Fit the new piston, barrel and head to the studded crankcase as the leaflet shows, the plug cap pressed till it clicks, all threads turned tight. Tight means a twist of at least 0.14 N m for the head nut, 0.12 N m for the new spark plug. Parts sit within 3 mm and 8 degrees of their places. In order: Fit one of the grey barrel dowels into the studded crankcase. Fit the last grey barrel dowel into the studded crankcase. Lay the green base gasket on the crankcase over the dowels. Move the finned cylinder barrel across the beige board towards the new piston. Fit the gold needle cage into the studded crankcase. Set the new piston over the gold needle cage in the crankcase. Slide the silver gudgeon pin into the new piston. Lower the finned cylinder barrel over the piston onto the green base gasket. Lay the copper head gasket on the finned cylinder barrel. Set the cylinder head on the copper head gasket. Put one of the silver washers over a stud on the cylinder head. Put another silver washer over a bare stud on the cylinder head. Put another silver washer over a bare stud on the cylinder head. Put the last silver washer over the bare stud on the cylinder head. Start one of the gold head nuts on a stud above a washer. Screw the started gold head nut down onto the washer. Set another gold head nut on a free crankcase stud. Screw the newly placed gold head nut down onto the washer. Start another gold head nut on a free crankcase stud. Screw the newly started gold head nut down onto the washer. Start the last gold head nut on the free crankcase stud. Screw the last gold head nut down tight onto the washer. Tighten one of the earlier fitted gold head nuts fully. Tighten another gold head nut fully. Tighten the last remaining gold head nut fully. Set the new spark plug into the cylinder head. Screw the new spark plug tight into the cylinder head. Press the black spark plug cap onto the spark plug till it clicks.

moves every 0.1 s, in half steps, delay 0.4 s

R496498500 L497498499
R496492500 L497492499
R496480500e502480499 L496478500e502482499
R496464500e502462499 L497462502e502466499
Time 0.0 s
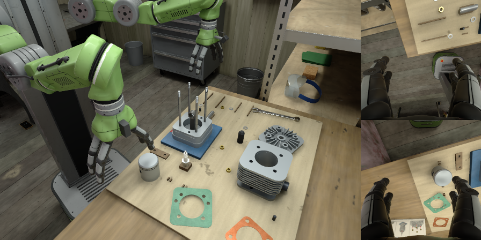C538 R462609350500600500572500570126t518426647i518574647m482574647r482426647e399566391 L525609478500600500428500430126t518574647i518426647m482426647r482574647e449557491

R496452500e502452499 L498452501e502454499
R496450500e502454499 L496450500e503454498
R497456502e502456499 L496458500e502458499
R497472502e500466500 L497472499e502470499
hold
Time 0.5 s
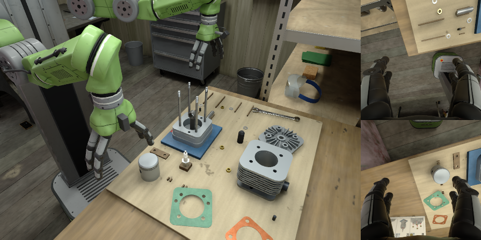C538 R461602350500600500572500570126t518426647i518574647m482574647r482426647e399560391 L525602478500600500428500430126t518574647i518426647m482426647r482574647e449551491

hold
hold
R497496499
hold
R492496503 L493498500501504497500
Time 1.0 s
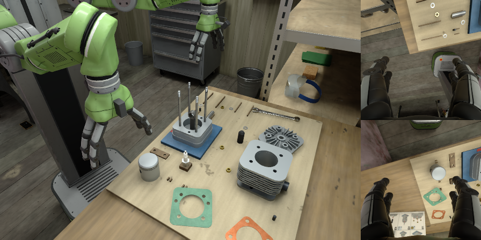C538 R461596350500600500572500570126t518426647i518574647m482574647r482426647e399554391 L525596478500600500428500430126t518574647i518426647m482426647r482574647e449545491

R481496507 L487496499501514494500e487518499
R464496511497498499500 L477494493504530488500e468534499
R442494520497496499500 L460496490509550480500
R423492527497496499500 L448494485515568474500
R410492531497496502500 L440494484521576473500
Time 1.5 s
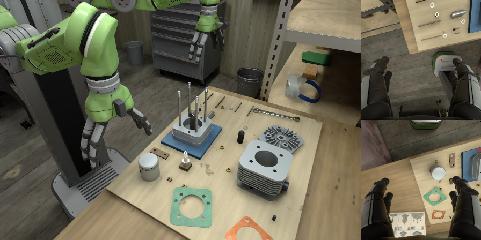C538 R460596350500600500572500570126t518426647i518574647m482574647r482426647e398555392 L524596478502600500425502433126t518574647i518426647m482426647r482574647e448546491

R407492533497496502500 L440492484523580473500
R408492534497496502500 L443494484527580476500
R411492535497494502500e426490547 L443494484531580478500e427554523
R414494533496494505500e425482550 L443494481535580480500e438564525
R412494532496496505500e423476551 L443496481539580483500e445556530
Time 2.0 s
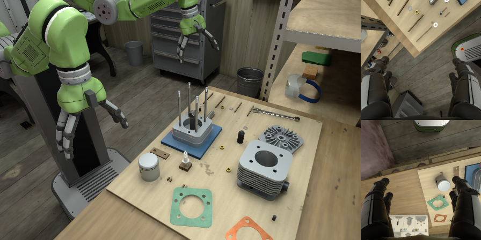C538 R438594358501600496569503573126t518426647i518574647m482574647r482426647e383561401 L511594474529595507404529498126t518574647i518426647m482426647r482574647e426558493

R500500500500500500500e502500499 L500500500500500500500e502500499
hold
hold
hold
hold
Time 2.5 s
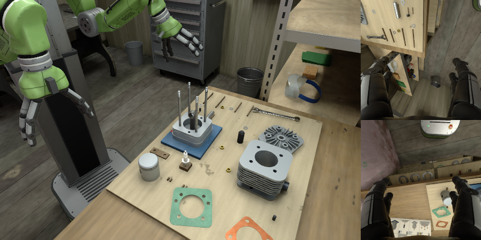C538 R423593364501600493566505575126t518426647i518574647m482574647r482426647e367560411 L501593471544589509419536546126t518574647i518426647m482426647r482574647e412569498

R492496505 L492494503500502500500
R484494508 L488496496504512502500
R472496508498498501500 L484498482510524505500
R454496513e461492525 L475498464518546510500e505500497
R436494519497496502500e473494517 L466496450523566514500e512498493
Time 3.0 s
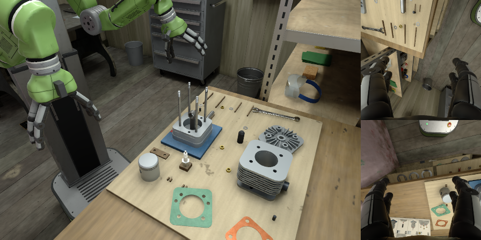C538 R427593362500600493567505574126t518426647i518574647m482574647r482426647e370560409 L504594471541591508415535538126t518574647i518426647m482426647r482574647e414567498

R421492521496496500500 L457494447527576516500e514498491
R414494526496496500500 L451494448528580518500
R411492528495496503500 L448492455525582517500
R413492527495494503500 L447492465523582518500
R416492525 L447492476522584517500
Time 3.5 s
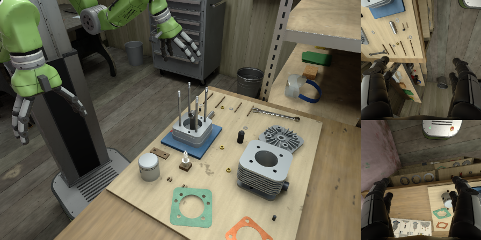C538 R414592366500600491565507576126t518426647i518574647m482574647r482426647e359561416 L496593461536593506440518578126t518574647i518426647m482426647r482574647e416567497

R427494523498496504500 L448492485520584516500
R449496516 L449492494517584515500
R468498509498498504500 L452492502517584515500
R484500505 L455492507514582515500
L459492510513576513500
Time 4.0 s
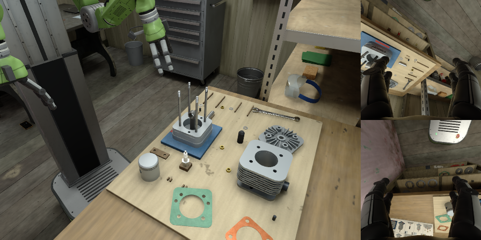C538 R392589372500599487561511578126t518426647i518574647m482574647r482426647e343561429 L482591452526597504512493599126t518574647i518426647m482426647r482574647e415564497

L469494510509558511500
L479496508505538508500
L490498504503518505500
L497500502
L498500501500500500500
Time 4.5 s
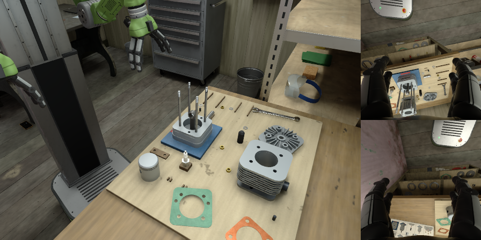C538 R387589373498599486560512579126t518426647i518574647m482574647r482426647e340561432 L470589453516599501574487566126t518574647i518426647m482426647r482574647e411562501

hold
hold
hold
hold
hold
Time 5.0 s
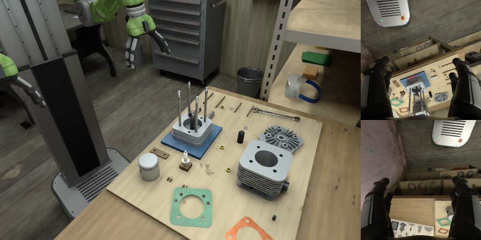C538 R387589373498599486560512579126t518426647i518574647m482574647r482426647e340561432 L469589454514599501580488559126t518574647i518426647m482426647r482574647e411561501

R498498501 L499498503
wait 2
R498500501
hold
B503501502
B510504507
B521507513
B533511520
B542515526
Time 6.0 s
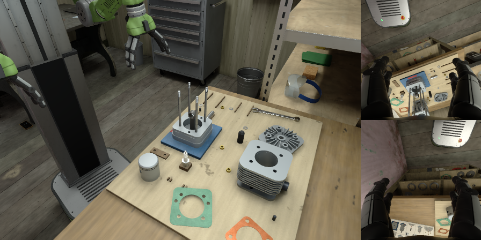C538 R387589373498599486560512579126t518426647i518574647m482574647r482426647e341561432 L469589454514599501580488559126t518574647i518426647m482426647r482574647e411561501

B549518531
B554520534
B555520535
B554520534
B550519532
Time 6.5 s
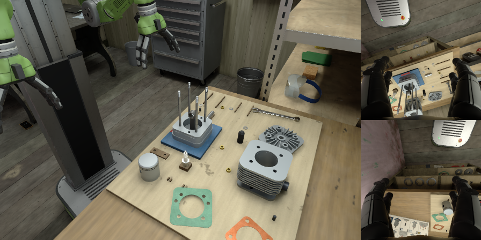C538 R408589368500599486555512583126t518426647i518574647m482574647r482426647e362561422 L485589454514599502575488565126t518574647i518426647m482426647r482574647e427561496

B545516528
B537513524
B527510517
B516506510
L490496501
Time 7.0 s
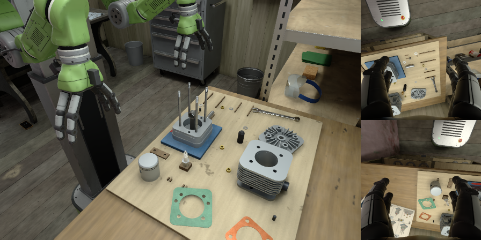C538 R451589362501599486544512589126t518426647i518574647m482574647r482426647e395561410 L516589457513599504567488573126t518574647i518426647m482426647r482574647e450561492

hold
hold
hold
hold
hold
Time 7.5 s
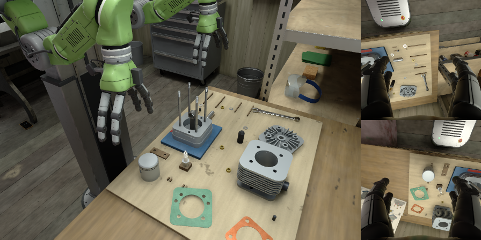C538 R465589361501599486540513591126t518426647i518574647m482574647r482426647e405561408 L526589459513599504564488576126t518574647i518426647m482426647r482574647e457561491

hold
hold
hold
hold
L495504497t500495500i500505500m500505500r500495500
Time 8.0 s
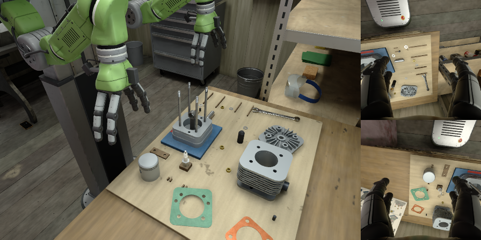C538 R465589361502599486540512591126t518426647i518574647m482574647r482426647e405561408 L526589459513599505564488576126t518574647i518426647m482426647r482574647e457561491

L494512494498502501500t500490500i500510500m500510500r500490500
L492524488499504503500t500488500i500512500m500512500r500488500e493508504
L487536481497504503500t500490500i500511500m500511500r500489500e492510507
L479550475497506503500t500493500i500511500m500511500r500489500
L475558470495506504500t500495500i500511500m500511500r500489500
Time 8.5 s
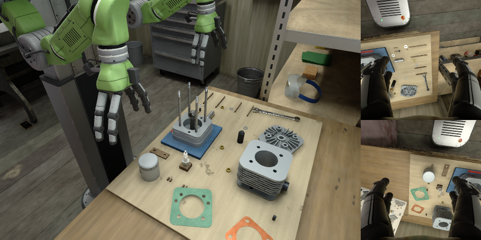C538 R464589361502599486540512591126t518426647i518574647m482574647r482426647e405561408 L525590458513599504564488576126t518571647i518429647m482429647r482571647e457562491

L475562468495506504500t500495500i500511500m500511500r500489500
L475562468495508504500t500494500i500511500m500511500r500489500
L475562468494508506500t500493500i500511500m500511500r500489500
L475562468494508506500t500492500i500511500m500511500r500489500
L478556474495506504500t500491500i500512500m500512500r500488500
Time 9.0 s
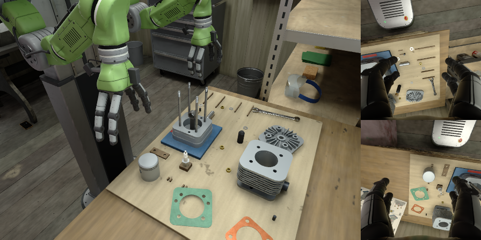C538 R464589361502599486540512591126t518426647i518574647m482574647r482426647e405561408 L520604451510600501568493573092t518556647i518448647m482448647r482552647e455567494

L482548479494504502500t500491500i500512500m500512500r500488500
L487540486496504501500t500491500i500512500m500512500r500488500
L491532492t500491500i500512500m500512500r500488500
L495522497t500489500i500513500m500513500r500487500
L498516501498500501500t500488500i500512500m500512500r500488500
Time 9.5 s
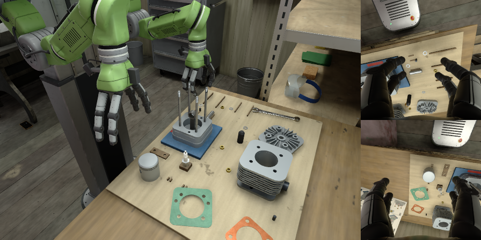C538 R465589361502599486540512591126t518426647i518574647m482574647r482426647e405561408 L514618443506600497572498569067t518546647i518463647m482463647r482537647e454572496

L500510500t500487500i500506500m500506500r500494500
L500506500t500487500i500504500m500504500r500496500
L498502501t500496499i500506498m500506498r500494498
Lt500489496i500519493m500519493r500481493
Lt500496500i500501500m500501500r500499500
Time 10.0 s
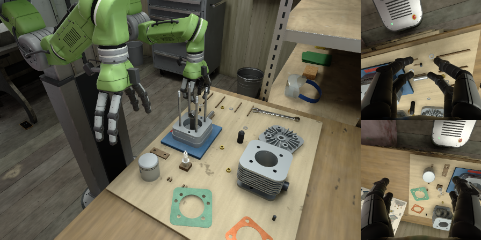C538 R464589361502599486540512591126t518426647i518574647m482574647r482426647e405561408 L513626442505600495573500568033t518530647i518480647m482480647r482520647e454574496

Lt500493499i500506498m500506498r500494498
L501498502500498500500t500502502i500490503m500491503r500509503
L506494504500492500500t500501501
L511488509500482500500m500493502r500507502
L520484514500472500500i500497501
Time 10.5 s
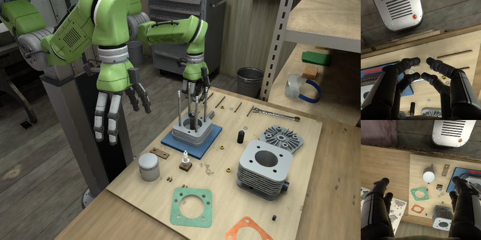C538 R464589361502599486540512591126t518426647i518574647m482574647r482426647e405561408 L513626442505600495573500568009t518516645i518491644m482491644r482509644e454574496

L523486518500466500500
L517498513500474500500
L509510508500484500500
L503514503
L501512502
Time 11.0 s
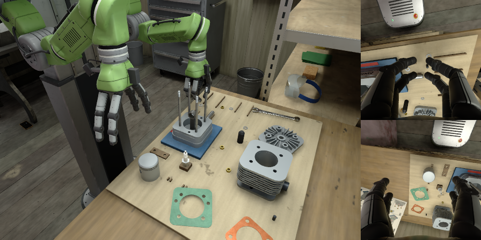C538 R464589361502599486540512591126t518426647i518574647m482574647r482426647e405561408 L517623444505600496559500581018t518517647i518483646m482483646r482517646e454573495

hold
L498502501
hold
hold
L500506500
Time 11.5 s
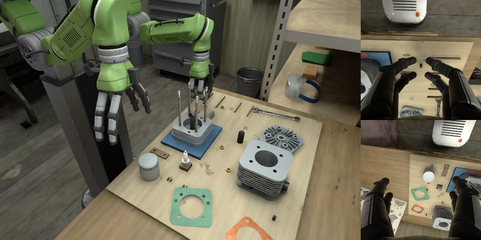C538 R465589361502599486540512591126t518426647i518574647m482574647r482426647e405561408 L518626445505600496553500585018t518517647i518483646m482483646r482517646e454574495

L502514499
L502524499
L502530499
L502528499
L500524500499500498500
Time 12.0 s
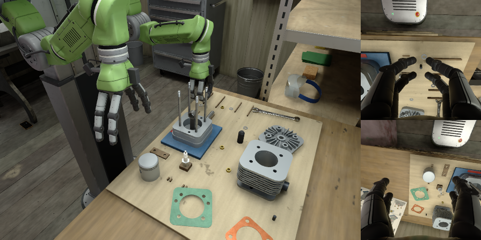C538 R464589361502599486540512591126t518426647i518574647m482574647r482426647e405561408 L518628445506600496553500585018t518517647i518483646m482483646r482517646e454574494

L499516503
L498508501
hold
L500500500
Lt500497500i500503500m500502500r500498500
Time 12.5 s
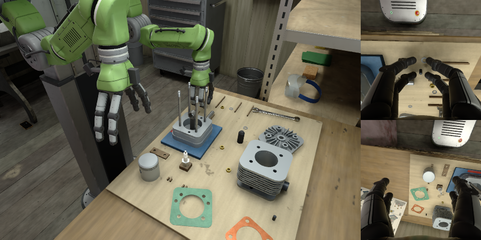C538 R465589361502599486540512591126t518426647i518574647m482574647r482426647e405561408 L519635445506600496553500585018t518517647i518483646m482483646r482517646e454576495

Lt500495500i500505500m500505500r500495500
Lt500495500
Lt500495500i500505500m500505500r500495500
Lt500495500i500505500m500505500r500495500
Lt500495500i500505500m500505500r500495500
Lt500495500i500505500m500505500r500495500
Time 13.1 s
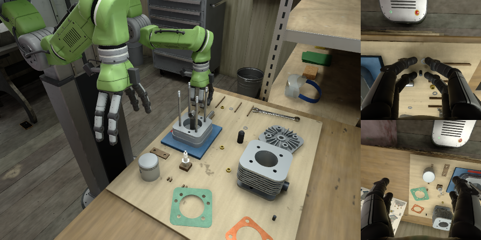C538 R464589361502599486540512591126t518426647i518574647m482574647r482426647e405561408 L519635445506600496553500585010t518513647i518487647m482487647r482514646e454576495

Lt500495500i500505500m500500499r500500499
L498500501t500498499i500503499m500505498r500495498
Lt500495497i500508496m500510496r500490496
Lt500498498i500504497m500507498r500493498
hold
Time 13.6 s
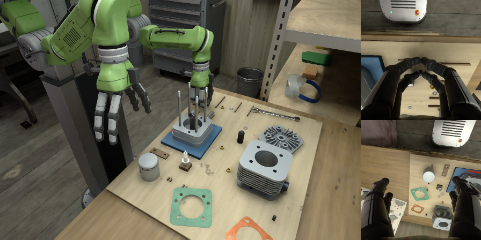C538 R464589361502599486540512591126t518426647i518574647m482574647r482426647e405561408 L519635445506600496553500585000t518506647i518492647m482490647r482511647e454576495

hold
L498494501
L498486501
L499476498500504500500
L501468496502512499500e508500493
L501466485503530501500e517502488
L504470475503550501500e525502481
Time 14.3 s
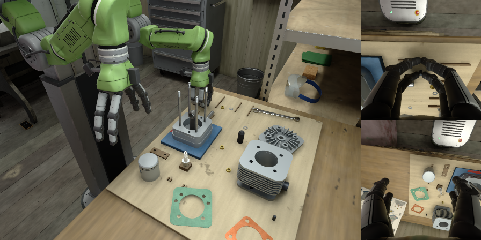C538 R464589361502599486540512591126t518426647i518574647m482574647r482426647e405561408 L519634445506600496553500585000t518506646i518493646m482490647r482510647e454575495

L507472466501568502500e530500477
L507474459501578502500e533500472
L507472458501580502500
L507472458501582502500
L506474460501580502500
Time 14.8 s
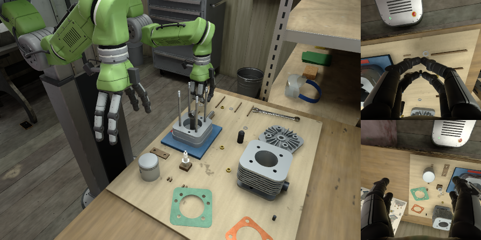C538 R464589361502599486540512591126t518426647i518574647m482574647r482426647e405561408 L519626441505600496575499567000t518506646i518493646m482490647r482510647e459576491

L506474460498580501500
L506474460498580501500
L504478461498574501500
L497486459496556499500
L488496460496538499500
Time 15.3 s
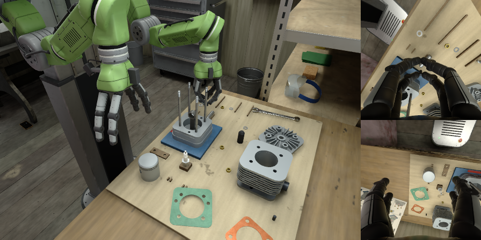C538 R465589361502599486540512591126t518426647i518574647m482574647r482426647e405561408 L521619429500600495600500498000t518506646i518493646m482490647r482510647e468575483

L481506462498520501500
L477512463
L480512471
L486512484
L493508492
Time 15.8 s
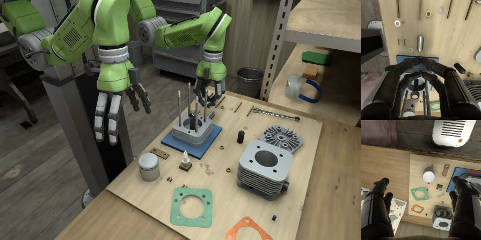C538 R465589361502599486540512591126t518426647i518574647m482574647r482426647e405561408 L521616418496600494585500447000t518506646i518493646m482490647r482510647e473574477

L496504499
L496502501
hold
hold
hold
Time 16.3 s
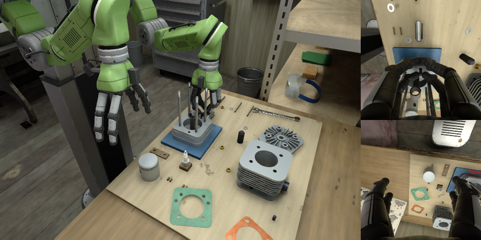C538 R465589361502599486540512591126t518426647i518574647m482574647r482426647e405561408 L517619412496600494585500447000t518506646i518493646m482490647r482510647e473575475

hold
L499500503
L499502503
L499504503
L498504501
L498506501
L498506501
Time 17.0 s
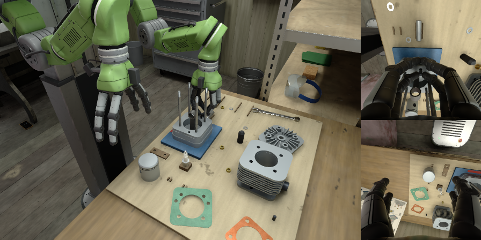C538 R465589361502599486540512591126t518426647i518574647m482574647r482426647e405561408 L517620413496600493585500447000t518506646i518493646m482490647r482510647e473575475

L499504503
hold
hold
hold
Lt500499499i500502499m500505498r500495498
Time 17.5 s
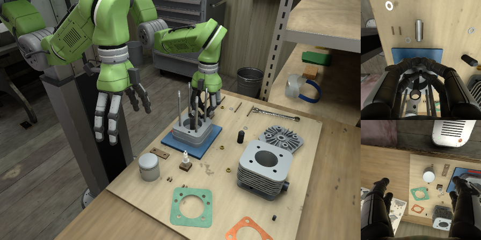C538 R465589361502599486540512591126t518426647i518574647m482574647r482426647e405561408 L517621413496600493585500447000t518506646i518493646m482490647r482510647e473576476

Lt500503500i500498500m500501499r500499499
Lt500507500i500494500m500497499r500503499
Lt500508501i500493501m500496500r500504500
Lm500496500r500504500
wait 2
L499496503
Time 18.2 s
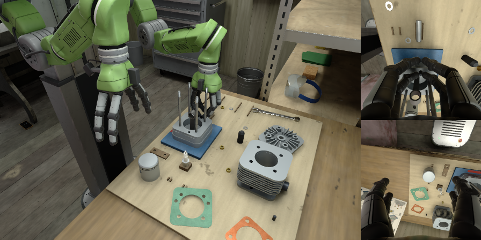C538 R465589361502599486540512591126t518426647i518574647m482574647r482426647e405561408 L517622413496600494585500447007t518512646i518489646m482488646r482512646e473576476

L502492506
L505486509
L507478515
L509470520
L512462523
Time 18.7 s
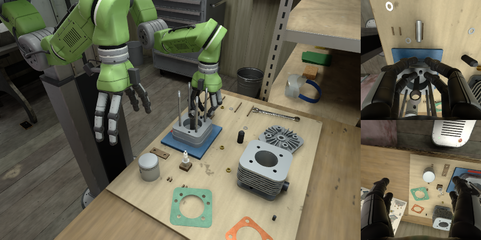C538 R465589361502599486540512591126t518426647i518574647m482574647r482426647e405561408 L517621413496600494585500447012t518515647i518486647m482485647r482515647e473575476

L512452523
L510452518
L506462511
L502476506
L499490504
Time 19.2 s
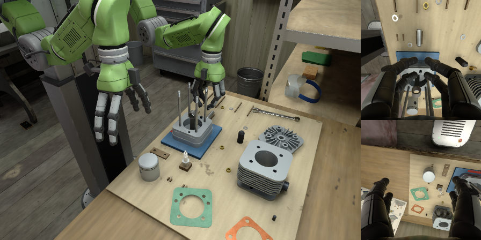C538 R465589361502599486540512591126t518426647i518574647m482574647r482426647e405561408 L520612418496600493585500447012t518515647i518486647m482485647r482515647e473572477

hold
hold
R504498499500498500500t500503500i500497500m500497500r500503500 L503490508501490497500
R513496496500496500500t500508500i500492500m500492500r500508500 L508480518501474496500e493482511
R528492489502492499500t500512500i500488500m500488500r500512500 L518466534500452494500
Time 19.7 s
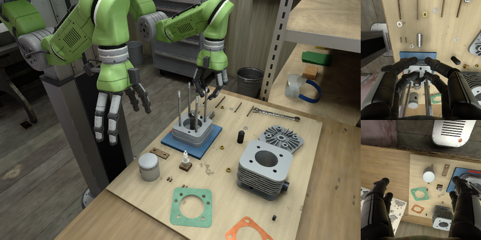C538 R465589361502599486540512591126t518426647i518574647m482574647r482426647e405561408 L521607420496600493585500447012t518515647i518486647m482485647r482515647e474569476

R540488482502488499500t500511500i500489500m500489500r500511500 L527450548501432491500
R553486476502484499500t500508500i500489500m500489500r500511500 L532442559499420490500
R564482470504482499500t500506500i500489500m500489500r500511500 L533436561497414491500
R569482468504480499500t500505500i500489500m500489500r500511500 L536436562494412489500
R571482467502480499500t500505500i500489500m500489500r500511500 L536436562494412487500
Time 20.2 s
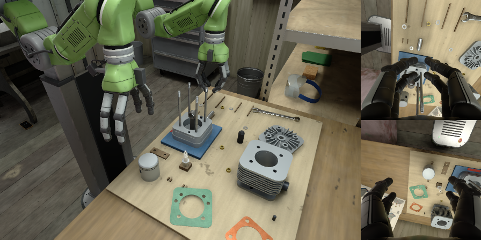C538 R470588359502599487535511593109t518438647i518562647m482562647r482438647e411559404 L525600426503600494597496477012t518515647i518486647m482485647r482515647e472565480

R571482467502480499500t500507500i500489500m500489500r500511500e562474460 L532440559492416488500e494482508
R571480467503480497500t500508500i500489500m500489500r500511500 L528444552490424491500
R571480466503478497500t500509500i500489500m500489500r500511500 L521460537491446492500
R571482466501478497500t500509500i500488500m500488500r500512500 L512476523496468495500
R571482467501480497500t500509500i500488500m500488500r500512500 L504488511499486498500
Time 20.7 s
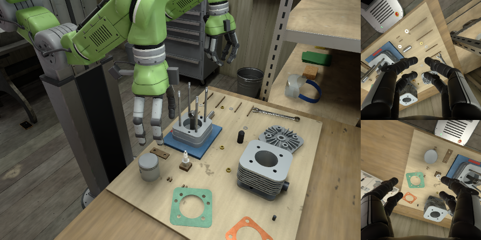C538 R489584350503600491518508598084t518447647i518546647m482546647r482454647e428553393 L535583442517598495583488554012t518515647i518486647m482485647r482515647e468557484

R571482467503480495500t500508500i500488500m500488500r500512500
R571482466503480495500t500511500i500487500m500487500r500513500
R569482466503480495500t500512500i500487500m500487500r500513500 L498500501
R569482468501478496500t500512500i500494500m500494500r500506500
R569482468501478496500t500513499i500495499m500495499r500505499
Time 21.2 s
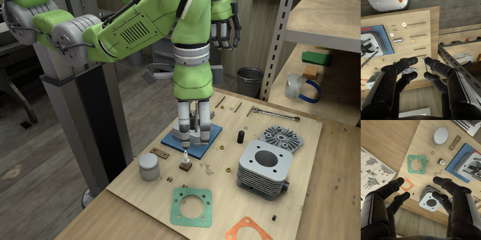C538 R509580341505600496499504600054t518460647i518530647m482530647r482470647e445546382 L539577448522597497564488576012t518515647i518486647m482485647r482515647e468554485

R571480467501480496500t500504499i500497499m500497499r500503499
R571482466503480495500t500508497i500485495m500485495r500515495
R571482467503480495500t500502500i500499500m500499500r500501500
R567484467500480494500t500503501
R558488472500482494500t500501501
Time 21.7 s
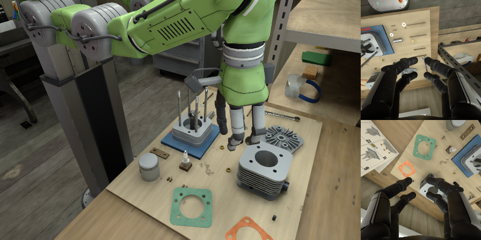C538 R530575331507600501478501598024t518477646i518518646m482518646r482482646e462537372 L539577448522597497564488576012t518515647i518486647m482485647r482515647e468554485

R547492478501486496500i500499500m500499500r500501500
R533500485501492496500t500510496i500485494m500485494r500515494
R519508494499496496500t500502500i500501500m500501500r500499500
R508514497499498496500
R500514500
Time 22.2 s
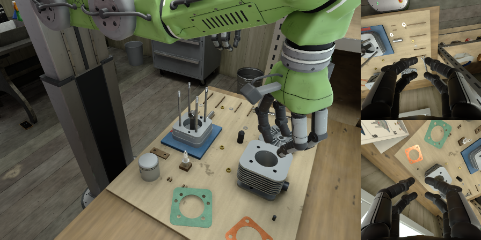C538 R545573324508600504463499593019t518481646i518516646m482516646r482484646e476523363 L539577448522597497564488576012t518515647i518486647m482485647r482515647e468554485

R498510501
R496506501
hold
R496500501
hold
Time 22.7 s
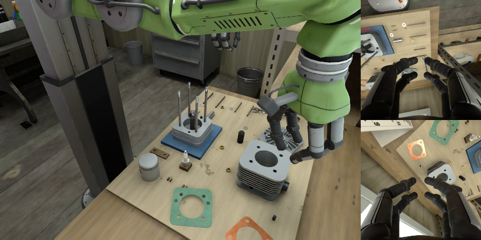C538 R548576323510599505461500592017t518483646i518516646m482516646r482484646e477521362 L539577448522597497564488576012t518515647i518486647m482485647r482515647e468554485

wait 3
R497498503
R495498504
hold
R497498503
hold
hold
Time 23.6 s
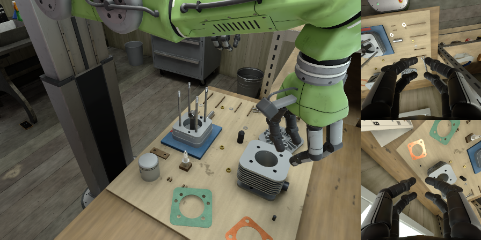C538 R548576323510599504461500592018t518483646i518517646m482517646r482483646e477522362 L539577448522597497564488576012t518515647i518486647m482485647r482515647e468554485

R496500501 L498502501
R496508501e502496499 L498508501e503514497
R496518501e502504499 L498520501e501522497
R497526503e502516499 L499528503e500526500
R497526503e502522499 L497526503e500526500
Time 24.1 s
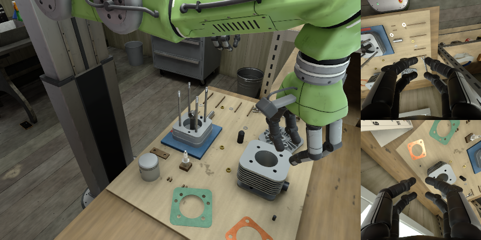C538 R548576323510599504461500592018t518483646i518517646m482517646r482483646e477522362 L539577448522597497564488576012t518515647i518486647m482485647r482515647e468554485

R496522501e502522499 L498522501e501524497
R496518501e501520497 L498520501e501522497
R496518501e504518499 L498520501e501522497
R497520503e504518499 L496520501e501524497
R497520503e504518499 L498520501e503522497
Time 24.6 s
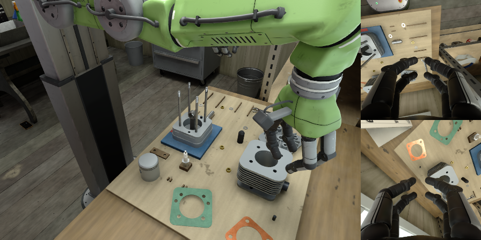C538 R548583323510599505461500592018t518483646i518517646m482517646r482483646e477527362 L539584448522597497564488576012t518515647i518486647m482485647r482515647e468561485

R498518501e504518499 L499518503e501520497
R498520501e503520497 L499520503e501522497
R496522501e502522499 L498524501e501526497
R497522503e502522499 L498522501e501524497
R497520503e502520499 L498520501e501522497
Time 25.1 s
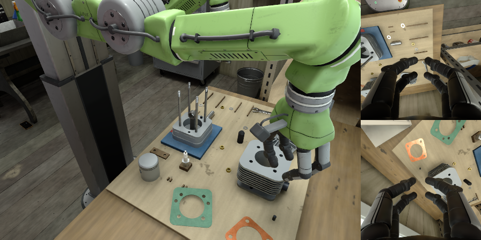C538 R548588323510599504461500592018t518483646i518517646m482517646r482483646e477532362 L539589448522597497564488576012t518515647i518486647m482485647r482515647e468566485

R496518501e502518499 L498520501e501522497
R496520501e501518497 L498520501e501522497
R496520501e502518499 L498520501e501522497
R497520503e502518499 L499522503e501522497
R497516503e502516499 L499518503e501520497
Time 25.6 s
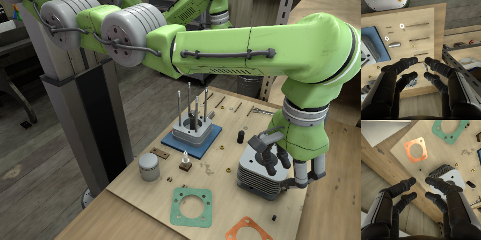C538 R548595323510599504461500592018t518483646i518517646m482517646r482483646e477539362 L539596448522597497564488576012t518515647i518486647m482485647r482515647e468572485

R497518503e504516499 L496518501e501520497
R496516501e503516497 L496516501e501518497
R496518501e503518497 L498518501e501520497
R498518501e503518497 L498518501e503520497
R498520501e504520499 L498520501e501522497
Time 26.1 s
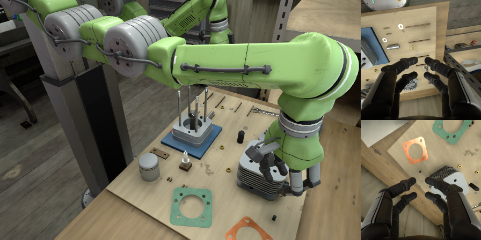C538 R548601323510599505461500592018t518483646i518517646m482517646r482483646e477544362 L539602448522597497564488576012t518515647i518486647m482485647r482515647e468578485

R496518501e502520499 L498522501e501522497
R497520503e502518499 L499522503e501522497
R497520503e502518499 L499520503e501522497
R497520503e502518499 L498520501e501522497
R496516501e502516499 L498516501e501520497
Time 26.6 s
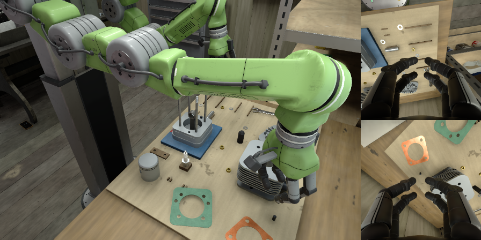C538 R548605323510599504461500592018t518483646i518517646m482517646r482483646e477550362 L539607448522597497564488576012t518515647i518486647m482485647r482515647e468583485

R496516501e501516497 L498516501e501518497
R498514501e503514497 L498514501e501518497
R496516501e504516499 L498516501e501518497
R497516503e502516499 L498518501e501518497
R497518503e502516499 L499518503e501520497
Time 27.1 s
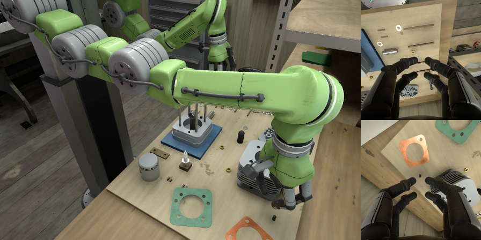C538 R548611323510599504461500592018t518483646i518517646m482517646r482483646e477555362 L539612448522597497564488576012t518515647i518486647m482485647r482515647e468589485

R499516503e504516499 L499516503e501520497
R498518501e503518497 L498520501e501520497
R496518501e501518497 L498520501e501520497
R496516501e502516499 L498516501e501518497
R496514501e502514499 L498514501e501518497
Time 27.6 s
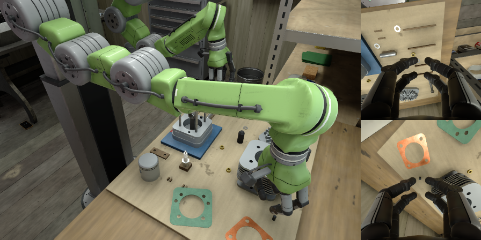C538 R548616323510599504461500592018t518483646i518517646m482517646r482483646e477560362 L539617448522597497564488576012t518515647i518486647m482485647r482515647e468594485

R497516503e502514499 L496518501e501520497
R497518503e502516499 L498518501e501518497
R498516501e504514499 L498516501e501516497
R498514501e503514497 L499514503e501516497
R496514501e502516499 L499514503e501518497
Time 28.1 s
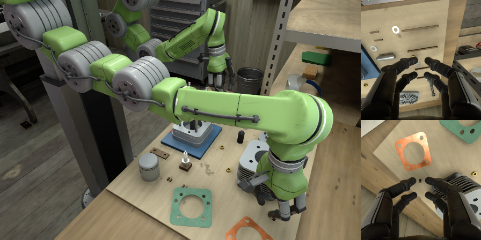C538 R548621323510599504461500592018t518483646i518517646m482517646r482483646e477565362 L539622448522597497564488576012t518515647i518486647m482485647r482515647e468599485

R497514503e502516499 L498516501e501518497
R496510501e502512499 L498512501e501516497
Re502508499 Le503510497
Re504504499 Le503504497
hold
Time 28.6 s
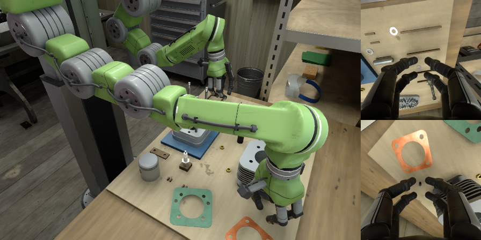C538 R548625323510599504461500592018t518483646i518517646m482517646r482483646e477569362 L539626448522597497564488576012t518515647i518486647m482485647r482515647e468603485

hold
R499506503e506510498
R501516502e506514498
R501526502498498501500e506512500
R500528500e503506501
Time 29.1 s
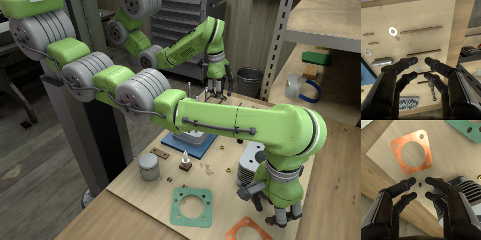C538 R548626323510599504461500592018t518483646i518517646m482517646r482483646e477571362 L539627448522597497564488576012t518515647i518486647m482485647r482515647e468604485

R498530501e500508500
R498526501
R497516503
R497508503
hold
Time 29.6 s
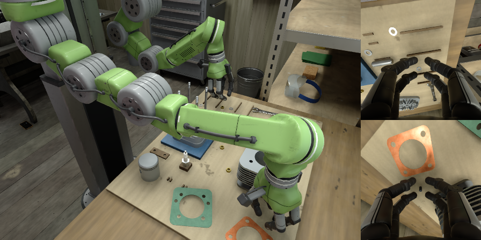C538 R549633323509600504461500592018t518483646i518517646m482517646r482483646e477574362 L539627448522597497564488576012t518515647i518486647m482485647r482515647e468605485

hold
hold
Rt500504500i500496500m500496500r500504500
hold
Rt500504500
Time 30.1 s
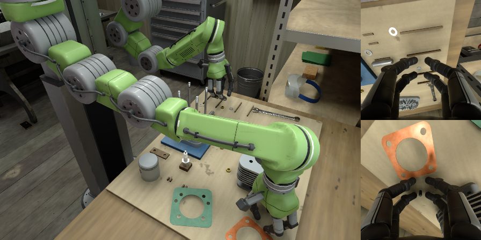C538 R549635323509599504461500592018t518483646i518517646m482517646r482483646e477576362 L539627448522597497564488576012t518515647i518486647m482485647r482515647e468605485

Rt500504500i500496500m500496500r500504500
Rt500504500i500496500m500496500r500504500
Rt500504500i500496500m500496500r500504500
Rt500504500i500496500m500496500r500504500
Rt500504500i500496500m500501500r500499500
Rt500504500i500496500m500501500r500499500
Rt500501500i500498500m500499499r500501499 L498500501
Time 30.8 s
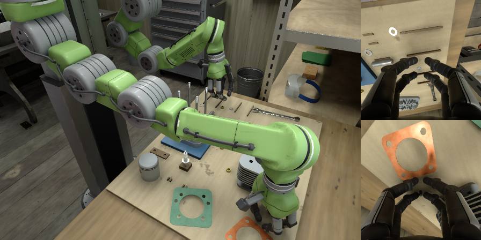C538 R549635323509599504461500592005t518490646i518511646m482511646r482489646e477576362 L539627448522597497564488576012t518515647i518486647m482485647r482515647e468605485

Rt500502499i500495498m500493498r500507498
Rt500507497i500489495m500486495r500514495
Rt500511494i500484491m500482492r500519492
Rt500504498i500494497m500492497r500509497
Rt500502499i500497499m500495498r500506498
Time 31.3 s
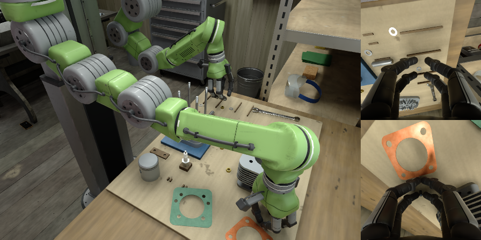C538 R549635323509599504461500592000t518494647i518508647m482511647r482489647e477576362 L539627448522597497564488576012t518515647i518486647m482485647r482515647e468605485

R498496501t500501499i500498499 L498496501
R498488501m500494498e501486497 L498488501e502492499
R496476501e501474497 L498478501e502480499
R496464501e500464500 L499468503e502468499
R497458503e502458499 L499458503e502460499
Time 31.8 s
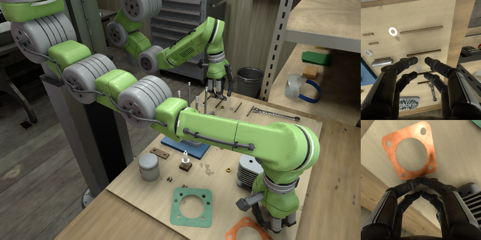C538 R549635323509599504461500592000t518494646i518507646m482510647r482490647e477575362 L539627448522597497564488576012t518515647i518486647m482485647r482515647e468605485

R497450503e502454499 L498448501e504454499
R496444501e501448497 L498444501e504448499
R496448501e501450497 L498450501e502452499
R496456501e502454499 L496458501e502458499
R497458503e502456499 L498458501e502460499
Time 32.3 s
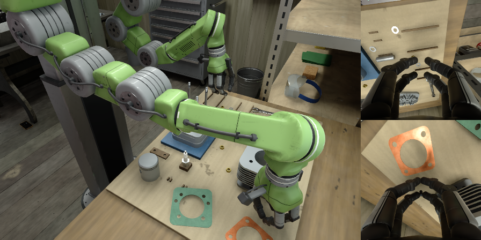C538 R549627323509599504461500592000t518494646i518507646m482510647r482490647e477566362 L539619448522597497564488576012t518515647i518486647m482485647r482515647e468596485

R499454503e502454499 L498456501e502458499
R497456503e502456499 L498458501e502460499
R496458501e501456497 L498458501e502460499
R496456501e501456497 L498456501e502458499
R496458501e501456497 L498460501e502460499
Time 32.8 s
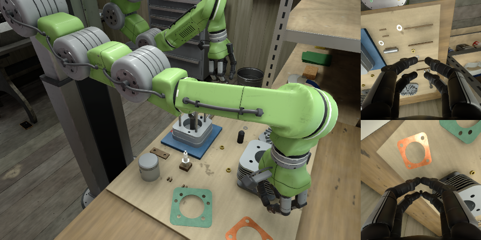C538 R549613323509599504461500592000t518494646i518507646m482510647r482490647e477554362 L539605448522597497564488576012t518515647i518486647m482485647r482515647e468583485

R497458503e502456499 L499460503e502462499
R497458503e502456499 L499458503e502462499
R496456501i500497499e501456497 L498456501e502458499
R496456501e501456497 L496456501e502458499
R496458501i500496499e501456497 L496458501e502460499
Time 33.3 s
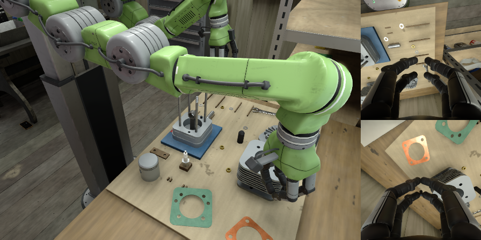C538 R549603323509599504461500592000t518494646i518507646m482510647r482490647e477543362 L539595448522597497564488576012t518515647i518486647m482485647r482515647e468572485

R497458503e502456499 L498460501e502462499
R497458503e502456499 L498460501e502462499
R497462503e502458499 L499464503e502464499
R496474501t500503499e500462500 L499474503e500472500
R496486501e501476497 L498484501e500484500
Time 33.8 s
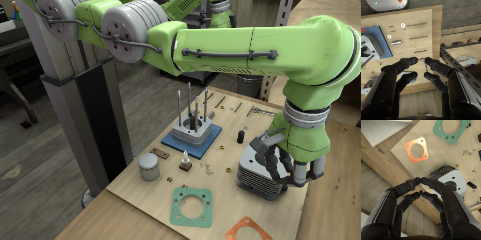C538 R549591323509599504461500592000t518493646i518507646m482510647r482490647e477532362 L539583448522597497564488576012t518515647i518486647m482485647r482515647e468561485

hold
hold
hold
hold
R497496503t500502499i500497498
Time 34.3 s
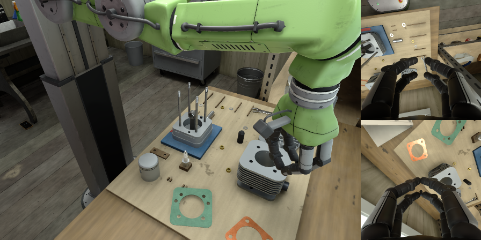C538 R549586323509599504461500592000t518494646i518506646m482510647r482490647e477525362 L539577448522597497564488576012t518515647i518486647m482485647r482515647e468555485

hold
R492500507
R484504516500496500500
R468514532500490500500i500497499
R448526553500484500500
R431536570500478500500
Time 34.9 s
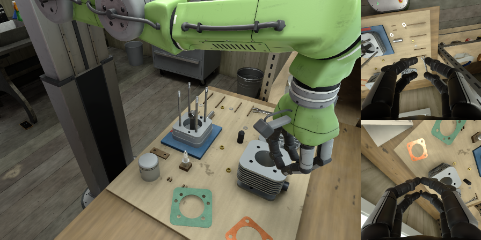C538 R549585323509599504461500592000t518493646i518507646m482510647r482490647e477526362 L539577448522597497564488576012t518515647i518486647m482485647r482515647e468555485

R422538581501476502500t500503499i500496499
R421540584501474502500
R421544584501474502500
R421546584501474502500
R422544581501474504500
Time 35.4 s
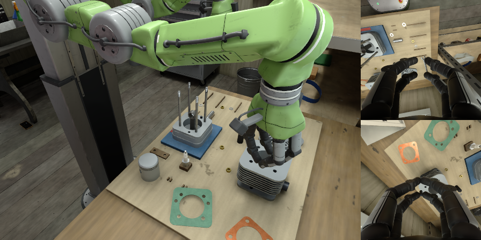C538 R535593338510599504447501585000t518494646i518507646m482510647r482490647e463546373 L539577448522598497564488576012t518515647i518486647m482485647r482515647e468555485

R421544584503472503500
R421542584503472501500
R422544581501474502500t500502499i500497498
R428542579501476502500
R443538574503480501500
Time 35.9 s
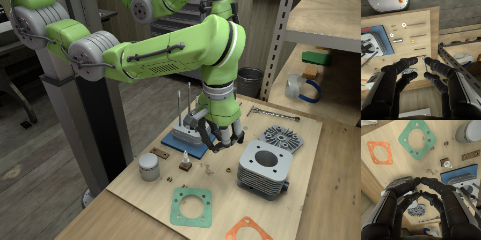C538 R514604360508599506428501570000t518494646i518507646m482510647r482490647e442560389 L539577448522598497564488576012t518515647i518486647m482485647r482515647e468555485

R467532564503486501500
R491526554503492501500
R510520543
R516516535501498502500
R514512523i500496499
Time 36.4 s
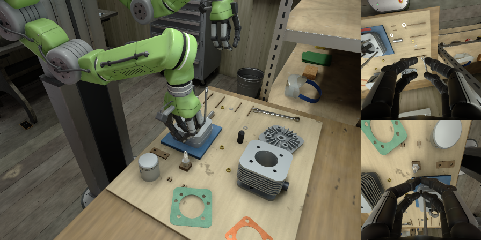C538 R498614378507599508417501555000t518494646i518507646m482510647r482490647e423568400 L539577448522597497564488576012t518515647i518486647m482485647r482515647e468555484

R507510515
R501506508
R499502503
Rt500503499
hold
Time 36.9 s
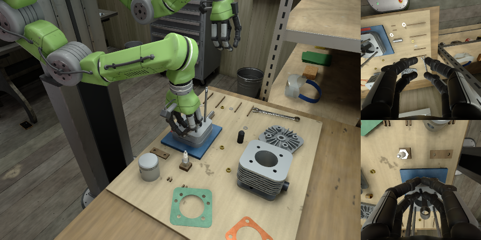C538 R501619387505600508415500553000t518494646i518507646m482510647r482490647e424570401 L539577448522597497564488576012t518515647i518486647m482485647r482515647e468555484

hold
hold
Rt500502499
R500500500
hold
hold
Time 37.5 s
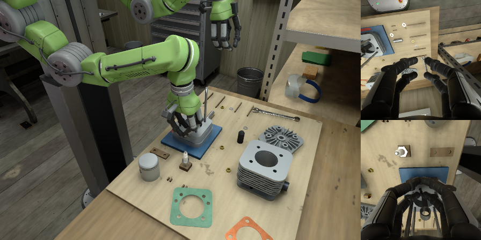C538 R501620388505599508415500553000t518494646i518507646m482510647r482490647e424570401 L539577448522597497564488576012t518515647i518486647m482485647r482515647e468555484

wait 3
R498502501
R498504501
R498506501
R498506501
R498506501
R498506501
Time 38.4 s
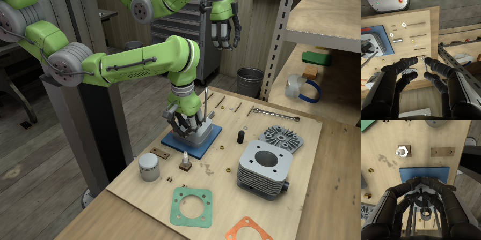C538 R501620388505599508415500553000t518494646i518507646m482510647r482490647e424570401 L539577448522597497564488576012t518515647i518486647m482485647r482515647e468555484

hold
hold
hold
Rt500501499i500498499m500495498r500505498
Rt500497500i500502500m500499499r500501499
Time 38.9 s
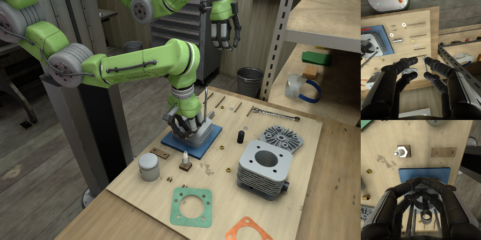C538 R501622387505600508415500553000t518494646i518507646m482510647r482490647e424571401 L539577448522597497564488576012t518515647i518486647m482485647r482515647e468555484

Rt500493500i500507500m500503499r500497499
Rt500493501i500508501m500504500r500496500
Rm500504500r500496500
hold
R498498501t500499500i500501500m500501500r500497500
R496496499
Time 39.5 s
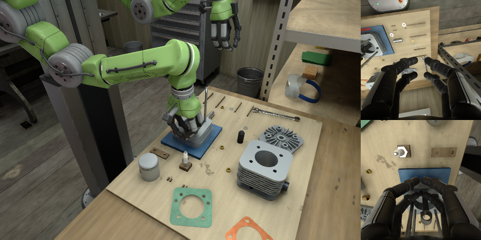C538 R501622388505599508415500553010t518487646i518513646m482513646r482488646e424571401 L539577448522597497564488576012t518515647i518486647m482485647r482515647e468555484

R494492496
R493486492
R489478487r500501500
R485470482
R484460478
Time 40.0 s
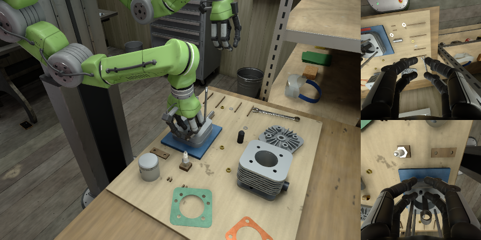C538 R501621387505599508415500553013t518486647i518514647m482515646r482485646e424570401 L539577448522597497564488576012t518515647i518486647m482485647r482515647e468555484

R485452480
R488452483
R492464490500500500500
R496478495
R497490499
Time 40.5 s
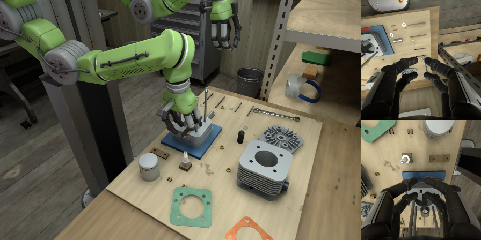C538 R498612382506599509415501553013t518486647i518514647m482515646r482485646e423567400 L539577448522597497564488576012t518515647i518486647m482485647r482515647e468555484

R498496501
hold
hold
Rt500497501i500503501m500503501r500497501
Rt500483505i500517505m500517505r500483505
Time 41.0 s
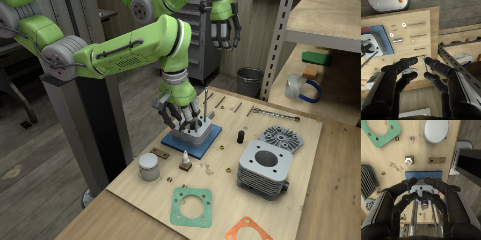C538 R497607381506599509415500553013t518486647i518514647m482515646r482485646e423565400 L539577448522597497564488576012t518515647i518486647m482485647r482515647e468555484

Rt500462505i500538505m500538505r500462505
Rt500451500i500551500m500551500r500451500
Rt500458495i500545495m500545495r500455495
hold
Rt500489496
Rt500496499m500504499r500496499
Rt500498500
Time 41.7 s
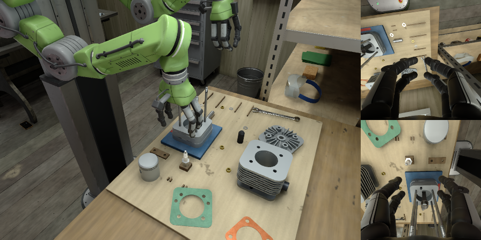C538 R497607381506599509415500553109t518437650i518562650m482562650r482439650e423565400 L539577448522597497564488576012t518515647i518486647m482485647r482515647e468555484

hold
hold
R498500494500504500500t500509500i500494500m500494500r500506500
R499504485500508500500t500512500i500489500m500489500r500511500
R500508468499518503500t500511500i500488500m500489500r500512500
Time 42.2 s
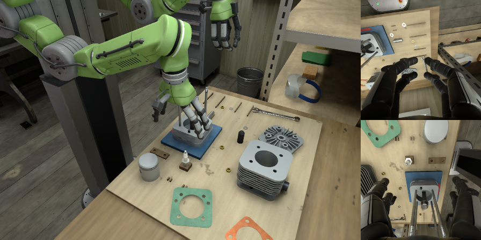C538 R497607381506599509415500553126t518426647i518574647m482574647r482426647e423565400 L539577448522597497564488576012t518515647i518486647m482485647r482515647e468555484

R503512453499526504500t500509500i500489500m500490500r500511500
R505514439499534504500t500506500i500489500m500490500r500511500
R505516433499540504500t500505500i500489500m500489500r500511500
R505518429497542503500t500505500i500489500m500490500r500511500
R505520427497544503500t500506500i500489499m500490500r500511499
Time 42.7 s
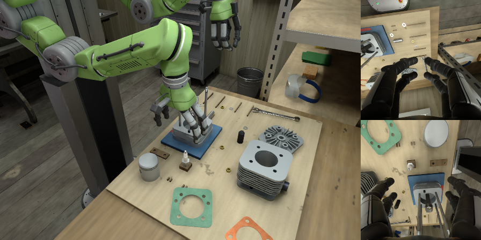C538 R497609374505600508422499563107t518439647i518561647m482562647r482439647e425565398 L539577448522597497564488576012t518515647i518486647m482485647r482515647e468555484

R505520427497544503500t500507499i500489494m500489496r500511494
R505520427497542503500t500508500i500488490m500489493r500512490
R505522427495542504500t500508499i500487485m500488488r500513485
R505524427495542504500t500509496i500489489m500488487r500511489
R505526429497542503500t500509492i500497493m500491490r500503493
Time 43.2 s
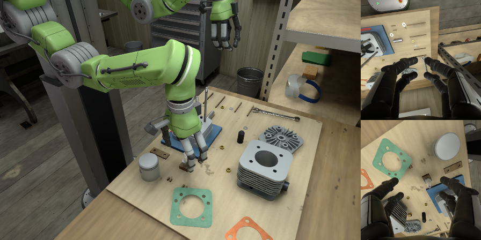C538 R500614355503600505452497588080t518448647i518544645m482546647r482456646e433567391 L539577448522597497564488576012t518515647i518486647m482485647r482515647e468555485

R505528429496542501500t500509489i500497498m500497495r500502498
R505528433496540501500t500512487m500498498
R504528442496534501500t500508497i500495499r500505499
R503526459496524501500t500497502i500499500r500501500
R501524477496516499500t500498500
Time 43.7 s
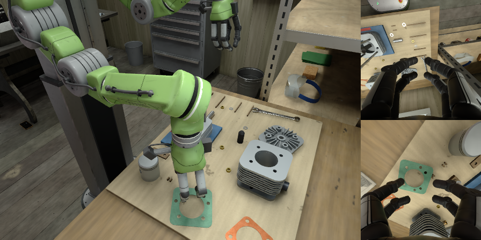C538 R501621335501600503490497599053t518462639i518531631m482530631r482469631e440567381 L539577448522597497564488576012t518515647i518486647m482485647r482515647e468555485

R499520490t500501495
R499518498497502499500t500505495
R500512500t500502499i500497499m500496499r500504499
R499506503t500500499i500501500m500500501r500500499
R499502503500500500500t500501499i500501500m500501500r500499500
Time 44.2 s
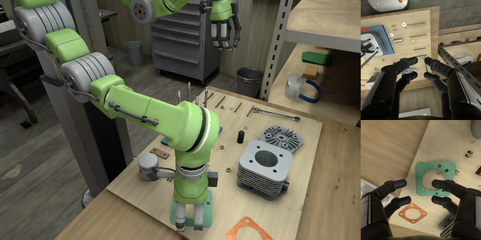C538 R502629324500600500510500599044t518468632i518528631m482529631r482471631e444566375 L539577448522597497564488576012t518515647i518486647m482485647r482515647e468555485

hold
Rm500501500
hold
R499500503
R497506503
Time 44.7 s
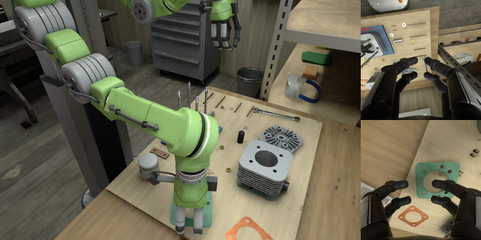C538 R502631324500600500510500599043t518470630i518529630m482529631r482471630e444567375 L539577448522597497564488576012t518515647i518486647m482485647r482515647e468555485

R497514503
R497524503
R499532503
R499534503
R499528503
R498516501
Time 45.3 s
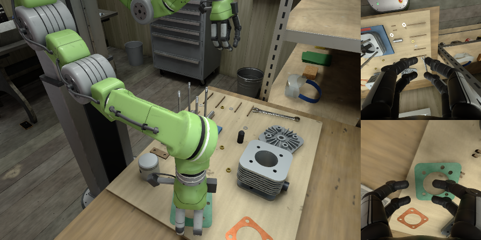C538 R502634325500600500510500599042t518471630i518529630m482529631r482471631e444568375 L539577448522597497564488576012t518515647i518486647m482485647r482515647e468555485

R498510501
R498502501
hold
R499500503500502500500
hold
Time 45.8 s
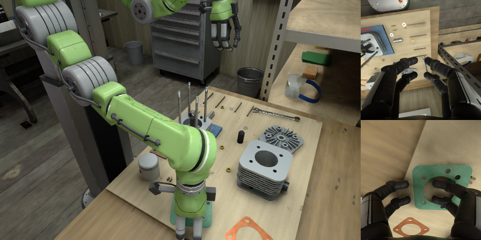C538 R502640325500600500510500599042t518471630i518529630m482529630r482471630e444569375 L539577448522597497564488576012t518515647i518486647m482485647r482515647e468555485

hold
R498502501
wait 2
Rt500505500i500495500m500495500r500505500
hold
Rt500505500
Ri500495500m500495500r500505500
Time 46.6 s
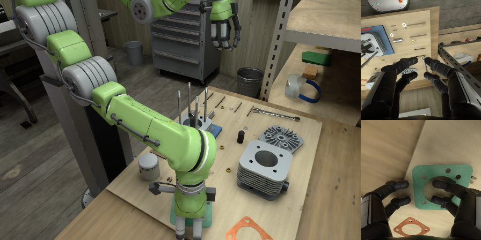C538 R502640325500600500511500599042t518471630i518529630m482529630r482471630e444569375 L539577448522597497564488576012t518515647i518486647m482485647r482515647e468555485

Rt500502500i500495500m500495500r500505500
hold
Rt500502500i500496500m500495500r500504500
Rt500503500i500496500m500496500r500504500
Ri500496500m500496500r500504500
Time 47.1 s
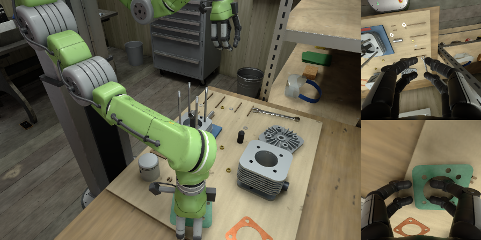C538 R502641325500600500511500599030t518477630i518523630m482523630r482477630e444569375 L539577448522597497564488576012t518515647i518486647m482485647r482515647e468555485

Rt500504501i500496501m500496501r500504501
Rt500504500i500501500m500501500r500499500
Rt500501500i500501500m500501500
Rt500501498i500496498m500496498r500504498
Rt500502498i500493497m500493497r500506497
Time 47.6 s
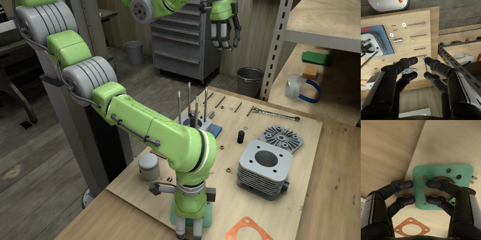C538 R502640325500600500511500599022t518480630i518518630m482518631r482481631e444569375 L539577448522597497564488576012t518515647i518486647m482485647r482515647e468555485

R497502503r500506498
Ri500495499m500495499
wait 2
R498496501
R497488503
R498472507500502500500
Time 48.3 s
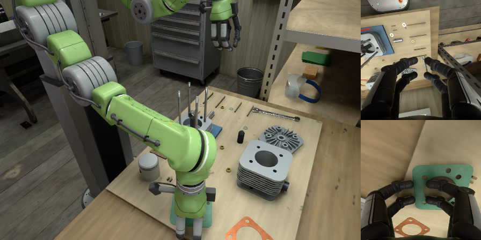C538 R502640325500600500511500599021t518480630i518517630m482516630r482480631e444569375 L539577448522597497564488576012t518515647i518486647m482485647r482515647e468555485

R498458513500508500500
R498444532500524500500m500496498r500506497
R496434556500538500500
R495426573501550502500
R496420582501558504500
R497420585503560503500
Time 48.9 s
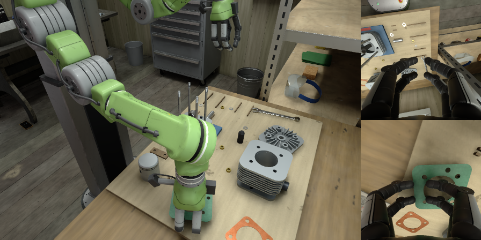C538 R502632328500600500519500598021t518480630i518517630m482517631r482481631e442569378 L539577448522597497564488576012t518515647i518486647m482485647r482515647e468555485

R497422585503560501500
R497422585503560501500
R497420585503560503500
R495422586503562503500
R497426590503564503500
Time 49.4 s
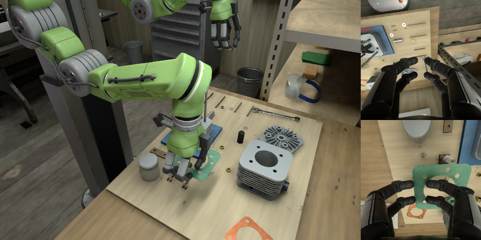C538 R501612349500600500565500576020t518481630i518517630m482517631r482481630e437569388 L539577448522597497564488576012t518515647i518486647m482485647r482515647e468555485

R496440601503570503500
R495454609503576503500r500506497
R493468616503584503500
R494480620504586505500
R494490614502580506500
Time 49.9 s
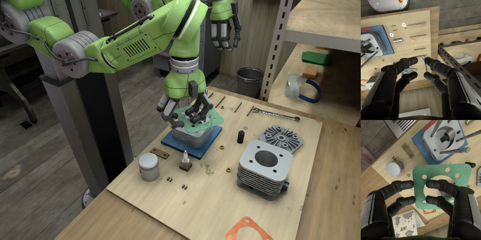C538 R500592373499600501596500527020t518481630i518517630m482517631r482481630e432557396 L539577448522597497564488576012t518515647i518486647m482485647r482515647e468555485

R495498599502568506500
R495508567502548506500
R497518535502526506500
R498518511
R497514503503502501500t500502500
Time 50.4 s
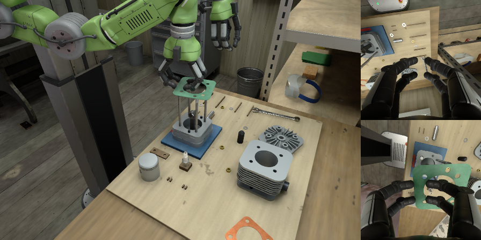C538 R499588402497600502590504457020t518481630i518517630m482517631r482481630e428551404 L539577448522597497564488576012t518515647i518486647m482485647r482515647e469555484

hold
Ri500496498
Rt500502499
hold
R498500501
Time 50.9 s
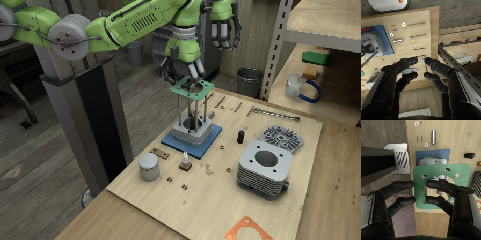C538 R498591407494600504584507446020t518481630i518517631m482517630r482481630e429553404 L539577448522597497564488576012t518515647i518486647m482485647r482515647e468555484

hold
R500500500497500499500
R500500500497500497500
R498502501496500495500
R496504501
R498504501499500496500
R500508500
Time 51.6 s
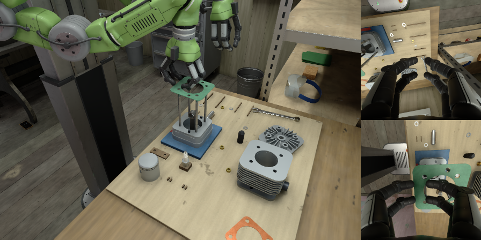C538 R499591407495600503584505446020t518481630i518517631m482517630r482481630e429554404 L539577448522597497564488576012t518515647i518486647m482485647r482515647e468555484

R498512501e496502499
R498514501
R498518501
R498528501
R496540501
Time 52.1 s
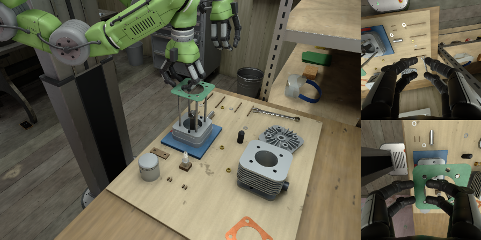C538 R499594407498600502584503446020t518481630i518517630m482516630r482481630e427556405 L539577448522597497564488576012t518515647i518486647m482485647r482515647e468555484

R498548501
R498552501
R498552501
R496550501
R496542501
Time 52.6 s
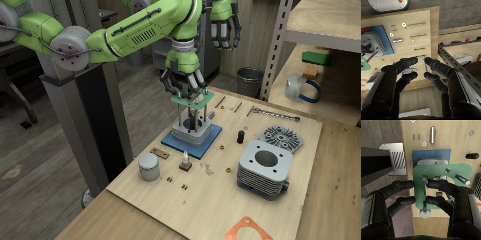C538 R499603407498600502584503446020t518481630i518517630m482516630r482481630e427562405 L539577448522597497564488576012t518515647i518486647m482485647r482515647e468555485

R498532501
R498516501
R498506501
hold
hold
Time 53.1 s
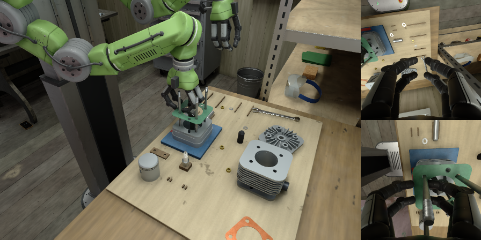C538 R499615407498600502584503446020t518481630i518517630m482516630r482481630e425569405 L539577448522597497564488576012t518515647i518486647m482485647r482515647e468555485

Ri500497499m500497499r500505498
Rt500501500i500499500m500499500r500502500
Rt500499500i500501500m500501500r500499500
Rt500498500m500502500r500498500
Rt500497500i500503500m500503500r500497500
Rt500497500i500503500m500503500r500497500
Rt500495500i500508500m500508500r500495500
Rt500497500i500507500m500507500
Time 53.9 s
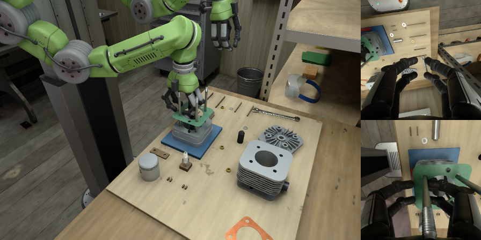C538 R499616407498600502584503446021t518481630i518517630m482517630r482481630e425570405 L539577448522597497564488576012t518515647i518486647m482485647r482515647e468555485

Ri500505500m500505500
hold
hold
hold
Ri500501500
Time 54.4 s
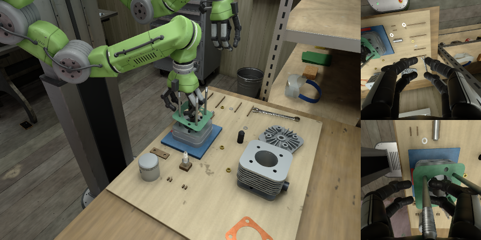C538 R499616407498600502584503446033t518475630i518524630m482524630r482476631e425570405 L539577448522597497564488576012t518515647i518486647m482485647r482515647e468555485

R498496501
R498490501
R498480501
R498470501
R498452501
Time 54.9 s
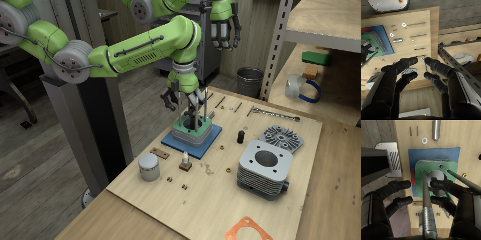C538 R499616407498600502584503446034t518475630i518525631m482525630r482475631e425569405 L539577448522597497564488576012t518515647i518486647m482485647r482515647e468555485

R498434501
R498422501
R498416501
R498432501
R498456501i500499500
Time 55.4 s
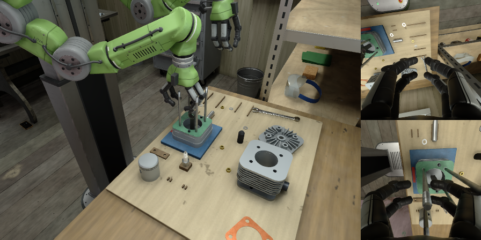C538 R499607407498600502584502446035t518475630i518525631m482525630r482475631e426565405 L539577448522597497564488576012t518515647i518486647m482485647r482515647e468555485

R498480501
hold
hold
hold
Rt500498502i500502502m500502502r500498502
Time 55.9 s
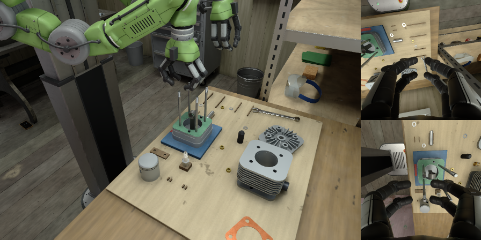C538 R499591407498600502584502446035t518475630i518525631m482525630r482475631e428554405 L539577448522597497564488576012t518515647i518486647m482485647r482515647e468555485

Rt500489509i500512510m500512510r500488510
Rt500474516i500530517m500530517r500470517
Rt500458514i500538514m500538514r500462514
Rt500467508i500533507m500533507r500467507
Rt500478501i500523500m500522500r500478500
Rt500490499m500511499r500489499
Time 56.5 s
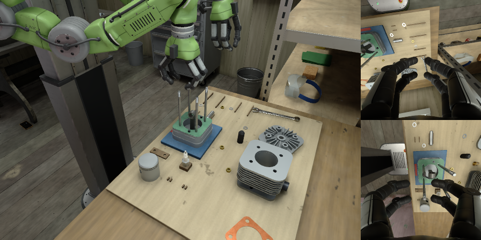C538 R499591407498600502584503446057t518464640i518537641m482537640r482463641e428554405 L539577448522597497564488576012t518515647i518486647m482485647r482515647e468555485

Ri500506499m500505499
hold
R498494501
R499484498499498498500
R509474489498490494500i500499500
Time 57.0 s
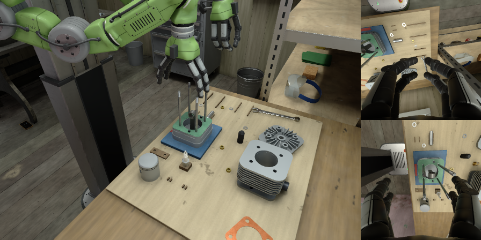C538 R499591407498600502584503446126t518426647i518574647m482573647r482426647e428554405 L539577448522597497564488576012t518515647i518486647m482485647r482515647e468555485

R526470472497476492500
R547474452498460494500e539474489
R564486434496446495500e556476483
R574500424494438494500e563486479
R579516421492434494500e565494474
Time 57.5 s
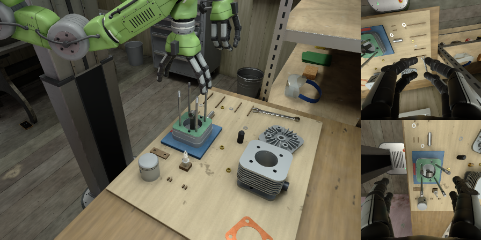C538 R502586404501600501589499454126t518426647i518574647m482574646r482426647e430552404 L539577448522597497564488576012t518515647i518486647m482485647r482515647e468555485

R579526421492434494500e563496473
R577534421492434494500
R577540421492434494500
R578542423492434494500
R578542423490434495500
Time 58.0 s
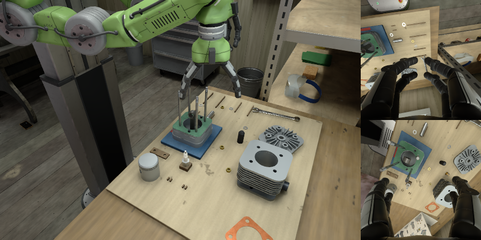C538 R524589382504600498599496514126t518426647i518574647m482574646r482426647e446547398 L539577448522597497564488576012t518515647i518486647m482485647r482515647e468555485

R577542421490434495500
R572542427490438495500
R563538437490446495500
R543536454492460494500
R524532477496478495500
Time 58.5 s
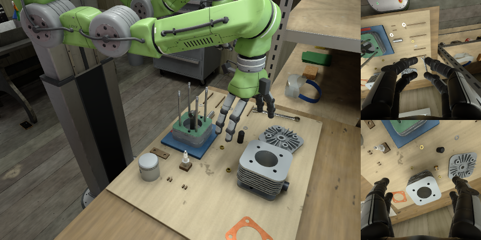C538 R546600361508600495573498568126t518426647i518574647m482574646r482426647e465544388 L539577448522597497564488576012t518515647i518486647m482485647r482515647e468555485

R508526491497492497500
R499516498
R496510501
hold
hold
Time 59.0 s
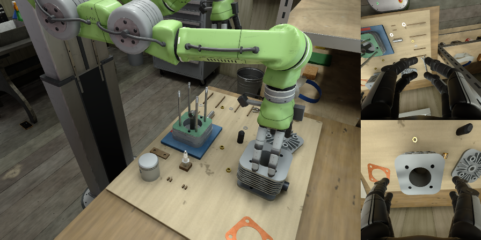C538 R555608353511599493554500584126t518426647i518574647m482574646r482426647e474540382 L539577448522597497564488576012t518515647i518486647m482485647r482515647e468555485

R498500501
hold
R498502501
R496508501
R496520501
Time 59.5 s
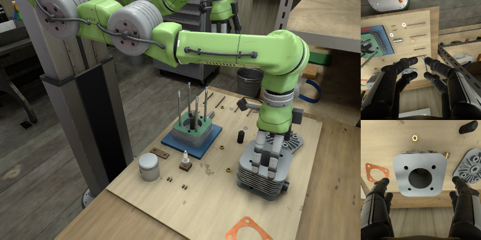C538 R554610353512599492554500584126t518426647i518574647m482574646r482426647e474541383 L539577448522597497564488576012t518515647i518486647m482485647r482515647e468555485

R497530499
R497532499
R498530501
R496524501
R496512501
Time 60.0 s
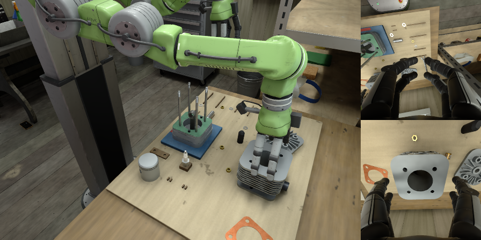C538 R554614353511599492554500584126t518426647i518574647m482574646r482426647e475542382 L539577448522597497564488576012t518515647i518486647m482485647r482515647e468555485

R496504501
R498500501
hold
hold
Rt500505500i500495500m500495500r500505500
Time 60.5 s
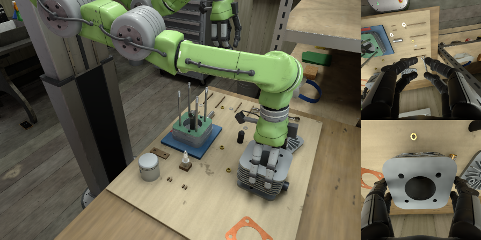C538 R554620353511599492554500584126t518426647i518574647m482574646r482426647e475543382 L539577448522597497564488576012t518515647i518486647m482485647r482515647e468555485

hold
Ri500495500m500495500
Rt500503500i500496500m500495500r500504500
Rt500503500i500495500m500495500r500504500
Rm500495500r500504500
Rt500503500i500496500m500496500r500501500
Rt500499500i500499500m500499500
Rt500512502i500481503m500481503r500520503
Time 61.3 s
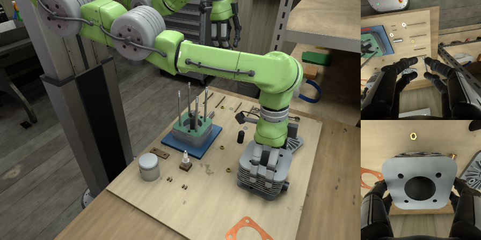C538 R555620353512599492554500584119t518432647i518567647m482566647r482433647e475543382 L539577448522597497564488576012t518515647i518486647m482485647r482515647e468555485

Rt500526503i500461501m500461501r500540502
Rt500537501i500447496m500447496r500554497
hold
Rt500534501m500447495
hold
Ri500447495
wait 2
R496492501
R496486501
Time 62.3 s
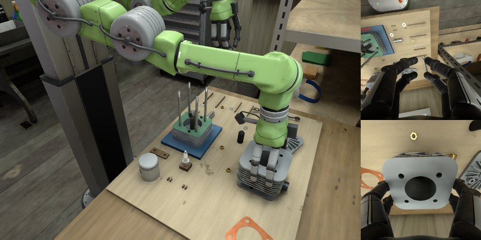C538 R554620353512599493554500584110t518436647i518562647m482562647r482437647e475543382 L539577448522597497564488576012t518515647i518486647m482485647r482515647e468555485

R496474501500502500500e497490499
R491462499499508498500
R479458494502524499500
R461468490503542501500
R449470486503560503500
R439476483503570503500
R436484479503576503500
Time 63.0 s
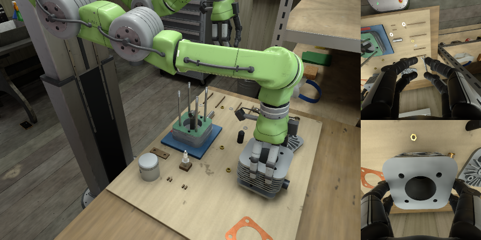C538 R553616352511599493561499580110t519437647i518562647m482562647r482437647e472544383 L539577448522598497564488576012t518515647i518486647m482485647r482515647e468555485

R436490479503578503500
R438488479501578502500
R437486481499576503500
R435488482499576503500
R437488481496574501500
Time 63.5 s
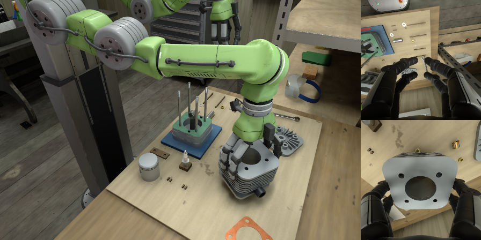C538 R537613347504599490596499528110t519437647i518562647m482562647r482437647e463550383 L539577448522598497564488576012t518515647i518486647m482485647r482515647e468555485

R446494482496566501500
R456498488496552501500
R472506493498532501500
R487512498500514500500
R496510501501504502500
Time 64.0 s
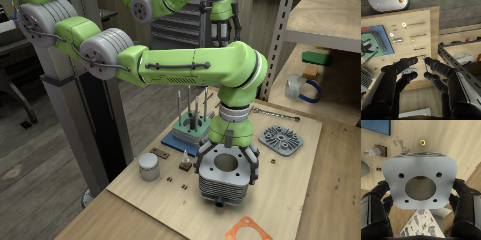C538 R521613342496599488592500461110t519437647i518562647m482562647r482437647e454556383 L539577448522597497564488576012t518515647i518486647m482485647r482515647e468555485

R499504503
hold
hold
R497490503499500498500
hold
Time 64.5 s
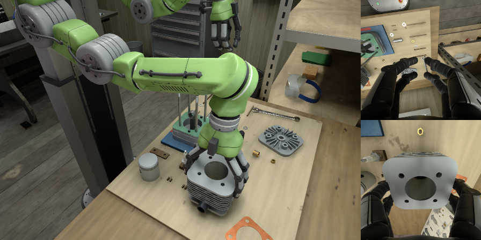C538 R517617340492599488585500447110t519437647i518562647m482562647r482437647e453558383 L539577447522597497564488576012t518515647i518486647m482485647r482515647e468555485

hold
hold
hold
R499494504
R499496504
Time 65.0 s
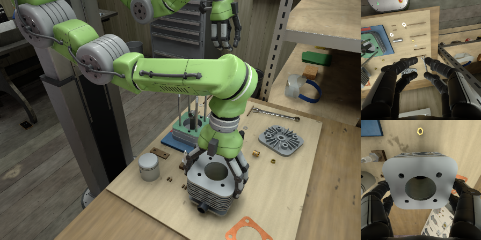C538 R517617340493599488585500447110t519437647i518562647m482562647r482437647e453559383 L539577447522597497564488576012t518515647i518486647m482485647r482515647e468555485

R499500504502500499500
R501500502
R499500503
hold
R499492503
R499492503
hold
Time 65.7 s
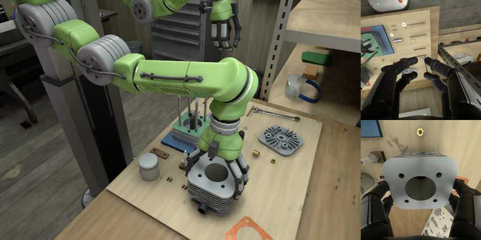C538 R518620341493599489585500447110t519437647i518562647m482562647r482437647e453559383 L539577448522597497564488576012t518515647i518486647m482485647r482515647e468555485

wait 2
R499498503t500525502i500460499m500459499r500539500
Rt500508501i500486502m500486502r500513502
R497498503t500499500i500501500m500501500r500499500
Rt500499500i500501500m500501500r500499500
Rt500498500i500501500m500501500r500498500
Ri500501501m500501501r500498501
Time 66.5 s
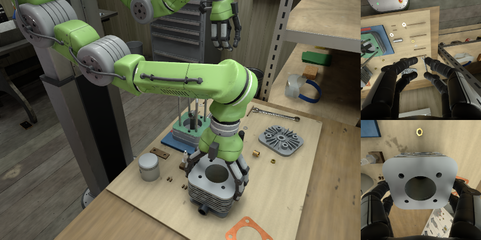C538 R518620341493599488585500447111t519436647i518563647m482562647r482437647e453559383 L539577448522597497564488576012t518515647i518486647m482485647r482515647e468555485

Rt500495500i500505500m500506500r500494500
Rt500492500i500509500m500509500r500493500
Rt500494500
Ri500504500
Rr500499500
hold
R498498501
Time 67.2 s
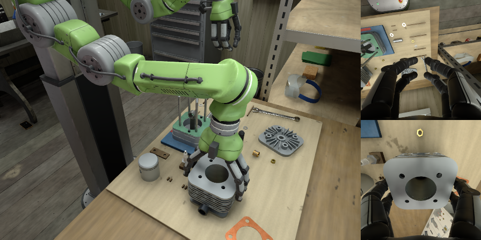C538 R518620341493599489585500447126t519427647i518572647m482572647r482428647e453559383 L539577448522597497564488576012t518515647i518486647m482485647r482515647e468555485

R498494501
R498486501
R498466501
R498448501
R498446501
R496458501
R498476501
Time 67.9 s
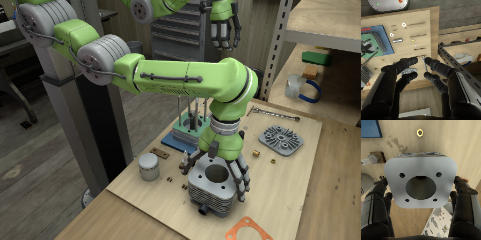C538 R518618341493599489585500447126t519426647i518574647m482574647r482426647e453558383 L539577448522597497564488576012t518515647i518486647m482485647r482515647e468555485

R498490501
hold
hold
R487496506500490500500 L501506489497500499500t500502500i500497500m500498500r500502500
R470490512501476502500 L506516473t500508500i500492500m500492500r500508500
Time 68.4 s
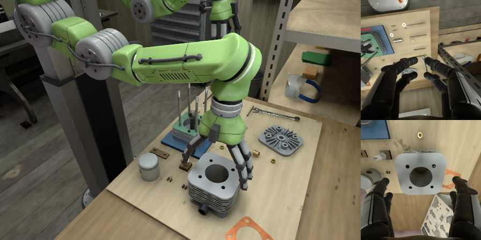C538 R518608341493599489585500447126t519426647i518574647m482574647r482426647e453555382 L539577448522597497564488576012t518515647i518486647m482485647r482515647e468555485

R444484523501454504500 L512530447496502499500i500492500
R422478531504434505500 L517542427494502500500
R407476538504422505500 L521552413493502498500
R403472539503416508500 L523554406492502496500
R400472540501414510500 L524554403492502496500
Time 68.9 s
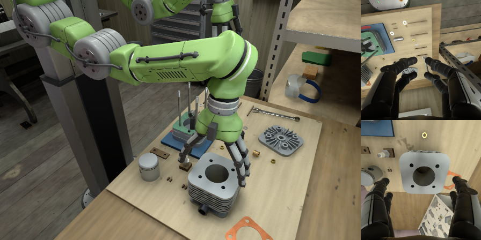C538 R514606342494599488591501458126t519426647i518574647m482574647r482426647e447556385 L540580444522597496564488576021t518519647i518482647m482482647r482518647e471557483

R400472540501414510500 L524556403491502499500
R401474540501414510500e412496546 L524556403491502499500e518512477
R401474540501414510500 L524556403491502497500e530506456
R405474538499418511500e422506545 L524556403491502497500e516504473
R415476535499426511500 L525554405491502497500
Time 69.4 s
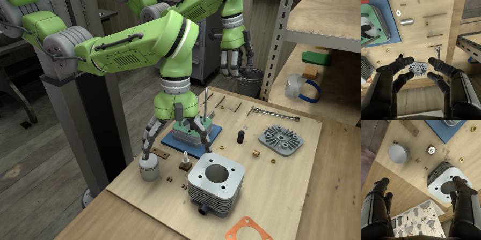C538 R489599352499599487595505531126t519426647i518574647m482574647r482426647e422556398 L547594419523597491566492575029t518523647i518478647m482477647r482523647e481563472

R437484526501446508500 L525554405491502497500
R461490515500468506500 L527554404491502497500
R482496508499486504500 L523556412491502497500
R495498504501496502500 L519550426
L512542454493500498500
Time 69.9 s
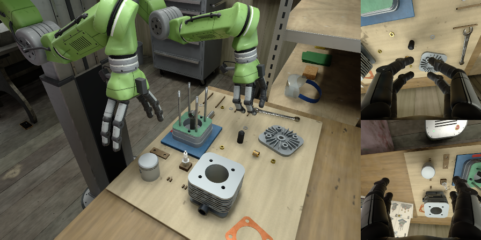C538 R466593362502599486550511586126t519426647i518574647m482574647r482426647e401555410 L554609393523596484567496574029t518523647i518478647m482477647r482523647e489561458

L505534477
L501524496
L499512503
L499504503
L499502503
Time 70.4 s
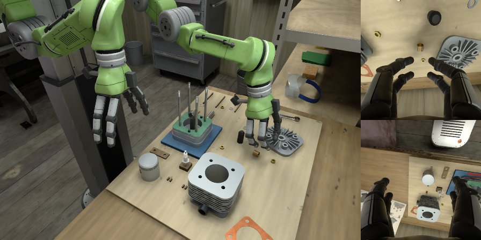C538 R463592363502599486540512591126t519426647i518574647m482574647r482426647e400554411 L559624374524595479567500574029t518523647i518478647m482477647r482523647e496559447

hold
hold
hold
hold
L499496503
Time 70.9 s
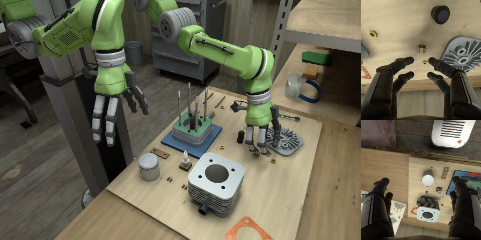C538 R462592363502599486541512591126t519426647i518574647m482574647r482426647e400554411 L559626374524595478567500574029t518523647i518478647m482477647r482523647e496560447

R497500505
hold
L499498503
hold
hold
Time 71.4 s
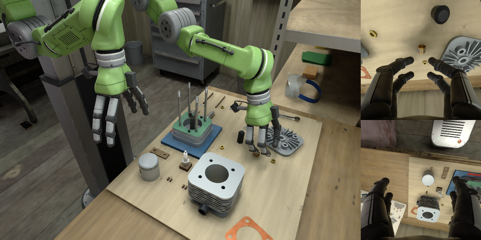C538 R462592363502599486541512591126t519426647i518574647m482574647r482426647e399554411 L559626374524595478567500574029t518523647i518478647m482477647r482523647e496560447

L501506502
L501514502500498500500
L501524502500496500500
L501530502
L501530502
L501524502
L499514503
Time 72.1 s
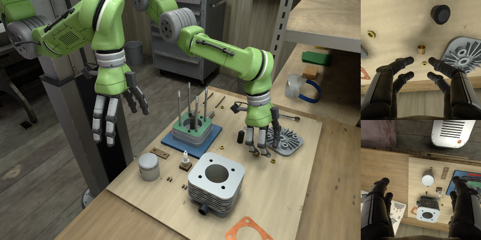C538 R462592363502599486541512591126t519426647i518574647m482574647r482426647e399554411 L560628374524595478567500575029t518523647i518478647m482477647r482523647e496560447

L499508503
hold
hold
hold
L499502503
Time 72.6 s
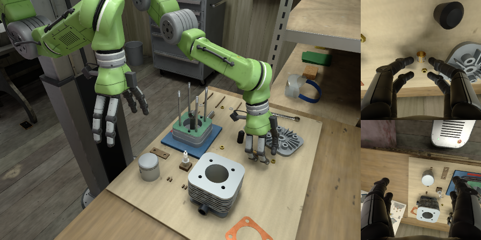C538 R462592363502599486541512591126t519426647i518574647m482574647r482426647e399554411 L560634374524595479566500575029t518523647i518478647m482477647r482523647e497560446

L497504503t500496500i500503500m500504500r500497500
Lt500494500i500505500m500506500r500494500
hold
Lt500493499i500505500m500506500r500494500
Lt500493499i500505500m500506500r500494500
Lt500493499i500505500m500506500r500494500
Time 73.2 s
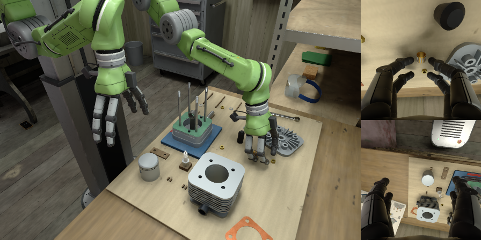C538 R462592363502599486541512591126t519426647i518574647m482574647r482426647e399554411 L560634374525595479566500575027t518522647i518479647m482480647r482521647e497560446

Lt500494500i500505500m500506500r500494500
Lt500499500i500500499m500506500r500494500
L499504503m500506500r500494500
Lm500506500r500494500
Lt501492497i500510497m500508496r500492496
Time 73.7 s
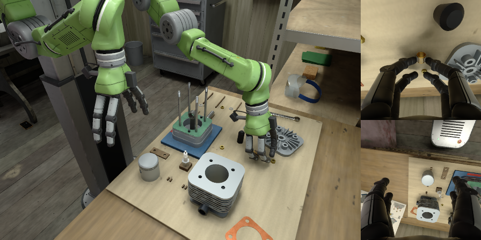C538 R462592363502599486541512591126t519426647i518574647m482574647r482426647e399554411 L560634374524595479566500575015t518516647i518484647m482488647r482512647e497560446

Lt500481492i500527489m500523486r500478486
Lt500471485i500539478m500535474r500466474
Lt500469482i500540475m500536472r500464472
hold
Lr500465474
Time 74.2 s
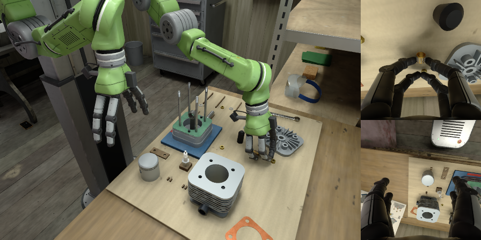C538 R462592363502599486541512591126t519426647i518574647m482574647r482426647e399554411 L560634374525595479566500575013t518515647i518485646m482495646r482506646e497560446

Lm500535474
hold
hold
L498498501500500500500
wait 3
Lt500481491i500526487m500523486r500477486
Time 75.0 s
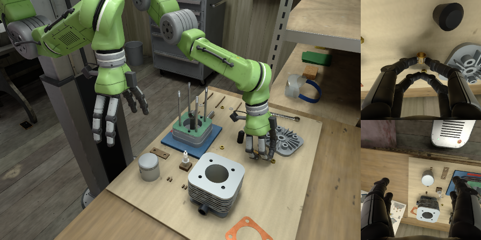C538 R462592363502599486541512591126t519426647i518574647m482574647r482426647e399554411 L560635374525595479566500575011t518514646i518486646m482496645r482505645e497560446

Lt500497499i500505499m500504498r500496498
Lt500501500i500499500m500499500r500501500
Lt500501500i500499500m500498500r500502500
L499500503t500501500i500498500m500497500r500503500
Lt500502500i500498500
Lt500508500i500492500m500489501r500511501
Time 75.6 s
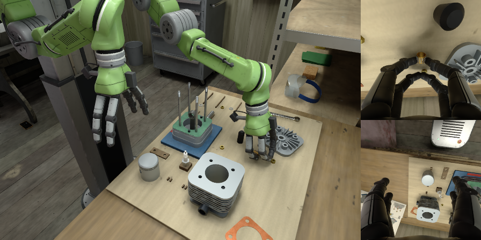C538 R462592363502599486541512591126t519426647i518574647m482574647r482426647e399554411 L560634374524595479566500575014t518515647i518485646m482494646r482506645e497560446

Lt500510500i500490500m500486501r500513501
Lt501510500i500489500r500512501
Lt501508499i500491500
Li500493500
Lt500498500i500501501
Lt500493499i500509498m500509497r500491497
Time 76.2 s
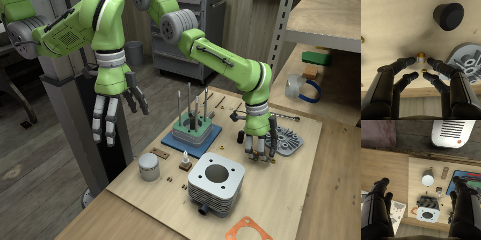C538 R462592363502599486541512591126t519426647i518574647m482574647r482426647e399554411 L560634374524595479566500575030t518524647i518478646m482482646r482517646e497560446

Lt500482496i500524493m500524491r500476491
Lt500474490i500537484m500536482r500465482
Li500529487m500526487r500474487
Lt500487496i500515495m500514495r500486495
L501500502t500494499i500505500m500505500r500495500
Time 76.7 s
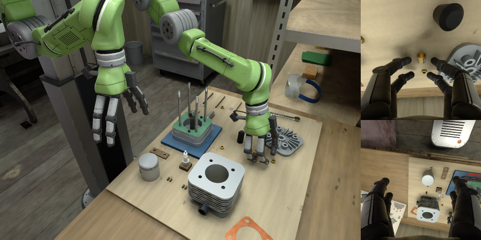C538 R462592363502599486541512591126t519426647i518574647m482574647r482426647e399554411 L560635374524595479566500575031t519524646i518477645m482482645r482518645e497560446

L501502502t500498500i500499502m500499502r500501502
Lt500490497i500512496m500511496r500490496
Lt500481491i500526486m500524485r500476486
L501504502498498501500t500477488i500533480m500530480r500470480
Lt500475487i500535479m500531479r500469479
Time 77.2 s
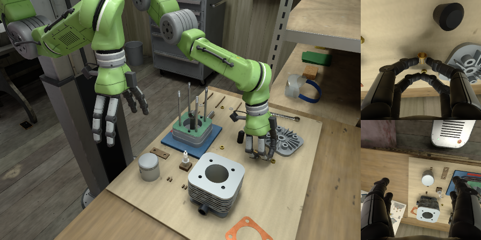C538 R462592363502599486541512591126t519426647i518574647m482574647r482426647e399554411 L560634374524595479566500575013t519516645i518487644m482494643r482506643e497560446

L499504503500500500500i500533480
Li500532481
L499504503
hold
L501500502
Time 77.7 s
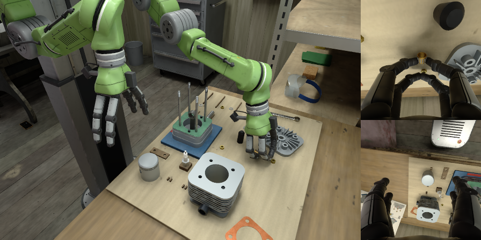C538 R462592363502599486541512591126t519426647i518574647m482574647r482426647e399554411 L560634374524595478566500575011t519515644i518488643m482495643r482505642e497560446

hold
hold
L498500501
L499498503
hold
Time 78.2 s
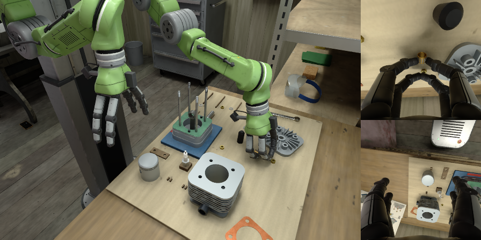C538 R462592363502599486541512591126t519426647i518574647m482574647r482426647e399554411 L560634374524595479566500575010t519515644i518488643m482495643r482505642e497560446

Lm500530479r500470479
Lm500529479r500471479
Lt500481490i500533479m500528479
Lt500484492i500530483m500524483r500476483
Lt500494498i500513494m500509494r500491494
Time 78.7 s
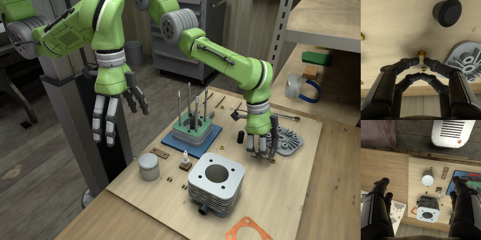C538 R462592363502599486541512591126t519426647i518574647m482574647r482426647e399554411 L561633374525594478566500575005t519510642i518489643m482495643r482505642e497560446

Lt500502501i500500499m500496501r500504501
Lt500502501i500499500m500495501r500506501
Lt500503500i500498500m500494501r500506501
Lt500502500i500498500
Lt500504500i500497500m500496500r500504500
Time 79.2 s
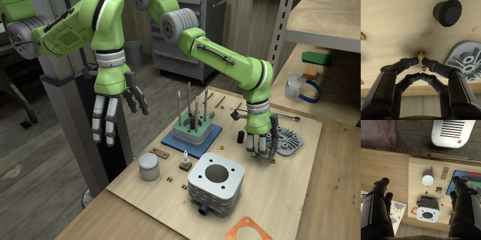C538 R462592363502599486541512591126t519426647i518574647m482574647r482426647e399554411 L560633374524595478566500575006t518510642i518488644m482494642r482506642e497560446

Li500497500m500498500r500502500
Li500497500r500501500
Lt500501500i500499500m500501500r500499500
Li500501500
Lt500499500
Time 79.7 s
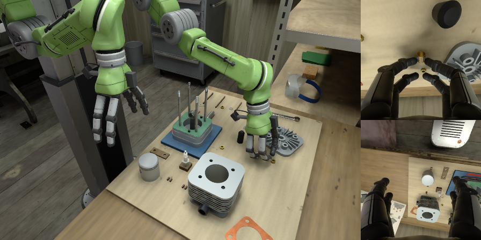C538 R462592363502599486541512591126t519426647i518574647m482574647r482426647e399554411 L560634374524595479566500575016t518516643i518484644m482488643r482513643e497560446

Lm500501500r500499500
Lt500500501m500499500r500501500
hold
hold
Lr500500501
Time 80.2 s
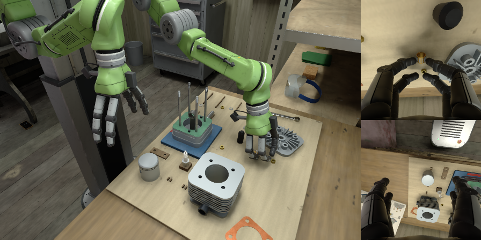C538 R462592363502599486541512591126t519426647i518574647m482574647r482426647e399554411 L560634374524595479566500575016t518516643i518483644m482489643r482512643e497560446

L499502503500498500500
L499508503500494500500
L498508501t500501503i500500503m500498504r500502503
L498504501i500495503r500501503
Lt500503503m500499503r500500502
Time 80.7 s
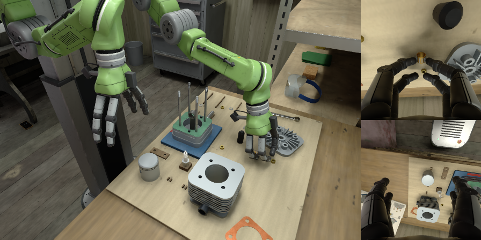C538 R462592363502599486541512591126t519426647i518574647m482574647r482426647e399554411 L560635374524595479565500576017t518517644i518483644m482488643r482513644e497560446

Lt500505501m500504500r500496500
Lm500506500r500495500
Lr500495500
Lm500505500r500496500
Lm500506500r500495500
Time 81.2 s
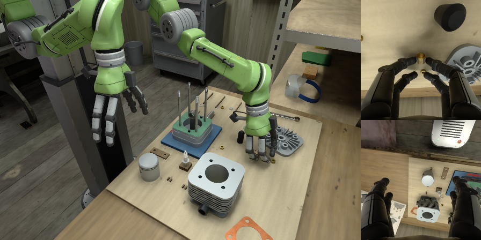C538 R462592363502599486541512591126t519426647i518574647m482574647r482426647e399554411 L560635374525595480564500577018t519517646i518483645m482486647r482513646e497560445

Lr500495500
Lt500492498i500513496m500515492r500485493
Lt500481492i500528487m500529480r500471481
Lt500472486i500539477m500539469r500462470
Li500534479m500537471
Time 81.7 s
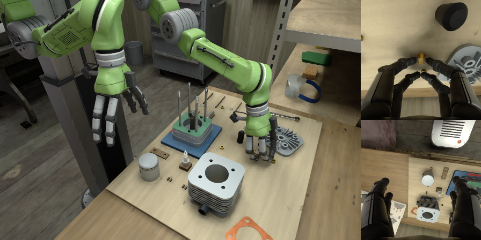C538 R462592363502599486541512591126t519426647i518574647m482574647r482426647e399554411 L560635374525595480564500577018t519518645i518483645m482493647r482507647e497560445

L496506501m500537472r500463472
Lr500464473
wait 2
L498498501500500500500
hold
L500500500
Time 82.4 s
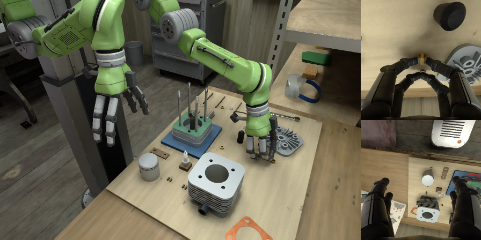C538 R462592363502599486541512591126t519426647i518574647m482574647r482426647e399554411 L561635374525595480564499577011t519515644i518488644m482495645r482505645e497560445

hold
hold
hold
Lt500487495i500519492m500520489r500480489
Lt501500500i500501500m500499500r500501500
Lt500501500i500499500m500497500r500503500
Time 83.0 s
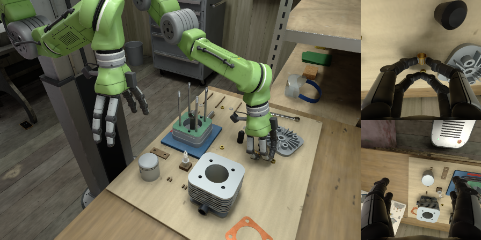C538 R462592363502599486541512591126t519426647i518574647m482574647r482426647e399554411 L561635374525595480564499577011t519515644i518487644m482495645r482505645e497560445

L499500503t500502500i500499500m500496500r500504500
Lt500502500i500499500m500497500r500503500
Lt500503500i500498500m500497500r500503500
Lt500508501i500492501m500490501r500510501
Lt500510501i500489501m500486500r500513500
Lt499511502i500488502r500512501
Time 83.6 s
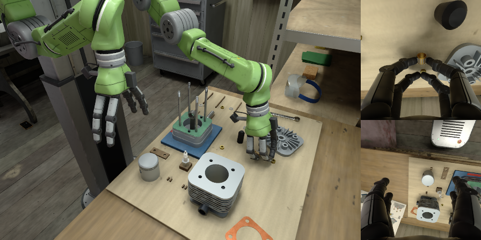C538 R462592363502599486541512591126t519426647i518574647m482574647r482426647e399554411 L561635374525595480564499577016t519517645i518485645m482492646r482508646e497560445

Lt499509502i500489502m500493500
Lt500503501i500495502
Lt500497501i500499502
Li500501501
Lt500495500
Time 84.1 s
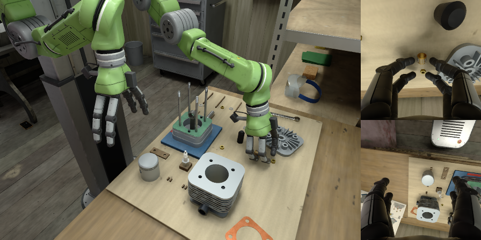C538 R462592363502599486541512591126t519426647i518574647m482574647r482426647e399554411 L561635374525595480564499577033t518527646i518478645m482479646r482521646e497560445

Li500504499m500504499r500495499
L499506503t500491497i500513497m500513497r500487496
L499512503498498501500t500486495i500520493m500520493r500480492
L498514501t500478491i500529487m500528487r500471486
Lt500471487i500532481m500532481r500468481
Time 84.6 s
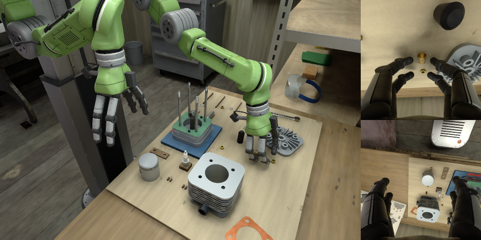C538 R462592363502599486541512591126t519426647i518574647m482574647r482426647e399554411 L561634374525595480564499577032t518525647i518477646m482478646r482522647e497560445

L496512499i500528484r500474485
Lt501472487
Lt501473488m500526485r500475485
Li500528484m500526484
Lr500474484
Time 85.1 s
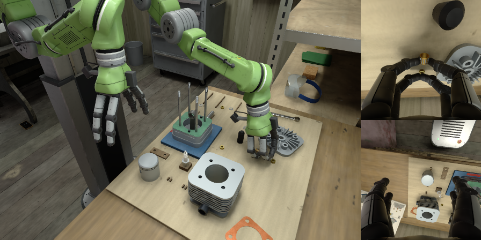C538 R462592364502599486541512591126t519426647i518574647m482574647r482426647e400554411 L561635374525595480563499577012t518520644i518492641m482495641r482504640e498559445

hold
hold
L500500500500500500500
hold
Lt500473487i500529482m500527483r500474483
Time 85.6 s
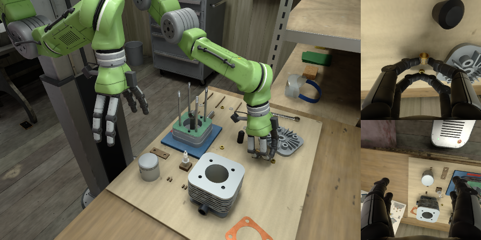C538 R462592364502599486541512591126t519426647i518574647m482574647r482426647e400554411 L561635374526595480563499577012t518519644i518492642m482494642r482504641e498559445

hold
hold
L499498503500500500500
Lm500526483r500475483
Lm500525483r500476483
Li500531481
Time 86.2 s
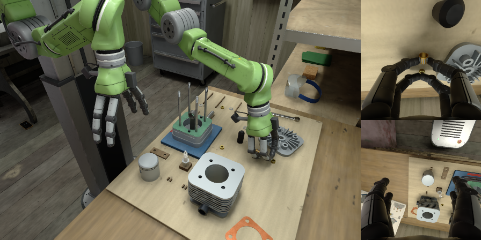C538 R462592363502599486541512591126t519426647i518574647m482574647r482426647e399554411 L561635374525595481563498577011t518518645i518491643m482494642r482504641e498559445

Lt500479491i500525486m500520487r500481487
Lt500492497i500510496m500506496r500495496
Lt500501500i500500501m500496500r500504500
Li500499500m500495501r500505501
Lt500502500i500499500m500494501r500505501
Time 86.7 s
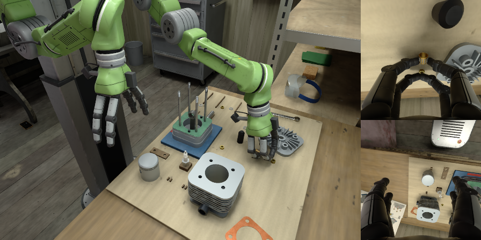C538 R462592363502599486541512591126t519426647i518574647m482574647r482426647e399554411 L561635374525595481563498577011t518518645i518490643m482494642r482504641e498559445

Li500499499
Lt500501500m500498500
Lt500501500m500501500r500499500
Lr500499500
hold
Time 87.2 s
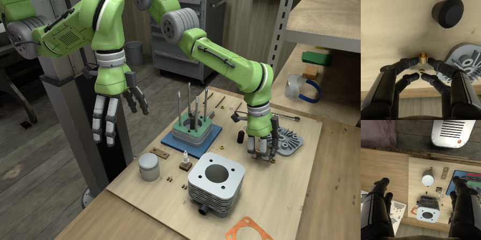C538 R462592363502599486541512591126t519426647i518574647m482574647r482426647e399554411 L561635374525595481563498577017t518521645i518488644m482488642r482510642e498559445

Lm500501500r500499500
Lt500502500i500499500m500499500r500501500
L496502501498500501500t500503500m500499500r500501500
L494504500496500501500t500502500m500499500r500500501
L494504502i500499500m500501500r500499500
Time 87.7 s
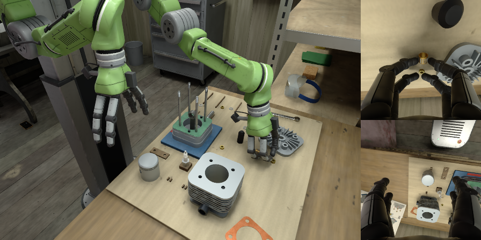C538 R462592363502599486541512591126t519426647i518574647m482574647r482426647e399554411 L561635374525595481563498577018t518521645i518487643m482489642r482509642e498559445

L497506503498498501500
L497506503
hold
hold
L497500503t500499500
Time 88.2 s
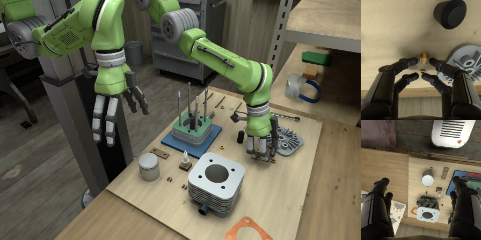C538 R462592363502599486541512591126t519426647i518574647m482574647r482426647e399554411 L561635374525595480563500578021t518524645i518486643m482489642r482509642e498560445

L499496504
L499494504
L501490504i500498501m500498501r500502501
Lt500501501i500494502m500491503r500510503
Lt500500502i500492503m500489504r500512504
Li500493502m500490503r500511503
Lt500500501i500495501m500494502r500507502
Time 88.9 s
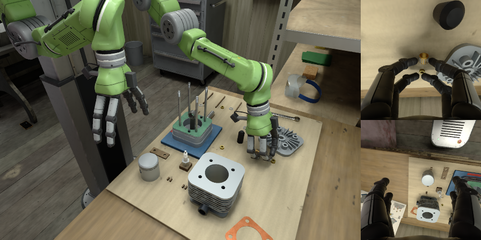C538 R462592363502599486541512591126t519426647i518574647m482574647r482426647e399554411 L561634374525595480563500578021t518523645i518486643m482490642r482509642e497560446

Lm500496500r500504501
Lm500498500r500503501
hold
hold
L502500506497498499500t500498500i500502500m500502500r500498500
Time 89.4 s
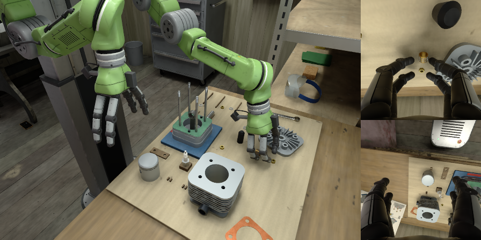C538 R462592363502599486541512591126t519426647i518574647m482574647r482426647e399554411 L561634375525595480563500578030t518524647i518477646m482478646r482522646e497560446

L506502511496494499500t500494498i500508498m500508498r500491497
L503502509t500498500i500502500m500502500r500497500
L499500504498498501500i500499501m500499501r500501501
Lt500502501
hold
Lr500501500
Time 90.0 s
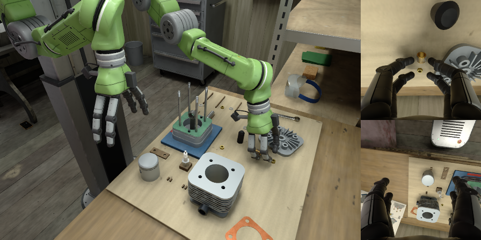C538 R462592363502599486541512591126t519426647i518574647m482574647r482426647e399554411 L562634376526594479561502580023t518520646i518481645m482481645r482519646e497561447

hold
hold
hold
hold
L498500501
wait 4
L500500500500502500500t500498500i500503500m500503500r500497500
Lt500495500i500505500m500505500r500494500
Li500505500m500505500
Lt500495500i500506500m500506500r500494500
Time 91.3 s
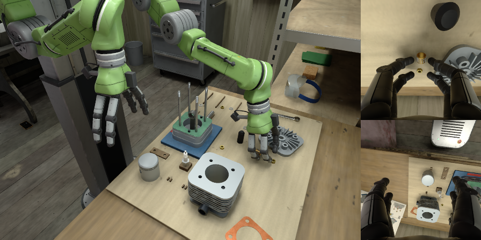C538 R462592363502599486541512591126t519426647i518574647m482574647r482426647e399554411 L562634376526594478561502580027t518522646i518478647m482478647r482522647e497561447

Lt500495500i500506500m500506500r500494500
Lt500495500i500506500m500506500r500494500
Lt501500500i500502499m500506500r500494500
Lt500501500m500506500r500494500
Lm500506500r500494500
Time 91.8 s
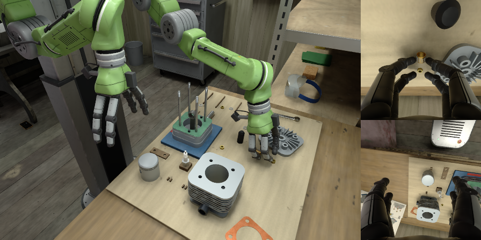C538 R462592363502599486541512591126t519426647i518574647m482574647r482426647e399554411 L562634375525594478561502579017t518516647i518483647m482485647r482515647e497560447

Lm500506500r500494500
Lt500494498i500511497m500508496r500491496
Lt500483492i500526488m500523486r500477486
Lt500473485i500539477m500535474r500465473
Lt500473485r500466475
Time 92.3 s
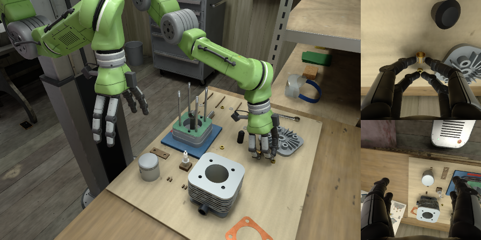C538 R462592363502599486541512591126t519426647i518574647m482574647r482426647e399554411 L562634375525594478561502579016t518515647i518483647m482493647r482507647e497560447

Lt500479490i500528486m500526484r500475484
Lt500486495i500519492m500517491r500483491
Lt500487495i500518492r500484491
hold
Lm500517491
L499498503
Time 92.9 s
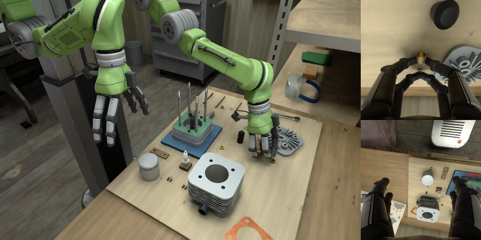C538 R462592363502599486541512591126t519426647i518574647m482574647r482426647e399554411 L562635375525594478561502579012t518514646i518486646m482495645r482504645e497561447

L499494503
L499486503
L497472503500502500500
L487460506499508498500
L468448513501522496500
L448438520502536493500t501483492i499523490m500521488r500479488
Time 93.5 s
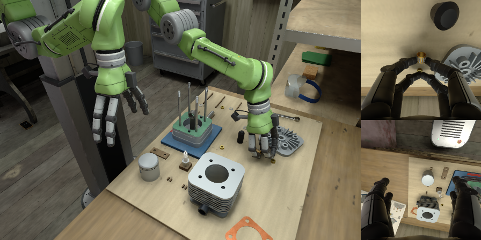C538 R462592363502599486541512591126t519426647i518574647m482574647r482426647e399554411 L562634376525594478561502579013t518514646i518485646m482495646r482505646e497561447

L429430526503550491500t501480490i499527487m500524485r500475485
L416424533502558489500t500477488i499530483m500528481r500472481
L412422532504562486500t500475486i499534480m500531478r500469478
L412422532503562484500t500473484i499537477m500534475r500466474
L412424532502562482500t500472484i499539476m500535474r500464474
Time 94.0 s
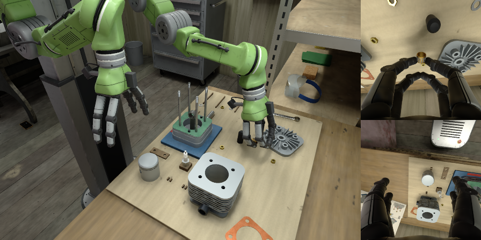C538 R462592363502599487541512591126t519426647i518574647m482574647r482426647e399554411 L554621378525593474576498566012t518514646i518486646m482495645r482505646e488564456

L412424532502562482500r500465473
L410426533502562480500
L408432533501564478500
L406446534501564477500
L407458531500562475500
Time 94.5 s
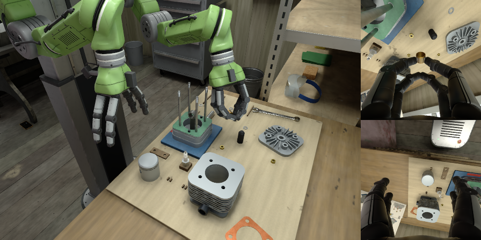C538 R462592363502599486541512591126t519426647i518574647m482574647r482426647e400554411 L531600386522590463597483516011t519513645i518485646m482495645r482504645e474566471

L426478525499550479500
L449496517499534485500
L473506509500518494500
L491510503t500475486i500536478m500533477r500467477
Lt500481491i500528486m500525485r500475485
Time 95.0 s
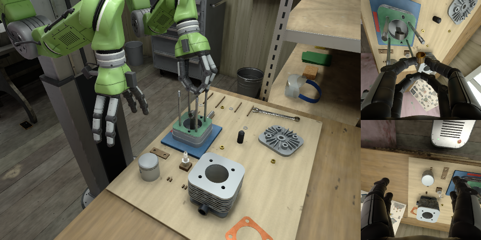C538 R462592363502599486541512591126t519426647i518574647m482574647r482426647e400554411 L505585395517586451583461460011t519513645i518485646m482495645r482504645e464567486

Lt500487495i500519492m500517491r500483491
Lm500516492r500484492
hold
L498500501t500486494r500483491
L497498497503500501500
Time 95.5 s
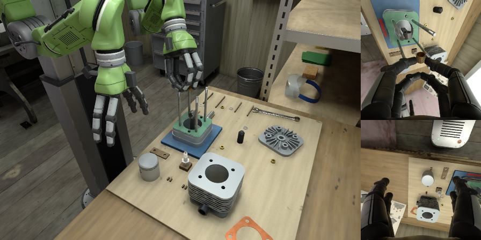C538 R462592363502599486541512591126t519426647i518574647m482574647r482426647e399554411 L502587396516585450578458454012t519513646i518485646m482495645r482505645e462568489

L496498495
L499500496502502499500
hold
L498502501
hold
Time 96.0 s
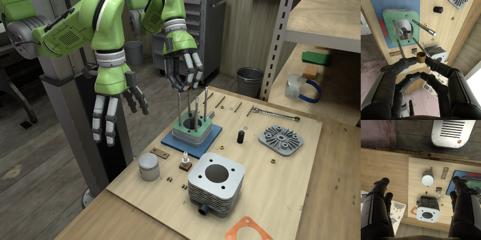C538 R462592363502599486541512591126t519426647i518574647m482574647r482426647e399554411 L501586395515586451579459453012t519514646i518485646m482495645r482505645e463568488

hold
hold
L501504502502500499500
L501510502
L498524501
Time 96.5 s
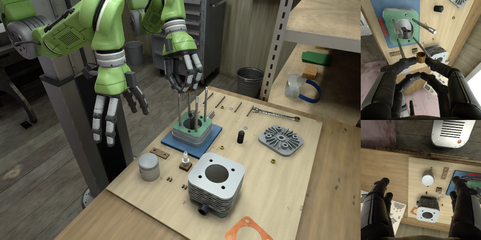C538 R462592363502599486541512591126t519426647i518574647m482574647r482426647e400554411 L501587395515586451578459452012t519514646i518485646m482495645r482505645e463568487

L498536501
L498544501
L498546501
L500544500
L500538500498502501500
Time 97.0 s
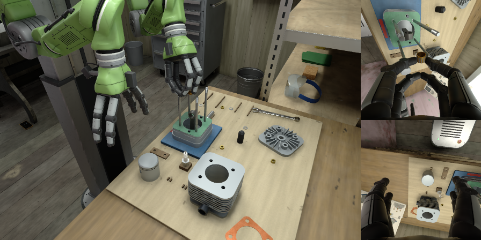C538 R462592363502599486541512591126t519426647i518574647m482574647r482426647e399554411 L501593395515587452578460452012t519514646i518485646m482495645r482505645e462569489

L500530500494502502500
L500524500493502504500
L500518500i500518492
L499514498498502501500
L500508500
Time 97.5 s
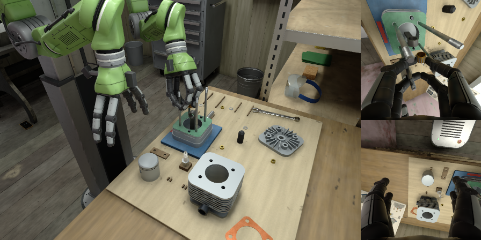C538 R462592363502599486541512591126t519426647i518574647m482574647r482426647e399554411 L501603394514586451578460452012t519514646i518485646m482495645r482505645e461572492

L498506501
hold
hold
hold
L497504503498500501500
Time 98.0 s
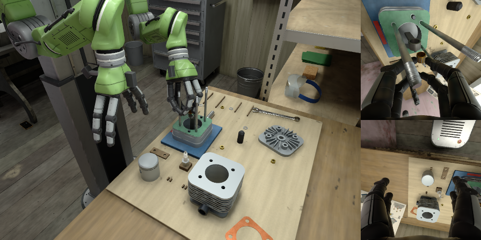C538 R462592363502599486541512591126t519426647i518574647m482574647r482426647e399554411 L501606394512585449578460452012t519514646i518485646m482495645r482505645e461573492

L495510504
L497512503500500500500
L498512501504500499500
L497516499505498496500t500482491i500522490m500521488r500479488
L497518499505496496500t500479489i500525488m500524485r500475485
L498516501t500481490i500528484m500529481r500471481
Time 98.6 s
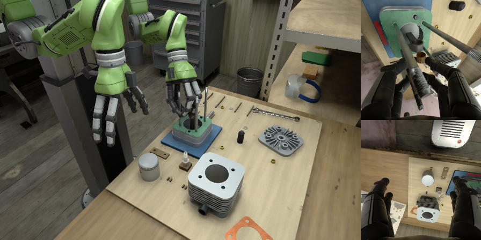C538 R462592363502599486541512591126t519426647i518574647m482574647r482426647e400554411 L501608394512585448578459452012t519514646i518486646m482495645r482505645e460573493

L498512501502498499500t500484491i500525484m500532478r500467477
L498508501t500481489i500529481m500536474r500463473
Lt500480488i500529480m500537473
L500500500
Lt500480488r500463473
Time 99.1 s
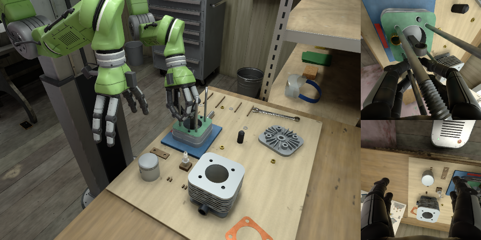C538 R462592363502599486541512591126t519426647i518574647m482574647r482426647e400554411 L501612394515586452578460452000t519506643i518495642m482495645r482505645e460574493

L498500501t500482489i500527482m500535475r500465474
Lt500488493i500519489m500527483r500473482
Lt500495497i500510495m500518490r500482489
Lt500502500i500500499m500508496r500492495
Lt500507502i500492503m500500499r500500499
Lm500499499r500500499
Lt500501500i500498501m500505497r500495497
Lt500487493i500517490m500520487r500479487
Lt500476487i500531479m500533476r500467476
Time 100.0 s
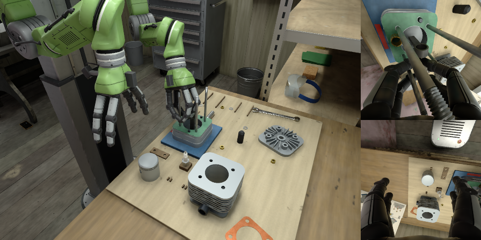C538 R462592363502599486541512591126t519426647i518574647m482574647r482426647e400554411 L501613394515586452578460452000t519508643i518495642m482494645r482506645e460574493

Lt500478487i500530479m500533474r500467474
Lt500486492i500521487m500526482r500474481
Lt500493496i500512494m500517490r500483489
Lt500500499i500503499m500508496r500492496
Lt500507503i500493504m500498501r500502501
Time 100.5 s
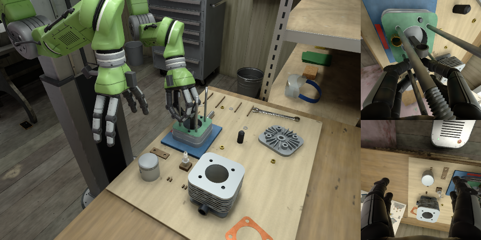C538 R462592363502599486541512591126t519426647i518574647m482574647r482426647e400554411 L501613394515586452578460452000t519506642i518496641m482495643r482505643e460574493

Lt500508503i500491504m500496502r500504502
Lt500506502m500496501
Lt500493497i500508496m500510494r500489494
Lt500480490i500526485m500526483r500473482
Lt500474485i500534476m500533475r500467474
Lt500482490i500525483m500528480r500472479
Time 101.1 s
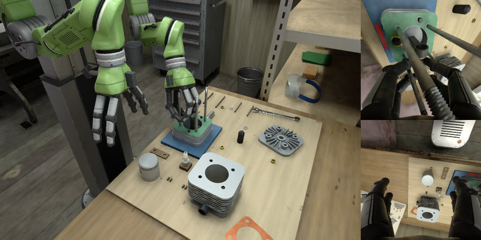C538 R462592363502599486541512591126t519426647i518574647m482574647r482426647e400554411 L501613394515586452578460452008t519514645i518489645m482492644r482508645e460574493

Lt500490494i500516490m500520488r500480487
Lt500497498i500507497m500511495r500489494
Lt500503501i500497502m500501500r500498500
Lt500508503i500490504m500495503r500505503
hold
Lt500501500i500498500m500501499r500498499
Lt500486493i500518490m500519489r500480488
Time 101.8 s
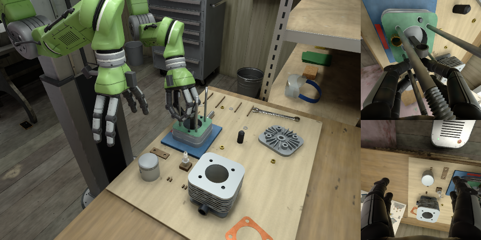C538 R462592363502599486541512591126t519426647i518574647m482574647r482426647e400554411 L501613394515586452578460452000t519507642i518496642m482495642r482505642e460574493

Lt500475486i500532479m500533477r500466476
Lt500477488i500530480m500532478r500468477
Lt500486493i500519489m500524485r500476485
Lt500493497i500510495m500515492r500485492
Lt500501500i500501500m500506498r500494497
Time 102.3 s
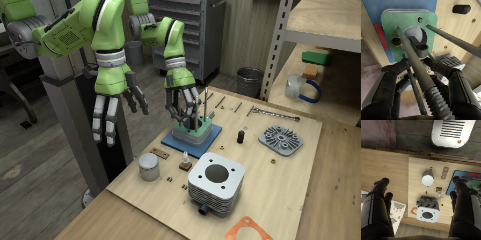C538 R462592363502599486541512591126t519426647i518574647m482574647r482426647e400554411 L501613394515586452578460452000t519507642i518496641m482494642r482505642e460574493

Lt500507503i500492504m500496503r500504502
Lt500508502i500491504m500495502r500504502
Lt500503501i500495502m500499500r500500501
Lt500489494i500515492m500517490r500482490
Lt500476487i500530480m500532478r500468478
Lt500477487i500531479m500532477r500468476
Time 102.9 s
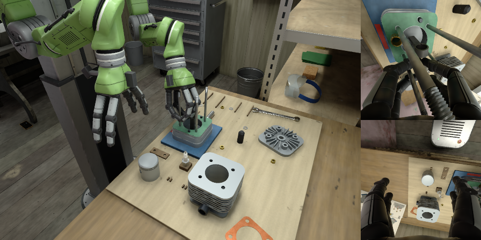C538 R462592363502599486541512591126t519426647i518574647m482574647r482426647e400554411 L501613394515586452578460452001t519510644i518493643m482493643r482507643e460574493

Lt500485492i500520487m500525483r500474482
Lt500492496i500512494m500516491r500483490
Lt500499499i500503499m500507497r500492496
Lt500506502i500493503m500498502r500502501
Lt500508503i500490504m500495503r500504502
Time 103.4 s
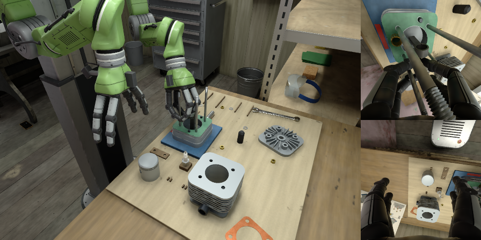C538 R462592363502599486541512591126t519426647i518574647m482574647r482426647e400554411 L501613394515586452578460452000t519506642i518496641m482495641r482505642e460574493

hold
Lt500495498i500506497m500508495r500491495
Lt500481491i500524486m500525484r500475484
Lt500474485i500534477m500534475r500466475
Lt500482489i500525483m500530479r500470479
Lt500489494i500516491m500521487r500479487
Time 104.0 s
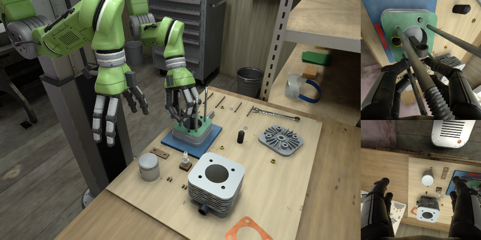C538 R462592363502599486541512591126t519426647i518574647m482574647r482426647e400554411 L501613394515586452578460452008t519513644i518489644m482492644r482507643e461574493

Lt500496498i500507497m500513494r500488494
Lt500503501i500498502m500503500r500497500
Lt500508503i500490505m500495503r500505503
hold
Lt500501500i500497501m500502499r500499499
Lt500486494i500518491m500520489r500481489
Lt500475487i500532479m500533477r500467477
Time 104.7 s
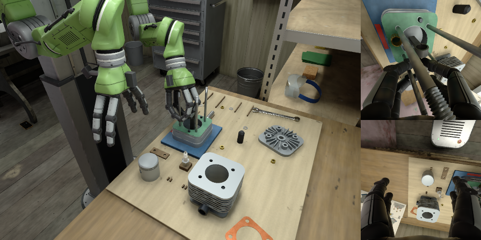C538 R462592363502599486541512591126t519426647i518574647m482574647r482426647e400554411 L501613394515586452578460452000t519509643i518495642m482494643r482506643e460574493

Lt500477487i500531479m500532477r500468477
Lt500486492i500520487m500525484r500475484
Lt500493496i500512494m500516491r500484491
Lt499500500i500502499m500507497r500493497
Lt500507503i500492504m500497502r500503502
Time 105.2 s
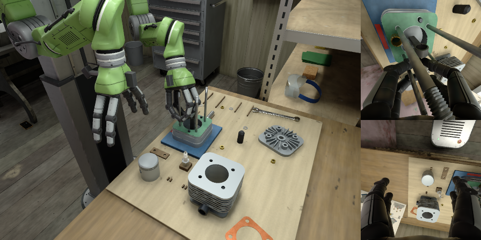C538 R462592363502599486541512591126t519426647i518574647m482574647r482426647e400554411 L501613394515586452578460452000t519506642i518496641m482495642r482505642e460574493

Lt500508503i500490504m500495503r500505503
Lt500506502i500492503m500496502r500504502
Lt500493496i500509495m500512494r500488494
Lt500480489i500526484m500528482r500472482
Lt500474485i500534477m500535474r500465474
Lt500483490i500524484m500530479r500470479
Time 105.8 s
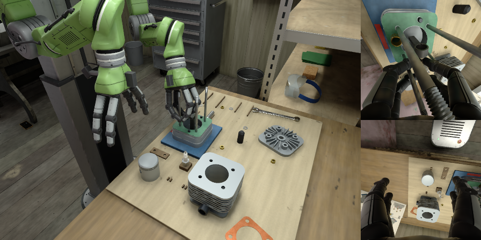C538 R462592363502599486541512591126t519426647i518574647m482574647r482426647e400554411 L501613394515586452578460452007t519513645i518490645m482491644r482508644e460574493

Lt500490495i500515492m500522487r500479487
Lt500497499i500506498m500513494r500488494
Lt500503501i500497502m500503499r500497499
Lt500508503i500490504m500496502r500504502
Lr500504502
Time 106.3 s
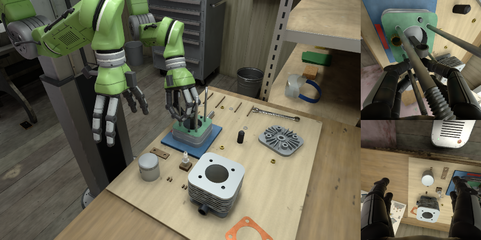C538 R462592363502599486541512591126t519426647i518574647m482574647r482426647e400554411 L501613394515586452578460452000t519507642i518496642m482494643r482505642e460574493

Lt500501501i500498501m500502499r500498499
Lt500486494i500518491m500520489r500481489
Lt500475486i500532479m500533477r500467477
Lt500477486i500531479m500532476r500468476
Lt500486492i500520487m500525483r500475483
Lt500493497i500511495m500516491r500484491
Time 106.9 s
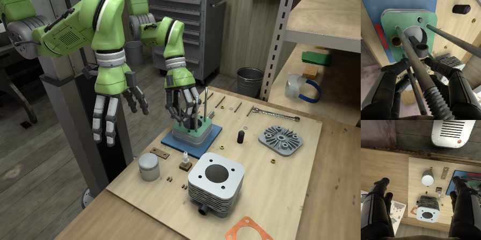C538 R462592363502599486541512591126t519426647i518574647m482574647r482426647e400554411 L501613394515586452578460452001t519510643i518492643m482494643r482506643e460574493

L501496502t500499500i500502500m500507497r500493497
L501494504t500506503i500492504m500497502r500503502
L502488506t500507502i500490504m500495502r500505502
L502478506i500492503
L501464504t500507502i500493503m500489503r500511503
L501448502502500499500t500502502i500499502m500495503r500506503
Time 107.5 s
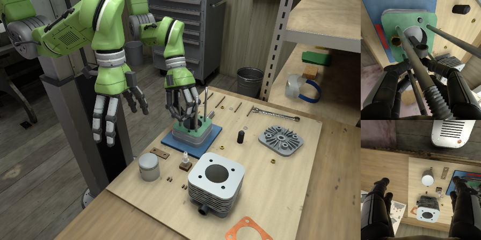C538 R462592363502599486541512591126t519426647i518574647m482574647r482426647e399554411 L501612394515586452578460452000t519508643i518495642m482493643r482506643e460574493

L501434502r500504502
L500430500i500503501
L500430500t500497500i500504500m500503500r500498500
L499432503499502503500t500496500i500505500m500504500r500497500
L499442511494506508500t500506500i500492499m500493499r500507500
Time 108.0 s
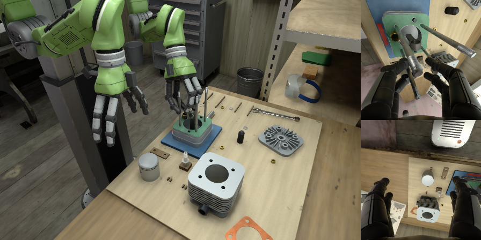C538 R462592363502599486541512591126t519426647i518574647m482574647r482426647e400554411 L501601395515587452578460452014t519516646i518486647m482485647r482515647e461572491

L501462523486512522500i500490500
L501478534479518530500
L501486540474520536500i500495500m500496500
L500490542473522539500r500501500
L500490542473522539500
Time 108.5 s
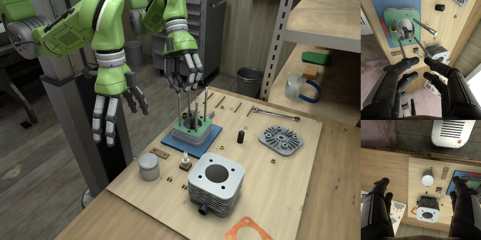C538 R462592363502599486541512591126t519426647i518574647m482574647r482426647e400554411 L501585398503584446579464450021t519519647i518482647m482481646r482519647e462567489

L500492538475522538500m500501500r500499500
L501496534476520536500
L500504525482516527500
L500512513490508514500
L497514505
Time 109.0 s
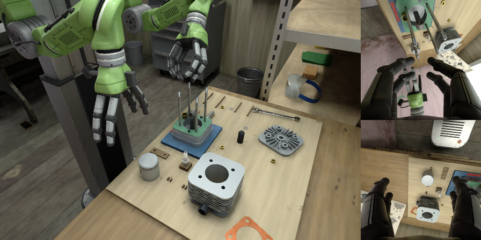C538 R462592363502599486541512591126t519426647i518574647m482574647r482426647e400554411 L500582407469566431578477442025t519521646i518479647m482479646r482521647e459565491

L496508501
hold
L498500501
hold
hold
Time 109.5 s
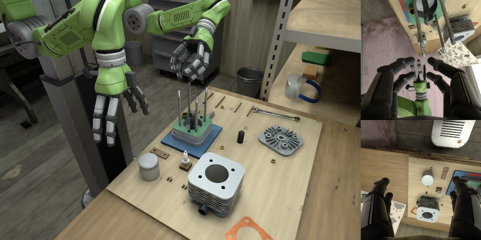C538 R462592363502599486541512591126t519426647i518574647m482574647r482426647e399554411 L500584411456555428577481439025t519521646i518479647m482480646r482520647e460566489

L501506502
L501514502500502500500
L501526502
L498538501
L498546501
L498550501
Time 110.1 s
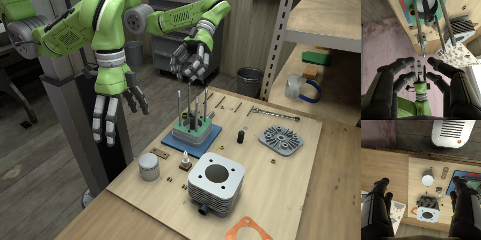C538 R462592363502599486541512591126t519426647i518574647m482574647r482426647e400554411 L500586411456555429576481438025t519521646i518479647m482480646r482520647e460566489

L501552502
L501552502
L498552501
L498548501
L498540501
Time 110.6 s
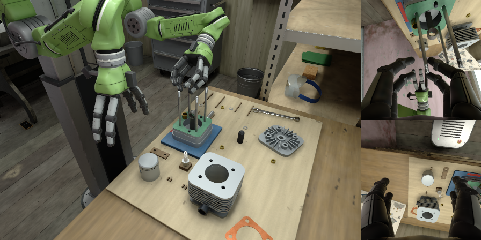C538 R462592363502599486541512591126t519426647i518574647m482574647r482426647e399554411 L500598411456555429576481438025t519521646i518479647m482480646r482520647e459570490

L499530503
L499520503
L498512501
L498506501
hold
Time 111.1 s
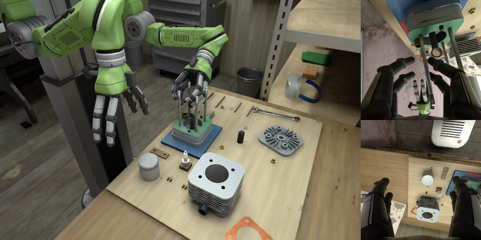C538 R462592363502599486541512591126t519426647i518574647m482574647r482426647e399554411 L500609411456555429576481438025t519521646i518479647m482480646r482520647e459573490

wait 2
L500504500t500499500i500501500
L500512500
L497516499
L497516499
L497516499
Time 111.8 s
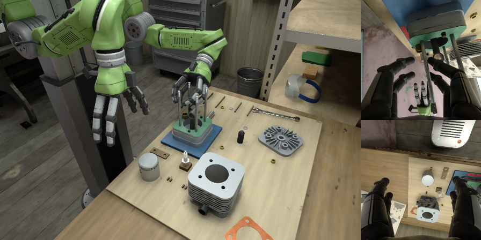C538 R462592363502599486541512591126t519426647i518574647m482574647r482426647e400554411 L500612411456555429576481438025t519521646i518479647m482480646r482520647e459573490

L497514499
L497508499
L497506499
L497506497
L497506497
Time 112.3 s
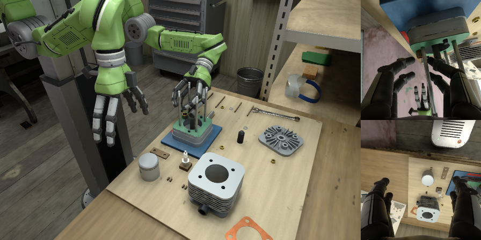C538 R462592363502599486541512591126t519426647i518574647m482574647r482426647e399554411 L500616410456555429576481438023t519520646i518480647m482480646r482520647e459574490

L497506499
L497504499
L497502499
hold
hold
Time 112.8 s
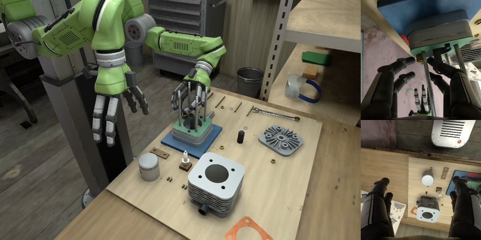C538 R462592363502599486541512591126t519426647i518574647m482574647r482426647e399554411 L499617409456555429576481438023t519520646i518480647m482480646r482520647e459575490

hold
Lt500495500i500505500m500504500r500495500
hold
L498498501i500505500r500495500
Lt499500500i500502500m500504500r500495500
Li500500499m500504501r500495500
Lr500495500
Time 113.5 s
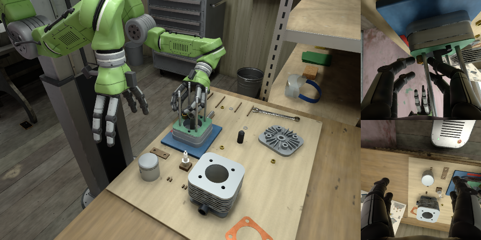C538 R462592363502599486541512591126t519426647i518574647m482574647r482426647e400554411 L499618409456555429576481438019t519518646i518482647m482481646r482518647e459575490

Lm500505500r500495500
Lm500506500r500495500
Lm500506500r500495500
Lm500505500r500495500
Lt501499500i500501500m500502499r500498499
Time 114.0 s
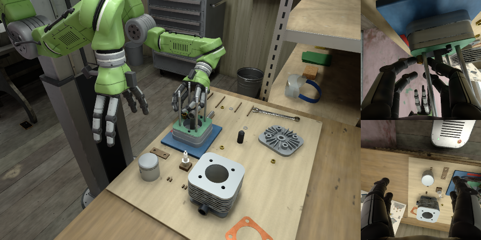C538 R462592363502599486541512591126t519426647i518574647m482574647r482426647e400554411 L499618409456555429576481438018t518517647i518483646m482487647r482511647e459575490

Lt501495498i500507498m500506497r500494497
Lt500492498i500511497m500510495r500490495
hold
Lt500493498
hold
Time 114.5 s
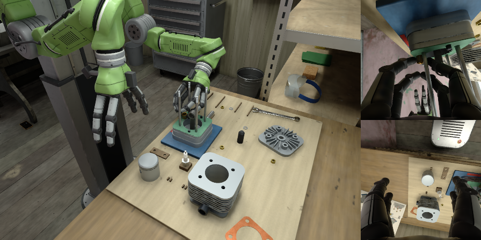C538 R462592363502599486541512591126t519426647i518574647m482574647r482426647e400554411 L499618409456555429576481438017t518517647i518483646m482492647r482506647e459575490

hold
hold
Le498506501
hold
hold
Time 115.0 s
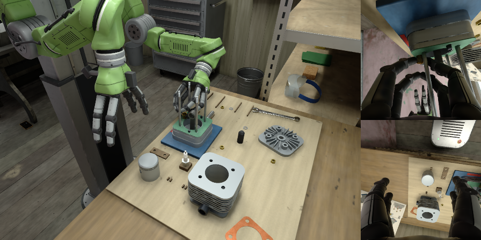C538 R462592363502599486541512591126t519426647i518574647m482574647r482426647e400554411 L499618409456555429576481438014t519515647i518484646m482493646r482505646e459575490

L499496503
L499494503
L501488504
L501482504
L499474504
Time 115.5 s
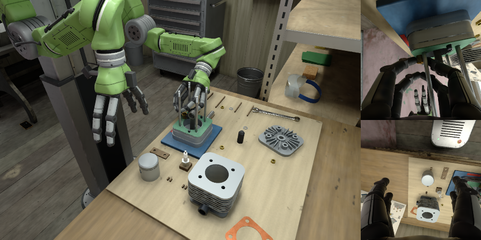C538 R462592363502599486541512591126t519426647i518574647m482574647r482426647e400554411 L499618409456555429576481438014t519515647i518484646m482493646r482505646e459575490

L499468503
L499462503
L498454501
L500444500500500500500
L500438500
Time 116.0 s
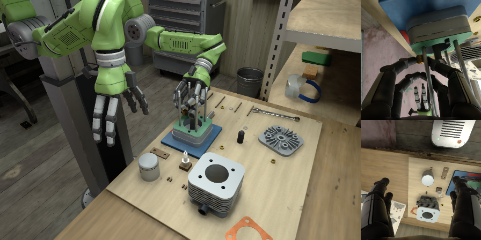C538 R462592363502599486541512591126t519426647i518574647m482574647r482426647e400554411 L499613410456555429576481438014t519515647i518484646m482493646r482505646e459574490

L500434500
L498430501
L498430501
Re500498500 L506436504502500499500e515492493
L522452514509496497500
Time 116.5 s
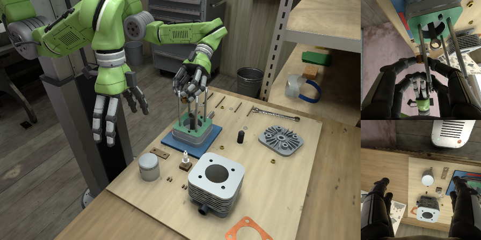C538 R462592363502599486541512591126t519426647i518574647m482574647r482426647e400554411 L499599410457555429577481439014t519515647i518484646m482493646r482505646e459571490

L541472526519494494500
L558492535529492492500
L567510536534490488500
L562530528535490486500
L554546516537490485500
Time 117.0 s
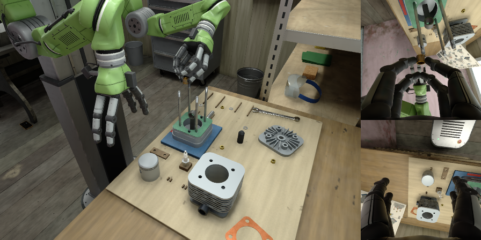C538 R462592363502599486541512591126t519426647i518574647m482574647r482426647e400554411 L503584412459560431578483439014t519514646i518484646m482493646r482505646e463567488

L549560507539492483500
L547568503538494481500
L546570499538494481500
L544572500538492481500
L544572500538492481500
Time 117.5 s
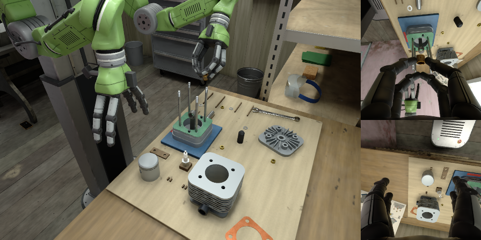C538 R462592363502599486541512591126t519426647i518574647m482574647r482426647e400554411 L519591420472582450581493442014t519515646i518484646m482493646r482505646e472565483

L540570499536494482500
L532568495533496480500
L525566494529498480500
L518564492525500481500
L513558494520500485500i501509496
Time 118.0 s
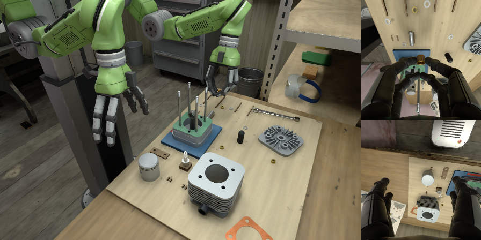C538 R462592363502599486541512591126t519426647i518574647m482574647r482426647e399554411 L532611421488597481584500446014t519515647i518484646m482493646r482505646e480570475

L507550496515500489500
L504540499509500490500
L500526500
L498516501
hold
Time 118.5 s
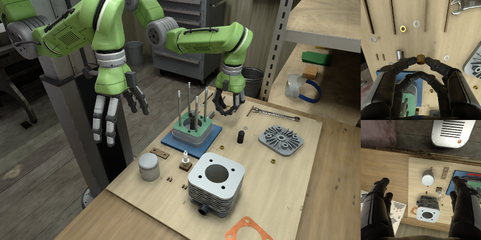C538 R462592363502599486541512591126t519426647i518574647m482574647r482426647e399554411 L539627419501600504585501447014t519514646i518485646m482493646r482505646e482574469

hold
Li501510497
Li501510497
L498500501i501510497
L498506501i501510496
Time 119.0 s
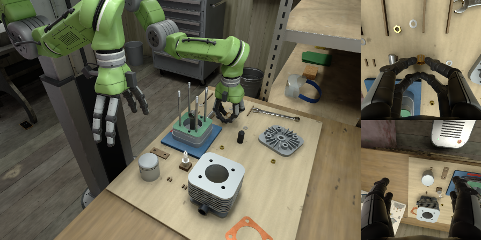C538 R462592363502599486541512591126t519426647i518574647m482574647r482426647e399554411 L539633419504600507585500447014t519514646i518485646m482493646r482505646e482575469

L498508501502500499500i501510496
L498508501504500499500i501510496
L498508501i501509497
L498508501i502509497
L498504501i502509496
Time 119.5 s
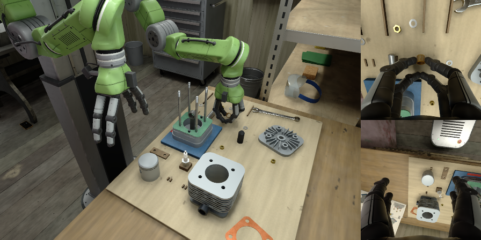C538 R462592363502599486541512591126t519426647i518574647m482574647r482426647e399554411 L539634419505600507585500447014t519514646i518485646m482493646r482505646e482575469

L497500499i502510496
L497500497i502510496
L497500497496500501500i502509497
L495500497493500504500i502509497
L495500497489500506500i502509497
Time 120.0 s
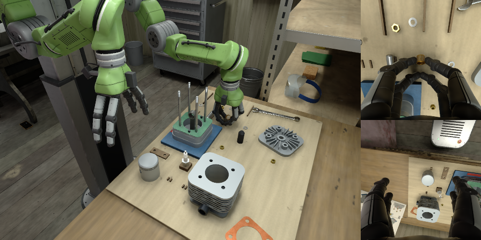C538 R462592363502599486541512591126t519426647i518574647m482574647r482426647e399554411 L539635419505599509585501447014t519514646i518485646m482493646r482505646e482575468

L497500499489500506500i502509497
Lt499494498i502510497
Li502509497
Li502509497
Li502509497
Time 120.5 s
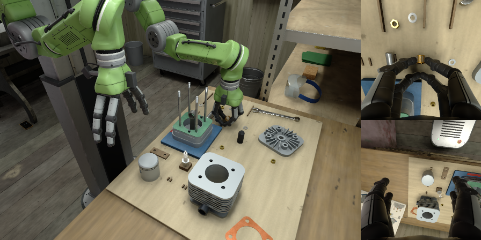C538 R462592363502599486541512591126t519426647i518574647m482574647r482426647e399554411 L538636418502600504585500447013t519514646i518485646m482493646r482505646e482575470

Lt500497499i501506498m500506498r500495498
Lt500499500i500501500m500501500r500499500
Lt500501500i500499500m500499500r500501500
Lt500501500i500498500m500499500r500502500
Lt500502500i500498500m500498500r500502500
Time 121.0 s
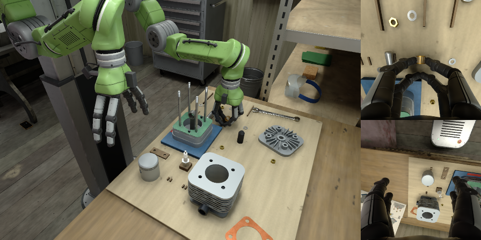C538 R462592363502599486541512591126t519426647i518574647m482574647r482426647e400554411 L538636418501600502585500447014t518514647i518485646m482493646r482505646e482575470

Lt500503500i500498500m500497500r500503500
Lt500507500i500493500m500489500r500511500
Lt501507500i500493500m500487500r500515500
Lt501504500i500495500
Li500499500m500493500
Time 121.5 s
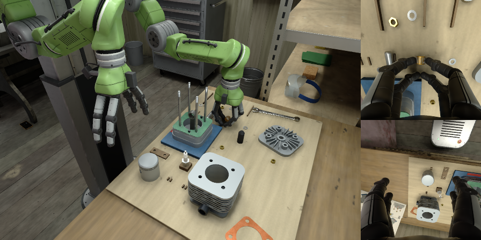C538 R462592363502599486541512591126t519426647i518574647m482574647r482426647e399554411 L538636418501600502585500447018t518517647i518482646m482491647r482507646e482575470

hold
hold
hold
hold
L498496501488500508500
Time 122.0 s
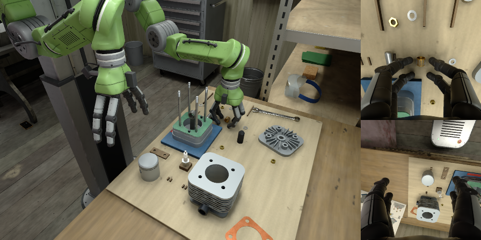C538 R462592363502599486541512591126t519426647i518574647m482574647r482426647e399554411 L538636418501600502585500447031t519523647i518476646m482478647r482522646e482575470

L496494501477500514500
L497492503472500518500
L498494501472500518500
L500496500473500515500
L498498501475500515500
L498498501484500510500
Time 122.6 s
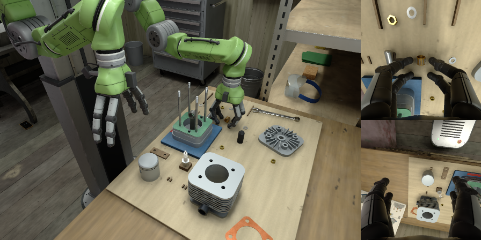C538 R462592363502599486541512591126t519426647i518574647m482574647r482426647e399554411 L537635417494599492585500447030t519523647i518477646m482477647r482523646e482576473

L498500501
hold
hold
L499500503
Lt500496500i500502500m500503500r500498500
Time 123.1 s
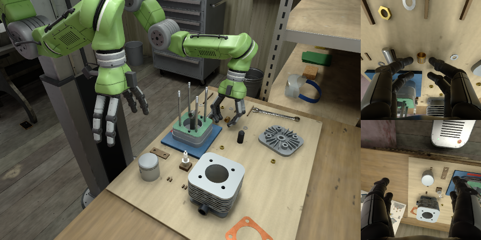C538 R462592363502599486541512591126t519426647i518574647m482574647r482426647e399554411 L537634417483595473585500447030t519523647i518477646m482477647r482523646e483576475

Lt500494500i500504500m500505500r500495500
L499500503i500504500
L499500503t500494499i500504500m500505500r500495500
Lt500494499i500504500m500505500r500495500
Lt500494500i500504500m500505500r500495500
Lt500495500i500504500m500505500r500495500
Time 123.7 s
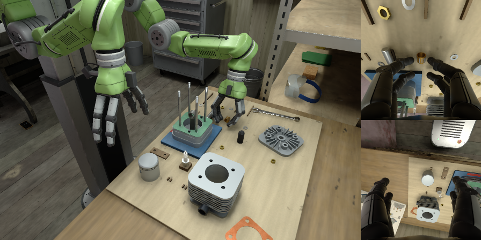C538 R462592363502599486541512591126t519426647i518574647m482574647r482426647e399554411 L537634417483595473585500447023t519519647i518479646m482481647r482519646e483576475

Lt500501500i500499500m500505500r500495500
Lm500505500r500495500
Lm500505500r500495500
Lm500505500r500495500
Lm500505500r500495500
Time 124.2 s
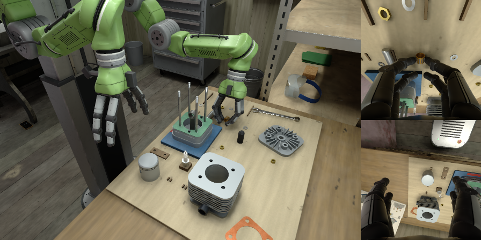C538 R462592363502599486541512591126t519426647i518574647m482574647r482426647e399554411 L537634417483595473585500447016t519514647i518482647m482487647r482513647e483576475

Lt500496499i500506499m500506498r500495498
Lt500488496i500517494m500516492r500485492
Lt500485494i500521491m500520489r500481489
Li500519492
Lt500486494i500519492
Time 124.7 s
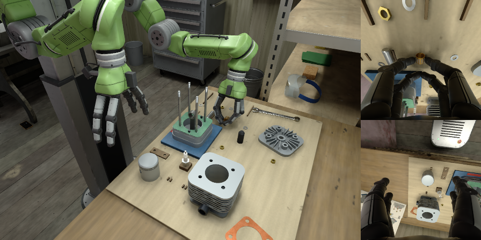C538 R462592363502599486541512591126t519426647i518574647m482574647r482426647e400554411 L537634417483595473585500447017t519515646i518481646m482493647r482507647e483576475

Lr500482491
hold
Lt500489496i500514495m500514493r500486494
Lt500496499i500505499m500505498r500495498
Lt500501500i500499500m500499500r500501500
Lt500502500m500499500
Lt500502500i500499500m500498500r500502500
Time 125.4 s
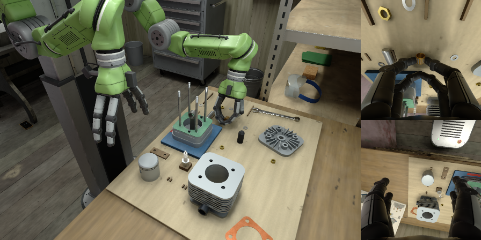C538 R462592363502599486541512591126t519426647i518574647m482574647r482426647e399554411 L537634417483595473585500447013t519513646i518484646m482495646r482505646e483576475

Lt500503500i500499500m500498500r500502500
Lt500506500i500495500m500493500r500507500
Lt500511500i500490500m500486500r500513500
Lt500511500i500492500r500513500
Lt500509500i500496500
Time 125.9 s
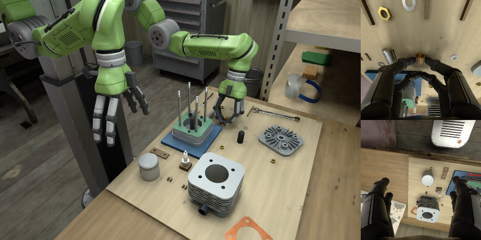C538 R462592363502599486541512591126t519426647i518574647m482574647r482426647e400554411 L537634417483595473585500447017t519515646i518481646m482492646r482508646e483576475

Lt500503500
L496498501t500497500m500498500
L496498499t500495500
Li500501500
Li500502500
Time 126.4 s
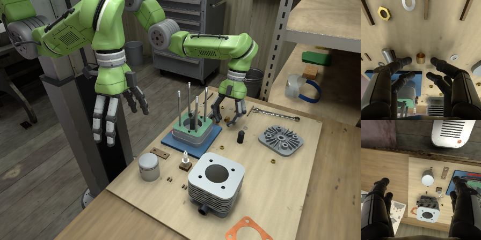C538 R462592363502599486541512591126t519426647i518574647m482574647r482426647e399554411 L537634417483595473585500447038t519528646i518474646m482479646r482521646e483576475

Li500503500
Li500503500
hold
hold
Lt500496500i500504500m500505500r500496500
hold
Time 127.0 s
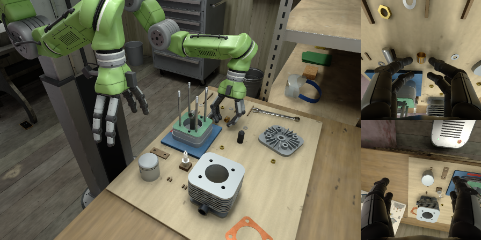C538 R462592363502599486541512591126t519426647i518574647m482574647r482426647e399554411 L537634417483595473585500447030t519523646i518477646m482478646r482522646e483576475

Lt500496500i500504500
Lt500496500i500504500m500505500r500496500
Lt500496500i500504500m500505500r500496500
Lt500496500i500504500
Lt500496500i500504500m500505500r500496500
Lt500501500i500499500m500505500r500496500
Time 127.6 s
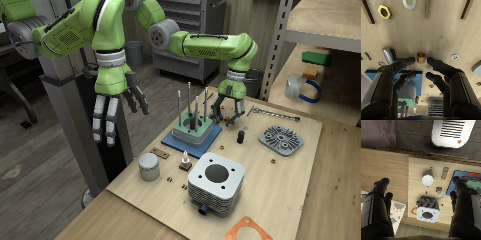C538 R462592363502599486541512591126t519426647i518574647m482574647r482426647e399554411 L537634417483595473585500447021t519518646i518481646m482483646r482518646e483576475

Lt500501500i500499500m500505500
Lm500505500r500496500
Lm500505500r500496500
Lm500505500r500496500
Lr500496500
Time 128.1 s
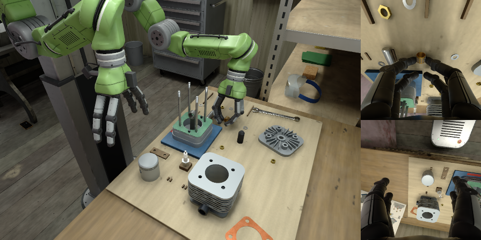C538 R462592363502599486541512591126t519426647i518574647m482574647r482426647e399554411 L537634417483595473585500447017t519517647i518483647m482490647r482513646e483576475

Lr500496500
Lr500495500
Lt500493498i500509497m500510495r500492496
Lt500482492i500525488m500526485r500476486
Lt500499500i500501500m500503499r500497499
Lt500489495i500516493m500518490r500482491
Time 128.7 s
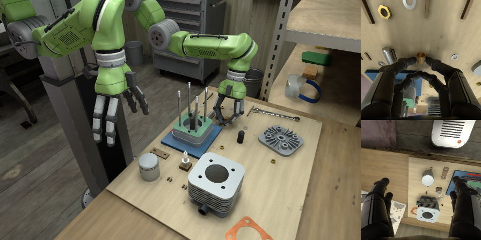C538 R462592363502599486541512591126t519426647i518574647m482574647r482426647e399554411 L537634417483595473585500447018t519517647i518483647m482494647r482508647e483576475

Lt500479489i500530484m500531479r500468480
Lt500471484i500539475m500540469r500460470
Li500538476m500539470
hold
Lt500474485
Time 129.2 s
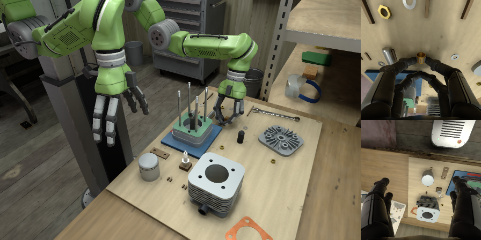C538 R462592363502599486541512591126t519426647i518574647m482574647r482426647e399554411 L537634417483595473585500447013t519514646i518485646m482496646r482506646e483576475

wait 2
L498492501
L498482501
L496466499
L493450498499500498500
L485426492499500496500
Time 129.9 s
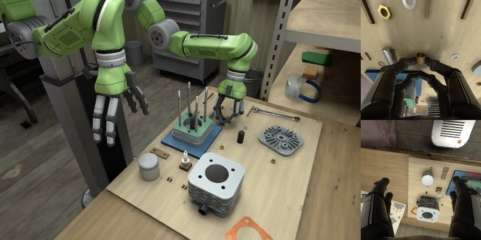C538 R462592363502599486541512591126t519426647i518574647m482574647r482426647e399554411 L537634417483595473585500447011t519513645i518485645m482496646r482505646e483576475

L477404487496500493500
L469388483495502491500
L465380482495502491500
L461380479495500491500
L456388475492500490500
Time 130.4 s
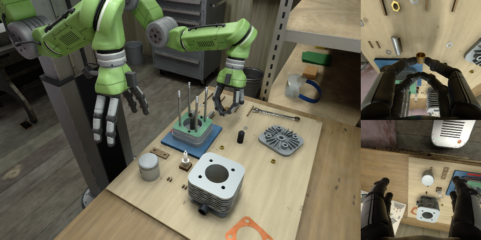C538 R462592363502599486541512591126t519426647i518574647m482574647r482426647e399554411 L534618415486595471585496447011t519513645i518485645m482496646r482505646e480573476

L440408467491500486500
L425434458490500482500
L411464450486500477500
L404484448485500473500
L418500456486500477500
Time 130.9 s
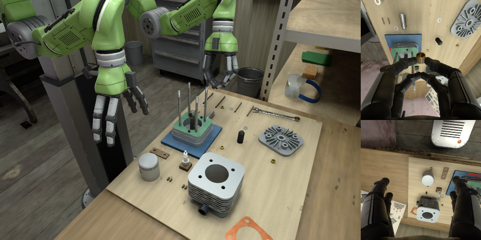C538 R462592363502599486541512591126t519426647i518574647m482574647r482426647e400554411 L523589408497594465584483448011t519513645i518485645m482496646r482505646e475565477

L440510467490502484500
L469516483493502492500
L490514495
L498508501
hold
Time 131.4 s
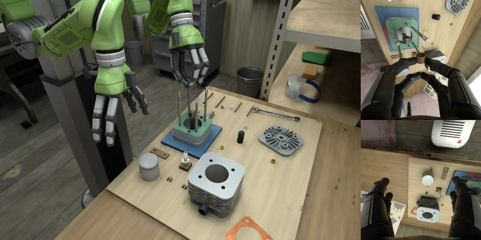C538 R462592363502599486541512591126t519426647i518574647m482574647r482426647e400554411 L502585395517588455578460451011t519513645i518485645m482496646r482505646e465571482

hold
L499504503499500503500
L498510501
L498522501499502503500
L498534501496502501500
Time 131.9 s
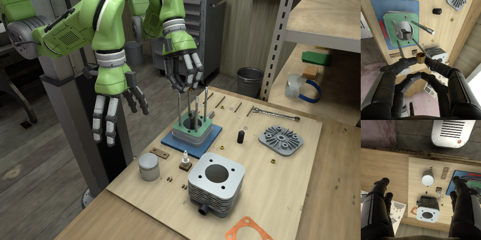C538 R462592363502599486541512591126t519426647i518574647m482574647r482426647e400554411 L502587395517587454577459452011t519513645i518485645m482496646r482505646e465573484

L499544503
L498546501
L498546501
L498542501498502501500
L499532498495502504500
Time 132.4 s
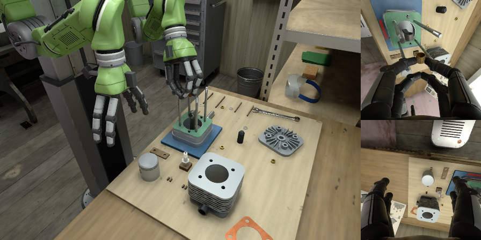C538 R462592363502599486541512591126t519426647i518574647m482574647r482426647e400554411 L501594395515586452578460452011t519513645i518485645m482496646r482505646e463575487

L501524497495502504500
L502518499494502502500
L500514500496502501500
L498510501
L498506501
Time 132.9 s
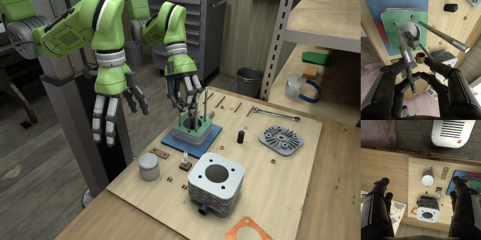C538 R462592363502599486541512591126t519426647i518574647m482574647r482426647e400554411 L501604394513586450578460452011t519513645i518485645m482496646r482505646e462577490

hold
hold
hold
L499500503495502504500
L497498503491504505500
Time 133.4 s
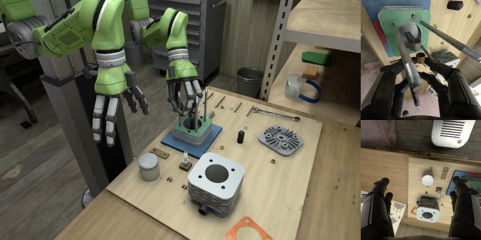C538 R462592363502599486541512591126t519426647i518574647m482574647r482426647e400554411 L501607394512585449578460452011t519513645i518485645m482496646r482505646e461578491

L497500503
L497504503
L498508501498500501500
L498508501
hold
L498502501
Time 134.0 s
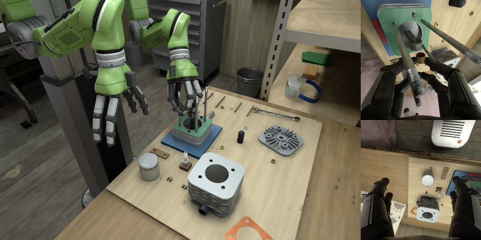C538 R462592363502599486541512591126t519426647i518574647m482574647r482426647e400554411 L501607394509583445578460452011t519513645i518485645m482496646r482505646e460578493

hold
hold
L498506501505498496500e502486499
L497510499509496495500e504486494
L497512497511494494500e506494492
L497514499508494493500e506502492
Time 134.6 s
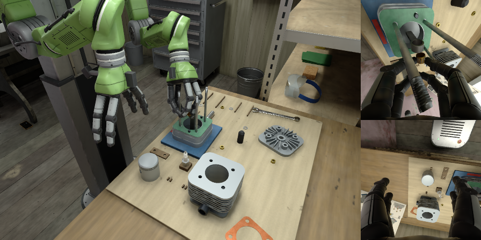C538 R462592363502599486541512591126t519426647i518574647m482574647r482426647e400554411 L501608394509583445578460452011t519513645i518485645m482496646r482505646e460578493

L499510498506496494500e504502494
L497512499
L498510501502498499500
L498508501
L500506500
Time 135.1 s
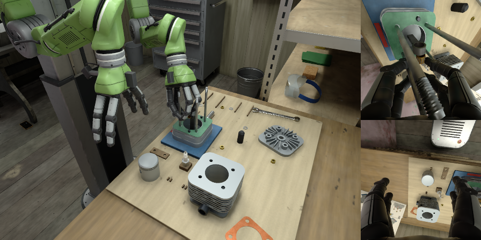C538 R462592363502599486541512591126t519426647i518574647m482574647r482426647e399554411 L501611394515586451578459452011t519513645i518485645m482496646r482505646e461577492

L500504500
hold
hold
L501498502493504504500
L501496504487506506500
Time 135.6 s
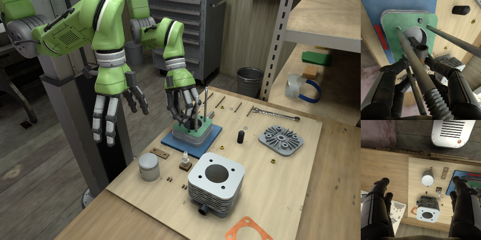C538 R462592363502599486541512591126t519426647i518574647m482574647r482426647e399554411 L501614394516587453578460452011t519513645i518485645m482496646r482505646e461577492

L499494504489504506500
L499494504
hold
hold
L501498504
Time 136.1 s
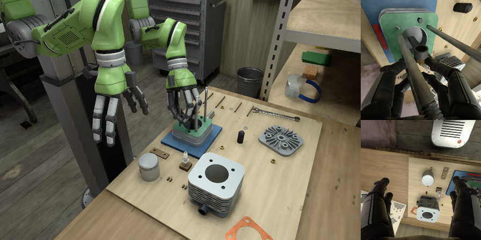C538 R462592363502599486541512591126t519426647i518574647m482574647r482426647e399554411 L501613394512585448578459452011t519513645i518485645m482496646r482505646e460577494

hold
L501498504502500499500
hold
L503500503504500499500
hold
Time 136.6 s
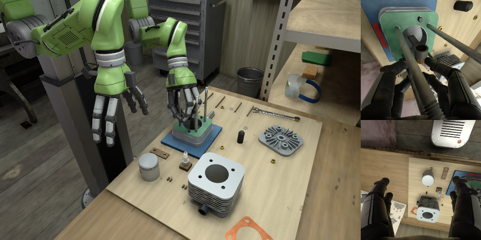C538 R462592363502599486541512591126t519426647i518574647m482574647r482426647e399554411 L501613394512584447578459453011t519513645i518485645m482496646r482505646e459577494

L501498502502500499500
hold
hold
L501500502503500501500
L501500504504498499500
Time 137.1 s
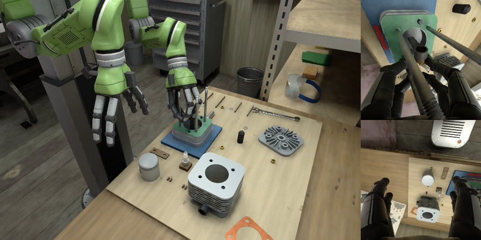C538 R462592363502599486541512591126t519426647i518574647m482574647r482426647e399554411 L501613395514585449578459452011t519513645i518485645m482496646r482505646e460577494

L504500505506498498500
L504500505506498498500
L502500506506498498500
L502500506506498498500
L504502505
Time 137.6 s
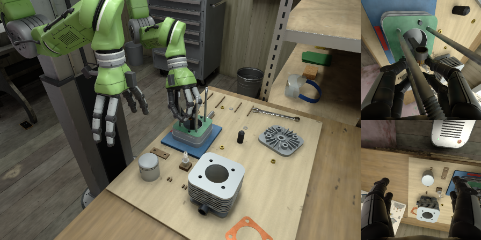C538 R462592363502599486541512591126t519426647i518574647m482574647r482426647e399554411 L502613395515586451578459452011t519513645i518485645m482496646r482505646e460577493

L503502508503498497500
hold
L503500508502500499500
hold
hold
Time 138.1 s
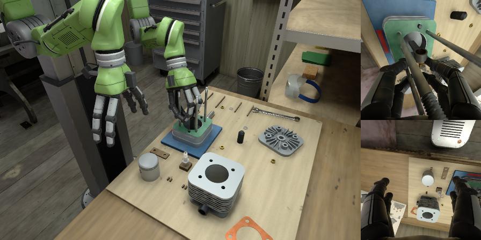C538 R462592363502599486541512591126t519426647i518574647m482574647r482426647e399554411 L502613396519587455578459453011t519513645i518485645m482496646r482505646e461577492

L501498504500500500500
hold
hold
L501500504
Lt500484492i501525488m500526484r500474485
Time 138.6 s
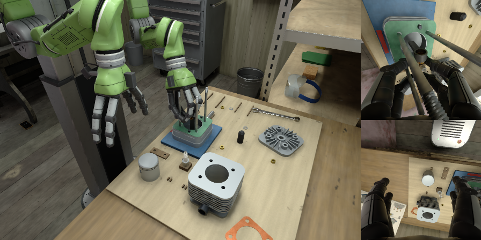C538 R462592363502599486541512591126t519426647i518574647m482574647r482426647e399554411 L502613396519588456578459452011t518513645i518485645m482496646r482505646e461577492

Lt500497499i500505499m500505498r500495498
Lt500501500i500499500m500499500r500501500
Lt500501500i500499500m500498500r500502500
Lt500502499i500499499m500497499r500503499
Lt500502499i500499499m500497499r500503499
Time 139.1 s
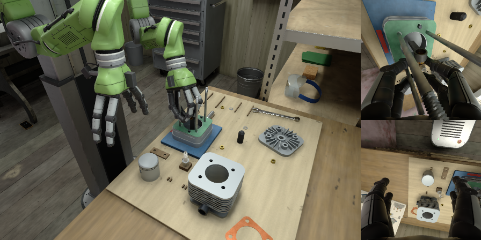C538 R462592363502599486541512591126t519426647i518574647m482574647r482426647e399554411 L502613396519588455578459453012t519513645i518485646m482496646r482506646e461577492

Lt500507500i500495500m500491500r500509500
Lt500507501i500493500m500487500r500511500
Li500493501m500489501r500510501
L501498502t500500501i500498500r500509501
L503498501i500502500r500509501
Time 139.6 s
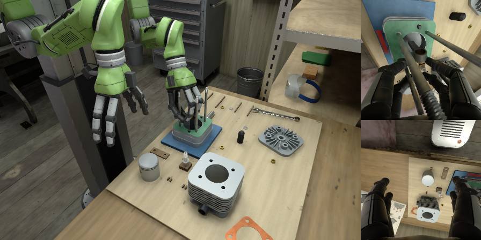C538 R462592363502599486541512591126t519426647i518574647m482574647r482426647e399554411 L503613396519588456578459453020t518517645i518481646m482491646r482511646e461577492

Li500504500r500508501
L504500501501500502500t500499500i500504500r500508501
L501500497r500508501
L500500494
L499500492
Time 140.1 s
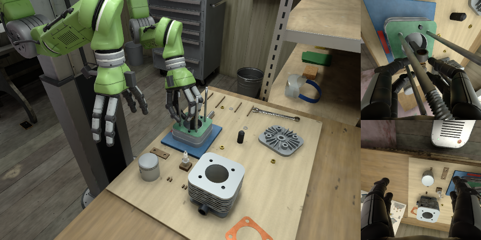C538 R462592363502599486541512591126t519426647i518574647m482574647r482426647e399554411 L502614396519588456578459452028t518521646i518476646m482480647r482517646e461577492

L500500494
L499500496
L497500497r500501500
L497498499r500499500
L498498501500500500500r500496499
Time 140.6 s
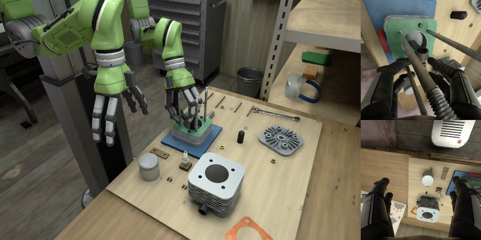C538 R462592363502599486541512591126t519426647i518574647m482574647r482426647e399554411 L502614395519588456578459452024t518520646i518480646m482480647r482523647e461577491

hold
Lr500496500
Lt500496500i500504500m500505500r500496500
Lr500496500
Lt500496500i500504500m500506500r500495500
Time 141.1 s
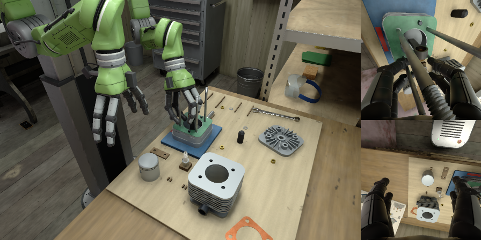C538 R462592363502599486541512591126t519426647i518574647m482574647r482426647e399554411 L501614394519588456578460452024t518520646i518480646m482480647r482523647e462577491

Lt500496500i500504500m500506500r500495500
Lt500496500i500504500m500506499r500495500
Lt500496500i500504500m500506500r500495500
Lt500496500i500504500m500506500r500495500
Lt500496500i500504500m500505500r500495500
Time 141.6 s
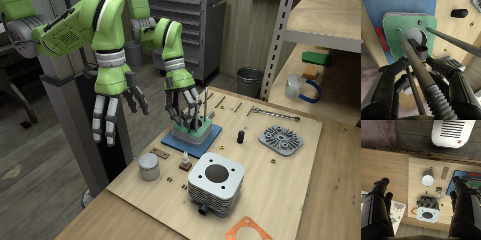C538 R462592363502599486541512591126t519426647i518574647m482574647r482426647e399554411 L501614394518588456578460452016t518516646i518483646m482485647r482517647e462577491

Lt500496500i500504500m500505500r500495500
Lt500496500i500505500r500495500
Lt500496500i500505500r500495500
Lt500496500i500505500
L501500502502500499500t500497499i500505498m500507497r500493497
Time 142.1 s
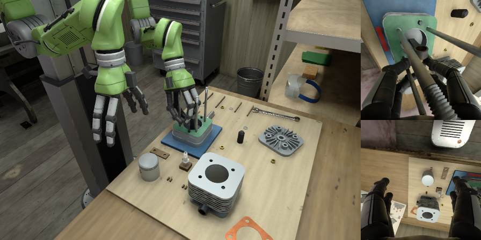C538 R462592363502599486541512591126t519426647i518574647m482574647r482426647e399554411 L501614394518588456578460452004t518509646i518489646m482494647r482510647e462577491

L501500502503498497500t500485492i500521488m500523487r500477487
L501500502505496496500t500475484i500535476m500536474r500464475
L501500504507496496500t500472481i500539471m500540468r500460469
L502498506507496496500t500475483i500536473m500538471r500462472
L502498506t500481488i500528482m500530480r500470480
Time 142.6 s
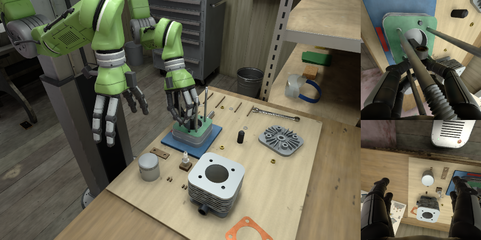C538 R462592363502599486541512591126t519426647i518574647m482574647r482426647e399554411 L502614394519588457578460452000t518506647i518493647m482494647r482507647e462577491

L502500506t500480487i500529480m500531478r500469479
L503500508i500529480m500532477r500468478
L503500508t500478486i500533477m500536474r500464475
L503500508t500475483i500536473m500539470r500461471
hold
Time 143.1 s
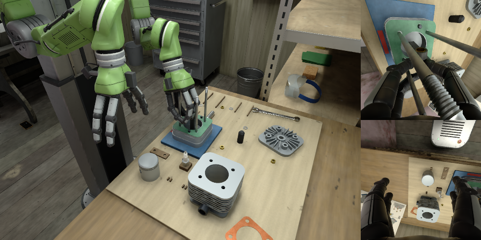C538 R462592363502599486541512591126t519426647i518574647m482574647r482426647e399554411 L502614395523589461578459452000t518503645i518496645m482496646r482505646e462577489

hold
L499500504497502503500
L498498501493504504500
L498490501493504504500
L498480501493504504500i500537473
L498468501t501477486i500535476m500536474r500463475
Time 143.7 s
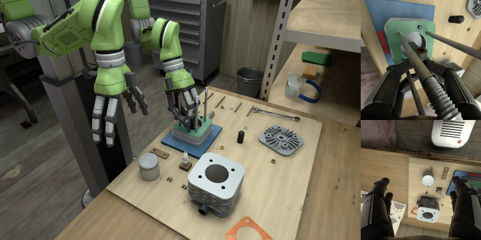C538 R462592363502599486541512591126t519426647i518574647m482574647r482426647e399554411 L502614395523589461578459452000t517503644i518496645m482496646r482505646e462577490

L497458499t501476485i500536474m500538472r500462473
L498442501t501474484i500538472m500539470r500461471
L498432501t501474483
L500426500
L500428500
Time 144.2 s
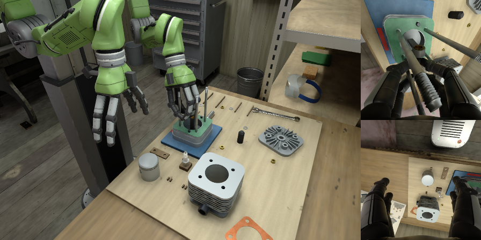C538 R462592363502599486541512591126t519426647i518574647m482574647r482426647e399554411 L502609395518588456578460452000t517503645i518495646m482496646r482505646e462576490

L500436500t501477485i500535475m500536474r500464474
L500450500t501483490i500526483m500528482r500472482
L501472502t501490494i500517490m500519489r500481489
Lt501497498i500507496m500509495r500491495
Lt501502499i500501499m500502498r500498498
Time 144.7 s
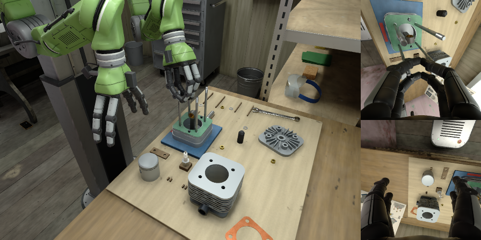C538 R462592363502599486541512591126t519426647i518574647m482574647r482426647e399554411 L502591395518588456578460452000t517504645i518495646m482496646r482505646e464571484

L498500501i500501499m500502498r500498498
Rt500503500i500497500m500497500r500503500 L499498503i500501499
R503504501t500508500i500491500m500491500r500509500 L502494512501494502500
R504510501502498499500t500512500i500489500m500488500r500511500 L506492525503484508500t500499500r500497499
R511518501503494497500t500511499i500490499m500489499r500510499e509522495 L516490554505466515500t500505502i500496502m500496501r500504501
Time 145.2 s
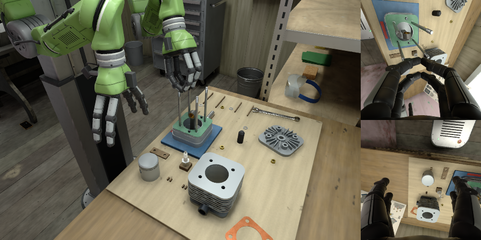C538 R462592363502599486541512591126t519426647i518574647m482574647r482426647e399554411 L502586395518588456578460452000t518506645i518493646m482494646r482507646e465570483

R517526501505492496500t500508499i500490499m500489499r500510499e513532494 L528492583510450522500t500502502i500499502m500498501r500502501
R525538498505492496500t500506500i500490500m500489500r500510500e516530490 L533500603511436526500t500501501i500500501r500501501e493478517
R529546499507490496500t500505500i500488500m500488500r500512500 L536510612513428525500t500498500i500503500m500501500
R529550499508488493500t500505500i500488500m500487500r500512500 L538516618514424523500t500497500r500498500
R529548499506488494500t500507500i500489500m500489500r500511500 L538518618515424520500t500497500m500502500r500497500
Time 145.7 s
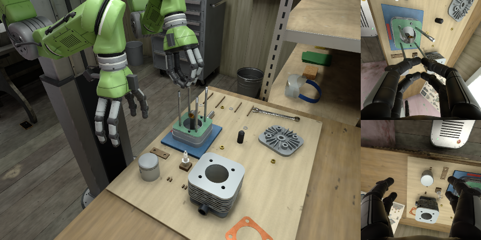C538 R464595363503599488538510592106t519439647i518561647m482561647r482439647e401558410 L504584403519590462588468466001t518509646i518492646m482493646r482508646e463567487

R523546499504492494500t500508500i500495500m500495500r500505500 L537520616517422518500t500499499i500503498m500502498r500498498e468462524
R518538498504494494500t500509500i500496500m500497500r500505500 L536522614515422514500t500488493i500520489m500519490r500481490
R510532499503496495500t500508500 L535520611515426508500t500478486i500534477m500532478r500468478
R504526501501496497500t500504500i500487499m500487499r500513499 L532518601515432506500t500475484i500536474m500534475r500466475e486498496
R503518501t500498500i500499500m500499500r500501500 L523512575511450502500t500482490i500527483m500525484r500475484
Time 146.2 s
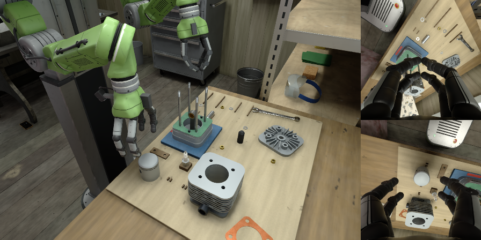C538 R472608363508600495529502596081t519448647i518545647m482544646r482455647e405564408 L514587434516597484596489527000t518507647i518493647m482493647r482508647e456560494

R500514500t500502500 L515508545508470499500t500490494i500517490m500516491r500484491
R498508501t500502500i500505500 L507504521506486500500t500497498i500507496m500506497r500494497
R498506501 Lt500502500i500501500m500499500r500501500
hold
L499498503i500501499
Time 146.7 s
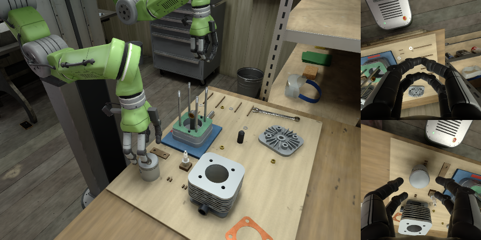C538 R474615363510599498526500597067t519455647i518538646m482537646r482462646e406567407 L522592459513599503567489574000t518506645i518496645m482495644r482505645e453558494

Li500501499
Lt500494497i500508496m500508496r500492496
L498500501t500492496i500511494m500511494r500489494
Lt500489494i500516491m500516491r500484491
Lt500496499i500506498m500505498r500495498
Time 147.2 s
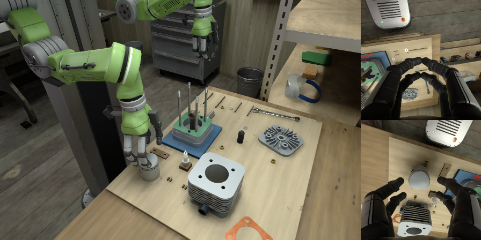C538 R474616363510599497526500596068t519458647i518542646m482542646r482459647e406567408 L522592460513599505564488576000t518508645i518496645m482495644r482506644e453557494

R499498498 L499500498t500501500i500500501m500499500r500500501
Lr500501500
hold
R498500501 Li500501499m500501500
L499500503t500489494i500515490m500515492r500485492
Lt500479487i500529479m500529481r500471481
Lt500478486i500529478m500529479r500470479
Lt500486492i500520487m500520488r500480488
Lt500493497i500510495m500511495r500490495
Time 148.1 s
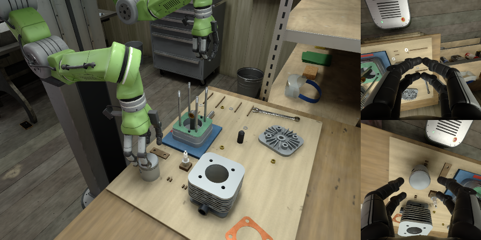C538 R474616362510599497526500596068t519458647i518542646m482542646r482459647e406567407 L523592460513599505564488576000t518509645i518496646m482493644r482508644e453557494

Lt501500500i500501500m500501500r500499500
Lt500503501i500497501m500497501r500503501
Li500497501m500497501r500503501
hold
Lt500491496i500513494m500513494r500487494
Lt500479489i500528482m500528483r500472483
Lt500474484i500534473m500534474r500465474
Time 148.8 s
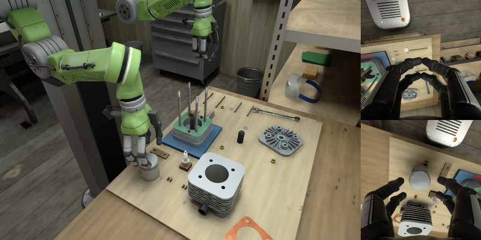C538 R474616362510599497526500596068t519458647i518542646m482542646r482459647e406567407 L523592460513599505564488576000t518510644i518494645m482492644r482508644e453557494

Lt500482490i500526482m500526483r500474483
R498504501 Lt500489494i500517489m500517490r500483490
R497510499 Lt501496497i500508496m500507496r500492496
R497520499 Lt500503500i500498501m500497501r500502501
R497530499 Lt500504501i500497502m500496502r500504502
R497536499 Lt500503501
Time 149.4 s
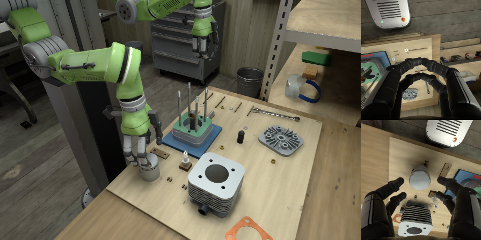C538 R474617362510599497526500596068t519458647i518542646m482542646r482459647e406567407 L523592460513599505564488576000t518507643i518497643m482496643r482505643e453557494

R498532501 Lt500497499i500505498m500505498r500495498
R500524500 Lt500484492i500522486m500522487r500478487
R498514501 Lt500474485i500534474m500535475r500465475
R498506501 Lt500478487i500529478m500530479r500470479
Lt500486492i500521486m500521487r500479487
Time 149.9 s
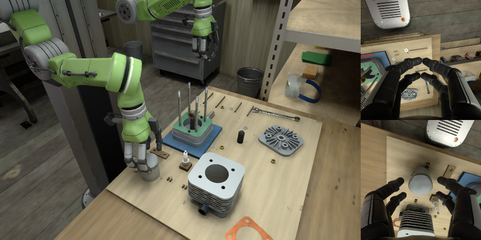C538 R474624362510599498526500596068t519458647i518542646m482542646r482459647e405569408 L522592460513599505564488576001t518511644i518494645m482492645r482509644e453557494

Lt500493496i500512493m500512494r500488494
Rt500503500i500497500m500497500r500503500 Lt500500499i500502499m500502499r500498499
Rt500505500i500495500m500495500r500505500 Lt500504501i500496502m500496502r500504502
Rt500505500 Lr500504502
Rt500505500i500495500m500495500r500505500 Lt500503501
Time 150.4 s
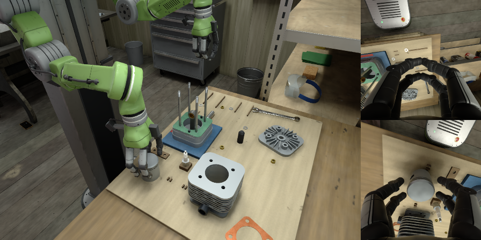C538 R474626362510599497526500596068t519458647i518542646m482542646r482459647e405570408 L522592460513599505564488576000t518507643i518497644m482495643r482506643e453557494

Rt500505500i500495500m500495500r500505500 Lt500490496i500514493m500514493r500486493
Rt500505500i500495500m500495500r500505500 Lt500479489i500529480m500529481r500471481
Rt500505500i500495500m500495500r500505500 Lt500474485i500534474m500534475r500466475
Rt500505500i500495500m500495500r500505500 Lt500482490i500525482m500525483r500475483
Rt500505500i500495500m500495500r500505500 Lt500490494i500517490m500516491r500484491
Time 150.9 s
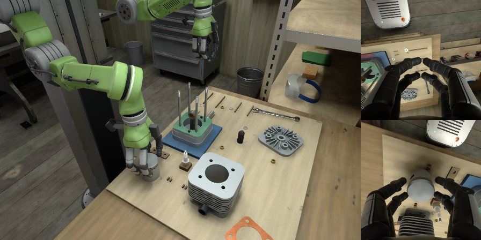C538 R474626362510599497526500596056t519465647i518536646m482536646r482464647e405570408 L523592460513599505564488576000t518510643i518495644m482493644r482507644e453557494

Rt500505500i500495500m500495500r500505500 Lt501497498i500507496m500507497r500493497
Rt500499500i500495500m500499500r500502500 Lt501504501i500497502m500497502r500503502
Rt500504499i500495499m500495499r500505499 Lt500504501i500496502m500496502r500504502
Rt500511497i500486496m500485496r500515496
Rt500518495i500477493m500476493r500524492 Lt500496498i500506497m500504497r500495497
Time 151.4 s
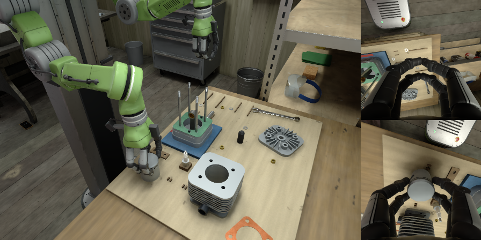C538 R474626362510599497526500596043t519471647i518530647m482530647r482470647e405570408 L522592460513599505564488576000t518507643i518497643m482495643r482506642e453557494

Rt500518494i500475492m500475492r500526491 Lt500483492i500523486m500521487r500478487
Lt500474486i500535474m500534476r500466476
Lt500478488i500530478m500529480r500471480
Lt500486492i500522486m500521488r500480488
Lt500493496i500513493m500511494r500489494
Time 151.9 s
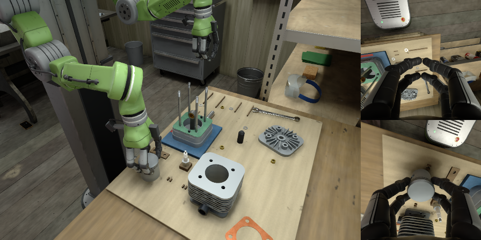C538 R474627362510599497526500596039t519473646i518528646m482528646r482472646e405570408 L523592460513599505564488576000t518508642i518497644m482494642r482506642e453557494

Lt501500500i500503499m500502500r500498500
Lt500504502i500497502m500496503r500504503
Lt500504501m500496502r500504502
hold
Lt500493497i500510495m500509495r500490495
Lt500481491i500525484m500526485r500474485
Lt500474485i500534473m500535475r500464475
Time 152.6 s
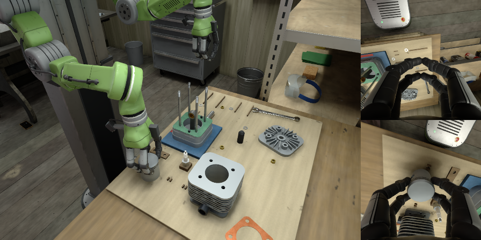C538 R474627362510599497526500596039t519473646i518528646m482528646r482473646e405570408 L523592460513599505564488576000t518511644i518494645m482492644r482509644e453557494

Lt500480488i500528479m500529481r500472481
Lt500488493i500520488m500520489r500480489
Lt500495497i500511494m500510495r500490495
Lt500502500i500501500m500501500r500500501
Lt500504501i500496502m500497502r500504502
Lm500497502
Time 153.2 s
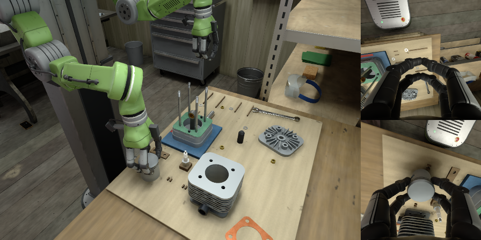C538 R474627362510599497526500596039t519473646i518528646m482528646r482473646e405570408 L523592460513599505564488576000t518508643i518497644m482495643r482506643e453557494

R499492503 Lm500498501
R501482502 Lt500489495i500516491m500516491r500484491
R504466505 Lt500477488i500531479m500530480r500469480
R508452512500496500500 Lt500475485i500534474m500534475r500466475
R520432527500490500500 Lt500483490i500525483m500525484r500475484
R534418544499484498500 Lt500490494i500516490m500516491r500484491
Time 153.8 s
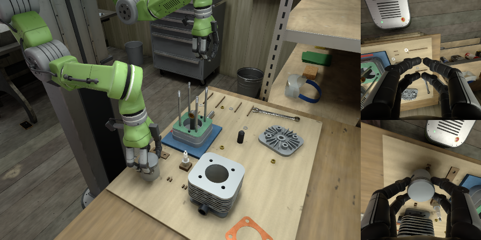C538 R474625362510599497526500596039t519473646i518528646m482528646r482473646e405570408 L523592460513599505564488576000t518509643i518495644m482494644r482507644e453557494

R544408555499480498500 Lt500498499i500507497m500506497r500494497
R550404559500478500500 Lt500505502i500497502m500496502r500504502
R553402562500478500500 Li500496502
R553402562501478497500 Lt500503501
R553404562501476497500 Lt500494497i500508496m500508496r500492496
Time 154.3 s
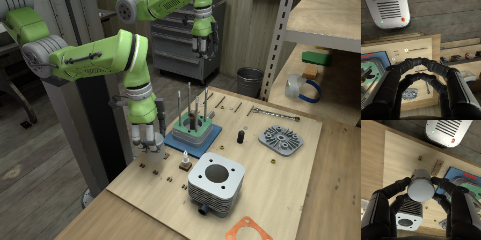C538 R481607370512599497516501599039t519473646i518528646m482528646r482473646e408565406 L522592460513599505564488576000t518507643i518496644m482495643r482506643e453557494

R551412565502476499500e558460491 Lt500482491i500524485m500524486r500476486
R558428571502474499500e566472495 Lt500473484i500536472m500535474r500464474
R563450574502474499500 Lt500479488i500529479m500529480r500470480
R553478562501478502500 Lt500486493i500521487m500521488r500479488
R536496545501484504500 Lt500494497i500512494m500512495r500489495
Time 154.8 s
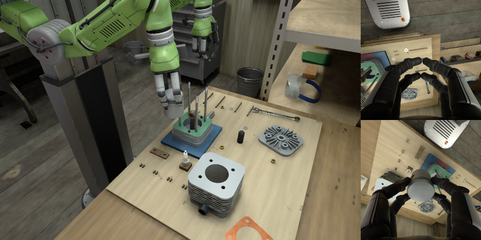C538 R495582387512599500495501600039t519473646i518528646m482528646r482473646e420553402 L523592460513599505564488576000t518508643i518497644m482495643r482506643e453557494

R517506524503490501500t499516495i501476492m501475492r501524492 Lt500501500i500502500m500502500r500499500
R503508508 Lt500504502i500497502m500497502r500504502
Lt500503501m500497501
R496500499 L496498499
Lt500489494i500516491m500516491r500484491
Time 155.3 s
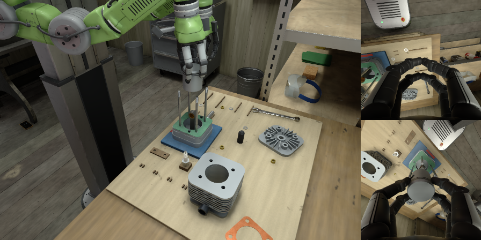C538 R507577401510599502478500597039t519473646i518528646m482528646r482473646e432549403 L523592460513599505564488576000t518508643i518496644m482494644r482506643e453557494

Lt500477488i500530479m500530480r500469480
Lt500475485i500533474m500533475r500466475
Lt500483491i500524484m500524485r500476485
Lt500491495i500515491m500515492r500485492
Lt500498499i500506497m500505498r500495498
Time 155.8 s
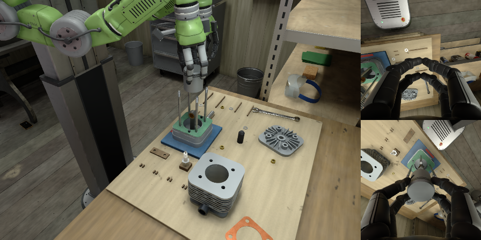C538 R507577401510599503477499597039t519473646i518528646m482528646r482473646e432550403 L523592460513599505564488576000t518507643i518497644m482495643r482506643e453557494

Lt500504501i500497502m500496502r500504502
Lt500504501i500497502
Li500497501
Lt500492497i500511494m500511495r500489495
Lt500480490i500527482m500527484r500473484
Lt500474484i500534473m500534474r500465474
Lt500481489i500526481m500526482r500473482
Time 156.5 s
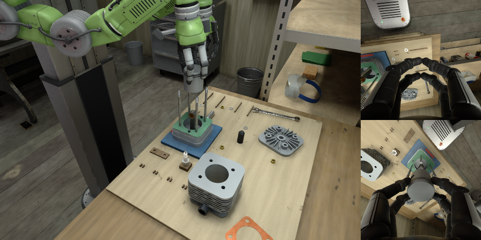C538 R507578401510599503477499597039t519473646i518528646m482528646r482473646e432550403 L523592460513599505564488576000t518510644i518494645m482492644r482508644e453557494

R496498501 Lt500489493i500518489m500517489r500482489
R496500501498502501500 Lt500496498i500508496m500508496r500492496
R496508501 Lt500503501i500498501m500498501r500502501
R496518501 Lt500504501i500496502m500496502r500504502
R496538501i501476492m501475491r501524492
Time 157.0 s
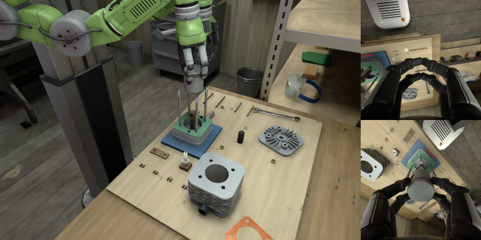C538 R507578401510599503477499597039t519473646i518528646m482528646r482473646e432550403 L523592460513599505564488576000t518507643i518497643m482495642r482505643e453557494

R498556501e492536501 Lt500499499i500503499m500503499r500497499
R498566501e484528501 Lt500486493i500520488m500520488r500480488
R496566501e482526502 Lt500475486i500534475m500534476r500466476
R496564501 Li500530477m500530478r500469478
R498558501 Lt500485492i500521486m500521487r500478487
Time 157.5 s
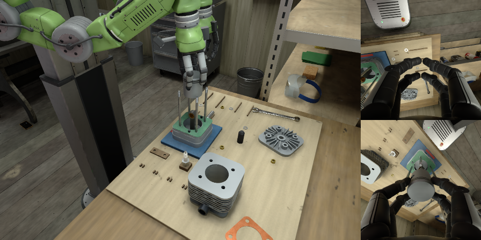C538 R507586401510599502478500598039t519473646i518528646m482528646r482473646e431556403 L523592460513599505564488576001t518511644i518494645m482492644r482508645e453557494

R498546501 Lt500493496i500513493m500512494r500487493
R498534501 Lt500500499i500503499m500503499r500497499
R496528501 Lt500505501i500496502m500496502r500504502
R498524501 Li500496502m500496502r500504502
R498522501
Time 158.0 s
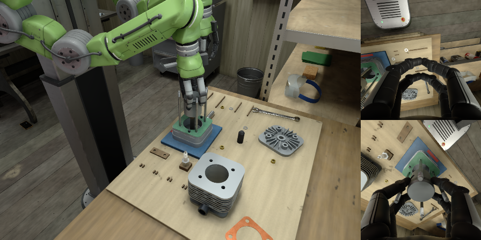C538 R507603401510600502478500598039t519473646i518528646m482528646r482473646e427563404 L523592460513599505564488576000t518507643i518497643m482495642r482506643e453558494

R496526499i501476492m501476492r501524492 Lt500491497i500512494m500512494r500488494
R496530499i501477493m501477493r501524492 Lt500479490i500528482m500528483r500472483
R496532499 Lt500473485i500535474m500534475r500466475
Lt500481490i500527482m500526483r500474483
Lt500489494i500519489m500517490r500483490
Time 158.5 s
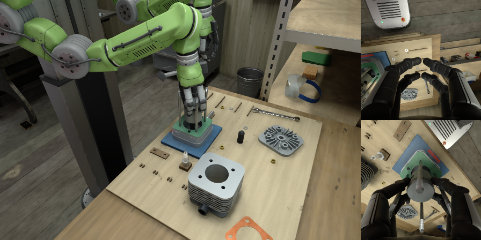C538 R507607402511599502478500598039t519472646i518527645m482526645r482472646e427566404 L522592460513599505564488576000t518510643i518495644m482493644r482508644e453558494

R496530499 Lt501496498i500509496m500507497r500492497
Lt500503501i500499501m500498501r500502501
Lt500504501i500497502m500495502r500504502
hold
Lt500497498i500505497m500504498r500496498
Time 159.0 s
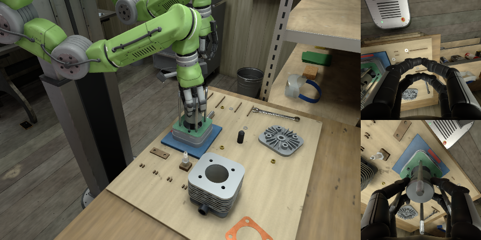C538 R507607401511599502478500598039t519472646i518527645m482526645r482472646e427566403 L522592460513599505564488576000t518507643i518496644m482495642r482506643e453558494

Lt500484492i500522486m500521487r500478487
Lt500475485i500534474m500534476r500465475
Lt500479488i500529479m500529481r500471480
Lt500487493i500521487m500520489r500481488
Lt500494497i500512494m500510495r500490495
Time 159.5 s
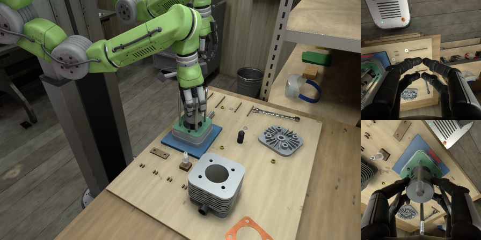C538 R507607401511599502478500598039t519472646i518527645m482526645r482472646e427566404 L522592460513599505564488576000t518508643i518497644m482494642r482506643e453558494

Lt500501500i500502499m500501500r500499500
Lt500504501i500497502m500496502r500504502
Lt500504501i500496502m500496502r500504502
hold
Lt500489495i500515491m500515492r500485492
Lt500477488i500531479m500530481r500469480
Lt501475485i500534474m500534476r500466475
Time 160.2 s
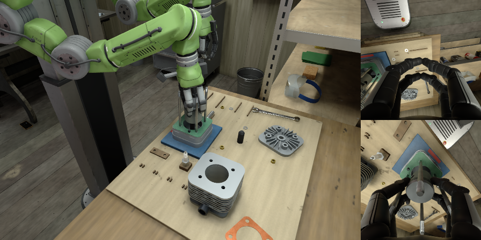C538 R507607401511599502478500598039t519472646i518527645m482526645r482472646e427566404 L522592460513599505564488576000t518510643i518495644m482493643r482508644e453558494

Lt501483491i500525484m500524485r500476485
Lt500491495i500516491m500515492r500484492
Lt500498499i500507497m500505498r500494498
Lt500505502i500497502m500495503r500504502
Li500496502
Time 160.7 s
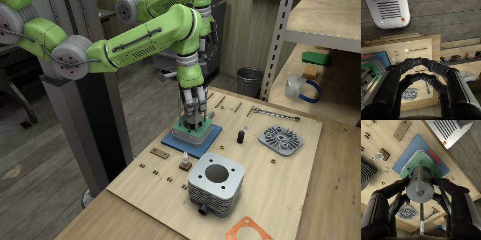C538 R507607401511599502478500598039t519472646i518527645m482526645r482472646e427566404 L522592460513599505564488576000t519507642i518497643m482496642r482506643e453558494

Lt500503501
Lt500494497i500508496m500508496r500492496
Lt500482491i500524485m500524485r500476486
Lt500473484i500536473m500536474r500464475
Lt500479488i500529479m500529480r500471480
Lt500486493i500521487m500521488r500480488
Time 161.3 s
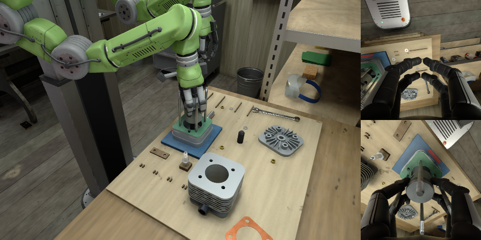C538 R507607401511599502478500598039t519472646i518527645m482526645r482472646e427566404 L522592460513599505564488576000t518510644i518494645m482492644r482508644e453558494

Lt500494497i500512494m500511495r500489495
Lt500501500i500502500m500502500r500499500
Lt500504501i500497502m500497502r500504502
Lm500497501
hold
Lt500492497i500511494m500511494r500489495
Lt500480490i500527483m500527484r500473484
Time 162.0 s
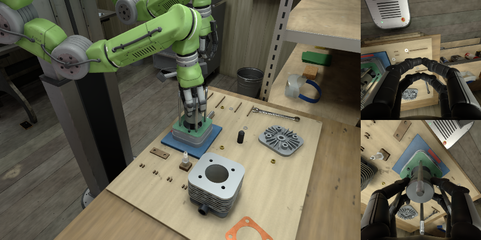C538 R507607401511599502478500598039t519472646i518527645m482526645r482472646e427566404 L522592460513599505564488576000t518509643i518496644m482494643r482506643e453558494

Lt500474485i500534473m500534475r500465475
R496526499 Lt500480488i500528480m500528481r500472481
R496520499 Lt500487493i500520488m500519489r500480489
R496514499 Lt500495497i500511494m500510495r500490495
R496506501 Lt500502500i500501500m500500501r500499500
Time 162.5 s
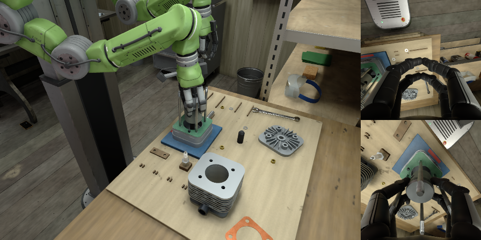C538 R507607401511599502478500598039t519472646i518527645m482526645r482472646e427566404 L522592460513599505564488576000t518506643i518497644m482496642r482505643e453558494

R496502501 Lt500504501i500497502m500496502r500504501
R496498499 Lt500504501i500496502
R496496499 Lt500501500i500499500m500499500r500501500
Lt500488494i500517489m500517490r500483490
Lt500476487i500532477m500531479r500468479
Lt500476485i500532475m500532476r500467476
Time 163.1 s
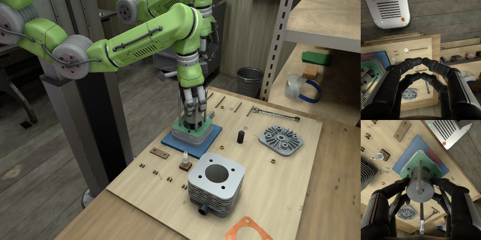C538 R507607401510599502478500598039t519472646i518527646m482527645r482472646e427566404 L523592460513599505564488576000t518511644i518494645m482493644r482509644e453558494

Lt500484491i500523485m500523485r500477486
Lt500491495i500515492m500514492r500486493
Lt500498499i500505498m500505498r500495498
Lt500504502i500496503m500496503r500504503
Lt500504501i500496502m500496502r500504502
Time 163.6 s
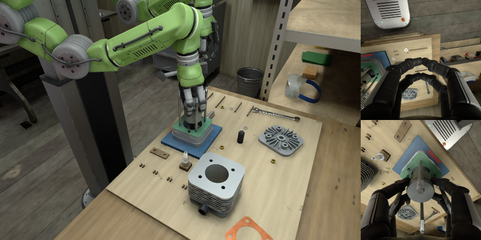C538 R507607401510600502478500598039t519472646i518527646m482527646r482472646e427565404 L523592460513599505564488576000t518507642i518497643m482495642r482505642e453558494

Lt500503501
Lt500496498i500506497m500506497r500494497
Lt500483492i500523486m500523487r500477487
Lt500473485i500535474m500535475r500465475
Lt500477487i500531477m500531478r500469478
Lt500485492i500523486m500522487r500478487
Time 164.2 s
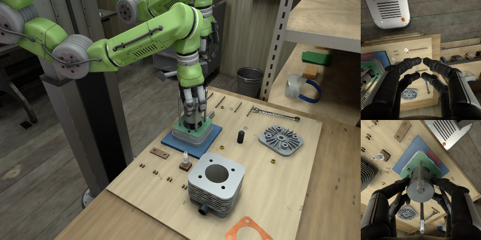C538 R507607401510600502478500598039t519472646i518527646m482527646r482472646e427565404 L523592460513599505564488576001t518511644i518494645m482492644r482508644e453558494

Lt500492496i500514492m500513493r500487493
Lt500499500i500504499m500504499r500497499
Lt500504501i500497502m500497502r500504502
Lt500504501m500497502
Lm500497501
Lt500491496i500513493m500512494r500487494
Lt500479489i500528481m500528482r500472482
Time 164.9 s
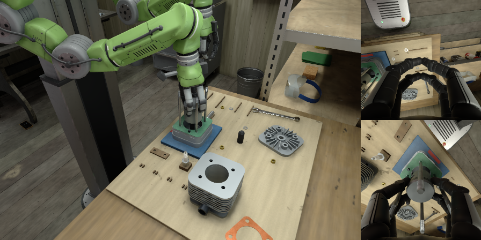C538 R507607401510600502478500598039t519472646i518527646m482527646r482472646e427565404 L523592460513599505564488576000t518508644i518495645m482494644r482507644e453558494

Lt500474484i500534473m500534474r500466474
Lt500481489i500526481m500527482r500474482
Lt500489494i500518489m500518490r500483490
Lt500496497i500509495m500508496r500492496
Lt500503501i500499501m500498501r500502501
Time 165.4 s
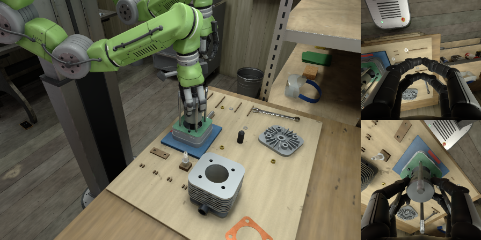C538 R507607401510600502478500598039t519472646i518527646m482527646r482472646e427565404 L523592460513599505564488576000t518506643i518497643m482495642r482505642e453558494

Ri500476492m500476492 Lt500504501i500496502m500496502r500504502
hold
Lt500498499i500503499m500503499r500497499
Lt500486493i500520488m500520488r500480489
Lt500475486i500534475m500533476r500466477
Lt500478487i500530477m500530478r500469478
Lt500485492i500522486m500522487r500478487
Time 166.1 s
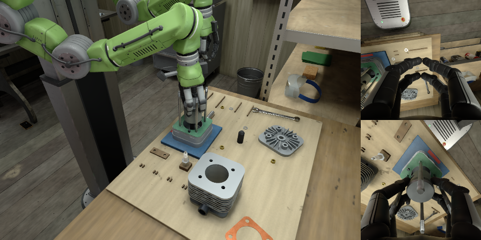C538 R507607401510600502478500598039t519472646i518527646m482527646r482472646e427565404 L523592460513599505564488576001t518511644i518494645m482492644r482509644e453558494

Lt500493496i500513493m500513494r500488494
Lt500500499i500503499m500503499r500497499
Lt500505502i500496502m500496502r500505502
hold
Lt500503501
Lt500494497i500508496m500508496r500492496
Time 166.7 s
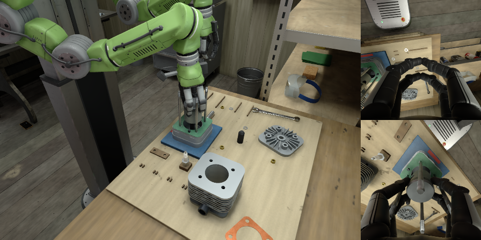C538 R507607401510600502478500598039t519472646i518527646m482527646r482472646e427565404 L523592460513599505564488576000t518508643i518496644m482495643r482506643e453558494

Lt500482491i500524485m500524486r500476486
Lt500473485i500536473m500536475r500464475
Lt500479488i500529479m500529480r500471480
R497496503497500503500 Lt500487493i500521487m500520488r500479488
R497494505496500506500 Lt500494497i500512494m500511495r500489495
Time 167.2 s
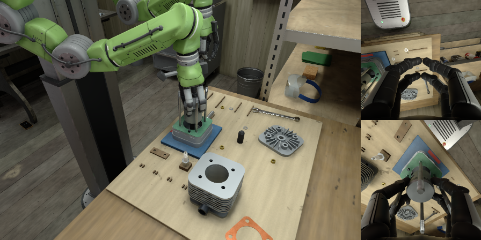C538 R507607401510600502478500598039t519472646i518527646m482527646r482472646e427565404 L523592460513599505564488576000t518508643i518497644m482495643r482506643e453558494

R499494504494498506500 Lt500501500i500502500m500501500r500498500
R499498504494498506500 Lt500504501i500497502m500496502r500503502
R501500502 Lr500503501
R498504501
R498508501 Lt500490496i500514492m500515493r500486493
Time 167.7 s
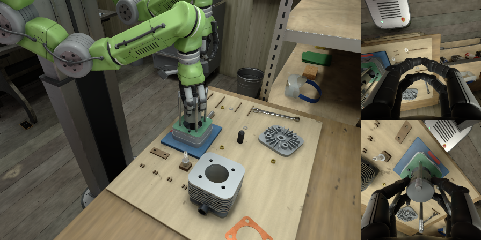C538 R507606402505600498477503597039t519472646i518527646m482527646r482472646e429564404 L523592460513599505564488576000t518508643i518496644m482494643r482506643e453558494

R498508501 Lt500479489i500529480m500529481r500471482
R498506501 Lt500475485i500534474m500534475r500466476
R496504501 Lt500482489i500526482m500526482r500475483
R498502501 Lt500490494i500517490m500517490r500484491
Lt500497498i500508496m500508496r500493497
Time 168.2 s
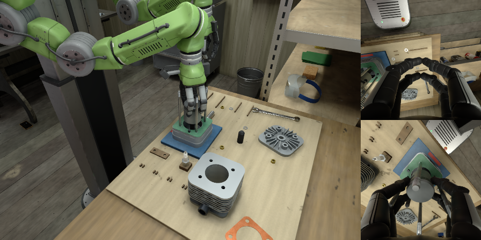C538 R507608402504600498477503597039t519472646i518527646m482526646r482472646e430564404 L523592460513599505564488576000t518507643i518497644m482495643r482505643e453558494

Lt500504501i500498501m500498501r500503501
Lt500504502i500496502m500496502r500504502
Lt500503501m500497501
Lt500495498i500507497m500506497r500494497
Lt500482491i500524485m500523486r500477486
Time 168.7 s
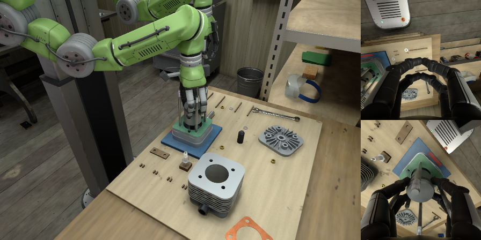C538 R507609402504600498477503597039t519472646i518527646m482526646r482472646e429565404 L523592460513599505564488576000t518508643i518496644m482494643r482506643e453558494

Lt500473484i500536472m500535474r500465474
Lt500480489i500528480m500527482r500473482
Lt500488494i500520488m500518490r500482490
Lt500495497i500510495m500509496r500491496
Lt500502500i500501500m500499501r500501501
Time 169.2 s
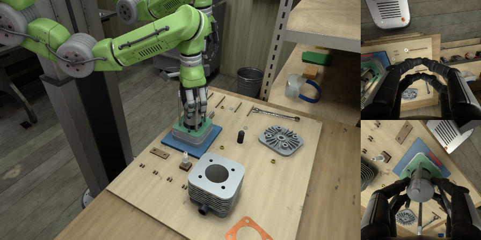C538 R507609402505600498477503597039t519472646i518527646m482526646r482472646e429565404 L523592460513599505564488576000t518507643i518497643m482495642r482505642e453558494

Lt500504501i500497502m500496502r500504502
Lr500504502
Li500498501
Lt500491497i500512494m500512495r500489495
Lt500480490i500527482m500527483r500473483
Lt500474484i500535473m500535474r500464474
Lt500481489i500528480m500528482r500472482
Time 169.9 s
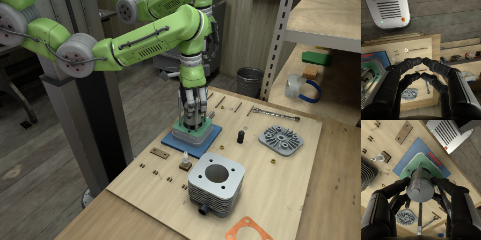C538 R507609402505600498477503597039t519472646i518527646m482526646r482472646e429565404 L523592460513599505564488576001t518511644i518494645m482491644r482509644e453558494

Lt500488493i500519488m500519489r500481489
Lt500495498i500510495m500509496r500490496
Lt500502501i500500501m500500501r500500501
Lt500504502i500497502m500496502r500503502
Lt500504501i500497501r500503501
Lt500500499i500502499m500502499r500499499
Lt500487493i500519488m500519489r500481489
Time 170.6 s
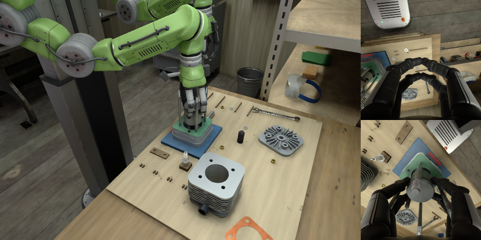C538 R507609402505600498477503597039t519472646i518527646m482526646r482472646e429565404 L523592460513599505564488576000t518508643i518496644m482494643r482506643e453558494

Lt500476486i500532476m500533477r500468478
Rt500516496m500476491r500524493 Lt500477486i500531476m500532477r500468477
Lt500484491i500522485m500523486r500477486
Lt500491496i500514493m500514493r500486493
Lt500498499i500504498m500504498r500496498
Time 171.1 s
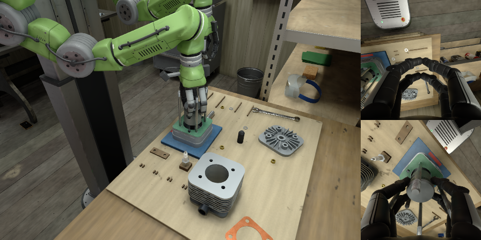C538 R507609402505600498477503597039t519472646i518527646m482526646r482472646e429565404 L523592460513599505564488576000t518508643i518497643m482495643r482505643e453558494

Lt500504502i500496502m500496502r500504502
Lt500504501i500496502
R496500501 Lm500497501
R496506501 Lt500493497i500509495m500509495r500490495
R496508499499500498500 Lt500481491i500526484m500525485r500475485
R497508499 Lt500473485i500536473m500535475r500465475
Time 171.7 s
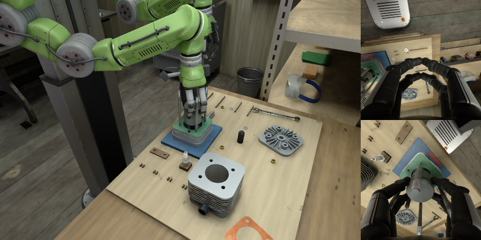C538 R507609402505600498477503597039t519472647i518527646m482526645r482472646e429565404 L523592460513599505564488576000t518509644i518495644m482493644r482507644e453558494

R497506499 Lt500481490i500527482m500527483r500474483
Lt500488494i500519489m500517490r500483490
Lt500496497i500509495m500508496r500492496
Lt500503501i500499501m500498502r500502502
Lt500504501i500497502m500496502r500504502
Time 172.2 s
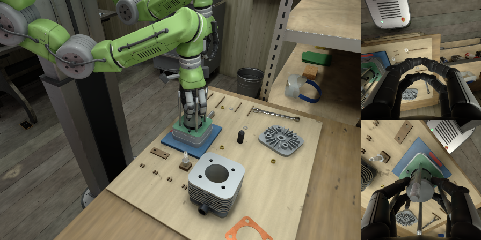C538 R507611402505600497477504597039t519472647i518527646m482526645r482472646e429566404 L523592460513599505564488576000t518506643i518497643m482496642r482505642e453558494

hold
Lt500497498i500505497m500504497r500496497
Lt500484492i500522486m500522487r500478487
Lt500474485i500534474m500534476r500466476
Lt500479488i500529480m500529481r500471481
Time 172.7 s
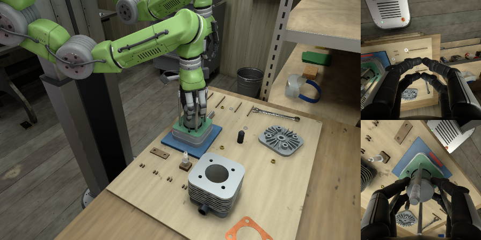C538 R507611402505600497477504597039t519472647i518527646m482526645r482472646e428566404 L523592460513599505564488576000t518510644i518494645m482492644r482509644e453558494

Lt500487492i500521487m500520488r500480488
Lt500494497i500512494m500510495r500489495
Lt500501500i500502500m500501500r500499500
R498500501t499512497i500481494m500481494r500518495 Lt500504501i500496502m500496502r500504502
Rt500504499i500493499m500493499r500506499 Lm500496502r500504502
Rt500499500i500501500m500501500r500499500 Lt500502501
Rt500499500m500501500r500499500 Lt500490496i500514492m500514493r500486493
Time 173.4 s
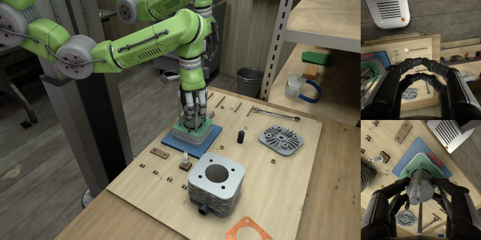C538 R507611402505600497477504597039t519472647i518527646m482526645r482472646e428566404 L523592460513599505564488576000t518507643i518497643m482495642r482506642e453558494

Rt500498500i500502500m500502500r500499500 Lt500478489i500529480m500530481r500471481
Rt500498500i500502500m500502500r500498500 Lt500475485i500534474m500534475r500466475
Rt500494500i500506500m500506500r500495500 Lt500482489i500525483m500525483r500475483
Rt499494500i500507500m500508500r500493500 Lt500490494i500517491m500516491r500484491
Rt499496500i500505501m500506501r500495500 Lt500497498i500508497m500507497r500493497
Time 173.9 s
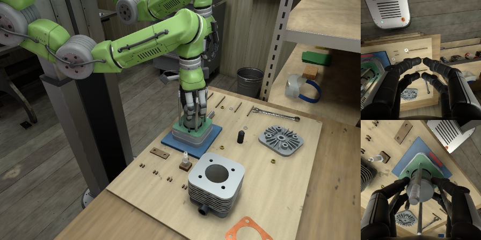C538 R507611402505600497477504597043t520470647i518529646m482528646r482470647e429566404 L523592460513599505564488576000t518508643i518497643m482494643r482506643e453558494

Lt500504501i500498502m500497502r500503502
Lt500504501i500496502m500496502r500504502
R498494501 Lt500503501
R498486501 Lt500495499i500506498m500504498r500495498
R496464501 Lt500483492i500523486m500521487r500478487
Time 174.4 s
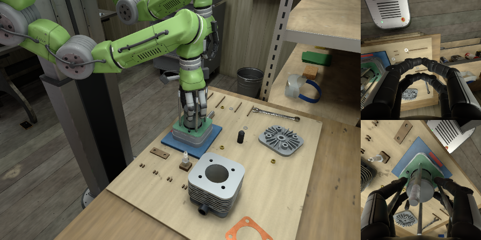C538 R507611402505600497477504597056t519464647i518536646m482536646r482464647e429566404 L523592460513599505564488576000t518508643i518496644m482495643r482506643e453558494

R496440499 Lt500474485i500535474m500534475r500466475
R498416501 Lt500478487i500530477m500530479r500471479
R498406501 Lt500485492i500522486m500521488r500480488
R498420501500500500500 Lt500493496i500513493m500511495r500489495
R498446501 Lt500500499i500503499m500502500r500499500
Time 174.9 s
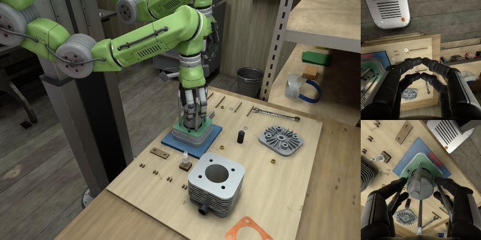C538 R507606402506600497477504597056t519464647i518536647m482536647r482464647e429563404 L523592460513599505564488576000t518507643i518497644m482495642r482505642e453558494

R498472501 Lt500504501i500497501m500496502r500505502
Li500497502m500496502r500504502
Lt500502501
Lt500495498i500507497m500506497r500493497
Lt500483492i500523486m500523487r500477487
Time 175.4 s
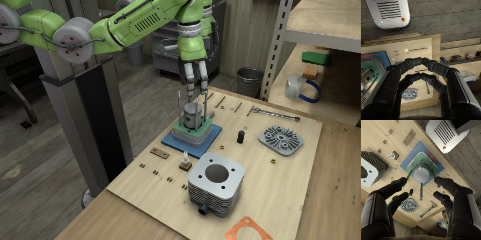C538 R507587402506600497477504597056t519464647i518536647m482536647r482464647e431553404 L523592460513599505564488576000t518508643i518496644m482494643r482507643e453558494

Lt500474485i500535473m500535475r500465475
Lt500478487i500530478m500530480r500471480
Lt500486492i500522486m500521488r500479488
Lt500493497i500513494m500511495r500489495
Lt500501500i500503499m500502500r500498500
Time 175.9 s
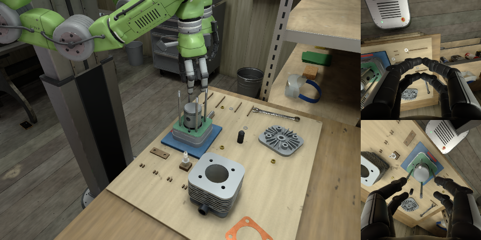C538 R507587402506600497477504597056t519464647i518536647m482536647r482464647e432553404 L523592460513599505564488576000t518507643i518497644m482495643r482506642e453558494

Lt500504501i500497501m500496502r500504502
hold
Li500498501
Lt500493497i500510495m500510495r500490495
Lt500481491i500526484m500526484r500474485
Lt500474485i500535473m500535474r500465475
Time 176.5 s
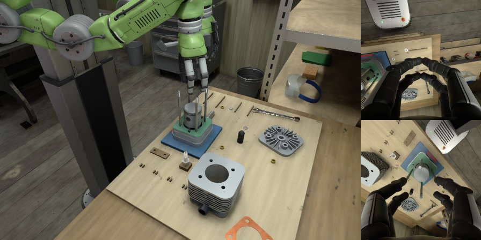C538 R507587402506600497477504597056t519464647i518536647m482536647r482464647e432553404 L523592460513599505564488576000t518510644i518494645m482492645r482509644e453558494

Lt500481489i500527481m500527482r500473482
Lt500489494i500519489m500518490r500483490
Lt500496497i500509495m500508496r500492496
Lt500503501i500499501m500499501r500502501
Lt500504501i500497502m500496502r500504502
hold
Lt500497498i500505497m500505497r500495497
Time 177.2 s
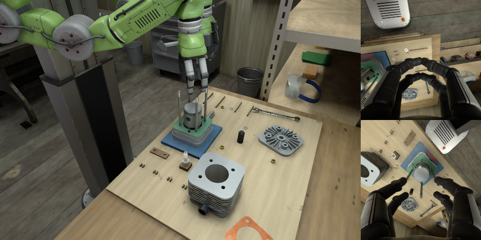C538 R507587402506600497477504597056t519464647i518536647m482536647r482464647e432553404 L523592460513599505564488576000t518507643i518496644m482495643r482505643e453558494

Lt500484492i500522486m500522487r500478487
Lt500475485i500534474m500534475r500466476
Lt500478487i500529478m500530479r500470480
Lt500486493i500521487m500521488r500479488
Lt500493496i500512493m500512494r500489494
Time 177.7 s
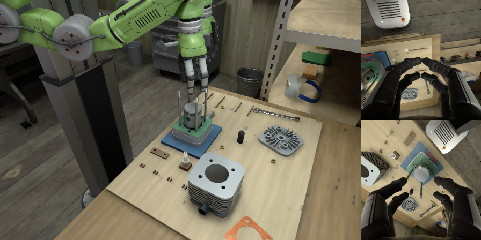C538 R507587402506600497477504597056t519464647i518536647m482536647r482464647e432553404 L523592460513599505564488576000t518509643i518496644m482494643r482507643e453558494

Lt500501500i500503499m500502500r500498500
Lt500505502i500497502m500496502r500504502
Li500497502r500504502
hold
Lt500490495i500514492m500514492r500486493
Lt500478488i500529480m500529481r500471481
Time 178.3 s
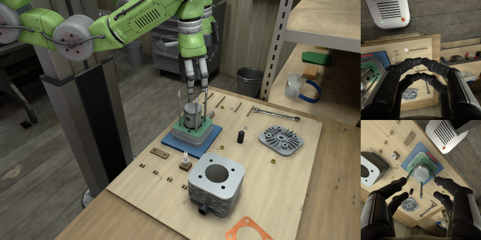C538 R507587402506600497477504597056t519464647i518536647m482536647r482464647e432553404 L523592460513599505564488576000t518509643i518496644m482494644r482507643e453558494

Lt500474484i500534473m500534475r500466475
Lt500482490i500525483m500525484r500475484
Lt500489494i500516490m500516491r500484491
Lt500496498i500507497m500506497r500493497
Lt500504501i500497502m500497502r500503502
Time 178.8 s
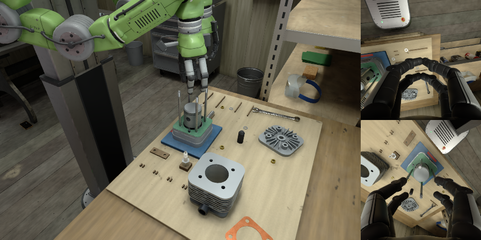C538 R507587402506600497477504597056t519464647i518536647m482536647r482464647e432553404 L523592460513599505564488576000t518507643i518497643m482496642r482505642e453558494

Lt500504501i500496502m500496502r500504502
hold
Lt500497499i500504498m500504498r500496498
Lt500484493i500521487m500521488r500479488
Lt500475486i500534475m500534477r500466477
Lt500478488i500530479m500529480r500470480
Lt500489494i500519489m500518490r500482490
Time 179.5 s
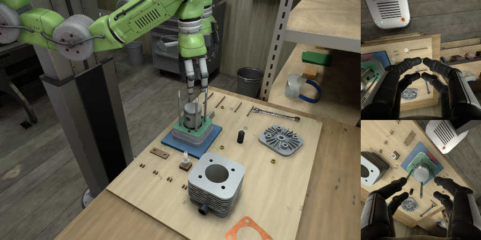C538 R507587402506600497477504597056t519464647i518536647m482536647r482464647e432553404 L523592460513599505564488576001t518511644i518494645m482492644r482509644e453558494

Lt500492496i500516491m500514492r500485492
Lt500513505i500493504m500494503r500505503
Lt500542510i500460511m500460511r500538511
Lt500565504i500430504m500438508r500561508
Lt500556499i500440502m500440502r500559502
Lt500533493i500462494m500459494r500541494
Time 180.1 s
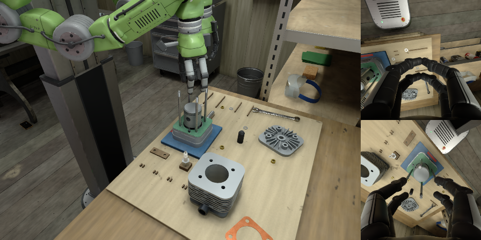C538 R507587402506600497477504597056t519464647i518536647m482536647r482464647e432553404 L523592460513599505564488576000t518508644i518496644m482495643r482506643e453558494

Lt500512495i500483494m500480493r500521493
Lm500491496r500509496
Lt500500499i500496498m500498498
R492496496500502500500 L497502499499496498500t500493500i500505499m500506499r500494498
R486490490500506500500 L499504496497492499500t500487501i500512500m500512500r500491498
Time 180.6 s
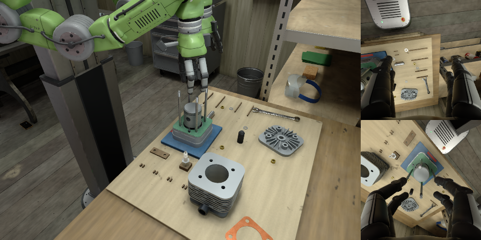C538 R507587402506600497477504597056t519464647i518536647m482536647r482464647e432553404 L523592460513599505564488576126t518576647i518428649m482426648r482575648e453558494

R468488475500512500500 L501510491496482501500t500487500i500511499m500511499r500491497
R447488457498520501500 L502518487494470502500t500490500i500508499m500510500r500495498
R430492443496528501500 L504526480492460503500t500493500i500509500m500510500r500493499
R419500435494532502500 L504534473491450503500t500495500i500511500m500511500r500489500
R416508431494532502500 L505538471491444503500t500495500i500511500m500511500r500489500
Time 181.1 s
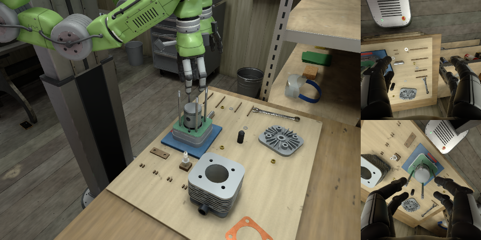C538 R504585399506600497482504598056t519464647i518536647m482536647r482464647e429552404 L523594459512599504558489581114t518565647i518435647m482435647r482564648e453558494

R416516431496534501500 L507540472491442505500t500494500i500511500m500511500r500489500
R416520431494534502500 L509540472491442505500t500493500i500511498m500512497r500489498
R418522431494534500500 L509540472491442505500t500492500i500511494m500512493r500488495
R421522434494532500500 L507540472491442505500t500492500i500512489m500512487r500488489
R422522438494532502500 L507540472494440506500t500492498i500513486m500512487r500487486
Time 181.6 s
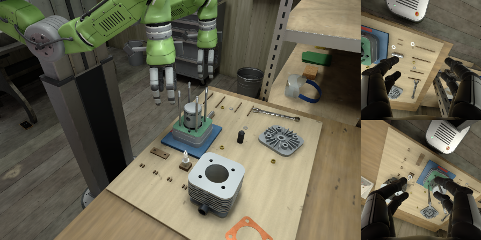C538 R484586382505600493510507599056t519464647i518536647m482536647r482464647e412554404 L525603452507600502516497599090t518556647i518449647m482450647r482551647e457558491

R437518450494526502500 L507538472494440506500t500492494i500511489m500511490r500489488
R459512467496516501500 L509538472494442506500t500491491i500510494m500510495r500490494
R480506484498508501500 L507540472494442506500t500490488i500509498m500509498r500491498
R492502494 L509540472496442508500t500489490i500506500m500505500r500495500
L509536476496448508500t500491493i500504500m500503500r500496500
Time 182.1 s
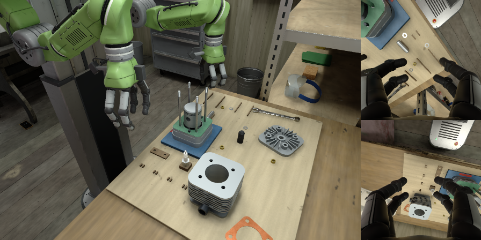C538 R464591365503599487537511592056t519464647i518536647m482536647r482464647e402559410 L527614444501600498461502592058t518543645i518469633m482469632r482531633e463559488

L506534479497456505500t500492497r500498500
R498500501 L504530486497468503500t500492499m500501500
L501526491499480503500t500500499i500504499m500504499r500496499
L499522496498490501500t500499498i500509497m500508497r500491497
L497518499t500500499i500501500m500501500r500499500
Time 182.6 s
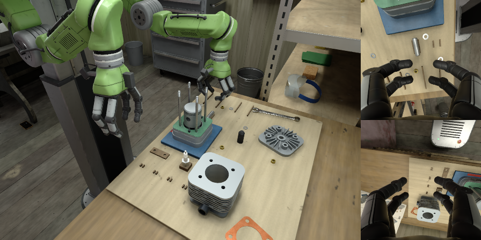C538 R461592363502599487541511591056t519464647i518536647m482536647r482464647e401560411 L530625437496600494422500562034t518528631i518477631m482477631r482523631e468560484

L499512503t500495499i500503499m500503499r500497499
L501506502500500500500t500497501i500495502m500496502r500505502
L498504501i500496501
hold
hold
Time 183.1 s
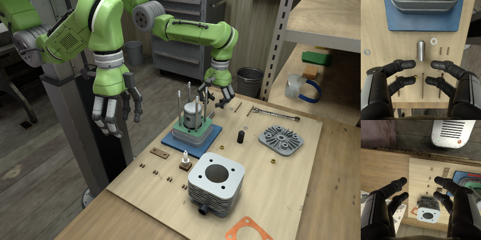C538 R461592363502599487541511591056t519464647i518536647m482536647r482464647e401560411 L530631436495600493416500554026t518524630i518482630m482482629r482518630e469562484

Lm500499500
L498506501
L498512501
L500522500
L500528500
L498528501499500498500
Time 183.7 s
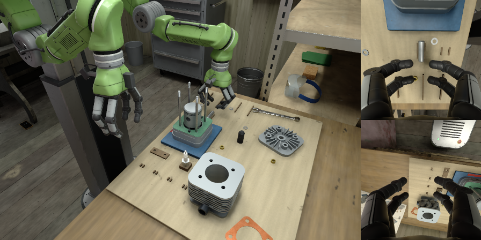C538 R461592363502599487541511591056t519464647i518536647m482536647r482464647e401560411 L530631436495600493416500554028t518522631i518478631m482479631r482522631e470562483

L498522501
L498516501
L501508502
hold
L498500501
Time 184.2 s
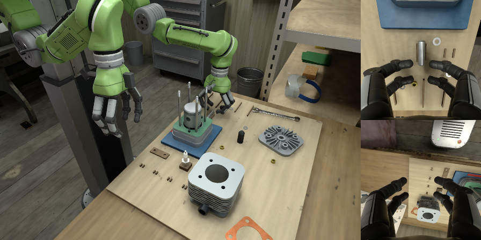C538 R461592363502599487541511591056t519464647i518536647m482536647r482464647e401560411 L530638435495600493416500554028t518522631i518478631m482478631r482522631e470564483

Lt500497500i500503500m500503500r500497500
Lt500495500i500505500m500505500r500495500
Lt500495500i500505500m500505500r500495500
Li500505500m500505500r500495500
Lt500498500i500505500m500505500r500494500
Lt500498500i500505500m500505500
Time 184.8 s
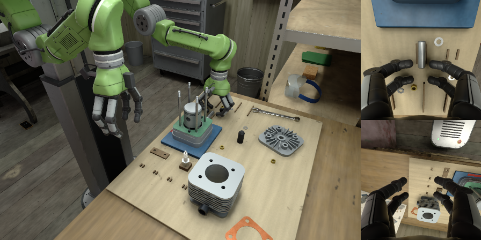C538 R461592363502599487541511591056t519464647i518536647m482536647r482464647e401560411 L530640435496600493416500554025t518521631i518479631m482479631r482521631e470565483

Lt500497500i500505500m500505500r500494500
Lt500496500i500505500m500505500r500494500
Lt500496500i500503500m500505500r500494500
Lt500501500i500500499m500505500r500494500
Lm500505500r500495499
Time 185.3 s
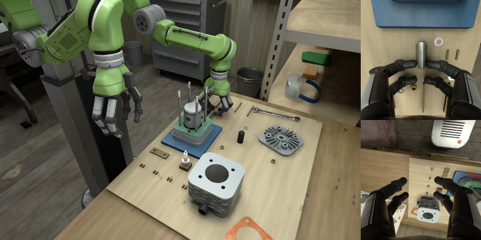C538 R461592363502599487541511591056t519464647i518536647m482536647r482464647e401560411 L530640435496600493416500554013t518516631i518486631m482487631r482513631e470565483

Lt500497498i500505497m500503498r500497498
Lt500493496i500511494m500507494r500492494
Lt500489494i500516491m500512490r500487490
Lt500489494i500516490m500513491r500486490
Li500517490
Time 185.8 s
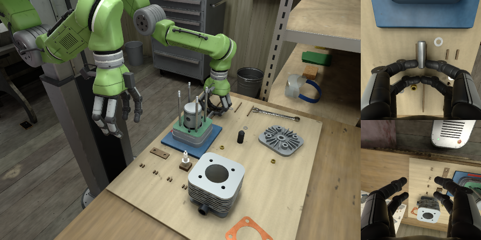C538 R461592363502599487541511591056t519464647i518536647m482536647r482464647e401560411 L530640435496600492416500554012t518515631i518487631m482493631r482506631e470565483

Lr500487492
hold
hold
L498494501
L498486501
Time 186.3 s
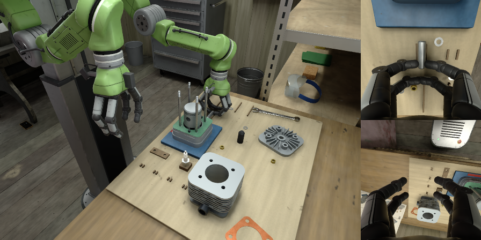C538 R461592363502599487541511591056t519464647i518536647m482536647r482464647e401560411 L530640435496600493416500554008t518513630i518488631m482494629r482505629e470565483

L497472499
L497460497
L490446489
L482436479e497482499
L475426470e499480496
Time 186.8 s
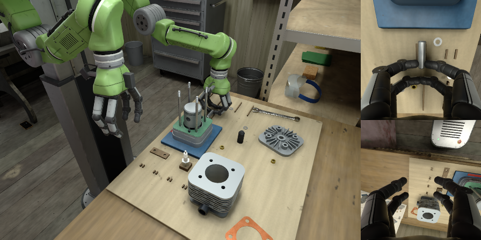C538 R461592363502599487541511591056t519464647i518536647m482536647r482464647e401560411 L530637435496600492416501554008t518513631i518489631m482494629r482505629e469564483

L471422465501498502500
L470424466
L472434467501498502500e505484490
L479462475e506496492
L485494482e504504494
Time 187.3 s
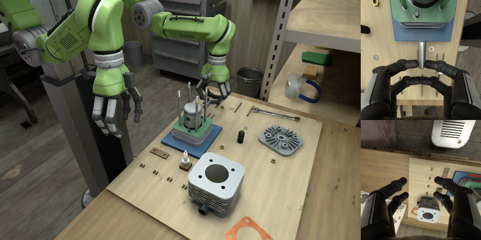C538 R461592363502599487541512591056t519464647i518536647m482536647r482464647e401559411 L525619429496600493416501554008t518513631i518489631m482494629r482505629e468558483

L490522491
L494536496
L496532495
L496518493
L494508496
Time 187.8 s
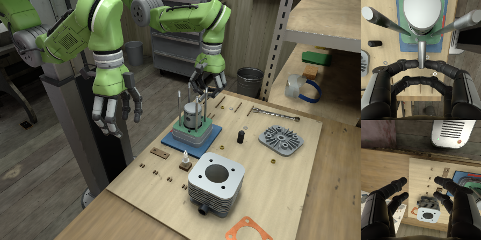C538 R461592363502599487541511591056t519464647i518536647m482536647r482464647e401560411 L520613423496600493415500553008t518513631i518489631m482494629r482505629e469557482

L494502496
hold
hold
hold
hold
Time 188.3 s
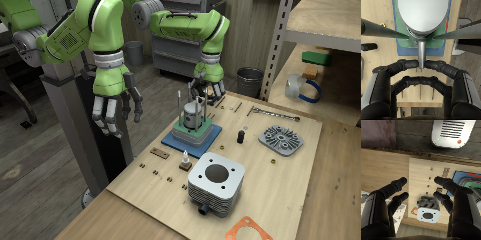C538 R461592363502599487541511591056t519464647i518536647m482536647r482464647e401560411 L519618421495600493415500553008t518513631i518489631m482494629r482505629e469559481

hold
L498498501498498501500
L497498499
hold
L495500497
L494500494
L494500494
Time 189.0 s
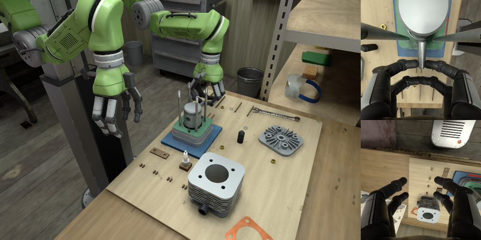C538 R461592363502599487541511591056t519464647i518536647m482536647r482464647e401560411 L519618421495600492415500553008t518513631i518489631m482494629r482505629e469559482

L494498494
L494498494
L496498495
hold
hold
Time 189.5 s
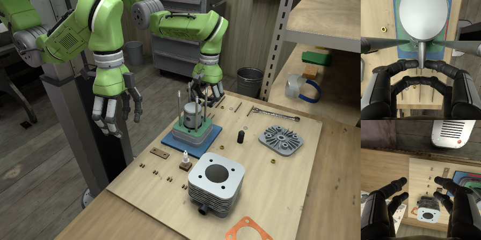C538 R461592363502599487541511591056t519464647i518536647m482536647r482464647e401560411 L518618419495600492415500553008t518513631i518489631m482494629r482505629e469559481

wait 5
L498498501
L495498497i500518489
L494498496
L494500494
L493500492
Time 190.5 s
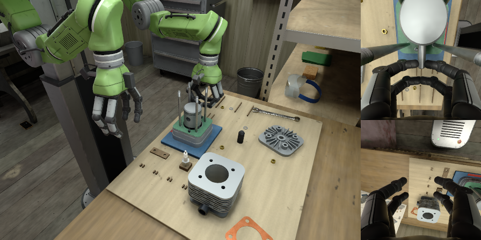C538 R461592363502599487541511591056t519464647i518536647m482536647r482464647e401560411 L518618418495600492415500553008t518513631i518489631m482494629r482505629e469559481

L493498492
L494498494
L494498494
hold
L497500499
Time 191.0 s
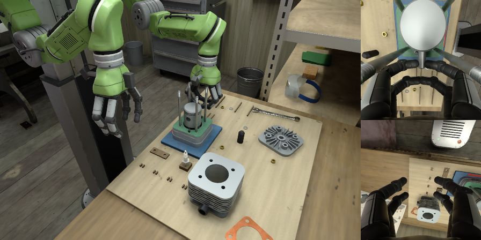C538 R461592363502599487541511591056t519464647i518536647m482536647r482464647e401560411 L516618416495600492415500553008t518513631i518489631m482494629r482505629e470559480

hold
hold
hold
Lt500495497i500509494m500507496r500493496
Lt500501500i500500501m500501500r500499500
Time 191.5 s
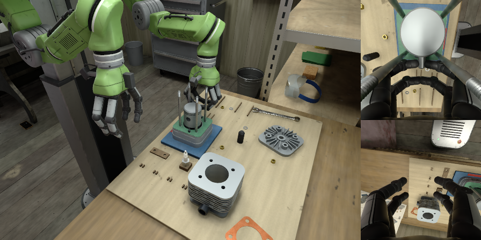C538 R461592363502599487541511591056t519464647i518536647m482536647r482464647e401560411 L515618415495600492415500553008t518513631i518489631m482494629r482505629e470559480

Li500499500m500499500r500501500
Lt500502500i500498500m500498500r500502500
Lt500502499i500498499m500498499r500502499
Lt500503500i500497500m500498500r500502500
Lt500507500i500492500m500490501r500512501
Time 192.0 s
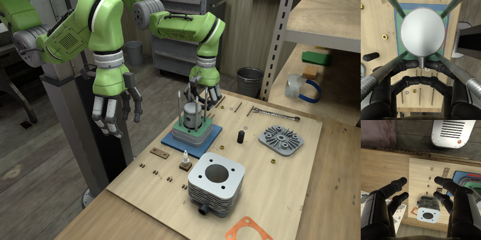C538 R461592363502599487541511591056t519464647i518536647m482536647r482464647e401560411 L516618415495600492415500553010t518514631i518488632m482493629r482506630e470559480

Lt500505500i500493500m500490501r500512501
Lt500503500i500495499m500491501
Lr500505500
Lt500499500
hold
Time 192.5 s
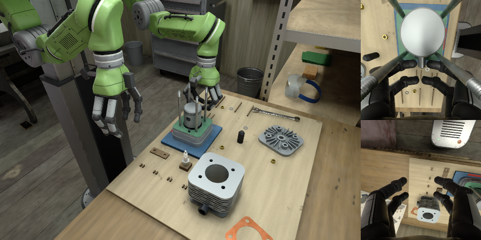C538 R461592363502599487541511591056t519464647i518536647m482536647r482464647e401560411 L516618415495600492415500553022t518520631i518482631m482485630r482515630e470559480

L499498503
L502498506
L506498511
L508498518
L512496523
L516492528
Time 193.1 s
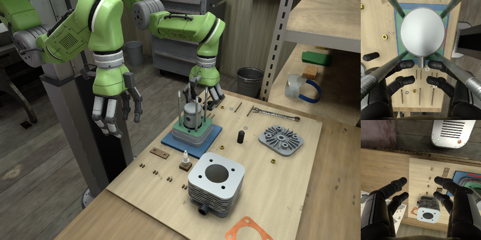C538 R461592363502599487541511591056t519464647i518536647m482536647r482464647e401560411 L516618416495600492415500553024t518520631i518480630m482481630r482520630e470559480

L515490527
L511492521
L506494513
hold
hold
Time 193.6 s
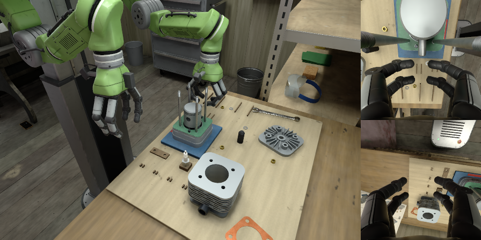C538 R461592363502599487541511591056t519464647i518536647m482536647r482464647e401560411 L519617422495600492415500553024t518520631i518480630m482481630r482520630e469558482

hold
Lt500502502i500498502m500497502r500503502
Lt500513510i500487511m500486511r500514511
Lt500533517i500467517m500467517r500533517
Lt500543514i500458515m500458515r500542515
Lt500538506i500463507m500463507r500537507
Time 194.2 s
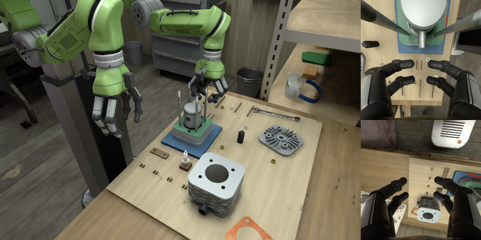C538 R461592363502599487541511591056t519464647i518536647m482536647r482464647e401560411 L520616423495600492415500553024t518520631i518480631m482480630r482520631e469558482

Lt500525499i500474499m500475500r500525500
Lm500487498r500513498
hold
Lm500497499
L493500504496500501500
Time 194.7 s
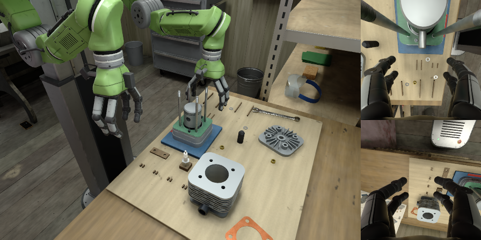C538 R461592363502599487541511591056t519464647i518536647m482536647r482464647e401560411 L520616423495600492415500553121t518569648i518432648m482433648r482568648e469558482

L487500511491500505500
L474502517482500510500
L460504524473500515500
L451504531470500518500
L450504532469502521500
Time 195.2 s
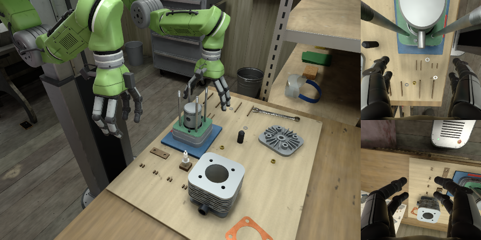C538 R461592363502599487541511591056t519464647i518536647m482536647r482464647e401560411 L519616424493599489415500553126t518574646i518426646m482426647r482574647e467558484

L453504524471500520500
L461504515476500517500
L473502507484500510500
L485502499493500504500
L494502496
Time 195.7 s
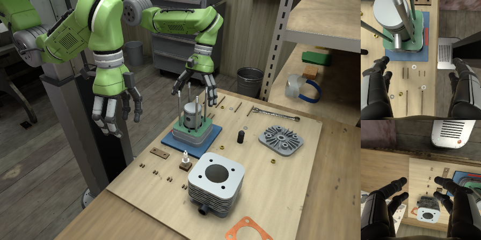C538 R461592363502599487541511591056t519464647i518536647m482536647r482464647e401560411 L506617430477590462415500553126t518574646i518426646m482426647r482574647e455559493

hold
hold
hold
L497500499498500501500
L494500496
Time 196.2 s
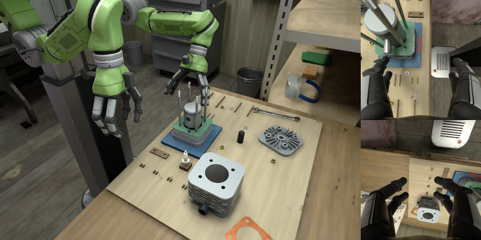C538 R461592363502599487541511591056t519464647i518536647m482536647r482464647e401560411 L503617430474587458415500553126t518574646i518426646m482426647r482574647e452559494

L493500492e503510501
L492498488501502502500
L491498486
L492498488500500500500
L490502489
L489500487
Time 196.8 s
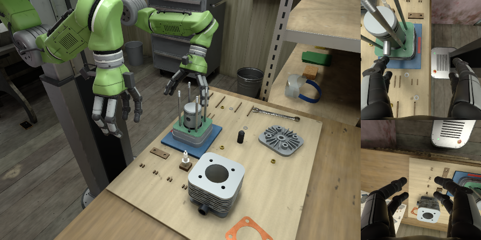C538 R461592363502599487541512591056t519464647i518536647m482536647r482464647e401560410 L502617429474586457415500553126t518574646i518426646m482426647r482574647e452560494

L489498487
L492498488
L492500490
L493500492
L496500493
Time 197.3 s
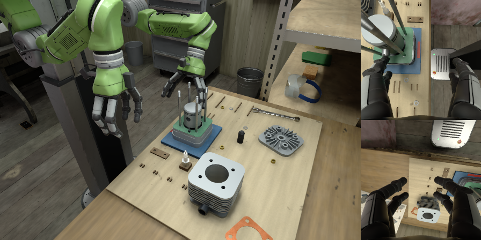C538 R461592363502599487541512591056t519464647i518536647m482536647r482464647e401560410 L500617425473586458415500553126t518574646i518426646m482426647r482574647e453560495

hold
L497500499
hold
hold
hold
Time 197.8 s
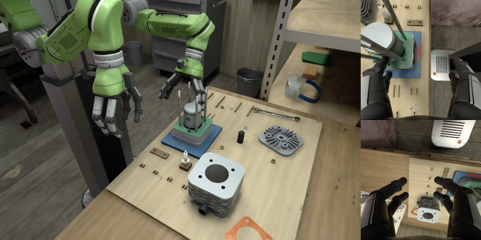C538 R461592363502599487541511591056t519464647i518536647m482536647r482464647e401560410 L498617422473586457415500553126t518574646i518426646m482426647r482574647e453560495

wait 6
L501498504
L505498509
L517492518
L527486525
L542472530
L553460531
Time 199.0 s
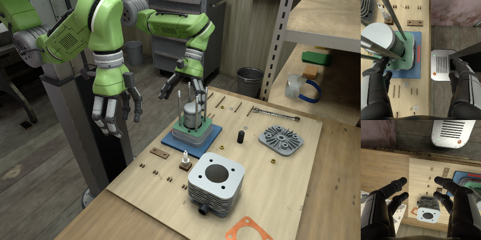C538 R461592363502599487541511591056t519464647i518536647m482536647r482464647e401560410 L499617423473586457415500553126t518574646i518426646m482426647r482574647e453560495

L558450529
L500500500500500500500
hold
hold
hold
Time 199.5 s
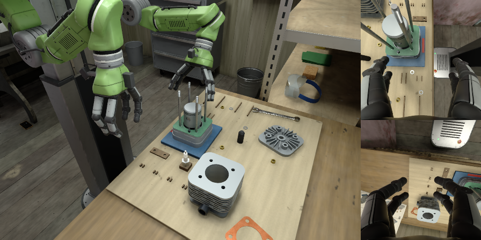C538 R461592363502599487541511591056t519464647i518536647m482536647r482464647e401560410 L511608430473586457415501553126t518574646i518426646m482426646r482574647e458557490

hold
hold
R508502497500494500500t500494500i500506500m500506500r500494500 L503498501504504494500e502506499
R515502495502488499500t500488500i500512500m500511500r500489500 L508494504508510487500
R530506490506478500500t500484500i500516500m500516500r500484500 L515488506513520477500
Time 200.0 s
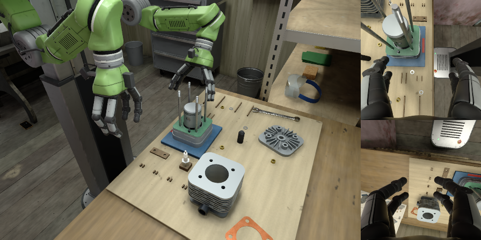C538 R461592363502599487541511591056t519464647i518536647m482536647r482464647e401560410 L507612429473586457415500553126t518574646i518426646m482426646r482574647e456558492

R545510485509466501500t500482500i500518500m500518500r500482500 L520484510517530469500
R563512479508456499500t500484500i500519500m500519500r500481500 L523482518516540467500
R572514476509450497500t500481499i500519499m500519499r500481499 L525480523513546470500
R578516474511446496500t500485500i500517499m500517499r500483499 L523478526510550473500
R575516473509444495500t500491500 L524478528509552476500
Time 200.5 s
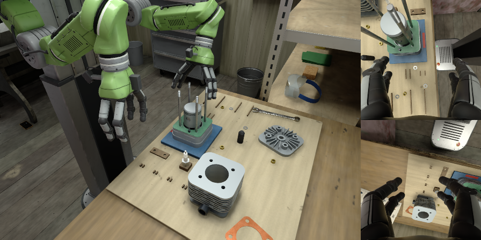C538 R469594360503600492521507597093t519445647i518554647m482554647r482446647e407560407 L511609431484594470427509568126t518574646i518426646m482426646r482574647e457559492

R575514473508444491500t500494500r500494500 L522478528510554480500
R576514474509444490500 L523478530513554481500
R574514475509446489500t500499499 L523478530513554481500
R576516474506446487500 L523476530511556484500
R576516474506446485500t500501500 L523476530512558485500
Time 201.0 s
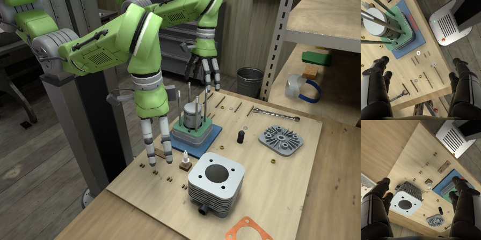C538 R488598354507600503476498597126t519427647i518574646m482574646r482426646e424559395 L517604438495598483465514593126t518574646i518426646m482426646r482574647e458559491

R574514475506446485500 L523476530514558485500
R568516477506452485500 L525476530514556487500
R559516480506458485500 L524478532515556489500
R544518485502468487500 L523478530516554490500
R527520491501480491500 L520480527516550492500
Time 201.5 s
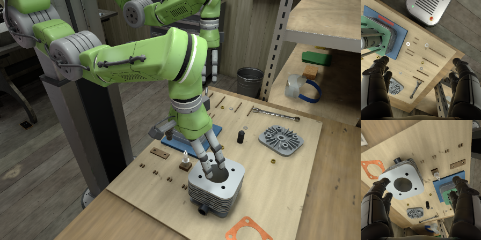C538 R509603348511598516432495573126t519426646i518574646m482574646r482426646e441556382 L524598446504600494518505598126t518574646i518426646m482426646r482574647e460560490

R512520498500490494500 L513484521513538494500
R502516499 L507490515507522496500e502496499
R498512501 L503494508504510499500
R498508501 L499498504
hold
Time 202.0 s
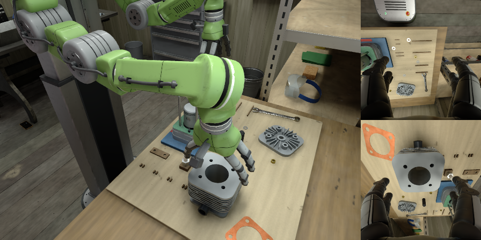C538 R520608344513596523415499553126t519426647i518574646m482574646r482426646e449554376 L531593453512599504560490579126t518574646i518426646m482426646r482574647e462561488

hold
hold
hold
hold
hold
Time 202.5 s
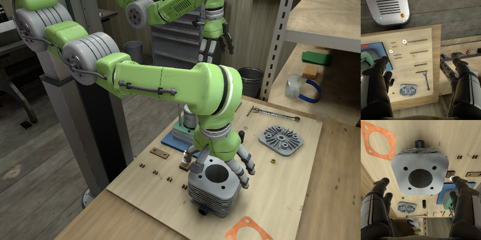C538 R520610344514596522415500553126t519426647i518574646m482574646r482426646e449555376 L531592454513599505564488576126t518574646i518426646m482426646r482574647e462560488

R497498503
hold
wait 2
R498506501e504488499
R501514502
R501524502499500503500
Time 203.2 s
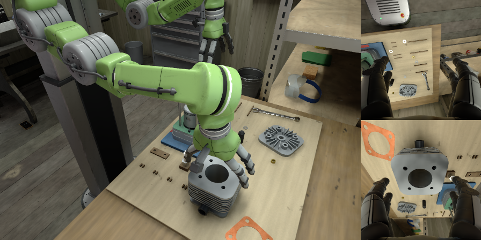C538 R520610344514596522415500553126t519426647i518574646m482574646r482426646e448555376 L531592454513599505564488576126t518574646i518426646m482426646r482574647e462560488

R499534503
R501532502 L498498501
R499528503
R498518501
R498508501
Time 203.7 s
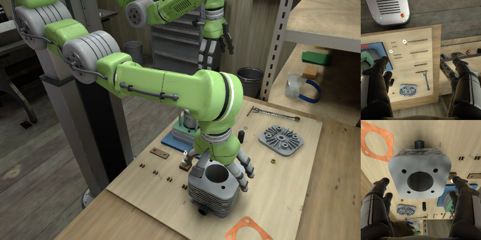C538 R520615344513597522415499553126t519426647i518574646m482574646r482426646e449555376 L531592454513599505564488576126t518574646i518426646m482426646r482574647e462560488

R499502503
hold
hold
R498498501t500503500i500497500m500496500r500503500
Rt500505500i500495500m500494500r500505500
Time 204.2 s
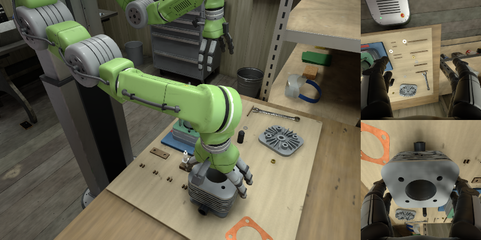C538 R520620344513597522415499553126t519426647i518574646m482574646r482426646e449556376 L531592454513599505564488576126t518574646i518426646m482426646r482574647e462560488

Rt500505500i500495500r500505500
Rt500504500i500495500m500495500r500505500
Rt500503500i500495500m500495500r500505500
Rt500503500i500495500m500495500r500505500
Rt500503500i500495500m500495500r500504500
Rt500499500i500499500m500500501r500499500
Rt500511503i500482503m500481503r500519503
Rt500525503i500462501m500461501r500539502
Rt500537501i500447496m500446495r500554496
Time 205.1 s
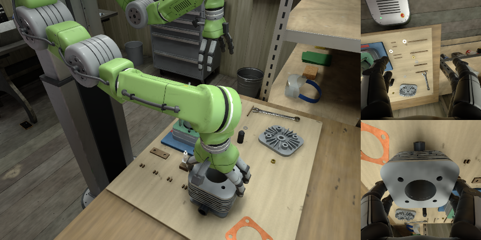C538 R520620344513597522415499553115t519433646i518564646m482565647r482434646e449557376 L531592454513599505564488576126t518574646i518426646m482426646r482574647e462560488

Ri500447496r500553496
Rt500534501m500446495
hold
Ri500446496
hold
R498492501
R496484501
R497466503499502498500
R499442509499506498500
R495418523496518501500
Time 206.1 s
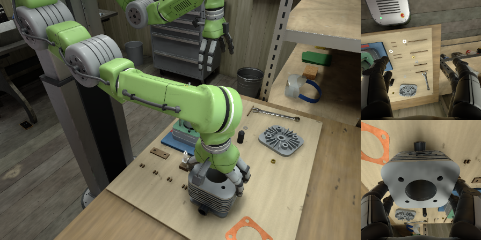C538 R520620344513597522415499553110t519437647i518563647m482563647r482437647e449556376 L531592454513599505564488576126t518574646i518426646m482426646r482574647e462560488

R490398539497530503500
R487386555497542503500
R488382563495548504500
R487384568497552505500
R487384568499552503500
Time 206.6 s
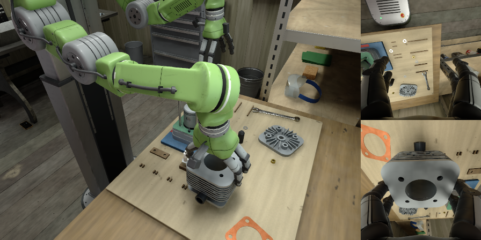C538 R519607349515597519423499563110t519437647i518563647m482563647r482438647e446555380 L531592454512599505564488576126t518574646i518426646m482426646r482574647e462560488

R487388568499552503500
R486392570498554501500
R485408581499562498500
R482432591501570497500
R479460600503576495500
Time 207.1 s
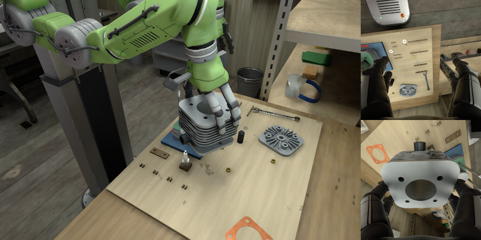C538 R515578365519598508460500592110t519437647i518563647m482563647r482438647e439549391 L531592454512599505564488576126t518574646i518426646m482426646r482574647e462560488

R478478604502578493500
R481494593503570495500
R484504577503558497500
R489514548504538499500
R493520523503518501500
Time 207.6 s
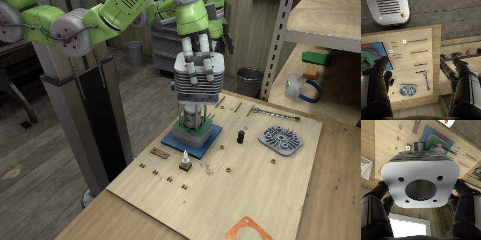C538 R511565389524597493525501597110t519437647i518563647m482563647r482438647e433549401 L531592454512599505564488576126t518574646i518426646m482426646r482574647e462560488

R497516505
R496508501
hold
hold
hold
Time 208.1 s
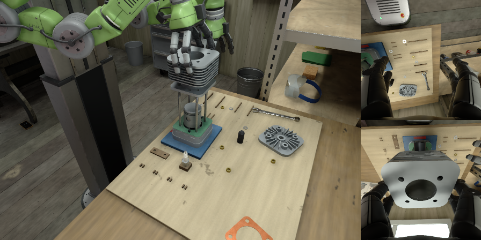C538 R509571400522597487553499585110t519437647i518563647m482563647r482438647e431553405 L531592454512599505564488576126t518574646i518426646m482426646r482574647e462560488

hold
hold
R498494501
R497494503501500502500
hold
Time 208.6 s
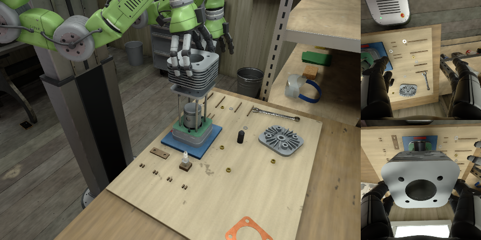C538 R509571400522597487553499585110t519437647i518563647m482563647r482438647e431554405 L531592454513599505564488576126t518574646i518426646m482426646r482574647e462560488

R495492504
R495494504
R497498503
R496502501
R496502501e494498500
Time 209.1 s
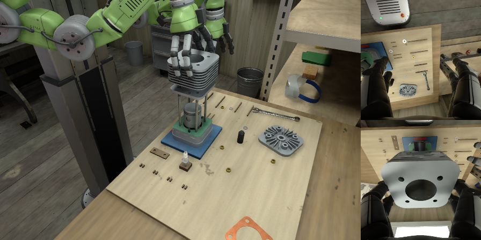C538 R509571401522597487553499585110t519437647i518563647m482563647r482438647e431553405 L531592454512599505564488576126t518574646i518426646m482426646r482574647e462560488

R496502501e494496500
R496500501e496498499
R496500501e497496499
hold
hold
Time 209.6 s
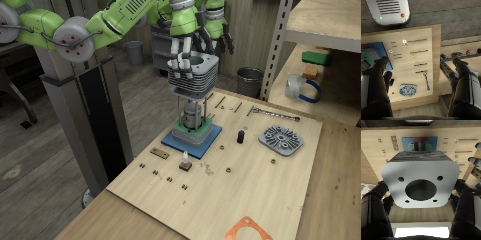C538 R509573401522597487553499585110t519437647i518563647m482563647r482438647e430554405 L531592454512599505564488576126t518574646i518426646m482426646r482574647e462560488

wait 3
R496496501
R496502501e494498500
R496514501e489504499
R496526501e489508498
R496536501
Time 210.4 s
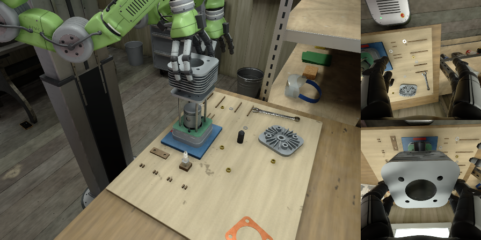C538 R509575401522597487553499585110t519437647i518563647m482563647r482438647e430555405 L531592454512599505564488576126t518574646i518426646m482426646r482574647e462560488

R496534501
R494530502
R495522504
R496516501
R496512501
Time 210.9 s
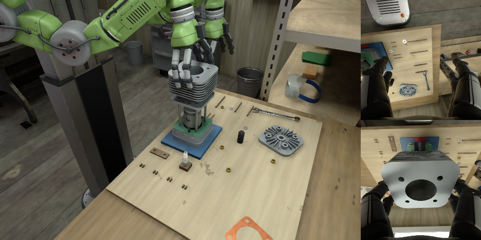C538 R509583401522597487553499585110t519437647i518563647m482563647r482438647e427559405 L531592454513599505564488576126t518574646i518426646m482426646r482574647e462560488

R496510501
R497510503
R496514501
R496520501
R496524501
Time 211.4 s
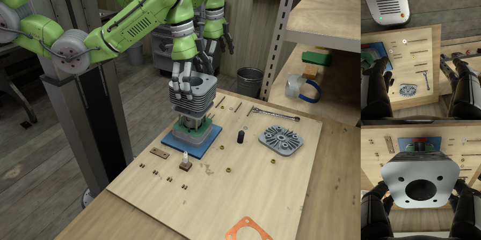C538 R509590401522597487553499585110t519437647i518563647m482563647r482438647e425563405 L531592454512599505564488576126t518574646i518426646m482426646r482574647e462560488

R497526503
R497526503
R496526501
R496518501
R497510503
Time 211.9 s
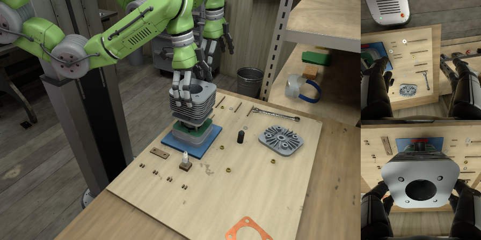C538 R509597401522597487553499585110t519437647i518563647m482563647r482438647e424567405 L531592454512599505564488576126t518574646i518426646m482426646r482574647e462560488

R497506503
R496504501t499533501i501445495m501446495r501552496
R496504501
R497500503
R497500503
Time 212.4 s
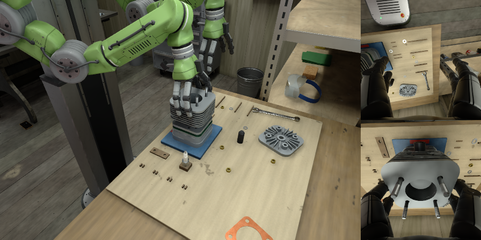C538 R509604401522597487553499585110t519437647i518563647m482563647r482437647e422570405 L531592454512599505564488576126t518574646i518426646m482426646r482574647e462560488

hold
R496500501
hold
hold
R496492501
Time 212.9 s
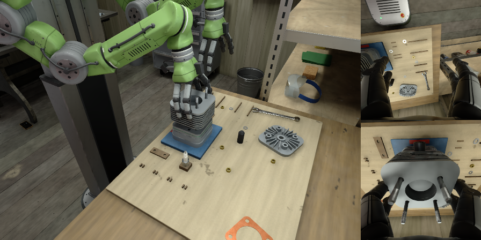C538 R509606401522597487553499585110t518437647i518563647m482563647r482437647e422570405 L531592454513599505564488576126t518574646i518426646m482426646r482574647e462560488

hold
hold
hold
R496492501
hold
hold
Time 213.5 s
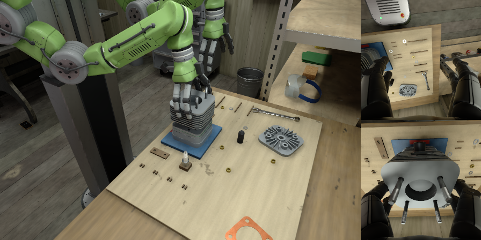C538 R509606401522597488553499585110t518437647i518563647m482563647r482438647e422570405 L531592454512599505564488576126t518574646i518426646m482426646r482574647e462560488

hold
Rt500530501i500448496m500449496r500550497
R498498501t500515502i500475502m500475502r500524502
Rt500499500i500500501m500500501r500500501
R496498501i500501500m500501500r500499500
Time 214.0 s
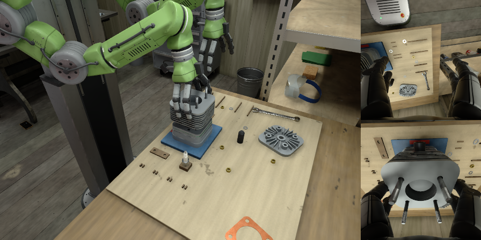C538 R508606401522597488553499585110t518437647i518563647m482563647r482438647e422570405 L531592454512599505564488576126t518574646i518426646m482426646r482574647e462560488

Rt500499500i500501500m500501500r500499500
Rt500499500i500501500m500501500r500499500
Rt500498500i500502500m500502500r500497500
Rt500492500i500509500m500509500r500491500
Rt500492500i500508500m500508500
Ri500505500
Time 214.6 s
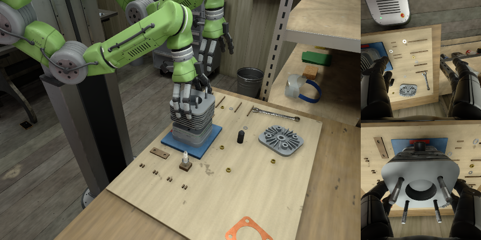C538 R509605401522597488553499585117t518434647i518566647m482566647r482435647e422570405 L531592454512599505564488576126t518574646i518426646m482426646r482574647e462560488

Rt500499500
hold
R500500500
R500486500
R498464501
R496438501
R498420501
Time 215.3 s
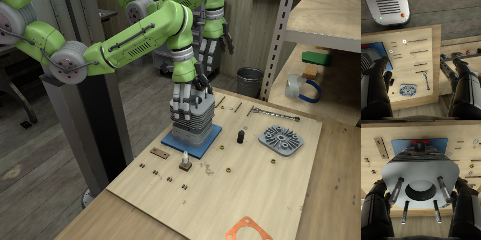C538 R508606401522597487553499585126t518426647i518574647m482574647r482426647e422570405 L531592454513599505564488576126t518574646i518426646m482426646r482574647e462560488

R498426501
R497446499
R498468501
hold
hold
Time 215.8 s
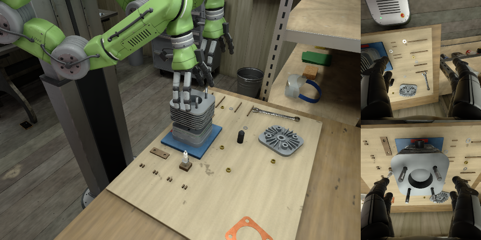C538 R509592401522597488553499585126t518426647i518574647m482574647r482426647e426564405 L531592454512599505564488576126t518574646i518426646m482426646r482574647e462560488

hold
hold
hold
hold
hold
hold
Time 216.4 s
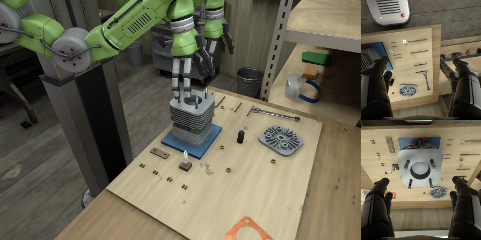C538 R509586401522597487553499585126t518426647i518574647m482574647r482426647e427561405 L531592454513599505564488576126t518574646i518426646m482426646r482574647e462560488

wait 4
R498496494500496500500t500503500i500497500m500496500r500504500
R501496485501494502500t500509500i500491500m500491500r500509500
R505494471499488503500t500512500i500489500m500489500r500511500
R509490459497482505500t500510499i500489499m500490499r500510499
R513490445498478507500t500508499i500489499m500490499r500510499
R514492436498474507500t500506500i500489500m500489500r500510500
R517496431496470508500t500505500i500488500m500488500r500511500
R517500431496470508500t500506500i500487499m500488500r500512500
R517506431498472507500t500507500i500488496m500488497r500511498
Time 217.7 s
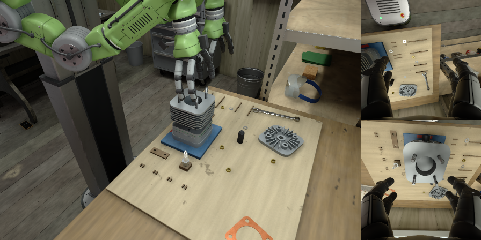C538 R511585394520597489543501590106t518439647i518561647m482561647r482439647e430558403 L531592454513599505564488576126t518574646i518426646m482426646r482574647e462560488

R516510429498472507500t500508500i500488489m500488491r500511492
R516514429498470507500t500508500i500487485m500487486r500512487
R516518429498470507500t500508497i500489488m500489487r500512486
R517522431497470505500t500509493i500490494m500490492r500511491
R517522431497470505500t500509489i500497498m500497496r500505495
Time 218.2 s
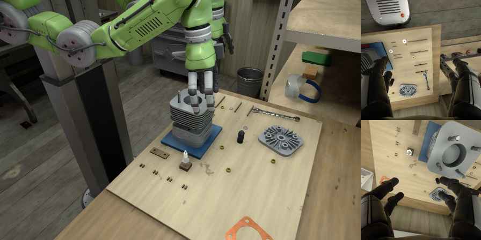C538 R516586375515599493517505598078t518449647i518542644m482544645r482455646e439554397 L531592454513599505564488576126t518574646i518426646m482426646r482574647e462560488

R516522429497470505500t500512487i500496500m500497499r500503499
R517522431499470504500t500511491m500497500r500504500
R517522431499470504500t500509495i500498500m500497500r500503500
R517522431499470504500t500502502i500496499m500496499r500504499
R517522431499472504500t500503501i500487495m500487495r500512495
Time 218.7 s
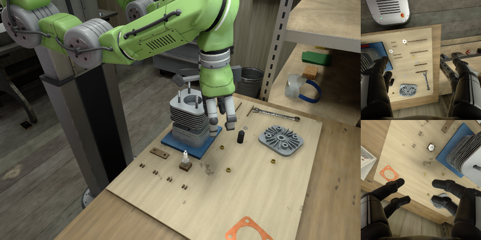C538 R521591356509599495488506599049t518463638i518528631m482529631r482471631e448551387 L531592454513599505564488576126t518574646i518426646m482426646r482574647e462560488

R519522430499470504500t500498499i500500499m500499500r500501500
R517522431501470504500t500503497i500502501m500501501
R518522435501472504500i500507502m500506502r500494502
R516522442499476503500
R512522454499480503500
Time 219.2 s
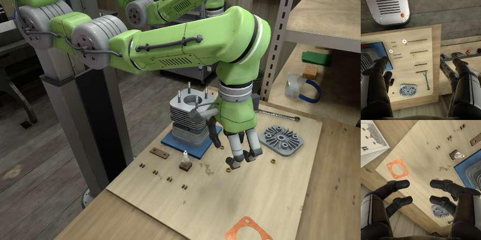C538 R526598337504600498461503592031t518473633i518520629m482520628r482479629e458545376 L531592454513599505564488576126t518574646i518426646m482426646r482574647e462560488

R506522468500486500500
R504520482499490498500
R502518493
R500514500
R499508503
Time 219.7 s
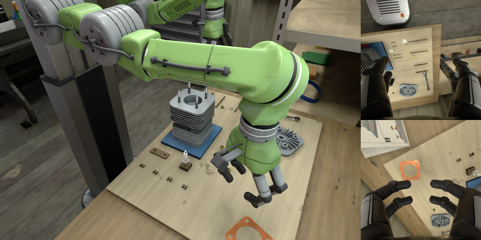C538 R530605321500600501440499580035t518475630i518526630m482525630r482475630e467537365 L531592454513599505564488576126t518574646i518426646m482426646r482574647e462560488

R499506503
R499502503
hold
hold
L498500501
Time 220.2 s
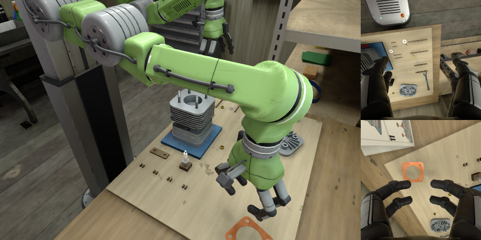C538 R531608320501600501439500579035t518475630i518526630m482525630r482474630e467538364 L531592454513599505564488576126t518574646i518426646m482426646r482574647e462560488

R496506501e504500499 L498508501e502512499
R496522501e504514499 L499522503e502526499
R498538501e504530499 L499538503e500538500
R499546503e504540499 L498546501e500544500
R499546503e504542499 L498546501e500546500
R499546503e504544499 L498544501e502546499
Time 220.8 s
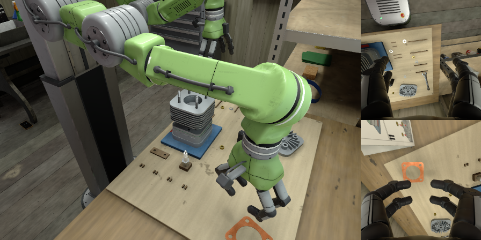C538 R531610320501600501439500579035t518475630i518526630m482525630r482474630e467540364 L531594454513599505564488576126t518574646i518426646m482426646r482574647e462562488

R498542501e504544499 L499542503e502544499
R496540501e502542499 L499542503e502544499
R496538501e502540499 L498540501e502542499
R499534503e502538499 L498534501e502538499
R499522503e504530499 L498524501e504530499
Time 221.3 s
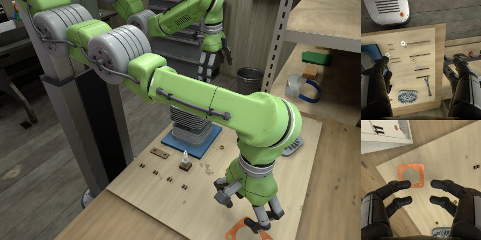C538 R531623320501600501439500579035t518475630i518526630m482525630r482474630e468551364 L531606454513599505564488576126t518574646i518426646m482426646r482574647e462574488

R498506501e502516499
hold
hold
hold
hold
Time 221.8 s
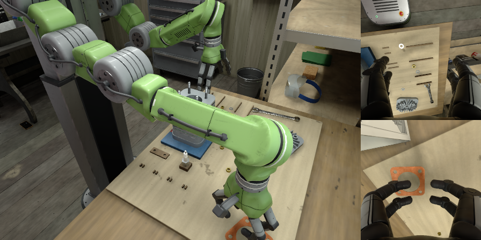C538 R531631320501600501439500579035t518475630i518526630m482525630r482474630e467560364 L531615454513599505564488576126t518574646i518426646m482426646r482574647e462583488

R499506503
R499514503499500503500
R496524501
R496532501
R496532501
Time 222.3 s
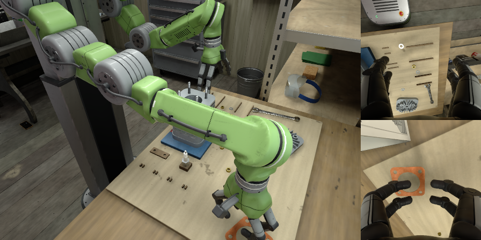C538 R531632320501600501439500579035t518475630i518526630m482525630r482474630e467560364 L531615454513599505564488576126t518574646i518426646m482426646r482574647e462583488

R499526503
R499518503
R498508501
R498502501
Rm500500501r500500501
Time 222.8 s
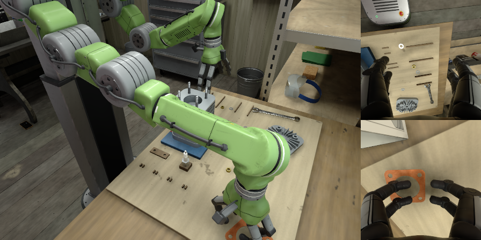C538 R531639320499600500439499579035t518475630i518526630m482525630r482474630e469562363 L531615454513599505564488576126t518574646i518426646m482426646r482574647e462583488

Rt500499501i500500501
hold
Rt500503501i500498501m500498501r500502501
Rt500505500i500495500m500495500r500505500
hold
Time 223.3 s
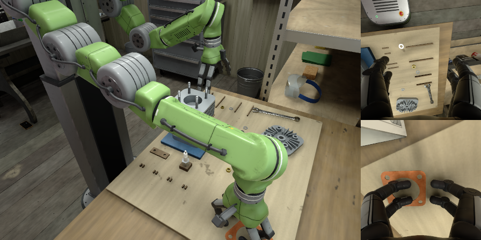C538 R531640320500600500439500579035t518475631i518526630m482525630r482475630e469562363 L531615454513599505564488576126t518574646i518426646m482426646r482574647e462583488

Rt500503500i500495500m500495500r500505500
Rt500502500i500495500m500495500r500505500
Rt500502500i500495500m500495500r500505500
Rt500503500i500495500m500495500r500505500
Rt500503500i500495500m500495500r500505500
Rt500504500i500495500m500495500r500505500
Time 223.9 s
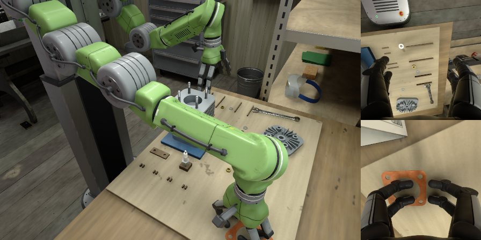C538 R531640320500600500439500579025t518479631i518520631m482520630r482481630e469562363 L531615454513599505564488576126t518574646i518426646m482426646r482574647e462583488

Rt500504500i500499500m500501500r500499500
Rt500505500
Rt500505499i500500499m500500499r500500499
Rt500501499i500497499m500497499r500503499
Rt500502498i500492497m500493498r500506498
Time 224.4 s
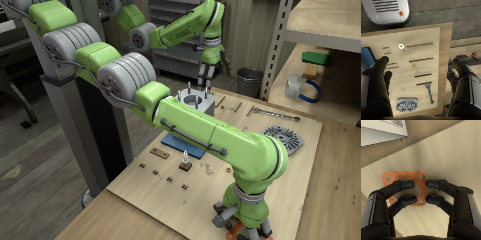C538 R531640320500600500439500579018t518482631i518516631m482517631r482484631e469562363 L531615454513599505564488576126t518574646i518426646m482426646r482574647e462583488

Rt500503498i500491496m500492497r500508497
hold
hold
L500498500
R495494504e502492499 L498490501
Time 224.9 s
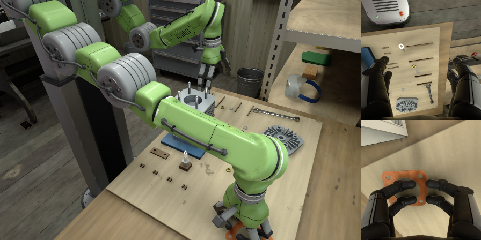C538 R531640320500600500439500579017t518483631i518516631m482517631r482483631e469562363 L531615454513599505564488576126t518574646i518426646m482426646r482574647e462583488

R495480504e502476499 L499476503e500476500
R498460501t500503498i500493497m500494497e502458499 L499460503e500460500
R498444501i500495498m500495498r500507497e502448499 L496448501e502450499
R497438503e502446499 L496440501e502446499
R497440503t500503498r500507496e502448499 L499442503e504446499
R497448503e502450499 L499450503e502450499
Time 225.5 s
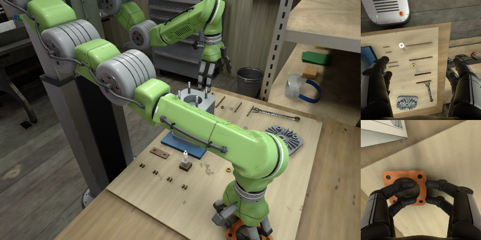C538 R531636320500600500439499579017t518483631i518516631m482516631r482483631e469558363 L531610454513599505564488576126t518574646i518426646m482426646r482574647e462578488

R496452501e502450499 L498454501e502454499
R496460501e504452499 L498460501e502460499
R498472501e505462496 L498472501e500470500
Re504480499
hold
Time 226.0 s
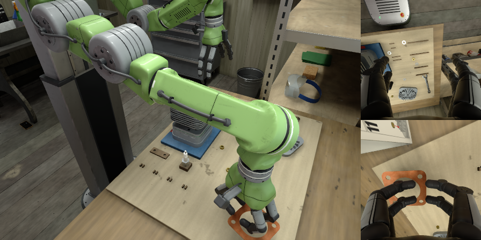C538 R531622320500600500439500579017t518483631i518516631m482517631r482483631e468545363 L531596454513599505564488576126t518574646i518426646m482426646r482574647e462564488

hold
hold
hold
R492492515
R487484532500498500500
R479472556500494500500
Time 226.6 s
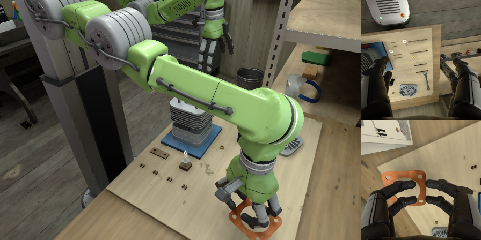C538 R531619320500600500439500579017t518483631i518516631m482517631r482483631e469540363 L531592454513599505564488576126t518574646i518426646m482426646r482574647e462560488

R473462577500490500500i500494497m500493496r500508495
R466456592500490500500i500493497r500509495
R465454596501490502500m500492496
R466454598501488502500
R466454600501488502500
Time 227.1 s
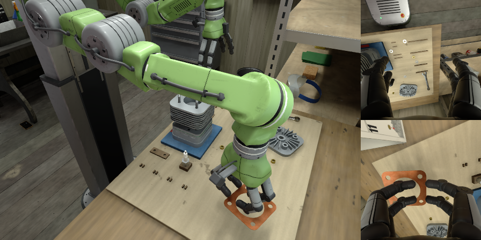C538 R527613330500600500436500577017t518483631i518516631m482517631r482483631e461545372 L531592454512599505564488576126t518574646i518426646m482426646r482574647e462560488

R466454598501488504500 L500500500
R466454598501488504500
R466454598501488504500
R466454598503488501500e463492540
R464456601503488501500e466504537 Le500498500
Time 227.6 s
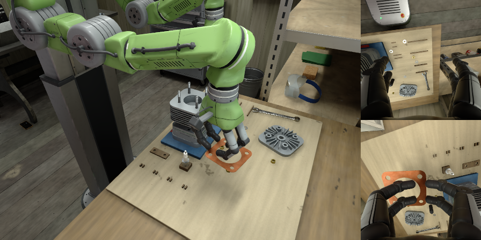C538 R518601356501600499428502570017t518483631i518516631m482517631r482483631e447548388 L531592454512599505564488576126t518574646i518426646m482426646r482574647e462560488

R463462603501488504500e469510534 Le500496500
R462470608501488504500
R464480607501488502500
R466490598501488502500
R471498582503490501500
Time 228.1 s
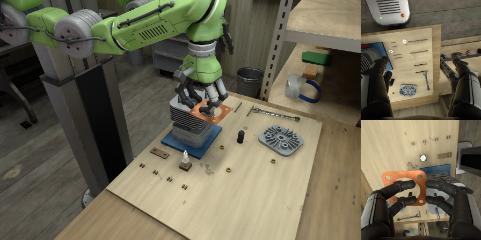C538 R509589382501600498421502562017t518483631i518516631m482517631r482483631e436549399 L531592454512599505564488576126t518574646i518426646m482426646r482574647e462559488

R481510555503494501500
R490518527
R495520510t500503499i500495498m500493497r500508496
R497514503t500502499i500496498m500494497r500507496
R498506501
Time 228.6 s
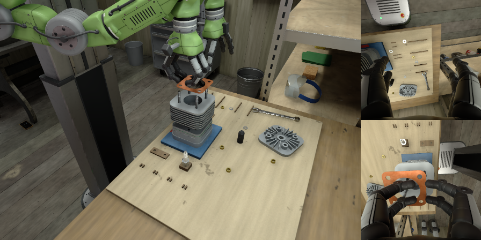C538 R501587405501600498416501554017t518483631i518516631m482517631r482483631e428550405 L531592455512599505564488576126t518574646i518426646m482426646r482574647e462559488

hold
hold
hold
R496500501
hold
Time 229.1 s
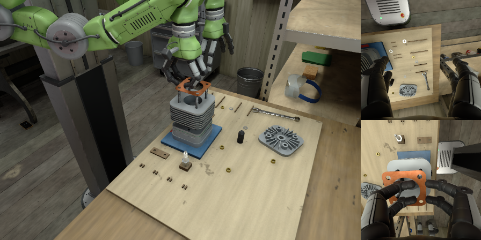C538 R501590406500600499416501554017t518483631i518516631m482517631r482483631e427552405 L531592454513599505564488576126t518574646i518426646m482426646r482574647e462559488

R496500499498500501500
R496504499
R496508501
R498510501
R498510501
R498512501500500500500
R498514501
R498522501
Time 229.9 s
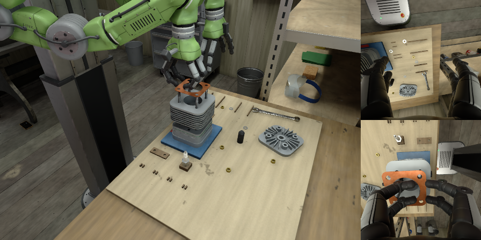C538 R500592406500600498416501554017t518483631i518516631m482517631r482483631e427553405 L531592454513599505564488576126t518574646i518426646m482426646r482574647e462559488

R498530501
R496532501
R496528501
R498518501m499494497
R498510501t500503499i499495498r499508496
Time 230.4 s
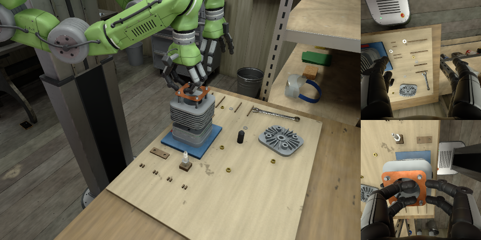C538 R500597406499600498416500554017t518483631i518516631m482517631r482483631e427557405 L531592454513599505564488576126t518574646i518426646m482426646r482574647e462559488

Rt500502499i499496499m499494497
Rm499494497
Rm499494497
Rt501503498i499495497m499493496r499508496
R498500501t500502499i499497498m499495497r500506497
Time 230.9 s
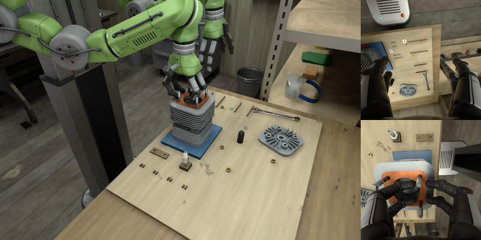C538 R500603406499600498416500554017t518483631i518516631m482517631r482483631e426560405 L531592454513599505564488576126t518574646i518426646m482426646r482574647e462559488

Rt500501499i500499499m500498499r500502499
Rt499500500i500501500m500501500r500499500
Rt500498500
Rt500497500i500502500m500503500r500497500
Rt500495500i500506500m500505500r500495500
Rt500496500
hold
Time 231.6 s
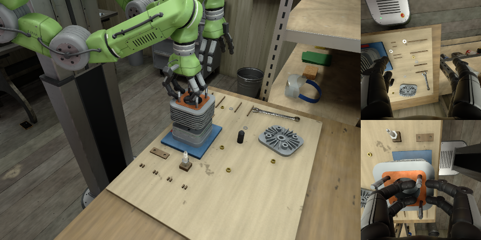C538 R500603406499600498416500554019t518482631i518517631m482517631r482483631e426560405 L531592454513599505564488576126t518574646i518426646m482426646r482574647e462559488

hold
hold
R498498501
R498494501
R498486501
R496466501
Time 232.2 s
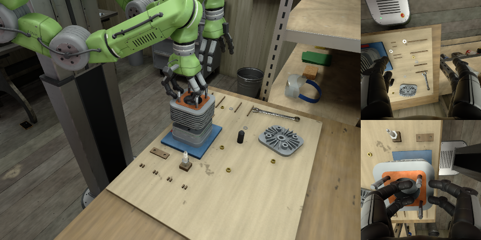C538 R500603406499600498416500554029t518477631i518522631m482522631r482478631e426560405 L531592454513599505564488576126t518574646i518426646m482426646r482574647e462559488

R496450501
R498448501
R498458501
R498476501
Ri500500499
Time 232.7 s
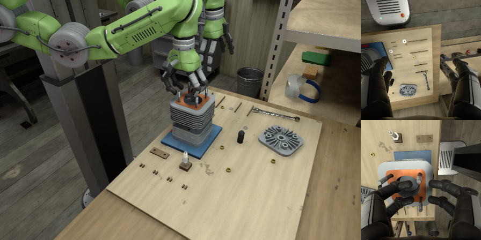C538 R500595406500600498416501554029t518477631i518522631m482522631r482478631e427556405 L531592454512599505564488576126t518574646i518426646m482426646r482574647e462559488

Rt501501499
hold
hold
hold
R489496491500510500500 L507498489500502500500
R478496478497520499500 L520496472
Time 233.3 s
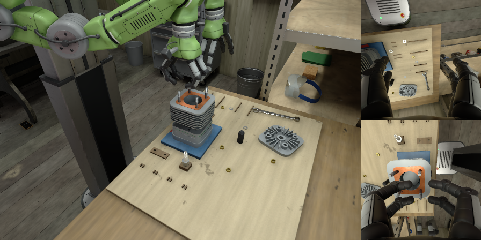C538 R500591406499600498416500554028t519478630i518522630m482522631r482478631e428552405 L531592454512599505564488576126t518574646i518426646m482426646r482574647e462559488

R461498458497538497500 L541494446499504503500
R445500443497554497500 L557494424499508504500
R434502429495566497500 L569492411497508505500
R430504424493570498500 L573492404497508505500
R428504425494572496500e471504501 L575492403497510503500e586464431
R429506427494572496500 L576492405497510503500
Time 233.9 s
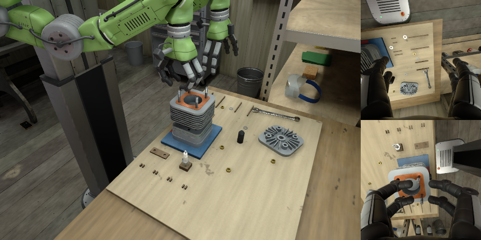C538 R495590400501600497429503570028t519478630i518522630m482522631r482478631e420554404 L538592446511599504566490575126t518574646i518426646m482426646r482574647e473557481

R427506428494572494500 L574490407497508503500
R427506428494572494500 L576490405494508502500
R432506430494568494500 L575492403494510502500
R441506438494560496500 L574492405494510502500
R457504453497544497500 L569494416496508501500
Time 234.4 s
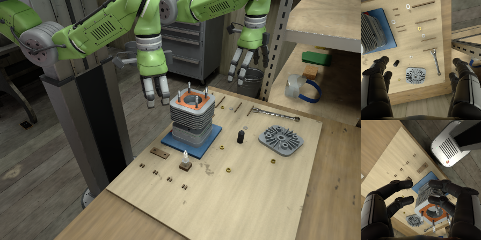C538 R477591380502600492486508599028t519478630i518522630m482522631r482478631e406559406 L558591421504600504572494569126t518574646i518426646m482426646r482574647e498547462

R472502474497528499500 L556500428496506501500
R485500488e496492506 L535510454496504499500
R493500498498504501500e499492503 L518518479e513488489
L504518494
L500514500
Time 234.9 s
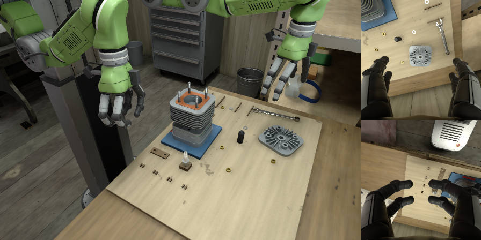C538 R462592364503599488537511592028t519478630i518522630m482522631r482478631e402563410 L577590397499600502577499563126t518574646i518426646m482426646r482574647e519531443

Re503498497 Le502512499
hold
hold
hold
R499500503 L497500503
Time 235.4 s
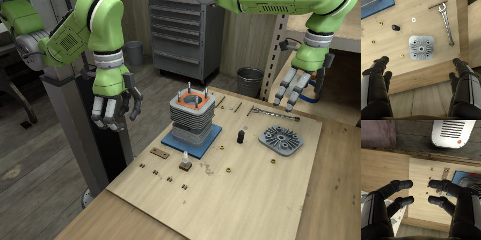C538 R461592363502599487541512591028t519478630i518522630m482522631r482478631e401562410 L581594392500600500578500562126t518574646i518426646m482426646r482574647e521530441

R497506503 L497506503
R497518503e504522499 L497518503e502518499
R498534501e503538497 L496532501e502534499
R500546500e504548499 L496546501e502548499
R500554500e502552499 L500552500e502550499
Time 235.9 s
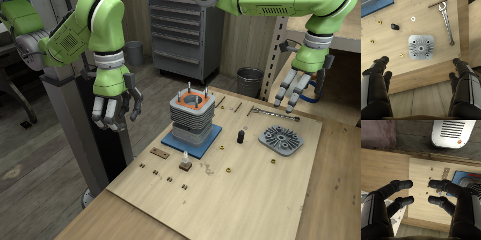C538 R461593363502599487540512591028t519478630i518522630m482522631r482478631e401563410 L581594392500600500578500562126t518574646i518426646m482426646r482574647e521531441

R499558503e500556500 L499558503e502550499
R499554503e500554500 L499552503e502548499
R498544501e502546499 L497544503e502544499
R498538501e502542499 L497538503e502540499
R498536501e502540499 L497536503e502538499
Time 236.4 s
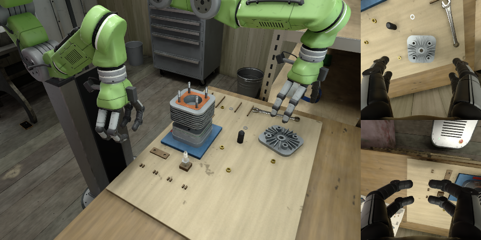C538 R461605363502599487540511591028t519478630i518522630m482522631r482478631e401575410 L581606392500600500578500562126t518574646i518426646m482426646r482574647e521543441

R499538503e502540499 L498536501e502538499
R499540503e502542499 L498538501e501538497
R498540501e502542499 L498540501e502540499
R498534501e504536499 L499534503e502538499
R499524503e504528499 L499522503e503532497
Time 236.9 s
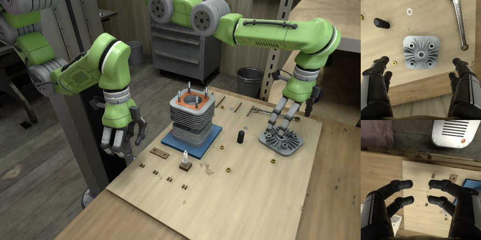C538 R461616363502599487540512591028t519478630i518522630m482522631r482478631e401587410 L581618392500600500578500562126t518574646i518426646m482426646r482574647e521555441

Le504516499
L497500503
hold
hold
hold
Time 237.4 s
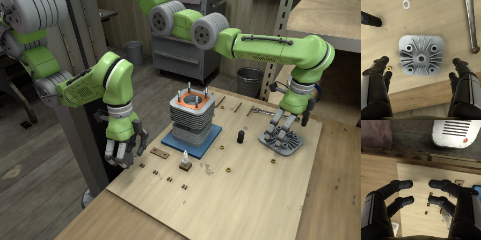C538 R461625363502599487540512591028t519478630i518522630m482522631r482478631e402595410 L581626392500600500578500562126t518574646i518426646m482426646r482574647e521564441

L498508501
L498516501
L499526503
L499532503
L499532503
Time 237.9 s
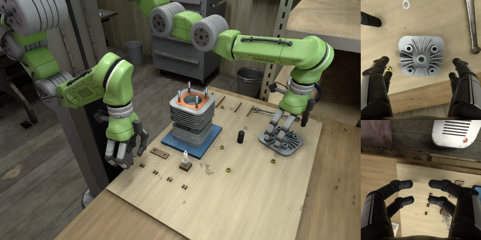C538 R461625363502599487540512591028t519478630i518522630m482522631r482478631e402595410 L581626392500600500578500562126t518574646i518426646m482426646r482574647e521564441

L499528503
L498518501
L498510501
hold
hold
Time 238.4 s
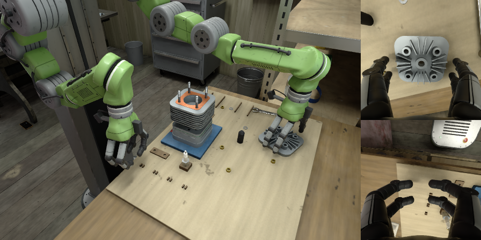C538 R461625363502599487540512591028t519478630i518522630m482522631r482478631e402595410 L581634392500600500578500562126t518574646i518426646m482426646r482574647e522566440

Lt500496500i500504500m500503500r500497500
Lt500494500i500506500m500505500r500495500
Lt500494500m500505500
Lt500496500i500505500m500505500r500496500
Lt500497500i500505500m500505500r500495500
Lt500497500i500505500m500505500
Li500505500m500505500r500496500
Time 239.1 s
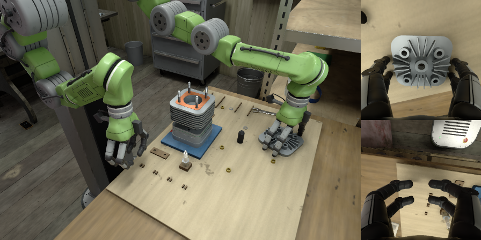C538 R461625363502599487540512591028t519478630i518522630m482522631r482478631e402595410 L582636392500600500578500562119t518568646i518432646m482432647r482569647e522567440

Lt500500501i500501500m500505500r500501500
Lt500502500m500505500
Lt500494502i500511502m500510502r500489502
Lt500479502i500531502m500529502r500468503
Lt500466502i500549498m500548498r500450499
Lt500464500i500554494m500554495r500445496
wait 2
Li500553495
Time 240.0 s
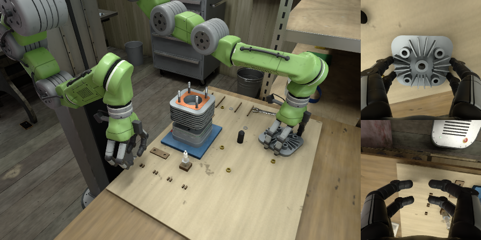C538 R461625363502599487540512591028t519478630i518522630m482522631r482478631e402595410 L581636392500600500578500562109t518564647i518438647m482439647r482564647e522566440

hold
R498498501 L497498503
R498492501 L497492503
R499478503e502480499 L497478503e502476499
R497464503e502464499 L499460503e504456499
R496452501e502452499 L498446501e504446499
R496446501e504448499 L497438503e502448499
R499444503e503446497 L496436501e502446499
R499446503e503450497 L499442503e504446499
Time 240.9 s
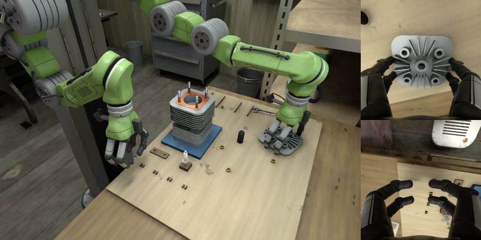C538 R462622363502599487540512591028t519478630i518522630m482522631r482478631e402591410 L581634392500600500578500562109t518564647i518438647m482439647r482564647e521562440

R498454501e504456499 L497452503e503450497
R498456501e504458499 L499450503e504452499
R499456503e502456499 L496450501e503452497
R499454503e502456499 L496450501e503452497
R497456503e504458499 L496452501e504452499
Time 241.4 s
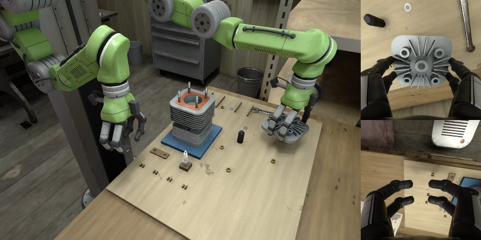C538 R461608363502599486540512591028t519478630i518522630m482522631r482478631e402577410 L581619392500600500578500562109t518564647i518438647m482439647r482564647e521550441

R496458501e504460499 L497454503e504454499
R498466501e502464499 L497462503e504456499
R498478501e502476499 L497476503e504466499
hold
hold
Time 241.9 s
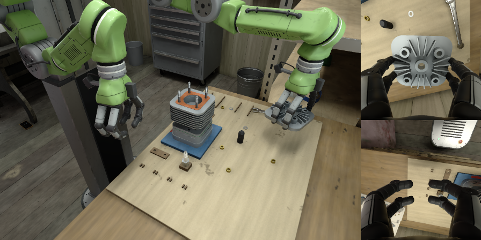C538 R461596363502599487540512591028t519478630i518522630m482522631r482478631e402565410 L581608392500600500578500562109t518564647i518438647m482439647r482564647e521538441

hold
R499498503
Re502500499 Le504494499
hold
hold
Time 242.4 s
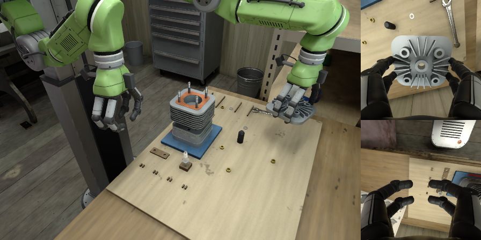C538 R461593363502599487540512591028t519478630i518522630m482522631r482478631e402562410 L581604392500600500578500562109t518564647i518438647m482439647r482564647e521534441

L482488504500498500500
L464480506500496500500
L436470509500492500500
L410460514501488502500e437542526
Re504502499 L392454517501486502500e429534528
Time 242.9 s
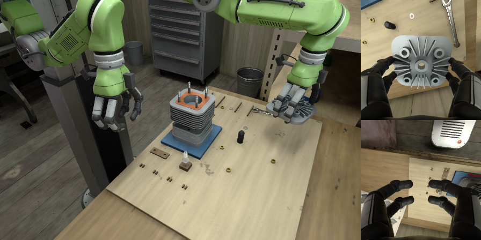C538 R462593363502599487540512591028t519478630i518522630m482522631r482478631e401562410 L580603392500600500578500563109t518564647i518438647m482439647r482564647e520535441

L387452517501486502500
L385452516503486501500
L387454515503486503500
L389458514501486504500
L389464514501486504500
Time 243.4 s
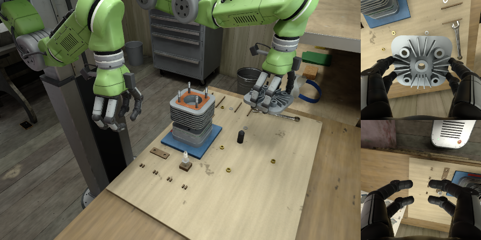C538 R461592363502599487540511591028t519478630i518522630m482522631r482478631e402562410 L557593395501600499571500571109t518564647i518438647m482439647r482564647e502545449

L387472515503484503500
L387480515503484503500e446500533
L398490516501488504500e455514528
L413498512501490504500e464514525
Re502498499 L444508508501492504500e479516513
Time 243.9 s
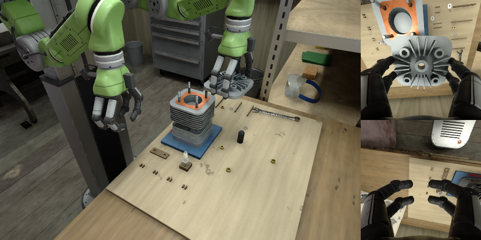C538 R461593363502599487540511591028t519478630i518522630m482522631r482478631e402562410 L528584398501600499561500580109t518564647i518438647m482439647r482564647e484543459

L472518505
L489520504
L496512501
hold
L497498503
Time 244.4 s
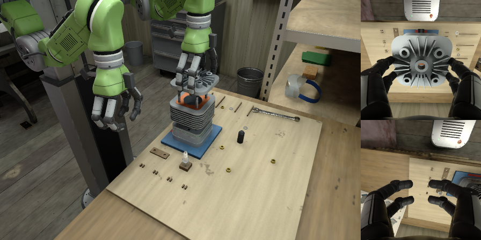C538 R461593363502599487540511591028t519478630i518522630m482522631r482478631e402563410 L509585400500600499554500584109t518564647i518438647m482439647r482564647e475548465

hold
hold
hold
L500498500503500501500
L500500500
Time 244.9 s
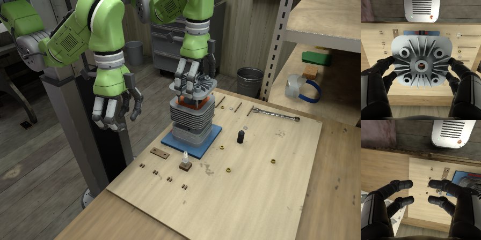C538 R461593363502599487540512591028t519478630i518522630m482522631r482478631e402563410 L509587400499600500554501584109t518564647i518438647m482439647r482564647e475549465

L499500503
L497504503
L497506503
L499506503
L499508503
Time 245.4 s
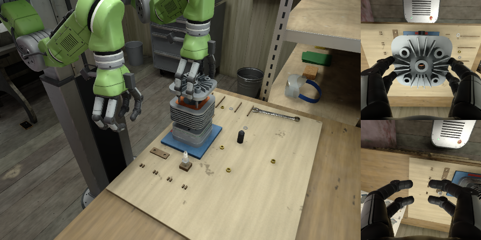C538 R462593363502599487540512591028t519478630i518522630m482522631r482478631e402563410 L509588400499600501554500584109t518564647i518438647m482439647r482564647e475549464

L499514503
L499520503
L499524503
L499528503e497508505
L499524503e497502505
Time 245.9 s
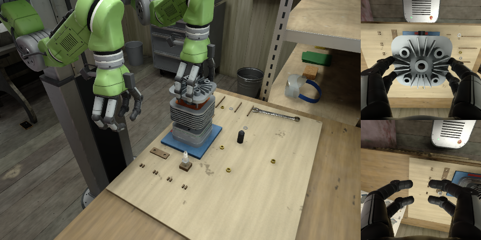C538 R461593363502599487540512591028t519478630i518522630m482522631r482478631e402563410 L509591400499600501554500584109t518564647i518438647m482439647r482564647e475551465

L497516503e497502505
L496510501
L498506501
hold
hold
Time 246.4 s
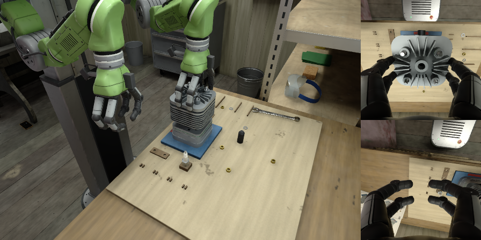C538 R461593363502599487540512591028t519478630i518522630m482522631r482478631e402563410 L509598400499600501554500584109t518564647i518438647m482439647r482564647e474554466

L498496501
hold
hold
hold
L499498503
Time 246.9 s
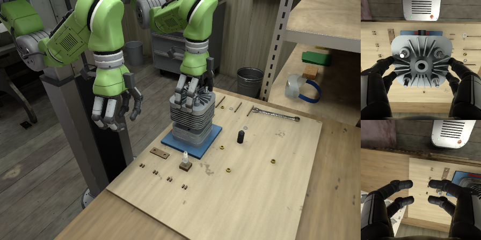C538 R461593363502599487540512591028t519478630i518522630m482522631r482478631e402563410 L508598400499600501554500584109t518564647i518438647m482439647r482564647e474554466

L499500503t500477502i500536500m500535500r500464501
Lt500495501i500508502m500508502r500492502
Lt500501500i500499500m500499500r500501500
Lt500501500i500499500m500499500r500501500
Lt500502500i500499500m500499500r500502500
Lt500502500i500498500m500498500r500502500
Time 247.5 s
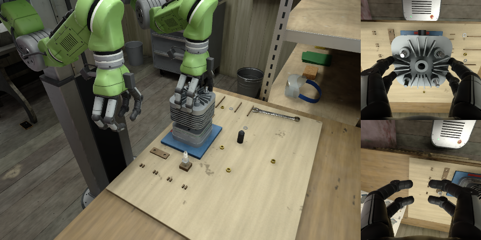C538 R461593363502599487540512591028t519478630i518522630m482522631r482478631e402563410 L509598400499600501554500584111t518565647i518437647m482438647r482565647e474554466

Lt500506499i500494500m500493500r500507500
Lt500508499i500491500m500490500
Lt500506500m500492500
hold
hold
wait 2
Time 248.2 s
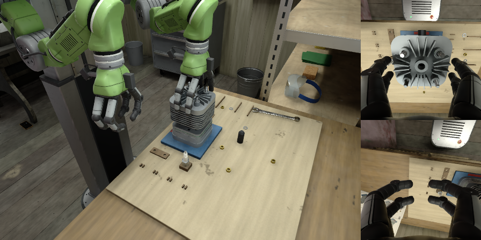C538 R461593363502599487540512591028t519478630i518522630m482522631r482478631e402563410 L509599400499600501554500584126t518574646i518427646m482426646r482574646e474554466

L499498503
L499494503
L499482503
L499468503
L499456503
L499452503
L499460503e503480495
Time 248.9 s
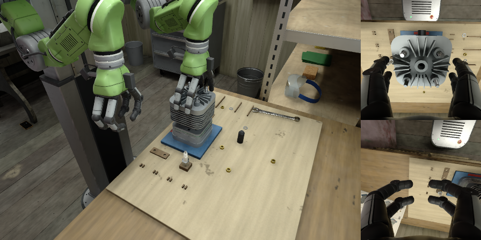C538 R461593363502599487540512591028t519478630i518522630m482522631r482478631e402563410 L509598400499600501554500584126t518575647i518426646m482426646r482574646e474553466

L499474503e503492495
Le501498497
L499496503
hold
hold
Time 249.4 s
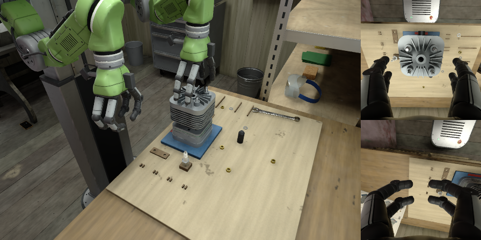C538 R461593363502599487540512591028t519478630i518522630m482522631r482478631e402563410 L509588400499600501554500584126t518575647i518426646m482426646r482574647e475548465

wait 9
L503496501t500496500i500504500m500505500r500496500
L509492503t500490500i500510500m500510500r500490500
L523486505t500488500i500512500m500512500r500488500
L534482507499500498500t500490500i500511500m500512500r500489500
L547482509t500493500i500511500m500512500r500489500
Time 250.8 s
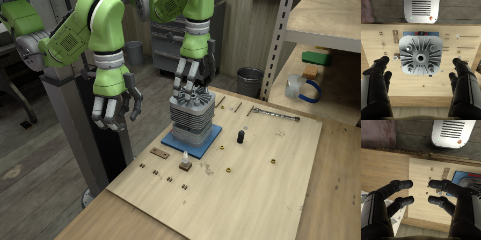C538 R461593363502599487540512591028t519478630i518522630m482522631r482478631e402563410 L509587400499600501554500584126t518574647i518427647m482427647r482573647e475548465

L559484512497498497500t500494500i500511500m500512500r500489500
L563494512t500495500i500511500m500512500r500489500
L563504512499500496500t500494499i500511499m500512498r500489499
L561514513t500493500i500511496m500512494r500489495
L560522514t500492499i500512490m500512488r500488490e526512495
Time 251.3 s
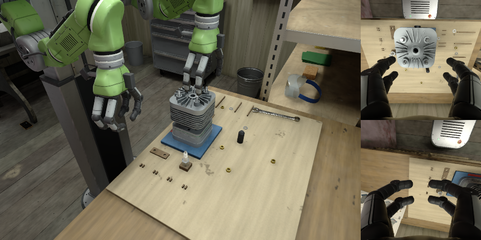C538 R461593363502599487540512591028t519478630i518522630m482522631r482478631e402563410 L518583402499600500554500584100t518559647i518443647m482444647r482557647e480545463

L557532512497500497500t500491500i500513485m500513486r500487485e523512499
L552538510t500491496i500512488m500511490r500488489
L547546509499500496500t500491492i500511493m500511495r500489493
L543550509t500491489i500510498m500510498r500490498
L539558508499500496500t500488487i500510499m500506499r500494499
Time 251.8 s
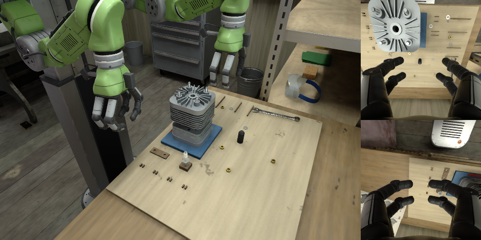C538 R461593363502599487540512591028t519478630i518522630m482522631r482478631e402563410 L535586405501600499553500585071t518549646i518461641m482463639r482538640e487548461

L536560507t500489491i500506499m500506499r500494499
L534562507497500497500t500491495i500505500m500505500r500495500
L534562507t500494499i500503500m500504500r500495500
L532562508499500496500t500495500
L530560507t500493500
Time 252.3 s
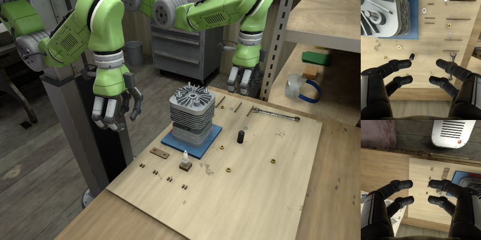C538 R461593363502599487540512591028t519478630i518522630m482522631r482478631e402563410 L549602407502600499553500584036t518530632i518478631m482478631r482523631e492555460

L523558507t500497499i500503499m500503499r500497499
L516556505t500494497i500509496m500508496r500492496
L509550503t500497500i500499500m500499500r500501500
L503542501t500497500i500503499m500503499r500497499
L498536501t500500502i500495502m500496502r500504502
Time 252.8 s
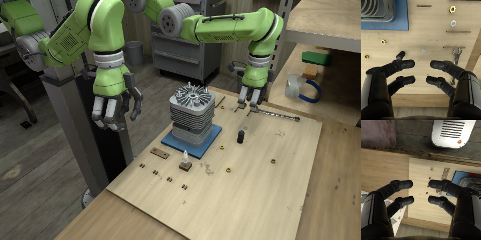C538 R461593363502599487540512591028t519478630i518522630m482522631r482478631e402563410 L557617408503600498554500584024t518522631i518481631m482482631r482518631e497560459

L498528501m500497501
L498520501
L499516503499500498500
L498510501
L499506503
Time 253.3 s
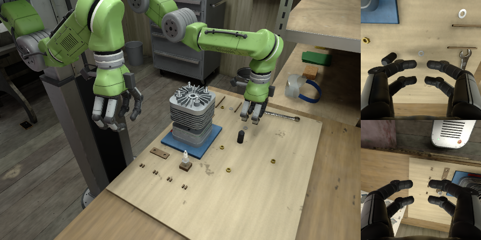C538 R461593363502599487540512591028t519478630i518522630m482522631r482478631e402563410 L559629409504600498554500584018t518518630i518484630m482484630r482516630e497563459

L498502501
hold
hold
hold
L497506503
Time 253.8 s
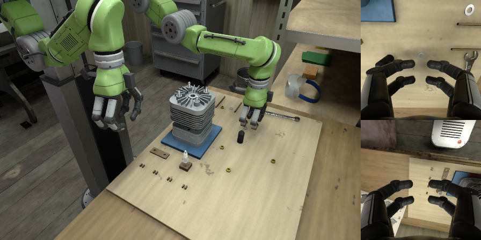C538 R461593363502599487540512591028t519478630i518522630m482522631r482478631e402563410 L559632409504600498554500584021t518518631i518481630m482482630r482518630e497564459

L497512503498500501500
L497522503
L499528503
L499530503
L500522500
L498514501
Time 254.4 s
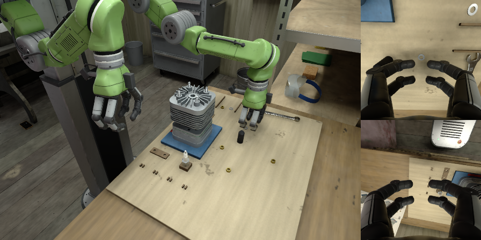C538 R461593363502599487540512591028t519478630i518522630m482522631r482478631e402563410 L559635409504600497554500584021t518518631i518481630m482482630r482518630e497565460

L498506501
hold
hold
hold
Lt500497500i500503500m500502500r500497500
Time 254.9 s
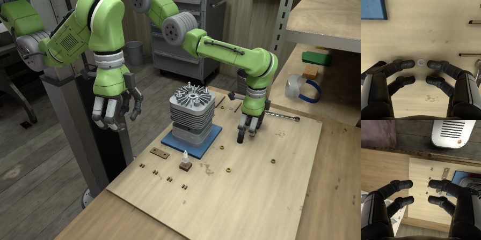C538 R461593363502599487540512591028t519478630i518522630m482522631r482478631e402563410 L559640409504600497554500584021t518518630i518481630m482482630r482518630e498566459

Lt500494500i500505500m500504500r500495500
hold
Li500505500m500504500r500495500
Lt500498500i500505500m500504500r500495500
L499502503t500498500m500504500r500495500
Lt500502500i500500501m500504500r500495500
Lm500504500r500495500
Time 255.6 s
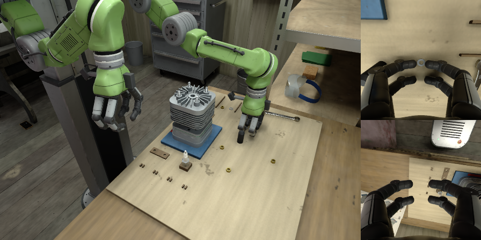C538 R461593363502599487540512591028t519478630i518522630m482522631r482478631e402563410 L559640409504600497554500584011t518513630i518486630m482485630r482513630e498566459

Lm500504500r500495500
L499502503i500499500m500505500
Lt500501501m500505500
Lt500499500i500501500m500501499
Lt500497500i500505499m500503498r500495497
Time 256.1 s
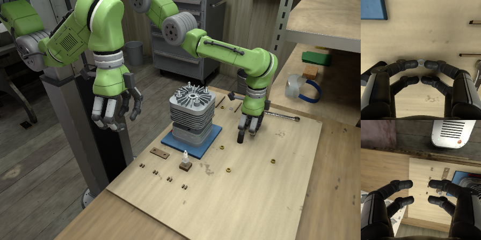C538 R461593363502599487540512591028t519478630i518522630m482522631r482478631e402563410 L559640409504600497554501584010t518514630i518487630m482490630r482507631e498566459

Lt500496499i500506498m500504496r500494496
Lm500505497r500494496
hold
hold
L498496501
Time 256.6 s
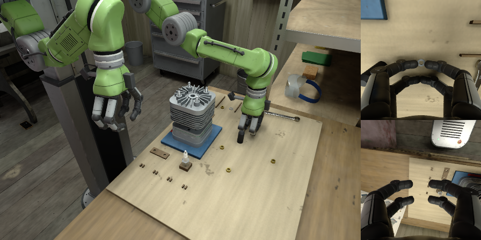C538 R461593363502599487540512591028t519478630i518522630m482522631r482478631e402563410 L559640409504600497554501584009t518513630i518488630m482492631r482505631e498566459

L498488501
L496474501
L492458501
L480440498
L467428496
L455414492
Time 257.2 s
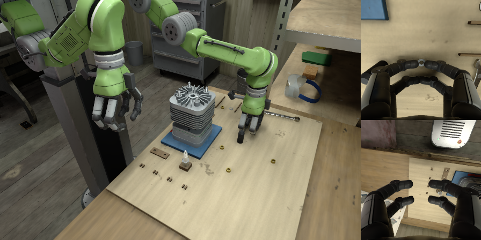C538 R462593363502599487540512591028t519478630i518522630m482522631r482478631e402563410 L559638409504600497554500584009t518513630i518488630m482492630r482504630e497566460

L448406490
L444404491e475478502
L444406491e479478501
L442408490
L437412489
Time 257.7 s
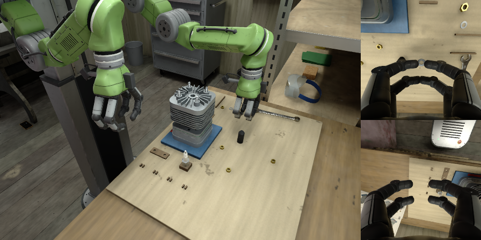C538 R461593363502599487540512591028t519478630i518522630m482522631r482478631e402563410 L550618407505600496553500584009t518513630i518488630m482492630r482504630e490562462

L431424489
L426436487
L430454488
L442474490
L463498496
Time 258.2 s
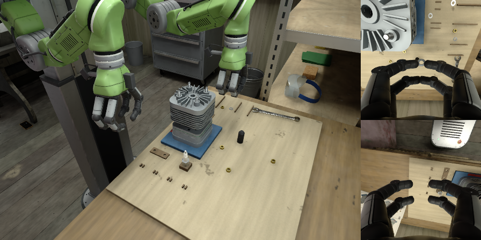C538 R461593363502599487540512591028t519478630i518522630m482522631r482478631e402562410 L534595404505600496554500584009t518513630i518488630m482492630r482504630e483555463

L480512498
L494516500
L498512501
hold
hold
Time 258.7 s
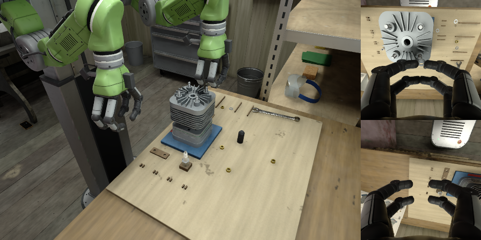C538 R461593363502599487540512591028t519478630i518522630m482522631r482478631e402562410 L521590402505600497554500584009t518513630i518488630m482492630r482504630e478552465

hold
L499500503
hold
L498500501
hold
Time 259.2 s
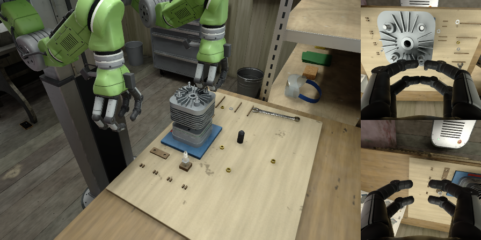C538 R461593363502599487540512591028t519478630i518522630m482522631r482478631e402562410 L521591402504600497554500584009t518513630i518488630m482492630r482504630e478552465

hold
L498500501
L498502501
L498506501
L498508501
L499508503
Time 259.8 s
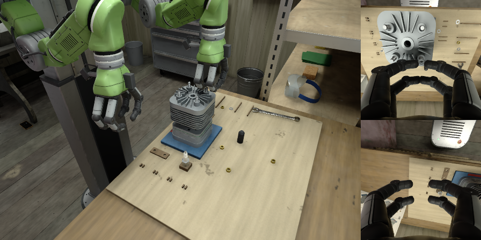C538 R461593363502599487540512591028t519478630i518522630m482522631r482478631e402562410 L521592401504600497554500584009t518513630i518488630m482492630r482504630e478553465

L499508503
L499512503
L498510501
L498508501
L499506503
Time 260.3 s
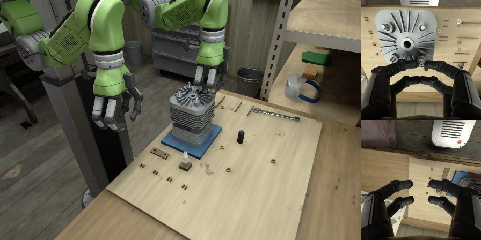C538 R461593363502599487540512591028t519478630i518522630m482522631r482478631e402562410 L521594401504600497554501584009t518513630i518488630m482492630r482504630e478554465

L499506503
hold
hold
Li500504498m500504498r500496498
Lt500499499i500501499m500501499r500499499
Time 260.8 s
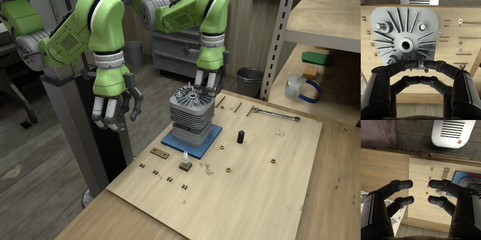C538 R461593363502599487540512591028t519478630i518522630m482522631r482478631e402562410 L521596401504600497554501584009t518513631i518488630m482492630r482504630e478555465

Lt500501500i500499500m500499500r500501500
Lt500502500m500499500r500501500
Lt500503500i500497500m500498500r500502500
Lt500503500i500497500m500497500r500502500
Lt500504500i500495500m500496500r500504500
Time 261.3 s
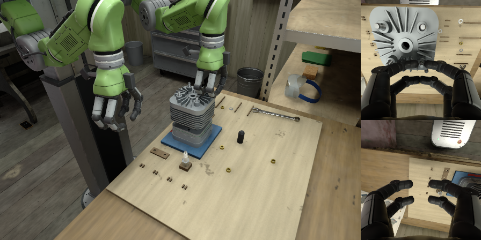C538 R461593363502599487540512591028t519478630i518522630m482522631r482478631e402562410 L521596401504600497554500584009t518513630i518488630m482492630r482505630e478555465

Lt500501500i500498500m500494500r500508500
Lr500508500
hold
Lt500499500
L498496501
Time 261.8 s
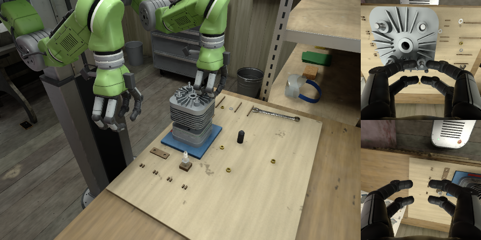C538 R461593363502599487540512591028t519478630i518522630m482522631r482478631e402562410 L521596401504600497554500584018t518518630i518484630m482487630r482509630e478555465

L498490501r500501500
L499482503
L497476503
L497478503
L499482503
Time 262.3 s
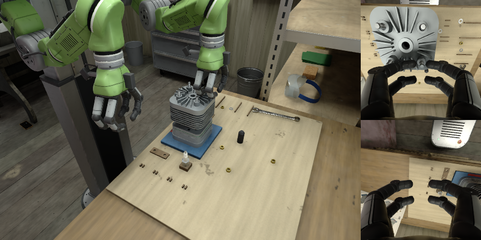C538 R461593363502599487540512591028t519478630i518522630m482522631r482478631e402562410 L521596401504600497554500584016t518516630i518484630m482484630r482515631e478555465

L501490502
hold
L498498501
hold
hold
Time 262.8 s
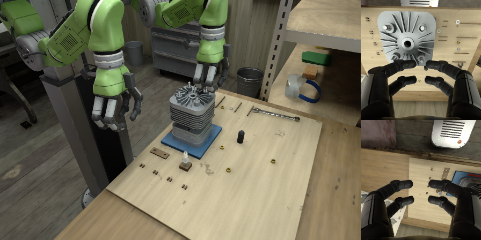C538 R461593363502599487540512591028t519478630i518522630m482522631r482478631e402562410 L521591401504600497554501584016t518516630i518484630m482484630r482516631e478552465

hold
L503494509t500502500i500498500m500497500r500503500
L513492521
L530494538r500502500
L544504557
L550522567
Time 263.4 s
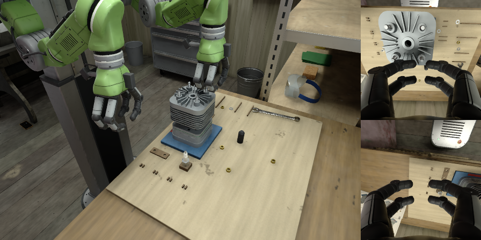C538 R461593363502599487540512591028t519478630i518522630m482522631r482478631e402562410 L521591402504600497554500584017t518516630i518483630m482484630r482516631e478552465

L551542569
L549558564
Re500498500 L545570559e503550520
L542576556
L539576554
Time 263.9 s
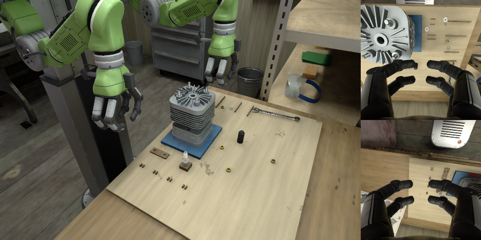C538 R461593363502599487540512591028t519478630i518522630m482522631r482478631e402562410 L534596418504600496554501584020t518518630i518482630m482481630r482518631e479555471

L539576554
L539578552
L534570545
L527562537
L516548522
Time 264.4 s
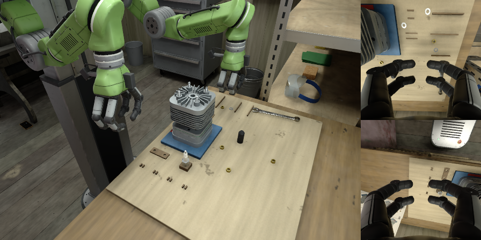C538 R461593363502599487540512591028t519478630i518522630m482522631r482478631e402562410 L544615431503600497554501584020t518518630i518482630m482481630r482518631e480567476

L505536509
L499522503
L498512501
L498504501
hold
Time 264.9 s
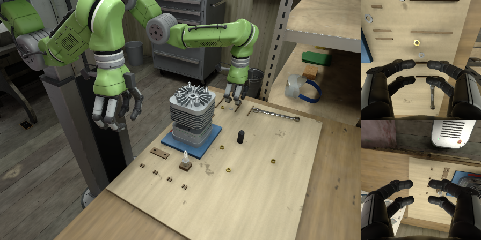C538 R462593363502599487540512591028t519478630i518522630m482522631r482478631e402562410 L551630439503600497554501584020t518518630i518482630m482481630r482518631e481572478

hold
L500506500
L502512499502498499500
L501522497
L499528498499500498500
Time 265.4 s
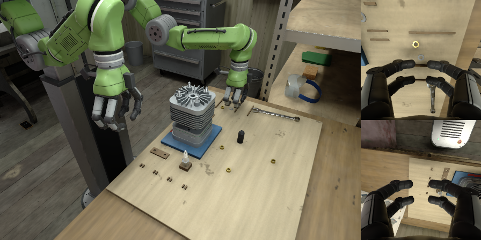C538 R461593363502599487540512591028t519478630i518522630m482522631r482478631e402562410 L551632439504600497554501584020t518518630i518482630m482481630r482518631e481573478

L498528501
L498522501
L498514501
L498508501
hold
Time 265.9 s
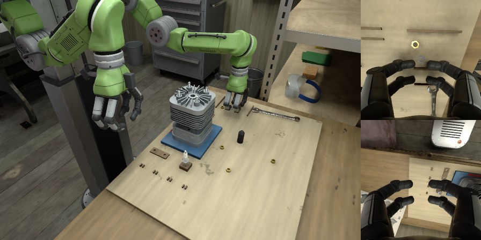C538 R462593363502599487540512591028t519478630i518522630m482522631r482478631e402562410 L551638438504600497553500585020t518518630i518482630m482481630r482518631e481574478

hold
Lt500495501i500504501m500505500r500495500
hold
Li500504501r500495500
Lt500497500i500505500m500505500r500495500
Lt500497500i500505500m500505500r500495500
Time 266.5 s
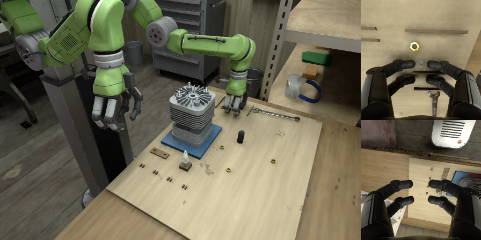C538 R461593363502599487540512591028t519478630i518522630m482522631r482478631e402562410 L551640438505600497553500585020t518518630i518482630m482481630r482518631e481575478

Li500505500r500495500
Lt500502500i500500501m500505500r500495500
Lm500505500r500495500
Lm500505500r500495500
Lt500499500i500502500m500501500r500499499
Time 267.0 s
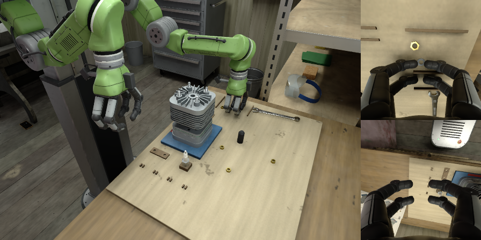C538 R461593363502599487540512591028t519478630i518522630m482522631r482478631e402562410 L551640438505600497553500585009t518512631i518487631m482489630r482511631e481574478

Lt500496499i500505498m500503497r500496497
L499502503t500495498i500506497m500504496r500495496
hold
Lm500504498
hold
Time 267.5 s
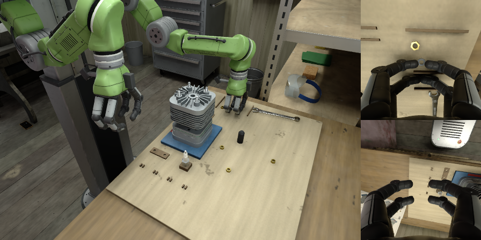C538 R461593363502599487540512591028t519478630i518522630m482522631r482478631e402562410 L551640438505600497553500585009t518514630i518488630m482493631r482507631e481575478

hold
L499496503
L496488501
L496474499
L490458495
L476440485
L460426475
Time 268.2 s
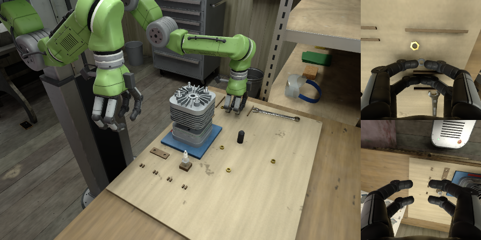C538 R461593363502599487540512591028t519478630i518522630m482522631r482478631e402562410 L551640439505600497553500585009t518513630i518488630m482493629r482506630e481574478

L447414467
L438406460
L435404457
L435404457
L435408457
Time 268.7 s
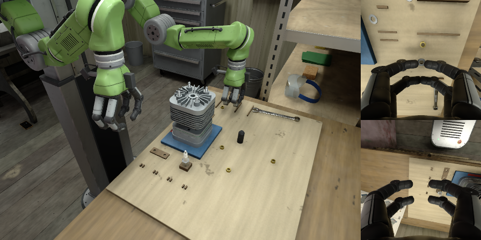C538 R461593363502599487540512591028t519478630i518522630m482522631r482478631e402562410 L545625434506600497553500585009t518513630i518488630m482493629r482506630e477570478

L432414455
L427424453
L422438450e491458486
L425456452e492476484
L433474457e495488485
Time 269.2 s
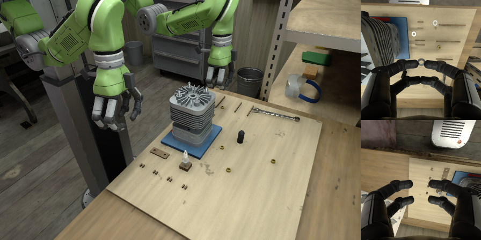C538 R461593363502599487540512591028t519478630i518522630m482522631r482478631e402562410 L528600423506600497553499585009t518513630i518488630m482493629r482506630e473559477

L454498471
L477512487
L491516497
L498512501
hold
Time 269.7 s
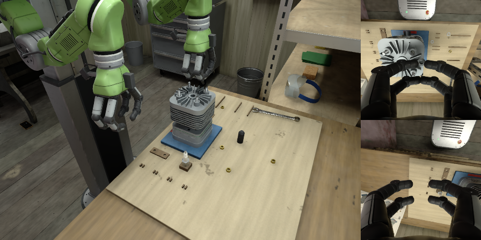C538 R461593363502599487540512591028t519478630i518522630m482522631r482478631e402562410 L510588410506600497553499585009t518513630i518488630m482493630r482506630e471553474

L499502503
hold
hold
hold
hold
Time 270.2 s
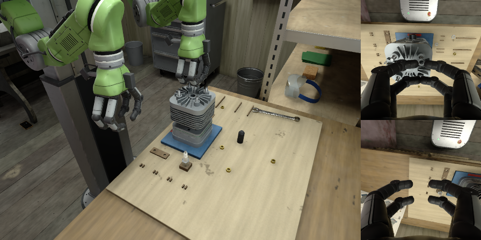C538 R461593363502599487540512591028t519478630i518522630m482522631r482478631e402562410 L509591409505600497553500585009t518513630i518488630m482493630r482506630e470555474

hold
L499502503
hold
L498506501
L498508501500502500500
L498510501
L499510503500500500500
L499510503
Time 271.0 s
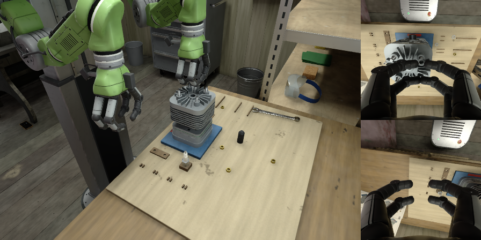C538 R461593363502599487540512591028t519478630i518522630m482522631r482478631e402562410 L508592409505600497553500585009t518513630i518488630m482493629r482506630e470556474

L499510503
L498508501
L498506501
hold
hold
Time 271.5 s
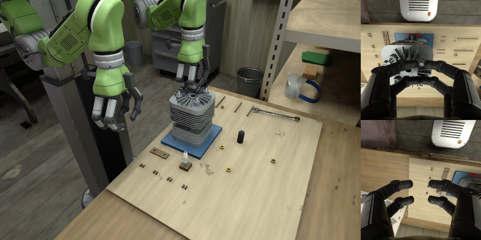C538 R461593363502599487540512591028t519478630i518522630m482522631r482478631e402562410 L508595409505600498554500584009t518513630i518488630m482493630r482506630e470557475

hold
Lt500498499i500503499m500502499r500498499
Lt500501500i500501500m500501500r500499500
Li500499500m500499500r500501500
Lt500502500i500498500m500498500r500502500
Lt500503500i500496500m500495500r500505500
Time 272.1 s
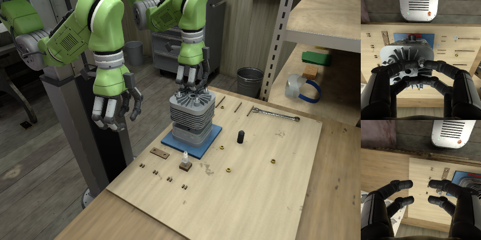C538 R461593363502599487540512591028t519478630i518522630m482522631r482478631e402562410 L508596409505600497554500584009t518513630i518488630m482493630r482506630e470558475

Lt500503500i500496500m500493500r500509500
Lt500501500i500498500m500493500
hold
hold
Lm500499501
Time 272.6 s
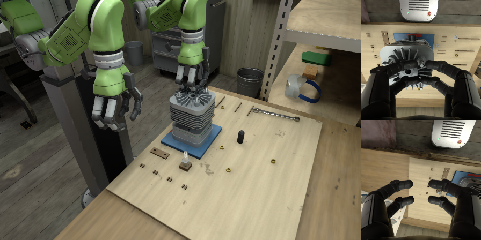C538 R461593363502599487540512591028t519478630i518522630m482522631r482478631e402562410 L508596409505600497554500584015t518516630i518485630m482489630r482510630e470558475

L499498503
L499494503
L498488501
L498480501
L498476501
L499480503
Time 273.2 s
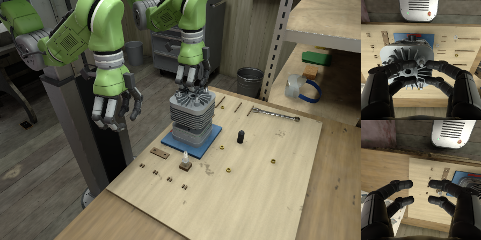C538 R461593363502599487540512591028t519478630i518522630m482522631r482478631e402562410 L508596409505600497554500584015t518516630i518484630m482484631r482516630e470558475

L499488503
hold
hold
hold
L501494504498508501500t500503500i500497500m500497500r500503500
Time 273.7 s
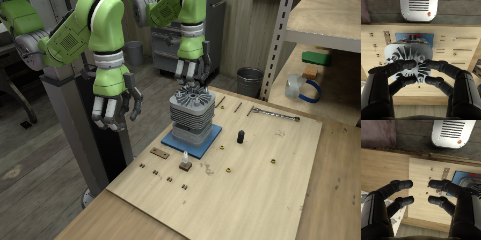C538 R461593363502599487540512591028t519478630i518522630m482522631r482478631e402562410 L508591409505600497554500584015t518516630i518484630m482484631r482516630e470555474

L503490509497520503500
L506490519495540504500t500502500
L510492528491560505500i500499500m500499500
L512500534489574506500
L513508538487582504500
L513514538482584504500e493514523
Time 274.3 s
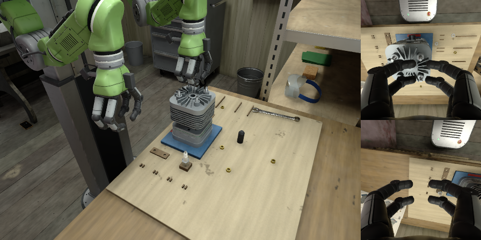C538 R461593363502599487540512591028t519478630i518522630m482522631r482478631e402562410 L509589411502600495566503575021t518519630i518482631m482482631r482518630e470555476

L514520535482582502500e491508524
L514530535480580498500e489508523
Re500498500 L512544536478578497500e487520519
L511564532478570497500
L509580527479562494500
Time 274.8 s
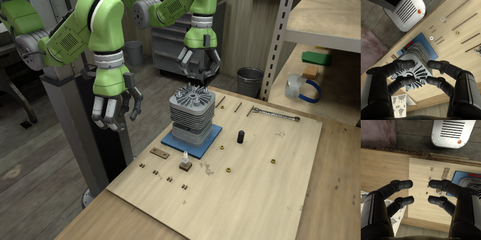C538 R461593363502599487540512591028t519478630i518522630m482522631r482478631e402562410 L512591419491598484598512518021t518518630i518481631m482481631r482519630e469559482

L510590522483550493500
L506594517485540494500
L501582508491528497500
L496566499494516496500
L491552492497508497500
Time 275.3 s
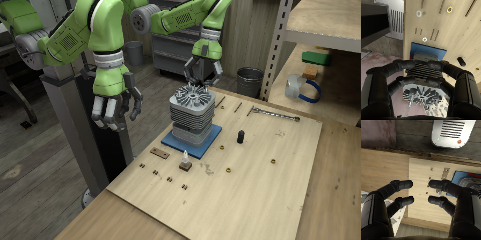C538 R461592363502599487540512591028t519478630i518522630m482522631r482478631e402562410 L515607427480595474589506454021t518518630i518481631m482481631r482519630e466569486

L488542489
L490530491
L494518494
L497508497
hold
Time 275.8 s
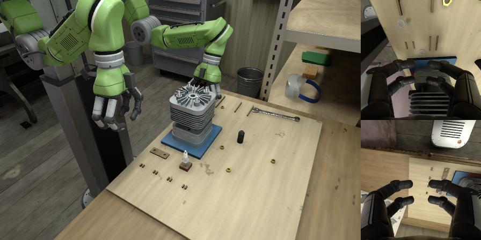C538 R461593363502599487540512591028t519478630i518522630m482522631r482478631e402562410 L515626427477593472578501438021t518518630i518481631m482481631r482519630e465577487

hold
hold
L497504497
L494510494500502500500
L490520491
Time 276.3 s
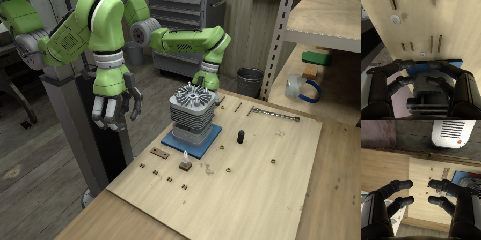C538 R461593363502599487540512591028t519478630i518522630m482522631r482478631e402562410 L514630426477593472578500438021t518518630i518481631m482481631r482519630e465577487

L490528491499502498500
L494530494499502498500
L497526499
L498516501
L499508503
hold
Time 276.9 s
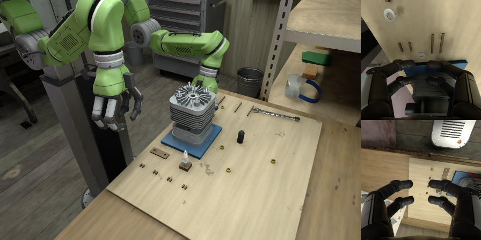C538 R461593363502599487540512591028t519478630i518522630m482522631r482478631e402562410 L512635424477593472577500437021t518518630i518481631m482481631r482519630e464579487

hold
Lt500497500i500502500m500503500r500497500
Lt500495500i500505500m500505500r500495500
L500500500m500505500
Lt500496500i500505500m500505500r500495500
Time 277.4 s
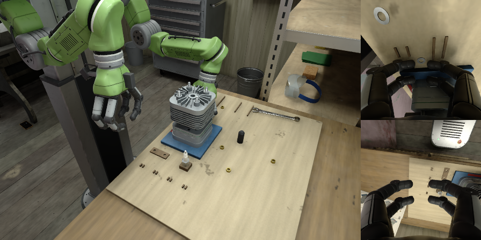C538 R461593363502599487540512591028t519478630i518522630m482522631r482478631e402562410 L512638423478593472577500436020t518518630i518482630m482481631r482519630e464579487

L498500501i500505500m500505500r500495500
Lt500497500i500505500m500505500r500495500
Lt500502500i500499500m500505500r500495500
Li500499500m500505500r500495500
Lm500505500r500495500
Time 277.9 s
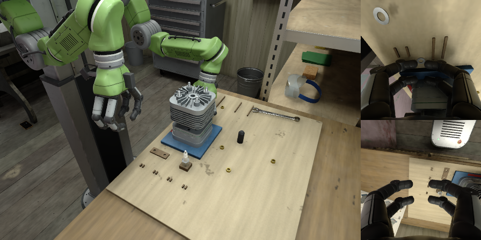C538 R461593363502599487540512591028t519478630i518522630m482522631r482478631e402562410 L512638423478593472577500436010t518513631i518487630m482488631r482513630e464579487

Lt500499500i500501500m500501499r500499500
Lt500497499i500504499m500503498r500498498
hold
Lt500497499
Lr500498499
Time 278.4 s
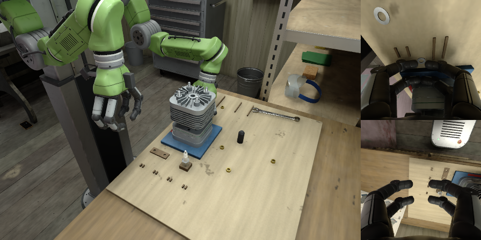C538 R461593363502599487540512591028t519478630i518522630m482522631r482478631e402562410 L512638423478594473577500436011t518514630i518487630m482493631r482507631e464579487

hold
Li500504498
hold
Lt500496499i500505498m500503498r500497499
L498496501t500496498i500506497m500504497r500496498
L500492500i500507497m500505497
L501480504t500496498i500506497m500504498
L504468507t500497498i500505498m500502499r500498499
L506456513
L510444516
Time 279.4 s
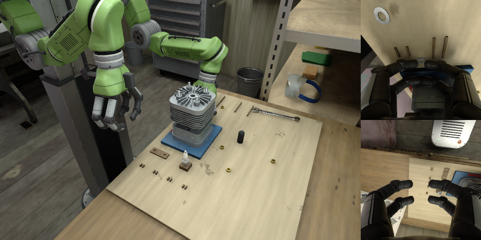C538 R461593363502599487540512591028t519478630i518522630m482522631r482478631e402562410 L512638423478594473577500436010t518513631i518487631m482494630r482506630e464579487

L510432518
L510420516
L506410506501500502500m500503499
L503404495t500496498i500506497m500504498r500497498
L497402478501498502500r500496498
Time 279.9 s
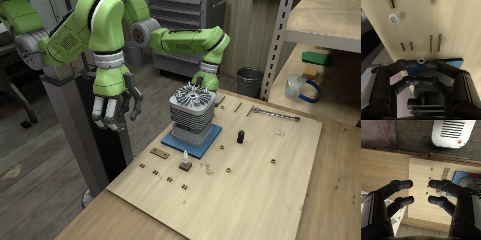C538 R461593363502599487540512591028t519478630i518522630m482522631r482478631e402562410 L514627426478593472577499437010t518513631i518487631m482494630r482507630e465576487

L489404461501496502500i500507497
L485416442500496500500e522448478
Re502508499 L481432426500494500500
L480448416500492500500i500506497
L477462413500492500500
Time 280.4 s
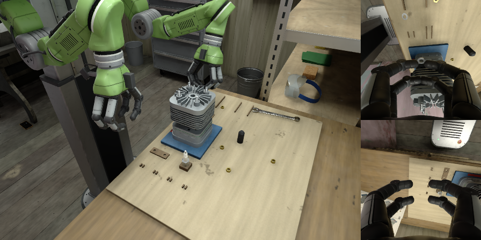C538 R461593363502599487540512591028t519478630i518522630m482522631r482478631e402562410 L515602424478593472578499438010t518513631i518487631m482494630r482506630e469565484

L478470408498492501500i500507496
L477480413498492501500
L480488422498494501500
L483496438498494501500
L490508463
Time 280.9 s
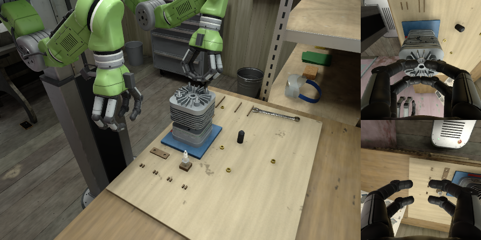C538 R461593363502599486540512591028t519478630i518522630m482522631r482478631e402563410 L510587403480594471582500443009t518513631i518487631m482494630r482506630e475557473

L495518485497498499500
L497518497i500506497
L498512501t500497498i500504498m500502499r500498499
L499506503
hold
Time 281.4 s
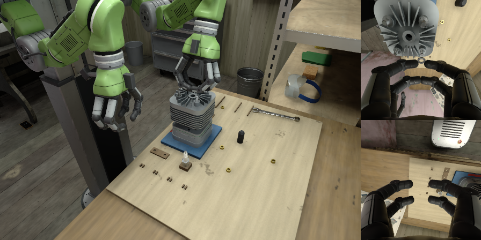C538 R461593363502599487540512591028t519478630i518522630m482522631r482478631e402563410 L506587387481594471585501447009t518513631i518488631m482494630r482506630e478557465

L499500503
hold
hold
L499498503
hold
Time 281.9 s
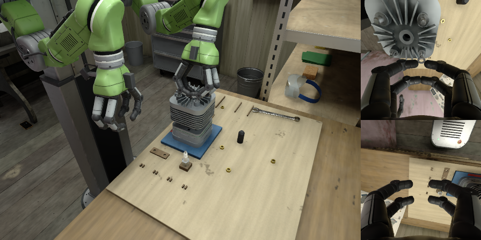C538 R461593363502599487540512591028t519478630i518522630m482522631r482478631e402563410 L506589386481594470585500447009t518513631i518487631m482494630r482507630e478558465

L499498503
hold
L499498503
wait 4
L499500504
hold
hold
L501502502
L501506502
L499508503
L499508503
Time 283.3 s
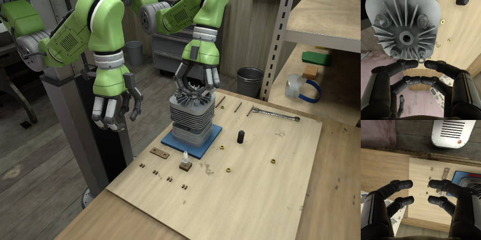C538 R461593363502599487540512591028t519478630i518522630m482522631r482478631e402563410 L506589387481593470585500447009t518513631i518487631m482494630r482507630e478559466

L499510503
L499510503
L499508503
L499508503
L499508503
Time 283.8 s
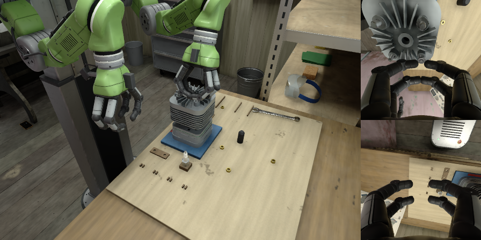C538 R461593363502599487540512591028t519478630i518522630m482522631r482478631e402563410 L506592387481594470585500447009t518513631i518487631m482494630r482507630e478560466

hold
hold
hold
Lt500498499i500502499m500501499r500499499
Lt500500501i500501500m500501500r500499500
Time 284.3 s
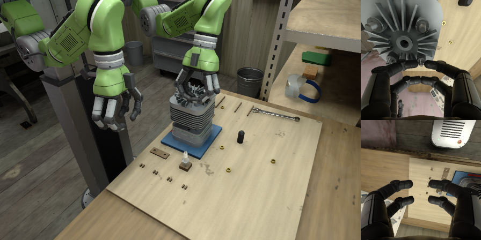C538 R461593363502599487540512591028t519478630i518522630m482522631r482478631e402563410 L507594387481594470585500447009t518513631i518487631m482494630r482507630e477561466

Lt500501500i500499500m500499500r500501500
Lt500502500i500498500m500498500r500502500
Lt500503500i500497500m500497500r500503500
Lt500504500i500496500m500492500r500508500
Lt500501499i500498499m500492500
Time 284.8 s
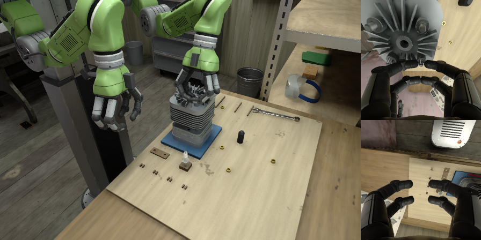C538 R461593363502599487540512591028t519478630i518522630m482522631r482478631e402563410 L507594387481593470585500447010t518513632i518487631m482493630r482507630e477561466

hold
hold
hold
hold
L498494501
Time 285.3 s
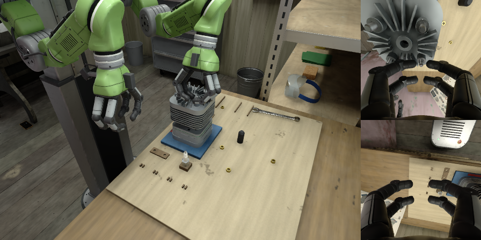C538 R461593363502599487540512591028t519478630i518522630m482522631r482478631e402563410 L507594387481593470585500447016t518517631i518484631m482485630r482515630e477561466

L498488501
L497480503
L497478503
L499480503
L499488503
L499494503
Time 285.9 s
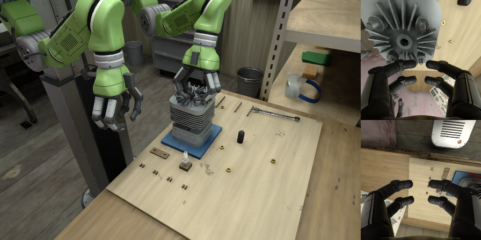C538 R461593363502599487540512591028t519478630i518522630m482522631r482478631e402563410 L506592387481593470585500447016t518516630i518484630m482484630r482516630e478560466

hold
hold
L500496513502500499500t500502500i500497500m500497500r500503500
L503492527
L506490555503500497500i500498500m500498500
L510492581507500496500
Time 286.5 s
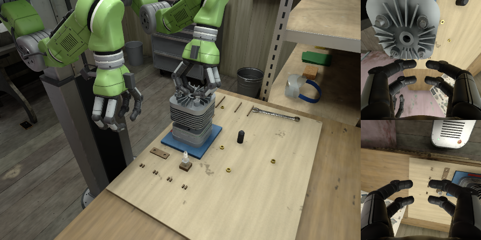C538 R461593363502599487540512591028t519478630i518522630m482522631r482478631e402563410 L506589387481593470585500447016t518516630i518484630m482484630r482516630e478558466

L514500597509500495500
L514512603509500495500
L514528603509500497500
L513544601509502497500
L513566595509502495500
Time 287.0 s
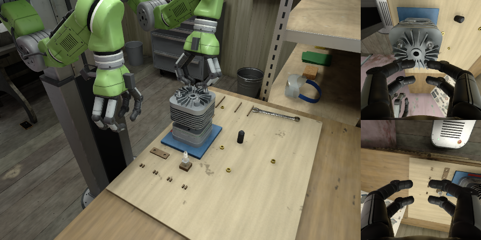C538 R461593363502599487540511591028t519478630i518522630m482522631r482478631e402563410 L509588403484595474585499447020t518518630i518482630m482482630r482518630e474558475

L512584585509500495500
L511600576509500497500
L510604568508500497500
L508600561505500496500
L507590551505500496500
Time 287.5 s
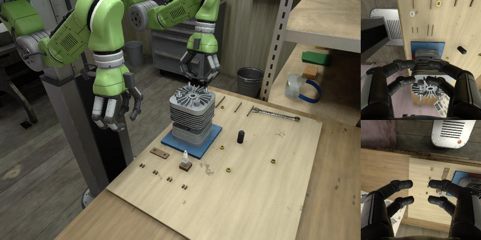C538 R461593363502599487540511591028t519478630i518522630m482522631r482478631e402563410 L513602429488597480585499447020t518518630i518482630m482482630r482519630e463564488

L503570535
L502548518503500497500
L500530506
L498518501
hold
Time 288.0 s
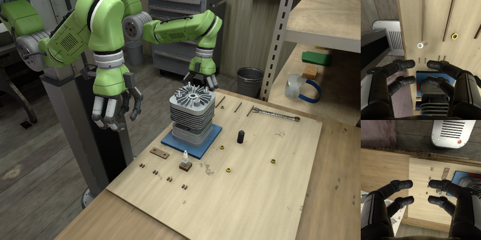C538 R461592363502599487540512591028t519478630i518522630m482522631r482478631e402563410 L515627443489598485585501447020t518518630i518482630m482482630r482519630e456574492

hold
hold
hold
hold
L500500500
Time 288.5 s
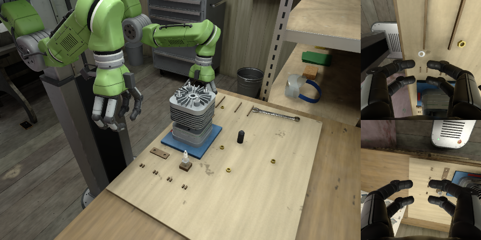C538 R461593363502599487540512591028t519478630i518522630m482522631r482478631e402563410 L515631444490598485585500447020t518518630i518482630m482482630r482519630e455575493

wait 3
L498506501
L498514501
L500524500
L500530500498500501500
L498530501
L498524501
L498514501
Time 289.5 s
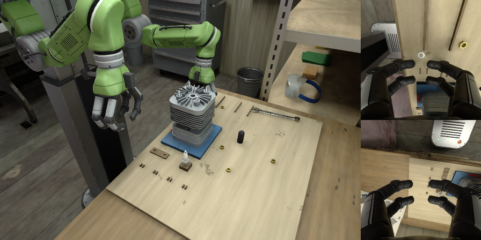C538 R461593363502599487540512591028t519478630i518522630m482522631r482478631e402563410 L515634444490598486585501447020t518518630i518482630m482482630r482519630e455576493

L499508503
hold
Lt500501501i500500501
hold
hold
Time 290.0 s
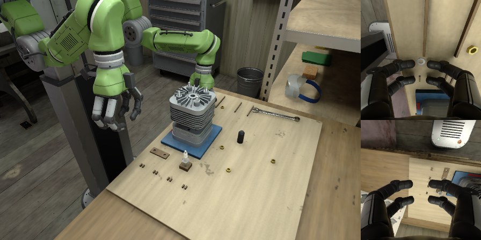C538 R461593363502599487540512591028t519478630i518522630m482522631r482478631e402563410 L515640444490598485585500447020t518518630i518482630m482482630r482519630e455577493

Lt500495501i500504501m500505500r500495500
hold
Li500505500
Lt500497500i500505500m500505500r500495500
Lt500498500i500505500m500505500r500495500
Lt500497500i500505500m500505500
Lt500502500i500500501m500505500r500495500
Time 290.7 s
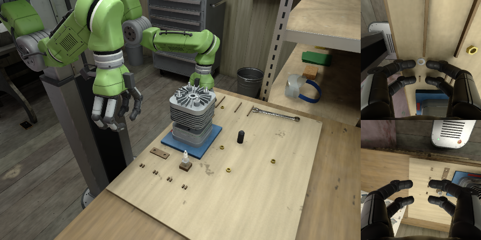C538 R461593363502599487540512591028t519478630i518522630m482522631r482478631e402563410 L515640444491598485585500447013t518514630i518485630m482486630r482514630e455577493

Lt500502500m500505500r500495500
L498504501m500505500r500495500
Lt500499500i500501499m500501499r500499499
Lt500496499i500505498m500504497r500497497
Li500506498r500496497
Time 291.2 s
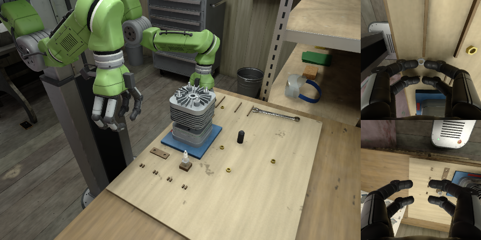C538 R461593363502599487540512591028t519478630i518522630m482522631r482478631e402563410 L515640444491598485585500447009t518513630i518488630m482492631r482509630e455577493

Lm500504497
Lm500504498
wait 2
L498498501
L498490501
L497474499
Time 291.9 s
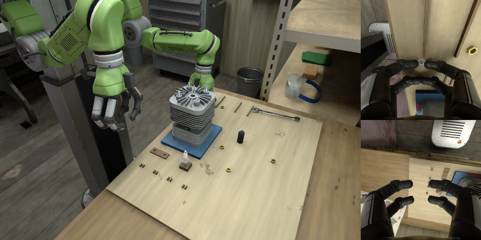C538 R461592363502599487540512591028t519478630i518522630m482522631r482478631e402563410 L515640444491598485585500447009t518513630i518488630m482494630r482507630e455577493

L498460494t500497499i500504498m500502499r500498499
L493442485
L488426477
L485410467
L481402462
L480398458t500497498
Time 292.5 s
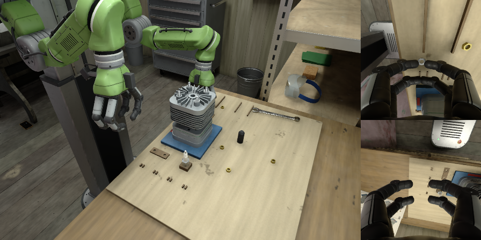C538 R461593363502599487540512591028t519478630i518522630m482522631r482478631e402563410 L515633443490598485585500447009t518513631i518488631m482494630r482507630e455575493

L481398456i500505498r500497499
L478404448t500496497m500504498r500497498
L473412439t500495497i500506497m500505498r500495498
L466428425
L460444414t500496498i500506497m500504498r500496498
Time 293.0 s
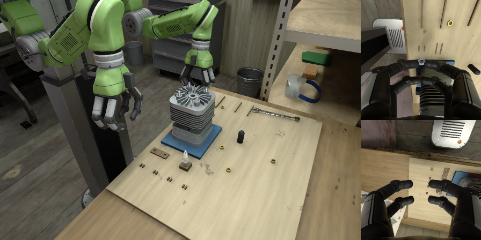C538 R461593363502599487540512591028t519478630i518522630m482522631r482478631e402563410 L510608433491598485585499447009t518513631i518488631m482494630r482507630e460566490

L457460405e529480448
L456474401t500495498i500507497r500496498e526490439
L459488410e519496443
L465498427
L479510456
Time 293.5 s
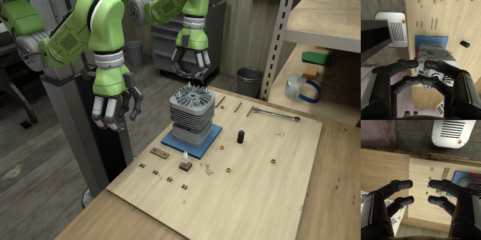C538 R461592363502599486540512591028t519478630i518522630m482522631r482478631e402563410 L502589414491598485585500447009t518513631i518488631m482494630r482506630e468555480

L489518480497500499500
L496518495t500496497i500506496
L498512501t500497498i500505497m500502499r500498499
L501506502
hold
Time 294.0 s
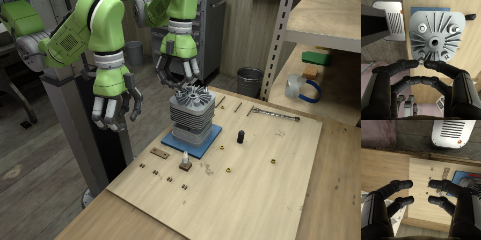C538 R461593362502599487540512591028t519478630i518522630m482522631r482478631e402563410 L494588395490599486585501447008t518513631i518488632m482494630r482506630e471556470

hold
hold
hold
hold
L497500503
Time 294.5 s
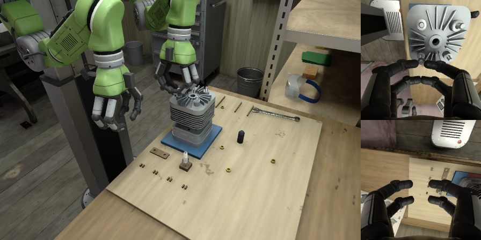C538 R461593363502599487540512591028t519478630i518522630m482522631r482478631e402563410 L494591395491598485585500447008t518513631i518488631m482494630r482507630e471557470

hold
L499502503
L499504503
L499508503
L499510503
L499510503
L499510503
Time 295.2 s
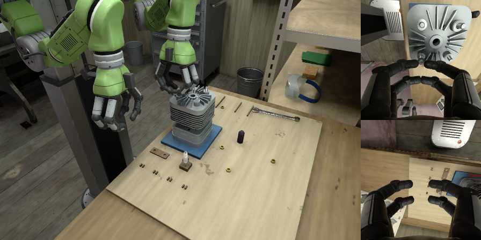C538 R461593363502599487540512591028t519478630i518522630m482522631r482478631e402563410 L494591395491598485585500447008t518513631i518488631m482494630r482507630e471557470

L499510503
L499508503
L500506500
hold
hold
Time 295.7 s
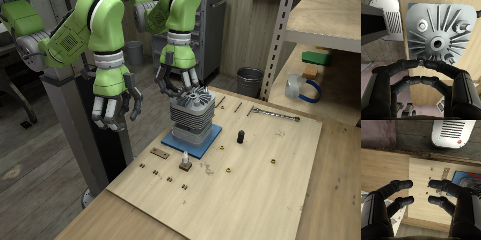C538 R461593363502599487540512591028t519478630i518522630m482522631r482478631e402563410 L494594395491598485585500447008t518513631i518488631m482494630r482507630e470559471

L499500503
hold
hold
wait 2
L497500503
hold
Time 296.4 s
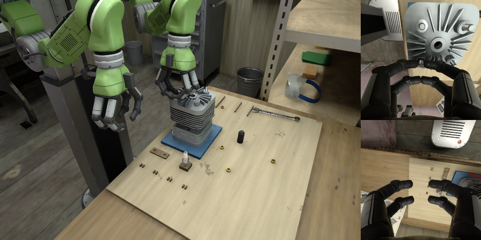C538 R461593363502599487540512591028t519478630i518522630m482522631r482478631e402563410 L494595395491598485585500447008t518513631i518488631m482494630r482507630e470560471

hold
hold
Lt500498499i500503499m500501499r500499499
Lt500501500i500501500m500501500r500499500
Li500499500m500499500r500501500
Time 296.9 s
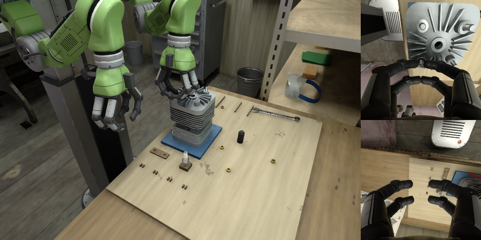C538 R461593363502599487540512591028t519478630i518522630m482522631r482478631e402563410 L494595395491598485585500447009t518513631i518488631m482494630r482507630e470560471

Lt500502500i500498500m500498500r500502500
Lt500503500i500497500m500497500r500503500
L501498502t500504500i500496500m500497500r500503500
Lt500504500m500492500r500507500
Lt500501500
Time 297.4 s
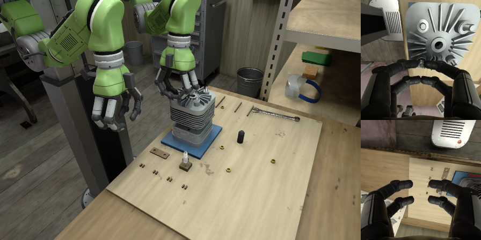C538 R461593363502599487540512591028t519478630i518522630m482522631r482478631e402563410 L494595395491598485585500447009t518513631i518488631m482493631r482508630e470560471

Lt500499500
Li500500499
L499498503
L499494503
L499488503
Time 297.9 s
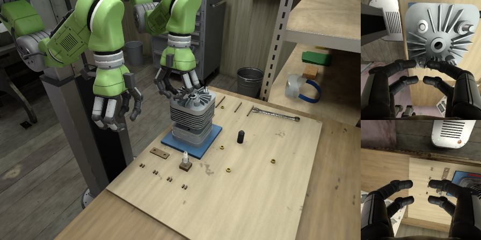C538 R461593363502599487540512591028t519478630i518522630m482522631r482478631e402563410 L494595395491598485585500447017t518517631i518484631m482486630r482514630e470560471

L498480501
L498478501
L499480503
L499486503
hold
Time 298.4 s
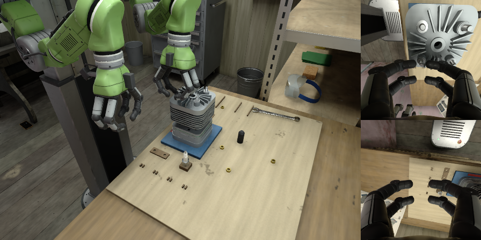C538 R461593363502599487540512591028t519478630i518522630m482522631r482478631e402563410 L494593395491598485585500447016t518516631i518484630m482484631r482515630e470558471

hold
hold
L507496508503494501500t500502500i500498500m500498500r500503500
L517492520503484501500
L536492538505468503500
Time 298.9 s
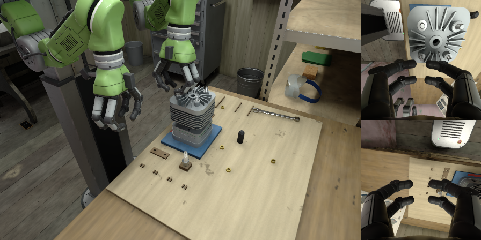C538 R461593363502599487540512591028t519478630i518522630m482522631r482478631e402563410 L494590395491598485585500447016t518516631i518484630m482484631r482515630e471557470

L556492555507454502500r500501500
L571498567509444501500e505492521
L578506575511438501500e504500520
L578516575511436501500
L577526571511438501500
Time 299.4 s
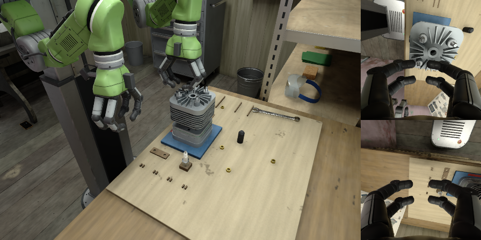C538 R461593363502599487540511591028t519478630i518522630m482522631r482478631e402563410 L501589402492599486594503467020t518518631i518482630m482482631r482518630e471554474

L569544566508444499500
L562558559508448497500
L556572555508452497500
L553582552505456496500
L552590548505458496500
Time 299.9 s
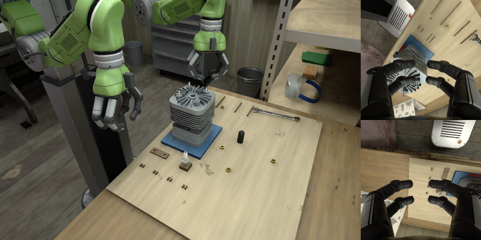C538 R461593363502599487540512591028t519478630i518522630m482522631r482478631e402563410 L522595421496600492597505522020t518518631i518482630m482482631r482518630e472556479

L550590547504460494500
L541582541503466495500
L532572533503472495500
L519554519501482496500
L509538508501492497500
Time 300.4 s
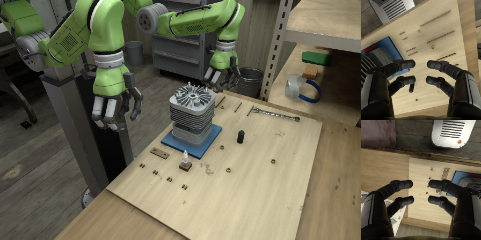C538 R461593363502599487540512591028t519478630i518522630m482522631r482478631e402563410 L537617435500600496580502560020t518518631i518482630m482482631r482518630e474565481

L501524504
L500514500
L498506501499500498500
hold
hold
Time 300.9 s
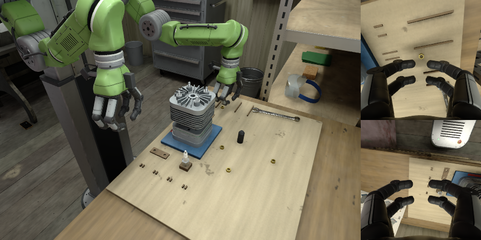C538 R461593363502599487540512591028t519478630i518522630m482522631r482478631e402563410 L542630440501600498571500571020t518518631i518482630m482482631r482518630e475569481

L498506501499504498500
L497514499499506498500
L497522499500508500500
L499528498500508500500
L500528500
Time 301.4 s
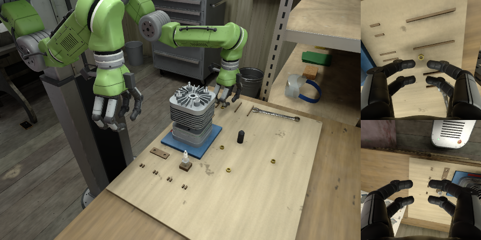C538 R461593363502599487540512591028t519478630i518522630m482522631r482478631e402563410 L542632440503600498572500570020t518518631i518482630m482482631r482518630e474570481

L498524501
L498516501
L498508501
hold
hold
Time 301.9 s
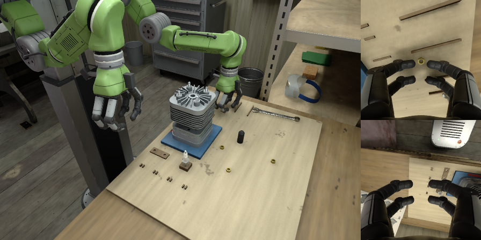C538 R461593363502599487540512591028t519478630i518522630m482522631r482478631e402563410 L542639439502600498575500567020t518518631i518482630m482482631r482518630e475572481

Lt500497500i500503500m500503500r500497500
Lt500494500i500505500m500505500r500495500
hold
Lt500496500i500505500m500505500r500495500
Lt500497500i500505500m500505500r500495500
Lt500502500i500500499m500505500r500495500
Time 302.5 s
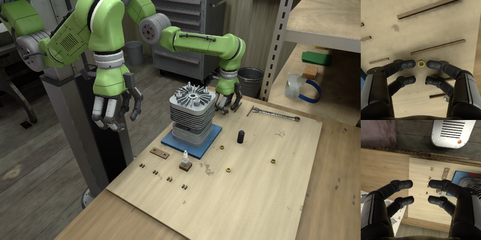C538 R461593363502599487540512591028t519478630i518522630m482522631r482478631e402563410 L542640439503600497575500567015t518516631i518484631m482484631r482516630e474572481

Li500499499m500505500r500495500
Lm500505500r500495500
Lm500505500r500495500
Lt500497499i500503500m500502499r500498499
Lt500494498i500506498m500505497r500496497
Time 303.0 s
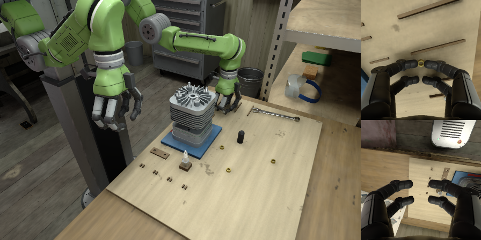C538 R461593363502599487540512591028t519478630i518522630m482522631r482478631e402563410 L542640439503600497575500567012t518514631i518486630m482492631r482508631e474572481

Lt500494499i500504500m500502499r500497499
Lt500499500i500501500m500503499r500498499
Lt500498498i500504498m500505497r500495497
Li500505497m500506497r500494497
Lt500496498i500506497m500507497r500493497
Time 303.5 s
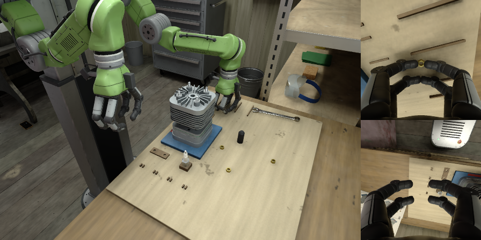C538 R461593363502599487540512591028t519478630i518522630m482522631r482478631e402563410 L542640439503600497575500567008t518512631i518487631m482494631r482507631e474572481

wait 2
L498494501
L498486501
L498474501500496500500
L495464497500490500500
L483454493498472501500
L472444486498450501500
L464438481499432503500
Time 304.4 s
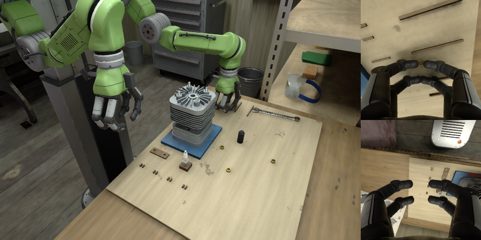C538 R461593363502599487540512591028t519478630i518522630m482522631r482478631e402563410 L542637439503600497574500568007t518511631i518488630m482494631r482506631e474571481

L458436476499420503500
L456434477499414503500
L456434477497412503500
L458434476497412503500
L458434474497412505500e497474497
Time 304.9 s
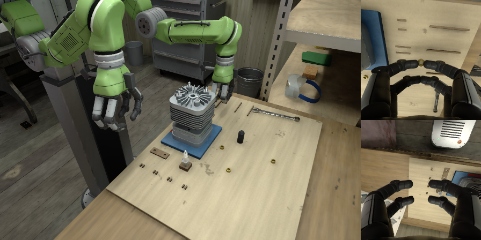C538 R461593363502599487540512591028t519478630i518522630m482522631r482478631e402563410 L535622435504600497533501594007t518511631i518488630m482494631r482506631e470565482

L456432475497412505500e500488494
L456432475497412503500e502490493
L458440476499414504500e502486493
L456446477497414505500e503484491
L456454475497412503500e501486491
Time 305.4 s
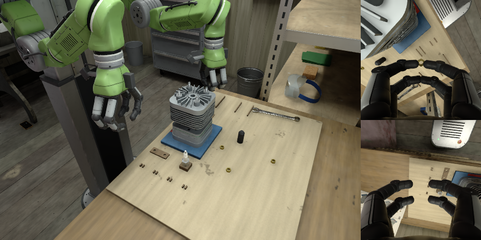C538 R461593363502599487540512591028t519478630i518522630m482522631r482478631e402563410 L523605428504600498454504589007t518511631i518488630m482494631r482506631e468558483

L456464475497412503500e499488492
L458470476497414505500e499488492
Re500502500 L458474476499416504500e499486492
L461482479499424504500
L469492483501438504500e501492491
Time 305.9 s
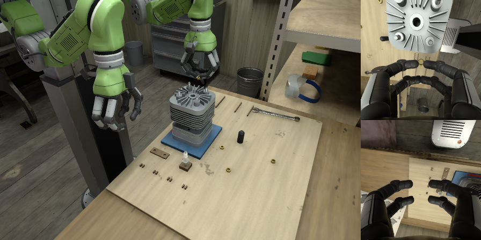C538 R461593363502599487540512591028t519478630i518522630m482522631r482478631e402563410 L512591421503600498404504529007t518512631i518488630m482494631r482506631e467555482

L480504490504460505500
L492514494506480504500
L497516499506494504500
L498514501
L499506503501500502500
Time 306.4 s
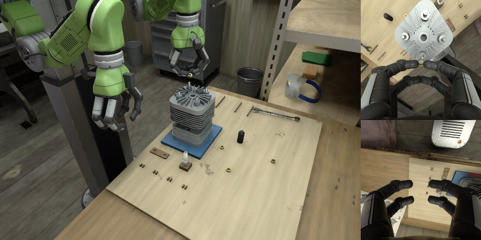C538 R461593363502599487540512591028t519478630i518522630m482522631r482478631e402563410 L503588416501600500405501469007t518512631i518488630m482494631r482506631e468552479

hold
hold
hold
L499502503494500496500
L499502503487500494500
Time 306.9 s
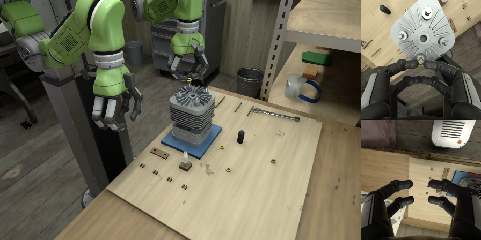C538 R461593363502599487540512591028t519478630i518522630m482522631r482478631e402563410 L503591416498600503406499466007t518512631i518488630m482494631r482506631e468552478

L499502503483502493500
L499502504483502493500
L499504504488500496500
L499506503495500497500
hold
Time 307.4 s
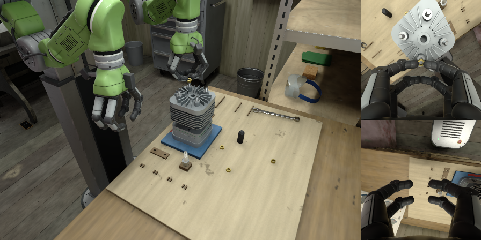C538 R461593363502599487540512591028t519478630i518522630m482522631r482478631e402563410 L503591416502600495406500466007t518512631i518488630m482494631r482506631e466556481

hold
hold
hold
L499500503498500501500
L499500503496500499500
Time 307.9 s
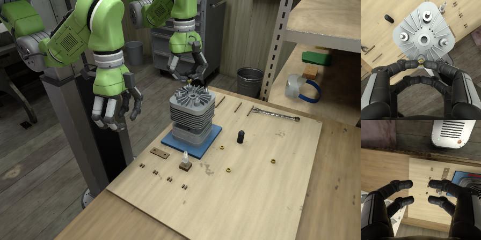C538 R461593363502599487540512591028t519478630i518522630m482522631r482478631e402563410 L503592416504599490406501467007t518512631i518488630m482494631r482506631e465560484

L498502501
L498504501
L500504500
L500506500
L499508503
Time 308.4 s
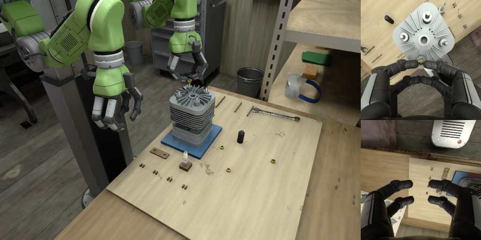C538 R461593363502599487540512591028t519478630i518522630m482522631r482478631e402563410 L503592416505599488406500467007t518512631i518488630m482494631r482506631e465561485

L499508503
L498508501
L498506501
L499502503498500501500
hold
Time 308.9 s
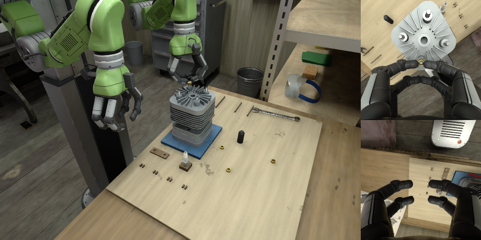C538 R461593363502599487540512591028t519478630i518522630m482522631r482478631e402563410 L503594416505599488406500467007t518512631i518488630m482494631r482506631e465562485

hold
L507502502515548501500
L515502501526596502500
Re500502500 L518502498520616502500e521472463
L517504494508618499500e514484478
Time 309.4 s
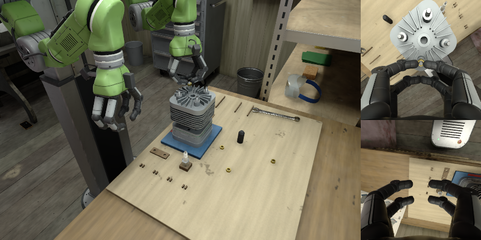C538 R461593363502599487540512591028t519478630i518522630m482522631r482478631e402563410 L503595416504599487406500467007t518511631i518488630m482494631r482506631e464562485

L516504490502618499500e509498484
L513504489502618499500e511500484
L510504486502618499500e509500484
L508504485500618500500e509498484
L502504482500620500500e508500485
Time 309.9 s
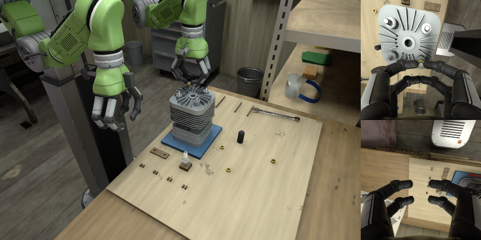C538 R461593363502599486540512591028t519478630i518522630m482522631r482478631e402563410 L507595416499600499420500560007t518512630i518488630m482494631r482506631e469557478

Re500502500 L500504481500620500500e506496485
Re498494501 L496504482500618500500e504498488
L492504484499618498500
L487504487499620498500
L485504488500620500500
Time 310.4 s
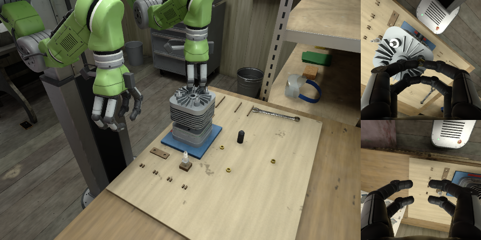C538 R461593363502599486540512591028t519478630i518522630m482522631r482478631e402563410 L509595411499600500517500599007t518512630i518488630m482494631r482506631e472556473

L483504493500618500500
L482504496500618500500
L481504500500618500500
L480504504500620500500
L482504508498620501500
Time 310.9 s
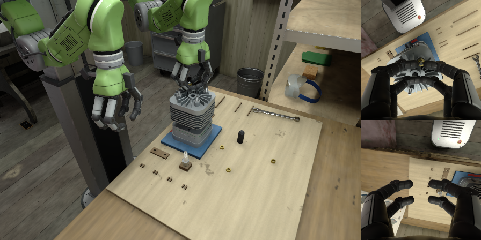C538 R461593363502599487540512591028t519478630i518522630m482522631r482478631e402563410 L506595408500600501595500530007t518512630i518488630m482494631r482506631e472559471

L485504511498620501500
L488504515500618500500
L491504518500618500500
L494504519501620502500
L498504520501612502500
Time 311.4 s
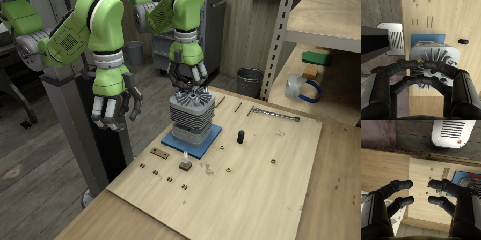C538 R461593363502599487540512591028t519478630i518522630m482522631r482478631e402563410 L501595409501600500571500430007t518511630i518487630m482494631r482506631e470560473

L500504513500572500500
hold
hold
hold
L500500500500500500500
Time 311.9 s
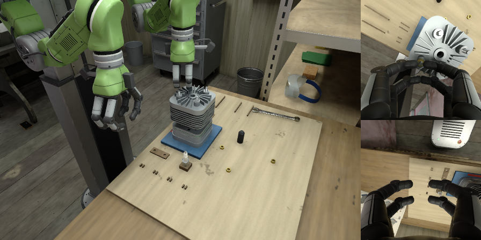C538 R461592363502599487540512591028t519478630i518522630m482522631r482478631e402563410 L500595413501600499484500401007t518511630i518487630m482494631r482506631e468561477

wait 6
Lm500506497r500494497
Lt500499499i500504498m500504497r500496497
L501504502t500500499i500501499m500500499r500500499
L500506500501490502500t500501500i500499500m500498500r500502500
L500502494501448502500t500501500i500498500m500497500r500503500
L502498487501404502500t500502501i500497501m500497500r500503500
L505496484500386500500t500503501i500497501m500497500r500503500
L506496485500382500500t500506501i500494501m500493500r500507500
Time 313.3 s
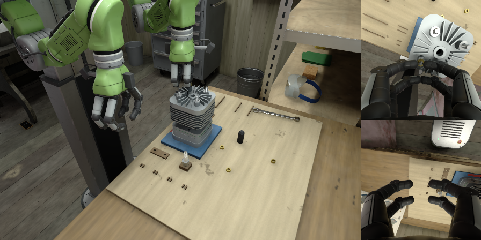C538 R461592363502599487540512591028t519478630i518522630m482522631r482478631e402563410 L500595413501600499485500401008t518511629i518487629m482493631r482507631e468561477

L509498489500382500500t500504501i500496501m500492500r500508500
L512498492500382500500t500502500i500499500r500506500e506482492
L515498493499382498500i500502500e507494489
L516498497499384498500e508500491
L517500501500384500500e507500496
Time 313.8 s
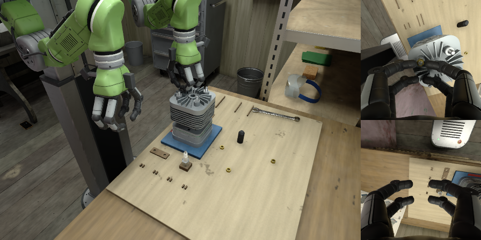C538 R461593363502599487540512591028t519478630i518522630m482522631r482478631e402563410 L502595409500600501575501434019t518517631i518482631m482487631r482514631e469554475

L516500505500382500500m500500499e506500498
L516500509500384500500e503500501
L515500512500384500500e501502504
L511498515500382500500e500500506
L506498517499382498500e497502509
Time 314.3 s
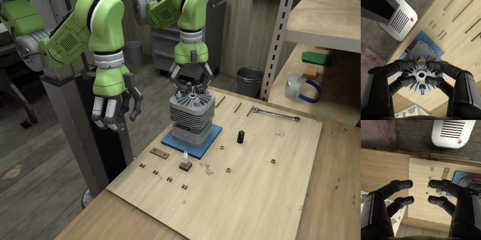C538 R461593363502599487540512591028t519478630i518522630m482522631r482478631e402563410 L507595408499600501589500546017t518517630i518484631m482483631r482517631e471553472

L502498518499382498500e496504512
L500498519500384500500e494504513
L496500520500384500500e494502515
L494500519500382500500e492504515
L489500516500382500500e492504513
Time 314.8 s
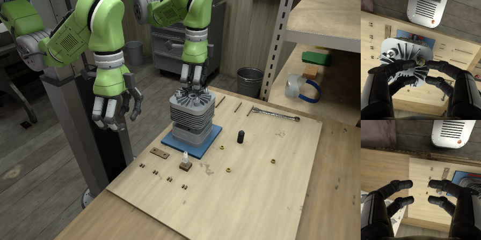C538 R461593363502599487540512591028t519478630i518522630m482522631r482478631e402563410 L509595411499600500511500599017t518517630i518484631m482483630r482517631e471553475

L486498513500382500500e490502514
L482500510500382500500e492500513
L482502508500384500500e491502511
L482504502500384500500e492502509
L483506499500392500500t500497500i500503500m500503500r500496500e496502506
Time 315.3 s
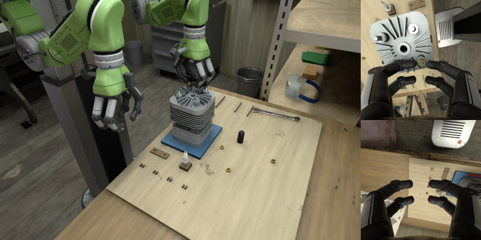C538 R461593363502599487540512591028t519478630i518522630m482522631r482478631e402563410 L507594416500600499417500556017t518517630i518484631m482483630r482517631e468554479

L489502499500434500500t500495500i500505500m500505500r500495500e499502503
Li500505500r500495500e500502500
Lt500496500i500505500m500505500r500495500
Lt500502500i500500499m500505500r500495500
L499500503m500505500r500495500
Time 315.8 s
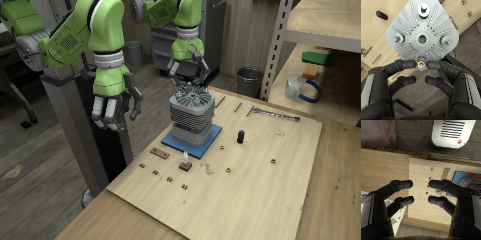C538 R461593363502599487540512591028t519478630i518522630m482522631r482478631e402563410 L503596416500600499406500467013t518515630i518486631m482485630r482514631e467555481

Li500499499m500505500r500495500
Lm500505500r500495500
Lt500498499i500503499m500501499r500498498
Lt500495498i500507497m500504497r500495496
Lt500495498
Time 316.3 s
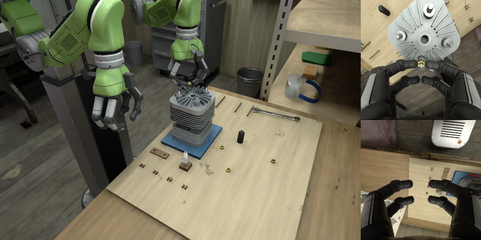C538 R461593363502599487540512591028t519478630i518522630m482522631r482478631e402563410 L503596416500600499406500466012t518515631i518486630m482492630r482507631e467555481

hold
L501498502500510500500i500505498m500504498
L507500502500552500500
L513500502500596500500
L516500499500614500500
L516500497500616500500e509502489
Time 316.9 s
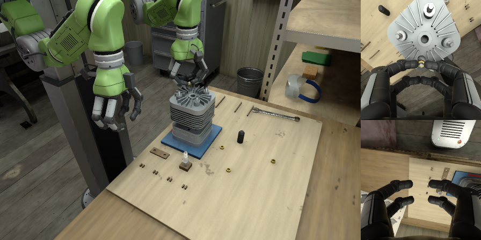C538 R461593363502599487540512591028t519478630i518522630m482522631r482478631e402563410 L503596416500600499406500467008t518513630i518488630m482493630r482506630e467555481

L515500493500618500500e509494489
L511500490500618500500e510496486
L508500487500618500500e509498484
L506500485500618500500e509498484
L503500484500618500500e508496485
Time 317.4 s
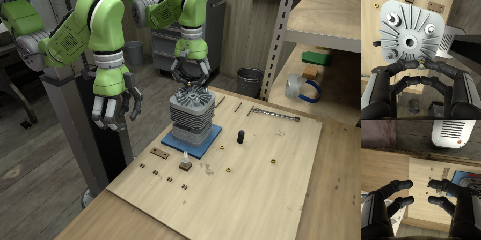C538 R461592363502599487540512591028t519478630i518522630m482522631r482478631e402562410 L507596416500600499416500554008t518513630i518488630m482494630r482506630e469556478

L499500484500618500500e506496487
L495500485500618500500e504498488
L491500486500616500500e501500491
L487500487498616501500e500500494
L486500490498618501500e497500497
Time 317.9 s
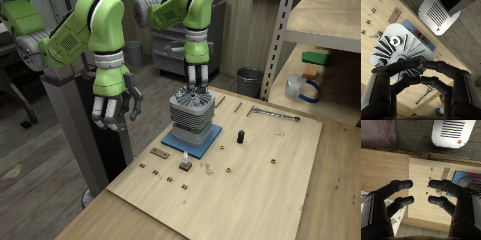C538 R461593363502599487540512591028t519478630i518522630m482522631r482478631e402562410 L509596411499600501520500598008t518513630i518488630m482494630r482506630e471555474

L483500493500618500500e496502499
L482500498500618500500e494504502
L482500502498618501500e494504506
L482500504498618501500e491504511
L484500508500618500500e491502511
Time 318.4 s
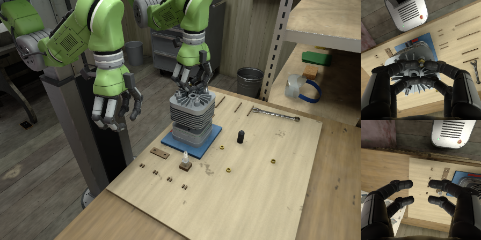C538 R461593363502599487540512591028t519478630i518522630m482522631r482478631e402563410 L506596408499600501592500538008t518513630i518488630m482494630r482506630e471555472

L485500511500618500500e492502513
L488500515500618500500e491504516
L491500516500618500500e492504515
L496500518500618500500e492506515
L498500518500606500500
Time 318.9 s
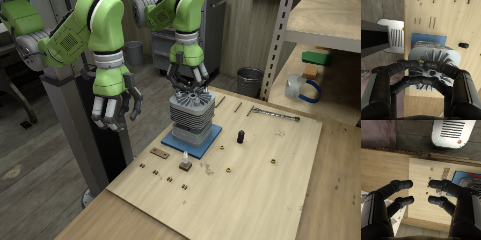C538 R461593363502599487540512591028t519478630i518522630m482522631r482478631e402563410 L502596409500600501577500436008t518512630i518488630m482494630r482506630e469556475

L499500511500564500500
hold
hold
Lt500497499
Lt500499500i500503499m500502499r500498499
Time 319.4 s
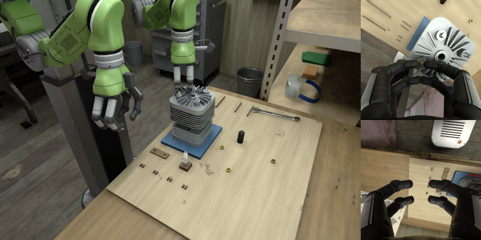C538 R461592363502599487540512591028t519478630i518522630m482522631r482478631e402563410 L500596413501600500486500401008t518512630i518488630m482494630r482506630e468558478

L499500498500492500500t500501500i500500501m500500501r500500501
L499498492500452500500i500499500m500499500r500501500
L499494485500408500500t500502500i500498500m500498500r500502500
L503494484500386500500t500502500i500498499m500497499r500502499
L506496485500382500500t500504500i500497500m500496500r500504500e506480487
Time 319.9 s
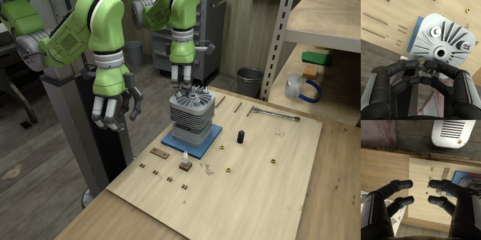C538 R461593363502599487540512591028t519478630i518522630m482522631r482478631e402563410 L500596413501600500489500401010t518513630i518487631m482493630r482506631e468558478

L509498489500384500500t500503500i500496500m500493500r500508500e508494485
L511498490500384500500t500501500i500498500e509500484
L515498493500382500500m500495500r500506500e508500487
L518498496499382498500m500497501e508498491
L517500501499382498500e507498496
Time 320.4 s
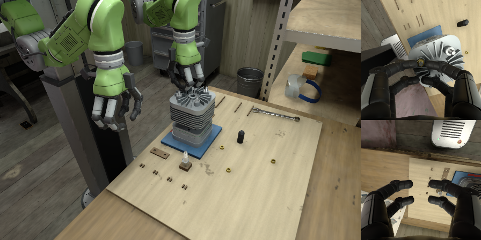C538 R461593363502599487540512591028t519478630i518522630m482522631r482478631e402563410 L502595409500600501573501432016t518517630i518484631m482489630r482511630e469553475

L516500505500382500500e506500498
L516498509500382500500e504502501
L515500512500384500500t500500501r500501501e503502503
L511500513500382500500e500500506
L508500516500382500500e497502509
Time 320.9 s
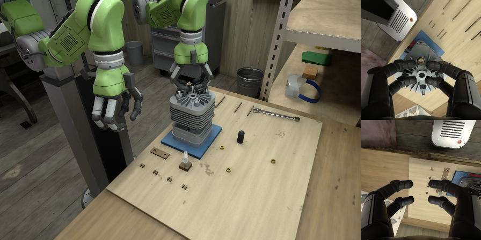C538 R461593363502599487540512591028t519478630i518522630m482522631r482478631e402563410 L506595408499600501594500534017t518516630i518483631m482484631r482516630e471552473

L504498520499382498500e496502512
L500498519500384500500e494502513
L494498521500384500500e492502513
L492498520502382499500e492502515
L489502516502382499500e492504513
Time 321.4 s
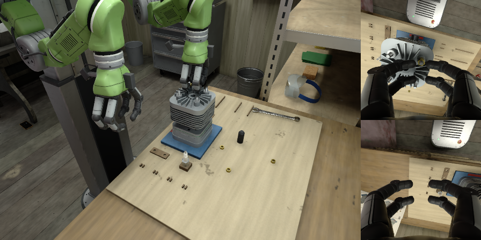C538 R461593363502599487540512591028t519478630i518522630m482522631r482478631e402563410 L509595411499600500513500599017t518517631i518483631m482484631r482517631e471553475

L487500513500382500500e492504513
L485500511500382500500e492504513
L482502508500382500500e491502511
L480504503500384500500e492502509
L481504500500392500500t500497500i500503500m500503500r500497500e494500508
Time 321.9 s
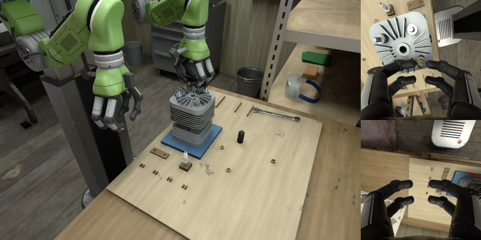C538 R461593363502599487540512591028t519478630i518522630m482522631r482478631e402563410 L507595416500600500418500558017t518517631i518483631m482483631r482517631e469554479

L490504501500430500500t500495500i500505500m500505500r500495500e497498505
L496502501m500505500r500495500e499500503
Lt500496500i500505500m500505500r500495500e500500500
Lt500502500i500501500m500505500r500495500
Lm500505500r500495500
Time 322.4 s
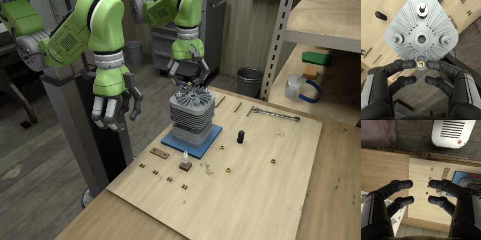C538 R461593363502599487540512591028t519478630i518522630m482522631r482478631e402563410 L503596416500600500405500467013t518514631i518485631m482485631r482515631e467554481

Li500500499m500505500r500495500
Lt500499499i500501499m500501499r500499499
Lt500496498i500505498m500503498r500497498
Lt500495498i500506498m500504497r500496497
L499498503500508500500i500506497
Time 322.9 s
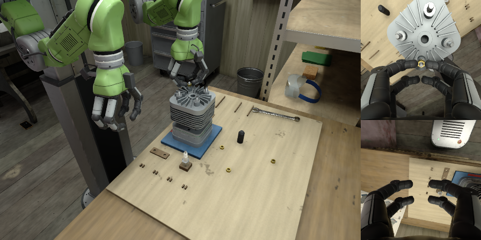C538 R461593363502599487540512591028t519478630i518522630m482522631r482478631e402563410 L503596416500600500406500466012t518515631i518487631m482492631r482508631e467554481

L505498503500548500500i500506498m500504498r500496498
L513500502500592500500t500496498i500506497
L516500499500614500500
L516500497500616500500e510508486
L515500493500618500500e510500486
L513500489500618500500e510496486
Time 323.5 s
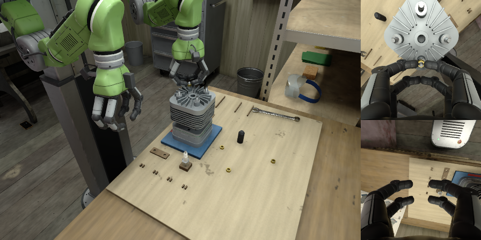C538 R461593363502599487540512591028t519478630i518522630m482522631r482478631e402563410 L505596416500600500400500500008t518513631i518488630m482494630r482506630e467555480

L510500486500618500500e509496484
L508500485500618500500e509498484
L503500484498618501500e508498485
L499498484498618501500e506496487
L495498485500618500500e504496488
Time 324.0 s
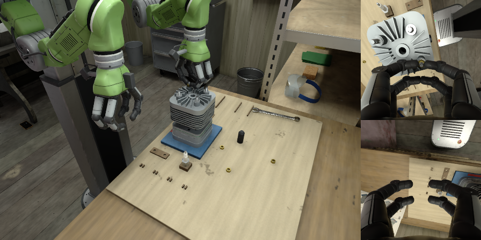C538 R461593363502599487540512591028t519478630i518522630m482522631r482478631e402563410 L509596413499600500463499593008t518513631i518488630m482494630r482506630e470556476

L493500485499618498500e502498489
L489500487500618500500e500498494
L486500490500618500500e498502494
L483498493498616501500e496504499
L482498498498616501500e495502504
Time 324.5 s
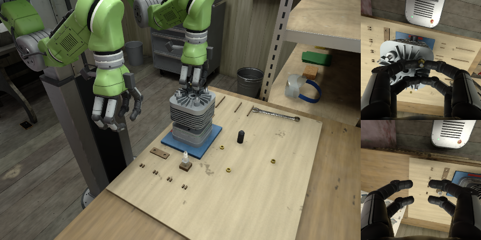C538 R461593363502599487540512591028t519478630i518522630m482522631r482478631e402563410 L508596409499600501557500582008t518513630i518488630m482494630r482506630e472555473

L481500500500618500500e494498506
L482500504500618500500e492502507
L484500508500618500500e493504511
L485500511500618500500e492504513
L488500515500618500500e492502515
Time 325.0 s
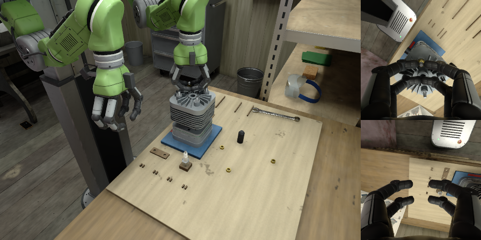C538 R461593363502599487540512591028t519478630i518522630m482522631r482478631e402563410 L504596408500600501599500487008t518512630i518488630m482494630r482506630e470555473

L491500516501618502500e492502515
L493500517501616502500e494508515
L498500518500610500500
L499500511500570500500
L499500504500526500500
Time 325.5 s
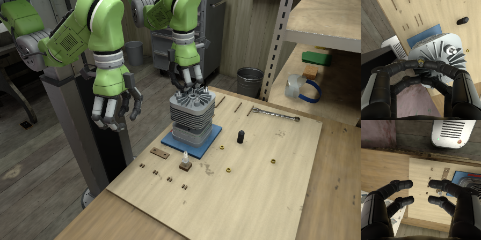C538 R461593363502599487540512591028t519478630i518522630m482522631r482478631e402563410 L500596411501600501534500406008t518512630i518488630m482494630r482506630e468556476

hold
hold
hold
hold
Lt500499500i500503499m500502499r500498499
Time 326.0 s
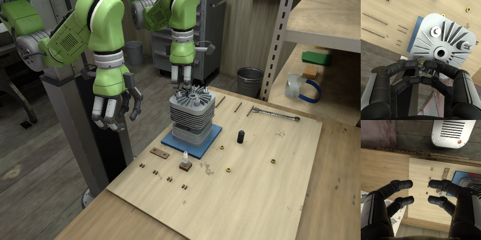C538 R461593363502599487540512591028t519478630i518522630m482522631r482478631e402563410 L500596413501600500482500402008t518512630i518488630m482494630r482506630e468559478

L499500498500492500500t500499500i500501500m500501500r500499500
L499498492500450500500t500501500i500499500m500499500r500501500
L500494487500408500500t500502500i500498500m500498500r500502500
L501494485500386500500t500503500m500497500r500503500
L506496485500384500500t500503500i500497500m500497500r500503500e506480487
L511498488500382500500t500503500i500496500m500492500r500508500e508494485
L513498489499382498500i500498500e508498487
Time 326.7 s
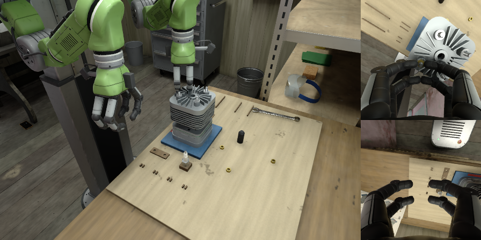C538 R461593363502599487540512591028t519478630i518522630m482522631r482478631e402563410 L500596411501600501517500402011t518513631i518486631m482493630r482507630e468556477

L515498493499384498500e507496489
L516498497500384500500e508496491
L515500501500382500500r500501501e506500494
L516498505499382498500t500499500e506498498
L516500509500382500500e503498501
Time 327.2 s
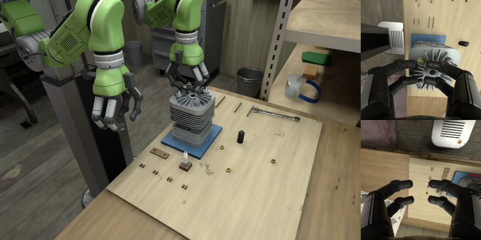C538 R461593363502599487540512591028t519478630i518522630m482522631r482478631e402563410 L503595408500600501595500470018t518517631i518483631m482485630r482515630e470553473

L514502510500382500500m500499501e503502503
L511500513500384500500e500504506
L508498516500384500500e499504509
L504498520500382500500e496502512
L501498521500382500500e494502513
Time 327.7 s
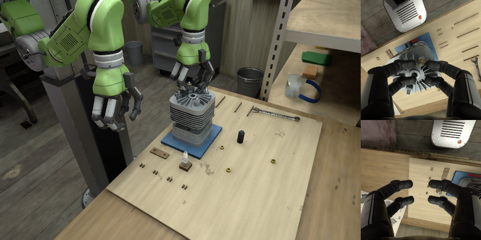C538 R461593363502599487540512591028t519478630i518522630m482522631r482478631e402563410 L508595409499600501563500578017t518516631i518483631m482484630r482516631e471552473

L496498520500382500500e492502515
L493498517502382499500e492506513
L489502518502382499500e492506513
L488502515500382500500e491502516
L484500510500382500500e490500514
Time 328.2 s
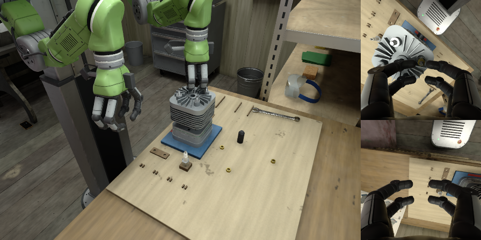C538 R461593363502599487540512591028t519478630i518522630m482522631r482478631e402563410 L509595414499600499460500592017t518516631i518483631m482483631r482516631e470553476

L482502508500384500500e491502511
L480504504500384500500e491502511
L481504500500390500500t500497500i500503500m500503500r500497500
L489502499500430500500t500495500i500505500m500505500r500495500
L496500501500474500500i500505500m500505500r500495500
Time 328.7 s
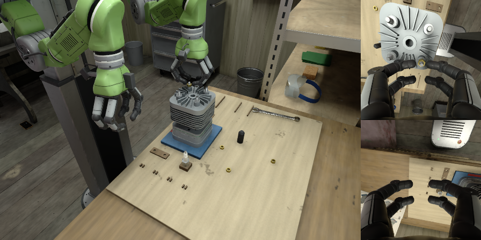C538 R461593363502599487540512591028t519478630i518522630m482522631r482478631e402563410 L505595416500600499402500518017t518516631i518483631m482483631r482516631e467554480

L498500501t500496500i500505500m500505500r500495500
Lt500502500i500501500m500505500r500495500
Lm500505500r500495500
Lm500505500r500495500
Lt500499499i500501499r500498499
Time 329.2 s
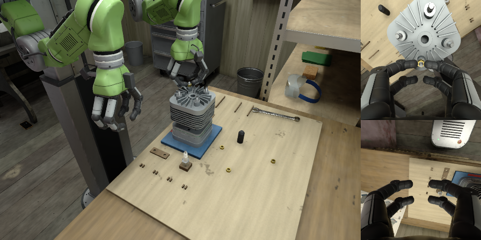C538 R461593363502599487540512591028t519478630i518522630m482522631r482478631e402563410 L503596416500600499406500465009t518512631i518487631m482488631r482511631e466552482

Lt500497499i500505498m500503498r500497498
Lt500495498i500507497m500504497r500496497
L501500502500508500500r500496497
L505500503500548500500t500496498i500507497m500504497r500495497
L511500502500592500500
L516500499500614500500
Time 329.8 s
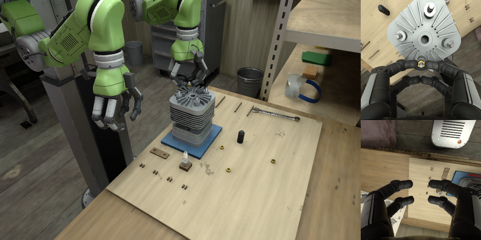C538 R461593363502599487540512591028t519478630i518522630m482522631r482478631e402563410 L503596416500600499406500466009t518513631i518488631m482493630r482506630e466552482

L516500497500618500500
L515500493500618500500
L513500489500618500500e511502484
L511500488500618500500e509494484
L506500485500618500500e509494484
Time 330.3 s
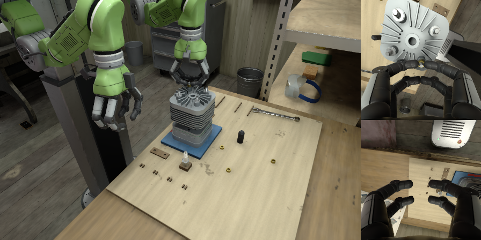C538 R461593363502599487540512591028t519478630i518522630m482522631r482478631e402563410 L506596416499600499409500541008t518513630i518488631m482494630r482506630e468556479

L503500484499618498500e508498485
L499500484499618498500e506498487
L495500485500618500500e504498488
L493500485500618500500e502498489
L489500487500618500500e500498494
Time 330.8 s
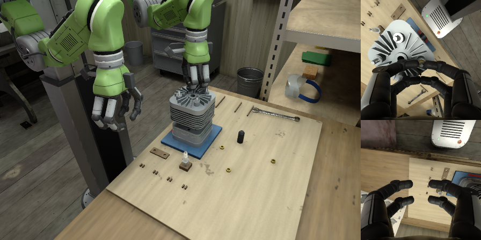C538 R461593363502599487540512591028t519478630i518522630m482522631r482478631e402563410 L509596412499600500495500600008t518513631i518489631m482494630r482506630e471556475

L486500490498618501500e499500496
L485500492498618501500e496502499
L484500497500616500500e494502502
L482500502500618500500e493502504
L482500504500618500500e492504509
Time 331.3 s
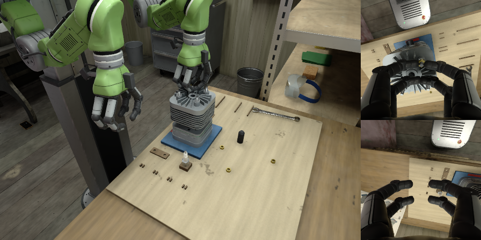C538 R461593363502599487540512591028t519478630i518522630m482522631r482478631e402563410 L507596408499600501587500550008t518513630i518489631m482494630r482506630e471555472

L484500508500618500500e491504511
L485500511500618500500e492504513
L488502515500618500500e492506515
L491502518501618502500e493506517
L496502520501618502500e493504517
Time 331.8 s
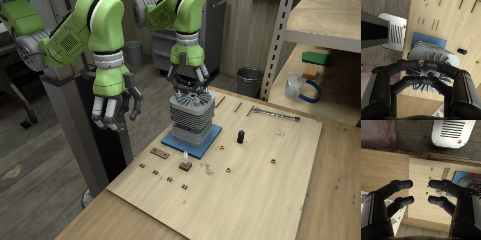C538 R461593363502599487540512591028t519478630i518522630m482522631r482478631e402563410 L502596408501600501585500447009t518513630i518487631m482494630r482506630e470556474

L500502519501610502500
L500504513500570500500
L499504504500526500500
hold
L498504501501500502500
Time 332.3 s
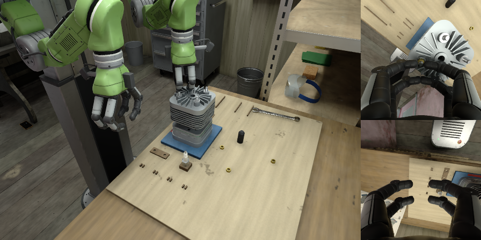C538 R461592363502599487540512591028t519478630i518522630m482522631r482478631e402563410 L500596412501600500494500400009t518512630i518487631m482494630r482506630e468557478

hold
L500500500500500500500
hold
hold
hold
L500500500
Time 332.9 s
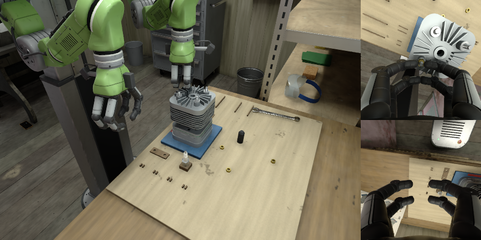C538 R461593363502599487540512591028t519478630i518522630m482522631r482478631e402563410 L500595413502600500482500402009t518513630i518487631m482494630r482506630e467558478

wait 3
Lt500497499m500503498r500496498
Lt500498499i500504498m500501499r500499499
Lt500501500i500501500m500499500r500501500
Li500499500m500498500r500502500
Lt500502500i500498500m500498500r500503500
Lt500503500i500497500m500497500r500503500
Lt500504500i500496500m500497500r500504500
Li500495500m500493500r500507500
Lt500501500i500498499
Lm500495501r500505501
Li500501500
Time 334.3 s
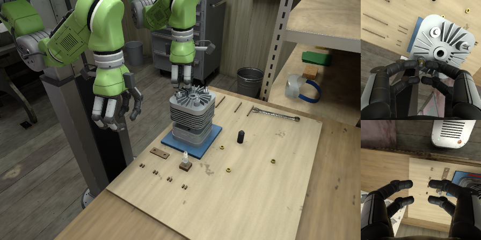C538 R461593363502599487540512591028t519478630i518522630m482522631r482478631e402563410 L500596413501600500483500402014t518515630i518485631m482491630r482509630e468558478

Li500501500
L498498501r500501500
L496492501501500502500
L497482503
L499478503
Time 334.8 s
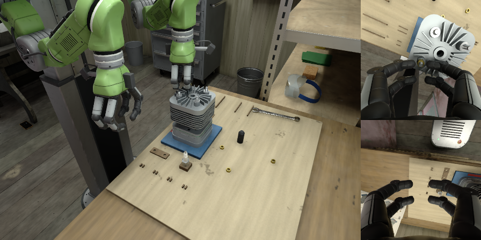C538 R461593363502599487540512591028t519478630i518522630m482522631r482478631e402563410 L500596413501600500483500402018t518517630i518483631m482484631r482516631e468558478

L501480502
L501488502
hold
L498498501
hold
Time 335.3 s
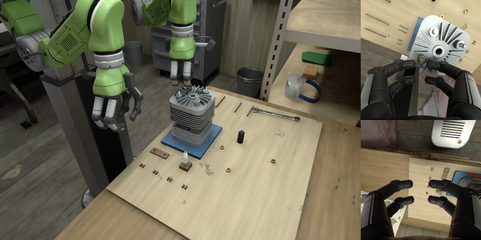C538 R461593363502599487540512591028t519478630i518522630m482522631r482478631e402563410 L500592413501600500482500402017t518517630i518483631m482484631r482516631e468555478

Lm500499500r500501500
R498494501 L502496499500494500500t501501500i500499500m500498500
R500484500 L506492498500484500500
R500470500 L515488493500462500500r500501500
R502456499e502486499 L525488485500436500500e514490478
R502456499 L533488480499418498500
R502468499 L539490478499408498500e521492470
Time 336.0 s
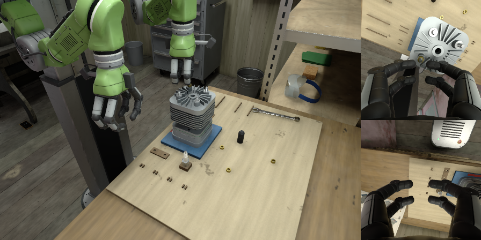C538 R461591363502599487541512591028t519478630i518522630m482522631r482478631e402562410 L501590412500600500488501401018t519517630i518483631m482483631r482517631e468553477

R500482500 L539490478500404500500e523494469
L538492476500402500500
R499498503 L538492476499402498500e524488471
L537490479499404498500
L537488479499404498500
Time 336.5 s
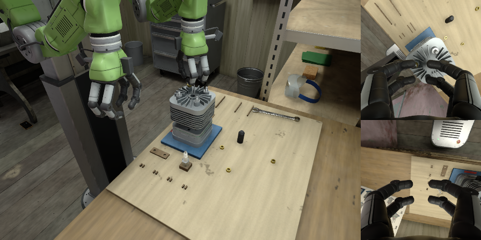C538 R462583362502599487540512591028t519478630i518522630m482522631r482478631e404555409 L509588408500600501551501414019t519518630i518482631m482482631r482518631e473550470

L537488479499402498500e525484473
L537490479499402498500
L537490479499404498500
L539488478501404497500
L537490479501404497500
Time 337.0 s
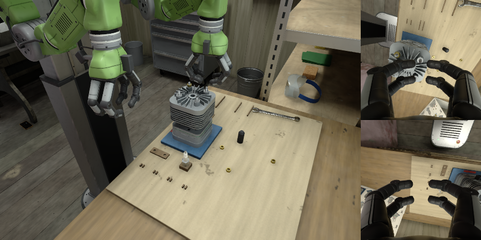C538 R462582362502599487540512591028t519478630i518522630m482522631r482478631e404555409 L519586401499600502599501487019t519518630i518482631m482482631r482518631e480545461

L537490479499404498500
L539490478499404496500
L539490478501404497500
L537490477501402497500e530482471
L537490477499402496500e530494471
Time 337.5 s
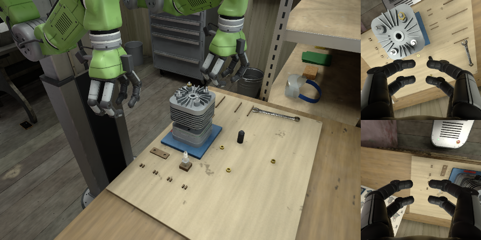C538 R462582362502599487540512591028t519478630i518522630m482522631r482478631e403555409 L530584395499600502572499570019t519518630i518482631m482482631r482518631e487536454

Re502498499 L537490479499404496500e531496473
L539488478501404497500
L537490479501404497500
L537490479501404496500
L537490479501404496500
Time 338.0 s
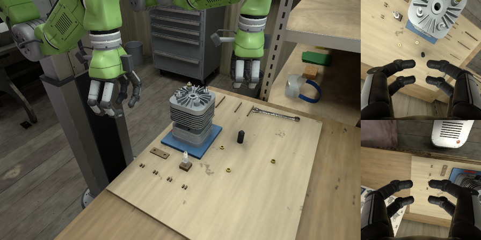C538 R462582362502599487540512591028t519478630i518522630m482522631r482478631e403555409 L541581388499600502490498599019t519518630i518482631m482482631r482518631e496531446

L539490478501402496500
L539490478501402496500
L537490479501404496500
L537490479501404496500
L535492480501410496500
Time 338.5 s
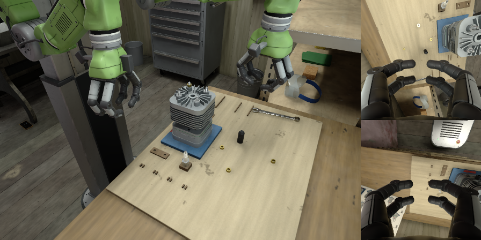C538 R462582362502599486540512591028t519478630i518522630m482522631r482478631e403555409 L553579382498600504411497546019t519518630i518482631m482482631r482518631e504520439

L532496481499418496500
L523506488499438496500
L513516496499464496500
L504520499499486498500
L500516500
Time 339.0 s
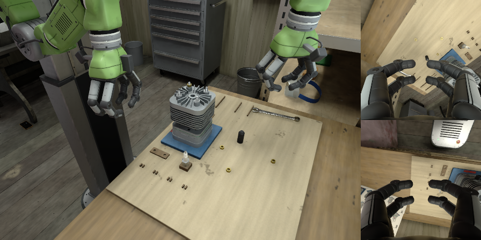C538 R462582362502599487540512591028t519478630i518522630m482522631r482478631e403555409 L562577376497600504404499471019t519518630i518482631m482482631r482518631e513513431

hold
L499502503
hold
hold
hold
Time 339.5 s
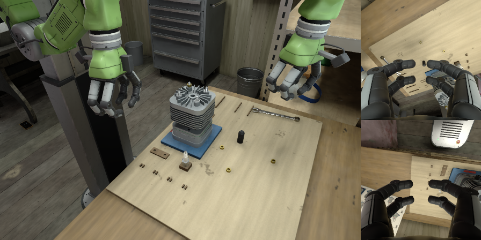C538 R462582362502599487540512591028t519478630i518522630m482522631r482478631e403555409 L565581374498600503414500449019t519518630i518482631m482482631r482518631e515514430

hold
hold
L497498505
hold
L497498503
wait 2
R499500503
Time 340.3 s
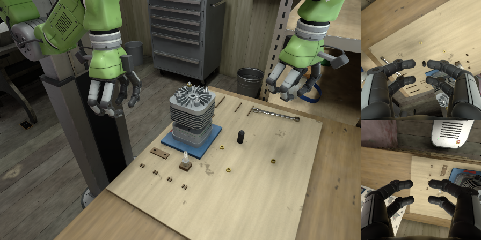C538 R462582362502599487540512591028t519478630i518522630m482522631r482478631e403555409 L565581374498600503414500449019t519518630i518482631m482482631r482518631e514514430

R499506503e502506499 L497504505e500508500
R501516502e502516499 L497514505e500520500
R499526503e502528499 L499528503e502530499
R499536503e502538499 L499538503e501536497
R499546503e502546499 L499546503e502544499
R499554503e502554499 L499552503e502550499
R499552503e502552499 L499550503e502550499
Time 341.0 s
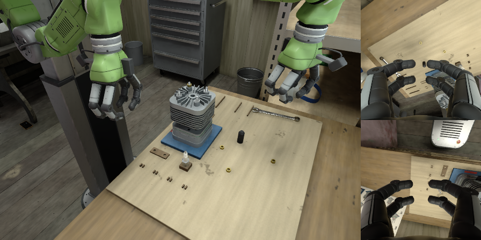C538 R462587362502599487540512591028t519478630i518522630m482522631r482478631e403558409 L565586375498600503414500449019t519518630i518482631m482482631r482518631e514518430

R499544503e502546499 L497544503e500546500
R499540503e504542499 L497540503e500542500
R499540503e502542499 L497540503e502542499
R499542503e502544499 L499540503e502542499
R499542503e502544499 L499542503e502542499
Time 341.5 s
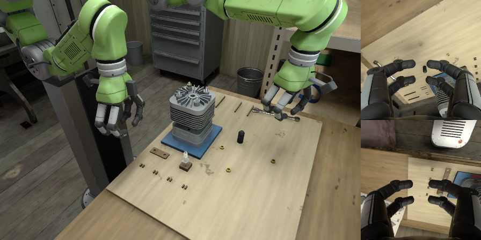C538 R462599362502599487540511591028t519478630i518522630m482522631r482478631e403571409 L565598374498600503414500449019t519518630i518482631m482482631r482518631e514530430

R499542503e502544499 L499544503e502542499
R499542503e502544499 L499542503e502542499
R499542503e504544499 L499540503e500544500
R498540501e504542499 L499538503e500544500
R498540501e502542499 L497540503e500542500
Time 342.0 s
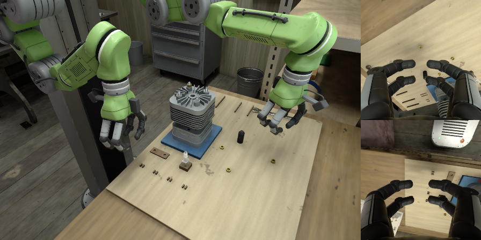C538 R462611362502599487540512591028t519478630i518522630m482522631r482478631e403583409 L565610374498600503414500449019t519518630i518482631m482482631r482518631e514542430

R499542503e502542499 L497542503e500542500
R501540502e502540499 L499540503e502542499
R499538503e502538499 L499536503e502538499
R499536503e502538499 L499536503e500536500
R499534503e502536499 L497534503e500536500
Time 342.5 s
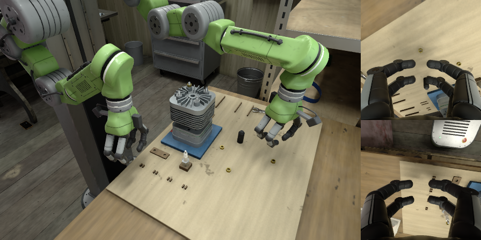C538 R462622362502599487540512591028t519478630i518522630m482522631r482478631e403594409 L564621374498600503414500449019t519518630i518482631m482482631r482518631e514553430

R499526503e503530497 L499524503e501532497
R499514503e503518497 L499514503e501522497
Re502506499 Le500508500
R498500501e503502497 Le502500499
Re502500499
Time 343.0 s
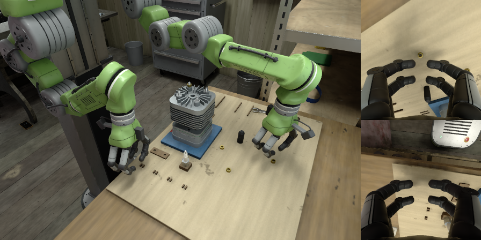C538 R462632362502599487540512591028t519478630i518522630m482522631r482478631e403604409 L565630374498600503414500449019t519518630i518482631m482482631r482518631e514563430

Re501500497 Le501502497
Re503502497 Le501502497
hold
hold
L499506504500502500500
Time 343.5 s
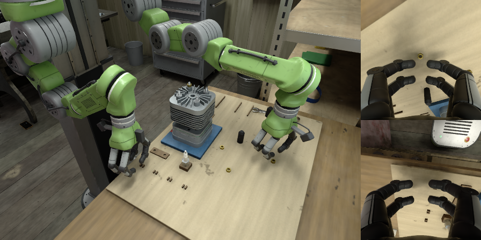C538 R462632362502599487540512591028t519478630i518522630m482522631r482478631e403604409 L565631374498600503414500449019t519518630i518482631m482482631r482518631e514564430

L499514504499506498500e501520502
L501522504499508498500
L501528504500508500500
L501528504
L499524504499502498500
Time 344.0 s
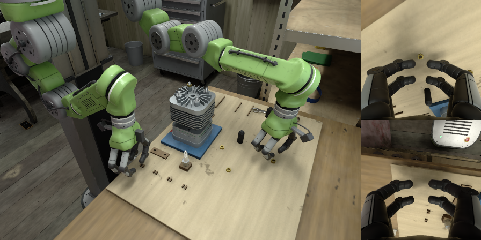C538 R462632362502599487540512591028t519478630i518522630m482522631r482478631e403605409 L565633375498600503413500451019t519518630i518482631m482482631r482518631e514566430

L499516503
L498508501
L498502501498500501500
hold
hold
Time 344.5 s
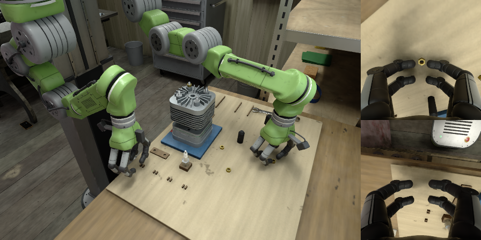C538 R462632362502599487540512591028t519478630i518522630m482522631r482478631e403605409 L565640375499600503411501454019t519518630i518482631m482482631r482518631e514570430

Lt500497500i500503500m500503500r500497500
Lt500495500i500505500m500505500r500495500
Li500505500m500505500r500495500
Lt500496500i500505500m500505500r500495500
Lt500497500i500505500m500505500r500495500
Lt500502500i500500499m500505500r500495500
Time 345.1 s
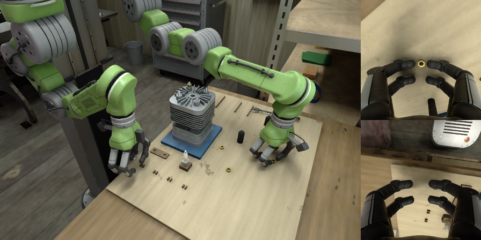C538 R462632362502599487540512591028t519478630i518522630m482522631r482478631e403605409 L565640375499600503411500454015t519515630i518484631m482484631r482516631e514571430

Lm500505500r500495500
Li500499499m500505500r500495500
Lt500499500i500501500m500501500r500499500
Lt500496499i500505499m500503498r500497498
Lt500495498i500507497m500504496r500496496
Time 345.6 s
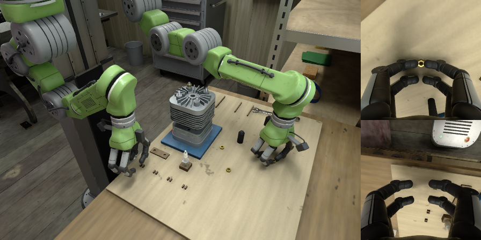C538 R462632362502599487540512591028t519478630i518522630m482522631r482478631e403605409 L565640375499600503411500454010t519514631i518487631m482490631r482509631e514571431

Lt500499500i500501500m500501499r500499499
Lt500497499i500503499m500504499r500496499
Li500504498m500505498r500495498
Lt500496498
Lm500506497r500494497
R499494503 L499494504
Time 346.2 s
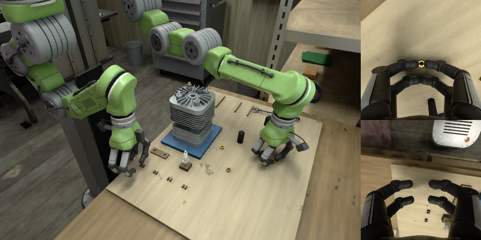C538 R462632362502599487540512591028t519478630i518522630m482522631r482478631e403605409 L565640375499600503411500454008t519513631i518488630m482494630r482506630e514571430

R499484503e500482500 L499484504i500505498e502484499
R499472503e502470499 L499472503e501470497
R499460503e502462499 L498458501e501460497
R499452503e504456499 L497452503e501456497
R499444503e504448499 L497444503e502450499
R499448503e502448499 L499446503e501450497
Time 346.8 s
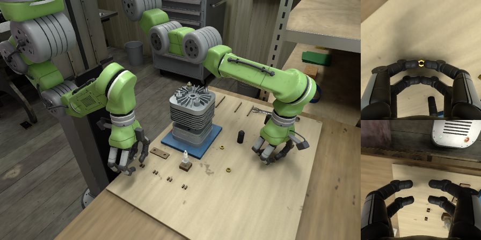C538 R462629362502599487540512591028t519478630i518522630m482522631r482478631e403601409 L565637375499600503411500454007t519512630i518489630m482494630r482506630e515567431

R499456503e502456499 L499454503e501454497
R500456500e504458499 L499456503e501456497
R500456500e504458499 L499456503e501458497
R499458503e502460499 L497458503e501460497
R499458503e502460499 L497458503e501458497
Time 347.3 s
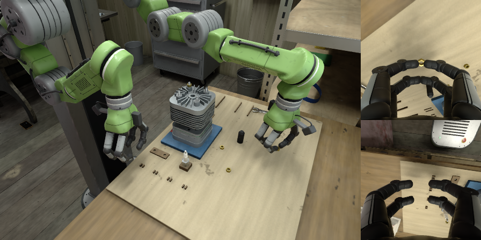C538 R462616362502599487540511591028t519478630i518522630m482522631r482478631e403588409 L565624375499600503411500454007t519512630i518489630m482494630r482506630e514555431

R499456503e502458499 L497456503e501456497
R499456503e502456499 L499454503e501456497
R499456503e502458499 L499456503e501456497
R499456503e502458499 L499456503e501456497
R498458501e502460499 L497458503e502458499
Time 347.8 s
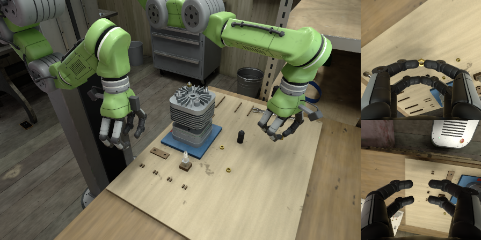C538 R462605362502599487540512591028t519478630i518522630m482522631r482478631e403577409 L565612375499600503411500454007t519512630i518489630m482494630r482506630e514544431

R498458501e502460499 L497458503e502458499
R499458503e502460499 L499458503e501458497
R499460503e502460499 L499460503e501460497
R499462503e502462499 L497460505e502462499
R499462503e502464499 L497462503e502462499
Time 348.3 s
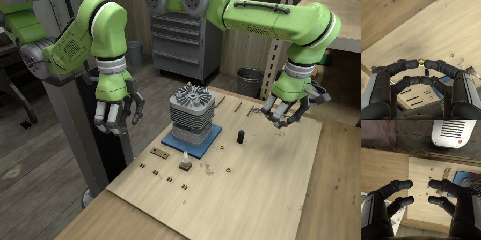C538 R462593362502599487540512591028t519478630i518522630m482522631r482478631e403566409 L565601375499600503411500454007t519512630i518489630m482494630r482506630e514532431

R499468503e502468499 L499466503e501464497
R499478503e502478499 L499478503e502472499
Le501486497
Re502498499 Le500496500
hold
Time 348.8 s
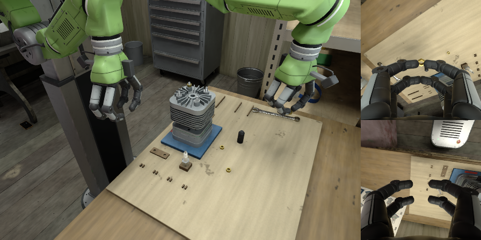C538 R462584362502599487540512591028t519478630i518522630m482522631r482478631e403556409 L565591375499600503411500454007t519512630i518489630m482494630r482506630e514522431

hold
hold
L485496511e490518508
L470494523e477542520
L447494537500502500500e458564537
L427492552
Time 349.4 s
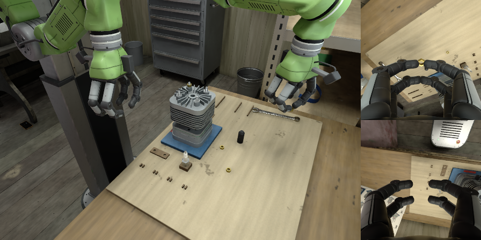C538 R462583362502599487540512591028t519478630i518522630m482522631r482478631e403554409 L565590375499600503411500454007t519512630i518489630m482494630r482506630e514521431

L414490563503504501500
L408490565
L405490564e433528563
L407492563501502504500
L409492562501504504500e437520563
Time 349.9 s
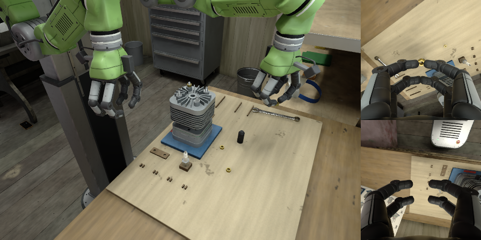C538 R462583362502599487540511591028t519478630i518522630m482522631r482478631e403554409 L553589383500600502411501455007t519512630i518489630m482494630r482506630e501534442

L410492564503504503500e441522562
L418496557e448530553
L430500549503502503500i500506497
L454512532
L476520517
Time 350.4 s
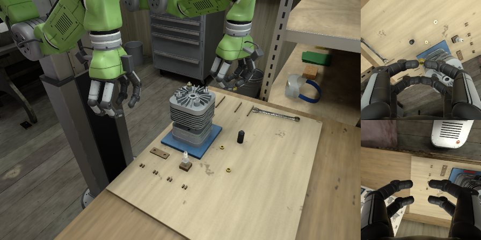C538 R462582362502599487540511591028t519478630i518522630m482522631r482478631e403554409 L529586399500600502409501458007t519512630i518489630m482494630r482506630e482542461

L490520508
L497516503
hold
hold
hold
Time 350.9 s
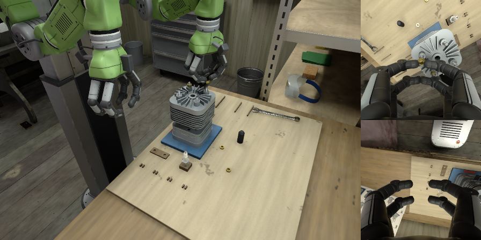C538 R462582362502599487540512591028t519478630i518522630m482522631r482478631e403554409 L515588408499600503409500459007t519512630i518489630m482494630r482506630e476548468

hold
L497496499507500502500
L499496496512500504500
L499496498510500505500
L500500500
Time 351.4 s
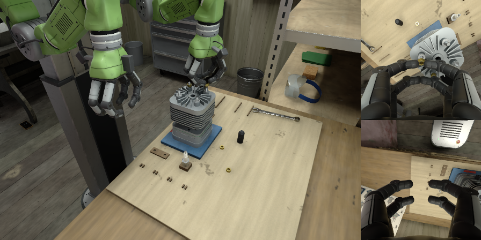C538 R462582362502599487540512591028t519478630i518522630m482522631r482478631e403555409 L515590409498600503409500459007t519512630i518489630m482494630r482506630e476549468

hold
hold
hold
L499498503507500502500
L501496502512500504500
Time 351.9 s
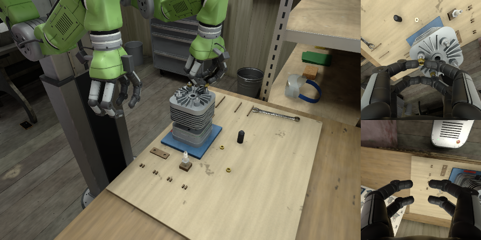C538 R462582362502599487540512591028t519478630i518522630m482522631r482478631e403555409 L515590408495599510409500459007t519512630i518489630m482494630r482506630e478545465

L500496500509500503500
L500500500505500503500
hold
hold
hold
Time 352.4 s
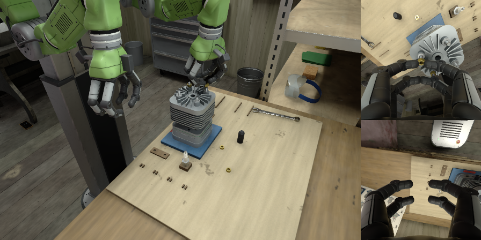C538 R462582362502599487540512591028t519478630i518522630m482522631r482478631e403555409 L515589408494599515409500459007t519512630i518489630m482494630r482506630e479543462

L499500503503500501500
L500502500504500501500
hold
hold
L498500501503500501500
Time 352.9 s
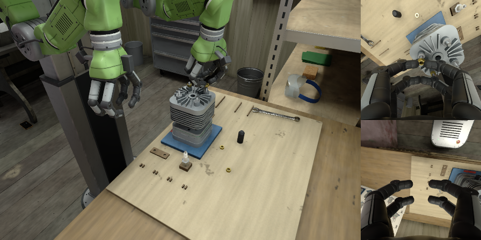C538 R462582362502599487540512591028t519478630i518522630m482522631r482478631e403555409 L515590408493598517409500459007t519512630i518489630m482494630r482506630e480542461

L497502503
L499504503
L499504503
L499506503
L499510503
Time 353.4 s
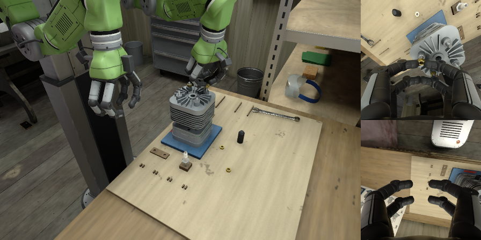C538 R462582362502599487540512591028t519478630i518522630m482522631r482478631e403554409 L516590408492598520409501459007t519512630i518489630m482494630r482506630e480541460

L498510501
L500506500
hold
hold
Lt500498499i500505497m500504498r500496498
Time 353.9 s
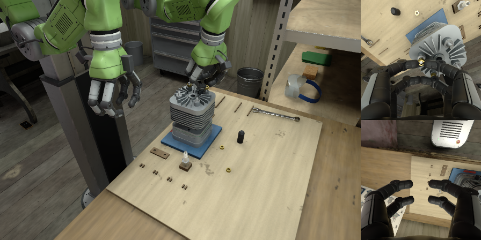C538 R462582362502599487540512591028t519478630i518522630m482522631r482478631e403555409 L516592408492598520409501459007t519512630i518489630m482494630r482506630e480543460

Lt500499500i500502499m500502499r500498499
Lt500501500i500499500m500499500r500501500
Lt500502500m500499500r500501500
Lt500503500i500497500m500498500r500502500
Lt500505500i500494500m500492500r500508500
Lt500503500i500495500m500491500r500509500
Li500497500
hold
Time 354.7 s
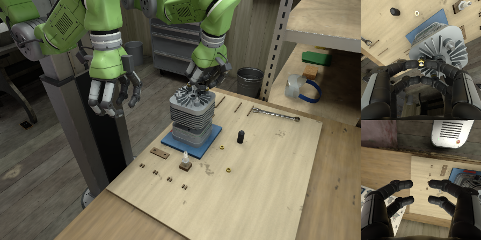C538 R462582362502599487540512591028t519478630i518522630m482522631r482478631e403555409 L516593408492598520409501459009t519513630i518488631m482493631r482507631e480544460

hold
L499500503498500501500
L497504505488500496500
L496508508475500489500
L494508508468500486500
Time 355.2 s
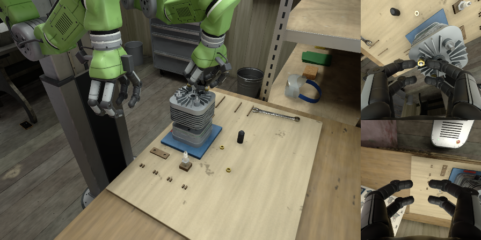C538 R462582362502599487540512591028t519478630i518522630m482522631r482478631e403555409 L516593408492598520409501459017t519517630i518483631m482484631r482516631e480543460

L496506506470500487500
L499504503482500491500
L500504500492502496500t499496500i500503500m500503500r500497500e492506513
Lt499494500i500505500m500505500r500495500
L500500500500500500500m500505500
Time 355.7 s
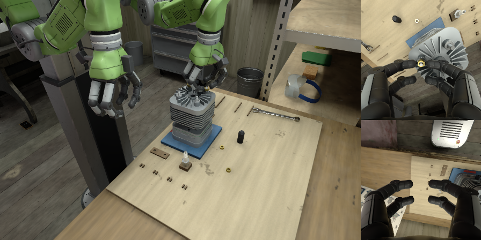C538 R462582362502599487540511591028t519478630i518522630m482522631r482478631e403554409 L515595408499600502409500459017t519517630i518483631m482484631r482516631e475555470

Lt500496500i500505500m500505500r500495500
Lt500502500i500500499m500505500r500495500
Lm500505500r500495500
Li500500499m500505500r500495500
Lt500499499i500501499m500501499r500499499
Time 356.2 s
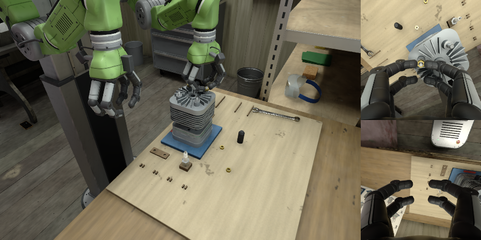C538 R462583362502599487540511591028t519478630i518522630m482522631r482478631e403554409 L516595408502600496409500460010t518512631i518487631m482488631r482512631e474556472

Lt500496499i500505499m500503498r500497498
Lt500495498i500506498m500504497r500496497
L499498503500508500500i500506498
L505500503501548497500t500496498m500504498r500496498
L514500504501592497500i500506498e507506496
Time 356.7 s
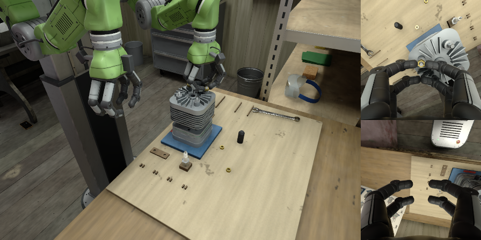C538 R462582362502599487540512591028t519478630i518522630m482522631r482478631e403554409 L516596408502600496409500459010t518513630i518487630m482493630r482507630e474556472

L517498501501612497500e508500493
L516500499501618496500e510498492
L515500493503618495500e509498490
L514500491503618495500e510498486
L511498488501618496500e510502486
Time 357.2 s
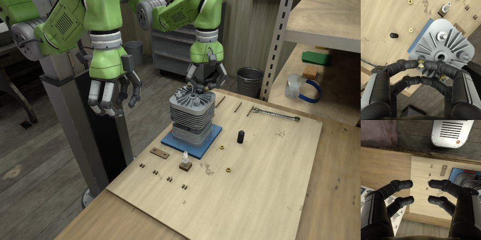C538 R462582362502599487540512591028t519478630i518522630m482522631r482478631e403554409 L518595408501600496401502514008t518512630i518488630m482494630r482506630e475557471

L506498485501618496500e510500486
L503500484503618495500e509500484
L499500484503616495500e508498485
L495498485501616496500e504498488
L493498485501618496500e503498491
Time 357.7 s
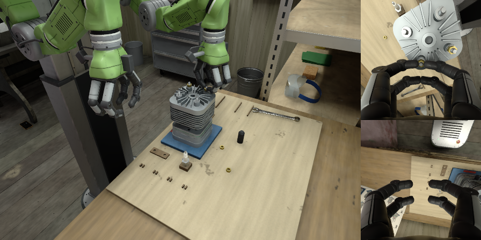C538 R462582362502599487540512591028t519478630i518522630m482522631r482478631e403555409 L522595405501600496467504594008t518512630i518488630m482494630r482506630e478556467

Re500498500 L489500487501618496500e501502491
L486500490501618496500e498500494
L483500493501618496500e495500497
L482500496503618495500e494500500
L481500500503618495500e492500503
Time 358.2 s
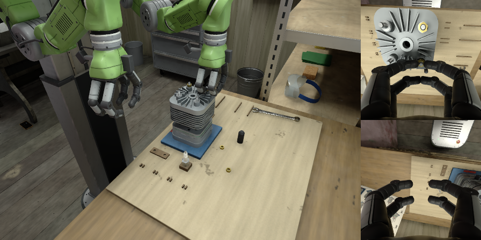C538 R462582362502599487540511591028t519478630i518522630m482522631r482478631e403554409 L520595401501600496576502565008t518512630i518488630m482494630r482506630e479556464

L480500505501616496500e490500508
L482500508501616496500e489502512
L485500511501618496500e491502511
L486500515501618497500e492504513
L489500516501618497500e492504513
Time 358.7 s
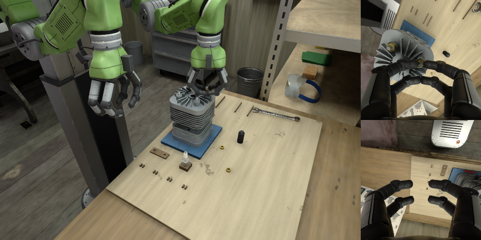C538 R462582362502599487540512591028t519478630i518522630m482522631r482478631e403554409 L516595400501600497596498473008t518512630i518488631m482494630r482506630e477556464

L493502517503618495500e494510513
L496502518501610496500
L498500511501570497500
L499500504
hold
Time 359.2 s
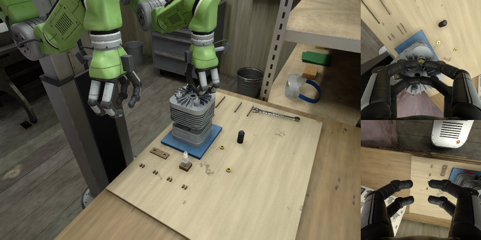C538 R462582362502599487540512591028t519478630i518522630m482522631r482478631e403554409 L513595403502600497520497402007t518512630i518488631m482494630r482506629e475557468

hold
Lt500498499i500503498m500502499r500498499
Lt500500501i500501500m500501500r500499500
Lt500501500i500499500m500499500r500501500
Lt500502500i500498500m500498500r500502500
Lt500503500i500498500m500497500r500503500
Lt500504500i500497500m500497500r500503500
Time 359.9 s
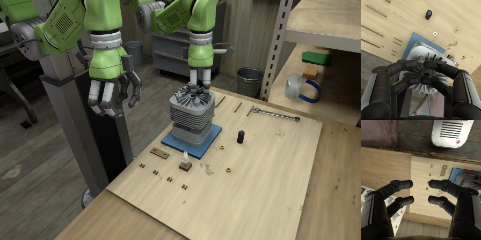C538 R462582362502599487540512591028t519478630i518522630m482522631r482478631e403554409 L513595404502600497490497401009t518512630i518487631m482493630r482507630e474559469

L499500503t500505500i500495500m500492500r500508500
Lt500502500i500496500
Li500499499
Li500501500
L499496498499474503500r500501501
L499494490499428503500
L501494485499396503500
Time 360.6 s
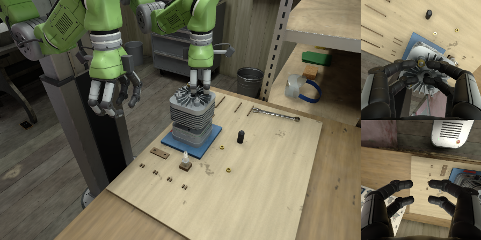C538 R462582362502599487540512591028t519478630i518522630m482522631r482478631e403554409 L513596405502600497490497401019t518517630i518482631m482485630r482515630e474559469

L506494485497384503500
L508496487497382503500m500499501
Re500498500 L511496490497382503500e509486489
L513498494497382505500e509490490
L514500497497382505500e509494490
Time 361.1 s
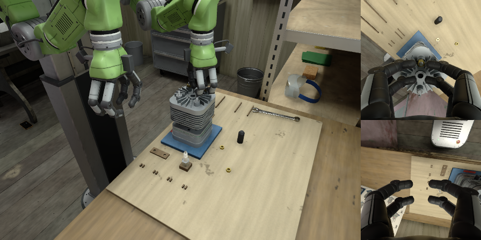C538 R462582362502599487540512591028t519478630i518522630m482522631r482478631e403554409 L513595402501600497544497410017t518517630i518483631m482484630r482516631e475554467

L517498501499384503500e508498493
L516500505499382503500e508498497
L515498508497382503500e506498500
L515498512497382503500e503500503
L511498515497384505500e502502506
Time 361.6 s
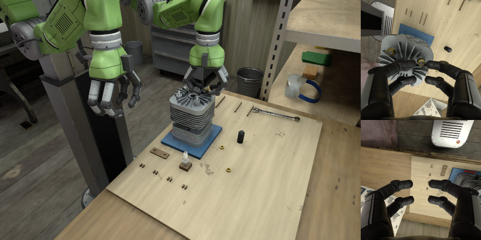C538 R462582362502599487540512591028t519478630i518522630m482522631r482478631e403554409 L517595400501600497600499498017t518517630i518483631m482483631r482516631e477551465

L508498516497384505500e501502508
L504500518499382504500e497506509
L500500519499382504500e495508510
Re500498500 L496500520499384503500e494510513
L494500519499384503500e492506513
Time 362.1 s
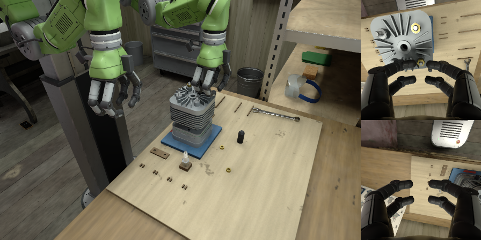C538 R462582362502599487540512591028t519478630i518522630m482522631r482478631e403554409 L521594402501600496548503588017t518517630i518483631m482483631r482516631e478551466

L489500516497382505500e491502516
L486498515497382505500
L485500511497382505500
L482502510499382504500
L480502504499384504500
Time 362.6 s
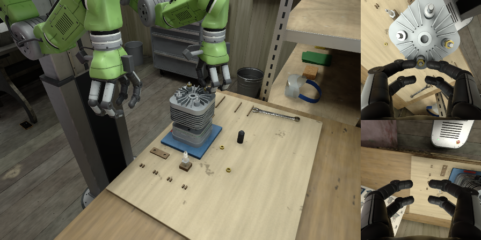C538 R462582362502599487540512591028t519478630i518522630m482522631r482478631e403554409 L521595406502600496445504583017t518517630i518483631m482483631r482516631e476553470

L481504500499384503500
L485504499499408503500t500495501i500505500m500505500r500495500
L489504499499454503500t500495500r500497501
Li500505500m500505500r500496501
Lt500501500m500505500r500495500
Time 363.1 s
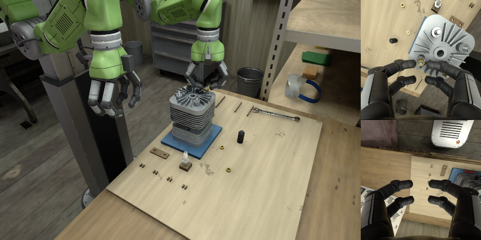C538 R462582362502599487540512591028t519478630i518522630m482522631r482478631e403554409 L517595409502600497401502490017t518517630i518483631m482483631r482515631e473550473

Li500500499m500505500r500495500
Lm500505500r500495500
Lm500505500r500496500
Lt500498499i500503499m500502499r500498499
Lt500496498i500507497m500504496r500496496
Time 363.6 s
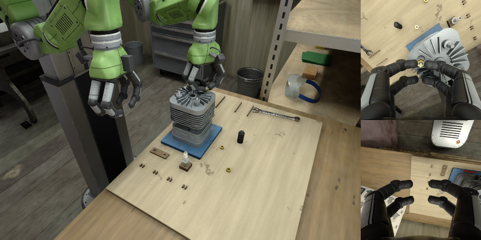C538 R462582362502599487540512591028t519478630i518522630m482522631r482478631e403554409 L515596408502600497409500459011t518514631i518487631m482489631r482509631e473550473

Lm500504496
Lt500496498i500507497m500505497r500495497
hold
L503498501499526498500
L509498503501572497500
L514498504501604496500
L516498499501616496500
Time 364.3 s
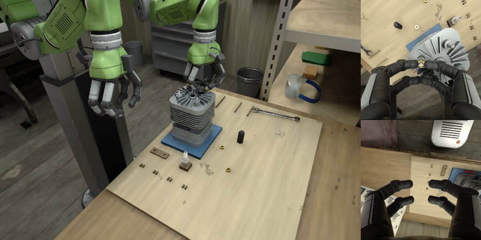C538 R462582362502599487540512591028t519478630i518522630m482522631r482478631e403554409 L515596408502600496409500460008t518512630i518488630m482493630r482505630e473550473

L515500495503618495500
L515500493503618495500
L511498490503618495500
L508498487503618495500
L504498486501618496500
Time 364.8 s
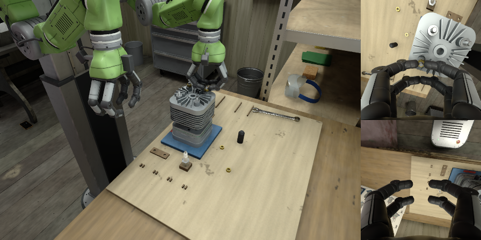C538 R462582362502599487540512591028t519478630i518522630m482522631r482478631e403554409 L520596408502600496416504555008t518512630i518488630m482493630r482505630e475554471

L501498485501618496500e508502485
L497500484503618495500e506494485
L493498485503616495500e504498486
L489498487501618496500e502500489
L487500487501618496500e500498494
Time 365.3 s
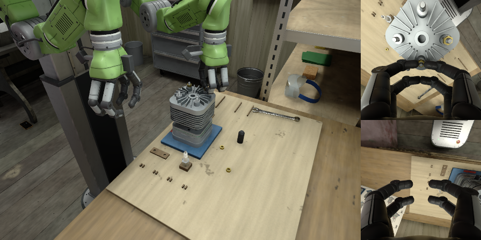C538 R462582362502599487540512591028t519478630i518522630m482522631r482478631e403554409 L522596404501600496499504600008t518512630i518488630m482493630r482505630e478557466

L485500492501616496500e498498494
L482500496501616496500e495500497
L480500498503618495500e494502500
L482500502503618495500e492502503
L481500506501618497500e492500507
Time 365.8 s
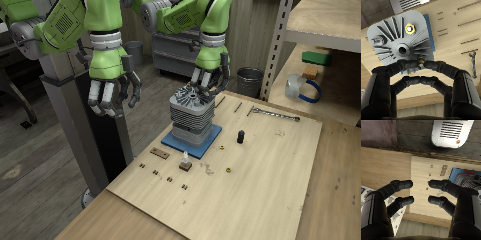C538 R462582362502599487540512591028t519478630i518522630m482522631r482478631e403554409 L519595400501600496588501547008t518512630i518488630m482493630r482505630e479556464

L482500510501616497500e491502511
L486500513501618496500e490502514
L489500516501618496500e491502516
L491500518501618496500e492504515
L494500519503618495500
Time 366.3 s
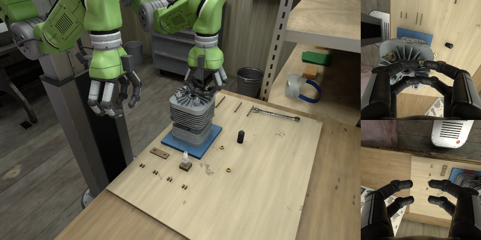C538 R462582362502599487540512591028t519478630i518522630m482522631r482478631e403554409 L514596401501600497576497435008t518513630i518488630m482493630r482505630e476556465

L497500516501592497500
L498500507500546500500
hold
hold
Lt500497499i500505498m500503498r500497498
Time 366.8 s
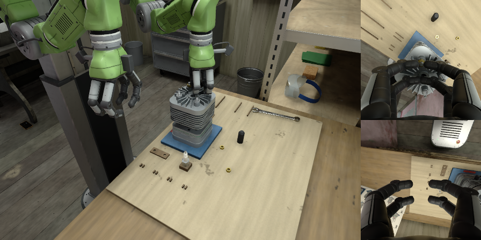C538 R462582362502599487540512591028t519478630i518522630m482522631r482478631e403554409 L513596404502600497495497400007t518512630i518489630m482494630r482505630e474559469

L500500500500490500500t500499500i500502500m500501500r500499500
L500498494501450502500t500501500i500499500m500499500r500501500
L500496487499408503500t500502500m500499500r500501500
L504494486499388503500t500502500i500498500m500498500r500502500
L508494487497384505500t500503500i500497500m500498500r500502500
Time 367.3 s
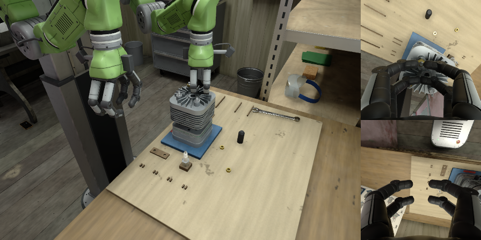C538 R462582362502599487540512591028t519478630i518522630m482522631r482478631e403554409 L513596404502600496492497400007t518512630i518488630m482493630r482506630e474559469

L511496488497382505500t500505500i500495500m500494500r500506500
L514498491497382503500t500503500i500497500m500493500r500509500e509488489
L515498495497382503500t500501500e509498490
L515498499499384503500m500496500e508496493
L516496503499382504500e507496496
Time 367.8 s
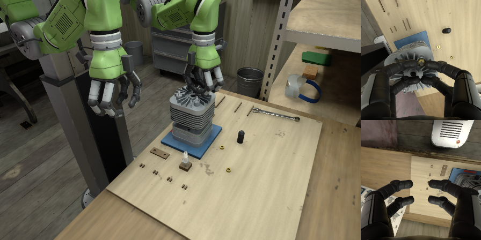C538 R462582362502599487540512591028t519478630i518522630m482522631r482478631e403554409 L515595401501600497578498438015t518516630i518485631m482490630r482509630e476552466

L516498505497382505500e506498498
L516500509497382503500e505500503
L513498513499384503500e502502506
L508498516499384503500e500506506
L506500519497382505500e499504509
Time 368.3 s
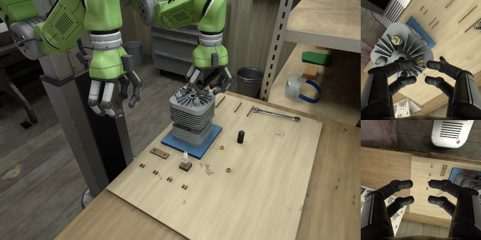C538 R462582362502599487540512591028t519478630i518522630m482522631r482478631e403554409 L519595400501600497591501541017t518517630i518483631m482484630r482516630e478551465

L503500520497382505500e496504512
L498500520499382503500e494506513
L496500518499384503500e493508511
Re500498500 L491500518497384505500e494510513
L489500516497382505500e491506511
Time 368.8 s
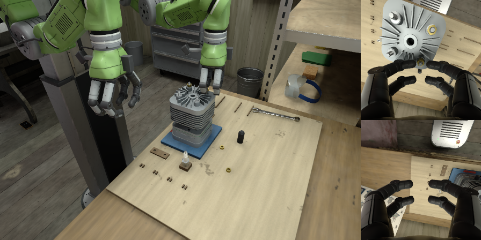C538 R462582362502599487540512591028t519478630i518522630m482522631r482478631e403554409 L522595404501600496506504600017t518517630i518483631m482484630r482516630e478552467

L486500513499382504500
L482500510499384504500
L481502506497382505500
L480504503497382503500
L481504500499390503500t500496500i500503500m500503500r500497500
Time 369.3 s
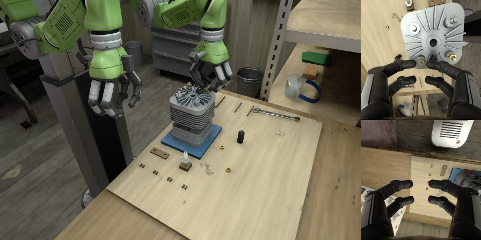C538 R462582362502599487540511591028t519478630i518522630m482522631r482478631e403554409 L520595408502600496415503552017t518517630i518483631m482484630r482516630e475552471

L487502498499432503500t500494501i500505500m500505500r500496501
L491504499501474502500i500505500r500498502
Lt500501500i500505500m500505500r500496501
Li500501500m500505500r500495500
Li500500499m500505500r500495500
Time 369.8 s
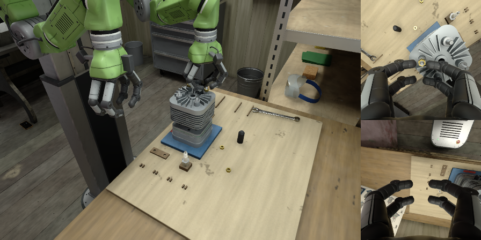C538 R462582362502599487540512591028t519478630i518522630m482522631r482478631e403554409 L516596408502600496408500461013t518514630i518485631m482486630r482512630e473550473

Lm500505500r500495500
Lt500499500i500501499m500502500r500499500
Lt500497499i500505498m500502498r500498498
Lt500496498i500507497m500504496r500496496
Lm500504497
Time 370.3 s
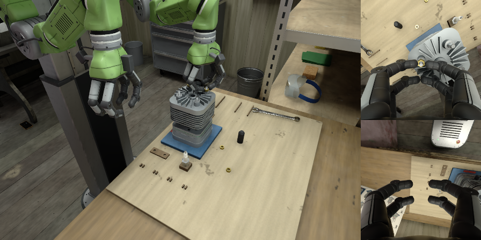C538 R462582362502599487540512591028t519478630i518522630m482522631r482478631e403554409 L515596408502600497409500459012t518515630i518486630m482492631r482506631e473550473

Lt500497499m500504498r500495498
L501498502499508498500
L505498503499548498500i500506498
L512498504501592497500
L515500501501614496500
L516500497501618496500
L515500493503618495500
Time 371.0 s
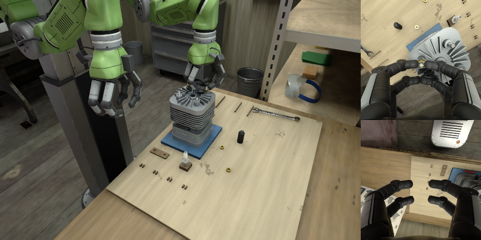C538 R462582362502599487540512591028t519478630i518522630m482522631r482478631e403554409 L516596408502600496404501473008t518513630i518488630m482493630r482505630e473551473

L512498492503618495500
L509498489503618495500
L506500485503618495500
L501500485501618496500e509506484
Re500498500 L499498485501616496500e508502487
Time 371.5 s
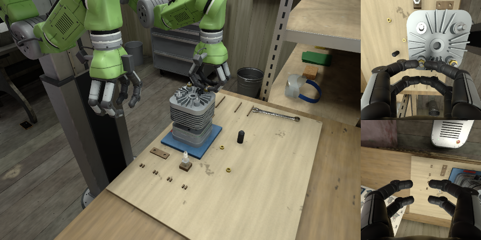C538 R462582362502599487540512591028t519478630i518522630m482522631r482478631e403554409 L521596407501600496430504571008t518513630i518488631m482493630r482505630e476555469

L495498485501616496500e504500488
Re500498500 L491500486503618495500e502500489
Re500496500 L488500489503618495500e501500491
L486500490501618496500e498502494
L483500493501618496500e495500497
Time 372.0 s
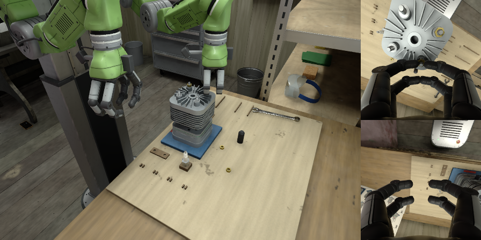C538 R462582362502599487540512591028t519478630i518522630m482522631r482478631e403553409 L522596403501600496531504595008t518513630i518488631m482493630r482505630e479557465

L482500498501618496500e492498503
L482500502501616496500e493500504
L483500506501616496500e492502507
L482500508503618495500e491502510
L485500511503618495500e489502512
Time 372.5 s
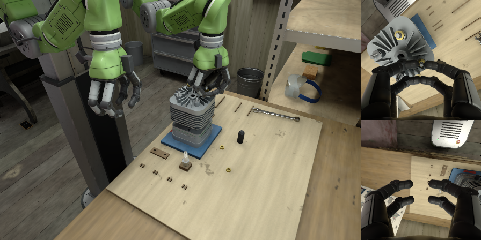C538 R462582362502599487540511591028t519478630i518522630m482522631r482478631e403553409 L518596400501600497599500516008t518513630i518488631m482493630r482505630e478556464

Re505510496 L488500515501618497500e490500514
L489500518501618497500e491498516
L494500519501618496500
L498500518501610496500
L498500511501570497500t501496498i500506497m500505498
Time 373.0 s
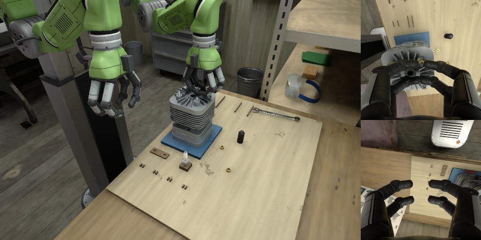C538 R462582362502599487540512591028t519478630i518522630m482522631r482478631e403554409 L514596401501600497560497420008t518513630i518488631m482493630r482505630e475557466

hold
L498500501
hold
L498500501500500500500t500497499i500505498m500504498r500496498
Lt500499499i500502499m500501499r500498499
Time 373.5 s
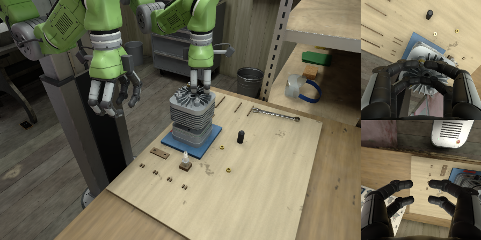C538 R462582362502599487540512591028t519478630i518522630m482522631r482478631e403554409 L513596405502600497489497401007t519512630i518489631m482494630r482505630e474559469

L498500501500492500500t500501500i500499500m500499500r500501500
L500498494499450503500t500502500
L502496487499408504500t500503500i500498500m500498500r500502500
L503494484499388504500t500503500i500497500m500498500r500502500
L506494485497384503500t500505500i500495500m500493500r500507500
L511496488497382503500t500502500i500495500m500493500r500509500
L515496493497382503500i500498500m500494500e509488490
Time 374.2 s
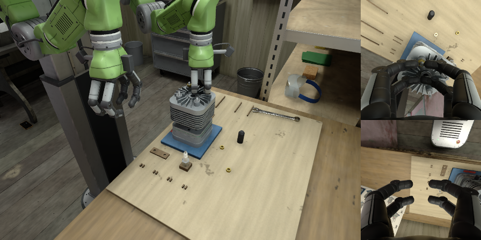C538 R462582362502599487540512591028t519478630i518522630m482522631r482478631e403554409 L513596404502600497514497401010t519514630i518487631m482492630r482507631e475557468

L515496495497382503500t500499501e509496490
L515498499499384504500e508496493
L516498503499382504500e507496496
L517500507497382503500e506498500
L516500509497382503500e503500503
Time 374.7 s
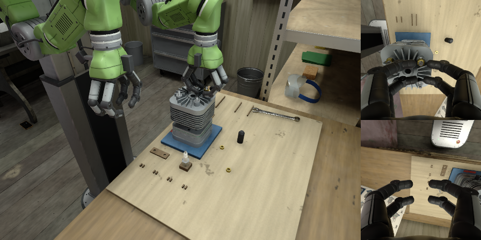C538 R462582362502599487540512591028t519478630i518522630m482522631r482478631e403554409 L516595400501600497594498466019t519517630i518482631m482485630r482515631e477552465

L511498513497384503500e503502503
L508498516499384504500e500504506
L506498517499382504500e499504509
L504500518497382505500e498504511
Re500498500 L500500519497384503500e494508513
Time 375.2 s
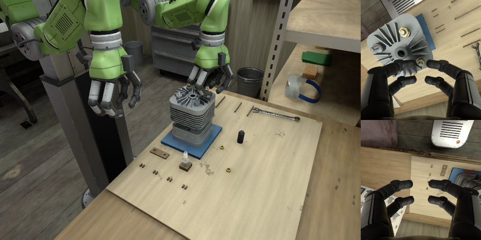C538 R462582362502599487540512591028t519478630i518522630m482522631r482478631e403554409 L520595401501600496573502568018t519517631i518483631m482484630r482516631e478551466

Re500496500 L494500519499382503500e492510513
L490500520499382504500
L489500516497384505500
L486500513497382505500
L482500510499382504500
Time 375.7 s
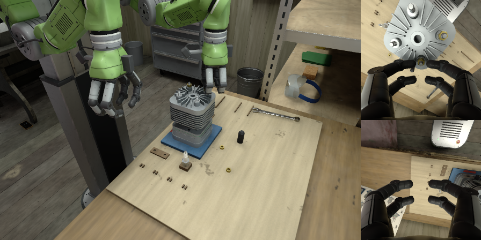C538 R462583362502599487540512591028t519478630i518522630m482522631r482478631e403554409 L522595405502600496474505596018t519517631i518483631m482484630r482516631e477553469

L481502506499384504500
L482504502497384503500
L482504498497390503500t499496500i500503500m500502500r500497500
L487502498499430503500t499494500i500505500m500505501r500496501
L492504501i500505500r500497502
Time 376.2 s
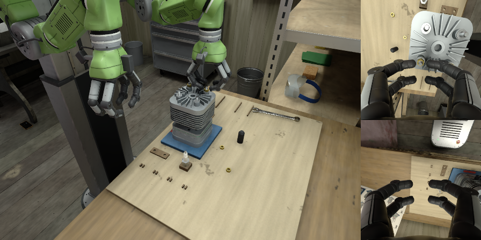C538 R462582362502599487540512591028t519478630i518522630m482522631r482478631e403554409 L518595409502600496402503521018t519517631i518483631m482484630r482516631e474550473

L496500501500496500500t500501500i500505500m500505500
Li500501500m500506500r500495500
Lm500506499r500495499
Li500500499m500505500r500495500
Lt500498499i500504499m500501499r500498499
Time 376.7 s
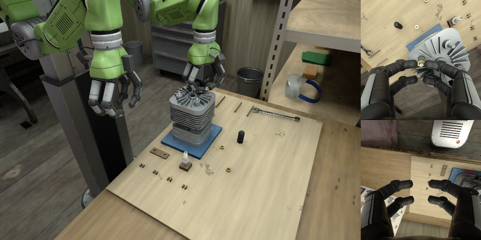C538 R462582362502599487540512591028t519478630i518522630m482522631r482478631e403554409 L515596408502600496409500459010t518513631i518487631m482488631r482510631e473550473

Lt500495498i500507497m500504497r500496497
Lt500496498i500505498m500502497r500498497
L498498501500508500500t500497499m500503498r500498498
L505500503501548497500r500498499
L512500504501592496500i500505498
L515498501501614496500
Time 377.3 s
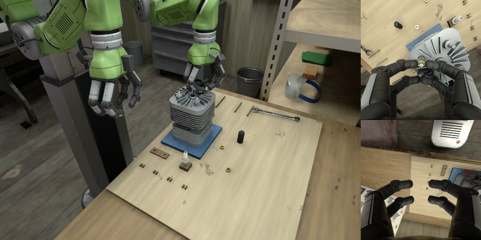C538 R462582362502599487540512591028t519478630i518522630m482522631r482478631e403554409 L516596408502600496409500459009t518513630i518488631m482493630r482506630e473550473

L516498497503618495500r500497499
L515500493503618495500i500506498m500503499
L512500492503618495500t500497498i500507497m500504498r500496498
L509498489501618496500
L506498487503618497500
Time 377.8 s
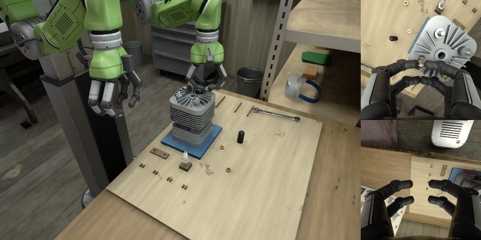C538 R462582362502599487540512591028t519478630i518522630m482522631r482478631e403554409 L518596408502600496403503524009t518513631i518488631m482493630r482506630e475554471

L504498486503616495500r500496498
L499500484503618495500t500497499e508502485
L495500485501618496500e504494488
L491498486501618496500e503496491
L488500489501618496500e501502491
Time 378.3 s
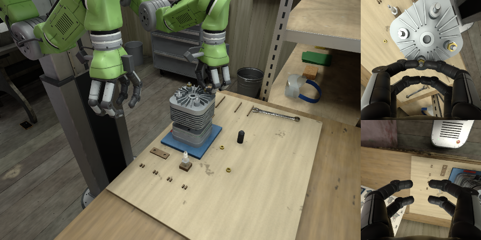C538 R462582362502599487540512591028t519478630i518522630m482522631r482478631e403554409 L522596405501600496477504597008t518512630i518488631m482493630r482506630e478557466

L486500490503618495500e497502492
L483500493503618495500e497498497
L482500498501618496500e494500500
L482500502501618496500e493502504
L483500506501618496500e492502507
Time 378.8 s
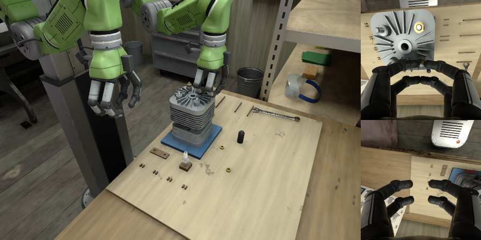C538 R462582362502599487540512591028t519478630i518522630m482522631r482478631e403554409 L520596401501600496576502565008t518513631i518488631m482493630r482506630e479557464

L484500508501618496500e491500510
L485502511501618497500e491502511
L486502515501618497500e490504514
L489500516501618496500e491502516
L493500517501618496500t500496498m500505498r500496498e492506513
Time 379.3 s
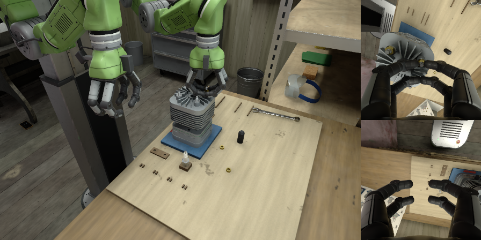C538 R462582362502599487540511591028t519478630i518522630m482522631r482478631e403554409 L516596400501600497593498463009t518513631i518488631m482493630r482506630e477557465

Re500498500 L496500518503610495500e495516510
L498500513501570497500
hold
hold
hold
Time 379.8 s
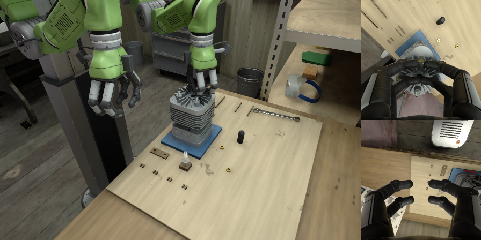C538 R462582362502599487540512591028t519478630i518522630m482522631r482478631e403554409 L513596404502600497511497401008t518512631i518488631m482494630r482505630e474559469

Lt500498499i500504498m500502499r500498499
Lt500499500i500501500m500501500r500499500
Lt500501500i500499500m500499500r500501500
Lt500502500i500498500m500498500r500502500
Lt500503500i500497500m500498500r500502500
Lt500503500i500497500m500497500r500503500
Lt500505500i500495500m500492500r500509500
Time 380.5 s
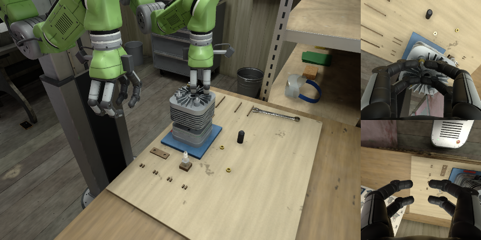C538 R462582362502599487540512591028t519478630i518522630m482522631r482478631e403554409 L513596405502600497490497401009t518513631i518487632m482493631r482506631e474559469

Lt500502500i500498499
Lt500499500
Lt500498500
hold
L498494501
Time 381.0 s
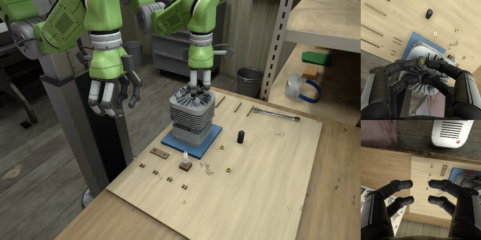C538 R462582362502599487540512591028t519478630i518522630m482522631r482478631e403554409 L513596405502600497490497401019t518518631i518483631m482488631r482512630e474559469

L499488503
L499480503
L499478503
L497480503
L497486503
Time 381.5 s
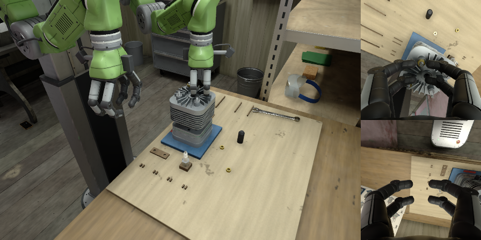C538 R462582362502599487540512591028t519478630i518522630m482522631r482478631e403554409 L513595404502600497490497401017t518517631i518483631m482484631r482516630e474559469

hold
hold
hold
hold
hold
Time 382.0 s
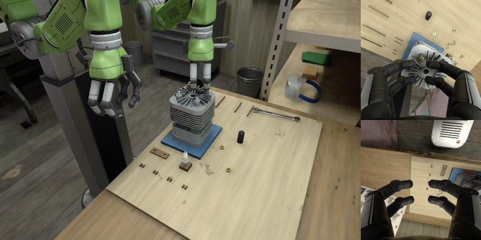C538 R462582362502599487540512591028t519478630i518522630m482522631r482478631e403554409 L513591405502600497490497401017t518517631i518483631m482484631r482516630e474556469

L500500500
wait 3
R511504502500494500500t500501500i500498500m500499500r500501500 L499494509500492500500
R528510503503488501500t500502500i500497499m500496499r500504499 L502490518500480500500
R556520504503478503500i500498500m500498500r500502500 L506490536499456498500
R582530506505468503500t499500500 L507492552501432497500
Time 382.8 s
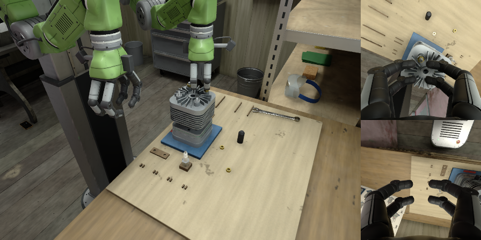C538 R462582362502599487540512591028t519478630i518522630m482522631r482478631e403554409 L513591405502600497490497401017t518517631i518483631m482484631r482516630e475556468

R599536505505460503500t500502499i500496499m500496498r500504498e537510479 L510496566501416497500e480498541
R605538505504456501500t500499500i500500501m500499500r500501500e531496485 L514502571499410498500e480508541
R608540506504458501500t500502500i500497499m500496499r500504499 L512504574499406498500e478510541
R609538505506458500500t500501501i500500501m500500501r500500501e548500480 L510504575499406496500e475506540
R607538504506458498500t500501500i500498500m500498500r500502500 L512504572499406496500e474508536
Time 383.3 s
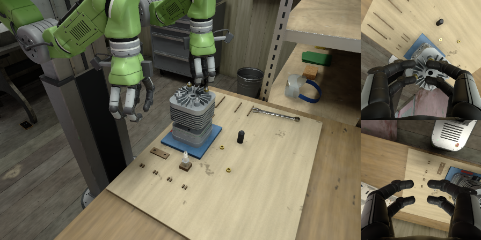C538 R476588363501600490522509597025t518480630i518520630m482520630r482480630e414555402 L514589413504600498529497404017t518517631i518483631m482484631r482516630e471554476

R605542505506458498500t500503498i500495498m500496498r500505498e545500485 L512504572499406496500e474506534
R602550503506458498500t500501500i500500501m500501500r500499500e537496490 L512506572496404495500e472508530
R596560503504462499500i500501501m500502501r500498501 L512504572496406495500
R590572503504464499500 L510504575496406495500
R583580503505466496500 L512504572496406493500
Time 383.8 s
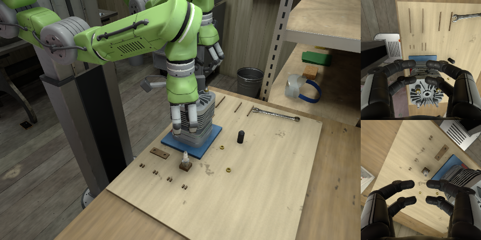C538 R505599364501600496483504598020t519481630i518518630m482517630r482483630e436552394 L518590432508600500592493460017t518517631i518483631m482484631r482516630e464557486

R569580504503472495500 L510504568493412492500
R556572502502478493500 L508504563494420494500
R534556501502486493500 L503502547496442495500
R515540501501492496500 L501500527499464496500
R503526501 L498500511499484498500
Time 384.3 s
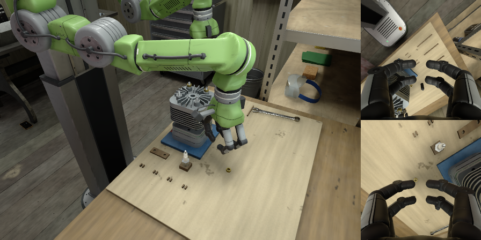C538 R531620366501600502449499586019t519482630i518518631m482518630r482482631e457552389 L522592453512599503584488553017t518517631i518483631m482484631r482516630e455556494

R498516501
hold
hold
hold
hold
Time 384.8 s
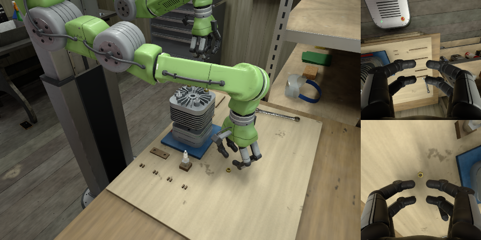C538 R536630366502600503443499582019t519482630i518518631m482518630r482482631e462554388 L523592460513599504564488576017t518517631i518483631m482484631r482516630e451555495

hold
hold
R497498499
hold
R497498499 L497498499
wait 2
R496506501500492500500e502488499
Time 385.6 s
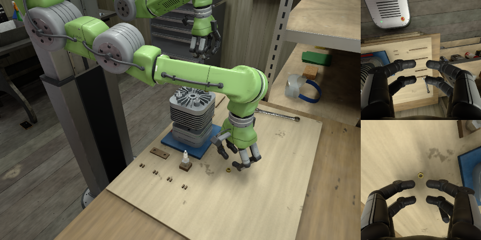C538 R536631366503600503443500582019t519482630i518518631m482518630r482482631e462554388 L523592460513599505564488576017t518517631i518483631m482484631r482516630e451555495

R495514504500482500500
R493522504497476499500
R493530504497476499500
R495530504500484500500
R498526501
R496520501500498500500
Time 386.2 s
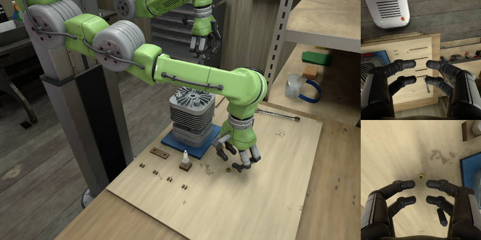C538 R535634366503600502434500575019t519482630i518518631m482518630r482482631e462553388 L523592460513599505564488576017t518517631i518483631m482484631r482516630e451554495

R498510501
hold
hold
Rt500503500i500497500m500497500r500503500
Rt500505500i500495500m500495500r500505500
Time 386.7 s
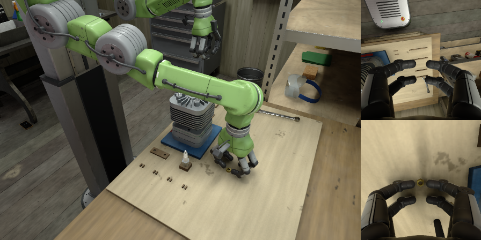C538 R535640366502600503429500570019t519482630i518518631m482518630r482482631e463555387 L523592460513599505564488576017t518517631i518483631m482484631r482516630e451554495

Ri500495500
Rt500504500i500495500m500495500r500505500
Rt500503500i500495500m500495500r500505500
Rt500498500i500500499m500495500r500505500
Ri500500499m500495500r500505500
Rm500495500r500505500
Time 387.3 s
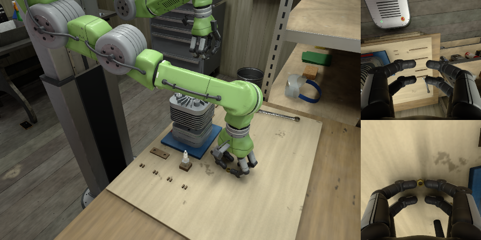C538 R535640366502600502429500570011t519487630i518514631m482513631r482486631e463555387 L523592460513599505564488576017t518517631i518483631m482484631r482516630e451554495

Rt500501500i500499500m500499500r500501500
Rt500504499i500495498m500497498r500503498
Rt500505498i500493497m500496496r500504496
Rm500495497r500505497
hold
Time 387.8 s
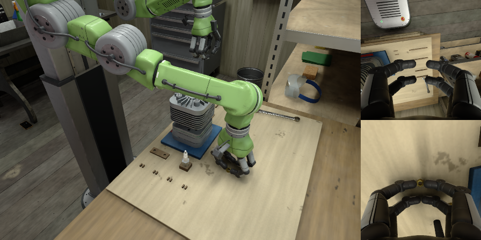C538 R535640366502600502429500570012t519485630i518513631m482507631r482493631e463555387 L523592460513599505564488576017t518517631i518483631m482484631r482516630e451554495

Rt500504499
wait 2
R498494501
R496486501
R496470501500496500500
R493450504499490498500
R485426511500476500500
R477406518500462500500
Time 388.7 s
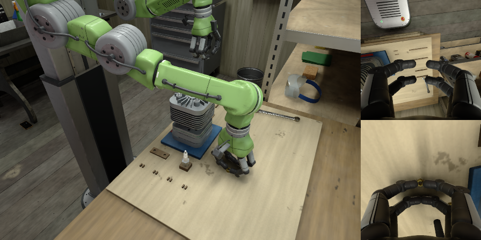C538 R535639366502600502429500570008t519488631i518511630m482506630r482494630e462555388 L523592460513599505564488576017t518517631i518483631m482484631r482516630e451554495

R472390522498448501500
R467384528499438503500
R464390531499430503500
R461402534499422503500
R456422538499416504500
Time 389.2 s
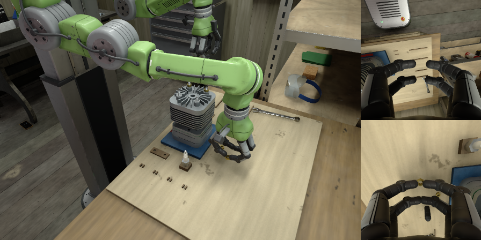C538 R531621369503600502415502553007t519488631i518511630m482506630r482494630e455550391 L523592460513599505564488576017t518517631i518483631m482484631r482516630e451554495

R452440539499410504500
R453454541499408504500
R453464541501408504500
R451472542501406504500
R453476541501408504500
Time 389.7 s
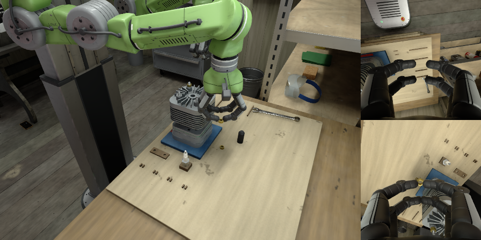C538 R521596378501600502401502487007t519488631i518511630m482506630r482494630e445539396 L523592460513599505564488576017t518517631i518483631m482484631r482516630e451554495

R458484537501416504500
R463492534503428501500
R474504522503452501500
R485516511501476502500
R493518504501490502500
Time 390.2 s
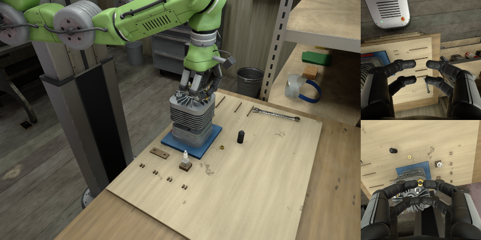C538 R509587389499600501444500417007t519488631i518511630m482506630r482494630e436545400 L523592460513599505564488576017t518517631i518483631m482484631r482516630e451554495

R498514501501496502500
hold
R498502501
hold
hold
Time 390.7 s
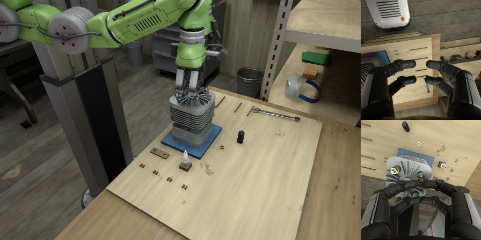C538 R505590393498600502472501404007t519488631i518511630m482506630r482494630e433548401 L523592460513599505564488576017t518517631i518483631m482484631r482516630e451554495

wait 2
R500500500498500501500
hold
R500500500
R498502501500498500500t500504497i500495498
R498504501
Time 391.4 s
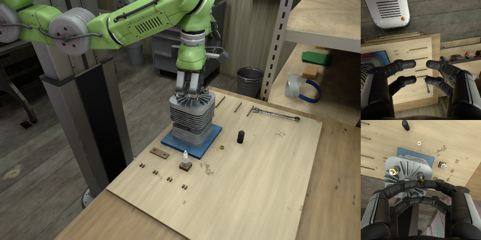C538 R505591393497600501472500404007t519488631i518511630m482506630r482494630e433548401 L523592460513599505564488576017t518517631i518483631m482484631r482516630e451554495

R498506501
R498506501
R496506501
R498506501
R498508501
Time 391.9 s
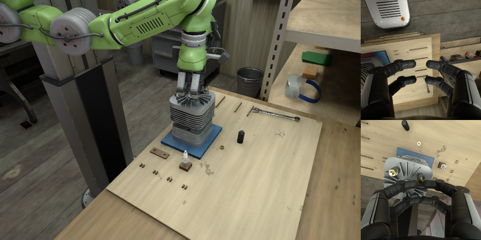C538 R505591393496600501473500404007t519488630i518512631m482506630r482494630e433548401 L523592460513599505564488576017t518517631i518483631m482484631r482516630e451554495

R498506501
R498506501
hold
hold
hold
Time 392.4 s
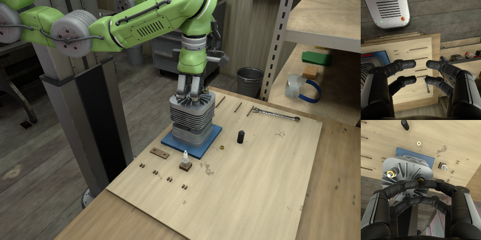C538 R505594393496600501473500404008t519488630i518512631m482506630r482494630e433550401 L523592460513599505564488576017t518517631i518483631m482484631r482516630e451554495

R501504508499550496500
R504506513496598495500
R509506514497618497500e504520505
R513506513499620498500e511506502 Le500498500
R515504508502620499500e515500499
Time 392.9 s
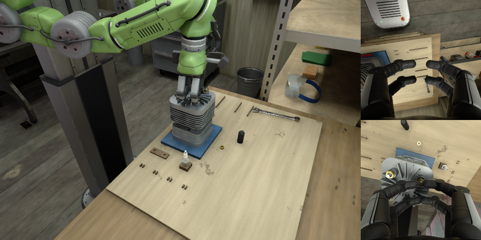C538 R505594393498600501460500408008t519488630i518512631m482506630r482494630e433552402 L523592460513599505564488576017t518517631i518483631m482484631r482516630e451554495

R516504505503618501500e518500498 Le500498500
R517504501501618502500e518500498
R516504497501618502500
R515504493502618499500e515502495
R513504489502620499500e509498495
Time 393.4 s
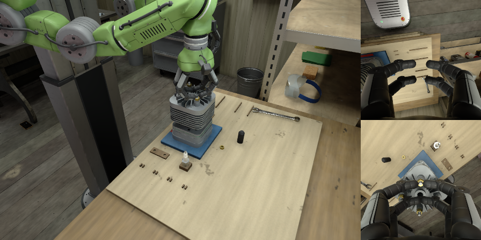C538 R510594396500600500400500504008t519488630i518512630m482506630r482494630e436554402 L522592460513599505564488576017t518517631i518483631m482484631r482516630e451554495

R510504486502620499500e509502495
R508504485500618500500 L498500501
R502504482501618502500e504506494
R500504481502620499500e498502494
R496504482502620499500e494504496
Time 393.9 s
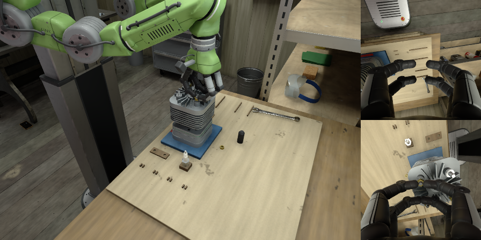C538 R513594394500600501447499585008t519488630i518512630m482506630r482494630e440554401 L523592460513599505564488576017t518517631i518483631m482484631r482516630e451554495

R490504484500618500500e492506496
R487504486501620502500e489506498
R485504488500618500500e487506498
R482504491500620500500e484506501
R479504494500620500500e482506502
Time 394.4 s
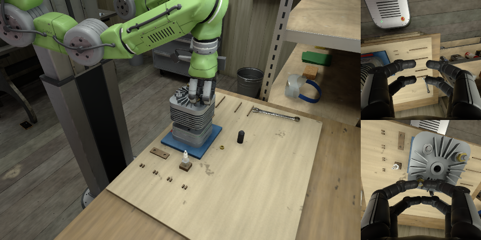C538 R513595389501600501551498586008t519488630i518512630m482506630r482494630e440554400 L523592460513599505564488576017t518517631i518483631m482484631r482516630e451553495

R478504499501618502500e484506501
R480504503501620502500e484504503
R481504506500620500500e483506506
R482504510500610500500e489516504 Le500498500
R490504508501570502500
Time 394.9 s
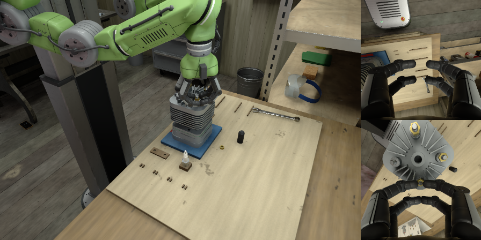C538 R509595387501600501599499484008t519488630i518512630m482506630r482494630e436555400 L523592460513599505564488576017t518517631i518483631m482484631r482516630e451553495

R495504504501528502500
hold
hold
R500504500t500502499i500495498m500497498r500503498
R501504497498492501500t500501500i500498500m500499500r500501500
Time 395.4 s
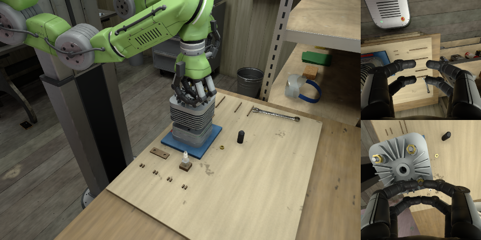C538 R506595388501600500569499428008t519488630i518512630m482506630r482494630e434558400 L522592460513599505564488576017t518517631i518483631m482484631r482516630e451553495

R504502494498452501500t500499500i500501500m500501500r500499500
R512500492498408501500t500499500i500502500
R516498492500386500500t500498500i500503500m500502500r500498500
R515496495500382500500t500497500i500503500m500503500r500497500
R515498499499384498500t500495500i500505500m500507500r500493500e510472499
R514498504499382498500t500497500i500502500m500508500r500492500 Le502506499
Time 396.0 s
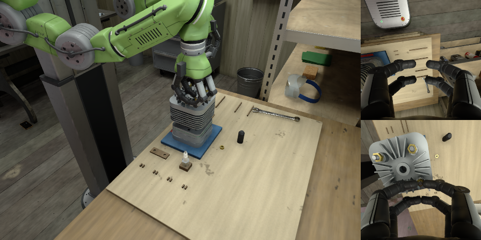C538 R507595388501600500584499446009t519488630i518512630m482507630r482493630e435556400 L522592460513599505564488576017t518517631i518483631m482484631r482516630e451553495

R513498508499382498500t500499500e511486501
R513498513499382498500e513498502
R510498516499384498500t500501501e509498503
R506498517499384498500e506498504
R501498516499382498500e504500505
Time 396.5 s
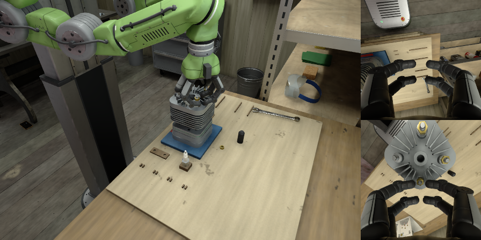C538 R512595387501600501587499550018t519482630i518516630m482514630r482486630e438550400 L523592460513599505564488576017t518517631i518483631m482484631r482516630e451554495

R498498518499382498500e502500506
R493500517498384501500e497500505
R491500518498382501500e496502506
R488498515499382498500e491504505
R485498511499382498500e489506504
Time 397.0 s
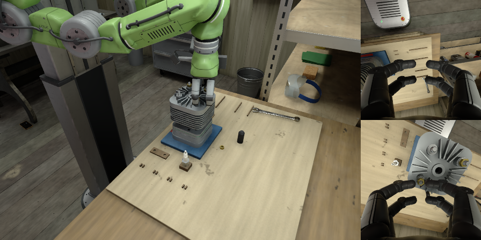C538 R514594391501600502496498600017t519483631i518516630m482516630r482484630e439549401 L523592460513599505564488576017t518517631i518483631m482484631r482516630e451554495

R482498508500382500500e487506504
R481500506500382500500e486506503
R480500503500384500500e486506503
R480500498500382500500e484506501
R481500494500382500500e485504501
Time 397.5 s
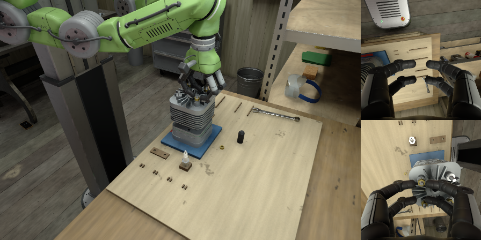C538 R511595395500600501409500542017t519483631i518516630m482516630r482484630e437551402 L523592460513599505564488576017t518517631i518483631m482484631r482516630e451554495

R482500491499384498500e485504499
R485504488499382498500e487504498
R489504485498390501500t500503500i500498501m500498501r500502501e491504499
R492504490498430501500t500506500i500496501m500496501r500504501e496502499
Ri500495500m500495500r500505500e498500501
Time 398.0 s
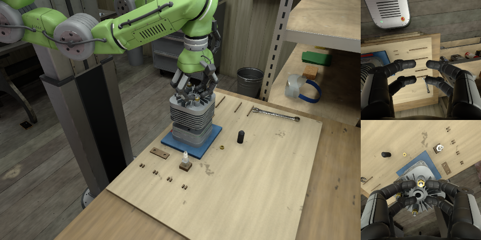C538 R507595395500600500420500439017t519483631i518516630m482516630r482484630e432552402 L523592460513599505564488576017t518517631i518483631m482484631r482516630e451554495

R498500501500496500500t500499500i500495500m500495500r500505500
Ri500497500m500495500r500505500
Ri500499499m500495500r500505500
Ri500500499m500495500r500505500
Rt500501499i500499499m500497499
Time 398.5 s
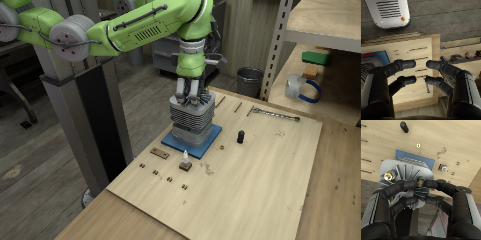C538 R505595393500600499472500404010t519487632i518513631m482513631r482487631e431552402 L523592460513599505564488576017t518517631i518483631m482484631r482516630e451554495

Rt500503498i500495498m500498498r500502498
Rt500505498i500493497m500496497r500504497
R499498503500508500500
R501498508500548500500i500493497m500496498
R504498513500592500500
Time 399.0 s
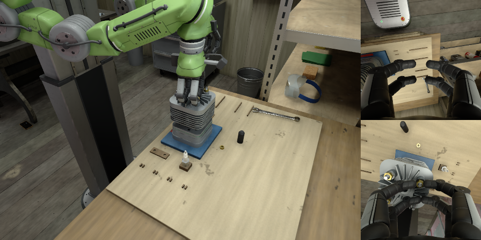C538 R505596392500600500472500404011t519485630i518512631m482507631r482493631e431552402 L523592460513599505564488576017t518517631i518483631m482484631r482516630e451554495

R509498514500614500500
R513500513500618500500e517506501
R516500509502618499500e516496499
R516500505502616499500e516494499
R517500501500616500500e516496499
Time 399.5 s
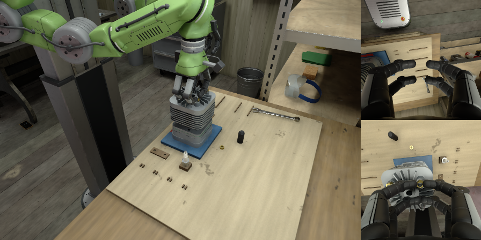C538 R506595394499600500425499434009t519486630i518511631m482506630r482494630e433555402 L523592460513599505564488576017t518517631i518483631m482484631r482516630e451554495

R518500498500618500500e516498499
R516500492500618500500e516500497
R515498489500618500500e515504495
R512500485500618500500
R509500482500618500500e511504494
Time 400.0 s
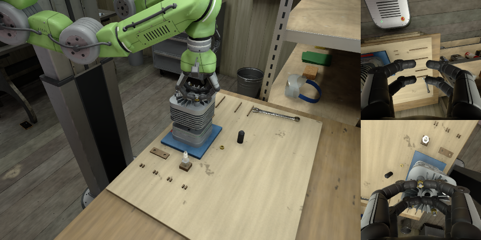C538 R511596395500600501407499536009t519487630i518512631m482506630r482494630e438554402 L522592460514599505564488576017t518517631i518483631m482484631r482516630e451554495

R504500482500616500500e504498494
R502500480500616500500e500498494
R497500480502618499500e496502495
R493500479502618499500e492502496
R488500483500618500500e491504497
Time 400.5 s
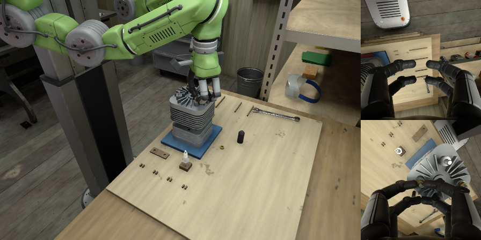C538 R514596392500600501489499599009t519487630i518512631m482506630r482494630e440555400 L523592460513599505564488576017t518517631i518483631m482484631r482516630e451554495

R485500486501618502500e489504499
R484500489501618502500e485504501
R482500491500616500500e484502501
R480500496500618500500e484504501
R479500501500618500500e484502503
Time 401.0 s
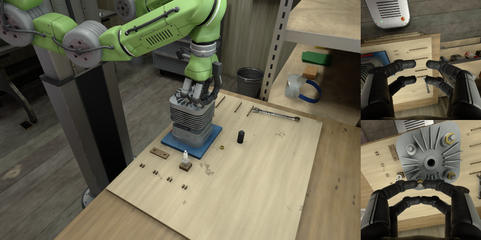C538 R512596388501600501583498555009t519487630i518511631m482506630r482494630e439556399 L523592460513599505564488576017t518517631i518483631m482484631r482516630e451554495

R480500504501618502500e485504505
R484500508501610502500
R487500506500570500500
hold
hold
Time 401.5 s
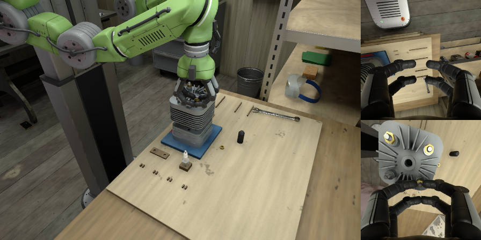C538 R508596387501600500588499452008t519486630i518511631m482506630r482494630e435557400 L523592460513599505564488576017t518517631i518483631m482484631r482516630e451554495

hold
R497500499500500500500t500501500i500496498m500498499r500502499
R497500499500492500500t500499500i500499500m500499500r500501500
R503498495500452500500i500501500m500501500r500499500
R508496491500408500500t500499500i500502500m500502500r500498500
R513494494500388500500t500498500i500502500m500503500r500497500
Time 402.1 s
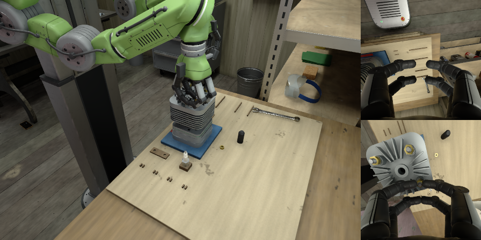C538 R506596388501600499569499428008t519487630i518511631m482506630r482494630e434558400 L523592460513599505564488576017t518517631i518483631m482484631r482516630e451554495

R516494497499384498500t500497500i500503500m500503500r500497500
R517494501499382498500t500497499i500504499m500508500r500492500
R516496505499382498500t500499499e508470499 Le500502500
R513498508499382498500t500501500e509480501
R510500511499382498500
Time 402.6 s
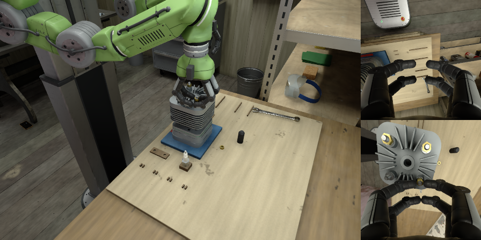C538 R509595387501600500599499485013t519484631i518513631m482509630r482491630e436554400 L523592460513599505564488576017t518517631i518483631m482484631r482516630e451554495

R507500515499382498500m500501501e509498503
R508496516499384498500e509500503
R504498518499384498500e506498504
R498498520500382500500e502498506
R493500517498382501500e497500505
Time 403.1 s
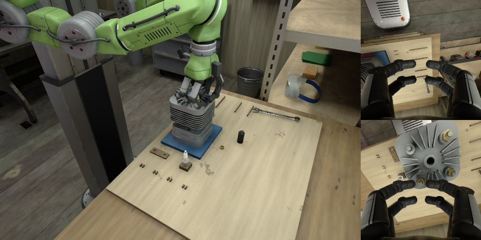C538 R513595388501600501558498582018t519483630i518517630m482516630r482484630e438549400 L523592460513599505564488576017t518517631i518483631m482484631r482516630e452555495

R491498516499382498500e494506506
R486498515499382498500e491504505
R485498511499384498500e489504504
R482500508500384500500e489502504
R481500506500382500500e486508503 Le498494501
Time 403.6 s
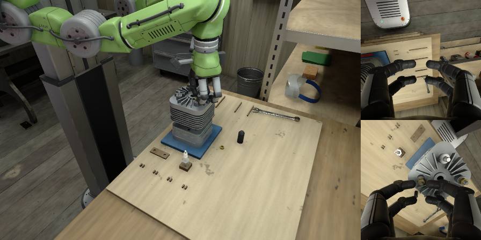C538 R513595393500600501454499589018t519484631i518517630m482516631r482484630e439550401 L523592460513599505564488576017t518517631i518483631m482484631r482516630e451555495

R480500503500382500500e486510503
R480500498497382499500e484508501
R481500494499382498500e484504501
R482502491500382500500e487504498
R485504488500382500500e489504499
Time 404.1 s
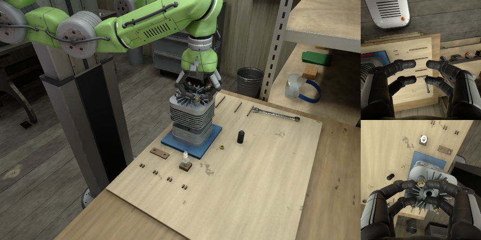C538 R510595395500600501400500501018t519484631i518517630m482516631r482484630e435551402 L523592460513599505564488576017t518517631i518483631m482484631r482516630e451554495

R489504487498392501500t500503500i500498500m500497500r500502500e491504499
R493502492498432501500t500505500i500495500m500495500r500504500e496502499
R497500497500474500500m500495500
Rt500499500i500495501m500495500r500504501
Ri500495501m500495500r500504501
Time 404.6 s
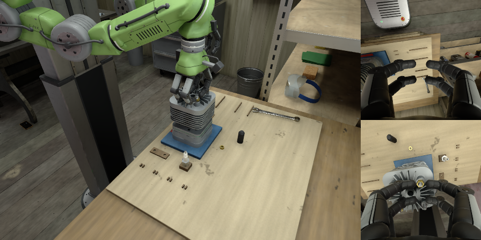C538 R506596393500600500453500412018t519484631i518517630m482516631r482484630e431552402 L523592460513599505564488576017t518517631i518483631m482484631r482516630e451554495

Ri500501500m500495500r500505500
Rm500495500r500505500
Ri500502499m500496500r500506500
Rt500502499i500497499m500498499r500501499
Rt500504498i500493497m500496496r500504496
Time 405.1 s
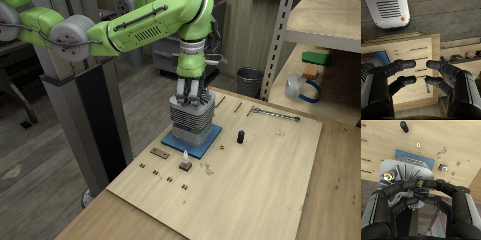C538 R505596392500600500472500404011t519485631i518512631m482509631r482489631e431552402 L523592460513599505564488576017t518517631i518483631m482484631r482516630e451554495

Rt500505498i500492497
Rm500495497r500505497
R499498503500508500500
R501498508500548500500
R504500513500592500500
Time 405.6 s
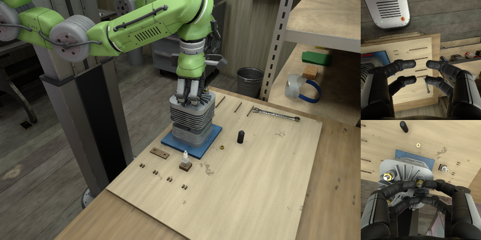C538 R505596392500600500472500404010t519486630i518511630m482506630r482493630e431553402 L523592460513599505564488576017t518517631i518483631m482484631r482516630e451554495

R509500514500614500500r500504498e515514501
R513500513500618500500e515504501
R515500508500616500500e515498499
R516500505502616499500e516496499
R517500501502618499500e516498499
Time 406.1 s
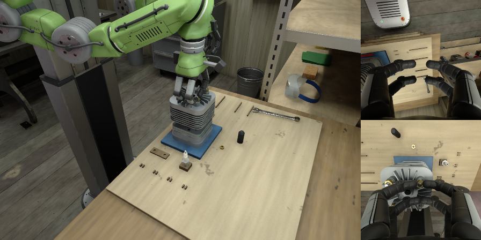C538 R506596394500600500424500435009t519487630i518511631m482505630r482493630e433555402 L523592460513599505564488576017t518517631i518483631m482484631r482516630e451554495

R518500496500618500500e516500499
R516500492501618502500e516500497
R515500489500616500500
R512500485500618500500e511506494
R509500482500618500500e506500494
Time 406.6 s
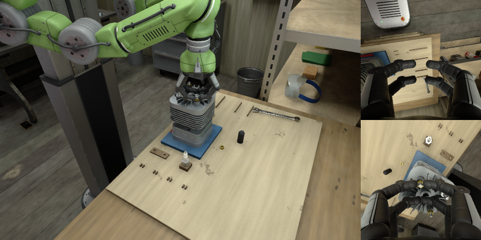C538 R510596395500600501404500527009t519487630i518512631m482505630r482493630e437554402 L522592460514599505564488576017t518517631i518483631m482484631r482516630e451554495

R504500480502616499500t500502500i500492496e506504494 Le500498500
R502500480502616499500e500504494
R497500480500618500500e496500495
R491500480500618500500e492502496
R487500481500618500500e491504497
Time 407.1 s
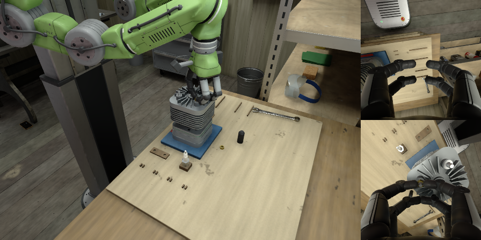C538 R514596392500600501479499598009t519488630i518512631m482505630r482493630e440555400 L523592460513599505564488576017t518517631i518483631m482484631r482516630e451554495

R484502484501618502500e489504498
R482502489501618502500e485504501
R480500492500618500500e484504501
R480500496500616500500e480502503
R479502501500616500500e482500504
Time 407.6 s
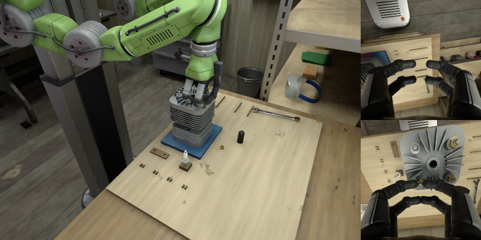C538 R512596388501600501577498564008t519487631i518511631m482505630r482493630e439556399 L523592460513599504564488576017t518517631i518483631m482484631r482516630e451554495

R480502504500618500500e484506503
R481502506501612502500
R487502506501570502500
R494500502500526500500
hold
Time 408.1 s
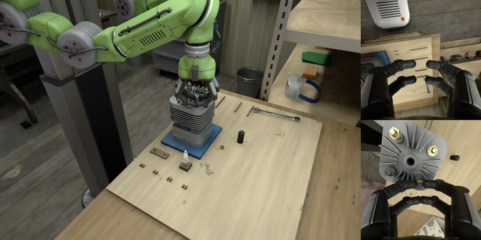C538 R508596387501600500593499462008t519487631i518511630m482505630r482493630e434557400 L523592460513599505564488576017t518517631i518483631m482484631r482516630e451554495

hold
Ri500495498m500497499r500503499
R497500499500492500500t500501499i500498499m500499499r500501499
R503498495500452500500t500499500i500501500m500501500r500499500
R510496492500408500500t500498500m500501500r500499500
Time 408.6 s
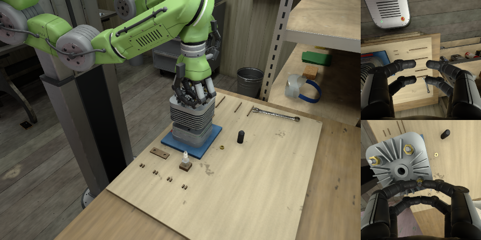C538 R506596388501600500568499427008t519487631i518511630m482505630r482493630e434558400 L523592460513599505564488576017t518517631i518483631m482484631r482516630e451554495

R513496494500386500500t500497500i500502500m500502500r500498500
R516496497499382498500t500497500i500503500m500503500r500497500
R515496501499382498500t500496500i500505500m500506500r500493500
R516496505499382498500t500499500i500505500m500509500r500493500e508470499 Le500502500
R513498508499382498500i500502500e511480501
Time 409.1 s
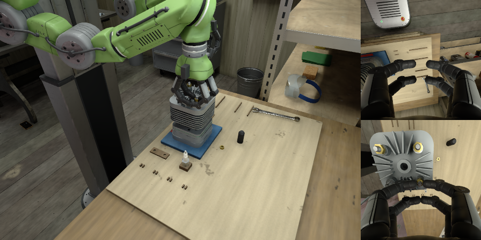C538 R508595387501600500593499464011t519485631i518512631m482507630r482492630e435555400 L523592460513599505564488576017t518517631i518483631m482484631r482516630e451554495

R512498511499382498500t500502500e511488501 Le500504500
R509500514499382498500r500499501e509498503
R506498517499384498500e508498504
R502498518499384498500e504498505
R498498518499382498500e502500506
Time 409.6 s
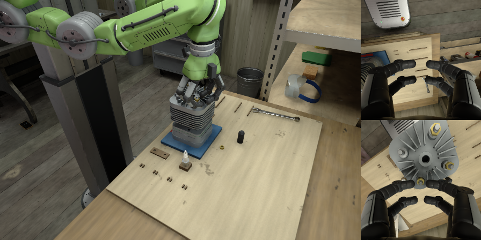C538 R512595388501600501574498567019t519482631i518517631m482515630r482485630e438550400 L523592460513599505564488576017t518517631i518483631m482484631r482516630e451555495

R493498517498382501500e497500505
R491498518498384501500e496504506
R489498516499382498500e493504504
R485500511500382500500e489504504
R482500508500382500500e486502503
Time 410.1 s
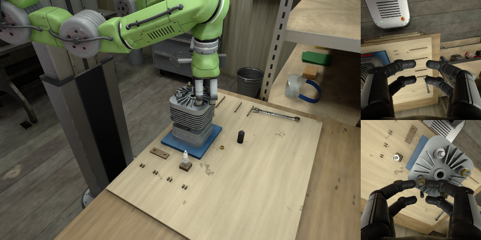C538 R514595392500600502475499597017t519484631i518516631m482516630r482484631e439549401 L523592460513599505564488576017t518517631i518483631m482484631r482516630e451555495

R481500506500382500500e484510503 Le498494501
R480498503500382500500e484510501
R480498498500382500500e484506501
R481500494499384498500e483504499
R482504491500384500500e485508499
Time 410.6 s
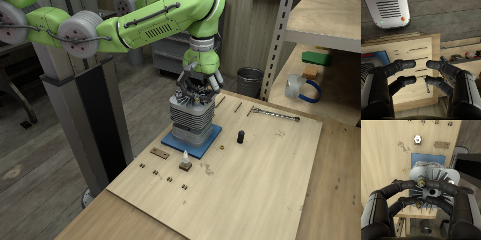C538 R511595395500600501403499523017t519484631i518516631m482516630r482484631e436551402 L523592460513599505564488576017t518517631i518483631m482484631r482516630e451554495

R485504488500382500500e489506498
R489504487500390500500t500503500i500497500m500498500r500503500e489502498
R492502490500432500500t500505500i500495500m500495500r500505500e491498499
R495500497500474500500i500495500r500505500e496498499
Rt500499500i500495500m500495501r500505500
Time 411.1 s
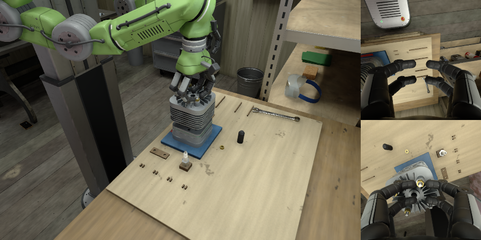C538 R506595394500600500435500424017t519484631i518516631m482516630r482484631e432553402 L523592460513599505564488576017t518517631i518483631m482484631r482516630e451554495

Ri500498500m500495500r500505500
Ri500500499m500495500r500505499
Rm500495500r500506500
Rm500495500
Rt500503498i500496498m500498498r500502498
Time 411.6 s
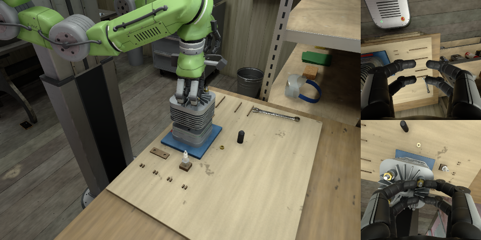C538 R505596392500600500472500404011t519486631i518512631m482511631r482489631e431552402 L523592460513599504564488576017t518517631i518483631m482484631r482516630e451554495

Rt500506497i500493497m500495496r500505496
R500498500499508498500t500506498
R502498506500548500500i500494498
R506500513500592500500t500504499i500494498
R511500513500612500500
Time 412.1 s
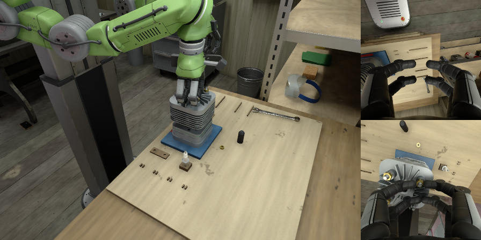C538 R505596392500600500471500404009t519486630i518511630m482507630r482494630e431552402 L523592460513599505564488576017t518517631i518483631m482484631r482516630e451554495

R512500511501618502500e517506501 Le500502500
R515502508501618502500e519500500
R516502505500616500500e518500498
R517500501500618500500e516500499
R518500496502618499500e518500496
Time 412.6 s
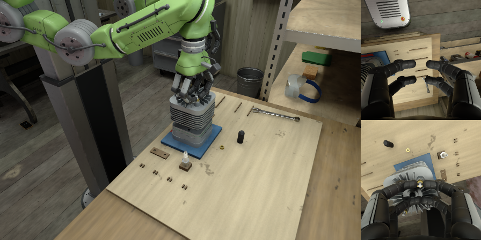C538 R507596395500600500412500452008t519487631i518511630m482507630r482494630e434555402 L522592460514599505564488576017t518517631i518483631m482484631r482516630e451554495

R516502490502618499500e513500496
R514502487500618500500e513500496
R511502484500618500500e513506494 Le498490501
R509500482502618499500e508506493
R504500480502618499500e503502495
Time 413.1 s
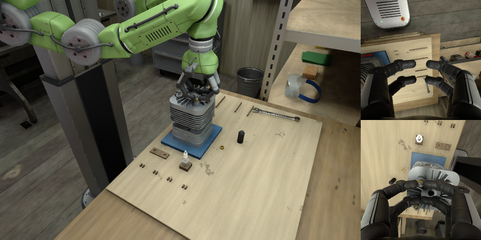C538 R512596395500600501417499556008t519488630i518512631m482507630r482494630e438555402 L522592460513599505564488576017t518517631i518483631m482484631r482516630e452555495

R499502479500618500500e501504496
R496502480501616502500e496504495
R492502482500616500500e494504496
R488502483500618500500e489504498
R484502484500618500500t500502499i500492496e487504498
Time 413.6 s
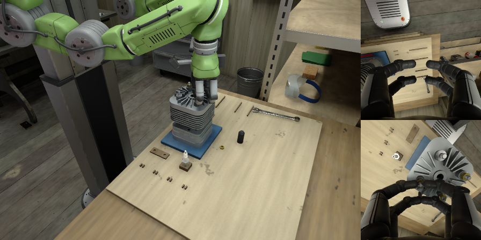C538 R514596391501600501512499599008t519488630i518512631m482507630r482494630e440556400 L523592460513599504564488576017t518517631i518483631m482484631r482516630e451554495

R484502489500618500500e483502499
R480502492500618500500e482502502
R478502497503618501500e482504502
R478504503503618501500e482506504
R479504507500618500500e483512506
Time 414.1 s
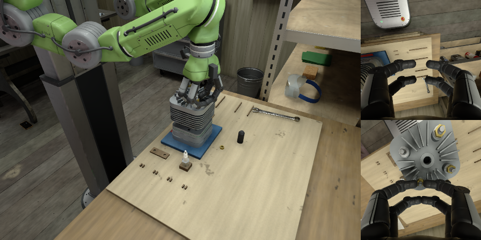C538 R511596387501600500593499536009t519486631i518512631m482507630r482494630e438556399 L523592460513599505564488576017t518517631i518483631m482484631r482516630e451553495

R482504510501610502500
R487504506501570502500
hold
hold
hold
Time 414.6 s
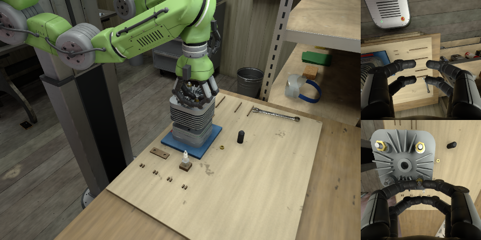C538 R507596388502600500576499435009t519486631i518511630m482507630r482494630e434558400 L522592460513599505564488576017t518517631i518483631m482484631r482516630e451554495

R498500501500500500500
hold
hold
hold
R498500501500500500500
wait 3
Rt500503499i500495497m500498498r500502498
Rt500501500i500498500m500500499r500500499
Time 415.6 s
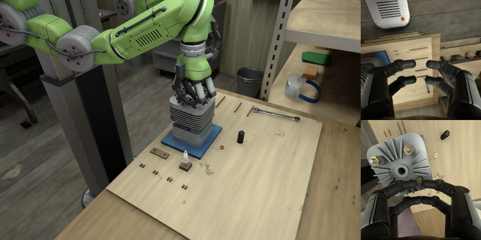C538 R506595388502600500568499427010t519486631i518511631m482507629r482494629e434559400 L523592460513599505564488576017t518517631i518483631m482484631r482516630e451554495

Rt500499500i500501500m500501500r500499500
Rt500498500i500502500m500502500r500498500
Rt500497500i500503500m500503500r500497500
Rt500497500i500503500
Rt500497500i500504500m500507501r500492501
R498498501t500499500
Rt500501500r500494501
Rm500503500r500497500
hold
Rm500501500r500499500
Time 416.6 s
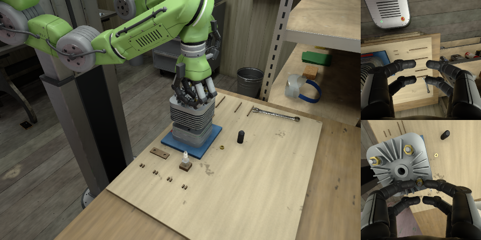C538 R506596388502600500568499427017t519482631i518515631m482512630r482488630e434559400 L523592460513599505564488576017t518517631i518483631m482484631r482516630e451554495

R496496499498500501500
R496488499
R496480501
R498478501
R498482501
R498490501
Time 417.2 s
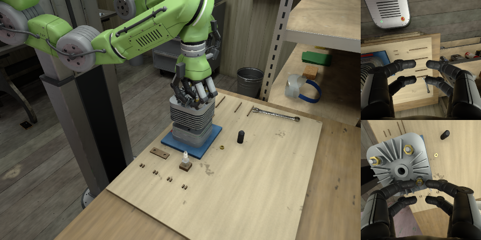C538 R506595388501600500568499427017t519483631i518516631m482516630r482484630e434558400 L523592460513599505564488576017t518517631i518483631m482484631r482516630e451554495

hold
hold
R498496501501490502500t500499500i500502500m500502500r500498500
R500492500501474502500
R506490500503450501500
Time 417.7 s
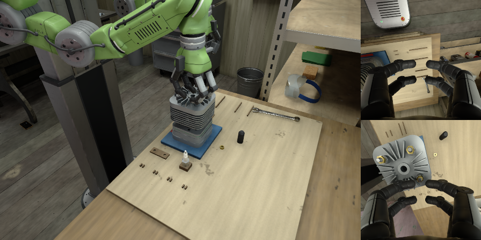C538 R506591388501600500568499427017t519483631i518516631m482516630r482484631e434555400 L523592460513599505564488576017t518517631i518483631m482484631r482516630e451554495

R509492501503428503500
R511496501503414503500
R511498501505408503500
R513498500507406502500
R513498500507404502500e520486496
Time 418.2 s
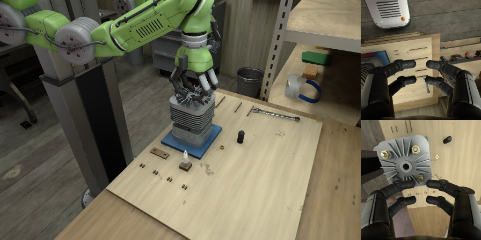C538 R507590388500600501585501448020t519482631i518518631m482518630r482482631e436551400 L523592460513599505564488576017t518517631i518483631m482484631r482516630e451554495

R511500501507404502500
R511500502508404499500
R511498502510406499500e520484496
R511498501510406499500e521490495
R513498500510404499500e521488495
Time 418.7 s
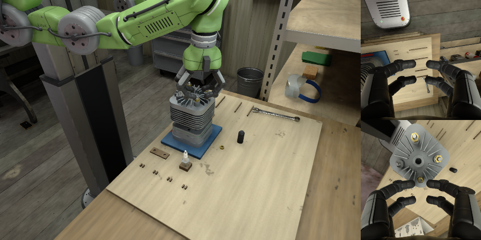C538 R511590388495600504595504531020t519482631i518518631m482518630r482482631e441546399 L523592460513599505564488576017t518517631i518483631m482484631r482516630e451554495

R513500500512404498500
R513500500512404498500
R511500501514406497500
R511498502516406497500e521488495
R511500501515404495500e521496495
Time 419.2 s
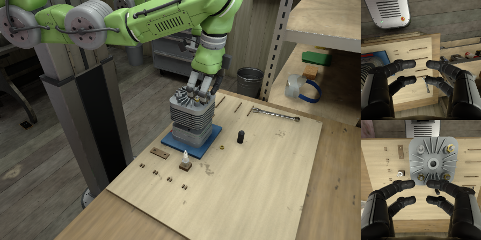C538 R515590388490599507535497593020t519482631i518518631m482518630r482482631e447541398 L523592460513599505564488576017t518517631i518483631m482484631r482516630e451553495

R513504500515406495500e521498495
R513504502517406494500e523492494
R511506501519406494500e521492495
R511504501519406494500e521494495
R511506501521406493500e523496494
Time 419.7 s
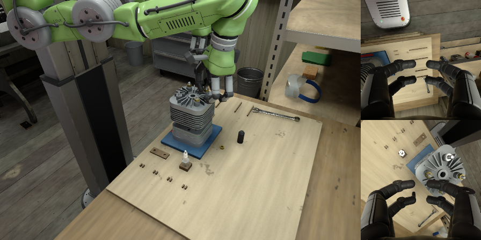C538 R518590388485598509451485586020t519482631i518518631m482518630r482482631e453538396 L523592460513599505564488576017t518517631i518483631m482484631r482516630e451554495

R511506501521406493500e523498494
R513508500522406490500e523500494
R511510502522408490500e523500494
R511512501524408490500e523502494
R511516501524410490500e523510494 Le502500499
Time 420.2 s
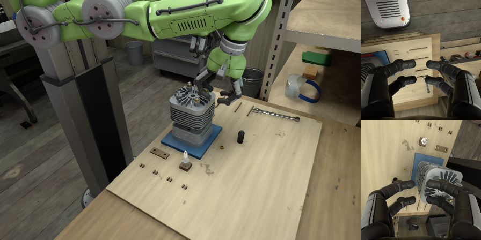C538 R522592389480597512403479513020t519482631i518518631m482518630r482482631e459536395 L523592460513599505564488576017t518517631i518483631m482484631r482516630e451554495

R510524499522418490500e521514495 Le502496499
R508532499518430492500e520510496
R504550501513454494500e514522497 Le502498499
R501566502507476496500
R498576501
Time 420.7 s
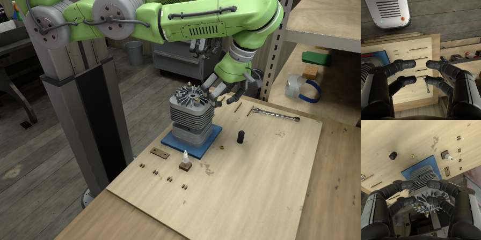C538 R526597389475596515431494428020t519482631i518518631m482518630r482482631e465537394 L523592460513599505564488576017t518517631i518483631m482484631r482516630e451554495

R498578501
R498576501
R498572501
R498560501
R498546501
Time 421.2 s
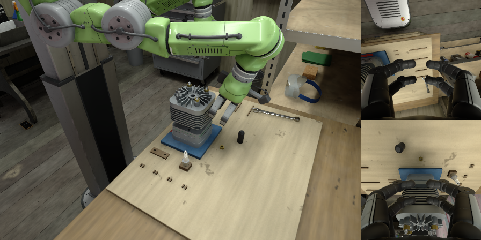C538 R527612389474595516450500414020t519482631i518518631m482518630r482482631e468545393 L523592460513599505564488576017t518517631i518483631m482484631r482516630e451553495

R498528501
R497516499
R497506499
hold
R498498501500500500500
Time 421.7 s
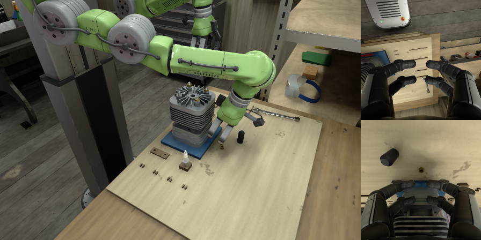C538 R527629389474595516449500414020t519482631i518518631m482518630r482482631e469551393 L523592460513599505564488576017t518517631i518483631m482484631r482516630e451553495

hold
hold
R496506499500498500500
R493514498500494500500
R493522498500494500500
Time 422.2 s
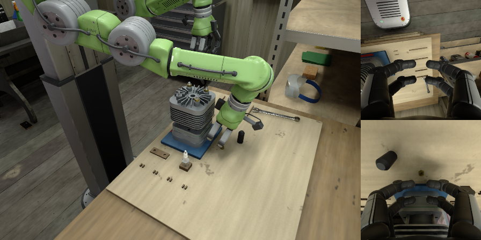C538 R527630389474595516449500414020t519482631i518518631m482518630r482482631e469552393 L523592460513599505564488576017t518517631i518483631m482484631r482516630e451553495

R496530499500494500500
R496530499
R497524499
R497516499
R498508501499500498500
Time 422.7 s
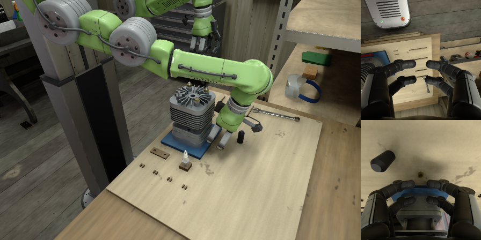C538 R526634389473595515452500412020t519482631i518518631m482518630r482482631e470553393 L523592460513599505564488576017t518517631i518483631m482484631r482516630e451553495

hold
hold
hold
Rt500503500i500497500m500497500r500503500
Rt500506500i500495500m500495500r500505500
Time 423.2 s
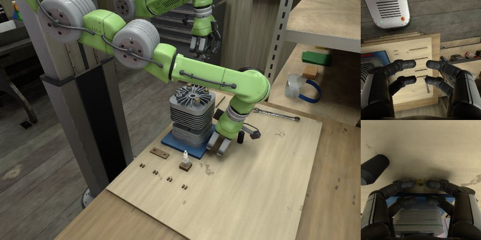C538 R526639389473595514453500412020t519482631i518518631m482518630r482482631e471554393 L523592460513599505564488576017t518517631i518483631m482484631r482516630e451553495

hold
Ri500495500m500495500r500505500
Rt500503500i500495500m500495500r500505500
Rt500498500i500500499m500495500r500505500
Ri500501500m500495500r500505500
Rm500495500r500505500
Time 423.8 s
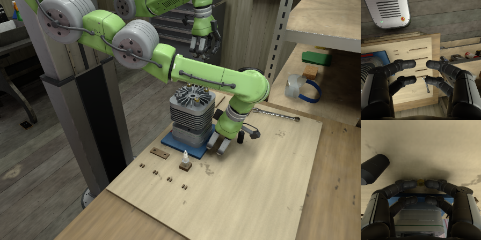C538 R526639389474595514453500412011t519488631i518514631m482514630r482486631e471554393 L523592460513599505564488576017t518517631i518483631m482484631r482516630e451553495

Rm500495500r500505500
Rt500502500i500497499m500498499r500502499
Rt500503499i500496499m500498498r500502498
Rt500504499m500498498r500503498
Ri500496499
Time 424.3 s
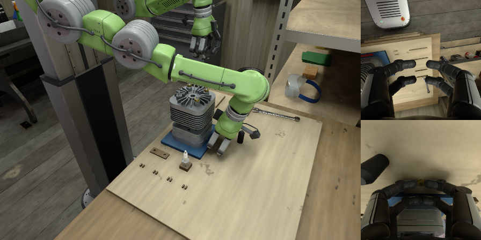C538 R526639389474595514453500412012t519486630i518514631m482507631r482493631e471554393 L523592460513599505564488576017t518517631i518483631m482484631r482516630e451553495

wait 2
R497492499
R497484499
R498470501
R498456501
R496440501i500496498m500497498r500503498
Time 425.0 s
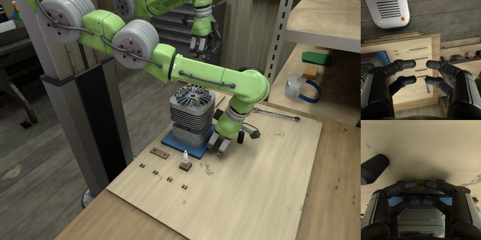C538 R526638389474595514453500412008t519488630i518512631m482507630r482494630e471554393 L523592460513599505564488576017t518517631i518483631m482484631r482516630e451553495

R496426499t500503499m500496498r500504498
R496416499i500495498
R498412501t500504498i500495497m500495498r500505498
R498410501i500494497
R496410501501502502500
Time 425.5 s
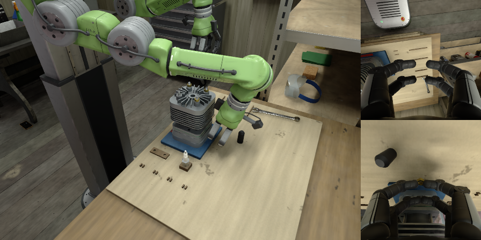C538 R526625389474596514453500412008t519488631i518512631m482507630r482494630e468551394 L523592460513599505564488576017t518517631i518483631m482484631r482516630e451553495

R489414504498514501500m500495497r500505497
R481420506496528499500
R467434513491554497500
R456448521490576495500e430508513
R449462524492590494500e422520514
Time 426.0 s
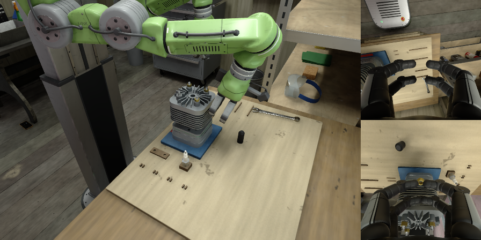C538 R526602389476596515450500414007t519489631i518512631m482506630r482494630e465540394 L523592460513599505564488576017t518517631i518483631m482484631r482516630e451553495

R447470524494594496500
R447480524499596496500
R449484525503598497500
R449490525509598497500
R449492525512594498500e427552514 Le500498500
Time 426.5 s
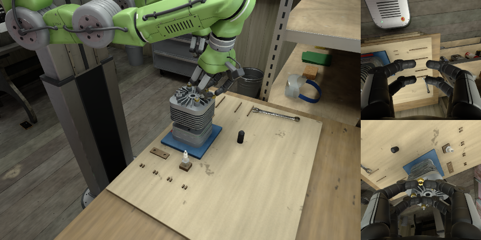C538 R515589394493598518406500465007t519489631i518512631m482506630r482494630e446544397 L522592460513599504564488576017t518517631i518483631m482484631r482516630e451553495

R453494522515584499500e429536514
R458500520515572499500e441534512 Le500502500
R473512513511548501500
R485520507506524500500
R495520504i500495498m500496498r500504498
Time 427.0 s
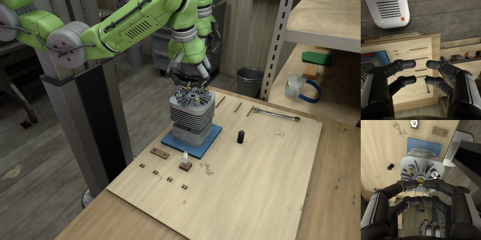C538 R503585400515596522412503548007t519489631i518512631m482506630r482494630e425558401 L523592460513599505564488576017t518517631i518483631m482484631r482516630e451553495

R500514500t500503499i500496499m500497499r500503499
R500508500501500502500t500503498i500496498
hold
Rr500503498
hold
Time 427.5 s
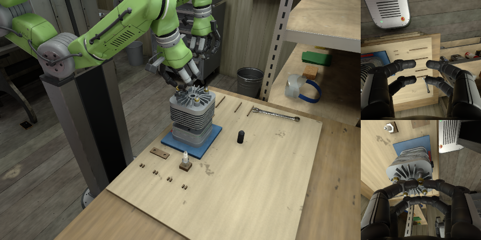C538 R500589402521595522426500567007t519489631i518512631m482506630r482494630e419564402 L523592460513599505564488576017t518517631i518483631m482484631r482516630e451554495

hold
R500498500495498504500
R500498500490498508500
R500500500491500505500
R498502501494500502500
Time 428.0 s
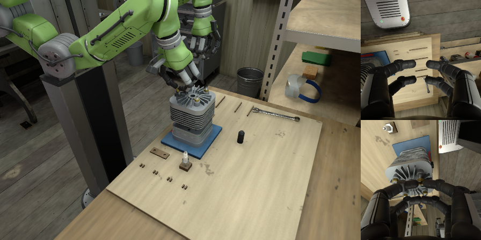C538 R499589402520595523426500567007t519489631i518512631m482506631r482494631e419564402 L522592460513599505564488576017t518517631i518483631m482484631r482516630e451554495

hold
hold
hold
R498500501501500502500
hold
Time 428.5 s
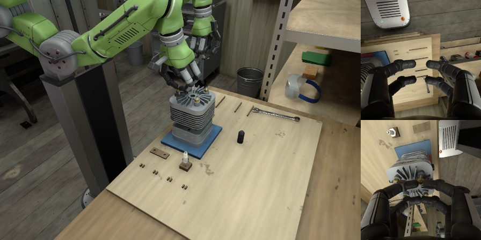C538 R500590402516597517426501567007t519489631i518512631m482506631r482494631e421562403 L523592460513599505564488576017t518517631i518483631m482484631r482516630e451554495

hold
hold
R496500501e498492501
R496502501501500502500e498490501
R496506501e500496500
R498508501e500502500
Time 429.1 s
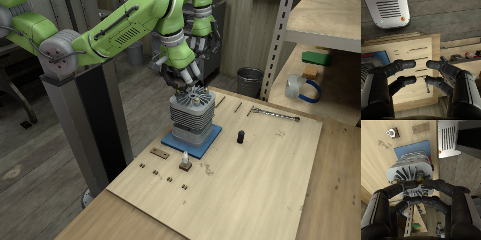C538 R500590402516597517426500567007t519489631i518512631m482506631r482494631e421562403 L523592460513599505564488576017t518517631i518483631m482484631r482516630e451554495

R498506501e498504501
R498508501e498504501
R498510501e496504501
R498506501
R498504501
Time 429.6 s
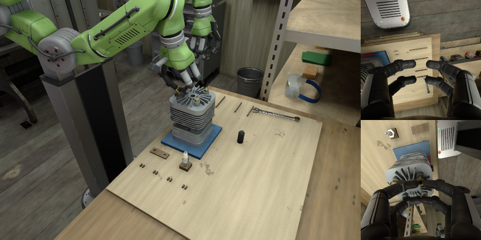C538 R499591402515597518426499567008t519489631i518512631m482506631r482494631e421561403 L523592460513599505564488576017t518517631i518483631m482484631r482516630e451553495

hold
Rt500502500i500495498m500496498r500504498
Rt500503499
Ri500494497m500495497r500505497
R498502501i500493497
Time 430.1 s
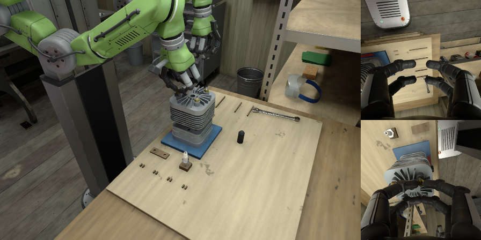C538 R499592402515597517426499567008t519489630i518512630m482506631r482494631e420561403 L522592460513599505564488576017t518517631i518483631m482484631r482516630e451553495

R498500501
Rm500495497
R500500500i500495498m500496498r500504498
Rt500501499i500498499m500499499r500501499
Rt500499500i500501500m500501500r500499500
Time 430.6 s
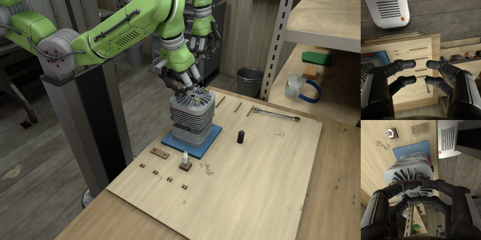C538 R499592402515597517426499567008t519489630i518512630m482506630r482494630e420561403 L523592460513599505564488576017t518517631i518483631m482484631r482516630e451553495

Rt500498500i500502500m500501500
Rt500497500i500503500m500502500r500498500
Rt500495500i500506500m500508500r500492500
R498498501i500504500m500509500r500491500
Rt500498500i500502500
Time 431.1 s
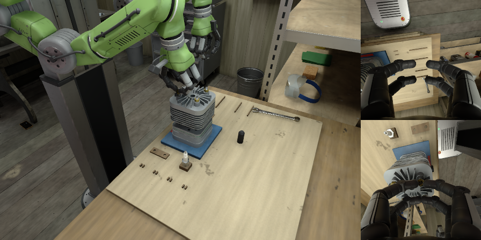C538 R499592402515597518426499567008t519488630i518512630m482507630r482493631e420561403 L522592460513599505564488576017t518517631i518483631m482484631r482516630e451553495

hold
hold
hold
hold
hold
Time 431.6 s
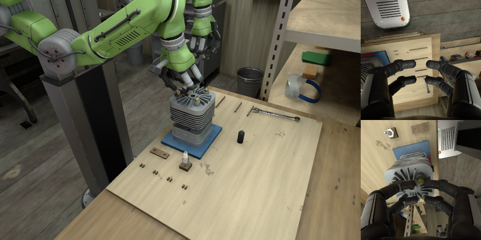C538 R499592402515597518426499567018t519483630i518517631m482516631r482484631e420561403 L523592460513599505564488576017t518517631i518483631m482484631r482516630e451553495

R496500501496494499500
R494508506484462503500
R491514511475428506500
R489510510472412510500
R485504507472410511500e511476507
R484500501481408506500e504494505
R485498499494408502500e492504503
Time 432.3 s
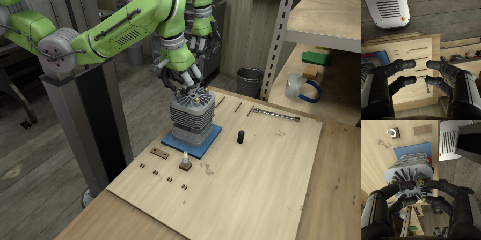C538 R499593403510599513414502551018t519483631i518517631m482517631r482484631e421558403 L523592460513599505564488576017t518517631i518483631m482484631r482516630e451553495

R484498497500410500500e487504500
R484498495500408500500e487500500
R485502492500408500500e487500500
R488502489499408498500e489502499
R490504489499408498500e491502499
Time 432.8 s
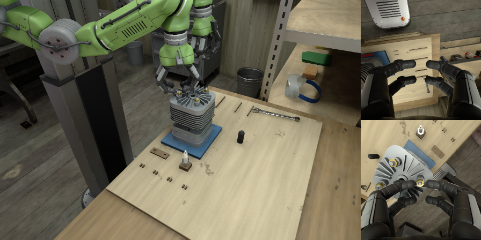C538 R495594404501600500405501470018t519483631i518517631m482517631r482484631e421556404 L523592460513599504564488576017t518517631i518483631m482484631r482516630e451553495

R492504490500416500500t500504500i500497500m500497500r500503500e496502499
R496504493500446500500t500506500i500495500m500495500r500505500e500502500
Ri500495500r500505500e500502500
Rt500499500i500495500m500495500r500505500
Ri500499500m500495500r500505500
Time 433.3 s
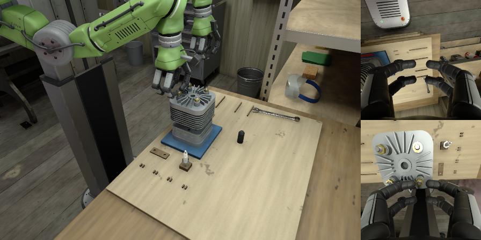C538 R492595401502600501460501408018t519483631i518517631m482517631r482484631e418556404 L523592460513599505564488576017t518517631i518483631m482484631r482516630e451553495

Rm500495500r500505500
Ri500501500m500495500r500505500
Rt500501500i500499500m500497500r500502500
Rt500503499i500496498m500498498r500502498
Rt500504498i500493497m500496497r500504497
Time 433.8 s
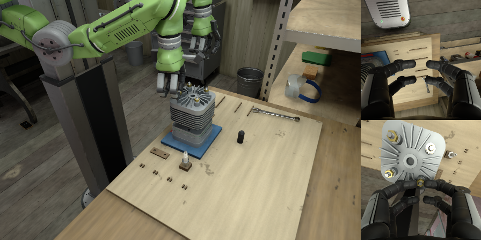C538 R492595400501600501474501403011t519485631i518513631m482510631r482491631e418556404 L523592460513599505564488576017t518517631i518483631m482484631r482516630e451553495

R498498501500508500500i500494497
R502498506500548500500t500504498i500493497m500496497r500505497
R506500513500592500500m500496498
R509500514500612500500e515510501
R513500513501616502500r500504498e515498501
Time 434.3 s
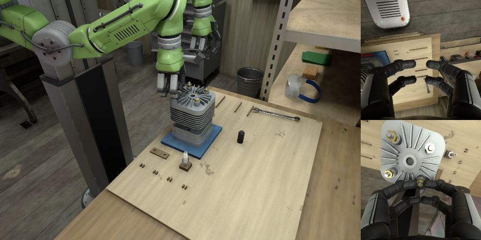C538 R492595400501600501472501404009t519486630i518511631m482506630r482494630e418556404 L523592460513599505564488576017t518517631i518483631m482484631r482516630e451553495

R515500508501618502500e517496501
R516500503500618500500e517498501
R516500499500618500500e519498500
R515500495502618499500e518496498
R514500491502618499500e518498498
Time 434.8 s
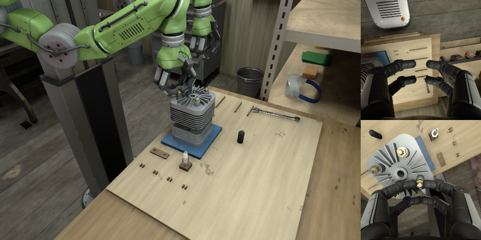C538 R495595404501600500405501469009t519486630i518511631m482506630r482494630e422558404 L522592460513599505564488576017t518517631i518483631m482484631r482516630e451553495

R513500487500618500500e518498496
R509500484500618500500e516498497
R506500481500618500500e511498494
R502500480502618499500e507500496
R497500480502618499500e503500495
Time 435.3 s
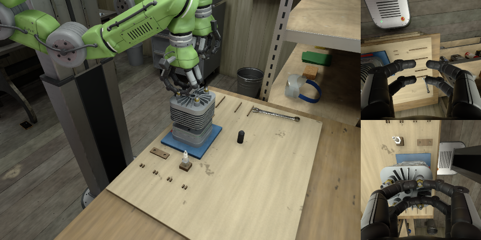C538 R500595403500600500429500570009t519487630i518511631m482506630r482494630e427557404 L523592460513599504564488576017t518517631i518483631m482484631r482516630e451553495

R493500479500618500500e498500494
R489500480500618500500e494500496
R484500484500618500500e491502497
R480500486500618500500e487502498
R480500490500616500500e485502499
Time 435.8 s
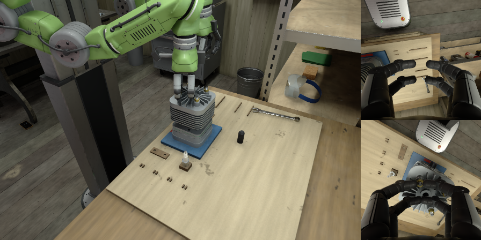C538 R501595398499600500539500592009t519487630i518512631m482506630r482494630e428557403 L523592460513599505564488576017t518517631i518483631m482484631r482516630e451553495

R478500492502616499500e481502500
R476500498502618499500e479504501
R477500501501618502500e480504503
R479500505501616502500e482504502
R480500509500610500500e482508504
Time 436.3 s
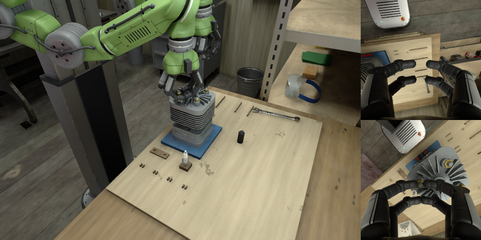C538 R497595395500600501598500518009t519488630i518512631m482506630r482494630e425557403 L523592460513599505564488576017t518517631i518483631m482484631r482516630e451553495

R487500506500570500500
hold
R496500501
R496500501500500500500
hold
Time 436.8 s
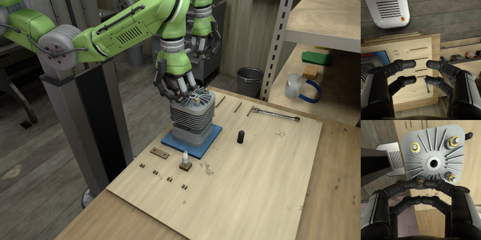C538 R493595396501600501572500431009t519488630i518512631m482506630r482494630e421559403 L523592460513599504564488576017t518517631i518483631m482484631r482516630e451554495

Rt500502500i500494497m500497499r500503499
R497500499t500501500i500498499m500499500r500501500
R501500497500490500500t500499500i500501500m500501500r500499500
R506498494500450500500
R511496490499408498500t500498499i500502500m500502499r500498499
R515496493499388498500t500497500i500503500m500503500r500497500
R516496497499382498500t500495500i500505500m500507500r500493500e512482498
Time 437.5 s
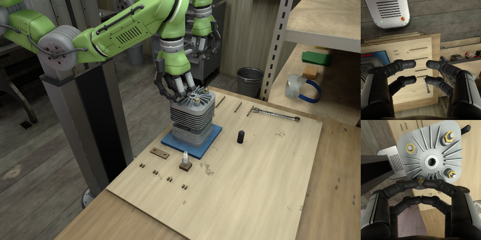C538 R493595396501600501571500430009t519487630i518512631m482507630r482494630e421559403 L523592460513599505564488576017t518517631i518483631m482484631r482516630e451554495

R517496501500382500500t500497501i500503500m500507501r500492501e516490499
R516496505500382500500t500500501i500501499e519496500
R514498510499384498500m500504500e515498501
R513498513499382498500m500502500e511500502
R509500514499382498500r500499500e509500503
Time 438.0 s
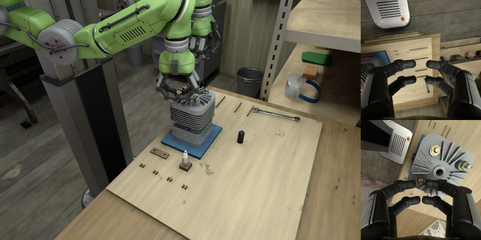C538 R498595394500600502598500522019t519482630i518517631m482513630r482487630e425554403 L523592460513599505564488576017t518517631i518483631m482484631r482516630e451553495

R506498517499384498500e505500503
R500498519499382498500e501498504
R498498518499384498500e497500505
R493500517499382498500e495502504
R491500516498382501500e493504504
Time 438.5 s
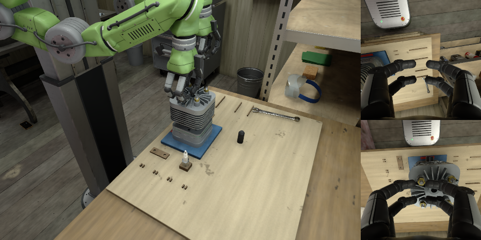C538 R501595397500600501536499593017t519484631i518516630m482516630r482484631e428554403 L523592460513599505564488576017t518517631i518483631m482484631r482516630e451553495

R488500515498384501500e491502503
R486498513500384500500e486502503
R482498508500382500500e482502502
R480500504499382498500e481504500
R479500501499384498500e481504500
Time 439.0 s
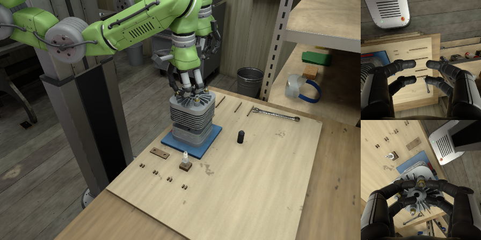C538 R500595402500600499434500575017t519484631i518516630m482516630r482484631e426554404 L523592460513599505564488576017t518517631i518483631m482484631r482516630e451553495

R480500498500382500500e483504499
R483500493500382500500e487502498
R484502489500382500500e485502499
R485504486500382500500e487502498
R489506487500390500500t499503499i500497500m500498500r500503500e491502499
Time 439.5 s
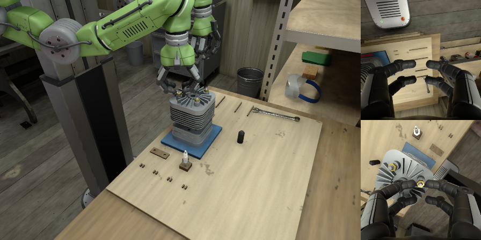C538 R496595403501600500403501477017t519484631i518516630m482516630r482484631e421555404 L523592460513599505564488576017t518517631i518483631m482484631r482516630e451553495

R495504491499432498500t499505499i500495500m500496500r500505500e496502499
R497500497498474501500t500501500m500496500r500505500e498502501
R497500499498496501500t500499500i500495500m500496500r500505500
Ri500495500m500495500r500505500
Ri500501500r500505500
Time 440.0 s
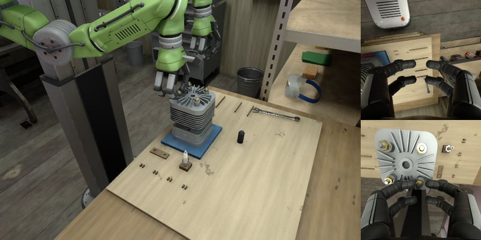C538 R492596400501600501470501405015t518484631i518515630m482515630r482485631e418556404 L523592460513599505564488576017t518517631i518483631m482484631r482516630e451554495

Ri500501500m500495500r500505500
Rm500495500r500505500
Rt500502500i500499500m500498500r500501500
Rt500504499i500496498m500498498r500503498
R499500503500508500500t500505498i500494497m500496497r500505496
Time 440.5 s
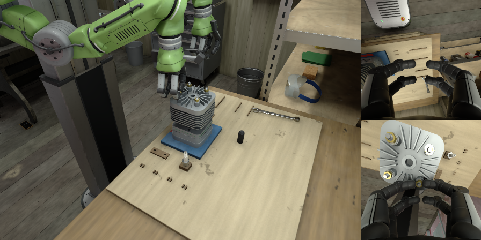C538 R492596400501600500474501403011t518484631i518511631m482509630r482492631e418556404 L523592460513599505564488576017t518517631i518483631m482484631r482516630e451554495

R500500506500548500500
R504498511502592499500t500505498i500494497r500505497
R511498513502614499500i500494498m500495498e513506502
R515500512500618500500e515498501
R515500508501618502500t500504498e517496501
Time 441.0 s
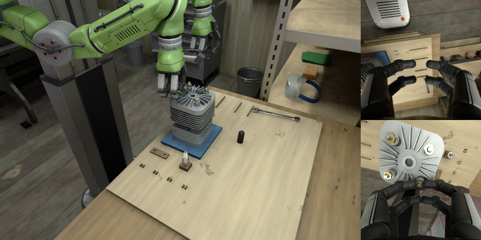C538 R492596400501600500468500405009t518486630i518511630m482507630r482494630e419557404 L523592460513599505564488576017t518517631i518483631m482484631r482516630e451554495

R516500503503616501500e517498501
R516500499500618500500e517498501
R518500496500618500500e517498501
R516500492500618500500e516498499
R514500487502618499500e516498497
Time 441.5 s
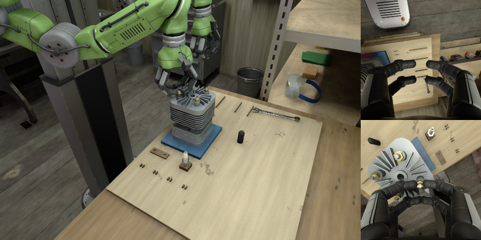C538 R495595403501600500402501480009t518487630i518511631m482507630r482495630e423558404 L522592460513599505564488576017t518517631i518483631m482484631r482516630e451553495

R511500484502618499500e514498497
R509500482500616500500e511498496
R506500479500616500500e507498496
R501502478500618500500e503500495
R497502478500618500500t500502500i500492496e499500496
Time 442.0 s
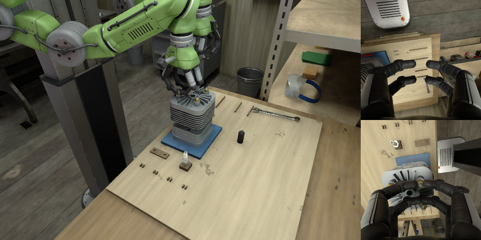C538 R500595402500600500437500578009t518487630i518512631m482507630r482495630e427557404 L522592460513599504564488576017t518517631i518483631m482484631r482516630e451553495

R493500479502616499500e494500496
R487500481502616499500e491502497
R486502484500618500500e489506498
R483502487501618502500e487506498
R480502490501618502500e483504499
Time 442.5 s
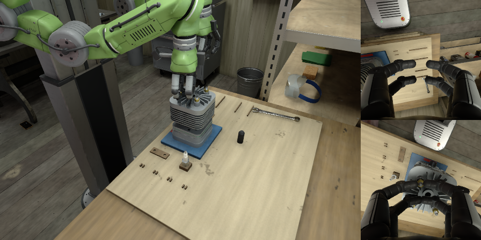C538 R501596398500600500540500592009t518488630i518512632m482507630r482495630e428556403 L523592460513599504564488576017t518517631i518483631m482484631r482516630e451553495

R479502494500618500500e479502501
R478502499500616500500e478504503
R478502503500616500500e482510502
R481502506501610502500
R487502504501570502500
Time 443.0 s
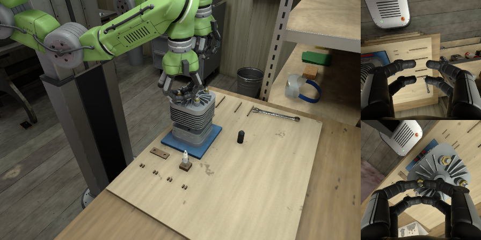C538 R497596395500600501600500507008t518487631i518511631m482507630r482495630e424557403 L523592460513599504564488576017t518517631i518483631m482484631r482516630e451553495

R494502500500524500500
hold
R496502499500500500500
hold
hold
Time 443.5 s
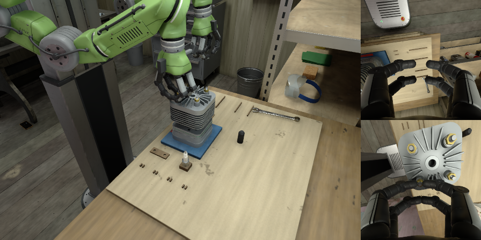C538 R494596396501600501571500430008t518487631i518511631m482507630r482495630e421560403 L523592460513599504564488576017t518517631i518483631m482484631r482516630e451554495

R497500499500500500500
hold
hold
R497500499
Rm500496498r500504498
Rt500501499i500497498m500498499r500502499
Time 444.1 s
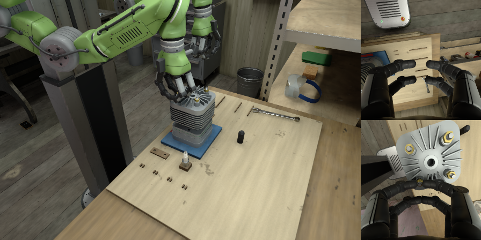C538 R494595396501600501570500429008t518486631i518510631m482507630r482495630e421560403 L523592460513599504564488576017t518517631i518483631m482484631r482516630e451554495

R497502499500494500500t500499500i500501500m500501500r500499500
R501500496500458500500
R508496491500414500500t500498500i500502500m500502500r500498500
R512496492500390500500t500497500i500502500m500502500r500498500
R516496497499384498500t500495500i500505500m500505500r500495500
R517496501499382498500t500498500m500508500r500491500e515488499
R516496505499382498500t500500499e516496499
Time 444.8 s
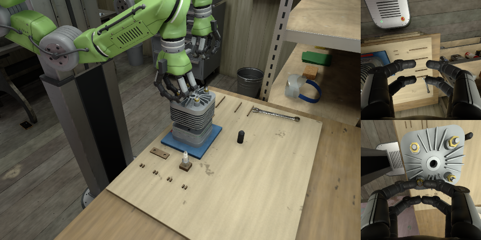C538 R494595395500600501589500454011t518485631i518512631m482508630r482493630e422558403 L523592460513599505564488576017t518517631i518483631m482484631r482516630e451554495

R514498510499382498500e517500501
R513500513500382500500t500502500e513500502
R509498514500382500500i500500499e511496502
R507498515499384498500e507498502
R502500518499382498500e501500504
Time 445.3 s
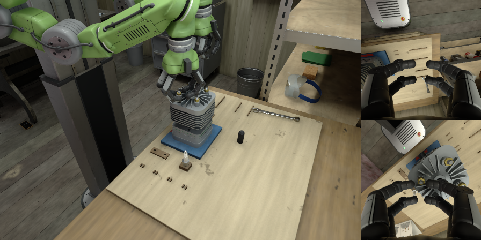C538 R499595395500600501582499557019t518482630i518517631m482516630r482484630e426555403 L523592460513599505564488576017t518517631i518483631m482484631r482516630e451554495

R498500518499382498500e499500504
R493498517499382498500e495500504
R491498518499382498500e493502504
R489502516500384500500e491506503
R487500513500382500500e488504502
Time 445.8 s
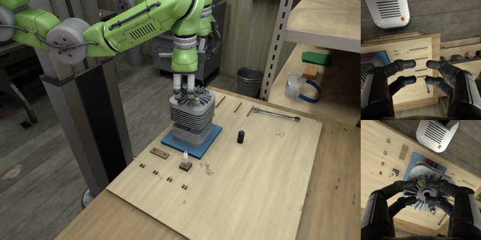C538 R501595399500600500487500599017t518484631i518517630m482516630r482483630e427554403 L523592460513599505564488576017t518517631i518483631m482484631r482516630e451554495

R484498508500382500500e484502501
R480498504497382499500e482502502
R480500503497382499500e481502500
R480500498500384500500e483504499
R481500494500382500500e485502499
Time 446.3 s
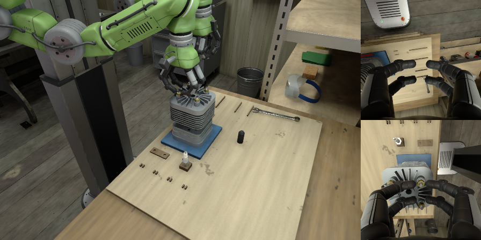C538 R498595403500600500406500534017t518484631i518517630m482516630r482483630e424555404 L523592460513599505564488576017t518517631i518483631m482484631r482516630e451554495

R482502491500382500500e483502499
R485504488500382500500e487502498
R489506485500386500500t500502500i500499500m500499500r500501500e491504499
R492504490499422498500t500505500i500495500m500495500r500505500e496502499
R497502497500468500500t500500499e498500501
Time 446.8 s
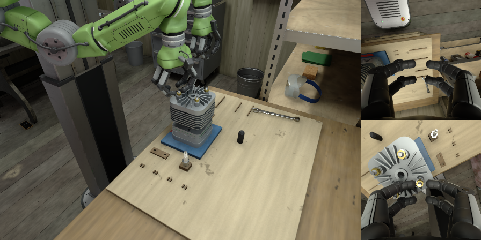C538 R493595402501600500426501432017t518484631i518517630m482516630r482483630e419556404 L523592460513599505564488576017t518517631i518483631m482484631r482516630e451554495

R497500499t500499499i500495500r500505500
Ri500495500m500495500r500505500
Ri500495500r500505500
Ri500498500m500495500r500505500
Ri500501500m500495500r500505500
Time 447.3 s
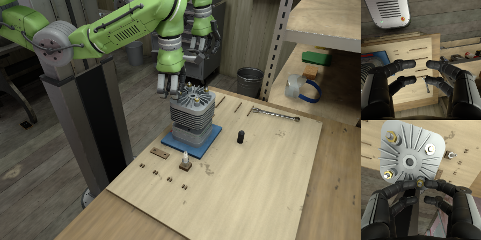C538 R492596400501600501475501403012t518485630i518513630m482512630r482488630e418556404 L523592460513599505564488576017t518517631i518483631m482484631r482516630e451554495

Rm500495500r500504500
Rt500503499i500496498m500498498r500502498
R499500503499502498500t500505499i500493497m500497497r500504497
R502500506500538500500
R504498511500584500500t500504499i500493498m500496498r500505498
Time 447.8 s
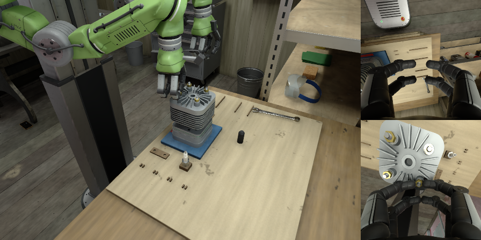C538 R492596400501600501474501403012t518484630i518511631m482507631r482493631e418556404 L523592460513599505564488576017t518517631i518483631m482484631r482516630e451554495

R509498514500612500500i500493497
R513500513501618502500r500504498e519508500
R516500509501616502500t500504498e519496500
R518500504500616500500e519496500
R519500500500618500500e519498500
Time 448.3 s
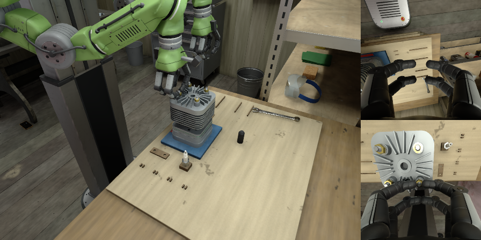C538 R493596402502600500430501429009t518485630i518510631m482507630r482494630e420559404 L522592460513599505564488576017t518517631i518483631m482484631r482516630e451554495

R518500496500618500500e520496497
R518500492502618499500e518496498
R516502486502618499500e518496496
R513502483500618500500e515496495
R510502480500616500500e513496496
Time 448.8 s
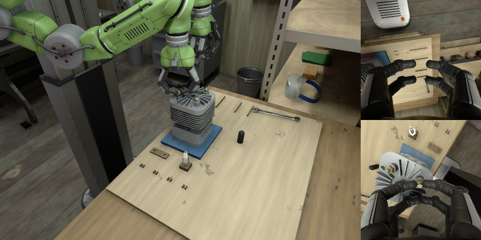C538 R497596403500600499404500529008t518486630i518510631m482507630r482494630e425559404 L522592460513599504564488576017t518517631i518483631m482484631r482516630e451554495

R506502479500616500500e507498496
R501500477500618500500e503498497
R496500476502618499500e498498494 Le504508499
R492502477502616499500e494500496
R489502479500616500500t500501500i500491495e492502496
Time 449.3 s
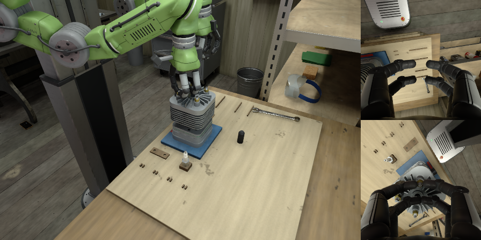C538 R501596400500600500481500598008t518487630i518511631m482507630r482494630e428558403 L522592461513599504564488576017t518517631i518483631m482484631r482516630e451554495

R485502482501618502500e491504497
R482502485500618500500e487504498
R479502488500618500500e483504499
R478502492500618500500e481504500
R478502497501616502500e482504502
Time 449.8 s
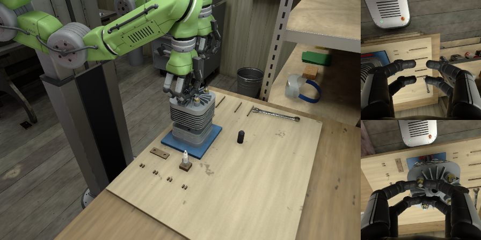C538 R499596396500600501579499562009t518487630i518511631m482507630r482494630e427558403 L523592460513599504564488576017t518517631i518483631m482484631r482516630e452555495

R477502501501616502500e482504502
R479502505500614500500e480506503
R485502505500580500500e486508503
Re494504502
R494502500500506500500
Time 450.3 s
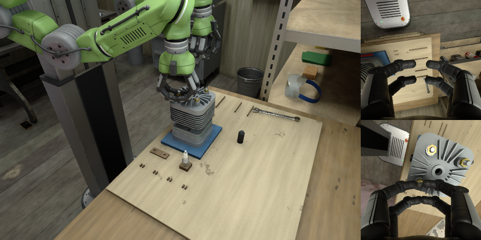C538 R495596395501600502591500459008t518486630i518511631m482507630r482494630e423559403 L523592460513599504564488576017t518517631i518483631m482484631r482516630e452555495

hold
hold
Ri500493496
R497500497500490500500t500501500i500497499m500498499r500501499
R503498495500450500500t500499500i500501500m500501500r500499500
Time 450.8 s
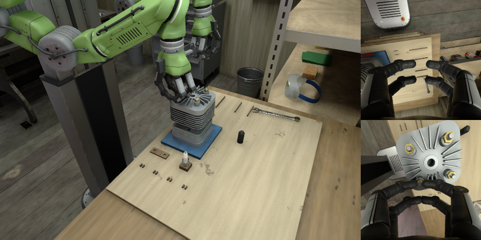C538 R494596396501600501570500429008t518486630i518510631m482507630r482494630e421560403 L523592460513599505564488576017t518517631i518483631m482484631r482516630e452555495

R508496491498406501500r500499500
R513496494498386501500t500498500i500502500m500502500r500498500
R516496497500382500500t500497500i500502500m500503500r500498500e516490499 Le500498500
R516496503499382498500t500495500i500505499m500505500r500495500e516498499
R515498506499380498500t500498500m500507500r500492500e515494499
R514498510500382500500t500501500m500506500e515494499
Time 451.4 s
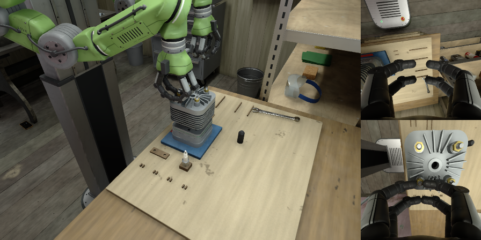C538 R495595394500600501595500468011t518485630i518512632m482508630r482493630e423556403 L523592460513599505564488576017t518517631i518483631m482484631r482516630e452555495

R512500511499384498500r500495500e513498502
R509500514499384498500i500499500e509500501
R506498517499382498500i500499500e508500504
R502498518500382500500r500499500e503500503
R498498518500382500500e499500504
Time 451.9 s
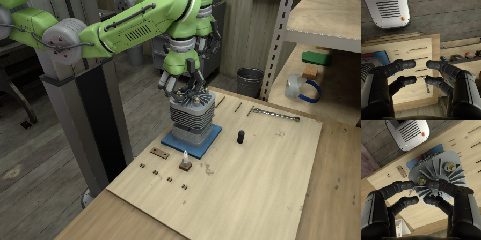C538 R500595396499600501572500569019t518483630i518517631m482515630r482485630e427555403 L523592460513599505564488576017t518517631i518483631m482484631r482516630e451555495

R493498517499382498500e493502504
R489500516499382498500e489502504
R488502515500384500500e489502504
R486500513500384500500e488502502
R484500508499382498500e484506501
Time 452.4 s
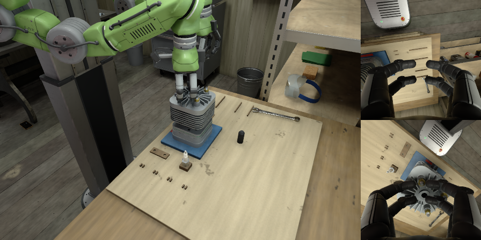C538 R501595400500600500471500596017t518484630i518516631m482516630r482484630e427555404 L523592460513599505564488576017t518517631i518483631m482484631r482516630e452555495

R480498504499382498500e482504502
R479498501500382500500e483502499
R480500498500382500500e483504499
R483500493499384498500
R484502491497382499500
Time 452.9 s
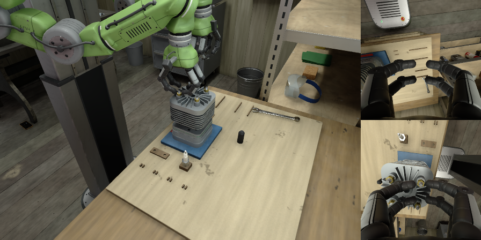C538 R497595403501600500402501519017t518484630i518516631m482516630r482483630e423556404 L523592460513599504564488576017t518517631i518483631m482484631r482516630e452555495

R485504486498382501500
R489504487500390500500t500503500i500497500m500498500r500502500
R495502491500430500500t500505500i500495500m500495500r500505500
R497502497i500495500
Rt500499500i500495500m500495500r500505500
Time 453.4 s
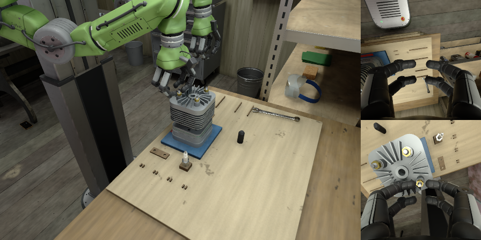C538 R493595402501600500438501422017t518484630i518516631m482516630r482483630e418553404 L523592460513599505564488576017t518517631i518483631m482484631r482516630e452555495

Rt500498500i500495500m500495500r500505500
Ri500500499m500495500r500505500
Ri500501499m500495500r500505500
Rm500495500r500505500
Rt500502499i500497499m500499499r500501499
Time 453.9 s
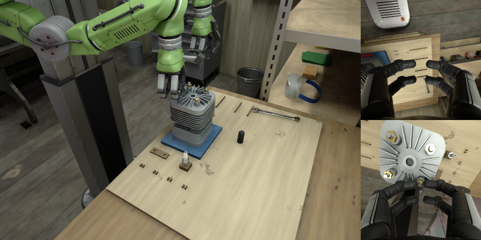C538 R492596400501600500475501403010t518486630i518512631m482511630r482489630e417553404 L523592460513599504564488576017t518517631i518483631m482484631r482516630e452555495

Rt500505498i500493498m500497497r500504497
R498498501500508500500m500497497
R502498506500548500500m500496498
R506500513500592500500t500504499i500494497m500496498r500504498
R511500513500614500500
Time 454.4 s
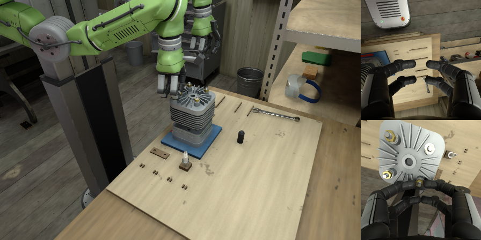C538 R492596400501600500475501403011t518485630i518511630m482506631r482493631e417553404 L523592460513599505564488576017t518517631i518483631m482484631r482516630e452555495

R515500512500618500500
R515500508500618500500
R518500502502618499500e517504501
R518502498502618499500e519494500
R517502494501618502500e519494500
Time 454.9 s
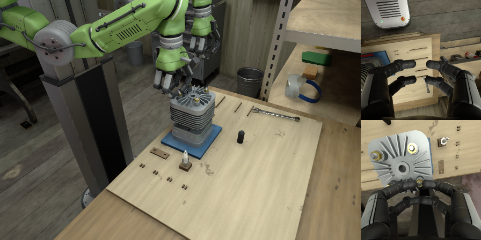C538 R494596402501600500420501440008t518486630i518510631m482506630r482494630e421558404 L522592460514599505564488576017t518517631i518483631m482484631r482516630e452555495

R516502490501618502500e518498498
R514502487500618500500e516498497
R511502484500616500500e511498496
R508502480502616499500e509498495
R504502480502618499500e505498496
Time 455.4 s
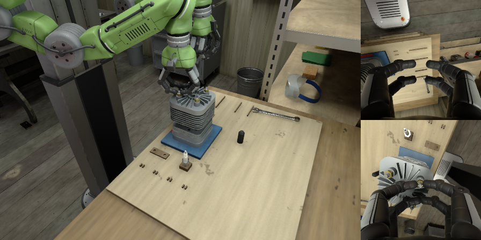C538 R499596403500600500415500553008t518487630i518511631m482506630r482494630e426558404 L522592460514599505564488576017t518517631i518483631m482484631r482516630e451554495

R499502477500618500500e503500495
R497502478500618500500e499502496
R493502479500618500500e494502496
R487502481500618500500e492504496
R483502482501616502500e489504498
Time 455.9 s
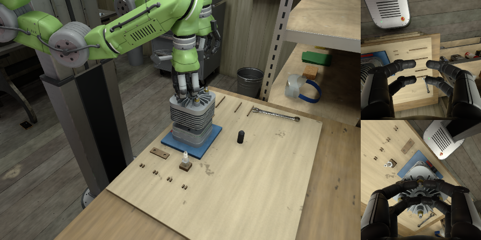C538 R501596400500600500497500600008t518487630i518511631m482506630r482494630e428557403 L523592460513599504564488576017t518517631i518483631m482484631r482516630e451554495

R481502487501616502500e485504499
R480502490500618500500e481504500
R479502494500618500500t500502499i500491495e477504501
R478502499500618500500e478504503
R479504505501618502500e480508503
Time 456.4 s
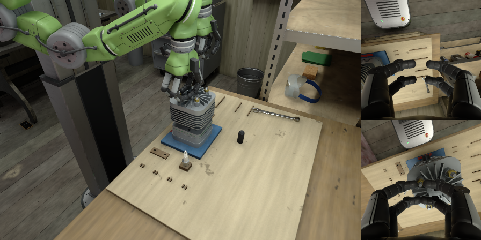C538 R499596395499600501587500549009t518487630i518512631m482506630r482494630e426558402 L523592460513599504564488576017t518517631i518483631m482484631r482516630e451554495

R480504509501610502500
R487504506501568502500
R492504503500524500500
hold
hold
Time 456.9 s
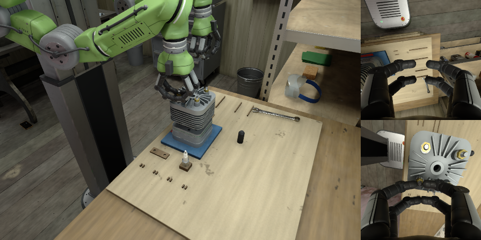C538 R494596395501600501584500445009t518486630i518511630m482506630r482494630e422559403 L523592460513599505564488576017t518517631i518483631m482484631r482516630e452555495

R498500501500500500500
hold
hold
R498500501
R498500501500500500500
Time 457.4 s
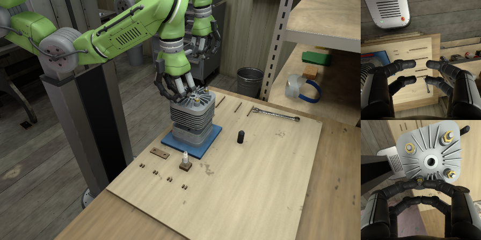C538 R493596396502600502571500429010t518486630i518511630m482506630r482494630e421560403 L523592460513599505564488576017t518517631i518483631m482484631r482516630e452555495

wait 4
Rt500502499i500496498m500499499r500501499
Rt500499500i500500501m500501500r500499500
Ri500501500m500502500r500498500
Rt500498500i500502500m500502500r500498500
Rt500497500i500503500m500502500r500498500
Rt500496500i500504500m500503500r500497500
Rt500498500i500504500m500506500r500494500
Rt500501500m500507500r500493500
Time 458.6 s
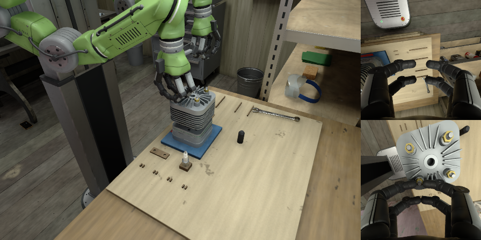C538 R493596396502600502571500429011t518485630i518511630m482507630r482492630e421561403 L523592460513599505564488576017t518517631i518483631m482484631r482516630e452555495

Rm500506501r500495501
Rr500497501
R498496501500494500500
R500492500499484503500
R503492497498460501500
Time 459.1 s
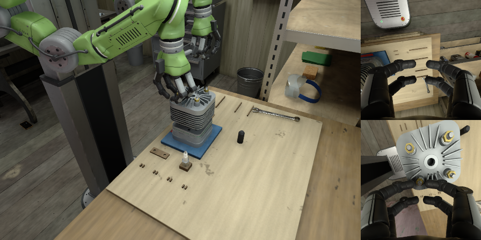C538 R493596396502600502571500429018t518482630i518516630m482514630r482486630e421561403 L523592460513599505564488576017t518517631i518483631m482484631r482516630e452555495

R507490496500428500500
R511490494500408500500
R511492496500402500500e512486498
R513494500499400498500e514494497
R513494502499400498500e515496499
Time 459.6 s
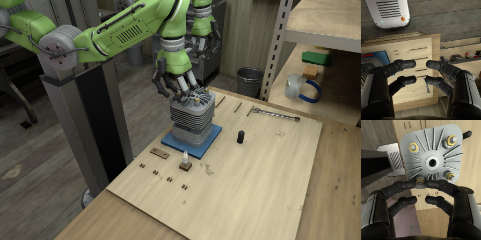C538 R494594395501600501589500454017t518483630i518516630m482516631r482484631e422557403 L523592460513599505564488576017t518517631i518483631m482484631r482516630e452555495

R512492504499410498500e515496499
R509494503500426500500e513498500
R505496503500450500500
hold
hold
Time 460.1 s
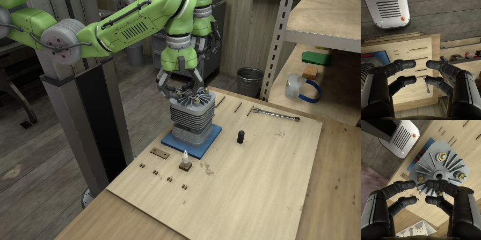C538 R498593395500600501594500533017t518483630i518516630m482516631r482484631e426555402 L523592460513599505564488576017t518517631i518483631m482484631r482516630e451555495

R498500501500500500500
R499504504499498498500
R500508506497498499500
R499512504497496499500
R501514502
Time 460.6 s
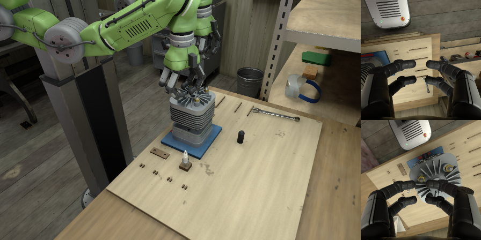C538 R499592395500600501580500559017t518483630i518516630m482516631r482484631e427554402 L523592460513599505564488576017t518517631i518483631m482484631r482516630e452555495

R501512502
R498508501
hold
hold
R498500501
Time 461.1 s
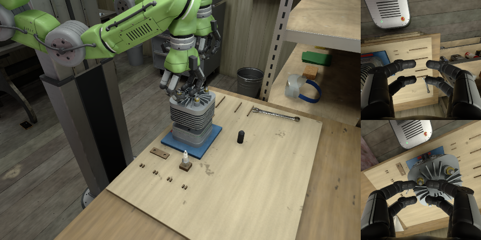C538 R500595396500600500579500562017t518483630i518516630m482516631r482484631e427557403 L523592460513599505564488576017t518517631i518483631m482484631r482516630e451555495

Rt500506500i500495500m500495500r500505500
hold
Ri500495500m500495500r500505500
Rt500499500i500495500m500495500r500505500
Ri500500499m500495500r500505500
Rm500495500r500505500
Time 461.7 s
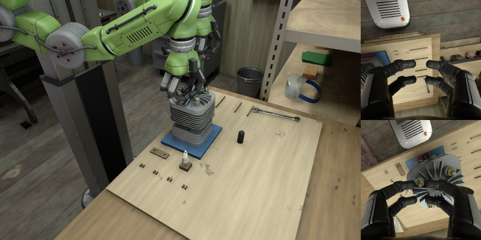C538 R500596396500600500579500561013t518486631i518515631m482514631r482486631e427557403 L523592460513599505564488576017t518517631i518483631m482484631r482516630e452555495

Ri500501500m500495500r500505500
Rt500503498i500496498m500498498r500502498
Rt500505497i500492497m500496496r500504496
Rt500507497i500490496m500494495r500506495
Rt500505498i500492496
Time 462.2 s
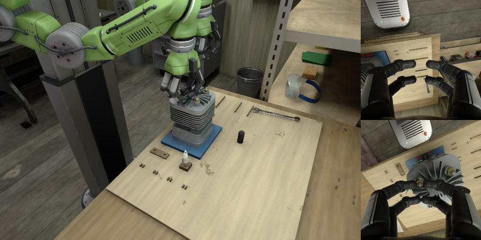C538 R500596396500600500579500561011t518485631i518513630m482507631r482493631e427557403 L523592460513599505564488576017t518517631i518483631m482484631r482516630e451555495

Rt500506498i500491496m500494497r500506497
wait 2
R498504501
R498508501
R498512501
R498512501
R498512501
R498512501
R498512501
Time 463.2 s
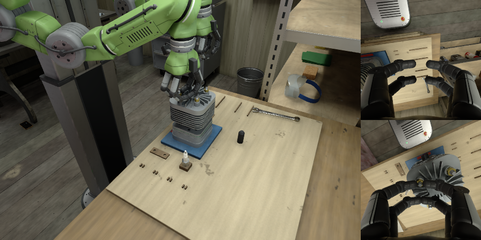C538 R500596396501600500579500562008t518487630i518511630m482506629r482494629e427558403 L522592460513599505564488576017t518517631i518483631m482484631r482516630e451555495

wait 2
Rt501510496i500484491m500488492r500512492
R498512501t501512494i500480488m500484489r500516489
Rt500513493m500483488r500517488
Ri500479488
R496512501498508501500i500479486m500482487r500518487
R496512499498522501500
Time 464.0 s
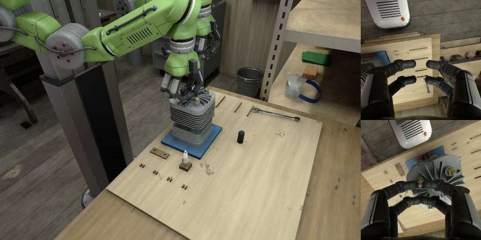C538 R500597396500600500579499562008t518487629i518511630m482506629r482494629e427558403 L522592460514599505564488576017t518517631i518483631m482484631r482516630e451555495

R495512497500532500500t500514493i500477485m500481486r500519486
R493512498500536500500
R492510496498538501500t500514493i500479487m500478485r500523484
R492510496498538501500i500478485m500479485
R493512498498538501500t501514492i500477485m500478484r500524483
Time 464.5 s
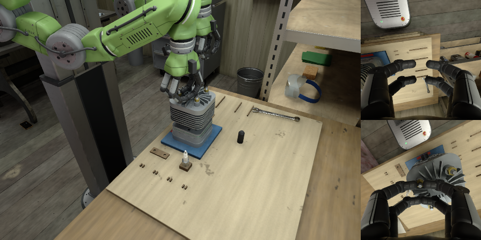C538 R499597396500600501586499551003t518489628i518508628m482507629r482492629e427559403 L522592460514599505564488576017t518517631i518483631m482484631r482516630e451555495

R495512497499538503500t501514491i500476484r500524482
R493512498499538503500m500479484
R494512500499538503500m500478483
R494512500499538503500
R494514500499538503500
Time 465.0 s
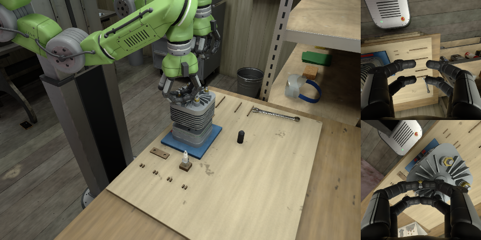C538 R498597395501600501597499523002t518490628i518508628m482505629r482493629e426561403 L522592460514599505564488576017t518517631i518483631m482484631r482516630e451555495

R492512501499540503500r500523483
R492512501499540503500
R494514500499530503500r500526481
R496514499499516503500
Rt500499504i500500503m500497501r500504500
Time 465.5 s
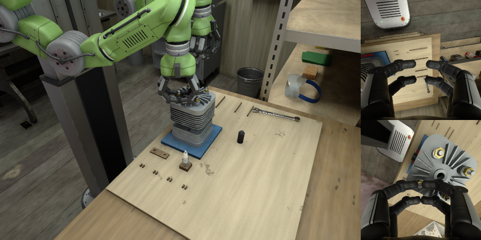C538 R496598395501600501599499490003t519490627i518509627m482506629r482493629e425563403 L522592460514599505564488576017t518517631i518483631m482484631r482516630e451555495

R497512499t500498503i500499502m500497500r500504499
Rt500505500i500490497m500487493r500514491
Rt500512495i500480489m500478483r500524481
Rt500516492i500476485m500475479r500526478
Rm500474479
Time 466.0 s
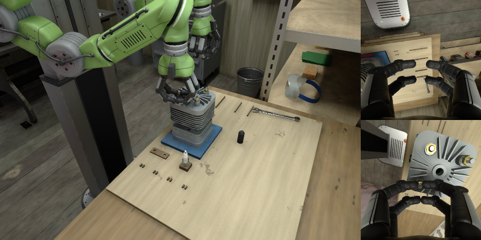C538 R496598395500600501596500474006t519488627i518510627m482507631r482492632e425563403 L522592460514599504564488576017t518517631i518483631m482484631r482516630e451555495

hold
Rr500526480
R500500500500500500500
Rm500474480
Rm500478483r500523482
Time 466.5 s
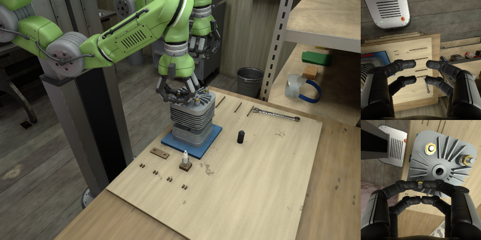C538 R496598395500600501596500473008t519487627i518511628m482507630r482493630e425563403 L522592460514599504564488576017t518517631i518483631m482484631r482516630e451555495

Rt499515491i500477484m500479488r500522486
R498500501500500500500
hold
Rm500479487r500522485
Rt501515490i500476482
Rm500480486r500521484
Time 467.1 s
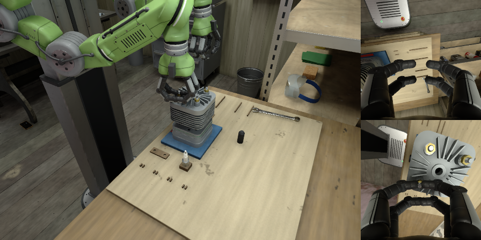C538 R496597395501600501596500474003t518489628i518508629m482503625r482496627e424563403 L522592460513599505564488576017t518517631i518483631m482484631r482516630e452555495

R498500501500500500500m500481487
Rm500482487r500520485
Rm500483487r500519485
hold
Rt500510494i500484490m500492494r500509493
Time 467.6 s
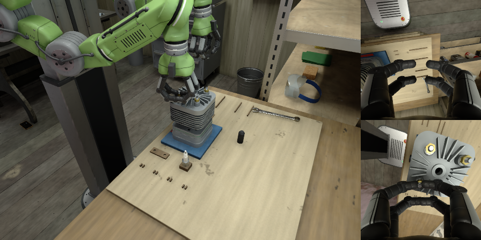C538 R496597395501600501596500474003t518490629i518508630m482502626r482496627e424563403 L522592460513599505564488576017t518517631i518483631m482484631r482516630e452555495

Rt500501500i500497499m500504501r500496501
Rt500498500i500501500m500509502r500491502
Rt500497500i500503500m500511503r500488504
Rt500495500i500505500m500510502r500490502
Rt500493502i500507501m500509503r500491503
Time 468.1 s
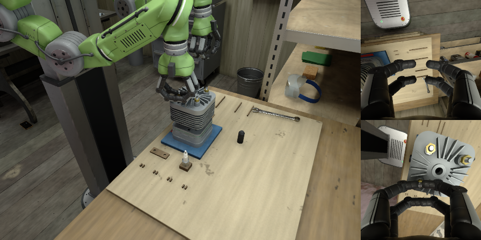C538 R496597395501600502596499474003t519490629i518508630m482504623r482496624e424563403 L523592460513599505564488576017t518517631i518483631m482484631r482516630e452555495

Ri500507501m500506503
Ri500506502m500503503r500497502
Rt500501500i500502501r500500501
Rt500502500
Ri500499500m500499501
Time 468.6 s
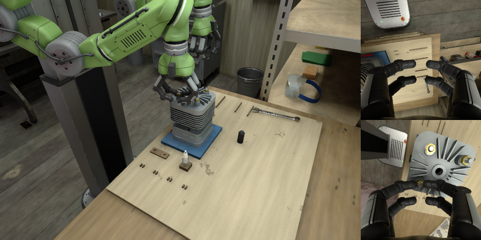C538 R496597395500600502596500474017t519482630i518515630m482518628r482481629e424563403 L523592460513599505564488576017t518517631i518483631m482484631r482516630e452555495

Rr500501500
Rr500501500
Rm500499500r500501500
Rm500499500r500501500
Rm500499500
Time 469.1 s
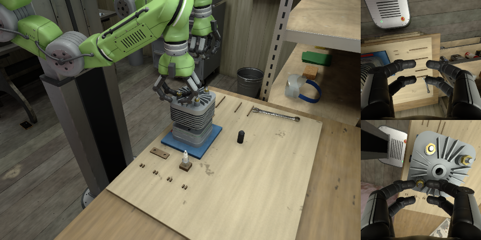C538 R496597395501600502596500474018t519483631i518517631m482518631r482482630e424563403 L523592460513599505564488576017t518517631i518483631m482484631r482516630e452555495

Rm500498500r500501500
Rm500499500
hold
hold
R498498501498502501500
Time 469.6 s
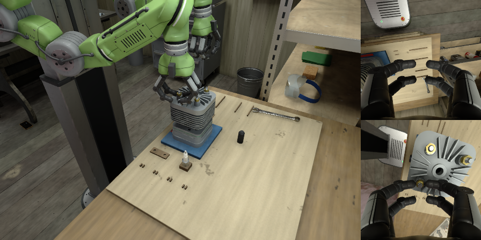C538 R496597395501600502596500474017t519483631i518517631m482517631r482483630e424563403 L523592460513599505564488576017t518517631i518483631m482484631r482516630e452555495

R496494499496502501500
R496484499496502501500
R496476499
R496482501
hold
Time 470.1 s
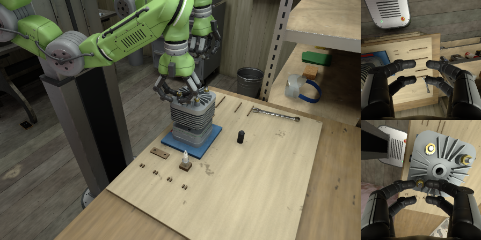C538 R496597395500600500596500473017t519484631i518517631m482516630r482483630e424562403 L523592460513599505564488576017t518517631i518483631m482484631r482516630e452555495

hold
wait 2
R500504500500492500500
R503508501502486499500e500492500 Le500502500
R502510499502488499500
R500510500
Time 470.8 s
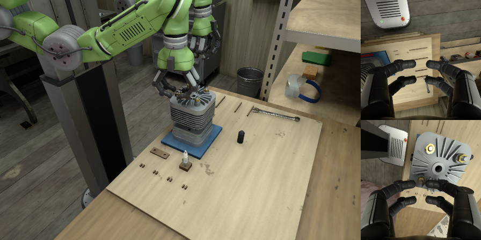C538 R495594395500600499596500472017t519484631i518517631m482516630r482483630e424559403 L523592460513599505564488576017t518517631i518483631m482484631r482516630e452555495

hold
R498502501
hold
Rt500505500i500495500m500495500r500505500
hold
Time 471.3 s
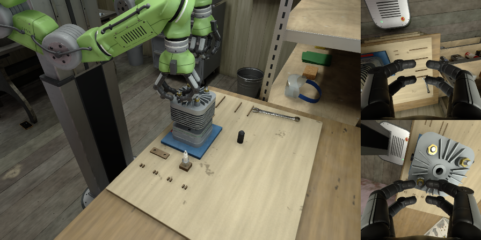C538 R496596395500600500598500480017t519484631i518516631m482516630r482483630e424559403 L523592460513599505564488576017t518517631i518483631m482484631r482516630e452555495

Ri500495500m500495500
Rt500498500i500495500m500495500r500505500
Ri500500499m500495500r500505500
Ri500500499m500495500
Rm500495500r500505500
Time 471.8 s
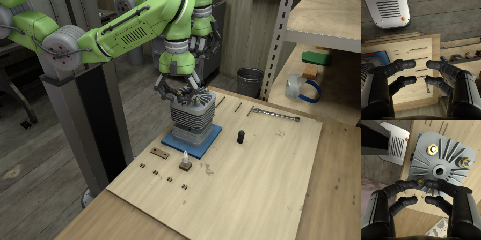C538 R496596395500600500598500480010t519487631i518513631m482513631r482487630e424559403 L523592460513599505564488576017t518517631i518483631m482484631r482516630e452555495

Rm500496500r500505500
Rt500504499i500496499m500498499r500502499
Rt500506497i500493497m500494496r500505496
Rt500508496i500490495m500492494r500507494
Rt500506497i500491496r500507495
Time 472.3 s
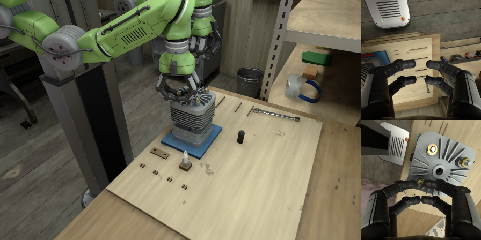C538 R496596395500600500598500479012t519485631i518513630m482506631r482493631e424559403 L523592460513599505564488576017t518517631i518483631m482484631r482516630e452555495

Rt500504499i500493497m500495497r500505498
Rt500504499m500495498
Rt500505498i500493497m500494497r500505498
Ri500492496r500507497
Rt500506497m500493496
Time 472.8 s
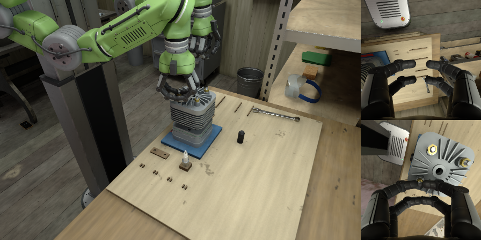C538 R496595395500600500598500480006t519488630i518510630m482505629r482495628e424559403 L523592460513599505564488576017t518517631i518483631m482484631r482516630e452555495

R498506501
R498510501i500493497
R498510501t500505498m500493497
R498512501i500493498
hold
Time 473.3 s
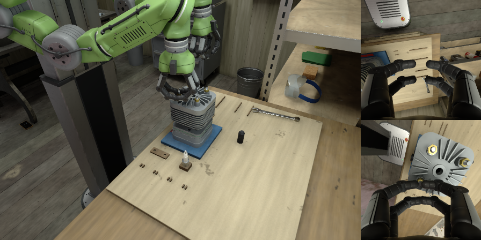C538 R496596395500600501598500480004t519489630i518509628m482504629r482496628e424559403 L522592460513599505564488576017t518517631i518483631m482484631r482516630e452555495

R497512499
hold
hold
hold
hold
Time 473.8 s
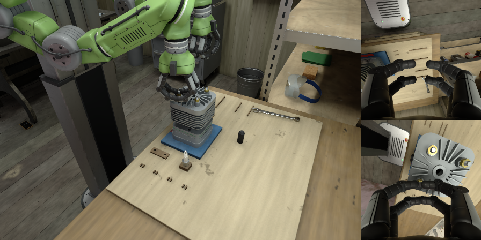C538 R496596395501600501598500479004t519489629i518508627m482504629r482495629e424559403 L522592460513599504564488576017t518517631i518483631m482484631r482516630e452555495

hold
R497512497t500509495i500487495m500487492r500512493
Rt500512493i500483491m500483488r500516489
Rt500512493r500516489
R495514497t500511494i500485493m500486491r500514492
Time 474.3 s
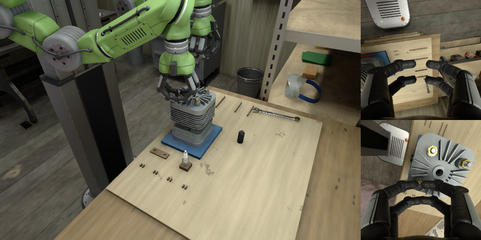C538 R496596395501600501598500480004t519489630i518508627m482504629r482495629e424560403 L522592460513599504564488576017t518517631i518483631m482484631r482516630e452555495

R495514497499506503500t500510495i500486495m500487492r500512495
R493514498499518503500t500508496i500489496m500489494r500510496
R493514498499528503500t500507497i500491498m500491495r500508497
R492514501497530503500t500505498i500493499m500492496r500506498
R492514501497530503500t500504499i500496501m500495498r500503500
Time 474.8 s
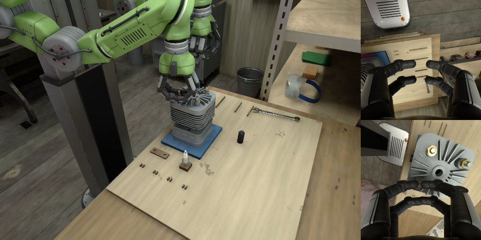C538 R496596395501600501597499478003t519489629i518508627m482504629r482497627e424560403 L522592460513599504564488576017t518517631i518483631m482484631r482516630e452555495

R492514501499532503500t500503499m500496499r500503500
R492514501499532503500i500496501
R491514499499532503500
R491514497499524503500r500505498
R491514497i500496502m500494497r500505497
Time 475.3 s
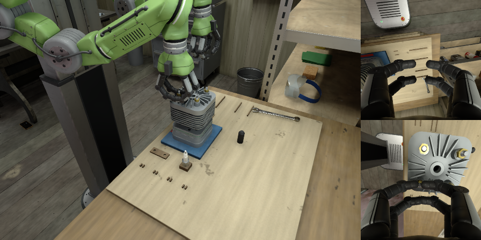C538 R495597396501600501587500450003t519489629i518508627m482505630r482495629e423562403 L523592460513599504564488576017t518517631i518483631m482484631r482516630e452555495

hold
R490516495499500503500t500505498i500495502m500492495r500507496
hold
hold
R497500497500500500500
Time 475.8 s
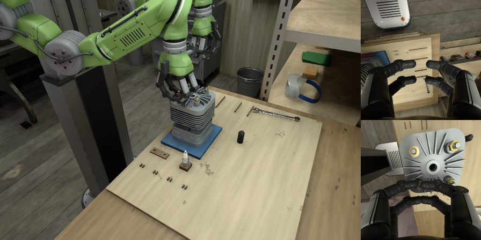C538 R495597396501600500579500439003t519489630i518507625m482505630r482494630e423563403 L523592461513599504564488576017t518517631i518483631m482484631r482516630e452555495

hold
Rt500505497i500494499m500491495r500508496
Rt500507496i500493498m500491495r500509496
R497500499500500500500m500490494r500510495
Rt499508495i500492497m500490494r500510495
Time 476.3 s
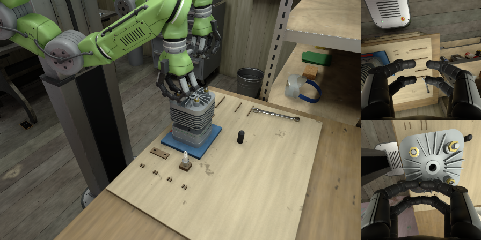C538 R495596396501600500579499438001t519489631i518506627m482504629r482495629e423563403 L523592460513599504564488576017t518517631i518483631m482484631r482516630e452555495

Rt499508495i500492496m500489493r500510494
hold
Rt500503498i500492496
Rm500489493r500510493
Rt500502499i500493496
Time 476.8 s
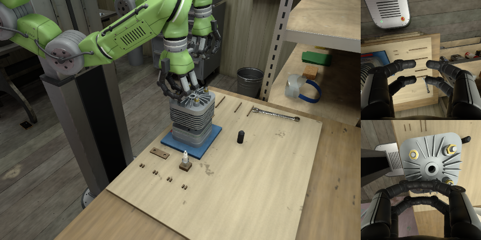C538 R496596397501600500579499438000t518495627i518504627m482504629r482496628e424562403 L523592461513599504564488576017t518517631i518483631m482484631r482516630e452555495

R497498499500500500500t500502499m500489492
Ri500493495r500510493
Rt500502497i500494495m500490491
Rr500509493
Rt500502497i500494495m500490491
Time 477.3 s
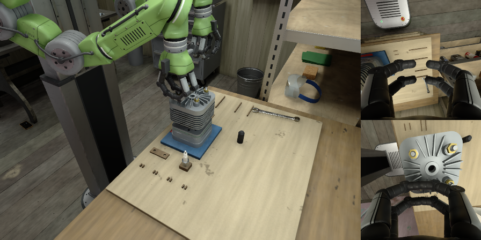C538 R496596397501600501579500438000t518495626i518503625m482503628r482496626e424562403 L523592460513599504564488576017t518517631i518483631m482484631r482516630e452555495

hold
Rt500502498i500496496
Rt500499500i500499498m500493495r500505496
Rt500492503i500509503m500505501r500494502
R497500499t500485506i500519507m500517505r500483506
Rt500484506i500521508m500520506r500480507
Rt500489505i500514505m500515505r500486505
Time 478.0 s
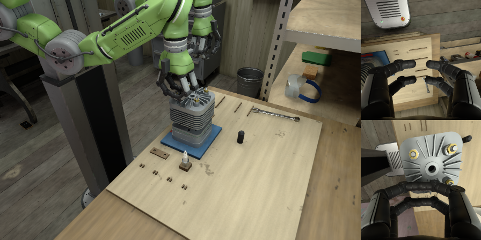C538 R496596397501600501579500438000t518493624i518503623m482504625r482496624e424562403 L523592460513599504564488576017t518517631i518483631m482484631r482516630e452555495

Rt500497502i500505502m500506502r500494502
Rt500502500i500499500m500500501r500500501
Rt500504500i500498500m500498500r500502500
Ri500497500m500497500r500503500
Rt500503500
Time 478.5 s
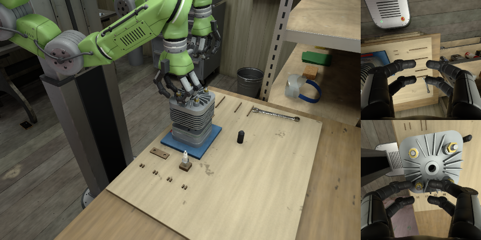C538 R495596396501600501579500438030t518476631i518522630m482522631r482478630e424562403 L523592460513599505564488576017t518517631i518483631m482484631r482516630e452555495

Ri500498500m500498500r500502500
Rt500502500i500498500m500498500r500502500
hold
hold
R495500497t500501500i500499500r500501500
R490504495499500503500
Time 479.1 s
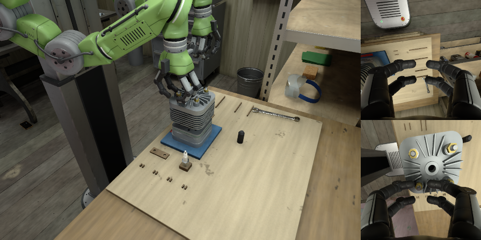C538 R495596397501600501579499438021t518482631i518518630m482518631r482482630e424562403 L523592460513599505564488576017t518517631i518483631m482484631r482516630e452555495

R487498494499498503500t500501500i500499500m500499500r500501500
R490484495499498503500
R492482496
hold
R498498501
hold
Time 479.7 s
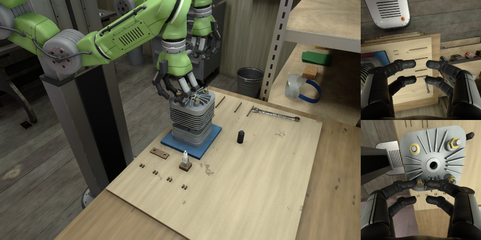C538 R494595395500600500579500439018t518483631i518517630m482517631r482483630e423560403 L523592460513599505564488576017t518517631i518483631m482484631r482516630e452555495

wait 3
R498500501
hold
hold
R500500500500496500500
R502500499500480500500e498490501 Le500502500
R504500499502462499500
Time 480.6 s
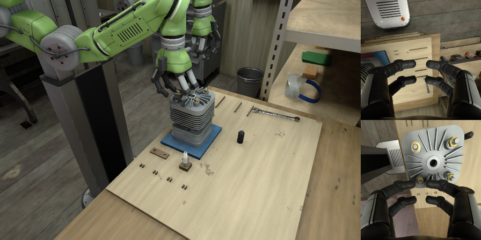C538 R493594395499600500579500439018t518483631i518517630m482517631r482483630e422559403 L523592460513599505564488576017t518517631i518483631m482484631r482516630e452555495

R506500498502442499500
R508500497502432499500
R506502498501446497500
R504506499499468498500
R500508500500484500500
R498506501
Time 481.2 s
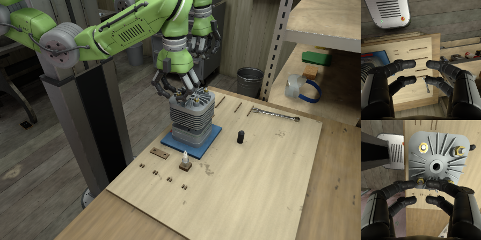C538 R495595395499600500595501468018t518483631i518517630m482517631r482483630e423556403 L523592460513599505564488576017t518517631i518483631m482484631r482516630e452555495

R498504501
Rt500502500i500498500m500497500r500502500
Rt500505500i500495500m500495500r500505500
Rm500495500
Rt500504500i500495500m500495500r500505500
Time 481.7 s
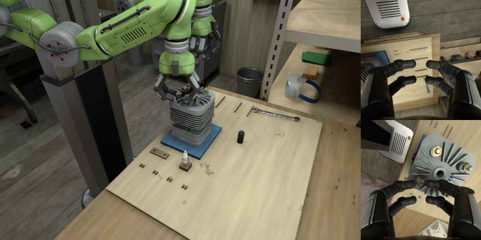C538 R496596395499600501600501490018t518483631i518517630m482517631r482483630e423557403 L523592460513599505564488576017t518517631i518483631m482484631r482516630e452555495

Rt500499500i500500501m500495500r500505500
Ri500501500m500495500r500505500
R498500501m500495500r500505500
Rm500495500r500505500
Rt500502499i500497499m500498499r500501499
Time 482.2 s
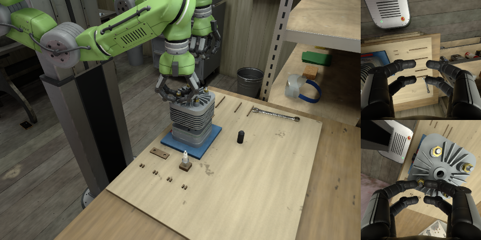C538 R496596395499600501599501490009t518487631i518513631m482511631r482488630e423557403 L523592460513599505564488576017t518517631i518483631m482484631r482516630e452555495

Rt500505498i500493497m500496497r500504497
Rt500506500i500498500m500498500r500503500
Rt500502499i500498499m500497499r500503499
Rt500503498i500496497m500494497r500505497
Rt500505496i500491495m500490494r500509494
Ri500491496r500509495
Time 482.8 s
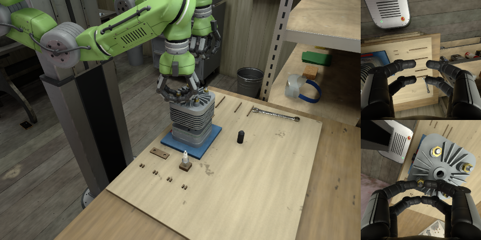C538 R496596395499600501599501490009t518488631i518512630m482506630r482493630e423557403 L523592460513599505564488576017t518517631i518483631m482484631r482516630e452555495

hold
hold
hold
hold
hold
R499500498500500500500
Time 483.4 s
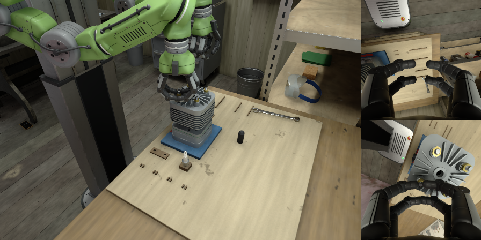C538 R496596395500600501600500490006t518489629i518511629m482504629r482496629e423557403 L522592460513599505564488576017t518517631i518483631m482484631r482516630e452555495

R499500498t500504499
hold
hold
hold
hold
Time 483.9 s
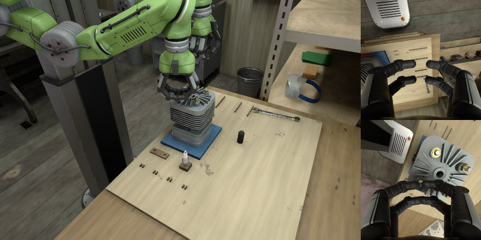C538 R496595395500600501600500490003t518490629i518509629m482504629r482496629e424557403 L523592460513599504564488576017t518517631i518483631m482484631r482516630e452555495

Rm500493496r500507496
Rm500494496r500506496
Rt500503499i500496499m500496498r500503498
Rt500501500i500499500m500501500r500499500
Rt500499500i500501500m500504501r500496501
Rt500498500m500505500r500495500
Rt500498500i500502500m500505500r500495500
Rt500497500i500503500m500504500r500495500
R498500501t500493501i500507501m500508501r500492501
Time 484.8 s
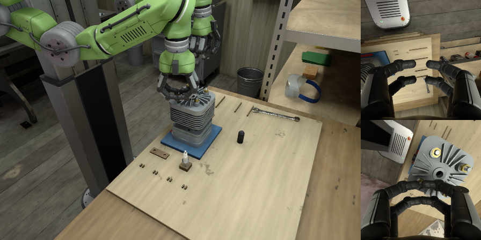C538 R496595395500600501600500490004t518490629i518510629m482505629r482494629e424557403 L522592460513599504564488576017t518517631i518483631m482484631r482516630e452555495

Rt500493502i500508502m500509501r500492501
Rt500497501m500507501r500494501
Rt500500501i500501501
Rm500501500
R498502501r500500501
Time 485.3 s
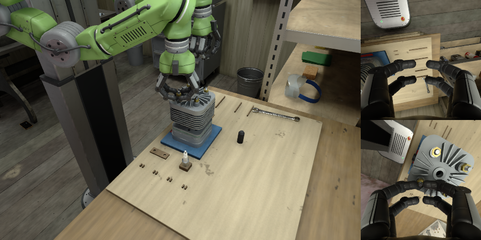C538 R496596395500600501599501490014t518485629i518514629m482513630r482486629e423557403 L523592460513599505564488576017t518517631i518483631m482484631r482516630e452555495

R500504500m500499500
Rr500501500
R497502499r500501500
Rm500499500r500501500
Rr500501500
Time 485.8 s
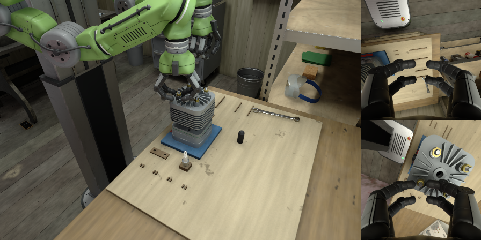C538 R496596395500600501600501490018t518483631i518517630m482518631r482482631e424557403 L523592460513599505564488576017t518517631i518483631m482484631r482516630e452555495

R498498501t500503500i500497500m500497500r500503500
Rt500505500i500495500m500495500r500505500
Rm500495500r500505500
Rt500504500i500495500m500495500r500505500
Rt500498500i500500501m500495500r500505500
Rm500495500r500505500
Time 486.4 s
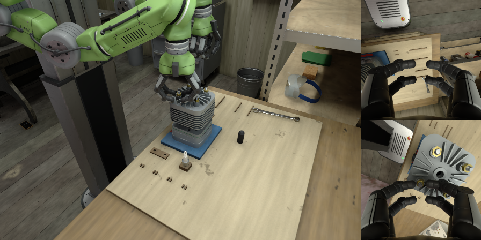C538 R496596395500600501600500490014t518486631i518515630m482515631r482485631e423557403 L523592460513599505564488576017t518517631i518483631m482484631r482516630e452555495

Ri500500499m500495500r500505500
Rm500495500r500505500
Rt500503499i500496498m500498498r500502498
Rt500505498i500493497m500496496r500504496
Ri500493497m500496496r500504496
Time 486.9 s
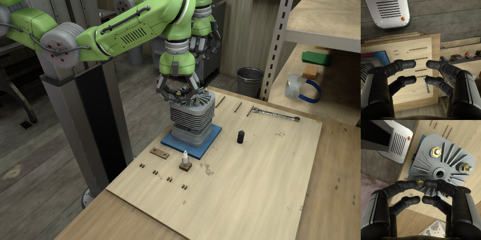C538 R496596395500600501600501490013t518485631i518513631m482507631r482493631e423557403 L523592460513599505564488576017t518517631i518483631m482484631r482516630e452555495

Rt500505498i500493497m500495497r500505497
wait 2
Ri500493497
R498500501
R498506501
R498512501
R498514501
R498514501
hold
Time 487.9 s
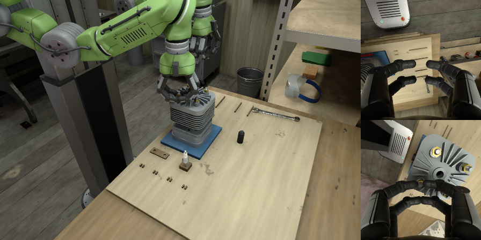C538 R496597395500600501600500490008t518487630i518512630m482506629r482494629e423557403 L523592460513599505564488576017t518517631i518483631m482484631r482516630e452555495

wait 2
Rt500506499i500490497m500492496r500508496
Rt500511495i500482491m500485490r500515490
Rt500517490i500475483m500478482r500523482
Rm500477482
R498514501497504503500m500478483
R496514499497518503500r500522483
R494512500498532501500
R492512501498538501500
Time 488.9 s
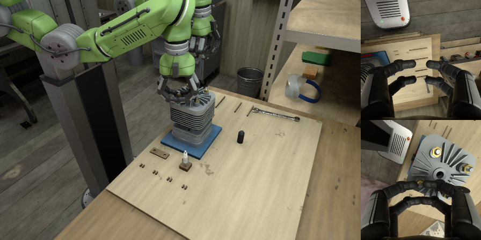C538 R496597395500600502600500490008t518488629i518512629m482505629r482495629e423558403 L522592460514599504564488576017t518517631i518483631m482484631r482516630e452555495

R492514501499540503500
R492512503499540503500
R492512503499536503500
R494512502499522503500
hold
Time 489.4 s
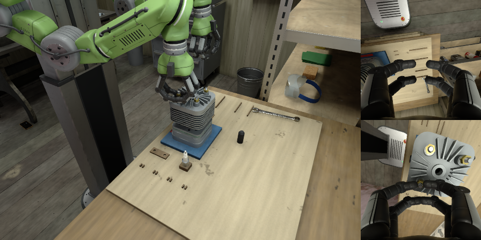C538 R495597395501600501594500466009t518487629i518512629m482505629r482495629e423560403 L522592460514599504564488576017t518517631i518483631m482484631r482516630e452555495

R497514499
hold
hold
hold
hold
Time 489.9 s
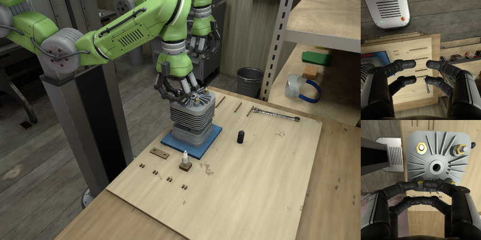C538 R494597395501600501587500451009t518487629i518512629m482505629r482495629e422561403 L522592460514599504564488576017t518517631i518483631m482484631r482516630e452555495

hold
hold
R496512499499508503500
R496512499497516503500
R496512501497522503500
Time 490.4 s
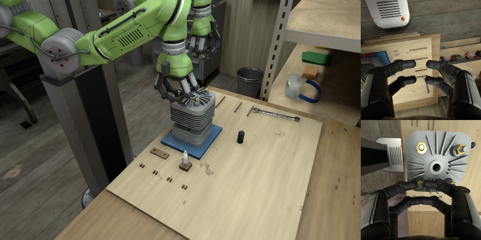C538 R494597395501600501587500451009t518488629i518512629m482505629r482495629e422561403 L522592460514599504564488576017t518517631i518483631m482484631r482516630e452555495

R494514502499522503500
R496514499499518503500
R496512499499510503500
hold
hold
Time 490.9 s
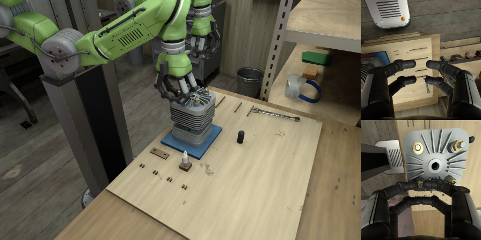C538 R494597396501600501580499440009t517488629i518512629m482505629r482495629e422562403 L522592460514599504564488576017t518517631i518483631m482484631r482516630e452555495

hold
R497514499
hold
R497512499499506503500
R496512499499518503500
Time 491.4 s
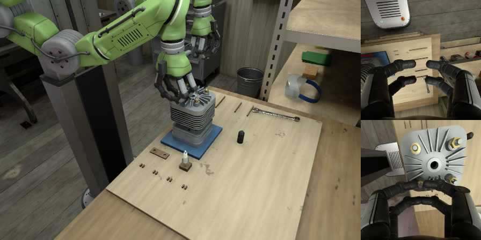C538 R494597396501600501578499438009t518488629i518512630m482505629r482495629e422562403 L522592460513599504564488576017t518517631i518483631m482484631r482516630e452555495

R494512502499524503500
R496512499499518503500
R497514499
hold
R497512499
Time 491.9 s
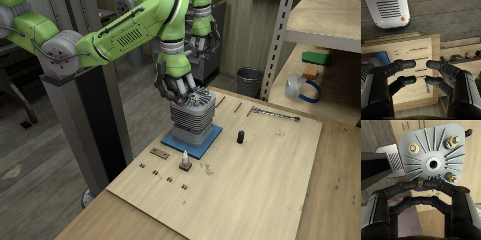C538 R494597396502600500572499431009t517488629i518512630m482505629r482495629e422563403 L522592460514599504564488576017t518517631i518483631m482484631r482516630e452555495

hold
hold
hold
hold
R500500500500500500500
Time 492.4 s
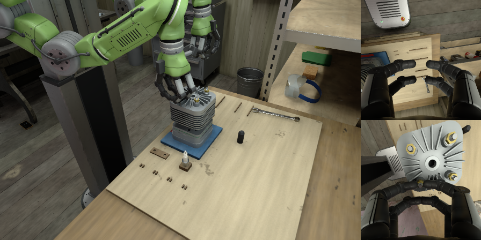C538 R494597396502600501570499428009t518487629i518512630m482505629r482495629e422563403 L522592460514599504564488576017t518517631i518483631m482484631r482516630e452555495

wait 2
Rt501517488i500474481
R498500501500500500500
hold
R500500500
Rm500479483r500521483
Rt500515490i500477484m500482486r500518486
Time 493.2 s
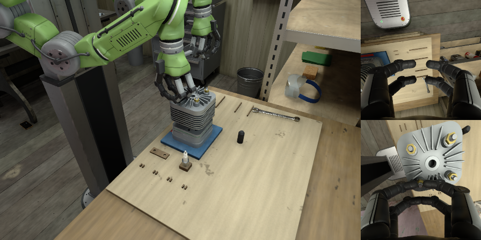C538 R493597396502600501570499429009t518488630i518512630m482505629r482495629e421563403 L522592460513599505564488576017t518517631i518483631m482484631r482516630e452555495

Rt500507496i500489494m500493495r500507495
Rt500499500i500499500m500503500r500497500
Ri500501500m500504500r500496500
Rt500498500i500502500m500505500r500495500
Rt500498500i500503500m500504500r500496500
Rt500496500i500505500m500506501r500495501
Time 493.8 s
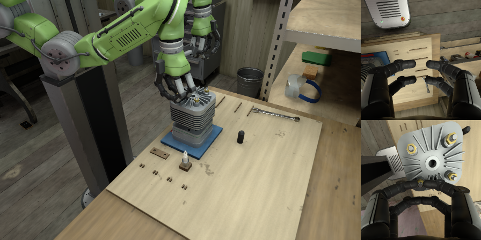C538 R494596396502600501571499429009t518487630i518512631m482506628r482494629e421563403 L522592460513599505564488576017t518517631i518483631m482484631r482516630e452555495

Rt500495500i500505500m500508501r500492501
Rt500497500i500502500m500507501
Rt500501500m500504501
Rr500498501
Rr500500501
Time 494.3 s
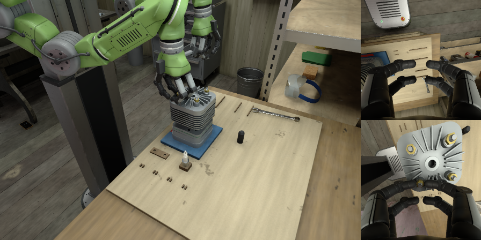C538 R494597396502600501570499429018t518482630i518517631m482513629r482487629e422563403 L523592460513599505564488576017t518517631i518483631m482484631r482516630e452555495

hold
hold
R497500499499502503500m500499500r500501500
R496498499
R498484501499500503500
R501470502499494503500
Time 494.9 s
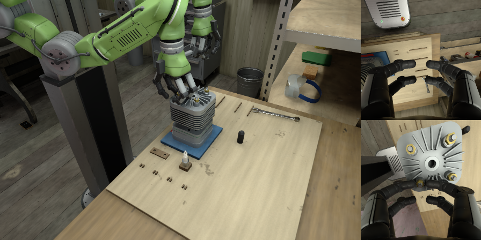C538 R494597396502600501570499429018t518483630i518517631m482517630r482483631e422563403 L523592460513599505564488576017t518517631i518483631m482484631r482516630e452555495

R515468501499472503500
R530476502501446502500
R546486504501424502500
R554494505500408500500
R559498505500402500500
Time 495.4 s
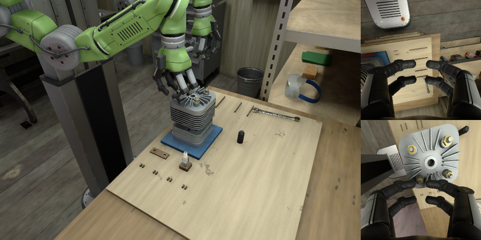C538 R495592396499600500576500435018t518483630i518517631m482516630r482483631e424557403 L522592460513599505564488576017t518517631i518483631m482484631r482516630e452555495

R560502509500402500500
R559502512502402499500e549476500 Le500502500
R556500515501404497500e545474502 Le500504500
R544500512501422497500
R531500511501444497500
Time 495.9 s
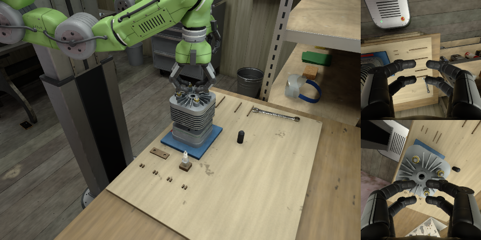C538 R509591397497600499599503511018t518483630i518517631m482516630r482483631e437550403 L523592460513599505564488576017t518517631i518483631m482484631r482516630e452555495

R515498506501470497500
hold
R498498501
R498500501500500500500
hold
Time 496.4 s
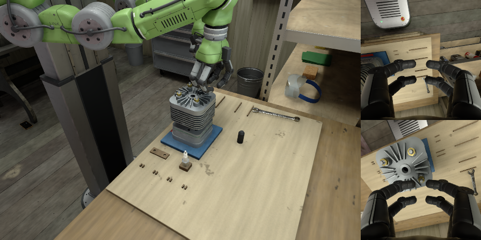C538 R520591400498600499574502567018t518483630i518517631m482516630r482483631e446545403 L523592460513599505564488576017t518517631i518483631m482484631r482516630e452555495

hold
R499506503501480497500
R501514504503462495500
R499520503503462497500
R499520503502474499500
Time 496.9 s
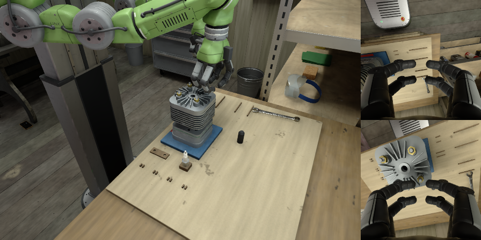C538 R520591401498600499574502567018t518483630i518517631m482516630r482483631e446545403 L523592460513599505564488576017t518517631i518483631m482484631r482516630e452555495

R498516501500488500500
R498510501
hold
Rt500502500i500497500m500498500r500503500
Rt500505500i500495500m500496500r500505500
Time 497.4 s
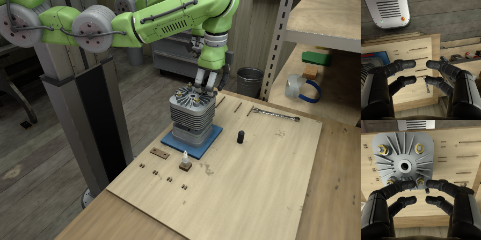C538 R521596401500600501554500584018t518483630i518517631m482516630r482483631e445548403 L523592460513599505564488576017t518517631i518483631m482484631r482516630e452555495

Ri500495500r500505500
Rt500504500i500495500m500496500r500505500
Rt500498500i500498500m500496501r500505500
Ri500500499m500496501r500505500
Ri500500499m500495500r500505500
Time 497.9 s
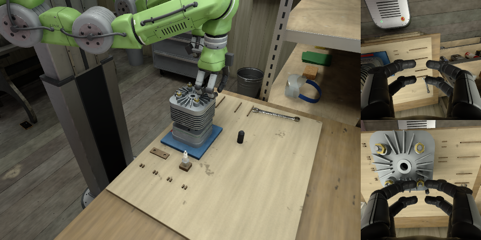C538 R521596401500600500554500584011t518487631i518513631m482514630r482487631e445548403 L523592460513599505564488576017t518517631i518483631m482484631r482516630e452555495

Rm500495500r500505500
Rt500501500m500497500r500501500
Rt500503499i500496498m500497498r500503498
Rt500505498i500493497m500495496r500505496
hold
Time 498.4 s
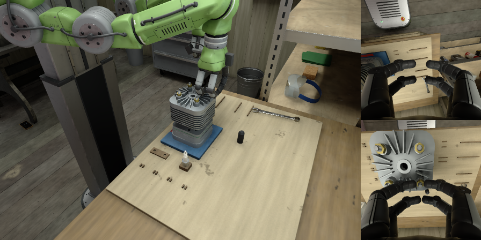C538 R521596401500600500554500584013t518485631i518513631m482508631r482494631e445548403 L523592460513599505564488576017t518517631i518483631m482484631r482516630e452555495

Rt500505498i500493497m500494497r500506497
Rr500506497
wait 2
R497502499
R497508499
R498512501
R498512501
hold
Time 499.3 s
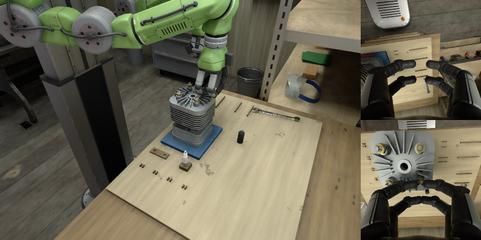C538 R521596401500600501554499584008t518488630i518512630m482506630r482495630e445548403 L523592460513599505564488576017t518517631i518483631m482484631r482516630e452555495

hold
hold
Rt500505499i500491497m500492496r500508496
R497510499t500511495i500483491m500485489r500516489
R497512499t500516491i500476484m500477482r500523482
Rt500517491i500474483m500476481r500524481
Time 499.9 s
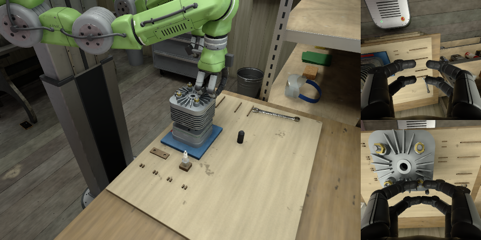C538 R521597401500600501554499584008t518488629i518512629m482506630r482495630e445548403 L522592460514599505564488576017t518517631i518483631m482484631r482516630e452555495

R497512499500502500500
R497512499500514500500
R495512497498530501500
R494512496498538501500
R492512496498538501500
R492512496499538498500
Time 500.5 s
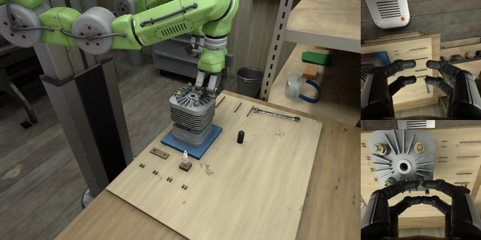C538 R521597401500600501557499582008t519488629i518512629m482506630r482495630e445549403 L522592460514599505564488576017t518517631i518483631m482484631r482516630e452555495

R492512496499540498500
R492514496498540501500
R492514496498540501500
R491512499498538501500
R491514499498538501500
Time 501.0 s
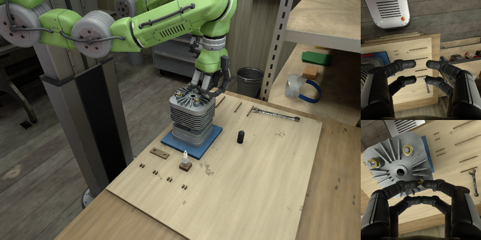C538 R520597400501600500584499555008t518488629i518512630m482506630r482495630e444551403 L522592460514599505564488576017t518517631i518483631m482484631r482516630e452555495

R491514499499540503500
R491514499498540501500
R491514499498540501500
R491514499498540501500
R489514499498540501500
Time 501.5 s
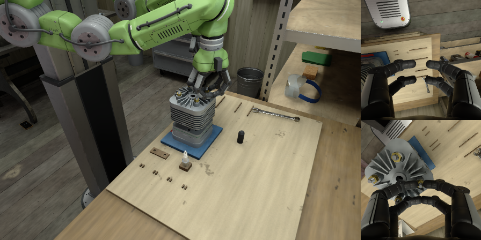C538 R519597399501600500596499527008t518488629i518512630m482506630r482495630e444553403 L522592460513599505564488576017t518517631i518483631m482484631r482516630e452555495

R490512501498540501500
R490514501499538503500
R490514501499536503500i500474481r500524480
R492514501499524503500
hold
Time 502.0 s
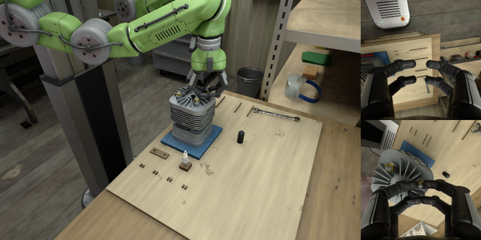C538 R517597399502600499600498492008t518488629i518512630m482506630r482495630e442556403 L522592460513599504564488576017t518517631i518483631m482484631r482516630e452555495

R496512501499504503500
hold
hold
hold
hold
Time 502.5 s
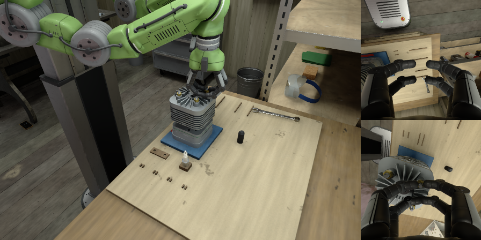C538 R516597399501600499597499475008t518488629i518512630m482506629r482496629e442557403 L522592460513599505564488576017t518517631i518483631m482484631r482516630e452555495

hold
R496512499498504501500
R494512500498516501500
R492512503499530503500
R491512503499536503500
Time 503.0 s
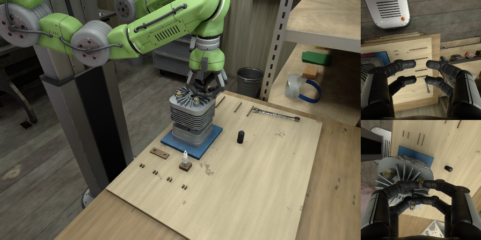C538 R516597399501600499597499475008t518488629i518512630m482506629r482496629e442557403 L522592460513599505564488576017t518517631i518483631m482484631r482516630e452555495

R491512503498536501500
R491514503498536501500
R492514503499534503500
R492512501499522503500
hold
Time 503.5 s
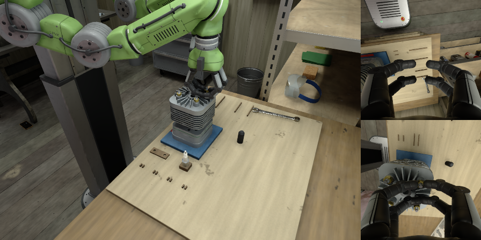C538 R515597400502600499589498454009t518488630i518513630m482506629r482496629e442558403 L522592460513599505564488576017t518517631i518483631m482484631r482516630e452555495

R496514499
hold
hold
Rt500514491i500476483r500523483
Rt500514491m500478486r500521488
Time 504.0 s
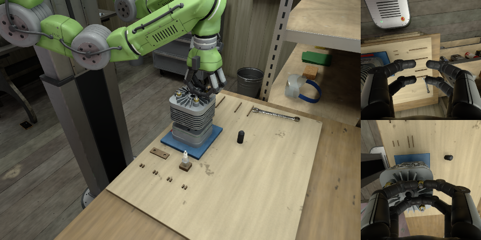C538 R515597400502600498581498441009t518488630i518513630m482505629r482496629e441559403 L523592460513599504564488576017t518517631i518483631m482484631r482516630e452555495

R494508496499500503500r500521487
R492508494t500515491
R492508494m500473479r500526480
Rt500498502i500500502m500497500r500502501
R494496494t500503501i500494500m500487494r500510496
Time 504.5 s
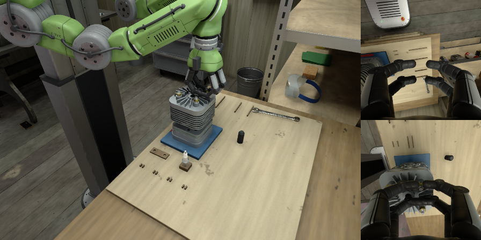C538 R515597401500600498580498440005t519490628i518511629m482509631r482494630e442559404 L523592461513599504564488576017t518517631i518483631m482484631r482516630e452555495

R494494494t500509496i500486493m500479487r500518489
Rt500512494i500483489m500476484r500522485
Rr500523484
hold
Rr500522485
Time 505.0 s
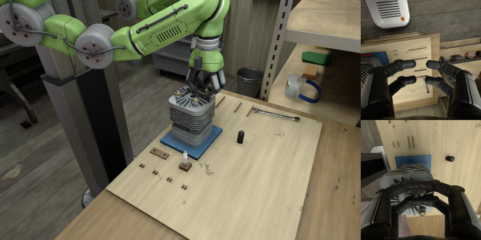C538 R516598402499600497581499441000t519495627i518503626m482504628r482497627e442559404 L523592461513599504564488576017t518517631i518483631m482484631r482516630e452555495

Rt500510493r500521486
R496498499500500500500i500484489m500478484r500520486
Rt500509493i500485489m500479484
Ri500486490r500519486
Rt499508494i500487490m500480484r500518486
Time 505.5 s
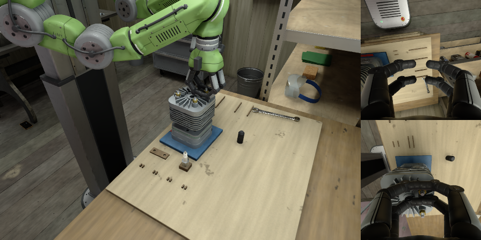C538 R515598402499600497580499441000t519496626i518503625m482504628r482498626e442559404 L523592460513599504564488576017t518517631i518483631m482484631r482516630e452555495

Rt499507494m500481484r500517486
Rt500506494i500488490m500482485r500517487
R496498499500500500500t500506495i500489491m500483486r500516488
R496500501t500505494i500490491r500515487
Rt500505495i500491491m500484486
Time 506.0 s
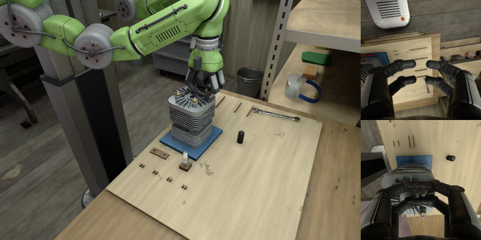C538 R515598402499600497581499441000t518496625i518502624m482504627r482498625e443559404 L523592460513599504564488576017t518517631i518483631m482484631r482516630e452555495

Rr500514487
Rt500505495i500491492m500484486
Rt500502497i500494495m500488490r500510491
Rt500493503i500506502m500502499r500497500
Rt500485506i500518507m500516504r500484505
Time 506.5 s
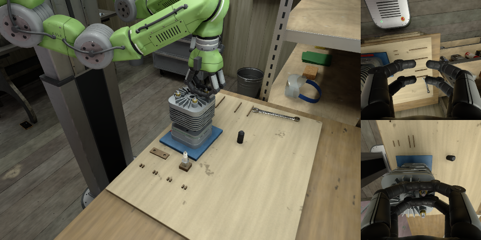C538 R515598402498600497581499441000t519493624i518504623m482505626r482496625e443559404 L523592460513599505564488576017t518517631i518483631m482484631r482516630e452555495

Rt500484506i500521508m500519505r500480506
Rt500490504i500515506m500514504r500485505
Rt500496503i500505502m500506502r500494502
Rt500502501i500501500m500502500r500498500
Rt500507499i500493496m500494497r500507497
Rt500512496i500486492m500486493r500515493
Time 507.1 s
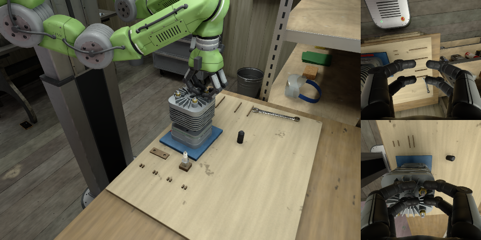C538 R515598402499600497581499441023t518480628i518519629m482519629r482481629e443559404 L523592460513599505564488576017t518517631i518483631m482484631r482516630e452555495

Rt500516493i500478487m500478487r500522487
Rt500514493i500481489m500480488r500519488
Rt500507497i500490496m500489495r500510495
Rt500489507i500511509m500510509r500490509
R496496499501502497500t500489507
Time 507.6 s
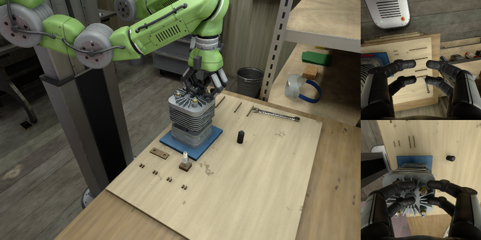C538 R515598402499600497581499441010t518487626i518513625m482514626r482487626e443559404 L523592460513599505564488576017t518517631i518483631m482484631r482516630e452555495

Rr500490507
R496500499
Ri500501501m500502501r500499501
Rt500499501
hold
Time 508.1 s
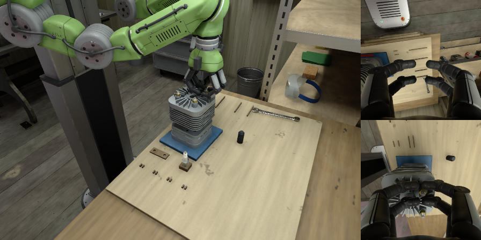C538 R515598402500600497580499440013t518486629i518514629m482514629r482486629e442559404 L523592460513599505564488576017t518517631i518483631m482484631r482516630e452555495

Rt500500501
hold
hold
hold
R496494493
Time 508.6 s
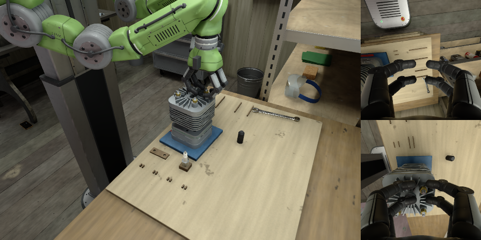C538 R515597402500600498580499440017t518484630i518517631m482516630r482484631e442559404 L523592460513599505564488576017t518517631i518483631m482484631r482516630e452555495

R494488487500492500500
R498480488502464499500
R506476494504434501500
R511480496503412503500
R514486497503398501500
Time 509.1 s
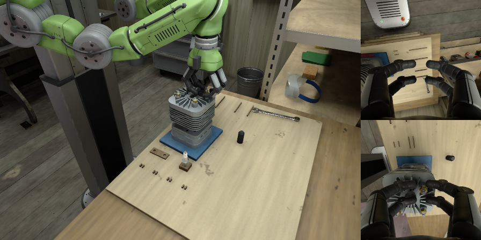C538 R515597401500600498580499441017t518484630i518517631m482517631r482484631e442558404 L523592460513599505564488576017t518517631i518483631m482484631r482516630e452555495

R515490499503394501500
R512492504503396501500
R510494505500408500500
R508494506500424500500
R503496503500456500500
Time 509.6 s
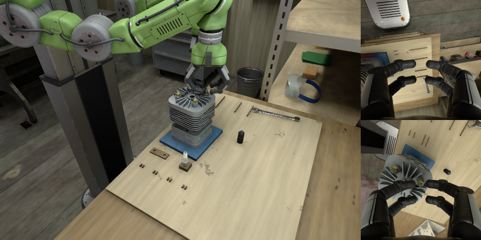C538 R518592399499600500600501509017t518483631i518517631m482517631r482484631e445551403 L523592460513599505564488576017t518517631i518483631m482484631r482516630e452555495

R499498503
hold
hold
R498506494501492497500
R497512491501486496500
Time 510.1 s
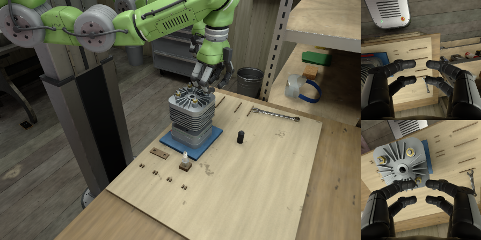C538 R520591400498600500574502567017t518483631i518517631m482517631r482484631e447547403 L523592460513599505564488576017t518517631i518483631m482484631r482516630e452555495

R497516492501486496500
R499518496501488497500
R497516499500492500500
R497512499
hold
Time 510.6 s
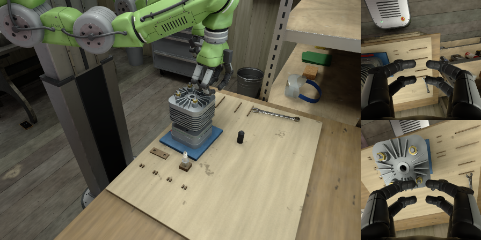C538 R520593399500600500570500572017t518483631i518517631m482517631r482484631e445549403 L523592460513599505564488576017t518517631i518483631m482484631r482516630e452555495

R498500501
hold
Rt500505500i500495500m500495500r500506500
hold
Ri500495500m500495500
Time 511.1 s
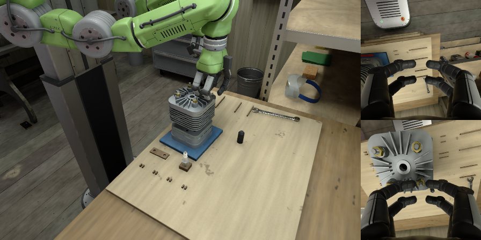C538 R520596399500600500566500575017t518483631i518517631m482517631r482484631e445550403 L523592460513599505564488576017t518517631i518483631m482484631r482516630e452555495

Rt500499500i500499500m500495500r500506500
Rm500495500r500506500
Rm500495500
Rm500495500r500504500
Rt500502499i500497498m500499498r500502498
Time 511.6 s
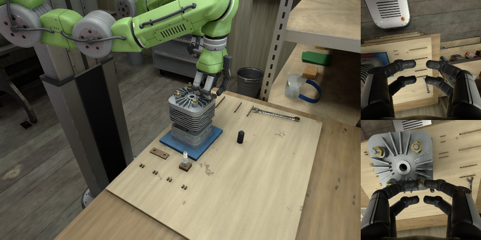C538 R520596399500600500566500575011t518487631i518513631m482511631r482490631e445550403 L523592460513599505564488576017t518517631i518483631m482484631r482516630e452555495

Rt500504498i500494497m500496497r500505496
Rt500505498i500493496m500495496r500506495
hold
Ri500493497m500494497r500506497
Rt500504498
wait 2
R497502499
R497506499
R498510501
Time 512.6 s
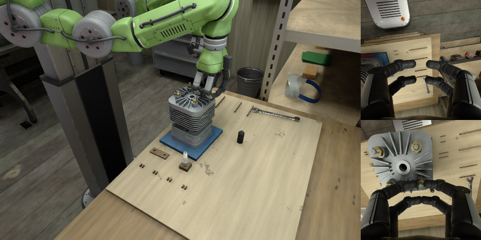C538 R520596399500600500566500575009t518487630i518512631m482507630r482495630e445550403 L523592460513599505564488576017t518517631i518483631m482484631r482516630e452555495

R498510501
Rm500494497
R496506499r500506497
Rr500507496
Rt500503503i500497503m500495500r500503500
Rt500499502i500500501m500498499r500502499
Rt500501501i500497500m500495497r500505497
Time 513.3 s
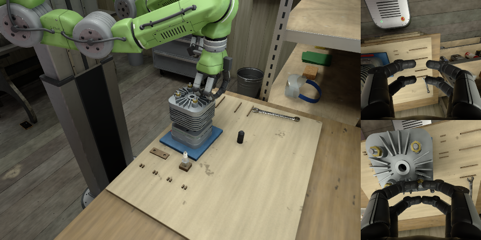C538 R520597399500600500566500575006t518489628i518510628m482509631r482493631e445551403 L523592460513599505564488576017t518517631i518483631m482484631r482516630e452555495

Rt500503499i500494498m500492495r500509495
R498510501m500493496r500507496
R498510501i500496500m500494497
R498512501i500496500m500492496
R496514499500506500500i500494499r500508495
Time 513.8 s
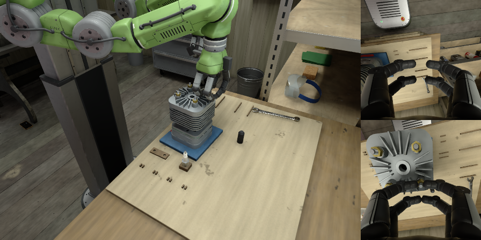C538 R520597399500600500566500575007t518489629i518511629m482507630r482495630e445551402 L523592460513599505564488576017t518517631i518483631m482484631r482516630e452555495

R495514497500514500500
R495514497500520500500t500503501i500494499m500491495r500510495
R493514498498524501500r500509495
R492514496498526501500t500504501i500493499m500490495r500510495
R493514498500526500500t500504500m500490494r500510494
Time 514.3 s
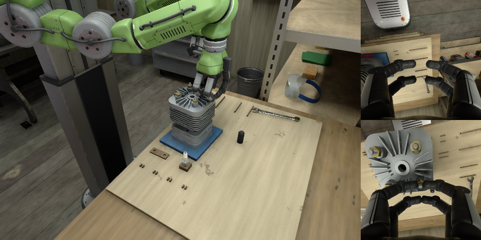C538 R520598399501600501569499573008t518488628i518512628m482509631r482493631e445551402 L522592460513599504564488576017t518517631i518483631m482484631r482516630e452555495

R493514498500522500500i500492499m500489494
Rt500505500i500491498m500489493r500511493
hold
Rm500489494
hold
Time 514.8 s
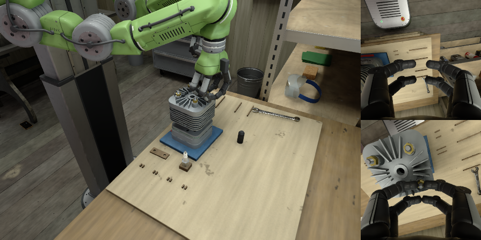C538 R520598398501600501581499558008t518489627i518512628m482509631r482494631e444553402 L522592460513599504564488576017t518517631i518483631m482484631r482516630e452555495

Ri500490498m500488493
Rt500506499i500489497m500487492r500513492
Ri500488497
Ri500488496m500486491r500514491
Rt500507499i500487496m500485491
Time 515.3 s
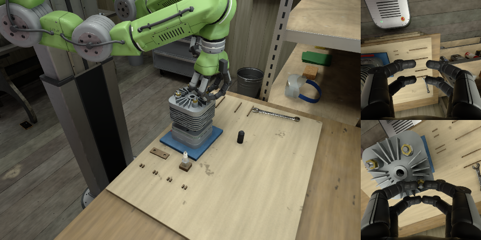C538 R520598398501600501583499556007t518489627i518512628m482509631r482494631e444553402 L522592460513599504564488576017t518517631i518483631m482484631r482516630e452555495

Rr500514491
Rt500508499i500486496m500484491
Rt500508498i500486495m500483490r500516490
hold
Rt500509497i500485494m500483489r500517489
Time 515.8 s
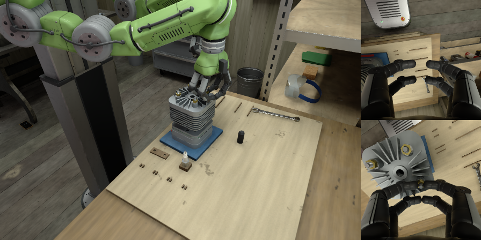C538 R520598398501600501583499556007t518489627i518512627m482509631r482494631e444553402 L522592460513599504564488576017t518517631i518483631m482484631r482516630e452555495

Ri500483493m500482488r500518488
R496514499498504501500
R496514499498512501500t500510497i500483493m500481487r500519487
R493514498498520501500t500511496i500482491m500480486r500520486
R493514498498522501500i500481491
R493516498496520501500m500479486r500520486
R493516498498514501500t500512495i500480490m500478485r500521485
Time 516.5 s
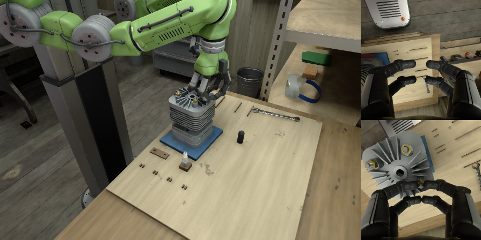C538 R519598398501600501585499553008t518489627i518512628m482509631r482494631e444553402 L522592460513599504564488576017t518517631i518483631m482484631r482516630e452555495

Rt500513494i500479489m500477484r500521484
R496516499m500476484r500522484
Rt500513494i500478488m500475483r500522483
Rt500514493r500523482
Rt501515493i500477487m500474481r500524482
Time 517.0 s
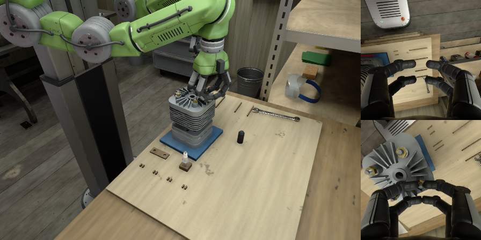C538 R519598398501600501590499543008t518489628i518512628m482509630r482495630e444554402 L522592460513599504564488576017t518517631i518483631m482484631r482516630e452555495

Ri500477487r500524482
R500500500500500500500m500478485
Rt500514493i500478487m500478486r500520487
hold
Ri500477485m500474482r500525482
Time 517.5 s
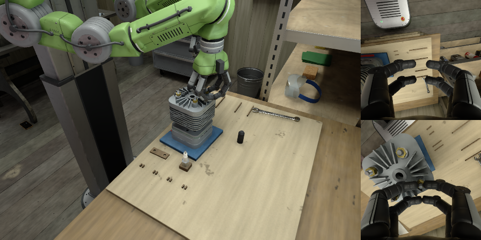C538 R519598398501600501591499542005t518490627i518511627m482505627r482498626e444554402 L522592460514599504564488576017t518517631i518483631m482484631r482516630e452555495

Ri500477484m500473478r500527479
Rt500515491i500476484m500474479
R500500500500500500500m500472478r500527479
Ri500476483
hold
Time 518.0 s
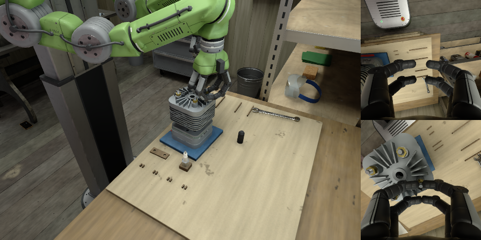C538 R519597398502600501590498543003t519491628i518509629m482508631r482495630e444554402 L522592460513599505564488576017t518517631i518483631m482484631r482516630e452555495

Rt500517489
Rm500472479
Rt500509495i500485492m500484490r500515490
Rt500501500i500498500m500502501r500497501
R498502501t500498500i500501500m500505501r500494501
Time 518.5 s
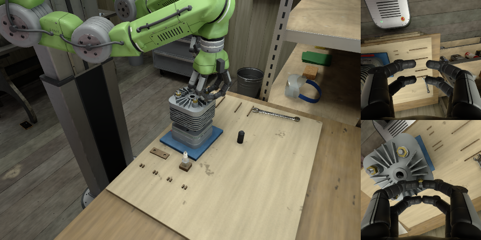C538 R519597398502600501590498543003t519491629i518509630m482509631r482494631e444554402 L522592460513599505564488576017t518517631i518483631m482484631r482516630e452555495

Rt500496501i500504501m500506500r500492500
Rt500493501i500507501m500509500r500489500
Rt500494501
Rt500497501m500504499
Rm500501499r500498500
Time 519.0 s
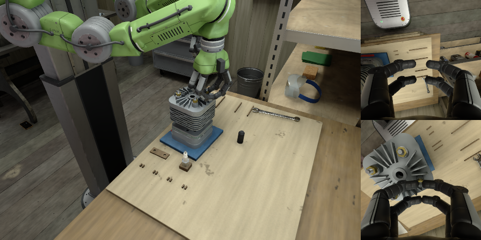C538 R519597398502600501590498543006t519489629i518511630m482509631r482493630e444554402 L523592460513599505564488576017t518517631i518483631m482484631r482516630e452555495

hold
hold
hold
hold
hold
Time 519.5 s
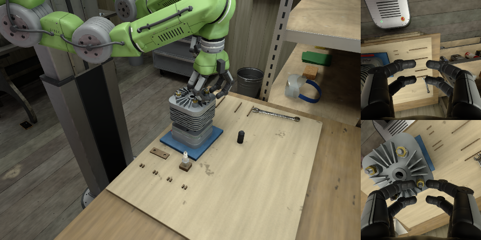C538 R519597398501600501590498543018t519483630i518517631m482517630r482483630e444554402 L523592460513599505564488576017t518517631i518483631m482484631r482516630e452555495

hold
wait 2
R496502499498502501500
R494502500498504501500
R494490502
R496474501498498501500
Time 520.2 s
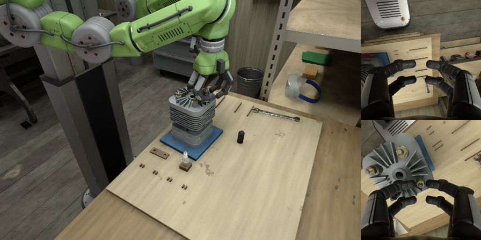C538 R519597398501600501590498543018t519483631i518517631m482517630r482483630e444554402 L523592460513599505564488576017t518517631i518483631m482484631r482516630e452555495

R497466503498484501500
R497468509501466502500
R495480516501438502500
R494490519499416503500
R491496522499404503500
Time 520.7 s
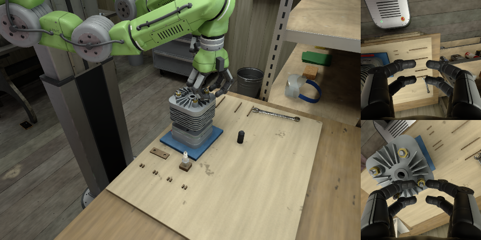C538 R519594398501600499590500543018t519483631i518517631m482517630r482483630e444551402 L523592460513599505564488576017t518517631i518483631m482484631r482516630e452555495

R488498527501402502500
R486500528503404501500e488496508
R484500527502404499500e487504506
R479500526500404500500e485506507
R477500527501402502500e485508507
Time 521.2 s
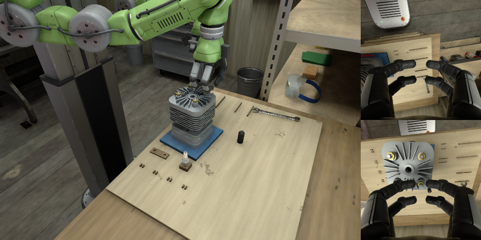C538 R517590403499600499542501591018t519483631i518517631m482517630r482483630e443546404 L523592460513599505564488576017t518517631i518483631m482484631r482516630e452555495

R475500527501402502500e485512507 Le500500500
R472500524503404501500
R472498522503404501500
R471500520501406502500
R473500515500424500500
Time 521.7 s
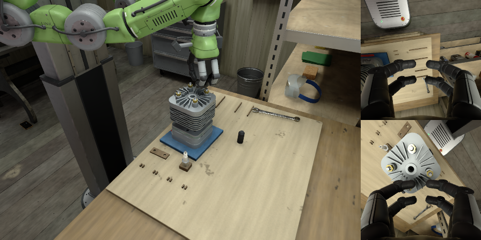C538 R513591410499600499455500589018t519483631i518517631m482517630r482483630e438548406 L523592460513599505564488576017t518517631i518483631m482484631r482516630e452556495

R480500511502446499500
R489500506500470500500
hold
hold
hold
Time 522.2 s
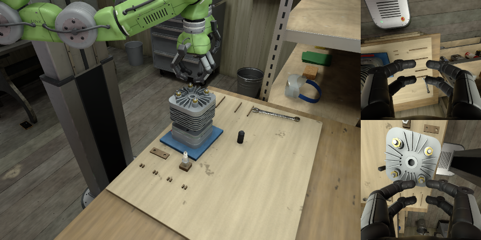C538 R506591415499600499405499530018t519483631i518517631m482517630r482483630e432546407 L523592460513599505564488576017t518517631i518483631m482484631r482516630e452556495

hold
R500506500502498499500e502514499 Le500498500
R500514500504496499500
R498520501502496499500
R498518501
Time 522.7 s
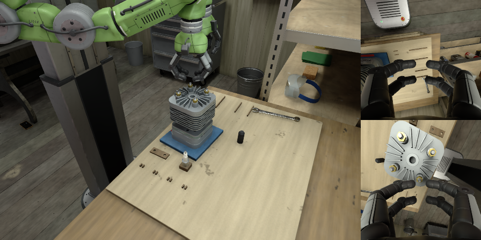C538 R506591416499600499402499522018t519483631i518517631m482517630r482483630e432547407 L523592460513599505564488576017t518517631i518483631m482484631r482516630e452556495

R498516501500498500500
R498510501
R497506499
hold
hold
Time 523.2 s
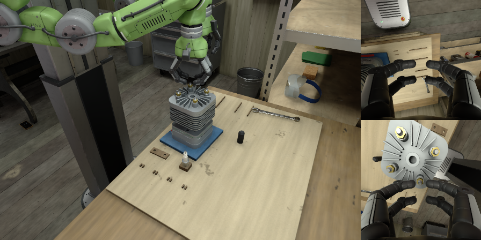C538 R506595416499600500402499519018t519483631i518517631m482517630r482483630e432550407 L523592460513599505564488576017t518517631i518483631m482484631r482516630e452555495

R498498501t500503500i500497500m500498501r500502501
Rt500506500i500495500m500495501r500505501
Ri500495500m500495500r500505500
Rt500499500i500494500m500494500r500506500
Ri500499499m500494499r500506499
Rm500495500r500505500
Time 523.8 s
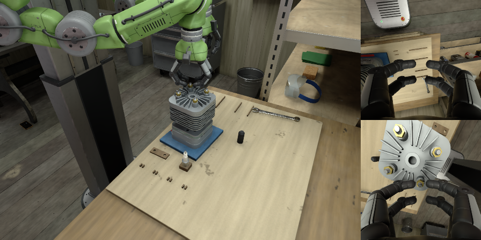C538 R506596416499600501402499519016t519485631i518516631m482516631r482484631e432551407 L523592460513599505564488576017t518517631i518483631m482484631r482516630e452555495

Ri500500499m500495500r500505500
Rt500501500i500499500m500499500r500501500
Rt500504499i500495498m500497498r500503498
Rt500506498i500492497m500494496r500506496
Ri500492496
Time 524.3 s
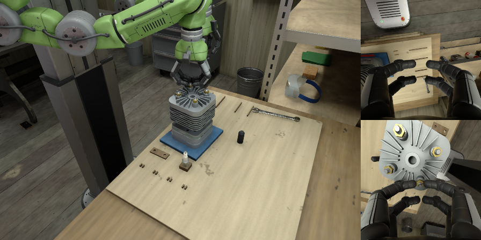C538 R506596416499600500402499519012t519485631i518513631m482508631r482492631e432551407 L523592460513599505564488576017t518517631i518483631m482484631r482516630e452555495

Rt500505497i500492496
Rm500495497r500505497
hold
hold
Rt500504499
Rt500502500i500497499m500499499r500501499
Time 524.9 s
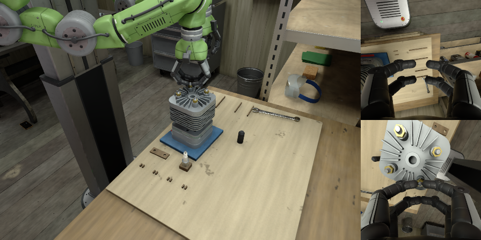C538 R506596416499600500402499519007t519488629i518510630m482506630r482494630e432551407 L522592460513599505564488576017t518517631i518483631m482484631r482516630e452555495

Rt500498500i500503500m500506500r500494500e498514501
R496506499t500495501i500506501m500511501r500489501
Rt500495501i500507501r500489501
Rm500507501
R498498501
Rr500499500
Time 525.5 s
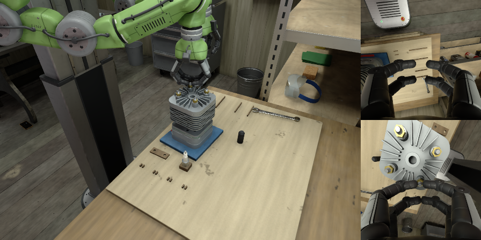C538 R506596416499600500402499519011t519486630i518512629m482510629r482490630e432552407 L523592460513599505564488576017t518517631i518483631m482484631r482516630e452555495

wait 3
Rt500506500i500495500m500495500r500505500
hold
Ri500495500m500495500r500505500
Rt500498500i500495500m500495500r500505500
Ri500495500m500495500r500505500
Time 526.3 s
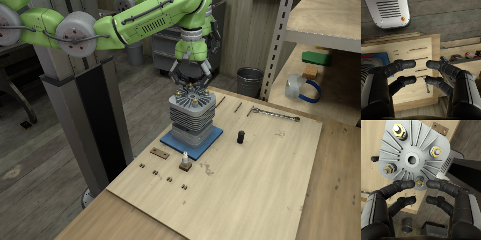C538 R506596416499600501402499519020t519482631i518518630m482517630r482482631e432552407 L523592460513599505564488576017t518517631i518483631m482484631r482516630e452555495

Ri500500499m500495500r500505500
Ri500501500m500495500r500505500
Rm500495500r500505500
Rt500504499i500496499m500498499r500502499
Rt500506497i500492496m500495496r500505496
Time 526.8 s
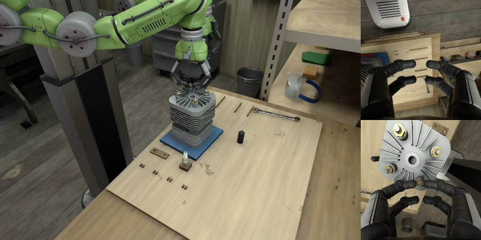C538 R506596416499600501402499519012t519484631i518512631m482509631r482490631e432552407 L523592460513599505564488576017t518517631i518483631m482484631r482516630e452555495

Rt500507497i500491496m500494495r500506495
hold
Rm500495497r500505497
hold
hold
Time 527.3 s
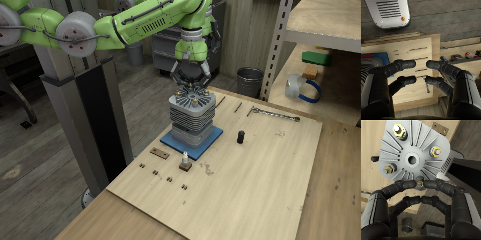C538 R506596416499600501402499519010t519486631i518512630m482506630r482494630e432552407 L523592460513599505564488576017t518517631i518483631m482484631r482516630e452555495

R498502501
R498506501
R496510501
R496510499
R497508499i500493498m500495498
Rm500494497
Rt500504500
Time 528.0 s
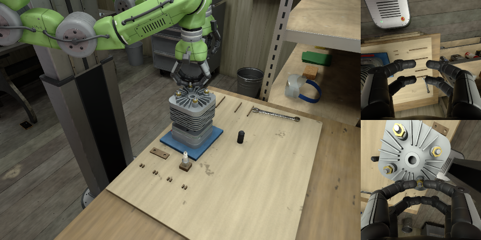C538 R506597416499600500402499519007t519488629i518510629m482506630r482493630e432552407 L522592460513599505564488576017t518517631i518483631m482484631r482516630e452555495

hold
Rt500499502i500501501m500499500r500502500
Rt500504499i500493497m500492496r500507496
R497510499t500507497i500489494m500487492r500512492
hold
R496512499r500514492
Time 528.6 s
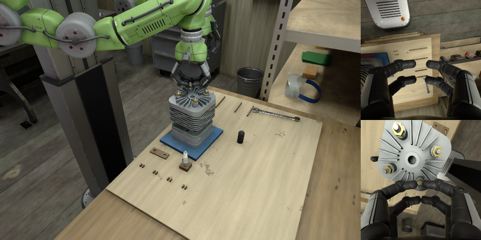C538 R506597416499600500402499519007t519487629i518510629m482507630r482493630e432552407 L522592460513599504564488576017t518517631i518483631m482484631r482516630e452555495

R498512501500508500500t500507498
R502512499500524500500i500487495m500485490r500515491
R503514497502536499500t500508498i500486495
R503514497502540499500t500509497i500485494m500483489r500516490
R503514497501540502500t500509497i500485494r500516490
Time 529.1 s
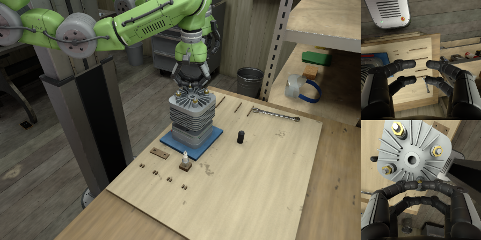C538 R506598416500600500402500519005t519489627i518509627m482506630r482493629e432553407 L522592460514599504564488576017t518517631i518483631m482484631r482516630e452555495

R501512497501540502500m500482488
R501514496500540500500t500511496i500483493m500482488r500517489
R503514495500542500500i500482492m500482487
R501514496502542499500t500512495i500481491m500480486r500519487
R501514496502542499500
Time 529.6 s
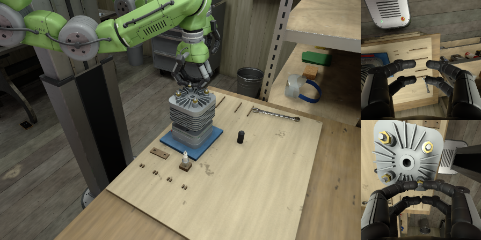C538 R507598415500600500413500549008t519487628i518511627m482507631r482492630e434555407 L522592460514599504564488576017t518517631i518483631m482484631r482516630e452555495

R500514494501538502500t500513494i500479490m500479485r500520486
R498514494501532502500t500513494i500480490m500479485r500520486
R499514496500528500500t500514494i500479489m500478484r500521486
R499514496502526499500m500478483r500521485
R499514496502526499500t500515493i500477488m500476482
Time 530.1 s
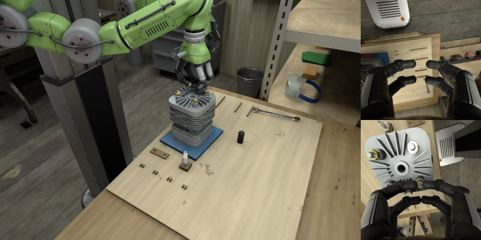C538 R509597414501600499436501577008t518487628i518511627m482507631r482493630e435557407 L522592460514599504564488576017t518517631i518483631m482484631r482516630e452555495

R498514494500528500500i500476487m500475481r500523484
R496514495500528500500t500516492i500475486m500475480r500524483
R496514495500528500500i500474485m500474479r500524482
R496514495500522500500
Rt501517491
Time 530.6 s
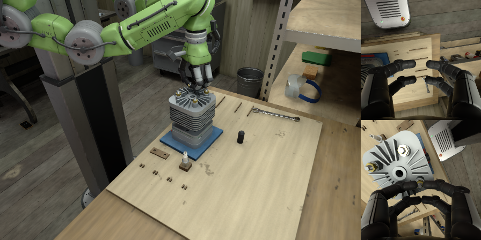C538 R509597414501600499455501589008t518488628i518511628m482507631r482493629e436558407 L522592460514599505564488576017t518517631i518483631m482484631r482516630e452555495

hold
R493514498502504499500i500473483
hold
hold
hold
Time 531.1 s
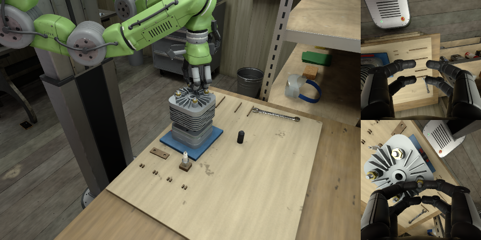C538 R510597413500600499469501595007t518489627i518512629m482507630r482494628e437558407 L523592460513599504564488576017t518517631i518483631m482484631r482516630e452555495

R496498499500500500500
hold
R495500497
hold
hold
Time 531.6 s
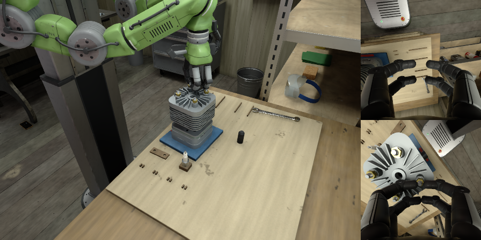C538 R511597413500600499470501595007t519489628i518511628m482508631r482493629e438557407 L523592460513599504564488576017t518517631i518483631m482484631r482516630e452555495

Rt499515490
Rr500524484
Rm500473479
Rt499511493i500481487m500478483r500518488
Rt500503498i500493495m500491492r500506496
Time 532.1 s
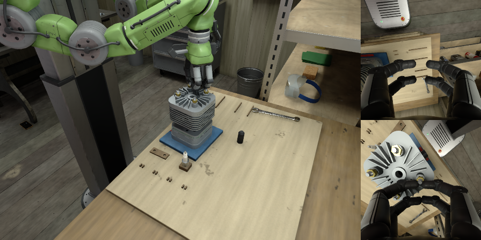C538 R511597413500600499470501595002t520490629i518508628m482507631r482494628e438558407 L523592460513599504564488576017t518517631i518483631m482484631r482516630e452555495

Rt500489504i500513505m500511502r500489503
Rt500487506i500518507m500515504r500485505
Rt500491504m500515504r500485504
Ri500511504m500509502r500491502
Rt500499500i500509504
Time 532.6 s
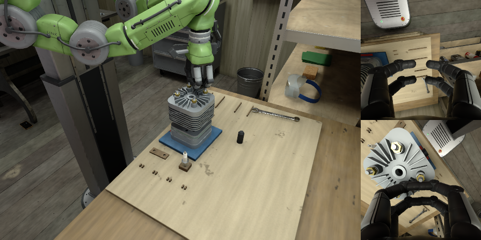C538 R512597413500600499470501595000t518492626i518502624m482504627r482496626e438558407 L523592460513599504564488576017t518517631i518483631m482484631r482516630e452555495

Ri500503501r500499500
Rt500501500i500499500m500499500
Rm500499500
Rr500501501
Rm500499500r500501501
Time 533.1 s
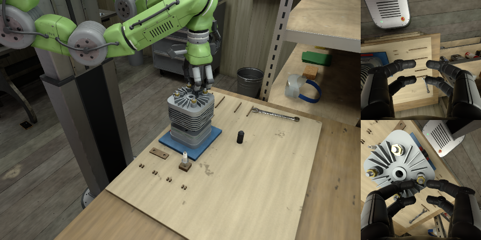C538 R510597413500600499470501595022t518481630i518519631m482519631r482481630e437558407 L523592460513599504564488576017t518517631i518483631m482484631r482516630e452555495

hold
hold
hold
hold
hold
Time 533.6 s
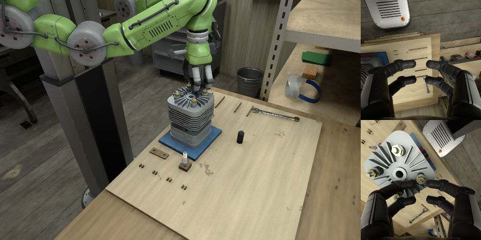C538 R510597413500600499470501595020t518482630i518518631m482518630r482483630e437558407 L523592460513599505564488576017t518517631i518483631m482484631r482516630e452555495

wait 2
R494500500
R491498499499498498500
R487486500502482499500
R485474501502462499500
R488474502502450499500
R491482505500452500500
R495490504500470500500
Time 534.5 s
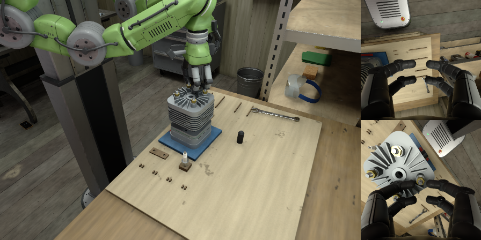C538 R510597413500600499468501595020t518482630i518518631m482518630r482483630e436557407 L523592460513599505564488576017t518517631i518483631m482484631r482516630e452555495

hold
R498498501500498500500
hold
hold
R494504502500476500500r500499500
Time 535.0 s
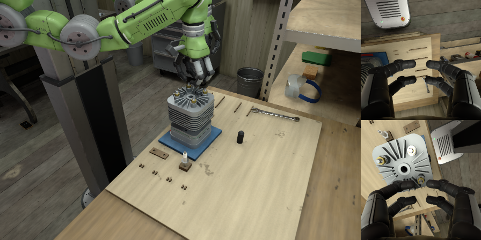C538 R507593414501600500437500578020t518482630i518518631m482518630r482483630e434553407 L523592460513599505564488576017t518517631i518483631m482484631r482516630e452555495

R492508507500454500500
R492512507500456500500
R493514504500470500500
R494512502500484500500
R498510501
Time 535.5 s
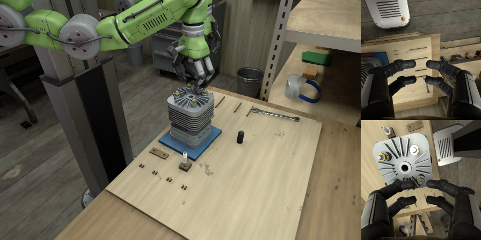C538 R507593414500600500425500566020t518482630i518518631m482518630r482482631e433553407 L523592460513599505564488576017t518517631i518483631m482484631r482516630e452555495

hold
hold
hold
Rt500505500i500495500m500495500r500505500
hold
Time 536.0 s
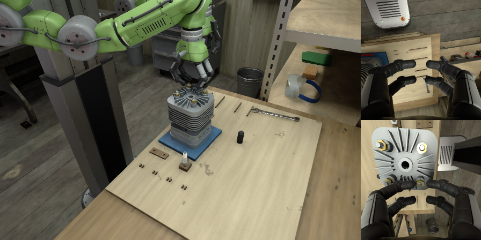C538 R506596415500600500416500554020t518482630i518518631m482518630r482482631e432554407 L523592460513599505564488576017t518517631i518483631m482484631r482516630e452555495

Ri500495500m500495500r500505500
Rt500498500i500495500m500495500r500505500
Rt500498500i500495500m500495500r500505500
R496500499i500500499m500495500r500505500
Ri500501499m500495500r500505500
Rm500495500r500505500
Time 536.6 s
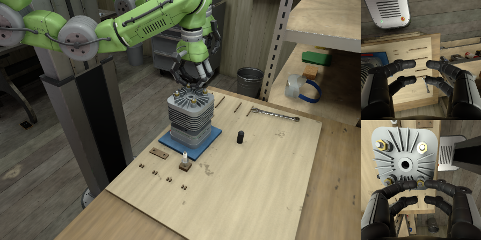C538 R506596415500600500416500555011t518486631i518513631m482513631r482487631e433554407 L523592460513599505564488576017t518517631i518483631m482484631r482516630e452555495

Rt500503499i500496499m500498499r500502499
Rt500505498i500492498m500496497r500504497
Rt500506498i500491497m500495496r500506496
hold
Rm500495497
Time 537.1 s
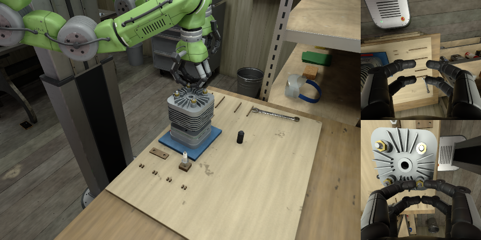C538 R506596415500600500416500555013t518484631i518513630m482507631r482493631e432554407 L523592460513599505564488576017t518517631i518483631m482484631r482516630e452555495

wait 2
R498502501t500509494i500485491m500489493r500511493
R498504501t500515490i500477484m500481486r500518486
Rt500519487i500473479m500477481r500523481
R500502500500502500500
R499504498500516500500i500472479m500477482
R501500497500530500500t500515491i500475483m500479487r500521486e504500499
R503498497500538500500i500475482m500480488
R503498495502540499500
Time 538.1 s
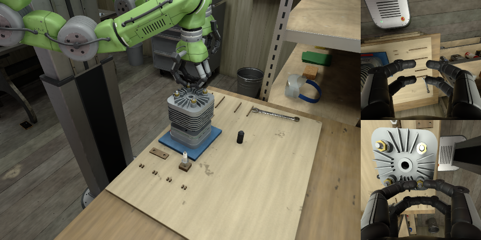C538 R506597415500600500417500555003t518490628i518508629m482503626r482497627e432555407 L523592460513599505564488576017t518517631i518483631m482484631r482516630e452555495

R503498495502540499500t500516489m500479487r500522485
R502500493500540500500i500475481
R500500494500534500500
R501500496499528498500
R499500496499524498500i500474481
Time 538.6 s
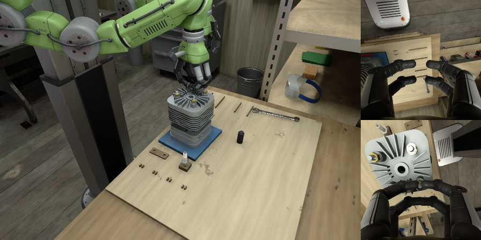C538 R507597414500600501438499579003t518490629i518508630m482503626r482496627e434555407 L523592460513599504564488576017t518517631i518483631m482484631r482516630e452555495

R498498494500522500500
R499500496502514499500r500523484
hold
R497500497499502498500
hold
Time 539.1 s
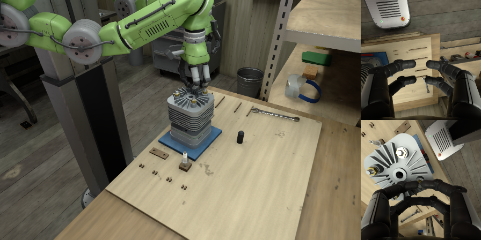C538 R508597413499600500460500592003t518490629i518508630m482502626r482496628e435557406 L523592460513599504564488576017t518517631i518483631m482484631r482516630e452555495

hold
R497500499500500500500
hold
hold
hold
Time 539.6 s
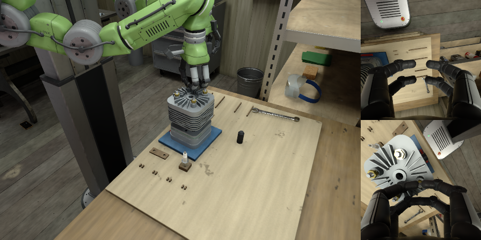C538 R508597413499600500462500593003t518490629i518508630m482502626r482496628e435557406 L523592460513599504564488576017t518517631i518483631m482484631r482516630e452555495

Rt501514491i500477484m500482489r500520487
Rt500506496i500489494m500491496r500510495
Rt500499500i500499500m500499500r500501500
Ri500501500m500501500r500499500
Rt500498500i500502501m500502501r500498501
Rt500495500i500505500m500508500r500492500
Rt500493502i500507501m500512502r500489501
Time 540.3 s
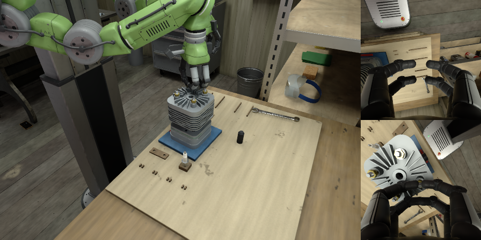C538 R508597413499600500462499593003t518490629i518508630m482503626r482495627e435557406 L523592460513599504564488576017t518517631i518483631m482484631r482516630e452555495

Rt500495501i500507500
R498498501t500498501i500505501
Ri500502500m500503501r500498501
hold
Rm500501501
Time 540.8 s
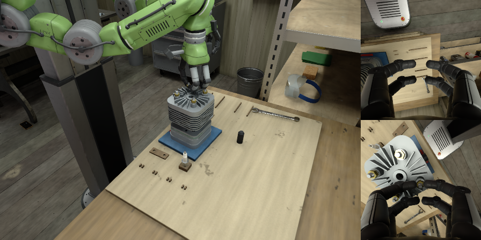C538 R508597413499600500462499593016t518483630i518515630m482513629r482486629e435557406 L523592460513599505564488576017t518517631i518483631m482484631r482516630e452555495

hold
Rm500500501r500501500
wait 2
R498492501500496500500
R496484501499490498500
R493482504499462498500
R490484508500428500500
R487488511500406500500
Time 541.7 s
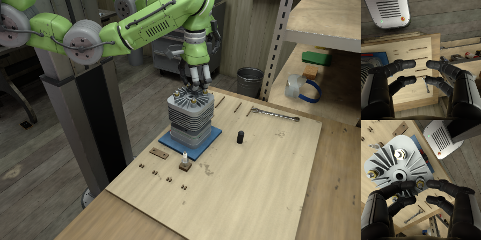C538 R508596413499600500461499592020t518482631i518518631m482518631r482483630e435556406 L523592460513599505564488576017t518517631i518483631m482484631r482516630e452555495

R485492511500398500500e486488503
R484496508500396500500e487500500
R482498504500396500500e487504500
R483498499499396498500e485504499
R482500498499396498500e485502499
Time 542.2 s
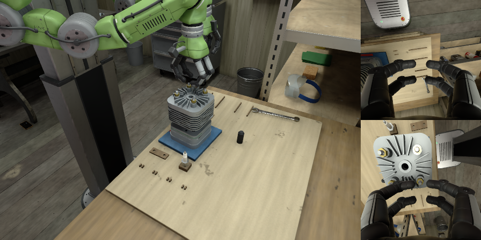C538 R506593415500600500413500550020t518482631i518518631m482518631r482483630e432552407 L523592460513599505564488576017t518517631i518483631m482484631r482516630e452555495

R484500495498396501500e487504498
R483502493498396501500e489506498
R487502494500406500500e489504498
R489502493500422500500e491502497
R494500496500452500500e496502499
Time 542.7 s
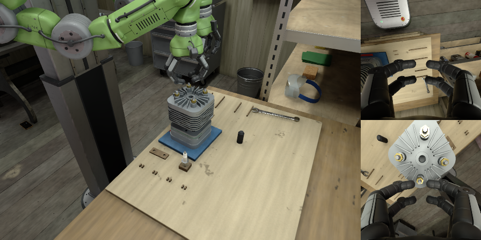C538 R502593415501600500410500457020t518482631i518518631m482518631r482483630e428553406 L523592460513599505564488576017t518517631i518483631m482484631r482516630e452555495

R495500497500482500500
hold
hold
hold
hold
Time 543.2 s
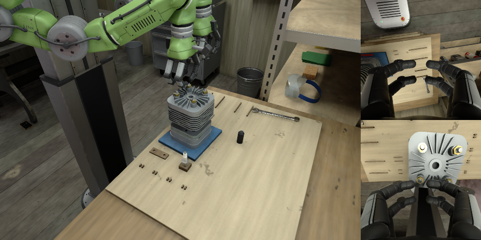C538 R500593413501600500448500415020t518482631i518518631m482518631r482483630e426554406 L523592460513599505564488576017t518517631i518483631m482484631r482516630e452555495

hold
R499500503
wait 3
R499502498r500499500
R501506497501502502500
R502508499501504502500
R500510500
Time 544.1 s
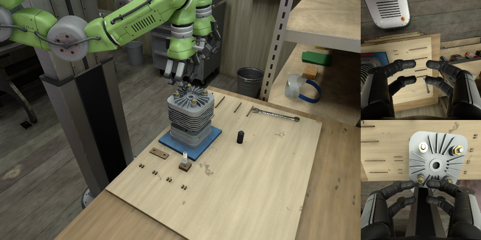C538 R500593413501600500448500415020t518482631i518518631m482518631r482483630e426554406 L523592460513599505564488576017t518517631i518483631m482484631r482516630e452555495

R500510500
R498508501
hold
hold
hold
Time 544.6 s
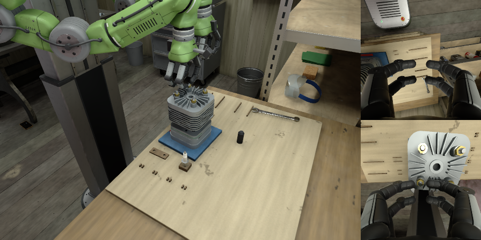C538 R501596413500600500446500416020t518482631i518518631m482518631r482482631e427555406 L523592460513599505564488576017t518517631i518483631m482484631r482516630e452555495

Rt500505500i500495500m500495500r500505500
hold
Ri500495500m500495500r500505500
Rt500503500i500495500m500495500r500505500
Rt500498500i500495500m500495500r500505500
Ri500500499m500495500r500505500
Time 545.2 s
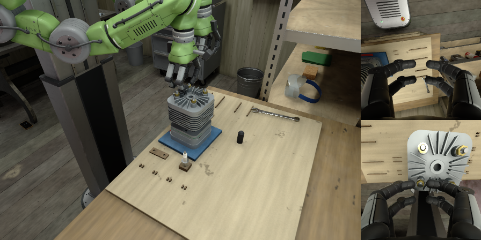C538 R500596413500600500446500416014t518486631i518515631m482515631r482485631e427556406 L523592460513599505564488576017t518517631i518483631m482484631r482516630e452555495

R497500499i500500499m500494499r500505500
Rm500495500r500505500
Rt500502499i500499499m500499499r500501499
Rt500504498i500495498m500497497r500503497
Rt500506498i500492497m500494496r500506496
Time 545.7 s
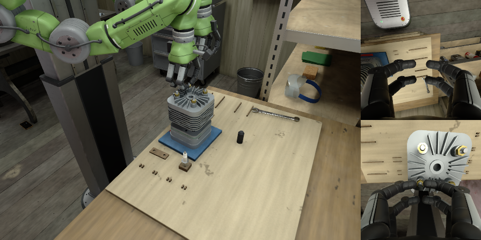C538 R500596413500600500446500416012t518485631i518513631m482508631r482491631e427556406 L523592460513599505564488576017t518517631i518483631m482484631r482516630e452555495

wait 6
R498502501
R498508501
R498512501
R498514501
hold
hold
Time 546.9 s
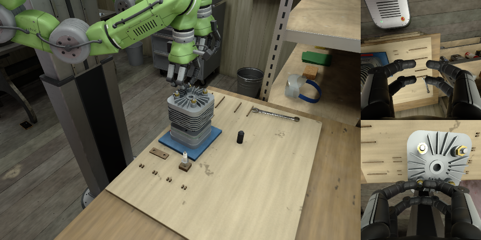C538 R500596413500600500446500416008t518487630i518511630m482506630r482494630e427556406 L523592460513599505564488576017t518517631i518483631m482484631r482516630e452555495

Rt500505499i500490497m500492496r500507496
Rt500510495i500483491m500485490r500515490
R497514499t500516491i500475483m500478482r500522482
Ri500474482m500477481r500523481
R497512499
R498512501501510504500i500474483r500522483
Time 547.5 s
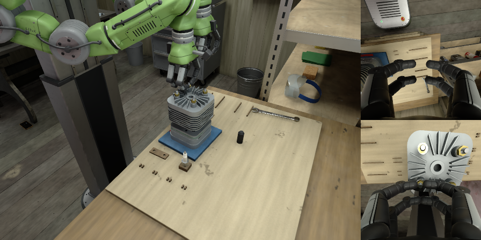C538 R501597413501600500446500416008t518488629i518512629m482505630r482494630e427556406 L522592460514599504564488576017t518517631i518483631m482484631r482516630e452556495

R499512503501518504500
R499512503501522504500
R499514503501524504500
R501514502501524502500
R501512502501524502500
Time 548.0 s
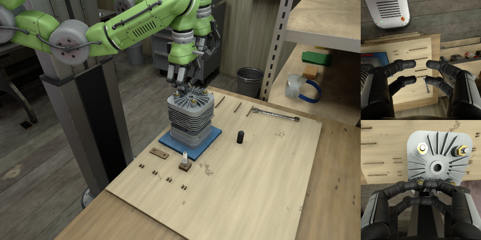C538 R501597413501600499442500418008t518488629i518512629m482504629r482494629e427557406 L522592460514599504564488576017t518517631i518483631m482484631r482516630e452555495

R498512501501516504500
Rt501514491m500479486r500520488
hold
R497508499
hold
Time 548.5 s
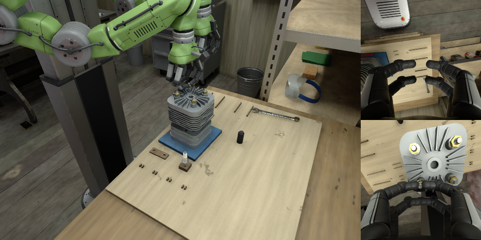C538 R501597414501600499427500431003t518490628i518509628m482503626r482497625e428558406 L522592460514599504564488576017t518517631i518483631m482484631r482516630e452556495

Ri500474484m500474479r500526480
Rt500498503i500501502m500499500r500501500
R499508498503502501500t500505499i500491497m500490497r500509498
R499510498503508501500t500513494i500481490m500481491r500517492
R502512499501516502500t500514492i500478486m500476482r500523483
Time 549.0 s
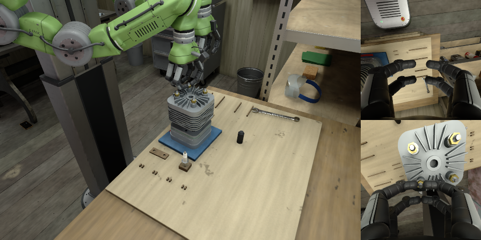C538 R501598414500600499427500432003t519491627i518509627m482503628r482496627e428558406 L522592460514599504564488576017t518517631i518483631m482484631r482516630e452555495

R500512500501520502500t500516491m500473478r500526479
R499512498501520502500i500476486m500473477r500527479
Rm500476479
Rm500473478
Rr500525481
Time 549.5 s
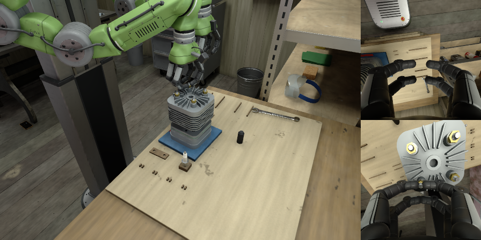C538 R502597415501600499422500437007t519489627i518512628m482507632r482492631e429558406 L522592460514599504564488576017t518517631i518483631m482484631r482516630e452555495

Rm500475482r500524483
Ri500475485m500473479r500526480
R499512496503502501500i500476486
hold
hold
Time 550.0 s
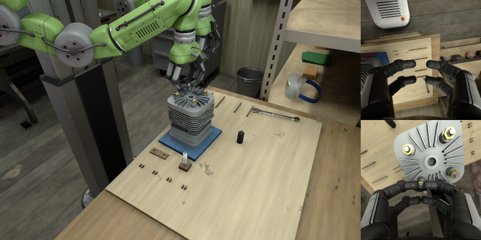C538 R502598415501600499418500443003t519491627i518509627m482507631r482492630e429559406 L522592460514599504564488576017t518517631i518483631m482484631r482516630e452555495

R497512497501504502500
R499512498501512504500
R502512499503520503500r500524482
R502512499503526501500r500527480
R501514497501528502500
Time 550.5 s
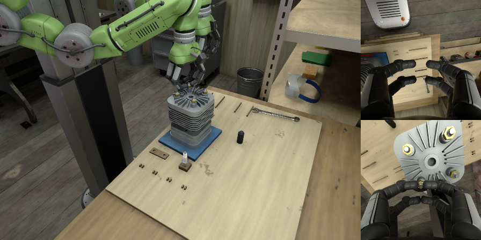C538 R502598415501600500418501443005t519490627i518511627m482506630r482493630e429559406 L522592460514599504564488576017t518517631i518483631m482484631r482516630e452555495

R501512497501528502500
R501512497501526504500
R499512498503518503500
R499514496
R497514497
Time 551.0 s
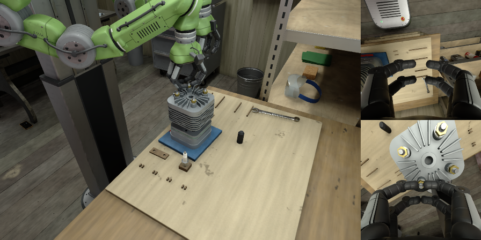C538 R502598415501600499409501459005t519490627i518511627m482506630r482494630e430560407 L522592460514599504564488576017t518517631i518483631m482484631r482516630e452555495

Ri500474485m500472478
hold
hold
hold
Rt500513494i500477487m500473479r500526480
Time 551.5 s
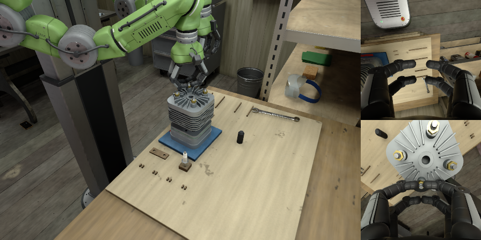C538 R503598415501600500405500467007t519489627i518512627m482507631r482493630e431560407 L522592460514599504564488576017t518517631i518483631m482484631r482516630e452555495

R499500498500500500500t500515493i500475486m500473478
hold
Rr500524483
Rm500471477
Ri500476484r500525482
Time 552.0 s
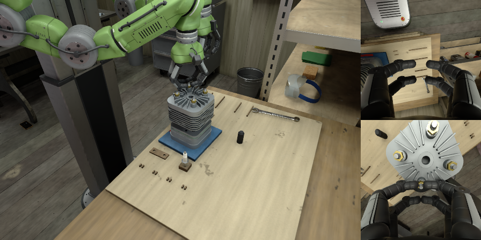C538 R503597415500600500405500468005t519490627i518511627m482505630r482494630e431560407 L522592460513599504564488576017t518517631i518483631m482484631r482516630e452556495

Rr500526481
R498500501t499514491
Ri500476483r500526480
Rt499515490
Rm500478484r500522485
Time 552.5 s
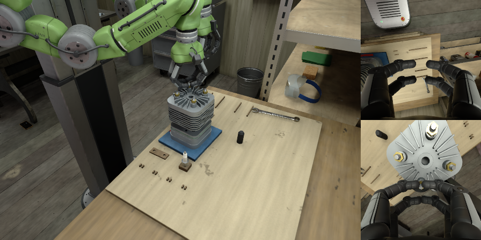C538 R503597415501600500405501468003t519491628i518510629m482507632r482493630e431560407 L522592460513599505564488576017t518517631i518483631m482484631r482516630e452555495

Rm500477483r500521486
R496496512t501510494i500486491
Rt501509495i500488492m500480482r500520485
Rt500508495m500479482
Rt500505496i500492494m500484486r500514489
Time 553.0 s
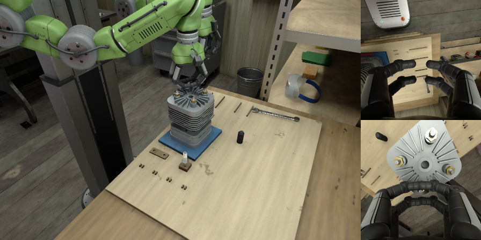C538 R504598413500600500405500468000t518496625i518501624m482503628r482497627e431560406 L523592459513599505564488576017t518517631i518483631m482484631r482516630e452555495

Rt500496500i500505500m500500496r500499498
Rt500487505i500518506m500516503r500484504
Rt500485506i500521507m500520504r500480505
Ri500522508m500518505
Rt500495501i500520509m500509502r500491502
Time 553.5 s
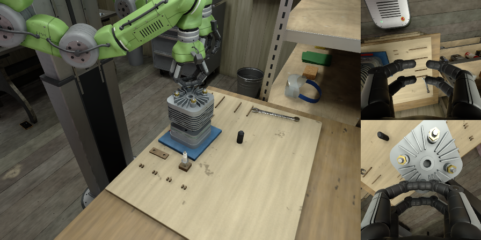C538 R504597414500600500405500467000t518494625i518501624m482503627r482497625e431559407 L523592460513599505564488576017t518517631i518483631m482484631r482516630e452555495

Rt500500501i500514508m500502501r500498501
Rt500501500i500501501m500499500r500501500
Rt500502500i500496499m500498500r500502500
Ri500494499m500498500r500502501
Rt500502500i500494499m500498500r500502500
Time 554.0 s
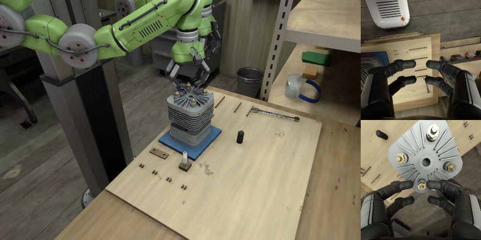C538 R503597415500600500405500467028t518479630i518523631m482522631r482478630e431560407 L522592460513599505564488576017t518517631i518483631m482484631r482516630e452555495

Rm500498500r500502500
Rr500502500
hold
Ri500496499m500499500
Rr500501500
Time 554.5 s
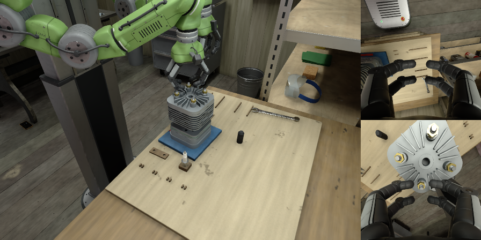C538 R503597415500600500405500468026t518481630i518522632m482520631r482480631e431560407 L523592460513599505564488576017t518517631i518483631m482484631r482516630e452555495

Rt500501500i500495499m500499500r500501500
Rm500499500
hold
hold
hold
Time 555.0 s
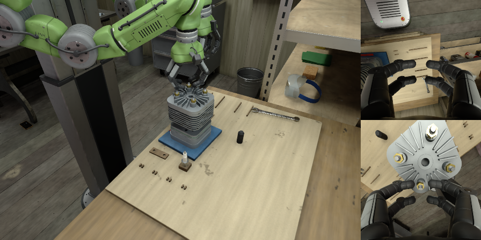C538 R503597415500600500405500468023t518482631i518521632m482518631r482482631e431560407 L522592460513599505564488576017t518517631i518483631m482484631r482516630e452555495

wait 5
Ri500497499
hold
hold
hold
hold
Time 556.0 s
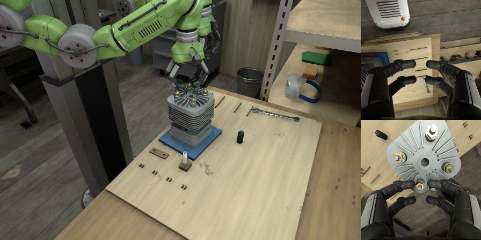C538 R503597415500600500405500468022t518483631i518520632m482518631r482482631e431560407 L522592460513599505564488576017t518517631i518483631m482484631r482516630e452555495

hold
hold
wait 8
Ri500498499
hold
hold
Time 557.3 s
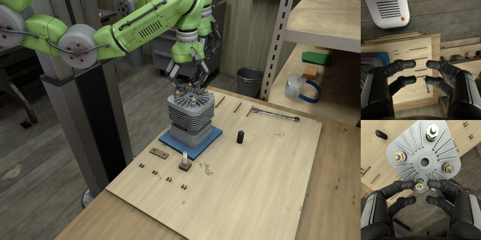C538 R503597415500600500405500468021t518483631i518519632m482518631r482482631e431560407 L523592460513599505564488576017t518517631i518483631m482484631r482516630e452555495

hold
hold
hold
hold
hold
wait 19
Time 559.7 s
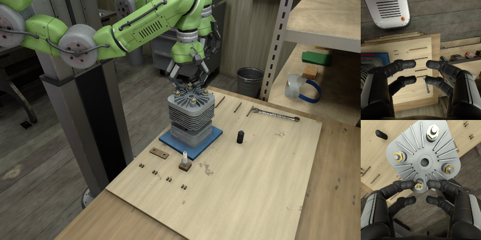C538 R503597415500600500405500468021t518482631i518519631m482518631r482482631e431560407 L523592460513599505564488576017t518517631i518483631m482484631r482516630e452555495

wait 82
R496500501
R494500500501502502500
R496484499
R497468499500504500500
R502462493500524500500e504470499 Le500502500
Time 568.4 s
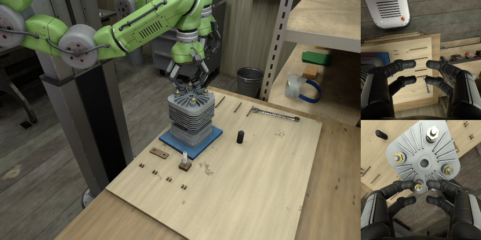C538 R503597415500600500405500468020t518482631i518518631m482518631r482482631e431560407 L523592460513599505564488576017t518517631i518483631m482484631r482516630e452555495

R506470485500548500500e511478496
R511484477500574500500e513488496 Le500502500
R514494472500592500500e515496493
R516498465500600500500e514496491
R514500461502600499500e513500489
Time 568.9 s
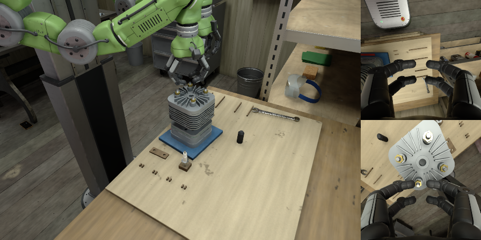C538 R503591414499600500402499480019t518482631i518518631m482518631r482482631e432554406 L523592460514599504564488576017t518517631i518483631m482484631r482516630e452556495

R512500460502600499500e513500489
R509500459500600500500e511498488
R507498458500600500500e507492489 Le500502500
R504500456500600500500e506498487
R502500455500600500500e504500488 Le500494500
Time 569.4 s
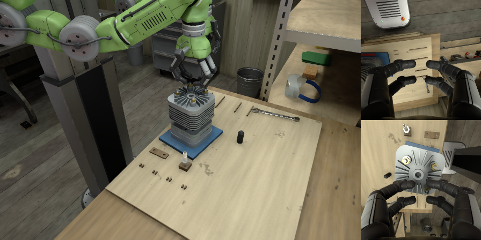C538 R508590405500600502421499562019t518482631i518518631m482518631r482482631e436554404 L523592460513599504564488576017t518517631i518483631m482484631r482516630e452556494

R500498456500598500500e504502488
R499498465500582500500e501498491 Le500500500
R497500473500560500500e500496494 Le500506500
R497498486498532501500e499496496
R497500497e498500501
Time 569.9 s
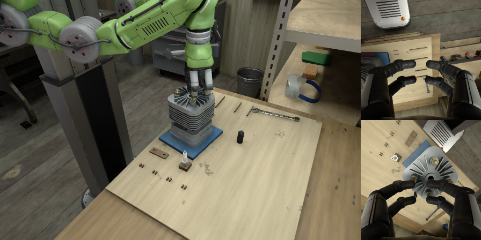C538 R510590392501600502512498599019t518482631i518518631m482518631r482482631e437553401 L523592460513599505564488576017t518517631i518483631m482484631r482516630e452555495

Re501502502
hold
hold
R501506504t500499500
R503516508498500501500
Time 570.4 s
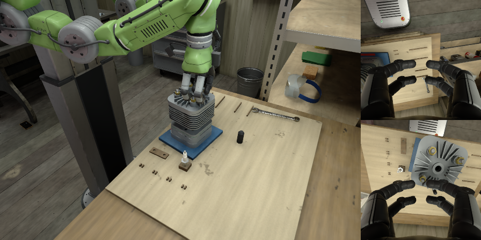C538 R510590388501600501539499592019t518482631i518518631m482518631r482482631e437553400 L523592460513599505564488576017t518517631i518483631m482484631r482516630e452556494

R503520508
R499520504
R498516501
R496512501
R496506501
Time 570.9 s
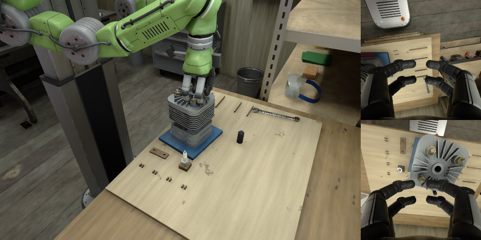C538 R511593389500600500539500592020t518482631i518518631m482518631r482482631e438555400 L523592460513599505564488576017t518517631i518483631m482484631r482516630e452556494

hold
hold
Rt500505500i500495500m500495500r500505500
hold
Rt500505500i500495500m500495500r500505500
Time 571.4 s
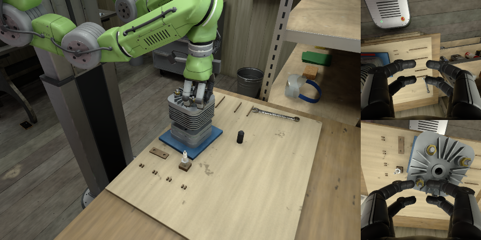C538 R511596390501600500539500592020t518482631i518518631m482518631r482482631e438557400 L523592460513599505564488576017t518517631i518483631m482484631r482516630e452556494

Rt500504500i500495500m500495500r500505500
Rt500498500i500495500m500495500r500505500
Ri500500499m500495500r500505500
R498500501i500500499m500495500r500505500
Rm500495500r500505500
Rt500503499i500497499m500498499r500501499
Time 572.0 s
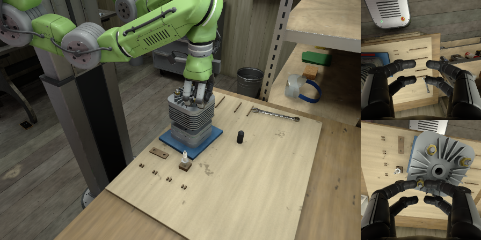C538 R511596389501600500539500592010t518486631i518512631m482512631r482488631e438557400 L523592460513599505564488576017t518517631i518483631m482484631r482516630e452556494

R497498499t500505498i500493498m500496497r500504497
Rt500506498i500492497m500495496r500504496
Rt500505498i500492497r500506497
Ri500492496m500495497
hold
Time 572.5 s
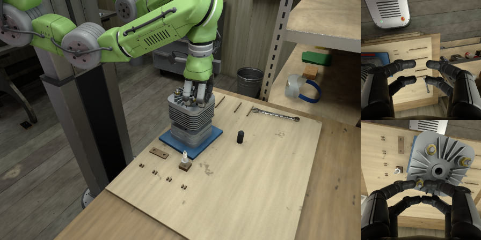C538 R511596390501600500539500592011t518485631i518512630m482507631r482493631e438557400 L523592460513599505564488576017t518517631i518483631m482484631r482516630e452556494

hold
hold
hold
hold
R498504501
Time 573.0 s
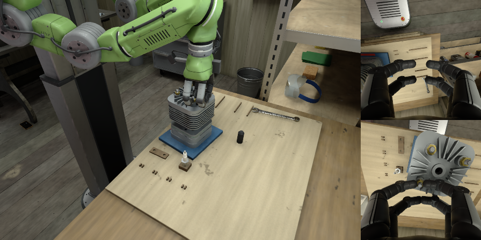C538 R511596390501600500539500592009t518486631i518511631m482506630r482494630e438557400 L523592460513599505564488576017t518517631i518483631m482484631r482516630e452556494

R498508501
R497510499
R496508499
Ri500494499
Rt500502502i500501502m500497500r500504499
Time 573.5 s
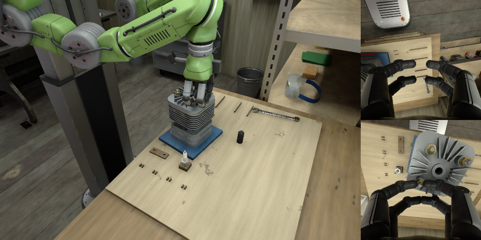C538 R511597390501600500539500592009t518486631i518511631m482506630r482494630e438557400 L523592460513599505564488576017t518517631i518483631m482484631r482516630e452556494

Rt500500501i500500501m500499500
Rt500503500i500495499m500493497r500508496
Rt500503499i500493497m500493496
Ri500493498r500506496
Rm500494497
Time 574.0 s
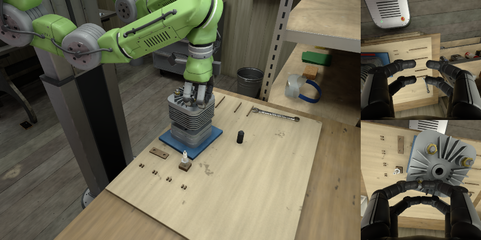C538 R511597390501600500539500592007t518489629i518511630m482507631r482494631e438557400 L523592460513599504564488576017t518517631i518483631m482484631r482516630e452556494

R498508501m500494497r500507496
R498510501t500503500i500494498r500508496
Ri500491497m500491495r500511494
R497510499500502500500t500504500
R495512497500514500500
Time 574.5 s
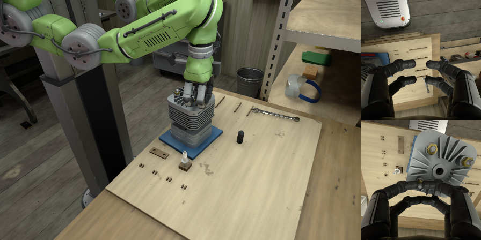C538 R511597389501600500539500592005t518489628i518509628m482507630r482492631e438557400 L523592460513599505564488576017t518517631i518483631m482484631r482516630e452556494

R494512496500528500500t500504499i500492497m500491494
R494512496500534500500t500506499i500489497m500489494r500512493
R494512496500534500500t500507499i500488496m500488493r500512492
R494510496500534500500t500507498r500514491
R492512496500534500500t500508498i500487495m500487492
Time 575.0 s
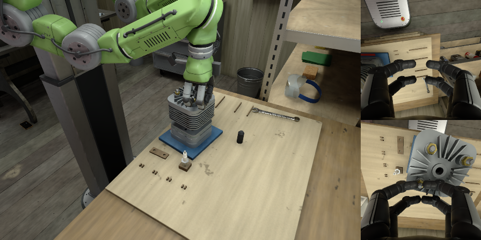C538 R511597389501600500545499589007t518488628i518511628m482507631r482493632e438558400 L522592460513599504564488576017t518517631i518483631m482484631r482516630e452556494

R492512496498534501500t500509497i500486494m500486492r500516490
R492512496498534501500i500485494m500485491r500517489
R492512496500534500500t500509497i500484493m500485491
R492512496500534500500t500510497m500483490r500518488
R493512498500532500500t500510496i500482492m500482489r500519487
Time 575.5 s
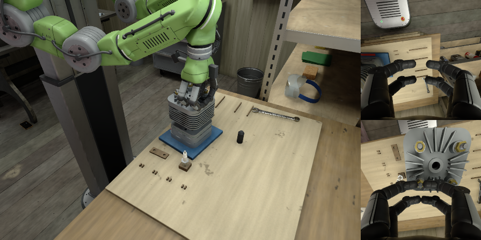C538 R510597388501600501569499572008t518488628i518511629m482507630r482493632e438560400 L522592460513599504564488576017t518517631i518483631m482484631r482516630e452556494

R493512498498528501500t500511496i500482491m500482488r500519486
R493512498499526503500t500511495i500481490m500481487r500520485
R493512498498524501500t500512495i500480490r500521485
R496512499498516501500m500480487r500521485
Ri500480489m500480486r500521484
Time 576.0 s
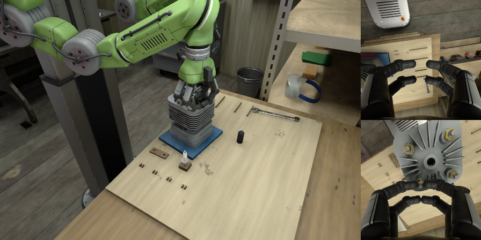C538 R509597387501600501587499550007t518488628i518512629m482507631r482492632e437561399 L522592460513599504564488576017t518517631i518483631m482484631r482516630e452556494

Rt501513494i500478488m500479485r500523483
Rm500479485
Rt500514494i500477487m500478484r500524482
Rt500514494m500477484
R496512499500506500500t500515493i500476487m500476483r500525481
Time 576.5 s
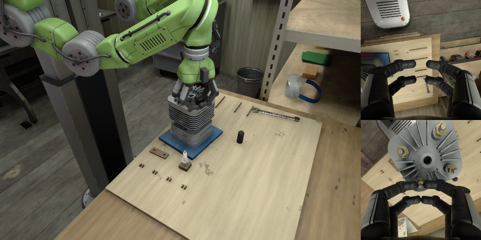C538 R508597387501600500592499539007t518489627i518512628m482507630r482492631e437562399 L522592460514599504564488576017t518517631i518483631m482484631r482516630e452556494

R496510499500514500500t500515493i500476486r500526480
R493512498499524503500t500516492i500475485m500475482r500526479
R493512498499528503500i500475485r500527479
R493512498498530501500i500474484m500475481r500527478
R493512498498530501500t500516491
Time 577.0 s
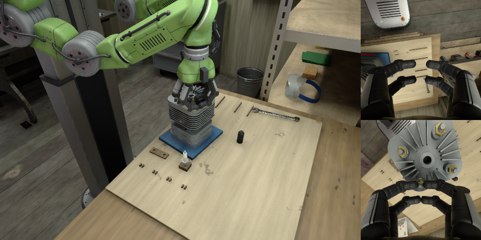C538 R508597387501600501594498535007t519489628i518511628m482507630r482492631e437562399 L522592460514599504564488576017t518517631i518483631m482484631r482516630e452556494

R491512499498532501500
R492512501501532502500
R492512501501530502500
R492510501498530501500
R492512501498528501500
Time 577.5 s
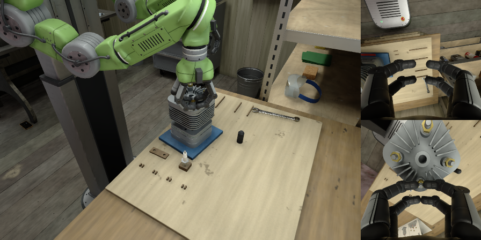C538 R507597387501600500599499513008t518489628i518512628m482507630r482492631e436563399 L522592460514599504564488576017t518517631i518483631m482484631r482516630e452556494

R494512500499520503500
hold
hold
R500500500500500500500
hold
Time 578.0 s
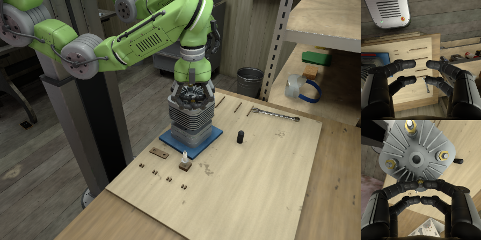C538 R506597387502600501599499489006t518489628i518511628m482505629r482493631e435564399 L522592460513599504564488576017t518517631i518483631m482484631r482516630e452556494

Rr500528477
Rm500476483
R498500501500500500500i500474482
hold
hold
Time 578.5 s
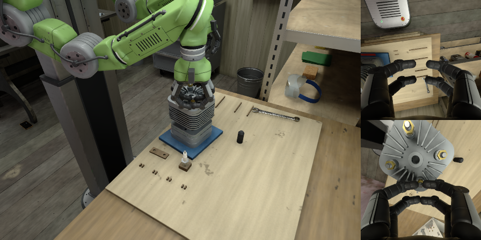C538 R506597387501600501599499489008t518488629i518512630m482506628r482492632e435563399 L522592460513599505564488576017t518517631i518483631m482484631r482516630e452556494

Rt500517489
Ri500474482
hold
R498498501500500500500m500475482r500528478
Rt501517489
hold
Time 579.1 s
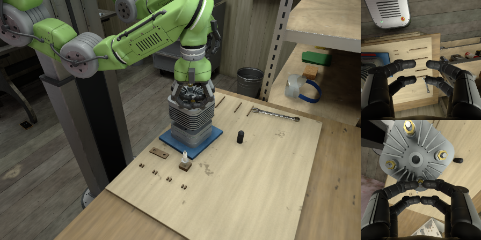C538 R506597387501600502599499490005t518489629i518510630m482506629r482492631e435563399 L523592460513599505564488576017t518517631i518483631m482484631r482516630e452556494

Ri500473480m500475481r500528477
Rt501516489i500475481m500477483r500526479
Rt501509494i500485490m500487491r500516488
R498500501t500499499i500498497m500502498r500499496
Rt500495501i500506500m500511501r500491499
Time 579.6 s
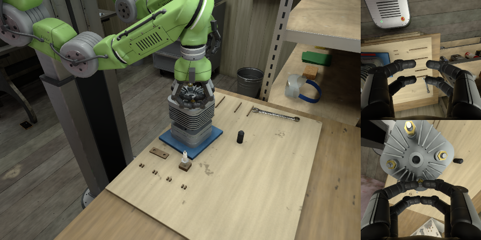C538 R506597387501600502600499491006t518489630i518511630m482507630r482492632e435562399 L523592460513599505564488576017t518517631i518483631m482484631r482516630e452556494

Rt500495501r500491499
hold
hold
hold
hold
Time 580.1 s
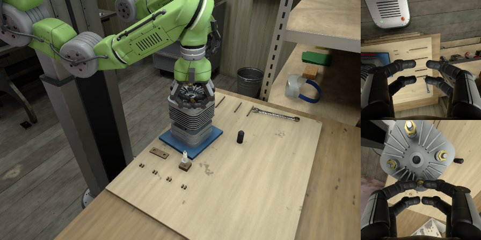C538 R506597387501600502600499490014t518484630i518514630m482513630r482487630e435563399 L523592460513599505564488576017t518517631i518483631m482484631r482516630e452556494

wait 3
R498506501496496501500
R498514501494488502500
R500510500496480501500
R500508500497476503500t500503501i500498501m500497500r500502500
R500508500499484503500t500505501i500497501m500495500r500505500
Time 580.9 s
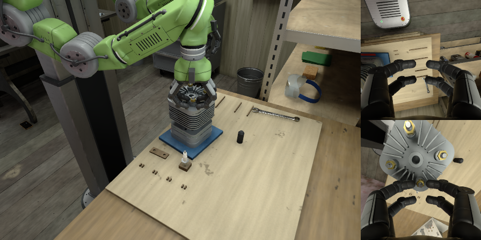C538 R506597387501600501600499491019t518483630i518517630m482517631r482483630e435563400 L523592460513599505564488576017t518517631i518483631m482484631r482516630e452556494

R498508501i500497502m500495500
Rt500499501i500497501m500495500r500505500
Ri500501501m500495500r500505500
Rm500495500r500505500
Rm500495500r500505500
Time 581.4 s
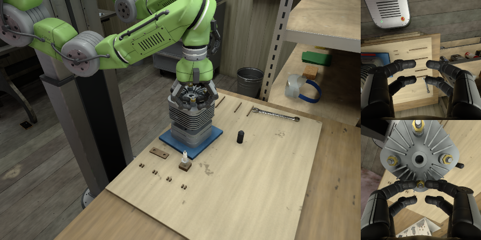C538 R507597387500600499600500505013t518486630i518514630m482514631r482486630e436562400 L522592460514599504564488576017t518517631i518483631m482484631r482516630e452556494

Rm500495499r500505500
Rt500500501i500501501m500499499r500501499
Rt500503501i500497500m500496498r500503498
Rt500505499i500494498m500494496r500506496
Ri500494499r500506497
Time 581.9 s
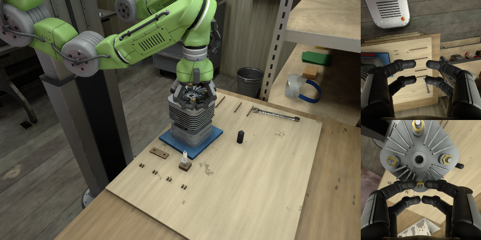C538 R507598387500600499600500505013t518485629i518514629m482507630r482493630e436562400 L522592460513599505564488576017t518517631i518483631m482484631r482516630e452556494

hold
Rm500495497
Ri500494498
Rt500504499
Rm500495498r500505497
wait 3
Rt500506498i500491496m500492496r500509496
R497512499t500512494i500483491m500485490r500516490
Rt500517490i500475484m500478483r500523482
Rm500475481r500526480
Rt500518489
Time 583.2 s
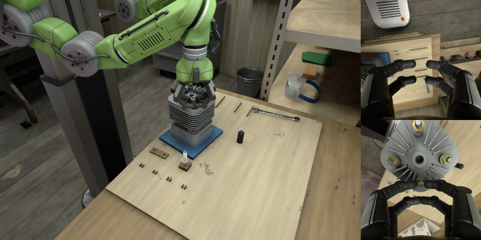C538 R507597387500600499600500505011t519486629i518513629m482505629r482494629e436562400 L522592460513599504564488576017t518517631i518483631m482484631r482516630e452556494

Rt500503500i500498502m500496499r500506498
R500500500500500500500t500510496i500489496m500486493r500515491
Rt500516491i500480489m500479484r500523482
R499502498t500518489i500478485m500476481r500524480
Ri500478485
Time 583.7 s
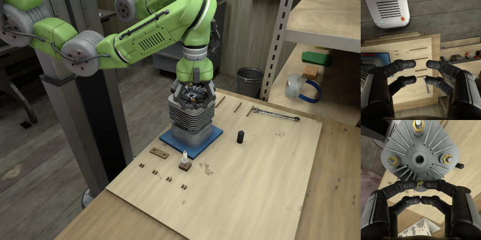C538 R507597387499600499600501505010t519486629i518512627m482506630r482492631e437562400 L522592460514599504564488576017t518517631i518483631m482484631r482516630e452556494

Ri500476485m500474480r500527479
hold
R498504501
R498508501
R498512501i500476484
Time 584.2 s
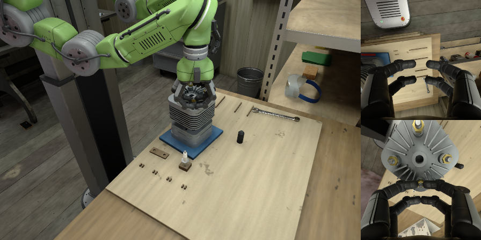C538 R507597387499600499600501505008t519488629i518512628m482507630r482492631e437562400 L522592460513599505564488576017t518517631i518483631m482484631r482516630e452556494

Rt499515492
R498512501500504500500
R496512499498514501500
R496512499499522503500i500476485m500475481r500526480
R496512499499526503500t501513493i500478487m500475482r500526481
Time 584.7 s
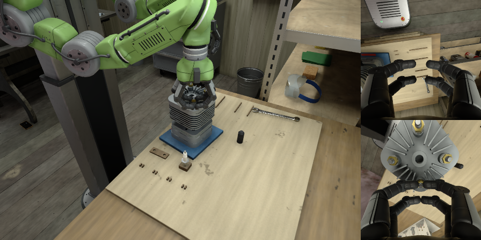C538 R507597387500600500600500505007t519489628i518512628m482507630r482492631e437562400 L522592460514599505564488576017t518517631i518483631m482484631r482516630e452556494

R494512500499528503500t501515492i500476485m500474480r500527479
R494514500499528503500
R494512500499528503500i500477486
R494512500499530503500
R494512502498526501500
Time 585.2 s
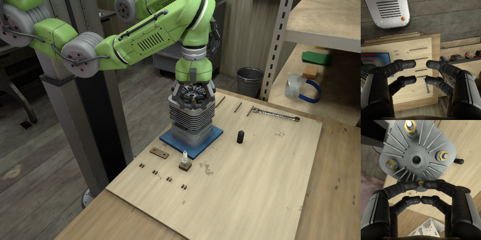C538 R506597387500600500599500488005t519490627i518511627m482507630r482492631e436563400 L522592460514599504564488576017t518517631i518483631m482484631r482516630e452556494

R496512501498516501500
hold
hold
R497512499499506503500
R497512499499512503500
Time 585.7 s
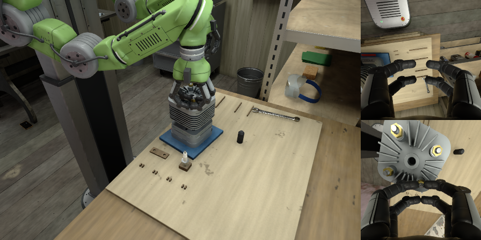C538 R505598387501600500595499469007t519490627i518512627m482507630r482492631e435564400 L522592460514599504564488576017t518517631i518483631m482484631r482516630e452556494

R497512499499518503500
R496512499501522502500
R496512499501522502500
R496512499499522503500
R496512499499520503500i500477487
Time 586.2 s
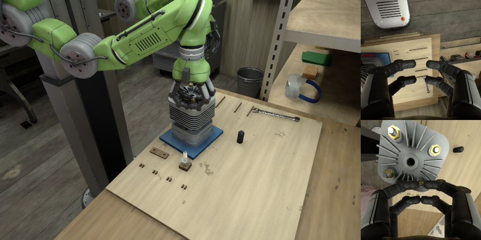C538 R505598387500600500592499461007t519489627i518512627m482507630r482492631e435563400 L522592460514599504564488576017t518517631i518483631m482484631r482516630e452556494

hold
R497512499
hold
R497512497m500474482r500526481
Rm500474480r500527479
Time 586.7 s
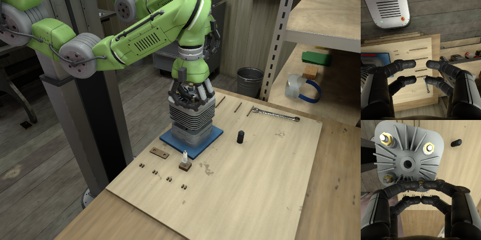C538 R505598388501600500586500450008t519489627i518513627m482507630r482492631e434564400 L522592460514599504564488576017t518517631i518483631m482484631r482516630e452556494

Ri500475485
Ri500477486
R499500498500500500500
Ri500475485
R499502496
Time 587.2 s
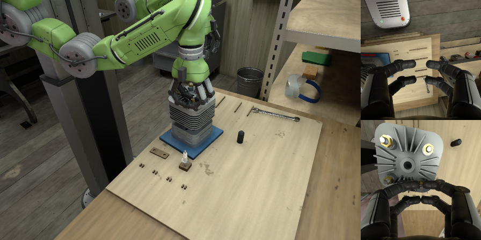C538 R505597388500600500586500449007t519490627i518512628m482507630r482492631e434563400 L522592461513599504564488576017t518517631i518483631m482484631r482516630e452556494

hold
Rm500472479
Rt499514491m500474480r500525481
hold
Ri500476483m500472478
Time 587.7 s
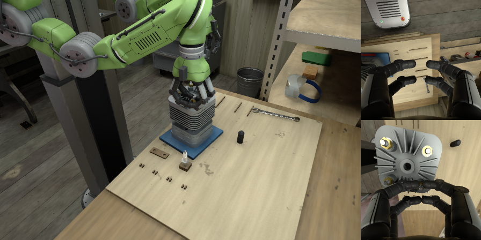C538 R505597389500600500586500448004t519491628i518511629m482508631r482493630e434563400 L523592461513599504564488576017t518517631i518483631m482484631r482516630e452556494

R497498497500500500500t500514491i500477484r500527480
hold
R494500496m500473478
Rt500513491i500480485m500475481
Rt499510495i500485491m500478484r500521485
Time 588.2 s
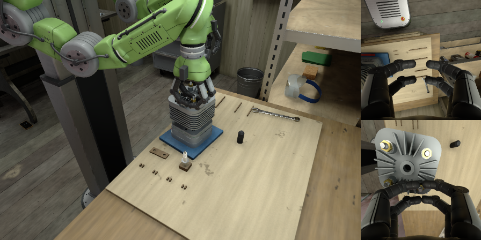C538 R506597389500600500586500448002t519492628i518509629m482506631r482495630e435563400 L523592461513599504564488576017t518517631i518483631m482484631r482516630e452556494

Rt499509495m500478483r500520486
Ri500486491m500479483r500519486
Rt500508493i500487490r500518485
R496498493t500505495i500491492m500484485r500514488
Rt500495499i500503499m500499494r500499496
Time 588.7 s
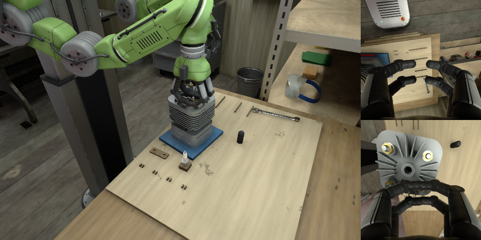C538 R506597389500600500586500448000t518496626i518503625m482504629r482498627e435563400 L523592460513599504564488576017t518517631i518483631m482484631r482516630e452556494

Rt500485503i500517504m500515501r500484502
Rt500482504i500521506m500520503r500479504
Rt500484506i500517506
Rt500494502i500508503m500509502r500490503
Rt500501501i500501501m500502501r500498501
Ri500499500m500499500r500501500
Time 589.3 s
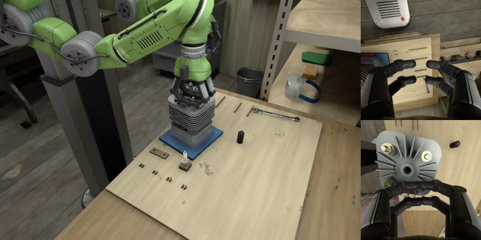C538 R506597388500600500586500448016t518483629i518514628m482514629r482486628e435563400 L523592460513599504564488576017t518517631i518483631m482484631r482516630e452556494

Rt500503500i500498500m500498500r500502500
Ri500498500m500498500r500502500
Rm500498500r500502500
Rm500498500r500502500
Rt500501500i500499500
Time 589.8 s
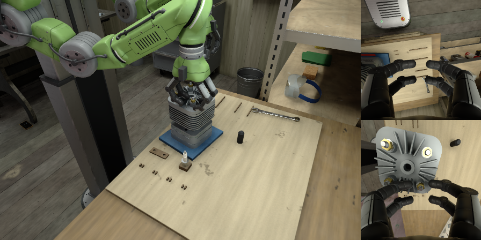C538 R505597388500600500586500448027t518478631i518522631m482523631r482477630e434563400 L523592460513599505564488576017t518517631i518483631m482484631r482516630e452556494

hold
Ri500499500m500499500r500501500
R496500499
R492502496501500502500t500501500i500499500m500499500r500501500
R494494494499494503500m500499500
R496478495498484501500i500499500
R501464497500468500500t500502498i500495498m500495498r500504498
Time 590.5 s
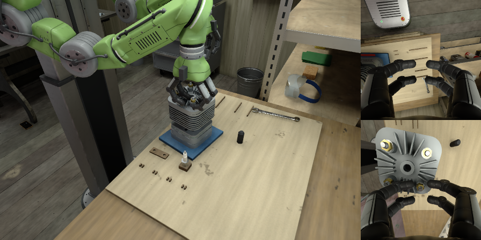C538 R505597388500600500586500448023t518481631i518519631m482520631r482480630e434563400 L523592460513599505564488576017t518517631i518483631m482484631r482516630e452556494

R503458497501450502500t500500499i500500501m500499500r500501500
R505462496499442503500i500501500
R506474498498448501500t500499501m500502501
R504486499500464500500r500499501
Re496482501 Le500502500
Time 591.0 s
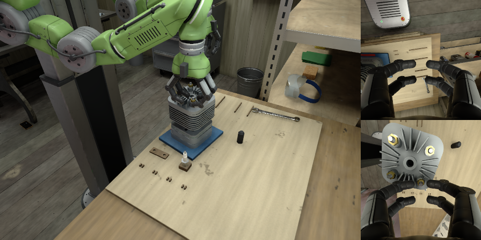C538 R505592387499600500593501464019t518482630i518517630m482517630r482482629e435555400 L523592460513599505564488576017t518517631i518483631m482484631r482516630e452556494

hold
hold
R496500499499500498500
R494506489499496498500t500498500i500502500m500503500r500497500
R491516473500490500500
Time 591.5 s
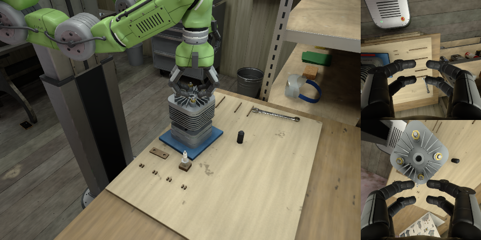C538 R506587386498600499600502496021t518481631i518519630m482518631r482482631e436549400 L523592460513599505564488576017t518517631i518483631m482484631r482516630e452556494

R485534450500484500500
R483550432502478499500i500501500
R483566430502478499500
R483576436499480498500
R485578450499484498500
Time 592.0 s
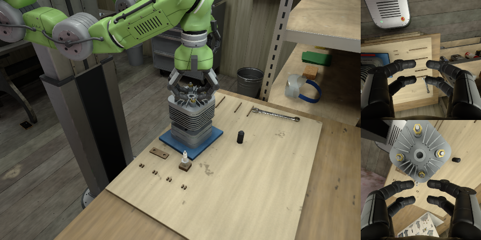C538 R505590382499600499600501501024t518480631i518520630m482521631r482480631e434552398 L523592460513599505564488576017t518517631i518483631m482484631r482516630e452556494

R490572463499486498500
R493558479
R495542491
R497526497499498498500
R497514499
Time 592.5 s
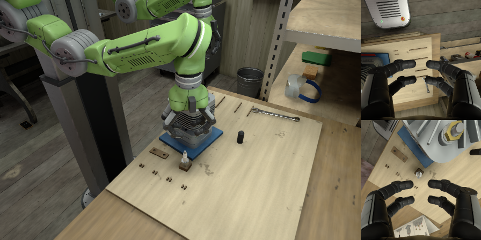C538 R502609366499600500598501519026t518479631i518521630m482521631r482479631e432562395 L523592460513599505564488576017t518517631i518483631m482484631r482516630e452556494

R498506501
hold
hold
hold
R498508501
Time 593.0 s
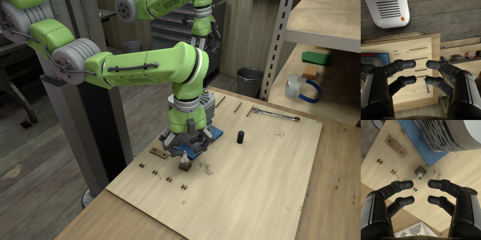C538 R501618363500600500598500522026t518479631i518521630m482521631r482479631e431565395 L523592460513599505564488576017t518517631i518483631m482484631r482516630e452556494

R498520501497500499500
R498532501
R498538501
R497540499
R498536501
R498524501
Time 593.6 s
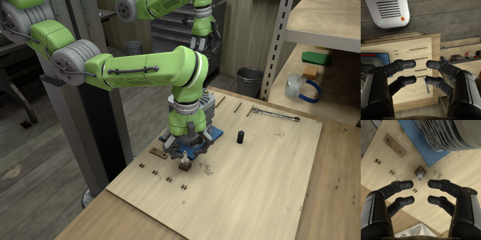C538 R501621363500600499598500522026t518479631i518521630m482521631r482479631e431567395 L523592460513599505564488576017t518517631i518483631m482484631r482516630e452556494

R498512501
hold
hold
hold
Rt500503500i500497500m500497500r500503500
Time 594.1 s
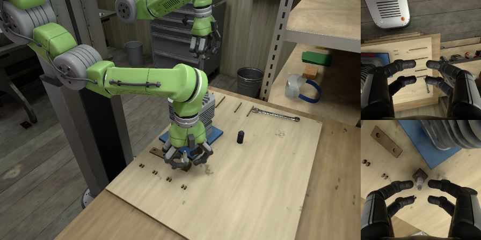C538 R501630363500600499598500522026t518479631i518521630m482521631r482479631e431570395 L523592460513599505564488576017t518517631i518483631m482484631r482516630e452556494

Rt500505500i500495500m500495500r500505500
Rm500495500r500505500
Rt500504500i500495500m500495500r500505500
Ri500495500m500495500r500505500
Rt500502500i500495500m500495500r500505500
Rt500503500i500495500m500495500r500505500
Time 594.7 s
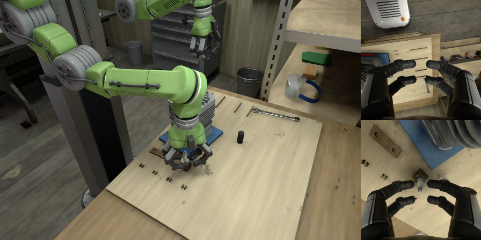C538 R501630363500600499598500522019t518483631i518518630m482518631r482482631e431570395 L523592460513599505564488576017t518517631i518483631m482484631r482516630e452556494

Rt500504500i500495500m500495500r500505500
Rt500499500i500500499m500495500r500505500
Ri500501500m500495500r500505500
Rm500495500r500505500
Rt500508496i500489494m500492494r500509494
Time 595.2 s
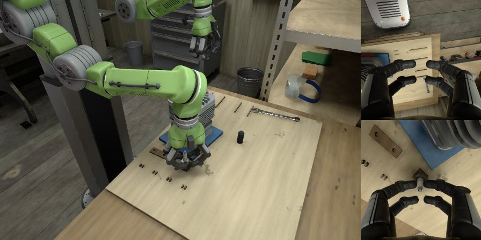C538 R501630363500600499598500522009t518486631i518512631m482511631r482489631e431570395 L523592460513599505564488576017t518517631i518483631m482484631r482516630e452556494

Rt500515491i500479487m500483486r500517486
Rt501519487i500473480m500477479r500523479
Rt501517488i500474481m500477481r500522481
Rt500518488m500478483r500522483
hold
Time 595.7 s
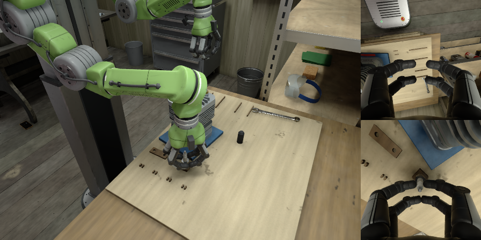C538 R501630363500600499598500522007t518487630i518510630m482506630r482494630e431570395 L523592460513599505564488576017t518517631i518483631m482484631r482516630e452556494

hold
hold
R498494501
R498486501
R498472501
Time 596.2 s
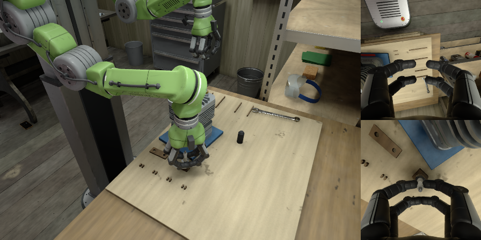C538 R501630363500600499598500522006t518489630i518511631m482505628r482495629e431570395 L523592460513599505564488576017t518517631i518483631m482484631r482516630e452556494

R499460503500496500500
R498444507500482500500
R498428511500466500500
R498412520498444501500
R498404526498424501500
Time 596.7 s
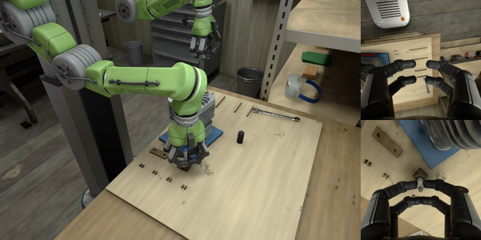C538 R501626363501600499597500522006t517489630i518511631m482505628r482495629e431568395 L523592460513599505564488576017t518517631i518483631m482484631r482516630e452556494

R499414530498414501500
R499434530498410501500
R499452530498408501500
R499464528496408501500e496482508
R498470530496408501500e498492507
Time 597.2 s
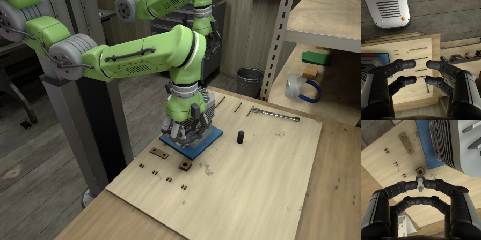C538 R501605368502600498576499565006t517489630i518511631m482505628r482495629e430559397 L523592460513599505564488576017t518517631i518483631m482484631r482516630e452556494

R498472530496408501500e500498506
R499470530496408501500e500496506
R499472530496408501500e500496506
R499470530496408499500e500494506
R498472530496408499500e497494505
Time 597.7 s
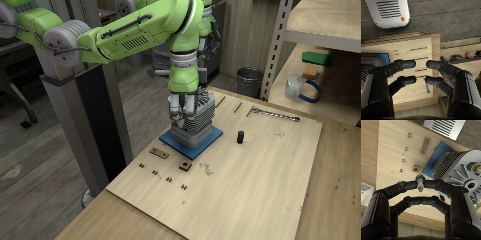C538 R501594375504600497502503600006t517489630i518511631m482505628r482495629e428554399 L523592460513599505564488576017t518517631i518483631m482484631r482516630e452557494

R497474528494408502500e497490505
R497476528494408502500e498490507 Le500500500
R499478530494408500500e497492505 Le500504500
R499480530494408500500e497494505
R499482528494410502500
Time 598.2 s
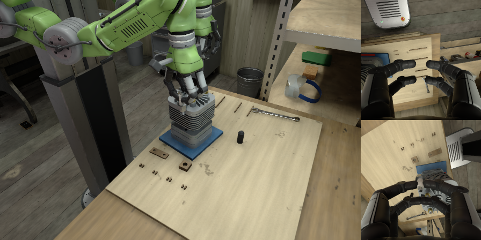C538 R501587383506600497426507567006t517489630i518511631m482505628r482495629e428553401 L523592460513599505564488576017t518517631i518483631m482484631r482516630e452556494

R499482528494410502500e499494504
R497488528494408502500t501517488i499473479e501504504
R498492530494408502500e497504505 Le498496501
R499494530494408502500e499498504
R499498528492408503500e499498504
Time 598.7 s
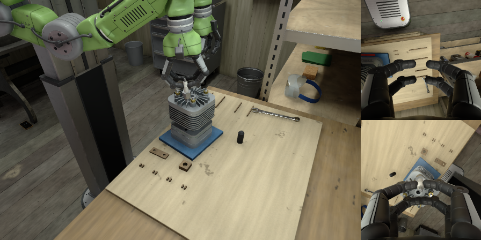C538 R502581391508600497402507480006t517489630i518511631m482505628r482495629e427550402 L523592460513599505564488576017t518517631i518483631m482484631r482516630e452557494

R498500526492412503500
R498502526495420504500
R498510520497440505500e501498504
R498516511500462506500
R499524504501482508500
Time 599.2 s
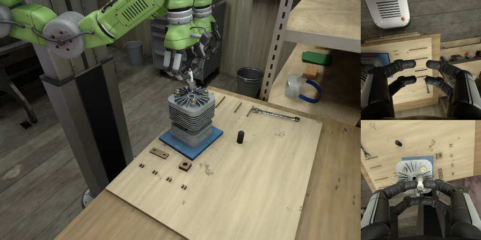C538 R502580398508600497444502417006t518489631i518510631m482505628r482495629e427550404 L523592460513599505564488576017t518517631i518483631m482484631r482516630e452556494

R501526502501494508500
R500522500501500508500
R498514501
hold
hold
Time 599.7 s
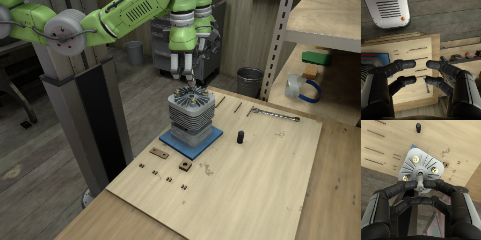C538 R502584402502600498481499402006t518489631i518510631m482505628r482495629e429550404 L523592460513599505564488576017t518517631i518483631m482484631r482516630e452557494

R497498499498500501500
hold
R498498501500500500500
hold
hold
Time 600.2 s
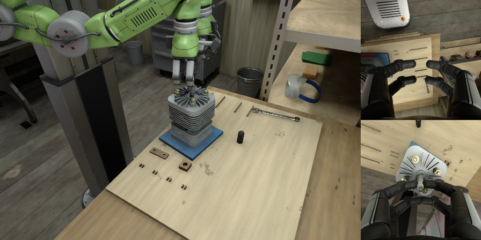C538 R502587402499600498480498402006t518489631i518510631m482505628r482495629e429550404 L523592460513599505564488576017t518517631i518483631m482484631r482516630e452557494

R497500499
hold
R497502499501500502500
R498504501
R498506501
R498508501
R498508501
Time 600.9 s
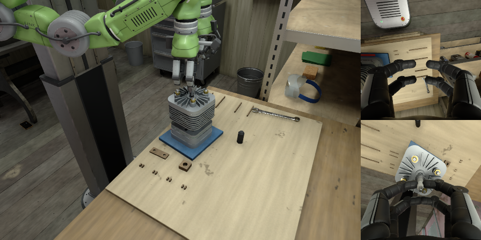C538 R501588402498600498481498402006t518489631i518510631m482505628r482495629e430550404 L523592460513599505564488576017t518517631i518483631m482484631r482516630e452557494

R498506501
R498506501
R498504501
hold
R498500501
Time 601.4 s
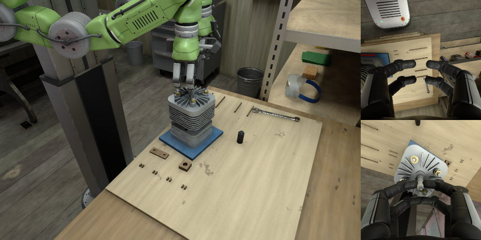C538 R502590402498600498480498402006t518489631i518510631m482505628r482495629e430551404 L523592460513599505564488576017t518517631i518483631m482484631r482516630e452557494

hold
R498500501500508500500
R502500506501548497500
R504500513503592495500
R509500514503614495500e509512501
R513500513501616497500e511498501
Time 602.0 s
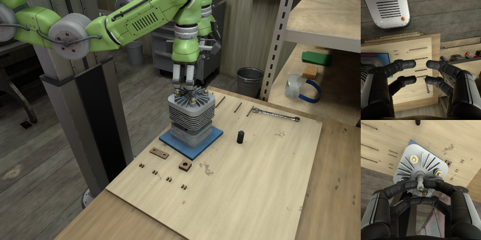C538 R502590402498600498478498402006t518489630i518511631m482505628r482495629e430552404 L523592460513599505564488576017t518517631i518483631m482484631r482516630e452557494

R516500509502616499500e515496501
R517500507502618499500e517498501
R518500502502618499500e517496501
R518500498500618500500e516496499
R517500494499618498500e516498499
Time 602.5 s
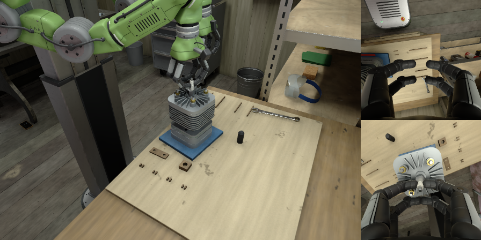C538 R504590405500600500407500463006t518489631i518511631m482505628r482495629e432554404 L522592460513599505564488576017t518517631i518483631m482484631r482516630e452557494

R516500490499616498500e514498497
R514500487501618497500e513496496
R509500484499618498500e511498494
R506500481500618500500e509500495
R504500480500616500500e504500494
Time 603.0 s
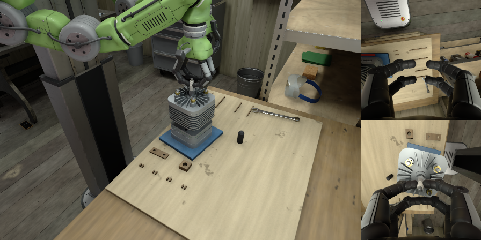C538 R509590404500600500424500566006t518489631i518511631m482505628r482495629e436553404 L522592460513599505564488576017t518517631i518483631m482484631r482516630e452556494

R497500480499618498500e501500496
R494498481499618498500e496500495
R490500482500618500500e492498496 Le500502500
R489500485500618500500e492502496
R485500488500616500500e491506497
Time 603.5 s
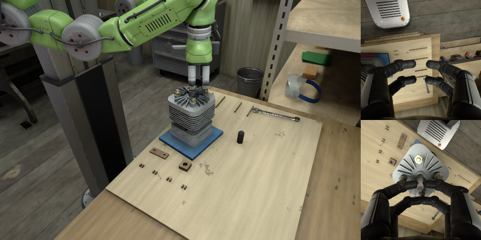C538 R510590400500600500523500597006t518489631i518511631m482505628r482495629e437553403 L523592460513599504564488576017t518517631i518483631m482484631r482516630e452556494

R482500491500618500500e489506498
R482500496498618501500e487504500
R480500498500618500500e485502501
R480500503500618500500e485502501
R483500506500610500500e488502502
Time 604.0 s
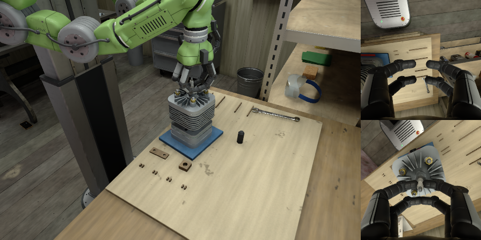C538 R507591397500600500597500525006t518489631i518510631m482505628r482495629e435554402 L523592460513599505564488576017t518517631i518483631m482484631r482516630e452557494

R489500504500570500500
R494500502
hold
hold
Rt500509495i500485491m500488493r500512493
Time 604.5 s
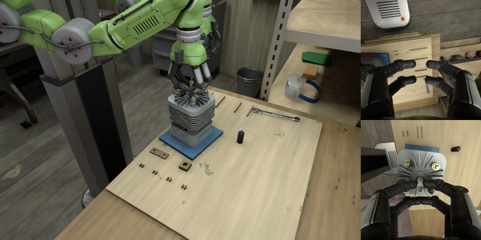C538 R503591398500600500576499435006t518489631i518510631m482505628r482495629e431555403 L523592460513599505564488576017t518517631i518483631m482484631r482516630e452557494

Rt500501500i500499500m500499500r500501500
Rt500499500i500501500m500501500r500499500
Rt500498500i500502500m500501500r500499500
Rt500498499i500502499m500502499r500499499
Rt500497499i500502499m500502499r500498499
Rt500495500i500505500m500507500r500492500
Rt500497500i500503500m500507501r500492501
Rt500499500
Rt500502500m500504501
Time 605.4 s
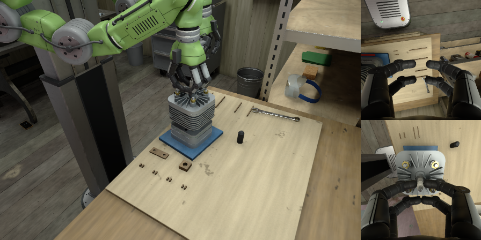C538 R503591398500600500576500435011t518486631i518513631m482508629r482493629e431555403 L523592460513599505564488576017t518517631i518483631m482484631r482516630e452557494

R502498499500474500500m500502501r500498501
R509498495500428500500t500501500
R513498494500396500500
R515498495500384500500
R515500499500384500500e513488500
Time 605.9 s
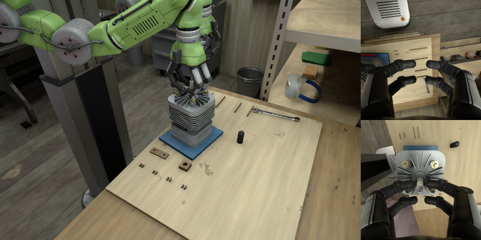C538 R503591398500600500577500436017t518483631i518516631m482515630r482485630e431555403 L523592460513599505564488576017t518517631i518483631m482484631r482516630e452557494

R516500503500382500500e515496499
R513498508499382498500e515498501
R512498511499382498500e511498502
R509500514500382500500e508498504
R506498517500382500500e508496504
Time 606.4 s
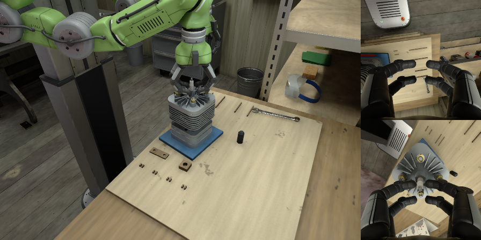C538 R507591397500600500596500528016t518484631i518516631m482516630r482484631e435551402 L523592460513599505564488576017t518517631i518483631m482484631r482516630e452557494

R502498518500382500500e504498505
R498500518500382500500e499502504
R494500519500384500500e497504503
R491498518499384498500e493504504
R488498515499382498500e489502504
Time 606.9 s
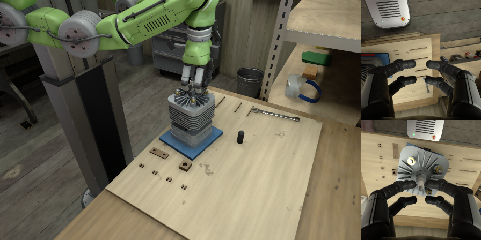C538 R511591400500600500519500598016t518484631i518516631m482516630r482484631e437550403 L523592460513599505564488576017t518517631i518483631m482484631r482516630e452557494

R483498512500382500500e488502502
R480500509500382500500e486504503
R481498506500382500500e485504501
R482498502500382500500e485504501
R480498498500382500500e487504500
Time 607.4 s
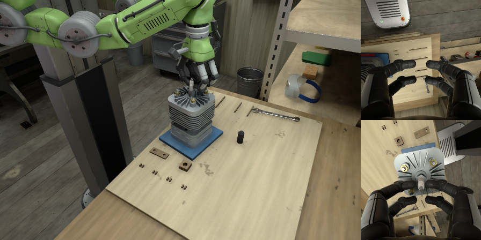C538 R509591404501600500422501563016t518484631i518516631m482516630r482484631e434551404 L523592460513599505564488576017t518517631i518483631m482484631r482516630e452557494

R481500494498382501500e487504498
R482500491498382501500e487502498
R485500488500382500500e491500497
R489500485500382500500e492498496
R492498488500408500500t500505500i500495500m500495500r500505500e495496497
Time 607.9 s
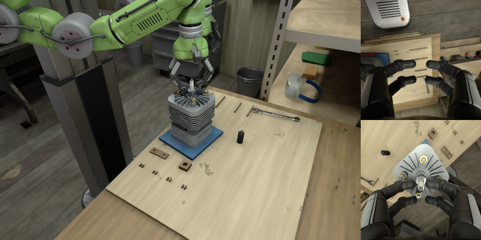C538 R504591405500600500408501460016t518484631i518516631m482516630r482484631e430552404 L523592460513599505564488576017t518517631i518483631m482484631r482516630e452557494

R496498493500454500500e497496499
Rt500505500i500495500r500505500
Rt500499500i500495500m500495500r500505500
Ri500500499m500495500r500505500
Ri500500499m500495500r500505500
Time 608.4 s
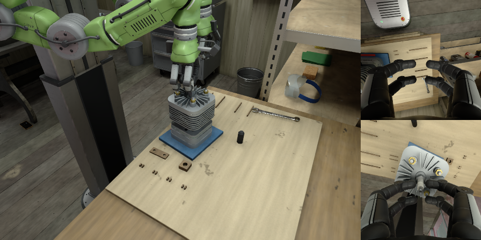C538 R502591402500600500479500402012t518486631i518514631m482514630r482486631e428552404 L523592460513599505564488576017t518517631i518483631m482484631r482516630e452557494

Rm500495500r500505500
Rt500507497i500489495m500492495r500508495
Rt500513492i500480488m500484487r500517487
Rt500518488i500474481m500477480r500523479
R499500504500526500500m500479482r500522481
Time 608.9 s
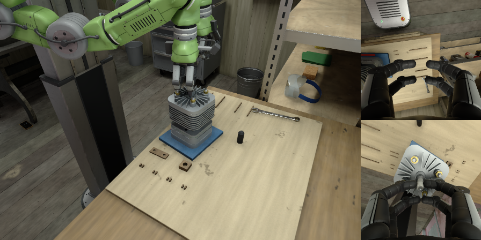C538 R502591402500600500481500402011t518486631i518512630m482507631r482493631e428552404 L523592460513599505564488576017t518517631i518483631m482484631r482516630e452557494

R502500512500572500500t500518488i500474481m500478483r500523482
R505498515500606500500
R510500516500616500500t501517488e518512502
R513500513500618500500e515504501
R515500508502618499500e515498501
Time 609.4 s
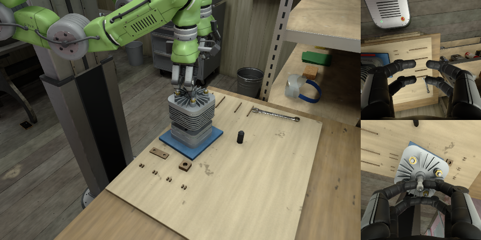C538 R502591403500600500458500409006t518488630i518511630m482505628r482495629e429553404 L523592460513599505564488576017t518517631i518483631m482484631r482516630e452557494

R516500505501618497500e515496499
R517500501499618498500e516496499
R518500496500618500500e516496499
R516500492500618500500e518498496
R515500489499616498500e513498496
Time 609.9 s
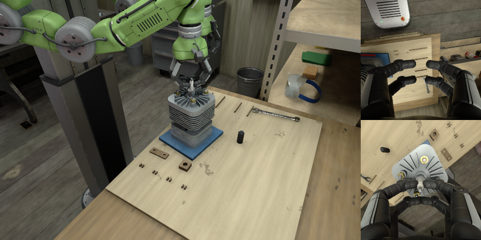C538 R506591405500600500400500495006t519489630i518511630m482505629r482495629e433554405 L522592460513599505564488576017t518517631i518483631m482484631r482516630e452557494

R512500485499616498500e511498496
R509500482499616498500e509500495
R504500482499618498500e504498494
R500500481499618498500e501498496
R497500480500618500500e500500494
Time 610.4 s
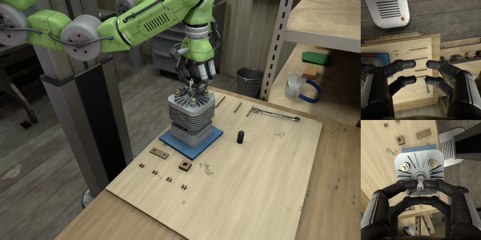C538 R510591403500600500449500586006t519489630i518511630m482505629r482495629e437553404 L522592460513599505564488576017t518517631i518483631m482484631r482516630e452557494

R492500482500618500500e498502494
R488500483500618500500e492502496
R487500486500618500500e491504497
R484500489500618500500e489504498
R481500494498616501500e487504498
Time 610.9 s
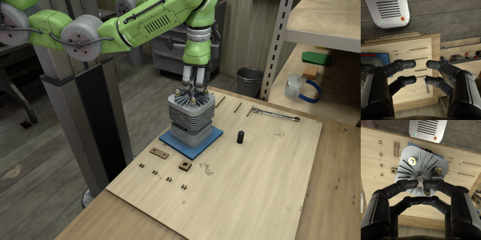C538 R510591399500600500553500585006t519489630i518511630m482505629r482495629e437553403 L523592460513599504564488576017t518517631i518483631m482484631r482516630e452557494

R480500496498618501500e484502501
R481500500500618500500e484502501
R480500504500618500500e484504501
R485500505500590500500e490506501
R492500503500546500500t499517488i501473480
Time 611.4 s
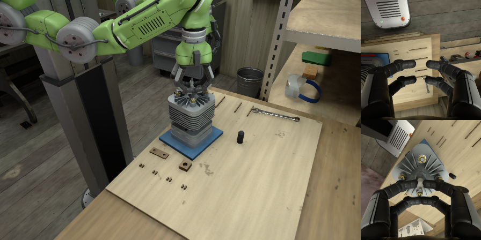C538 R506591397500600499600500492006t519489630i518511630m482505629r482495629e434554403 L523592460513599505564488576017t518517631i518483631m482484631r482516630e452557494

hold
hold
hold
Rt500509494i501485491m500488492r500513492
Rt501500500i500499500m500499500r500501500
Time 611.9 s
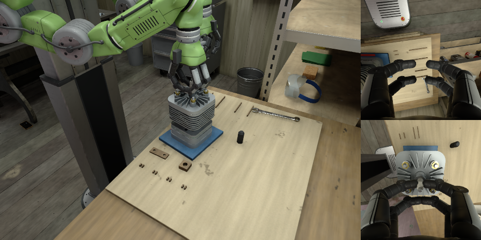C538 R503591398500600500575500434006t518489631i518510631m482505629r482495629e431555403 L523592460513599504564488576017t518517631i518483631m482484631r482516630e452557494

Rt500499500i500501500m500501500r500499500
Rt500498500i500502500m500501500
Rt500498499i500502499m500502499r500498499
Rt500498500i500503500
Rt500495500i500505500m500507500r500492500
Rt500497500i500503500m500507501r500492501
Rt500499500m500507502
Rt500502500
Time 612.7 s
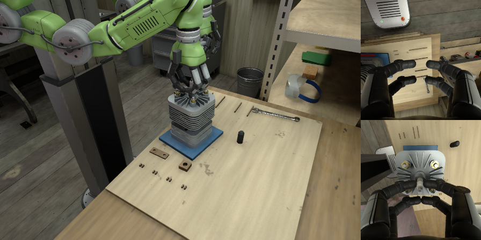C538 R503591397500600500575500434012t518485631i518513630m482508629r482492629e431555403 L523592460513599505564488576017t518517631i518483631m482484631r482516630e452557494

R500498500500474500500
R507498496500428500500
R513500494500394500500
R516500497500382500500
R517498501500384500500
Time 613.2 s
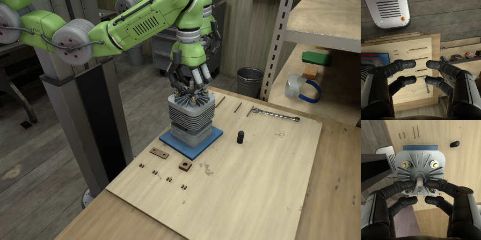C538 R503591397500600500580500440016t518484631i518516630m482515630r482485630e431555403 L523592460513599505564488576017t518517631i518483631m482484631r482516630e452557494

R516498503500382500500e513490500
R513498508499382498500e513502500 Le498492501
R510498511499384498500e509500503
R509498514500382500500e509498503
R505500515500382500500e508498504
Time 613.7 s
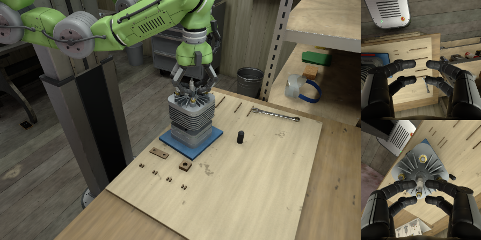C538 R508591397499600499592501539016t518484631i518516630m482516630r482485630e434550403 L523592460513599505564488576017t518517631i518483631m482484631r482516630e452557494

R502500518500382500500e503500503
R499498517500384500500e499500504
R496498518500384500500e497502505
R491498518500384500500e493502504
R486500515500382500500e491506503
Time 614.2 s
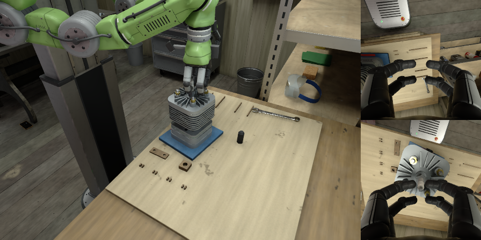C538 R510591401500600499497501600016t518484631i518516630m482516630r482485630e436550403 L523592460513599505564488576017t518517631i518483631m482484631r482516630e452556494

R483498512500382500500e488504502
R482498508500382500500e486504503
R481498506500382500500e485504501
R480500503500382500500e485504501
R480500498500382500500e485502499
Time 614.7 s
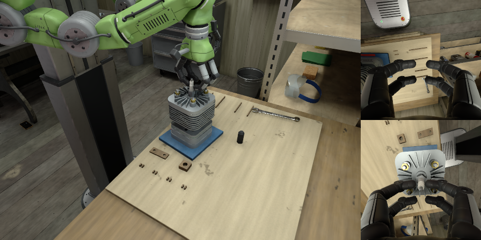C538 R508591405500600500416500554016t518484631i518516630m482516630r482485630e434551404 L523592460513599505564488576017t518517631i518483631m482484631r482516630e452556494

R481500494500384500500e487504498
R482500489500382500500e489504498
R485498488500382500500e491500497
R489500485498382501500e493498498
R494498487498408501500t500506500i500495500m500495500r500504501e495498497
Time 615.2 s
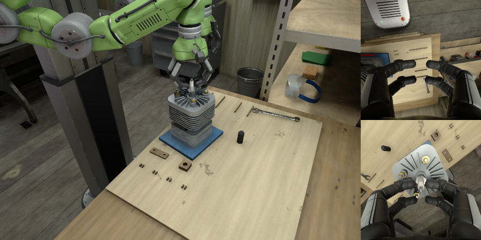C538 R504591405500600500413500450016t518484631i518516630m482516630r482485630e430552404 L523592460513599505564488576017t518517631i518483631m482484631r482516630e452556494

R496500493500454500500
R497500499i500495500m500495500r500505500
Rt500499499i500498500m500495500r500505500
Ri500501500m500495500r500505500
Rm500495500r500505500
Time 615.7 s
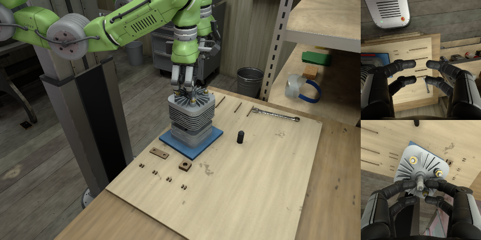C538 R502591402500600500481500402010t518488631i518513631m482513631r482487631e428552404 L523592460513599505564488576017t518517631i518483631m482484631r482516630e452556494

Rm500495500r500505500
Rt500507496i500489494m500492494r500509494
Rt500513492i500480487m500483486r500517486
Rt500518488i500474481m500477480r500523479
R499498504500526500500t500516489i500476482r500522482
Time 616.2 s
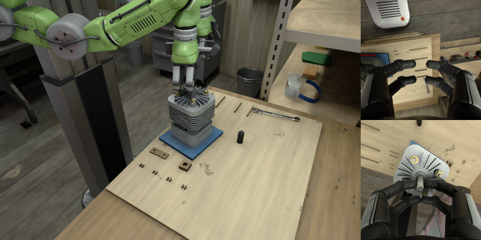C538 R502591402500600500481500402011t518486630i518513631m482507631r482493631e428552404 L523592460513599505564488576017t518517631i518483631m482484631r482516630e452556494

R501498510500572500500t500517489i500475482m500478483
R507498515500606500500
R509498514500616500500e513510502
R512498511499618498500i500474481e511500502
R515498508499616498500e513498502
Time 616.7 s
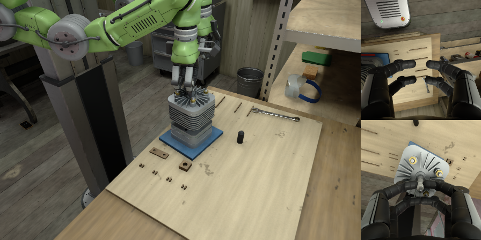C538 R502591403500600500458500409006t518489630i518511630m482505628r482495629e429553404 L523592460513599505564488576017t518517631i518483631m482484631r482516630e452556494

R516498505501618497500e515496501
R517498501502618499500e515494499
R516498497502618499500e516496499
R516498492499618498500e514498497
R513500489499618498500e512496498
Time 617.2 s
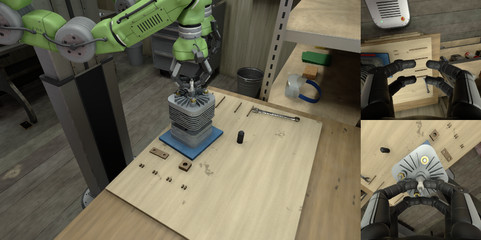C538 R506591405500600500400500495006t518489630i518511630m482505628r482495629e433554405 L522592460513599505564488576017t518517631i518483631m482484631r482516630e452556494

R510498486499618498500e509496497
R508498485500616500500e509498495
R504500482500618500500e507498496
R500498481499618498500e503500495
R498498482497618499500e501502496
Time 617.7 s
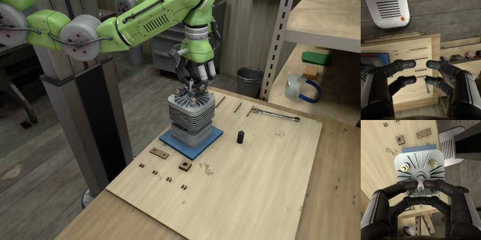C538 R509591403500600500449500586006t518489630i518511631m482505628r482495629e436553404 L522592460513599505564488576017t518517631i518483631m482484631r482516630e452556494

R494500483500616500500e497500497
R490500484500618500500e494500496
R487500486500618500500e491502497
R484498489500618500500e487504498
R483498493500618500500e487504500
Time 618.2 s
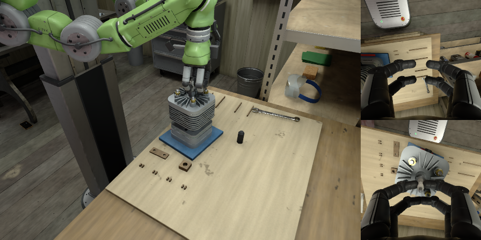C538 R509591399500600500553500585006t518489630i518511630m482505628r482495629e437553403 L522592460513599504564488576017t518517631i518483631m482484631r482516630e452556494

R482500496498618501500e485502501
R481500500500618500500e485500501
R482500504500618500500e484504503
R487500504500592500500e490506501
R492500503500546500500e496504501
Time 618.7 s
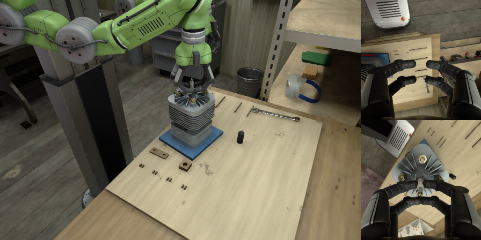C538 R506591397500600500600500492006t518489630i518511631m482505628r482495629e433554403 L523592460513599504564488576017t518517631i518483631m482484631r482516630e452556494

Re500502500
hold
hold
Rt500509494i500485491m500488492r500513492
Rt500501500i500499500m500499500r500501500
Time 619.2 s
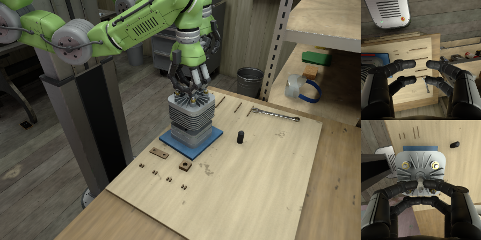C538 R503591398500600499575499434006t518489630i518511631m482505628r482495629e431555403 L523592460513599504564488576017t518517631i518483631m482484631r482516630e452556494

Rt500499500i500501500m500501500r500499500
Rt500498500i500502500m500501500r500498500
R497500499t500498499i500502499m500502499r500498499
Rt500498500i500503500
Rt500495500i500505500m500507501r500493501
Rt501496500i500503500m500508501r500493501
Rt501498500m500507502
Rt500501500r500497501
R501498497500474500500t500502500r500498501
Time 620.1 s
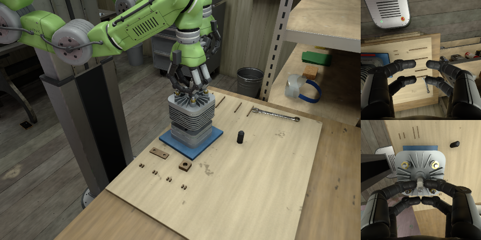C538 R503591397500600500575500434014t518485631i518515631m482509629r482491629e431555403 L523592460513599505564488576017t518517631i518483631m482484631r482516630e452556494

R507498496500428500500
R513498494500394500500r500499500
R516500497500384500500
R515500501500384500500
R514498504500382500500
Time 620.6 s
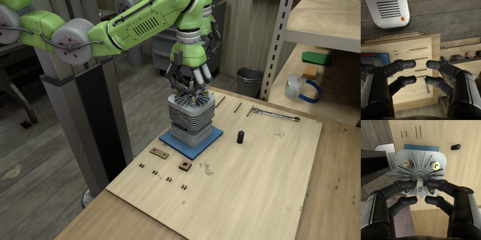C538 R504591397500600500589500454017t518484630i518516631m482515630r482485631e432554403 L523592460513599505564488576017t518517631i518483631m482484631r482516630e452556494

R513498508500382500500
R512498511499384498500
R509500514499382498500
R506500517500382500500
R502498518500382500500
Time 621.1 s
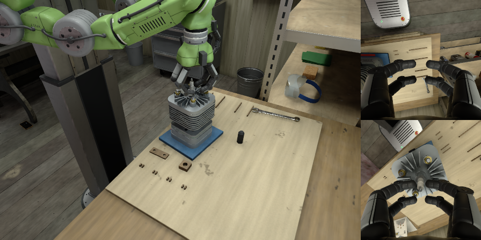C538 R509591397500600500582500557017t518484630i518516631m482515630r482484631e434548403 L523592460513599505564488576017t518517631i518483631m482484631r482516630e452556494

R499498517500384500500
R495498516499384498500
R491500516499382498500
R486500515500382500500
R484498514498382501500
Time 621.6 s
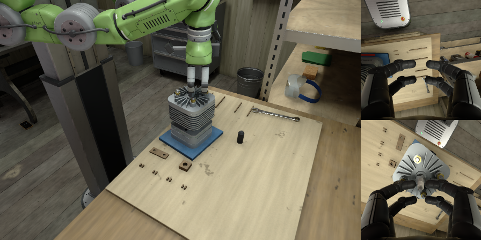C538 R510591401500600500487500599017t518484630i518516631m482515630r482484631e435546404 L523592460513599505564488576017t518517631i518483631m482484631r482516630e452556494

R482498510500384500500
R480500504500382500500
R479500501500382500500
R480500498500384500500
R481498494498382501500
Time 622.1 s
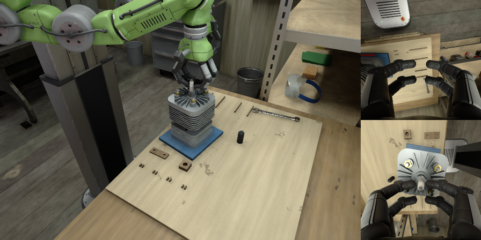C538 R508591405501600500406501534017t518484630i518516631m482515630r482484631e432547404 L523592460513599505564488576017t518517631i518483631m482484631r482516630e452556494

R484498491498382501500
R485500488500382500500
R489500485501382502500
R492500488500408500500t500505500i500495500m500495500r500505500
R496498495500454500500
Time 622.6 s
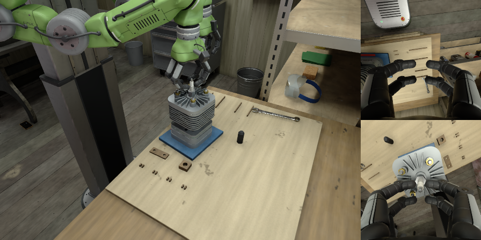C538 R503591404501600500426500433017t518484630i518516631m482515630r482484631e428549404 L523592460513599505564488576017t518517631i518483631m482484631r482516630e452556494

Ri500495500m500495500r500505500
Rt500499500i500495500m500495500r500505500
Ri500500499m500495500r500505500
R497500499i500500499m500495500r500505500
Rm500495500r500505500
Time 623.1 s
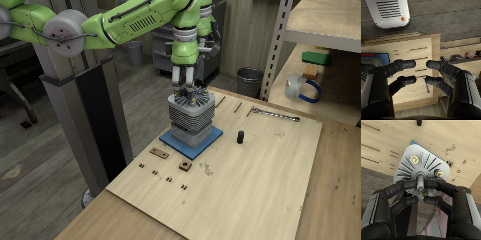C538 R502591402500600500481500402009t518487631i518513631m482511631r482488631e428550404 L523592460513599505564488576017t518517631i518483631m482484631r482516630e452556494

Rt500507496i500489494m500492494r500508494
Rt500514492i500480488m500483487r500517487
Rt500518488i500474482m500477480r500523480
R499498504500526500500
R502498512500572500500t500518488i500474481m500477481r500524481
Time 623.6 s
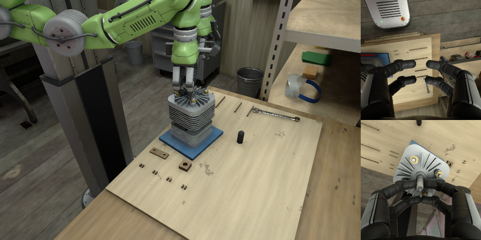C538 R502591402500600500481500402009t518487630i518512630m482506631r482494631e427550404 L523592460513599505564488576017t518517631i518483631m482484631r482516630e452556494

R507498515500604500500i500474481
R511500515500616500500
R515500512499618498500
R515500508499618498500e517508501
R518500502502618499500e515494501
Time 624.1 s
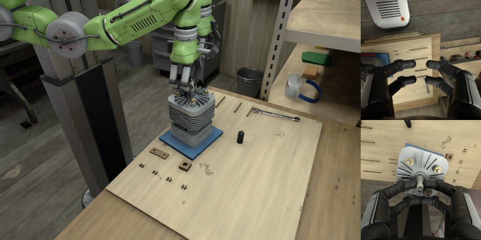C538 R502591404500600500440500420006t518489631i518511630m482505629r482495629e429552404 L522592460513599505564488576017t518517631i518483631m482484631r482516630e452556494

R519500500502618499500e516494499
R518500496499618498500e515498499
R516500492499616498500e514498497
R513500489499616498500e513498496
R512500485500618500500e509498497
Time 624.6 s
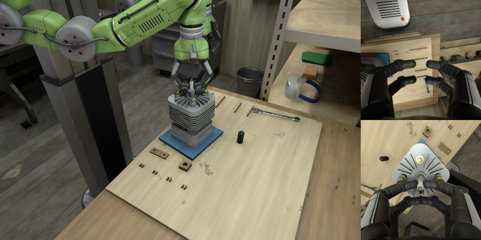C538 R507591405500600500401500517006t518489631i518511630m482505629r482495629e434554405 L522592460514599505564488576017t518517631i518483631m482484631r482516630e452556494

R509500482499618498500e509500495
R504500482499618498500e503500495
R500500481499618498500e501500496
R496500480500616500500e498500494
R492500482500618500500e496502495
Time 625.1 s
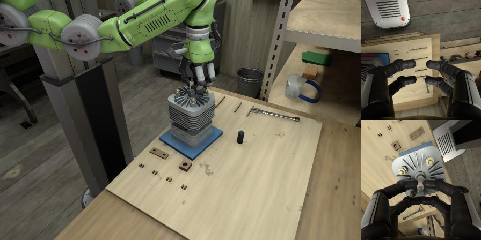C538 R510591403500600500469500595006t518489631i518511630m482505629r482495629e437553404 L523592460514599505564488576017t518517631i518483631m482484631r482516630e452556494

R488500483500618500500e492502496
R485500486499616498500e489502498
R484500489498618501500e487504498
R481500494500618500500e487504500
R480500496500618500500e485504501
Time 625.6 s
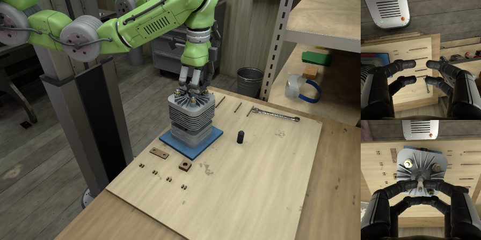C538 R509591398500600500570500571006t518489631i518511630m482505629r482495629e436553403 L523592460513599504564488576017t518517631i518483631m482484631r482516630e452556494

R481500500500618500500e485502501
R480500504500618500500e486504503
R485500505500592500500e491508503
R492500503501546502500e496506501
Re500500500
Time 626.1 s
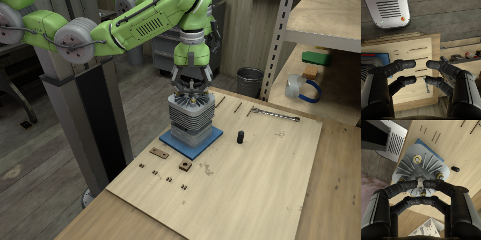C538 R505591397500600500596500471006t518489631i518511630m482505629r482495629e432554403 L523592460513599505564488576017t518517631i518483631m482484631r482516630e452556494

hold
R497500499
Rt500509494i500485491m500487492r500512492
Rt500499500i500499500m500499500r500501500
Ri500501500m500501500r500499500
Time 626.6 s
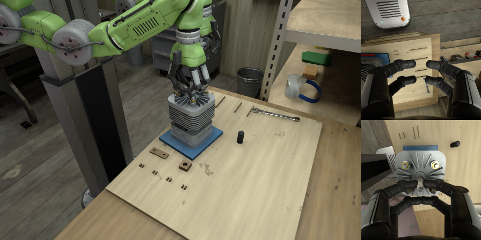C538 R503591398500600500575500434006t518489631i518511631m482505629r482495629e431555403 L523592460513599505564488576017t518517631i518483631m482484631r482516630e452556494

Rt500498500i500502500m500501500r500499500
Rt500498500i500502500m500501499r500499499
Rt500498500i500503500m500502499r500498499
Rt500495500i500505500m500508500r500493500
Rt500497500i500504500r500492501
Rt500499499i500502500m500507501
hold
R502498499499474498500t500502500
R507498496499428498500t500501500
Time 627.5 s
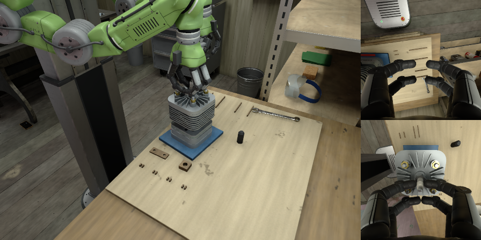C538 R503592397499600500575500434016t518483631i518515631m482511629r482489629e431555403 L523592460513599505564488576017t518517631i518483631m482484631r482516630e452556494

R513500494500396500500
R516500497500384500500
R517498501500382500500
R515498506500382500500e513490500
R513498508500382500500e513500502 Le500500500
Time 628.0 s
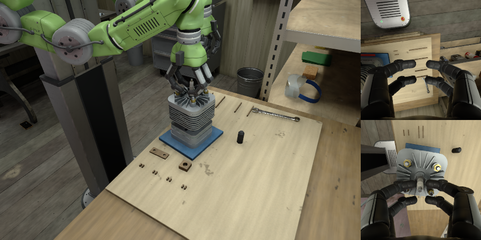C538 R504592397500600499593500464017t518484631i518517631m482516630r482485630e432553403 L523592460513599505564488576017t518517631i518483631m482484631r482516630e452556494

R512498511500382500500e511498502
R509498514500384500500e508496504
R506500517500382500500e504498505
R502500518499382498500e501502504
R498498518499382498500e497498505
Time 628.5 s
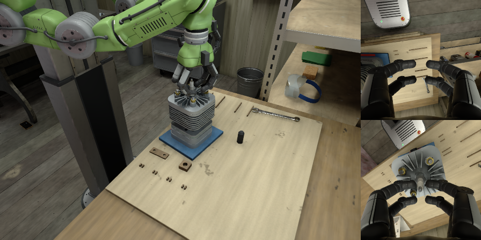C538 R509592398500600500575500566017t518484631i518517631m482516630r482484630e436551403 L523592460513599505564488576017t518517631i518483631m482484631r482516630e452556494

R493498517500382500500e497500503
R491498516500384500500e495504504
R488500515500384500500e492506503
R485500511500382500500e489506504 Le500498500
R482500510500382500500e486504503
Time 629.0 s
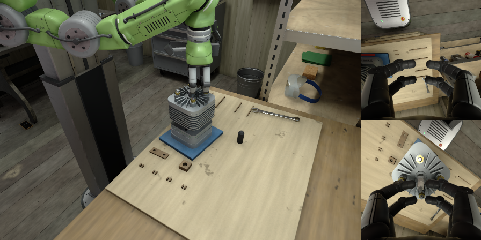C538 R510591402501600500476501597017t518484631i518517631m482516630r482484630e436550404 L523592460513599505564488576017t518517631i518483631m482484631r482516630e452556494

R481500506500382500500e485502501
R480498503500382500500e485506501 Le500498500
R480498498500382500500e485504499
R481500494498384501500e487502498
R482500489498384501500
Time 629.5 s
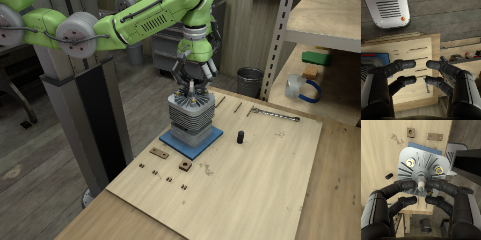C538 R507592405501600500403500524017t518484631i518517631m482516630r482484630e433551404 L523592460513599505564488576017t518517631i518483631m482484631r482516630e452556494

R485498488500382500500
R489498485500382500500
R492500488500408500500t500505500i500495499m500495500r500504500
R496500495500456500500
R497500499500488500500i500495500r500504500
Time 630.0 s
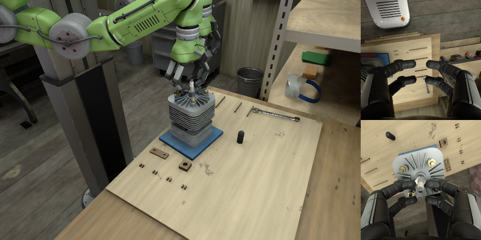C538 R503592404500600500434500425017t518484631i518517631m482516630r482484630e428550404 L523592460513599505564488576017t518517631i518483631m482484631r482516630e452556494

Rt500499500i500495500m500495500r500505500
Ri500501500m500495500
Ri500501500r500505501
Rm500495500r500505500
Rt500501500i500499500m500499500r500502500
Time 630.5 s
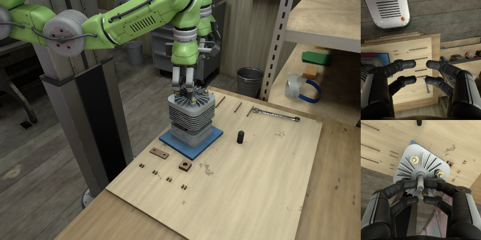C538 R502592402500600500481500402009t519487631i518512631m482511630r482488630e427550404 L523592460513599505564488576017t518517631i518483631m482484631r482516630e452556495

Rt500507496i500490494m500491494r500509494
R498498501t500514491i500480487m500482486r500517486
Rt500517488i500475481m500477480r500523480
Ri500476483m500478483r500522482
R499496504500524500500t500517489i500475483m500477483r500523483
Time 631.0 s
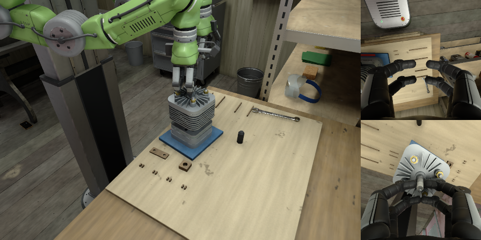C538 R502592402500600500481500402009t518487630i518512630m482506630r482493631e427550404 L523592460513599505564488576017t518517631i518483631m482484631r482516630e452556495

R503498509500568500500i500475482
R506498513500598500500
R511498513499608498500r500523482
R512498511499610498500
R515498508500610500500e515508501
R516498503502608499500e513496502
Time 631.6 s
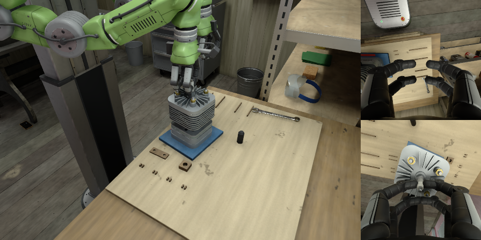C538 R502592403500600500443500418006t519489630i518511630m482505629r482494629e429552404 L522592460513599505564488576017t518517631i518483631m482484631r482516630e452556495

R515498501501608497500e511494501
R516498497499610498500e513496500
R515500493500610500500e513496500
R514500491500608500500e512496498
R513498487499608498500e510498499
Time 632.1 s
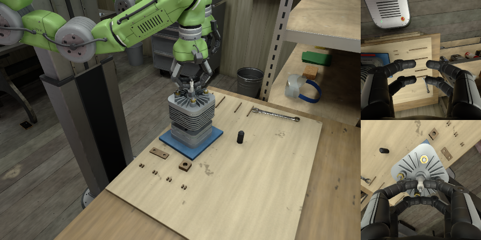C538 R506592405500600500400500495006t519489630i518511630m482504629r482494629e433554405 L523592460513599505564488576017t518517631i518483631m482484631r482516630e452555495

R509498484499608498500e509500497
R507498483500608500500e507498496
R502500482500608500500e505498496
R500500481499610498500e501500496
R496498482499610498500e497500497
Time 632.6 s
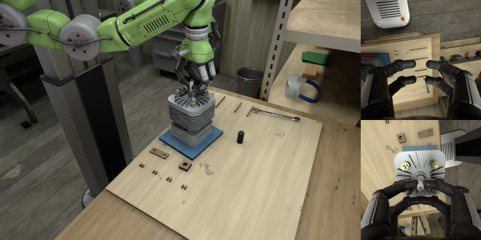C538 R510592404500600500443500582006t519489630i518511630m482504629r482494629e436553404 L523592460513599504564488576017t518517631i518483631m482484631r482516630e452555495

R492498484500608500500e497500497
R490500484500608500500e493502498
R487500486500610500500e491502499
R484500489500610500500e489502499
R483500493500608500500e487502500
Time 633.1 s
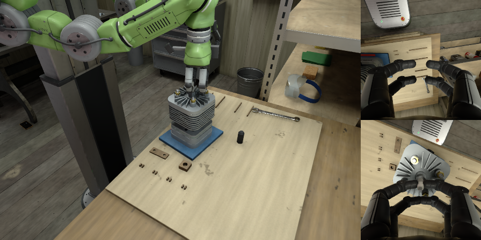C538 R510592399501600500540500592006t519489630i518511630m482504629r482494629e436553403 L523592460513599505564488576017t518517631i518483631m482484631r482516630e452555495

R485500494500584500500
R492500496499542503500
R497500497499512503500
R499500496500502500500
hold
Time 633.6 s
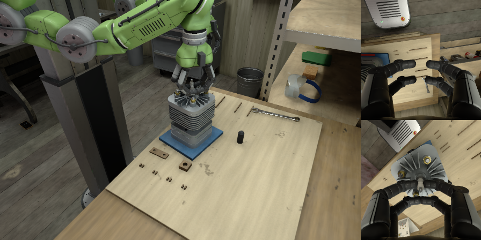C538 R507592397501600500598499518006t519489631i518511631m482504629r482494629e433554402 L523592460513599504564488576017t518517631i518483631m482484631r482516630e452555495

hold
R497500499
hold
hold
hold
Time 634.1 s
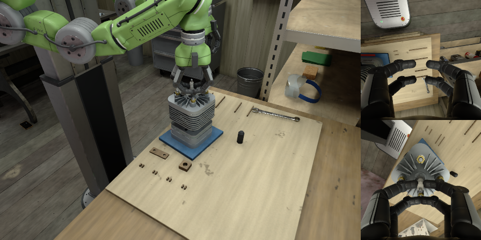C538 R506592397500600500600500507006t519489631i518511631m482504629r482494629e434554402 L523592460513599504564488576017t518517631i518483631m482484631r482516630e452555495

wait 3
Rm500478482r500522482
Rt500512492i500481487m500485488r500516488
Rt500504498i500493497m500497497r500504497
Rt500499500i500500501m500503500r500497500
Rt500498500i500501500m500504500r500495500
Rt500498500i500502500m500504501r500495501
R498500501t500498499i500502499m500504500r500496500
Rt500494500i500506499m500508500r500492500
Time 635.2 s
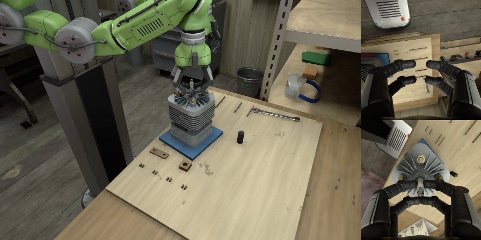C538 R506592397500600499600500507007t519488631i518511631m482506629r482494629e433554403 L523592460513599504564488576017t518517631i518483631m482484631r482516630e452555495

Rt500494500i500507500m500510501r500491501
Rt500497500i500505500r500493501
Ri500501500
R498498501497496499500t500499500i500501500m500504501r500497500
R502496499491480499500t500496500i500504500m500505500r500495500
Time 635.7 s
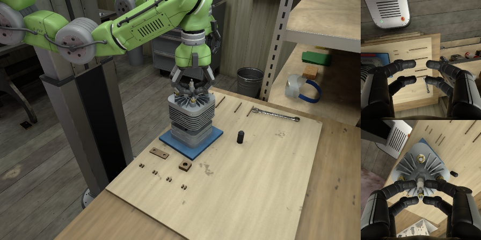C538 R506592397500600499600500507019t519482631i518517630m482514629r482485630e434554402 L523592460513599505564488576017t518517631i518483631m482484631r482516630e452555495

R506496500482462498500
R508496504477446493500t500497500r500497500
R506494506471434489500m500501500r500499500
R504494507471430484500
R504494507473432482500
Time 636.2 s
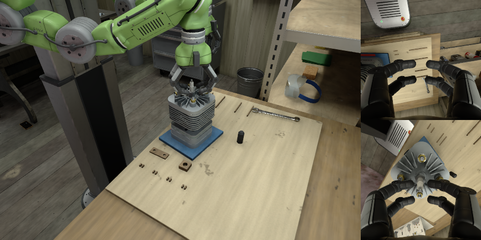C538 R507592396501600493598500521027t519479630i518522631m482522630r482478630e433554403 L523592460513599505564488576017t518517631i518483631m482484631r482516630e452555495

R503494508476432479500
R503496508480434477500e432524498
R501502508485448480500
R500506506490466484500
R501514502496484493500
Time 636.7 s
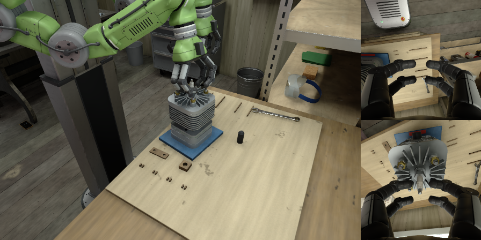C538 R510590398526594477566500575030t519477630i518523631m482523630r482477630e422560405 L523592460513599505564488576017t518517631i518483631m482484631r482516630e452555495

R500520500
R500518500
R498514501t500504500i500496500m500497500r500503500
Rt500506500i500495500m500495500r500505500
Ri500495500
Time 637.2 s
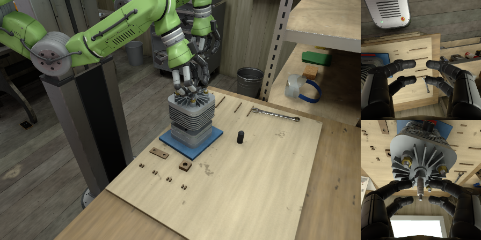C538 R511593399542588479543501590030t519477630i518523631m482523630r482477630e413564405 L522592460513599505564488576017t518517631i518483631m482484631r482516630e452556495

R497500499i500495500m500495500r500505500
Rt500497500i500495500m500495500r500505500
Ri500499500r500505500
Rm500495500r500505500
Rm500495500r500505500
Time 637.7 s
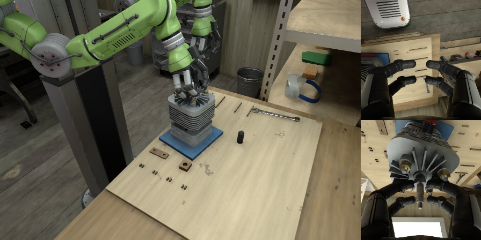C538 R511594399542588479543501590020t519483631i518518631m482518630r482482630e412565404 L522592460513599505564488576017t518517631i518483631m482484631r482516630e452556495

Rr500505500
Rm500495500r500505500
Rm500495500r500505500
Rr500505500
Rm500495500r500504500
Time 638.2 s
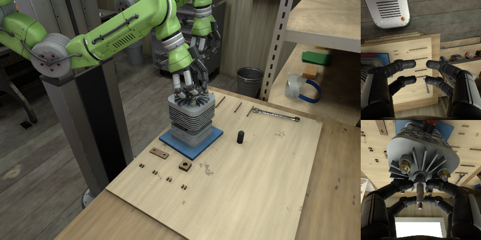C538 R511595399542588479543501590023t519479631i518517631m482511630r482489631e412565404 L523592460513599505564488576017t518517631i518483631m482484631r482516630e452556495

Rt500507498i500493497m500495497r500505497
Rt500514494i500483490m500486489r500514489
Rt500519490i500475483m500478482r500522481
Rt500516490i500475482m500478482r500522481
R498498501t500517490i500473482m500477483r500523482
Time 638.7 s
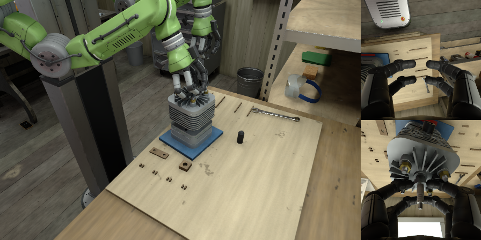C538 R511595399542588479543501590021t519480630i518517631m482507631r482494631e412565404 L523592460513599505564488576017t518517631i518483631m482484631r482516630e452556495

hold
R498498501499508498500
R496498499499516498500t499517490
R495498497500524500500
R497498497502528499500
R497498497502530499500
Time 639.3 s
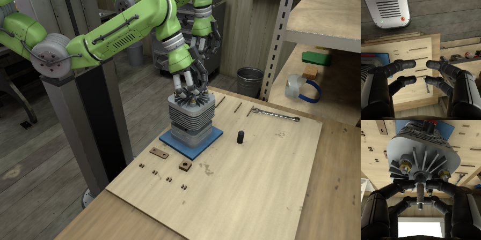C538 R511595399542588478545501589015t519485629i518515630m482505629r482495629e412565404 L523592460513599505564488576017t518517631i518483631m482484631r482516630e452556495

R497498497500530500500
R497498497500530500500
R496498499500528500500
R495498497500530500500
R497498497502530499500
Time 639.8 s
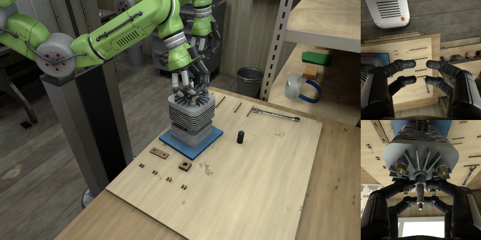C538 R510595397535588468567501575015t518484630i518515630m482505629r482495629e416564405 L522592460513599505564488576017t518517631i518483631m482484631r482516630e452556495

R495500497502530499500t500518487i500474483
R492500503500528500500
R493500504500516500500
hold
hold
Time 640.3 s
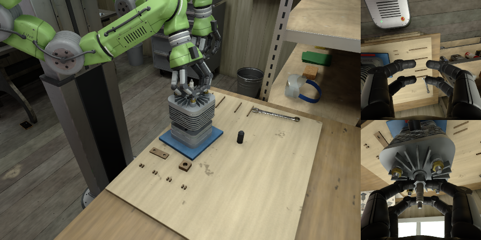C538 R510595396527588461582500557014t518484630i518514630m482505629r482495629e421563406 L523592460513599505564488576017t518517631i518483631m482484631r482516630e452556495

hold
R497498503500500500500i500476485
hold
R497498503
hold
R498498501500500500500
hold
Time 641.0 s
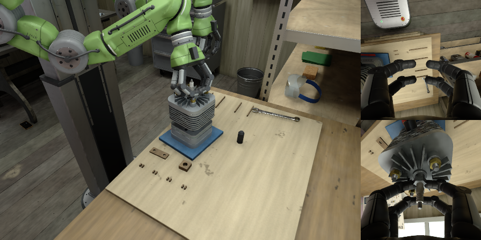C538 R510595395524588459586500551013t517485630i518513629m482505629r482495629e422563407 L523592460513599505564488576017t518517631i518483631m482484631r482516630e452556495

Rm500478483
R497498503m500479483r500522482
R498498501i500477486
Rr500521482
Rm500480482
Rr500520482
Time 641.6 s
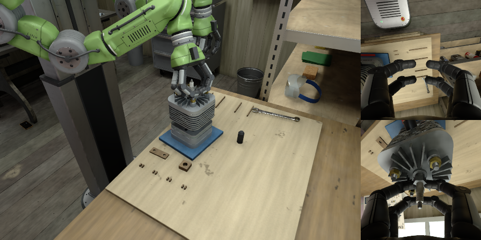C538 R510595395524588459586500551012t517485630i518513629m482505629r482495629e423563407 L523592460513599505564488576017t518517631i518483631m482484631r482516630e452556495

Rm500481483
Rt501509494i500488494m500492492r500509492
Rt500499500i500499500m500504500r500496500
Ri500501500m500506501r500494501
Rt500499500i500501500m500506502r500493502
Rt500499499i500501499r500495501
Rt500498499i500502499
Rt500492500i500508500m500512501r500489501
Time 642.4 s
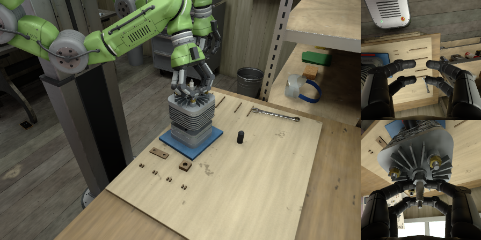C538 R510594395524588459586500551014t518484630i518514630m482508628r482492628e423563407 L523592460513599505564488576017t518517631i518483631m482484631r482516630e452556495

Rt500490501i500510500m500512501r500489501
Rt501494501i500507501
Rt501500501i500502501
Rt501504500i500499501m500501501
hold
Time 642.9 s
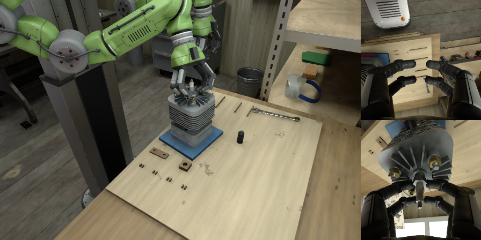C538 R510595395524588459586500551028t518477630i518521630m482519630r482481630e423563407 L523592460513599505564488576017t518517631i518483631m482484631r482516630e452556495

R497498503
R494494506
R494486508m500499500r500501500
R495476504503500501500
R496474501505500503500
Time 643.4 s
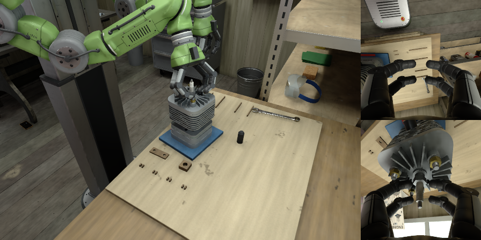C538 R510594395524588459586500551029t519478631i518522631m482523631r482477630e423563407 L523592460513599505564488576017t518517631i518483631m482484631r482516630e452556495

R500478500505500503500
R500486500
hold
R497498499
hold
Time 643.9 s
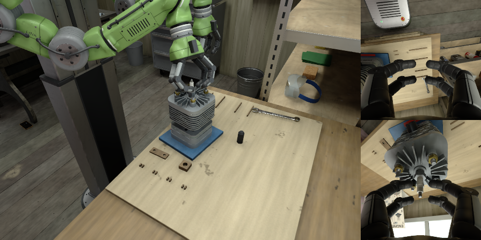C538 R509589397523589461586500551029t519478631i518522631m482522631r482478630e424560407 L523592460513599505564488576017t518517631i518483631m482484631r482516630e452556495

hold
R498482501503500501500
R498466501503500503500
R498458501505500503500
R498462501
R498476501503500501500
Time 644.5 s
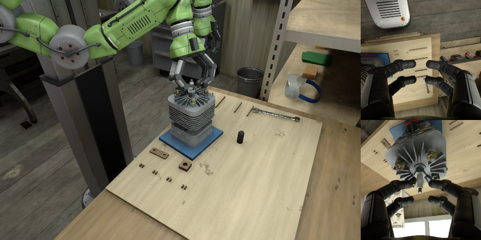C538 R509587396522590462586500551029t519478631i518522631m482522631r482478630e425559407 L523592460513599505564488576017t518517631i518483631m482484631r482516630e452556495

hold
hold
hold
R489494493501498502500e496502499 L502500487t500505500i500495500m500494500r500505500
R475492483502494506500e490506495 L509504472498502501500t500507500i500493500m500492500r500508500e525516487
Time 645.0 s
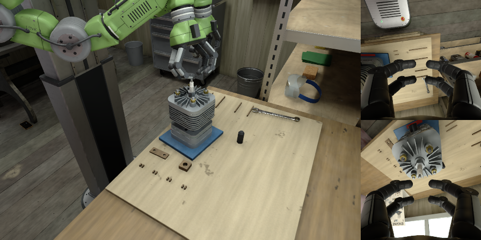C538 R509580397521591465586500551029t519478631i518522631m482522631r482478630e427555407 L523592460513599505564488576017t518517631i518483631m482484631r482516630e452556495

R456494469504486511500e473506490 L519508445496504501500r500507500e544522475
R436498454503478516500 L529510423496504501500e556516464
R424506443506474517500 L533510404496504499500
R416520440506472519500 L536512399494506500500
R414528438507472521500 L535514397492506501500
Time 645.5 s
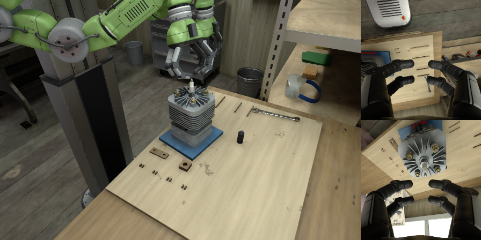C538 R504579393519592467583503556029t519478631i518522631m482522631r482478630e424556406 L525593454513599503565489575029t518523631i518478631m482477631r482522631e457558492

R414532440507472521500 L537512397492506501500
R414534440506470519500 L538514399492506501500
R417532441508470518500 L538516401491506499500
R420530445508472516500 L535528404491506499500
R428528450507474515500 L534542408493506498500
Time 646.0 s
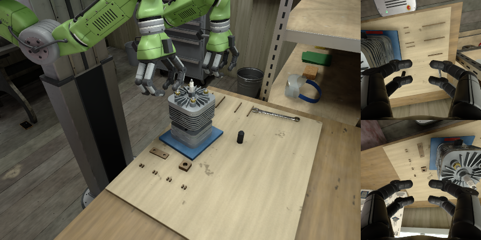C538 R483584378511597477565511576029t519478631i518522631m482522631r482478630e407555405 L535597427511599499569493573031t518524631i518476631m482476631r482524631e474559478

R446520465504482511500 L533558415493504498500
R466512480503490508500 L529570423493504498500
R485504492 L524572435493504498500
L518566447493504498500
R498500501 L511552469
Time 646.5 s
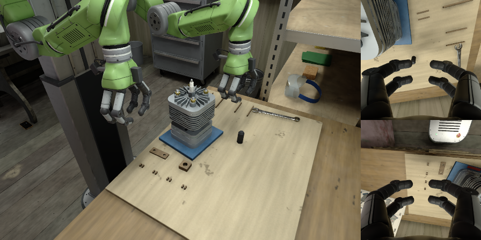C538 R464592364503599485543512590029t519478631i518522631m482522631r482478630e399554411 L545607402510599494572498569031t518524631i518476631m482476631r482524631e487559461

L506538487
R497498503 L501524497
L499514503
L499506503
hold
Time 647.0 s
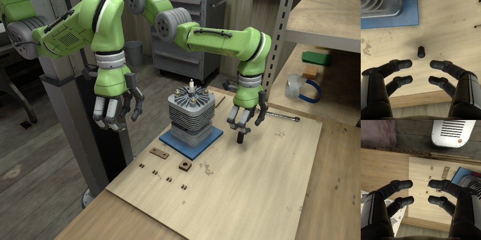C538 R462593363502599486541512590029t519478631i518522631m482522631r482478630e399554412 L550623389509599490574500568031t518524631i518476631m482476631r482524631e493561454

hold
hold
hold
hold
L499498504
hold
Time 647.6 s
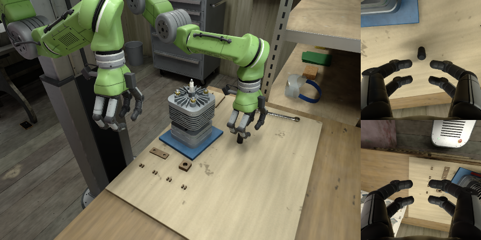C538 R462593363502599486541512590029t519478631i518522631m482522631r482478630e399554412 L550625390510599490574500568031t518524631i518476631m482476631r482524631e492562454

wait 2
L498506501e502488499
L498516501e503490497
Re500496500 L499526503e503502497
L499536503499498503500
L501534502
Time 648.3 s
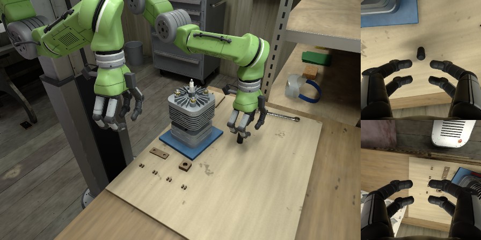C538 R462593363502599486541512590029t519478631i518522631m482522631r482478630e399554412 L550625390510599490574500568031t518524631i518476631m482476631r482524631e492562454

L500528500
L498518501
L496510501
hold
L499500503
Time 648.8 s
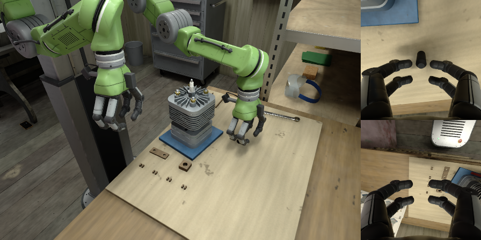C538 R462593363502599486541512590029t519478631i518522631m482522631r482478630e399554412 L550633390509599490573501568031t518524631i518476631m482476631r482524631e493563454

hold
Lt500493500i500505500m500505500r500495500
hold
Li500505500m500505500r500495500
Li500505500m500505500r500495500
Lt500499500i500505500m500505500r500495500
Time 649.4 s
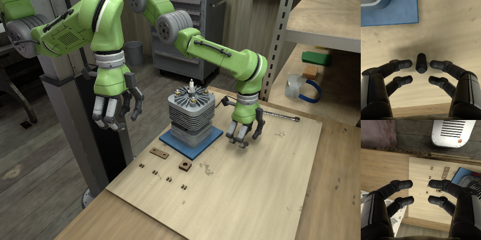C538 R462593363502599486541512590029t519478631i518522631m482522631r482478630e399554412 L550635390509599489573501568031t518524631i518476631m482476631r482524631e493563454

Lt500499500i500505500m500505500r500495500
Lt500503500i500500499m500505500r500495500
Li500499500m500505500r500495500
Lm500505500r500495500
Lm500505500r500495500
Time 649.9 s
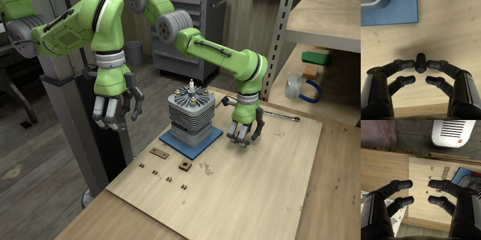C538 R462593363502599486541512590029t519478631i518522631m482522631r482478630e399554412 L550635390509599489573501568017t518517631i518483631m482484631r482516631e493563454

Lm500505500r500495500
Lm500505500r500495500
Lt500497499i500502499m500501499r500499499
Lt500490496i500512494m500510493r500490494
Lt500495500i500503500m500503500r500497500
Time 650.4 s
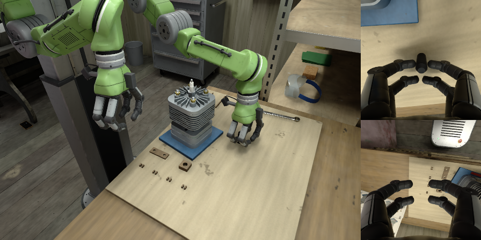C538 R462593363502599486541512590029t519478631i518522631m482522631r482478630e399554412 L550635390509599490573501568021t518520631i518483631m482491631r482509631e493563454

Lt500496499i500503498m500504498r500497498
Lt500491495i500513493m500513492r500488492
Lt500484489i500523484m500522482r500479482
Lt500483488i500526482m500524480r500476480
Lt500482489i500526482m500524481r500476481
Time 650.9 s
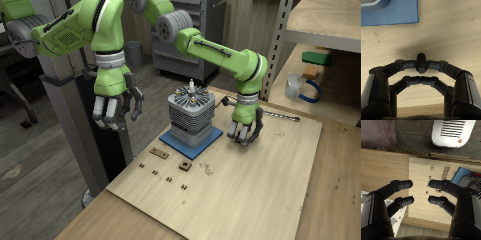C538 R462593363502599486541512590029t519478631i518522631m482522631r482478630e399554412 L550635390509599490573501568016t518516631i518484631m482494631r482506631e493563454

Lr500476482
hold
Li500527482
L499494503
L499488503
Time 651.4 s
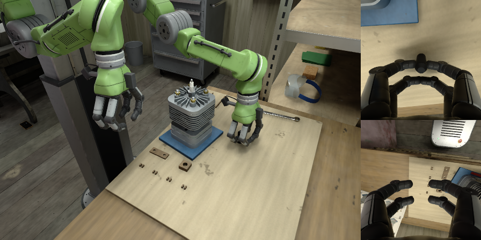C538 R462593363502599486541512590029t519478631i518522631m482522631r482478630e399554412 L550635390509599490573501568014t518515630i518485630m482495629r482505629e493563454

L496476501
L494462502
L483444506
L469426508
L457412510500498500500
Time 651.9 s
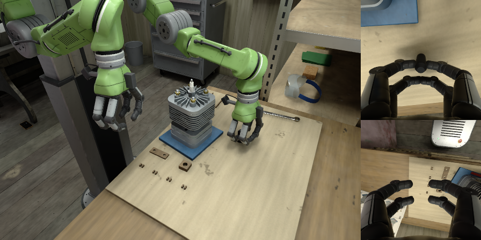C538 R462593363502599486541512590029t519478631i518522631m482522631r482478630e399554412 L550632390509599489573501568014t518514630i518484630m482495630r482505629e493563454

L449404511503496501500
L445400512
L445398512501498502500
L441400514501496502500
L433404514
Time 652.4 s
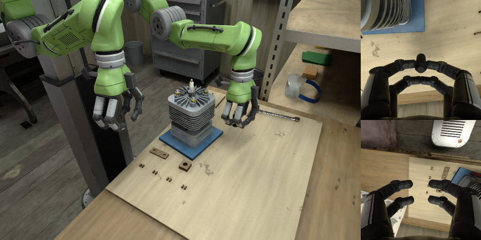C538 R462593363502599486541512590029t519478631i518522631m482522631r482478630e399553412 L541612392510599489572500570014t518514630i518485630m482495630r482505629e487559458

L424410517503496503500e469462515
L414416521503494503500e468472517
L418434519e473482515
L431460515501496502500e479490513
L454482509e484496508
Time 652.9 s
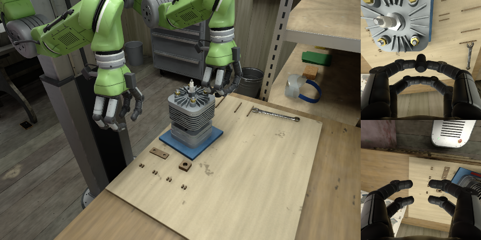C538 R462593363502599486541512590029t519478631i518522631m482522631r482478630e399553412 L524586395510599490570500572013t518514630i518485630m482495630r482505629e479550463

L477498506e495500504
L492506503e499502498
hold
L499500503501500502500
hold
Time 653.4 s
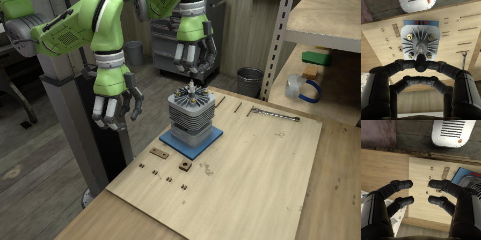C538 R462593363502599486541512590029t519478631i518522631m482522631r482478630e399553412 L509577398510599490567501574013t518514630i518485630m482495630r482505629e473549467

hold
L498500501501500502500
hold
L500500500503500503500
L500502500503500503500
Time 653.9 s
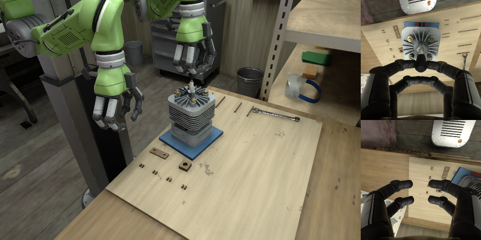C538 R462593363502599486541512590029t519478631i518522631m482522631r482478630e399553412 L509577398509599491567501574014t518514630i518485630m482495630r482505629e473549467

L498506501
L498508501
L499510503
L499512503
Re500498500 L499518503i499527481e502520499
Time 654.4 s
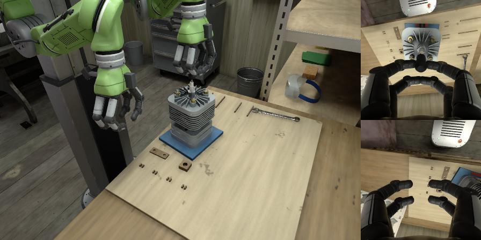C538 R462593363502599486541512590029t519478631i518522631m482522631r482478630e399553412 L509578398507599492567501574014t518514630i518485630m482495630r482505629e474548466

L499522503i499527481
L499522503i499527481
L499518503i499527481
L498514501i499527481
L499512503i499527481
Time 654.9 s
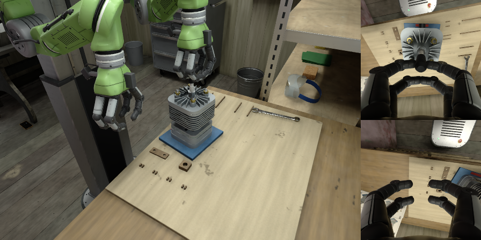C538 R462593363502599486541512590029t519478631i518522631m482522631r482478630e399553412 L509583398507599492567501574014t518514630i518485630m482495630r482505629e474552466

L499508503i498527481
L499510503i498527482
L499510503501500502500i498527482
Li498527482
Li498527482
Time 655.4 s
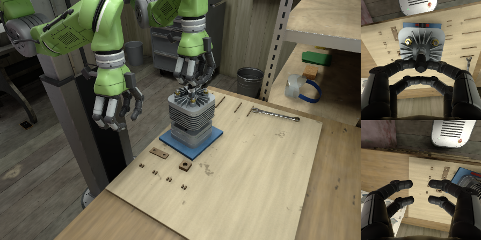C538 R462593363502599486541512590029t519478631i518522631m482522631r482478630e399553412 L509586398507599492567501574014t518514630i518484630m482495630r482505629e474554466

Li498527482
L498498501i498527482
Li498527482
Li498527481
L499500503i498527481
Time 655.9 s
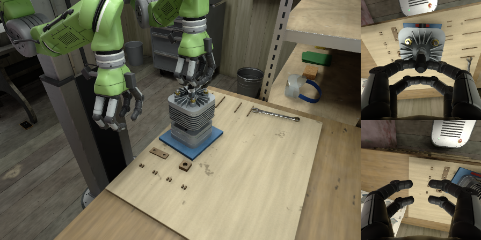C538 R462593363502599486541512590029t519478631i518522631m482522631r482478630e399553412 L510586398506600492567502574014t518514630i518484630m482495630r482505629e474554466

Lt501485491i498524485m500521485r500479485
Lt500493497i499511495m500510495r500490495
Lt500501500i500501500m500499500r500501500
Li500499500m500498500r500502500
Lt500502499i500498500m500497499r500503499
Lt500502499i500498499m500497499r500503499
Lt500504500i500496500m500495500r500505500
Lt500510501i500489500m500485501r500515501
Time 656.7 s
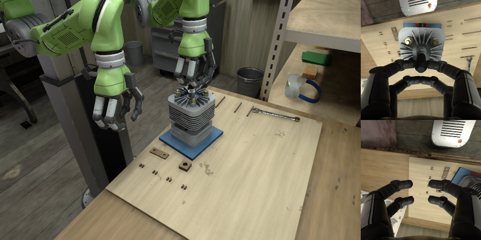C538 R462593363502599486541512590029t519478631i518522631m482522631r482478630e399553412 L510586398506600493568502574015t518516631i518484631m482494631r482506630e474554466

Lt500507501i500491500r500514501
Lt500503500i500495500
Li500501500
Li500503500
Lt501499500i500503500
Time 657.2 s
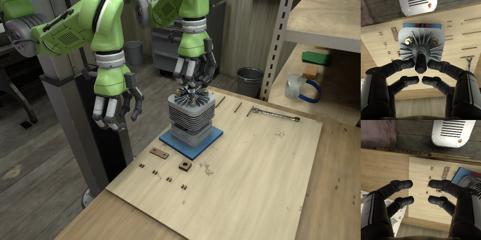C538 R462593363502599486541512590029t519478631i518522631m482522631r482478630e399553412 L510586398506600492567502574030t518523631i518477631m482484630r482515630e474554466

hold
L497498503
L497482503
L497462503
L497458503
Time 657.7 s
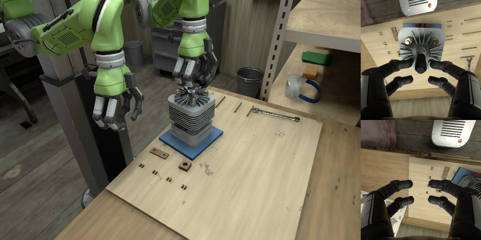C538 R462593363502599486541512590029t519478631i518522631m482522631r482478630e399553412 L510586398506600492567502574030t519523630i518477630m482477631r482523630e474554466

L499462503
L498476501
hold
hold
hold
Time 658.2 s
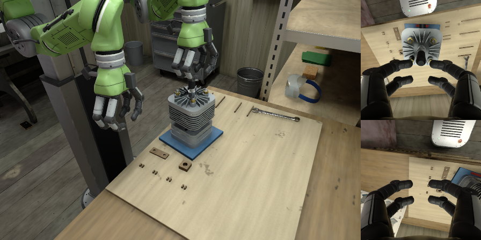C538 R462593363502599486541512590029t519478631i518522631m482522631r482478630e399553412 L509578398506600492568502574030t519523631i518477630m482477631r482523630e474548465

L502494512497500499500t500505500i500495500m500495500r500505500
L505488526496498495500t500510502i500490502m500490502r500510502e494508519
Re500502500 L510488556496498493500t500513507i500485510m500485509r500515510e486522541
Re500498500 L515496583495498491500t500515514i500483515m500484515r500517515e477530558
L519510601499498492500t500517514i500482513m500482513r500518513e472528568
L523524611506498494500t499515508i500485507m500485507r500515507
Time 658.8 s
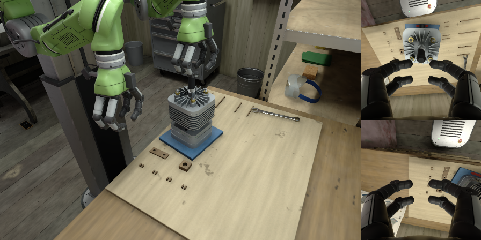C538 R462593363502599486541512590029t519478631i518522631m482522631r482478630e399553412 L510576399507599491567502574034t519526631i518475631m482475631r482525630e473548467

L523534612509498497500
L524538610512498498500t500504500
L524542608515498499500t500503500
L524542608517498501500
L523540606515496501500e461508528
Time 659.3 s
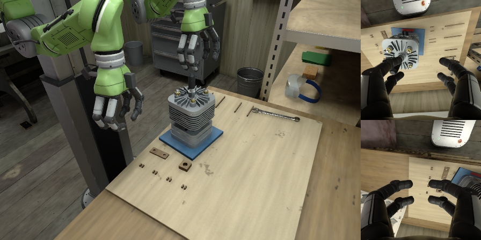C538 R462592363502599486541512590029t519478631i518522631m482522631r482478630e399553412 L515580426514599491566498575085t518550647i518449646m482449646r482551646e466556484

L520538597513496502500e465506520
L514528571
L508518544506500500500
L505506520
L502502506
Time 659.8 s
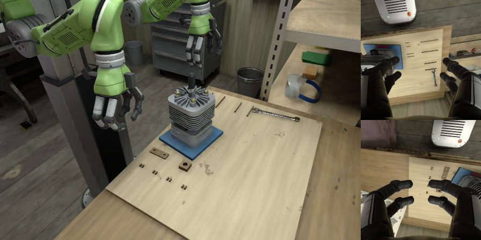C538 R462592363502599486541512590029t519478631i518522631m482522631r482478630e399553412 L521589451513599501564491576089t518553647i518448647m482448646r482552646e456560493

hold
hold
hold
hold
hold
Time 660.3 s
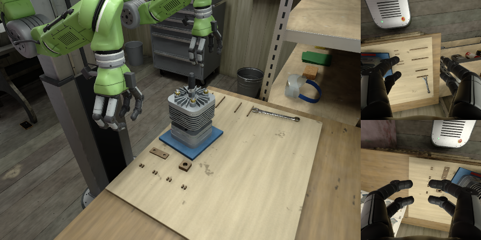C538 R462592363502599486541512590029t519478631i518522631m482522631r482478630e399554412 L523592459513599505564488576089t518553647i518447647m482448646r482552646e455561493

hold
L500502500
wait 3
L498498501
hold
hold
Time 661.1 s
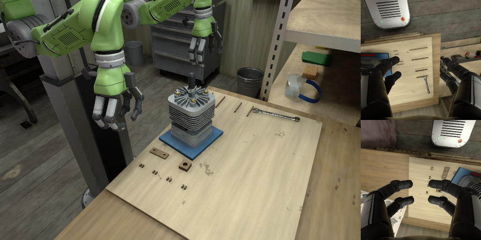C538 R462593363502599486541512590029t519478631i518522631m482522631r482478630e399554412 L523593459513599505564488576089t518553647i518447647m482448646r482552646e455562493

hold
hold
hold
hold
hold
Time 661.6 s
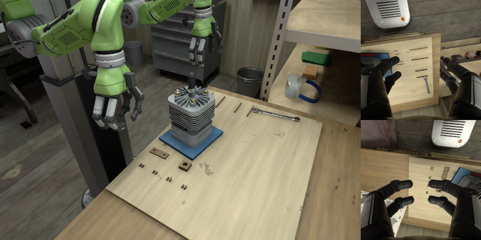C538 R462592363502599486541512590029t519478631i518522631m482522631r482478630e399554412 L523592459513599505564488576089t518553647i518447647m482448646r482552646e455562493

hold
hold
hold
hold
hold
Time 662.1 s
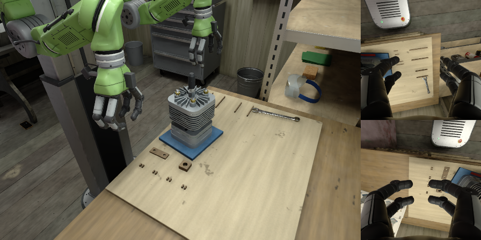C538 R462593363502599486541512590029t519478631i518522631m482522631r482478630e399554412 L523592459513599505564488576089t518553647i518447647m482448646r482552646e455562493

done
